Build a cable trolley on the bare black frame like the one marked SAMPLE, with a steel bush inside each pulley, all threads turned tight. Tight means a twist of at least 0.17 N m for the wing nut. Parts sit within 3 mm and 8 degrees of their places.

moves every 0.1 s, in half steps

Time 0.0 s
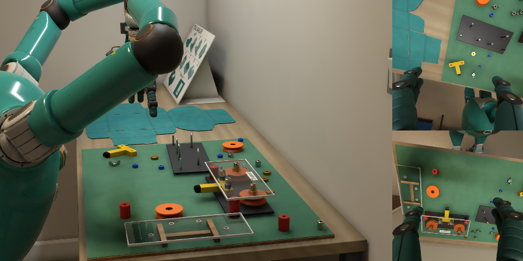C516 R463583626500600501464499593126t500425646i512574647m488574647e477540553 L449578716500600500536500407126t500575645i512426647m488426647e386544748

hold
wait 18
B501502499
B503506497
B506512494
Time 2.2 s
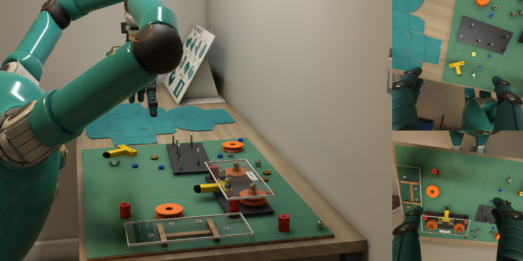C516 R463583627500600501465499594126t500425646i512574647m488574647e477540554 L450578717500600501535500406126t500575645i512426647m488426647e387544749

B509517491
B511522488
B513527485
B515531483
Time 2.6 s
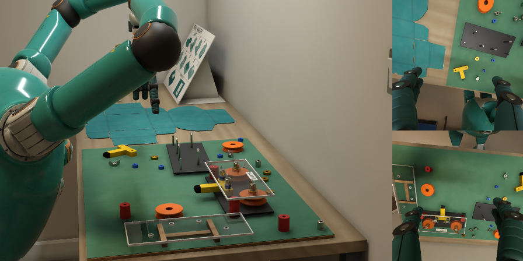C516 R464583634500600501468499595126t500425646i512574647m488574647e476540560 L455578726500600501532500405126t500575645i512426647m488426647e392544759

B517534482
B518535481
B518535481
B518534481
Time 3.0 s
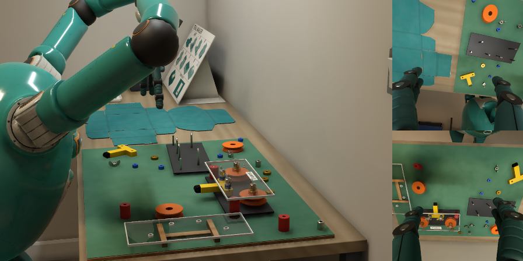C516 R467583646500600501474499596126t500425646i512574647m488574647e474540571 L463578738500600500526500404126t500575645i512426647m488426647e402544774

B517534482
B516532483
B514528485
B512524487
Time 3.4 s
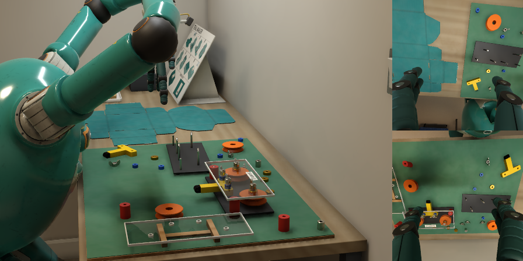C516 R470583657500600501479499598126t500425646i512574647m488574647e473540581 L470578748500600500521500402126t500575645i512426647m488426647e412544788

B510519490
B507514492
B504508495
hold
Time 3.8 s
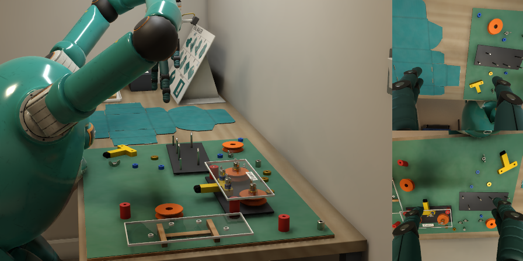C516 R471583661500600501481499598126t500425646i512574647m488574647e473540586 L474578752500600500519500402126t500575645i512426647m488426647e417544794

hold
hold
hold
hold
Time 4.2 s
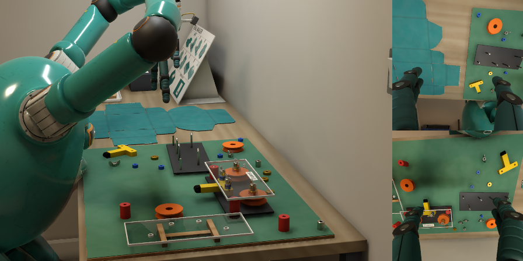C516 R471583660500600501481499598126t500425646i512574647m488574647e473540586 L473578751501600500519500402126t500575645i512426647m488426647e417544794

R504492499500506500500t500506500i500494500m500494500 L492488511t500494500i500506500m500506500
R511486498500514500500t500512500i500488500m500488500 L482480523t500488500i500512500m500512500
R519486497500526500500 L464492545t500488500i500512500m500512500
R529490499500538500500t500510499i500490499m500490499 L449516564t500490500i500511500m500511500
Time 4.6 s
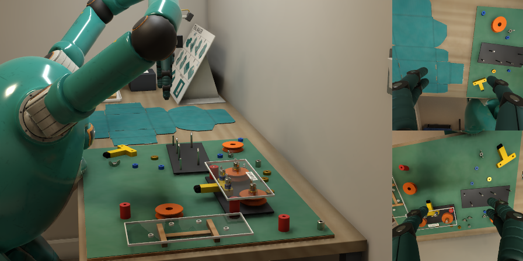C516 R474581659500600501495499600109t500436646i512562647m488562647e473539586 L468577758501600500519500402109t500564646i512438647m488438647e413546796

R537492498500548500500t500507500i500489500m500489500 L441544571t500493500i500511500m500511500
R543496495500556500500t500506500i500489500m500489500 L446566566t500495500i500511500m500511500
R548500494500560500500t500505500i500488500m500488500e494494499 L459580550t500495500i500511500m500511500
R548502494498562498500t500506499i500489498m500489498 L472582532t500494499i500511498m500511498
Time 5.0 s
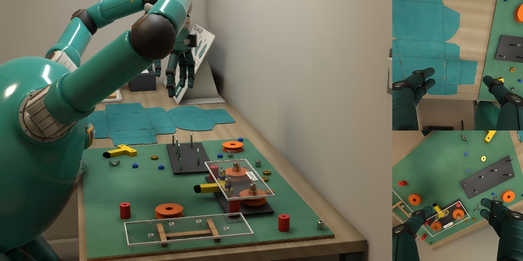C516 R484580658500600501537499593089t500444646i512549647m488549647e472539586 L458591771501600501520500402089t500557646i512450647m488450647e398557805

R548500494498562498500t500507500i500488494m500488494 L485568518t500493499i500511494m500511494
R546500493500560500500t500508500i500488488m500488488 L495546507t500492499i500512489m500512489
R548500494500562500500t500509499i500487486m500487486 L500524502t500491499i500513486m500513486
R548502494500562498500t500509495i500489489m500489489e499492508 Lt500491496i500511489m500511489
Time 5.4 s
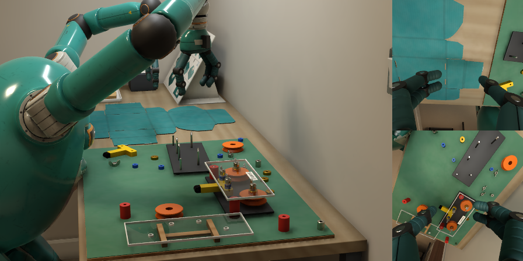C516 R494580657500600500575500566063t500453645i512533634m488533634e473539587 L457600773501600501520501402063t500547645i512467635m488467635e393561807

R548504494500562498500t500509492i500489494m500489494 L500500500t500491493i500511494m500511494
R548506494500562500500t500509489i500490498m500490498 Lt500490489i500510498m500510498
R548510494500560500500t500512488i500495500m500495500 Lt500488487i500511499m500511499
R548514494500562498500t500511491i500495500m500495500 Lt500490491i500506500m500506500
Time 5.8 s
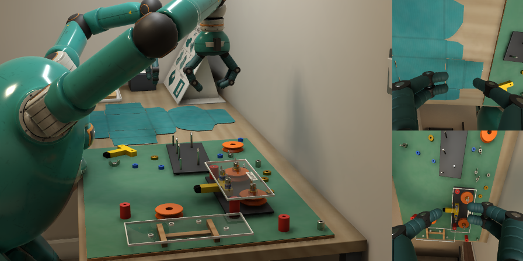C516 R505582656500600500597500526040t500467632i512523631m488523631e473538588 L457600773501600501520501402037t500533632i512479631m488479631e393561807

R547518496500562498500t500508495i500498500m500498500e506500513 Lt500492495i500505500m500505500
R547524496500562500500t500506499i500498500m500498500e506500515 Lt500494499
R547528496500562500500t500505500 Lt500494500
R548534494500562500500t500505500 Lt500492500
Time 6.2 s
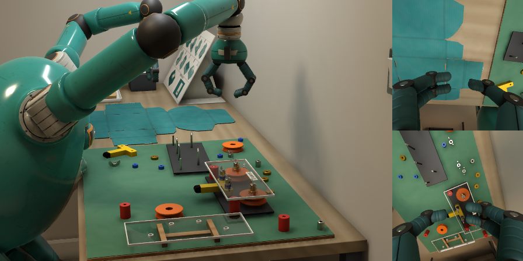C516 R515588655500600500598500479030t500475630i512521631m488521631e475539591 L457600773501600501520501402026t500525629i512482631m488482631e393561807

R548540494500562498500t500509497i500496498m500496498 Lt500492498i500505498m500505498
R548548494500560498500t500502499i500498499m500498499 Lt500497500i500500499m500500499
R545554495500558500500t500507497i500494497m500494497e514512514 Lt500495498i500504498m500504498
R543560495500556500500t500498502i500502501m500502501 Lt500499501i500498501m500498501
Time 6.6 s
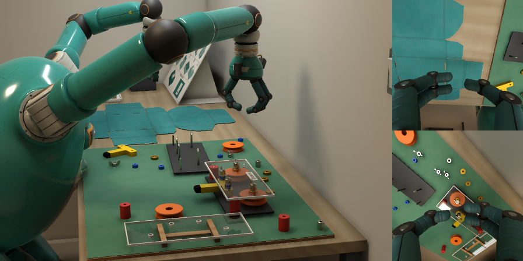C516 R525599653500600500579500438020t500481627i512517629m488517629e478542594 L457600773501600501520501402017t500519628i512484629m488484629e393561807

R539564494500552500500
R536570494500546500500 Lt500501501
R529570497500538498500
R523572498498530498500
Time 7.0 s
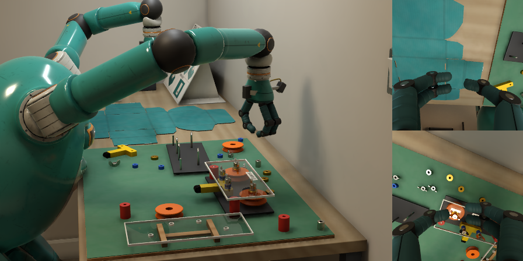C516 R533614652500600500555500416026t500478630i512521630m488521630e482548596 L457600773501600501520501402019t500519629i512482631m488482631e393561807

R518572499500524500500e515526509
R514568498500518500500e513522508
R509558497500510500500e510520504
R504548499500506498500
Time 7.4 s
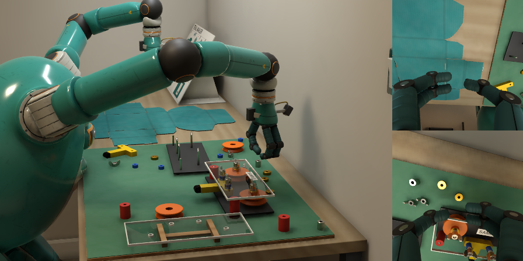C516 R535628652499600500545500411026t500478630i512521630m488521630e485553598 L457600773501600501520501402020t500519629i512482631m488482631e393561807

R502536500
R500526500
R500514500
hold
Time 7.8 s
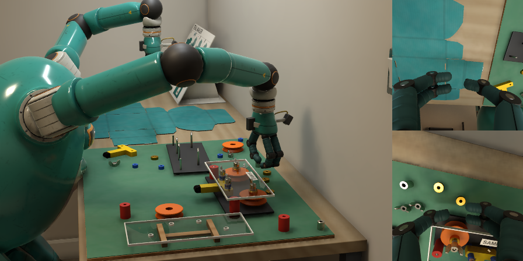C516 R535632652500600500544500410026t500478630i512521630m488521630e486556598 L457600773501600501520501402020t500519629i512482631m488482631e393561807

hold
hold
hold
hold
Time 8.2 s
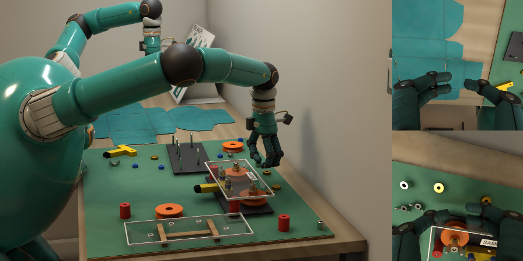C516 R535632652500600500544500410026t500478630i512521630m488521630e486556598 L457600773501600501520501402020t500519629i512482631m488482631e393561807

R511492482500484502500
R520488465500470502500
R523500461500466500500
R520512467500468500500
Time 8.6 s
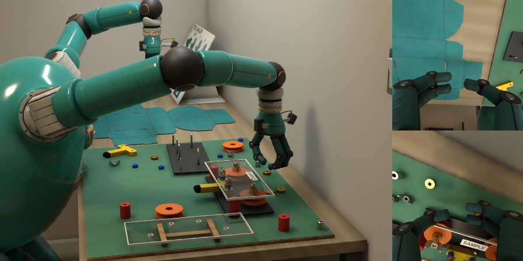C516 R539632646500600500561500421026t500478630i512521630m488521630e486557595 L457600773501600501520501402020t500519629i512482631m488482631e393561807

R512512480500480500500
R505504493
hold
hold
hold
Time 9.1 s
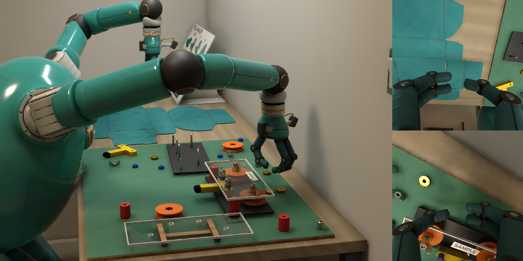C516 R540633644500600500566500425026t500478630i512521630m488521630e486559594 L457600773501600501520501402020t500519629i512482631m488482631e393561807

R510494479
R517490460e494496485
R520498453e495500483
R519506459e498508486
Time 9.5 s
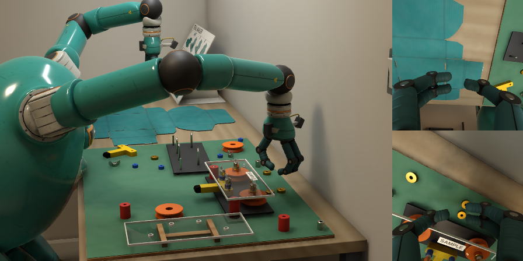C516 R544632636500600500566500425026t500478630i512521630m488521630e485559591 L457600773501600501520501402020t500519629i512482631m488482631e393560807

R511510473e499506492
Re500502498
hold
hold
hold
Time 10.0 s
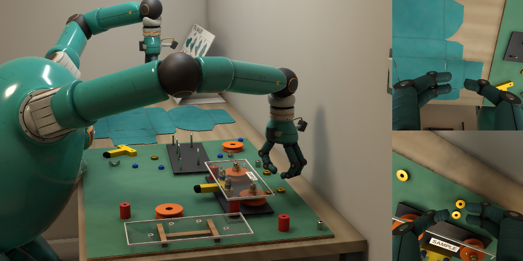C516 R545633634500600500566500425026t500478630i512521630m488521630e485560590 L457600773501600501520501402020t500519629i512482631m488482631e393561807

hold
R503522496500510500500
R503542492500518500500
R501550494500514500500
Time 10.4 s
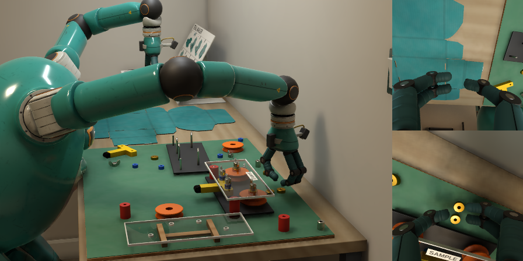C516 R545639633500600500559500420026t500478630i512521630m488521630e486562590 L457600773501600501520501402020t500519629i512482631m488482631e393561807

R500546498t500505500i500496500m500496500
R500530500t500506500i500495500m500495500
R500512500
Ri500495500m500495500
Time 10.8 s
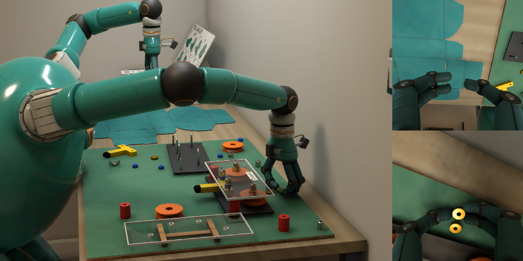C516 R545643633500600500559500419017t500483629i512517630m488517630e487565590 L456600773501600501520501402020t500519629i512482631m488482631e393561807

Rt500502500i500495500m500495500
Rt500498500i500495500m500500501
Ri500495500m500501500
Rt500501499i500500499m500499499 L500500500
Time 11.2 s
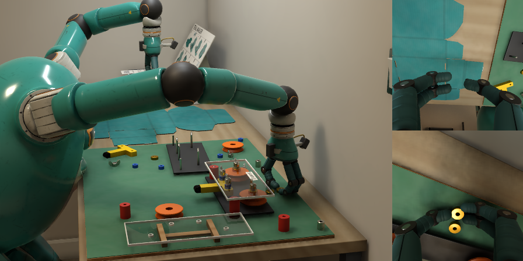C516 R545643633500600500559500419015t500481629i512512630m488515630e487565590 L456600773501600501520501402020t500519629i512482631m488482631e393561807

Rt500503498i500500499m500498499
Rt500504499
Ri500499500
Rm500497500
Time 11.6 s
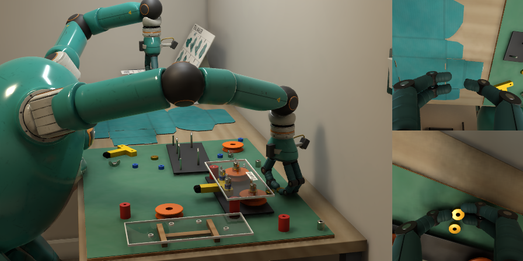C516 R545644633500600500559500419014t500483629i512513630m488515630e487565590 L456600773501600501520501402020t500519629i512482631m488482631e393561807

R500496500
R500486502
R497466504i500498499m500496499
R491446507500496500500e490470498
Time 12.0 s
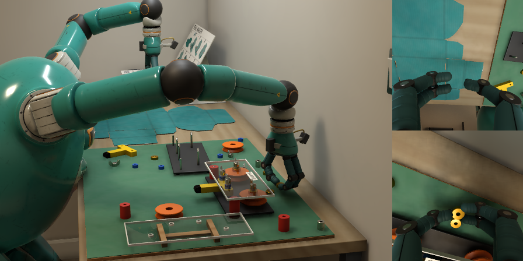C516 R545639633500600500559500419013t500483629i512513630m488514631e486563590 L457600773501600501520501402020t500519629i512482631m488482631e393561807

R472428522500488500500e484456497
R449418540500480500500
R425436560500474500500
R411460574500466502500
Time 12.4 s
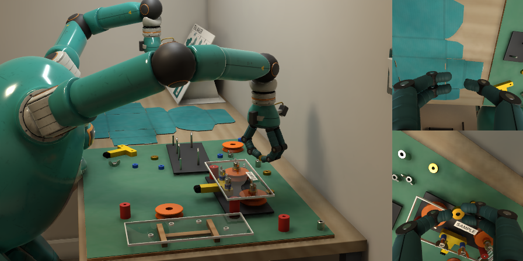C516 R532624644500600500572500430013t500483629i512513630m488514631e482554588 L456600773501600501520501402020t500519629i512482631m488482631e393561807

R406482580500464502500e492472513
R401494581500462502500e494474521
R399500582500462500500e499478530
R401502581500462500500e502482537
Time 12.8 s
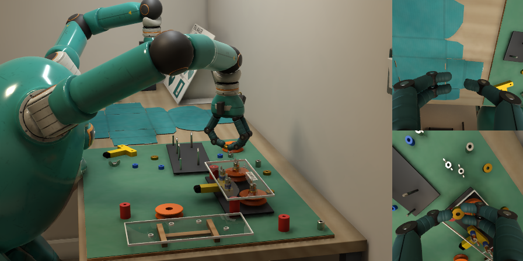C516 R510623661501600499588499453013t500483629i512513630m488514631e481548593 L456600773501600501520501402020t500519629i512482631m488482631e393561807

R406500580500462502500e505484545
R411502572500466502500e506488550
R434512554502476500500e506494539
R460520534502484500500
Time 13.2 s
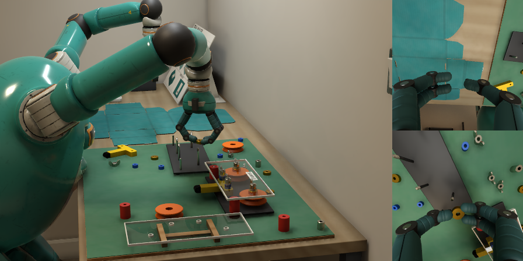C516 R494624675501600500597499474013t500483629i512513630m488514631e482545603 L456600773501600501520501402020t500519629i512482631m488482631e393561807

R481516515
hold
hold
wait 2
R502502500
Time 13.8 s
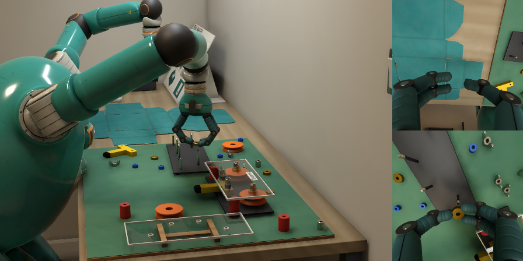C516 R492626676500600500597500476013t500483629i512513630m488514631e483546604 L456600773501600501520501402020t500519629i512482631m488482631e393561807

R503502505
R505504509
R505504509
R503506509
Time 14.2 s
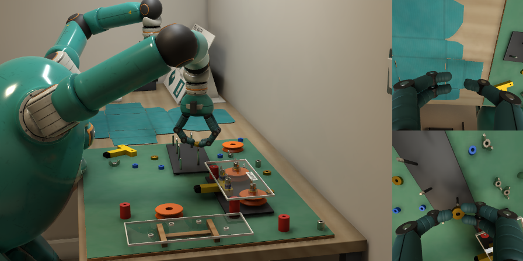C516 R493626678500600500597500476013t500483629i512513630m488514631e483547606 L456600773501600501520501402020t500519629i512482631m488482631e393561807

R501506506
R501508504
R502508502
R500510500
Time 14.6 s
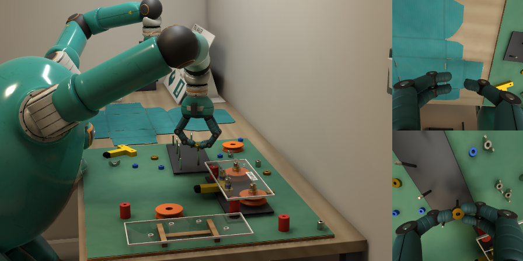C516 R493628679500600500597500476013t500483629i512513630m488514631e484547607 L456600773501600501520501402020t500519629i512482631m488482631e393561807

R500510500
R500508500
hold
hold
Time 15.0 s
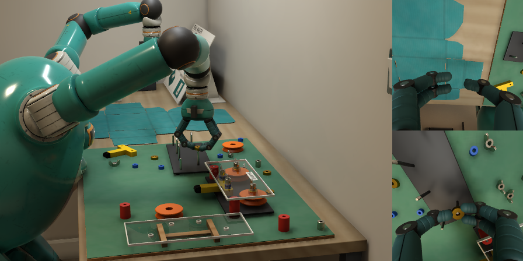C516 R493630678500600500597500476013t500483629i512513630m488514631e484548607 L456600773501600501520501402020t500519629i512482631m488482631e393561807

Rt500502500m500496498
hold
R500508500
R500520500m500497498
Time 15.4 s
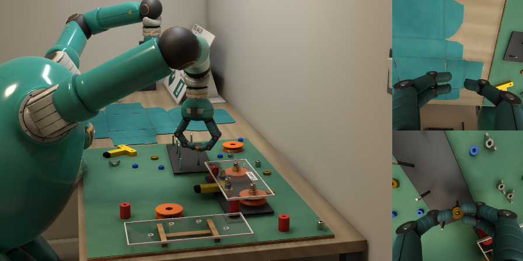C516 R493630678500600500597500476013t500483630i512513630m488513630e484548607 L456600773501600501520501402020t500519629i512482631m488482631e393561807

R502532500i500499500m500498498
R502540500m500498499
R502536500e507512509
R500532500t500503499e505508509
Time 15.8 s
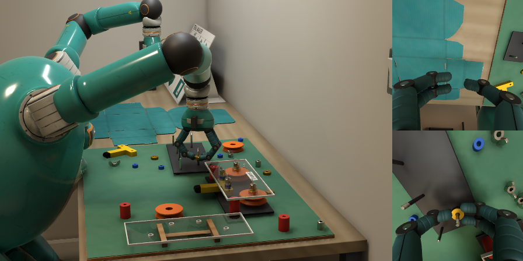C516 R493638678500600500597500476013t500483630i512512630m488512630e486551609 L456600773501600501520501402020t500519629i512482631m488482631e393561807

R502522500t500502500m500499500
Rt500499500i500500499m500499500
R502502500t500498500i500502500m500502500
Rt500497500i500503500m500503500
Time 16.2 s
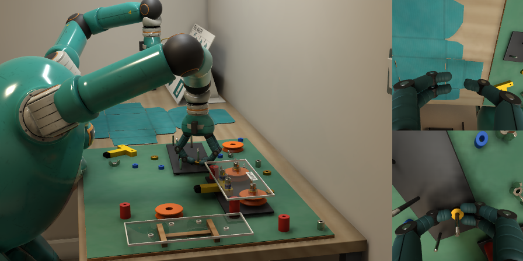C516 R493640678500600500597500476014t500481630i512513630m488513630e487552609 L456600773501600501520501402020t500519629i512482631m488482631e393561807

R500500500t500496500i500505501m500505500
Rt500495499i500507500m500506500
Ri500506500m500506500
Rt500498499i500504500
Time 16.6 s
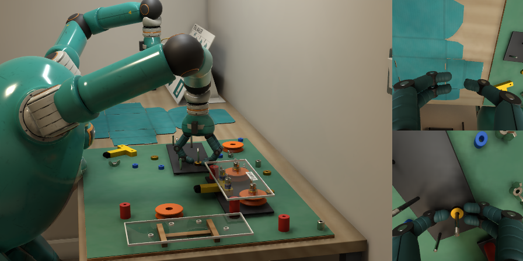C516 R493640678500600500597500476025t500477630i512519630m488519630e487552609 L456600773501600501520501402020t500519629i512482631m488482631e393561807

Rt500501500
hold
hold
hold
R500478500t500499500i500502501m500502501
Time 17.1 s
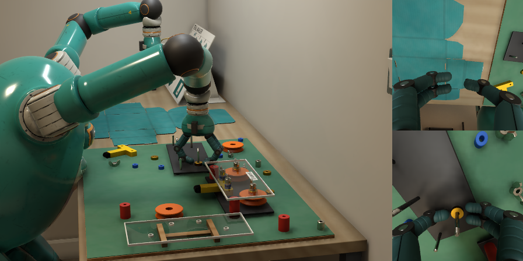C516 R493640678500600500597500476026t500478630i512521630m488521630e487552609 L456600773501600501520501402020t500519629i512482631m488482631e393561807

R503452496
R510424479i500502500
R519412457
R530418430e471474430
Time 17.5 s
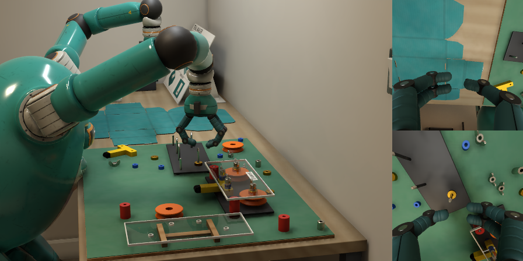C516 R497624672500600500597500476029t500477630i512523631m488522631e483547602 L456600773501600501520501402020t500519629i512482631m488482631e393561807

R540438407500500502500e469486416
R548464394e470502410
R551484387e472516414
R551496387e471522420
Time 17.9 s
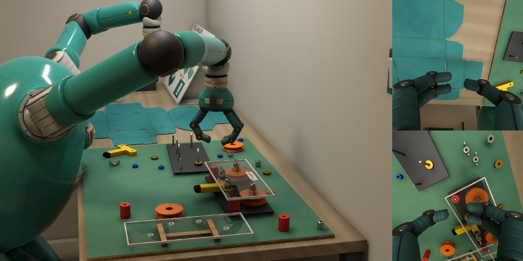C516 R507616649500600500597500476029t500477630i512523630m488523631e476547583 L456600773501600501520501402020t500519629i512482631m488482631e393561807

R551498387e469522428
R552500385e468522434
R552502385e471522444
R554502385500500500500e473522453
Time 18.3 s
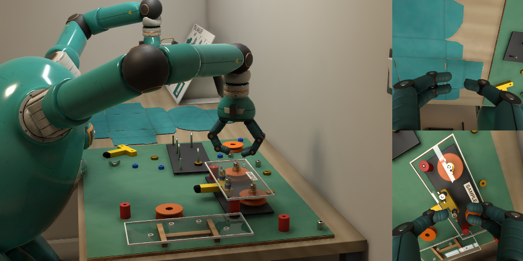C516 R519616623500600500597500476029t500477630i512523630m488523631e470552568 L456600773501600501520501402020t500519629i512482631m488482631e393561807

R553502387e476518462
R553500387
R554500385
R552508385
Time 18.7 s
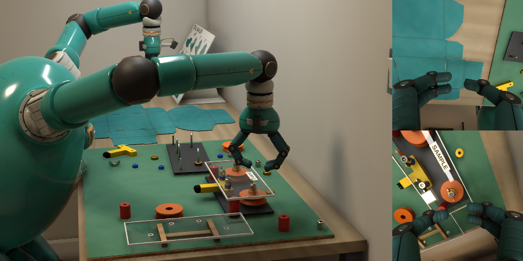C516 R530617598500600500597500476029t500477630i512523630m488523631e465556561 L456600773501600501520501402020t500519629i512482631m488482631e393561807

R551516391
R544540404
R536560421e510520500
R522562453e510512504
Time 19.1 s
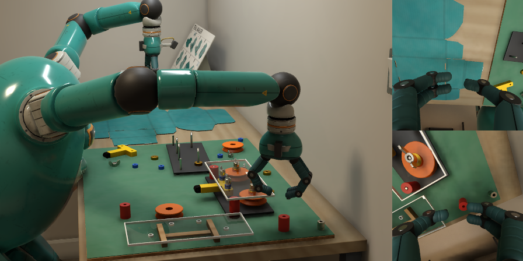C516 R539626579499600500597501476029t500477630i512523630m488523631e466561560 L456600773501600501520501402020t500519629i512482631m488482631e393561807

R512550480e508514501
R503528494e504510499
hold
hold
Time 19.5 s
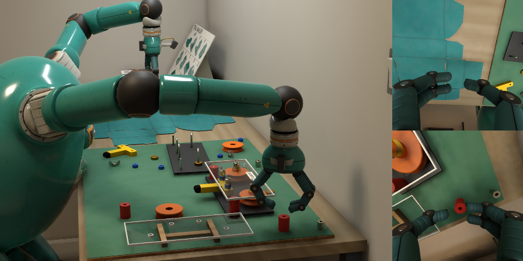C516 R540631578500600500597500476029t500477630i512523630m488523631e467563560 L456600773501600501520501402020t500519629i512482631m488482631e393560807

hold
hold
R503522496
R505542493
R505550495
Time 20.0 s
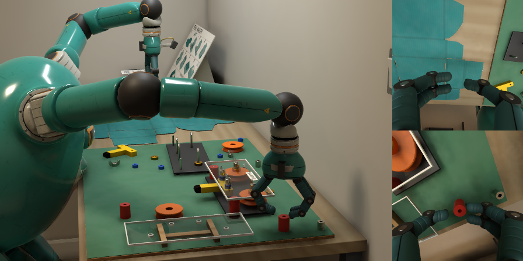C516 R540636577500600500597500476029t500477630i512523630m488523631e468564560 L456600773501600501520501402020t500519629i512482631m488482631e393561807

R502544498t500505500i500496500m500495500
R500530500t500506500i500495500
R500512500m500495500
Rt500503500i500495500m500495500
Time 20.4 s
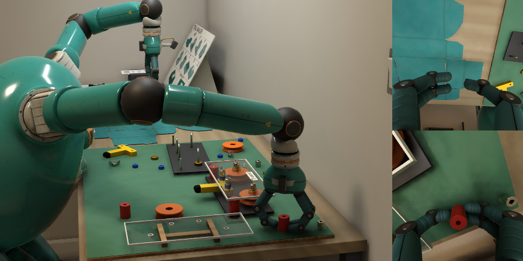C516 R540642577500600500597500476020t500482630i512519630m488518631e469567560 L456600773501600501520501402020t500519629i512482631m488482631e393561807

Rt500502500i500495500m500495500
Rt500502500i500495500m500495500
Rt500498500i500495500m500499500
Rt500500499i500499500m500499499
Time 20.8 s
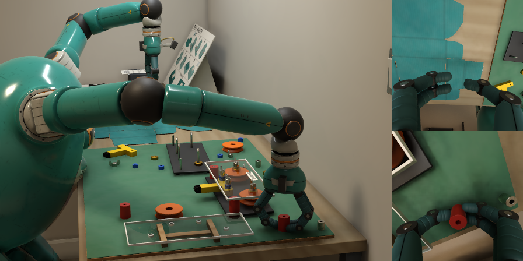C516 R541642577500600500597500476016t500482630i512515631m488515631e469566560 L456600773501600501520501402020t500519629i512482631m488482631e393560807

Rt500503498i500499499m500498498
hold
Ri500498499m500497499
hold
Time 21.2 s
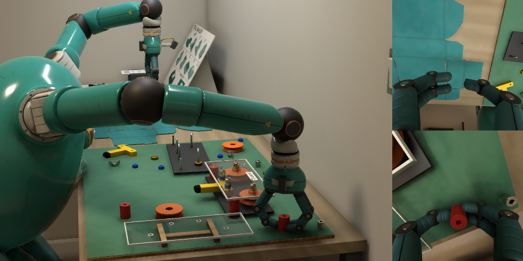C516 R541642577500600500597500476015t500483629i512515631m488515631e469567560 L456600773501600501520501402020t500519629i512482631m488482631e393561807

R500492500
R500482500
R497466504
R492452511t500503499
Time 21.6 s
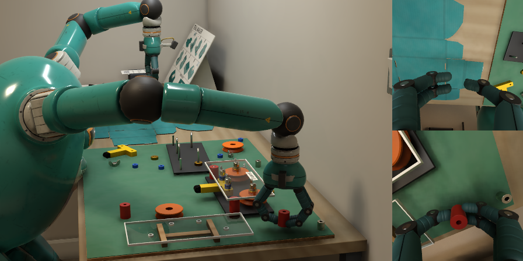C516 R540639577500600500597500476015t500483629i512515631m488514631e468565560 L456600773501600501520501402020t500519629i512482631m488482631e393561807

R478434535i500497498e483472495
R462426560e477468492
R446438582e477474490
R436460595e483480493
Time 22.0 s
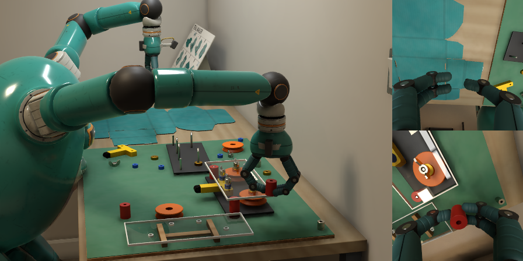C516 R533624589501600500597499476015t500483629i512515631m488514631e464560558 L456600773501600501520501402020t500519629i512482631m488482631e393561807

R430482602m500496498e490486498
R428496604e499486506
R428500606e508484515
R429500608
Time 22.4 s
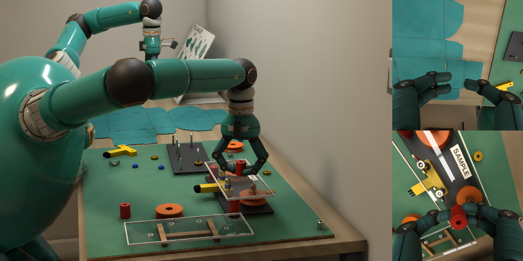C516 R517622611501600499597499476015t500483629i512515631m488514631e463556559 L456600773501600501520501402020t500519629i512482631m488482631e393561807

R430500606
R430500606
R430500606e530470552
R430500606
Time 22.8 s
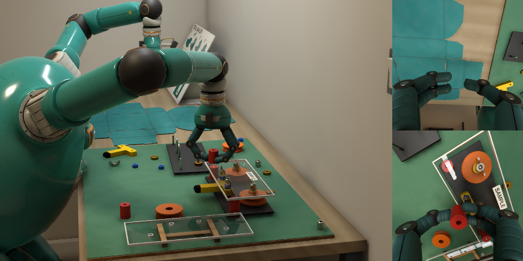C516 R502622634500600500597500476015t500483629i512515631m488514631e469552568 L456600773501600501520501402020t500519629i512482631m488482631e393561807

R428498606500500500500
R430502604
R435508599
R440518589e528480586
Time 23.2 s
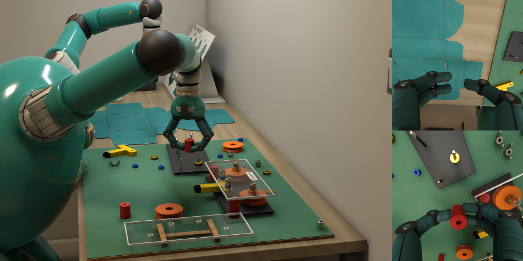C516 R486623657500600499597500476015t500483629i512515631m488514631e477546585 L456600773501600501520501402020t500519629i512482631m488482631e393561807

R459530562
R479536531
R492526509
hold
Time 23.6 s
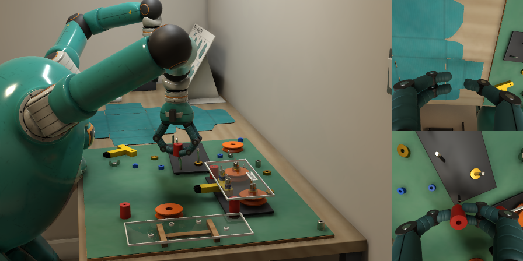C516 R480629666500600500597500476015t500483629i512515631m488514631e480546595 L456600773501600501520501402020t500519629i512482631m488482631e393561807

hold
hold
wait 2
R502500502
R503502507
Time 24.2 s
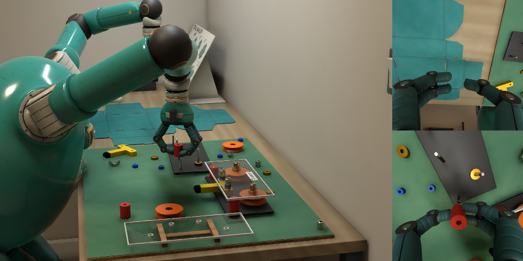C516 R480629666500600500597500476015t500483629i512515631m488514631e481546595 L456600773501600501520501402020t500519629i512482631m488482631e393561807

R505504509
R507506509
R507506509
R505508509
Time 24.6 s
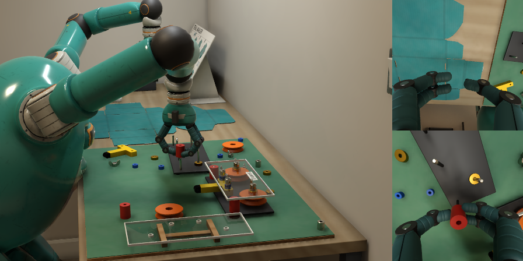C516 R481630668500600500597500476015t500483629i512515631m488514631e482546597 L456600773501600501520501402020t500519629i512482631m488482631e393561807

R503510507
R502510502
R500510500
R500512500
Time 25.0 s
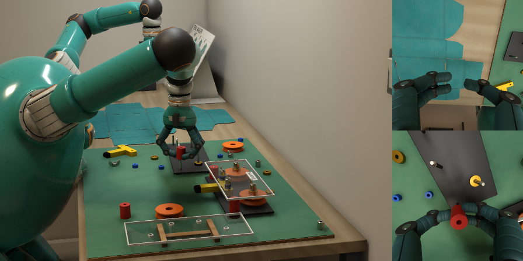C516 R481632669500600500597500476015t500483629i512515630m488514631e482547598 L456600773501600501520501402020t500519629i512482631m488482631e393561807

R500510500
hold
hold
R500514500
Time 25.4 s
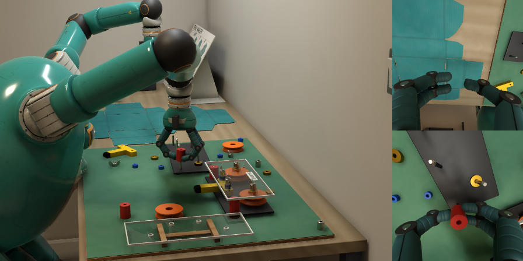C516 R481634669500600500597500476015t500483629i512514630m488514631e483548598 L456600773501600501520501402020t500519629i512482631m488482631e393561807

R500528500
R500534500
R500530500m500497499e505506509
R500518500t500501500i500499500m500499500e501498506
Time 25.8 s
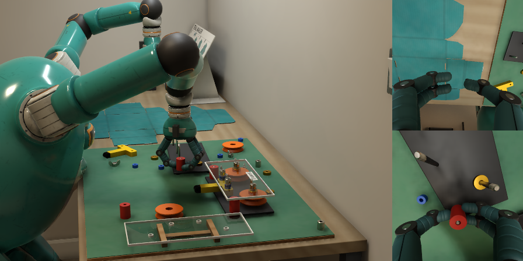C516 R481640669500600500597500476015t500482629i512515630m488514631e484550600 L456600773501600501520501402020t500519629i512482631m488482631e393561807

Rt500499500i500501500m500501500e501502504
Rt500498500i500502500m500502500
Rt500496500i500504500m500504500
Rt500496500i500505500m500505500
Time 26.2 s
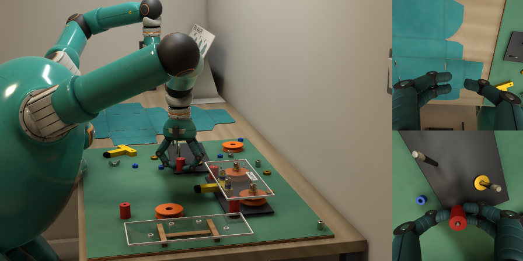C516 R481640669500600500597500476020t500480629i512517630m488517631e484551600 L456600773501600501520501402020t500519629i512482631m488482631e393561807

Rt500495500i500506500m500507500
Rt500497500
hold
hold
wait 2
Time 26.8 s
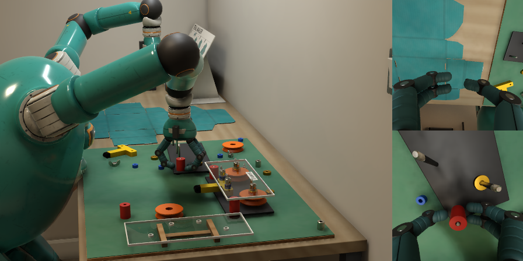C516 R481640669500600500597500476030t500476629i512522630m488523631e484551600 L456600773501600501520501402020t500519629i512482631m488482631e393561807

R500476498
R503450496
R515426484
R530418465t500505500i500496500m500495499
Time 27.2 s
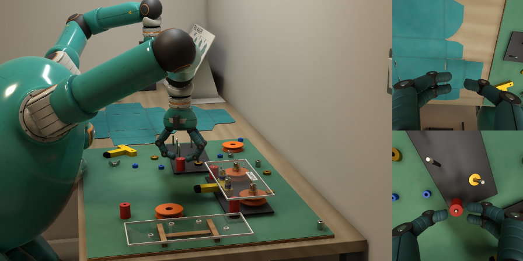C516 R483631667500600500597500476030t500476629i512522630m488523631e482547596 L456600773501600501520501402020t500519629i512482631m488482631e393561807

R553446436t500504499i500499500m500498499e471492430
R575480413t500505498i500497499m500497498e473510420
R583496402t500499500i500499500m500499500e475524421
R586500401t500501500i500498500m500498500e477528431
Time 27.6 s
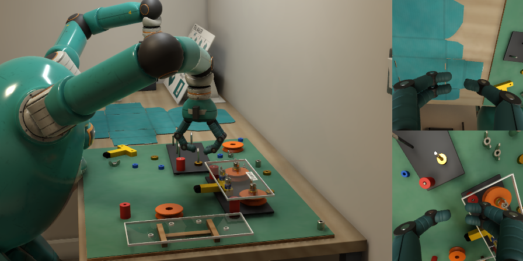C516 R497623650500600500597500476023t500480628i512520630m488520630e476549580 L456600773501600501520501402020t500519629i512482631m488482631e393561807

R585500403t500502500i500498500m500498500e477524443
R585500403t500499500i500500501m500500501e479522454
R583502402500500500500t500502500i500498500m500498500e484522463
R584502400t500500501i500499500m500499500e489520472
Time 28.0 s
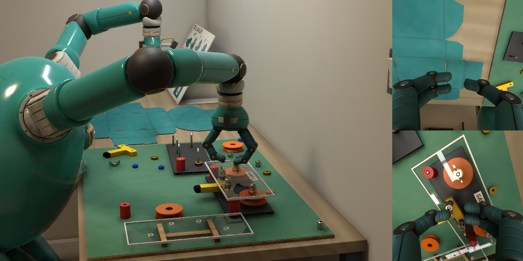C516 R516623629499600500597501476022t500480629i512519631m488519630e471554569 L456600773501600501520501402020t500519629i512482631m488482631e393561807

R585500403t500503499i500498499m500498499e495516483
R585500403t500500501i500501500m500500501e501516492
R585500405i500501500e510516502
R585500403t500499501m500501501e516516511
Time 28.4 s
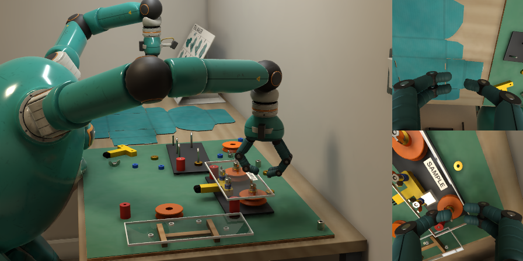C516 R535624607499600500597501475020t500481629i512518630m488518631e471558567 L456600773501600501520501402020t500519629i512482631m488482631e393561807

R585498405e523518520
R585502405e531524532
R577512416e540532541
R567522428e542538550
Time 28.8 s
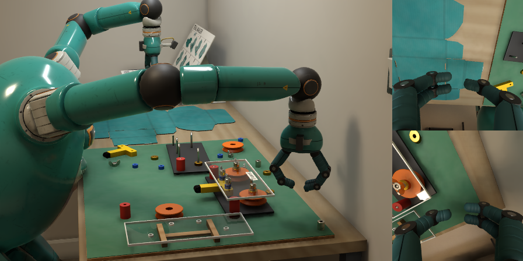C516 R552625587499600500597501476020t500481630i512518630m488518631e479563574 L456600773501600501520501402020t500519629i512482631m488482631e393561807

R549532449e535538544
R529540470e522532528
R514532486
R505514497
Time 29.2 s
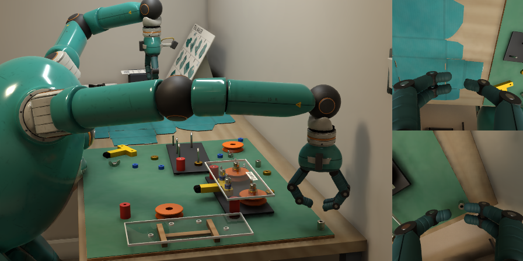C516 R559632579499600500597501476020t500481630i512518630m488518631e485570581 L456600773501600501520501402020t500519629i512482631m488482631e393561807

R502502500
hold
R500500500
hold
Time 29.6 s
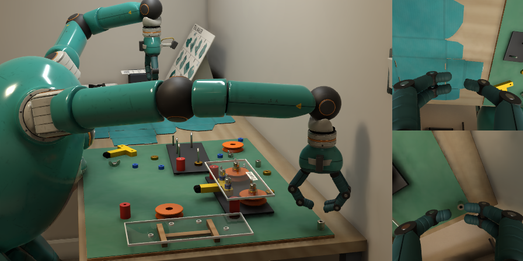C516 R559632579500600500597500476020t500481630i512518630m488518631e485570581 L456600773501600501520501402020t500519629i512482631m488482631e393561807

hold
R500502500
R505520495
R508540491
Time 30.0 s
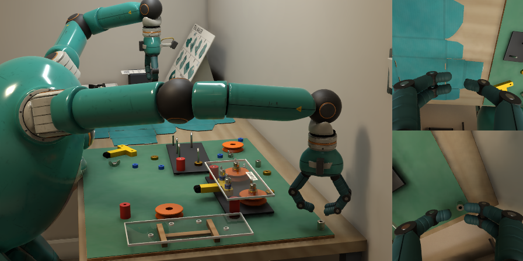C516 R560635578500600500597500476020t500481630i512518630m488518631e485572581 L456600773501600501520501402020t500519629i512482631m488482631e393561807

R505550493
R502546498t500504500i500496501m500495500
R500530500t500505500m500494500
R500514500t500505500i500495500
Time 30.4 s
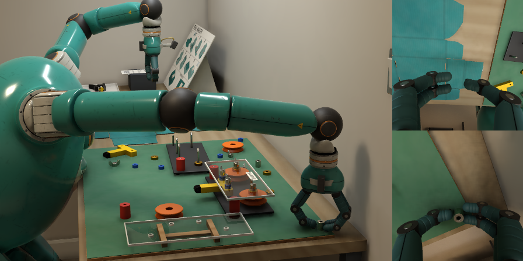C516 R560643578500600500597500476014t500485630i512516631m488514631e486577581 L456600773501600501520501402020t500519629i512482631m488482631e393561807

Rt500504500i500494500m500494500
Rt500503500i500494500m500494500
Rt500498500i500495500m500499500
Ri500494499m500501499
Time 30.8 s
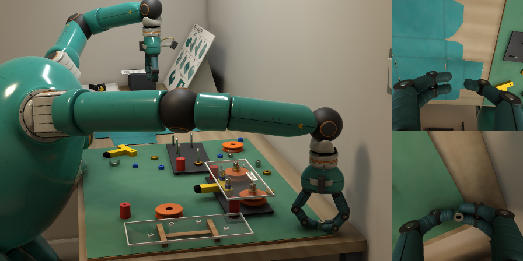C516 R560643577500600500597500476008t500486630i512510631m488511631e486577581 L456600773501600501520501402020t500519629i512482631m488482631e393561807

Rt500501499i500499499m500498499
Rt500505497m500496498
Rt500504498m500497499
Rt500503499
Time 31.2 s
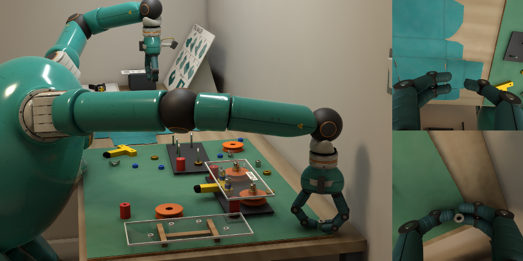C516 R560644577500600500597500476007t500487629i512510630m488510631e486577581 L456600773501600501520501402020t500519629i512482631m488482631e393561807

Ri500499500
hold
hold
Rm500497499
hold
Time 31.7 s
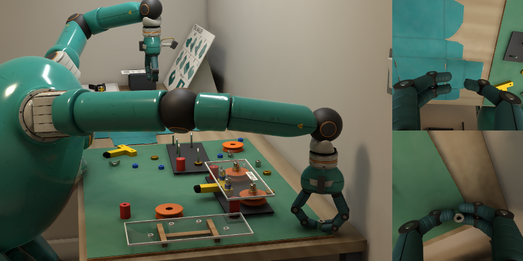C516 R560644577500600500597500476007t500487629i512510631m488510631e486577581 L456600773501600501520501402020t500519629i512482631m488482631e393561807

hold
R500492500
R500482500
R497468504
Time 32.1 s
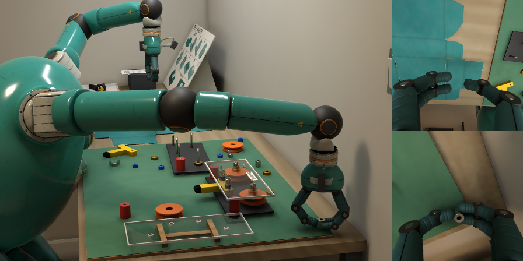C516 R560642577500600500597500476006t500487629i512510631m488510631e486576581 L456600773501600501520501402020t500519629i512482631m488482631e393561807

R492454511
R479436531e477444480
R463424553
R447436572
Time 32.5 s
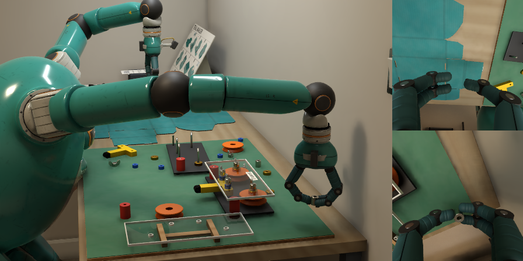C516 R556629584500600500597500476006t500487629i512510631m488510631e481565577 L456600773501600501520501402020t500519629i512482631m488482631e393561807

R436456589
R431478598
R430492602i500499499m500496498e478472486
R428500604i500498499e487476496
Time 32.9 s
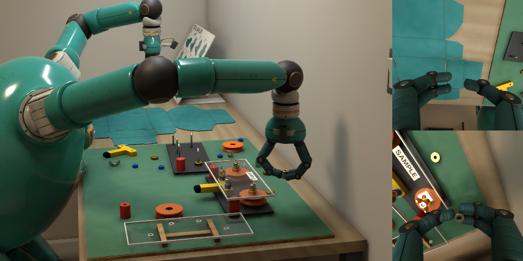C516 R542622604501600499597499476006t500487629i512510631m488510631e474557571 L456600773501600501520501402020t500519629i512482631m488482631e393561807

R428502604t500503499e493478505
R428502602
R428500604t500502500
R430500602
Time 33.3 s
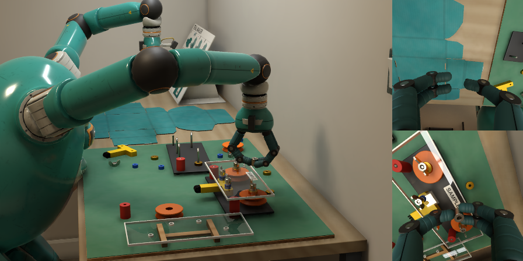C516 R526622627500600500597500476006t500487629i512510631m488510631e474553573 L456600773501600501520501402020t500519629i512482631m488482631e393561807

R431500600e514480539
R430500602i500499499e514474547
R430500602500500500500e517476556
R430498602i500499500e518478562
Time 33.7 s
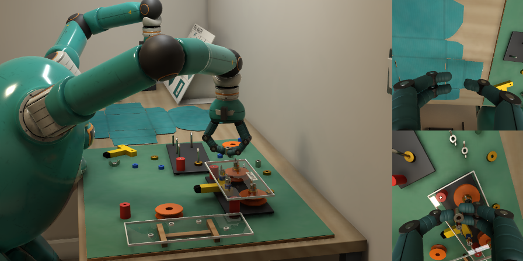C516 R510622649500600500597500476006t500487630i512510631m488510631e477548583 L456600773501600501520501402020t500519629i512482631m488482631e393561807

R431500600e517480568
R433500596e514480571
R441506587e512484573
R457512566
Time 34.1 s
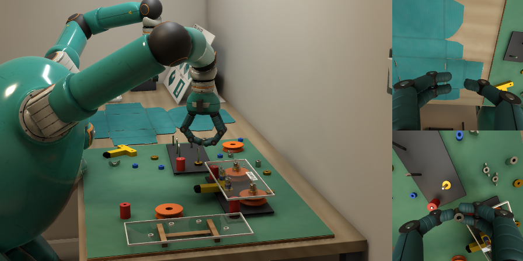C516 R496623670500600500597500476006t500487630i512510631m488510631e481544599 L456600773501600501520501402020t500519629i512482631m488482631e393561807

R473518540
R487512518
hold
R500500500
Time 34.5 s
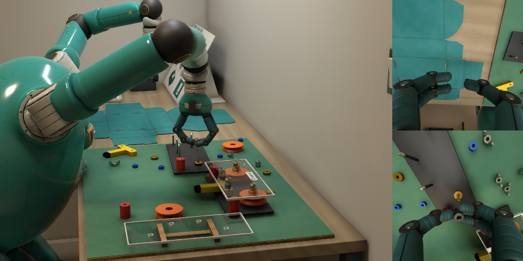C516 R492625675500600500597500476006t500487630i512510631m488510631e482544604 L456600773501600501520501402020t500519629i512482631m488482631e393561807

hold
hold
R502502502
R503502507
R503502509
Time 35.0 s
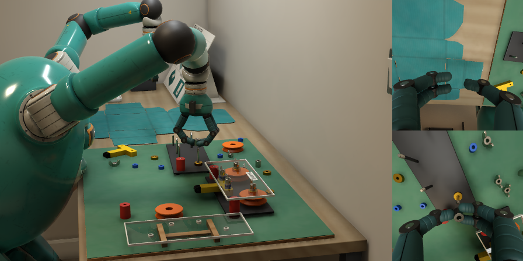C516 R492626676500600500597500476006t500487630i512510631m488510631e482544605 L456600773501600501520501402020t500519629i512482631m488482631e393561807

R502504511
R504506511
R505506509
R503506507
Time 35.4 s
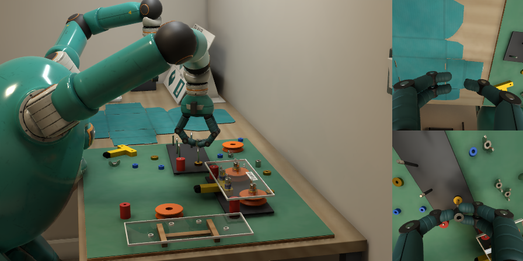C516 R493627678500600500597500476006t500487630i512510631m488510631e483545607 L456600773501600501520501402020t500519629i512482631m488482631e393561807

R501508504
R500510502
R500512500
R500510498
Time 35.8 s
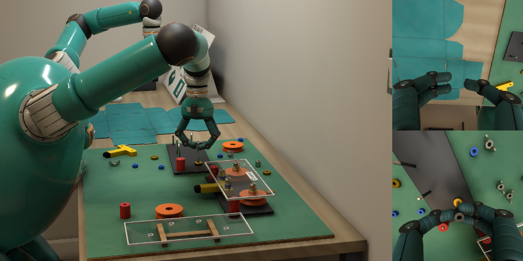C516 R493629679500600500597500476006t500487630i512510631m488510631e483546608 L456600773501600501520501402020t500519629i512482631m488482631e393561807

hold
hold
hold
R500512502
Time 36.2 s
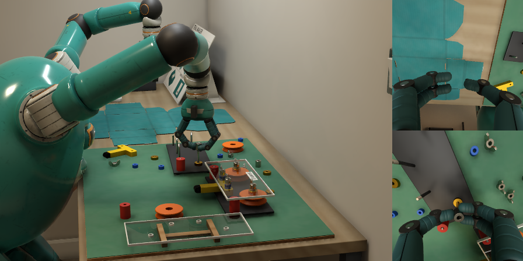C516 R493630679500600500597500476006t500487630i512510631m488510631e483546608 L456600773501600501520501402020t500519629i512482631m488482631e393561807

R500524502
R500530500
R500530500
R500528502
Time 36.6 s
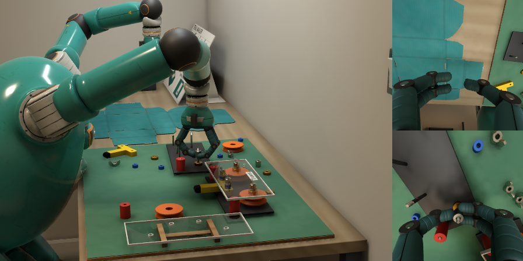C516 R493636679500600500597500476006t500487630i512510631m488509630e485549609 L456600773501600501520501402020t500519629i512482631m488482631e393561807

R500524502t500502499m500498499
R500514500t500501500i500499500m500499500
Rt500499500i500501500m500501500
Rt500497500i500502500m500502500
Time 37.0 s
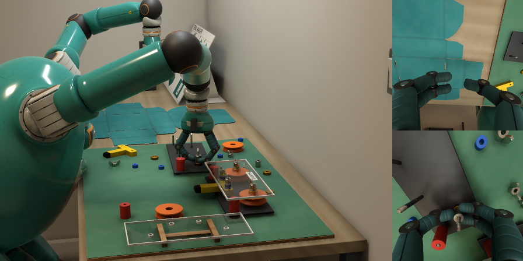C516 R493639679500600500597500476007t500486630i512510631m488510631e486551609 L456600773501600501520501402020t500519629i512482631m488482631e393561807

Rt500496500i500504500m500504500
Rt500495500i500505500m500505500
Ri500507500m500507500
hold
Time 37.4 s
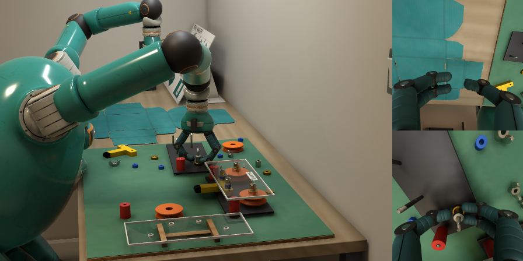C516 R493639679500600500597500476018t500481630i512516631m488516631e486551609 L456600773501600501520501402020t500519629i512482631m488482631e393561807

hold
Rm500501500
hold
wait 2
R500480500e492484501
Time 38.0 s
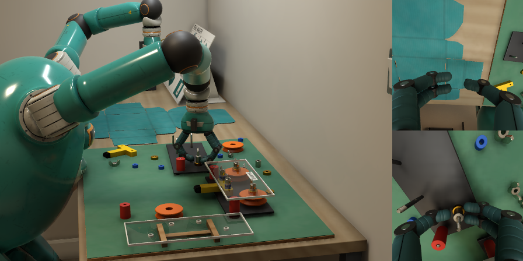C516 R493638679500600500597500476021t500480630i512518631m488518631e486551609 L456600773501600501520501402020t500519629i512482631m488482631e393561807

R500456498t500497500i500503500m500504500
R496432485t500489500i500512500m500512500
R492426462t500483504i500520508m500520508
R486452429t500481513i500521515m500521515
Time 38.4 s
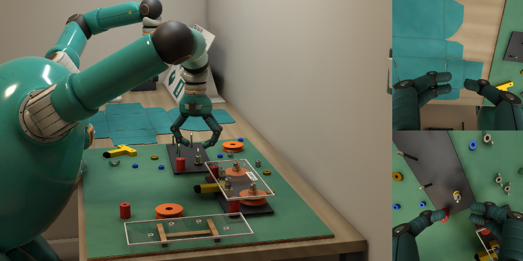C516 R492624673500600500597500476046t500469632i512532636m488532635e482545603 L456600773501600501520501402020t500519629i512482631m488482631e393561807

R481484397t500484514e468490399
R477498385i500508508m500508508
R475500384m500503503
R475502382
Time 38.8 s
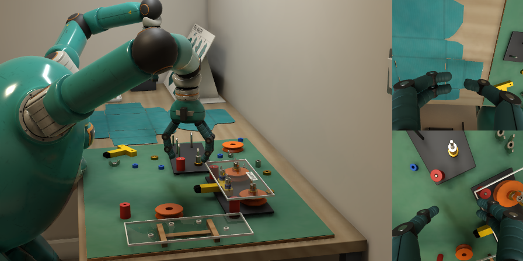C516 R487624648500600501597500476071t500456646i512544647m488544646e473545580 L456600773501600501520501402020t500519629i512482631m488482631e393560807

R476500387
R477500385t500499500
R477502383t500499500
R479502383
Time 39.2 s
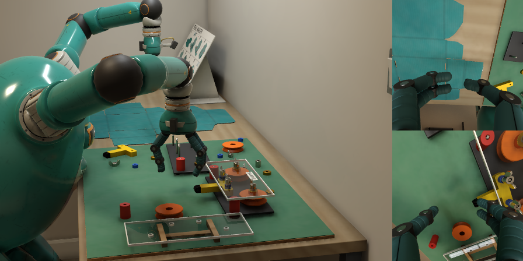C516 R482624623501600500597500476072t500455645i512544647m488544647e458554555 L456600773501600501520501402020t500519629i512482631m488482631e393560807

R479502385500500502500
R480504391
R480512403
R487522433
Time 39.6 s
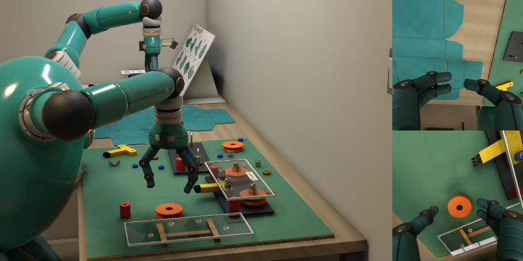C516 R478625600500600501597500476072t500455645i512544647m488544647e436568540 L456600773501600501520501402020t500519629i512482631m488482631e393560807

R493528466
R498520488
hold
hold
hold
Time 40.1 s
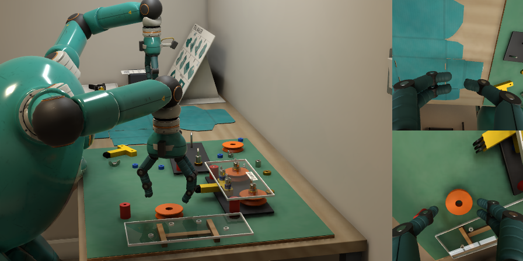C516 R477629597500600500597500476072t500455645i512544647m488544647e431570538 L456600773501600501520501402020t500519629i512482631m488482631e393560807

hold
R500520498
R501538496
R501544496
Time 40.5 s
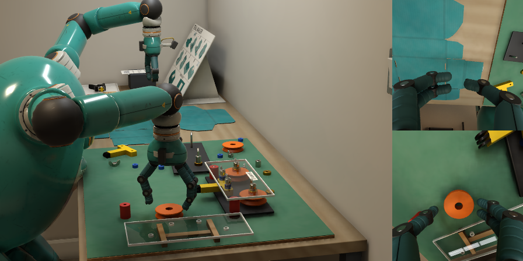C516 R478634597500600500597500476072t500455645i512544647m488544647e431570538 L456600773501600501520501402020t500519629i512482631m488482631e393560807

R502538498t500504496i500496495m500496495
R500526500t500505494i500495494m500495494
Rt500505493i500496493m500495493
R500504500t500504493i500497493m500496493
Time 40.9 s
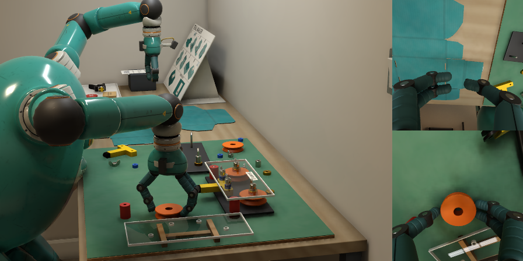C516 R478639597500600500597500476061t500460639i512538640m488539640e432570538 L456600773501600501520501402020t500519629i512482631m488482631e393560807

R500506500t500503494i500496493m500496493
R500506500t500502498i500496493
R500504500t500503504i500497501m500497501
Rt500515502i500491502m500490501
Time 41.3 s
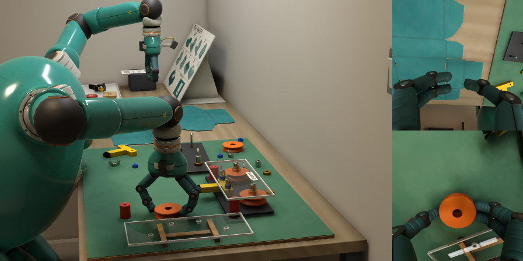C516 R478640597500600500597500476059t500461638i512536636m488537636e432570538 L456600773501600501520501402020t500519629i512482631m488482631e393560807

Rt500526496i500484500m500483499
Rt500528492i500481496m500480496
Rt500527489i500480492m500479492
Rt500526487
hold
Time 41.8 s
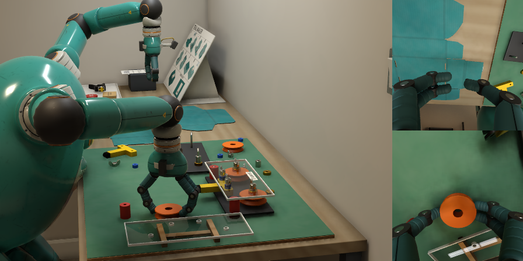C516 R478640597500600500597500476055t500463639i512535637m488536637e432570538 L456600773501600501520501402020t500519629i512482631m488482631e393560807

hold
hold
R500492500i500482494m500481494e496506497
R502482502e497510495
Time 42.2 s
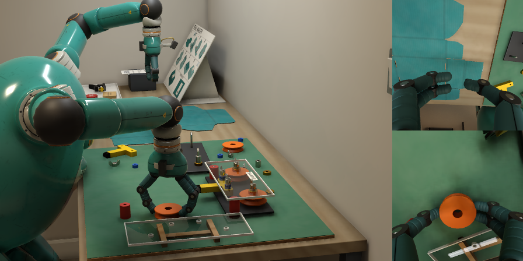C516 R478639597500600500597500476055t500463638i512535636m488535636e432570538 L456600773501600501520501402020t500519629i512482631m488482631e393561807

R503466505e500506498
R504452513e510492504
R508434540
R513426569
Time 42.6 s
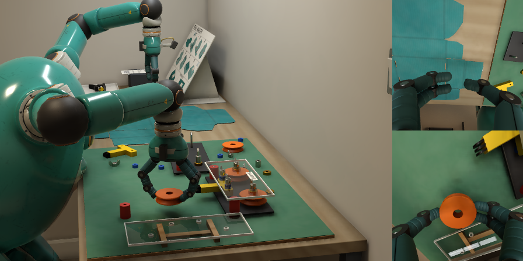C516 R479629601500600500597500476055t500463637i512535636m488536636e435569540 L456600773501600501520501402020t500519629i512482631m488482631e393561807

R518440596
R524462613
R524484622500500500500
R523496628
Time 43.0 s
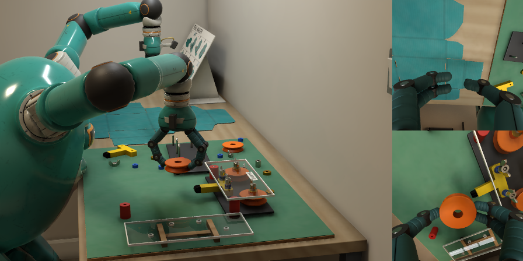C516 R483620624500600500597500476055t500463637i512535636m488536636e457556554 L456600773501600501520501402020t500519629i512482631m488482631e393561807

R523500628
R526500624e578464614
R526500624500500498500e565468618
R524498624e555478621
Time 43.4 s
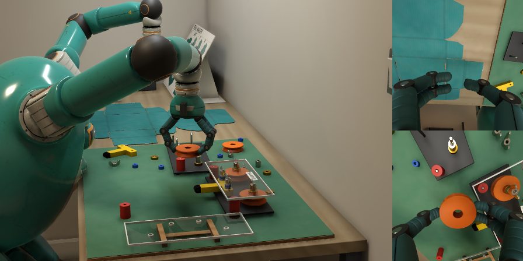C516 R488620652500600499597500476055t500463637i512535636m488536636e475547580 L456600773501600501520501402020t500519629i512482631m488482631e393561807

R523500619e544490615
R522502611e535498607
R517512582i500482496m500480495e523504581
R510518550
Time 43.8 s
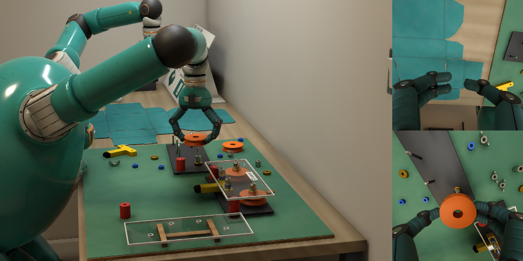C516 R492621675500600499597500476055t500463637i512535636m488536636e483546602 L456600773501600501520501402020t500519629i512482631m488482631e393561807

R505516521
hold
R500500500
hold
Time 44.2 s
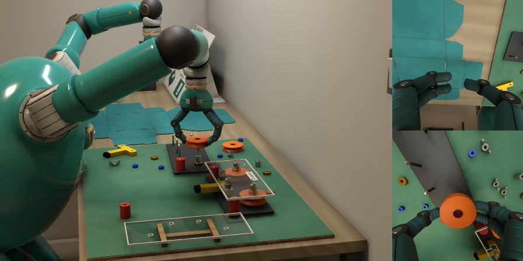C516 R493623678500600500597500476055t500463637i512535636m488536636e484547605 L456600773501600501520501402020t500519629i512482631m488482631e393561807

hold
hold
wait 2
R502514502
R503528505
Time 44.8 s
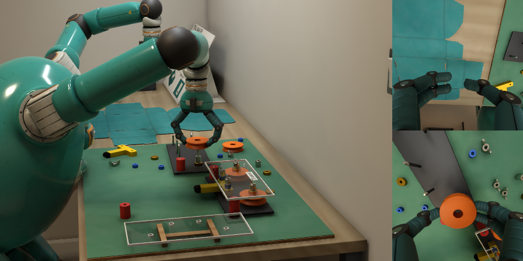C516 R493625679500600500597500476055t500463637i512535636m488536636e484548606 L456600773501600501520501402020t500519629i512482631m488482631e393561807

R503536505
R502532502
R500518500
R500506500t500527488
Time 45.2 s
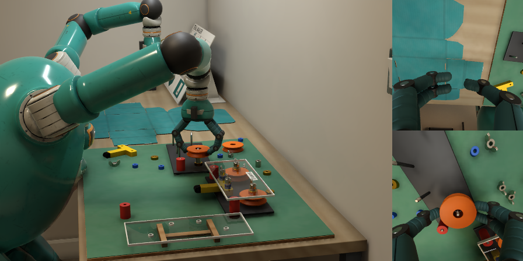C516 R493630679500600500597500476055t500464637i512535636m488536636e486551607 L456600773501600501520501402020t500519629i512482631m488482631e393561807

hold
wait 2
R498502498
hold
R500504498
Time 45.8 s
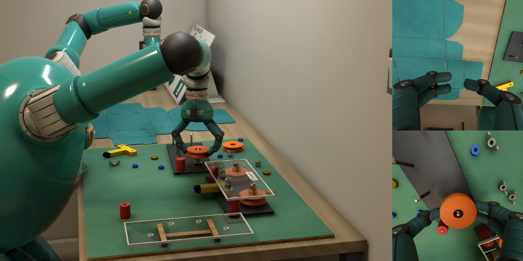C516 R493631679500600500597500476055t500464637i512536637m488536637e486551607 L456600773501600501520501402020t500519629i512482631m488482631e393561807

R500506500
R500506500
R500506500
R500510500
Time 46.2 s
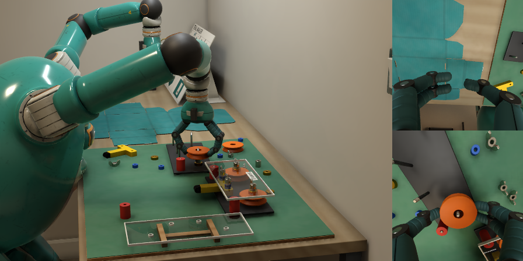C516 R493631679500600500597500476055t500464637i512536636m488536637e486551607 L456600773501600501520501402020t500519629i512482631m488482631e393561807

R500512500
hold
hold
R500506500
R500504500
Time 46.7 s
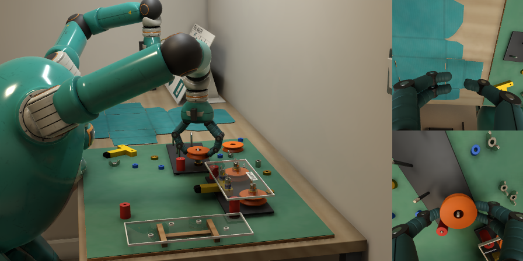C516 R493632679500600500597500476055t500464636i512536637m488537637e486552607 L456600773501600501520501402020t500519629i512482631m488482631e393561807

R500502500
hold
hold
R498504502
hold
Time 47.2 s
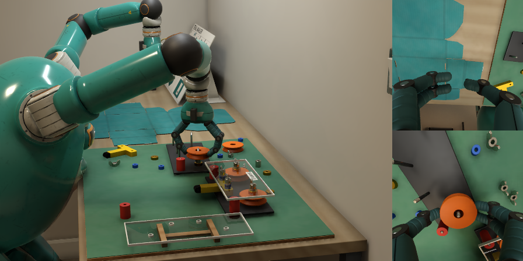C516 R493632679500600500597500476055t500464636i512536637m488537637e486552607 L456600773501600501520501402020t500519629i512482631m488482631e393561807

R498502500
R498500498
R501500496
hold
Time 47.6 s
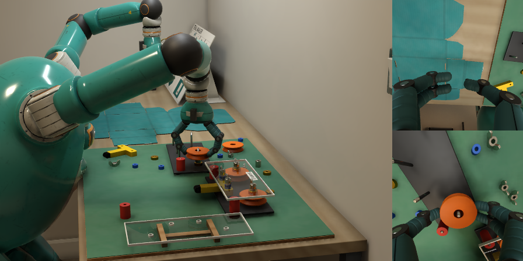C516 R493632679500600500597500476055t500464637i512536637m488537637e486552607 L456600773501600501520501402020t500519629i512482631m488482631e393561807

R502502498
hold
R502500500
hold
R500502500
R500506500
R500508500
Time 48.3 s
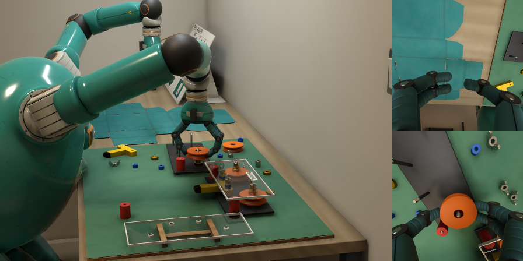C516 R493632679500600500597500476055t500464636i512536637m488537637e486552607 L456600773501600501520501402020t500519629i512482631m488482631e393561807

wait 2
R500506500
R502502500
hold
R502502502
hold
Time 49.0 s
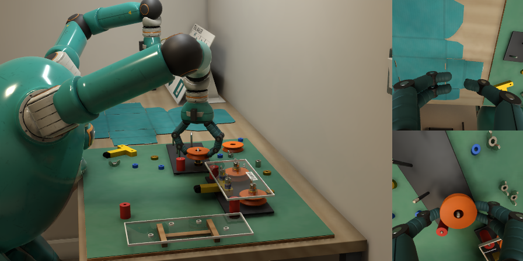C516 R493632679500600500597500476055t500464637i512536637m488537637e486552607 L456600773501600501520501402020t500519629i512482631m488482631e393561807

R500502502
R498502502
R498502500
R498502498
R499502496
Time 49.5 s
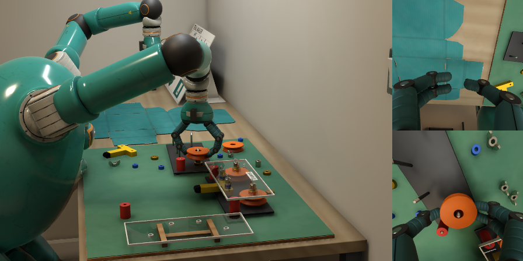C516 R493632679500600500597500476055t500464637i512536637m488537637e486552607 L456600773501600501520501402020t500519629i512482631m488482631e393561807

R501502496
R505502497
R504502499
R504502501
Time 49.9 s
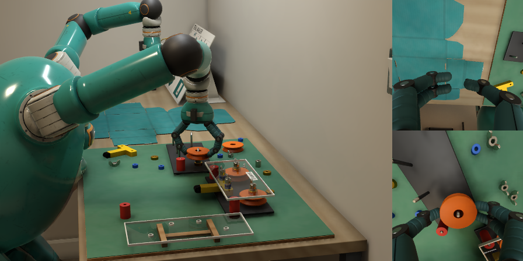C516 R493632679500600500597500476055t500464637i512536637m488537637e486552607 L456600773501600501520501402020t500519629i512482631m488482631e393561807

hold
R500504500
R500506500e497492504
R500508500e499496504
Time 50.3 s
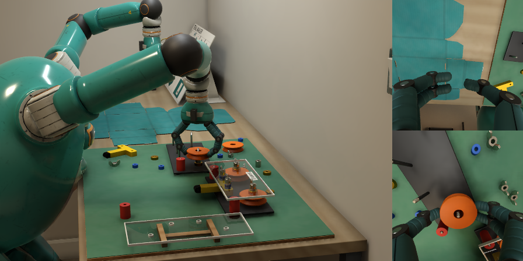C516 R493632679500600500597500476055t500464636i512536637m488537637e486551607 L456600773501600501520501402020t500519629i512482631m488482631e393561807

hold
hold
hold
R500514500
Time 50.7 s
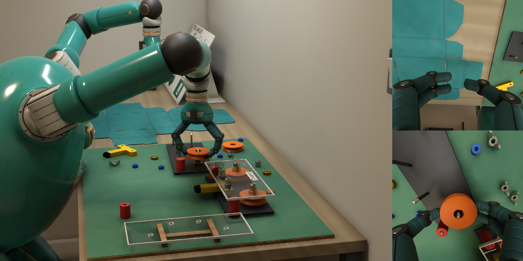C516 R493632679500600500597500476055t500464636i512536637m488537637e486551607 L456600773501600501520501402020t500519629i512482631m488482631e393561807

R500524500
R500530498
R500536498
R500540498t500524493i500479493m500479493
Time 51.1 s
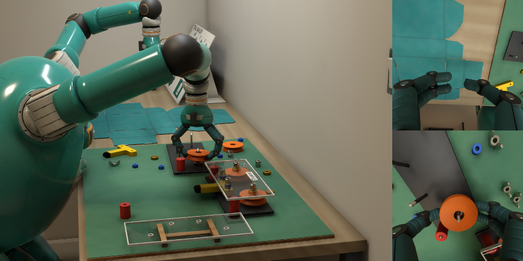C516 R493635679501600501597499476055t500465635i512536636m488537636e486552607 L456600773501600501520501402020t500519629i512482631m488482631e393560807

R501540496
R501530496
hold
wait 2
R499530496
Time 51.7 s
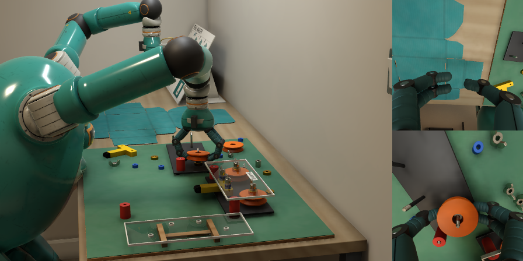C516 R493637679501600501597499476054t500463636i512533634m488535634e487554608 L456600773501600501520501402020t500519629i512482631m488482631e393561807

R499536496
R499540496
R500522498t500516490i500477489m500476489
Rt500517488i500482491m500481491
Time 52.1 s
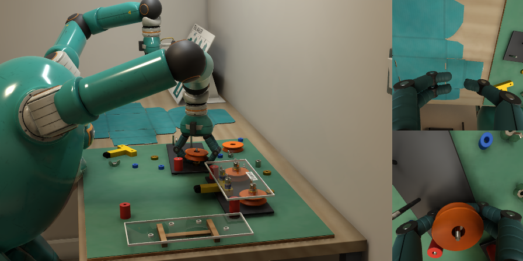C516 R492641679500600501597500476014t500484628i512514629m488517629e488556609 L456600773501600501520501402020t500519629i512482631m488482631e393561807

R507514495t500515490i500487494m500484493
Rt500515492i500494499m500484494
Ri500496500
Rt500515491i500495499
hold
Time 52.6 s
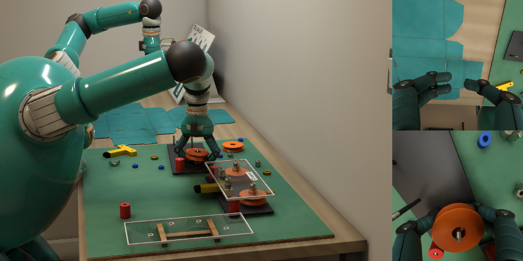C516 R493641679500600500597500476011t500485628i512509628m488517629e488556609 L456600773501600501520501402020t500519629i512482631m488482631e393561807

R503512496
R502506498
R502498498t500511493i500495498m500487495
R502486498t500504498i500498500m500495499
R500478498t500499500i500501500m500501500
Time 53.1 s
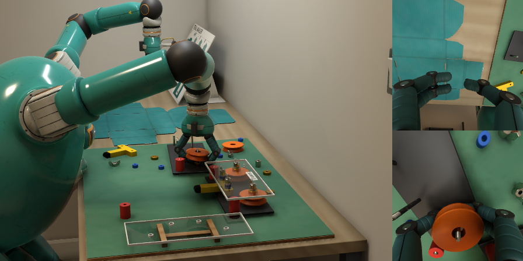C516 R493640679499600500597501476011t500484628i512509628m488516630e488556608 L457600773501600501520501402020t500519629i512482631m488482631e393561807

R500480500t500498499i500502500m500503499
Rt500497499i500504499m500504499
Rt500496499i500504499m500505499
Rt500488501i500517501m500514501
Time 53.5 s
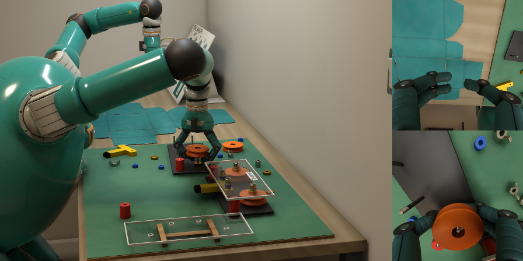C516 R493638679500600500597500476018t500481628i512513628m488520629e487555608 L456600773501600501520501402020t500519629i512482631m488482631e393561807

Rt500484505i500530508m500525512
Rt500482512i500541517m500528517
Rt500480516i500526515m500517514
R500490500t500485513i500511510m500505507
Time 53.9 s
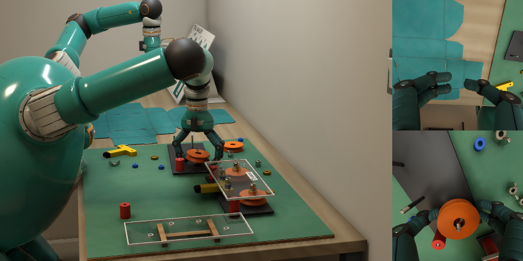C516 R493637679500600500597500476070t500461639i512550643m488546644e487554608 L456600773501600501520501402020t500519629i512482631m488482631e393561807

R500474500i500497503e492484497
R505452495500492500500t500506498i500486492m500488489e488476488
R515428482500480500500t500499499i500488492m500488487e484474473
R533432461500458500500t500503497i500487486m500487486e485484455
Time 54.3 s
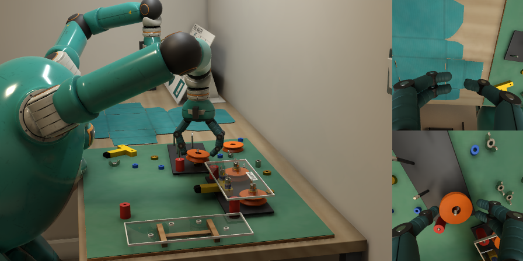C516 R495628677500600500598500483064t500458644i512539641m488536639e485550605 L456600773501600501520501402020t500519629i512482631m488482631e393561807

R558464435500428502500t500493502i500488490m500489492e492510438
R572492419500410502500i500488493m500489496e495528430
R577502414500404502500i500489497m500490498e495532434
R577500416500404500500t500497500i500494499m500495499e492530440
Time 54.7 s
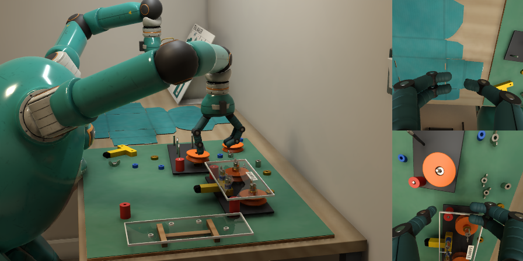C516 R509623661500600500591500541058t500451646i512526631m488524631e483554591 L457600773501600501520501402020t500519629i512482631m488482631e393561807

R575500415500404500500t500495500i500495500m500497500
R573500417500404500500t500504500i500498499m500498499e497544455
R572500419500408500500t500498500i500498500m500499500e500550462
R570504420498412500500t500503500e500540474
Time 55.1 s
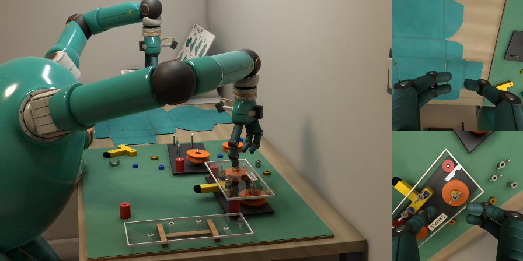C516 R525623643499600501543499590054t500451646i512522630m488521630e482563581 L456600773501600501520501402020t500519629i512482631m488482631e393561807

R567520426498416500500t500499500e499530482
R557536437500424500500t500499500e502528488
R537542460500450498500t500498500e503524492
R517542483500476498500t500497500e501518494
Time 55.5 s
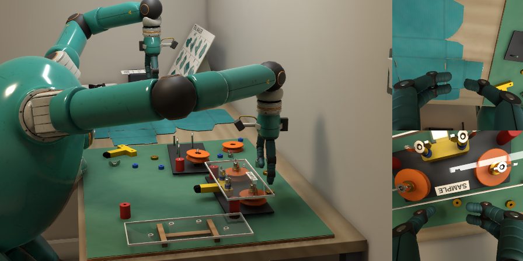C516 R537629629499600500493500600055t500449645i512521631m488521630e483569577 L456600773501600501520501402020t500519629i512482631m488482631e393561807

R505524497t500496502i500495498m500496499
R500508500t500511502i500490495m500490496
Rt500526500i500485493m500485493
Rt500526499m500488494
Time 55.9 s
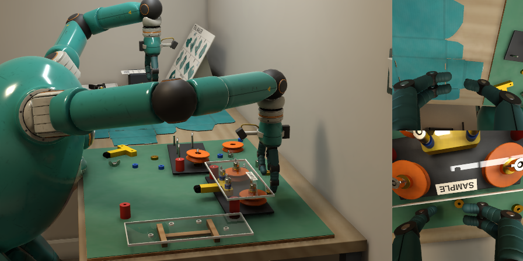C516 R538633629500600500489500599039t500457647i512513627m488513627e483570577 L456600773501600501520501402020t500519629i512482631m488482631e393561807

Ri500493497m500493497
Rt500507499i500498500m500498500
hold
hold
Rt500504497
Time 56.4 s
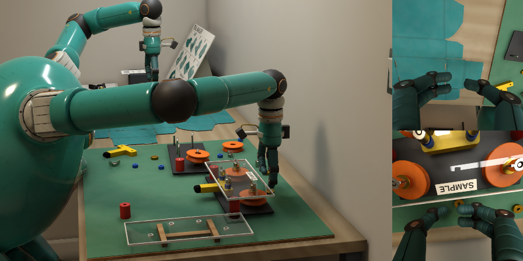C516 R538633629500600500490500599016t500474646i512507625m488507625e483570577 L456600773501600501520501402020t500519629i512482631m488482631e393561807

Rt500508487i500508506m500508506
Rt500502486i500514506m500514506
Rt500500488
R500504500t500497494
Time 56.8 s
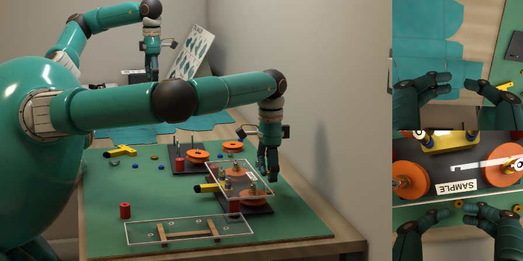C516 R538632629500600500490500599022t500479632i512517630m488518630e483570577 L456600773501600501520501402020t500519629i512482631m488482631e393561807

R502524502t500499497
R503544505
R504550503
R502544500t500507500i500495500m500495500
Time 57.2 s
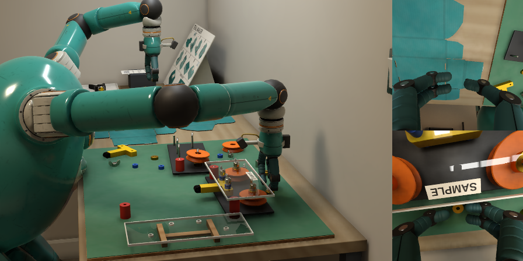C516 R538640629500600500490500599026t500478629i512521631m488521630e484574578 L456600773501600501520501402020t500519629i512482631m488482631e393561807

R498528500
R500512500i500495500m500495500
Rt500503500i500495500m500495500
R500504500t500497500i500495500m500495500
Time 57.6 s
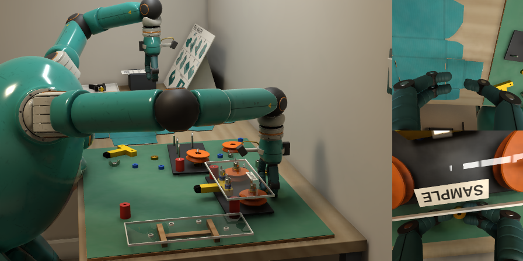C516 R538643629500600501490499599015t500484630i512516631m488516631e484575578 L456600773501600501520501402020t500519629i512482631m488482631e393561807

Rt500498500i500499500m500499500
Rt500501498i500499499m500500499
Rt500503498
Rt500504498i500498499m500499499
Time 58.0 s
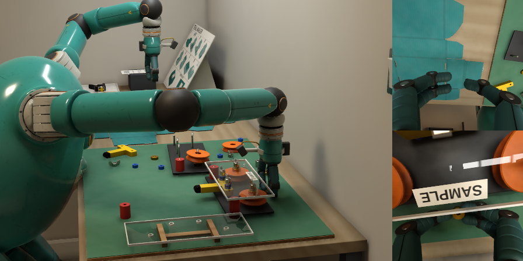C516 R538644630500600501490499599015t500483629i512515630m488515630e484575578 L456600773501600501520501402020t500519629i512482631m488482631e393561807

Rm500498500
Rt500502500
R500500498
R500494498
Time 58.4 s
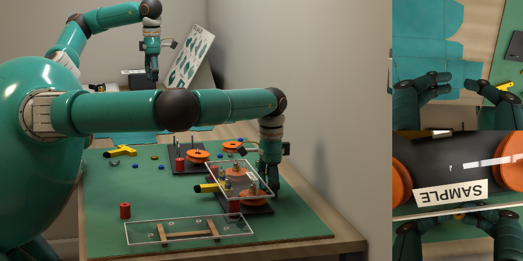C516 R538643630500600501490499599014t500484629i512515630m488515630e484575578 L456600773501600501520501402020t500519629i512482631m488482631e393561807

R500484498
R500464500t500503499m500498499
R497442504e494470501
R487418514
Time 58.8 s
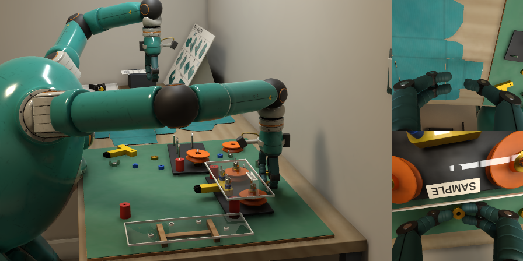C516 R538636630500600501490499599013t500484629i512515630m488514630e483572578 L456600773501600501520501402020t500519629i512482631m488482631e393561807

R473412530
R447436560
R427470587
R417492598e511484532
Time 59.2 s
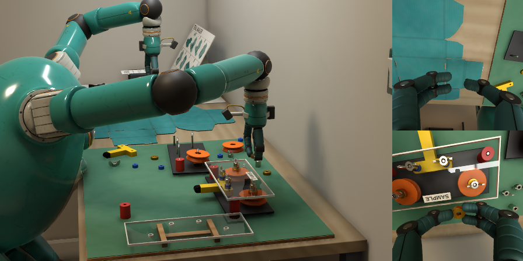C516 R528623642500600500490500599013t500484629i512515630m488514630e483566580 L456600773501600501520501402020t500519629i512482631m488482631e393561807

R414498599e515484543
R417500598e518488552
R419502598500500500500e518488560
R419502594e517490566
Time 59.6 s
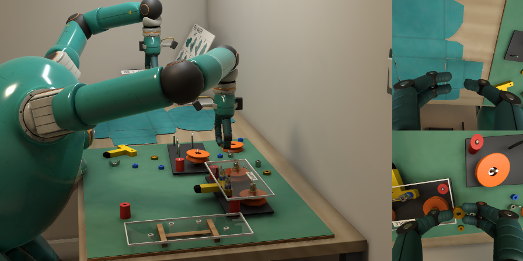C516 R509623663500600500490500599013t500484629i512515630m488514630e487563591 L456600773501600501520501402020t500519629i512482631m488482631e393561807

R427502585e513488565
R447512560
R470520535
R487516516
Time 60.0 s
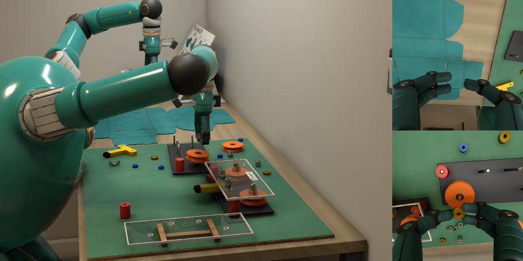C516 R497625677500600500490500599013t500484629i512515630m488514630e489562602 L456600773501600501520501402020t500519629i512482631m488482631e393561807

hold
R500500500
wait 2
R500500500
R494502499
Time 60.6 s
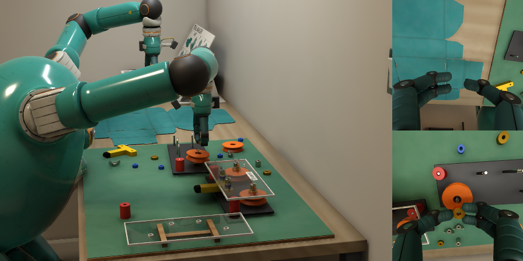C516 R496626678500600500490500599013t500484629i512515630m488514630e489562603 L456600773501600501520501402020t500519629i512482631m488482631e393561807

R490502498
R490504496t500502500i500497499m500497499
R490504496
R490506498
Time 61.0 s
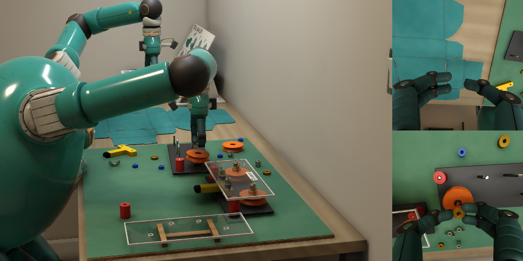C516 R494626677500600500489500599013t500484629i512515631m488514631e489563602 L456600773501600501520501402020t500519629i512482631m488482631e393561807

R492506499
R496510499
R498512500
R500512500
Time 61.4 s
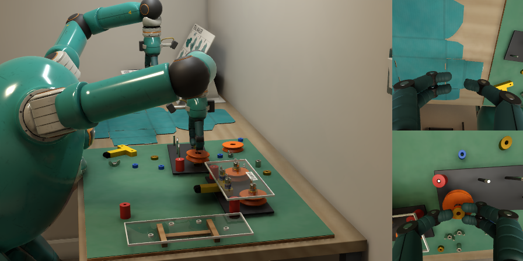C516 R493628677500600500490500599013t500484630i512514631m488514631e490563602 L456600773501600501520501402020t500519629i512482631m488482631e393561807

R500510500
hold
hold
R500500500
R500508500
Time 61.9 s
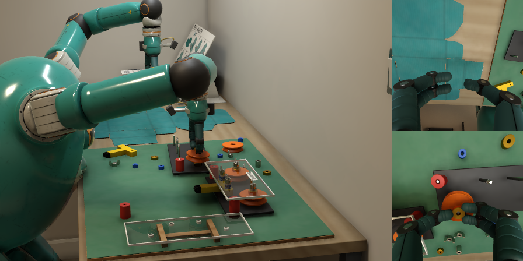C516 R493630677500600500490500599013t500484630i512514631m488514631e490564602 L456600773501600501520501402020t500519629i512482631m488482631e393561807

R500516500
R500520500
R500518500t500502499m500498499
R500516498t500501500i500500501m500500499
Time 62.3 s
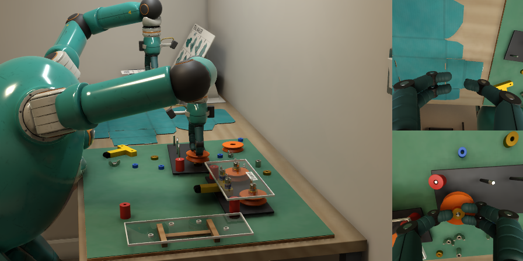C516 R493632677500600501490499599013t500484629i512514629m488514630e490566602 L456600773501600501520501402020t500519629i512482631m488482631e393561807

Rt500499500i500501501m500501500
Rt500498501i500503502m500503501
Rt500496501i500504502m500504501
Rt500495502i500506502m500506501
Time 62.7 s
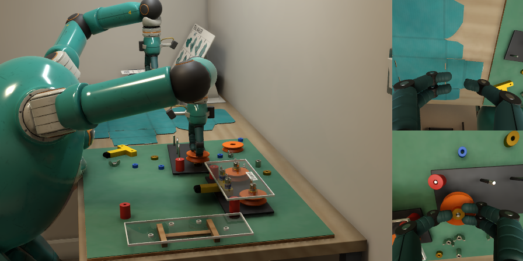C516 R493632677500600501489499599015t500483628i512514629m488515630e490566602 L456600773501600501520501402020t500519629i512482631m488482631e393561807

Rt500493502i500508502m500508501
Rt500493502i500509503m500508501
Rt500493502i500509503m500507501
Rt500494503i500509504m500506502
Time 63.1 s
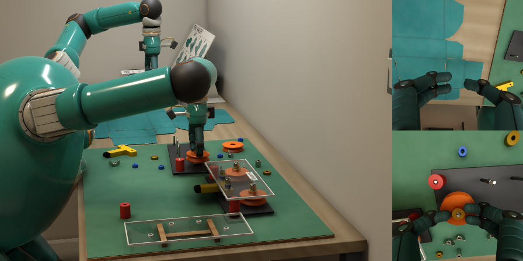C516 R493632677500600501490499599024t500479628i512518628m488521629e490566602 L456600773501600501520501402020t500519629i512482631m488482631e393561807

Rt500495503
Ri500508504
Rt500495504i500507505
Rt500496504i500507505m500503502
Rt500500502i500503503m500501501
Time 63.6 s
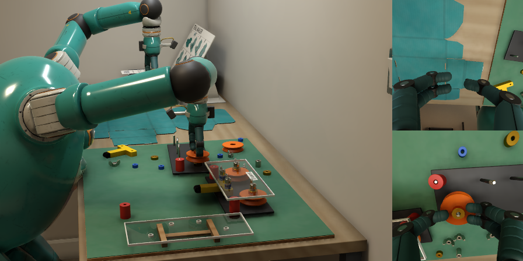C516 R493632677500600501489499599028t500477629i512521629m488523630e490566602 L456600773501600501520501402020t500519629i512482631m488482631e393561807

Rt500503500i500500501m500498500
R500516498t500504499i500499500
R500520498
R500524498
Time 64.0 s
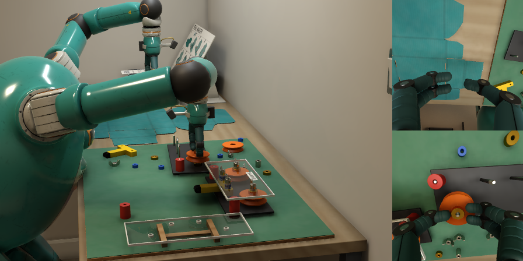C516 R493632677500600501489499599024t500480627i512520628m488521629e490566602 L456600773501600501520501402020t500519629i512482631m488482631e393561807

R500528498
R501530496
R501530496
R499530496
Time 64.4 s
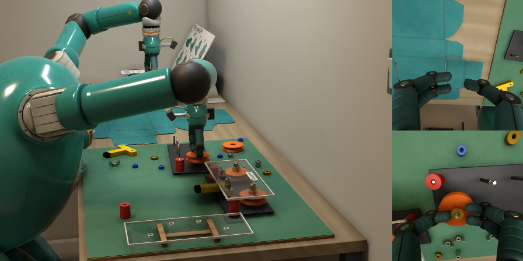C516 R493633678501600501489499599022t500481625i512520628m488520628e491567602 L456600773501600501520501402020t500519629i512482631m488482631e393561807

R499530496
R501532496
hold
R499530496
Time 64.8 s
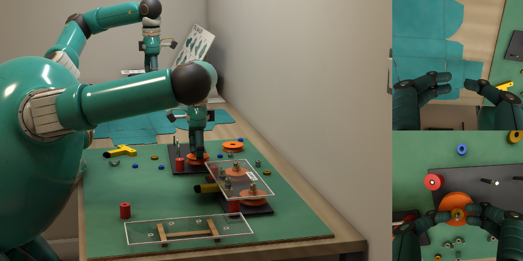C516 R493634678501600501489499599022t500481625i512520628m488520628e491567602 L456600773501600501520501402020t500519629i512482631m488482631e393561807

R499530496
R499532496
R499532496
hold
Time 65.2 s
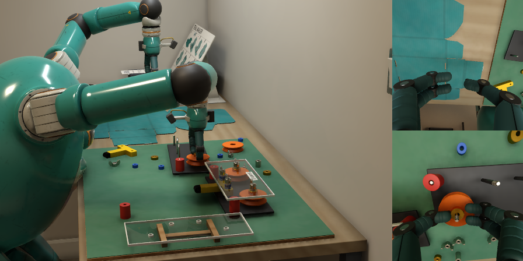C516 R493635678501600502490499599022t500481625i512520627m488520628e491568602 L456600773501600501520501402020t500519629i512482631m488482631e393561807

R499532494
hold
hold
hold
hold
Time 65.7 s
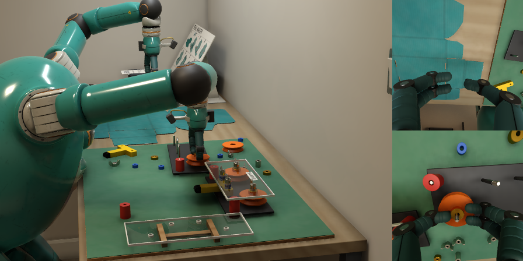C516 R493635678501600502489498599022t500481625i512520627m488520628e491568602 L456600773501600501520501402020t500519629i512482631m488482631e393561807

R501534496
R499536496
R499536494
hold
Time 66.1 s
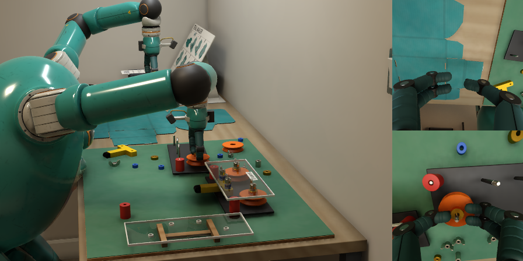C516 R493635678501600502490498599022t500481625i512519627m488520627e491568602 L456600773501600501520501402020t500519629i512482631m488482631e393561807

hold
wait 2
R500506498
R499508494
R499500496
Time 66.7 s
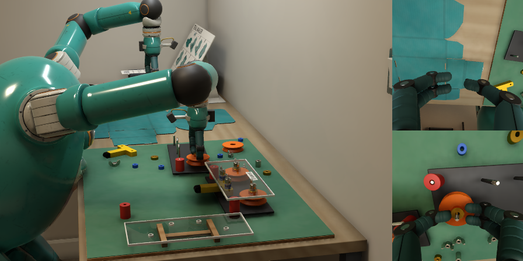C516 R493635678500600501489499599022t500481627i512520628m488520629e491568602 L456600773501600501520501402020t500519629i512482631m488482631e393561807

R499486496i500500501m500500501
R500476498
R500474500t500497502i500501501m500500501
R500484500
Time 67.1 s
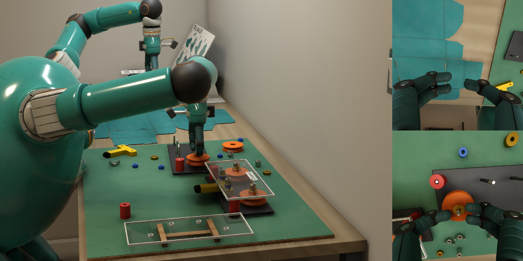C516 R493631677500600501490499599023t500481628i512520629m488521630e490566602 L456600773501600501520501402020t500519629i512482631m488482631e393561807

Ri500501501
R500500500
R500500500 L500500500
R513492496500504500500
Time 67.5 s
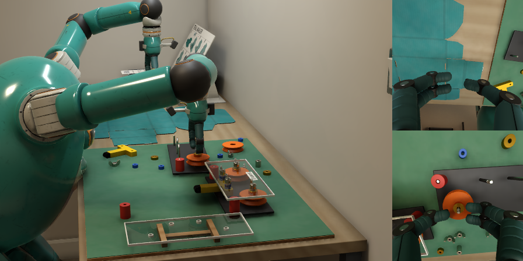C516 R493630677500600500490500599026t500478630i512521630m488521631e490565602 L456600773501600501520501402020t500519629i512482631m488482631e393561807

R530482493500510500500
R561482484500520500500
R595492475500530500500
R617500469500538500500
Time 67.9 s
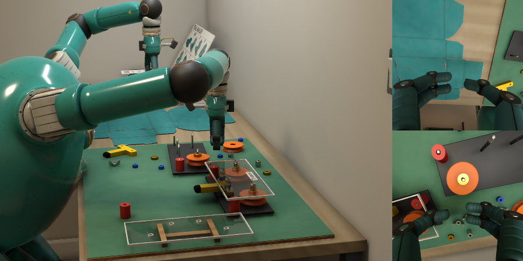C516 R509627673500600501508500600026t500478630i512521630m488521631e490566600 L456600773501600501520501402020t500519629i512482631m488482631e393561807

R623502466500540500500e503510505
R621502468498540500500e505504521
R616506471498538498500
R585520478500528498500
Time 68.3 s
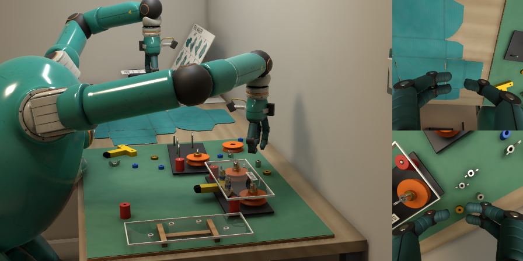C516 R535628666499600500536500593026t500478630i512521630m488521631e491568604 L456600773501600501520501402020t500519629i512482631m488482631e393560807

R551534486500516498500
R521528495500508498500
R506514499
hold
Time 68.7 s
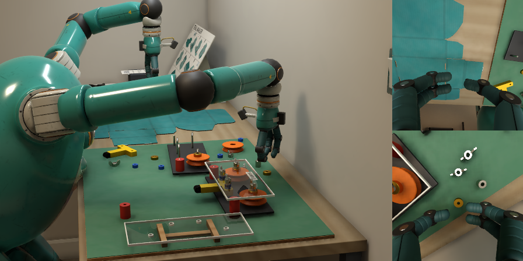C516 R539633665500600500541500591026t500478630i512521630m488521631e492572606 L456600773501600501520501402020t500519629i512482631m488482631e393560807

hold
hold
R500522500
R500542500
R500552500
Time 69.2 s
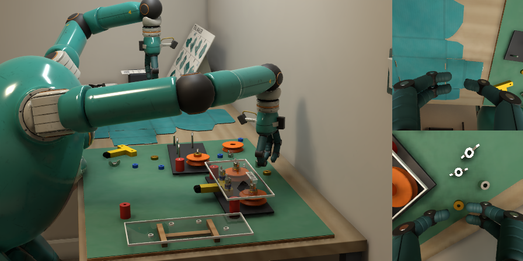C516 R539637665500600500541500591026t500478630i512521630m488521631e493574606 L456600773501600501520501402020t500519629i512482631m488482631e393560807

R502546500t500505500i500496500m500496500
R500530502i500495500m500495500
R500512500t500505500m500495500
R500504500t500503500i500495500m500495500
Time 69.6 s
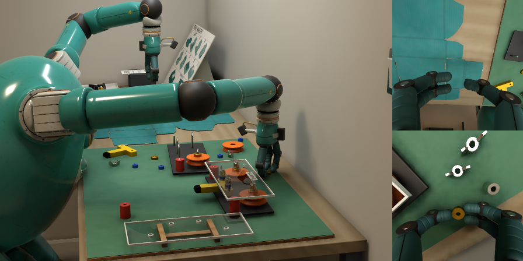C516 R539644665500600500541500591018t500482630i512517630m488517630e493577606 L456600773501600501520501402020t500519629i512482631m488482631e393560807

Ri500495500m500495500
Rt500502500i500495500m500495500
Rt500498500i500495500m500501500
Rt500500499i500500499m500499499
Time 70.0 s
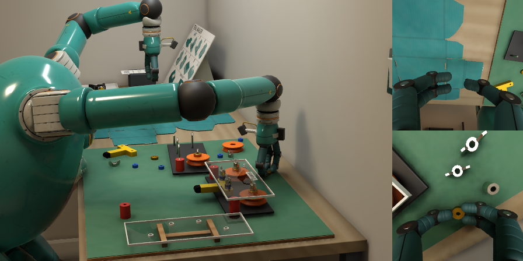C516 R539643665500600500541500591014t500483630i512513631m488514631e493577606 L456600773501600501520501402020t500519629i512482631m488482631e393560807

Rt500503498i500499499m500498499
hold
hold
R498496498i500498499m500497499
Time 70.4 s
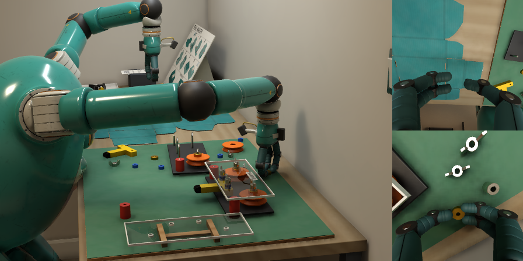C516 R539644665500600500541500591013t500484629i512513630m488514630e493577606 L456600773501600501520501402020t500519629i512482631m488482631e393560807

R498486498
R498470502e498478502
R495456507
R480438521500498500500
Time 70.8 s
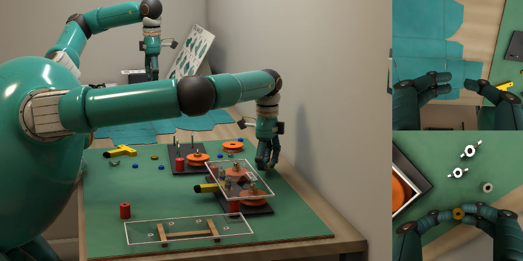C516 R539638665500600500541500591013t500484629i512513630m488514630e493574606 L456600773501600501520501402020t500519629i512482631m488482631e393561807

R463426538500496500500
R446434558498494500500
R433450572498492500500e494466536
R426472579500492500500e495474540
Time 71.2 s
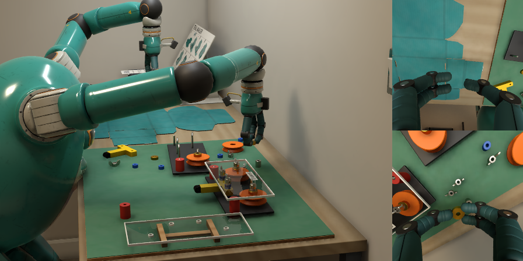C516 R528624677500600500537500593013t500484629i512513630m488514630e491566611 L456600773501600501520501402020t500519629i512482631m488482631e393561807

R423488582500492500500e498488548
R423498584500492502500e497492556
R423500584500492502500e494494560
R421500584500492500500e491494563
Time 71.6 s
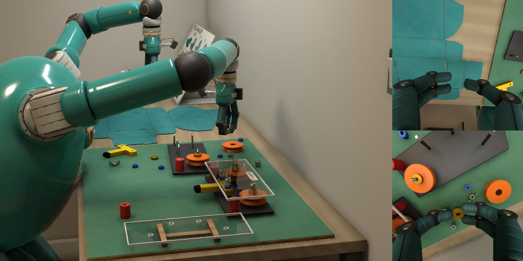C516 R511623695500600499531501595013t500484629i512513630m488514630e491564623 L456600773500600501520501402020t500519629i512482631m488482631e393560807

R421500582500492500500e489496567
R426500581502492500500e485494566
R436504570502492500500
R455512549
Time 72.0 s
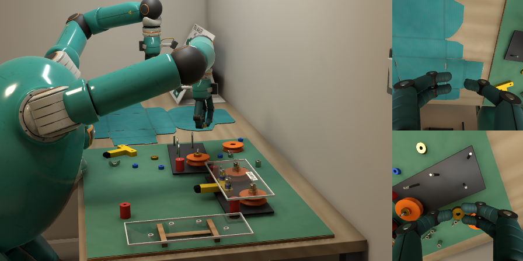C516 R495623712500600500525500597013t500484629i512513630m488514630e488563637 L456600773501600501520501402020t500519629i512482631m488482631e393561807

R473518530500498500500
R487516514
hold
hold
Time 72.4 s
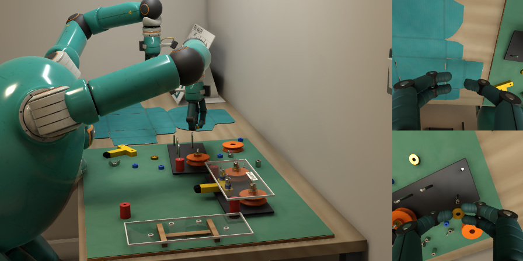C516 R491626716500600500524500597013t500484629i512513630m488514630e487564641 L456600773501600501520501402020t500519629i512482631m488482631e393561807

hold
hold
R498500500
R494502501
R491504503
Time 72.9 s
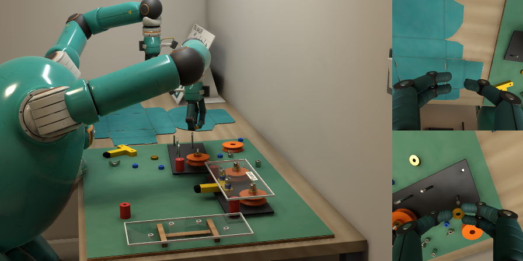C516 R490626716500600500524500597013t500484629i512513630m488514630e487564641 L456600773501600501520501402020t500519629i512482631m488482631e393561807

R491504503
R491506503
R491506503
R494508501
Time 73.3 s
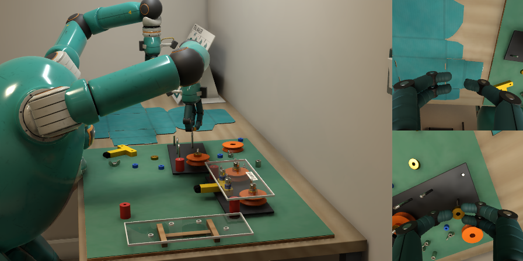C516 R488627717500600500524500597013t500484629i512513630m488514630e487565642 L456600773501600501520501402020t500519629i512482631m488482631e393561807

R498510502
R500512500
R502510500
R500508500
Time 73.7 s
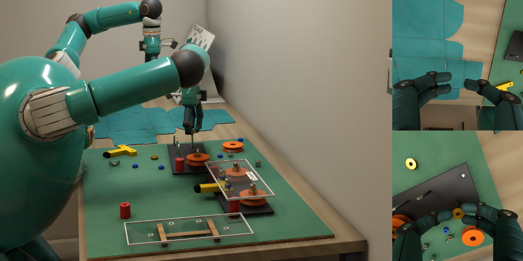C516 R488629717500600500524500597013t500484629i512513630m488514630e487566642 L456600773501600501520501402020t500519629i512482631m488482631e393561807

R500504500
hold
hold
R500512500
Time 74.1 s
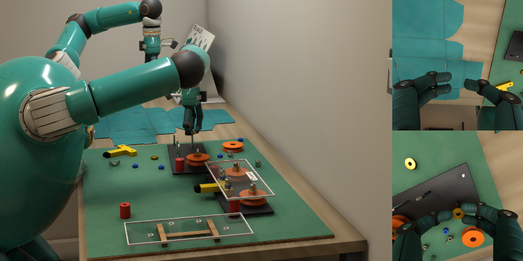C516 R488630717500600500524500597013t500484629i512513630m488514630e487566642 L456600773501600501520501402020t500519629i512482631m488482631e393561807

R500526500
R500536500
R500536500e502514498
R500534500e502510502
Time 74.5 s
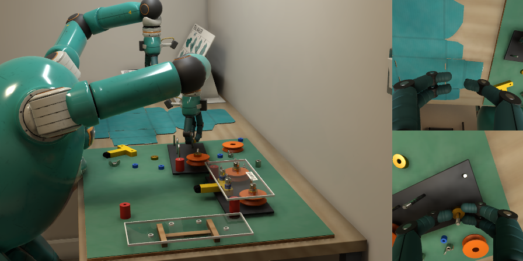C516 R488637717500600500524500597013t500484629i512513630m488514630e488570642 L456600773501600501520501402020t500519629i512482631m488482631e393561807

R500528500t500501500
R500518500i500499500m500499500
Rt500499500i500501500m500501500
Rt500498500i500502500m500502500
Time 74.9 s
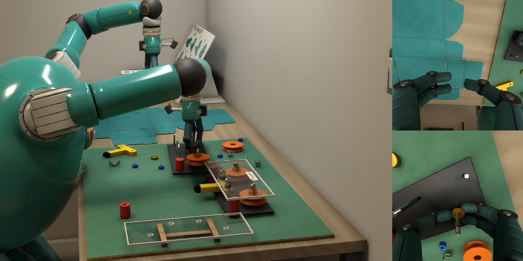C516 R488641717500600500524500597014t500483629i512514630m488514631e488571642 L456600773501600501520501402020t500519629i512482631m488482631e393561807

Rt500496500i500504500m500504500
Rt500495500i500505500m500505500
Ri500506500m500505500
Rt500498500i500504500m500504500
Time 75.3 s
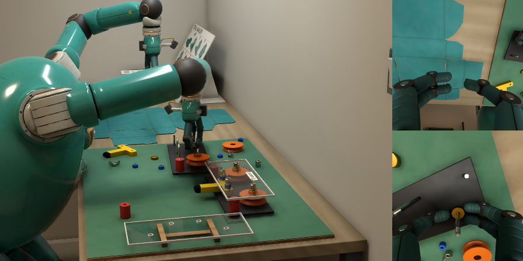C516 R488640717500600500524500597024t500478629i512519630m488519631e488571642 L456600773501600501520501402020t500519629i512482631m488482631e393561807

hold
hold
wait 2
R500476500
R505448497
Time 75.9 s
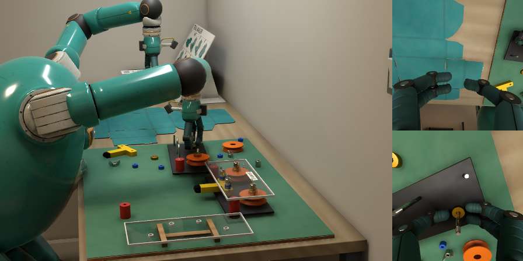C516 R488639717500600500524500597026t500478629i512521630m488521631e488571642 L456600773501600501520501402020t500519629i512482631m488482631e393561807

R521422483
R542412466t500503500i500497500m500497500
R566422446t500503499i500499499m500498499e504462452
R583442431t500503500i500498500m500498500e507474444
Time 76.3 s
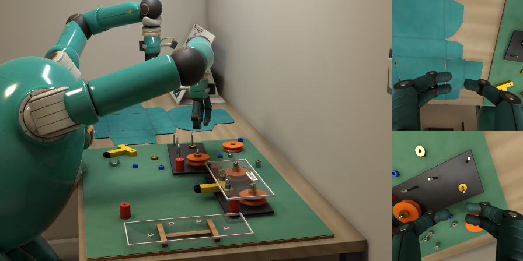C516 R497622710500600500524500597023t500480629i512519630m488519630e488563635 L456600773501600501520501402020t500519629i512482631m488482631e393561807

R596468423e510492439
R598490421t500502499i500498499m500498499e511506445
R601502419500500500500t500499500i500499500m500499500e511514449
R599516419t500501499i500498499m500498499e510520455
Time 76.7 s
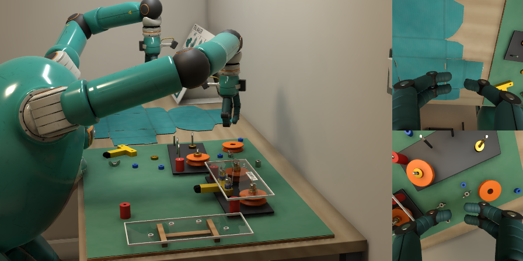C516 R518618693500600500524500597019t500482628i512518630m488518630e490563623 L456600773501600501520501402020t500519629i512482631m488482631e393561807

R587538429t500499500i500500501m500500501e508526463
R570562443t500500501e510536475
R544564465e509534485
R521552485
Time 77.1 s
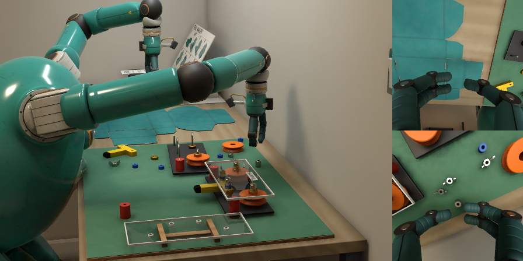C516 R533629680500600500524500597020t500481629i512518631m488518631e492570617 L456600773501600501520501402020t500519629i512482631m488482631e393561807

R507528497
hold
hold
hold
hold
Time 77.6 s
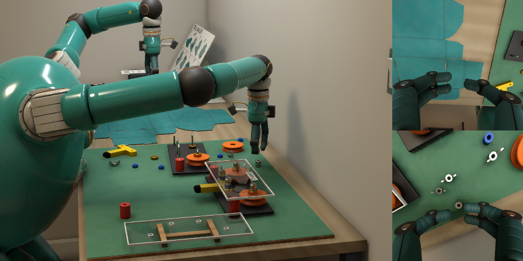C516 R534632680500600500524500597020t500481630i512518631m488518631e493572617 L456600773501600501520501402020t500519629i512482631m488482631e393560807

R500522500
R502542502
R502552502
R502546500t500504500i500496500m500496500
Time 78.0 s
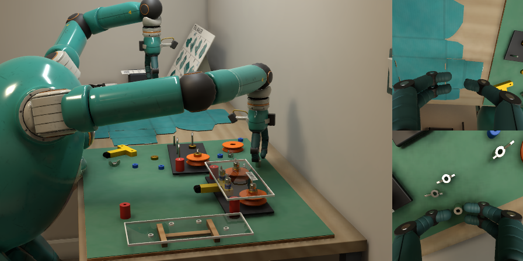C516 R534640680500600500524500597020t500481630i512518631m488518631e493576617 L456600773501600501520501402020t500519629i512482631m488482631e393560807

R500530500t500505500i500495500m500495500
R500512500i500495500m500495500
Rt500504500i500495500m500495500
Rt500503500i500495500m500495500
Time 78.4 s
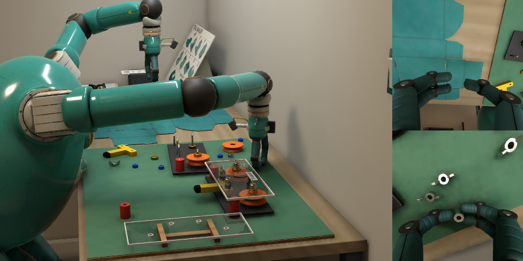C516 R534643680500600500524500597010t500486630i512513631m488513631e494578617 L456600773501600501520501402020t500519629i512482631m488482631e393560807

R500502500t500503500i500495500m500495500
Rt500499500i500499500m500499500
Rt500501498i500499499m500499499
Rt500502497i500498498m500498498
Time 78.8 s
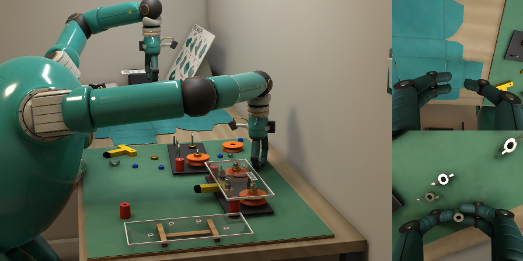C516 R534643680500600500524500597008t500486630i512511631m488511631e494578617 L456600773501600501520501402020t500519629i512482631m488482631e393560807

Rt500503498
Rt500503499m500497499
hold
R500492498
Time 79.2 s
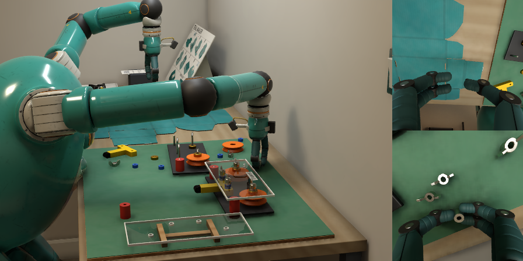C516 R534644680500600500524500597006t500487629i512510630m488510630e494578617 L456600773501600501520501402020t500519629i512482631m488482631e393560807

R498482500
R495464503
R490448511e495470503
R469430527e494456511
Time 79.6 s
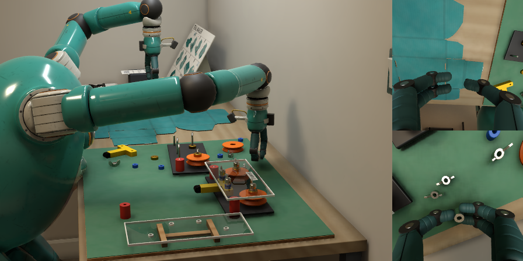C516 R533637681500600500524500597006t500487629i512510630m488510631e493574617 L456600773501600501520501402020t500519629i512482631m488482631e393560807

R443422547e490450523
R422436566
R410460576
R403482581
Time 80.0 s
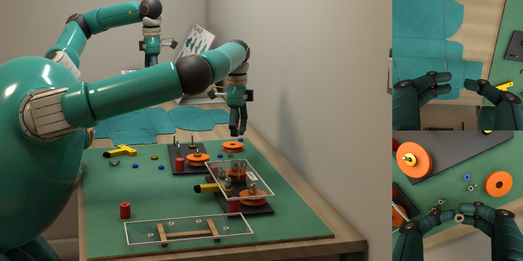C516 R518623694500600500524500597006t500487629i512510630m488510631e491566624 L456600773501600501520501402020t500519629i512482631m488482631e393561807

R401494583
R403500581e484486562
R410504576
R436512556
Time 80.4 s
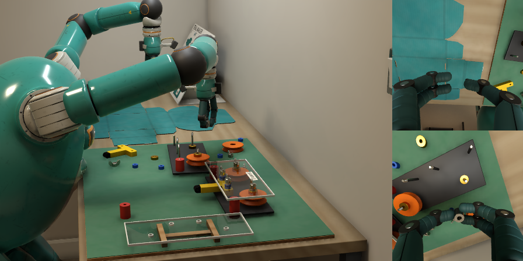C516 R497623711500600500524500597006t500487629i512510630m488510631e488563637 L456600773501600501520501402020t500519629i512482631m488482631e393561807

R462520534
R484516513
R495506503
hold
hold
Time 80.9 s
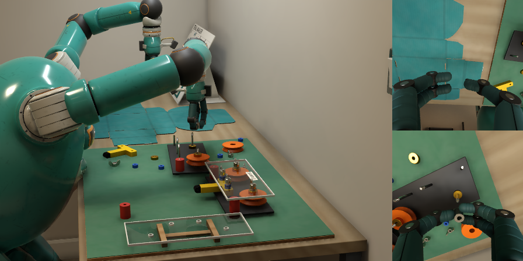C516 R491626716500600500524500597006t500487629i512510630m488510631e487565641 L456600773501600501520501402020t500519629i512482631m488482631e393561807

hold
R498500500
R494502501
R492502501
R491504503
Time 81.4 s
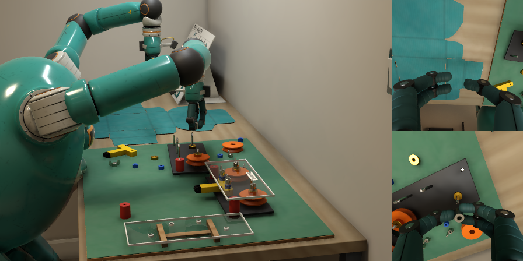C516 R490626716500600500524500597006t500487629i512510630m488510631e487565641 L456600773501600501520501402020t500519629i512482631m488482631e393561807

R491504503
R489504502
R492504501
R494506501m500497498
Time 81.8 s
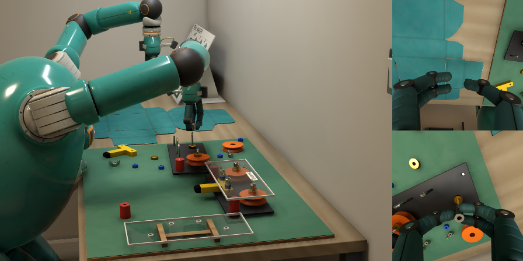C516 R488627717500600500524500597006t500487629i512510630m488510631e487565641 L456600773501600501520501402020t500519629i512482631m488482631e393561807

R496508501
R498510500
R500510500
R500510500
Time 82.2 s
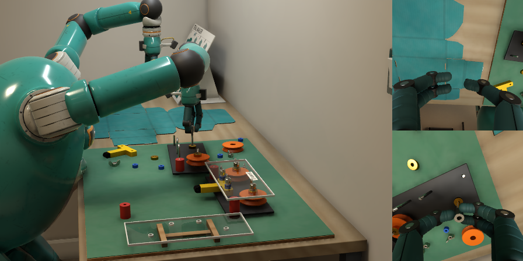C516 R488629717500600500524500597006t500487629i512510630m488510631e487566642 L456600773501600501520501402020t500519629i512482631m488482631e393561807

R500508500
hold
hold
hold
R500510500
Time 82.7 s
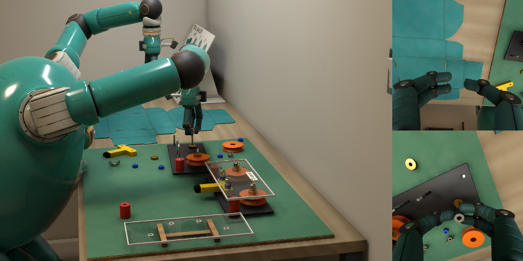C516 R488630717500600500524500597006t500487629i512510630m488510631e487567642 L456600773501600501520501402020t500519629i512482631m488482631e393561807

R500522500
R500530500
R498530500e502510500
R498528500e502508502
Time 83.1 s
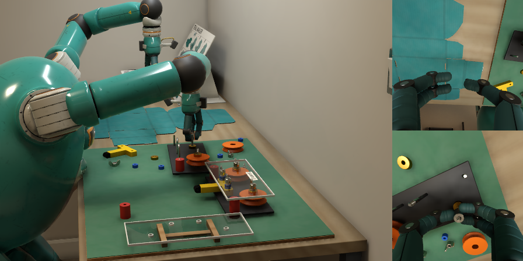C516 R488635717500600500524500597006t500487629i512510630m488510630e488569642 L456600773501600501520501402020t500519629i512482631m488482631e393561807

R498524500t500501500i500499500
R500514502m500499499
Rt500499500i500501500m500501500
R498500500t500498500i500502500m500502500
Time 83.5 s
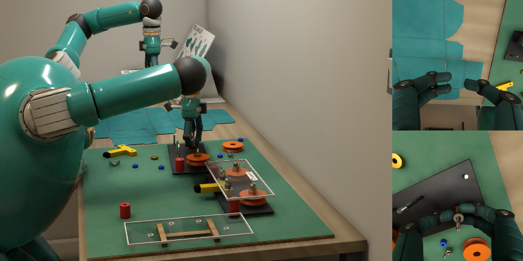C516 R488639717500600500524500597007t500487629i512510630m488510630e488571642 L456600773501600501520501402020t500519629i512482631m488482631e393561807

R498500500t500496500i500504500m500504500
Rt500495500i500505500m500505500
Ri500506500m500507500
Rm500505500
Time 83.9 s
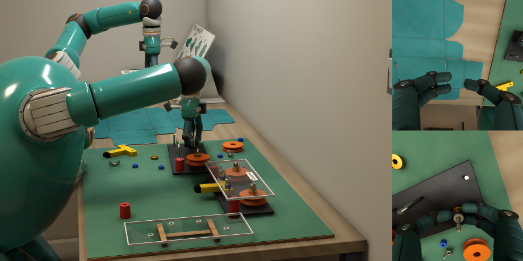C516 R487639717500600500524500597016t500482629i512515630m488515630e488571642 L456600773501600501520501402020t500519629i512482631m488482631e393561807

Rm500503500
hold
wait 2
R500494500
R500488500
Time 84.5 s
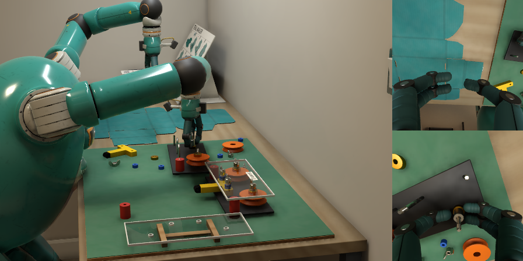C516 R487638717500600500524500597020t500481629i512518630m488518631e488570642 L456600773501600501520501402020t500519629i512482631m488482631e393561807

R500480500
R500476500
R500468500
R502464500t500496500i500504500m500504500
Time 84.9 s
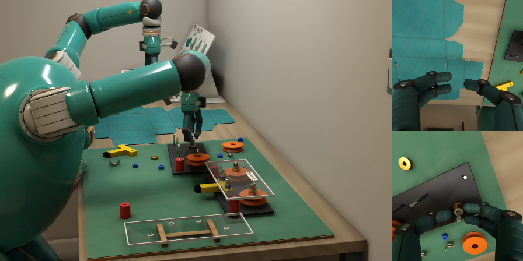C516 R487633717500600500524500597020t500481629i512518630m488518631e487568642 L456600773501600501520501402020t500519629i512482631m488482631e393561807

R510462502500496500500t500488500i500513500m500512500
R518462501500492500500t500484505i500520509m500520509
R532476501500486500500t500482513i500522516m500521516
R546490504500482500500t500485515m500515514e497498508
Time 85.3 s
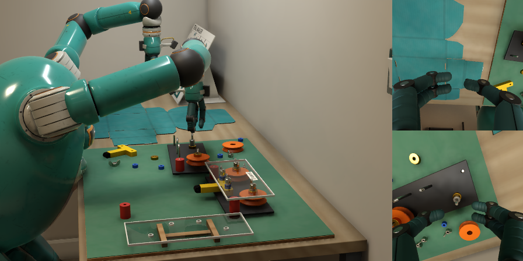C516 R492626717500600500518500598053t500466635i512536638m488536639e487566642 L456600773501600501520501402020t500519629i512482631m488482631e393561807

R552500503500480500500i500508508m500508508
R552500503500478500500
R550500504500478500500
R550500504500478500500
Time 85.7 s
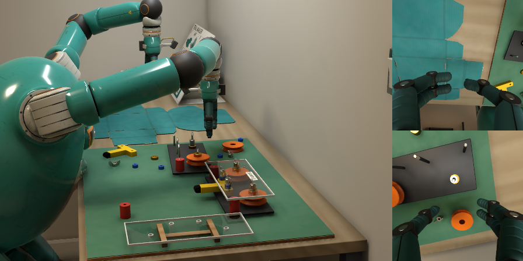C516 R503626718499600500503500600071t500456646i512544646m488544647e486567644 L456600773501600501520501402020t500519629i512482631m488482631e393561807

R552500505500478498500t500499500
R548500504500480498500
R542500503500484500500t500499500
R536502502500486500500
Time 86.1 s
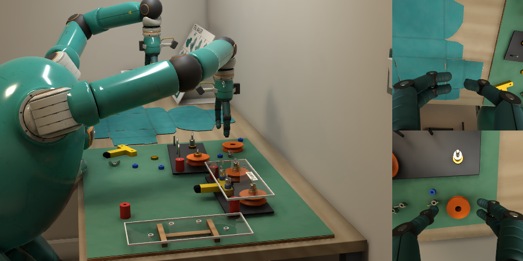C516 R513626718500600500488500599072t500455646i512544646m488544647e485570649 L456600773501600501520501402020t500519629i512482631m488482631e393561807

R528506503500488498500
R520512503500490498500
R512514502
R506512501500498500500
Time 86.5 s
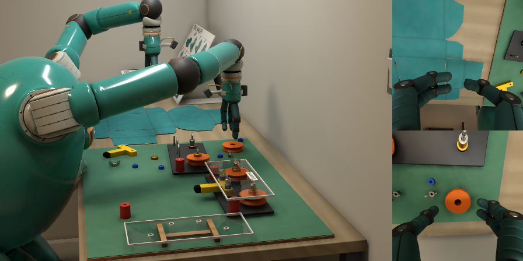C516 R518628719500600500481500598072t500455646i512544646m488544647e484572652 L456600773501600501520501402020t500519629i512482631m488482631e393561807

hold
hold
hold
hold
hold
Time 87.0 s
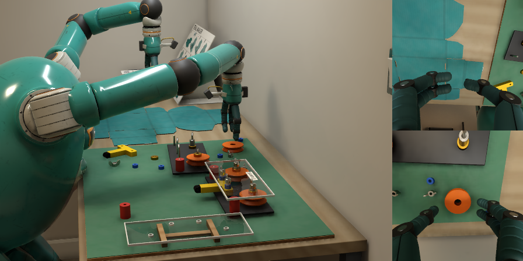C516 R518629719500600500481500598072t500455646i512544646m488544647e484573652 L456600773501600501520501402020t500519629i512482631m488482631e393561807

R502520500
R502540498e504514499
R502548498
R502542500t500503495i500496494m500496494
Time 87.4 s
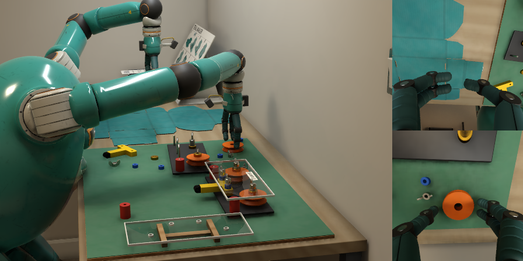C516 R519636719500600500481500598072t500455646i512544646m488544647e485575651 L456600773501600501520501402020t500519629i512482631m488482631e393561807

R500528500t500505493i500495493
R500512500i500495493m500496493
R500504498t500504493i500496493m500496493
R500504500t500503495i500496493m500495493
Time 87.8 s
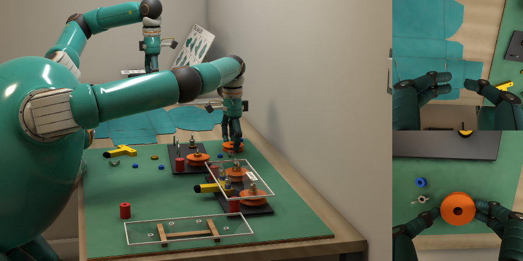C516 R518639719500600500481500598060t500461637i512537637m488538638e485578651 L456600773501600501520501402020t500519629i512482631m488482631e393561807

R500506500t500502498i500500499m500495493
Rt500504503i500497501m500497501
R500502500t500515501i500490500m500491501
Rt500526496i500481496m500484500
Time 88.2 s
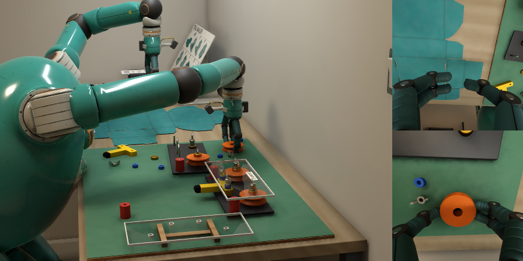C516 R518640719500600500481500598057t500462639i512536637m488536637e485578651 L456600773501600501520501402020t500519629i512482631m488482631e393561807

Rt500528492i500480494m500480496
Rt500527490i500479491m500479493
Rt500527487
hold
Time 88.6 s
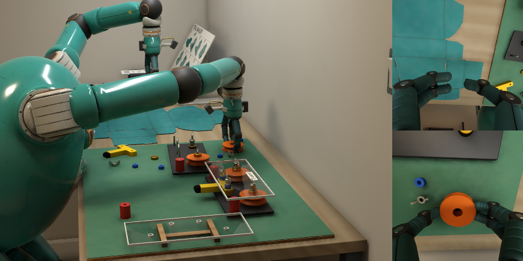C516 R518640719500600500481500598055t500463639i512535636m488535636e485578651 L456600773501600501520501402020t500519629i512482631m488482631e393561807

Ri500481493m500481494
hold
R500500500
R500492500
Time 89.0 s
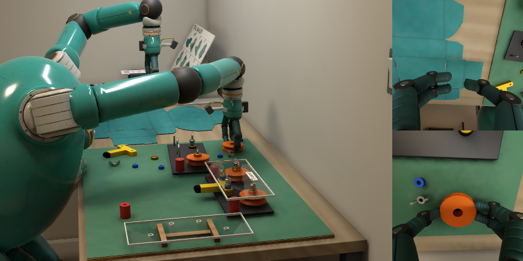C516 R518640719500600500481500598055t500463638i512535635m488536636e485578651 L456600773501600501520501402020t500519629i512482631m488482631e393561807

R500484500
R498470500
R490460498
R472444499
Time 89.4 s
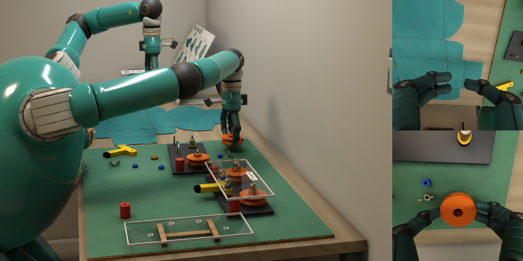C516 R517633719500600500481500598055t500463638i512535635m488536636e485575651 L456600773501600501520501402020t500519629i512482631m488482631e393561807

R450434498
R428438494e504450466
R410452493e504456466
R406474492e502468474
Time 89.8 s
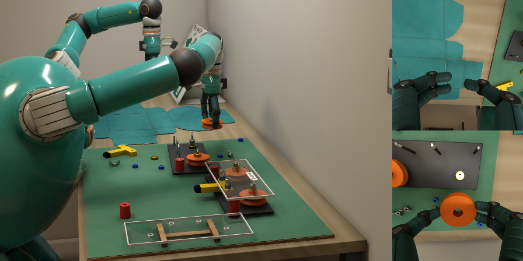C516 R500621718501600501480499598055t500463638i512535635m488536636e486566644 L456600773501600501520501402020t500519629i512482631m488482631e393560807

R412492493
R438510496
R466518498
R486516498
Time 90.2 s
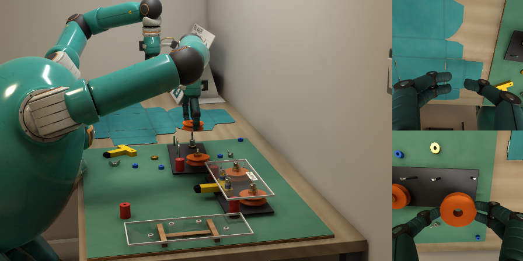C516 R489623717500600500481500598055t500463638i512535635m488536636e487564641 L456600773501600501520501402020t500519629i512482631m488482631e393561807

R496506499
hold
hold
hold
R500514502
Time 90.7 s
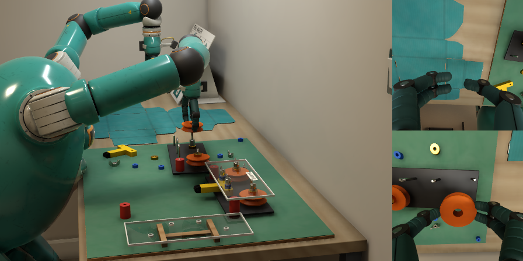C516 R488623717500600501481499598055t500463638i512535635m488536636e487564641 L456600773501600501520501402020t500519629i512482631m488482631e393561807

R498528502
R498534502
R500528500i500480493m500481496
R500518500
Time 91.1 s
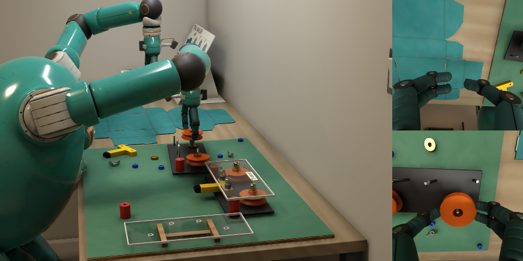C516 R488630717500600500480500598055t500463638i512535635m488536636e487568642 L456600773501600501520501402020t500519629i512482631m488482631e393561807

hold
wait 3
R502500498
R502502498
R502504498
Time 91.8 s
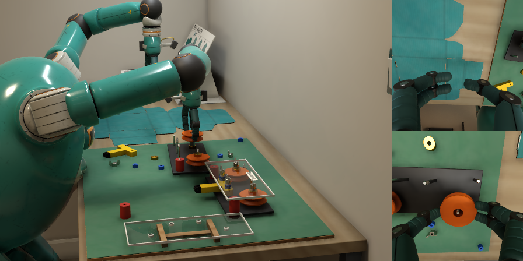C516 R488630717500600500481500598055t500463638i512535635m488536636e488569641 L456600773501600501520501402020t500519629i512482631m488482631e393561807

R500506500
R500506500
R500506500
R500508500
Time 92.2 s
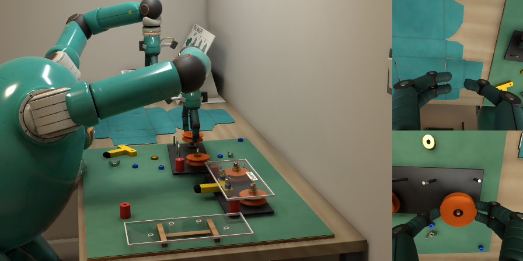C516 R488631717500600501481499598055t500464637i512535635m488536636e488569641 L456600773501600501520501402020t500519629i512482631m488482631e393561807

R500510500498500500500
R500510500
hold
hold
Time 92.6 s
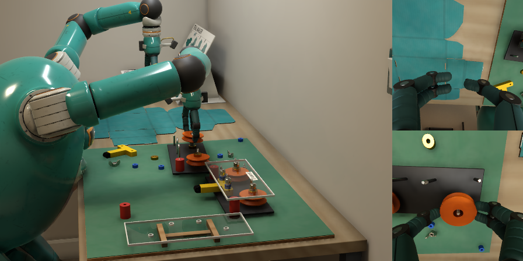C516 R489631717500600500481500598055t500464637i512536635m488536636e488569642 L456600773501600501520501402020t500519629i512482631m488482631e393561807

R498514500
R498518500
R498522500e502506500
R498522500e500504500
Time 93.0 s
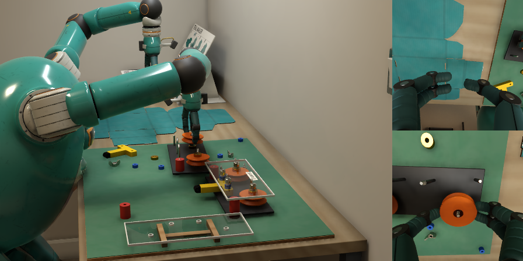C516 R488632717500600500481500598055t500464637i512536634m488536636e488570642 L456600773501600501520501402020t500519629i512482631m488482631e393561807

R500518500
hold
hold
hold
R500508498
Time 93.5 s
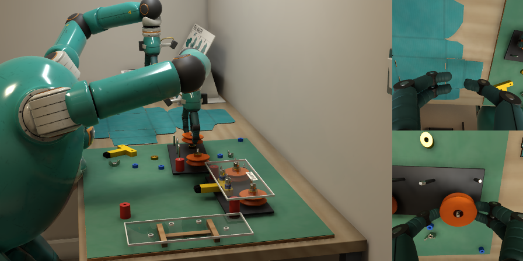C516 R488633717500600500481500598055t500464636i512536634m488536636e488569642 L456600773501600501520501402020t500519629i512482631m488482631e393560807

R500502498t500520493i500485496m500485497
R500500500t500507498i500494499m500495499
Rt500499501i500500501m500500501
Rt500498503i500502503m500502503
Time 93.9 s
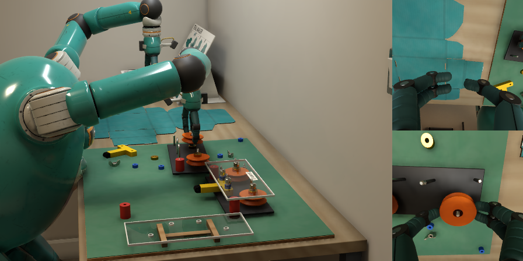C516 R488632717500600500481500598059t500461637i512537635m488537637e488569642 L456600773501600501520501402020t500519629i512482631m488482631e393560807

Rt500498505i500503506m500503506
Rt500497506i500504507m500504507
Rt500494507i500506510m500507508
Ri500506507m500505505
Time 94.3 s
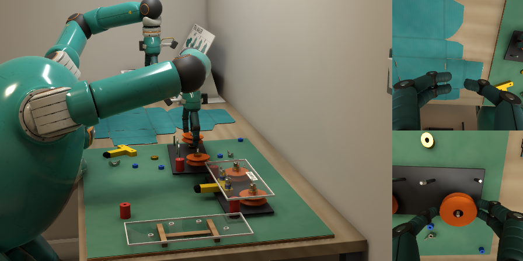C516 R489633717500600500481500598071t500456645i512544644m488544646e488569642 L456600773501600501520501402020t500519629i512482631m488482631e393560807

Rt500496502
Ri500501501
hold
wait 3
R500498500
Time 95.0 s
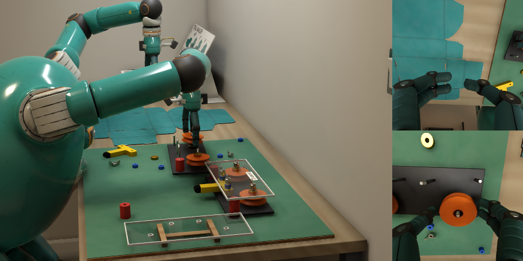C516 R488632717500600500481500598075t500454646i512546647m488545647e488569642 L456600773501600501520501402020t500519629i512482631m488482631e393560807

hold
R500496500
R500496500
R500496500
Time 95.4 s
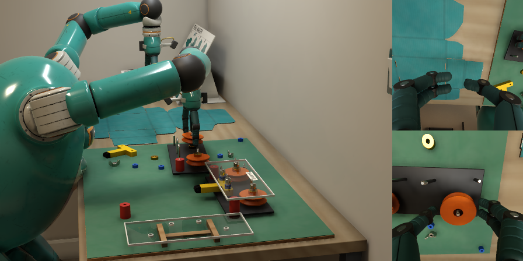C516 R488632717500600500480500598075t500454646i512546647m488545647e488569642 L456600773501600501520501402020t500519629i512482631m488482631e393560807

R500496500
R500494500
R500494500
R500494500
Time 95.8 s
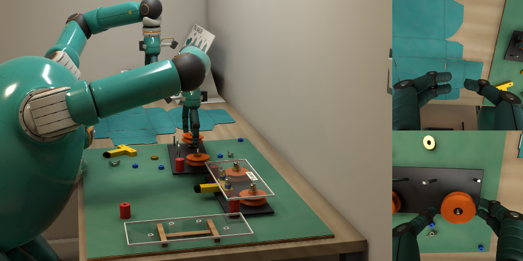C516 R488631717500600500481500598075t500454646i512546647m488545647e487568642 L456600773501600501520501402020t500519629i512482631m488482631e393560807

R500494500
R500492500
R500492500
R500490500
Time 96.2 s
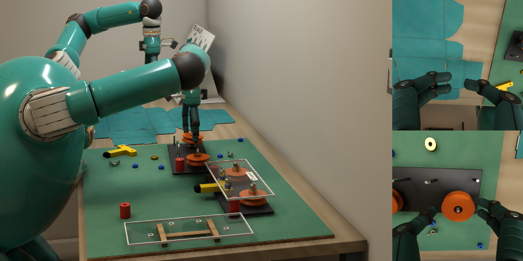C516 R488629717500600500481500598075t500454646i512546647m488545647e487567642 L456600773501600501520501402020t500519629i512482631m488482631e393560807

R500490500
R500490500
R500490500
R500490500
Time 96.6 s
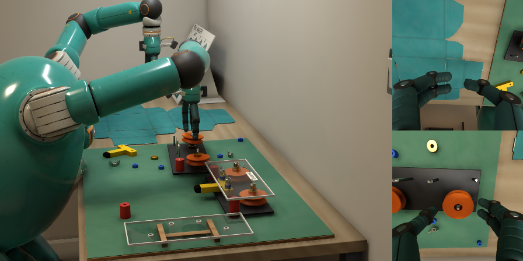C516 R488627717500600500481500598075t500454646i512546647m488545647e487567642 L456600773501600501520501402020t500519629i512482631m488482631e393560807

R500492500t500504497i500496497m500496497
Rt500509491i500488486m500488486
R498500500t500512486i500487484m500487484
R498504502t500512487i500489488m500489488
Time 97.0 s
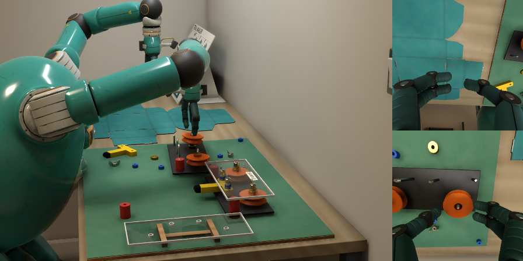C516 R488626717500600500481500598052t500464636i512533633m488532634e487566642 L456600773501600501520501402020t500519629i512482631m488482631e393560807

R498508502t500508491i500490494m500490494
R500510500t500505496i500489499m500490498
R500508500i500495499m500494499
R500506500t500504500i500495500m500495500
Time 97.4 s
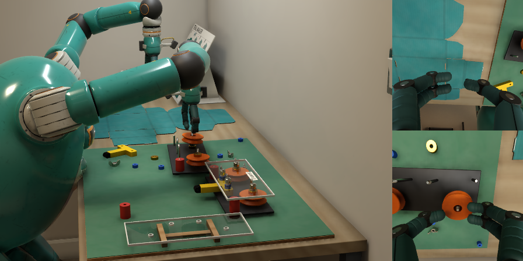C516 R488628717500600500481500598036t500471629i512524631m488523631e487567642 L456600773501600501520501402020t500519629i512482631m488482631e393560807

R500506500t500505500
R500506500i500499500m500500499
Rt500507498i500497498m500497498
R500504500t500502500i500499500m500499500
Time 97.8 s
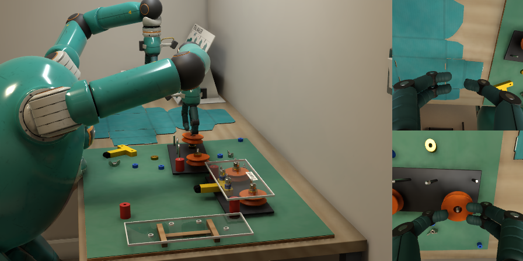C516 R488629717500600500481500598027t500477628i512521630m488521629e487567642 L456600773501600501520501402020t500519629i512482631m488482631e393560807

Rt500504498i500496498m500496499
R500504500t500509496i500490497m500490497
Rt500502500i500498500m500498500
Rt500498502i500503502m500503502
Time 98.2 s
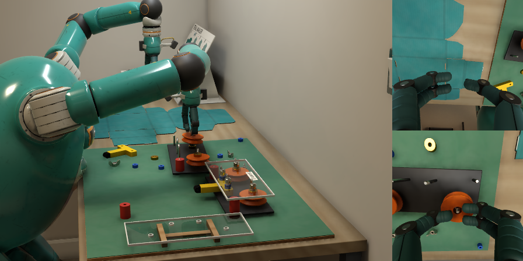C516 R488629717500600500481500598016t500483627i512516628m488515629e487568642 L456600773501600501520501402020t500519629i512482631m488482631e393560807

hold
hold
hold
Rm500501500
R500506500
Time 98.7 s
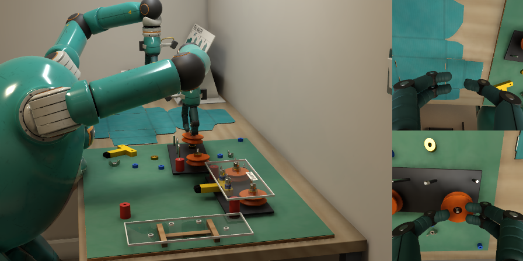C516 R488629717500600500481500598025t500478629i512521631m488521631e487568642 L456600773501600501520501402020t500519629i512482631m488482631e393560807

R500512500
R500514500
R500514500
R500518500
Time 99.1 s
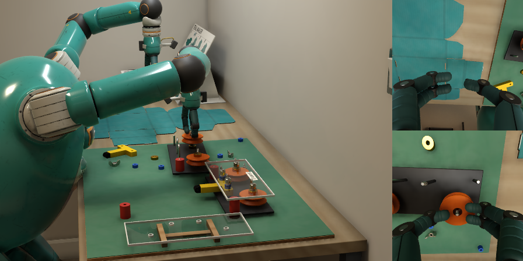C516 R488631717500600500481500598025t500478629i512520629m488521630e488569642 L456600773501600501520501402020t500519629i512482631m488482631e393560807

R500520500
R500524498i500502502
R500530498t500499502
R500532498
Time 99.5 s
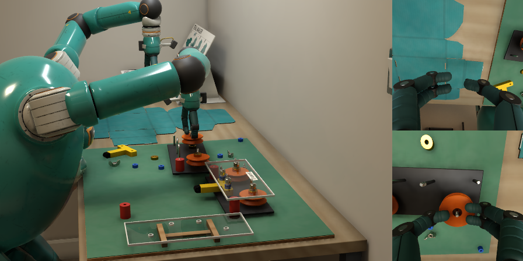C516 R488632717501600501481500598025t500478627i512520629m488521629e488570642 L456600773501600501520501402020t500519629i512482631m488482631e393560807

R500532498t500499503i500503503m500501502
R500532498t500499504m500501503
R502532498i500503504
R502532498i500504504
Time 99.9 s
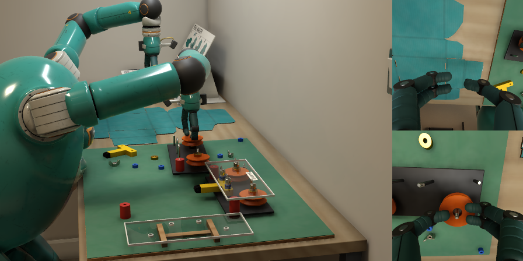C516 R488633717501600501481500598025t500479628i512520629m488521629e488570642 L456600773501600501520501402020t500519629i512482631m488482631e393560807

R500532498t500498504m500501503
R500534498t500498504i500504504m500501503
R500534498t500498504
R502532498t500498505m500501504
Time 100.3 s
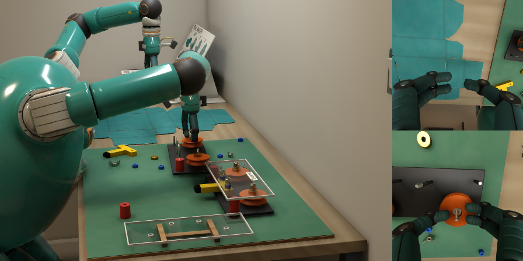C516 R488634717501600501481500598025t500479629i512520630m488521630e488571642 L456600773501600501520501402020t500519629i512482631m488482631e393560807

R502532498i500505505m500502504
R500534498t500497505
Ri500506504
hold
Ri500507504
Rm500503503
hold
Rt500496504i500508504
R500536498
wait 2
R500538498i500509505m500504504
Rt500495505
hold
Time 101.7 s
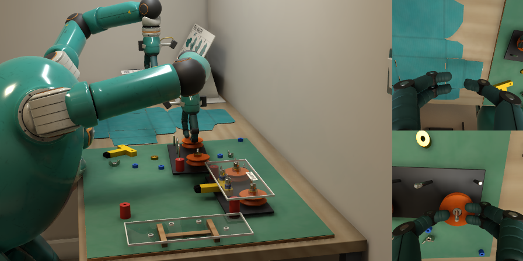C516 R488635717501600501481499598025t500479629i512520630m488520630e488571642 L456599773501600501520501402020t500519629i512482631m488482631e393560807

Ri500510505
hold
hold
Rm500505504
Rt500494505i500511505
R500536498i500511506
Rt500494506
R500538498i500511506m500505505
hold
Rt500493506m500506505
hold
Ri500512506
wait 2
R502506500t500492506
R500508498
R500502498m500505503
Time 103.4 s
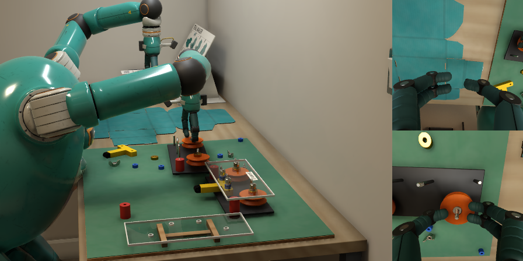C516 R488633717500600500480500598033t500475633i512526633m488523633e488571642 L456600773501600501520501402020t500519629i512482631m488482631e393561807

R500490498t500496502i500505503m500503501
R500480500t500498501i500502502
R500474500t500511494i500502500m500491495
R500482500t500520488i500492496m500484491
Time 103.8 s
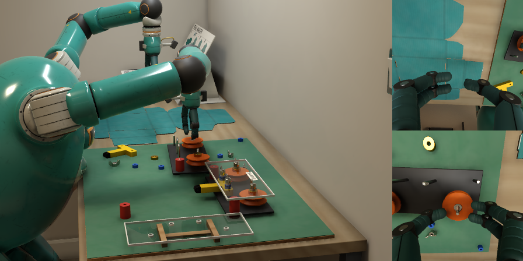C516 R488630717500600500480500598037t500474633i512531636m488525634e488569642 L456600773501600501520501402020t500519629i512482631m488482631e393560807

Rt500524484i500485493m500480488
Rt500516489m500486492
Rt500489505i500496498m500508504
R500498500t500482509i500503500m500515507 L502500498
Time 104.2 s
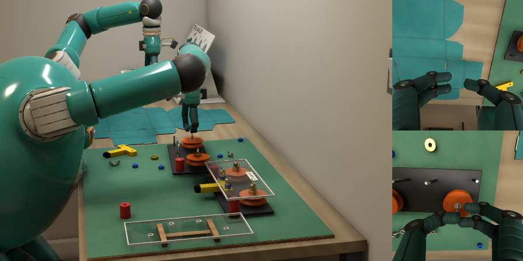C516 R488629717500600500481500598003t500494621i512518630m488508625e488569642 L456600773501600501520501402020t500519629i512482631m488482631e393560807

R498478498m500514506 L513490494500496500500
R499454492 L531482487500492500500
R500428474e497456471 L559486473500488500500
R502410452 L584494461500482500500
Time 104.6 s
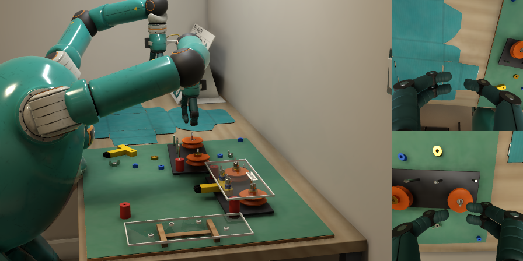C516 R488619715500600500481500598028t500477629i512522630m488522630e487563639 L463597770501600500525500403020t500519629i512482631m488482631e400557805

R502408427 L599500454502478500500
R503418409 L606502451502478500500
R503436395 L608504451500478500500e598474449
R501452385 L606506451500478498500e593478443
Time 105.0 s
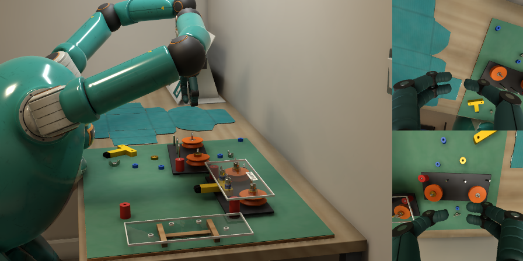C516 R489602696501600500480500598029t500476629i512522630m488522631e488555622 L486597759499600500540501409020t500519629i512482631m488482631e422551795

R502470377 L606516451500476498500e589488438
R502486377e487498382 L601528454500478498500
R503496375e479504383 L596544457500480498500
R503498375e469510379 L590558460500480498500
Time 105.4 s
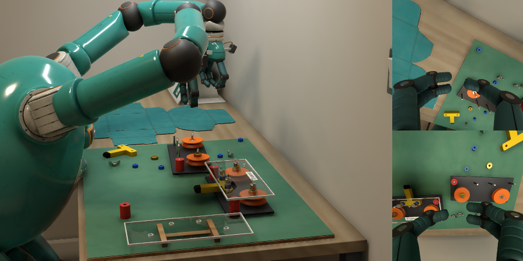C516 R489597669501600500480500598029t500476629i512522630m488522631e485554595 L508602749499600500555500416020t500519629i512482631m488482631e441550781

R503502373e461516382 L579576465500482498500
R503500373500500502500e448514386 L570586469500486498500
R503502375e439514392 L551594476500490498500
R503500375e432518399 L533592485500492498500
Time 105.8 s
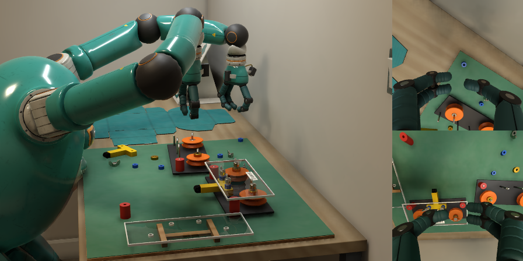C516 R490597641500600501480500598029t500476629i512522630m488522631e474557570 L523621742499600500564501423020t500519629i512482631m488482631e455559771

R503500375e422514408 L517572493
R503502375 L507552497
R502502381 L502524498
R502504391 L500508500
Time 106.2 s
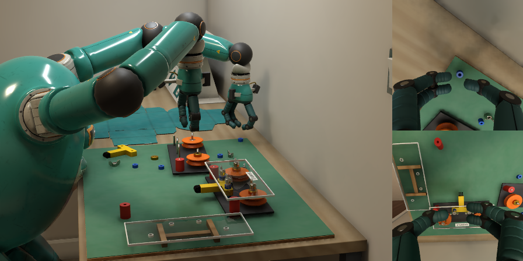C516 R491597614501600500480500598029t500476629i512522630m488522631e456561551 L525632741500600500566500425020t500519629i512482631m488482631e457564770

R502512417
R502518450
R502514478500500502500
hold
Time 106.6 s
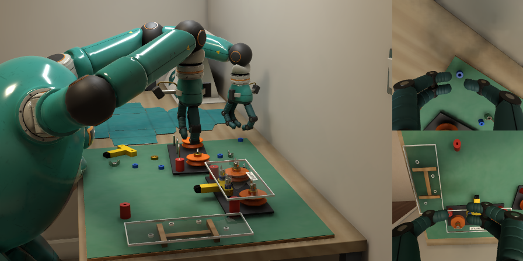C516 R491600601500600500480500598029t500476629i512522630m488522631e446562545 L525632741500600500566500424020t500519629i512482631m488482631e457564770

hold
R500500500
L500504498
L503520494
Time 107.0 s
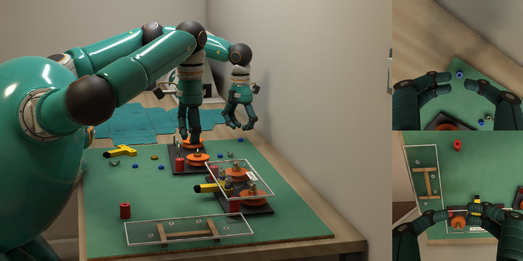C516 R491600601500600500480500598029t500476629i512522630m488522631e446562545 L525633740500600500566500424020t500519629i512482631m488482631e457565770

L504540488
L502548490
L501544496t500495500i500504500m500504500
L500528500t500494500i500505500m500505500
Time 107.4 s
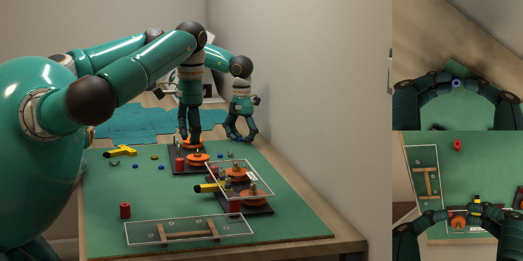C516 R491600601500600500481500598029t500476629i512522630m488522631e446562545 L526642739500600500566500425017t500517629i512484630m488484630e459569769

L500512500i500505500m500505500
L500508500t500497500i500505500m500505500
Lt500497500i500505500m500505500
Li500505500
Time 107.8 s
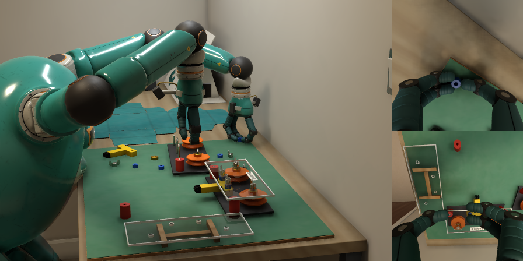C516 R491600601500600500481500598029t500476629i512522630m488522631e446562545 L526642739500600500566500425008t500513629i512488630m488488630e459569769

Lt500502500i500505500m500505500
Lt500501500i500501500m500501500
Lt500498499i500501499m500501499
hold
Lt500497499i500501500m500501500
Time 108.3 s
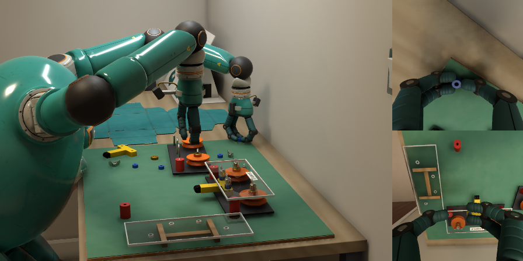C516 R491600601500600500481500598029t500476629i512522630m488522631e446562545 L526642739500600500566500425007t500513629i512489630m488489630e459569769

Li500502500m500502500
L500500500
L500490500
L498472498
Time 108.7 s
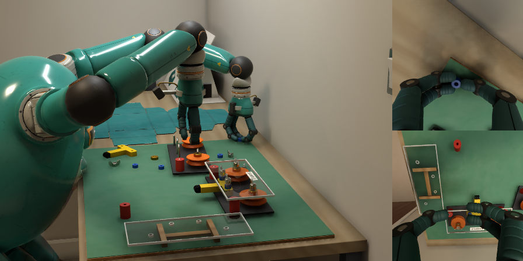C516 R491600601500600500481500598029t500476629i512522630m488522631e446562545 L526642739500600500566500425007t500513628i512489630m488489630e459569769

L491452492
L471432477
L450424461
L430434444
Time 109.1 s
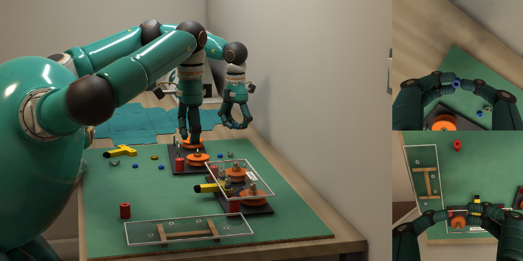C516 R491600601500600500481500598029t500476629i512522630m488522631e446562545 L520628734500600500565500424006t500513628i512489631m488489630e455561771

L416456433i500503499m500503499e471454513
L407476426500498502500e474460510
L403492425e483472503
L403500423e491476494
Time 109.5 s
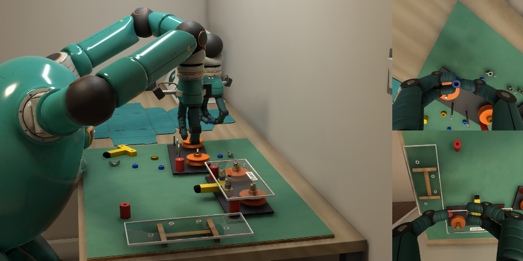C516 R491600601500600500481500598029t500476629i512522630m488522631e446562545 L500622719501600500566500425006t500513629i512490631m488490630e450553773

L403500423e494474489
L407500426498500502500e499476482
L416504435e504482478
L439512453e508490479
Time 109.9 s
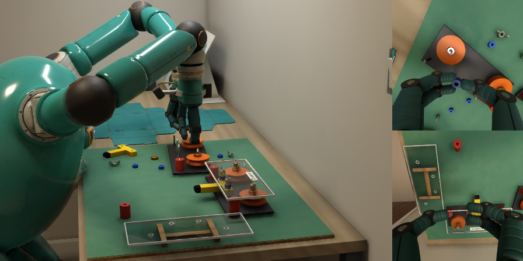C516 R491600601500600500481500598029t500476629i512522630m488522631e446562545 L480622703501600500566500425006t500513629i512490631m488490630e450547769

L462520471
L484516487
hold
hold
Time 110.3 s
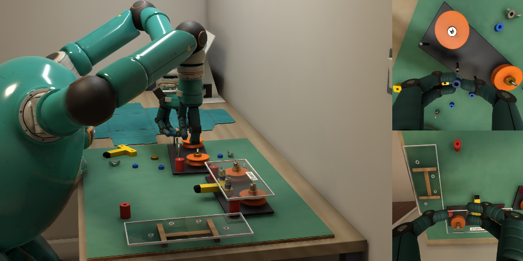C516 R491600601500600500481500598029t500476629i512522630m488522631e446562545 L475625699500600500566500425006t500513629i512490631m488490630e451547767

hold
L500500500
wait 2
L502500502
L505500505
L509502508
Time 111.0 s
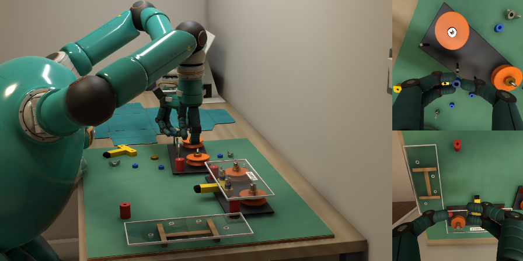C516 R491600601500600500481500598029t500476629i512522630m488522631e446562545 L476625700500600500566500425006t500513629i512490631m488490630e451548768

L509502508
L509502508
L507502507
L507502507
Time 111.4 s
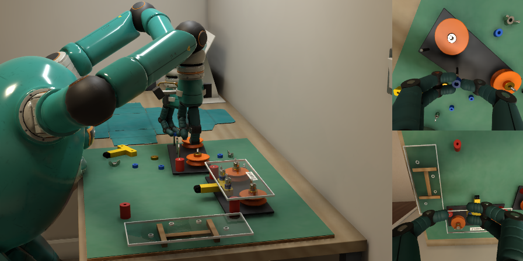C516 R491600601500600500481500598029t500476629i512522630m488522631e446562545 L478626702500600500566500425006t500513629i512490631m488490630e451548769

L507504507
L505506505
L504508503
L502510500
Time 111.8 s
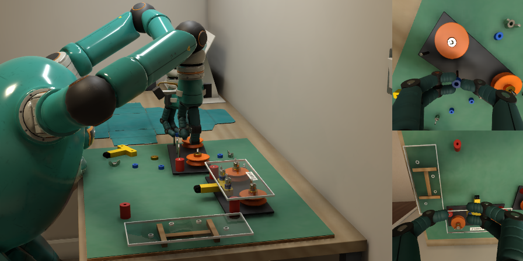C516 R491600601500600500481500598029t500476629i512522630m488522631e446562545 L479627703500600500566500425006t500513629i512490631m488490630e451549769

L500512500
L498510500
hold
hold
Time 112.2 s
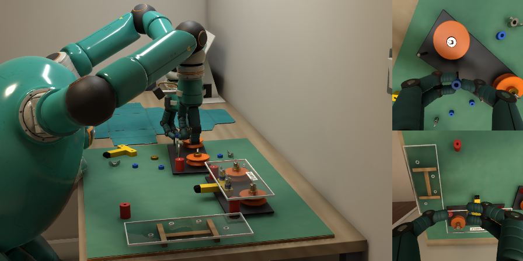C516 R491600601500600500481500598029t500476629i512522630m488522631e446562545 L479628703500600500566500425006t500513628i512490630m488490630e451550769

hold
L500514500
L500530500
L500538500t500498501i500503498m500502499
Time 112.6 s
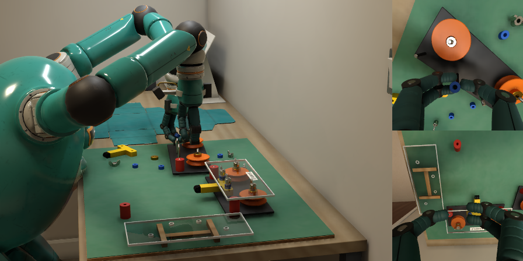C516 R491600601500600500481500598029t500476629i512522630m488522631e446562545 L479632703500600500566500425003t500512628i512491630m488491630e452552769

L500536500t500498500i500501500
L500534502t500498500i500501500m500501500
L500526502t500498499i500501500
Lm500501500e503500494
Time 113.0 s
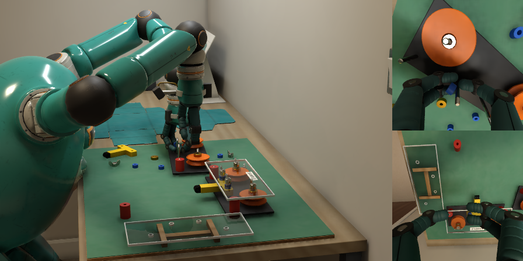C516 R491600601500600500481500598029t500476629i512522630m488522631e446562545 L479639703500600500566500425000t500510628i512493630m488492629e454555769

Lt500499500
L500500500
L500500500
hold
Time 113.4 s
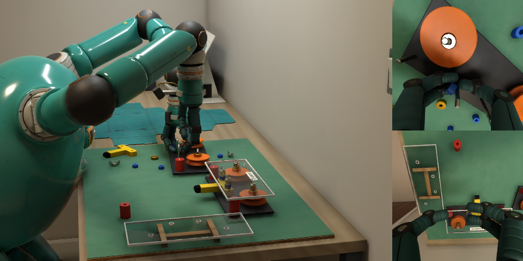C516 R491600601500600500481500598029t500476629i512522630m488522631e446562545 L479639703500600500566500425000t500510629i512493629m488492630e454555768

L498498498
L497496495
L497494493i500500501
L499490496t500500501m500500501
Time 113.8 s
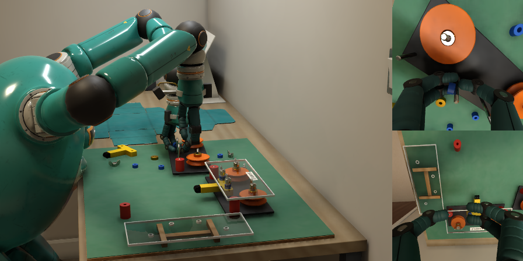C516 R491600601500600500481500598029t500476629i512522630m488522631e446562545 L478638702500600500566500425000t500510629i512493630m488493630e454554768

L500482498t500500501
L500480500
L500488500t500499500
hold
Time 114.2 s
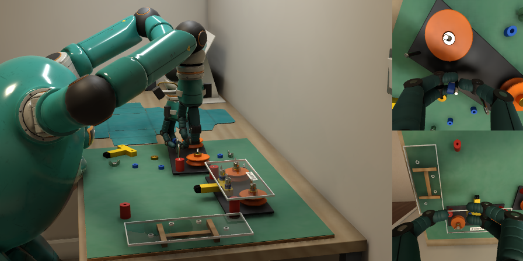C516 R491600601500600500481500598029t500476629i512522630m488522631e446562545 L478635702500600500566500425000t500510630i512493630m488492630e454553768

Lm500501500
hold
hold
L500490500i500501500
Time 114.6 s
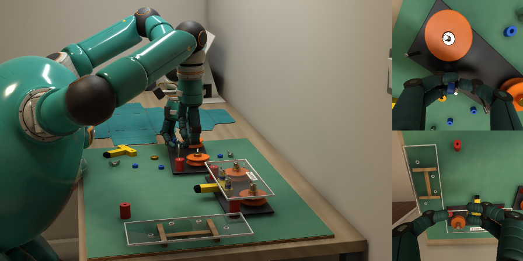C516 R491600601500600500481500598029t500476629i512522630m488522631e446562545 L478635702500600500566500425000t500509630i512493630m488493630e454553768

L500478500
L500472500
L500472500
L500474500
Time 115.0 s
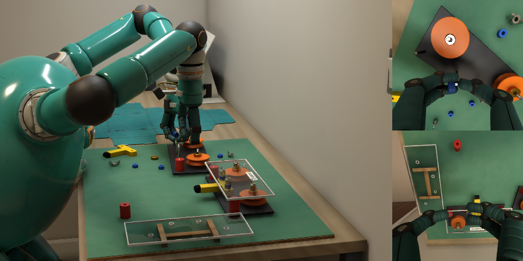C516 R491600601500600500481500598029t500476629i512522630m488522631e446562545 L478629702500600500566500425000t500509629i512494630m488493630e452551769

L500474500
L500472500
L500474500
L500486500
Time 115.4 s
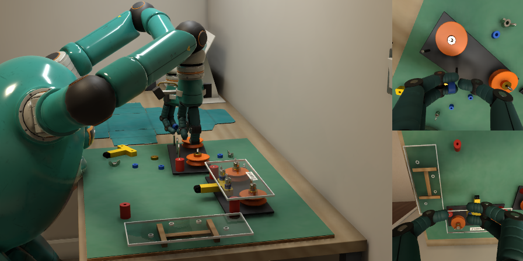C516 R491600601500600500481500598029t500476629i512522630m488522631e446562545 L478624702500600500566499425000t500509629i512494630m488493630e451548769

hold
L500500500
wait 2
L515500507
L534500514
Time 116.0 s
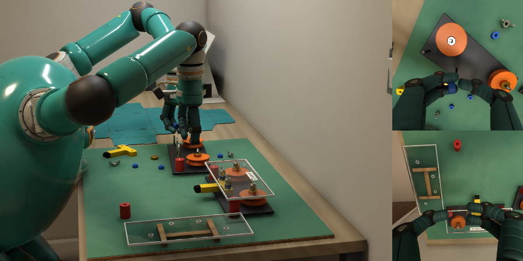C516 R491600601500600500481500598029t500476629i512522630m488522631e446562545 L479623702500600500566500425000t500509629i512494630m488493630e451548769

L548500518
L555500521e507508497
L559500524e507506495
L559498524
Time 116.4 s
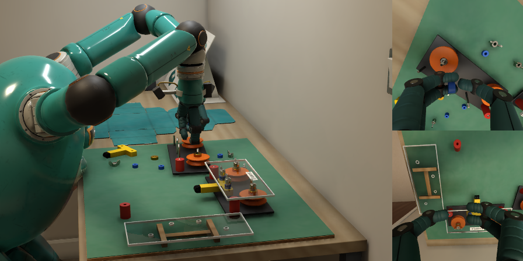C516 R491600601500600500481500598029t500476629i512522630m488522631e446562545 L491623707500600500566500425000t500509629i512494630m488493630e452551769

L559500524
L561500524500500498500
L559498524
L557498522
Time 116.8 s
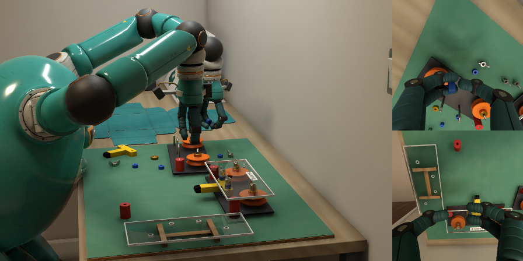C516 R491600601500600500481500598029t500476629i512522630m488522631e446562545 L504623712500600499566500425000t500509629i512494630m488493630e455554767

L559498524
L559502524
L551514521
L544526517
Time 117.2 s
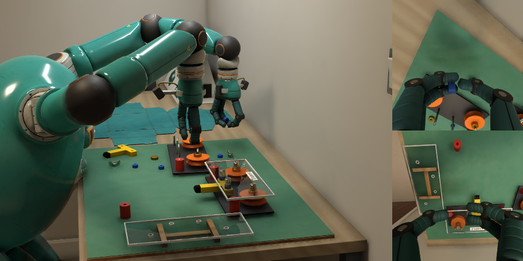C516 R491600601500600500481500598029t500476629i512522630m488522631e446562545 L516624717500600499566500425000t500509629i512494630m488493630e458558764

L527538511
L513548504e509518493
L504552503
L500548500
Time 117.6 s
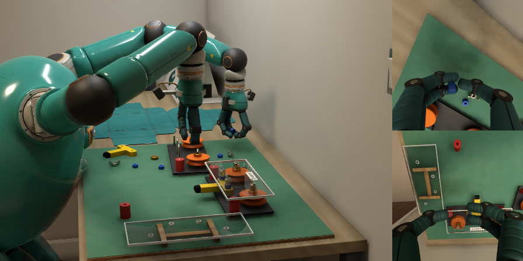C516 R491600601500600500481500598029t500476629i512522630m488522631e446562545 L520634718500600499566500425000t500509629i512494630m488493630e461563762

L498544500
L500538500
L500520500
hold
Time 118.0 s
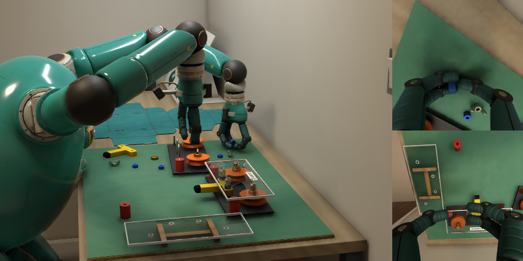C516 R491600601500600500481500598029t500476629i512522630m488522631e446562545 L520641718500600499566500425000t500509629i512494630m488493630e462567762

L500500500t500505501i500494501m500494501
Lt500516502i500483501m500483501
Lt500522500i500476500m500477500
Lt500519500m500480500
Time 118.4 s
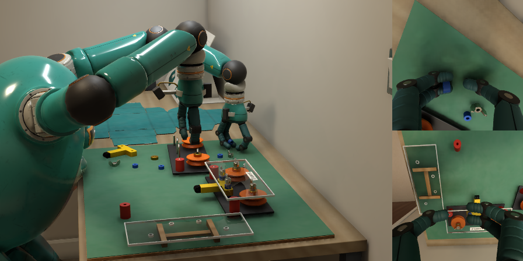C516 R491600601500600500481500598029t500476629i512522630m488522631e446562545 L520641718500600499566499425024t500522631i512481631m488481631e462567762

Lm500488499
hold
Li500498500
Lt500500499
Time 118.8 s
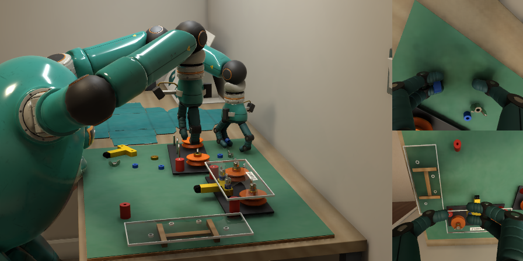C516 R491600601500600500481500598029t500476629i512522630m488522631e446562545 L520641718500600499566499425047t500533630i512469631m488469631e462567762

Li500499500
hold
hold
hold
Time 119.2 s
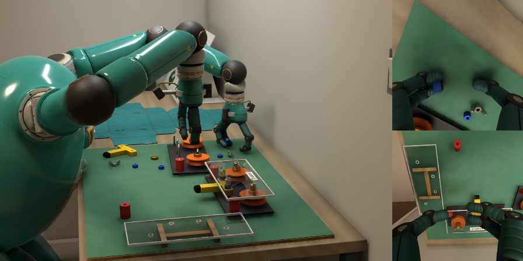C516 R491600601500600500481500598029t500476629i512522630m488522631e446562545 L520641718500600499566499425047t500533629i512469631m488469630e462567762

L500498500t500503503i500497503m500497503
L500496500t500503504i500495505m500495505
L500494500t500503504i500496505m500496505
L500492500t500503504i500497505m500497505
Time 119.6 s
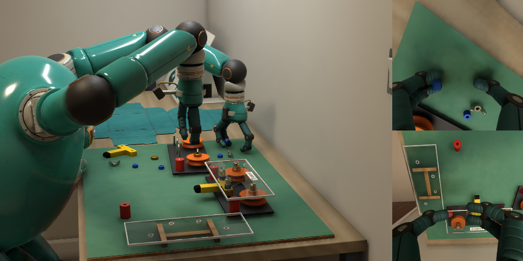C516 R491600601500600500481500598029t500476629i512522630m488522631e446562545 L520641718500600499566499425054t500535633i512465635m488465635e462566762

L500492500t500503504i500497504m500497504
L500492500i500498503m500498503
L500492500t500504505i500497504m500497504
L500492500t500502502
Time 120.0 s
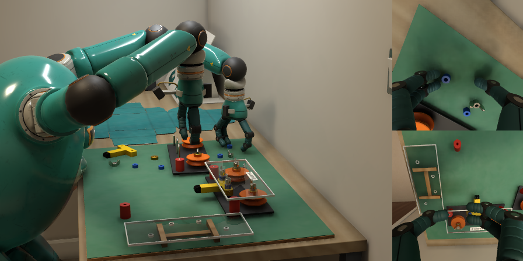C516 R491600601500600500481500598029t500476629i512522630m488522631e446562545 L520639718500600499566499425061t500539638i512461639m488461639e461565762

L500494500t500503505i500497505m500497505
L500494500
hold
Lt500501501
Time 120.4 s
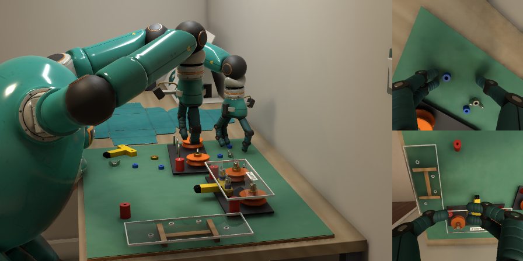C516 R491600601500600500481500598029t500476629i512522630m488522631e446562545 L520638718500600499566500425067t500542643i512458644m488458644e461565762

hold
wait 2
L500498500
L500496500
L500492500
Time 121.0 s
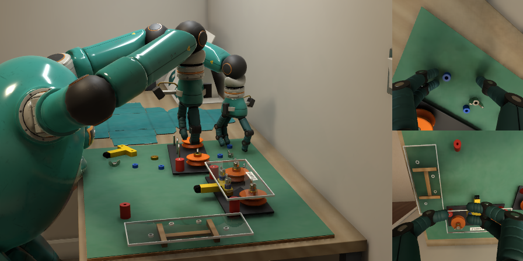C516 R491600601500600500481500598029t500476629i512522630m488522631e446562545 L520637718500600499566500425068t500543643i512458644m488458644e461565762

L500490500t500498497i500504494m500504494
L500490500t500492492i500512486m500512486
L500490500t500488487
L500488502i500510492m500510492
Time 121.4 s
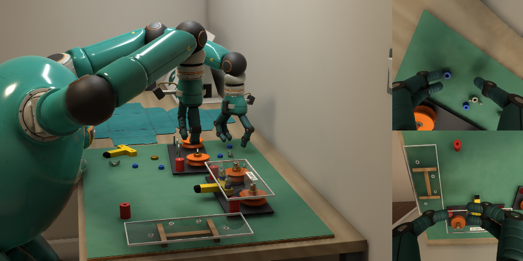C516 R491600601500600500481500598029t500476629i512522630m488522631e446562545 L520635718500600499566499425050t500535636i512469633m488469633e461564763

L497486504t500494494i500509498m500509498
L495484505i500512500m500512500
L495486505t500497500i500505500m500505500
L493488507t500495500i500506500m500505500
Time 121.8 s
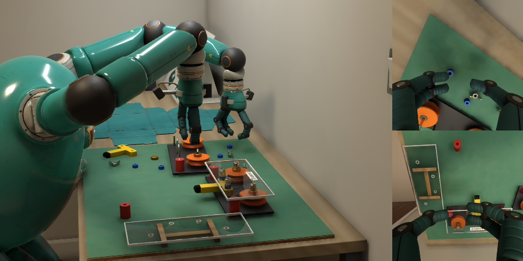C516 R491600601500600500481500598029t500476629i512522630m488522631e446562545 L519632719500600499566499425033t500529630i512479631m488479631e460562764

L492492509t500493500m500503500
L492494509t500495500
L493496507502500500500t500496500
L493500505t500496500
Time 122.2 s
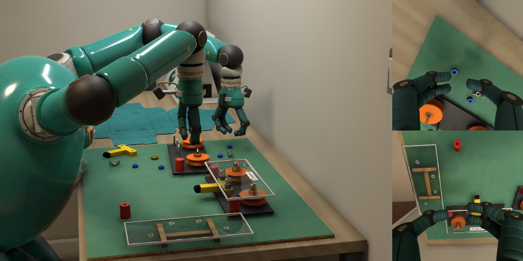C516 R491600601500600500481500598029t500476629i512522630m488522631e446562545 L517630721500600500566500425024t500523630i512482631m488482631e459561766

L495502505t500500499i500501499m500501499
L497504506
Lt500498500
L500504500
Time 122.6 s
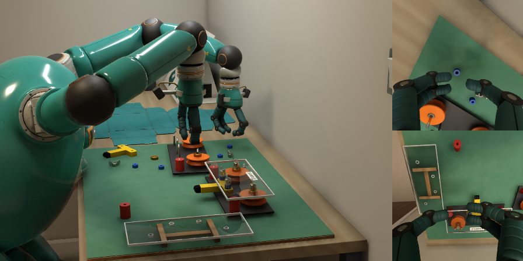C516 R491600601500600500481500598029t500476629i512522630m488522631e446562545 L517631722500600500566500425022t500522629i512482630m488482630e458561766

hold
Lt500499500i500499500m500499500
hold
hold
L500520500
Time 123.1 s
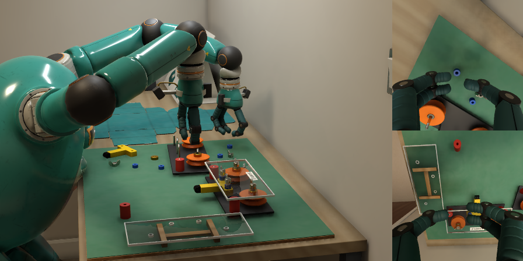C516 R491600601500600500481500598029t500476629i512522630m488522631e446562545 L517632722500600500566500425020t500519630i512482630m488482630e458561766

L500542502
L500552502
L500546500t500496500i500504500m500504500e507516497
L500530500500502500500t500495500i500505500
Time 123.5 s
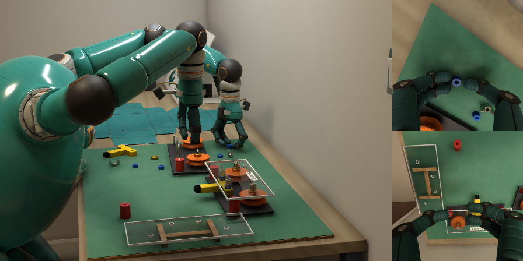C516 R491600601500600500481500598029t500476629i512522630m488522631e446562545 L517642722500600500566500425018t500517630i512483630m488483630e460565766

L500514500m500504500
Lt500497500i500505500m500504500
Lt500497500i500505500m500504500
Lm500504500
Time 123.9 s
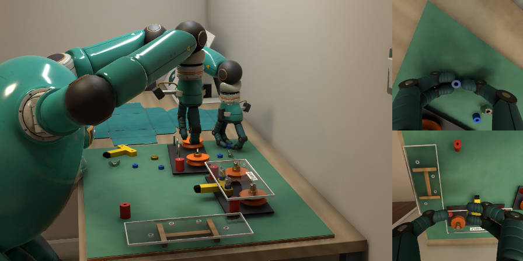C516 R491600601500600500481500598029t500476629i512522630m488522631e446562545 L517642722500600500565500424009t500514629i512488630m488487630e460566766

Lt500497500i500505500m500504500
L498504502t500501500i500505500m500504500
Li500499500m500500501
Lt500498499i500500499m500501499
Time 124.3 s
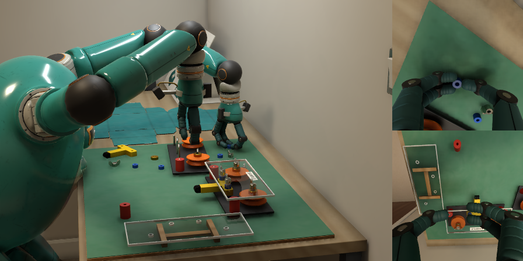C516 R491600601500600500481500598029t500476629i512522630m488522631e446562545 L517642722500600500565500424008t500515629i512491630m488490630e460566766

Lt500497498i500500499
Lt500496499i500502500
L500496502
L498486500i500502500m500502500
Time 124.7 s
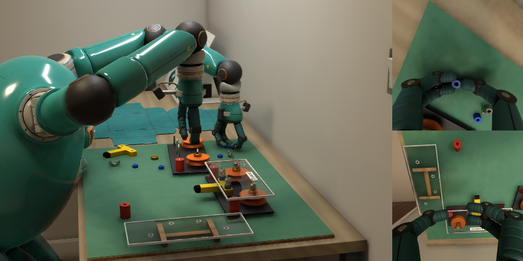C516 R491600601500600500481500598029t500476629i512522630m488522631e446562545 L517642722500600500565500424006t500513629i512490631m488489630e460566766

L496470499
L491454494
L474438484i500503498m500503499
L452428472
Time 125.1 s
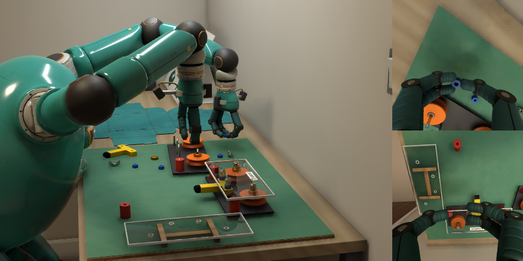C516 R491600601500600500481500598029t500476629i512522630m488522631e446562545 L512631719500600500565500424006t500513629i512490631m488489630e458561767

L427434461
L411450451e472454511
L401474447500498502500e477460504
L398490444e481468503
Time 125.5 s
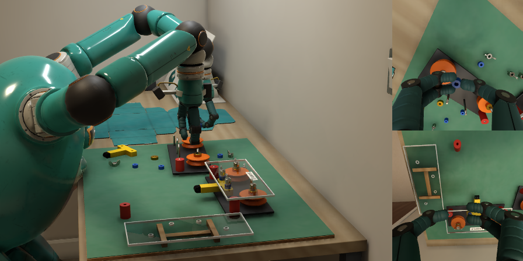C516 R491600601500600500481500598029t500476629i512522630m488522631e446562545 L493622709501600501566500425006t500513629i512490630m488489630e452551769

L402498445e488474496
L413500451
L437512465
L465520480
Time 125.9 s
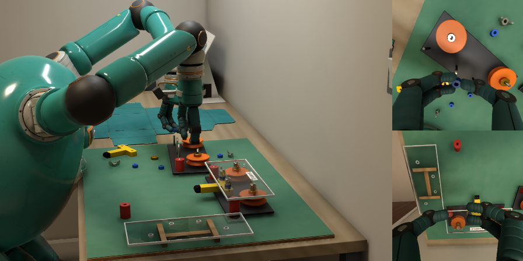C516 R491600601500600500481500598029t500476629i512522630m488522631e446562545 L477623700501600501566500425006t500513629i512490630m488489630e451547768

L485516491
hold
L500502500
L500500500
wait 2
L502500502
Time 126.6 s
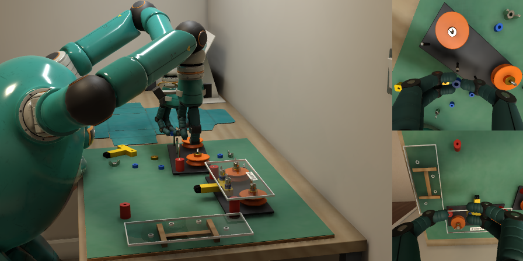C516 R491600601500600500481500598029t500476629i512522630m488522631e446562545 L475624699500600500566500425006t500513629i512490630m488489630e451547767

L505502505
L507502505
L509502508
L507504507
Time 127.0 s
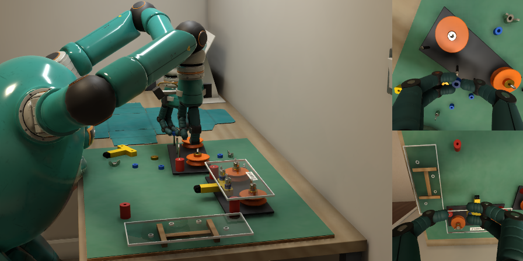C516 R491600601500600500481500598029t500476629i512522630m488522631e446562545 L477625701500600500566500425006t500513629i512490630m488489630e451548768

L507504507
L505504505
L505506505
L504508503
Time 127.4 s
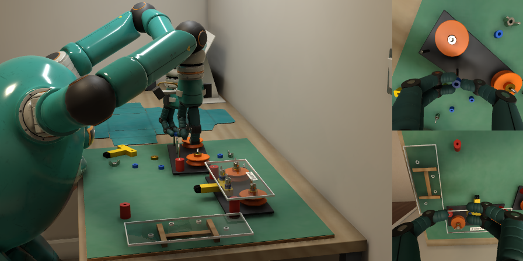C516 R491600601500600500481500598029t500476629i512522630m488522631e446562545 L478626702500600500566500425006t500513629i512490630m488489630e451549769

L502510502
L500510500
L500510500
L500508500
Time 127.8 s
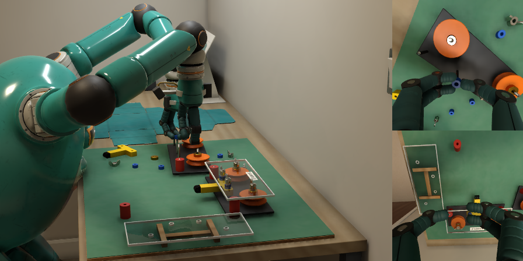C516 R491600601500600500481500598029t500476629i512522630m488522631e446562545 L478628702500600500566500425006t500513629i512490630m488489630e452550769

hold
hold
hold
L500514500t500498500m500503498
L500528500
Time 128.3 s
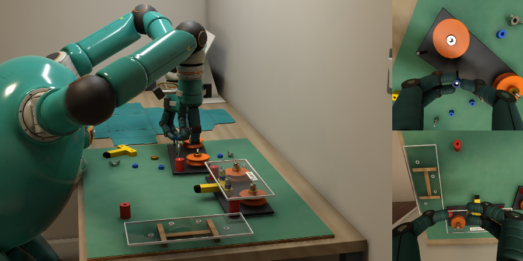C516 R491600601500600500481500598029t500476629i512522630m488522631e446562545 L478629702500600500566500425006t500513629i512490630m488489630e452551769

L500536502
L500536502e509514497
L498534500e507508497
L498528500t500498499i500502499
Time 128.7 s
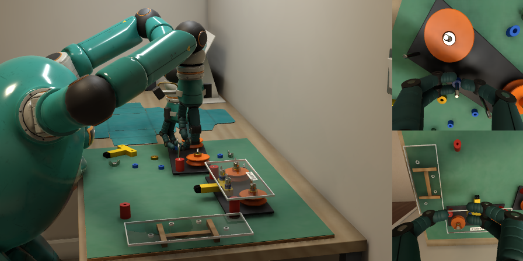C516 R491600601500600500481500598029t500476629i512522630m488522631e446562545 L478637702500600500566500425006t500513630i512491630m488490630e454554768

L500516500t500499500i500501500m500501500
L500506502t500501500i500499500m500499500
Lt500502500i500498500m500497500
Lt500504500i500496500m500496500
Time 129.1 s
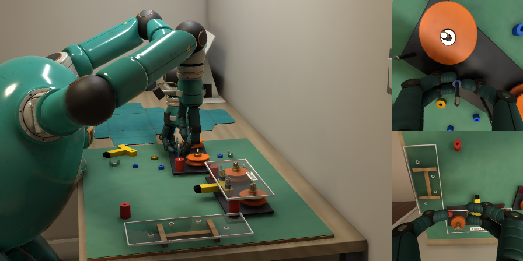C516 R491600601500600500481500598029t500476629i512522630m488522631e446562545 L478639702500600500566500425008t500515630i512490630m488489630e455555768

Lt500504500i500495500m500495500
Lt500505499i500493500m500495500
Lt500505499m500496500
Lt500503499
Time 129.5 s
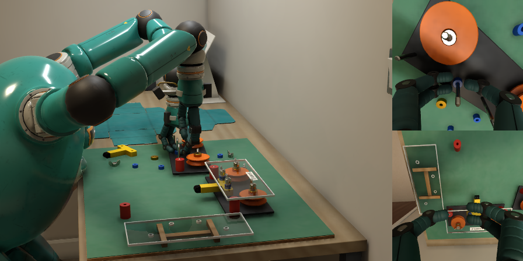C516 R491600601500600500481500598029t500476629i512522630m488522631e446562545 L478639702500600500566500425019t500520629i512484630m488483630e455555768

Lt500500501
hold
Lt500498500
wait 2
L500480500
L500456498
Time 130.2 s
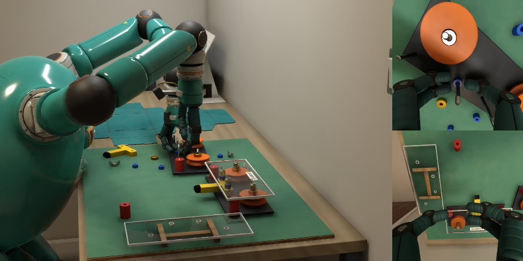C516 R491600601500600500481500598029t500476629i512522630m488522631e446562545 L478638702500600500566500425020t500519629i512482630m488482630e454554768

L498434488500506500500
L490424472500514500500
L476448439500530502500e510472455
L465484409500544502500e528484428
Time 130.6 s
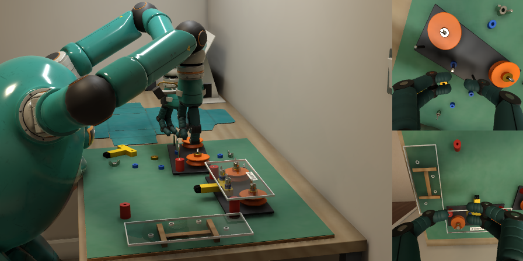C516 R491600601500600500481500598029t500476629i512522630m488522631e446562545 L475624696500600500557500418020t500519629i512482630m488482630e453548764

L462510398500548500500e536498417
L465522409500544500500e533506422
L475532443498528500500
L488534474498512500500
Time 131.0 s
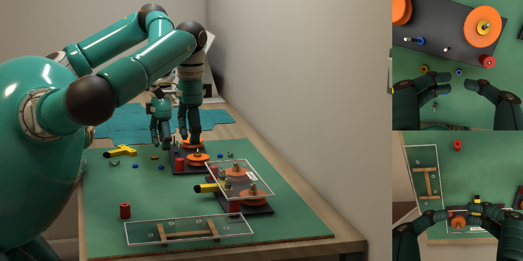C516 R491600601500600500481500598029t500476629i512522630m488522631e446562545 L468628677500600500529500404020t500519629i512482630m488482630e460548748

L495524491
L500508498500502500500
hold
hold
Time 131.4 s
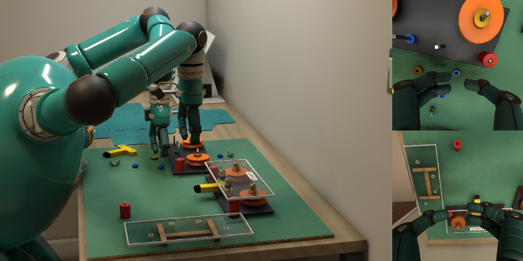C516 R491600601500600500481500598029t500476629i512522630m488522631e446562545 L468631676500600500527500404020t500519629i512482630m488482630e461550747

hold
L500522502
L500544502
L498550502
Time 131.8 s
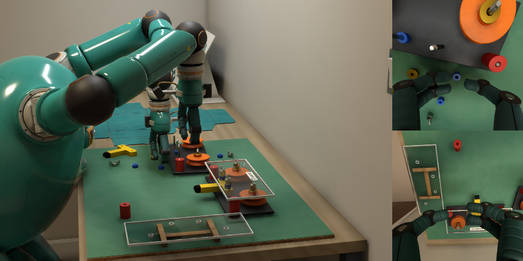C516 R491600601500600500481500598029t500476629i512522630m488522631e446562545 L468637676500600500528500404020t500519629i512482630m488482630e462553746

L500544502t500496500i500504500m500504500
L500528500i500505500m500505500
L500512500t500496500
L500504500t500497500i500505500m500505500
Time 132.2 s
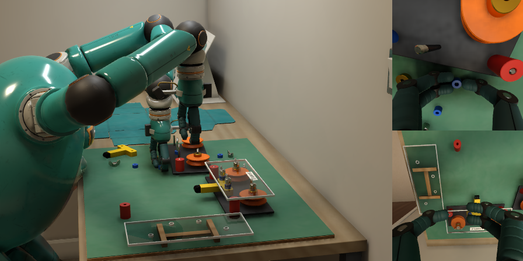C516 R491600601500600500481500598029t500476629i512522630m488522631e446562545 L468642676500600500528500404012t500515629i512486630m488486630e464556745

Lt500497500i500505500m500505500
hold
Lt500497500i500505500m500505500
Lt500501500i500500501m500500501
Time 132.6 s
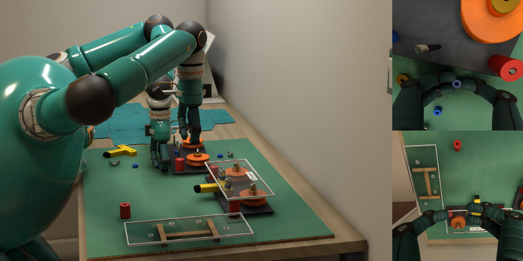C516 R491600601500600500481500598029t500476629i512522630m488522631e446562545 L468642676500600500528500404007t500514629i512490631m488490631e464556745

Lt500499499i500501499m500501499
Lt500498499i500501499m500501499
Lt500497499
L500502500i500502499m500502499
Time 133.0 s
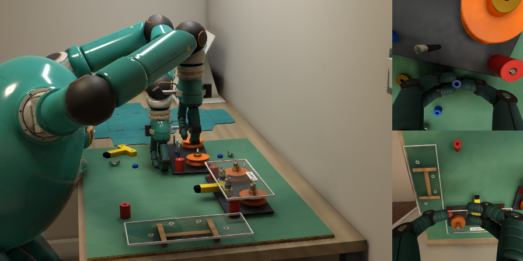C516 R491600601500600500481500598029t500476629i512522630m488522631e446562545 L468642676500600500528500404007t500514629i512490630m488490630e464556745

L500496500
L500484502
L502466502500504500500
L505450505500512500500
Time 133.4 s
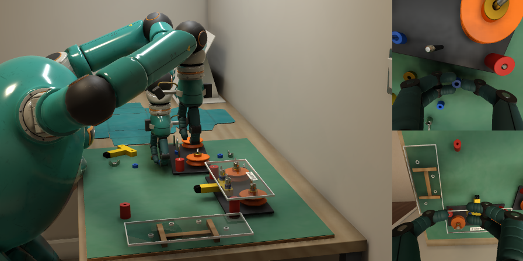C516 R491600601500600500481500598029t500476629i512522630m488522631e446562545 L468637677500600500525500403007t500513629i512490630m488490630e463555746

L515428519500536500500e479470529
L525418533500562500500e476476545
L532434542500580502500e482494550
L533464546500586502500e488512547
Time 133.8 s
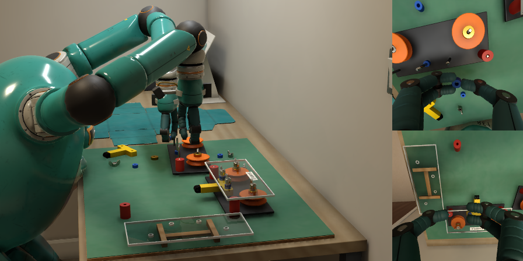C516 R491600601500600500481500598029t500476629i512522630m488522631e446562545 L473622684500600500478500402007t500513629i512490630m488490630e459550755

L526496537500568500500
L516516523500544500500
L507514509500522500500
hold
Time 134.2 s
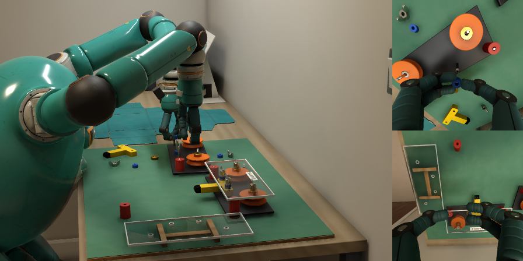C516 R491600601500600500481500598029t500476629i512522630m488522631e446562545 L477624689500600500451500413007t500513629i512490630m488490630e459555760

L500502500
hold
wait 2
L502500498
L507502497
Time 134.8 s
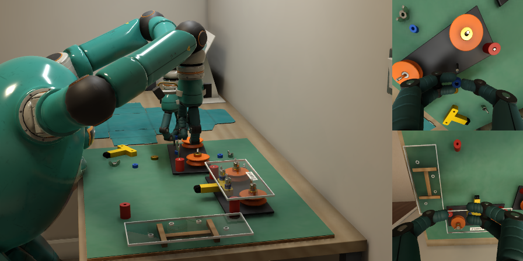C516 R491600601500600500481500598029t500476629i512522630m488522631e446562545 L477624688500600500452500412007t500513629i512490630m488490630e459555760

L509504495
L509504495
L509506495
L509508497
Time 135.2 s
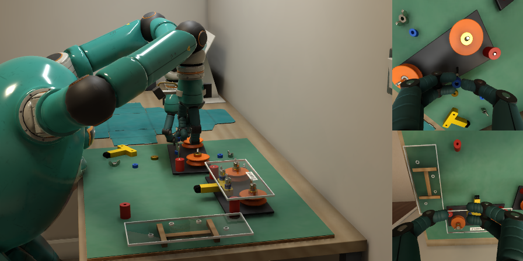C516 R491600601500600500481500598029t500476629i512522630m488522631e446562545 L479625687500600500452500412007t500513629i512490630m488490630e460555759

L507508497
L504508499
L500510500
L500512500
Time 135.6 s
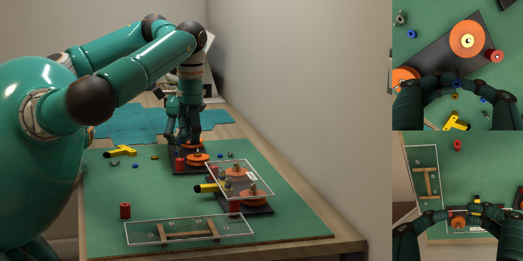C516 R491600601500600500481500598029t500476629i512522630m488522631e446562545 L479627687500600500452500412007t500513629i512490630m488490630e460557758

L500510500
Li500502500m500502500
Lt500499500
L500500500
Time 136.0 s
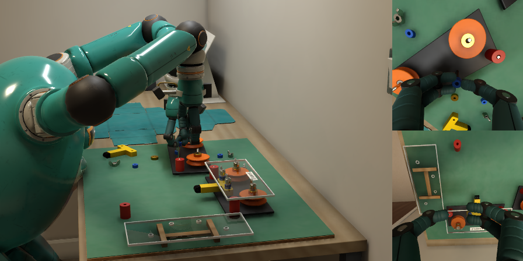C516 R491600601500600500481500598029t500476629i512522630m488522631e446562545 L480628687500600500452500412006t500514629i512490630m488490631e461557758

hold
L500508500
L500520500
L500532500
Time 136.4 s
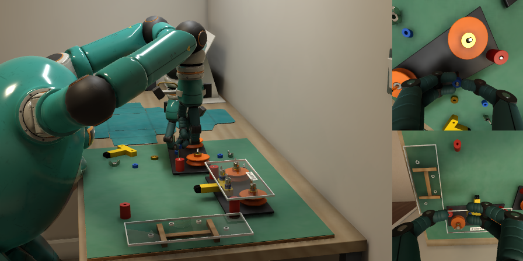C516 R491600601500600500481500598029t500476629i512522630m488522631e446562545 L480631687500600500452500412007t500514629i512490631m488490631e461558758

L500536500
L500536502
L500532502e505510497
L500524502i500501500m500501500
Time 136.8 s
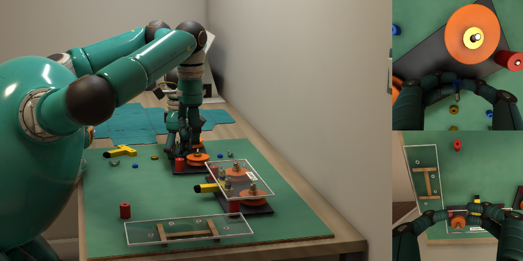C516 R491600601500600500481500598029t500476629i512522630m488522631e446562545 L480638687500600500452500412007t500514629i512490631m488490631e462562758

L500510500t500499500i500499500m500499500
Lt500501500i500498500m500498500
Lt500503500i500497500m500497500
Lt500505500i500496500m500496500
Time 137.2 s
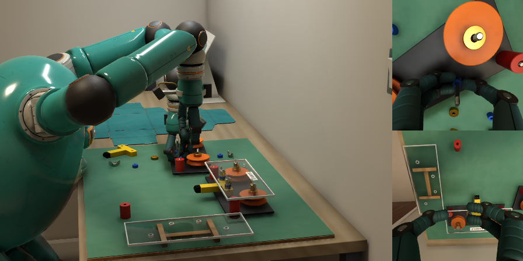C516 R491600601500600500481500598029t500476629i512522630m488522631e446562545 L480639687500600500452500412010t500516630i512488631m488488631e463562757

Lt500506500i500493500m500493500
hold
Lt500502500
hold
Lt500499500
hold
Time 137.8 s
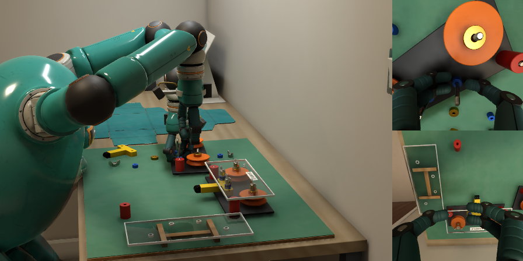C516 R491600601500600500481500598029t500476629i512522630m488522631e446562545 L479639687500600500452500412021t500520629i512482631m488482631e463562757

hold
L500476500
L500448500t500504500i500496500m500496500
L502416498t500505500i500494500m500494500
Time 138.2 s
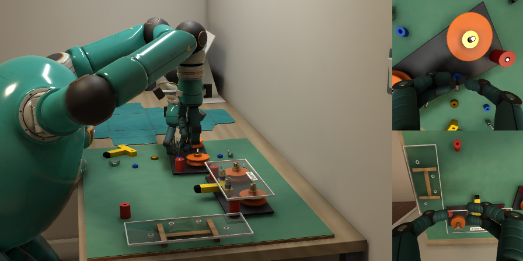C516 R491600601500600500481500598029t500476629i512522630m488522631e446562545 L479632687500600500452500412024t500521629i512480631m488480631e462560758

L502402500t500505500
L500414500e482458499
L500440500e484464497
L500468498e492482497
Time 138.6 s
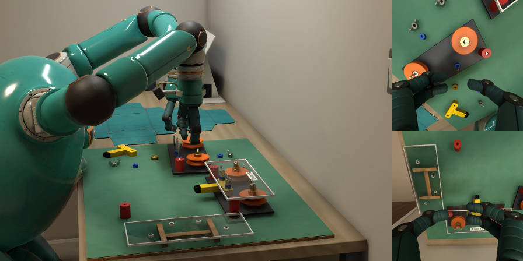C516 R491600601500600500481500598029t500476629i512522630m488522631e446562545 L480615687500600500452500412032t500525629i512476631m488476631e458551758

hold
hold
hold
hold
B495505500
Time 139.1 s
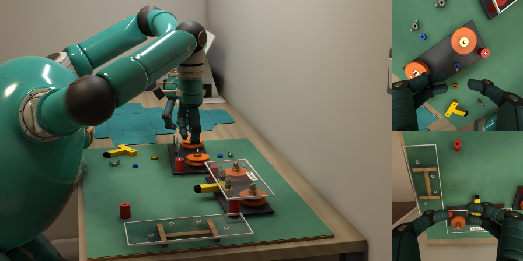C516 R491600601500600500481500598029t500476629i512522630m488522631e446562545 L479615687500600500452500412032t500525629i512476631m488476631e458550758

B487512499
B478521499
L493496505 B472527499
B469529499
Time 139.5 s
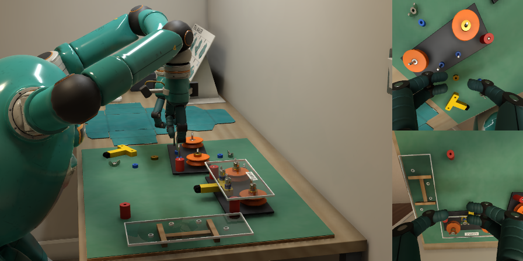C516 R481600607500600500481500598029t500476629i512522630m488522631e436562551 L470615693500600500451500413032t500525629i512476631m488476631e448551764

B469529499
B473526499
B479520499
B488511499
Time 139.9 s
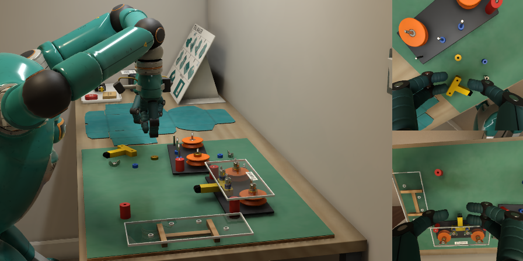C516 R467600616500600500481500598029t500476629i512522630m488522631e422562560 L456615702500600500451500413032t500525629i512476631m488476631e435550773

L505502497
hold
hold
hold
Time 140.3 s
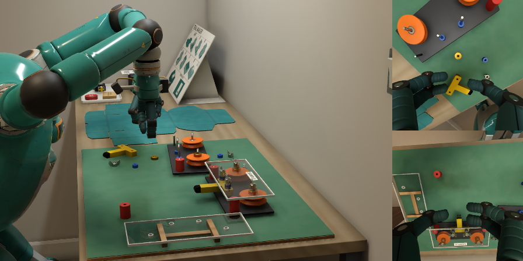C516 R467600616500600500481500598029t500476629i512522630m488522631e421562560 L456615702500600500451500413032t500525629i512476631m488476631e434551773

hold
hold
hold
hold
hold
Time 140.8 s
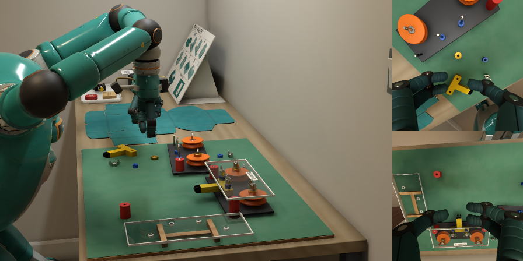C516 R466600616500600500481500598029t500476629i512522630m488522631e420562560 L455615702500600500451500413032t500525629i512476631m488476631e434551773

L489488502500486500500
L479478507500468500500
L460482511500442500500
L445496515500418500500
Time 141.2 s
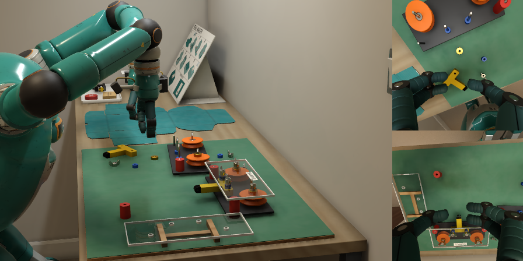C516 R466600616500600500481500598029t500476629i512522630m488522631e420562560 L450612703500600500473500404032t500525629i512476631m488476631e431547775

L436514518500406500500e471468517
L432530517500402500500e471468515
L439556516502410500500e485482508
L451578514502426502500e502502498
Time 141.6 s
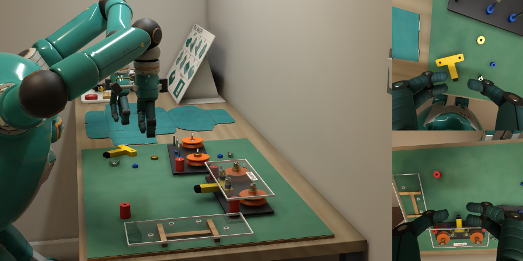C516 R466600616500600500481500598029t500476629i512522630m488522631e420562560 L437619707501600500540500408032t500525629i512476631m488476631e426541778

L468574509500452502500
L485554504500478500500
L496528501
hold
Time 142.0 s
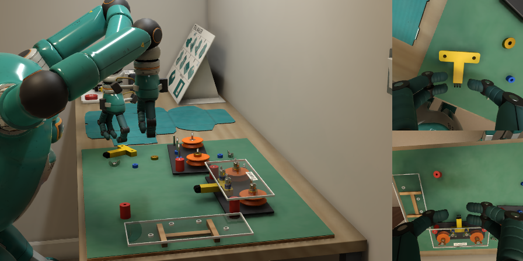C516 R466600616500600500481500598029t500476629i512522630m488522631e420562560 L432631708500600500560500420032t500525629i512476631m488476631e428544777

hold
hold
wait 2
L502522500
L502542500
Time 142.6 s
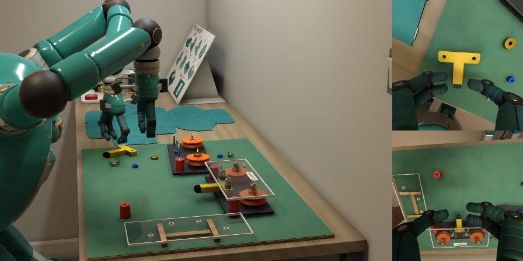C516 R466600616500600500481500598029t500476629i512522630m488522631e420562560 L433633708500600500560500420032t500525629i512476631m488476631e429545777

L502550500500502500500
L500546500t500494500i500504500m500504500
L500530500t500493500i500505500m500505500
L500512500i500505500m500505500
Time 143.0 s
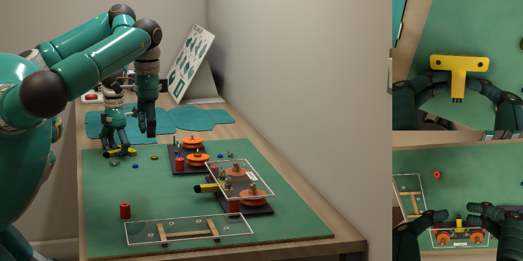C516 R466600616500600500481500598029t500476629i512522630m488522631e420562560 L433642708500600500559500419026t500521629i512478631m488479631e433550775

Li500505500m500505500
Li500505500m500505500
Lt500503500i500505500m500505500
Lt500501499i500501499m500501499
L500502500t500497498i500502498m500502498
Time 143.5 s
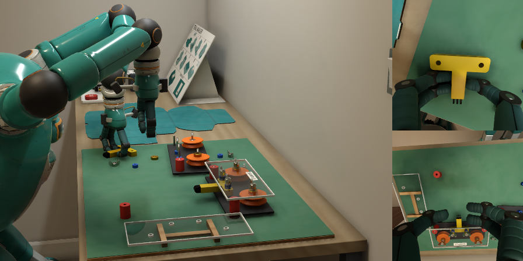C516 R466600616500600500481500598029t500476629i512522630m488522631e420562560 L433642708500600500559500419020t500521629i512483631m488483631e433550775

Lt500493496i500503497m500503497
Li500504498m500504498
Lt500493497i500506498m500506498
L500498500
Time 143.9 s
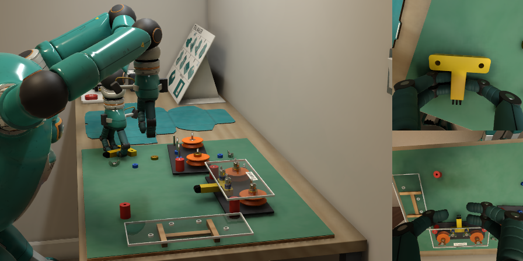C516 R466600616500600500481500598029t500476629i512522630m488522631e420562560 L433642708500600500559500419018t500518628i512484630m488483630e433551775

L500492500
L502482500
L504468499e487478504
L509452493500504500500e483472503
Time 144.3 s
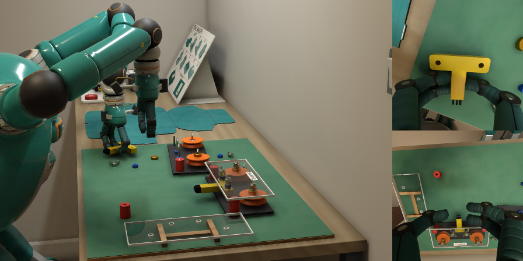C516 R466600616500600500481500598029t500476629i512522630m488522631e420562560 L433638708500600500559500419017t500518628i512484630m488484630e431548776

L531432485500514500500e486476500
L555424475500524500500e493482493
L579436465500536500500e509494473
L597458455500544500500e525512458
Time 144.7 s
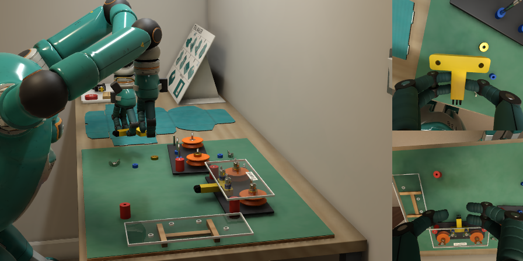C516 R466600616500600500481500598029t500476629i512522630m488522631e420562560 L444624703500600500544500410017t500518628i512484630m488484630e430545773

L603480452500548500500e535526447
L599498456500546500500e536532445
L572512467500534498500
L539522482500518498500
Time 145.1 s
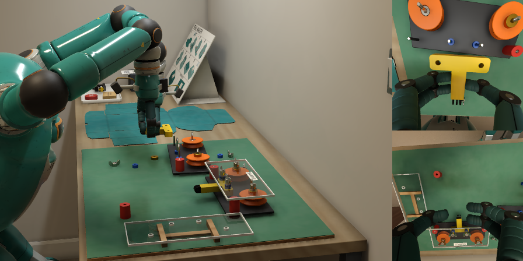C516 R466600616500600500481500598029t500476629i512522630m488522631e420562560 L463622694499600500515500401017t500518628i512484630m488484630e437551762

L517518493500508498500
L506506499
hold
hold
hold
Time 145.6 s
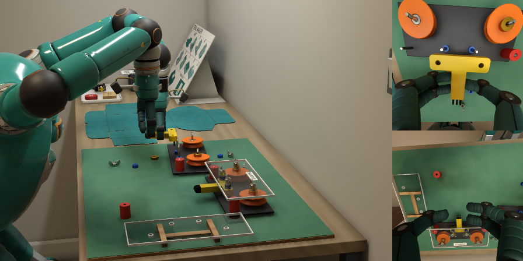C516 R466600616500600500481500598029t500476629i512522630m488522631e420562560 L466624693500600500511500401017t500518628i512484630m488484630e438552761

L502500500
L506502501
L510502502
L512502502
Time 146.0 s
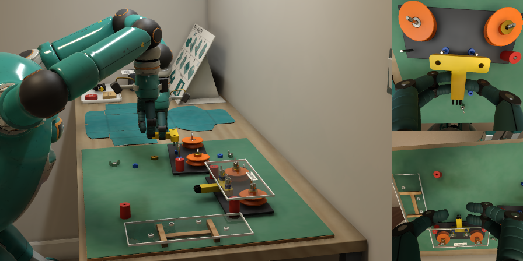C516 R466600616500600500481500598029t500476629i512522630m488522631e420562560 L467624693500600500511500401017t500518628i512484630m488484630e439553761

L510502502
L510504504
L510506504
L508506501
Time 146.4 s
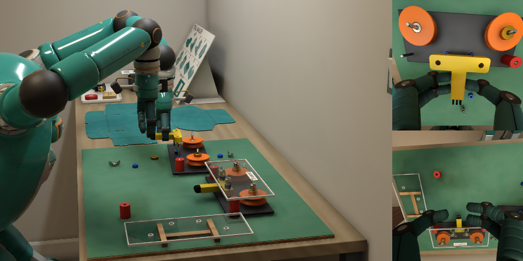C516 R466600616500600500481500598029t500476629i512522630m488522631e420562560 L469626694500600500511500401017t500518628i512484630m488484630e439554761

L504508501
L502510500
L500510500
L500510500
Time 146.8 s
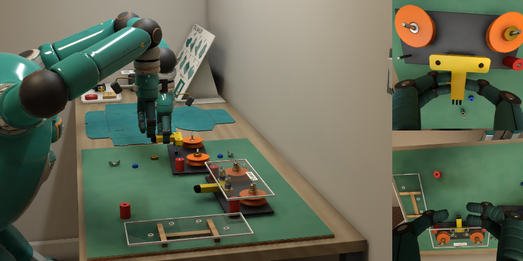C516 R466600616500600500481500598029t500476629i512522630m488522631e420562560 L470628694500600500511500401017t500518628i512484630m488484630e440555760

L500508500
hold
hold
hold
L500512500
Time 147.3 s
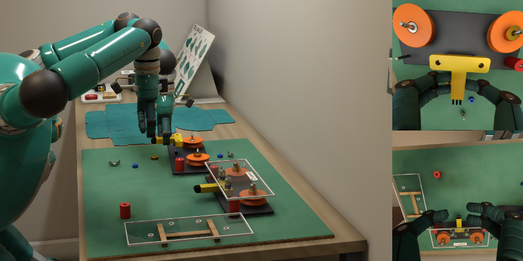C516 R466600616500600500481500598029t500476629i512522630m488522631e420562560 L470628694500600500511500401017t500518628i512484630m488484630e440556760

L500522500
L500528500
L500530500
L500534500
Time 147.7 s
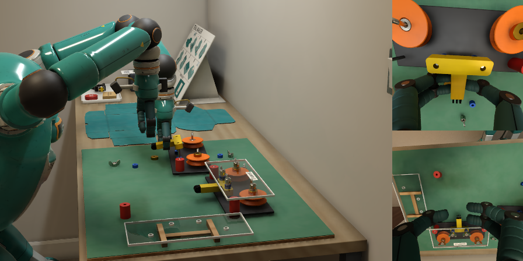C516 R466600616500600500481500598029t500476629i512522630m488522631e420562560 L470633694500600500511500401017t500518627i512484629m488484630e441558760

L500534502t500496500i500504499m500504499
L500524502t500499500i500501500m500502500
Lt500505501i500495501m500495501
Lt500507501i500493501m500493501
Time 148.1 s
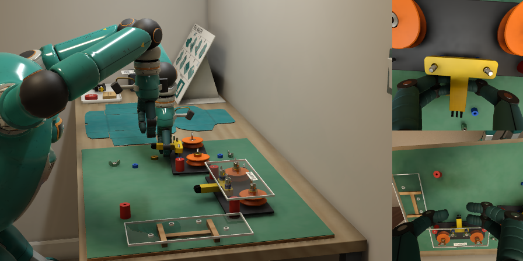C516 R466600616500600500481500598029t500476629i512522630m488522631e420562560 L470637694500600500511500401013t500516627i512486629m488486629e442560760

Lt500507501i500492501m500492501
Lt500506501i500493501m500493501
Lt500505501
Lt500503501
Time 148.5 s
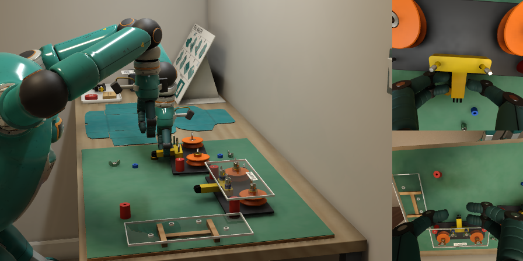C516 R466600616500600500481500598029t500476629i512522630m488522631e420562560 L470637694500600500511500401029t500524629i512478630m488478630e442560760

Li500498500
Lm500499500
hold
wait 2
L500478500
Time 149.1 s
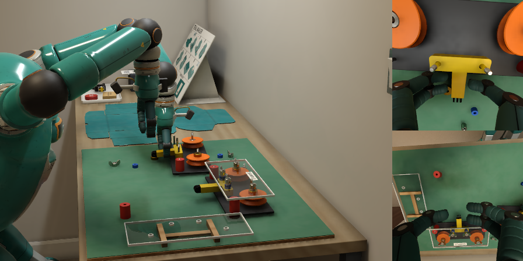C516 R466600616500600500481500598029t500476629i512522630m488522631e420562560 L470637694500600500511500401032t500525629i512476630m488476630e442560760

L495458495
L469456479500508500500
L438468459500516500500t500495500i500504500m500504500e491468480
L420482444500520500500t500494500i500505500m500505500e493470468
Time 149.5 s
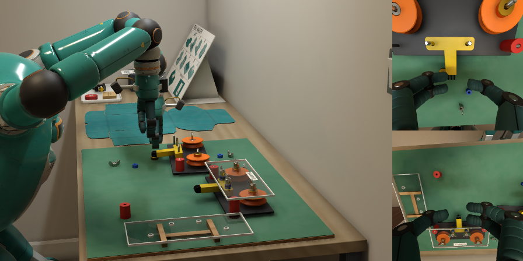C516 R466600616500600500481500598029t500476629i512522630m488522631e420562560 L461628688501600500504500400029t500523629i512478630m488478630e440555758

L415496441500522500500
L436512457500516502500t500501500i500500501m500501500
L464520476500508502500t500499499i500501499m500502499
L485516491500504502500t500502500i500501500m500501500
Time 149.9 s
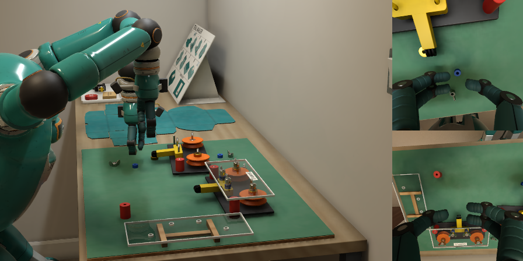C516 R466600616500600500481500598029t500476629i512522630m488522631e420562560 L449631680500600500494500400023t500521629i512480630m488481630e440553752

L494506497t500498499i500503499m500503499
Lt500498501i500501501m500501501
Lt500497500i500501500m500502500
Lt500499501i500500501m500500501
hold
Lm500499500
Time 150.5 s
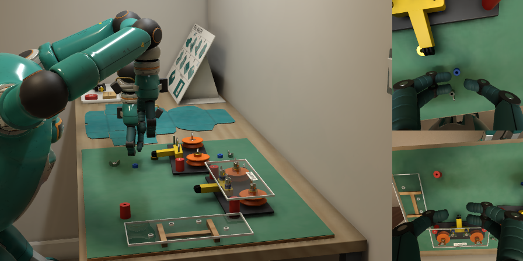C516 R466600616500600500481500598029t500476629i512522630m488522631e420562560 L449631680500600500493500400020t500519630i512482631m488483631e440553751

hold
L500504500500502500500
L502522502500510500500
L502542502500516500500
L500550502500512500500
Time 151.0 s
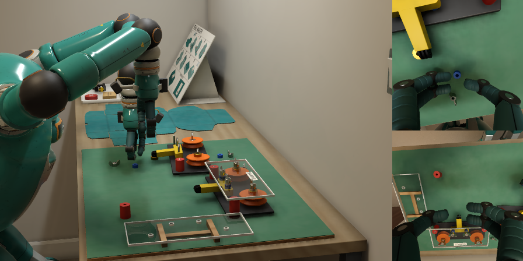C516 R466600616500600500481500598029t500476629i512522630m488522631e420562560 L449636680500600500487500401020t500519630i512482631m488482630e442556751

L500546500t500496500i500505500m500504500
L500528500t500495500m500505500
L500512500i500505500
Lt500496500i500505500m500505500
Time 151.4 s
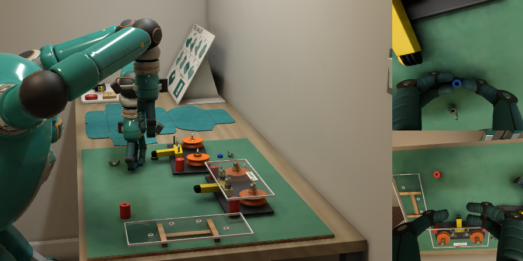C516 R466600616500600500481500598029t500476629i512522630m488522631e420562560 L449642680500600500485500401013t500515630i512486631m488486630e443560750

Li500505500m500505500
Lt500497500i500505500m500505500
Lt500499500i500505500m500505500
Lt500501500i500501500m500500499
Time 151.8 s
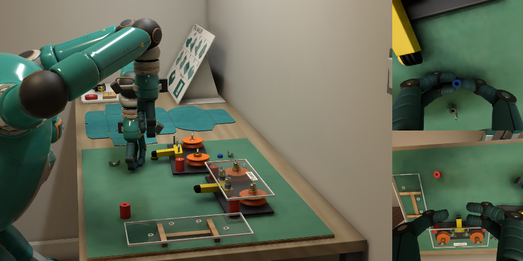C516 R466600616500600500481500598029t500476629i512522630m488522631e420562560 L449642680500600500485500401007t500514630i512489631m488490631e443560750

Lt500498499i500502499m500501499
Lt500497498
Li500502499m500502499
L500502500t500497499
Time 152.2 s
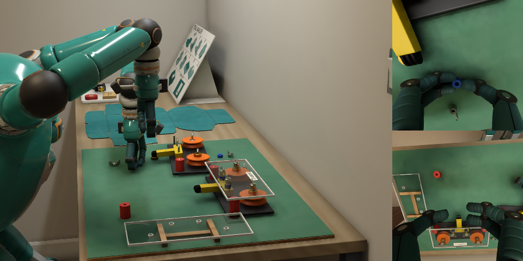C516 R466600616500600500481500598029t500476629i512522630m488522631e420562560 L449642680500600500485500401007t500513629i512490630m488490630e443560750

L500496500
L500486500
L504472501500502500500
L508458501e491474507
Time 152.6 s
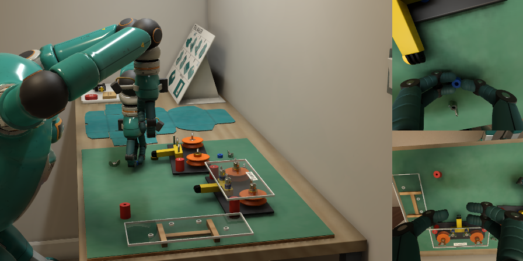C516 R466600616500600500481500598029t500476629i512522630m488522631e420562560 L449639680500600500484500401006t500513629i512489630m488490630e442559751

L523444506500506500500e488470510
L543430511500512500500
L566434519500518500500
L583446526500522500500
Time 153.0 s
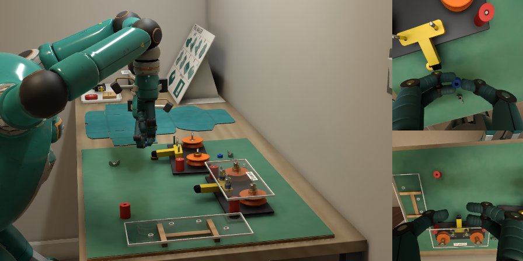C516 R466600616500600500481500598029t500476629i512522630m488522631e420562560 L458625683500600500476500403006t500513629i512489630m488490630e440554754

L587470527500524500500
L581490526500524500500
L558508518500518498500
L533520510500510498500
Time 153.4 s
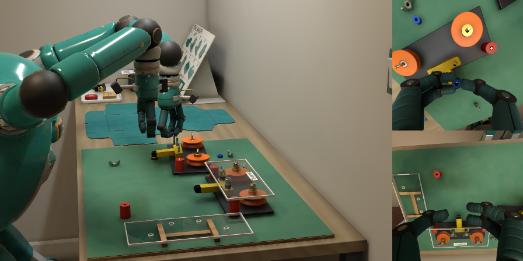C516 R466600616500600500481500598029t500476629i512522630m488522631e420562560 L475622688500600500461500408006t500513629i512489630m488490630e442558755

L513516504
hold
L500500500
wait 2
L502500498
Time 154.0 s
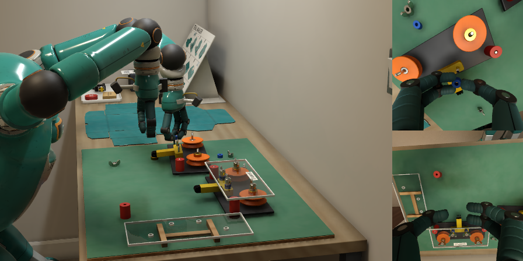C516 R466600616500600500481500598029t500476629i512522630m488522631e420562560 L476624688500600500459500409006t500513629i512489630m488490630e442559754

L507502497
L509504495
L509506495
L509506495
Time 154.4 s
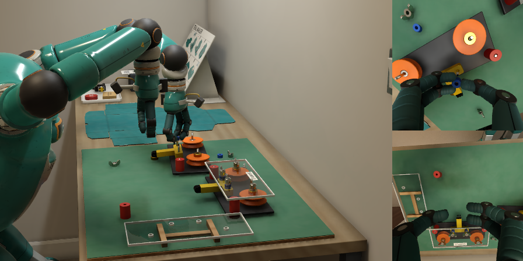C516 R466600616500600500481500598029t500476629i512522630m488522631e420562560 L478625688500600500459500409006t500513629i512489630m488490630e443560753

L507506495
L507508497
L502510498
L500510500
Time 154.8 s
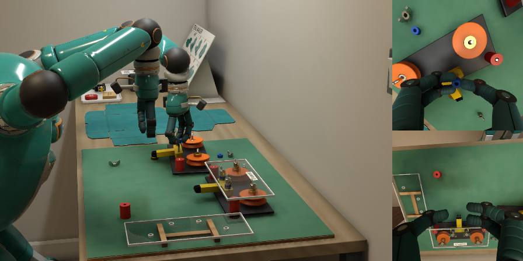C516 R466600616500600500481500598029t500476629i512522630m488522631e420562560 L479627687500600500459500409006t500513629i512489630m488490630e443561752

L500510500
L500510500i500503498m500503499
hold
hold
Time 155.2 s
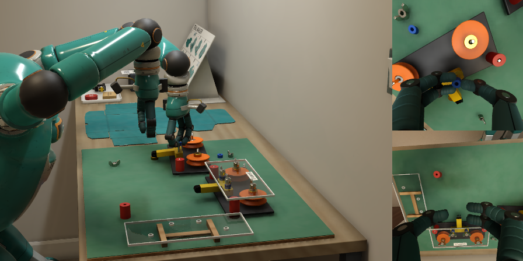C516 R466600616500600500481500598029t500476629i512522630m488522631e420562560 L479628687500600500459500409006t500513629i512489630m488490630e443562752

hold
L500510500
L500518500e500502500
L500522500
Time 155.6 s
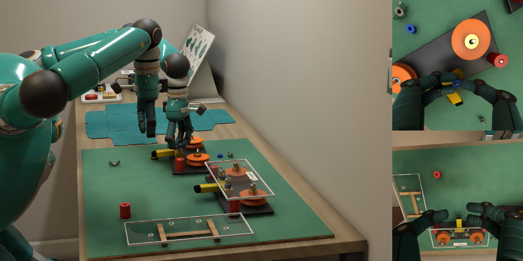C516 R466600616500600500481500598029t500476629i512522630m488522631e420562560 L479631687500600500459500409006t500513629i512490630m488490630e444563752

L500518500t500499500i500502499m500502499
Li500501500m500501500
Lt500501500i500499500m500499500
L500500500t500502500i500498500m500498500
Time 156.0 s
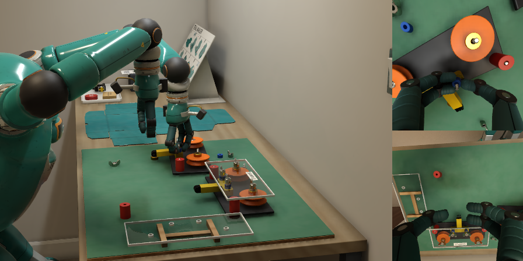C516 R466600616500600500481500598029t500476629i512522630m488522631e420562560 L479633687500600500459500409007t500514629i512489631m488490631e444564752

Lt500504500i500496500m500496500
Lt500504500i500495500m500495500
Lt500504500i500494500m500493500
hold
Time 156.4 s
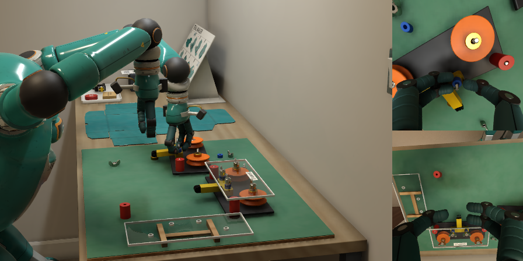C516 R466600616500600500481500598029t500476629i512522630m488522631e420562560 L479633687500600500459500409016t500518629i512485630m488485631e444564752

hold
hold
hold
hold
R492488487500504500500 L500478500
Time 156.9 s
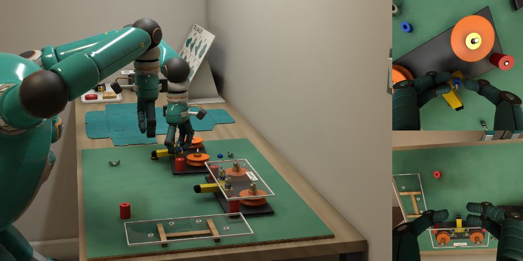C516 R466600616500600500481500598029t500476629i512522630m488522631e420562560 L479633687500600500459500409020t500519629i512482630m488482631e444564752

R481482470500510500500 L500450502
R462506447500520500500 L496418510
R449540431500526500500 L488400522
R451572431500526500500 L478396545
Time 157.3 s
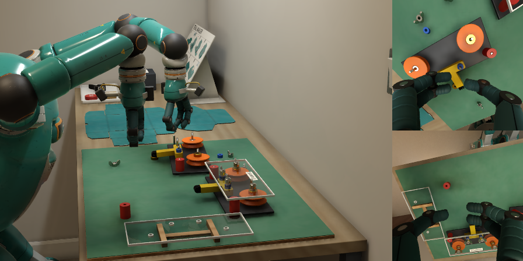C516 R458604604500600500497500600029t500476629i512522630m488522631e407563555 L477614690500600500459500409020t500519629i512482630m488482631e441556754

R461594445500520500500 L468404568
R474606461500514500500 L461420587e458454582
R484604477500510500500e462502496 L455438598500500502500e450462591
R492582488 L452456606
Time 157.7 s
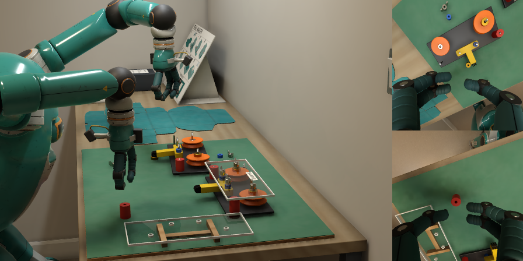C516 R453626596500600500507500600029t500476629i512522630m488522631e391563553 L469598710501600500459500409020t500519629i512482630m488482631e432546771

R495556495 L449472609
R498528500 L447486613
R500508500 L446496615
L446498615500500502500e420512592
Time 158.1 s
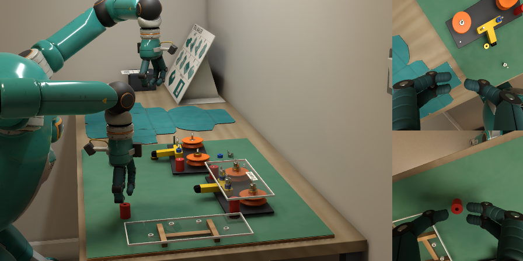C516 R452631595500600500507500600029t500476629i512522630m488522631e391563553 L457596735501600500459500409020t500519629i512482630m488482631e418547794

L446500615e413514585
L447500613e410520576
L449500613e406524567
L448500615500500502500
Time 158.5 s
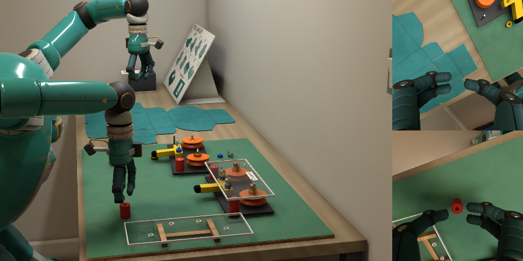C516 R452631595500600500507500600029t500476629i512522630m488522631e391563553 L446596760501600500459500409020t500519629i512482630m488482631e398551811

L449500613
L449502609
L453504600
L465512573
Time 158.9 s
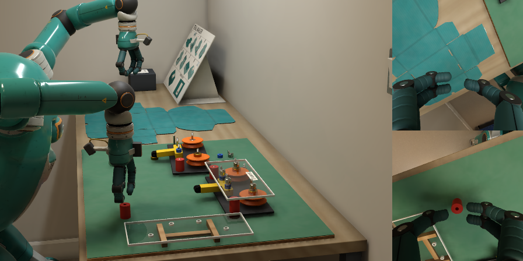C516 R452631595500600500507500600029t500476629i512522630m488522631e391563553 L435596782500600499460499409020t500519629i512482630m488482631e377558821

L480518547
L492514521
L497504506
L500500500
hold
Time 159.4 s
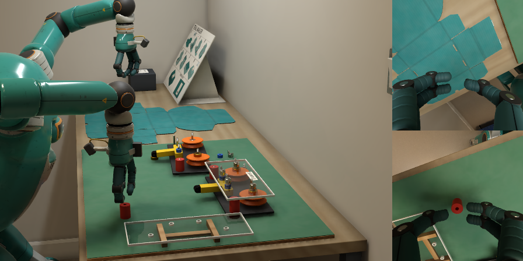C516 R452631595500600500507500600029t500476629i512522630m488522631e391563553 L433599786500600500459500409020t500519629i512482630m488482631e371561822

hold
hold
R502522498
R505542495
R505550497
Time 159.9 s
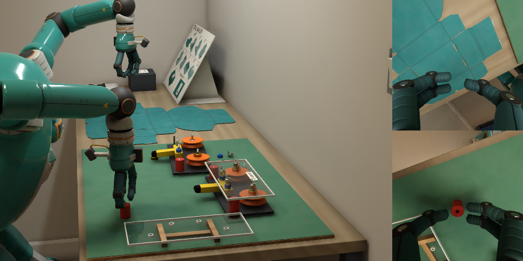C516 R453636595500600500507500600029t500476629i512522630m488522631e392563553 L433599786500600500459500409020t500519629i512482630m488482631e371561822

R502546498t500506500i500496500m500496500
R500528500i500495500m500495500
R500512500m500495500
Rt500503500i500495500m500495500
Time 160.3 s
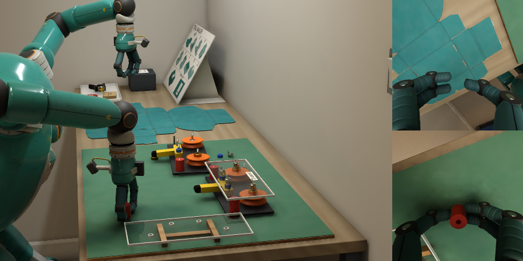C516 R453642595500600500507500600020t500482629i512518630m488518631e394562553 L433599786500600500459500409020t500519629i512482630m488482631e371561822

Ri500495500m500495500
Rt500502500i500495500m500495500
Rt500498500i500500499m500500499
Rt500501499i500499499m500499499
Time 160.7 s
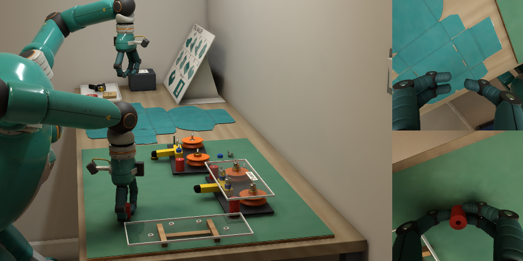C516 R453642595500600500507500600016t500482630i512515631m488515631e394562553 L433599786500600500459500409020t500519629i512482630m488482631e371561822

Rt500503497i500498498m500498498
Rt500503498i500498499
Rt500504498i500497499m500497499
R500498500t500503499
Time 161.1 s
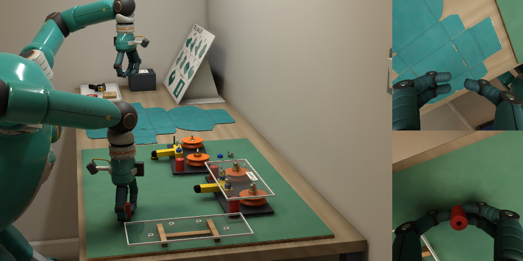C516 R453642595500600500507500600015t500483628i512515630m488515630e394562553 L433599786500600500459500409020t500519629i512482630m488482631e371561822

R500492500
R500482500m500497499
R499470504i500497499
R502458514
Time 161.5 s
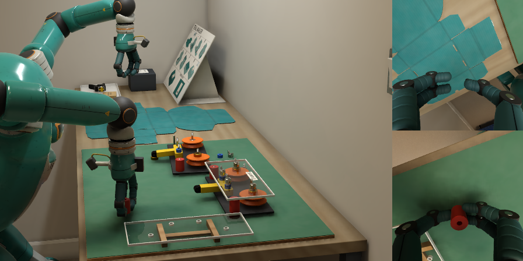C516 R453639595500600500507500600015t500483628i512515630m488515630e393562553 L433599786500600500459500409020t500519629i512482630m488482631e371561822

R508444540500502500500
R515438567
R519454590
R523474607500502502500
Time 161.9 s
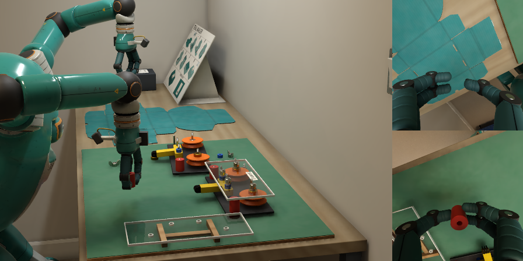C516 R456627608500600500508500600015t500483628i512515630m488515631e404563554 L433599786500600500459500409020t500519629i512482630m488482631e371561822

R524490613
R525498618500502500500
R525500616500504498500e621504565
R525500618e617504578
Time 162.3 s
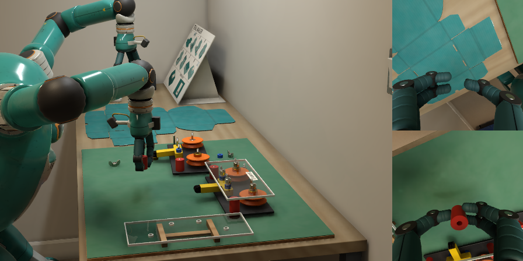C516 R461626634500600500510500600015t500483628i512515630m488515631e431565565 L433599786500600500459500409020t500519629i512482630m488482631e371561822

R525500616500502500500e606504585
R523502615500502500500
R525500616
R523500615502502498500
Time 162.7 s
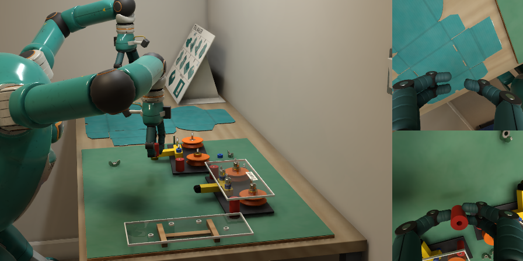C516 R466626659500600499511501599015t500483628i512515630m488515631e453567586 L433599786500600500459500409020t500519629i512482630m488482631e371561822

R525500618e560498611
R525498618500502500500
R523498617500502500500
R523500615500502498500
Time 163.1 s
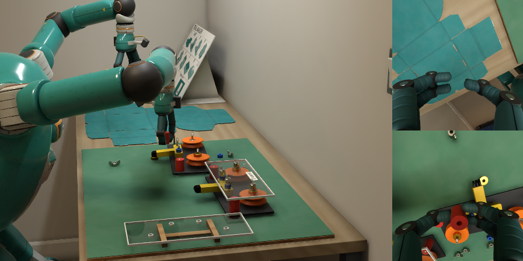C516 R471626685499600499513501599015t500483628i512515630m488515631e464567611 L433599786500600500459500409020t500519629i512482630m488482631e371561822

R523500615502502498500
R525500618502502498500e509500613
R522502609502502498500
R520504601t500502500i500496498m500496498
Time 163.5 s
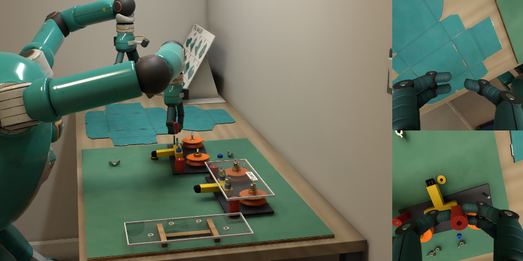C516 R476626710500600500515501599015t500483628i512515630m488515631e467568635 L433599786500600500459500409020t500519629i512482630m488482631e371560822

R516514576500502498500
R510518546
R505512519
R501504504502500500500
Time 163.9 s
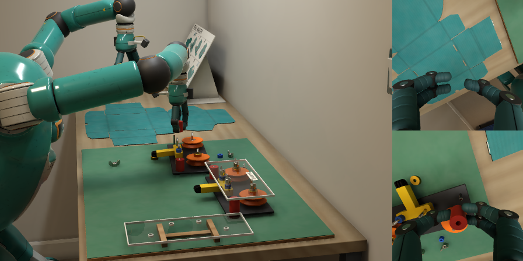C516 R478629721500600499516501599015t500482629i512515630m488514630e466571648 L433599786500600500459500409020t500519629i512482630m488482631e371560822

hold
hold
hold
R498500502
R495502503
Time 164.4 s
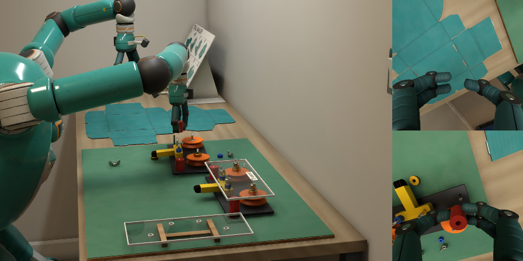C516 R478629721500600500516500599015t500482629i512515630m488514630e466571647 L433599786500600500459500409020t500519629i512482630m488482631e371560822

R491504505
R491504507
R491504507
R491504505
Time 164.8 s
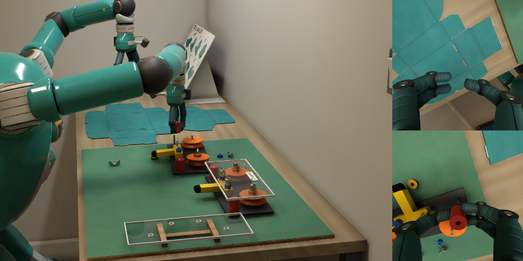C516 R476630723500600500516500599015t500482629i512515630m488514630e466571648 L433599786500600500459500409020t500519629i512482630m488482631e371560822

R491506505
R493508505
R495510503
R498510502
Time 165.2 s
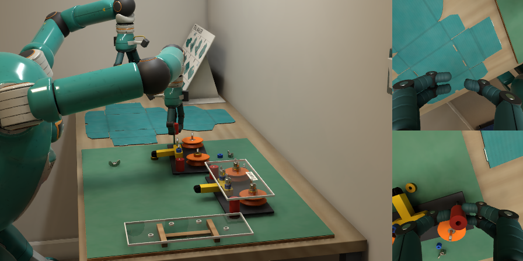C516 R475631724500600500516500599015t500482629i512515630m488514630e466572649 L433599786500600500459500409020t500519629i512482630m488482631e371560822

R500510500
R500512500
R500510500
hold
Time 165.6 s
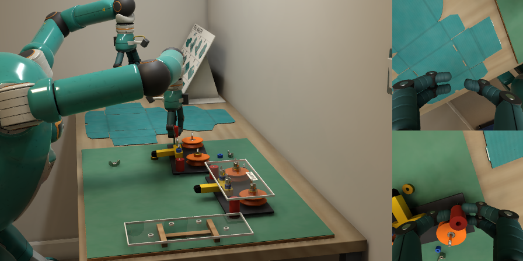C516 R475634724500600500516500599015t500482629i512514630m488514630e466573649 L433599786500600500459500409020t500519629i512482630m488482631e371560822

hold
hold
R500514500
R500528500
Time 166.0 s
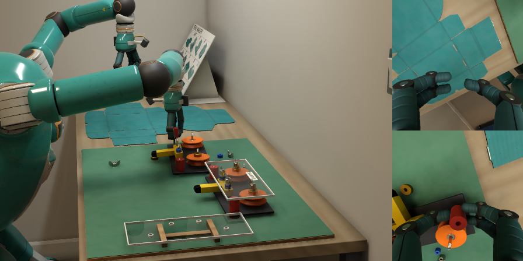C516 R475636724500600500516500599015t500482629i512514630m488514630e466574649 L433599786500600500459500409020t500519629i512482630m488482631e371560822

R500534500e502512502
R502528500i500498499m500498499e502510502
R500516500t500501500i500499500m500499500e500504498
R500506500t500499500i500501500m500501500
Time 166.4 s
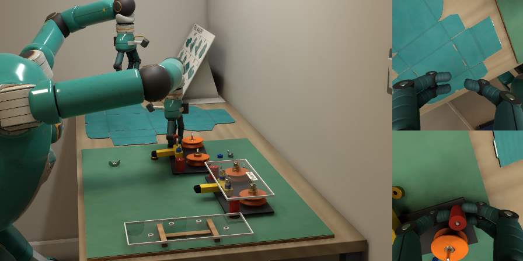C516 R474640724500600500516500599016t500482630i512515630m488514631e466576649 L433598786500600500460500409020t500519629i512482630m488482631e371561822

Rt500498500i500502500m500502500
Rt500496500i500504500m500504500
Rt500495500i500505500m500505500
Ri500506500m500506500
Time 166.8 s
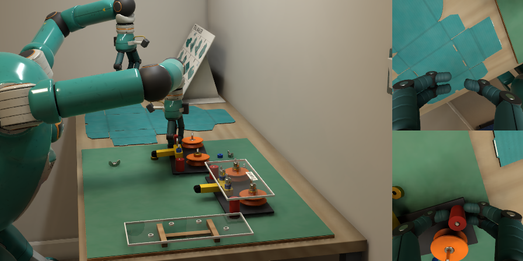C516 R475641724500600500516500599024t500478630i512518630m488518630e466576649 L433599786500600500459500409020t500519629i512482630m488482631e371560822

Rm500505500
Ri500503500
hold
hold
hold
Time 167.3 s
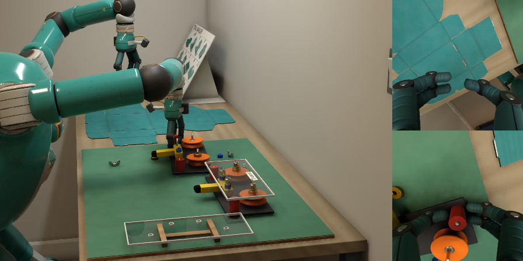C516 R475641724500600500516500599030t500476630i512522630m488522631e466576649 L433599786500600500459500409020t500519629i512482630m488482631e371560822

R500480500
R498460498
R492442487500506500500
R483436469500514500500t500502500
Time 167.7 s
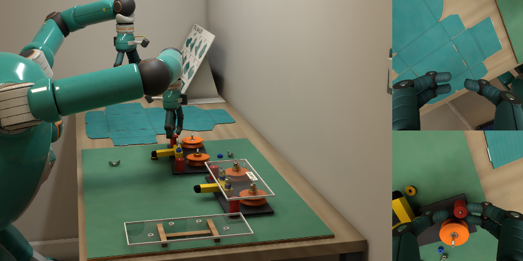C516 R473631722500600500519500598030t500476630i512522630m488522631e466572648 L433599786500600500459500409020t500519629i512482630m488482631e371560822

R467458440500524500500i500499500m500499500
R451488415500534500500e504474414
R449504406500538500500e503484411
R453510419500534500500e499492423
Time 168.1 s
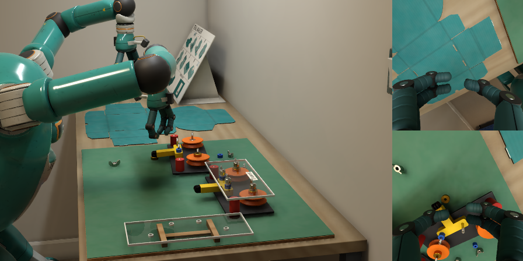C516 R464628704501600501542499591027t500478630i512521630m488521630e467567631 L433598786500600500460500409020t500519629i512482630m488482631e371561822

R470520448500522502500
R484532473
R495520493
R500508500500502500500
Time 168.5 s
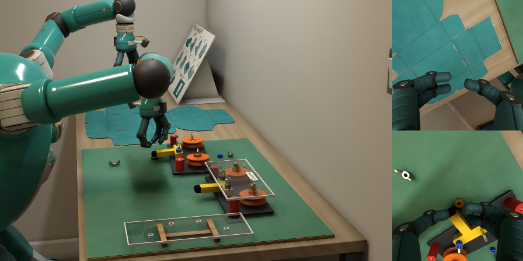C516 R461633699500600500548500588027t500478630i512521630m488521630e467568624 L433599786500600500460500409020t500519629i512482630m488482631e371561822

hold
R500500500
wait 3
R502522500500490500500
R502544502500482500500
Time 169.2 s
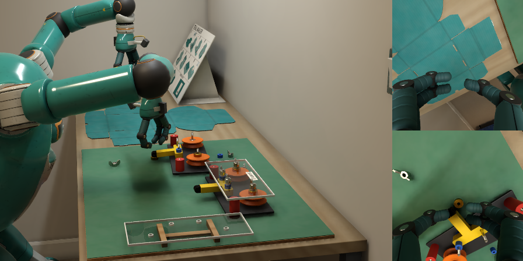C516 R461634699500600500546500589027t500478630i512521630m488521630e467569624 L433599786500600500459500409020t500519629i512482630m488482631e371561822

R500550500498486500500
R502544500t500499500i500496500m500496500
R506538499t500498501i500495500m500495500
R510522500502500500500m500495500
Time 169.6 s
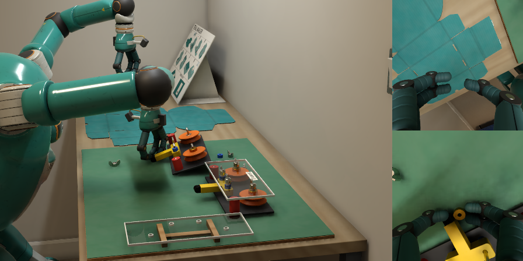C516 R460642699500600499541501591026t500476628i512519630m488519631e468574626 L433598786500600500459500409020t500519629i512482630m488482631e371561822

Ri500495500m500501500
Ri500496501m500502501
Ri500496501
R500504498i500496501
Ri500495500
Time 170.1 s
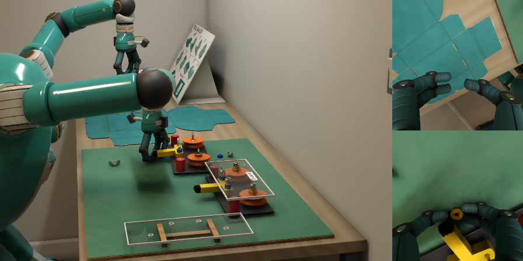C516 R461643700500600501540499591023t500475629i512514630m488518630e468575625 L433599786500600500459500409020t500519629i512482630m488482631e371561822

Ri500495500
Ri500495500
Ri500495500
hold
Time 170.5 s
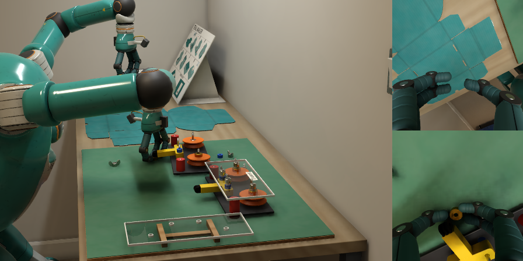C516 R461643700500600501540499591021t500476629i512509630m488518630e468575625 L433599786500600500459500409020t500519629i512482630m488482631e371561822

Ri500496500
Rt500504500i500501500m500499500
Rt500506499i500499499m500498499
Rt500507499m500497499
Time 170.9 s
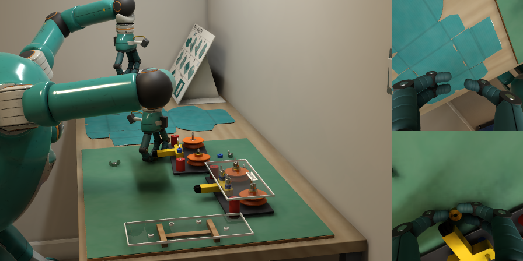C516 R461643699500600501540500591018t500478629i512507630m488518630e468575625 L433599786500600500459500409020t500519629i512482630m488482631e371561822

R500504498
Ri500498500m500497500
R500502498
R500496498t500502500i500497500
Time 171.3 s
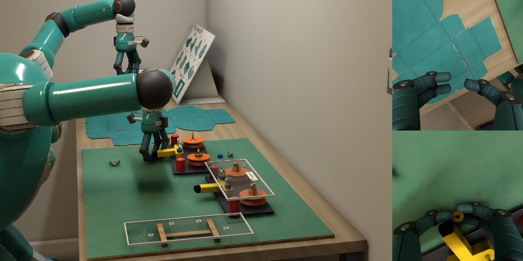C516 R461643699500600500540500591013t500482628i512506630m488516630e468575625 L433599786500600500459500409020t500519629i512482630m488482631e371561822

R500486498m500497500
R500466500
R502446502i500499500e496468499
R515424509500498500500t500502500e491456503
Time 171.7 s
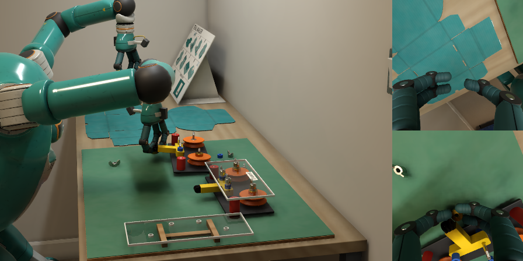C516 R461635700500600500540500592011t500482630i512504629m488514630e468571625 L433598786500600500459500409020t500519629i512482630m488482631e371561822

R536408518t500503499i500499501m500498500e489450514
R567430538500496500500t500504499i500498500m500498500
R596460555500492500500m500498500
R591486548498492500500t500504498i500498499m500497499
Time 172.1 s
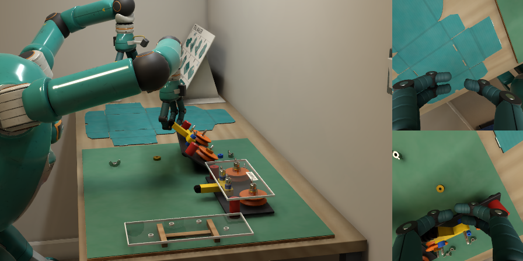C516 R477622708500600500537500593006t500484629i512503630m488512630e467566632 L433598786500600500460500409020t500519629i512482630m488482631e371561822

R545498524t500504499
R512502504
Rm500498500
Rt500502500
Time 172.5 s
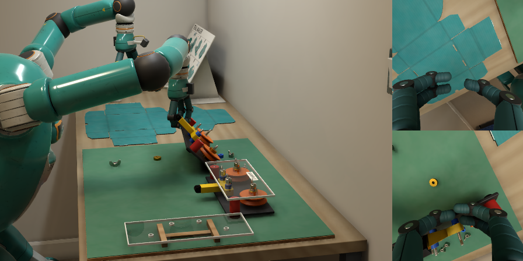C516 R480622710500600500536500593002t500487628i512502629m488510629e467566636 L433598786500600500459500409020t500519629i512482630m488482631e371561822

R502500500
Rm500499500
Rt500502500m500499500
R500502500
Rm500499500
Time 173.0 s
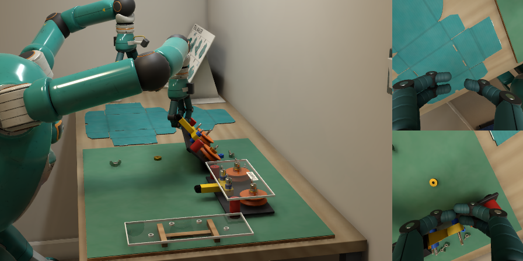C516 R480622710500600500536500593000t500489628i512502629m488509629e467566636 L433599786500600500459500409020t500519629i512482630m488482631e371561822

Rm500499500
R498500498500496500500
R497496495500490500500
R495494495500486502500
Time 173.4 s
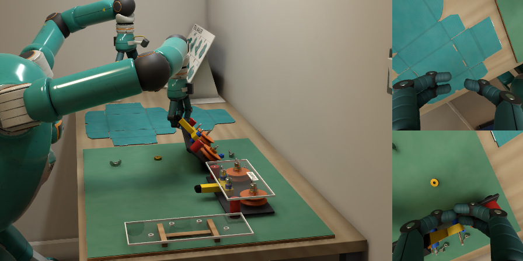C516 R479622709501600500533500594000t500489628i512502629m488508629e467566635 L433599786500600500459500409020t500519629i512482630m488482631e371561822

R493494495500486502500
R493496493500486500500t500501499m500499500
R493496493500486500500
R493496493500486502500t500501500
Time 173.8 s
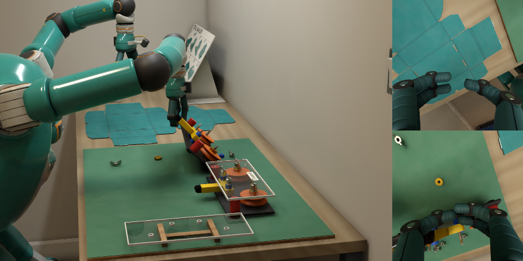C516 R478621708501600500523500597000t500490628i512502629m488507629e467566634 L433599786500600500459500409020t500519629i512482630m488482631e371561822

R493498493500486502500
R493502491498486500500
R493502491498486500500
R493502491500486500500
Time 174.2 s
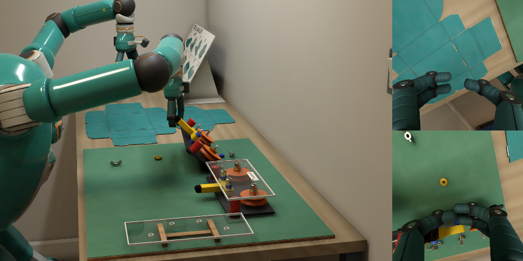C516 R476621706501600499513501599000t500490628i512502629m488507629e467566632 L433599786500600500459500409020t500519629i512482630m488482631e371561822

R493504491500486502500
R495504491500486502500
R495504491500484500500
R495504491500486500500
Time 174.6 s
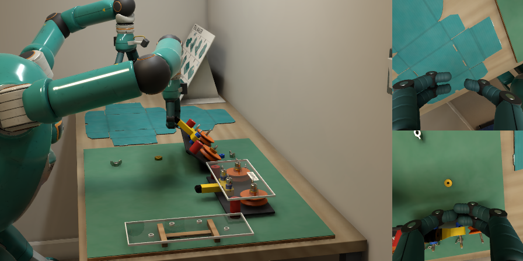C516 R474622704501600499502501600000t500491628i512502629m488507629e467567630 L433599786500600500459500409020t500519629i512482630m488482631e371561822

R497504491500486502500
R497502491500486502500
R498502489500486500500
R498500489500490500500
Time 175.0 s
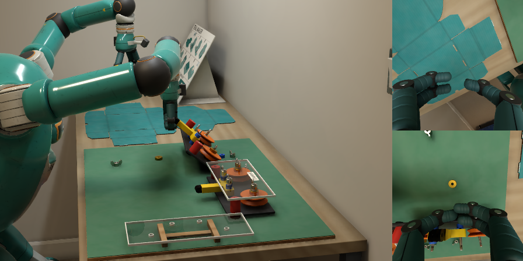C516 R474622702501600499492501600000t500491628i512502629m488507629e467568628 L433599786500600500459500409020t500519629i512482630m488482631e371561822

R499500492i500496500
hold
R500498498i500496500
R500498500t500501499m500499500
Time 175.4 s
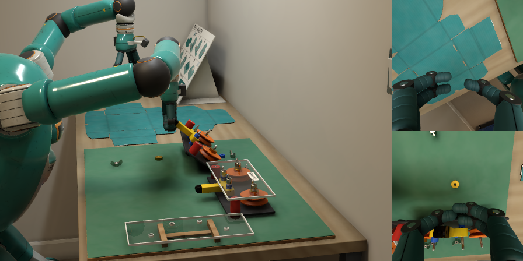C516 R474622701501600500490501600000t500490629i512499630m488507629e467568627 L433599786500600500459500409020t500519629i512482630m488482631e371561822

hold
Rt500501500i500499500m500500501
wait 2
R496508499t500502499i500499499m500499500
R490516498i500498498m500499499e500502498
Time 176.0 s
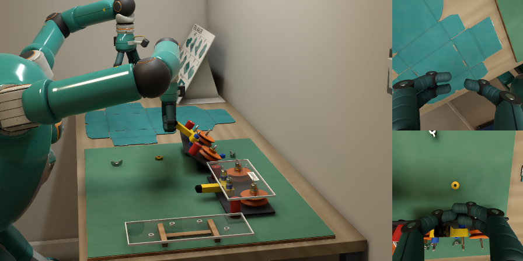C516 R473623701501600500490500600000t500490629i512499630m488506630e467568626 L433599786500600500459500409020t500519629i512482630m488482631e371561822

R488518498t500503498e500502498
R490516498t500501500i500499500m500499500e500502498
R492516497t500501500m500500501
R490516496
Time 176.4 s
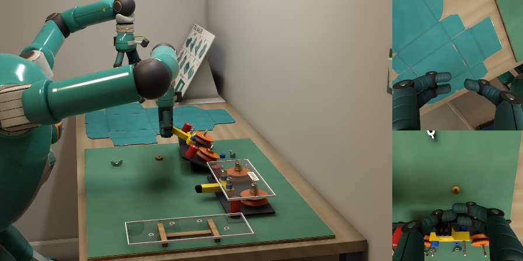C516 R470627700501600500490501600000t500490629i512499631m488506630e467569626 L433599786500600500459500409020t500519629i512482630m488482631e371561822

R492518499
R492518499i500499499
R492518499
R494518499
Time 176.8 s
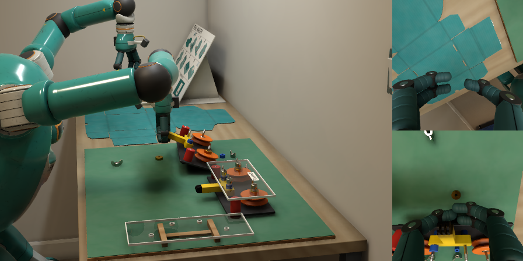C516 R468631700501600500490500600000t500490629i512499630m488506630e468571625 L433599786500600500459500409020t500519629i512482630m488482631e371561822

R494518499
R496518497
R496518497
R496518499i500503499
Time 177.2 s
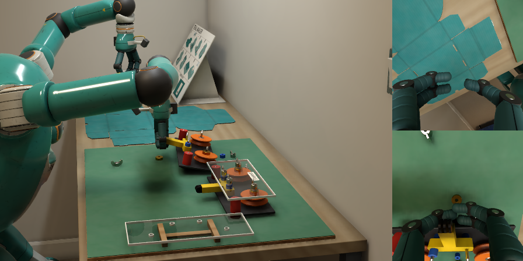C516 R467635700501600500490500600000t500490629i512499630m488506630e468573625 L433599786500600500459500409020t500519629i512482630m488482631e371561822

R496518499i500499499
R498516500
R500510500t500503498i500497499m500499499
Rt500501499i500498500
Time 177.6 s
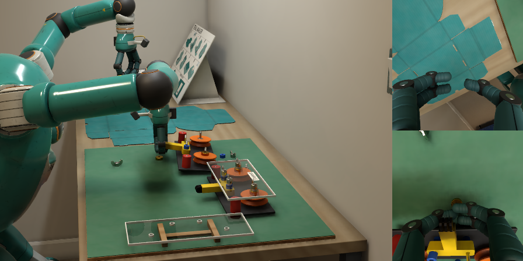C516 R467638699501600500490500600000t500491629i512500630m488506630e468575625 L433599786500600500459500409020t500519629i512482630m488482631e371561822

hold
hold
Rm500501500
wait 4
R500500500t500503499i500498499m500499500
R500504500
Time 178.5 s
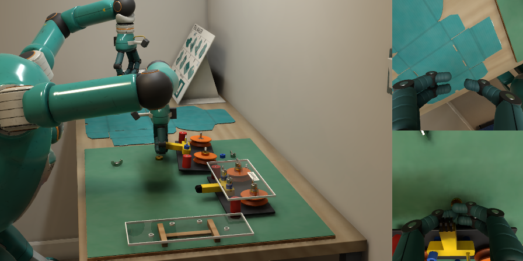C516 R467639700501600500490500600000t500491629i512499630m488506630e468575625 L433599786500600500459500409020t500519629i512482630m488482631e371561822

R500506500
R500506500t500501499i500499499
R500506500
R500506500
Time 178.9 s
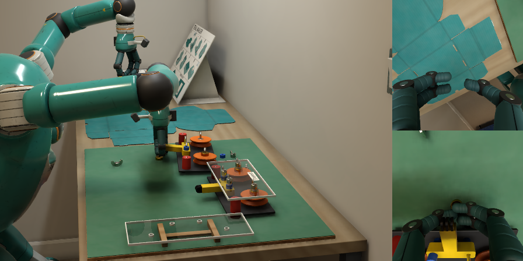C516 R467640700501600500490500600000t500491629i512499630m488505630e468576625 L433599786500600500459500409020t500519629i512482630m488482631e371561822

Rt500498499i500505500m500504501
Rt500491501i500515501m500511501
Rt500488500i500520500m500515501
Rt500488500i500518500m500513500
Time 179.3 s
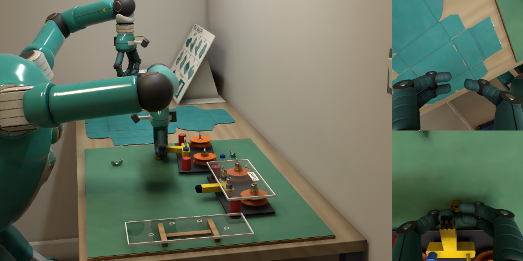C516 R467641700501600500490500600016t500481630i512514631m488516630e468576625 L433599786500600500459500409020t500519629i512482630m488482631e371561822

Rt500491499m500508500
Rt500494499
hold
hold
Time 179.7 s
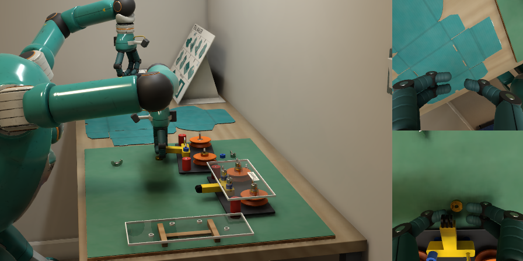C516 R467640699501600500490500600031t500473630i512521630m488521630e468576625 L433599786500600500459500409020t500519629i512482630m488482631e371561822

Rt500500499
R500500500t500502499
R500504500
R498508498t500503499
R494508497t500503500
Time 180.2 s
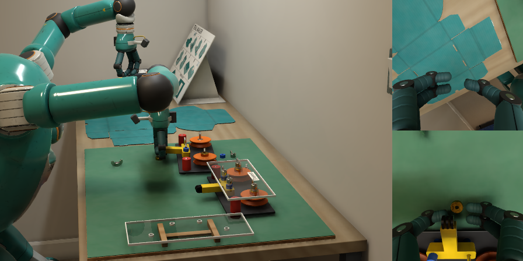C516 R466641699501600500490500600029t500475629i512522630m488521630e468577625 L433599786500600500459500409020t500519629i512482630m488482631e371561822

R492508497
R492506497
R492506497
R494506497
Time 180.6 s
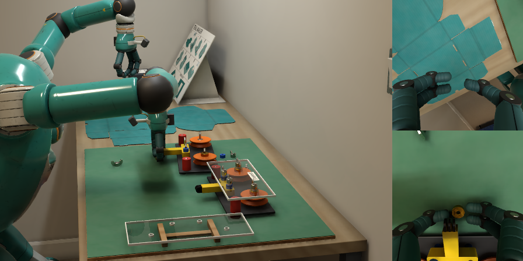C516 R465643699501600499490501600027t500477629i512522630m488521630e469577624 L433599786500600500459500409020t500519629i512482630m488482631e371561822

R498504500
R500502500
hold
Ri500500501
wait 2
Rt500505500i500496500m500496500
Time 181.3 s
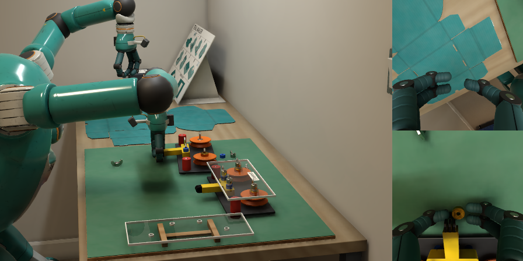C516 R465643699500600500490500600027t500477629i512521630m488521630e469578624 L433599786500600500459500409020t500519629i512482630m488482631e371561822

R500502500i500495500
Rm500495500
Rt500503500i500496500m500495500
Rt500503500i500496500
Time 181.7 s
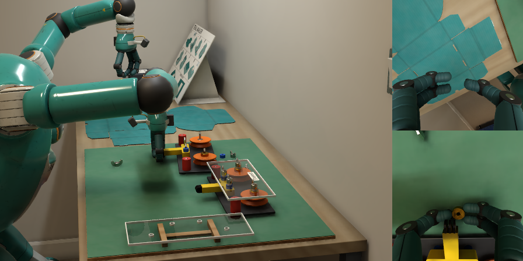C516 R465643699500600500490500600017t500482629i512517630m488516630e469578624 L433599786500600500459500409020t500519629i512482630m488482631e371561822

Ri500496500m500496500
Rt500503500i500496500m500496500
Rt500498500i500496500m500501500
Rt500500499i500501500m500499500
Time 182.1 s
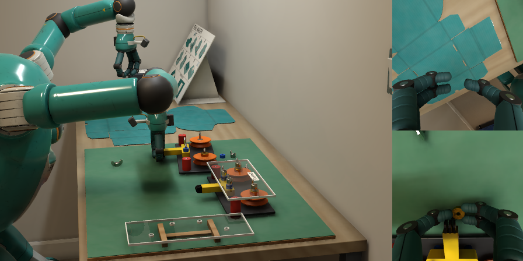C516 R465643699501600500490500600014t500483630i512514630m488515630e469578624 L433599786500600500459500409020t500519629i512482630m488482631e371561822

Rt500502498i500499499m500498499
Rt500504498
hold
R500502500
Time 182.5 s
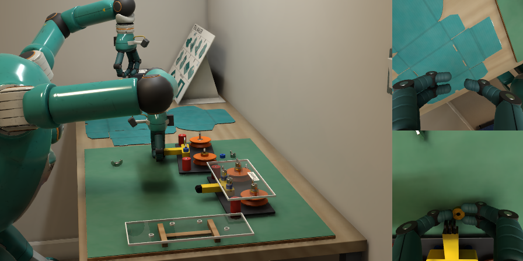C516 R465643699501600500490501600013t500484629i512514630m488514630e469578624 L433599786500600500459500409020t500519629i512482630m488482631e371561822

Ri500498499m500497499
hold
Ri500498500
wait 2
R502500500
R500496500
R492496499
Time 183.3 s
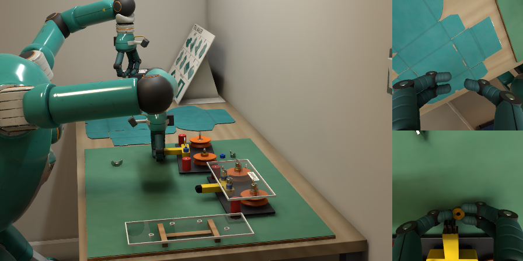C516 R465643699500600499490501600013t500484629i512514630m488514630e469578624 L433599786500600500459500409020t500519629i512482630m488482631e371561822

R484498497
R480496499e498488498
R480494499
R484486499
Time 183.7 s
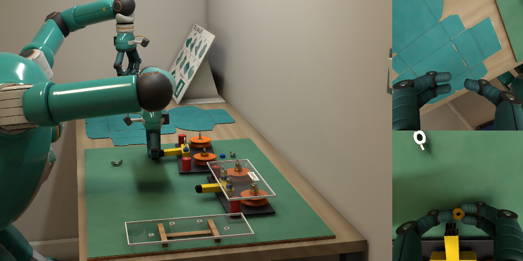C516 R461642698501600500490500600013t500484629i512514630m488514630e468576624 L433598786500600500459500409020t500519629i512482630m488482631e371560822

R488482498
R494482499
hold
hold
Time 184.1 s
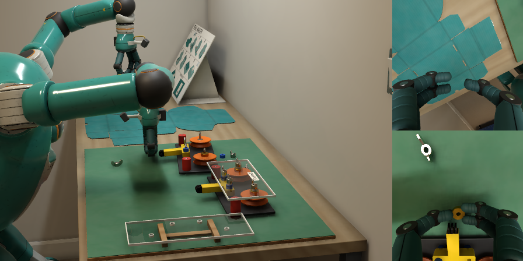C516 R459639698501600500490500600013t500484629i512514630m488514630e468574624 L433599786500600500459500409020t500519629i512482630m488482631e371560822

Rt500502500i500498498
R502498500
R504482503
R507464505
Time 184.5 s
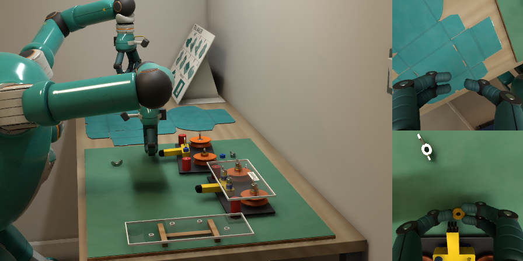C516 R460638698500600500490501600013t500484629i512514630m488514630e468574624 L433599786500600500459500409020t500519629i512482630m488482631e371560822

R526446514
R547436524
R567442536
R583458546500498500500
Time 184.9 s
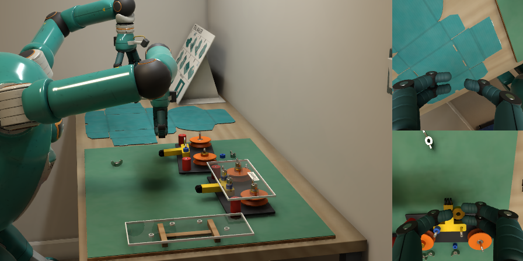C516 R469626703500600500490501600013t500484629i512514630m488514630e467569628 L433599786500600500459500409020t500519629i512482630m488482631e371560822

R595476552e498496562
R595492550e495498566
R591500548
R582502542
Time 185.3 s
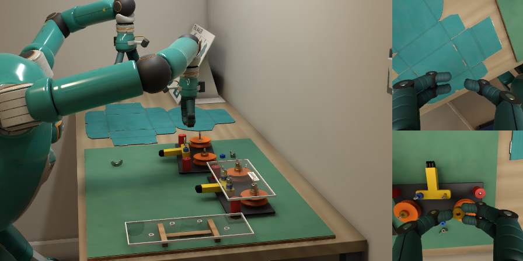C516 R489622714500600499489501599013t500484629i512514630m488514630e466569643 L433598786500600500460500409020t500519629i512482630m488482631e371561822

R556514530
R534520518
R515516507
hold
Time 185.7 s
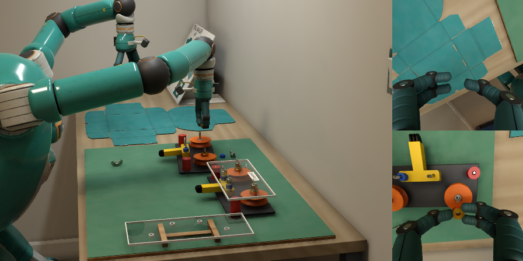C516 R497626718500600499489501599013t500484629i512514630m488514630e465572651 L433599786500600500459500409020t500519629i512482630m488482631e371561822

hold
hold
hold
R498502502
R494502501
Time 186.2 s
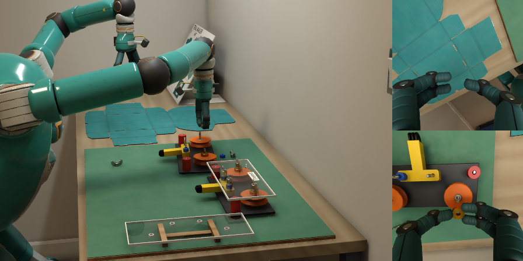C516 R497626718501600499489501599013t500484629i512514630m488514630e465572651 L433599786500600500459500409020t500519629i512482630m488482631e371561822

R492504499
R492504499
R490504498
R490504498
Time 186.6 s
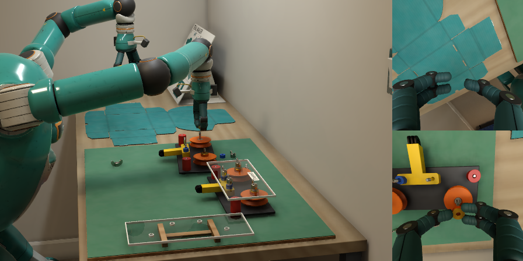C516 R495627718501600499489501599013t500484629i512514630m488514630e466572649 L433599786500600500459500409020t500519629i512482630m488482631e371561822

R492504499
R494506501
R496508499
R498510500
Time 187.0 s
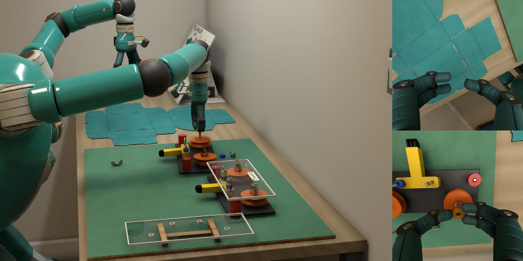C516 R494628718501600499489501599013t500484629i512514630m488514630e466573648 L433599786500600500459500409020t500519629i512482630m488482631e371561822

R500510500
R500510500
R500508500
hold
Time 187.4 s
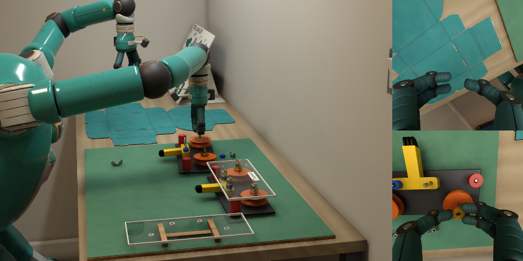C516 R494630718501600499489501599013t500484629i512514630m488514630e466574648 L433599786500600500459500409020t500519629i512482630m488482631e371561822

hold
hold
R500508500
R500518500
R500520500
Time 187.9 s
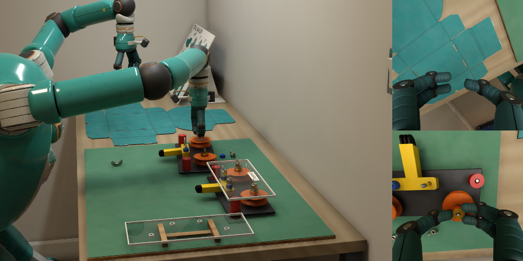C516 R494632718501600499489501599013t500484629i512514630m488514630e466575648 L433599786500600500459500409020t500519629i512482630m488482631e371561822

R500516500t500501500i500499500
R500510500m500499500
Rt500499500i500501500m500501500
Rt500498500i500502500m500502500
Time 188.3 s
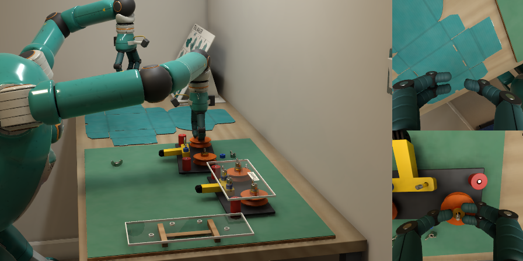C516 R494634718501600499489501599014t500483630i512514630m488514631e467576648 L433599786500600500459500409020t500519629i512482630m488482631e371561822

Rt500496500i500504500m500504500
Rt500495500i500505500m500505500
Ri500505500m500505500
hold
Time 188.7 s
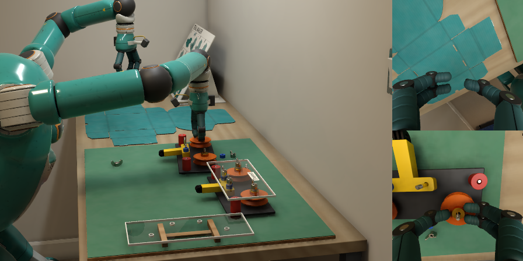C516 R494634718501600499489501599023t500479630i512518630m488519631e467576648 L433599786500600500459500409020t500519629i512482630m488482631e371561822

hold
hold
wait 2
R500478500
R505458495500502500500e496474497
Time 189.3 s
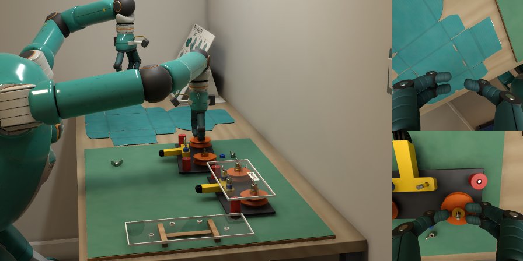C516 R494633718501600499489501599026t500478630i512520630m488521631e467576648 L433599786500600500459500409020t500519629i512482630m488482631e371561822

R529454470500508500500e499470484
R554468442502516500500t500503500i500498501m500497500
R567492428502522502500t500504499i500499500m500498499
R564518430500522502500t500503500i500498500m500498500
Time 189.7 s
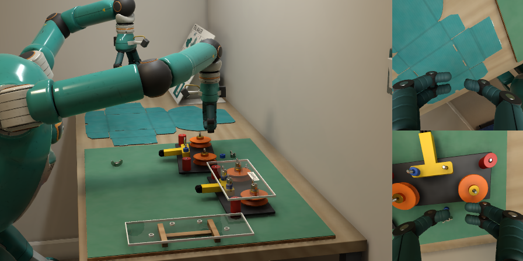C516 R504626708500600500500500600023t500480629i512519631m488519630e467572642 L433599786500600500459500409020t500519629i512482630m488482631e371561822

R544534453500514500500t500502499
R522536479500506500500t500503499i500498499m500498499
R507524493t500499500i500500501m500500501
Rt500499500i500499500
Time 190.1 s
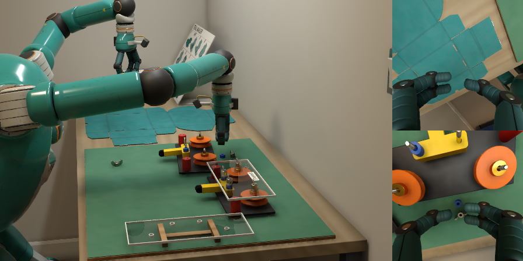C516 R510633701499600500507500600019t500482629i512518630m488518630e468576639 L433599786500600500460500409020t500519629i512482630m488482631e371561822

Rt500499501m500500501
hold
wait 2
R502522500
R502542498
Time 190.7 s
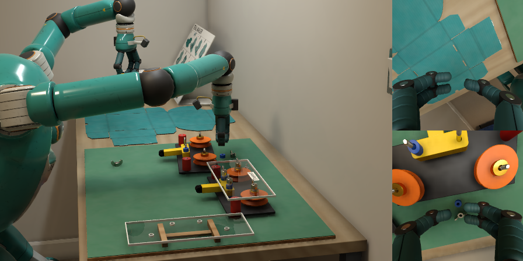C516 R510634701500600500507500600020t500481629i512518630m488518631e468577639 L433599786500600500459500409020t500519629i512482630m488482631e371561822

R502552498
R502546500t500504500i500496500m500495500e502514502
R500530500t500505500i500495500e500506500
Rm500494499e500504498
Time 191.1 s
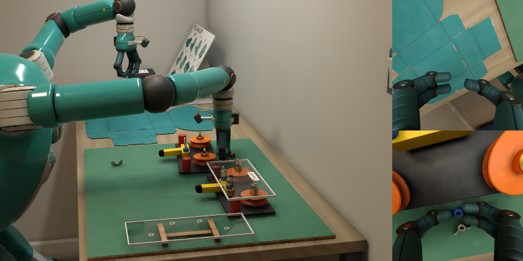C516 R511643701500600500507500600014t500484629i512515630m488515631e469581639 L433599786500600500459500409020t500519629i512482630m488482631e371561822

R498504500t500504500i500495500m500494500
Rt500503500i500495500m500495500
Rt500503500i500495500m500495500
Rt500499500i500499500m500499500
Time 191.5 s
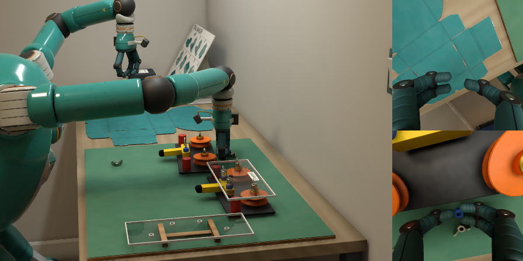C516 R510644701500600500507500600007t500487630i512511631m488511631e469581639 L433599786500600500459500409020t500519629i512482630m488482631e371561822

Rt500501499i500499499m500499499
Rt500502497i500498498m500498498
Rt500503498
Rm500497499
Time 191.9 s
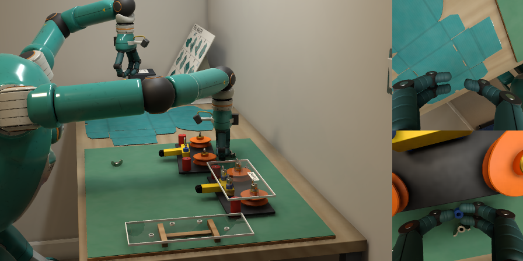C516 R510644701500600500507500600007t500487628i512511630m488511630e469581639 L433599786500600500459500409020t500519629i512482630m488482631e371561822

R500500500
R500494500
R500484500
R500464500
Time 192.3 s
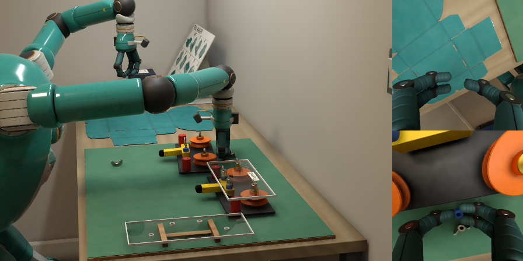C516 R510642701500600500507500600006t500487628i512511630m488510630e469581639 L433599786500600500459500409020t500519629i512482630m488482631e371561822

R494446501500502500500
R469426503500506500500
R440418506500512500500
R413438510500518500500e495456469
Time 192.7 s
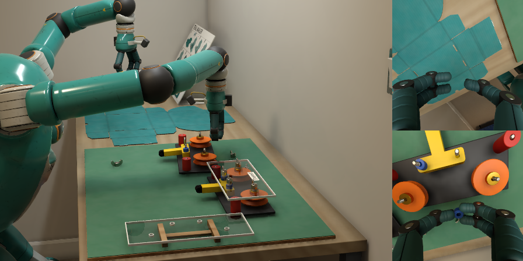C516 R504628702500600500511500599006t500487628i512511630m488510630e468573636 L433599786500600500459500409020t500519629i512482630m488482631e371561822

R399466511500522500500e494464473
R417496509498518500500
R450520506500510502500
R477516504500504502500
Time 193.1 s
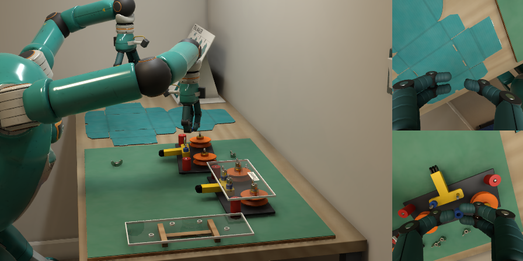C516 R487625704500600500523500597006t500487628i512511630m488510630e467569631 L433599786500600500459500409020t500519629i512482630m488482631e371561822

hold
R500502500
hold
hold
hold
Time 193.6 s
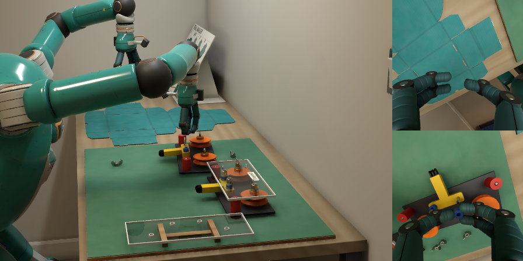C516 R486626704500600500524500597006t500487628i512511630m488510630e467569631 L433599786500600500459500409020t500519629i512482630m488482631e371561822

R498500500
R494502501
R491504503
R491506505
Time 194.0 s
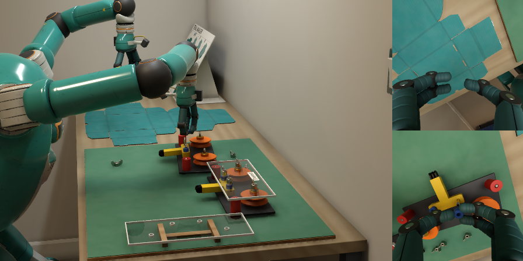C516 R485626704500600500524500597006t500487628i512511630m488510630e468570631 L433599786500600500459500409020t500519629i512482630m488482631e371561822

R491506503
R491508503
R494508501
R498510500
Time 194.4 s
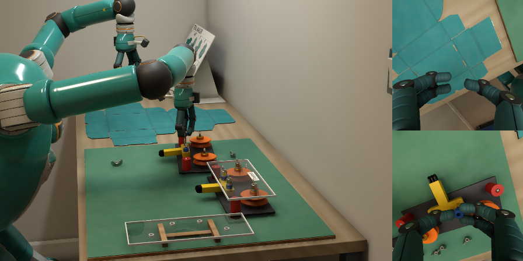C516 R483628705500600500524500597006t500487628i512511630m488510630e468570631 L433599786500600500459500409020t500519629i512482630m488482631e371561822

R500510500
R500510500
R500508500
hold
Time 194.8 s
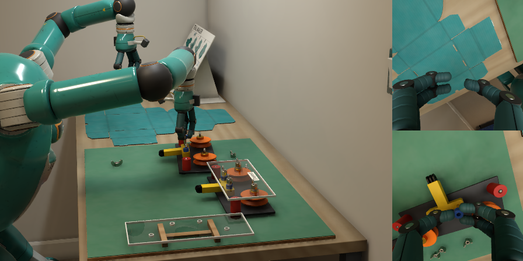C516 R483630704500600500524500597006t500487628i512511630m488510630e468571631 L433599786500600500459500409020t500519629i512482630m488482631e371561822

hold
hold
R500510500
R500520500
R500524500t500502500i500497499
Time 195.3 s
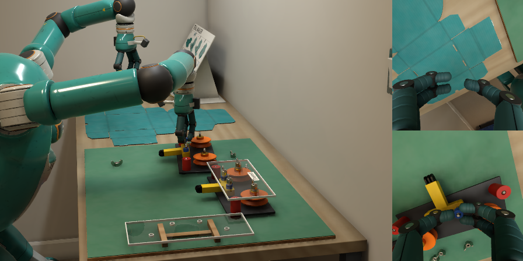C516 R483633704500600500524500597006t500487629i512511630m488510630e468573631 L433599786500600500459500409020t500519629i512482630m488482631e371561822

R500520502t500501500i500498499
R500510502i500499500m500499500
Rt500500499i500501500m500501500
R500500500t500498499i500503500m500503500
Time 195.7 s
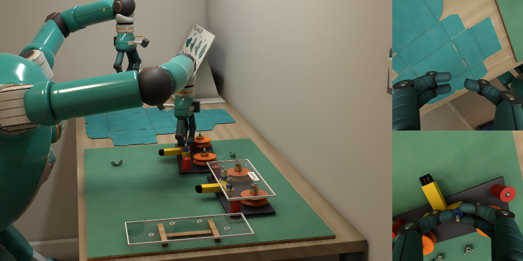C516 R483635704500600500524500597008t500486629i512511630m488510630e468574631 L433599786500600500459500409020t500519629i512482630m488482631e371561822

Rt500497499i500504500m500504500
Rt500496500i500505500m500505500
Rt500495500i500505500m500506500
Rt500497501
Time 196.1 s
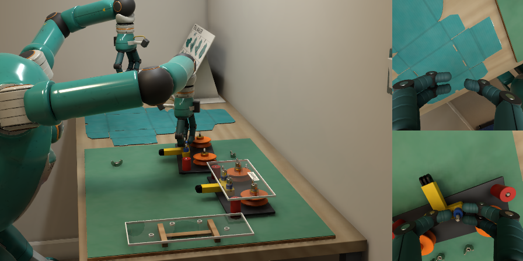C516 R483635704500600500524500597017t500481629i512516630m488516630e468574631 L433599786500600500459500409020t500519629i512482630m488482631e371561822

hold
Ri500502501
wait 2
R500490500
R500478500t500497500i500504500m500505501
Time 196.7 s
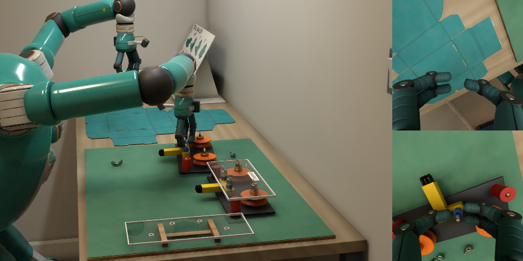C516 R483634704500600500524500597020t500480629i512518631m488517630e468574631 L433599786500600500459500409020t500519629i512482630m488482631e371561822

R501464496t500488501i500512500m500513501
R500456490t500484505i500520508m500521509
R501458468500498500500t500480513i500523515m500523515e493472468
R501468443500494500500t500472515i500526514m500525514
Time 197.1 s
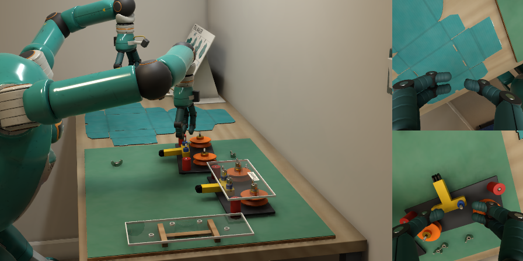C516 R483625701500600500523500597054t500466635i512536639m488536639e467569628 L433599786500600500459500409020t500519629i512482630m488482631e371561822

R504482428500494500500t500471511i500528508m500528508
R503494423500494500500t500472505i500525503m500525503
R503500421500492500500t500482500
R503502421500492502500
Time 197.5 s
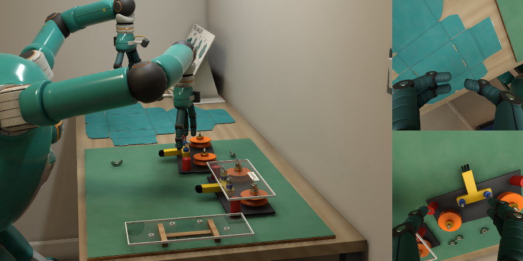C516 R484623685500600500518500598118t500432646i512567647m488567647e465568612 L433599786500600500459500409020t500519629i512482630m488482631e371561822

R503500421500494502500
R503500423500494500500e475494433
R503500423500492500500
R503500423500492502500
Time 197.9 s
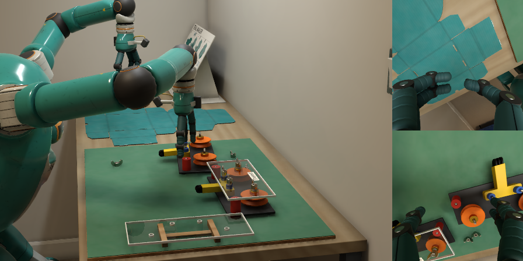C516 R485623668500600501512499599123t500429645i512569647m488569647e460568597 L433599786500600500459500409020t500519629i512482630m488482631e371561822

R503502421500494502500
R503500421500494500500
R503500423498494500500
R503500423498492500500
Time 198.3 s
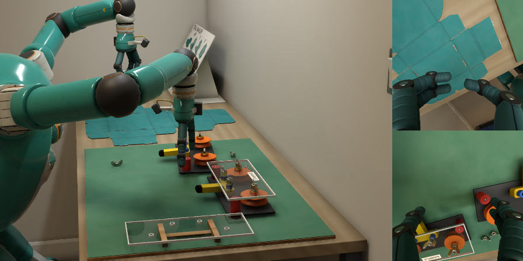C516 R486623651500600500508500600123t500429645i512569647m488569647e452569584 L433599786500600500459500409020t500519629i512482630m488482631e371561822

R505500424500492500500
R505500422500494500500e455494452
R503500421500494502500e455492456
R503500423500492502500
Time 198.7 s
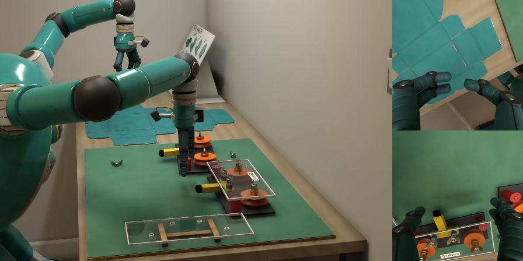C516 R486623634500600500502500600123t500429645i512569647m488569647e442568573 L433598786500600500459500409020t500519629i512482630m488482631e371561822

R503500423500492500500
R503500421500494500500
R503500421500494500500
R503500423500494500500
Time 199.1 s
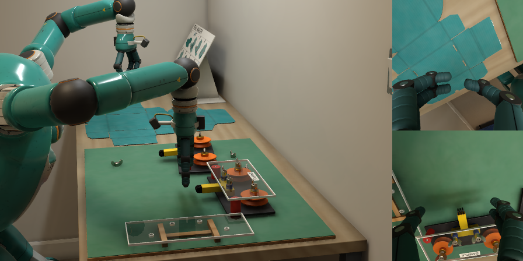C516 R487623617500600501497499600123t500429645i512569647m488569647e432568565 L433599786500600500459500409020t500519629i512482630m488482631e371561822

R503500423498494500500
R503500423498492500500
R505500422500492500500
R505500424500494500500
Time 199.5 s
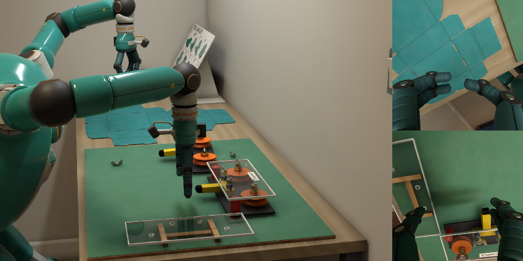C516 R488623600500600500491500600123t500429645i512569647m488569647e424567560 L433599786500600500459500409020t500519629i512482630m488482631e371561822

R503500423500494500500
R502502425500492500500
R502502425500492500500
R504502428500494500500
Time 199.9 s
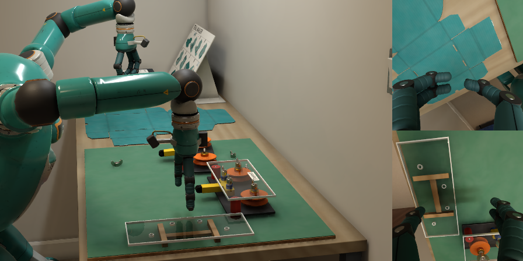C516 R489623583500600501486499599123t500429645i512569647m488569647e418566558 L433599786500600500459500409020t500519629i512482630m488482631e371561822

R504506438500496500500
R502510452498496500500
R502512466
R501512480
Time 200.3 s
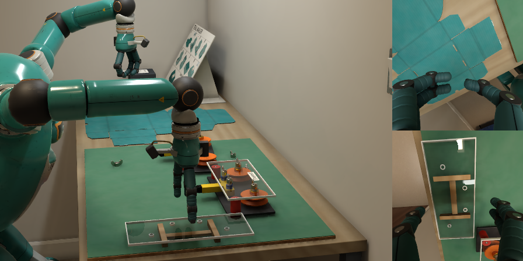C516 R489625572500600500483500599123t500429645i512569647m488569647e416566557 L433599786500600500459500409020t500519629i512482630m488482631e371561822

R499508492
hold
R500500500500498500500
hold
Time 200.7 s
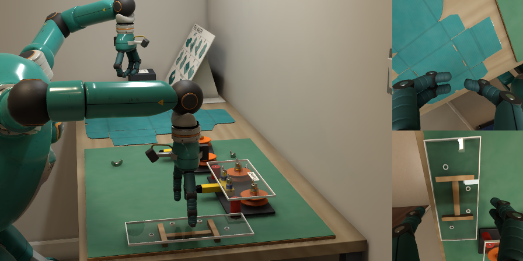C516 R489626571500600500482500598123t500429645i512569647m488569647e415566557 L433599786500600500459500409020t500519629i512482630m488482631e371561822

hold
R502522498
R503542494
R503548494
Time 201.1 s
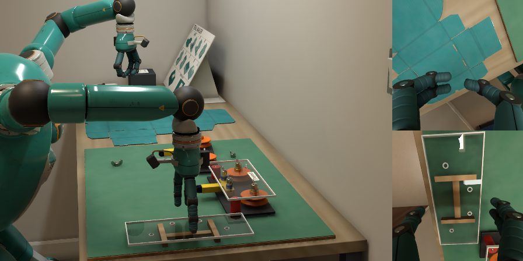C516 R490631570500600500482500598123t500429645i512569647m488569647e416566557 L433599786500600500459500409020t500519629i512482630m488482631e371561822

R500544498t500506501i500497500m500497500
R500530500t500508501i500496500m500496500
R500512500t500507500
Rt500503500i500496500m500496500
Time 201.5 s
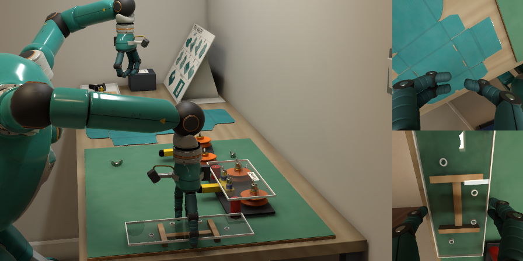C516 R490637570500600500482500598113t500436646i512565647m488565647e416567557 L433599786500600500459500409020t500519629i512482630m488482631e371561822

Ri500496500m500496500
Rt500501500
Rt500502500i500497500m500496500
Rt500503500i500501500m500501500
Rt500502500i500499500m500499500
Rt500508502i500493501m500493501
Rt500515502i500487502m500486502
Rt500517502i500486502m500486502
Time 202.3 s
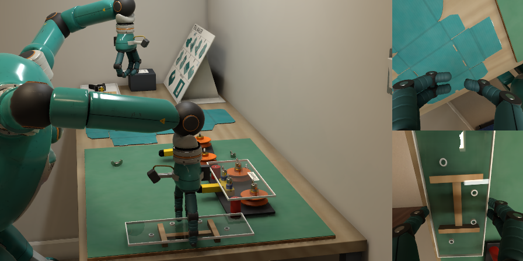C516 R490637570500600500482500598105t500439646i512561647m488561647e416567557 L433599786500600500459500409020t500519629i512482630m488482631e371561822

R500492500t500517501i500485501m500485501
R500482500
R500470500
R500456500t500518501i500487501
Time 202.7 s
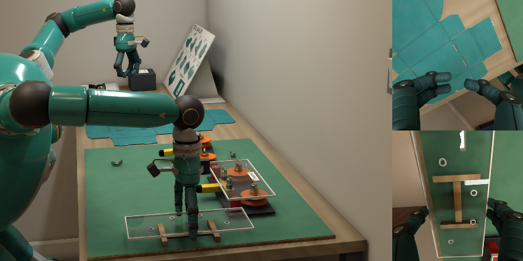C516 R490633570500600500482500598105t500438646i512560647m488560647e416567557 L433599786500600500459500409020t500519629i512482630m488482631e371561822

R500436500
R500424500
R500434500
R500452500500498500500
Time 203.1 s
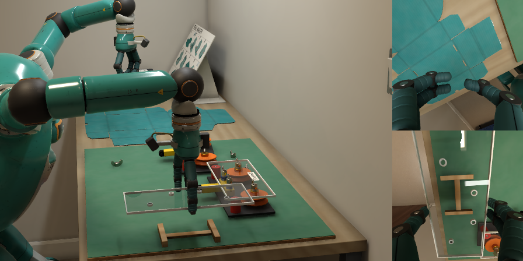C516 R490618570500600500482500598105t500439646i512560647m488560647e415565557 L433599786500600500459500409020t500519629i512482630m488482631e371561822

R500474502
hold
hold
R500500500
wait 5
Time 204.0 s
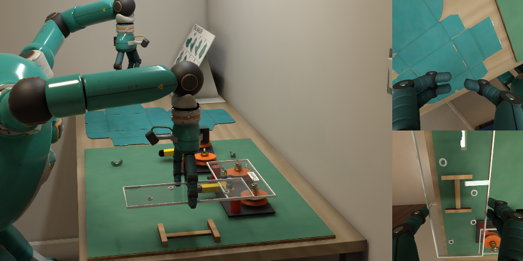C516 R490616570500600500481500598105t500439646i512560647m488560647e416565557 L433599786500600500459500409020t500519629i512482630m488482631e371561822

R501488520500494500500
R501480545500486500500
R501482577500474500500
R501492604500466500500
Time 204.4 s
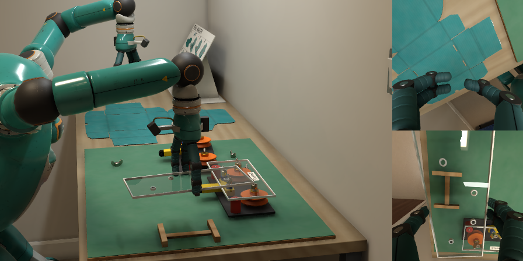C516 R490614582500600500468500595105t500439646i512560647m488560647e418565558 L433599786500600500459500409020t500519629i512482630m488482631e371561822

R502496620500460500500
R502498624500458500500
R501500628500458500500
R503500628500458500500e570508542
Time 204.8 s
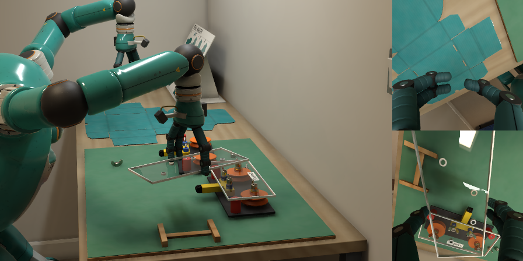C516 R490614610500600500440500580105t500439646i512560647m488560647e430568563 L433599786500600500459500409020t500519629i512482630m488482631e371561822

R503498628500458500500
R503498628502458500500
R503498626502458500500
R501498626500458500500e573510575
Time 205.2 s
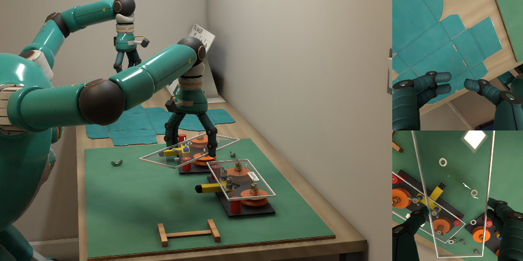C516 R490613638500600500418500557105t500439646i512560647m488560647e446570576 L433599786500600500459500409020t500519629i512482630m488482631e371561822

R501500628500458500500e569506585
R503500628500458500500e563500594
R503498628500458500500
R503498628502458500500
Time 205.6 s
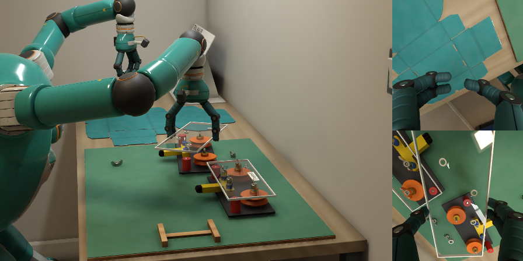C516 R491613666500600500404500528105t500439646i512560647m488560647e460571596 L433599786500600500459500409020t500519629i512482630m488482631e371561822

R501498626502458500500
R502502624500460500500
R501518614500464500500e521502603
R502538600502468498500
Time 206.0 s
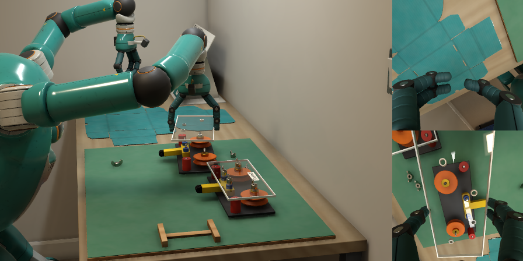C516 R491616692499600500400499499105t500439646i512560647m488560647e467572620 L433599786500600500459500409020t500519629i512482630m488482631e371561822

R502546563502478498500
R502544527
R501526506500498500500
hold
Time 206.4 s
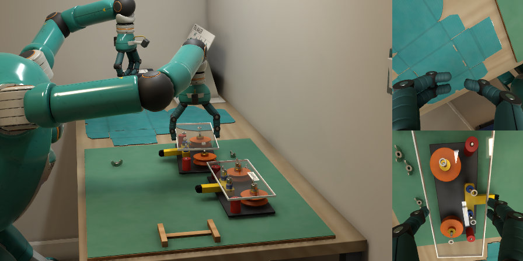C516 R491624698499600500400499492105t500439646i512560647m488560647e469577628 L433599786500600500459500409020t500519629i512482630m488482631e371561822

R500500500
R500498500502500498500
hold
R500498500500500500500
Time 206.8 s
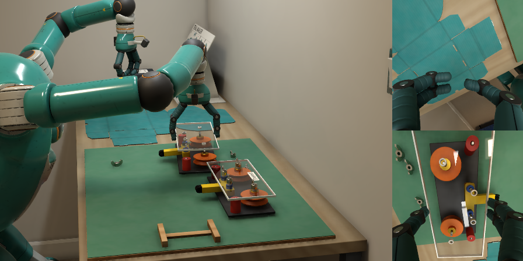C516 R491624698500600501400500492105t500439646i512560647m488560647e469577627 L433599786500600500459500409020t500519629i512482630m488482631e371561822

R500500500
hold
hold
R500504500
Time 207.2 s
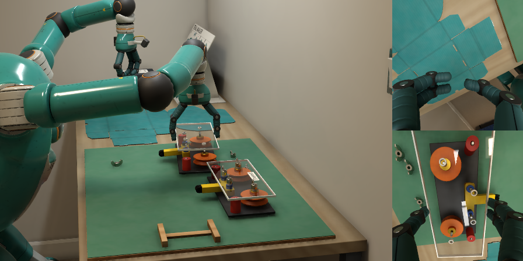C516 R491624698500600500400500492105t500439646i512560647m488560647e469577627 L433599786500600500459500409020t500519629i512482630m488482631e371561822

R502508500498500500500
R502510500
R500510500
R500510500
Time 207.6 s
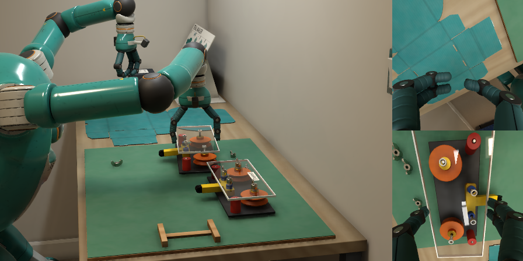C516 R491626698500600499400500492105t500439646i512560647m488560647e469578628 L433599786500600500459500409020t500519629i512482630m488482631e371561822

R500510500
R500508500
hold
hold
R500508500
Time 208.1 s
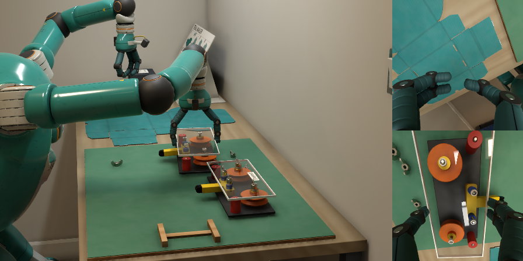C516 R491628698500600499400500492105t500439646i512560647m488560647e469579628 L433599786500600500459500409020t500519629i512482630m488482631e371561822

R500516500t500513502i500490502m500490502
R500512502t500504501i500497501m500497501
R500510500t500499500i500501500m500501500
Rt500498500i500502500m500502500
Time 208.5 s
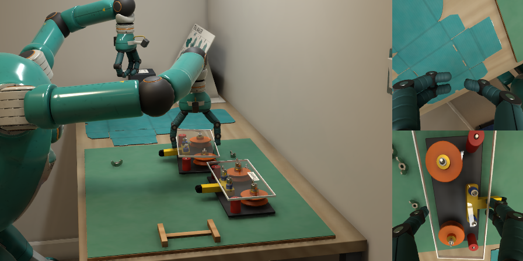C516 R491630698500600499400500492106t500438646i512561647m488561647e469580628 L433599786500600500459500409020t500519629i512482630m488482631e371561822

Rt500497500i500504500m500504500
Rt500496500i500505500m500505500
Rt500493500i500507500m500507500
Ri500505500
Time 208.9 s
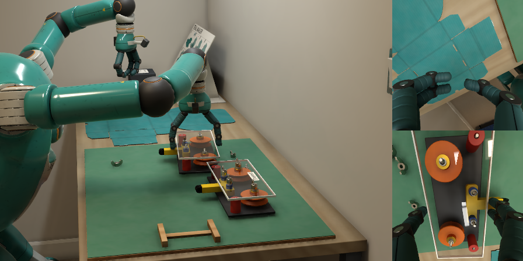C516 R491630698500600499400500492117t500433646i512567647m488567647e469580627 L433599786500600500459500409020t500519629i512482630m488482631e371561822

hold
Rt500499500
hold
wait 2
R500496500
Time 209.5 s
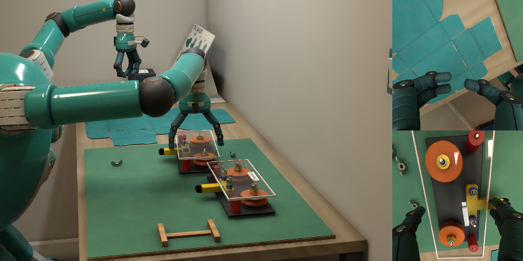C516 R491630698500600499400500492124t500429646i512570647m488570647e469580627 L433599786500600500459500409020t500519629i512482630m488482631e371561822

R500490502
R500486502
R500482500t500505500i500496500m500496500
R500478498t500513500i500488500m500488500
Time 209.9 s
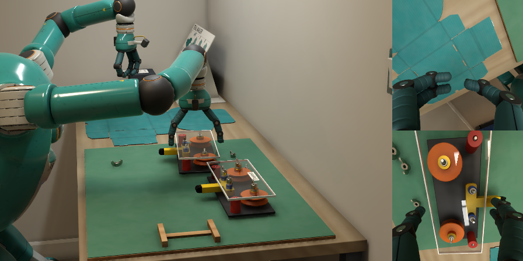C516 R491627698500600499400500492122t500430646i512569647m488569647e469579628 L433599786500600500459500409020t500519629i512482630m488482631e371561822

R500474498
R502470498t500509500i500489500m500489500
R507466495t500505500i500489500m500489500
R512466492t500504500i500489500m500489500
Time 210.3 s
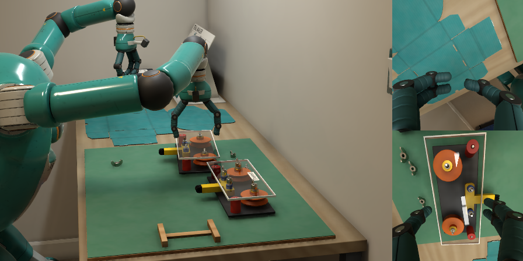C516 R492621698500600499400500492095t500443646i512555647m488555647e468576628 L433599786500600500459500409020t500519629i512482630m488482631e371561822

R514466490t500505499i500489499m500489499e496478497
R518466487t500507499i500489494m500489494e496478497
R523468484t500508500i500488490m500488490e496480497
R526474480t500509499i500487485m500487485
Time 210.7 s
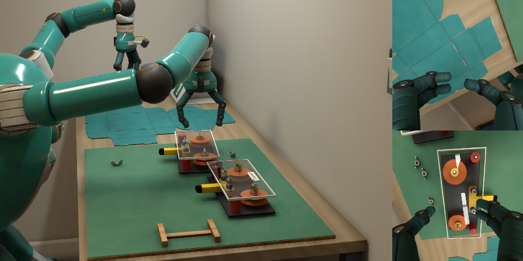C516 R496614695500600499400500492073t500450645i512540642m488540642e468571628 L433599786500600500460500409020t500519629i512482630m488482631e371561822

R528476478t500509496i500489489m500489489
R530482477t500509492i500490493m500490493
R532486477t500509489i500490498m500490498
R535492475t500511487i500489499m500489499
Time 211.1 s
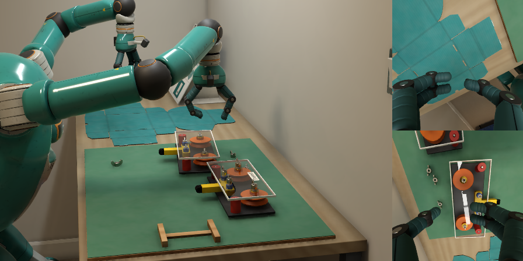C516 R503609690500600499400500492048t500462638i512527631m488527631e467569627 L433599786500600500459500409020t500519629i512482630m488482631e371561822

R535498473t500510491i500495500m500495500
R535502473t500508495i500495500m500495500
R533506475t500506499m500497500
R532508477t500505500
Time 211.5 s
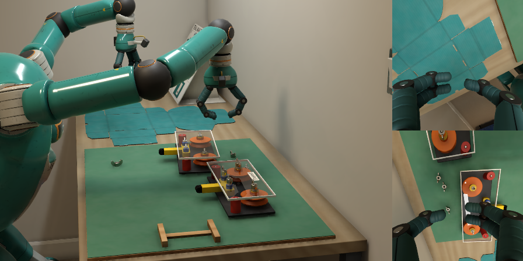C516 R510610684500600499400500492030t500472629i512520631m488520631e467570626 L433599786500600500459500409020t500519629i512482630m488482631e371561822

R532512477t500508500
R532516477502500500500t500506500
R530520477t500505500
R530522479t500501499i500498499m500498499
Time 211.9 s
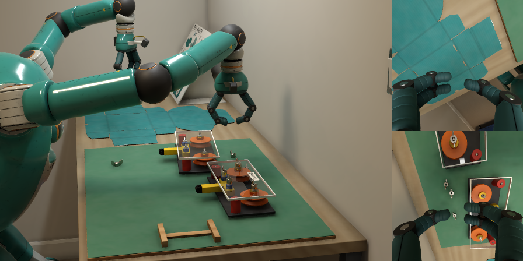C516 R517613679500600500400500492022t500479629i512518631m488518631e468572625 L433599786500600500459500409020t500519629i512482630m488482631e371561822

R528524480t500501500i500499500m500499500
R525528482t500502499i500497499m500497499
R523532484t500501500i500501500m500501500
R518534487i500501500
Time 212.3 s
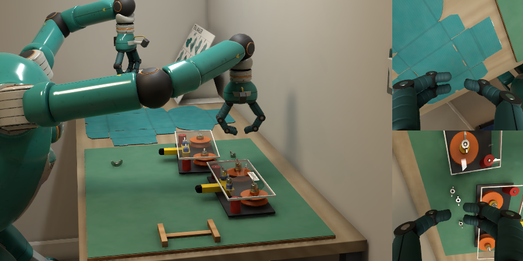C516 R523619675500600500400500492019t500481629i512517630m488516630e468575625 L433599786500600500459500409020t500519629i512482630m488482631e371561822

R516536487t500500501
R514534490
R509532493
R507528495
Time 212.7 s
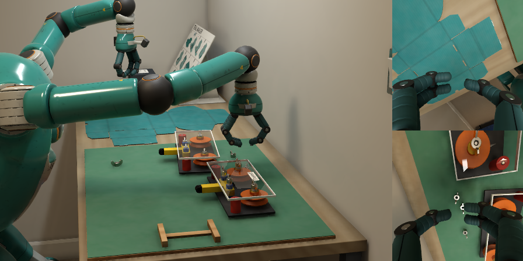C516 R525627673500600500400500492020t500481630i512518630m488518630e469579625 L433599786500600500459500409020t500519629i512482630m488482631e371561822

R505524497
R502520498e499500496
R502516498e500500498
R502510500
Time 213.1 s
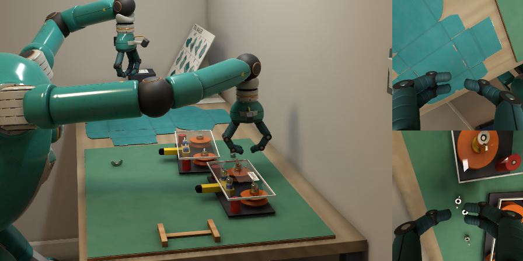C516 R526631672500600500400500492020t500481630i512518630m488518630e469580625 L433599786500600500459500409020t500519629i512482630m488482631e371561822

R500512500
hold
hold
hold
hold
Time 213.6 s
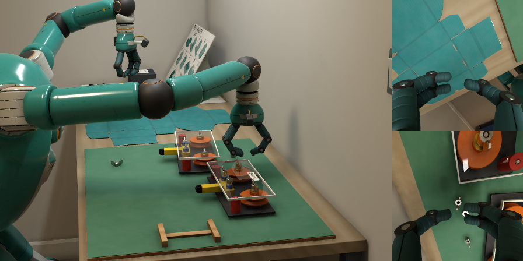C516 R526632672500600500400500492020t500481630i512518630m488518630e469581625 L433599786500600500459500409020t500519629i512482630m488482631e371561822

hold
R500522498500496500500
R501544496500492500500
R500554498
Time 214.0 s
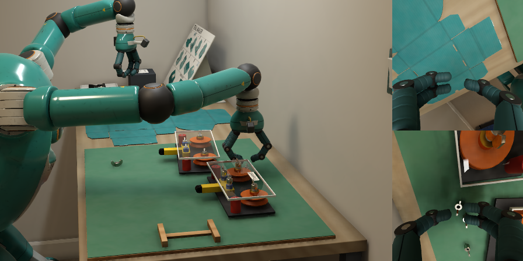C516 R526638672500600500401500488020t500481630i512518630m488518630e469583624 L433599786500600500459500409020t500519629i512482630m488482631e371561822

R500546500500498500500t500505500i500496500m500496500
R500530500i500495500
R500514500t500505499m500495500
Rt500504500i500495500m500495500
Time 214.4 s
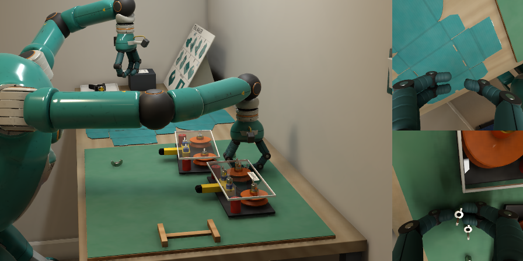C516 R526644672500600500401500488011t500486629i512514630m488514630e469587624 L433599786500600500459500409020t500519629i512482630m488482631e371561822

Ri500495500m500495500
Rt500503500i500495500m500496500
Rt500503500i500495500m500495500
Rt500499500i500500499m500499500
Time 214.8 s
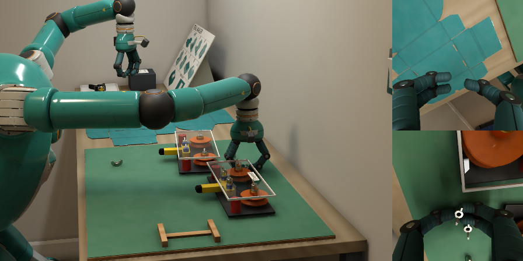C516 R526644672500600500401500488006t500488630i512510631m488510631e469587624 L433599786500600500459500409020t500519629i512482630m488482631e371561822

Rt500501498i500499499m500499499
Rt500502497i500498498m500498498
Rt500503498m500498499
Rt500503499
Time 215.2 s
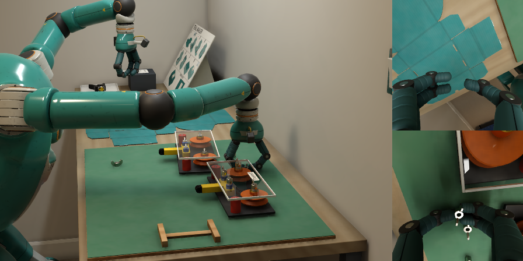C516 R526644672500600500401500488005t500488628i512510630m488510630e469587624 L433599786500600500459500409020t500519629i512482630m488482631e371561822

R501498496
R501494494
R502492490
R502486488
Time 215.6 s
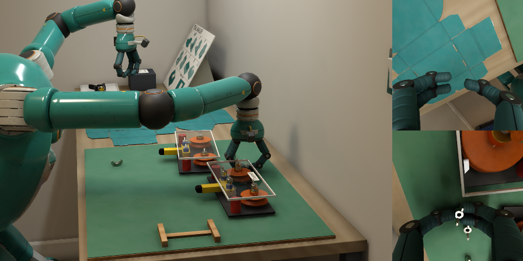C516 R527643670500600500401500488005t500488629i512510630m488510630e469586623 L433599786500600500459500409020t500519629i512482630m488482631e371561822

R501474492
R496458499
R485436508500510500500
R467422515500526500500e494456487
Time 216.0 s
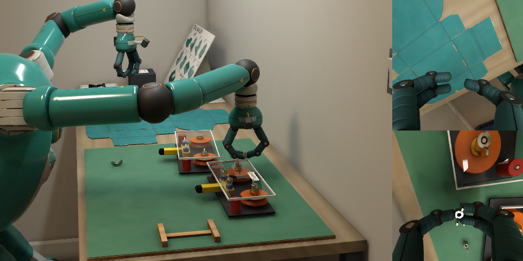C516 R524632671500600500400500494005t500488629i512510630m488510630e469582621 L433599786500600500459500409020t500519629i512482630m488482631e371561822

R441432525500548500500
R417454535500564500500
R410478540500570500500
R414494538500568500500
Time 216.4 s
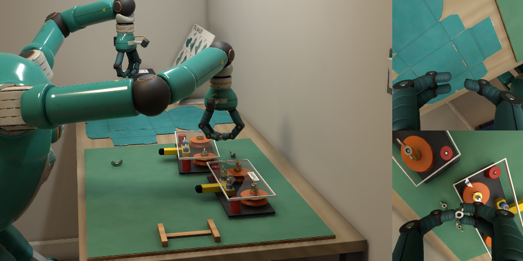C516 R507623678501600500408501539005t500488629i512510630m488510630e467576616 L433599786500600500459500409020t500519629i512482630m488482631e371561822

R439514526500550502500
R465522514500530502500
R487516506
R498506502t500501500i500497499m500497498
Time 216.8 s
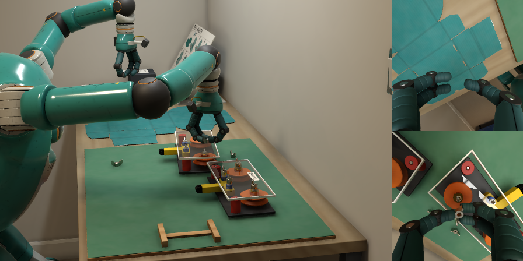C516 R500626681500600500417500556005t500488629i512510630m488510630e467578615 L433599786500600500459500409020t500519629i512482630m488482631e371561822

hold
hold
hold
R498500498
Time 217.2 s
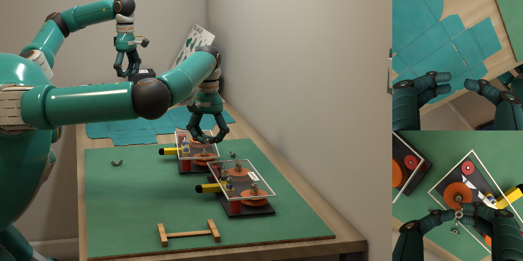C516 R500626681500600500417500555005t500488629i512510630m488510630e467578615 L433599786500600500459500409020t500519629i512482630m488482631e371561822

R497502495
R495502493
R493502491
R493504491
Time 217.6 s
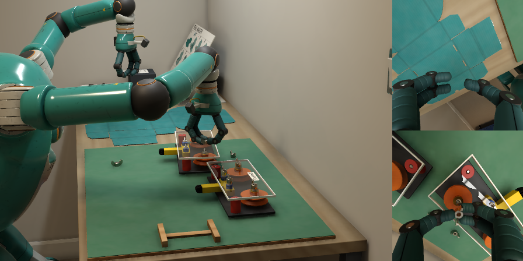C516 R499626680500600500417500555005t500488629i512509630m488510630e467578613 L433599786500600500459500409020t500519629i512482630m488482631e371561822

R493504491
R493506491e496494487
R495508493
R496508497
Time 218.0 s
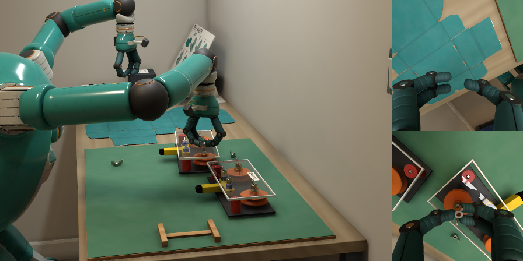C516 R498628678500600500417500555005t500488629i512509630m488510630e466578611 L433599786500600500459500409020t500519629i512482630m488482631e371561822

R500512500
R500512500
R500512500
R500510500
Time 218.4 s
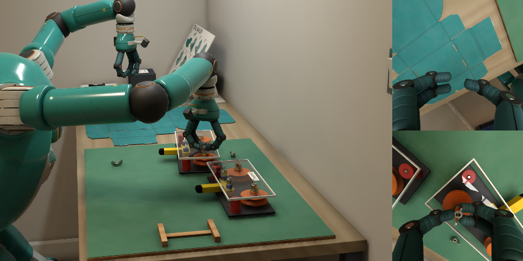C516 R498630678500600500417500555006t500487629i512509630m488510630e466579610 L433599786500600500459500409020t500519629i512482630m488482631e371561822

R500500500
hold
hold
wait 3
R500500500500504500500
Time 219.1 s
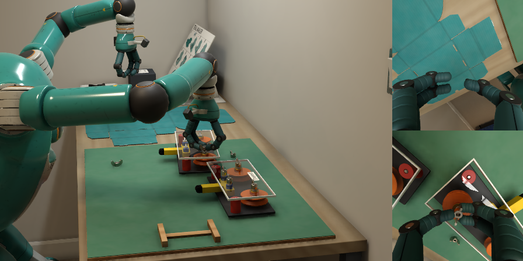C516 R498630678500600500417500556006t500487629i512509630m488510630e466579610 L433599786500600500459500409020t500519629i512482630m488482631e371561822

R500500500500522500500
R500500500500546498500
R498500500500578498500
R498500500500600500500
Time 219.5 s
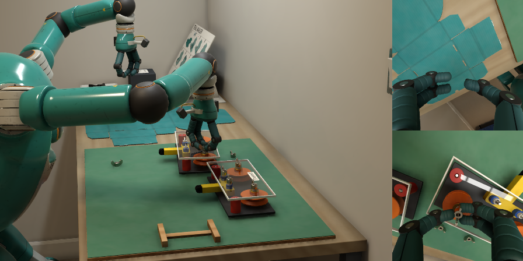C516 R498630678500600500449500586006t500487629i512509630m488510630e466579610 L433599786500600500459500409020t500519629i512482630m488482631e371561822

R498500500500612500500e498492498
R498500500500614498500
R496500499500614498500
R496502499500614498500
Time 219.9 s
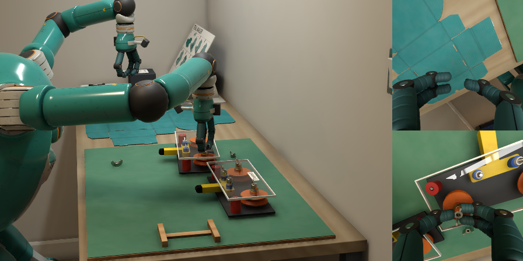C516 R498630678500600500530500595006t500487629i512509630m488510630e466578610 L433599786500600500459500409020t500519629i512482630m488482631e371561822

R496502501500614500500e498494498
R496500501500614500500
R498500502500614500500
R498502502500616498500i500499499m500498499e498494498
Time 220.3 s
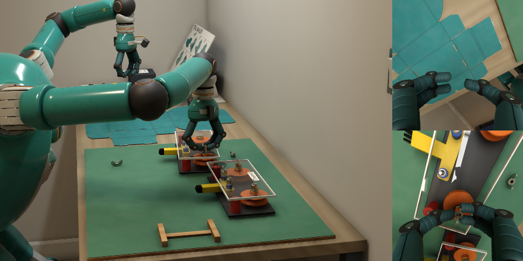C516 R497630678500600500592500540006t500487629i512509630m488510630e466578610 L433599786500600500459500409020t500519629i512482630m488482631e371561822

R498502502500614498500t500501500i500499500m500499500
R498500502500606500500t500499500i500501500m500501500
R498502502500566500500t500497500i500502500m500502500
R500502502500526500500t500496500i500504500m500503500
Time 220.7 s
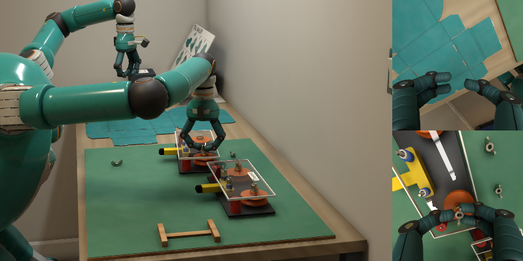C516 R497630678500600500598500480009t500486629i512510630m488512630e466577610 L433599786500600500459500409020t500519629i512482630m488482631e371561822

Rt500495500i500505500m500504500
R500500500t500497500i500506500m500505500
hold
R500498500500492500500m500502500
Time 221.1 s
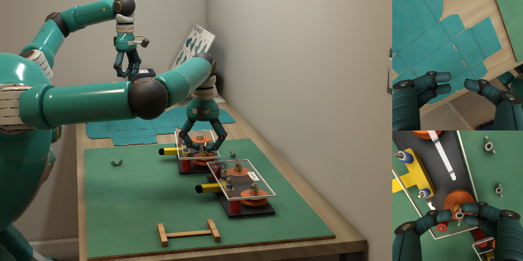C516 R497630679500600500598500480018t500482629i512516630m488517630e466577610 L433599786500600500459500409020t500519629i512482630m488482631e371561822

R500488498500454500500
R500478498500412500500e498486500
R501476496500392500500
R503480496500388500500
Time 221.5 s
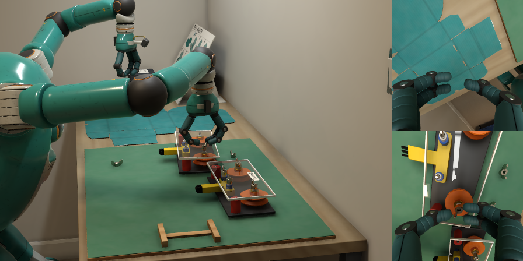C516 R497626678500600500591500542018t500482629i512517630m488517630e466575610 L433599786500600500459500409020t500519629i512482630m488482631e371560822

R505492497500388502500
R506496499500388502500
R506500499500390502500e501498504
R506500501500388500500
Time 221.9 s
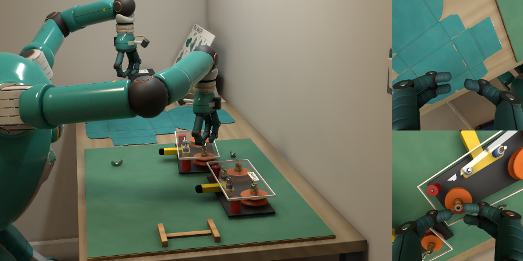C516 R498625678500600500530500596018t500482629i512517630m488517630e466576610 L433599786500600500459500409020t500519629i512482630m488482631e371560822

R504498503500388500500
R501500504500388500500
R501502504500388502500
R499502506500388502500e501504504
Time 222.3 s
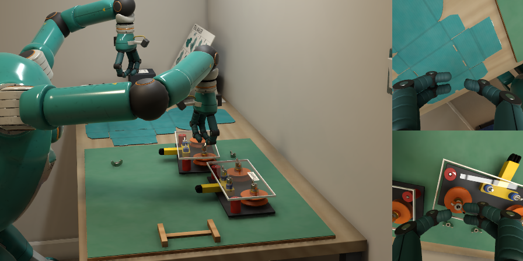C516 R499625678500600500449500586018t500482629i512517630m488517630e466578611 L433599786500600500459500409020t500519629i512482630m488482631e371561822

R499508506500388500500
R497514504500388500500t500505500i500496500m500496500
R497522504500390502500e502512502
R497524504500396502500t500505500i500495500m500496500e500506500
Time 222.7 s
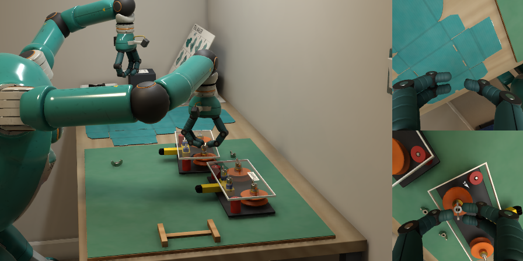C516 R498629679499600500402499521011t500486630i512514630m488514630e467580612 L433598786500600500460500409020t500519629i512482630m488482631e371561822

R498516502500434500500t500500499i500499500m500499500e499504496
R500506500500484498500t500502498i500498499m500499499
R502502498500546500500t500505497i500496498m500497498
R505500497500594500500t500506496i500495497m500495497
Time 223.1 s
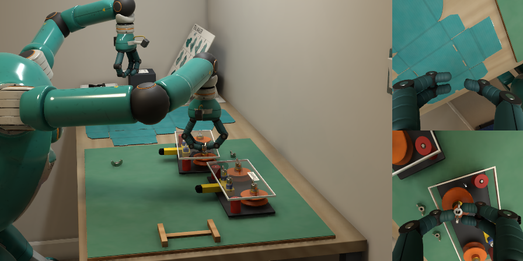C516 R498630679500600500403500526008t500488628i512513630m488512629e467580612 L433599786500600500459500409020t500519629i512482630m488482631e371561822

R503500496500616498500t500505497m500496498
R501500496500622498500t500505497i500494497m500496499e499494496
R501500496500622500500t500505498
R499500496500620500500
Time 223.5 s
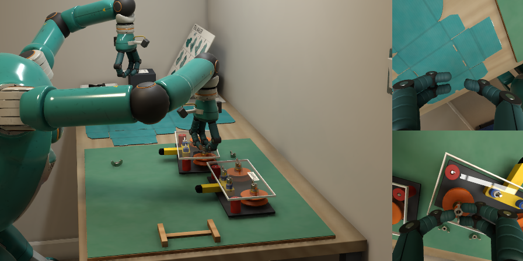C516 R499630678500600500460500592005t500488628i512513630m488508628e467580611 L433599786500600500459500409020t500519629i512482630m488482631e371561822

R497500495500620500500t500506498i500493497
R497500495500620498500m500499500e499492496
R494500497500618498500
R494500499500620498500t500504499i500493498m500500501
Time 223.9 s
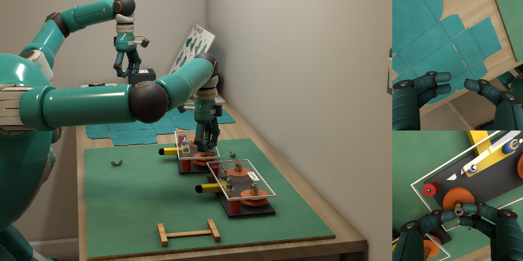C516 R499630677500600500546500589004t500489628i512513630m488507628e466579610 L433599786500600500459500409020t500519629i512482630m488482631e371561822

R494500499502622500500t500503499i500494498m500502501e499496496
R494502501502622500500t500502499i500495498
R494502501500620498500t500501499i500496498m500503501
R493502503500620498500t500501500i500497499m500502501e498490498
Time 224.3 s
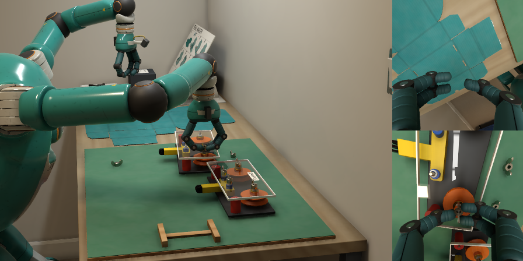C516 R498630677500600500598500519006t500488629i512513631m488509629e466578609 L433599786500600500459500409020t500519629i512482630m488482631e371561822

R493502503500620500500t500501500i500499500m500499500
R495500503500612500500t500499500i500501500m500499499
R498500502500572500500t500498500i500502500m500501499
Rt500496500i500504500m500503500
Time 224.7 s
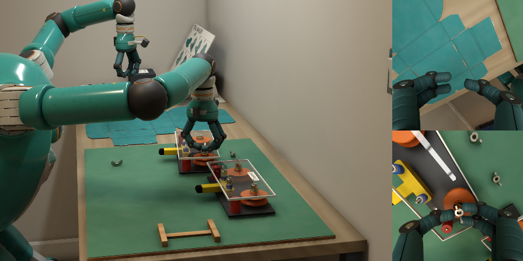C516 R497630677500600500590500456008t500487629i512515631m488509628e466577609 L433599786500600500459500409020t500519629i512482630m488482631e371561822

R500500500500504500500t500496500i500505500m500505500
R500500500
Rt500497500i500501500m500504501
R500498500500492500500i500499500m500503502
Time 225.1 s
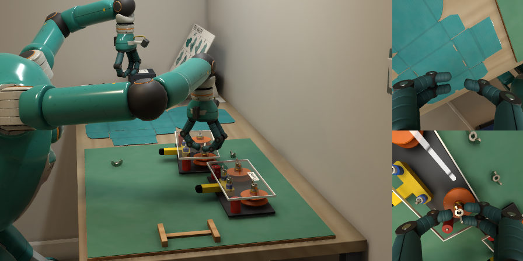C516 R497630677500600500590500456016t500483629i512518631m488514629e466577609 L433599786500600500459500409020t500519629i512482630m488482631e371561822

R502488498500454500500m500503502
R504478499500414500500
R504476499500394500500e498490500
R504480499500390500500e501490506
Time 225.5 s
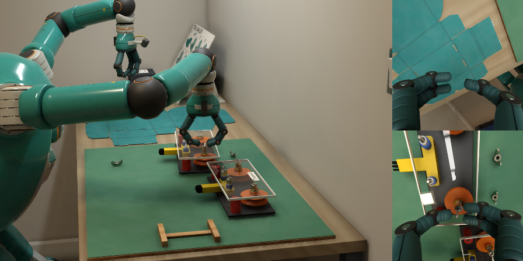C516 R497626677500600500598500518018t500482629i512517631m488516630e466576609 L433598786500600500459500409020t500519629i512482630m488482631e371561822

R504488499500390500500e501496504
R504498501500390502500m500501500e501502504
R504500501500388502500
R504500503500388500500
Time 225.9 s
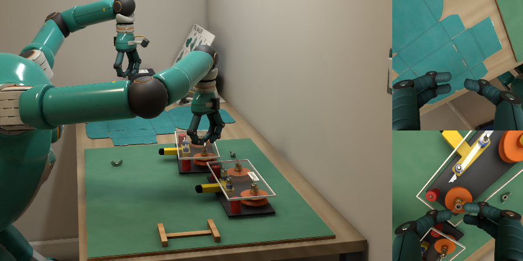C516 R498625677500600500553500585018t500482629i512517631m488517630e466576610 L433599786500600500459500409020t500519629i512482630m488482631e371561822

R502502502500390500500
R503500505500390500500
R501500504500390500500e501500504
R501500506498388502500
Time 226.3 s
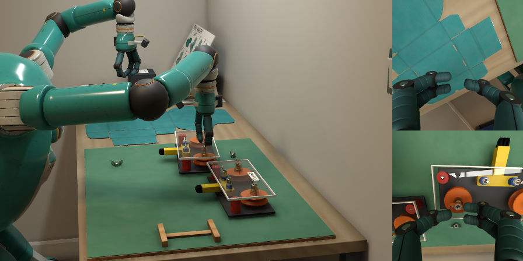C516 R499625678500600500474500597018t500482629i512517631m488517630e466578611 L433599786500600500459500409020t500519629i512482630m488482631e371561822

R499500506498390502500
R499502506500390502500
R499508504502388500500e502504502
R498514502500390500500t500504500i500496500m500496500e499504496
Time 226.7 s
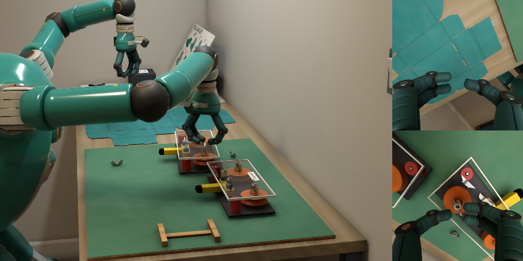C516 R498626679500600500411500546018t500482629i512517631m488517630e467579612 L433599786500600500459500409020t500519629i512482630m488482631e371561822

R496522501500388500500t500505500i500495500m500495500e500508498
R495524503500396502500i500495500
R498516502500434502500t500500499i500499500m500499500
R500506500500486500500t500502498i500498498m500499499
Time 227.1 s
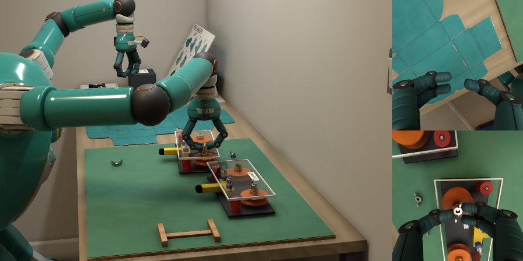C516 R498630680500600500401500489011t500486629i512514631m488513630e467581612 L433599786500600500459500409020t500519629i512482630m488482631e371560822

R502502498500546498500t500505497i500495497m500497498
R504500499500594498500t500506497i500494497m500495498
R505500497500616498500m500496498e500494500
R505500497500620500500t500505498i500494498
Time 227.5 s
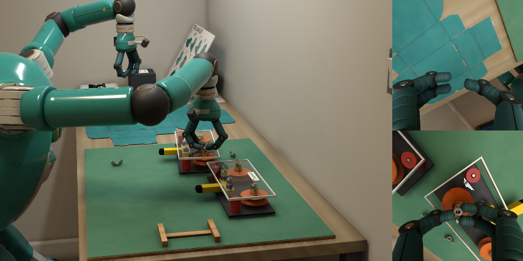C516 R499630679500600500416500554007t500487628i512513630m488509628e467581612 L433599786500600500459500409020t500519629i512482630m488482631e371560822

R503500496500622500500m500498499
R501500496500620498500t500505497i500493497
R499500494500622498500t500507497i500492497m500498500e497492491
R499500494500620498500t500506497
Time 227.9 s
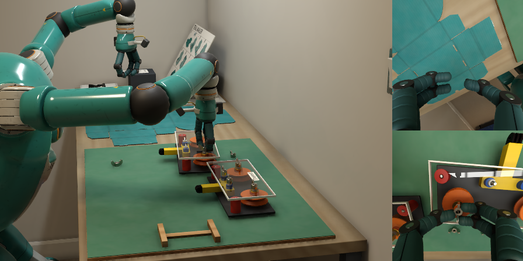C516 R499630678500600500490500599005t500488629i512513631m488507628e467580611 L433599786500600500459500409020t500519629i512482630m488482631e371561822

R497500495500620500500i500493497
R496502497500620500500t500504498i500494498m500501501
R494502497500620498500t500503498i500495498m500502501e499494496
R494502499500620498500t500502499i500496499m500503502
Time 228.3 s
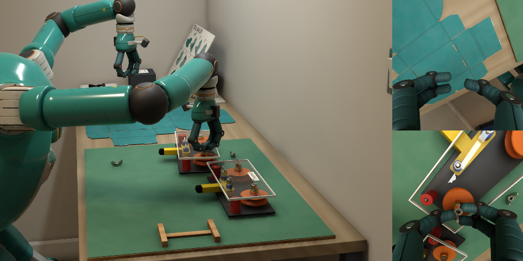C516 R498630677500600500572500570006t500488629i512513631m488508628e466580610 L433599786500600500459500409020t500519629i512482630m488482631e371561822

R494502499500620500500t500501500
R494502501500620500500i500497499e498492498
R494502501500620498500t500501500i500499500m500499500
R496500501500612498500t500499500i500501500m500499499
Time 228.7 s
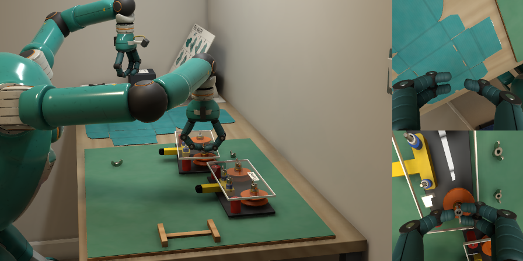C516 R497630677500600500599500489006t500488629i512513631m488509630e466578609 L433599786500600500460500409020t500519629i512482630m488482631e371560822

R498502502500570500500t500498500i500503500m500501499
R500500500500526500500t500496500i500504500m500503499
R500500500t500496500i500505500m500505500
Rm500505500
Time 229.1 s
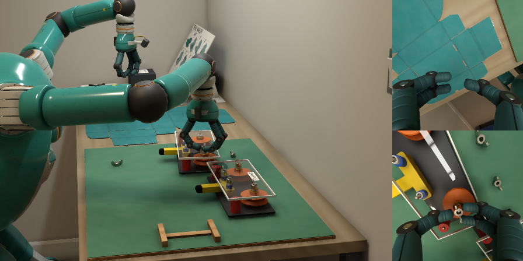C516 R497630677500600500595500468014t500484629i512517631m488512629e466579609 L433599786500600500459500409020t500519629i512482630m488482631e371560822

Rt500498500i500501500m500505501
R500498500500490500500m500504501
R502488498500450500500t500499500
R504478499500406502500m500502501
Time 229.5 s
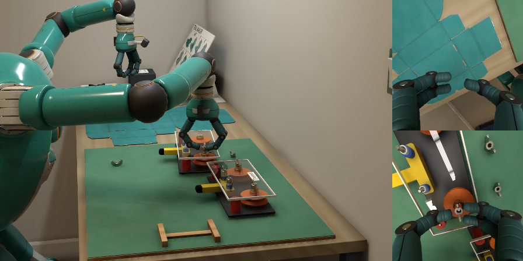C516 R497629677500600500600500492017t500483629i512518631m488516629e466578609 L433599786500600500459500409020t500519629i512482630m488482631e371560822

R504476499500384502500m500501501e501490506
R504482501500380500500e500492502
R504488501500380500500e501498504
R504496501500380502500e501502504
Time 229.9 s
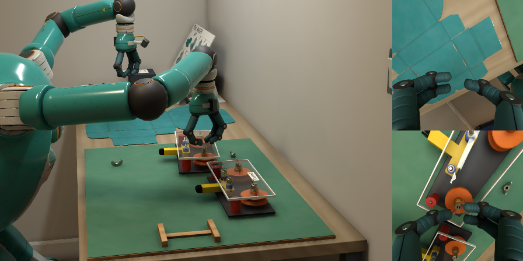C516 R498625677500600500568500573018t500482629i512518631m488517630e466577610 L433599786500600500459500409020t500519629i512482630m488482631e371561822

R504500503500378502500
R503502505500380500500
R503502505500380500500
R501500504500380500500e501500504
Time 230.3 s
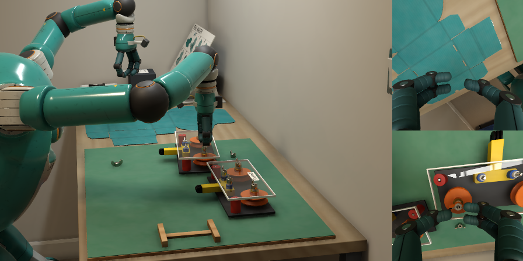C516 R499625678500600500486500599018t500482629i512518631m488517630e467579611 L433599786500600500459500409020t500519629i512482630m488482631e371561822

R501500506500380500500
R499500506500380500500
R497508506498380502500e500504502
R497516504498380502500t500504500i500495499m500496500e501506504
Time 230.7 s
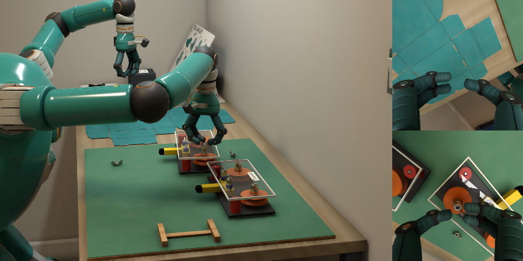C516 R498626679500600500414500550018t500482629i512518631m488517630e467579612 L433598786500600500459500409020t500519629i512482630m488482631e371561822

R497522504500380502500t500505500m500495500e502512502
R495524503500388502500i500495499e500514498
R498514502500428500500t500501499i500499499m500499499
R500506500500482500500t500502498i500497498m500498498
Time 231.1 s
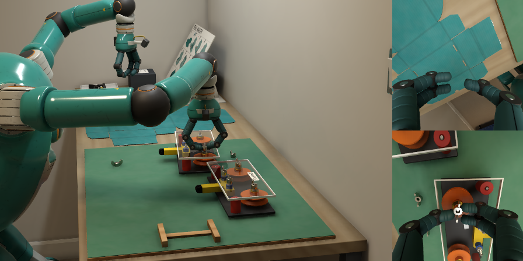C516 R498630680500600500401500488010t500486629i512514630m488512630e467582612 L433599786500600500459500409020t500519629i512482630m488482631e371561822

R502502498500546498500t500505497i500495498m500496498
R504500499500594498500t500506497m500496498
R505500497500616500500i500494498m500496498
R503500496500620500500t500506497m500497499e500494500
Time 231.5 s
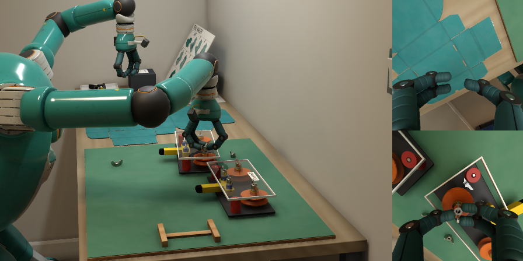C516 R499630679500600500416500554006t500488628i512513630m488508628e467582612 L433599786500600500459500409020t500519629i512482630m488482631e371561822

R503500494500622498500i500493497
R501500494500620498500
R499502496500620498500t500506497i500492497m500499500
R497502495500620498500e499494496
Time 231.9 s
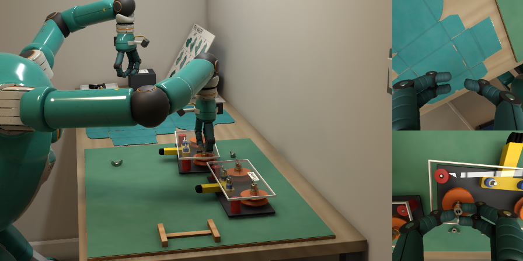C516 R499630678500600500490500600005t500488629i512513630m488507627e467582611 L433599786500600500459500409020t500519629i512482630m488482631e371561822

R497502495500620498500i500493498m500500501
R494502497500620500500t500505498i500494498
R494502497500620500500t500503498i500495498m500502501e499496496
R494502499500620498500t500502499i500495499m500502501
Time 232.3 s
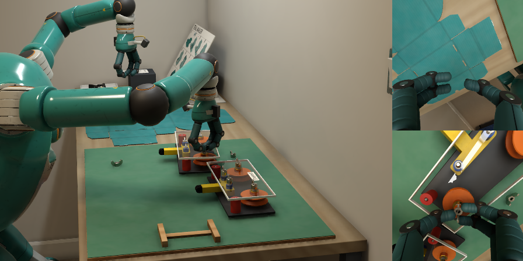C516 R498630677500600500571500570006t500488629i512514630m488508628e466580610 L433599786500600500459500409020t500519629i512482630m488482631e371561822

R492502501500622498500t500501499i500496499m500503501
R492502501500622498500t500501500i500497499m500502501
R493502503500620500500t500501500i500499500m500499500e498494498
R495502503500612500500t500499500i500501500m500499500
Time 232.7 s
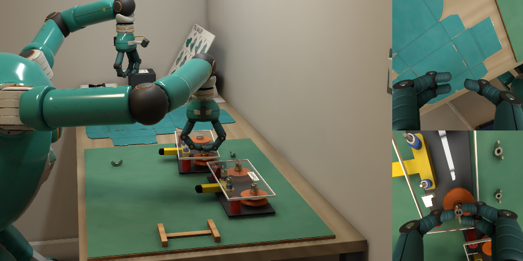C516 R497630677500600500599500489007t500488629i512514631m488509629e466580609 L433598786500600500460500409020t500519629i512482630m488482631e371561822

R498502502500570500500t500498500i500502500m500501500
R498502500500526500500t500496500i500504500m500503500
R500500498t500496500i500504500m500504500
Ri500504500
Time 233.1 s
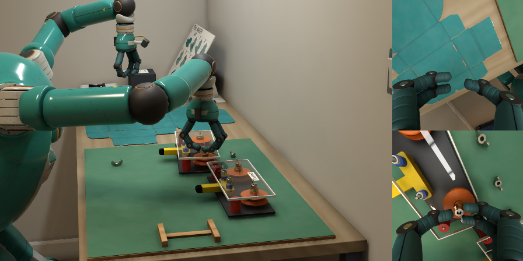C516 R497630677500600500595500468014t500484629i512517631m488511629e466580609 L433599786500600500459500409020t500519629i512482630m488482631e371561822

Rt500498500i500501500m500504500
R500500500i500499500m500504501
R500494500500474500500m500504501
R502484498500430500500m500503501
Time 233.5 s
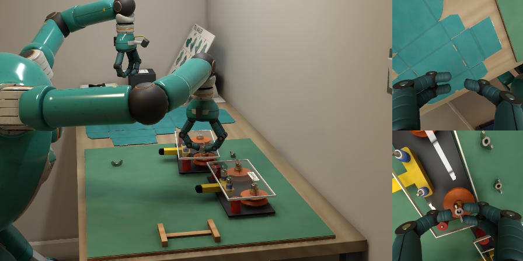C516 R497630677500600500598500482017t500483629i512517631m488515630e466580609 L433599786500600500459500409020t500519629i512482630m488482631e371561822

R504476499500398500500m500502501e500490502
R506478501500388500500e501488506
R504484501500388502500e501492506
R504492501500386502500e501500504
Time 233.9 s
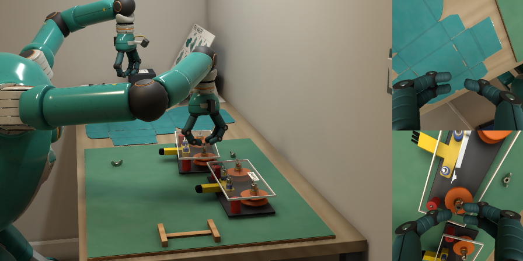C516 R498625677500600500580500560018t500482629i512517631m488517630e466578610 L433598786500600500459500409020t500519629i512482630m488482631e371561822

R504498503500386500500e500504500
R504502503500386500500
R503500505500386502500
R503500505500386502500
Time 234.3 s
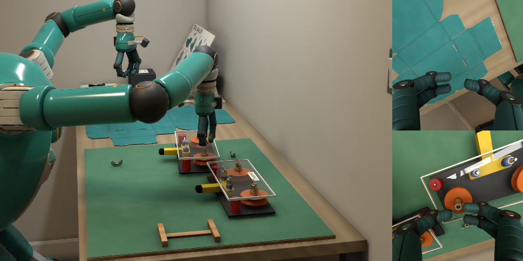C516 R499625678500600500508500600018t500482629i512517631m488517630e467579611 L433599786500600500459500409020t500519629i512482630m488482631e371561822

R501500504500386502500e500500502
R499500504500388500500
R499500506500388500500
R499502506500386502500
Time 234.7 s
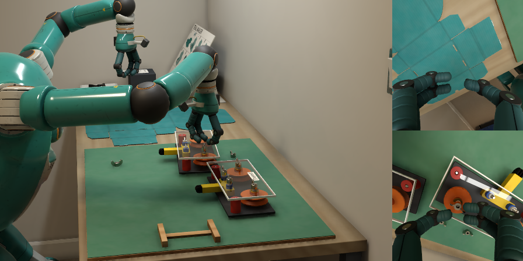C516 R499626679500600500431500572018t500482629i512517631m488517630e467580612 L433599786500600500459500409020t500519629i512482630m488482631e371560822

R497504504500386502500e501498504
R497512504500388500500
R495518503500388500500t500505500i500495500m500495500
R496524501500388500500
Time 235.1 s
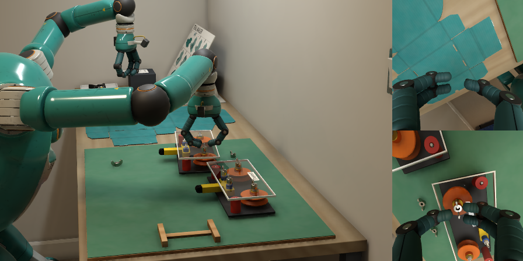C516 R498628680500600500400500497014t500484629i512515631m488515631e467581612 L433599786500600500459500409020t500519629i512482630m488482631e371561822

R498520502500412500500t500502500i500498500m500498500
R498510502500456500500t500501499i500499499m500499499
R500504500500514500500t500503498i500497498m500498499
R504500499500572500500t500503498e500494500
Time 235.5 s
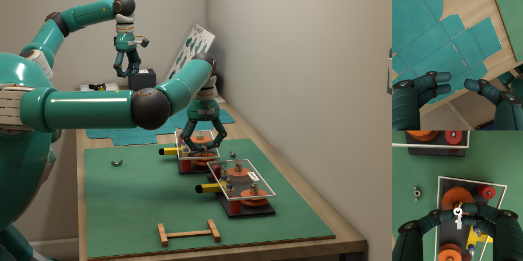C516 R498631680500600500402500481009t500487628i512513630m488512630e467583612 L433599786500600500459500409020t500519629i512482630m488482631e371561822

R506500499500608500500t500502499
R504500499500618498500t500502499i500497499
R503500496500618498500t500502499m500499499e499498496
R503500496500618500500t500503499i500496499m500498499
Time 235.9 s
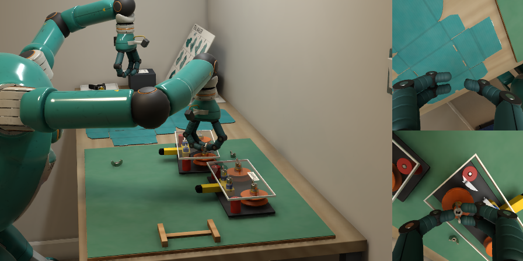C516 R499631679500600500422500563008t500487628i512513630m488511629e467583612 L433599786500600500459500409020t500519629i512482630m488482631e371561822

R503500496500620500500t500504498i500496498
R501500496500618498500i500495498m500498499e499494496
R499500494500618498500t500505497m500498499
R499500496500618500500i500495497m500498499
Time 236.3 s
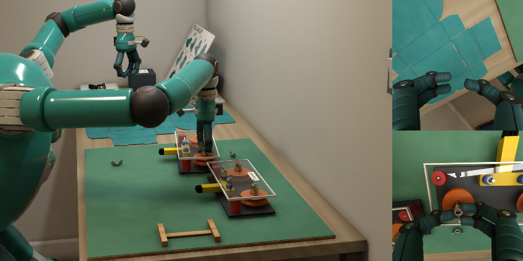C516 R499631678500600500500500600006t500488628i512513630m488509628e467582611 L433599786500600500459500409020t500519629i512482630m488482631e371561822

R497500495500618500500t500507497i500493497m500497499
R496500497500618498500e499494496
R494500497500618498500t500506497m500499500
R494500499500620498500t500504498i500494498m500501501
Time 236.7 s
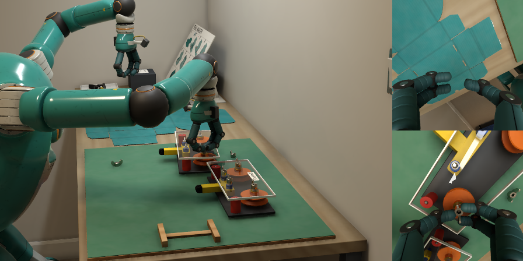C516 R498631677500600500577500564004t500489628i512513631m488507628e466581610 L433599786500600500459500409020t500519629i512482630m488482631e371561822

R496502501500620498500t500502499i500495498m500502501
R496502501500618498500i500496499m500503502e500494500
R494502501500618500500t500501499i500498499m500501500
R495500503500618500500t500501500i500499500m500499499
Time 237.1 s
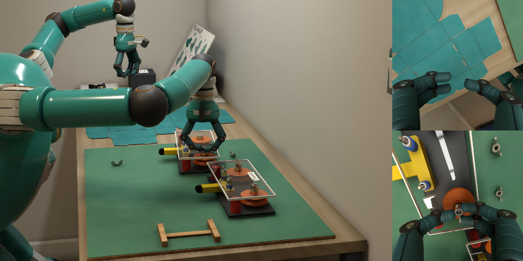C516 R497631677500600500598500482006t500488628i512513631m488509629e466581609 L433599786500600500459500409020t500519629i512482630m488482631e371561822

R495500503500594498500t500499500i500501500m500500499
R498502502500546498500t500497500i500503500m500502500
Rt500496500i500504500m500504500
Rt500496500i500504500m500504500
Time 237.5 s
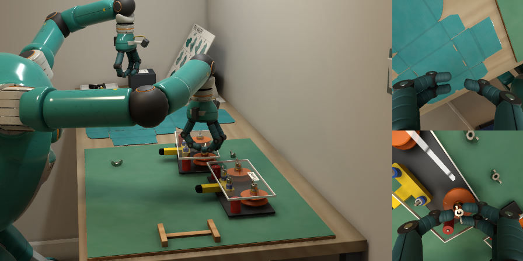C516 R497631677500600500588500452011t500485629i512516631m488510628e466581609 L433599786500600500460500409020t500519629i512482630m488482631e371561822

Rt500497500
Ri500502500
R502492498500474500500
R504482499500426502500e500490502
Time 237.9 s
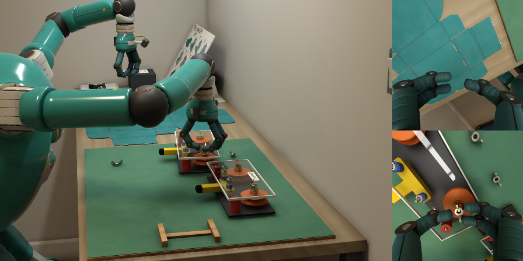C516 R497630677500600500594500466015t500483628i512518631m488512628e466581609 L433599786500600500459500409020t500519629i512482630m488482631e371561822

R504476499500392502500i500499500m500503501e498486500
R504478499500382500500t500499501m500503502e500490502
R504484499500378500500m500504502e501498504
R504494501500378502500e501500504
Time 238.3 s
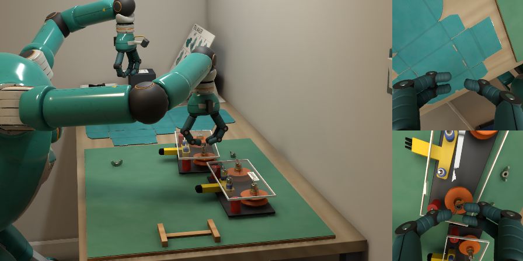C516 R498626677500600500586500551017t500482629i512518631m488515630e466579610 L433599786500600500459500409020t500519629i512482630m488482631e371561822

R506500503500380502500
R506500503500380500500
R504500503500378500500
R501500504500380502500e503500509
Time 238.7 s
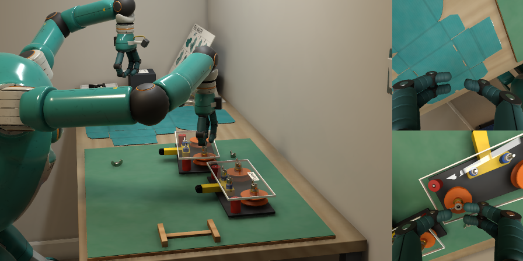C516 R499626678500600500514500599018t500482629i512518631m488516630e467580611 L433599786500600500459500409020t500519629i512482630m488482631e371561822

R501500506498380502500
R501500506500380500500
R499506504500380500500e500502500
R499512504500380502500
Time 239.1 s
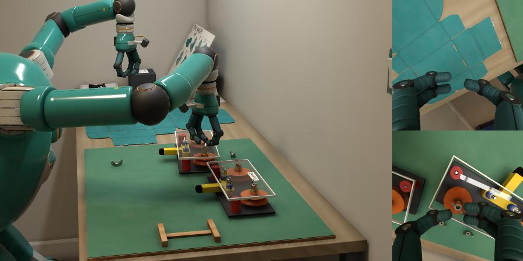C516 R499626679500600500431500572018t500482629i512518631m488516630e467581612 L433598786500600500459500409020t500519629i512482630m488482631e371561822

R497518504500380502500t500505500i500495500m500496501
R497524504500382500500
R497520504500406500500i500495500m500495500
R498510502500452500500t500501499i500499499m500499499
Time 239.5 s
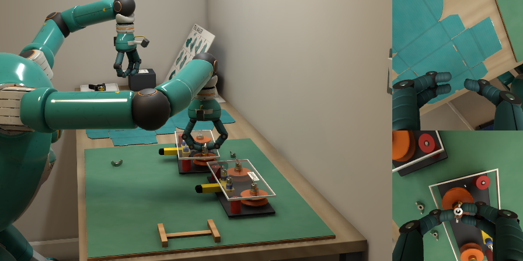C516 R498631679500600500400500507010t500487629i512514631m488513631e467584612 L433599786500600500459500409020t500519629i512482630m488482631e371561822

R500502500500514500500t500503498i500497498m500498498e500494500
R502500498500574500500t500504497i500496497m500498498
R505500497500608498500m500497499
R503500496500618498500t500505498i500495498m500497499
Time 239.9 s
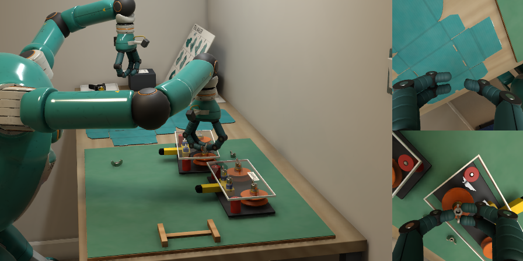C516 R499631679500600500419500559008t500487628i512513630m488510629e467583612 L433599786500600500459500409020t500519629i512482630m488482631e371561822

R503500496500622500500m500497499e497496493
R501500494500620500500t500506497i500494498
R499500496500620498500t500507497i500493497m500497499
R497502495500620498500t500506497
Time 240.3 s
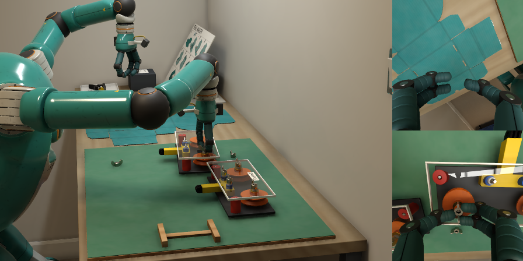C516 R499631678500600500496500600005t500488629i512513630m488508628e467583611 L433599786500600500459500409020t500519629i512482630m488482631e371561822

R496502497500618500500i500494498m500499500e499496496
R494502497500620500500t500504498i500495498m500501501
R494500499500620498500t500502499i500496499m500502501
R494502499500620498500i500497499m500503502
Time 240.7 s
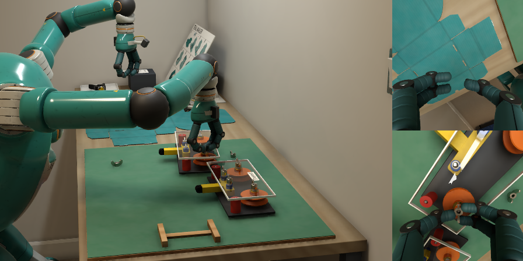C516 R498631677500600500575500566005t500488629i512513631m488508629e467583610 L433599786500600500459500409020t500519629i512482630m488482631e371561822

R494502501500618498500t500501499e499496496
R493502503500620498500t500501500m500502501
R495502503500620498500i500499500
R495502503500622498500t500501500i500500501m500499499
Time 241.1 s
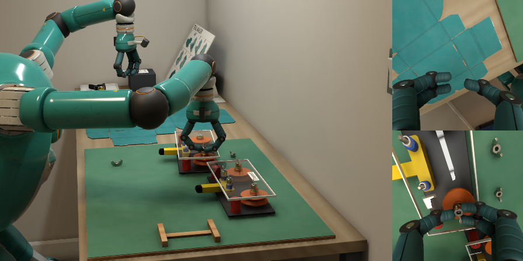C516 R497631677500600500598500483007t500488629i512513631m488510630e466582609 L433599786500600500460500409020t500519629i512482630m488482631e371561822

R496500501500594500500t500499500i500502500m500500499e500498500
R498500500500546500500t500497499i500503500m500502499
Rt500495500i500504500m500504500
Rt500496500i500504500m500504500
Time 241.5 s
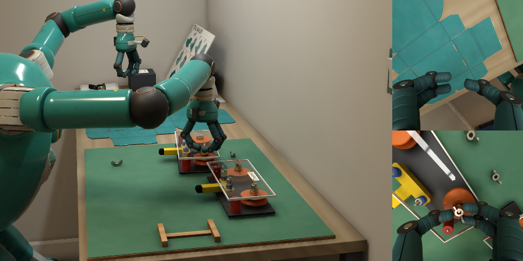C516 R497631677500600500588500453013t500485629i512516631m488512629e466582609 L433599786500600500459500409020t500519629i512482630m488482631e371561822

hold
Rt500498500i500501500m500503501
R502494500500474500500i500499499m500503501
R504484499500426502500i500499500
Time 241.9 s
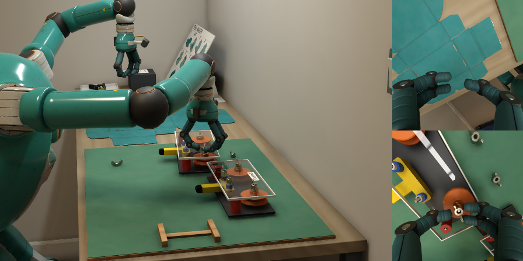C516 R497630677500600500594500467017t500482629i512518631m488515630e466582609 L433599786500600500459500409020t500519629i512482630m488482631e371561822

R504476499500392502500e500490502
R504478501500384500500m500501501e500486502
R504484501500380500500e500492502
R504492501500380502500e500498502
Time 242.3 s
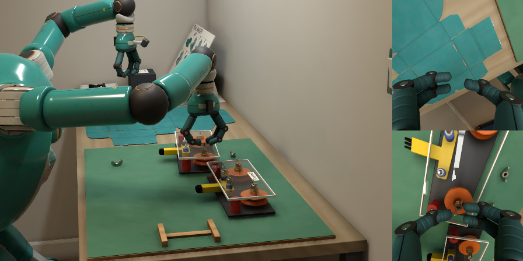C516 R498626677501600500586500551018t500482629i512517631m488516630e466580610 L433598786500600500460500409020t500519629i512482630m488482631e371561822

R504500501500382502500m500501500e501502504
R504502503500380502500
R504500503500382502500
R503498505500382500500
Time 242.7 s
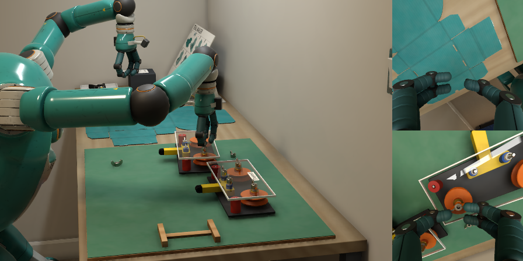C516 R499626678500600500515500599018t500482629i512517631m488517630e467581611 L433599786500600500459500409020t500519629i512482630m488482631e371561822

R501500504500380500500e501498504
R501500506500380502500
R501500506500380502500
R499500506500380500500
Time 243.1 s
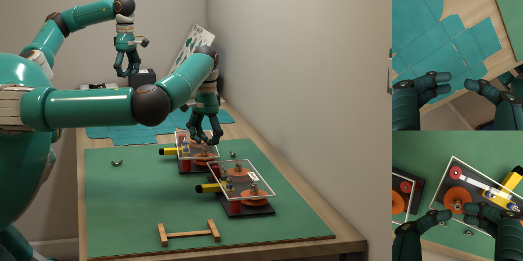C516 R499626679500600500432500574018t500482629i512517631m488517630e467582612 L433599786500600500459500409020t500519629i512482630m488482631e371561822

R497504504500380500500e500498500
R495512503500382502500
R495518503500382502500t500505500i500495499m500495500
R495526503500380500500
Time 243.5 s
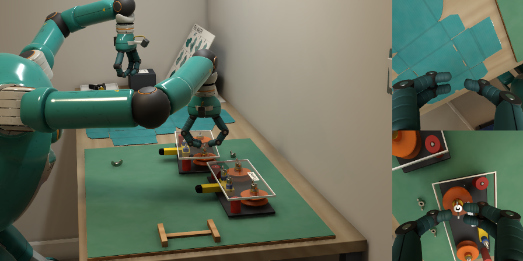C516 R498629680500600500400500494015t500484629i512516631m488515631e467583613 L433599786500600500459500409020t500519629i512482630m488482631e371561822

R496520501500408500500i500495500m500495500
R498510500500454500500t500499500i500499500m500500499
R502502498500514500500t500501499i500498499m500499499e500494500
R504502499500574500500t500503497i500496497m500498498
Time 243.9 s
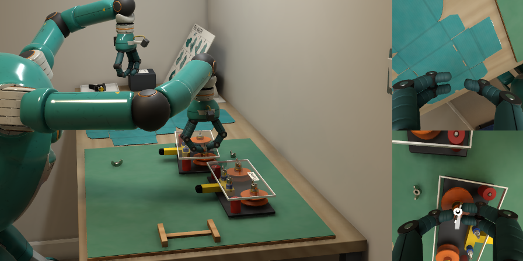C516 R498631679500600500402500478010t500486629i512514631m488513630e467584612 L433598786500600500459500409020t500519629i512482630m488482631e371561822

R506500499500608498500t500504498i500496498
R506500499500618498500i500496498m500497499
R505500497500620500500t500503498m500498499e500498500
R503500496500618500500t500504498i500495498m500498499
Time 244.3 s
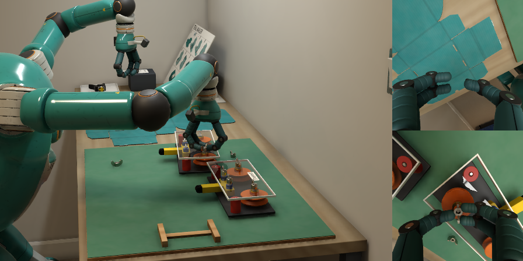C516 R499631679500600500421500561007t500488628i512513630m488510628e467584612 L433599786500600500459500409020t500519629i512482630m488482631e371561822

R501500496500620498500t500505498i500494498m500497499
R501500494500620498500t500506498e497496491
R499500496500620500500i500493498m500497500
R497500495500618500500i500493497
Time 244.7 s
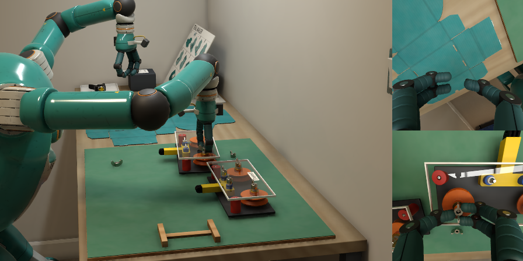C516 R499631678500600500497500600005t500488628i512513631m488507628e467584611 L433599786500600500459500409020t500519629i512482630m488482631e371561822

R496502497500618498500i500493497
R494502497500620498500t500504498i500494498m500501501e497498491
R494502497500620498500t500503499i500496498m500502501
R494502499500620500500t500502500i500496499m500503502
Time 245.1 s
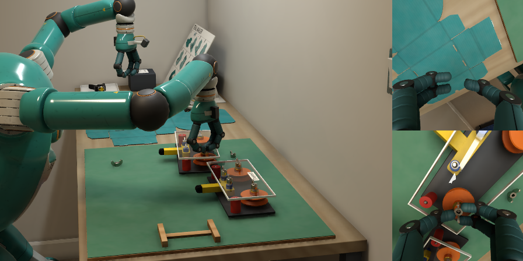C516 R498631677500600500576500565005t500488629i512513631m488507629e467584610 L433599786500600500459500409020t500519629i512482630m488482631e371561822

R494502501500618500500t500501500i500497499
R494502501500620498500m500502501e499496496
R493502503500618498500t500501500i500498499m500501500
R493502503500618498500t500500499i500500501m500499499
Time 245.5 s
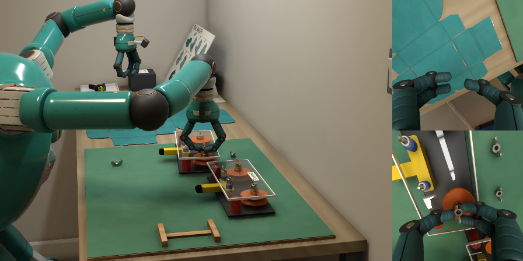C516 R497631677500600500598500483006t500488629i512513631m488509630e466583609 L433599786500600500459500409020t500519629i512482630m488482631e371561822

R495502503500592500500t500499500i500502500m500500499
R498502500500546500500t500497500i500503500m500502500
Rt500495500i500504500m500504500
R501502496500502500500i500505500m500504500
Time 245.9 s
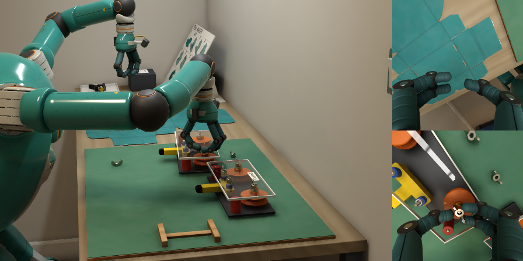C516 R497631677500600500588500453012t500484629i512516631m488511629e467584610 L433599786500600500459500409020t500519629i512482630m488482631e371561822

hold
Ri500504501
R500500500m500501500
Ri500503501
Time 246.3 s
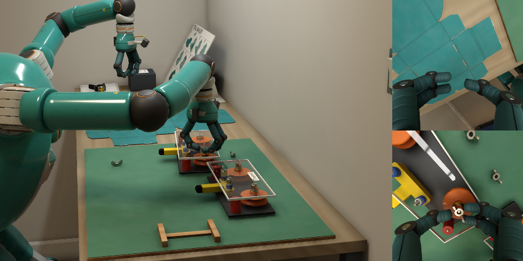C516 R497631677500600500588500453016t500483629i512518630m488513629e466584609 L433599786500600500459500409020t500519629i512482630m488482631e371561822

R500498500500494500500
R502490498500454500500i500502501
R504480499500408500500i500501501e500484502
R504476499500386502500i500498500m500502501
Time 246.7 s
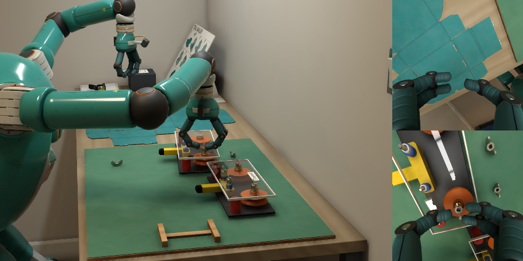C516 R497628677500600500600500496018t500483629i512520631m488514629e466583610 L433598786500600500459500409020t500519629i512482630m488482631e371561822

R504480501500382502500i500497499m500503501
R504490501500380502500
R506496501500380500500t500499501m500502501
R504500501500380500500i500499500e500498500
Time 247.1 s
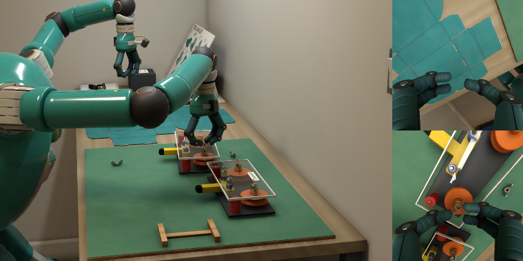C516 R498626677500600500566500575018t500482629i512518630m488516630e467582610 L433599786500600500459500409020t500519629i512482630m488482631e371560822

R504500503500378502500
R503498505500380502500
R503500505500382500500
R501502504500380500500e501498504
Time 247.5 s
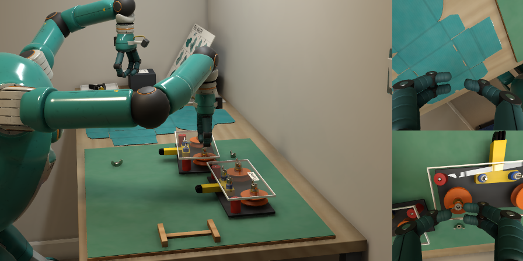C516 R499626678500600500483500599018t500482630i512517631m488516631e467583611 L433599786500600500459500409020t500519629i512482630m488482631e371561822

R499500506500378502500
R499498506500378502500
R499502506500380500500
R497508504500382500500e500502500
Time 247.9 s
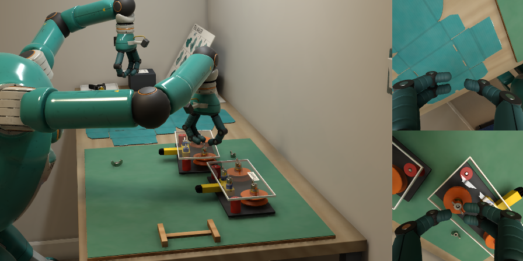C516 R498626679500600500412500548018t500482630i512517631m488516631e467583613 L433599786500600500459500409020t500519629i512482630m488482631e371561822

R495514503500378500500t500504500i500497500m500497500e500502500
R496520501500378500500t500505500i500495500m500495500e500508498
R496526501500384502500t500505500i500495500e500512498
R498518500500424502500t500501499i500499499m500499499
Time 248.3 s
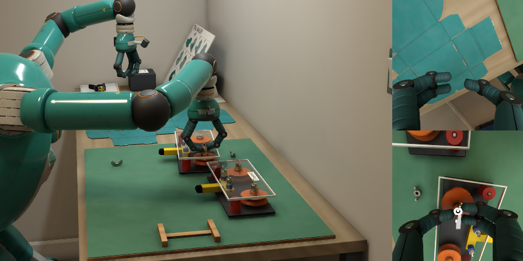C516 R497631679499600500406499466010t500486630i512514631m488512631e467584612 L433599786500600500459500409020t500519629i512482630m488482631e371561822

R500504502500476500500t500502498i500498499m500498499
R502502500500540498500t500504497i500495498m500497498
R504500501500592498500t500506496i500494497m500495497
R504500499500616500500t500506497i500494497m500495498
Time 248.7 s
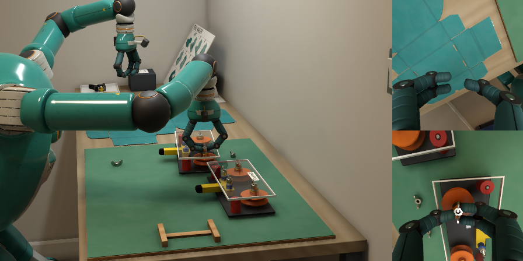C516 R498631680500600500400500505006t500488628i512513630m488509628e467585612 L433599786500600500459500409020t500519629i512482630m488482631e371561822

R505500497500620500500i500494498
R503500496500620498500e499494496
R503500496500620498500t500506497i500493497
R501500496500622500500i500493497m500499500
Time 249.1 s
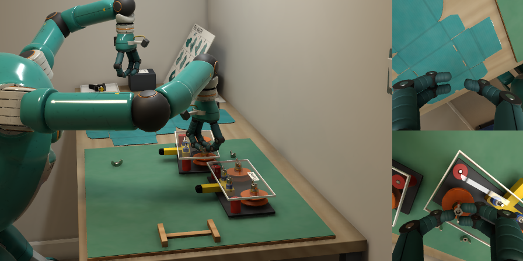C516 R499631679500600500441500581005t500488628i512513630m488507628e467585612 L433599786500600500459500409020t500519629i512482630m488482631e371561822

R499502496500620500500t500505498i500494498m500500501
R499502496500620500500t500503498i500495498m500501501
R497502495500620498500t500502500i500496499m500502502e497496491
R495502495500622498500i500497499m500503501
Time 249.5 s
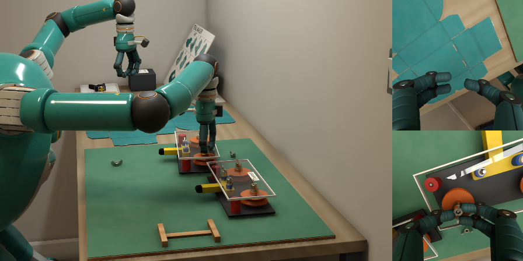C516 R499631677500600500526500596006t500488629i512513630m488508629e467585611 L433599786500600500459500409020t500519629i512482630m488482631e371561822

R494502497500620498500t500501500
R494502497500620500500i500498500m500502501
R494502497500620500500e499500496
R494502499500620498500t500499500i500499500m500502501
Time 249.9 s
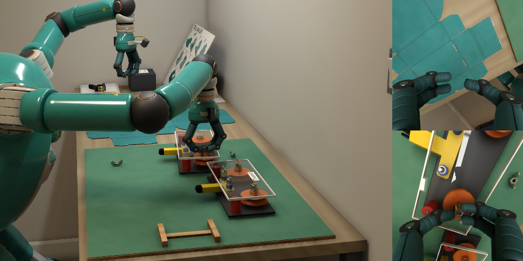C516 R497631677500600500592500540006t500488629i512512630m488510630e467585610 L433599786500600500459500409020t500519629i512482630m488482631e371561822

R496502499500622498500t500499500m500501500
R498502500500620500500t500500501e499496496
R496502499500616500500t500499500i500501500
R498500498498576500500t500498500i500503500m500501500
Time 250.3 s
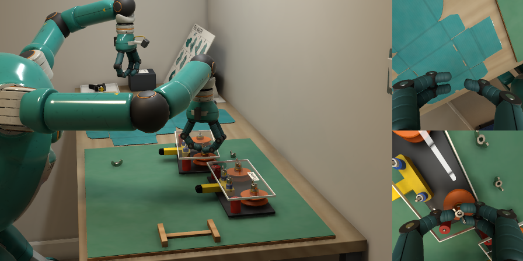C516 R497631678500600500591500459008t500487629i512513630m488511630e467585610 L433599786500600500460500409020t500519629i512482630m488482631e371561822

R499502496498532500500t500496500i500504500m500503500
Rt500495500i500505500m500504500
hold
hold
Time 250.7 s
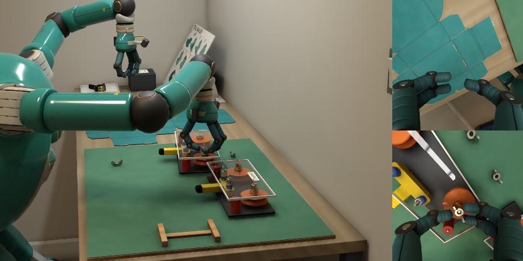C516 R496631677500600500588500453016t500483629i512517630m488514630e467585610 L433599786500600500459500409020t500519629i512482630m488482631e371561822

Rt500498501i500502501
Ri500502501m500501500
Rt500498501
Ri500502501
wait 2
R502490500500450500500
R504478499500400500500
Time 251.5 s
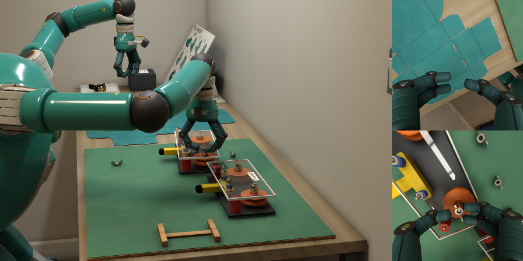C516 R497630677500600500597500477019t500481629i512519631m488515630e467585610 L433599786500600500459500409020t500519629i512482630m488482631e371561822

R506476499500382500500t500501500i500499500m500501500
R504480499500382502500i500498500e500488502
R504488501500380502500e500490502
R504496501500380502500m500501500e501496504
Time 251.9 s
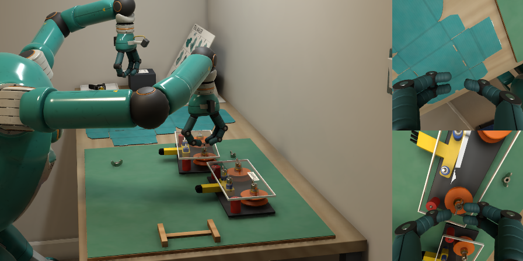C516 R498626677500600500580500561018t500482629i512517631m488516630e467582610 L433599786500600500459500409020t500519629i512482630m488482631e371561822

R504500503500378502500
R503500505500380502500
R503500505500380500500
R503500505500380500500e500498502
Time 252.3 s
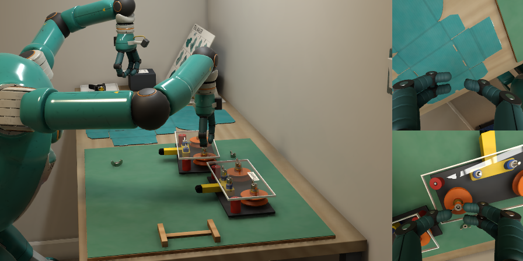C516 R499626678500600500503500600018t500482629i512517631m488517630e467583611 L433599786500600500459500409020t500519629i512482630m488482631e371561822

R501500504500380502500
R501500506500378502500
R499502506500380502500
R497502506500380500500e500498500
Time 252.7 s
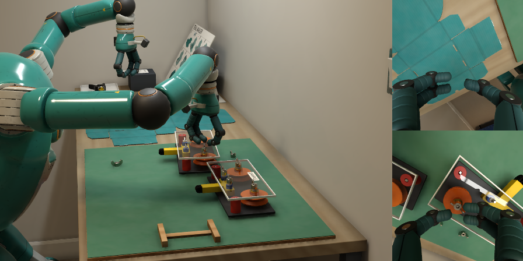C516 R499626679500600500424500564018t500482629i512517631m488517630e467584613 L433599786500600500459500409020t500519629i512482630m488482631e371560822

R497508504500380500500
R498514502500378500500t500504500i500496500m500496500
R495522503500380502500t500505500i500495500
R494524501500388502500i500495500m500496500e499508496
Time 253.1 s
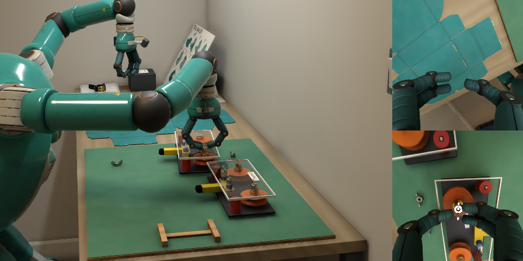C516 R498630680500600500402500481011t500485629i512514631m488514630e467585613 L433599786500600500460500409020t500519629i512482630m488482631e371561822

R496516501500430500500t500500499i500499500m500499500
R500504500500482500500t500501498i500498498m500499499
R504502501500546500500t500504497i500495497m500497498
R506502499500594498500t500506497m500496498
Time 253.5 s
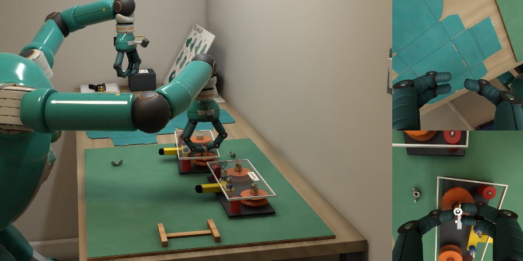C516 R498631680500600500401500485008t500487627i512513630m488512629e467586612 L433599786500600500459500409020t500519629i512482630m488482631e371560822

R506500499500616498500i500495498
R505500497500620500500t500505498i500494498m500497499e500500500
R503500496500620500500i500493498m500497499
R503500496500620498500t500505498
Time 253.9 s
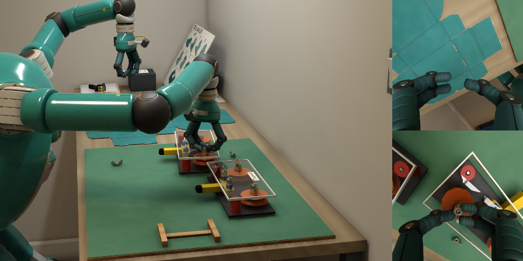C516 R499631679500600500426500568006t500488628i512513630m488508628e467586612 L433599786500600500459500409020t500519629i512482630m488482631e371560822

R501500496500620498500t500506498m500498500e497498491
R499500494500620498500i500493497
R497502495500620500500t500505498i500494498m500500501
R497502495500620500500t500503498i500495498m500501501
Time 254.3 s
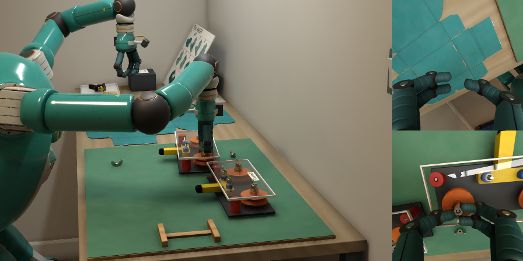C516 R499631678500600500506500600005t500488629i512513631m488507628e467586611 L433599786500600500459500409020t500519629i512482630m488482631e371561822

R494502497500620500500t500502499i500496498m500502501e497498491
R494502497500622498500t500501499m500503501
R494502499500620498500i500497499m500503501
R494502499500620498500t500501500
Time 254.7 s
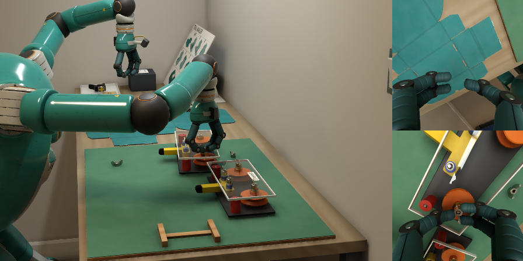C516 R498631677500600500582500557006t500488629i512512630m488509629e467586610 L433599786500600500459500409020t500519629i512482630m488482631e371561822

R494500499500622498500i500498500
R494500501500620500500e500498500
R496502501500622500500t500501500i500499500
R496502499500612498500t500499500i500501500
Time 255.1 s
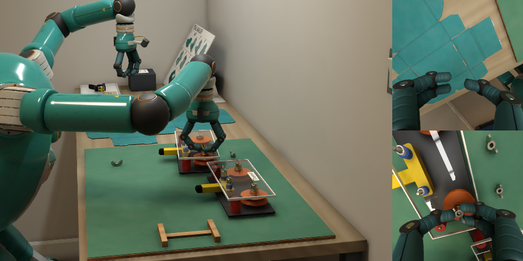C516 R497631678500600500596500472006t500488629i512512631m488510629e467586610 L433599786500600500460500409020t500519629i512482630m488482631e371561822

R496502497500570500500t500497500i500503500m500502500
R499502496500526500500t500496500i500504500m500504500
Rt500495500i500504500m500504500
Rt500496500i500504500
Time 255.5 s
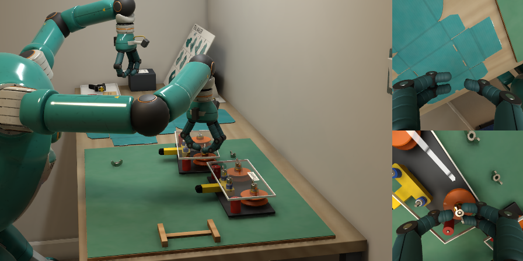C516 R497631678500600500588500453013t500484629i512514630m488514629e467587610 L433599786500600500459500409020t500519629i512482630m488482631e371561822

Rt500497500i500504500
R500498498500492500500t500498500i500504500
R502490498500450502500
R504480499500406502500i500501500m500501500e500484502
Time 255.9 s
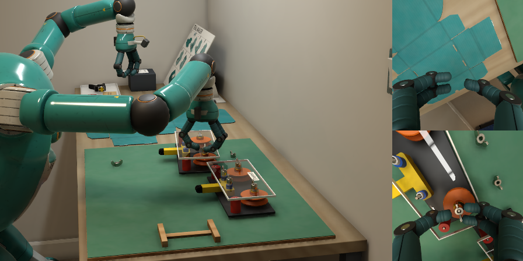C516 R497630677500600500597500476018t500482628i512518630m488514629e467587610 L433599786500600500459500409020t500519629i512482630m488482631e371561822

R504476499500386500500t500500501i500499501m500502501e501482504
R504480499500384500500e501488504
R504490501500382502500m500502501e501494504
R506496503500382502500i500499500e500496502
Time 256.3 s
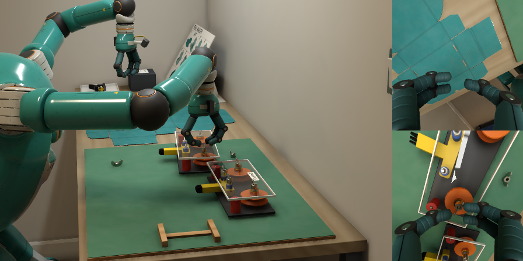C516 R498626677500600500581500559018t500482629i512517631m488516630e467584611 L433599786500600500459500409020t500519629i512482630m488482631e371561822

R506500503500380500500
R504500503500380500500
R502502502500384502500
R503500505500382502500
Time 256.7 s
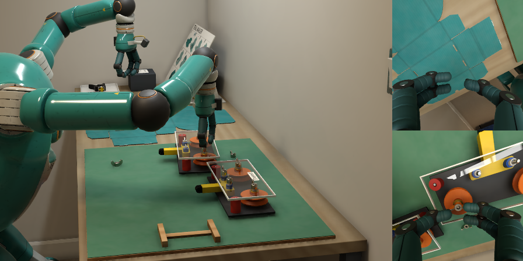C516 R499626678500600500506500600018t500482629i512517631m488517630e467584611 L433599786500600500459500409020t500519629i512482630m488482631e371561822

R503500505500382500500e501496504
R499500504500380500500
R499498504500382500500
R499500506500382500500
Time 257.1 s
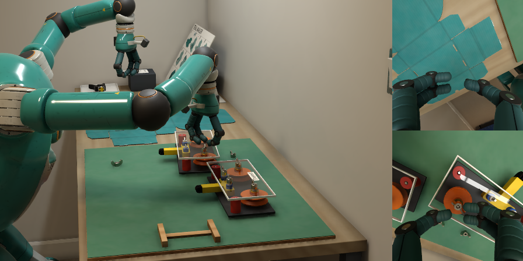C516 R499626679500600500426500568018t500482629i512517631m488517630e467584612 L433599786500600500459500409020t500519629i512482630m488482631e371561822

R497508506500382502500e500500502
R495516503498384502500t500504500i500496500m500496500e498502498
R495522503500382500500t500505500i500495500m500495500e499508496
R496526501500390502500t500505500i500495500
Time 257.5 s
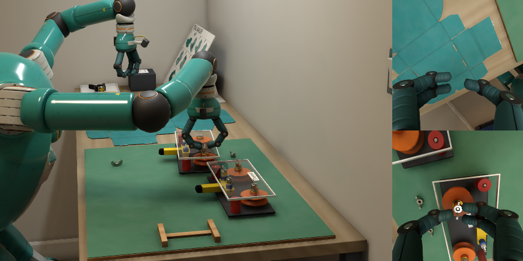C516 R498630680500600500401500488012t500485629i512514631m488513631e467585613 L433599786500600500459500409020t500519629i512482630m488482631e371561822

R498514500500430500500t500501499i500499499m500499499
R500504500500482500500t500502498i500497498m500499499
R504502501500544500500t500504497i500495497m500497498
R506502499500594500500t500506497i500494497m500496498
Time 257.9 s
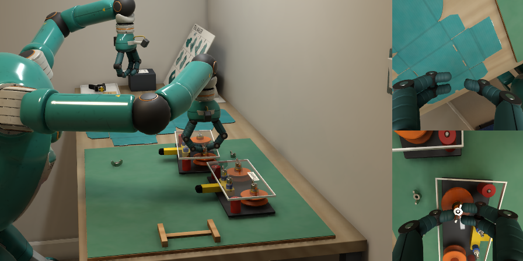C516 R498631680500600500400500491008t500488628i512513630m488511629e467586612 L433599786500600500459500409020t500519629i512482630m488482631e371561822

R504500499500614498500i500493497m500495498
R504500499500618498500t500505498e499496496
R503500496500616498500
R503500496500618500500t500506497i500492497
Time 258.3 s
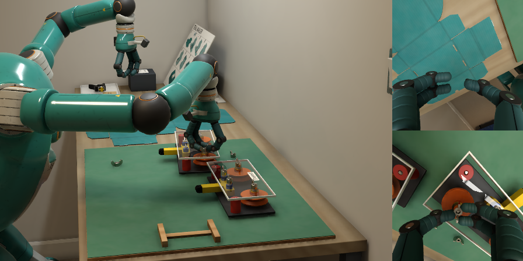C516 R499631679500600500429500571006t500488628i512513630m488507628e467586612 L433599786500600500459500409020t500519629i512482630m488482631e371561822

R501500496500618500500m500499500
R499500496500618498500t500506497
R499502496500620498500t500505498i500493498m500500501e499498494
R497502495500618500500t500504498i500494498m500501501
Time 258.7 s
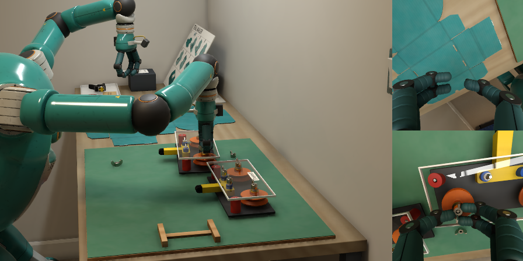C516 R499631678500600500510500600005t500488629i512513631m488507628e467587611 L433599786500600500459500409020t500519629i512482630m488482631e371561822

R495502495500618500500t500502499i500495498m500502501
R494502497500618498500i500496498m500503501
R494502499500620498500t500501500i500497499
R494502499500620500500m500502501e500498500
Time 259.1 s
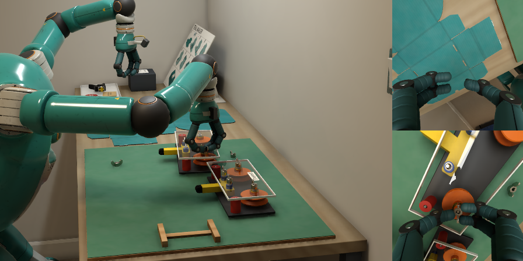C516 R498631677500600500583500555007t500487629i512513631m488509629e467588610 L433599786500600500460500409020t500519629i512482630m488482631e371561822

R494502501500616500500t500501500
R494502499500616500500i500498499
R494502501500618500500t500501500i500499500
R496502501498612500500t500499500i500501500e500498500
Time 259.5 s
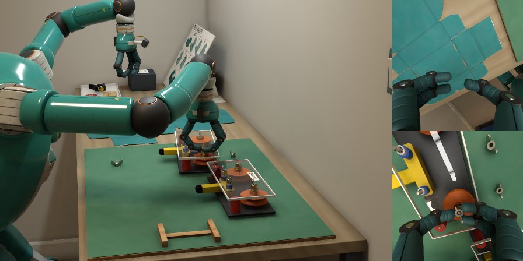C516 R497631678500600501596500473007t500488629i512513631m488510630e467588610 L433599786500600500459500409020t500519629i512482630m488482631e371561822

R498502500498570500500t500497500i500502500m500502500
R499502496t500496500i500504500m500503500
R499502496500504500500t500495500i500504500m500504499
Ri500504500
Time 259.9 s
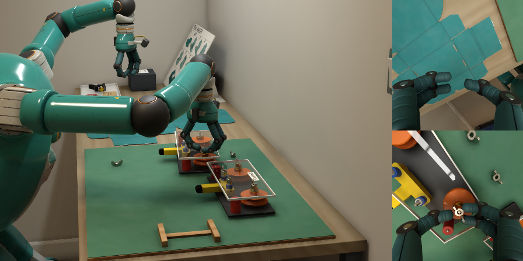C516 R497631677500600500588500453014t500484629i512516630m488513629e467587610 L433599786500600500459500409020t500519629i512482630m488482631e371561822

Rt500497501m500502500
Rt500498500i500503500
Ri500502501
Rt500498501i500502501
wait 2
R502490498500450500500
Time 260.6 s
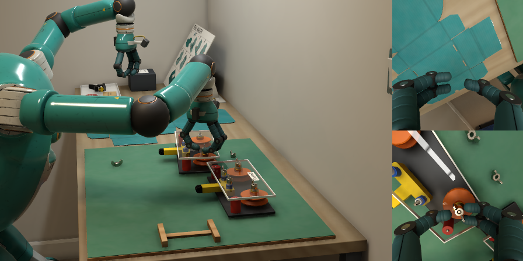C516 R497631677500600500588500453018t500481629i512518630m488514629e467587610 L433599786500600500459500409020t500519629i512482630m488482631e371561822

R504480499500400500500e501482504
R506476499500382500500t500501500i500499500m500501500e498466498
R504482499500380502500i500498500m500502501e500472502
R504490501500380502500e500490502
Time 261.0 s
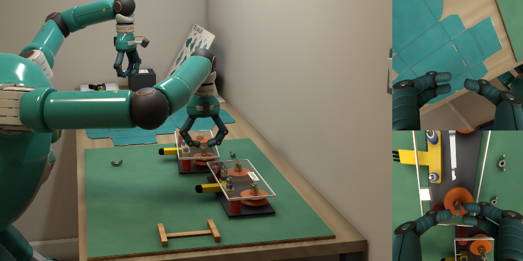C516 R498627677500600500595500531018t500481630i512518631m488515629e467583610 L433599786500600500459500409020t500519629i512482630m488482631e371561822

R504496503500380502500m500502501e500498502
R504500503500380500500
R504500503500380500500
R502500502500380502500
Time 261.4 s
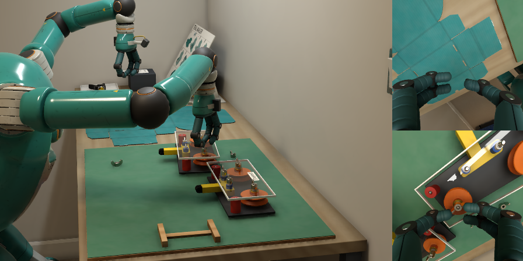C516 R498627678500600500535500594018t500482629i512517631m488517630e467583611 L433599786500600500459500409020t500519629i512482630m488482631e371561822

R503500505500380502500
R501500506500380500500e503496509
R499500506500380500500
R499500504500380500500
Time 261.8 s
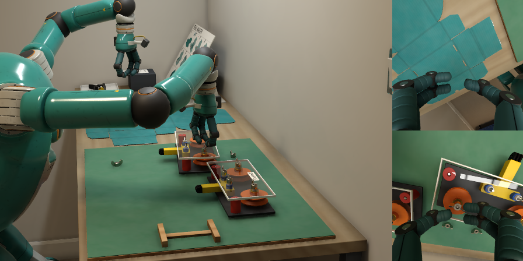C516 R499626679500600500449500586018t500482629i512517631m488517630e467583612 L433599786500600500459500409020t500519629i512482630m488482631e371561822

R499502504500380502500
R497508504500380502500e501500504
R497516504500380500500e502502502
R496522501500380500500e500508498
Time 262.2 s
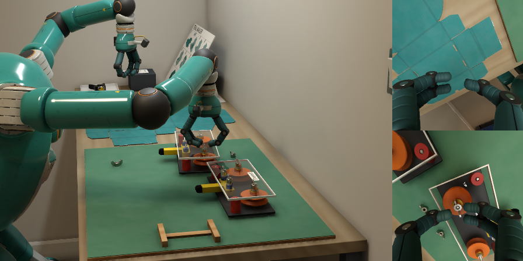C516 R498628680500600500401500514018t500482629i512517631m488517630e467584613 L433599786500600500459500409020t500519629i512482630m488482631e371561822

R496524501500388500500e500512498
R498516500500430500500
R498506500500476500500
hold
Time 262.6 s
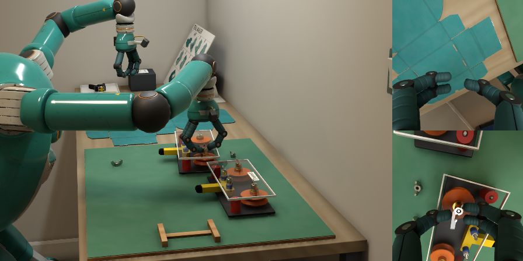C516 R498631680500600500408500461018t500482629i512517630m488517630e467585612 L433599786500600500459500409020t500519629i512482630m488482631e371561822

hold
R500504498m500501501
Rt500504500i500496500m500497500
R498504498i500495500m500496500
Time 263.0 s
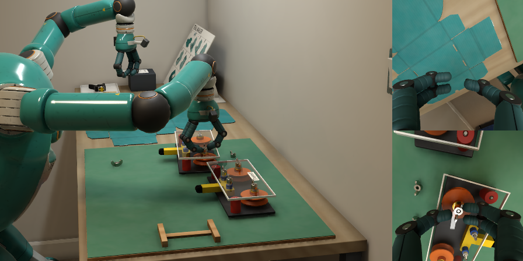C516 R497631680500600500408500461015t500484629i512516630m488516630e467585612 L433599786500600500459500409020t500519629i512482630m488482631e371561822

Rt500504500m500496500
Rt500503501i500501501m500496501
Rt500500501m500496501
Rt500498500i500502500m500496500
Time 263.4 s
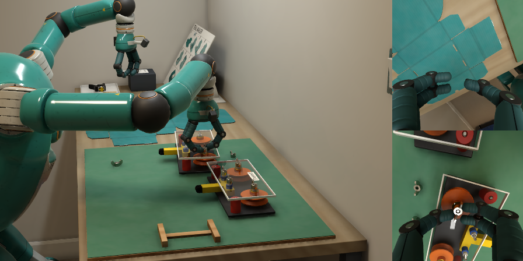C516 R497631680500600500408500461009t500487629i512515631m488511630e467585612 L433599786500600500459500409020t500519629i512482630m488482631e371561822

Rm500495500
Rm500495500
hold
Rt500505498i500497499m500498499
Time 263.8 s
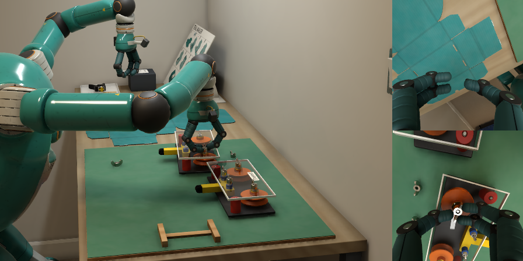C516 R497631679500600500408500461009t500485629i512515630m488506630e467585612 L433599786500600500459500409020t500519629i512482630m488482631e371561822

Rt500515492i500488495m500491494
Rt500523484i500481489m500484488
R500502500500504500500t500523482i500480487m500483487
R500502498500526500500t500523481i500477486m500487492
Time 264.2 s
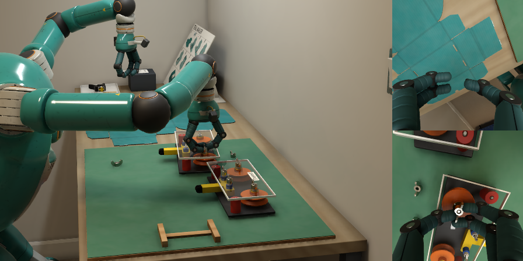C516 R498631680500600500407500464000t500489628i512515630m488497624e467585612 L433599786500600500459500409020t500519629i512482630m488482631e371561822

R500502498500552500500t500523481i500476486
R500502498500564500500t500524481i500475485
R500504498500566500500t500524480i500474484m500489492
R500504498500566500500
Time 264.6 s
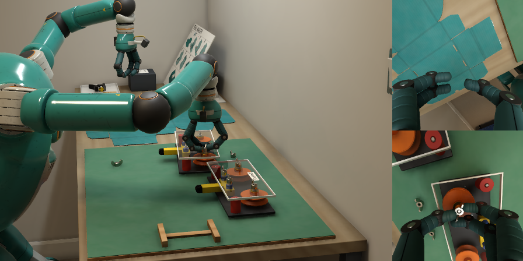C516 R499631679500600500400500508000t500490629i512515630m488495625e467586612 L433599786500600500459500409020t500519629i512482630m488482631e371561822

R500504498500566500500
R500504498500566500500e499496496
R500504498500566498500
R500504498500568498500
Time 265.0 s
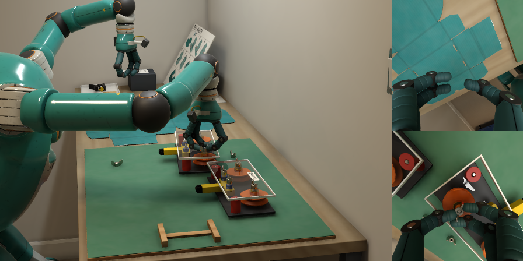C516 R499631679500600500415500553000t500490629i512515630m488495625e467585612 L433599786500600500459500409020t500519629i512482630m488482631e371561822

R500504498500566498500
R500504498500566500500
R500504498500568500500
R500504498500568498500
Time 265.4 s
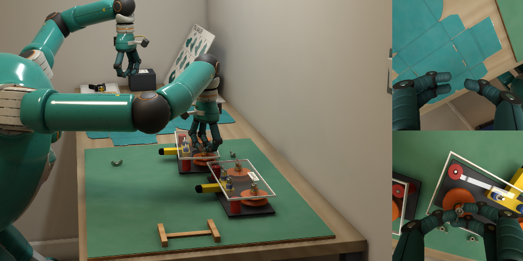C516 R499631678499600500450500586000t500490629i512515630m488495625e467586612 L433599786500600500459500409020t500519629i512482630m488482631e371561822

R500504498500566498500
R500504500500566498500e499496496
R500504500498566500500
R500504500498566500500
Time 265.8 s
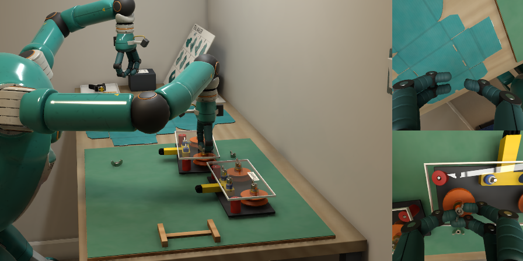C516 R499631677499600500494500600000t500490629i512515630m488495625e467585611 L433598786500600500459500409020t500519629i512482630m488482631e371561822

R500504500500566498500t500524479i500472483m500489492
R500504498500568498500
R500504500500564500500
R502504500498542500500
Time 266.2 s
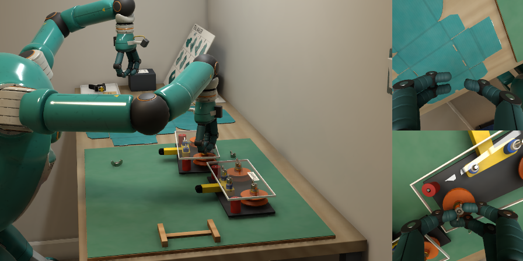C516 R499631677500600501538499593000t500490629i512515631m488494625e467586610 L433599786500600500459500409020t500519629i512482630m488482631e371561822

hold
hold
R502504500500512500500
R502504500500520500500
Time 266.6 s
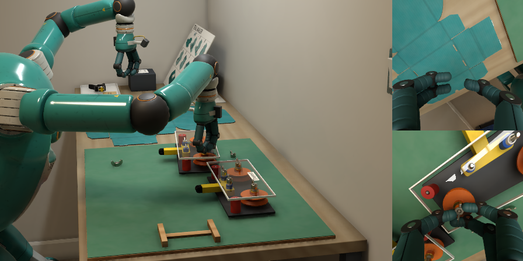C516 R499631677500600501544499590000t500490629i512515631m488494625e467586610 L433599786500600500459500409020t500519629i512482630m488482631e371561822

R502504500498524500500
R502504500498522500500
R502504500498516500500
hold
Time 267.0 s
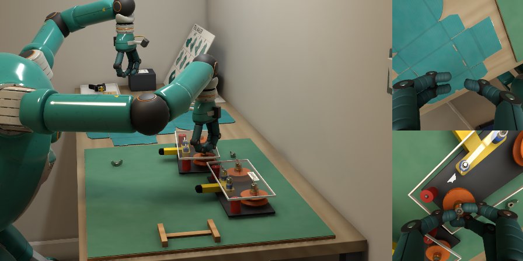C516 R499631677500600500554500584000t500490629i512515631m488494625e467586610 L433599786500600500459500409020t500519629i512482630m488482631e371561822

hold
R502506500500512500500
R502506500500520500500
R502504500498522500500e498494498
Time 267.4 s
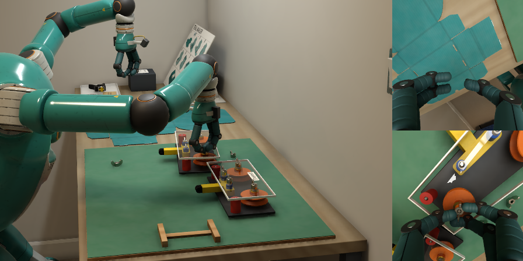C516 R498631677500600501560499580000t500490629i512515631m488494625e467586610 L433598786500600500459500409020t500519629i512482630m488482631e371561822

R502504500498522500500
R502506500500516500500
hold
hold
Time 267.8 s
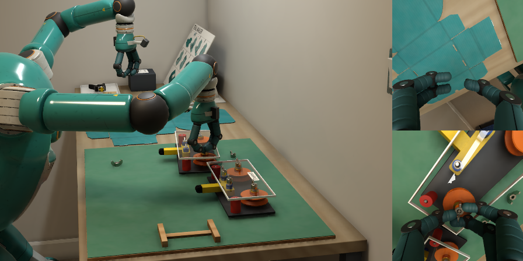C516 R498631677500600501566499575000t500490629i512515631m488494625e467586610 L433599786500600500459500409020t500519629i512482630m488482631e371561822

R502504500498516500500
R502504500498530500500
R502506500498536500500
R502506500500534500500
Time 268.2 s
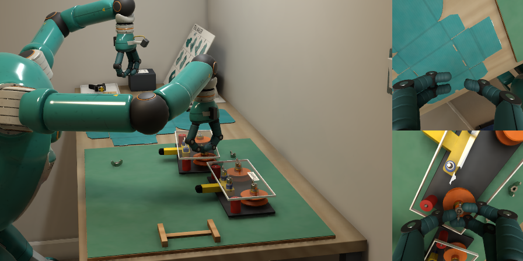C516 R498631677501600500578499562000t500490629i512515631m488494625e467586610 L433598786500600500459500409020t500519629i512482630m488482631e371561822

R502506500500522500500
hold
R504504501498506502500
hold
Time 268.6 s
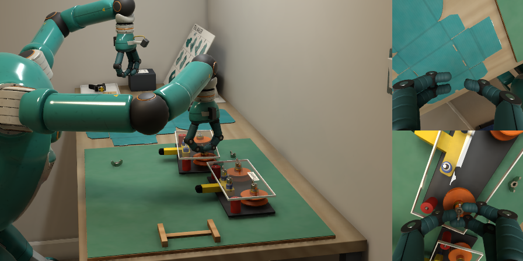C516 R498631677500600500582500557000t500490629i512515631m488494625e467586610 L433599786500600500459500409020t500519629i512482630m488482631e371561822

hold
R502506500500510500500
R502506500500518500500
R502506500500520500500t500525478i500472481m500489491
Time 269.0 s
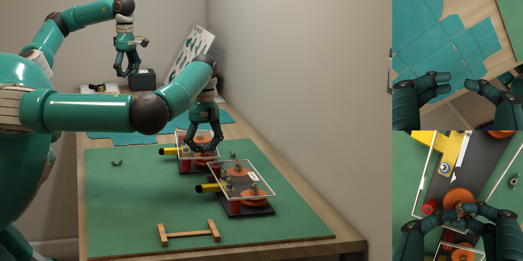C516 R498631676500600501585500552000t500490629i512515631m488494625e467586609 L433598786500600500459500409020t500519629i512482630m488482631e371561822

R502506500498518500500
R502506500498514500500
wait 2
R504504501t500520485i500478487m500492494
Rt500507496i500491497m500497498
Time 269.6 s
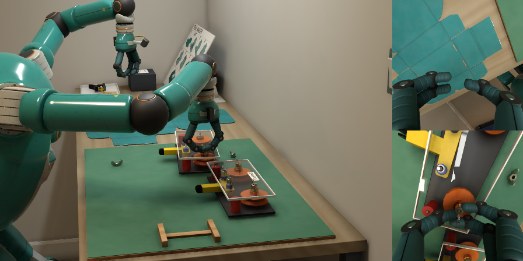C516 R498631676500600500588500547000t500490629i512515631m488494625e467586610 L433599786500600500459500409020t500519629i512482630m488482631e371561822

Rt500499500i500501500m500501500
Rt500498500i500502500m500502500
R502502500t500497500i500504500m500503500
Rt500496500i500506501m500505500
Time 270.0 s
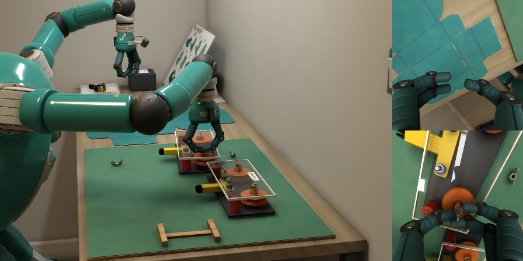C516 R498631676500600500589500546000t500488629i512515630m488495625e467586610 L433599786500600500459500409020t500519629i512482630m488482631e371561822

Rt500492500i500511500m500519503
R500502500i500511500m500520504
Rt500496500i500510500m500517504
Rm500509503
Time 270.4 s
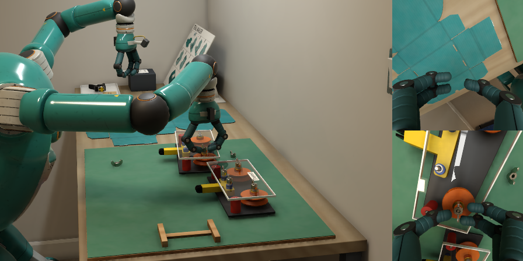C516 R498631676500600500589500546020t500481629i512525630m488512628e467586610 L433599786500600500459500409020t500519629i512482630m488482631e371561822

Rm500505502
hold
Ri500501501
hold
Ri500494501
Rt500505498i500496499m500496498
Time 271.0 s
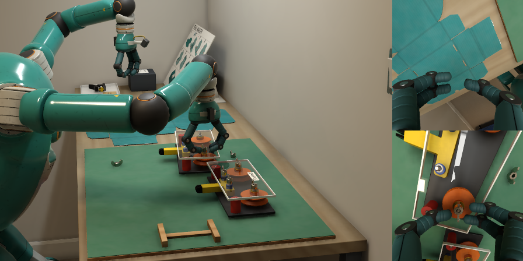C516 R498631676500600500589500546023t500481629i512526630m488517630e467586610 L433599786500600500459500409020t500519629i512482630m488482631e371561822

Rt500514492i500488496m500488494
Rt500522485i500482491m500481489
Rt500518488
Rt500491505i500500504m500510505
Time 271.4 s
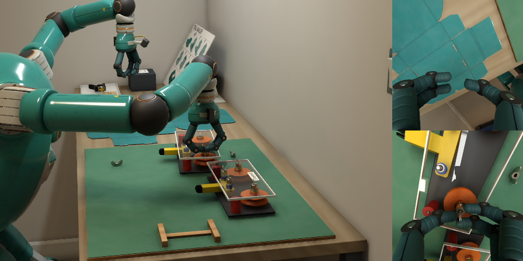C516 R498632676500600500589500546002t500491625i512518627m488502622e466586609 L433598786500600500459500409020t500519629i512482630m488482631e371561822

Rt500488505
R504496503500492500500t500486505i500500504
R504490503500450502500t500493502
R505482505500406502500t500498501
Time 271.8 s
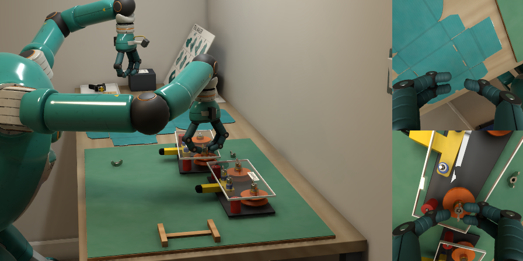C516 R498630677500600500581500559021t500479630i512518631m488516630e467586610 L433599786500600500459500409020t500519629i512482630m488482631e371561822

R503478507500386500500t500502500i500500499e501484506
R501480508500380500500e501484506
R499488506500380502500t500502499e501492506
R497498506500382502500e501500504
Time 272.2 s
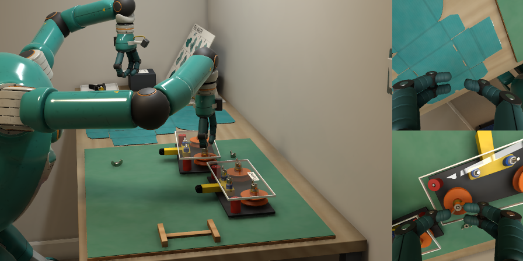C516 R499627678500600500508500600020t500481630i512517630m488517630e467583612 L433599786500600500459500409020t500519629i512482630m488482631e371560822

R497500504500380502500
R497500504500380502500
R497498504500382500500
R497502504500380500500e500496500
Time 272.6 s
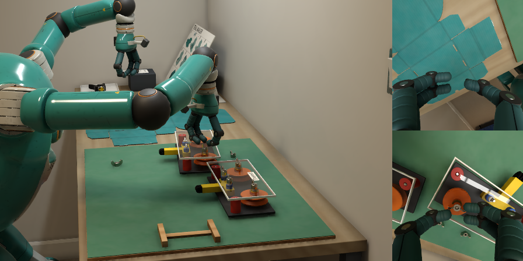C516 R498626679500600500427500569019t500481629i512517630m488517630e467584612 L433599786500600500459500409020t500519629i512482630m488482631e371561822

R497510504500380500500
R497516504500380502500
R496522501500380502500
R496524501500388500500
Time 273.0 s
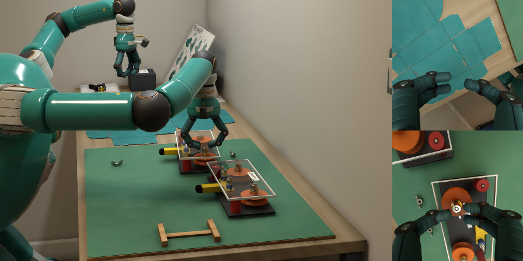C516 R497630680500600500401500486019t500481629i512518630m488517630e467585612 L433599786500600500459500409020t500519629i512482630m488482631e371561822

R496516499500430500500
hold
hold
Rm500501501
Rt500500501i500500501
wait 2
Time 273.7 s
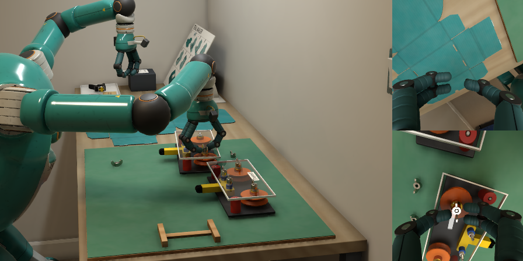C516 R497631680500600500410500456019t500482629i512517631m488517630e467587612 L433599786500600500459500409020t500519629i512482630m488482631e371561822

R504504499m500501501
R506504499t500504500i500496500m500497500
Rt500505500i500495500m500495500
Ri500495500
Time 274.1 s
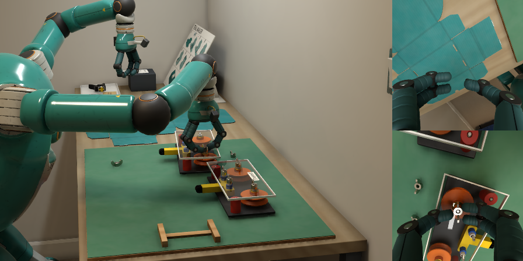C516 R498631680500600500410500456012t500485629i512514630m488514630e467587612 L433599786500600500459500409020t500519629i512482630m488482631e371561822

Rt500503500i500495500m500495500
Rt500503500i500501500m500496500
Rt500498500i500501500m500496500
Rm500496500
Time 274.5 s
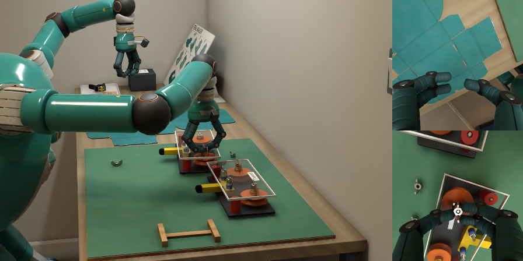C516 R498631680500600500410500457008t500487629i512514630m488510630e467587612 L433599786500600500459500409020t500519629i512482630m488482631e371561822

Rm500496500
Rm500496501
Rt500500501m500501500
Rt500510495i500492496m500494496
Rt500519487i500484491m500487491
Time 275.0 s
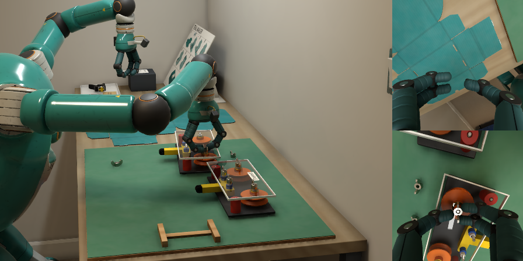C516 R498631679500600500410500456006t500487629i512513630m488506629e467587612 L433599786500600500459500409020t500519629i512482630m488482631e371561822

R502502498500504500500t500524480i500479486m500482486
R502502498500520500500t500523481m500486490
R502502498500538500500t500524480i500475485m500489493e500494500
R502502498500546500500m500491495
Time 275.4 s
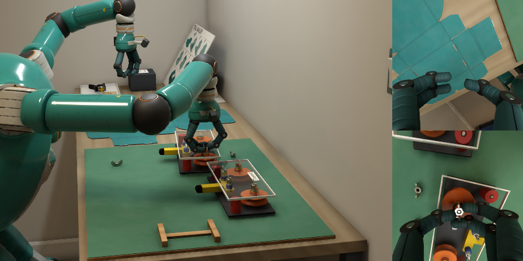C516 R498631680500600500405500468000t500489628i512515630m488496623e467586612 L433599786500600500460500409020t500519629i512482630m488482631e371561822

R500502498500546500500t500524480i500474484m500491495
R500504498500532500500i500473483m500490494
hold
Rt500525479i500471483m500490493
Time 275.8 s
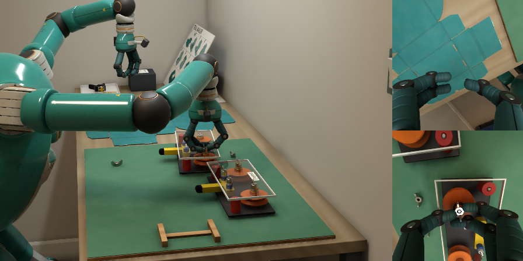C516 R498631679500600500401500489000t500490629i512515631m488495624e467586613 L433599786500600500459500409020t500519629i512482630m488482631e371561822

hold
R500504500500504500500
R500506500500514500500t500525477i500470481m500489492
R500506500500524498500
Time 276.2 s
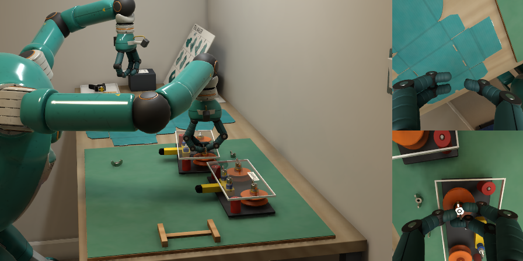C516 R498631679500600500400500493000t500491630i512515632m488495625e467586613 L433599786500600500459500409020t500519629i512482630m488482631e371561822

R502506500500530498500
R502506500500528500500
R502506500502518500500
Rt500525477i500471481
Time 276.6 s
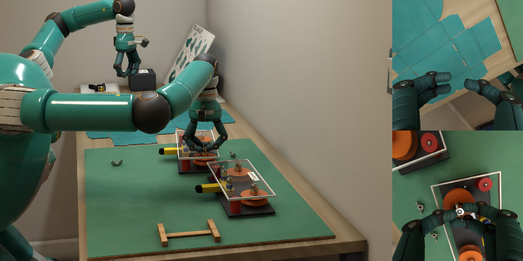C516 R499631679499600500400499509000t500491630i512515632m488495625e467586613 L433599786500600500459500409020t500519629i512482630m488482631e371561822

R502506502500504498500
hold
hold
R502506500500514498500
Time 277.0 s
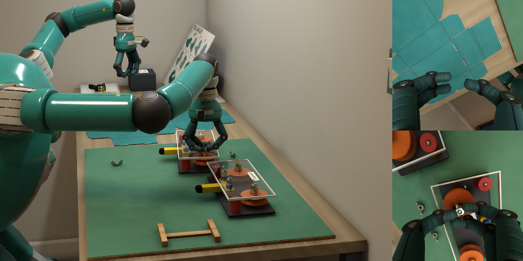C516 R499631679500600500401500510000t500491630i512515632m488495625e467586613 L433599786500600500459500409020t500519629i512482630m488482631e371561822

R502506500500526498500
R502506500502530498500
R502506500502528498500
R502506502500518498500
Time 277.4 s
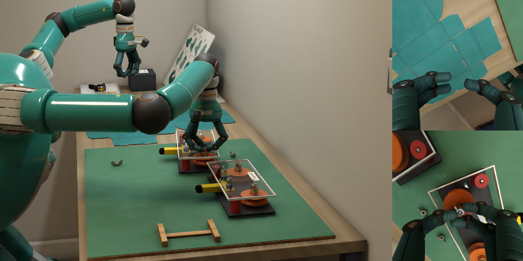C516 R499631679499600500404499528000t500491630i512515632m488495625e467586613 L433599786500600500459500409020t500519629i512482630m488482631e371561822

hold
hold
R502506500500514498500
R502506500500524498500t500525478i500471480
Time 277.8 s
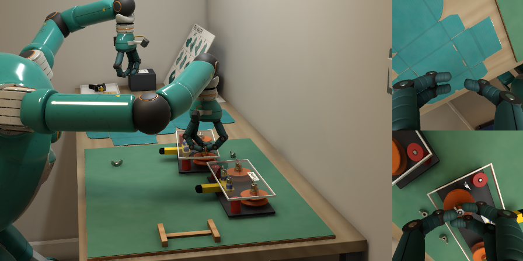C516 R499631679500600500406500534000t500491629i512515632m488495625e467586613 L433599786500600500459500409020t500519629i512482630m488482631e371561822

R502506500500530498500
R502506500500528500500
R502506502500518500500e500496500
R502506502500508498500
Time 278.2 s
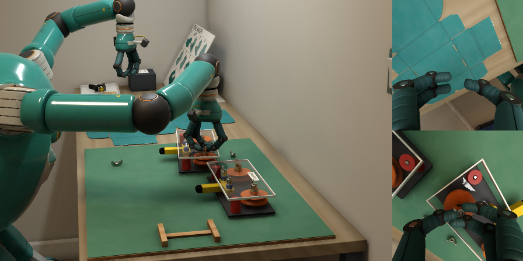C516 R499631679499600500413499549000t500492629i512515632m488493624e467586613 L433599786500600500459500409020t500519629i512482630m488482631e371561822

hold
Rt500524479i500470479
R502506500500504498500
R502506500500514498500
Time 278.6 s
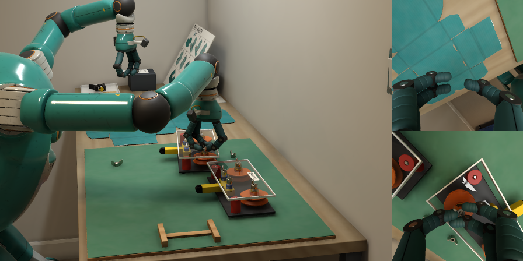C516 R499631679500600500414500551000t500492630i512515632m488493624e467586613 L433599786500600500459500409020t500519629i512482630m488482631e371561822

R502506500500524498500
R502506500500530500500
R502506498500528500500
R502506500500518498500
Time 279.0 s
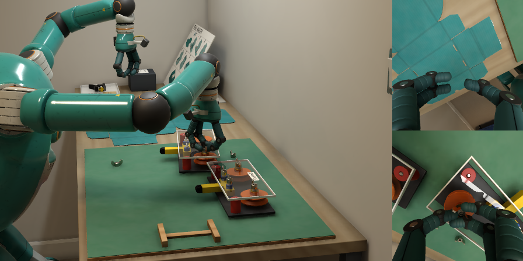C516 R499631679499600500425499566000t500493629i512513632m488493624e467586613 L433599786500600500459500409020t500519629i512482630m488482631e371561822

hold
Rt500524477i500473482m500489493
hold
hold
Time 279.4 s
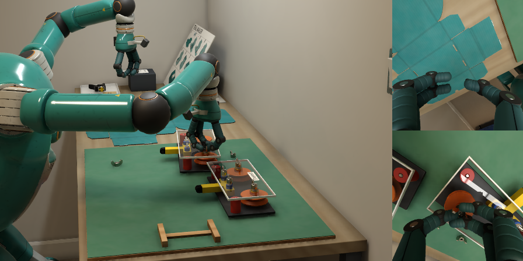C516 R499631679500600501426499567000t500493629i512510632m488493624e467586612 L433599786500600500459500409020t500519629i512482630m488482631e371561822

R500500500
R500494500
R497488506t500521481i500486491m500488492
R497484506t500520483i500488493m500489493
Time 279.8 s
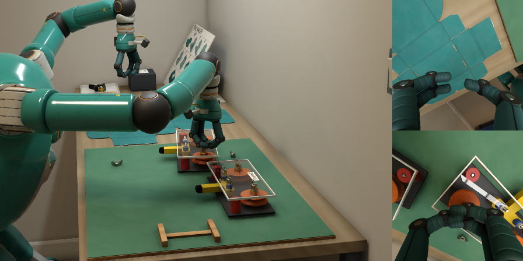C516 R500629679500600500426500567000t500503623i512495623m488491623e467586612 L434599786500600500459500409020t500519629i512482630m488482631e371561822

R497486504t500493506i500508508m500513508
Ri500509507
Rt500492505
R500500500
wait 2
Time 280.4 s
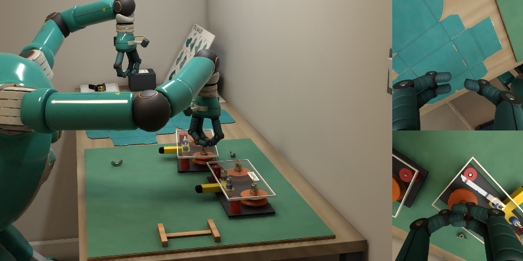C516 R499628679500600500426500567000t500501626i512498627m488495626e467585613 L433599786500600500459500409020t500519629i512482630m488482631e371561822

Rt500493504i500506504m500509505
R500498500t500488504i500512504m500514505
Rt500482504i500518504m500521505
Rt500478505i500520504m500522505
Ri500520505m500522506
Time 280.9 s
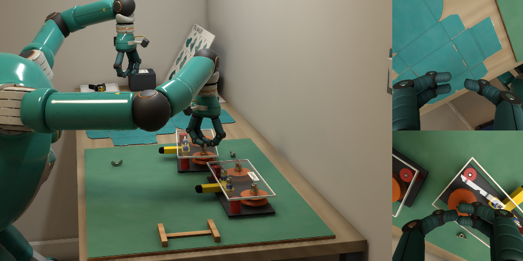C516 R499628679500600500426500567008t500487629i512512630m488511629e467585613 L433599786500600500459500409020t500519629i512482630m488482631e371561822

Rt500488502i500511502
hold
Rt500500499i500501500m500501500
hold
Ri500499500
hold
Rt500501500m500499500
Ri500499500
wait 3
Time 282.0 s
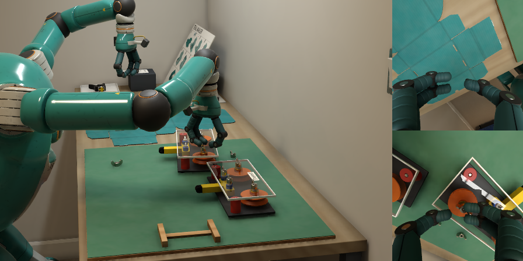C516 R499628679500600500426500567019t500481629i512518631m488518631e467585613 L433599786500600500459500409020t500519629i512482630m488482631e371561822

hold
hold
R502478500t500499500i500501500e500478502
R512460500500506500500e499462506
R550462502500526500500e503466529
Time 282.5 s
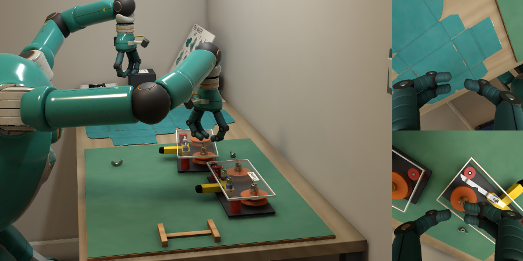C516 R502622679500600500429500570020t500481629i512518631m488518631e467580613 L433599786500600500459500409020t500519629i512482630m488482631e371561822

R586484506500544500500e507480554
R598516508500550500500
R590544507500544498500
R559556502498528498500
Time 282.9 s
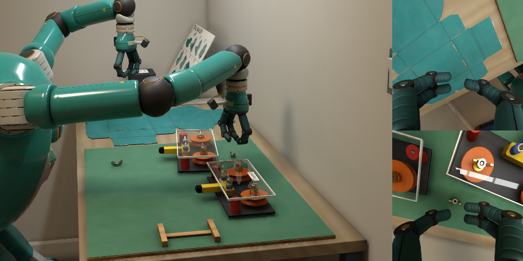C516 R521627680499600500455500590021t500480629i512518631m488518631e469580626 L433599786500600500459500409020t500519629i512482630m488482631e371561822

R526548500500514498500
R508528501
hold
hold
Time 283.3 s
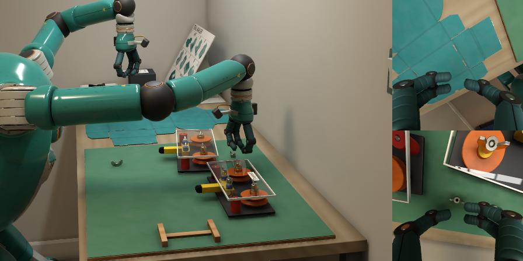C516 R523632680500600500458500591021t500480629i512518631m488518631e469583629 L433599786500600500459500409020t500519629i512482630m488482631e371561822

hold
hold
R499522496500496500500
R499544494500492500500
R501552496500492500500
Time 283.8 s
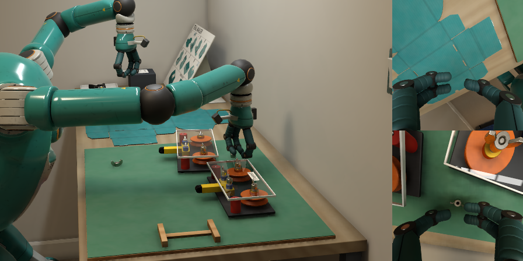C516 R523637680500600500456500590021t500480629i512518631m488518631e469585627 L433599786500600500459500409020t500519629i512482630m488482631e371561822

R500546500t500504500i500496500m500496500
R500530502t500505500i500495500m500495500
R500514500t500505500i500495500m500495500
Rt500504500i500495500m500495500
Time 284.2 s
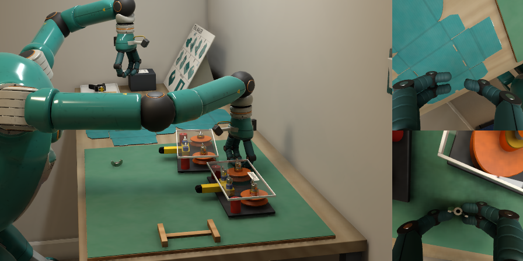C516 R523644680500600500454500589013t500485629i512515631m488514631e469589627 L433599786500600500460500409020t500519629i512482630m488482631e371561822

Rt500503500i500495500m500495500
Rt500498500i500499500m500495500
Rm500495500
Rm500495500
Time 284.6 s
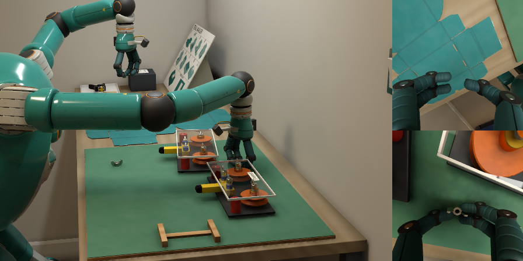C516 R523644680500600500454500589009t500485630i512513631m488509631e469589627 L433599786500600500459500409020t500519629i512482630m488482631e371561822

Rt500501499i500499499m500500499
Rt500504499i500497499m500499499
Rt500505499i500496499
R500500500t500504499
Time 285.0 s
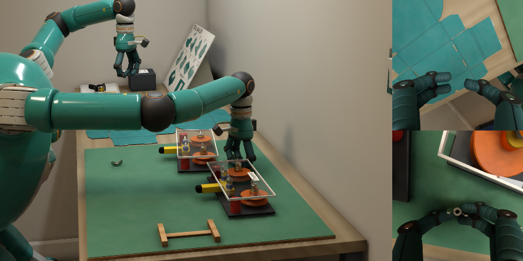C516 R523644680500600500454500589007t500486629i512513630m488507630e469589627 L433599786500600500459500409020t500519629i512482630m488482631e371561822

R500494500m500499499
R500484500i500496499
R498466502500502500500m500499500
R489450504500506500500t500503499m500499500
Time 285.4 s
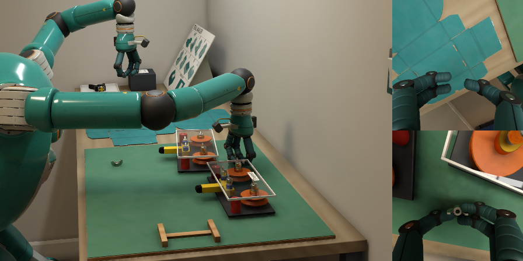C516 R522640679500600500455500589005t500487629i512512631m488506629e469587627 L433599786500600500459500409020t500519629i512482630m488482631e371561822

R468432511500514500500i500496498e498462486
R444422519498524500500
R416436529498536500500
R396458537500546500500
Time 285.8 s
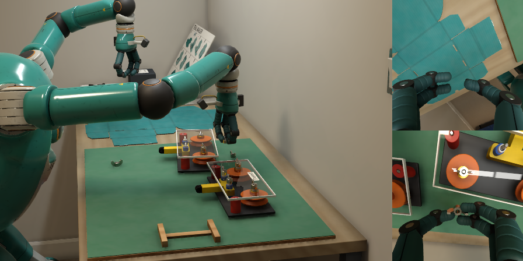C516 R511625684501600500471501596005t500487629i512512631m488505629e469580623 L433599786500600500459500409020t500519629i512482630m488482631e371561822

R394482537500548500500
R399496536500546502500e499498494
R425514526502536502500e500500498
R455522517502522502500e500508498
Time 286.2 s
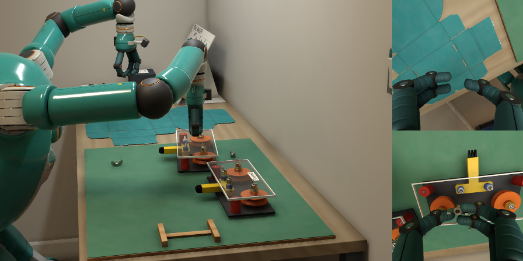C516 R490624691501600500503500600005t500487629i512512631m488505629e468580621 L433599786500600500460500409020t500519629i512482630m488482631e371561822

R481518507500510502500
hold
hold
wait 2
R498502502
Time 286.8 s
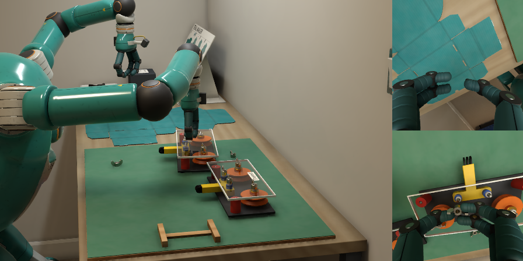C516 R488626692500600500507500600005t500487629i512512631m488505629e468581621 L433599786500600500459500409020t500519629i512482630m488482631e371561822

R494504501
R491504503
R491506503
R493508503
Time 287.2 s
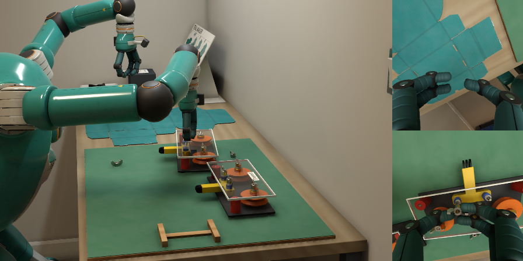C516 R486627692500600500507500600005t500487629i512512631m488505629e469581621 L433599786500600500459500409020t500519629i512482630m488482631e371561822

R496510501
R498510500
R500510500
R500512500
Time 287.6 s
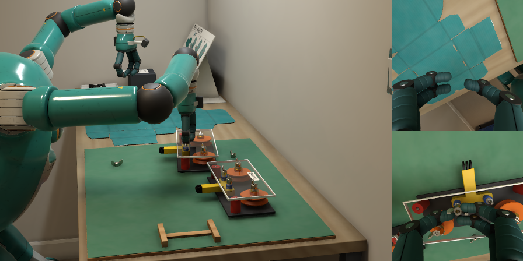C516 R486629692500600500507500600005t500487629i512512631m488505629e469582621 L433599786500600500459500409020t500519629i512482630m488482631e371561822

R500512500
R500508500
R500498500
hold
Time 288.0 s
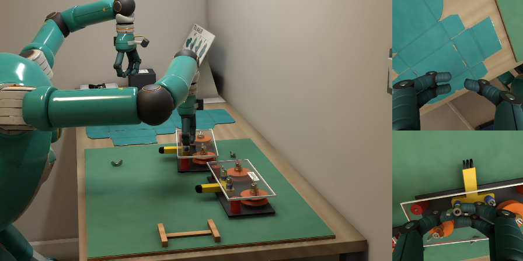C516 R486630692500600500507500600004t500487629i512512630m488505629e469583620 L433599786500600500459500409020t500519629i512482630m488482631e371561822

hold
hold
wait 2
R500500500500520500500
R498500500500546498500
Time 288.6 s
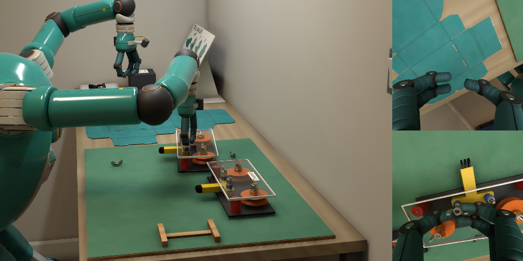C516 R486630692500600500517500598004t500487629i512512630m488505629e469583620 L433599786500600500459500409020t500519629i512482630m488482631e371561822

R498500498500576498500
R497502495500598500500
R496502497500608500500
R494500497500608498500e499494494
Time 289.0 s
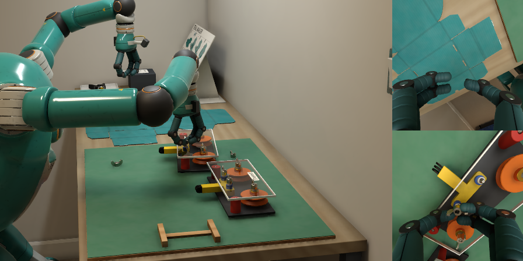C516 R485630691500600500578500562004t500487629i512511630m488505629e468584620 L433599786500600500459500409020t500519629i512482630m488482631e371561822

R494500499500610498500
R494502499500610498500
R494502501500610498500
R494500501500610498500t500502499m500499500e499492496
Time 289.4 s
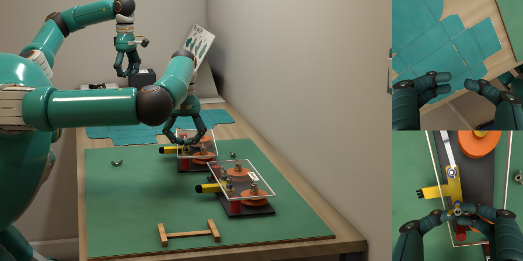C516 R484630691500600500599500485004t500488629i512512630m488505629e468583619 L433599786500600500459500409020t500519629i512482630m488482631e371561822

R495500503500612500500t500501500i500499500m500499500
R495502503500604500500t500499500i500501500m500501500
R498502502500566498500t500497500i500502500m500503500
Rt500496500i500503500m500505500
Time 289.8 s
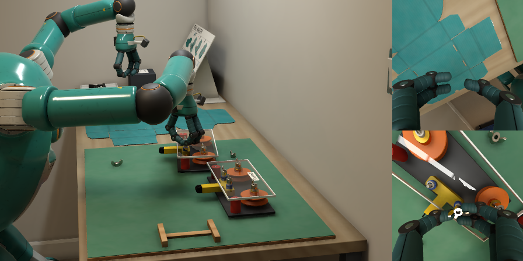C516 R483630692500600500574500432007t500486629i512514631m488506629e468582619 L433599786500600500459500409020t500519629i512482630m488482631e371561822

R500500500500504500500t500495500i500504500m500506500
Rt500496500i500505500m500509501
Rt500498500i500502500
Rm500506501
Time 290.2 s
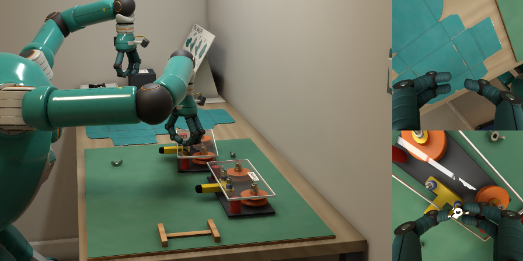C516 R483630692500600500573500432017t500482629i512518631m488515630e468582619 L433599786500600500459500409020t500519629i512482630m488482631e371561822

R500498498500492500500
R502488498500454500500
R503478496500412502500
R504478499500392502500e500488502
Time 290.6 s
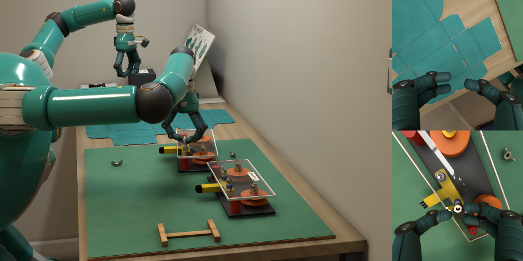C516 R484627691500600500595500470018t500482629i512517631m488517630e468582619 L433599786500600500459500409020t500519629i512482630m488482631e371561822

R504482499500388502500e500488502
R504488501500388500500e500496502
R504496501500388500500e500504500
R504508501500388502500
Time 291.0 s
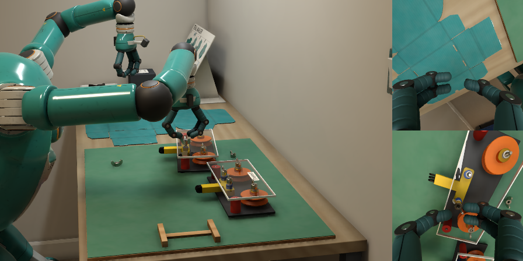C516 R484625691500600500587500550018t500482629i512517631m488517630e468581619 L433599786500600500459500409020t500519629i512482630m488482631e371560822

R504518503500388502500t500505500i500496500m500496500
R504522503500386500500i500495500m500495500
R504524503500396500500t500505500i500495500e501508504
R502514502500436500500t500501499i500499499m500499499
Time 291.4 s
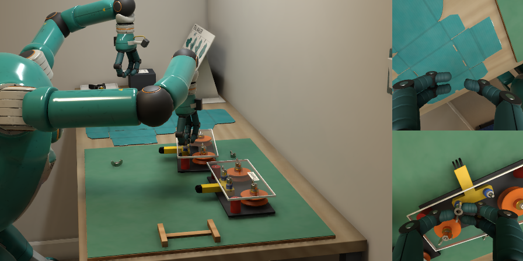C516 R485630692500600500526500596010t500487629i512514631m488513630e468584619 L433599786500600500459500409020t500519629i512482630m488482631e371561822

R500504500500484500500t500502498i500498498m500499499
R498502498500540500500t500505497i500496497m500497498
R496502497500586500500
R496500497500604500500t500505498i500495498m500496498
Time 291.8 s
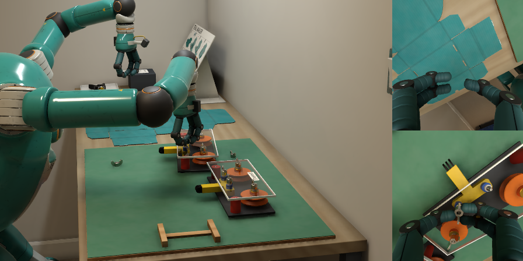C516 R485630691500600500561500579007t500488628i512513630m488510629e468584619 L433599786500600500459500409020t500519629i512482630m488482631e371561822

R496500499500608498500i500494498
R496500499500608498500e500494500
R496500499500608500500t500503498i500496498m500499500
R496500501500610500500t500501499i500499499m500500501
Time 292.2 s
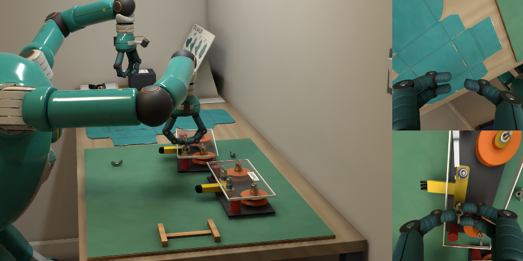C516 R484630691500600500599500511005t500489628i512513630m488508628e468584619 L433599786500600500459500409020t500519629i512482630m488482631e371561822

R496500501500600498500t500499500i500501500m500502501
R498500502500564498500t500497500i500502500m500503500
Rt500496500i500504500m500505500
hold
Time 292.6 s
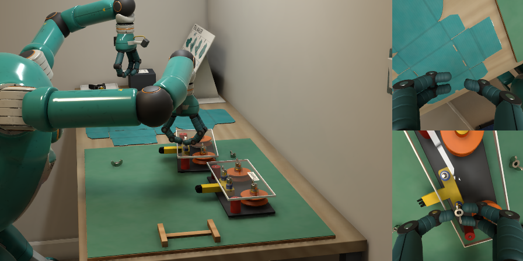C516 R483630692500600500596500473011t500486628i512516630m488512628e468584619 L433599786500600500459500409020t500519629i512482630m488482631e371561822

Rt500497500i500502500m500503500
Rt500498501i500500501m500503501
Rt500498501i500499500m500503502
Rm500503502
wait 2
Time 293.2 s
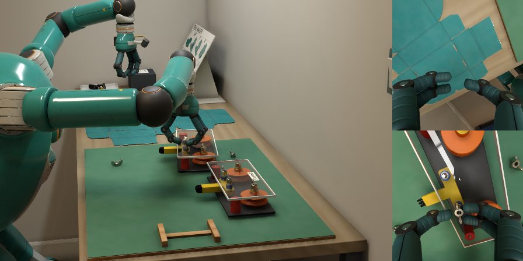C516 R483630692500600500596500473017t500483629i512517630m488516630e468584619 L433599786500600500459500409020t500519629i512482630m488482631e371561822

R500488498500450502500e500486502
R503478496500402502500
R506476499500384500500
R506482499500380502500
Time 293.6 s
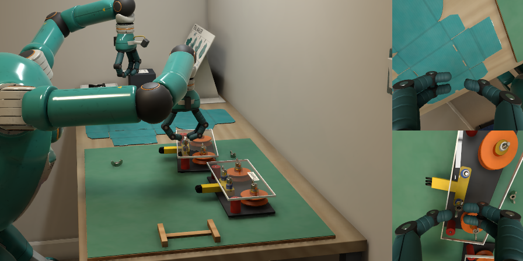C516 R484626691500600500591500541017t500483629i512517630m488516630e468582619 L433599786500600500459500409020t500519629i512482630m488482631e371561822

R506488501500378502500
R506496503500378502500e501500506
R503500505500380500500
R503500505500380500500
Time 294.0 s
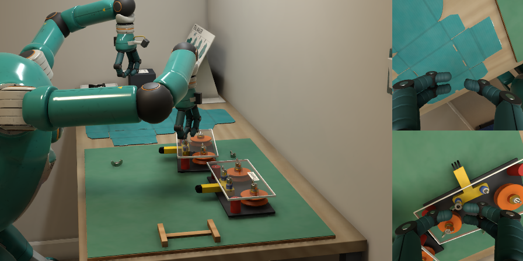C516 R485625692500600500525500597017t500483629i512517630m488516630e468582620 L433599786500600500459500409020t500519629i512482630m488482631e371561822

R501500504500380502500e501502506
R501502504500378502500e499482504
R501500504500378500500e498474500
R499500504500380500500
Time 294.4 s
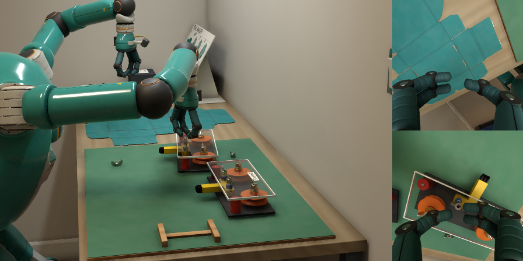C516 R486625693500600500440500580017t500483629i512517630m488516630e468579621 L433599786500600500459500409020t500519629i512482630m488482631e371560822

R497508506500380502500
R497516506500380502500t500504500i500496500m500496500
R497522504500380500500t500505500i500495500m500495500e502514502
R496522501500390500500t500502500i500498500m500498500e500508498
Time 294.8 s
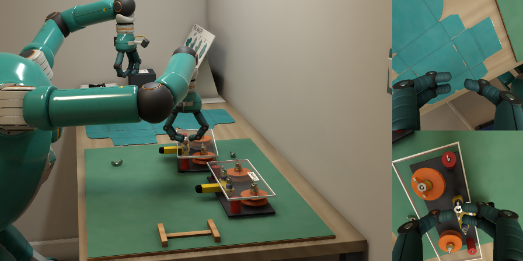C516 R485629694500600500400500504010t500486629i512514630m488513630e469582621 L433599786500600500459500409020t500519629i512482630m488482631e371561822

R498514500500430500500t500501499i500499499m500499499
R500506500500480500500t500503498i500497498m500498498
R502504498500546500500t500505497i500495498m500496498
R504502499500594498500t500502499i500498499m500499499
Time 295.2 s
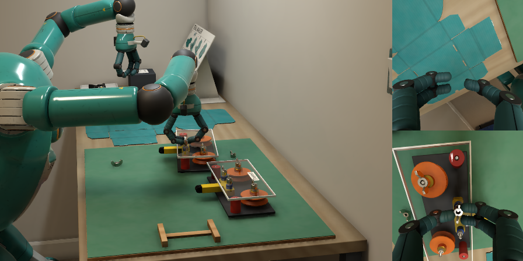C516 R485630694500600500400500507008t500488628i512513630m488511629e469583621 L433599786500600500459500409020t500519629i512482630m488482631e371560822

R505500497500616498500i500498500e500494500
R505500497500620500500t500502499i500497499m500500501
R503500494500622500500t500503499i500496499m500499500
R501500494500620498500t500504499i500495498m500498500
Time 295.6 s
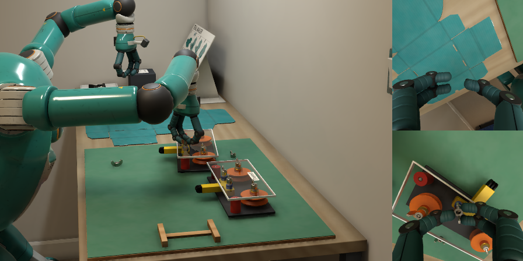C516 R485630693500600500443500582007t500488628i512514630m488511629e469583621 L433599786500600500459500409020t500519629i512482630m488482631e371560822

R501502496500620498500t500504498m500497499e499494494
R499502496500620498500t500505498i500494497
R497502495500620498500m500498499
R497502495500622500500t500506497i500492497m500498499
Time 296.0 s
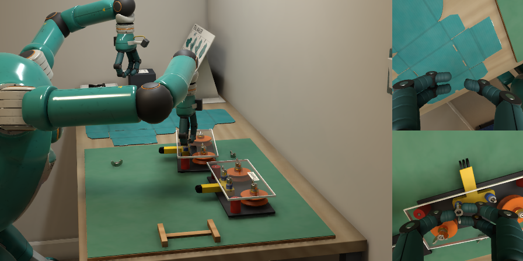C516 R485630692500600500529500596006t500488628i512514630m488508628e468582619 L433599786500600500459500409020t500519629i512482630m488482631e371561822

R496502497500620500500e499492496
R494502497500620498500
R494502499500620498500
R494502501500620498500t500504498i500494497
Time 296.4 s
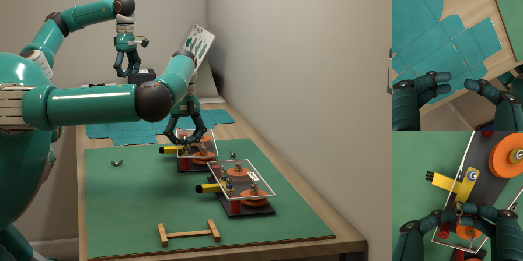C516 R484630691500600500593500537005t500489628i512514631m488507628e468581618 L433599786500600500459500409020t500519629i512482630m488482631e371561822

R496502501500620498500t500501499i500498499
R496502501500612500500t500499500i500501500m500501500e500492502
R498502502500570500500t500497500i500502500m500503500
R500502500500526500500t500496500i500504500m500504500
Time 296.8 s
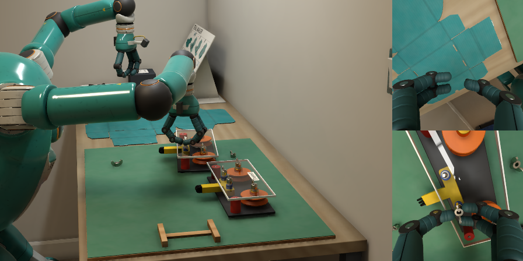C516 R483630691500600500596500474008t500487628i512515631m488509628e468580618 L433599786500600500459500409020t500519629i512482630m488482631e371560822

Rt500496500i500504500m500504500
R500500500t500497500i500502500m500505501
Rt500497501i500499500m500505502
Ri500499500
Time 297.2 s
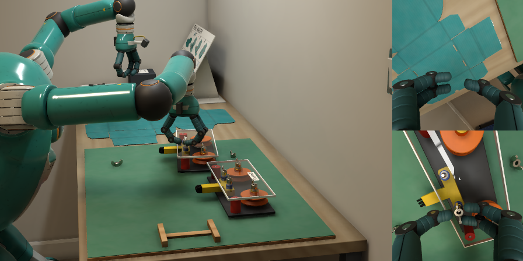C516 R483630691500600500596500473016t500483629i512517631m488514629e468580618 L433599786500600500459500409020t500519629i512482630m488482631e371560822

Rm500503502
Rm500502501
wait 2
R502488500500450500500
R504478499500400500500
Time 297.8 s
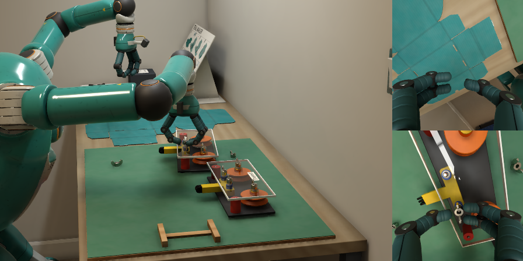C516 R484629691500600500599500487018t500482629i512517631m488516630e468580619 L433599786500600500459500409020t500519629i512482630m488482631e371560822

R504476499500382502500
R504482499500380502500
R506490501500380502500e500494502
R506496501500382502500
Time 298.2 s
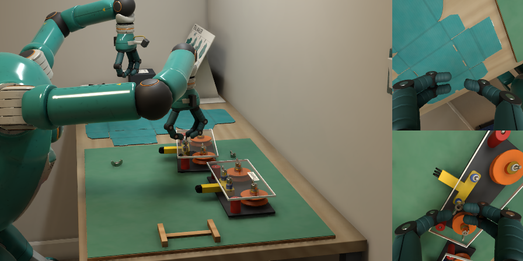C516 R485626691500600500573500569018t500482629i512517631m488516630e468579619 L433599786500600500459500409020t500519629i512482630m488482631e371560822

R504498503500380500500
R503500505500378500500
R503500505498378500500
R501500504500380502500e501500506
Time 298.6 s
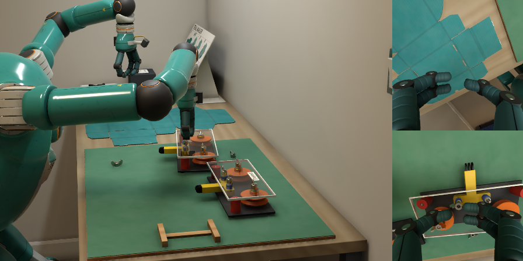C516 R486625692500600500491500600018t500482629i512517631m488516630e468581620 L433599786500600500459500409020t500519629i512482630m488482631e371560822

R499502506500380502500
R499502506500380500500
R497508506500380500500
R497514504498380502500t500504500i500496500m500496500e500506500
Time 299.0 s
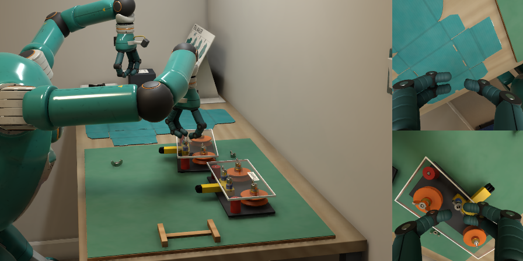C516 R485626693500600500417500556018t500482629i512517631m488516630e469582621 L433599786500600500459500409020t500519629i512482630m488482631e371561822

R497522504498378502500t500505500i500495500e500506500
R495524503500388502500i500495500m500496500
R498516502500430500500t500501500i500499500m500499500
R500506500500482500500t500503498i500497498m500498499
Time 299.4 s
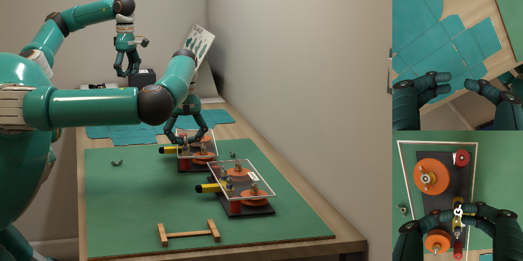C516 R484630694500600500401500485010t500486629i512514631m488513630e469584621 L433599786500600500459500409020t500519629i512482630m488482631e371561822

R502500498500546500500t500505497i500495497m500496498
R504500499500594498500t500506497
R505500497500614498500t500506497i500494497m500496498
R503500496500620498500t500505498i500494498e499494494
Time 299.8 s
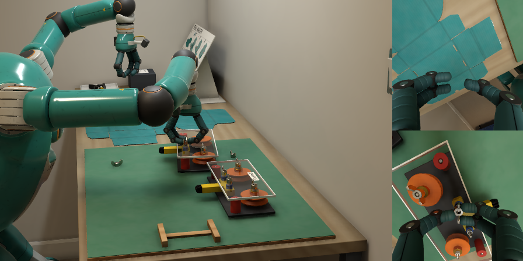C516 R485630693500600500408500539006t500488628i512513630m488509628e469584621 L433599786500600500459500409020t500519629i512482630m488482631e371561822

R501500496500620498500t500505497m500498499
R501500496502620500500i500493497
R499500494502622500500t500506497i500493497m500499500
R497500495500620498500t500504498i500494498m500500501e499496494
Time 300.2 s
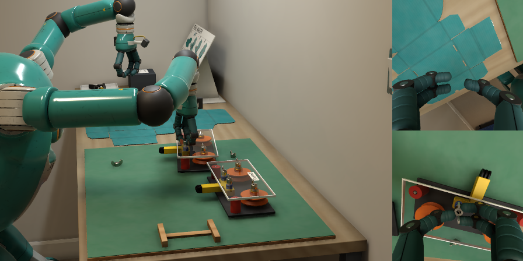C516 R486630692500600500473500596005t500489628i512513630m488507627e469584620 L433599786500600500459500409020t500519629i512482630m488482631e371561822

R497502495500620498500i500495498m500501501
R496502497500620498500t500502499i500496499m500502502
R494502497500620500500t500501500e499496496
R494502499502620500500i500497499m500502501
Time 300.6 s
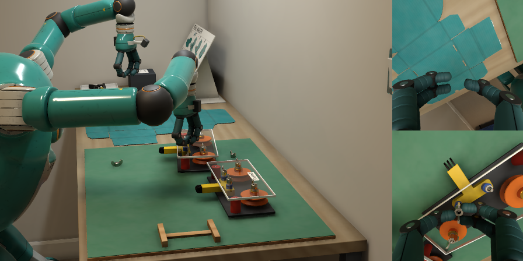C516 R485630691500600500559500581006t500488629i512513631m488509629e468583619 L433598786500600500459500409020t500519629i512482630m488482631e371561822

R496502499500620498500t500501500m500502501
R496502499500620498500t500500499i500498500
R496500501500622498500t500501500i500499500m500499500e500494500
R496500501500612498500t500499500i500501500m500500499
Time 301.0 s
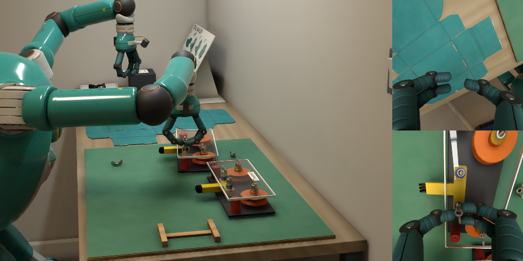C516 R484630691500600500600500504007t500488629i512513631m488510630e468582619 L433599786500600500459500409020t500519629i512482630m488482631e371560822

R498500502500570500500t500498500i500502500m500501499
R498500500500526500500t500496500i500504500m500503500
Rt500496500i500505500m500505501
Rm500504500
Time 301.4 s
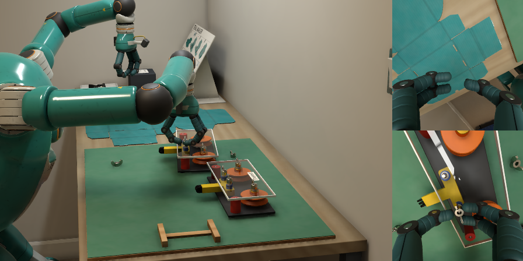C516 R483630692500600500596500473013t500484629i512516631m488512629e468582619 L433599786500600500459500409020t500519629i512482630m488482631e371561822

Rt500498500i500502500m500504500
R502500500500492500500i500499499m500503500
R502490498500454500500t500499500i500499500m500502501
R502478498500412502500m500502501
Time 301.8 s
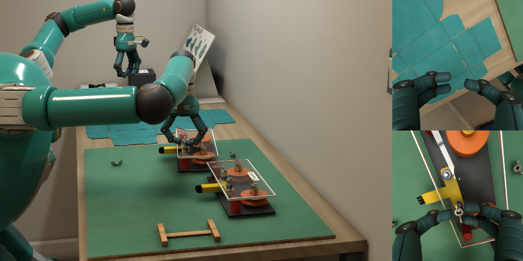C516 R484630691500600500599500488017t500483629i512518631m488516630e468582619 L433599786500600500459500409020t500519629i512482630m488482631e371561822

R504476499500394502500m500501501e500486502
R506480501500390502500e499486504
R506488501500388500500
R504496501500388500500
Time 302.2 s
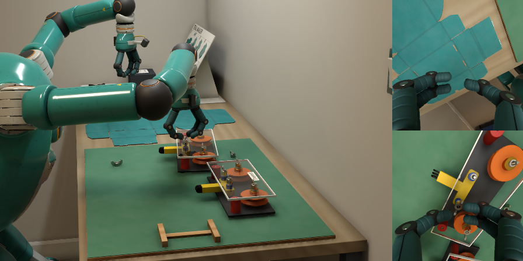C516 R485625691500600500577500563018t500482629i512518631m488517630e468580619 L433598786500600500460500409020t500519629i512482630m488482631e371560822

R504502501500388502500
R503500505500390502500
R503500505500390500500e501498506
R501500504500388500500
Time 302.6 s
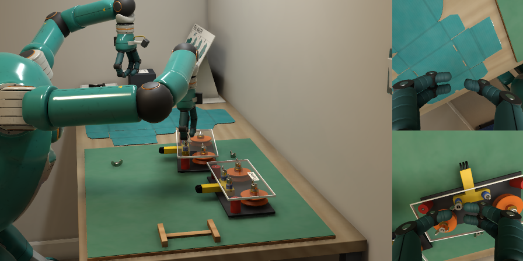C516 R485626692500600500506500600018t500482629i512518631m488517631e468581620 L433599786500600500459500409020t500519629i512482630m488482631e371561822

R501500504500388500500
R499500506498388502500
R499500506498388502500
R499502504500388500500e500500500
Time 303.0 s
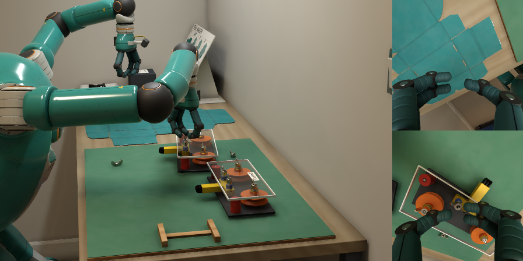C516 R485625693500600500430500571018t500482629i512518631m488517631e469582622 L433599786500600500459500409020t500519629i512482630m488482631e371561822

R497508504500388500500
R495514503500388502500t500504500i500495499m500496500
R495522503500388502500t500505500m500495500
R496526501500394502500i500495500e500510498
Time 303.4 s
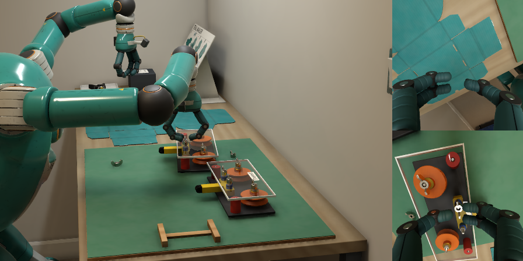C516 R485628694500600500400500496013t500485629i512515630m488514631e469584622 L433599786500600500459500409020t500519629i512482630m488482631e371561822

R498516500500434500500t500501499i500499499m500499499
R500504500500484500500t500502498i500497498m500498498
R502500500500546500500t500505497i500495497m500496497
R504500499500596498500
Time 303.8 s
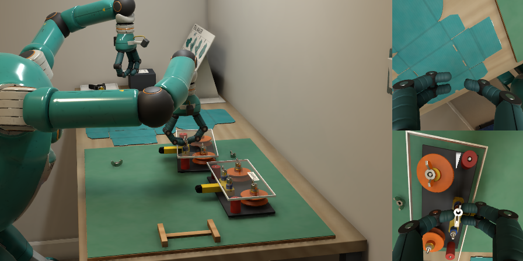C516 R484630694500600500402500482008t500487628i512513630m488511629e469585622 L433599786500600500459500409020t500519629i512482630m488482631e371561822

R504500499500616498500t500505498i500494498m500496499
R505500497500620498500
R503500496500620498500e499494496
R501500494500622498500i500494497
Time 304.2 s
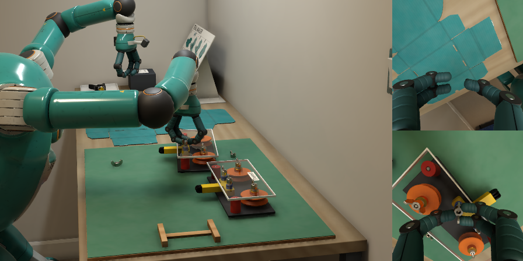C516 R485630693500600500423500564005t500488628i512513630m488508628e469585621 L433599786500600500459500409020t500519629i512482630m488482631e371561822

R501502494502620500500t500506497i500493497m500498500
R499502494502620500500t500505498m500499500
R497500495500622498500t500504499i500494498m500500501e499496492
R497502495500622498500t500502499i500495498m500502501
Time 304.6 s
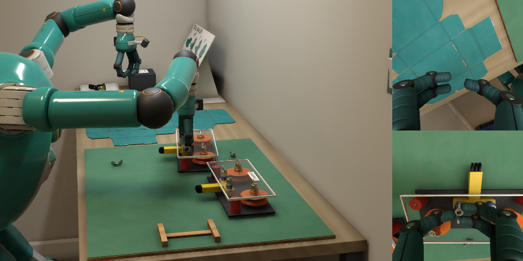C516 R485630692500600500502500600004t500489628i512513630m488507628e469585620 L433599786500600500459500409020t500519629i512482630m488482631e371561822

R496502497500622500500t500501500i500496499
R494502497500620500500m500503501
R494502499500620498500t500501500i500497499m500502501e499496496
R494502499500622498500t500501500i500498499
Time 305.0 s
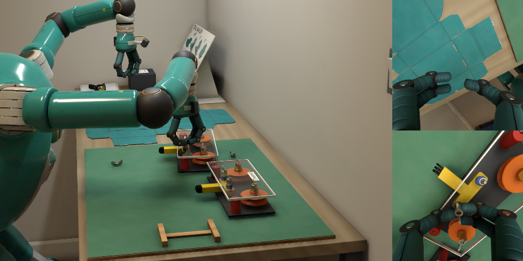C516 R485631691500600500580500560006t500488629i512513630m488509629e468584619 L433599786500600500460500409020t500519629i512482630m488482631e371561822

R494500499500620498500t500500499i500499500m500499500
R496502501500612500500t500499499i500501500m500500499
R498502500500572500500t500498499i500502500m500501499
R500500500500526500500t500497500i500504500m500503500
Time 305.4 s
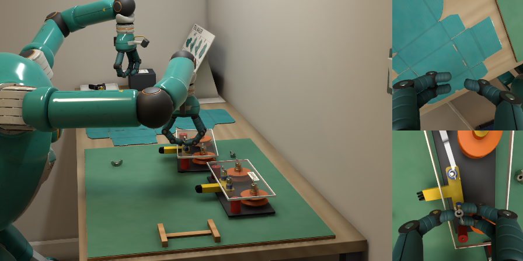C516 R484631692500600500600500490008t500487628i512514631m488509629e468585619 L433599786500600500459500409020t500519629i512482630m488482631e371560822

Rt500496500i500505500m500504500
hold
R500500500t500497501i500501500m500504501
R500498500500492500500m500504501
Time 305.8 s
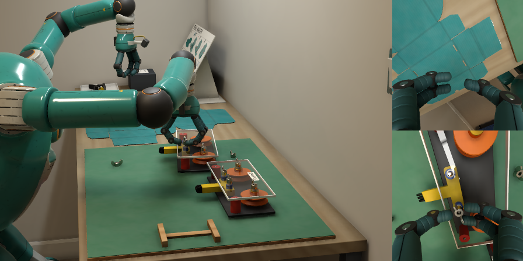C516 R484631691500600500599500489016t500483628i512518631m488513629e468585619 L433599786500600500459500409020t500519629i512482630m488482631e371560822

R502488498500452500500i500499500e500490500
R504478499500408500500m500503501e499484496
R504476499500386502500e500486502
R506480501500382502500e500494502
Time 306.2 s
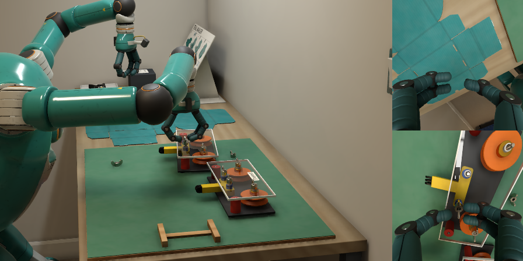C516 R484627691500600500590500544018t500482629i512517631m488516630e468582619 L433599786500600500459500409020t500519629i512482630m488482631e371561822

R506490503500382502500e500496502
R504496503500384500500
R504500503500384500500
R503502505500382502500
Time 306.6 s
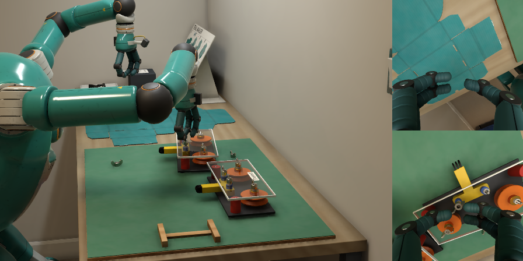C516 R485626692500600500524500597018t500482629i512517631m488517630e468582620 L433599786500600500459500409020t500519629i512482630m488482631e371561822

R501500504498384502500e501500506
R501500506500382502500e499480504
R499500506500382500500
R499498504500382500500e500492502
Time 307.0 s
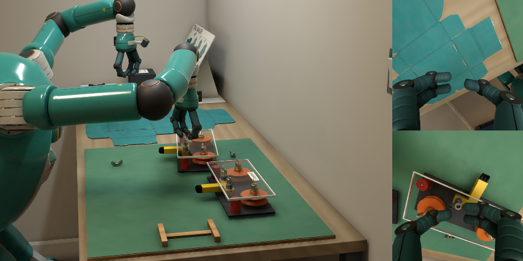C516 R486625693500600500441500581018t500482629i512517631m488517630e468580621 L433598786500600500460500409020t500519629i512482630m488482631e371561822

R497502504500382502500
R497500504500382502500
R495508503500382502500e500504500
R495516503500384500500t500505500i500496500m500496500
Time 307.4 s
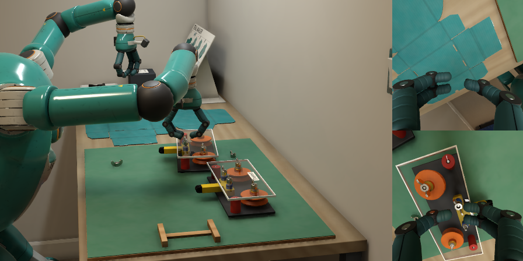C516 R485626694500600500400500506018t500482629i512517631m488517630e469581622 L433599786500600500459500409020t500519629i512482630m488482631e371561822

R496522501500382500500i500495500
R494524499500392502500t500505500i500495500m500495500
R496516499500432500500t500500499i500499500m500499500
R500506500500482500500t500501498i500498498m500499499
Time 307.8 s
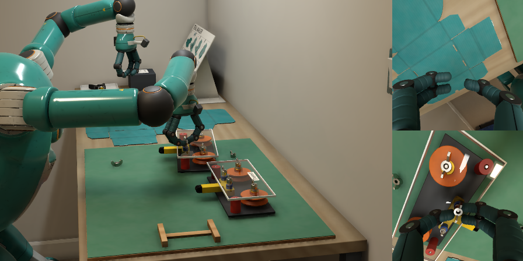C516 R484631694500600500421500439010t500487629i512514631m488513630e469584621 L433599786500600500459500409020t500519629i512482630m488482631e371561822

R504500501500546500500t500504497i500496497m500497498e500492500
R504500501500594500500t500502499i500497498m500499499
R506500501500614498500i500498499
R504500499500620498500i500498499
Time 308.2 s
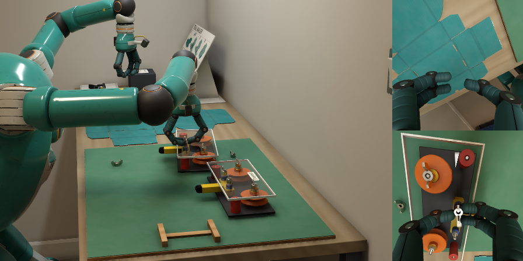C516 R485631694500600500401500490008t500488628i512513630m488511629e469584621 L433599786500600500459500409020t500519629i512482630m488482631e371561822

R505500497500620498500t500502499i500497499m500499500
R505500497500620500500t500503498m500499499e500494500
R503500496500620500500t500504498i500496498m500498499
R501500494500622498500t500504498m500498499
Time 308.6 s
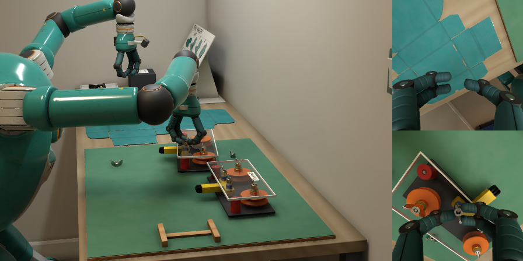C516 R485631693500600500430500572007t500488628i512513630m488511628e469583621 L433599786500600500459500409020t500519629i512482630m488482631e371561822

R499500494500620498500
R499500496500622498500t500506498i500494498m500497500e499496494
R497500495500622498500
R496500497500620498500i500493498
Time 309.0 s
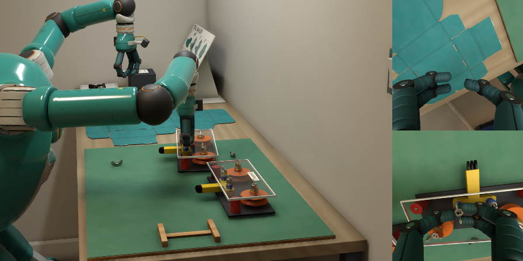C516 R485631692500600500513500599005t500489628i512513630m488508628e468583619 L433599786500600500459500409020t500519629i512482630m488482631e371561822

R496500497502620500500m500498499e499492496
R496502499502620498500t500504498i500494498m500499500
R494502499500620498500t500503499i500495499m500501501
R494502501500620500500t500502499i500497499
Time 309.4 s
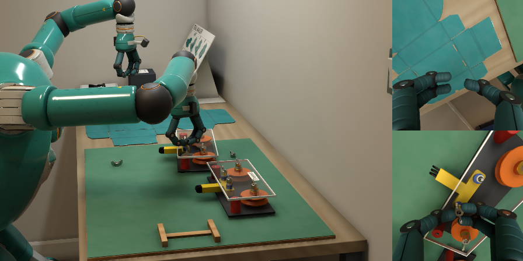C516 R484631691500600500585500553004t500489628i512513631m488507628e468582618 L433599786500600500459500409020t500519629i512482630m488482631e371560822

R496502501500622500500t500501500i500499500m500501500
R496502501500612498500t500499500i500501500e500494500
R498502502500572498500t500498500i500502500m500502499
R500500502500526500500t500496500i500503500m500503500
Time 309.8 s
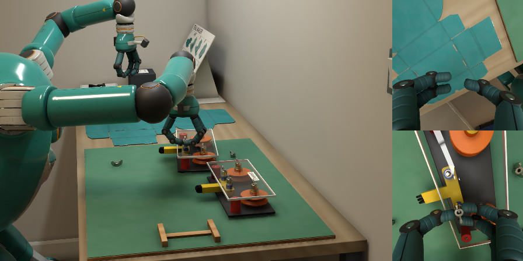C516 R483631691500600500598500481007t500488629i512514631m488508628e468581618 L433599786500600500459500409020t500519629i512482630m488482631e371561822

R500500500t500495500i500504500m500505500
Ri500504500
R500500500500500500500
R500500500m500501500
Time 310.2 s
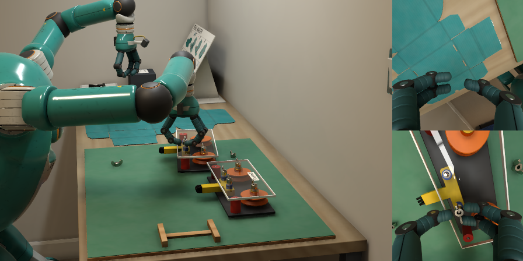C516 R483631691500600500598500479015t500483629i512518631m488513628e468581618 L433599786500600500459500409020t500519629i512482630m488482631e371561822

R502494500500474500500
R502484498500426500500
R504476499500392502500i500498500m500502501
R506476499500380502500m500503502e499486504
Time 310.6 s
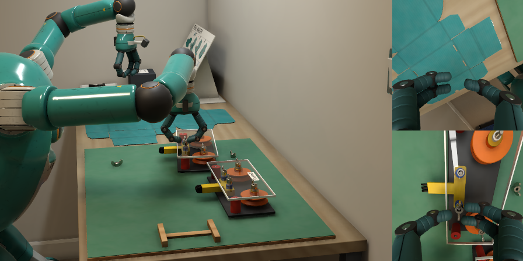C516 R484628691500600500597500525016t500483629i512519631m488513628e468581619 L433599786500600500459500409020t500519629i512482630m488482631e371561822

R506484501500378502500t500499501m500503502
R504494501500380500500m500503502
R504502503500380500500m500502501
R506500503498380500500
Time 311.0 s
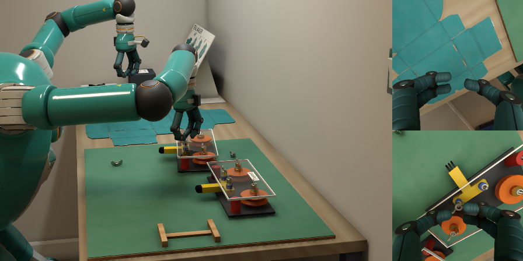C516 R485626692500600501540500592018t500482630i512517631m488516631e468581619 L433599786500600500459500409020t500519629i512482630m488482631e371560822

R503500505498380502500e501502506
R501500506500380502500
R499500506500382502500
R499500506500380500500e500498502
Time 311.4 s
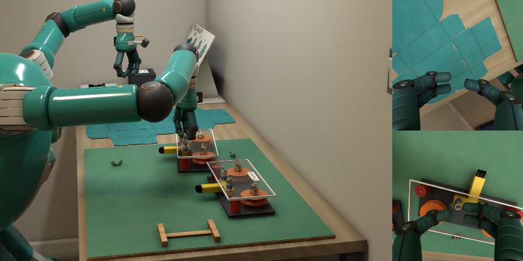C516 R485626693500600500455500589018t500482630i512517631m488517631e469582621 L433599786500600500459500409020t500519629i512482630m488482631e371561822

R499504504500378500500
R497510504500378502500
R495520503498380502500t500501500i500499500m500499500
R495524503500380500500t500503499i500497499m500498499
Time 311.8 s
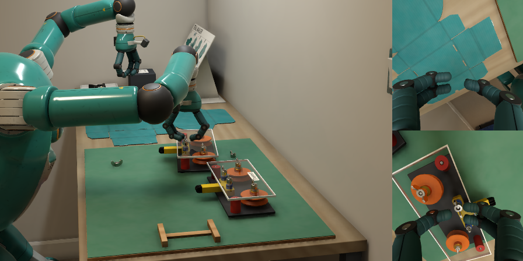C516 R485628693500600500402500519018t500482630i512517631m488517631e469583622 L433599786500600500459500409020t500519629i512482630m488482631e371561822

R496520501500406500500t500504500i500496500m500497500e500508498
R498510502500454500500t500502499i500498499m500499499
R502502500500516500500t500504498i500497499m500497499
R504500499500574500500t500506496i500495497m500495497
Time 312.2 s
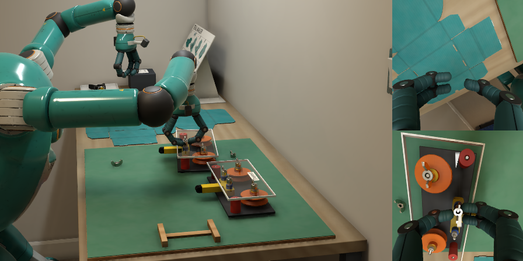C516 R484631694500600500401500484012t500485629i512514630m488514630e469584621 L433599786500600500459500409020t500519629i512482630m488482631e371561822

R505500497500610500500m500495498
R505500497500618498500t500505498i500495498m500495499e500496500
R503500496500620498500i500495498
R501500496500622498500i500494498
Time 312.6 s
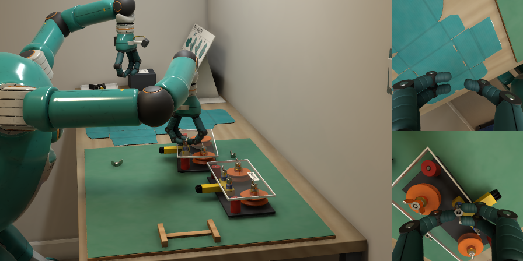C516 R485631693500600500422500563006t500488628i512513630m488509628e469584621 L433598786500600500459500409020t500519629i512482630m488482631e371561822

R501500496500622500500t500505498i500493498m500498500e499496494
R499502496500620500500t500506498
R499500496500620498500m500498499
R497502495500620498500t500505498m500499500
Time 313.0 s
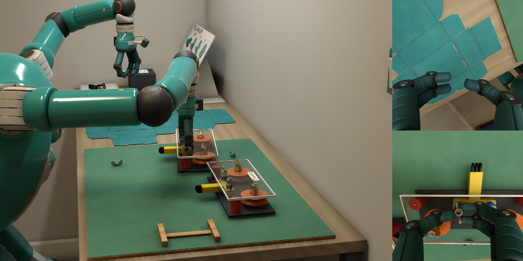C516 R485631692500600500501500600004t500489628i512513631m488507628e469584620 L433599786500600500459500409020t500519629i512482630m488482631e371561822

R496502497500620498500t500504499i500495498m500501501e499498494
R496502497500620498500t500502499i500496498m500502501
R494502499500622498500t500501500m500503502
R494502499502620498500i500497499e499498494
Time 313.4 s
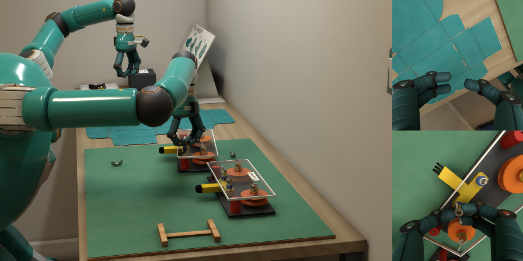C516 R485631691500600500579500562005t500489629i512513631m488508629e468584619 L433599786500600500459500409020t500519629i512482630m488482631e371561822

R496502501502620498500t500501500i500498500m500501501
R496502501500620500500t500501500i500499500m500498499
R496502501500596500500t500499500i500501500m500500499
R498502502500548500500t500497500i500503500m500502499
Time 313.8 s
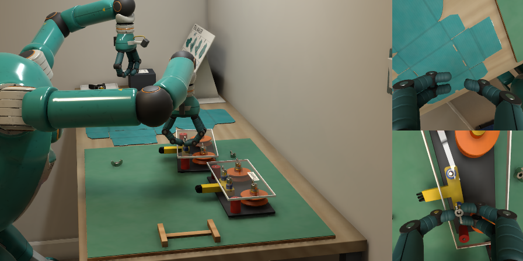C516 R483631692500600500599500484006t500488629i512513631m488508629e468584619 L433599786500600500459500409020t500519629i512482630m488482631e371561822

Rt500495500i500504500m500504500
Ri500504500m500504500
Ri500504500m500503500
Ri500504501
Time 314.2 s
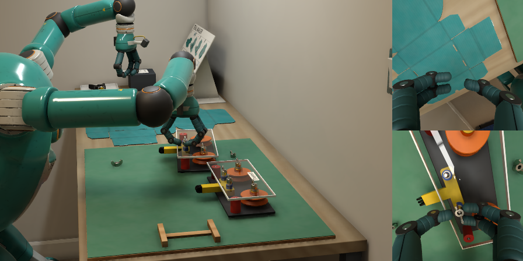C516 R483631692500600500598500479014t500484629i512517630m488512629e468584619 L433599786500600500459500409020t500519629i512482630m488482631e371561822

R502492498500470500500
R504482499500426500500i500503501e500486502
R504476499500398500500t500499500i500499500m500502500e500482502
R504478499500390500500m500503501e500488502
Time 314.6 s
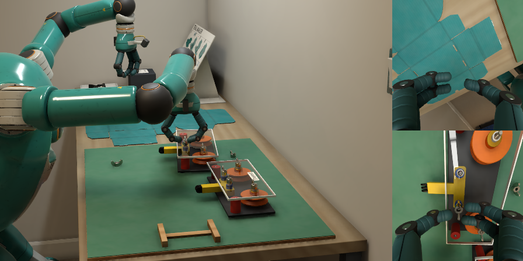C516 R484628691500600500597500524017t500483629i512520631m488513629e468582619 L433599786500600500459500409020t500519629i512482630m488482631e371561822

R504486501500388502500e500494502
R506492501498386502500t500499501i500498500
R506500503498386502500m500502501
R503500505500388502500
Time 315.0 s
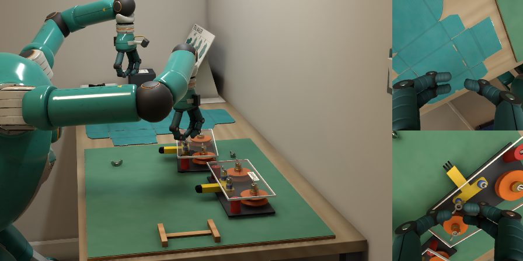C516 R485626692500600500547500588018t500482629i512517631m488516630e468581620 L433599786500600500459500409020t500519629i512482630m488482631e371561822

R501500504500388502500
R501500504500388500500
R501502504500390500500e500500500
R501502504500388502500
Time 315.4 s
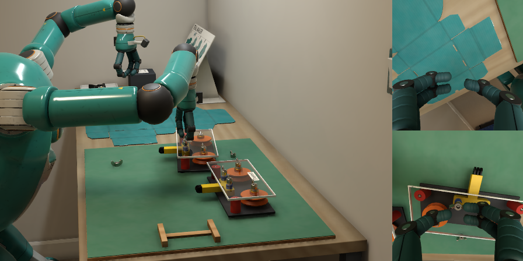C516 R485626693500600500466500594018t500482630i512517631m488517630e469582621 L433599786500600500459500409020t500519629i512482630m488482631e371561822

R499500504500388502500
R497498504500390500500
R497504504500388500500e500502502
R497514504500386502500t500501500i500499500
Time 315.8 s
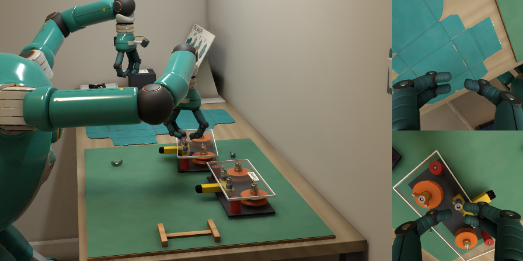C516 R485626693500600500407500538018t500482630i512517631m488517630e469583622 L433598786500600500460500409020t500519629i512482630m488482631e371561822

R495522503500388502500t500505500i500495500m500495500
R496526501500388500500e500512498
R496518501500416500500t500505500e500504498
R498508500500462500500t500500499i500499499m500500499
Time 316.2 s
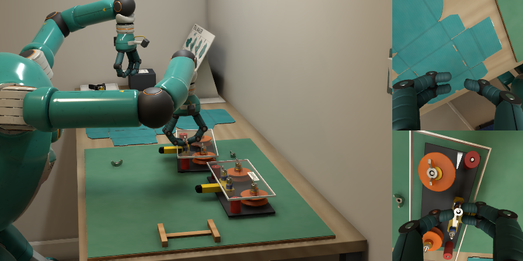C516 R484631694500600500407500464010t500486630i512514631m488513630e469585621 L433599786500600500459500409020t500519629i512482630m488482631e371561822

R502502500500522500500t500501498i500497498m500500499
R504502501500580500500t500503496i500496497m500498498
R506500499500612498500t500505497i500495497m500497498
R506500499500618498500
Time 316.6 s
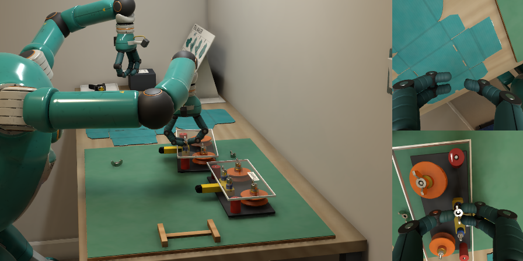C516 R485631694500600500400500509008t500488627i512513630m488512629e469586621 L433599786500600500459500409020t500519629i512482630m488482631e371561822

R505500497500620498500m500498499e500496500
R503500496500622498500t500505499i500493498m500497500
R501500496500620498500t500505498
R501500496502622500500m500497500e499500494
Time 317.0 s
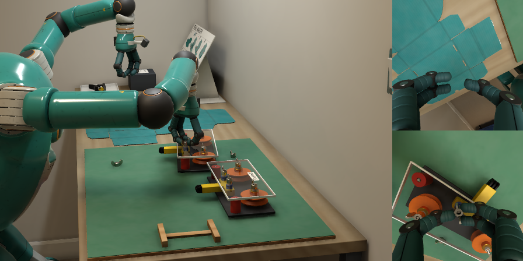C516 R485631693501600500445501584005t500488628i512512630m488509628e469586621 L433599786500600500459500409020t500519629i512482630m488482631e371561822

R499500496502620500500t500506497i500492497
R499502496500620498500t500505498i500493497
R497502495500618498500t500504499i500494498m500501501e500496498
R496502497500622500500t500502499i500496498m500502501
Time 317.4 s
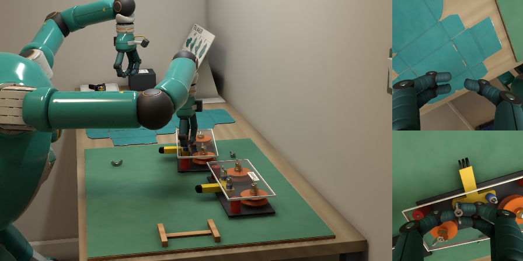C516 R485631692500600500530500595004t500488628i512512630m488507628e469585620 L433599786500600500459500409020t500519629i512482630m488482631e371560822

R496502497500622500500i500496499m500503502
R494502499500620498500t500501499i500497499
R494502499500620498500t500501500i500499500m500501500e499496494
R494502499500620498500t500501500i500500501m500499499
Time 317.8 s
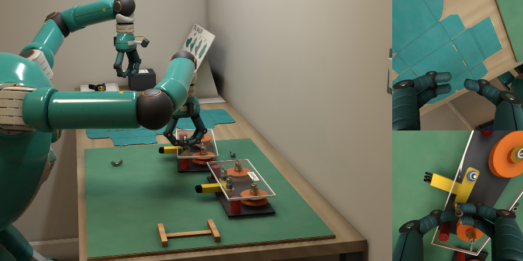C516 R484631692500600500594500535006t500488629i512512630m488510630e468585619 L433599786500600500459500409020t500519629i512482630m488482631e371561822

R498502500500588500500t500499500i500502500m500500499
R500502498500542500500t500497500i500503500m500502499
Rt500495500i500505500m500504500
Ri500505500m500504500
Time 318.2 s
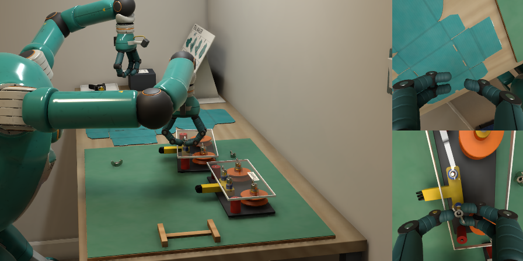C516 R484631692500600500600500496010t500486629i512514630m488511628e468585619 L433599786500600500459500409020t500519629i512482630m488482631e371561822

Rt500496500i500505500
Rt500497500i500504501
R500494500500470500500
R502482498500424502500
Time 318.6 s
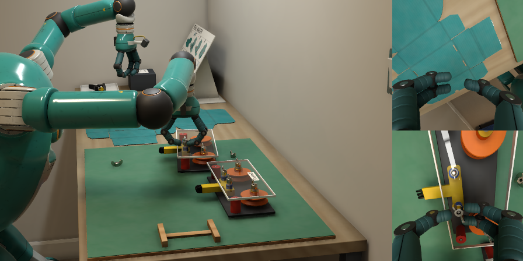C516 R484631691500600500600500504017t500482629i512518630m488513629e468585619 L433599786500600500459500409020t500519629i512482630m488482631e371561822

R504476501500394502500i500499500m500502500
R506478501500388500500t500500501m500503501e500486502
R504486501500386500500i500498500m500503502
R504494503498386502500
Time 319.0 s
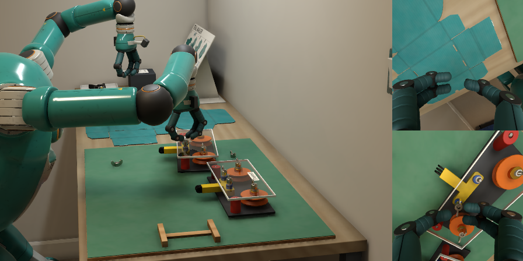C516 R485626691500600501566499575018t500481629i512518631m488516629e468583619 L433599786500600500459500409020t500519629i512482630m488482631e371561822

R503500505498384502500e499480504
R505500505500384502500
R504498503500384500500
R501500504500386500500e501500506
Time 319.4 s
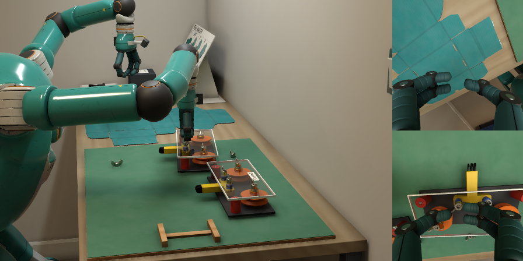C516 R486626692500600500485500599018t500481629i512517631m488516630e468581620 L433599786500600500459500409020t500519629i512482630m488482631e371561822

R499500506500386502500
R497500506500386502500
R497500504500386502500e501502506
R497500504500384500500
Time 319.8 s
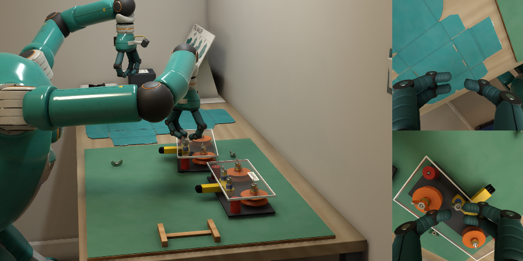C516 R485626693500600500416500554018t500481629i512517631m488516630e469581621 L433599786500600500459500409020t500519629i512482630m488482631e371561822

R497504504500384500500
R496514501500384502500t500501500i500499500m500499500e500510498
R496520501500384502500t500505500i500495500m500495500e500508498
R496524501500386500500e500512498
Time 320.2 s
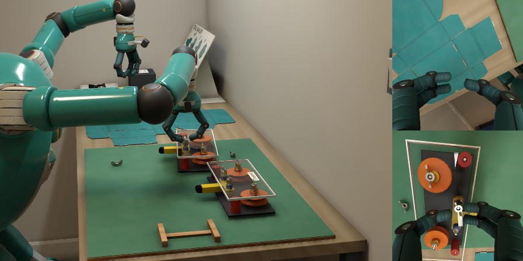C516 R484629694500600500404500471016t500483629i512516631m488515631e469583621 L433599786500600500459500409020t500519629i512482630m488482631e371561822

R496520499500416500500t500505500e500510498
R498510500500460500500t500501499i500499499m500500499
R502502500500522500500t500502498i500497498m500499499
R504502501500580500500t500504496i500495497m500497497
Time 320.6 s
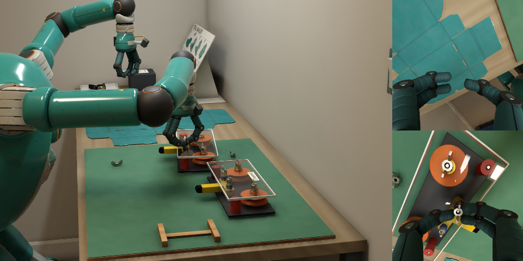C516 R484631694500600500417500444009t500487629i512514630m488512630e469584621 L433599786500600500459500409020t500519629i512482630m488482631e371561822

R506500501500610500500m500496498
R506500499500618498500t500505498i500494498m500495498
R504500499500620498500e500494500
R503500496500620498500t500505498i500494498
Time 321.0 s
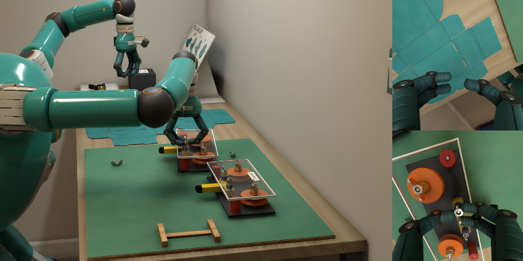C516 R485631693500600500403500526005t500488628i512512630m488507627e469584621 L433599786500600500459500409020t500519629i512482630m488482631e371561822

R503500496500620500500t500506498i500493498m500498500
R503502496500622500500
R501502496500620498500t500505498i500494498m500500501e499496494
R499502496500620498500t500503498i500495498m500501501
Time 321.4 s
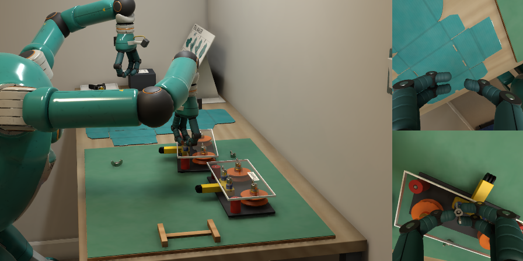C516 R486631692500600500460500592004t500488628i512512630m488506628e469584620 L433599786500600500459500409020t500519629i512482630m488482631e371561822

R499502496500620498500t500502499i500496499m500502502
R497502495500620498500t500501499i500497499m500503501
R496502497500620498500t500501500m500503502e499496496
R496502497502622500500i500498500
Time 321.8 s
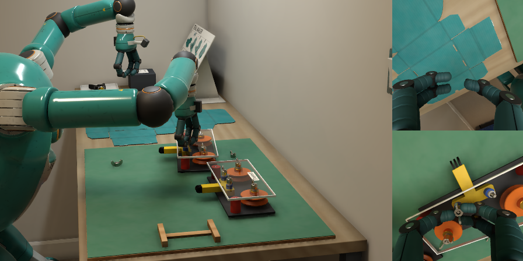C516 R485631692500600500547500589006t500488629i512512630m488508629e468584619 L433598786500600500459500409020t500519629i512482630m488482631e371561822

R494502497502620498500t500501500
R494502499500620498500m500501500
R494502499500622500500t500501500i500499500e500494500
R496502499500622500500t500499500i500501500m500500499
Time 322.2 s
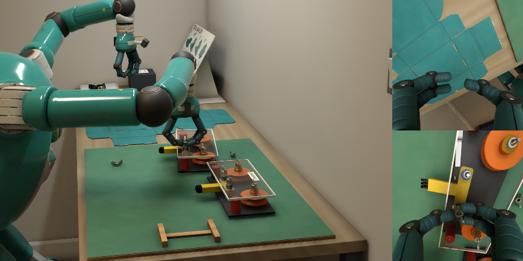C516 R484631692500600500598500519006t500488629i512512630m488510630e468583619 L433599786500600500459500409020t500519629i512482630m488482631e371560822

R498502498500590500500t500498500i500502500m500501500
R498502498498542500500t500496500i500504500m500503500
R500502498498510500500t500495500i500505500m500505500
hold
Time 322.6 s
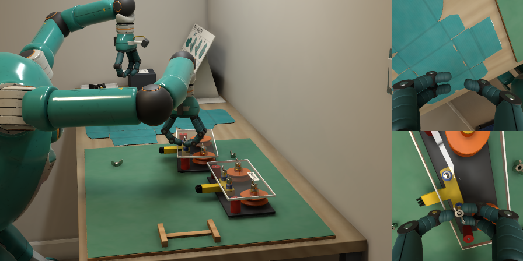C516 R483631692500600500598500478011t500485629i512515630m488512630e468583619 L433599786500600500459500409020t500519629i512482630m488482631e371560822

Rt500496500i500504500
Rt500497501i500503501
hold
Rt500498501i500502501
hold
Ri500502501
Rt500499501
hold
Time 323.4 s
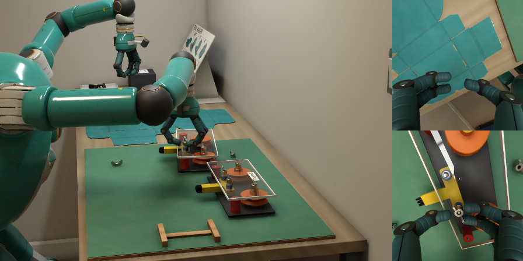C516 R484631692500600500598500479018t500481629i512518630m488515630e468583619 L433599786500600500459500409020t500519629i512482630m488482631e371560822

R500494498500468500500
R502484498500420500500
R504478499500390502500t500501500i500498500m500502500
R506478501500382502500m500502501e500488502
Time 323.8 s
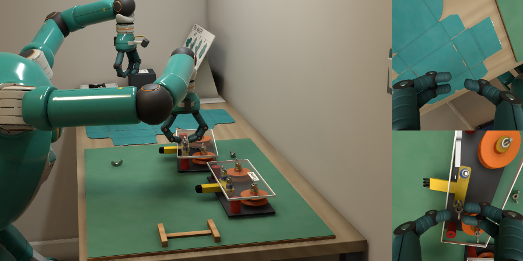C516 R484628691500600500592500538019t500481629i512519630m488515630e468583619 L433599786500600500459500409020t500519629i512482630m488482631e371560822

R506484501500380502500e500490502
R504494501500382502500e500500500
R504498503500380502500
R503500505500380500500
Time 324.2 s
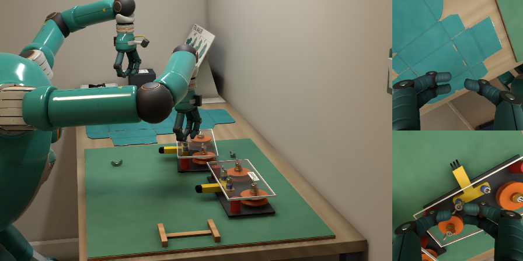C516 R485626692500600500529500596018t500482629i512517630m488516630e468582620 L433599786500600500459500409020t500519629i512482630m488482631e371561822

R503500507500378500500e500500502
R501502504500378502500
R501500504500380502500
R499500506500380500500m500501500
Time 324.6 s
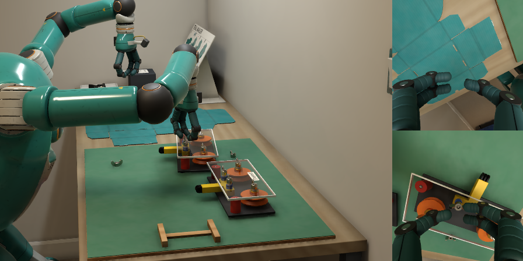C516 R485626693500600500443500582018t500482629i512517630m488516630e469583621 L433599786500600500459500409020t500519629i512482630m488482631e371561822

R499500506500380500500e501498506
R497500504498380502500
R495504503498378502500
R495512503500378500500t500501500m500499500
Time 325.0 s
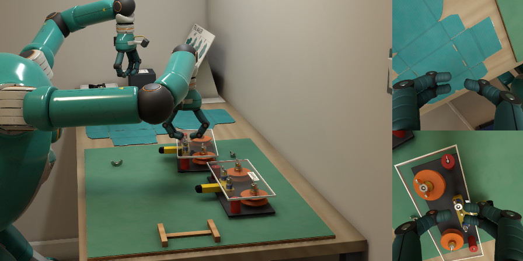C516 R485627694500600500400500506019t500482629i512517630m488517631e469583622 L433599786500600500459500409020t500519629i512482630m488482631e371561822

R496522501500380500500t500505500i500495500m500495500e500510498
R494524499500382502500e500508498
R496518499500412502500m500495500
R500508500500460500500t500500499i500500499m500500499
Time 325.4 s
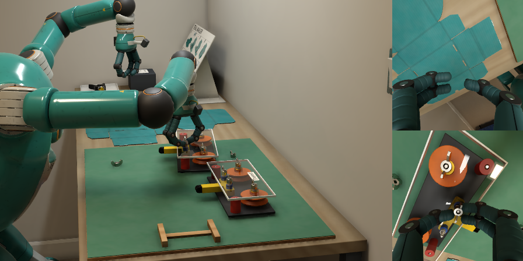C516 R484631694500600500421500438010t500486629i512514631m488512630e469585621 L433599786500600500459500409020t500519629i512482630m488482631e371561822

R502502502500520500500t500501499i500499499m500499499
R504502501500578500500t500504497i500496498m500498498
R504502501500612498500t500502499i500497499m500498499
R506502501500620498500t500502499i500497499e500494500
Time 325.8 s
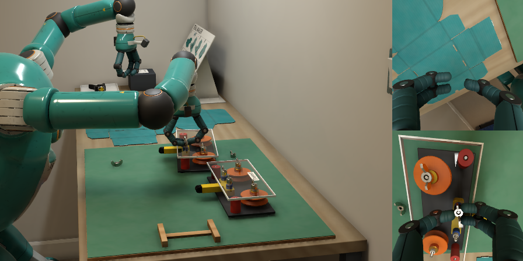C516 R485631694500600500400500493007t500488628i512513629m488511629e469586622 L433599786500600500459500409020t500519629i512482630m488482631e371561822

R504500499500620498500t500502499i500497499m500499500
R505500497500620498500t500503498m500498499
R503500496500620498500i500497498
R503500496500620498500t500506498i500494498m500496499
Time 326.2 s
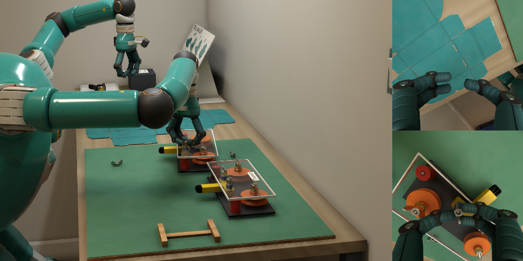C516 R485631693500600500432500573006t500488628i512513629m488509628e469585621 L433599786500600500459500409020t500519629i512482630m488482631e371561822

R501500496502622498500t500504499i500495499m500498500
R499500496502622498500t500502500i500497500m500500501e499498492
R499502496500620500500t500503499i500496499
R497502495500618500500
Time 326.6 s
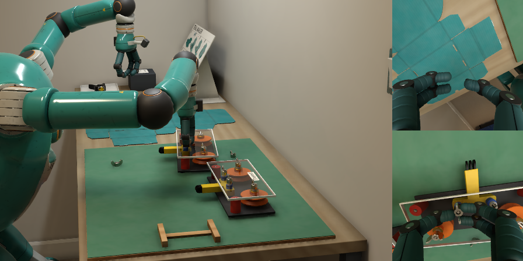C516 R485631692500600500515500599005t500488628i512512630m488508629e469586620 L433599786500600500459500409020t500519629i512482630m488482631e371561822

R496502497500620498500t500504498i500496499m500499500e499496494
R496502497500620498500
R496502499500622498500m500499500
R494502499500620500500t500502499i500497499m500501500
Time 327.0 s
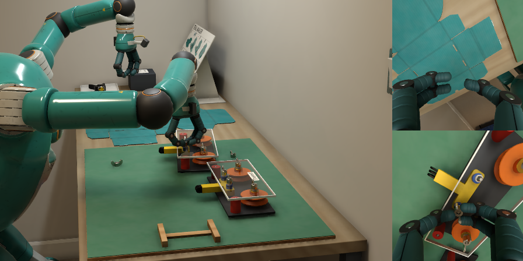C516 R484631691500600500586500550005t500488629i512512630m488508629e468585619 L433599786500600500459500409020t500519629i512482630m488482631e371561822

R494502501500620500500t500501500i500499500
R496502501500620500500t500499500i500499500m500501500e500496500
R498502500498588500500t500498500i500502500m500501500
R498502498498542500500t500496500i500504500m500503500
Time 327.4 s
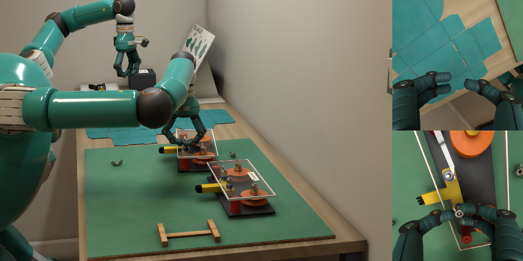C516 R483631692500600500598500480006t500487628i512512630m488509629e468585619 L433599786500600500460500409020t500519629i512482630m488482631e371561822

Rt500495500i500506500m500504500
R501500496m500504500
Rt500496501i500506501
R503500496
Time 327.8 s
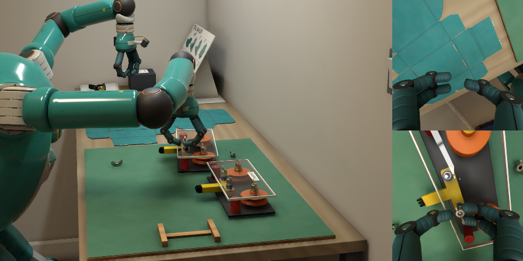C516 R483631692500600500598500478014t500483628i512515629m488513629e468585619 L433599786500600500459500409020t500519629i512482630m488482631e371561822

Ri500506501
R503498496500488500500t500498501
R502490498500446500500
R504480499500404500500t500500501i500500501m500502500
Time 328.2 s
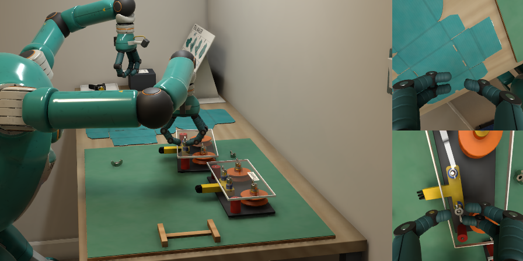C516 R484630691500600500600500505019t500481629i512520630m488513629e468585619 L433599786500600500459500409020t500519629i512482630m488482631e371561822

R506476499500386502500t500501500i500497500m500503501
R504482501500384502500t500501500i500497500e500488502
R504490501500382502500e500490502
R506496501500382500500m500501501e501498506
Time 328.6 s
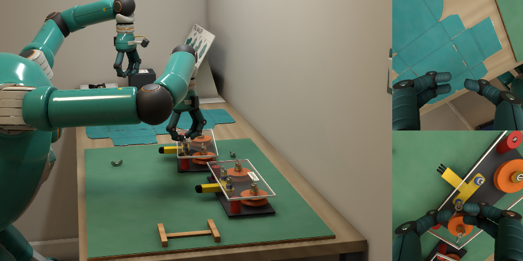C516 R485626691500600500561500579018t500482629i512517630m488516630e468583620 L433599786500600500459500409020t500519629i512482630m488482631e371561822

R506500503500382500500m500501501
R503500505500382502500e501498506
R501500504500384502500e499476504
R501500506500382500500
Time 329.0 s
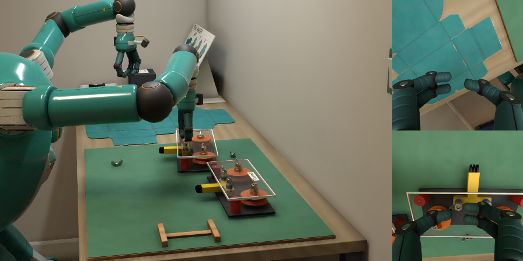C516 R486626692500600500478500598018t500482629i512517630m488516630e468581620 L433598786500600500460500409020t500519629i512482630m488482631e371561822

R499500504500382500500
R497502504500382502500e501504504
R499498506500384502500
R497500506500382500500
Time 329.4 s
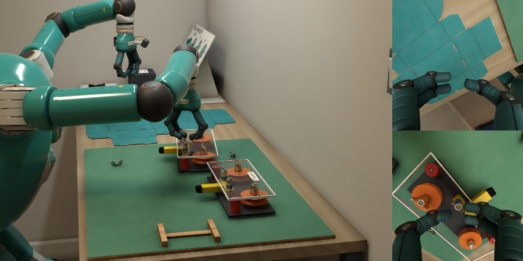C516 R485626693500600500411500546018t500482629i512517630m488516630e469581621 L433599786500600500459500409020t500519629i512482630m488482631e371561822

R495508503500380500500e500506500
R496518501498382502500t500505500i500495500m500495500e500506500
R496522501500382502500e500510498
R496522501500394500500
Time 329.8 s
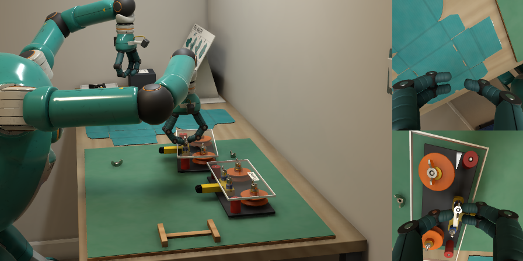C516 R484630694500600500408500461011t500486629i512514630m488513631e469583622 L433599786500600500459500409020t500519629i512482630m488482631e371561822

R498514500500436500500t500500499i500499500m500499500
R500506500500490500500t500502498i500498498m500499498
R504502501500552500500t500504497i500495498m500497498
R506502501500598500500t500506497i500495498m500496498
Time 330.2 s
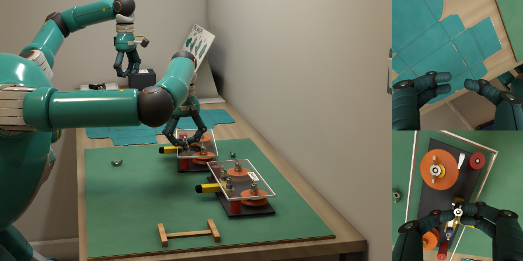C516 R484631694500600500405500469007t500488628i512514630m488511629e469585621 L433599786500600500459500409020t500519629i512482630m488482631e371561822

R506500499500616498500i500494498m500496499e500498500
R504500499500622498500t500505498i500493498m500497499
R504502499500620498500m500498499e499494496
R503502496500620498500t500506497i500492497
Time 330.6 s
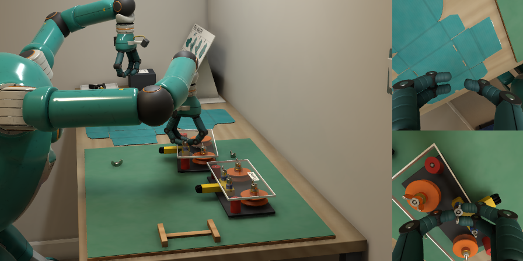C516 R485631693500600500416500555005t500488628i512513630m488507628e469584621 L433598786500600500459500409020t500519629i512482630m488482631e371561822

R503502496500620498500m500498500
R501502496502618500500t500505498i500494498m500500501
R501502496502620498500e499498492
R499502496500620498500t500504499
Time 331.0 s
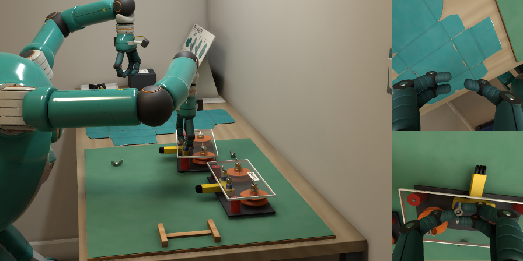C516 R485631692500600500489500599005t500488628i512513630m488507628e469584620 L433599786500600500459500409020t500519629i512482630m488482631e371561822

R497502495500618500500t500502499i500495498m500502501
R496502497500618500500i500496498
R496502497500618498500t500501499i500497499m500503501e499492496
R494502497500620498500t500501500m500502501
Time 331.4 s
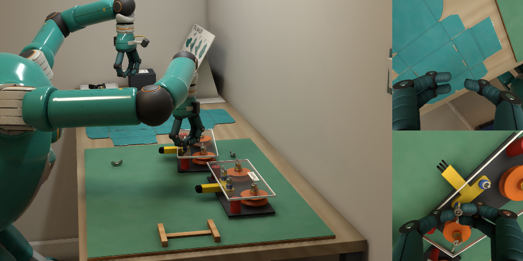C516 R485631691500600501570499571006t500488629i512513630m488509629e468583619 L433598786500600500460500409020t500519629i512482630m488482631e371561822

R494502499500620500500
R496502499500618500500
R496502499498618500500t500500499i500499500m500499500
R496502501498608500500t500499500i500501500m500500499e500492502
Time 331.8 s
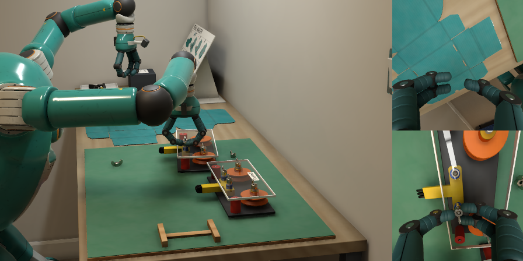C516 R484631692500600500600500492007t500487629i512513630m488509630e468583619 L433599786500600500459500409020t500519629i512482630m488482631e371561822

R496502499500564500500t500497500i500503500m500502500
R498502498500522500500t500496500i500504500m500504500
R500502498500504500500t500496500i500504500m500504500
Ri500504501m500503500
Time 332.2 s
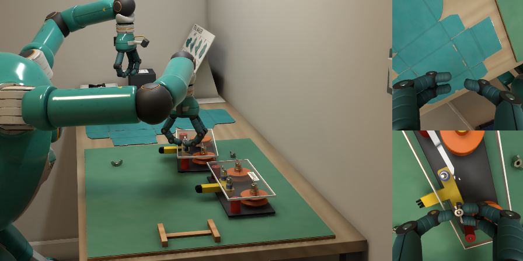C516 R483631692500600500596500473014t500484628i512516630m488512629e468582619 L433599786500600500459500409020t500519629i512482630m488482631e371560822

Rt500497500
Ri500503501
Ri500503501
Rt500500501
Rt500501500
hold
Rt500501500i500502501
R500500500500490500500
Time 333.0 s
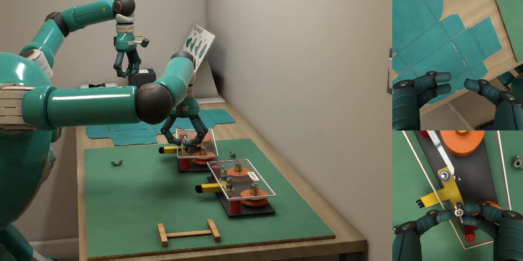C516 R483631692500600500596500473016t500483628i512518630m488513629e468582619 L433599786500600500459500409020t500519629i512482630m488482631e371560822

R502490498500448500500
R504480499500406502500
R504478499500388502500t500499500i500498500m500502500
R504482501500386502500t500499501i500497500m500503501
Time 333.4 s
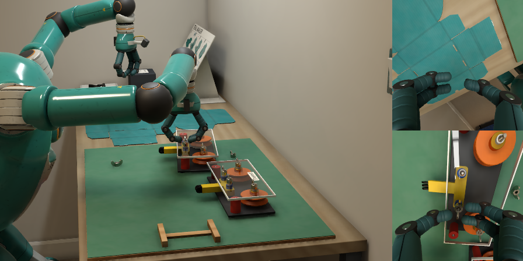C516 R484628691500600500595500530017t500483629i512520631m488514629e468582619 L433599786500600500459500409020t500519629i512482630m488482631e371560822

R504490501500386500500e501494506
R504496503500386500500m500502501e500492502
R504500503500384500500
R504500503500384502500
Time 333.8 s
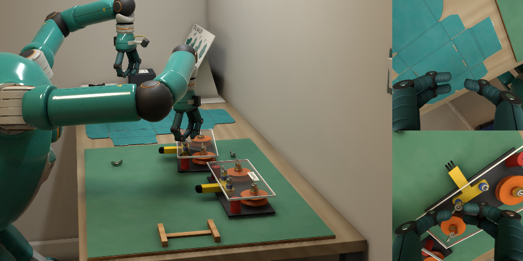C516 R485626692500600500540499592018t500482629i512517631m488516630e468581619 L433598786500600500459500409020t500519629i512482630m488482631e371560822

R504500503498386502500
R503500505500386500500
R501500506500386500500
R499500506500384502500e501498506
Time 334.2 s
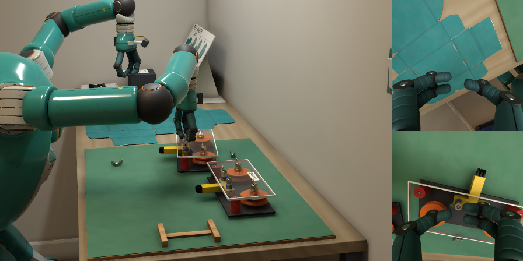C516 R486627693500600500458500591018t500482629i512517631m488516630e469583621 L433599786500600500459500409020t500519629i512482630m488482631e371560822

R497500506498384502500
R497502504500384500500
R497508504500384500500
R498516502500386502500e500506500
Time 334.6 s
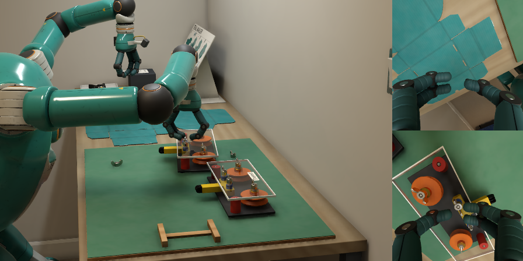C516 R485627694500600500404500527018t500482629i512517631m488516630e469583622 L433599786500600500459500409020t500519629i512482630m488482631e371561822

R496524501500384502500e500508498
R496524501500396500500
R498516502500438500500
hold
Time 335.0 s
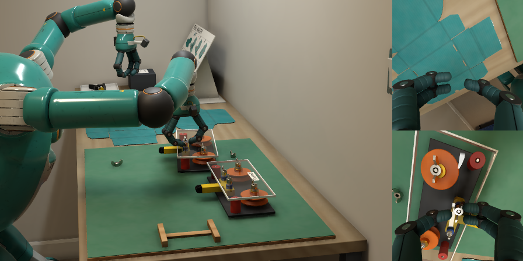C516 R484631694500600500409500458018t500482629i512517630m488516630e469585621 L433599786500600500459500409020t500519629i512482630m488482631e371561822

hold
Rm500501501
R498504498
Rt500504501i500496501m500497501
Rt500505500i500495500m500496500
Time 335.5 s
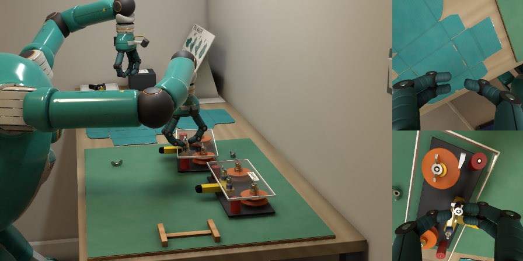C516 R484631694500600500410500457016t500483629i512516630m488516630e469585621 L433599786500600500459500409020t500519629i512482630m488482631e371561822

R500504500m500496500
Rt500504500i500499500m500495500
Rt500498500i500501500m500496500
Rm500496500
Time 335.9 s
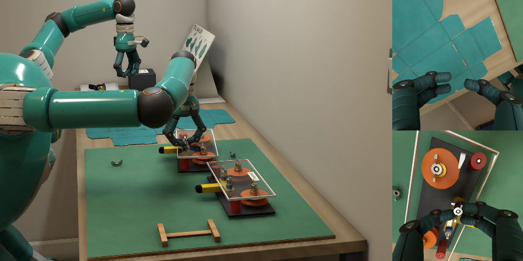C516 R484631694500600500410500457009t500487629i512514630m488511630e469585621 L433599786500600500459500409020t500519629i512482630m488482631e371561822

Rm500496500
Rm500496501
Rm500496501
Rt500505498i500497499m500498499
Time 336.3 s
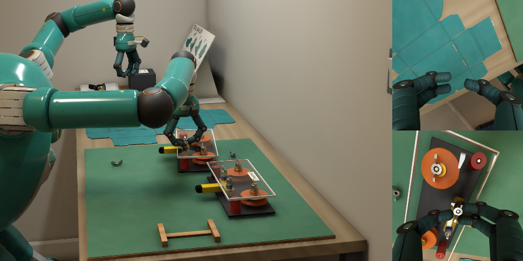C516 R484631694500600500410500457009t500485629i512514630m488506630e469585621 L433599786500600500459500409020t500519629i512482630m488482631e371561822

Rt500515491i500488494m500491493
Rt500523483i500481488m500485488
R500502500500504500500t500522483i500479487m500484488
R500502500500524500500t500523482i500476486m500488493
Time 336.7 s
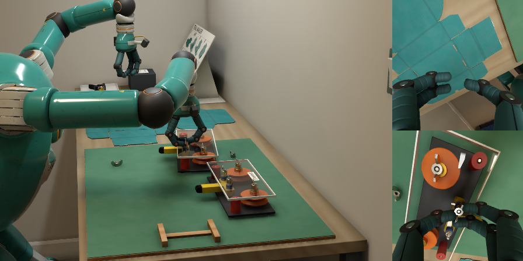C516 R484631694500600500409500458000t500489628i512515630m488497624e469585621 L433599786500600500459500409020t500519629i512482630m488482631e371561822

R500502498500548500500t500523482
R500502498500558500500t500523481i500474485m500489493
R500504498500560500500t500524480i500473484m500489492
R500504498500562498500
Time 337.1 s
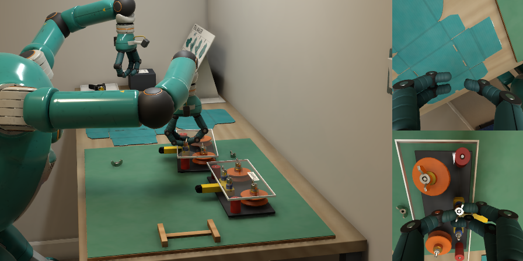C516 R485631694500600500400500494000t500490628i512515631m488495625e469585622 L433599786500600500459500409020t500519629i512482630m488482631e371561822

R500504498500562498500e500496500
R500504498500562500500t500524479i500472482m500489491
R500504498500562500500
R498504498500562498500
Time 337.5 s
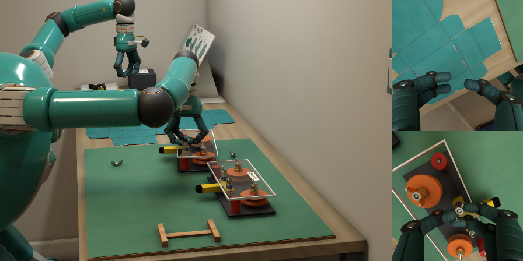C516 R485631693500600500407500538000t500490629i512515631m488495625e469585621 L433599786500600500459500409020t500519629i512482630m488482631e371561822

R498504498500562498500
R498504498500560500500
R498504500500560500500
R498504500500562498500
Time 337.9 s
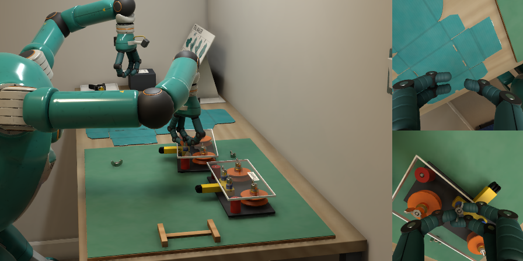C516 R486631693499600500432500573000t500490629i512515631m488495625e469585621 L433599786500600500459500409020t500519629i512482630m488482631e371561822

R498504500500562498500e499496494
R498504500500562498500
R498504500500562498500
R500504500500562500500
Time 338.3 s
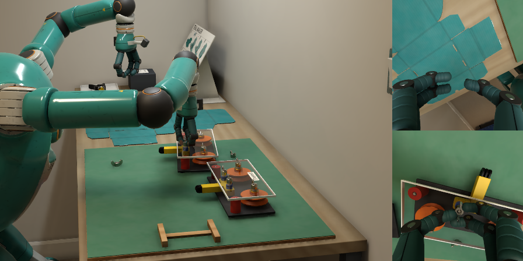C516 R486631692500600501470499595000t500490629i512515631m488495625e469585620 L433599786500600500459500409020t500519629i512482630m488482631e371561822

R500504500498558500500
R500504502498538500500
hold
R499504504500506498500
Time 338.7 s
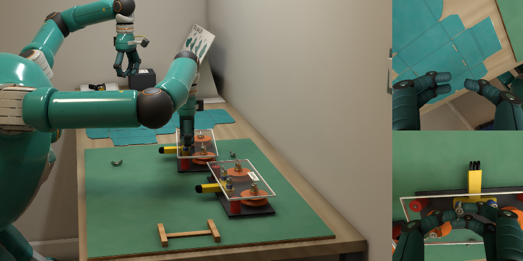C516 R486631692499600500495500600000t500490629i512515631m488495625e469585620 L433598786500600500459500409020t500519629i512482630m488482631e371561822

hold
hold
R500506502498514500500
R500506502498522500500
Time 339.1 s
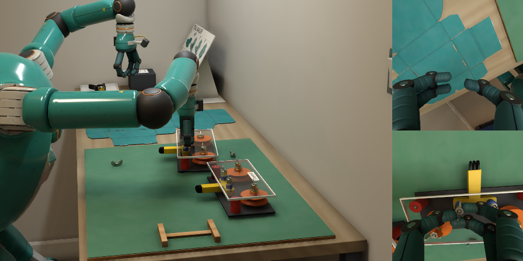C516 R486631692500600500499500600000t500490629i512515631m488495625e469585620 L433598786500600500459500409020t500519629i512482630m488482631e371561822

R500504502500526500500
R500506502500526500500
hold
R499504504498508500500
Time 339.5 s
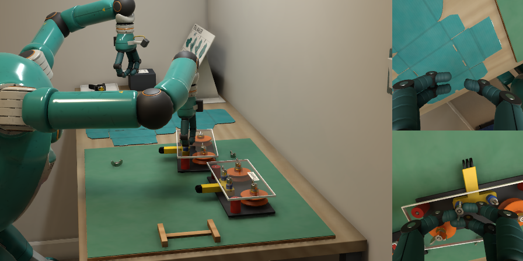C516 R486631692500600501513500599000t500490629i512515631m488495625e469585619 L433598786500600500459500409020t500519629i512482630m488482631e371561822

hold
hold
R500506502500512500500
R500506502500518500500
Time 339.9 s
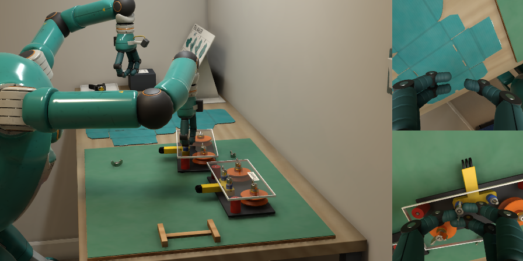C516 R486631691500600500516500599000t500490629i512515631m488495625e469585619 L433598786500600500459500409020t500519629i512482630m488482631e371561822

R500504502498520500500
R500504502498520500500
R500506502500516498500
hold
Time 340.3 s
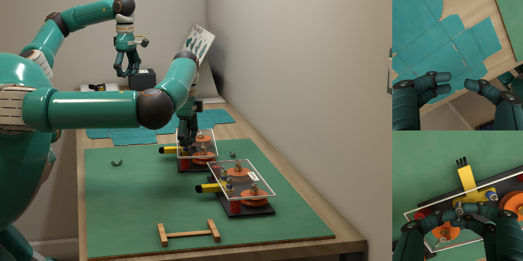C516 R485631691500600501526499597000t500490629i512515631m488495625e468585619 L433599786500600500459500409020t500519629i512482630m488482631e371561822

R501504504498504500500
hold
hold
R500506502500510500500e500494500
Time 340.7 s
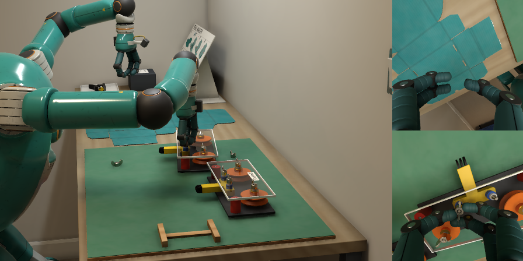C516 R485631691500600500527500596000t500490629i512515631m488495625e468585620 L433598786500600500459500409020t500519629i512482630m488482631e371561822

R500506502500518500500
R500506502498522500500
R500506502498522500500
hold
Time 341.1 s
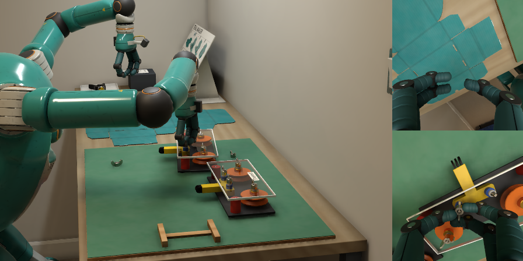C516 R485631691500600500538500593000t500490629i512515631m488495625e468584619 L433598786500600500459500409020t500519629i512482630m488482631e371561822

hold
hold
R502504502t500514491i500484492m500494496
Rt500500501i500499500m500499500
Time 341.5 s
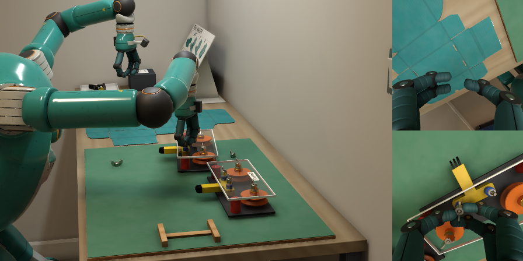C516 R485631691500600500539500592000t500490629i512515631m488495626e468584619 L433599786500600500459500409020t500519629i512482630m488482631e371561822

R502502502t500498500i500501500m500501500
Rt500497500i500503500m500503500
R500502502500504500500t500496499i500505500m500504499
R500502502t500493500i500509501m500514502
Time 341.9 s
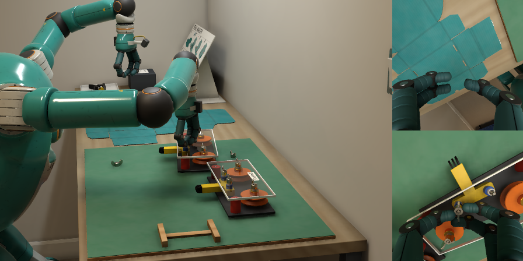C516 R485631692500600500540500591003t500487628i512517630m488497625e468584619 L433599786500600500459500409020t500519629i512482630m488482631e371561822

Rt500493501i500511501m500519504
Ri500510500m500517504
Ri500509500m500511503
Rm500506502
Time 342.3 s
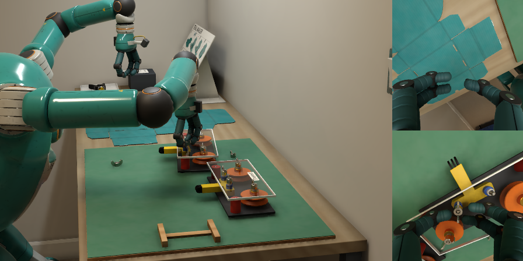C516 R485631692500600500541500591022t500481629i512526630m488515629e468585619 L433599786500600500459500409020t500519629i512482630m488482631e371561822

hold
Ri500500501m500502501
Rt500501500i500493501
Rt500507497i500495499m500496498
Rt500516491i500489496m500488494
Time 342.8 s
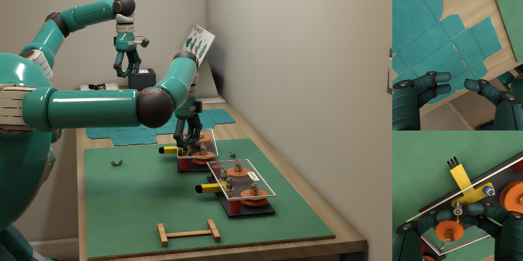C516 R485631692500600500541500591018t500484628i512523630m488515630e468585619 L433599786500600500459500409020t500519629i512482630m488482631e371561822

Rt500522485i500485491m500482489
Rt500517489i500487493m500485492
R502498502500500500500t500514492i500491497m500491497
Rt500513492i500488496m500496501
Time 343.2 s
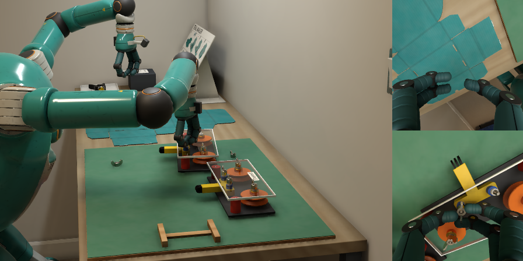C516 R485631691500600500541501591001t500492626i512519627m488502624e468585619 L433598786500600500459500409020t500519629i512482630m488482631e371561822

Rt500514492i500487496m500495500
Rt500515490i500485494m500494498
R501502504t500516489i500484493m500493497
R501500504500498500500t500514491i500486495m500494498
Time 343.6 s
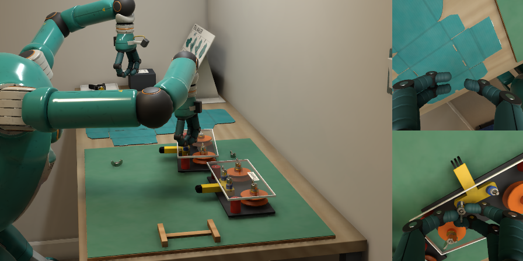C516 R485631691500600500541500591000t500493627i512519629m488500625e468584619 L433598786500600500459500409020t500519629i512482630m488482631e371561822

R501490504500492500500t500511493i500489496m500497499
R501480504500486500500t500508495i500492497m500500501
R503474507500482500500t500504497i500495498m500503502
R501476508502482498500t500501499i500498499m500505503
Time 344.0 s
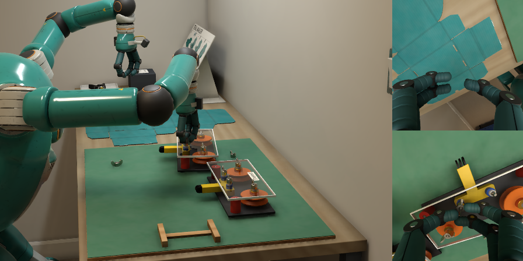C516 R485628692500600500531501595000t500494628i512516629m488502628e469583620 L433599786500600500460500409020t500519629i512482630m488482631e371561822

R501492508502482498500t500498500i500501500m500507503
R501514504500482500500t500490502i500499502m500512503
R502524502500482500500t500487503i500501502m500513502
R500518500500488500500t500490501
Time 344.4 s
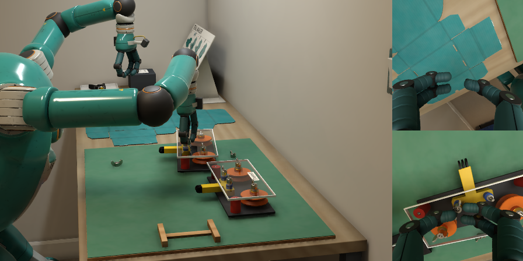C516 R486629693500600500518499598010t500488627i512516631m488514631e469584621 L433599786500600500459500409020t500519629i512482630m488482631e371561822

Rt500491502i500501500
R500498498500502500500t500491504
Rt500490505
Rt500496503
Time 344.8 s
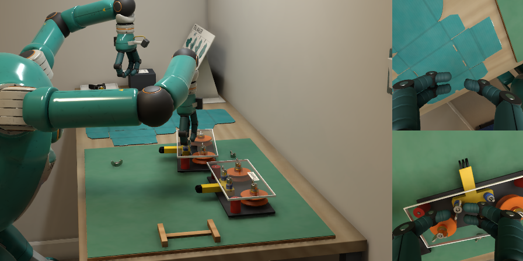C516 R486629692500600500518500598021t500479630i512517630m488517631e469584621 L433599786500600500459500409020t500519629i512482630m488482631e371561822

Rt500501500
hold
R500498500
R500494500
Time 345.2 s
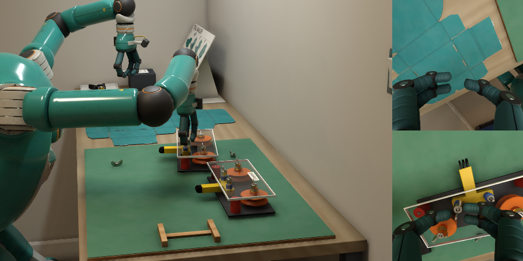C516 R485629693500600500518500598020t500481630i512517630m488517631e469584620 L433599786500600500459500409020t500519629i512482630m488482631e371561822

R500488500
R500484500500498500500
R498490498
R499504496500498502500
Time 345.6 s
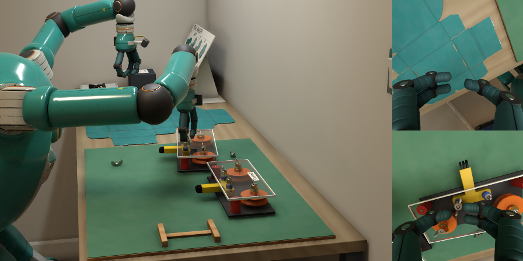C516 R485627692500600500517499598019t500481630i512517630m488517631e469583620 L433599786500600500459500409020t500519629i512482630m488482631e371561822

R499516496
R500524498500498500500
R500522500
hold
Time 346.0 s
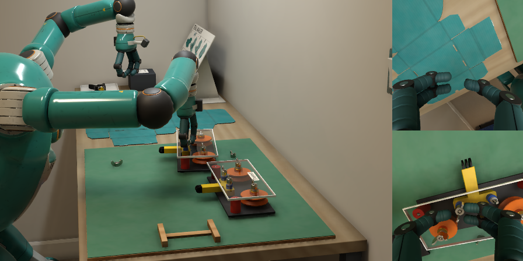C516 R485631692500600500516500599019t500481630i512517630m488517631e469585620 L433599786500600500459500409020t500519629i512482630m488482631e371561822

hold
hold
R500502500m500501500
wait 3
Rt500501500
R500502500
Ri500501501
Rm500501501
hold
hold
R502502500
R504504501t500505500i500496500m500496500
Ri500495500m500495500
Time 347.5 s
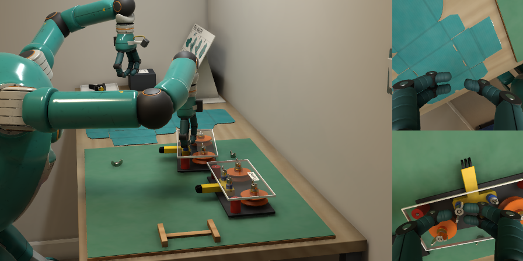C516 R486631692500600501516499599015t500484629i512516630m488516630e469585620 L433599786500600500459500409020t500519629i512482630m488482631e371561822

hold
Rt500503500i500501500m500495500
Rt500503500m500495500
hold
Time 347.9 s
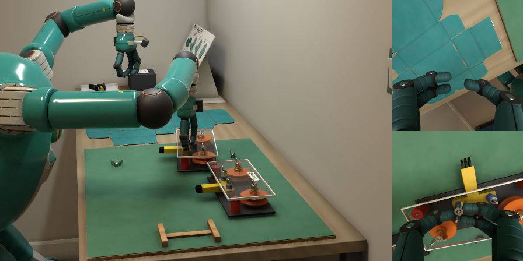C516 R486631692500600501516499599008t500488629i512516630m488510630e469585620 L433599786500600500459500409020t500519629i512482630m488482631e371561822

Rt500498500m500496500
Rm500496501
Rm500496501
Rt500505498i500496499m500497499
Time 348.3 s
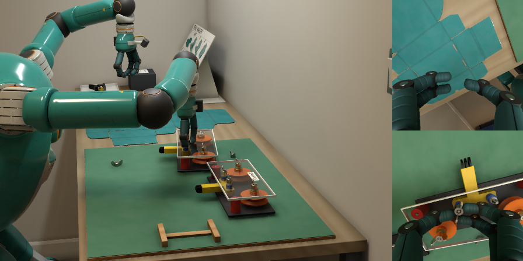C516 R486631692500600501516499599008t500486629i512516630m488506630e469585620 L433599786500600500459500409020t500519629i512482630m488482631e371561822

Rt500516490i500488494m500490493
Rt500523482i500481488m500484487
R500500500500504500500t500522482i500480488m500485488
R500500500500520500500t500523481i500477486m500488491
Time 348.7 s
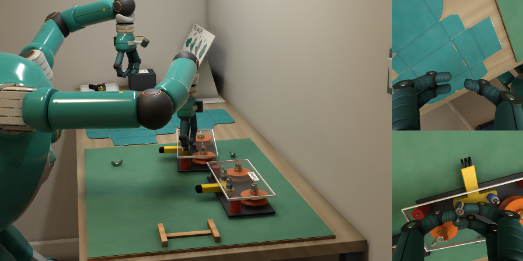C516 R486631692500600501519499598000t500491628i512516629m488499626e469585620 L433599786500600500459500409020t500519629i512482630m488482631e371561822

R500500500500538500500i500476486m500488491
R500502500498546500500t500523481i500475486m500487491
R500502500498544500500t500523480i500474485
R502502500500528500500
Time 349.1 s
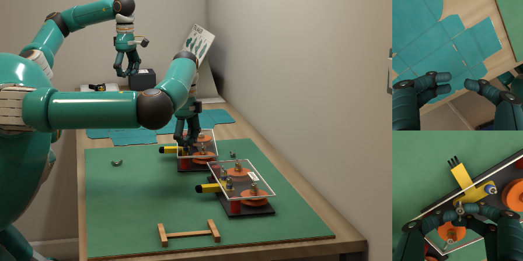C516 R485631691500600500546500589000t500492629i512517630m488496627e469586619 L433598786500600500459500409020t500519629i512482630m488482631e371561822

R502502502500512500500
hold
hold
R502504502500510500500
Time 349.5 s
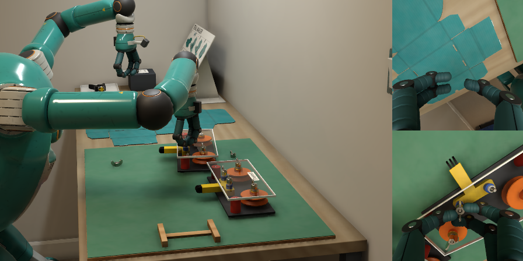C516 R485631691500600500548500588000t500492629i512517630m488496627e468586619 L433599786500600500459500409020t500519629i512482630m488482631e371561822

R502504502500516500500
R502504502498518500500
R502504502498518500500
hold
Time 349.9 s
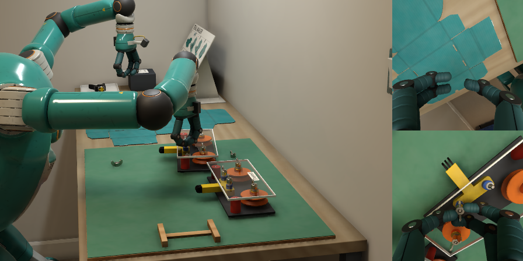C516 R485631691500600500557500582000t500492629i512517631m488496627e468586619 L433599786500600500459500409020t500519629i512482630m488482631e371561822

R502504502500508500500
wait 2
R502502502t500518486i500479489m500491493
Rt500507496i500492497m500497498
Rt500499500i500501500m500501500
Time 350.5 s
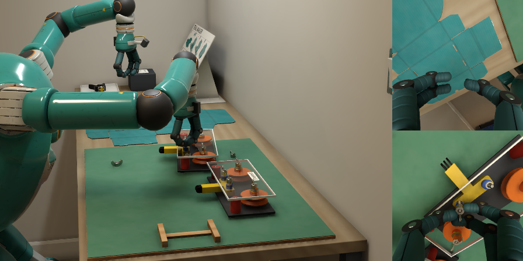C516 R485631691500600501558500581000t500491629i512516631m488496627e468586619 L433599786500600500459500409020t500519629i512482630m488482631e371561822

R502502502t500498500i500502500m500502500
Rt500497500i500504500m500504500
R502500502t500496500i500505501m500504499
Rt500492501i500510501m500516502
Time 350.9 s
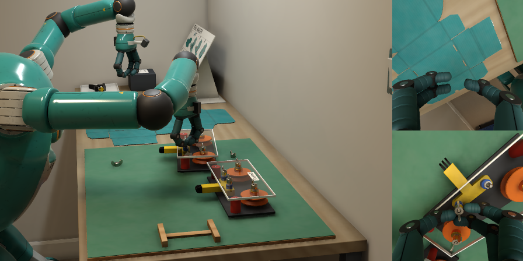C516 R485631692500600500559500581006t500487629i512519630m488501627e469586619 L433599786500600500459500409020t500519629i512482630m488482631e371561822

Ri500511501m500516503
Ri500510500m500514503
Rt500498500m500508502
Ri500505501
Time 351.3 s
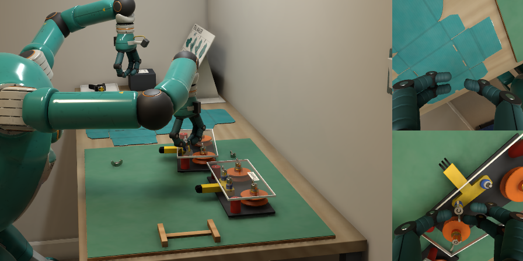C516 R485631692500600500559500581024t500482629i512529630m488516630e469586620 L433599786500600500459500409020t500519629i512482630m488482631e371561822

hold
Ri500501501
hold
Ri500500501
Ri500499501
Ri500498501
hold
Ri500498501
Ri500498501
Ri500498501
Ri500498501
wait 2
R498480498
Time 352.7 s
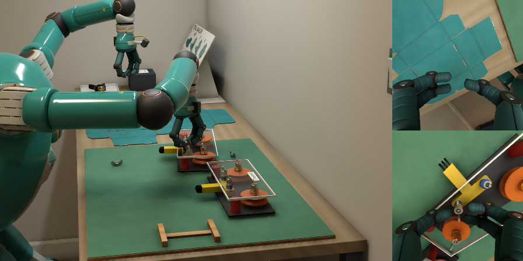C516 R485631692500600501559500581023t500481629i512525631m488517631e469586620 L433599786500600500459500409020t500519629i512482630m488482631e371561822

R492462499498494500500e498470498
R458460497500472498500i500499500e496452489
R418472492500450500500i500495499m500501500e493460479
R392486490500436502500i500494499
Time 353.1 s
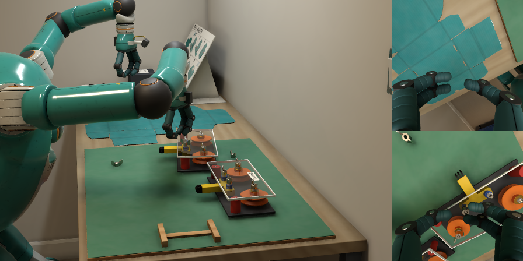C516 R476624691500600500543499591022t500481629i512524631m488517631e468578617 L433598786500600500459500409020t500519629i512482630m488482631e371561822

R380498488500426502500i500494499
R380502488498424502500t500501499i500499499m500499499
R380504490498426502500t500504497i500498498m500496498
R390518492500432502500t500499500i500499500m500501500
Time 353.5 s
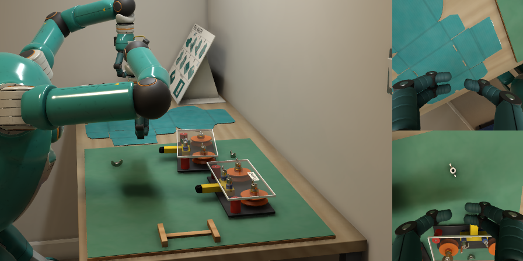C516 R450623688501600500488500599019t500483629i512520630m488517630e468579617 L433599786500600500459500409020t500519629i512482630m488482631e371561822

R408534491500442502500m500501501
R440544494500462502500i500499501
R474542498500482502500e501520508
R490526500
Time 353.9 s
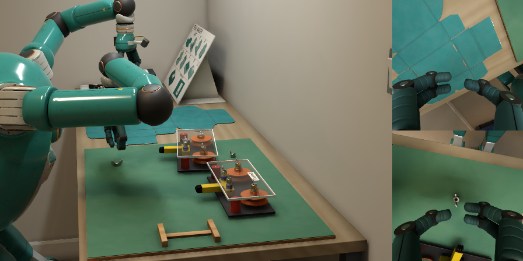C516 R437631687500600500459500591020t500481629i512518630m488518631e468584620 L433599786500600500459500409020t500519629i512482630m488482631e371560822

R498508500
hold
hold
hold
R499520494
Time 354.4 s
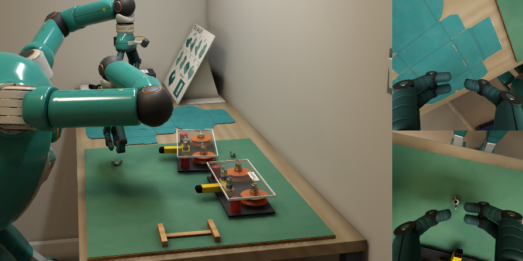C516 R436632687500600500459500591020t500481629i512518630m488518631e468584620 L433599786500600500459500409020t500519629i512482630m488482631e371560822

R498542489500498500500
R497550491
R499546496t500505500i500496500m500496500
R498530500i500495500m500495500
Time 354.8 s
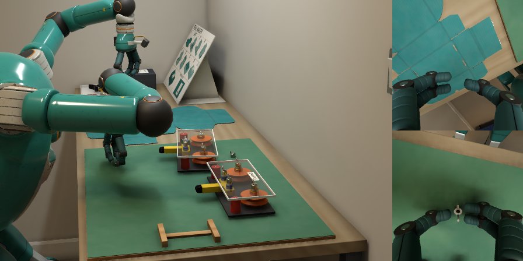C516 R436642685500600500458500591019t500481629i512518630m488517631e468590618 L433599786500600500459500409020t500519629i512482630m488482631e371560822

R500512500t500505500m500495500
Rt500504500i500495500m500495500
Rm500495500
Rt500503500i500496500m500495500
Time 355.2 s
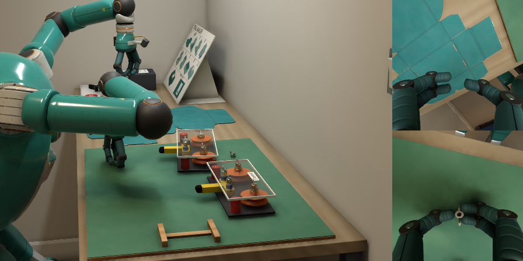C516 R436643686500600501458500591009t500487629i512512630m488512630e468591618 L433599786500600500459500409020t500519629i512482630m488482631e371560822

Rt500498500i500496500m500495500
Rt500499500i500500501m500501500
Rt500501498i500499499m500500499
Rt500503498m500500499
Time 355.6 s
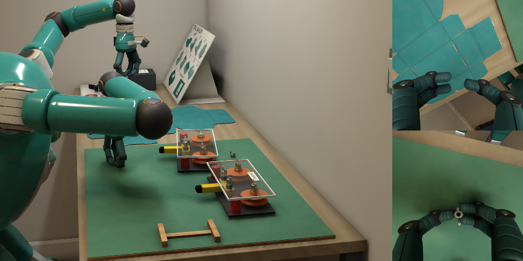C516 R436643686500600500458500591008t500486629i512511630m488510630e468591618 L433599786500600500459500409020t500519629i512482630m488482631e371560822

R500504498i500498500m500499500
Rt500502500i500498500
R500496498
R500486498
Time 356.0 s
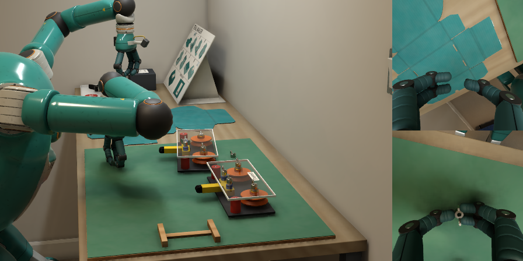C516 R436643685500600500458500591006t500487629i512511630m488510630e468591618 L433599786500600500459500409020t500519629i512482630m488482631e371560822

R504470501500498500500t500502499m500498499
R507456505500496500500i500498499
R524440514500490500500
R543426523500482500500
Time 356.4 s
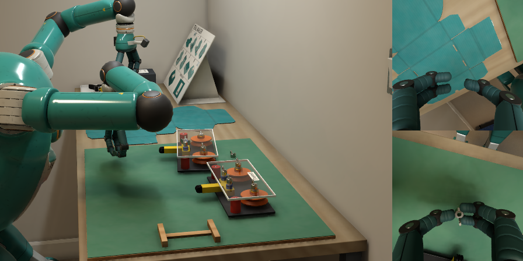C516 R438634687500600500455500589006t500488629i512511630m488510630e468585619 L433599786500600500459500409020t500519629i512482630m488482631e371560822

R565434533500474500500t500502499
R584450542498466500500e499452516
R595470548498462502500e500462524
R599488551500460500500e502490537
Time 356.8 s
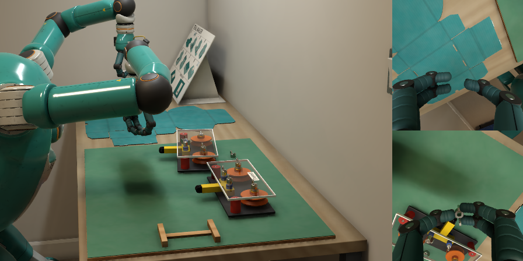C516 R455623695499600500435500576006t500488628i512511630m488510630e468577623 L433599786500600500459500409020t500519629i512482630m488482631e371561822

R603498552500458500500e503506541
R603500552500456498500e502506549
R595502550502460498500e500500551
R586504545500464498500e498502550
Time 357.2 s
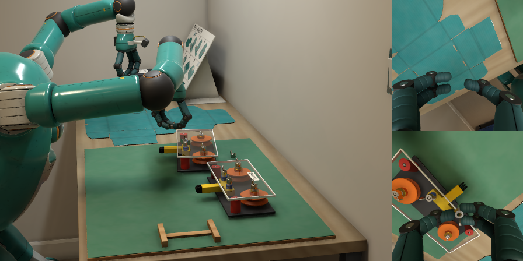C516 R477622706499600500415499553006t500488628i512511630m488510630e469577633 L433599786500600500459500409020t500519629i512482630m488482631e371560822

R562512531500474498500e499508542
R536522518500484498500e500514524
R517518509e500510510
Re500500502
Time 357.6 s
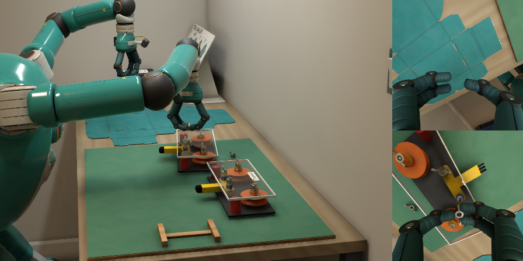C516 R486625711500600500409500541006t500488628i512511630m488510630e468579639 L433599786500600500459500409020t500519629i512482630m488482631e371561822

hold
hold
hold
hold
hold
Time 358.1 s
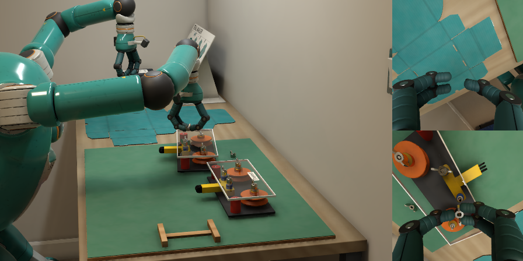C516 R486626711500600500409500541006t500488628i512511630m488510630e468579639 L433599786500600500459500409020t500519629i512482630m488482631e371560822

R496500497
R495502495
R493504493
R493504491
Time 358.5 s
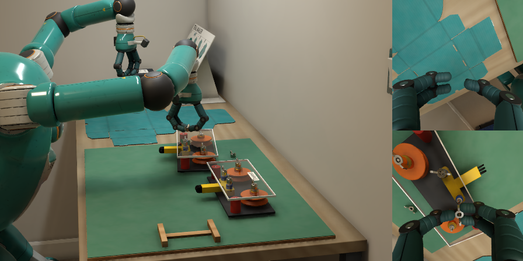C516 R485626710500600500409500541006t500488628i512511630m488510630e469579638 L433599786500600500459500409020t500519629i512482630m488482631e371560822

R493504491
R495504493
R495506495
R495506495
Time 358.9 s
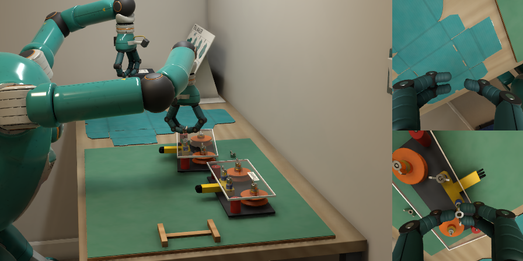C516 R484627709500600500409500541006t500488628i512511630m488510630e469580636 L433599786500600500459500409020t500519629i512482630m488482631e371560822

R497508495
R498510498
R500510498
R500510500
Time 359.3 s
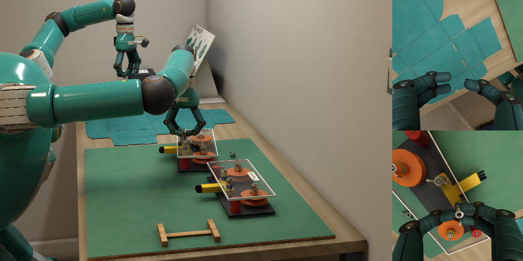C516 R484629708500600500409500541006t500488628i512511630m488510630e469581635 L433599786500600500459500409020t500519629i512482630m488482631e371560822

R500510500
R500512500
R500498500
hold
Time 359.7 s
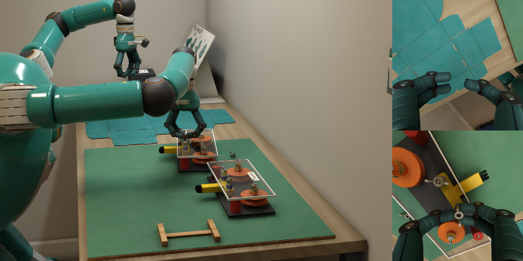C516 R484630708500600500409500541006t500487629i512510630m488510630e469582635 L433599786500600500459500409020t500519629i512482630m488482631e371560822

hold
R498496502t500503499m500498499
hold
hold
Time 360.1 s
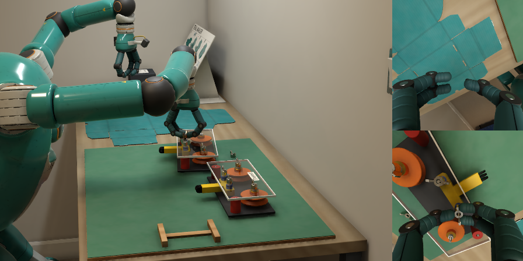C516 R484630708500600500409500541006t500487629i512510630m488509630e469581635 L433599786500600500459500409020t500519629i512482630m488482631e371560822

R498500500500520500500
R498500500500546500500
R498500500500574500500
R496500499500594500500
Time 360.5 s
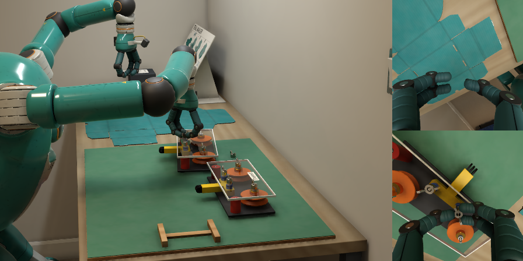C516 R484630708500600500433500574006t500487629i512510630m488509630e469582635 L433599786500600500459500409020t500519629i512482630m488482631e371560822

R496500499500604498500e500498498
R496500499500606498500
R496500499500606498500
R496500499500606500500e500496500
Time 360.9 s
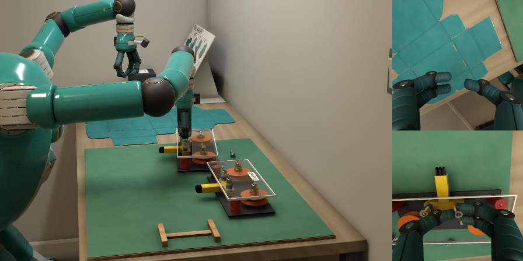C516 R483630708500600500505500600006t500487629i512510629m488510630e469582635 L433599786500600500459500409020t500519629i512482630m488482631e371561822

R496502501500606500500
R496502501500606498500
R494500501500606498500e500498500
R496500501500606498500
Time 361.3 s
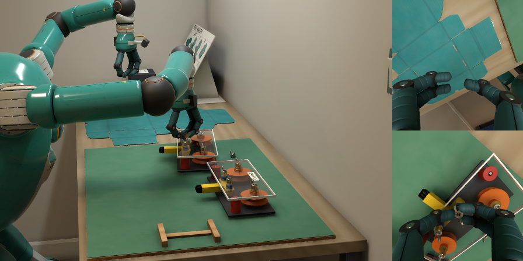C516 R483630708500600500574500567006t500488629i512510630m488511630e469581635 L433599786500600500459500409020t500519629i512482630m488482631e371561822

R495502503500606500500e500494502
R495502503500606498500i500499500
R497502504500606498500t500501500m500499500
R497502504500598498500t500499500i500501500m500501500
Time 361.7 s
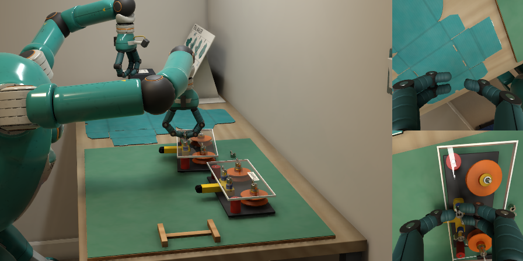C516 R483630708500600500600500494006t500488629i512510630m488511630e469580635 L433599786500600500459500409020t500519629i512482630m488482631e371561822

R498502502502562500500t500497500i500502500m500502500
Rt500496500i500504500m500503500
Rt500495500i500505500m500504500
R500500500
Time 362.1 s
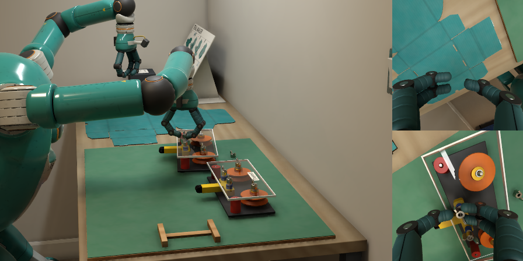C516 R482630708500600500597500476014t500484629i512514630m488515631e469581635 L433599786500600500459500409020t500519629i512482630m488482631e371561822

hold
R500496500500490500500i500502500
R500486498498446500500e498490498
R501478496498402500500i500501501e498486498
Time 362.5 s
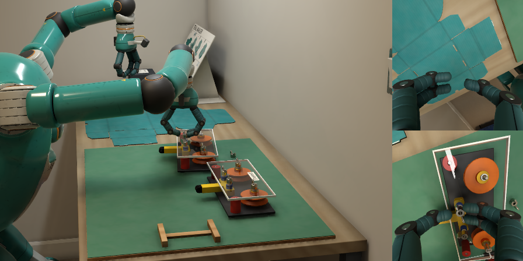C516 R482628708500600500600500503017t500482629i512516630m488517631e469580635 L433598786500600500459500409020t500519629i512482630m488482631e371561822

R503478496500384500500e499486496
R505482497500380502500
R507490497500380502500
R506498499500380502500
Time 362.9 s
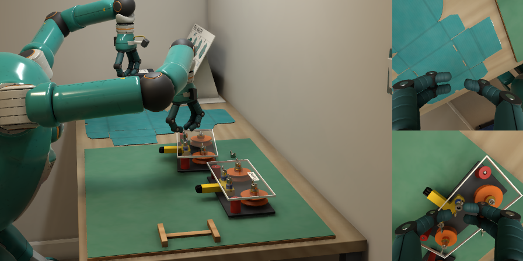C516 R483625707500600501560500580018t500482629i512517631m488517631e469579635 L433599786500600500459500409020t500519629i512482630m488482631e371560822

R506500501498380502500
R506500503498380500500e499498504
R505500505500378500500
R503500505500378502500
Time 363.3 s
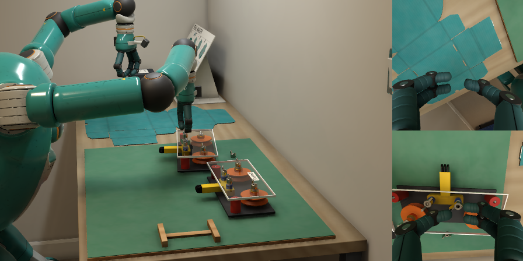C516 R485625708500600500476500597018t500482629i512517631m488517631e469579635 L433599786500600500459500409020t500519629i512482630m488482631e371560822

R499500506500380502500
R499500506500380502500e499496506
R497500506500380500500
R497502504500378500500
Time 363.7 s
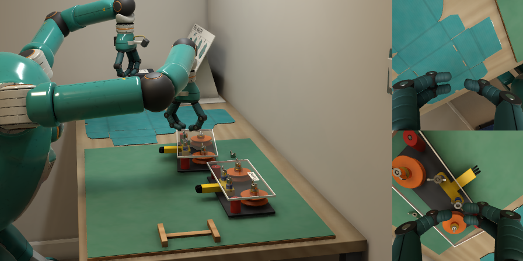C516 R484625709500600501409500541018t500482629i512517631m488517631e469579637 L433599786500600500459500409020t500519629i512482630m488482631e371560822

R495510503498380500500
R495516503498380502500t500505500i500495500m500495500
R494522501500380502500t500502499i500498499m500498499e501508496
R496524499500392502500t500504498i500497498m500496498
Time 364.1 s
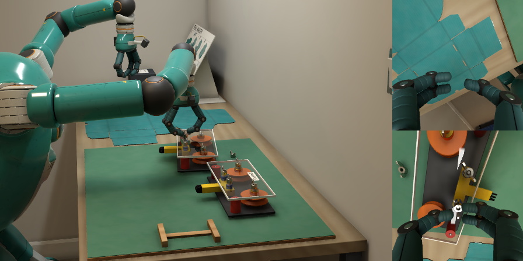C516 R483629710500600500410500456012t500485629i512514630m488514630e469582637 L433599786500600500459500409020t500519629i512482630m488482631e371560822

R498514498500436500500t500499500i500499500m500499500
R500506500500488500500t500502499i500497499m500497499
R504500501500550498500i500496499
R504500501500598498500t500503499m500497499
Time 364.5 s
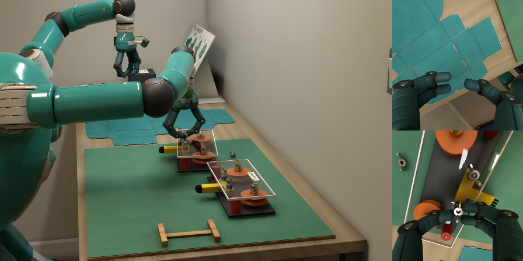C516 R483630709500600500407500462009t500487628i512514630m488512629e469583637 L433599786500600500459500409020t500519629i512482630m488482631e371560822

R506500501502618498500t500503499i500495499e500498498
R506500499502620500500t500503499m500497499
R504500499500620500500t500504499i500494498
R505502497500622500500t500505498m500497499
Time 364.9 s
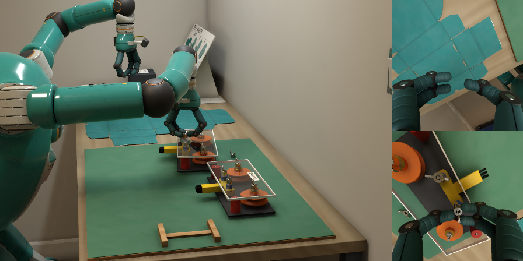C516 R484630709500600500413500549007t500487628i512513630m488509629e469583637 L433599786500600500459500409020t500519629i512482630m488482631e371560822

R503502496500622498500i500493497m500497499e500496498
R501502496500620498500t500506497i500492497m500497499
R499502496500620498500t500507497
R499502496500620500500t500506497e501500496
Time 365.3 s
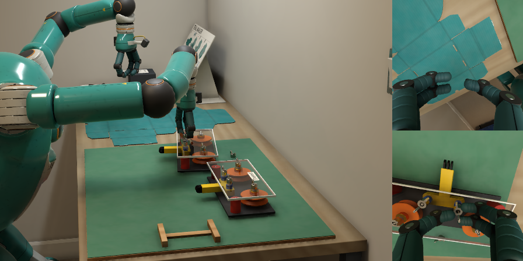C516 R485630708500600500484500599005t500488628i512513631m488506628e469583635 L433599786500600500459500409020t500519629i512482630m488482631e371560822

R497502495500620500500t500505497i500493497m500500501
R494502497500620498500t500503498i500494497m500502501
R494502497500620498500t500502499i500495498e501498496
R494502499500620498500i500496498m500503501
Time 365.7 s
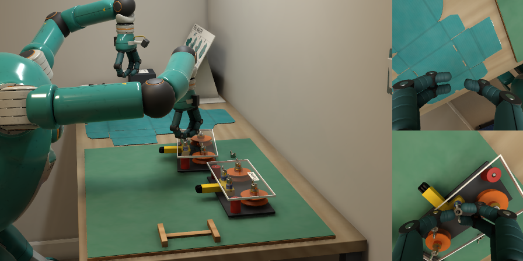C516 R484630707500600500567500574006t500487628i512513631m488508629e469582634 L433599786500600500459500409020t500519629i512482630m488482631e371561822

R492502499500622498500t500501500i500496499
R492502501502622498500i500498499e500498498
R494502501502620500500t500501500i500499500m500499500e500496500
R496502501500608500500t500499500i500501500m500499500
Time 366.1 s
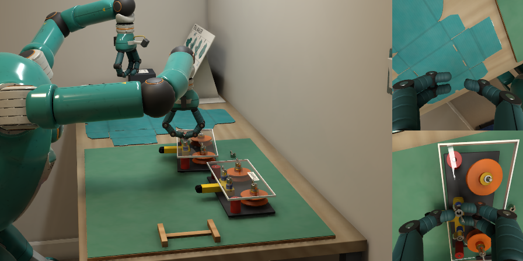C516 R483630707500600500600500495006t500488629i512513631m488509629e469582634 L433598786500600500460500409020t500519629i512482630m488482631e371560822

R498502500500566500500t500497500i500503500m500501500
Rt500496500i500504500m500503500
R500500498500504500500t500496500i500504500m500504500
Ri500503500
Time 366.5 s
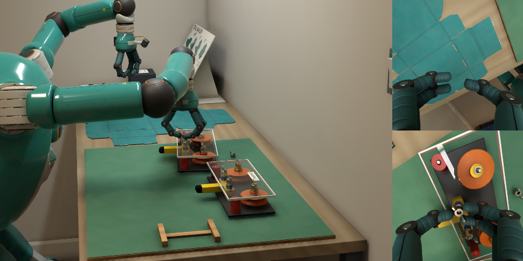C516 R483630707500600500597500475014t500484629i512517631m488511629e469582634 L433599786500600500459500409020t500519629i512482630m488482631e371560822

Ri500501500m500505501
R500498500500488500500
R502488500500444500500t500499501i500499500m500504501
R504478499500402500500
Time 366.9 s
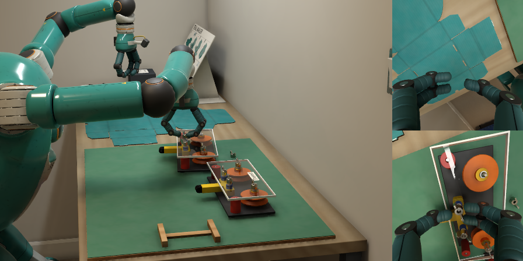C516 R483628707500600500600500503017t500482629i512517631m488516630e469582634 L433599786500600500459500409020t500519629i512482630m488482631e371560822

R504476499500382502500e499484504
R504482499498380502500e498486500
R504490501500380500500e500492502
R506496503500380500500
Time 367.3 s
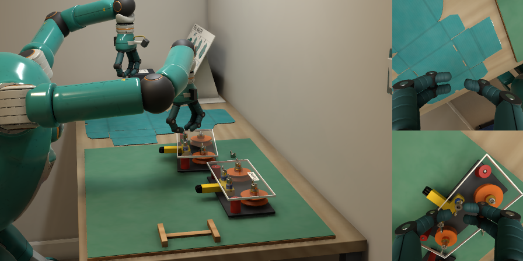C516 R484625707500600501561499579018t500482630i512517631m488516630e469580634 L433599786500600500459500409020t500519629i512482630m488482631e371560822

R506500503498378502500
R503500505498380502500
R501500506500378502500
R501500506500380502500e499498504
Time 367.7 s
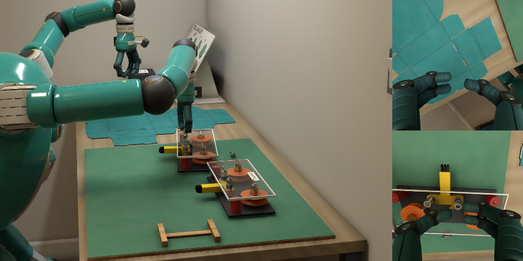C516 R485625708500600500475500597018t500482630i512517631m488516630e469581636 L433599786500600500459500409020t500519629i512482630m488482631e371560822

R499500504500380502500
R499500504500380500500
R497500506500378500500
R495502505500378502500e499498504
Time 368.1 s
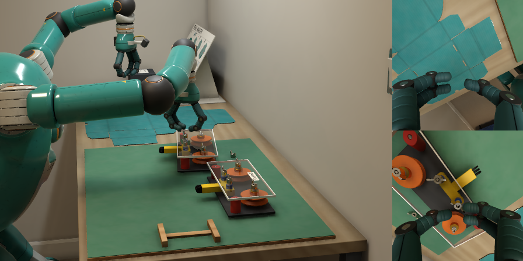C516 R484625709500600500409500541018t500482630i512517631m488516630e469581637 L433599786500600500460500409020t500519629i512482630m488482631e371561822

R495508503500380502500
R496516501500380500500t500506500i500495500m500496501
R496524501500380500500
R496524499500390500500t500501500i500499500m500499500e501510496
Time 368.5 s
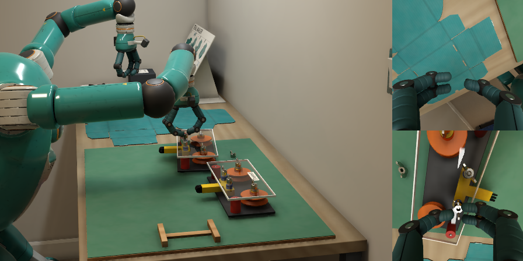C516 R483629709500600500411500455010t500487630i512514631m488514631e469583637 L433599786500600500459500409020t500519629i512482630m488482631e371560822

R498514500500436500500t500502499i500498499m500498499
R500504500500490500500t500504497i500496497m500497497
R504502501500552500500t500507496i500493497m500494497
R506500501500596500500
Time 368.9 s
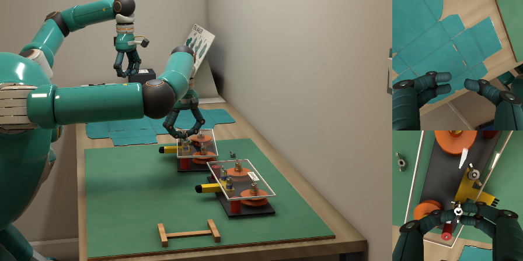C516 R483630709500600500407500463007t500488628i512514630m488510628e469584637 L433599786500600500459500409020t500519629i512482630m488482631e371560822

R506500499500616500500t500504498m500497499
R504500499500620498500t500505497i500493497e500496498
R505500497500620498500
R503500496500620500500t500506497i500492497m500498500
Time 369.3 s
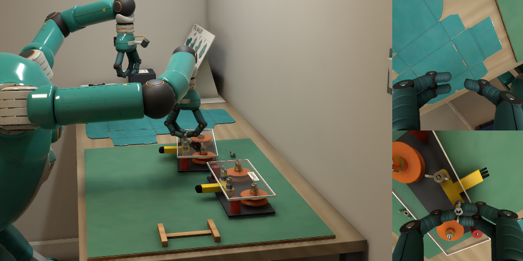C516 R485630709500600500413500549006t500489628i512514630m488508628e469584637 L433599786500600500459500409020t500519629i512482630m488482631e371561822

R501502496500620500500
R501502494500620498500t500505497m500499500e501498496
R499502494500618498500t500504498i500493498m500501501
R497502495500620498500t500503499i500495498m500502501
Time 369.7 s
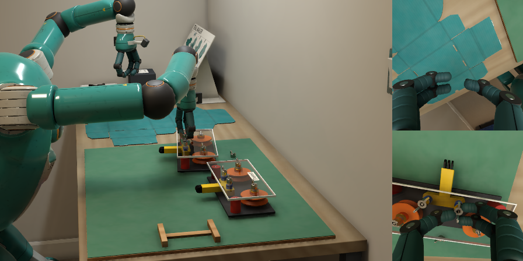C516 R485630708500600500484500599005t500488629i512514631m488507628e469584636 L433599786500600500459500409020t500519629i512482630m488482631e371560822

R497502495500620498500t500502499m500503501
R495502495502620498500t500501499i500496498m500503501e501498494
R494502497502620498500t500501500i500497499
R494502499500620500500t500501500m500502501
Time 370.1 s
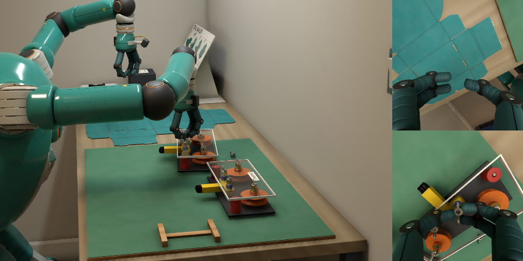C516 R484630707500600500567499574007t500488629i512513631m488510629e469584634 L433599786500600500459500409020t500519629i512482630m488482631e371560822

R494502499500620500500t500502499i500496499m500500501
R494502499500620498500i500497499m500499500e500498498
R494502501500620498500t500501500i500499500m500499500
R493500503500610498500t500499500i500501500m500501499
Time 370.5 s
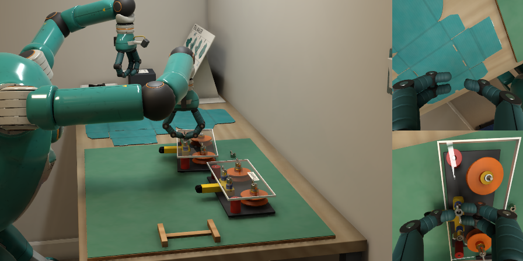C516 R483630707500600500600500495007t500488629i512513631m488510630e469584634 L433599786500600500459500409020t500519629i512482630m488482631e371561822

R498500502500566500500t500497500i500503500m500503499
R500500500500524500500t500496500i500504500m500504500
Rt500496500i500504500m500504500
Rt500497500
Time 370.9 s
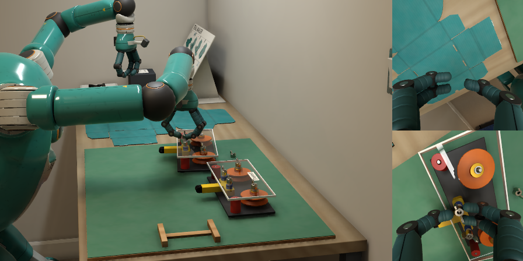C516 R482630707500600500597500475015t500484629i512518631m488514629e469585635 L433599786500600500459500409020t500519629i512482630m488482631e371561822

R500500500t500498500i500501500m500503501
Rt500498500i500499500
Rm500502501
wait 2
R502488498500452500500
R504478499500406502500e500484502
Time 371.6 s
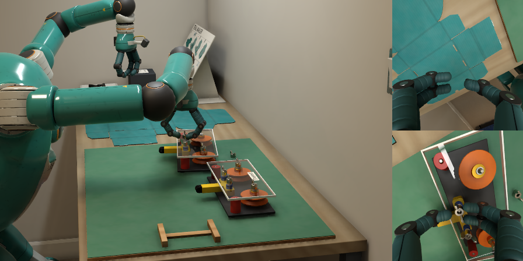C516 R483629707500600500599500489018t500482629i512517631m488516630e469584634 L433599786500600500459500409020t500519629i512482630m488482631e371561822

R506476499500390502500e498482498
R504482499500388502500e499488504
R504488501500386500500e500494502
R504498503500388500500e501498506
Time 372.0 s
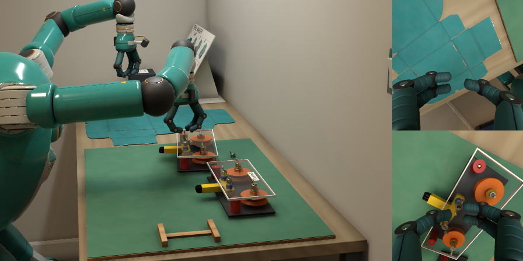C516 R484625707500600500575500566018t500482629i512517631m488516630e469581635 L433599786500600500459500409020t500519629i512482630m488482631e371560822

R506500503500388502500
R504500503498388502500
R501500504500386500500
R501500506500386500500
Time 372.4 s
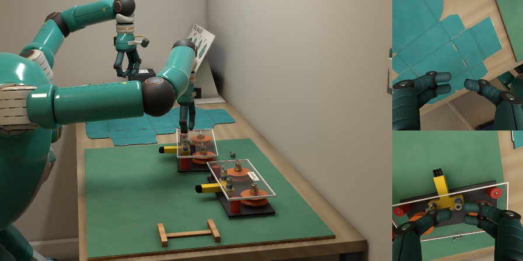C516 R484625708500600500500500600018t500482629i512517631m488516630e469582636 L433599786500600500459500409020t500519629i512482630m488482631e371561822

R501500506500388502500e499494506
R499500506498388502500
R499500504500386500500
R497502504500386500500
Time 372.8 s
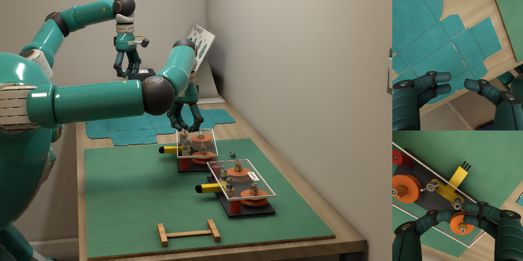C516 R484625709500600500426500567018t500482629i512517631m488516630e469582637 L433599786500600500459500409020t500519629i512482630m488482631e371560822

R498508502500388502500
R497516504498388502500t500504501i500496500m500496501e500504502
R495522503500386500500t500505501i500495500e500508498
R496522501500394500500t500502500i500498500m500498500e500508498
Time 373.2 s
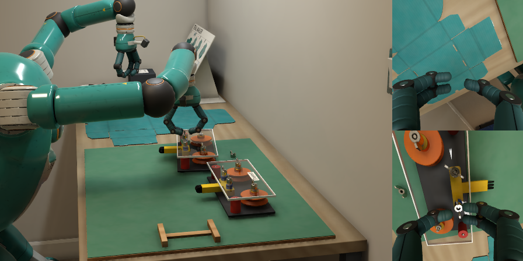C516 R484628710500600500401500490013t500484630i512514631m488514631e469583637 L433599786500600500459500409020t500519629i512482630m488482631e371560822

R498516500500434502500t500502499i500498499m500499499
R500506500500484500500t500504497i500496498m500497498
R502502500500546500500t500507496i500493497m500495497
R504500501500594498500
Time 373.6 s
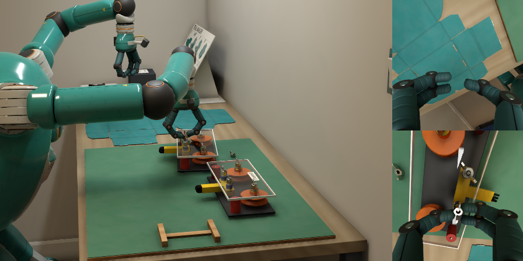C516 R483630709500600500403500476008t500488628i512513630m488511629e469584637 L433599786500600500459500409020t500519629i512482630m488482631e371560822

R506500499500614498500
R505500497500620498500i500493497m500498499e501498496
R503500496500622498500
R503500496500620500500t500506497i500492497m500498500
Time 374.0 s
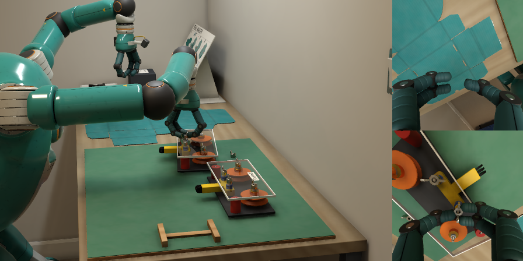C516 R484630709500600500419500559006t500488628i512513630m488508628e469584637 L433599786500600500459500409020t500519629i512482630m488482631e371561822

R501500494502620500500
R499502494502620498500e501500494
R499502496500622498500t500505498i500493497
R496500497500622498500t500503499i500494498m500501501
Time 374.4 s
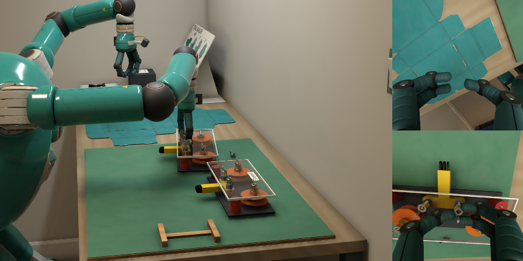C516 R485630708500600500495500600005t500488628i512513631m488507628e469585635 L433598786500600500459500409020t500519629i512482630m488482631e371560822

R494502497500622498500t500502499i500495498m500502501
R494502497500620500500t500501500i500496499m500503502e501498496
R494502499500620500500i500497499
R494500501500620498500t500501500i500498499
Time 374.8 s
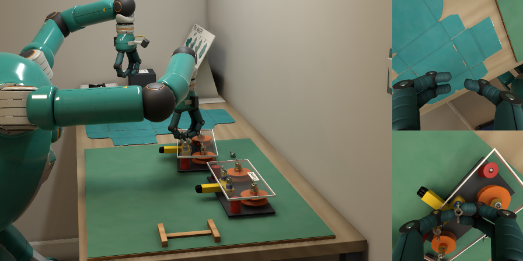C516 R484630707500600500575500566006t500488629i512513631m488509629e469585635 L433599786500600500459500409020t500519629i512482630m488482631e371561822

R492502501500620498500t500501500i500499500m500499500
R494502501500614498500t500499500i500501500m500499499
R496500501500570498500t500498499i500502500m500501499
R500500500500526500500t500496499i500504500m500503499
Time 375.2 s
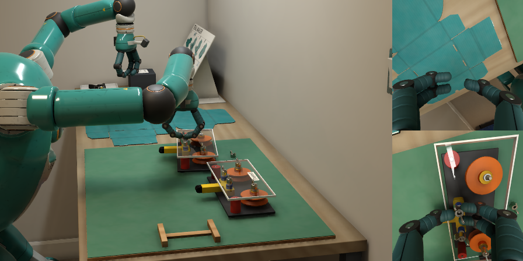C516 R483630707500600500600500497007t500487629i512514631m488509629e469586635 L433599786500600500460500409020t500519629i512482630m488482631e371561822

Rt500495500i500505500m500505500
R500500498
Ri500501500m500504501
R500498500500492500500m500503501e500492500
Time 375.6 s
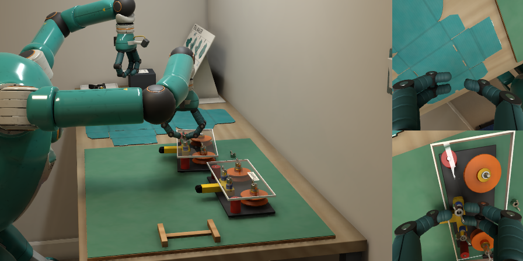C516 R483630707500600500600500495016t500482629i512518631m488514629e469587635 L433599786500600500459500409020t500519629i512482630m488482631e371561822

R502490500500452500500m500503501e500486500
R504478499500408500500m500502501e500482500
R506476499500388502500e498468498
R506480501500386502500m500501501e498468500
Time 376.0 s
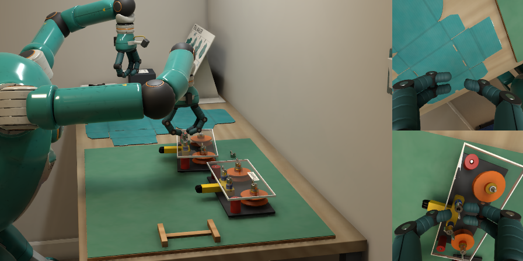C516 R483627707500600500587500550018t500482629i512517631m488516630e469582635 L433598786500600500459500409020t500519629i512482630m488482631e371560822

R504490503500386500500e499482504
R504498503500384502500
R504498503500384502500
R503500505500384500500
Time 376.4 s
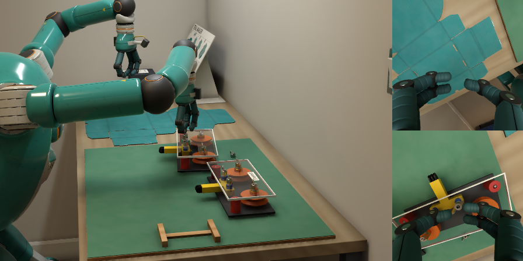C516 R484625707500600500519500598018t500482629i512517631m488517631e469580635 L433599786500600500459500409020t500519629i512482630m488482631e371560822

R501500504500384500500
R501500506500384502500e499496506
R499500506498384502500
R497500506500384500500
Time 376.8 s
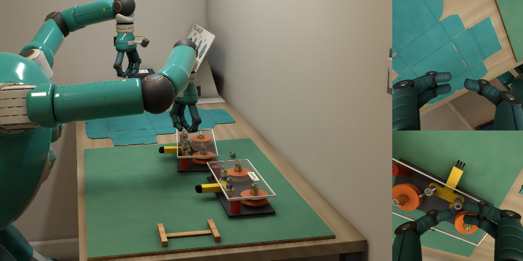C516 R485625709500600500438500579018t500482629i512517631m488517631e469580637 L433598786500600500459500409020t500519629i512482630m488482631e371560822

R497502504500384500500
R497502504500384500500
R497508504500384502500e500500502
R496516501498384502500t500504500i500495500m500496500
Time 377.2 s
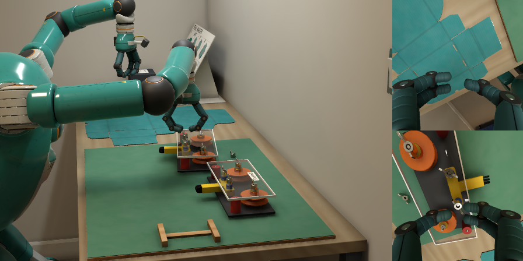C516 R484626709500600500400500504018t500482629i512517631m488517631e469581637 L433599786500600500459500409020t500519629i512482630m488482631e371560822

R496520499498384500500t500505500m500495500
R494524499500392500500i500495500
R496516499500432502500t500501499i500499499m500499499
R500506500500484500500t500502499i500497498m500499499
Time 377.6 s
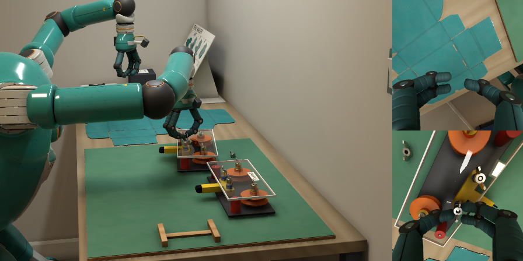C516 R483630709500600500422500437010t500486629i512514631m488512630e469584637 L433599786500600500459500409020t500519629i512482630m488482631e371560822

R504502503500546500500t500503498i500496497m500498498
R506500501500594500500e500494500
R506500501500616498500t500503498i500495498m500497499
R506500499500620498500t500503498m500498499
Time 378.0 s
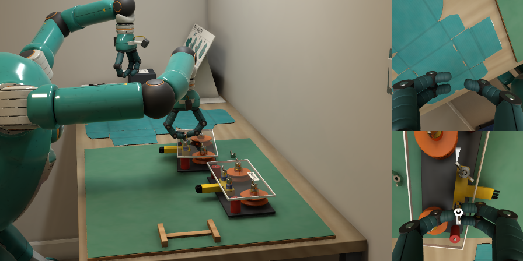C516 R484631709500600500401500488007t500488628i512513630m488510629e469584637 L433599786500600500459500409020t500519629i512482630m488482631e371561822

R504498499502620498500i500495498m500498499
R505500497500622498500e500498498
R503500496500620500500t500506497i500493497m500497499
R501500496500620500500
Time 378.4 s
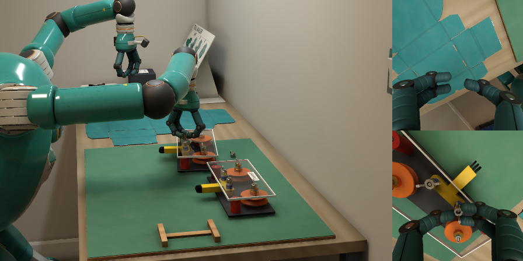C516 R485631709500600500429500570006t500488628i512513630m488509628e469584636 L433599786500600500459500409020t500519629i512482630m488482631e371561822

R501500496500620498500
R499500496500620498500m500499500e499496492
R497500495502620498500t500505498i500494498m500500501
R497500495500620498500t500503499i500495499m500501502
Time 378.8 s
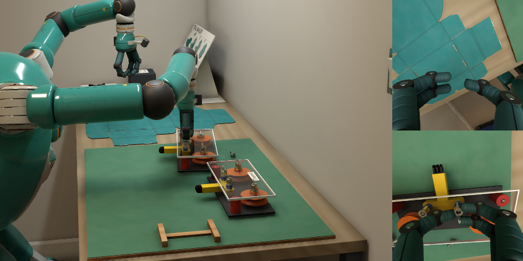C516 R485631707500600500511500599005t500488628i512512630m488507628e469584635 L433598786500600500459500409020t500519629i512482630m488482631e371560822

R496500497500618500500t500502499i500496499m500502502
R494502499500620500500t500501499m500502501e500498498
R494502499502622498500t500501500i500497499m500502501
R494500499500622498500t500501500i500498499
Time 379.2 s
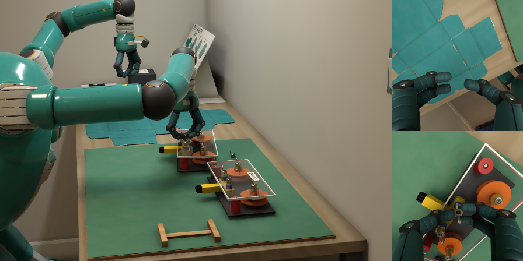C516 R484631707500600500584500554006t500488629i512512631m488509629e469584634 L433599786500600500459500409020t500519629i512482630m488482631e371560822

R494500501500620500500t500501500i500499500m500499500
R494502501500612500500t500499500i500501500m500500499
R498502500500572498500t500498500i500502500m500501500e500496500
Rt500496500i500504500m500503500
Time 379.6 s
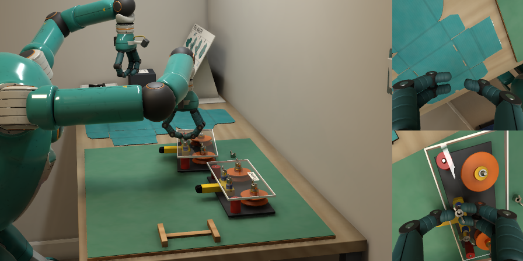C516 R483631707500600500598500483007t500487629i512514631m488509629e469584634 L433599786500600500460500409020t500519629i512482630m488482631e371560822

R500500498500504500500t500495500i500505500m500505500
hold
Ri500502500m500504500
R500498500500492500500i500500499m500504501
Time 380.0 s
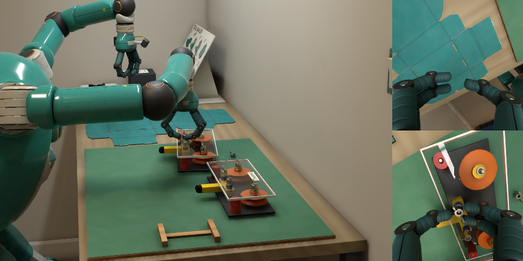C516 R483631707500600500598500481016t500482629i512518631m488513629e469584634 L433599786500600500459500409020t500519629i512482630m488482631e371560822

R502488500500452500500i500499500
R504478499500408500500
R504476499500388502500
R504480501500384502500
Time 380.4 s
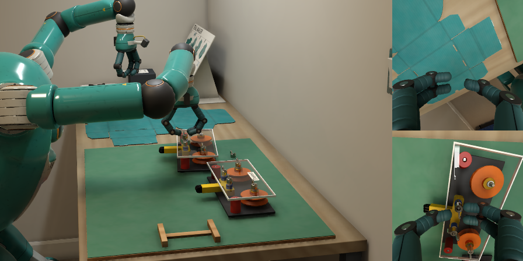C516 R483627707500600500593500536018t500482629i512517631m488516630e469583634 L433599786500600500459500409020t500519629i512482630m488482631e371560822

R506488503500384500500e499488504
R506496503500384500500e500490502
R504500503498382500500
R504502503498384502500
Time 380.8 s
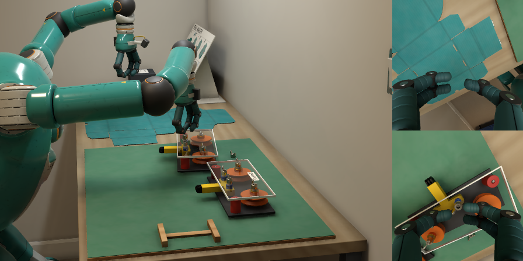C516 R484626707500600500533500595018t500482629i512517631m488516630e469582635 L433599786500600500459500409020t500519629i512482630m488482631e371560822

R503500505500384502500
R501500504500384502500
R499500506500384500500e499496504
R499500506500384500500
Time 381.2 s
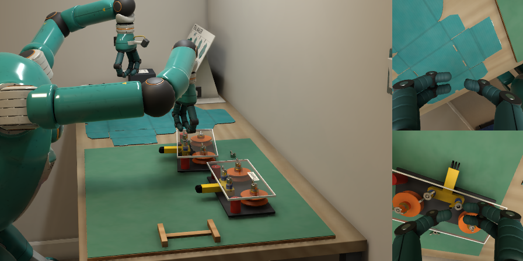C516 R485626708500600500450500586018t500482629i512517631m488516630e469582636 L433599786500600500460500409020t500519629i512482630m488482631e371560822

R497500504500382502500
R497502504498384502500
R497508504500384500500e500500500
R495516503500382500500t500505501i500495500m500496501
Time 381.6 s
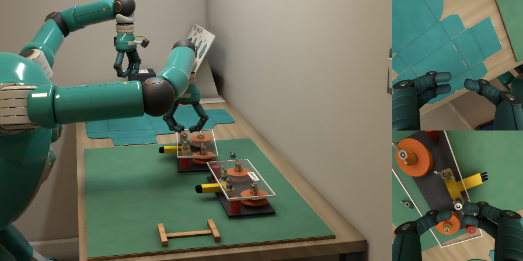C516 R484626709500600500401500516018t500482629i512517631m488516630e469582637 L433599786500600500459500409020t500519629i512482630m488482631e371560822

R494522501500384502500
R496524501500392502500t500501500i500499499m500500501
R498514500500432500500t500502499i500498499m500498499
R500506500500482500500t500504497i500496498m500497498
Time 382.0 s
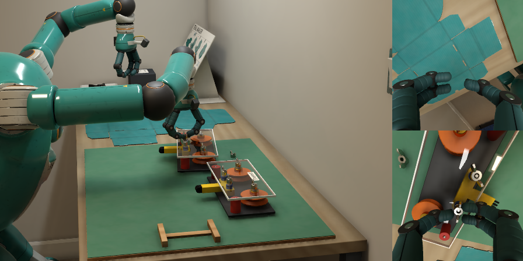C516 R483631709500600500415500447012t500485629i512515631m488514631e469585637 L433599786500600500459500409020t500519629i512482630m488482631e371560822

R502500500500546500500t500507496i500493497m500494497
R504500501500594498500m500495497e500494500
R506500499500614498500
R504500499500616498500i500494497m500498499
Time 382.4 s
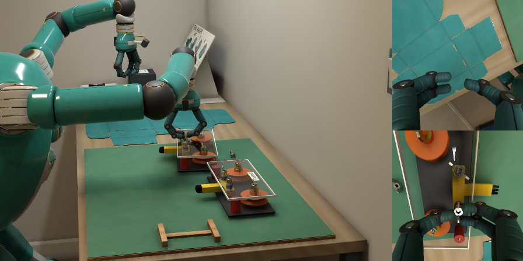C516 R484631709500600500400500500006t500488628i512513630m488508628e469584637 L433599786500600500459500409020t500519629i512482630m488482631e371560822

R505500497500618500500t500505498
R503500496500620500500t500506497i500493497m500498500e500498498
R501500496500618498500
R501500494500620498500
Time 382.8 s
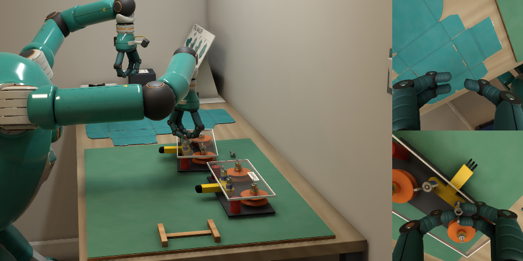C516 R485631709500600500436500577005t500488628i512513630m488507628e469585636 L433599786500600500459500409020t500519629i512482630m488482631e371560822

R499500496502620498500t500505498i500494498m500500501
R497502495502620498500t500503499i500495498m500502501e501500494
R497502495502618500500t500502500i500496499m500503502
R494502497500618500500t500501500
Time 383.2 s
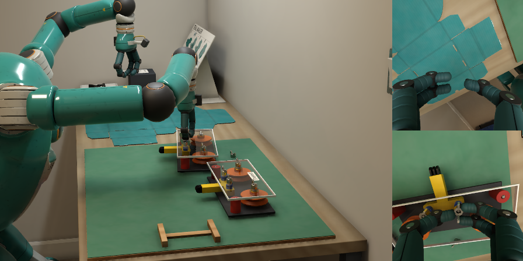C516 R485631707500600500520500598005t500488629i512513631m488508629e469585635 L433599786500600500459500409020t500519629i512482630m488482631e371560822

R494502499500618500500i500497499m500503501
R494502499500618498500t500501500e500502498
R494502499500618498500t500501500
R494500501500618498500i500499500
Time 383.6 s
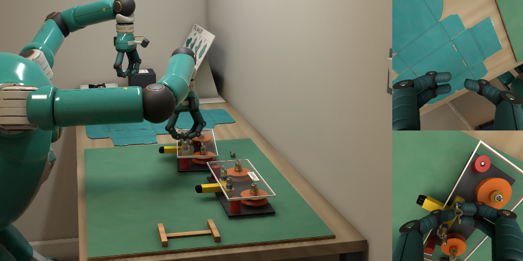C516 R484631707500600500588500548007t500488629i512513630m488510630e469586635 L433599786500600500459500409020t500519629i512482630m488482631e371560822

R494502501500620498500t500500499e500498500
R494502501500612498500t500499500i500501500
R498500500500570500500t500498500i500502500m500502500
R500500500500524500500t500496500i500504500m500503500
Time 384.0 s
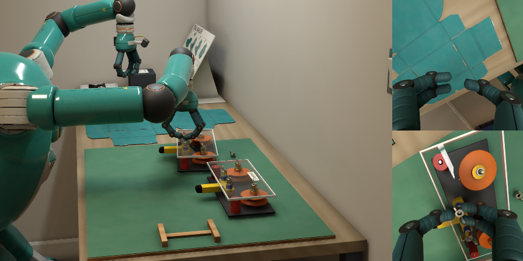C516 R483631707500600500597500476009t500487629i512514631m488511630e469586635 L433599786500600500460500409020t500519629i512482630m488482631e371560822

R500500498t500496500i500504500m500504500
Ri500504500
R500498500500492500500t500498500i500502500
R502488500500452502500i500499500m500502500
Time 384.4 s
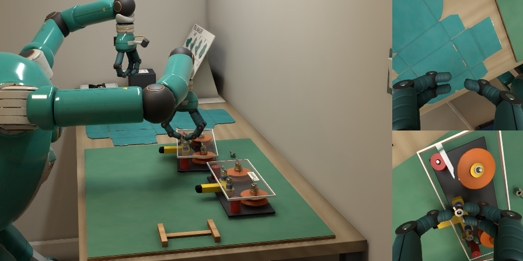C516 R483631707500600500597499476016t500483629i512518631m488514630e469586635 L433599786500600500459500409020t500519629i512482630m488482631e371560822

R504478499500408502500i500499500m500502501
R504476499500388502500e499468496
R506482499500386500500e499462496
R506488501500386500500e499482496
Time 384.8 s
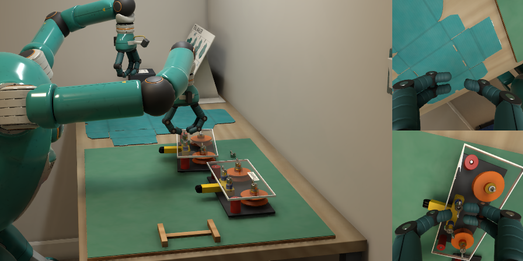C516 R484626707500600500587500550017t500482629i512517631m488516630e469581634 L433598786500600500459500409020t500519629i512482630m488482631e371560822

R504498501500384502500m500501500e500500500
R504500503500382502500
R503500505500384502500
R503500505498384502500e499498506
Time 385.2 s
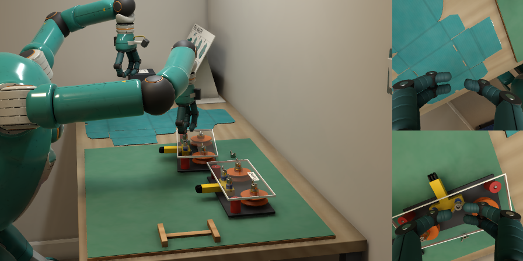C516 R484626708500600500518500598018t500482629i512517631m488517630e469581635 L433599786500600500459500409020t500519629i512482630m488482631e371560822

R501500504500384500500
R501500506500384500500
R499500506500384502500
R499500506500384502500e499498506
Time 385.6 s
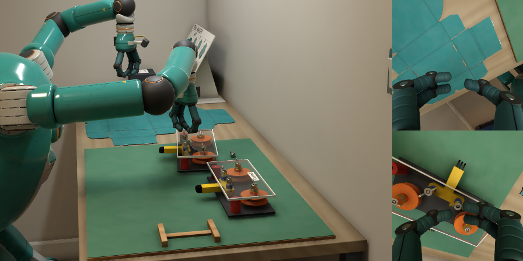C516 R484626709500600500437500577018t500482629i512517631m488517630e469581637 L433599786500600500459500409020t500519629i512482630m488482631e371561822

R497502504500384500500
R495508503500384500500
R495516503498382502500t500504500i500496500m500496500
R498522502498384500500t500505500i500495500m500495500e500508498
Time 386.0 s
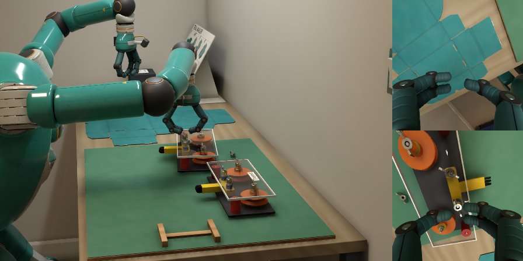C516 R484628709500600500400500501017t500483629i512516631m488517630e469583637 L433599786500600500459500409020t500519629i512482630m488482631e371560822

R496524501500392500500i500495500e501506496
R496514499500432502500t500500499i500499499m500500499
R500506500500482500500t500501498i500498498m500499498
R504502501500544500500t500504497i500495497m500497498
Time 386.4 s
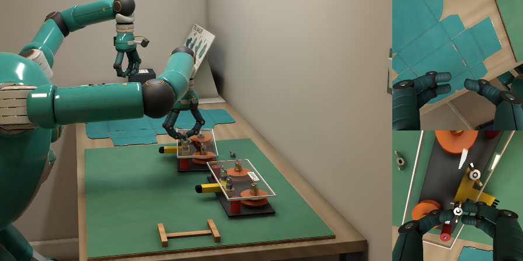C516 R483631709500600500412500453011t500486628i512514630m488513630e469583637 L433599786500600500459500409020t500519629i512482630m488482631e371560822

R506500499500592498500t500505497i500494497m500496498
R506500499500612498500t500505498i500494498m500496499
R504500499500616498500t500505498i500493497m500497499e500498500
R503500496502618500500
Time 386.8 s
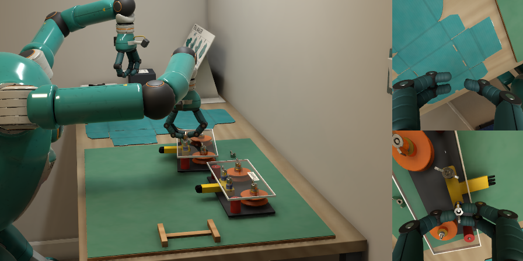C516 R484631709500600500404500526006t500488627i512513630m488509628e469584637 L433599786500600500459500409020t500519629i512482630m488482631e371560822

R503500496502618500500m500498500
R501502496500616500500t500506498i500493497m500498500
R499502496500616498500e501496496
R499502496500616498500
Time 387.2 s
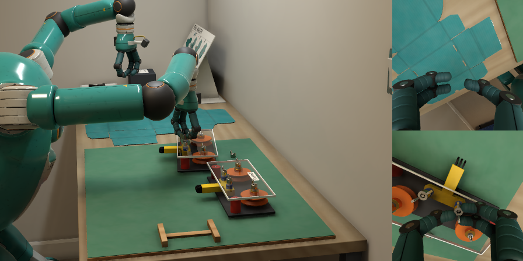C516 R485631708500600500458500591005t500488628i512513630m488507628e469584636 L433599786500600500459500409020t500519629i512482630m488482631e371560822

R497502495500618500500t500505498
R496502497502616500500t500504499i500494498m500501501
R494502499500616498500t500502499i500495498m500502501e499500492
R494502499500618498500t500501500i500496499m500503502
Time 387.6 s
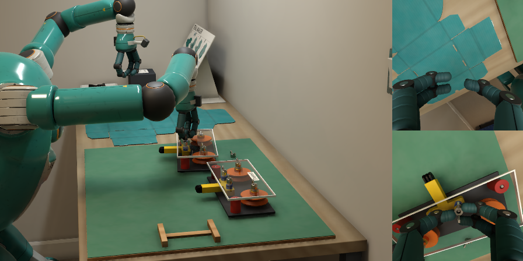C516 R484631707500600500542500591005t500488628i512513631m488507628e469584635 L433599786500600500459500409020t500519629i512482630m488482631e371560822

R494502499500618498500
R494504501500616500500t500501500i500497499m500503501
R494502501502614500500i500498499m500501500e500498498
R493502503502616498500t500501500i500499500
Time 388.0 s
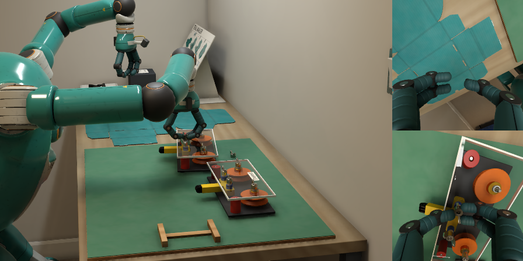C516 R483631707500600500596500527007t500488629i512513630m488510630e469584634 L433599786500600500459500409020t500519629i512482630m488482631e371560822

R493502503500610498500t500499500i500501501
R496502501500570500500t500498500i500503500m500501500
Rt500496500i500504500m500503500
R500502498498504500500t500496500i500505500m500504500
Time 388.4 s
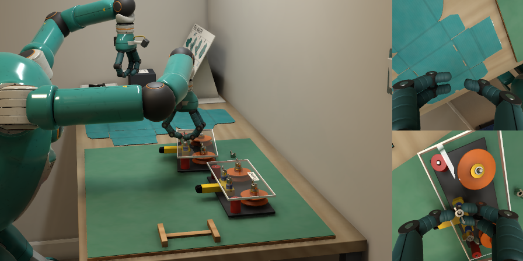C516 R482631707500600500597500475010t500486629i512515630m488511630e469585634 L433599786500600500460500409020t500519629i512482630m488482631e371560822

hold
R500500500500500500500t500498500i500504501
R502498500500492500500
R504488499500450500500
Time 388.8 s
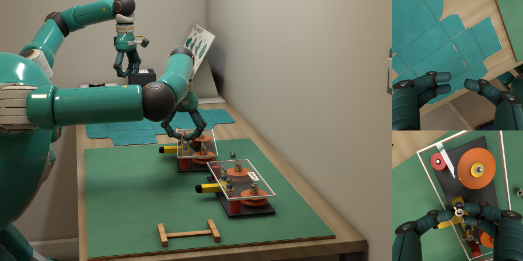C516 R483631707500600500597500476016t500483629i512518630m488514630e469585634 L433599786500600500459500409020t500519629i512482630m488482631e371560822

R504478499500406500500
R504476501500388502500i500498500m500502500e500482502
R504482501500382502500m500502501e500484502
R506490501500380502500t500499501m500502501e500492502
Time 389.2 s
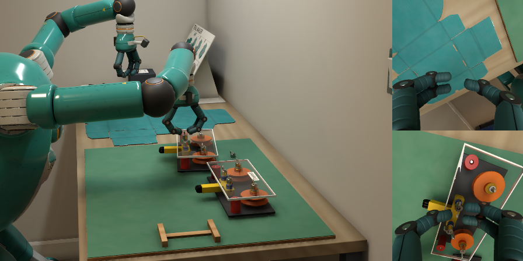C516 R483627707500600500586500550017t500483629i512518631m488515630e469582635 L433599786500600500459500409020t500519629i512482630m488482631e371561822

R506496501500380502500m500502501e500498502
R504500503500380502500
R503500505500382500500
R501500504500380500500
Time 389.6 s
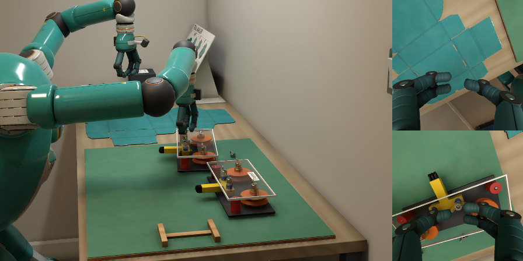C516 R484626708500600501515499599018t500482630i512517631m488517631e469582635 L433599786500600500459500409020t500519629i512482630m488482631e371561822

R501500504498382500500e499496506
R501500506498382502500
R499500506500382502500
R497502504500382502500
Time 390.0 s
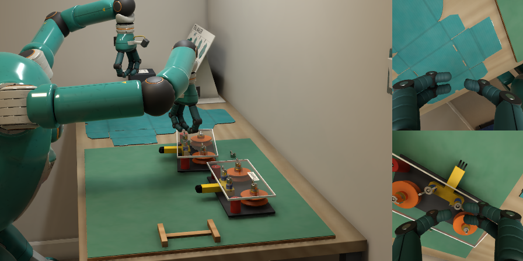C516 R485626709500600500434500575018t500482630i512517631m488517631e469582637 L433599786500600500459500409020t500519629i512482630m488482631e371560822

R497502504500380500500e500498502
R497506504500382500500
R495514503500382502500t500504500i500496500m500496500
R496524501498382502500t500505500i500495500m500495500
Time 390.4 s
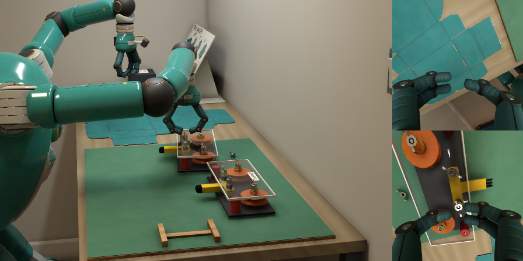C516 R484628709500600500400500496017t500482630i512517631m488516631e469583637 L433599786500600500459500409020t500519629i512482630m488482631e371560822

R496524501500390500500t500505500i500495500m500495500e501508496
R496516501500430500500t500501499i500499499m500499499
R500504500500482500500t500502498i500497498m500499499
R504502501500546500500
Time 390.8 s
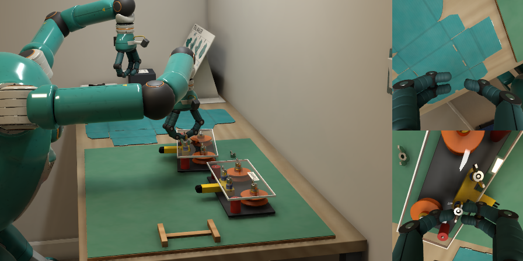C516 R483631709500600500415500447010t500486629i512515631m488513630e469584637 L433599786500600500459500409020t500519629i512482630m488482631e371560822

R506502501500594500500t500504498i500495498m500497499
R506500499500614498500
R504500499500616498500t500503499m500497499e500498498
R505500497500620498500t500504498i500494498m500497499
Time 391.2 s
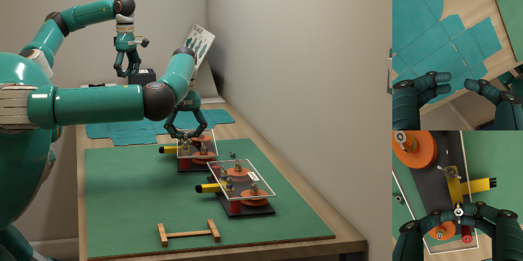C516 R484631709500600500402500521007t500488628i512513630m488510629e469585637 L433599786500600500459500409020t500519629i512482630m488482631e371560822

R503500496502620498500t500505498m500497499
R503500496502618498500t500506497i500493498m500497499
R501500496500620500500i500493497e500500498
R499502496500620500500i500493498
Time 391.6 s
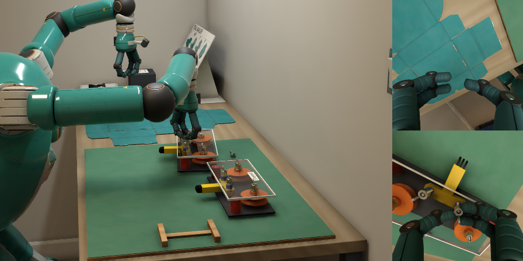C516 R485631708500600500455500589005t500488629i512513630m488507628e469585636 L433599786500600500459500409020t500519629i512482630m488482631e371560822

R499502496500618498500t500504498i500495498m500501500
R496502497500618498500t500503499i500496499m500502501e499500492
R496502497502618500500t500502499i500497499
R494502499502618500500m500502501
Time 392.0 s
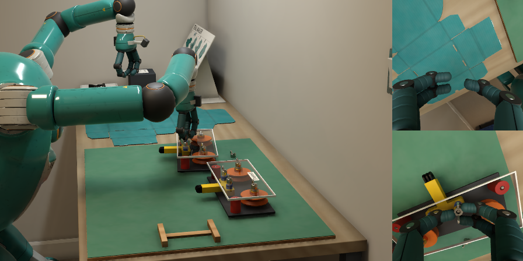C516 R484631707500600500540500592006t500488629i512513631m488508629e469585635 L433598786500600500459500409020t500519629i512482630m488482631e371560822

R494502499500618498500t500501499m500502501
R494502501500618498500i500498499e500500500
R494502501500618500500t500501500
R494502501500618500500t500501500i500500501m500499500
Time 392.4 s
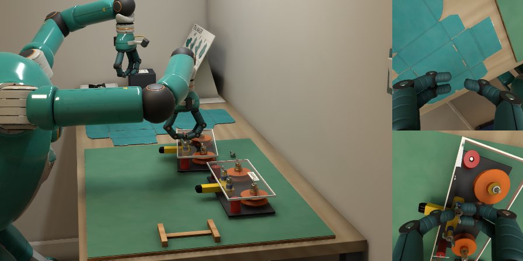C516 R483631707500600500596500527007t500488629i512513630m488510630e469586634 L433599786500600500459500409020t500519629i512482630m488482631e371560822

R493502503500610498500t500499500i500501500m500500499
R498502502500568498500t500498500i500503501m500502500
R500502498500528500500t500496500i500504500m500504500
Rt500495500i500505500m500504500
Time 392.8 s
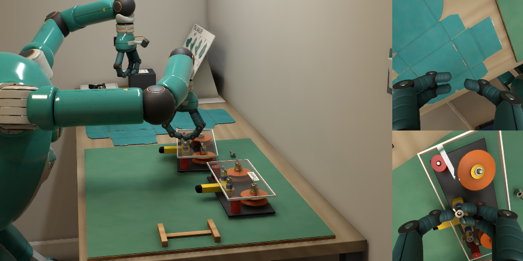C516 R483631708500600500597500474010t500486629i512514630m488511629e469587635 L433599786500600500459500409020t500519629i512482630m488482631e371560822

Ri500505501m500503500
Rt500497500i500504501
R500498500500490500500t500498500i500504501
R502490500500450500500t500499500e500486498
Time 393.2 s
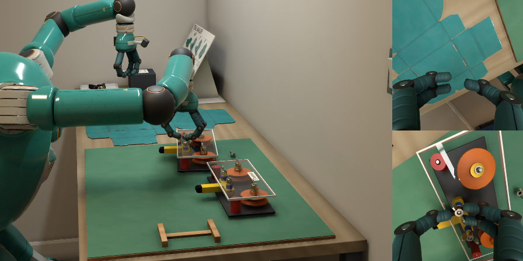C516 R483631707500600500597500477017t500482629i512518630m488514629e469587635 L433599786500600500459500409020t500519629i512482630m488482631e371560822

R504480499500406500500e500480498
R506476499500384502500i500498500m500502500e500480502
R506478501498380502500t500500501m500503501e498470500
R504488501498380502500e498470500
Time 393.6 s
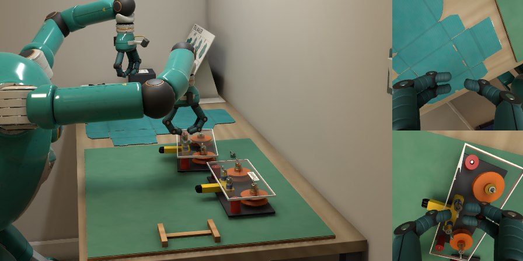C516 R484627707500600500585500552018t500481629i512518631m488515629e469582635 L433599786500600500459500409020t500519629i512482630m488482631e371560822

R506496503500380502500
R506500503500378502500
R503502505500380500500
R501500504500380500500
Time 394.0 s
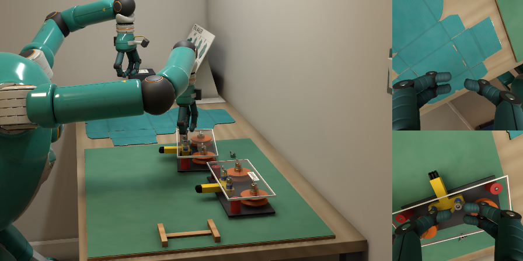C516 R485626708500600500512500599019t500482630i512517631m488517630e469581635 L433599786500600500459500409020t500519629i512482630m488482631e371560822

R499500504500380502500e500498502
R499500506500378502500
R499500506500380502500
R499500506500380500500
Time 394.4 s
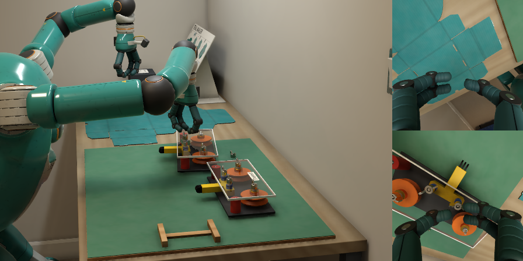C516 R484626709500600500430499572019t500482630i512517631m488517630e469581637 L433599786500600500459500409020t500519629i512482630m488482631e371561822

R497502504500380500500e500498502
R495508503498378500500
R495514503498378502500t500504500i500496500m500496500
R496522501500380502500t500505500i500495500
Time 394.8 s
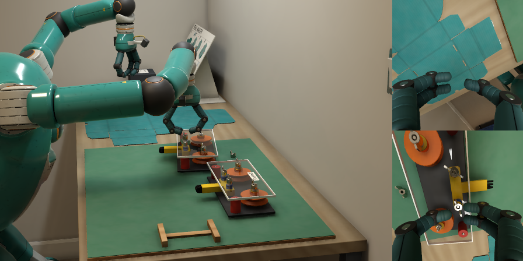C516 R484628710500600500400500490018t500482630i512517631m488516630e469582637 L433599786500600500459500409020t500519629i512482630m488482631e371560822

R496524499500388502500t500505500i500495500m500495500e501510496
R498516500500430500500t500500499i500499499m500499500
R500506500500482500500t500501498i500498498m500499499
R502502500500546500500t500504497i500495497m500497498
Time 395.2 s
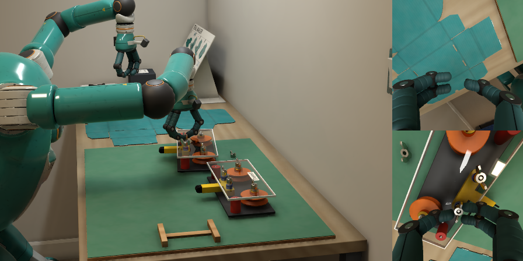C516 R483631709500600500418500442011t500486629i512515630m488512630e469584637 L433599786500600500459500409020t500519629i512482630m488482631e371560822

R506500501500594498500t500506497i500494498m500496498
R506500501500614498500i500495498m500497498
R504500499500618498500t500505498i500493498m500496499e500496500
R504500499500620500500
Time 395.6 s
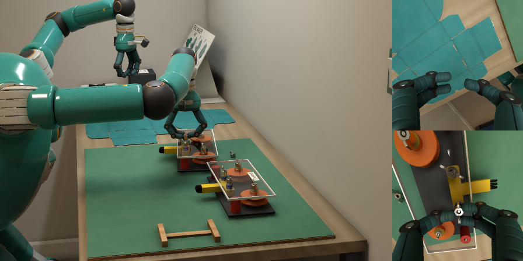C516 R484631709500600500401500517006t500488628i512513630m488509628e469584637 L433599786500600500459500409020t500519629i512482630m488482631e371560822

R503500496502620500500
R503502496502620498500t500506497i500492497m500498500
R501502496500620498500t500505497i500493497m500499500e501496496
R499502496500622500500t500504499i500494498m500501501
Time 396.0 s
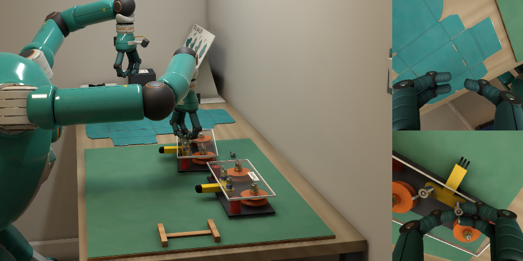C516 R485631708500600500452500588004t500488628i512513630m488506628e469584636 L433599786500600500459500409020t500519629i512482630m488482631e371560822

R499502496500620500500t500503499i500495498m500502501
R496502497500620498500t500502500i500496499m500503502
R496502497500620498500t500501500i500497499e499498492
R494502497502620500500m500502501
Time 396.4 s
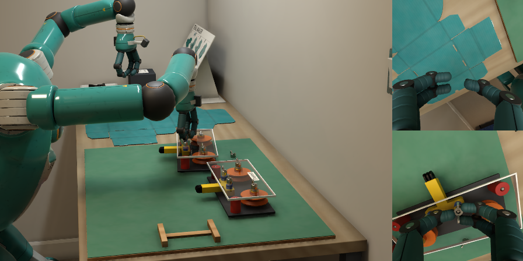C516 R485631707500600500538500592006t500488629i512513631m488509629e469584635 L433598786500600500459500409020t500519629i512482630m488482631e371560822

R494502499500620500500t500501500m500502501
R494502499500620498500i500498499
R494502499500620498500t500501500i500499500e500498498
R496502501500620498500t500501500m500499500
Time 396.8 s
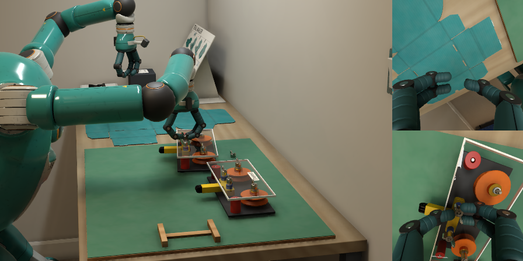C516 R483631707500600500596500529007t500488629i512512630m488510630e469584634 L433599786500600500459500409020t500519629i512482630m488482631e371560822

R498502500500614500500t500499500i500501501m500500499
R498502498500572500500t500497500i500503500m500502499
Rt500496500i500505500m500504500
R500502498498504500500t500495500i500506500m500505500
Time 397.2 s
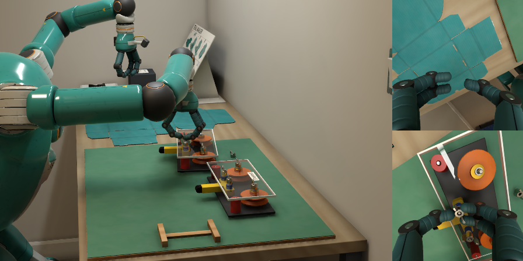C516 R483631708500600500597500475009t500486629i512513630m488511629e469585634 L433599786500600500459500409020t500519629i512482630m488482631e371560822

R500500498
R500500498500500500500t500496501i500506501m500502500
R500498498500492500500t500497501
R502490498500450500500i500503501
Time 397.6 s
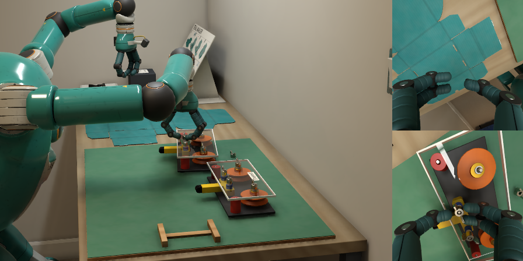C516 R483631707500600500597500477018t500482629i512518630m488515630e469585634 L433599786500600500459500409020t500519629i512482630m488482631e371560822

R504480499500404500500i500501501
R506476499500382502500t500501500i500498500m500502500e500482502
R506480501500382502500t500501500m500502501e499484504
R506490503500380502500e499494504
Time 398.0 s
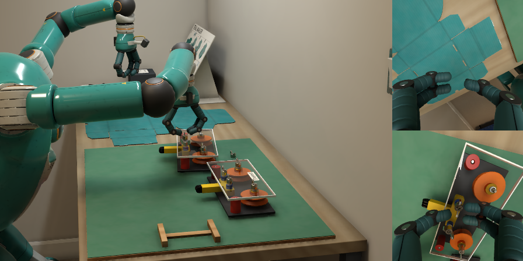C516 R484627707500600500585500552019t500482629i512518631m488516630e469582635 L433599786500600500459500409020t500519629i512482630m488482631e371560822

R506496503500380502500e499498504
R504500503500378502500
R503500505500378500500
R501502504500380500500
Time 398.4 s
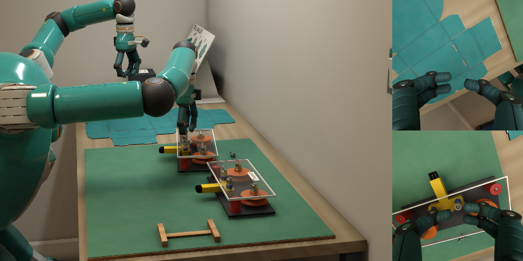C516 R485626708500600500512500599018t500482629i512517631m488516630e469582636 L433599786500600500459500409020t500519629i512482630m488482631e371560822

R501500504500380502500e499496504
R499500506498380502500
R499500506500378500500
R499500506500378500500
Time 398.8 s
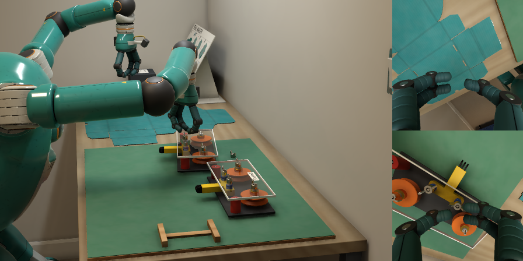C516 R484626709500600500430500572018t500482629i512517631m488516630e469582637 L433599786500600500459500409020t500519629i512482630m488482631e371560822

R497502504500380502500
R495508503500380502500e500498500
R496516501500380500500t500504500i500496500m500496500
R496520501500380500500t500505500i500495500m500495500
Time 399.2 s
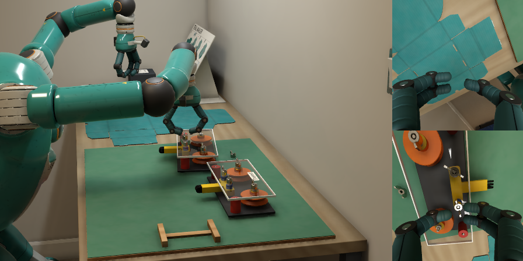C516 R484628710500600500401500490017t500482629i512517631m488516630e469583637 L433599786500600500459500409020t500519629i512482630m488482631e371560822

R496522501500388502500i500495500
R496514499500430500500t500500499i500499500m500499500
R500506500500482500500t500501499i500498499m500499499
R504502501500546500500t500501498i500497498
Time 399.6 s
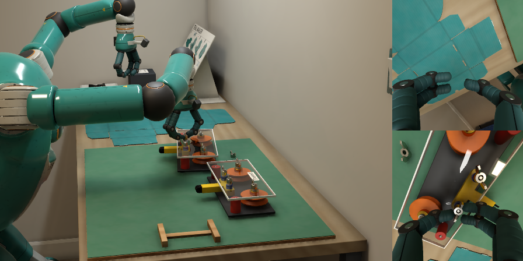C516 R483631709500600500418500442011t500486629i512515631m488512630e469585637 L433598786500600500459500409020t500519629i512482630m488482631e371560822

R506502501500594498500t500504498i500495498m500497498e500494500
R506502501500616498500
R504500501500620498500t500503499m500497499
R504500499500620500500t500503499i500495498m500497499
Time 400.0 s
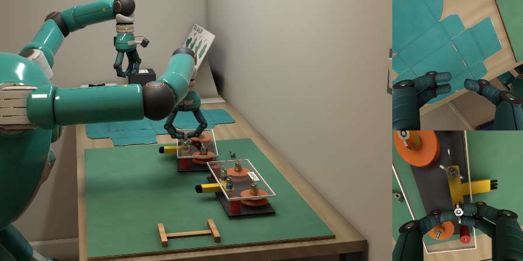C516 R484631709500600500401500516007t500488628i512513630m488510629e469585637 L433599786500600500459500409020t500519629i512482630m488482631e371560822

R504500499500622500500t500504498i500494498
R503500496500620498500t500505498m500497500e501498496
R501500496500620498500t500506497i500493497m500497499
R501500496502620498500
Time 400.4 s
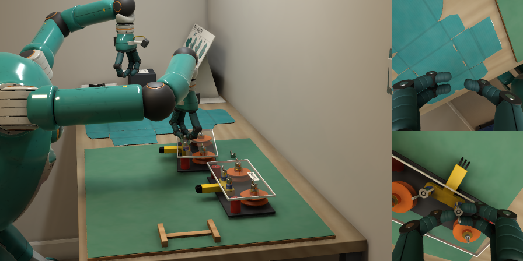C516 R485631708500600500451500587005t500488628i512513631m488507628e469585636 L433599786500600500459500409020t500519629i512482630m488482631e371561822

R499502496502622498500t500504499i500494498m500500501
R498502498500620498500t500503499i500495498m500502501e500498498
R496502497500620500500i500496499m500503502
R496502497500622500500t500502499i500497499
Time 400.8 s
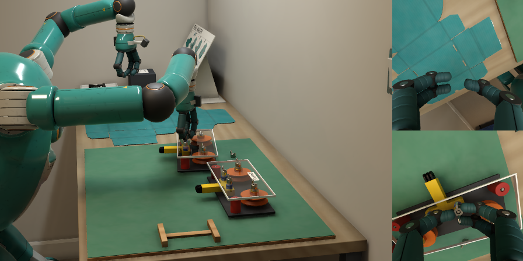C516 R484631707500600500538500593005t500488629i512512631m488507629e469585635 L433599786500600500459500409020t500519629i512482630m488482631e371560822

R496502499500620498500t500501499i500498499m500502501
R494502499500620498500t500501500m500502501e500498498
R494502501500620498500t500501500i500499500
R496502501500622500500t500501500i500499500m500499500
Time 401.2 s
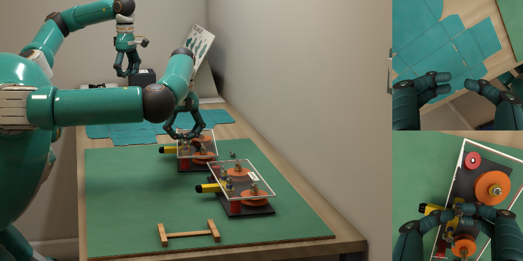C516 R483631707501600500596499528006t500488629i512512630m488509630e469586634 L433599786500600500460500409020t500519629i512482630m488482631e371561822

R496500499500612500500t500499500i500501501m500500499
R498500498500570500500t500497500i500503500m500501499
R498502498498526500500t500496500i500505500m500503499
Rt500495500i500507500m500504500
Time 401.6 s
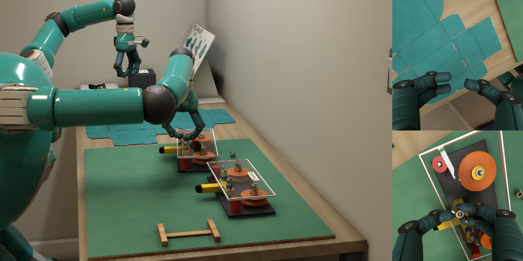C516 R482631708500600500597500475009t500486629i512512630m488511630e469587635 L433599786500600500459500409020t500519629i512482630m488482631e371561822

Ri500507501
R503500496t500496500i500507501m500503500
Ri500507501
Rt500497501i500507501
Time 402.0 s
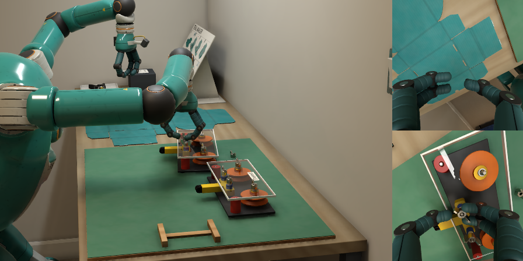C516 R482631708500600500597500475016t500482628i512515630m488515629e469587635 L433599786500600500459500409020t500519629i512482630m488482631e371561822

R505494497500478500500i500508502
R507484497500432500500e500484500
R509476497500394502500t500500501e500478502
R506474499500380502500t500502500i500502500m500499500e500482502
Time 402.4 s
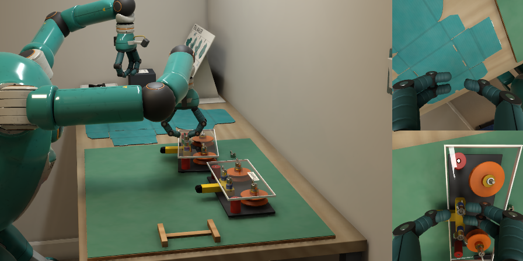C516 R483629707500600500598500519021t500480629i512521631m488515629e469584635 L433598786500600500459500409020t500519629i512482630m488482631e371560822

R504484501500380500500i500497500m500501501e500490500
R504492503500380500500i500495499
R506498503498378502500m500502501
R503500505498380502500
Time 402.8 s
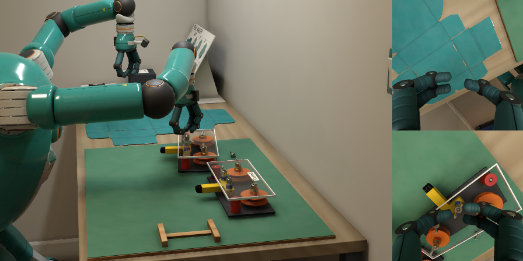C516 R484626707500600500546500589018t500482629i512518631m488516630e469583635 L433599786500600500459500409020t500519629i512482630m488482631e371561822

R501500504500380502500
R501500504500380502500e499496504
R501500504500380500500
R501500506500378500500
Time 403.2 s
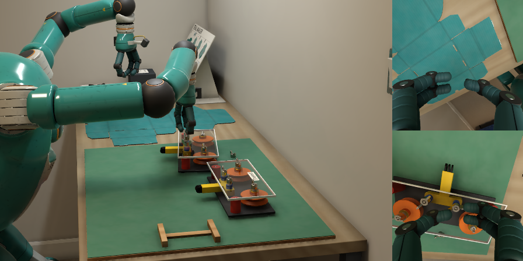C516 R485626708500600500460500592018t500482629i512517631m488517630e469583636 L433598786500600500459500409020t500519629i512482630m488482631e371560822

R499502506500378502500
R497500504500378502500e500494502
R497504504500382500500
R495510503500382500500
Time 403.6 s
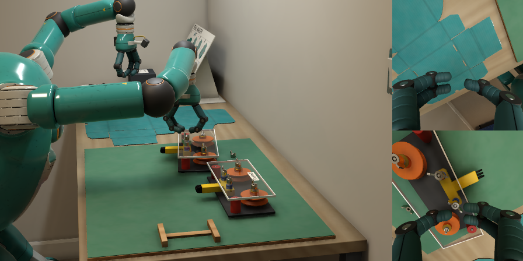C516 R484627709500600500403500526018t500482629i512517631m488517630e469583637 L433599786500600500459500409020t500519629i512482630m488482631e371560822

R496518501498378502500
R496524499498378502500
R496522499500402500500e501508496
R498512500500450500500e500500498
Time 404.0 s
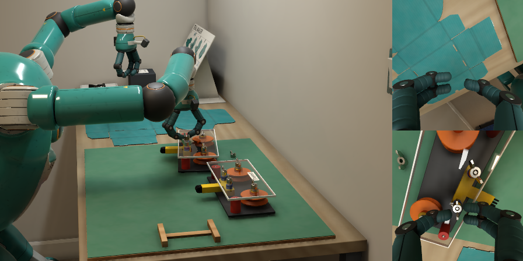C516 R483631710500600500416500446018t500482629i512517630m488516630e469586637 L433599786500600500459500409020t500519629i512482630m488482631e371560822

R500504500500484500500
Rt500500501
hold
Rt500499501m500501501
hold
R500498500
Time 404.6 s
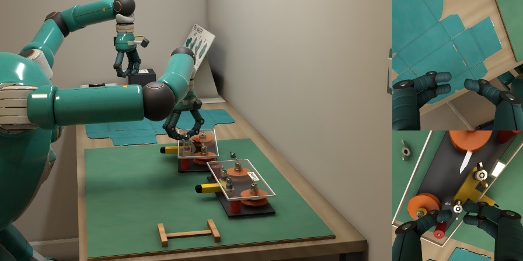C516 R483631710500600500420500440017t500482629i512517630m488516630e469585637 L433599786500600500459500409020t500519629i512482630m488482631e371560822

R498486500i500500501
R500478500500500500500
R504478499500498500500
R505488497
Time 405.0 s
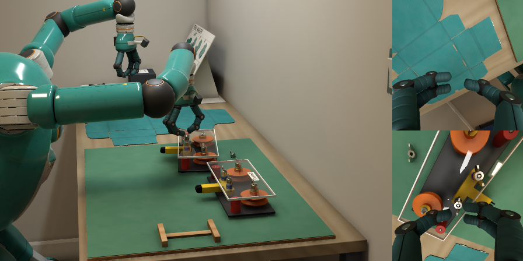C516 R484627709500600500421500439018t500482630i512517631m488517631e469583637 L433599786500600500459500409020t500519629i512482630m488482631e371560822

R507502497500498500500
R505516497500496500500
R502524498
R500522500500498500500
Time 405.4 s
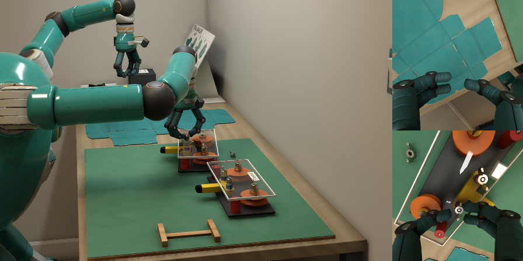C516 R484631709500600500422500437018t500482630i512517631m488517631e469585637 L433599786500600500459500409020t500519629i512482630m488482631e371560822

R500512500
hold
Ri500500499
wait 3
R498504500t500504500i500496500m500496500
Rt500505500m500495500
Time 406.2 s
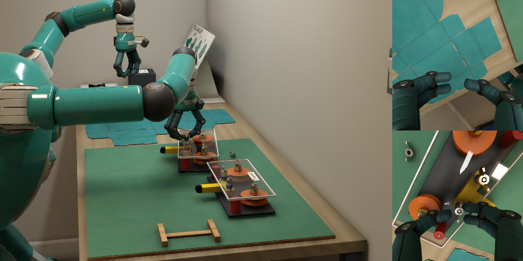C516 R484631709500600500422500437017t500482629i512516630m488517630e469585636 L433599786500600500459500409020t500519629i512482630m488482631e371560822

Ri500496500
Rt500503500i500501500m500495500
Rt500503500m500496500
Rm500496500
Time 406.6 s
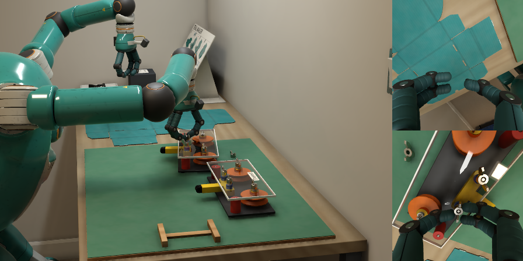C516 R484631709500600500422500437009t500487629i512515630m488511630e469585636 L433599786500600500459500409020t500519629i512482630m488482631e371560822

Rt500503501m500496501
Rt500498501m500496501
Rm500496501
Rt500504497i500496498m500497498
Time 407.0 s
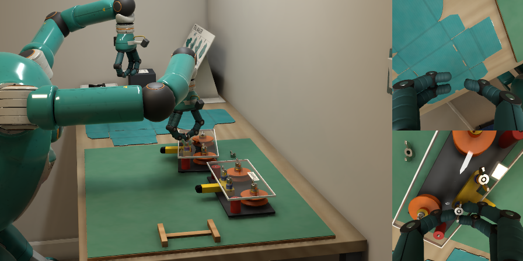C516 R484631709500600500422500437007t500488629i512516630m488506630e469585636 L433599786500600500459500409020t500519629i512482630m488482631e371560822

Rt500515490i500488494m500491493
Rt500523482i500481488m500485487
R500500498500504500500t500523481i500479487m500484488
R498500498500526500500t500523481i500477487m500488492
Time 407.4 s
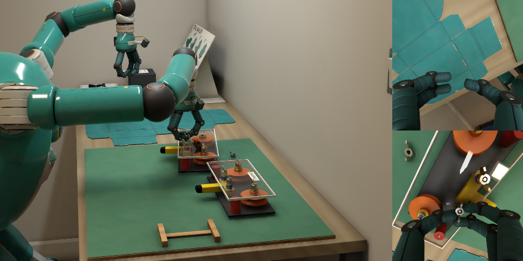C516 R484631709500600500422500438000t500491628i512516630m488499625e469586637 L433599786500600500459500409020t500519629i512482630m488482631e371560822

R500502498500550500500t500523481i500476486m500488492
R500502498500560500500t500524480i500475485
R500502498500562500500i500474485m500488491
R498502498500564500500e500496498
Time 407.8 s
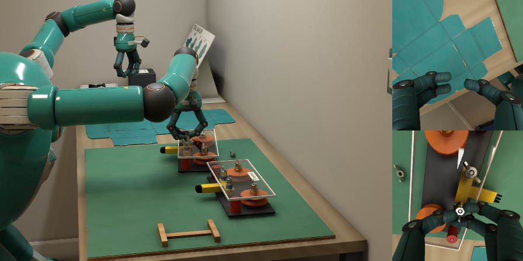C516 R485631709500600500404500473000t500492629i512517630m488497626e469586637 L433599786500600500459500409020t500519629i512482630m488482631e371560822

R498502498500564500500
R498502498500562500500
R498502498500564498500t500524478i500473483m500488490
R498502500500562498500
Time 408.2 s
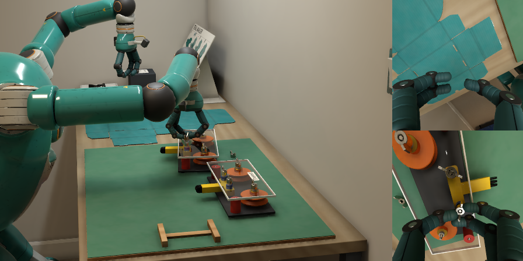C516 R486631708500600500402500520000t500492629i512516631m488496626e469586637 L433599786500600500459500409020t500519629i512482630m488482631e371560822

R498502500500564500500
R498502500500564500500
R498502500500562498500
R498502500500562498500e500498498
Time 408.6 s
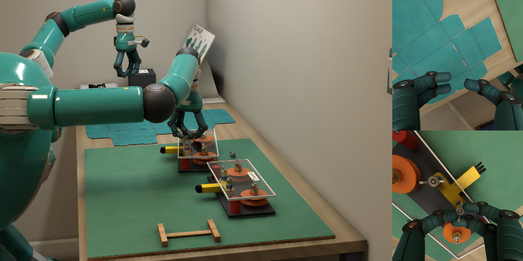C516 R486631708500600500421500561000t500492629i512516631m488496626e469586636 L433599786500600500459500409020t500519629i512482630m488482631e371560822

R498502500500564498500
R498502502500564498500
R498504502502564498500
R498504502502562498500
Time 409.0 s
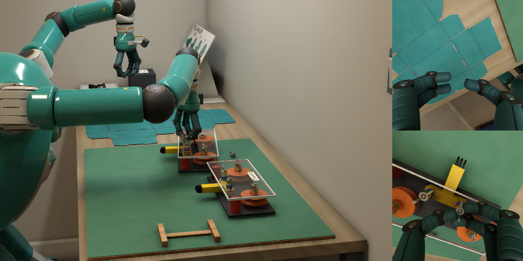C516 R486631707500600500457500590000t500492629i512516631m488496626e469586635 L433598786500600500459500409020t500519629i512482630m488482631e371560822

R500504502500562500500
R500504502498564500500e500498502
R500502502500566498500
R500502502500566498500
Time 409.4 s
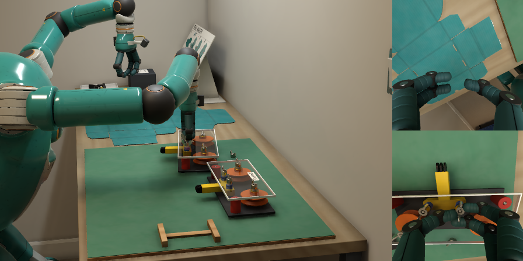C516 R486631706500600500501500600000t500492629i512516631m488496626e469587635 L433599786500600500459500409020t500519629i512482630m488482631e371560822

R500504502500560498500
R499504504500538500500
R501504504500518500500
hold
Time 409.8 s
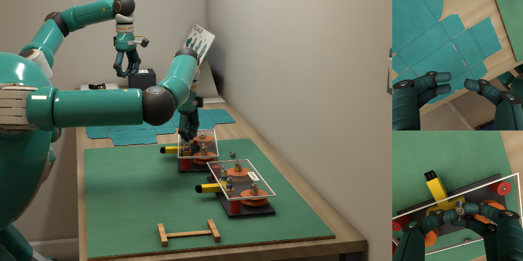C516 R486631706500600501529499596000t500492629i512516631m488496626e469587634 L433598786500600500459500409020t500519629i512482630m488482631e371560822

hold
R501502506t500520485i500478489m500491493
Rt500507496i500492497m500497498
R501500506t500499500i500501500m500501500
R501502504t500498500i500502500m500502500
Rt500497500i500504500m500504500
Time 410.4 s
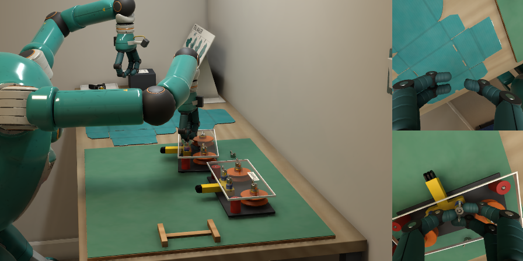C516 R486631706500600501530499596000t500490629i512516630m488497627e469587634 L433599786500600500459500409020t500519629i512482630m488482631e371560822

Rt500496499i500506500m500505499
Rt500491500i500511500m500517501
R500500502t500492500i500511500m500517503
Ri500510501
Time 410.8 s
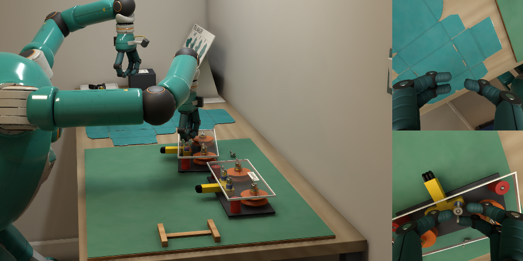C516 R486631707500600501530499595018t500482629i512524630m488509628e469587635 L433599786500600500460500409020t500519629i512482630m488482631e371560822

Rt500499500m500508502
hold
Rm500502501
Ri500501501
Ri500500501
hold
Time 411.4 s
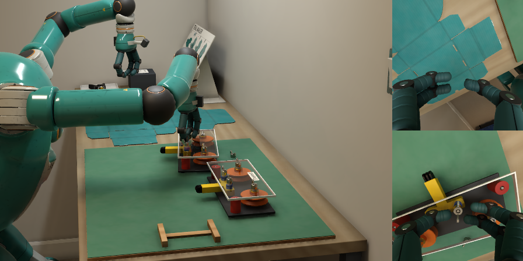C516 R486631707500600501530499595025t500481629i512529631m488517630e469587635 L433599786500600500459500409020t500519629i512482630m488482631e371560822

Ri500499501
hold
R500498500498496500500i500498500
R500488500498488500500
R500480500500482500500i500497500e500478500
R500478502500482500500i500496500e499468496
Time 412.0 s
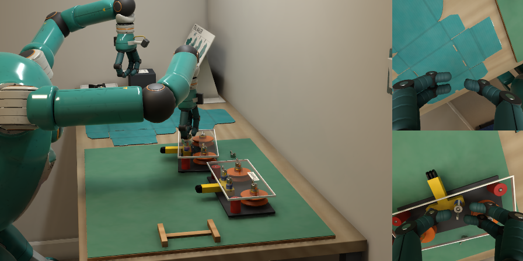C516 R486629707500600500523500597024t500481629i512527631m488517630e469585635 L433599786500600500459500409020t500519629i512482630m488482631e371560822

R500488502500482500500i500494500e499472496
R500504502500482500500i500493500
R500516500500482500500i500493500
R500524500500482502500
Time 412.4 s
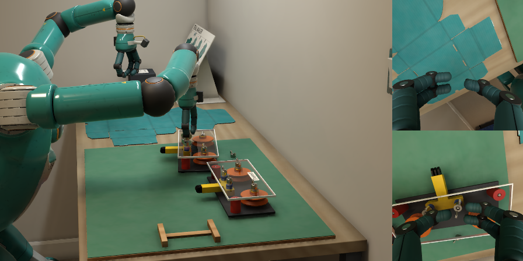C516 R486629707500600500509500600020t500481629i512520631m488517630e469582635 L433599786500600500459500409020t500519629i512482630m488482631e371561822

R500522500500484502500
R500510500500492500500i500499500
hold
hold
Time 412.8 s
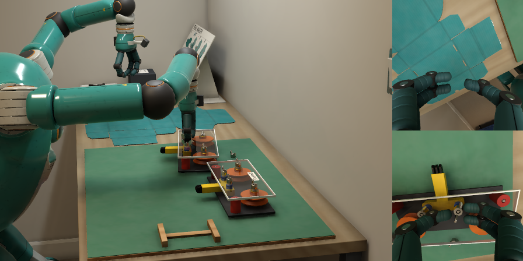C516 R486631707500600500502500600019t500482629i512517630m488517630e469584635 L433599786500600500459500409020t500519629i512482630m488482631e371561822

R500504500m500501501
R500504502t500504500i500496500m500497500
Rm500496500
Rt500504500i500496500m500496500
Rt500503501i500496501m500496501
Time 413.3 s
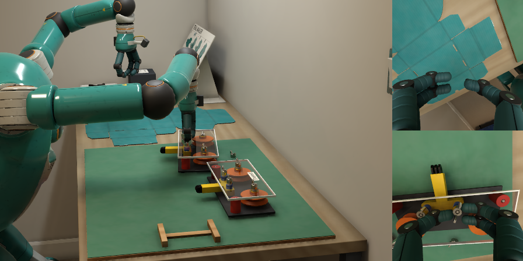C516 R486631707500600500502500600011t500485629i512514630m488513630e469584635 L433599786500600500459500409020t500519629i512482630m488482631e371561822

Rt500498501i500496501m500496501
Ri500501501m500496501
Rt500498500m500495500
Rm500495500
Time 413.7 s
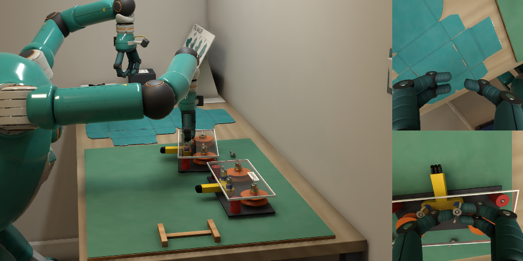C516 R486631707500600500502500600010t500484629i512513630m488508630e469584635 L433599786500600500459500409020t500519629i512482630m488482631e371561822

R500504498m500495500
Rt500505498i500496499m500497499
Rt500516491i500488494m500491493
Rt500523483i500480488m500485488
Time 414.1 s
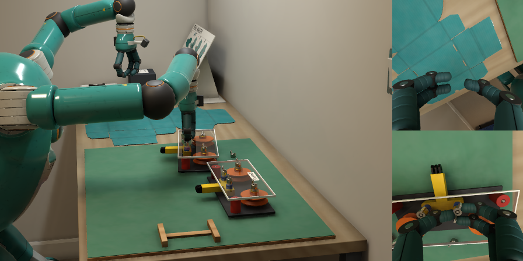C516 R486631707500600500502500600003t500487628i512513630m488502627e469584635 L433599786500600500459500409020t500519629i512482630m488482631e371561822

R500502498500504500500t500523481i500479486m500484487
R500502500500520500500t500524481i500476485m500488492
R500502500500536500500i500474484m500490494
R500504500500546500500t500524481m500491495
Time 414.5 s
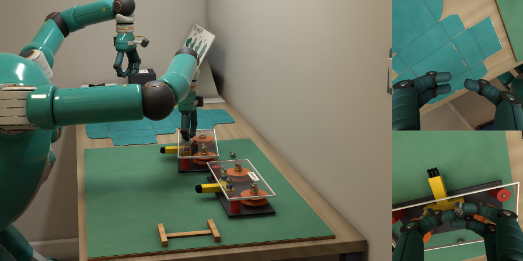C516 R486631707500600501519499598000t500489629i512514631m488495624e469584634 L433598786500600500459500409020t500519629i512482630m488482631e371561822

R500504500498546498500t500524480i500472483m500490494
R500504500498530500500
hold
hold
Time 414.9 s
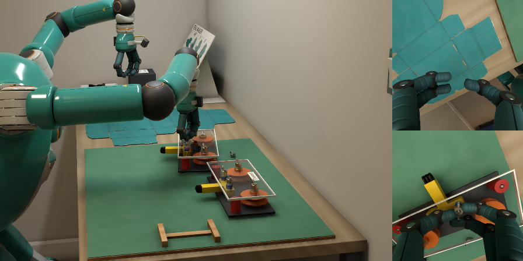C516 R486631706500600500535500594000t500489630i512514631m488494624e469584634 L433599786500600500459500409020t500519629i512482630m488482631e371561822

R500506502500510500500t500525478i500472481
R500506502500516500500
R500506502498520500500
R500506502498520500500
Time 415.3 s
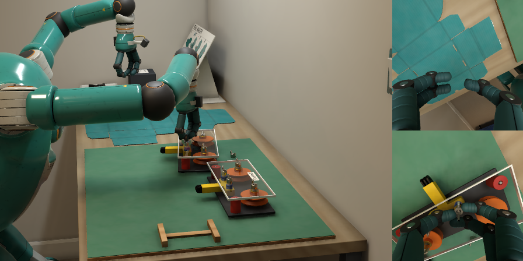C516 R485631706500600500544500590000t500489630i512514631m488494624e469584634 L433598786500600500459500409020t500519629i512482630m488482631e371561822

hold
R500506502500506500500
hold
hold
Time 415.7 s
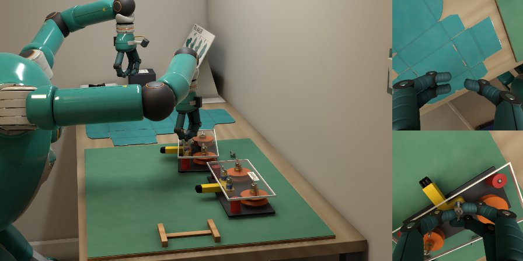C516 R485631706500600501546499589000t500489630i512514631m488494624e469584634 L433599786500600500459500409020t500519629i512482630m488482631e371561822

R500506502498510500500
R500506502498516500500
R500506502500520500500
R500506502500520500500e500496500
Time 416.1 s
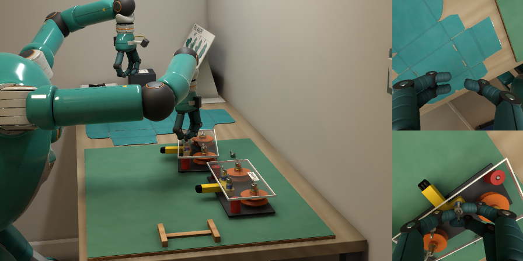C516 R485631706500600501554499584000t500489630i512514631m488494624e469584634 L433599786500600500459500409020t500519629i512482630m488482631e371561822

hold
hold
hold
R500506502500510500500
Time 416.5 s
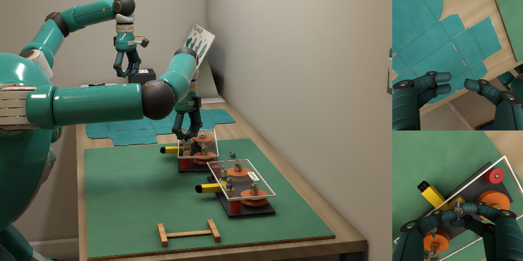C516 R485631706500600501557499582000t500489630i512514631m488494624e469583633 L433599786500600500459500409020t500519629i512482630m488482631e371561822

R500506502500518500500
R500506502498520500500
R500506502498518500500
R500506502500514500500
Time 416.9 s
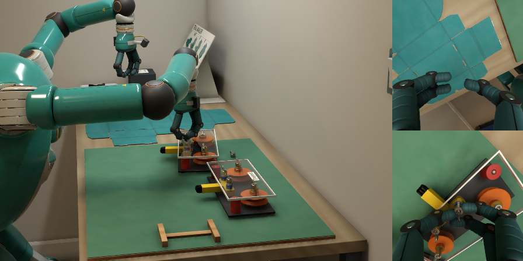C516 R485631706500600501565499576000t500489630i512514631m488494624e469583633 L433598786500600500459500409020t500519629i512482630m488482631e371561822

hold
hold
Rt500520485i500477486m500493495
R502504502t500507495i500491496m500497498
Rt500499500i500501500m500501500
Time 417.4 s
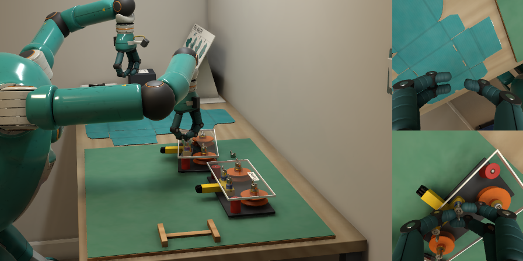C516 R485631706500600501566499575000t500489630i512513632m488494625e469584633 L433599786500600500459500409020t500519629i512482630m488482631e371561822

Rt500498500i500502500m500502500
Rt500497500i500504500m500503500
Rt500496500i500506501m500504500
Rt500493500i500511501m500518504
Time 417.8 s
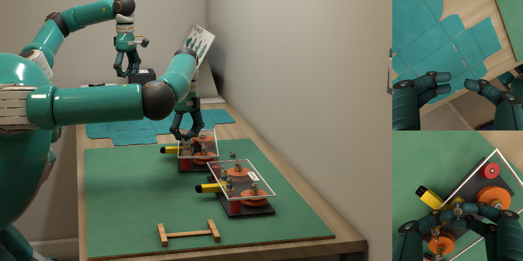C516 R485631706500600501567499574004t500485629i512516631m488497624e469584633 L433599786500600500459500409020t500519629i512482630m488482631e371561822

Rt500495500i500511500m500519505
Rt500496500i500510500m500517505
R500502500i500507500
hold
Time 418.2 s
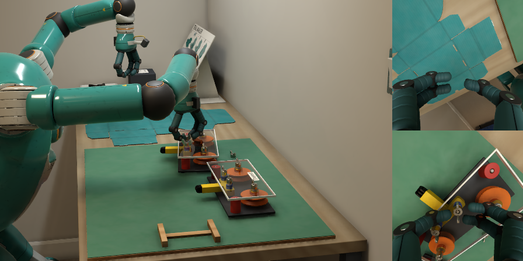C516 R485631706500600501567499574023t500481629i512526630m488516630e469584633 L433599786500600500459500409020t500519629i512482630m488482631e371561822

Rm500502501
Ri500500501
Rt500500501i500497501
Ri500496501
Rt500501500i500496500
Ri500495500m500501500
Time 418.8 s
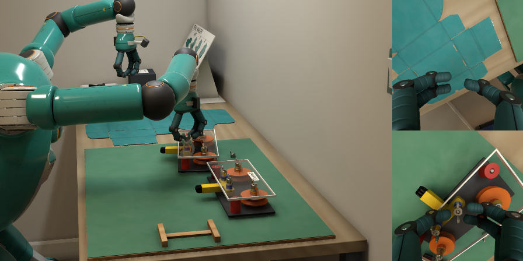C516 R485631706500600501567499574022t500481629i512522630m488517630e469584633 L433599786500600500459500409020t500519629i512482630m488482631e371561822

Ri500495500
Rt500499500i500498500
Rt500505497i500497498m500496498
Rt500511495i500493497m500491496
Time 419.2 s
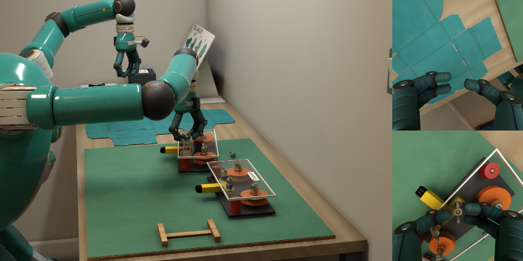C516 R485631706500600501567499574017t500483628i512518629m488516629e469584633 L433599786500600500459500409020t500519629i512482630m488482631e371561822

R500498500t500513493i500491496m500489495
R500482500t500496503i500500502m500503502
R504466501500498500500t500493503
R506470501500496500500t500491504i500503503
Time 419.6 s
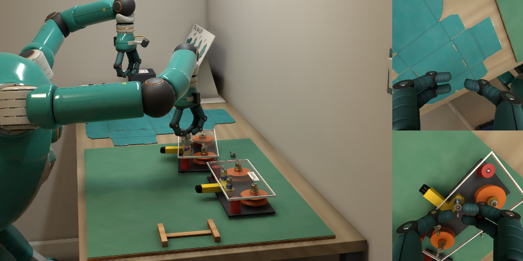C516 R486627706500600500567499575016t500483629i512516630m488515630e469582634 L433599786500600500459500409020t500519629i512482630m488482631e371561822

Rt500496501i500502501
Rt500499500
R500500500m500501500
R508488499500494500500m500501500
R521474497500484500500m500501500
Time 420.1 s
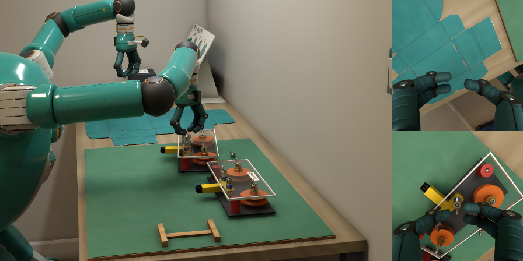C516 R487626706500600500565500576020t500481629i512518631m488517631e469581634 L433599786500600500459500409020t500519629i512482630m488482631e371561822

R550476494500462500500
R583488490500438500500
R600508486500424502500
R599528488500424500500
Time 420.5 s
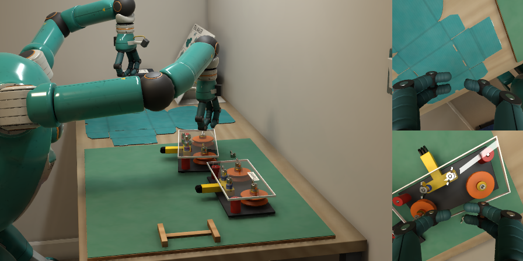C516 R502623704499600500529500596020t500481629i512518631m488518631e468579639 L433599786500600500459500409020t500519629i512482630m488482631e371561822

R579542491500440498500
R545548495498464498500
R518538499
R504518501500496498500
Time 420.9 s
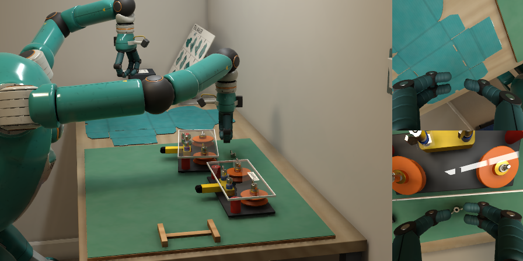C516 R513632703500600500500500600020t500481629i512518631m488518631e468583644 L433599786500600500459500409020t500519629i512482630m488482631e371561822

hold
hold
R500500500
hold
hold
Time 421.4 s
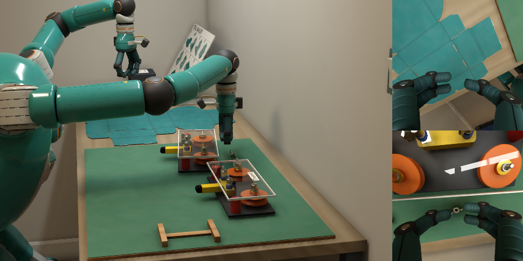C516 R513633703500600500499500600020t500481629i512518631m488518631e468583643 L433599786500600500459500409020t500519629i512482630m488482631e371561822

R509510497500496500500
R515522492500494500500
R515536492500494500500
R511542496500494500500
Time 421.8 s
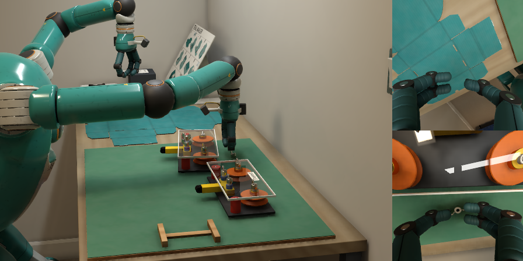C516 R516638701500600500495500600020t500481629i512518631m488518631e468585644 L433599786500600500459500409020t500519629i512482630m488482631e371561822

R505540497
R502530498t500505500i500496500m500496500e500508498
R500518500i500495500m500495500
R500506500t500505500i500495500m500495500
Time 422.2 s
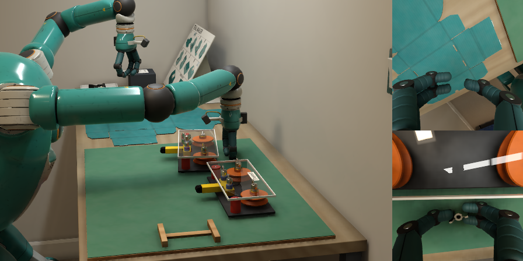C516 R517644701500600500494500600013t500485629i512514631m488514631e468588644 L433599786500600500459500409020t500519629i512482630m488482631e371560822

Rt500504500i500495500m500495500
R500502500i500495500m500495500
Rt500498500i500495500m500500499
Ri500495500m500501500
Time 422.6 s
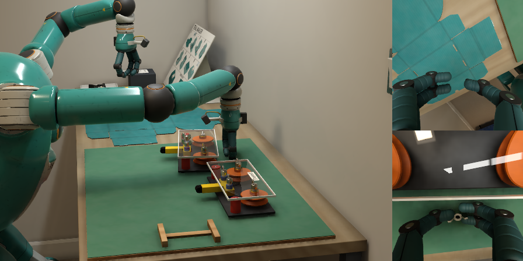C516 R516644701500600500494500600009t500485630i512509631m488513631e468588644 L433599786500600500459500409020t500519629i512482630m488482631e371560822

Ri500495500
Rt500501500i500500499m500499500
Rt500504499i500499499m500497499
Rt500505498m500496499
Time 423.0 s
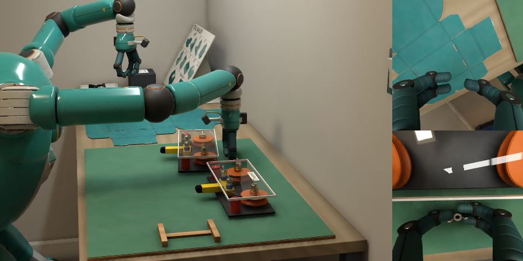C516 R516644701500600500495500600007t500486629i512507630m488513630e468588644 L433599786500600500459500409020t500519629i512482630m488482631e371560822

R500500500
R500494500i500499500
R500484500m500496499
R500468502500498500500
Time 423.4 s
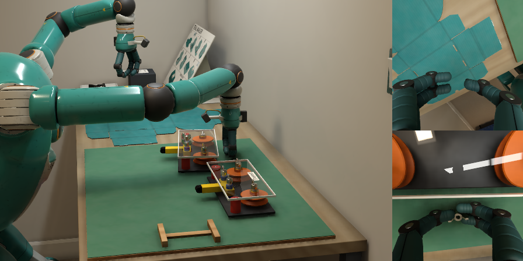C516 R516642701500600500494500600006t500487629i512506630m488512631e468587644 L433599786500600500459500409020t500519629i512482630m488482631e371560822

R495456503500490500500t500503499i500499499
R486436514500470500500
R478424525500446500500
R468434533500426502500
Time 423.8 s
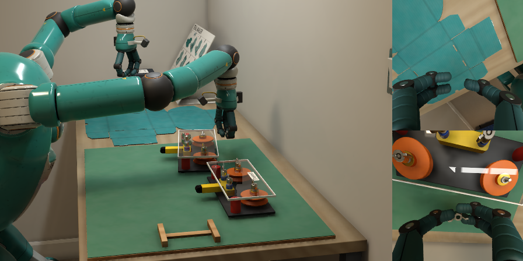C516 R513628705500600500466500594005t500487629i512506629m488512631e468581646 L433599786500600500459500409020t500519629i512482630m488482631e371560822

R463454538498414502500
R461476542500408502500e494482523
R461490542500408500500e495490517
R461498542500406500500e495496519
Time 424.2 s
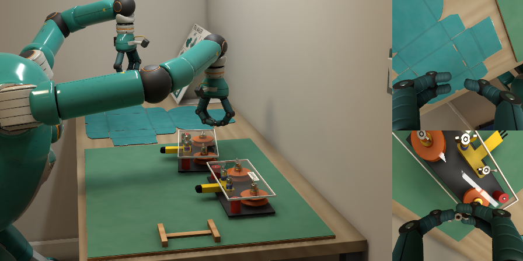C516 R504623714500600500414500551005t500487629i512506629m488512631e466577650 L433599786500600500459500409020t500519629i512482630m488482631e371561822

R463500540500408502500
R463502538500412502500
R468502535500422500500m500495498
R478512525500444500500
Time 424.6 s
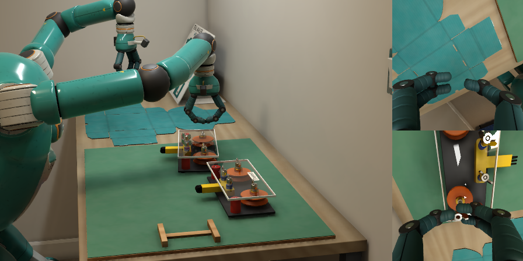C516 R497623722500600500400500493005t500487629i512506629m488512631e465577655 L433599786500600500459500409020t500519629i512482630m488482631e371561822

R485520516500464500500
R493516507500482500500
hold
hold
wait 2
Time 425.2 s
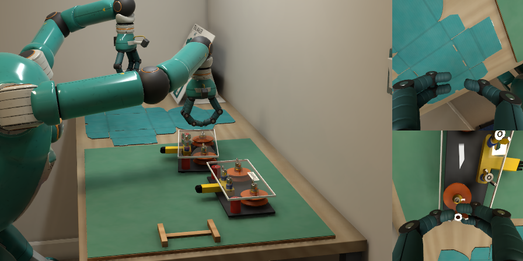C516 R496626723500600500402500481005t500487629i512506629m488512631e465579656 L433599786500600500459500409020t500519629i512482630m488482631e371561822

R500502498
R501502494
R502502490
R502502488
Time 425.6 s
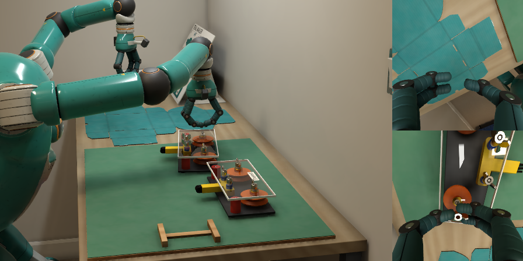C516 R496626722500600500402500481005t500487629i512506629m488512631e465579655 L433599786500600500459500409020t500519629i512482630m488482631e371561822

R502504490
R502504490
R502502490
R502502490
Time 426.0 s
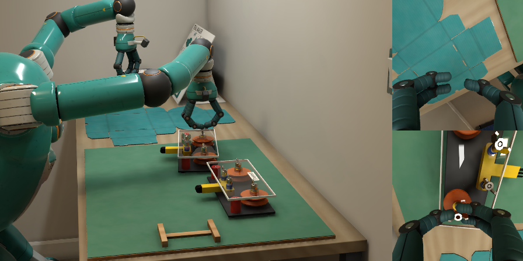C516 R496627720500600500402500481005t500487629i512506629m488512631e466580652 L433599786500600500459500409020t500519629i512482630m488482631e371561822

R499506492
R499510496
R500510498
R502510500
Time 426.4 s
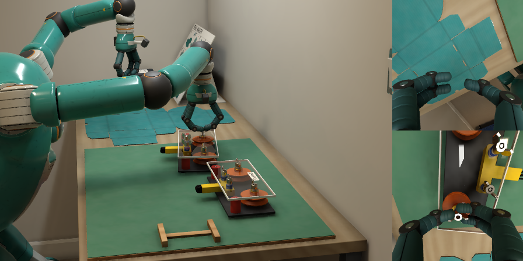C516 R496629719500600500402500481005t500487629i512506629m488512631e466581651 L433599786500600500459500409020t500519629i512482630m488482631e371561822

R500510500
R500512500
R500508500
hold
R500500500
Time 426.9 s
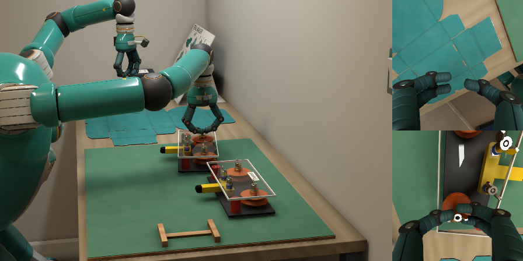C516 R496630719500600500402500481005t500487629i512506629m488511631e467582651 L433599786500600500459500409020t500519629i512482630m488482631e371561822

hold
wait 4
R498500500500520500500
R498500502500544500500
R496502501500572500500
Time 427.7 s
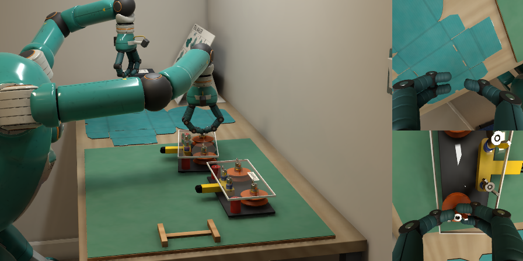C516 R496630719500600500400500497005t500487629i512506629m488511631e466582651 L433599786500600500459500409020t500519629i512482630m488482631e371561822

R496502501500592498500
R496502501500602498500
R495502503500606500500e498498498
R497502504500606500500
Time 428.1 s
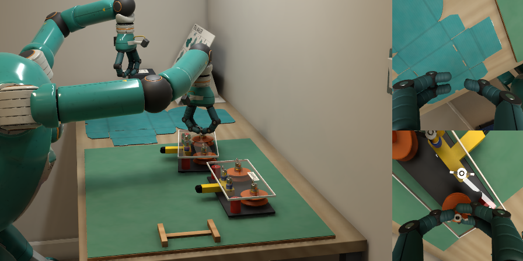C516 R495630719500600500424500565005t500487629i512506629m488511631e467583651 L433599786500600500459500409020t500519629i512482630m488482631e371561822

R497500504500606500500
R497500504500606498500
R499502504500604498500t500502499m500495497
R501502504500604498500
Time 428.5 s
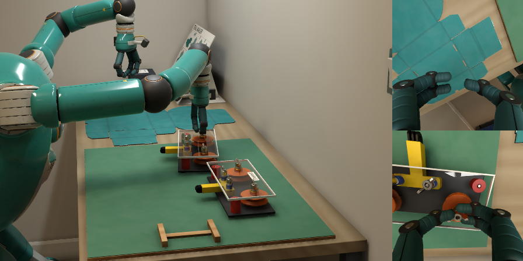C516 R495630720500600500492500600005t500487629i512506629m488511631e466584652 L433599786500600500459500409020t500519629i512482630m488482631e371561822

R501502504502606500500m500497498e499498504
R501500504502606500500t500501500m500499500
R502500502500600498500t500499500i500501500m500501501
R502502502500562498500t500498500i500502500m500502500
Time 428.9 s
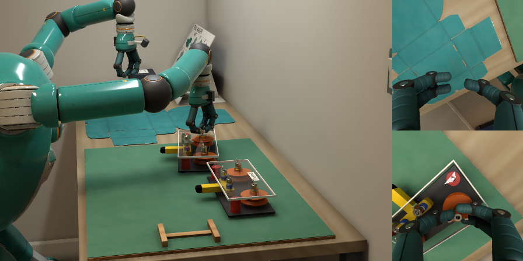C516 R495630721500600500564500577006t500487629i512506629m488512631e466584653 L433599786500600500459500409020t500519629i512482630m488482631e371560822

R502502502500524500500t500496500i500504500m500503500
R500500500t500495500i500505500m500504500
Rt500495500i500509501m500504500
Rt500498500m500502500
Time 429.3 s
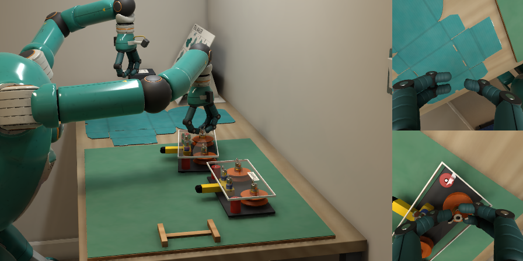C516 R495630721500600500571500570015t500482629i512511629m488516631e466584653 L433599786500600500459500409020t500519629i512482630m488482631e371560822

R500500500500496500500
R500490498500460500500t500501500i500503501
R498480498500414500500
R501476496500390502500
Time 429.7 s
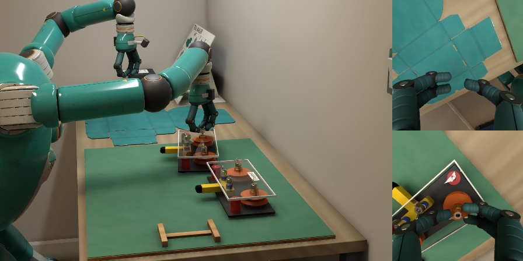C516 R495628721500600500547500588018t500481629i512516630m488517631e466583653 L433599786500600500459500409020t500519629i512482630m488482631e371560822

R505480495500384502500e500480498
R507486495500384502500e500484500
R509494497500386500500e500492502
R508506503500384500500e499498506
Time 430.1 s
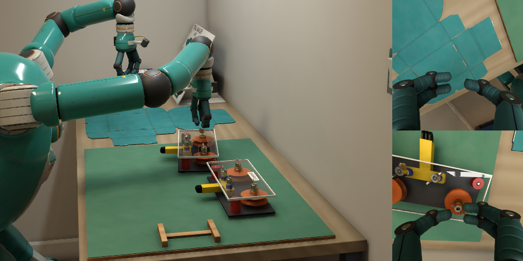C516 R496625720500600501463499593018t500482629i512516630m488517631e466580652 L433598786500600500460500409020t500519629i512482630m488482631e371560822

R507516505498382500500t500503500i500498500m500497499e498504510
R503522507498384502500t500505500i500495500m500495499e497508508
R499524506500388502500t500501500i500500501m500499500
R497518504500422500500t500502499i500498499m500498499
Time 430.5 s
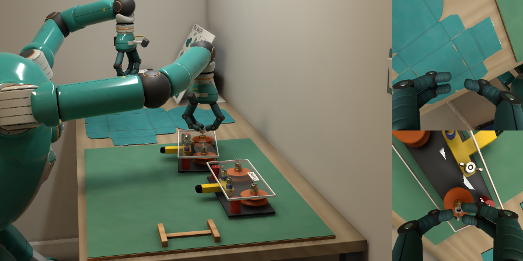C516 R497629721499600500406499533012t500485629i512514631m488514630e466582654 L433598786500600500459500409020t500519629i512482630m488482631e371560822

R500508500t500504497i500497498m500497498
R502502498500532500500t500507496i500494497m500494497
R503500496500584500500m500495498
R503500496500608498500t500504499
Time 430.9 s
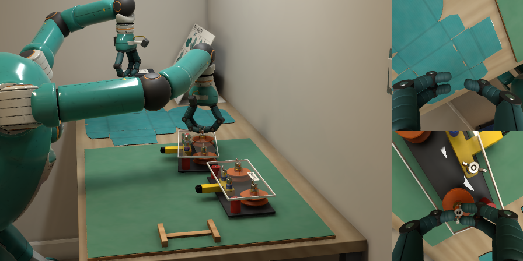C516 R497631721500600500412500547007t500488627i512514630m488510628e466583654 L433599786500600500459500409020t500519629i512482630m488482631e371560822

R503500496500614498500t500502499m500499500e501498494
R501500496502616500500t500503499i500495498
R499500496502616500500t500504498i500494497m500499500
R499500496500616500500
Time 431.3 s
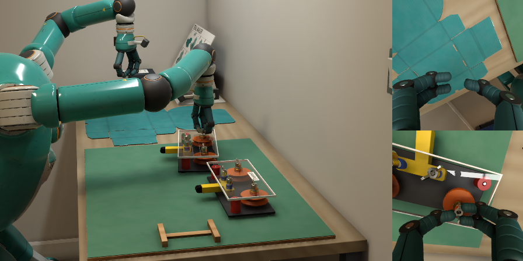C516 R497630720500600500477500597006t500488628i512513630m488509628e466584652 L433599786500600500459500409020t500519629i512482630m488482631e371561822

R497500495500616500500t500505498i500493497m500498500
R496500497500614498500m500498500e501500494
R496500497500616498500t500505498i500492497
R496500499500614498500
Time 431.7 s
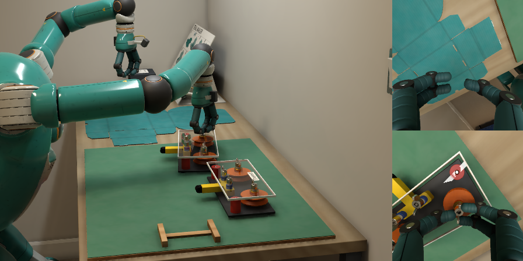C516 R497630719500600500559500581004t500489628i512513630m488507628e466584652 L433598786500600500459500409020t500519629i512482630m488482631e371560822

R496502499500616500500t500504499i500494498m500500501
R496502501502616500500t500503499i500495498m500502501e501502496
R496502501500616498500t500502499i500496498
R496502501500614498500t500501500i500498500m500501500
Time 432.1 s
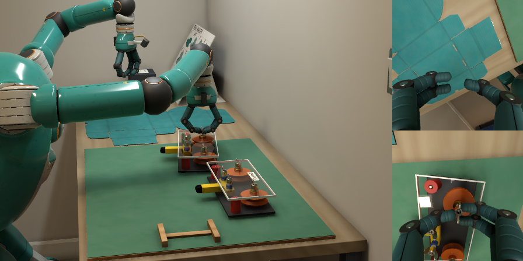C516 R496630719500600500600500508005t500488628i512513631m488508629e466585651 L433599786500600500459500409020t500519629i512482630m488482631e371560822

R495502503500612498500t500500499i500501500m500499499
R498502502500576500500t500498500i500502500m500501499
R500502502500532500500t500496500i500503500m500502500
R500500500t500495500i500504500m500504500
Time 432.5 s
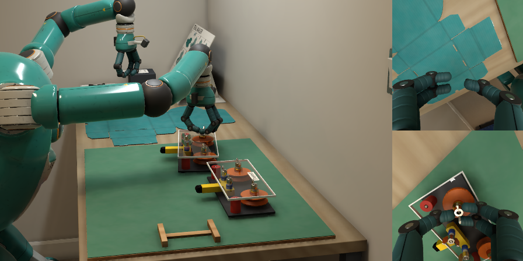C516 R495631719500600500589500454008t500487628i512515631m488508628e466587652 L433599786500600500459500409020t500519629i512482630m488482631e371560822

hold
Rt500498500i500501499m500506501
R500498500500496500500t500499501m500505502
R502490498500460500500t500499501m500505502
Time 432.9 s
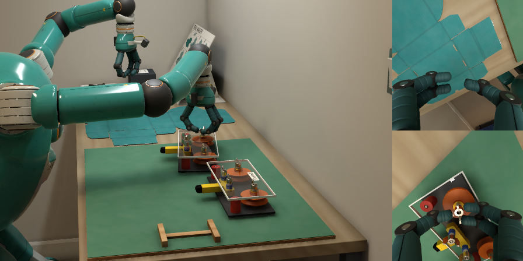C516 R495631719500600500589500455016t500483628i512517630m488514629e466587652 L433599786500600500459500409020t500519629i512482630m488482631e371560822

R502478498500414502500t500499501e500478500
R505474497500388502500e500474500
R505478497500380502500e500482502
R506488499500380500500e500490502
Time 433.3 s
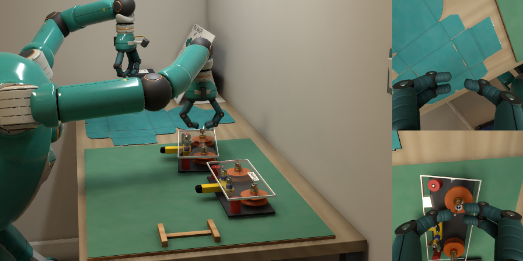C516 R496626719500600500596500527018t500482629i512517630m488516630e466582652 L433599786500600500459500409020t500519629i512482630m488482631e371560822

R506496501500380500500e500494502
R506500503500380500500
R504500503498380502500
R503500505498380502500
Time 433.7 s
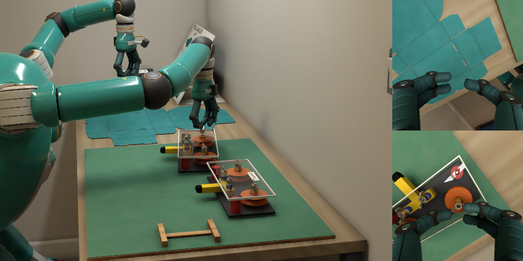C516 R497625719500600500539500592018t500482629i512517630m488516630e466582652 L433599786500600500459500409020t500519629i512482630m488482631e371561822

R503500505500380500500e499494506
R501500506500380500500
R499500504500378502500
R499508504498380502500
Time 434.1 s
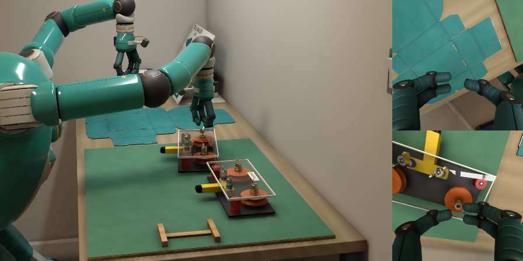C516 R497625720500600500453500588018t500482629i512517630m488516630e466581654 L433599786500600500459500409020t500519629i512482630m488482631e371560822

R499514506500382500500t500503500i500498500m500498500e500502500
R497520506500382500500t500505500i500495500m500496500e501502496
R495524503500384502500m500495500e500506498
R498518502500422502500t500501500i500498500m500499500
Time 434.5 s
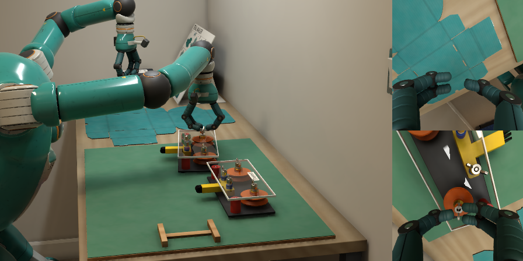C516 R497629721500600500402500520011t500486629i512514630m488513630e466582654 L433598786500600500459500409020t500519629i512482630m488482631e371560822

Rt500500499m500500499
R502502498500532498500t500503498i500498499m500498499
R502500498500586498500t500504497i500496498m500497498
R503500496500614500500t500505498m500496499
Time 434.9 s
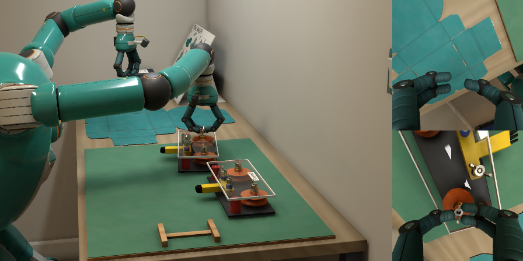C516 R497630721500600500407500536008t500488628i512514630m488512629e466583653 L433599786500600500459500409020t500519629i512482630m488482631e371560822

R503500496500620500500t500504498i500496498m500497499
R503500496500620498500i500495498m500498499e501500496
R501500496500620498500t500506497i500493497m500497499
R499500496500620498500
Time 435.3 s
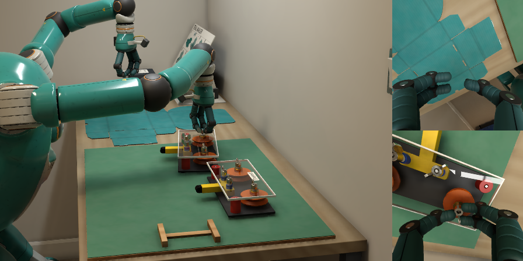C516 R497630720500600500469500595006t500488628i512514630m488509628e466583653 L433598786500600500459500409020t500519629i512482630m488482631e371560822

R499502496502618500500
R496502497502620500500t500506497i500492497e503502494
R496502497500620498500i500493497
R496502499500622498500t500504498m500500501
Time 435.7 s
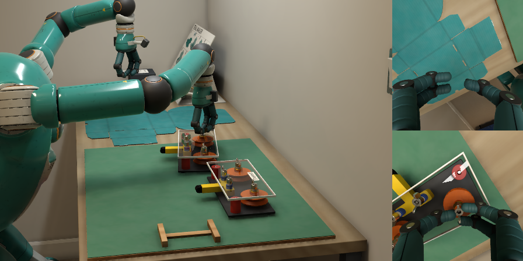C516 R497630719500600500555500584005t500489628i512514631m488507628e466584652 L433599786500600500459500409020t500519629i512482630m488482631e371561822

R496502499500618500500i500494498m500501501
R496502501500620500500t500503499i500495498e500502502
R496502501500620500500t500502500i500496499m500501501
R496502501500620498500t500501499i500498499
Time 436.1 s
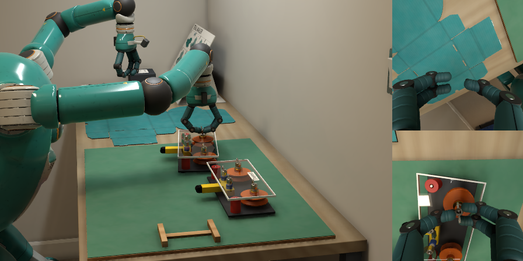C516 R496630719500600500599500510005t500488629i512514631m488508628e466585651 L433599786500600500460500409020t500519629i512482630m488482631e371561822

R495502503500616498500t500500499i500501500m500500499
R497502504500580500500t500498500i500502500m500501500
R500502502500534500500t500496500i500504500m500503499
Rt500495500i500505500m500505500
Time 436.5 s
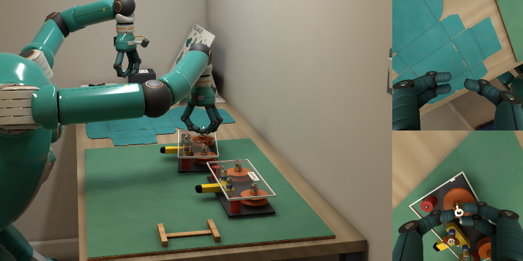C516 R495631719500600500589500454008t500487628i512516631m488508628e466587652 L433599786500600500459500409020t500519629i512482630m488482631e371561822

Ri500503500m500504500
Rt500497500i500500499m500505501
R500498500500496500500t500499501i500499500m500505502
R500490498500458500500t500499501e501484494
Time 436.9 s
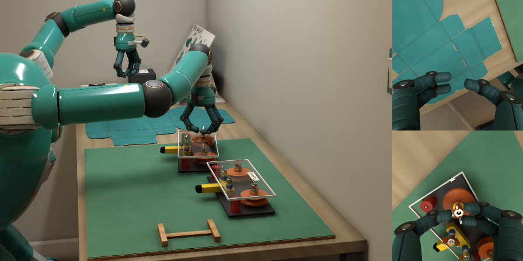C516 R495631719500600500589500455016t500483628i512518630m488514629e466587652 L433599786500600500459500409020t500519629i512482630m488482631e371561822

R503480496500412502500
R505476497500386502500
R504480499500382502500m500501501
R506486499500380500500
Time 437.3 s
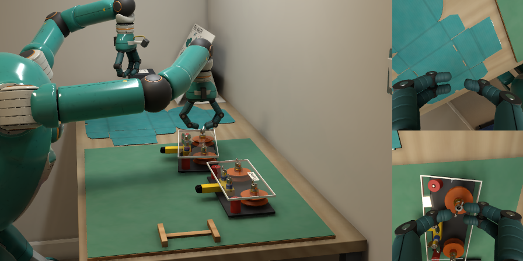C516 R496626719500600500596500528018t500482629i512518631m488516630e466583652 L433599786500600500459500409020t500519629i512482630m488482631e371561822

R506494499500380500500
R506500501500378502500e498490500
R504500503498378502500
R503500505500380500500
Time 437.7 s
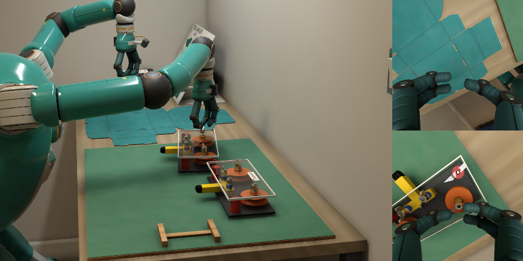C516 R497625719500600500537500593018t500482629i512517631m488517631e466581652 L433599786500600500459500409020t500519629i512482630m488482631e371561822

R503500505500382500500
R501502504500378502500
R499500506500380502500e498492510
R499506506500380500500
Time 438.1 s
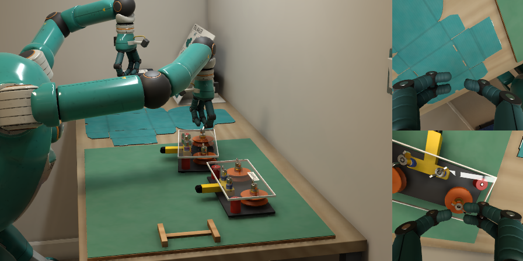C516 R497626720499600500451499587018t500482629i512517631m488517631e466581654 L433599786500600500459500409020t500519629i512482630m488482631e371561822

R499514506500380500500t500503500i500497500m500497500
R497524504498380500500t500505500i500495500m500495500
R497524504498384500500i500495500
R498518502500420500500t500501499i500499499m500499499e502502498
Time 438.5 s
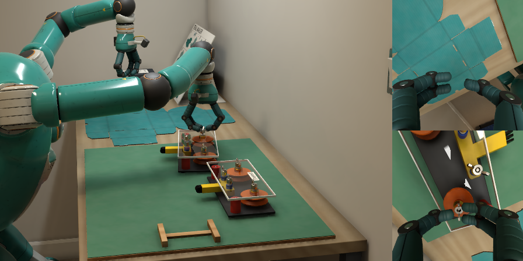C516 R497630721500600500402500518011t500486629i512514631m488513631e466583654 L433599786500600500459500409020t500519629i512482630m488482631e371560822

Rt500502498i500497498m500498498
R502500498500532500500t500504497i500495497m500496497
R502500498500588500500t500505497
R505500497500614500500t500503499
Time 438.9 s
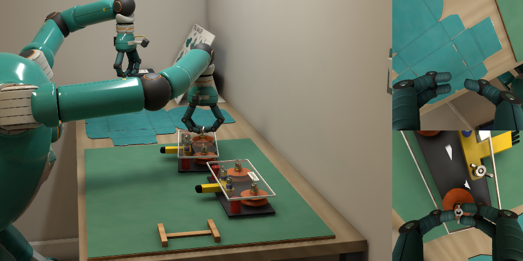C516 R497631721500600500406500534007t500488627i512514630m488510628e466583654 L433599786500600500459500409020t500519629i512482630m488482631e371561822

R503500496500620498500t500503499
R503500496500620498500t500503498i500494497m500499500e501502496
R501500496502622498500t500505498i500493497m500497500
R501500496502620498500
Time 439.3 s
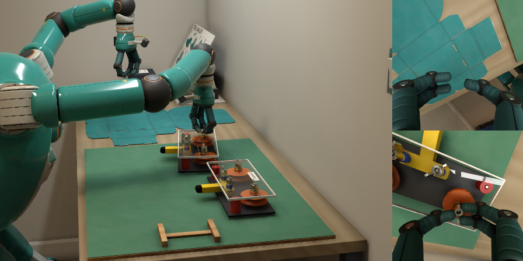C516 R497631720500600500468500595006t500488628i512514630m488508628e466584653 L433598786500600500459500409020t500519629i512482630m488482631e371560822

R499500496500620500500t500506498i500492497e501500494
R499500496500620500500
R496502497500620498500t500505498i500493497
R496502497500620498500t500503499i500494498m500501501
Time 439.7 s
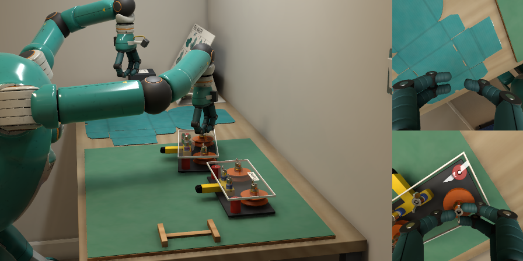C516 R497630719500600500554500584005t500489628i512514631m488506628e466585652 L433599786500600500459500409020t500519629i512482630m488482631e371561822

R496502499500620500500t500502499i500495498m500502501
R496502499500622500500t500501500m500503502e500500500
R496502501500620498500i500497499m500502501
R495502503502620498500t500501500i500499500m500500501
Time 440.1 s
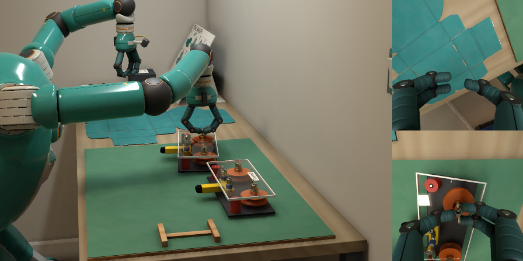C516 R496630719500600500599500511006t500488629i512513631m488508629e466586652 L433598786500600500460500409020t500519629i512482630m488482631e371561822

R495502503502618498500t500500499i500501500m500499499
R498500502500580500500t500498500i500503500m500500499
R500500502500534500500t500497500i500504500m500502499
R500500500t500495500i500505500m500504500
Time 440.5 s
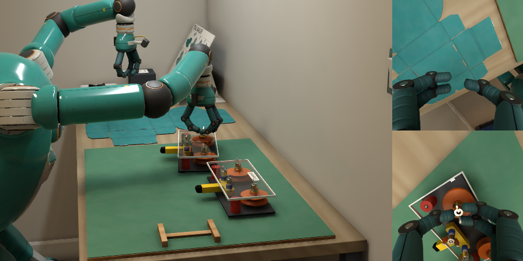C516 R495631719500600500589500454008t500486629i512515631m488508628e466587652 L433599786500600500459500409020t500519629i512482630m488482631e371561822

Ri500503500m500504500
Rt500497500i500501500m500506501
R500500500500496500500m500505501
R502492500500460500500t500499501m500505502
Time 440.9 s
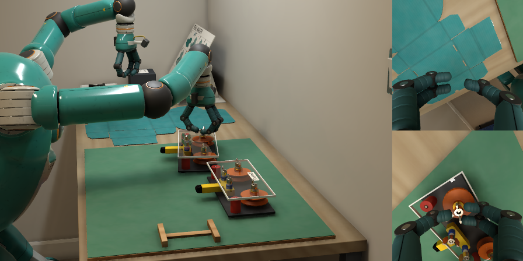C516 R495631719500600500589500455016t500483629i512518631m488514629e466588652 L433599786500600500459500409020t500519629i512482630m488482631e371561822

R502480498498412502500e498478500
R503476496498388502500e500474502
R505478497500382502500e500484502
R506488499500380502500i500499499e498490500
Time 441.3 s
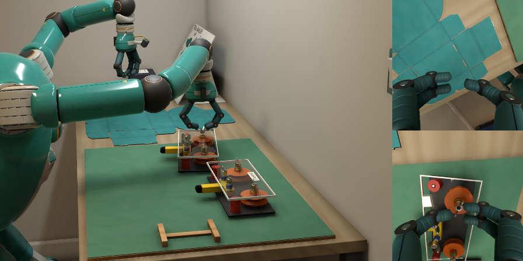C516 R496626719500600500596500528019t500482630i512518631m488517631e466584652 L433599786500600500459500409020t500519629i512482630m488482631e371561822

R506494501500380500500e500492502
R506500501500378500500
R504502503500380502500
R503500505500380502500e497492504
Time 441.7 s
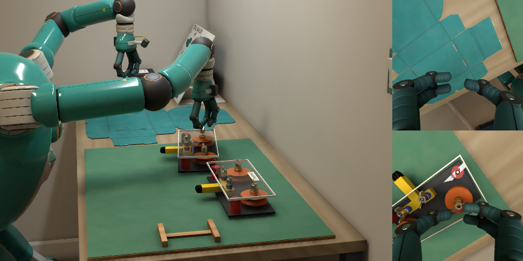C516 R497626719500600500539500592018t500482630i512517630m488517631e466583653 L433599786500600500459500409020t500519629i512482630m488482631e371561822

R503500505500378500500
R501498504500378500500
R499500506498380502500
R499506506498380500500
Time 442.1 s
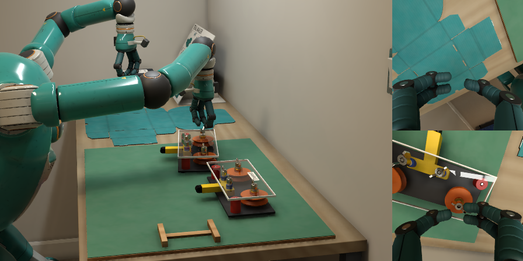C516 R497626720500600500452500588018t500482630i512517630m488517631e466582654 L433599786500600500459500409020t500519629i512482630m488482631e371560822

R499514506500378500500t500503500i500498500m500498500e500500500
R497522504500380502500t500505500i500495500m500495500e500502498
R497524504500384502500
R497518504500422500500t500500499i500500501m500499500
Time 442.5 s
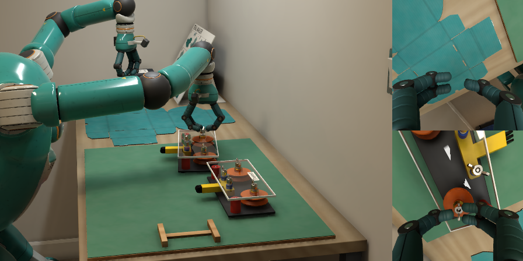C516 R497630721500600500402500517011t500486630i512514630m488513631e466583654 L433599786500600500459500409020t500519629i512482630m488482631e371560822

Rt500501499i500499499m500499499
R502502498500534500500t500504497i500496498m500497498
R503502496500588500500t500506497i500494497m500495497
R503502496500614500500t500505497
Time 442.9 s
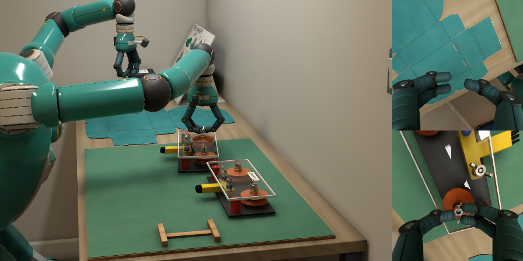C516 R497631721500600500406500534007t500488628i512514630m488511629e466584654 L433599786500600500459500409020t500519629i512482630m488482631e371560822

R503500496500618500500t500505498i500494498m500496499e500500498
R503500496500620498500
R501500496500622498500i500493498
R499502496500620498500t500506497i500492497m500498500
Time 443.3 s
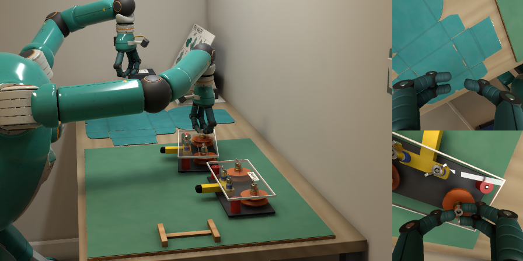C516 R497631720500600500467500594005t500488628i512514631m488507628e466585653 L433599786500600500459500409020t500519629i512482630m488482631e371560822

R499502496500620498500t500505498i500493497m500499500e501502492
R497502495500622500500t500504498m500500501
R496502497502620500500t500503499i500495498m500502501
R496502499500622498500t500502499
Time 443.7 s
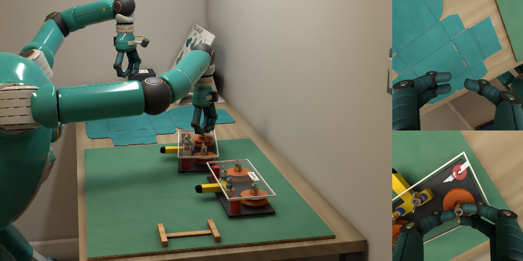C516 R497631719500600500553500585005t500488628i512514631m488507629e466586652 L433599786500600500459500409020t500519629i512482630m488482631e371560822

R496502499500622498500t500501500i500496499m500503501e501502496
R496502499500620498500i500497499
R496502501500618500500t500501500
R495502503500620500500i500499500m500499500
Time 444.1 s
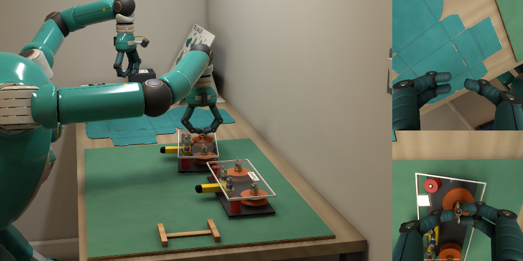C516 R496631719500600500599500511007t500488629i512513631m488509629e466587652 L433599786500600500459500409020t500519629i512482630m488482631e371560822

R495502503500618498500t500500499i500501500m500499500
R498502502500580498500t500498500i500502500m500501500e500502498
R498502502500532500500t500497500i500504500m500503500
R500500500t500495500i500505500m500505500
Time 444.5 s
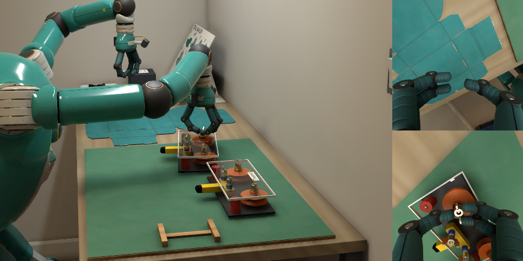C516 R495631719500600500589500454009t500486629i512515631m488510629e466588652 L433599786500600500459500409020t500519629i512482630m488482631e371561822

Ri500504500
Ri500501500m500505501
R500498500500496500500t500499501i500499500m500504501
R500490498500460500500
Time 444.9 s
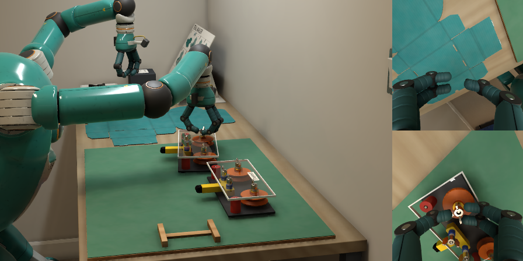C516 R495631719500600500589500455017t500482629i512518631m488515630e466587652 L433599786500600500459500409020t500519629i512482630m488482631e371561822

R502480498500412500500
R504476499500386502500
R504480499500380502500
R504488499500380502500e500482500
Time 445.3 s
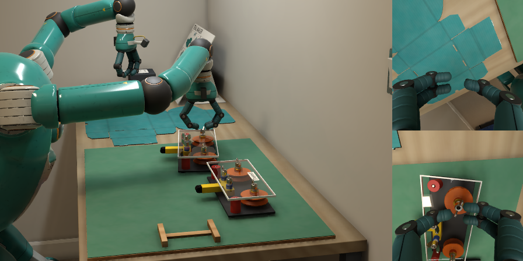C516 R496626719500600500596500529017t500482630i512517631m488516630e466585652 L433599786500600500459500409020t500519629i512482630m488482631e371561822

R506496499500382500500e502484502
R506498501500380500500
R504500503500378502500
R503500505500378502500
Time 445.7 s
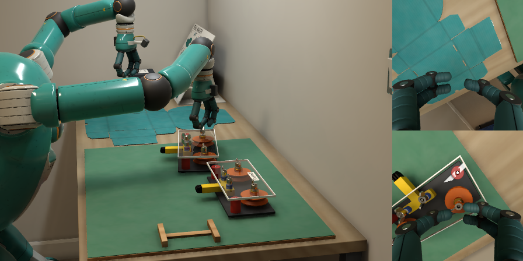C516 R497626719500600500538500593017t500482630i512517631m488516630e466583653 L433599786500600500459500409020t500519629i512482630m488482631e371560822

R503500505500380500500
R501500504500380500500e499490504
R501500504498380500500
R501506504498380500500
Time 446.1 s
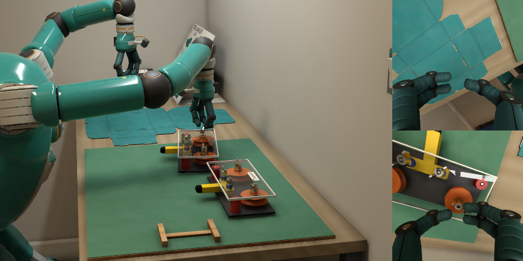C516 R497626720500600500452500588017t500482630i512517631m488516630e466581654 L433599786500600500459500409020t500519629i512482630m488482631e371561822

R497514506500378502500t500503500i500497500m500498501
R497522506500380502500t500505500i500495500m500496501
R497524504500382500500t500501499i500499499m500500501e502506500
R498518502500420500500t500503499i500498499m500498499
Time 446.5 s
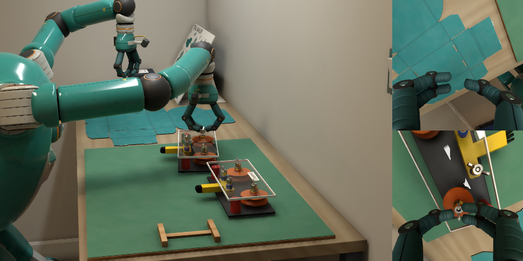C516 R497630721500600500401500517012t500486630i512514631m488514631e466583654 L433599786500600500459500409020t500519629i512482630m488482631e371560822

R500508500500470500500t500505497i500496498m500496498
R500502498500534500500t500508496i500493497m500494496
R502500498500588500500t500505497i500495497m500496497
R503500496500614500500t500502499i500496498m500499499
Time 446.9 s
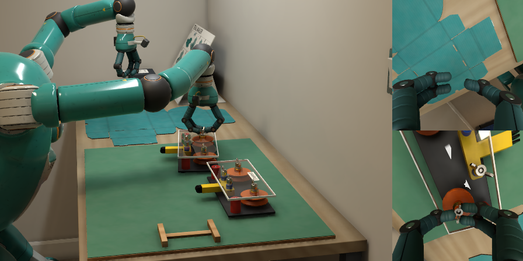C516 R497631721500600500406500534007t500488628i512514630m488510628e466584654 L433599786500600500459500409020t500519629i512482630m488482631e371560822

R503500496500618498500m500500501e501500496
R501500496500622498500t500503499i500495498
R501500496500622498500t500504498i500494498m500499500
R499502496500620500500t500505497m500498499
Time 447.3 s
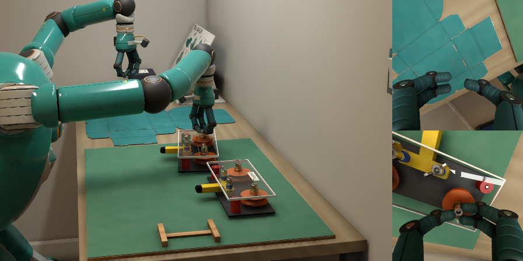C516 R497631720500600500467500595007t500488628i512514630m488510629e466585653 L433599786500600500459500409020t500519629i512482630m488482631e371560822

R499502496502620500500e503506494
R497502495500622498500t500507497i500493497m500497499
R496502497500620498500
R494502499500620500500t500506497e501504496
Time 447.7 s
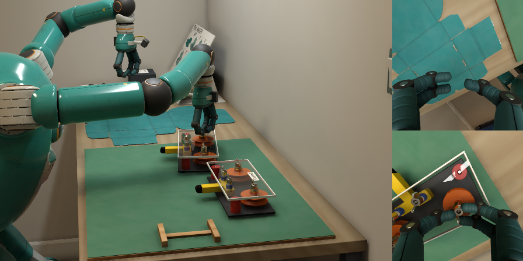C516 R497631719500600500553500585005t500489629i512514630m488507628e466586652 L433599786500600500459500409020t500519629i512482630m488482631e371561822

R494502499500622500500i500493498m500500501
R496502501500622498500t500503498i500494498m500502501
R495502503500622498500t500502499i500496499m500502501
R495502503500620498500t500501499i500498499m500501500e499504504
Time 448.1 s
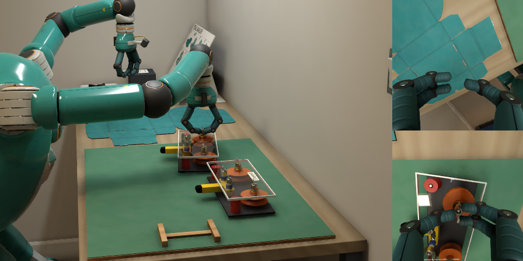C516 R496631719500600500599500511005t500488629i512514631m488508628e466588652 L433598786500600500460500409020t500519629i512482630m488482631e371561822

R495502505500616498500t500499500i500501500m500499499
R497502504500578500500t500498500i500502500m500501499
R500502502500534500500t500497500i500504500m500502500
Rt500496500i500505500m500504500
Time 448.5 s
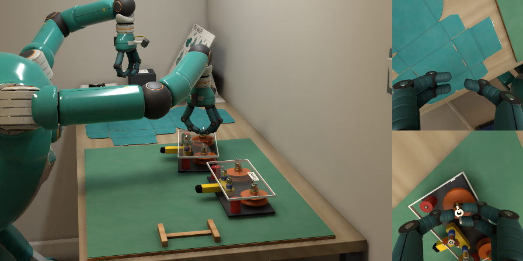C516 R495631720500600500589500454008t500487629i512516631m488508628e466588653 L433599786500600500459500409020t500519629i512482630m488482631e371561822

Ri500503500
Rt500497500i500499500m500505501
R500500500500496500500i500499500m500505502
R500490498500458500500t500498501m500505502
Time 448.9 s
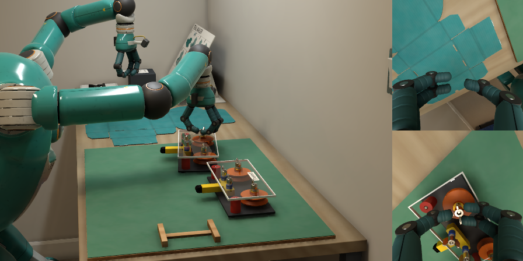C516 R495631720500600500589500455015t500483629i512517631m488513629e466588652 L433599786500600500459500409020t500519629i512482630m488482631e371561822

R503480496500412502500
R505476497500388502500m500502501
R504478499500382502500e500474500
R506486499500378502500
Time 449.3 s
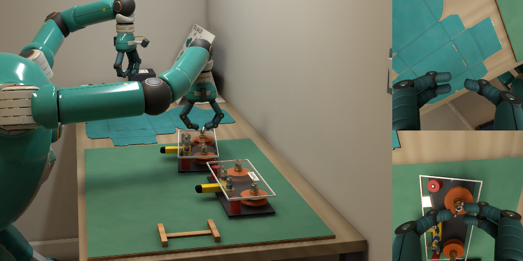C516 R496627719500600500596500528018t500482630i512517631m488516630e466585652 L433599786500600500459500409020t500519629i512482630m488482631e371561822

R506496499500380502500
R504500501500380500500
R504500503500380500500
R503500505500380502500
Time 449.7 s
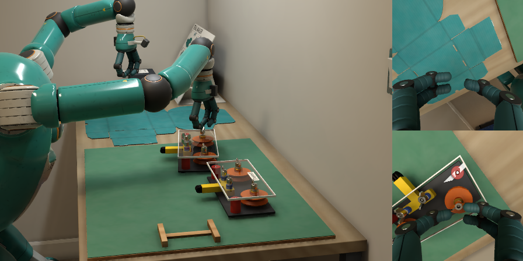C516 R497626719500600500538500592018t500482630i512517631m488516630e466583653 L433599786500600500459500409020t500519629i512482630m488482631e371561822

R503500505498378502500e497490508
R501500504500380500500
R501500504500380500500
R499508506500380500500
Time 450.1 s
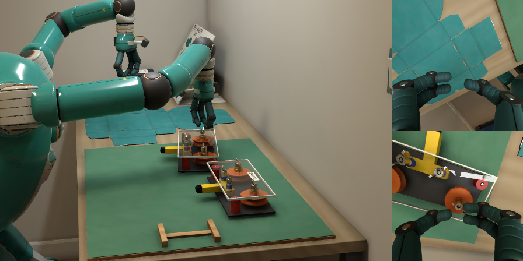C516 R497626720500600500452500588018t500482630i512517631m488516630e466582654 L433599786500600500459500409020t500519629i512482630m488482631e371561822

R499514506500378502500t500503500i500497500m500498501e499500506
R497522506498378502500t500506500i500495500m500496501e498502500
R497524504500382500500i500495500m500495500e502506500
R498518502500422500500t500501499i500499499m500499499
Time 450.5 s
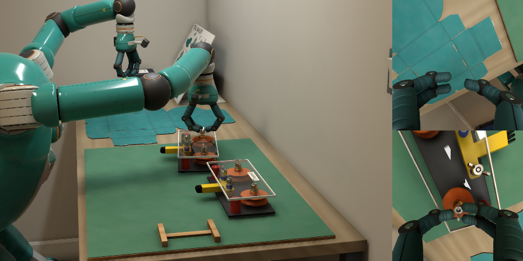C516 R497630721500600500401500516011t500486630i512514631m488513631e466583654 L433599786500600500459500409020t500519629i512482630m488482631e371561822

Rt500502498i500497498m500498498
R502502498500534500500t500504496i500495497m500496497
R504500499500588500500t500504497m500497498
R503500496500614500500t500502499i500497499m500499500
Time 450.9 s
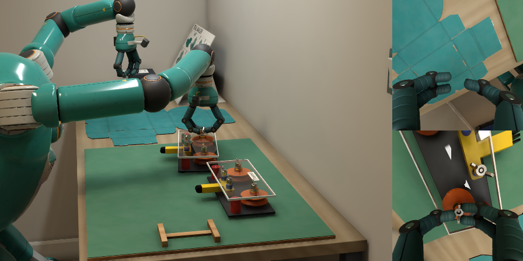C516 R497631721500600500406500534007t500488627i512514630m488510628e466584654 L433599786500600500459500409020t500519629i512482630m488482631e371561822

R503500496500618498500i500497498
R501500496500618498500t500502499i500496498m500499500e501500494
R501500496502620498500t500503499
R499500496502622498500t500504498i500495498m500498499
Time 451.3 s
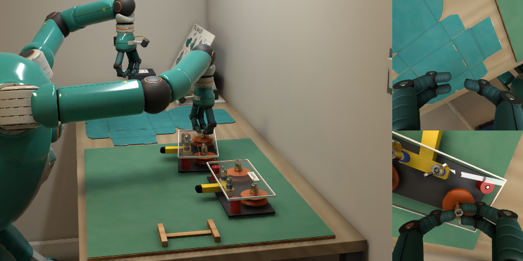C516 R497631720500600500468500595006t500488628i512513630m488510629e466585653 L433599786500600500459500409020t500519629i512482630m488482631e371560822

R499500496500620500500
R496500497500620500500t500506498i500493497m500497499e500504498
R496500497500620500500
R496500499502620498500
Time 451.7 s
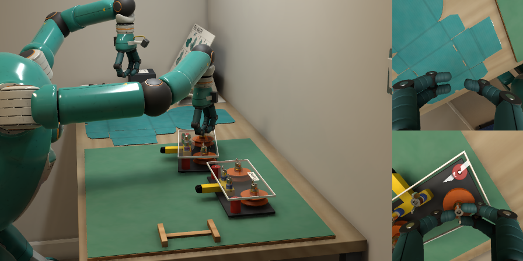C516 R497631719500600500553500585005t500489628i512513630m488507628e466586652 L433599786500600500459500409020t500519629i512482630m488482631e371560822

R496502501500620498500t500505498i500493497m500499500e500504498
R496502501500620498500t500503499i500495498m500501501
R497502504500620498500t500502499i500496498
R497502504502620500500t500501499i500498499
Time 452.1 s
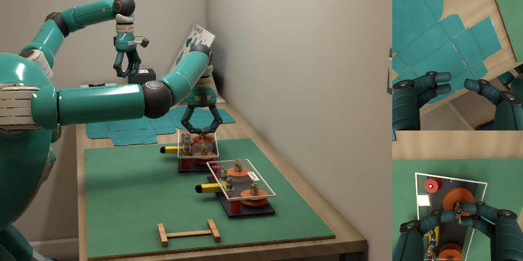C516 R496631719500600500599500511005t500488628i512513631m488507628e466588652 L433599786500600500459500409020t500519629i512482630m488482631e371561822

R497502504502618500500t500500499i500501500m500500499
R497502504500580498500t500498500i500502500m500501499e500500502
R500502502498532498500t500497500i500504500m500503499
R500500500500506500500t500496500i500504500m500505500
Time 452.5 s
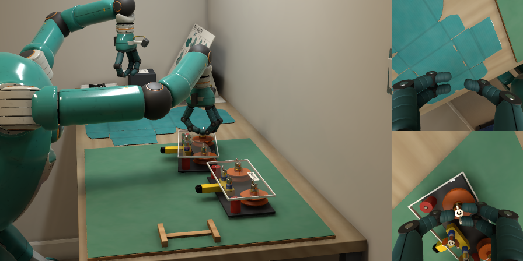C516 R495631720501600500589499454008t500487628i512515631m488508627e466589652 L433598786500600500460500409020t500519629i512482630m488482631e371560822

hold
Rt500497500i500501500m500504501
R500500500500496500500m500503501
R502490498500460500500
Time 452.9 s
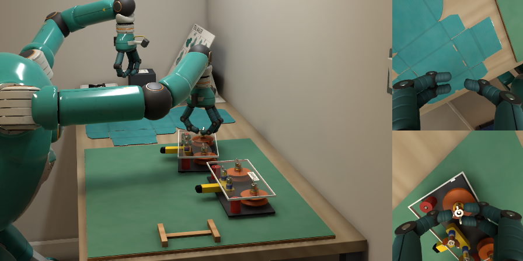C516 R495631719500600500589500455015t500483628i512517631m488513628e466589652 L433599786500600500459500409020t500519629i512482630m488482631e371560822

R503480496500412500500
R505476497498386502500t500500501m500502501
R504480499498382502500m500502502
R504486501500380502500t500499501m500502502
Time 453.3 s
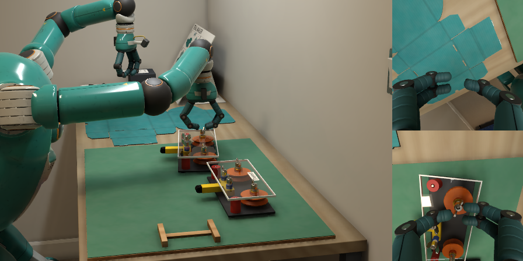C516 R496627719500600500596500529017t500483629i512517631m488515629e466585653 L433599786500600500459500409020t500519629i512482630m488482631e371560822

R506496499500380502500m500502501e500486500
R506500501500380500500
R506500503500380500500
R503500505500380502500
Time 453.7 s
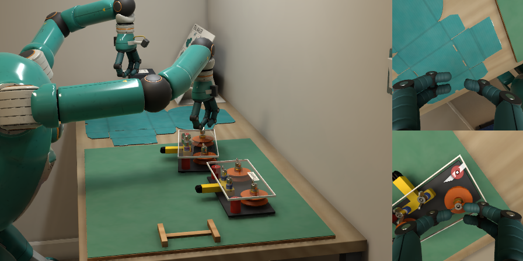C516 R497626719500600500538500593018t500482629i512517631m488517630e466584653 L433599786500600500459500409020t500519629i512482630m488482631e371560822

R501500504498380502500
R501500504500378500500e499492504
R501500504500380500500
R499506504500380500500
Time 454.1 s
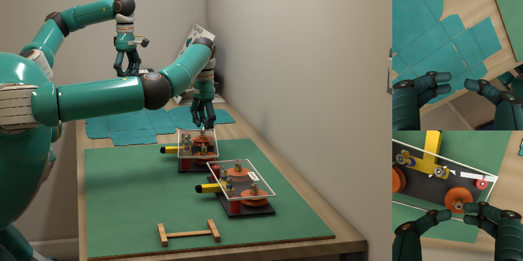C516 R498626720500600500452500588018t500482629i512517631m488517630e466582654 L433598786500600500459500409020t500519629i512482630m488482631e371560822

R497516506500378502500t500503500i500498500m500498500
R497522506498378502500t500505500i500495500m500496500e498504500
R497524504498384500500t500505500e500504498
R498516502500422500500t500499500i500499500m500500501e502504500
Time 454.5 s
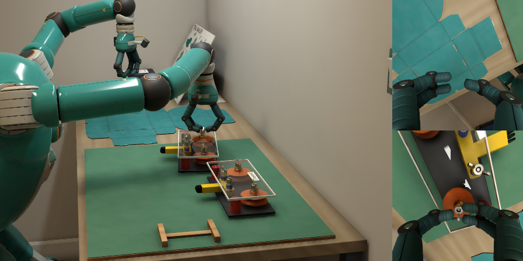C516 R497630721500600500402500517012t500486629i512514631m488514630e466583654 L433599786500600500459500409020t500519629i512482630m488482631e371561822

Rt500501499i500499499m500499500
R502502498500534500500t500503497i500496497m500497498
R504502499500588500500t500507496i500494497m500495497
R505500497500614498500
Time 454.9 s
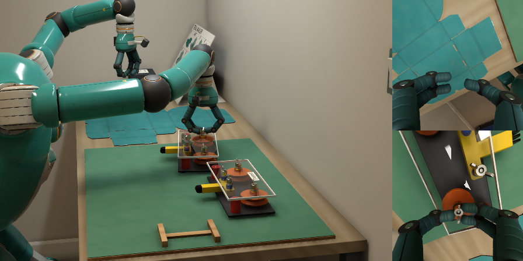C516 R497631721500600500406500534008t500488627i512514630m488512629e466584654 L433599786500600500459500409020t500519629i512482630m488482631e371560822

R503500496500618498500t500505498i500494498m500496499
R501500496502620498500e503502494
R501500496502620498500t500505498i500493498
R499500496500620500500m500498500
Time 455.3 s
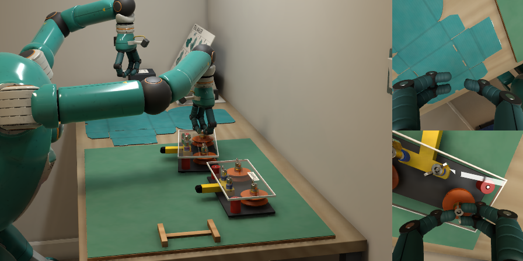C516 R497631720500600500467500594005t500489628i512513630m488508628e466585653 L433599786500600500459500409020t500519629i512482630m488482631e371560822

R499500496500622500500t500506498i500493497
R496502497500622498500i500493497e501502492
R496502497502620498500t500504499i500494498m500501501
R496502499502620500500t500503499i500495498m500502501
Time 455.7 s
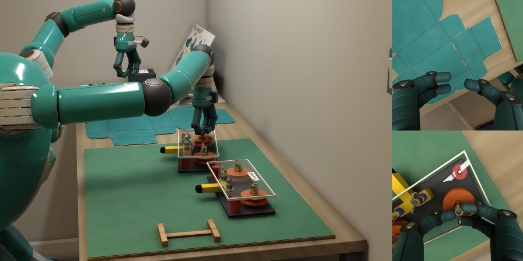C516 R497631719500600500553500585004t500489628i512513631m488507628e466586652 L433599786500600500459500409020t500519629i512482630m488482631e371561822

R496502501500622500500t500502499i500496498m500503501
R496502501500622498500t500501499m500503501
R495502503500620498500t500501500i500497499m500502501e500504502
R495502503500620500500t500501500i500499500m500499500
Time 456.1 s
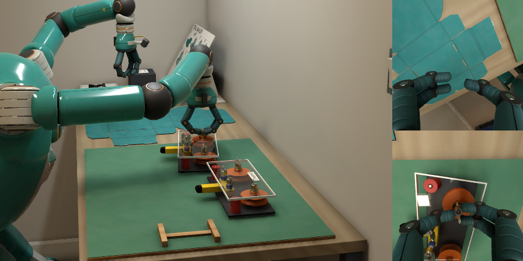C516 R496631719500600500599500511007t500488629i512513630m488510629e466588652 L433598786500600500459500409020t500519629i512482630m488482631e371561822

R495502503500618500500t500500501i500501500
R497502504500578498500t500498500i500502500m500500499
R500502502500534498500t500497500i500504500m500503500
Rt500496499i500505500m500505500
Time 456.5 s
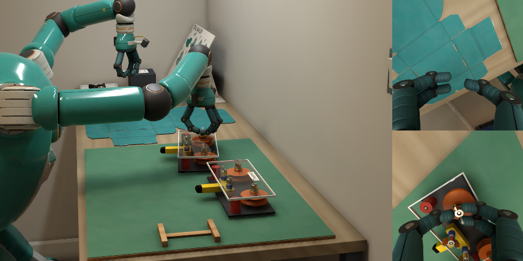C516 R495631720500600500589500454009t500486629i512514630m488509629e466590653 L433599786500600500459500409020t500519629i512482630m488482631e371561822

R500500498t500496500
Ri500504501
R500498500500494500500
R502490498500456502500
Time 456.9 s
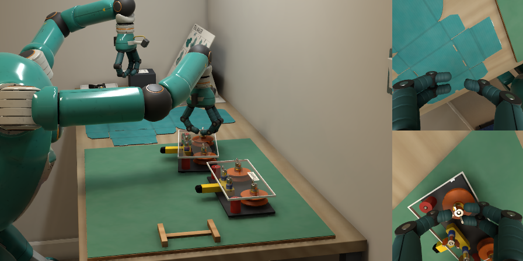C516 R495631719500600500589500455016t500483629i512518631m488513629e466590652 L433599786500600500459500409020t500519629i512482630m488482631e371561822

R505480497500412502500m500501500
R505476497500390500500i500498500m500502501e502474498
R504480499500386500500m500503501e501476496
R504488501500386502500e499484504
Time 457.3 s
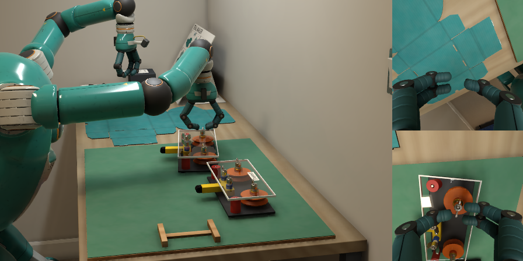C516 R496627719500600500596500527017t500482629i512518631m488515630e466585652 L433599786500600500459500409020t500519629i512482630m488482631e371561822

R504496501498384502500m500502501e498490502
R504500501500382500500
R506500501500384500500
R504500503500384502500
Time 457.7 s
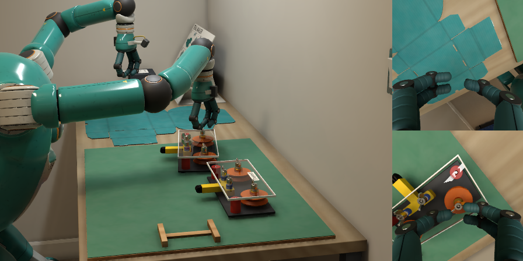C516 R497626719500600500542500591018t500482629i512517631m488517630e466584653 L433599786500600500459500409020t500519629i512482630m488482631e371561822

R503500505498384502500
R501500506498386500500
R501500506500386500500e499490506
R499500504500384502500
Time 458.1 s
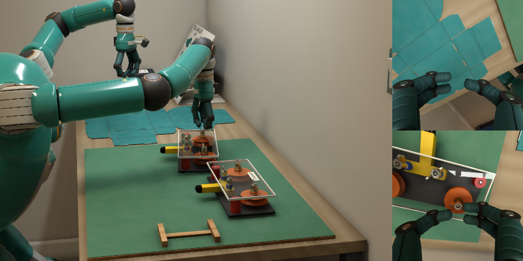C516 R497626720500600500459500591018t500482629i512517631m488517630e466583654 L433599786500600500459500409020t500519629i512482630m488482631e371560822

R499500504500384502500
R497508506500384500500
R497514504500384500500t500503500i500496499m500497500
R496522501500384502500t500505500i500495499m500495500e501504494
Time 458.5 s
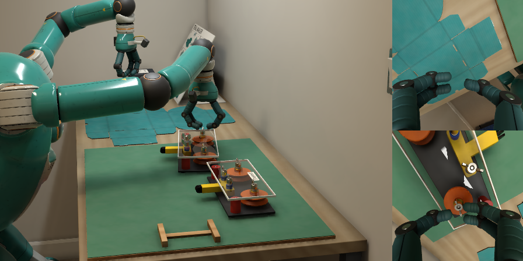C516 R497628721500600500404500528017t500483629i512517631m488516631e465583655 L433599786500600500459500409020t500519629i512482630m488482631e371560822

R496524501500390502500i500495500
R498516502500428500500t500501500i500499500m500499500
R500508500500476500500t500502498i500497498m500499498
R502502500500538500500t500504497i500495497m500497498
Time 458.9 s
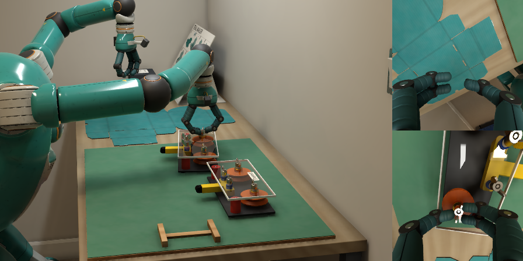C516 R496631721500600500403500475010t500487629i512514631m488513630e466584654 L433599786500600500459500409020t500519629i512482630m488482631e371561822

R504502499500588498500t500505497i500494497m500496498
R504500499500612498500t500505498i500493498m500496499
R504500499500614500500i500493498m500496499e498502500
R502500498500616500500t500505498
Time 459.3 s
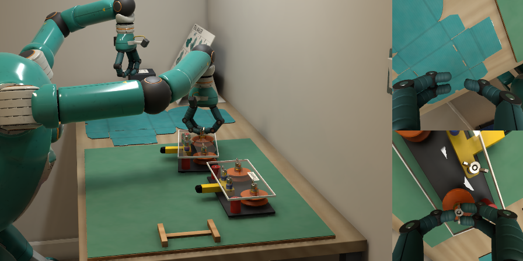C516 R497631721500600500412500547005t500489628i512513630m488509628e466585654 L433598786500600500459500409020t500519629i512482630m488482631e371560822

R503500496500616498500i500492497
R501500496500614498500i500493497e501504494
R501500496502614498500t500504499i500494498m500500501
R499502496502616500500t500503499i500495498m500502501
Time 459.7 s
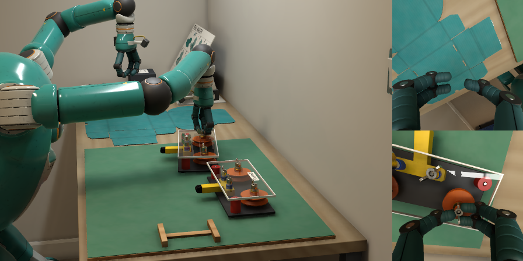C516 R497631720500600500479500598005t500488628i512513631m488507628e466586653 L433599786500600500459500409020t500519629i512482630m488482631e371560822

R499502496500616500500t500502499i500496498e501504496
R498502498500618500500t500501499m500503501
R498502498500616498500t500501500i500497499m500502501
R496502497500616498500t500501500i500498499m500502501
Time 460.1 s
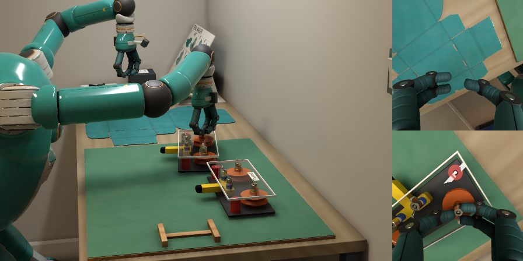C516 R497631719500600500561500579006t500488629i512512631m488509629e466587652 L433599786500600500459500409020t500519629i512482630m488482631e371561822

R496500499500614500500m500501501e500504500
R496502499500616500500t500502499i500497499
R496500501500616498500i500498499
R496500501500616498500t500501500i500499500
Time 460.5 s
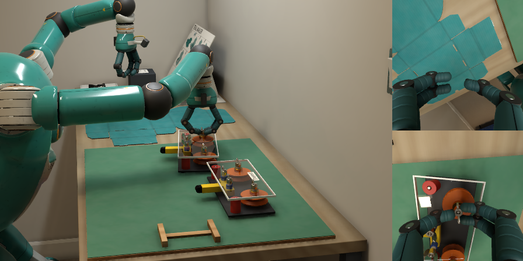C516 R496631719500600500600500506007t500488629i512512631m488510630e466589652 L433599786500600500459500409020t500519629i512482630m488482631e371561822

R496502501502610498500t500499500i500501500e503492496
R498500502502574500500t500498500i500502500m500502500
R500500500500530500500t500496500i500504500m500504500
Rt500496500i500504500m500505500
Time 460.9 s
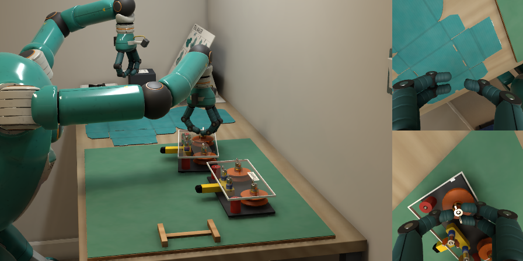C516 R495631719500600500589500453011t500486629i512514631m488512630e466588652 L433599786500600500459500409020t500519629i512482630m488482631e371560822

Ri500504500
hold
hold
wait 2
R500490498500454500500
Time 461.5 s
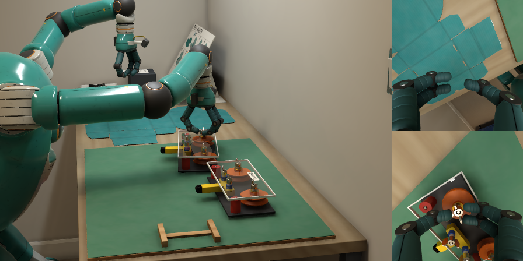C516 R495631719500600500589500454017t500483629i512518631m488515630e466588652 L433599786500600500459500409020t500519629i512482630m488482631e371560822

R502480498500408502500e500478498
R504476499500392502500i500499500m500501500
R504480499500390500500
R505490497500388500500
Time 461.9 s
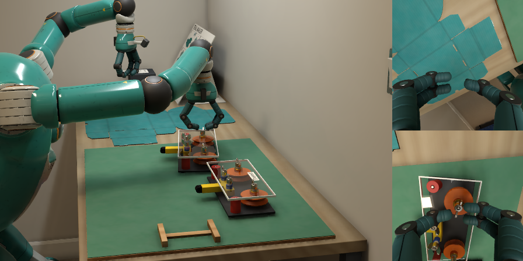C516 R496627719500600500597500526017t500482629i512517631m488516630e466584652 L433599786500600500459500409020t500519629i512482630m488482631e371561822

R504496499500388502500
R506498501498388502500
R506500503498388500500e498488502
R504500503500388500500
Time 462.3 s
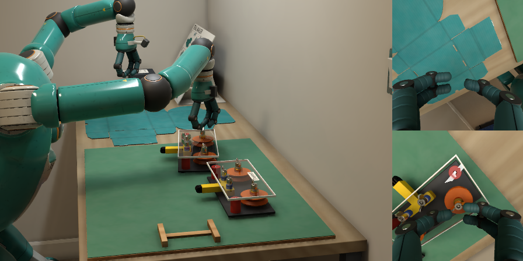C516 R497627719500600500545500589017t500482629i512517631m488516630e466583653 L433599786500600500459500409020t500519629i512482630m488482631e371561822

R504500503500390502500
R501500504500388502500
R501500506500388500500
R499500506500388500500
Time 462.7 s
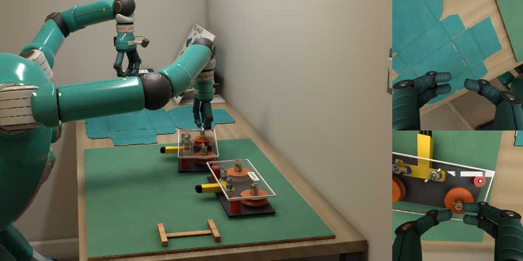C516 R497627720500600500465500594017t500482629i512517631m488516630e466582653 L433599786500600500459500409020t500519629i512482630m488482631e371561822

R499502506500388500500e499492504
R499508504498388502500
R497514504498388502500t500504500i500496500m500496500
R495522503500388502500t500505500i500495500
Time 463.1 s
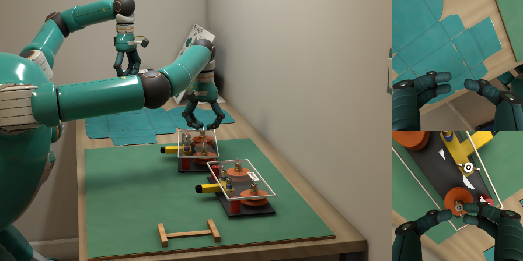C516 R497628721500600500407500536016t500483629i512516631m488516630e465582655 L433599786500600500459500409020t500519629i512482630m488482631e371561822

R496524501500398500500i500495500m500496500
R498516502500434500500t500501499i500499499m500499499
R500506500500484500500t500501498i500498498m500499499
R502500500500546500500t500502498m500499499e498496498
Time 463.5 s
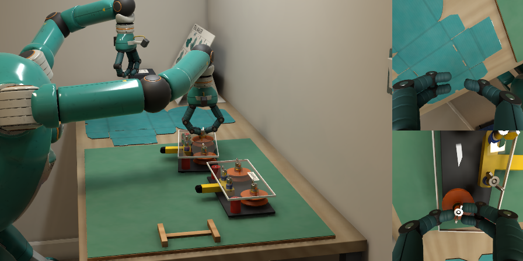C516 R496631721500600500400500490010t500487628i512514630m488513630e466584654 L433599786500600500459500409020t500519629i512482630m488482631e371561822

R504500499500594500500t500503499i500496499m500497500
R504500499502616498500t500503499i500496499m500497499
R502500498500620498500t500503499i500495498m500497499e500502498
R503500496500620500500t500504499i500495498m500497499
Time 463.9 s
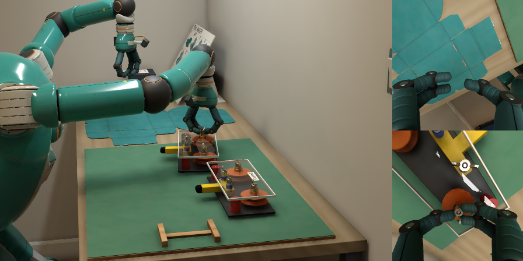C516 R497631721500600500423500563006t500488628i512513630m488510629e466584654 L433599786500600500459500409020t500519629i512482630m488482631e371560822

R501500496500620500500t500505498
R501500496500620498500i500494497m500498499
R499500496500622498500m500499500e502498490
R499500496500622498500t500503499i500495498m500500501
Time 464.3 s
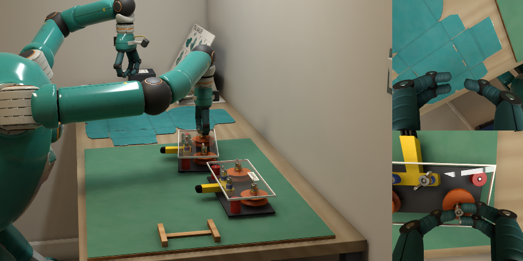C516 R497631720500600500500500600005t500489628i512513630m488508628e466585652 L433599786500600500459500409020t500519629i512482630m488482631e371561822

R498500498500622498500t500502500i500496499m500501501
R498500498500620498500t500501500i500497499m500502501
R496500499502620500500t500501500m500502501
R496502499502622500500m500502501
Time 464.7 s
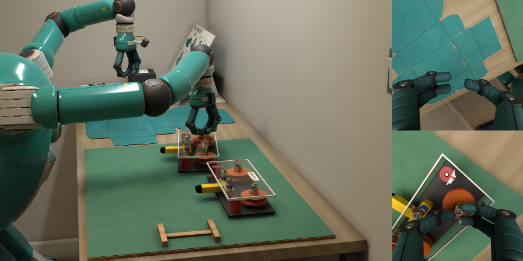C516 R496631719500600500578500562006t500488629i512512631m488509629e466587652 L433599786500600500459500409020t500519629i512482630m488482631e371561822

R496502499500622498500t500501500i500498499e501500496
R496500501500620498500t500501500i500499500m500499500
R498500502500614500500t500499499i500501500m500500499
R500500498500572500500t500498499i500503500m500501499
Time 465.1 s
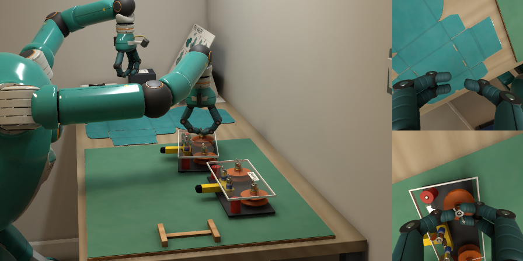C516 R495631720500600500598500479006t500488629i512512631m488510630e466587652 L433599786500600500460500409020t500519629i512482630m488482631e371560822

Rt500496500i500505500m500503500
R501500496t500495500i500506500m500505500
Ri500507500m500504500
Ri500507501
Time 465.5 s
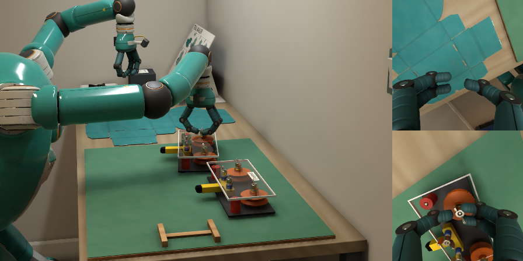C516 R495631720500600500595500468013t500483628i512514630m488513629e466588652 L433599786500600500459500409020t500519629i512482630m488482631e371560822

Ri500507501
Rt500499501i500507501
R503496496500484500500
R505486495500438502500i500506502
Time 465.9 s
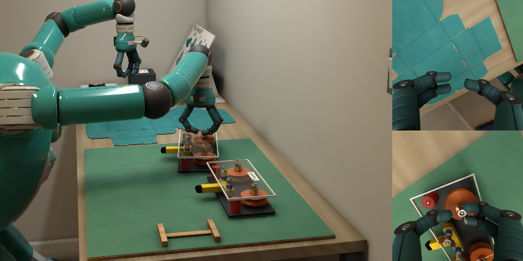C516 R495631720500600500596500473017t500482629i512517630m488514629e466588652 L433599786500600500459500409020t500519629i512482630m488482631e371560822

R507476495498398502500i500506501
R504476499498384500500i500500501m500501500
R502484500500382500500i500496499m500502501
R504492501500384502500e498488498
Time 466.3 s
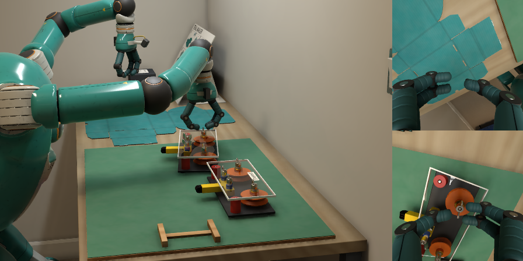C516 R496627719500600500586500550019t500482629i512521631m488515629e466585652 L433599786500600500459500409020t500519629i512482630m488482631e371560822

R506498501500382502500e500486502
R506500501500382502500m500501501
R504500503500382502500
R503500505500382500500
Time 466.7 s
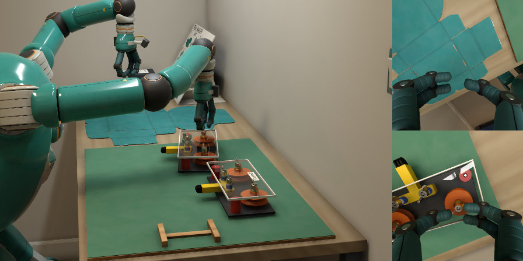C516 R497627719499600500517500598018t500482629i512518630m488516630e466583653 L433599786500600500459500409020t500519629i512482630m488482631e371561822

R501500504500382500500
R499500506500382500500e499488504
R499500506500382500500
R499500504498384500500
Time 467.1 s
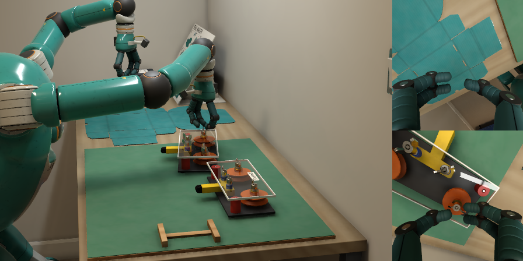C516 R497627720500600501435500576018t500482629i512518630m488516631e466582654 L433599786500600500459500409020t500519629i512482630m488482631e371561822

R497504504498382502500
R497510504500382502500
R495518503500382502500
R496524501500382500500e503506496
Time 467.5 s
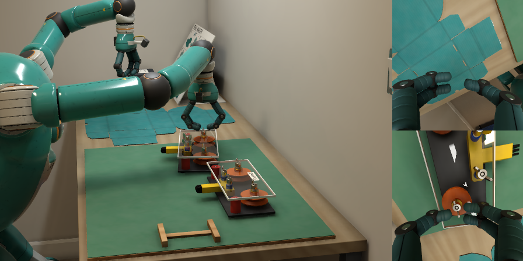C516 R497629721499600500400499499018t500482629i512518630m488516631e466583654 L433599786500600500459500409020t500519629i512482630m488482631e371561822

R496522501500400500500
R498512500500446500500
R500504500500484500500
hold
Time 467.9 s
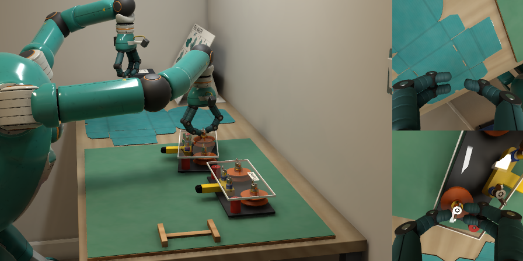C516 R496631721500600500411500454018t500482629i512517630m488516630e466584654 L433599786500600500459500409020t500519629i512482630m488482631e371561822

Rm500501501
Rt500500501
Ri500499501
Rm500502501
R504504499
R505504497t500505500i500495500m500496500
Ri500495500
Ri500495500m500495500
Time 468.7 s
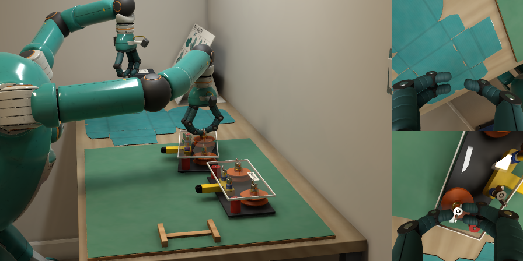C516 R496631721500600500411500454012t500486629i512514631m488514630e466584654 L433599786500600500459500409020t500519629i512482630m488482631e371561822

Rt500503500i500501500m500495500
Rt500498500i500501500m500495500
Rm500495500
Rm500495500
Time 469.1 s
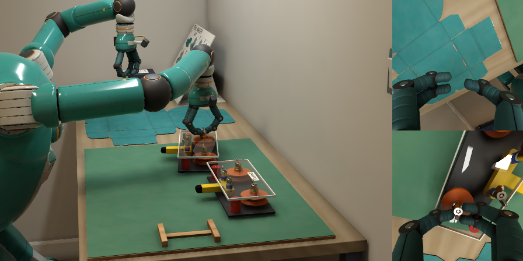C516 R497631721500600500411500454009t500486629i512515630m488509630e466584653 L433599786500600500459500409020t500519629i512482630m488482631e371561822

Rm500495500
Rt500508496i500494497m500495497
Rt500517489i500486492m500489492
Rt500524481i500479486m500484486
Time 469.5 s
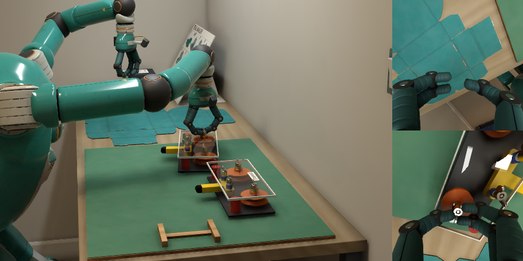C516 R497632721500600500411500454003t500488628i512514630m488502627e466584653 L433599786500600500459500409020t500519629i512482630m488482631e371561822

Rt500522482i500479487m500486489
R500502500500510500500t500523482i500476486m500489493
R502502500500534500500t500523482m500490494
R502502498500556500500t500523481i500474485m500489493
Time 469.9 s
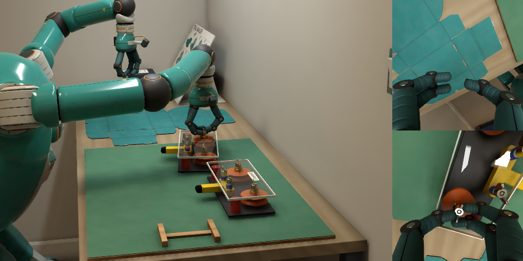C516 R497631721500600500407500464000t500490628i512515630m488496625e466584654 L433599786500600500459500409020t500519629i512482630m488482631e371561822

R502502498500566498500t500524481i500473484
R500504498500568498500
R500504498502566500500
R500504498500566500500t500524479i500472482m500489491e500498498
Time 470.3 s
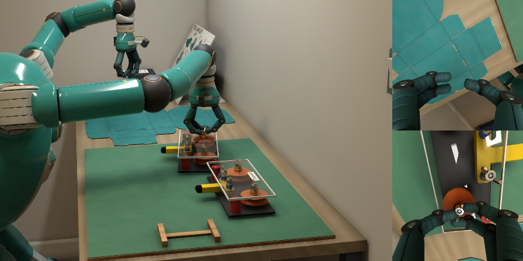C516 R498631721500600500401500511000t500491629i512515631m488496625e466584654 L433599786500600500459500409020t500519629i512482630m488482631e371561822

R500504498500566498500
R500504498500566498500
R500504500500566500500
R500504500500566500500
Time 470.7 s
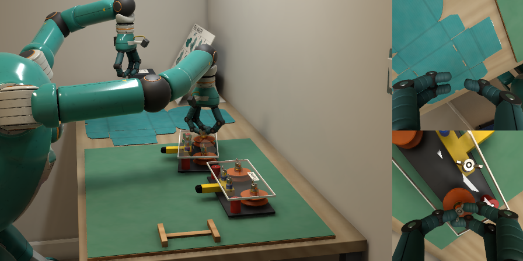C516 R498631720499600500417500556000t500491629i512515631m488495625e466584654 L433599786500600500459500409020t500519629i512482630m488482631e371561822

R500504500500566498500
R500504500500566498500
R500504500500566498500
R500504500500566498500
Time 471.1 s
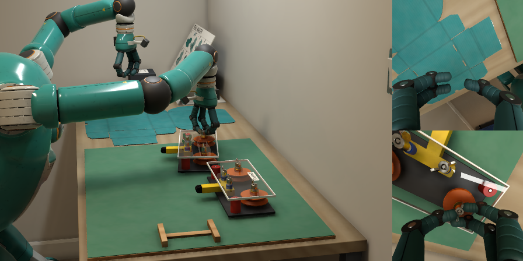C516 R498631720499600500453500588000t500491629i512515631m488495625e466585654 L433598786500600500459500409020t500519629i512482630m488482631e371561822

R500504500500566498500e502498498
R500504500500566498500
R500504500500566498500
R500504502498566498500
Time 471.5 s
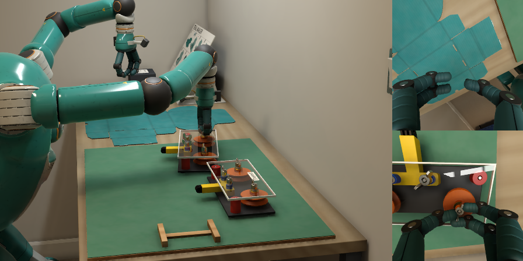C516 R498631719500600501498499600000t500491629i512515631m488495625e466585652 L433598786500600500459500409020t500519629i512482630m488482631e371560822

R500504502498568500500
R500504502500568500500
R500504502500566498500
R502504502498556498500
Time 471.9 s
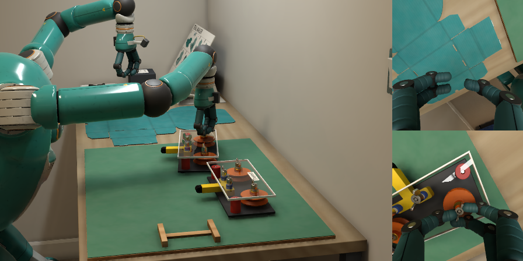C516 R498631718500600501545499590000t500491629i512515631m488495625e466587652 L433598786500600500459500409020t500519629i512482630m488482631e371560822

R502504502498532500500
hold
hold
R504504503500522500500e500494502
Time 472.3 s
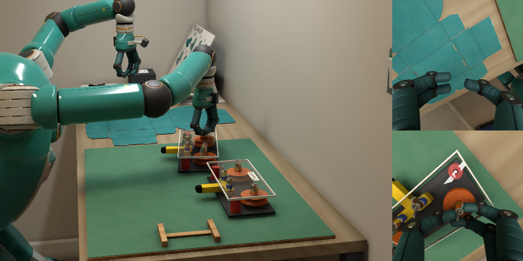C516 R498631718500600501556500583000t500491629i512515631m488495625e466587652 L433598786500600500459500409020t500519629i512482630m488482631e371560822

R502504502500540500500
R502504502498546500500
R502504502498548500500
R502504502498548500500
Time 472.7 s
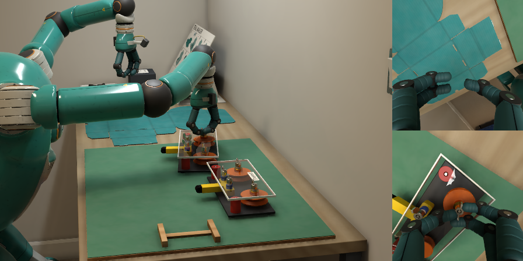C516 R497631718500600501578500563000t500490629i512515631m488495625e466587651 L433598786500600500459500409020t500519629i512482630m488482631e371560822

R502504502500544500500
R504504503500530500500
hold
R506504501498506500500
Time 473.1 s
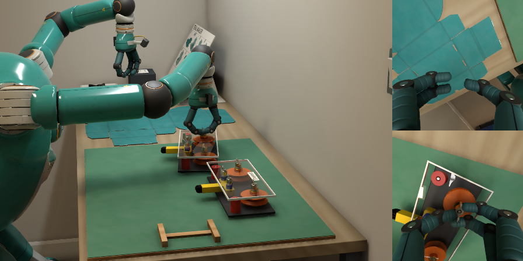C516 R497631718500600501589500546000t500490629i512515631m488495625e466587651 L433598786500600500459500409020t500519629i512482630m488482631e371560822

hold
R506504501498506500500
R504504501500522500500
R504504501500540500500
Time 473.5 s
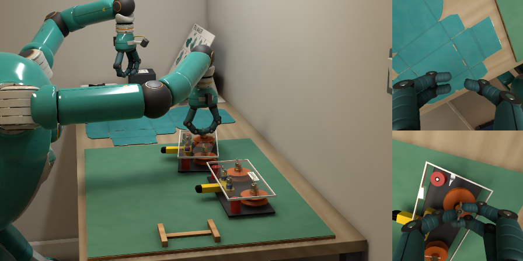C516 R497631718500600500591500541000t500491629i512515631m488495625e466588651 L433598786500600500459500409020t500519629i512482630m488482631e371560822

R504504501500548500500
R504504501498546500500
R504504501498530500500
R504504501500514500500
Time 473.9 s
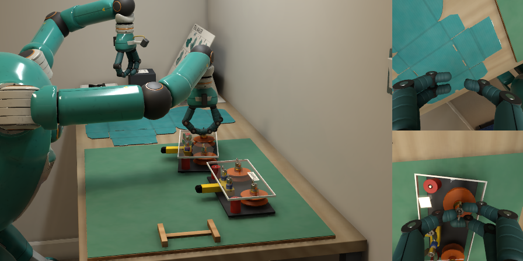C516 R496631718500600500599500515000t500490629i512515631m488495625e466588651 L433598786500600500459500409020t500519629i512482630m488482631e371560822

hold
hold
Rt500520485i500477487m500492494
R506502501t500507496i500491497m500497498
Rt500499500i500501500m500501500
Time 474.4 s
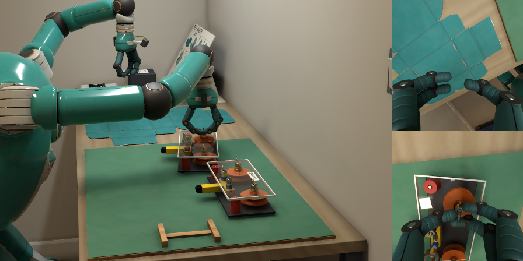C516 R496631718500600501599500514000t500490630i512514631m488495626e466588651 L433598786500600500459500409020t500519629i512482630m488482631e371560822

Rt500498500i500502500m500502500
Rt500497500i500504500m500504500
Rt500496500i500506501m500505500
Rt500492500i500511500m500518503
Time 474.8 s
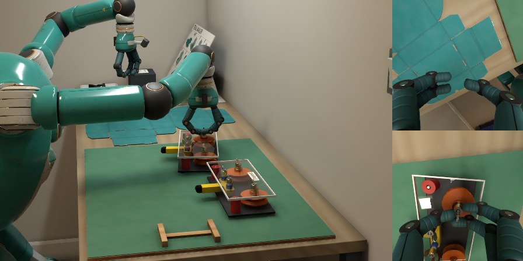C516 R497631718500600500599500513003t500487629i512516631m488497625e466588651 L433599786500600500459500409020t500519629i512482630m488482631e371560822

Ri500511500m500518504
Ri500510500m500516504
Rt500497500i500507500
hold
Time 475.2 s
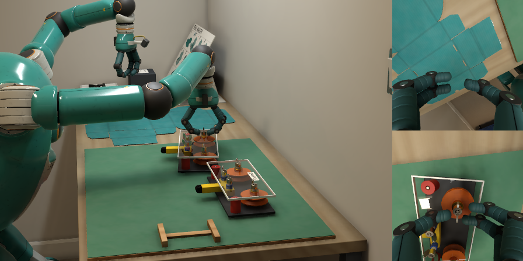C516 R497631718500600500599500513023t500481629i512527630m488515629e466588652 L433599786500600500459500409020t500519629i512482630m488482631e371560822

Rt500500501i500502500m500502501
Ri500494501
Rt500505498i500497499m500498499
R500502500500498500500t500514492i500489496m500490495
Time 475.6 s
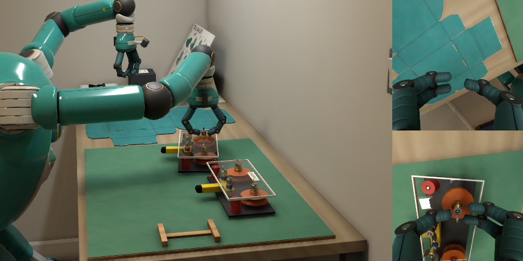C516 R497631718500600500599500513021t500482629i512524630m488516630e466588652 L433599786500600500459500409020t500519629i512482630m488482631e371560822

R500500500500486500500t500522485i500484492m500482490
R500498500500472500500t500521485i500482491m500482489e502490500
R504498501500466500500t500492505i500506504m500509505
R504498501500476500500t500487506i500499504m500515508
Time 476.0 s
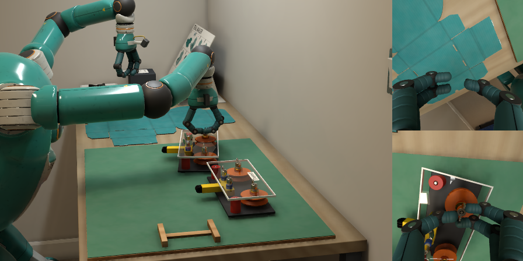C516 R497631718500600500595500532006t500490626i512519628m488507626e466587651 L433599786500600500459500409020t500519629i512482630m488482631e371560822

Rt500485507i500498505
Rt500492503i500497502
Rt500498501
hold
R500500500t500501499
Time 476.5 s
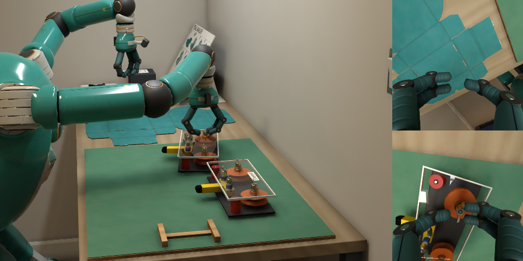C516 R497631718500600500594500533021t500480630i512518631m488517630e466587651 L433599786500600500459500409020t500519629i512482630m488482631e371560822

R500498500500496500500i500499499
R502498500500492500500t500501499
R504500501500490500500t500501500
R506502503500492500500
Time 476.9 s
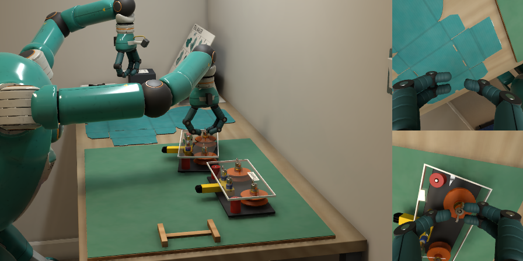C516 R498631718500600500592500538020t500481629i512517630m488517630e466587652 L433599786500600500459500409020t500519629i512482630m488482631e371560822

hold
Ri500501500
hold
hold
R500502500
hold
R500502500
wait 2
R500502498
Rt500504500i500496500m500496500
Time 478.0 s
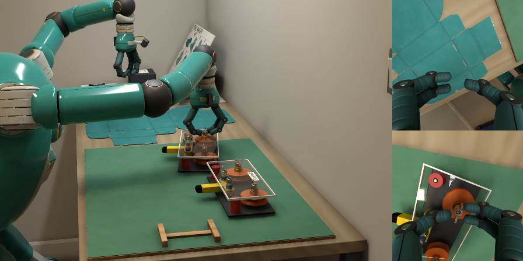C516 R498631719500600500592500539019t500481629i512518630m488517630e466587652 L433599786500600500459500409020t500519629i512482630m488482631e371560822

Rt500505500i500495500m500495500
hold
Rt500503500i500495500m500495500
Rt500503500i500501500m500495500
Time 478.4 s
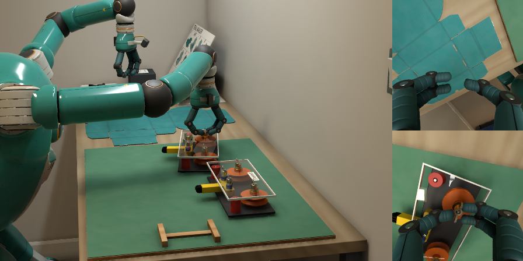C516 R498631718500600500592500539010t500486629i512514630m488512630e466587652 L433599786500600500459500409020t500519629i512482630m488482631e371560822

R500504500m500495500
Rt500498500m500495500
Rm500495500
Rt500503498i500497499m500498499
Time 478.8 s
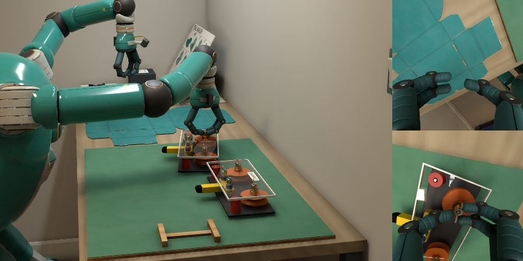C516 R498632718500600500592500539008t500486629i512515630m488506630e466587652 L433599786500600500459500409020t500519629i512482630m488482631e371560822

Rt500514492i500489495m500491494
R500502500t500523484i500481489m500485488
Rt500523481i500479487m500483487
R502502500500502500500t500524481i500477486m500488492
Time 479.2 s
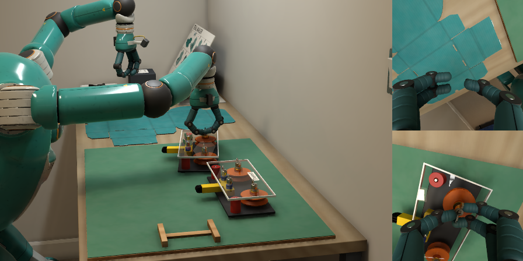C516 R498632718500600500592500539000t500490628i512515630m488497624e466587652 L433598786500600500459500409020t500519629i512482630m488482631e371560822

R502502500500518500500i500475485m500489493
R502502500500536500500
R502502500500546500500t500524480i500474484m500490493
R502504500500546500500
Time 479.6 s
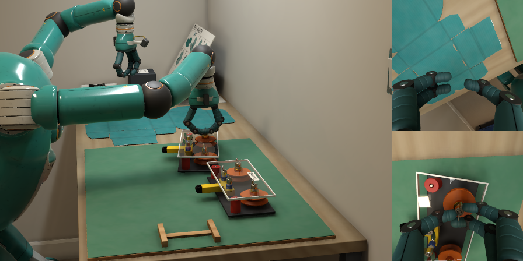C516 R497631718500600501599500515000t500490629i512515631m488495625e466588652 L433599786500600500459500409020t500519629i512482630m488482631e371560822

R502504500500530500500
Rt500525479i500473483m500489493
hold
hold
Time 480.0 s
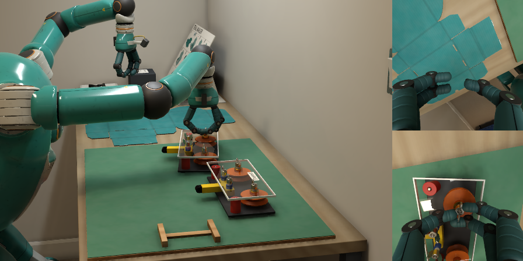C516 R497631718501600501600499507000t500491629i512515631m488495625e466588652 L433598786500600500459500409020t500519629i512482630m488482631e371560822

R504504501498514502500t500525478i500472482m500489492
R504504501498526502500
R502504500500530500500
R502506500500528500500
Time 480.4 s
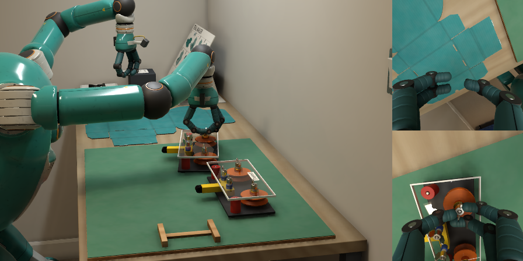C516 R497631719500600500600500490000t500491630i512515631m488494625e466588652 L433599786500600500459500409020t500519629i512482630m488482631e371560822

R502506500500518500500
hold
R504506499i500470480
Rt500523479i500469479m500499500
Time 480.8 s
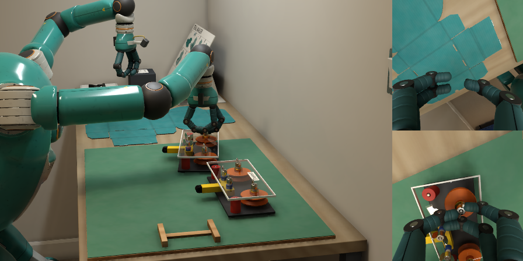C516 R497631719501600500599499486000t500493629i512517632m488485618e466588652 L433598786500600500459500409020t500519629i512482630m488482631e371560822

hold
R504506499500502502500t500519484i500473484
Rt500508494i500488495
R502506498t500499500i500499500m500501500
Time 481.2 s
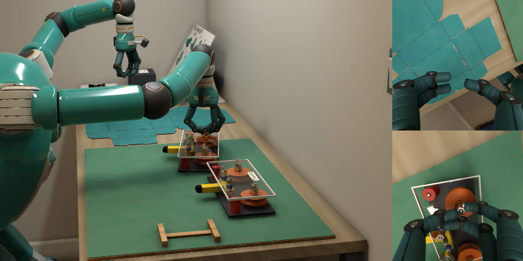C516 R497631719501600501599499485000t500493630i512517633m488485619e466588652 L433599786500600500459500409020t500519629i512482630m488482631e371560822

Rt500498500i500502500m500502500
Rt500496500i500504500m500504500
Rt500495500i500505501m500505501
Rt500489501i500511500m500521507
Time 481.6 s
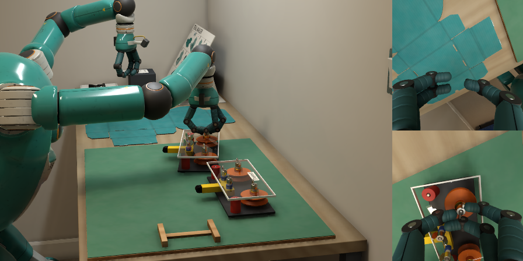C516 R497631719500600500599500485000t500490629i512519631m488487617e466589652 L433599786500600500459500409020t500519629i512482630m488482631e371560822

Ri500511500m500520510
Ri500510499m500524511
R500502500t500497500i500507500m500517508
Rt500498500i500504500m500512504
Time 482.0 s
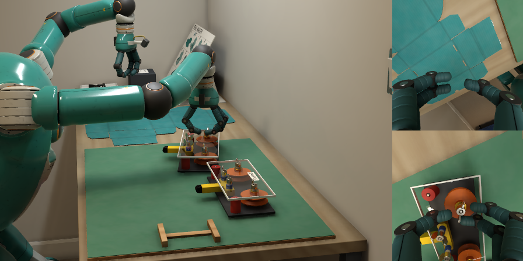C516 R497631719500600500599500485021t500482629i512528630m488512629e466589652 L433599786500600500459500409020t500519629i512482630m488482631e371560822

Ri500502500m500507502
Ri500501500m500504501
Ri500495500
Rt500503499i500496500m500499500
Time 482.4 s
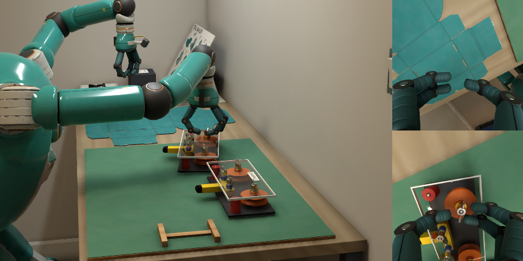C516 R497631719500600500599500485025t500481629i512527630m488517630e466589652 L433599786500600500459500409020t500519629i512482630m488482631e371560822

R500500500500494500500t500512494i500491497m500491496
R503490496500456500500t500521487i500485493m500484491
R507480495500410500500t500523484i500481490m500481488e502476498
R509476497500384502500t500490505i500498503m500508503
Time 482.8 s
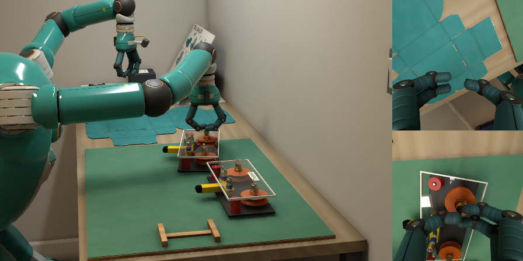C516 R498629718500600500596500529000t500499619i512512623m488505623e466586652 L433598786500600500459500409020t500519629i512482630m488482631e371560822

R506480499498398502500t500484509i500503506
R504492501500446500500
R502498500500484500500
R500500500m500502501
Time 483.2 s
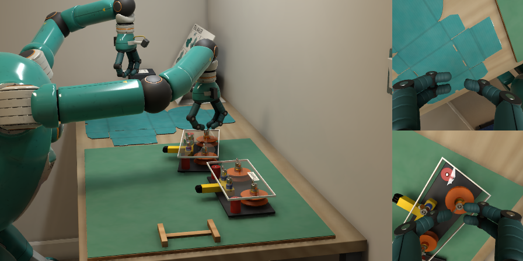C516 R499627718500600500580500560018t500482629i512517631m488517630e466584653 L433599786500600500459500409020t500519629i512482630m488482631e371560822

hold
R500500500500490500500
R504498499500452500500
R506496501500414500500
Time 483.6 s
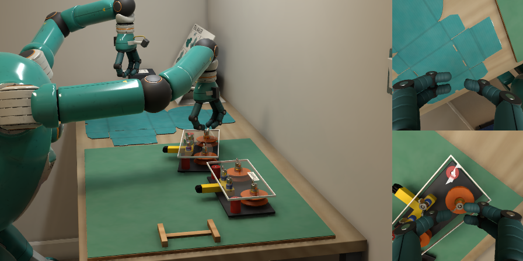C516 R500627718500600500563500578019t500481629i512518631m488517630e466584653 L433599786500600500459500409020t500519629i512482630m488482631e371560822

R508496503500396502500
R505500507500392502500
R503502507500394500500
R501500506500394500500e498488502
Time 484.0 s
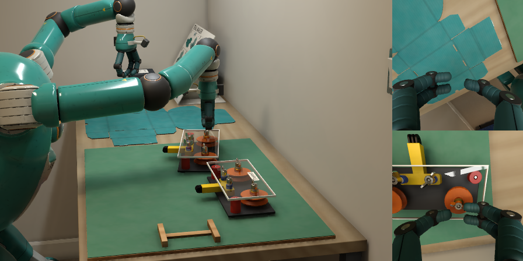C516 R500627719500600500488500599019t500481629i512518631m488517630e465583655 L433599786500600500459500409020t500519629i512482630m488482631e371560822

R501500506500392500500
R501500506500392500500
R499508506498392500500
R497516504498392500500
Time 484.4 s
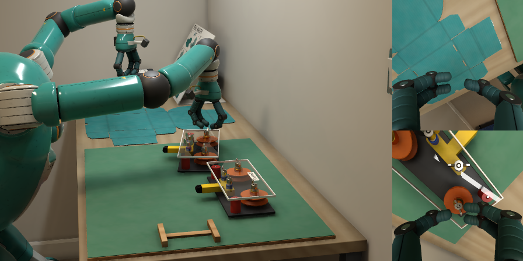C516 R500627720500600500420500560019t500482629i512518631m488517630e465582656 L433599786500600500459500409020t500519629i512482630m488482631e371560822

R495524503500394502500
R497524504500402502500
R498514502500440500500
R500506500500480500500
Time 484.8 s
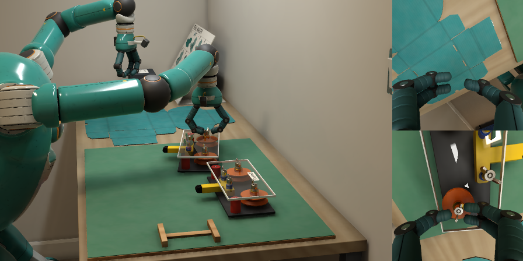C516 R500631721500600500400500508019t500482629i512518631m488517630e465584655 L433599786500600500459500409020t500519629i512482630m488482631e371560822

hold
R500500500
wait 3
R498502500t500505500i500496500m500496500
Rt500506500i500495500
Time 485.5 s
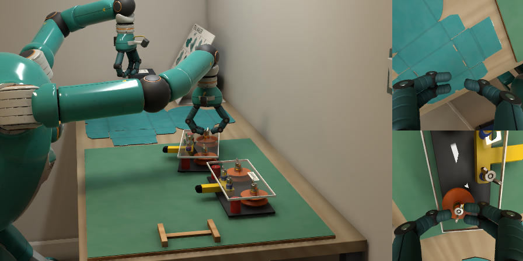C516 R500631721500600500400500509018t500482629i512517630m488517630e465585655 L433599786500600500459500409020t500519629i512482630m488482631e371560822

Ri500495500m500496500
Rt500504500i500495500m500496500
Rt500498500i500501500m500496500
Ri500501500m500496500
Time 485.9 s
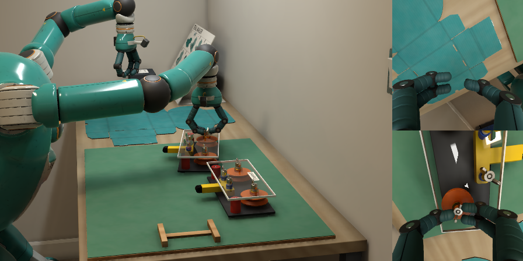C516 R499631721500600500400500509009t500487630i512514631m488512630e465585655 L433599786500600500459500409020t500519629i512482630m488482631e371560822

Rm500496500
Rm500496500
Rm500496500
Rm500496500
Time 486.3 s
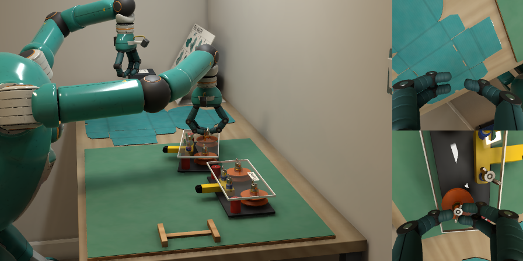C516 R499631721500600500400500509009t500485629i512514630m488507630e465585655 L433599786500600500459500409020t500519629i512482630m488482631e371560822

Rt500510495i500492496m500494496
Rt500519487i500485491m500487491
Rt500525481i500479486m500483486
Rt500522482m500487490
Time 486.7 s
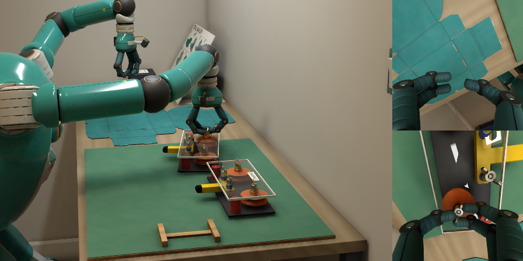C516 R500632721500600500400500509000t500489628i512515630m488498625e465585655 L433599786500600500459500409020t500519629i512482630m488482631e371560822

R498500502t500523482i500475485m500489493
Rm500489493
Rt500523481i500474484
R498502502500500500500t500524480i500473483m500489491
R498502502500508500500
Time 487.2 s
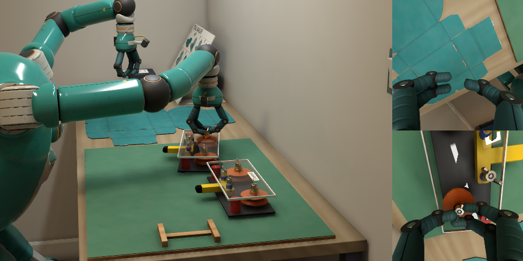C516 R500631721499600500400499510000t500491628i512515631m488496625e465584656 L433599786500600500459500409020t500519629i512482630m488482631e371560822

R498502502500518498500e501492494
R498502502500524498500
R498502502500524500500i500471482m500489491
R498502502500524500500
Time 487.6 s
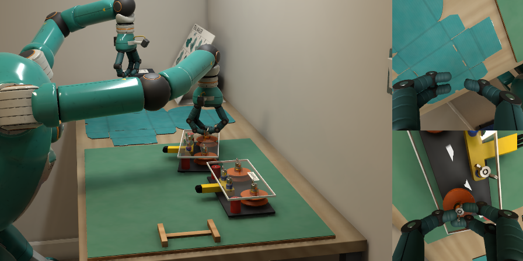C516 R500631721499600500403500526000t500491629i512515631m488496625e465583655 L433599786500600500459500409020t500519629i512482630m488482631e371560822

R498502502500524500500
R498502502500518498500
R498504502500512498500
R498504502500510500500
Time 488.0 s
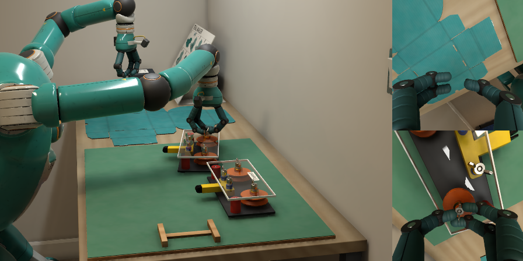C516 R500631720500600500407500536000t500490629i512515632m488495626e465583655 L433599786500600500459500409020t500519629i512482630m488482631e371560822

R498504502500510500500
R500500500500496500500
hold
Rt500525479i500470480m500488491
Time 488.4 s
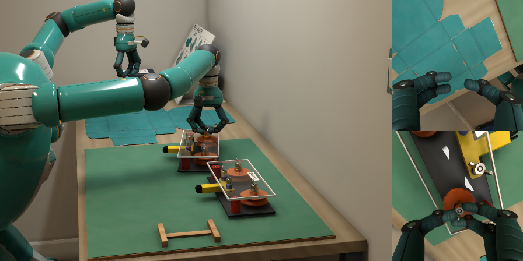C516 R500631721499600500406499535000t500491629i512515632m488495626e465583656 L433599786500600500459500409020t500519629i512482630m488482631e371560822

R500500500500502498500
hold
Rt500514490i500483491m500494495
R498500500t500500499i500499500m500500499
Rt500498500i500501500m500502500
R500500500t500497499i500503499m500503499
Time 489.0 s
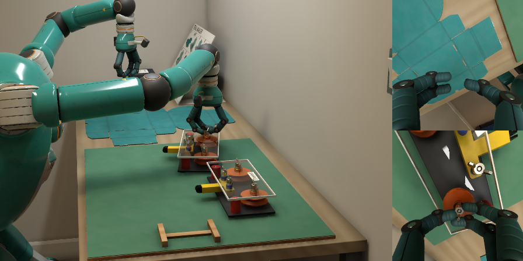C516 R500631721500600500406500535000t500490630i512515632m488496626e465583655 L433599786500600500459500409020t500519629i512482630m488482631e371560822

Rt500496500i500505500m500504500
Rt500492500i500508499m500514501
Rm500518503
Ri500502499m500516503
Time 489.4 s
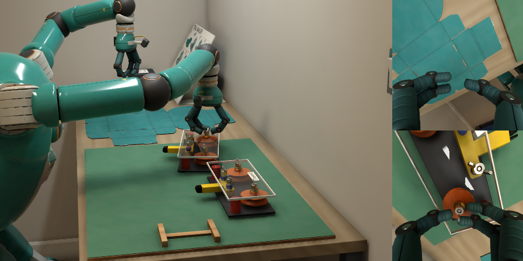C516 R500631721500600500406500535017t500482629i512523631m488509628e465583655 L433599786500600500459500409020t500519629i512482630m488482631e371560822

Ri500497499m500511503
Ri500495499
hold
hold
hold
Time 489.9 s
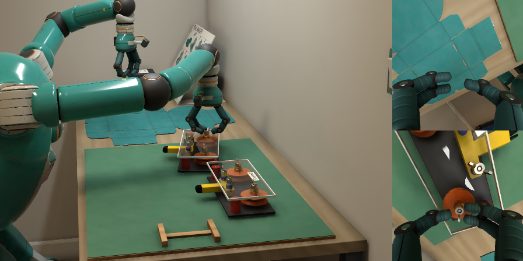C516 R500631721500600500406500535019t500481629i512518630m488517630e465583655 L433599786500600500459500409020t500519629i512482630m488482631e371560822

R500482500i500499500
R498462500t500496500i500504500m500505500
R489440492t500487501i500512501m500513501
R481426483t500485502i500515502m500515502
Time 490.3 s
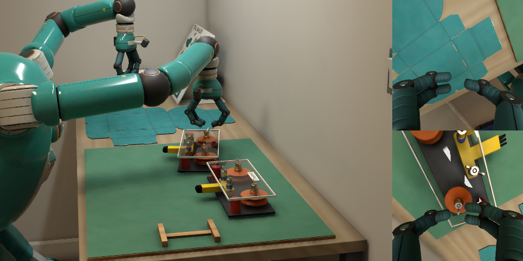C516 R499624720500600500406500535027t500477629i512521631m488521630e465580655 L433599786500600500459500409020t500519629i512482630m488482631e371560822

R466422470e505448456
R454432460e506432438
R447440453t500498500e499428431
R445442450e497442435
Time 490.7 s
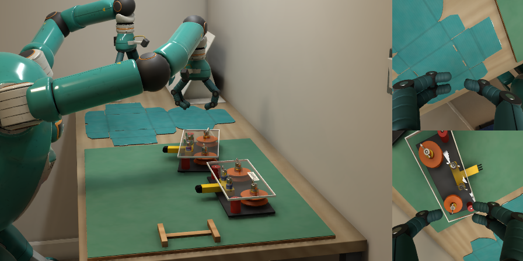C516 R491608712501600500406501535050t500466631i512533632m488532632e466566643 L433599786500600500459500409020t500519629i512482630m488482631e371560822

R447446451e492450438
R451448455e490454450
R461458465e490466462
R473474477e492476476
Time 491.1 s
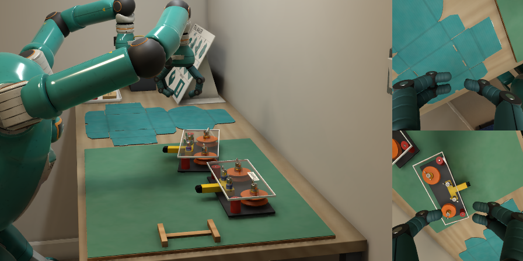C516 R480597703501600500406501535050t500466631i512533632m488532632e464557631 L433598786500600500460500409020t500519629i512482630m488482631e371560822

R488488490e494484489
R496496497
hold
hold
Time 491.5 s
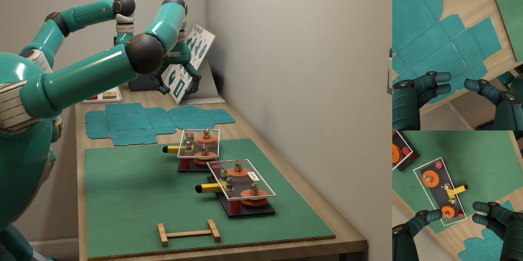C516 R479595701500600500406500535050t500466631i512533632m488532632e463555630 L433599786500600500460500409020t500519629i512482630m488482631e371561822

hold
hold
hold
hold
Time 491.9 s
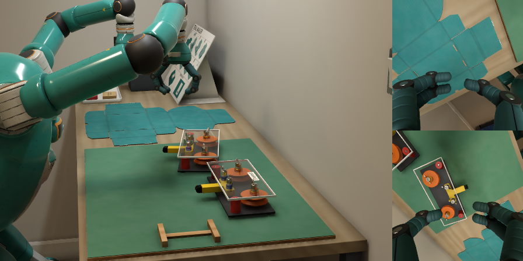C516 R479595701500600500406500535050t500466631i512533632m488532632e463555630 L433599786500600500459500409020t500519629i512482630m488482631e371561822

hold
hold
hold
hold
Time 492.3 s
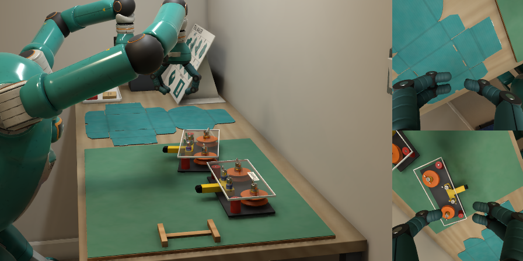C516 R479595701500600500406500535050t500466631i512533632m488532632e463555630 L433599786500600500459500409020t500519629i512482630m488482631e371561822

done
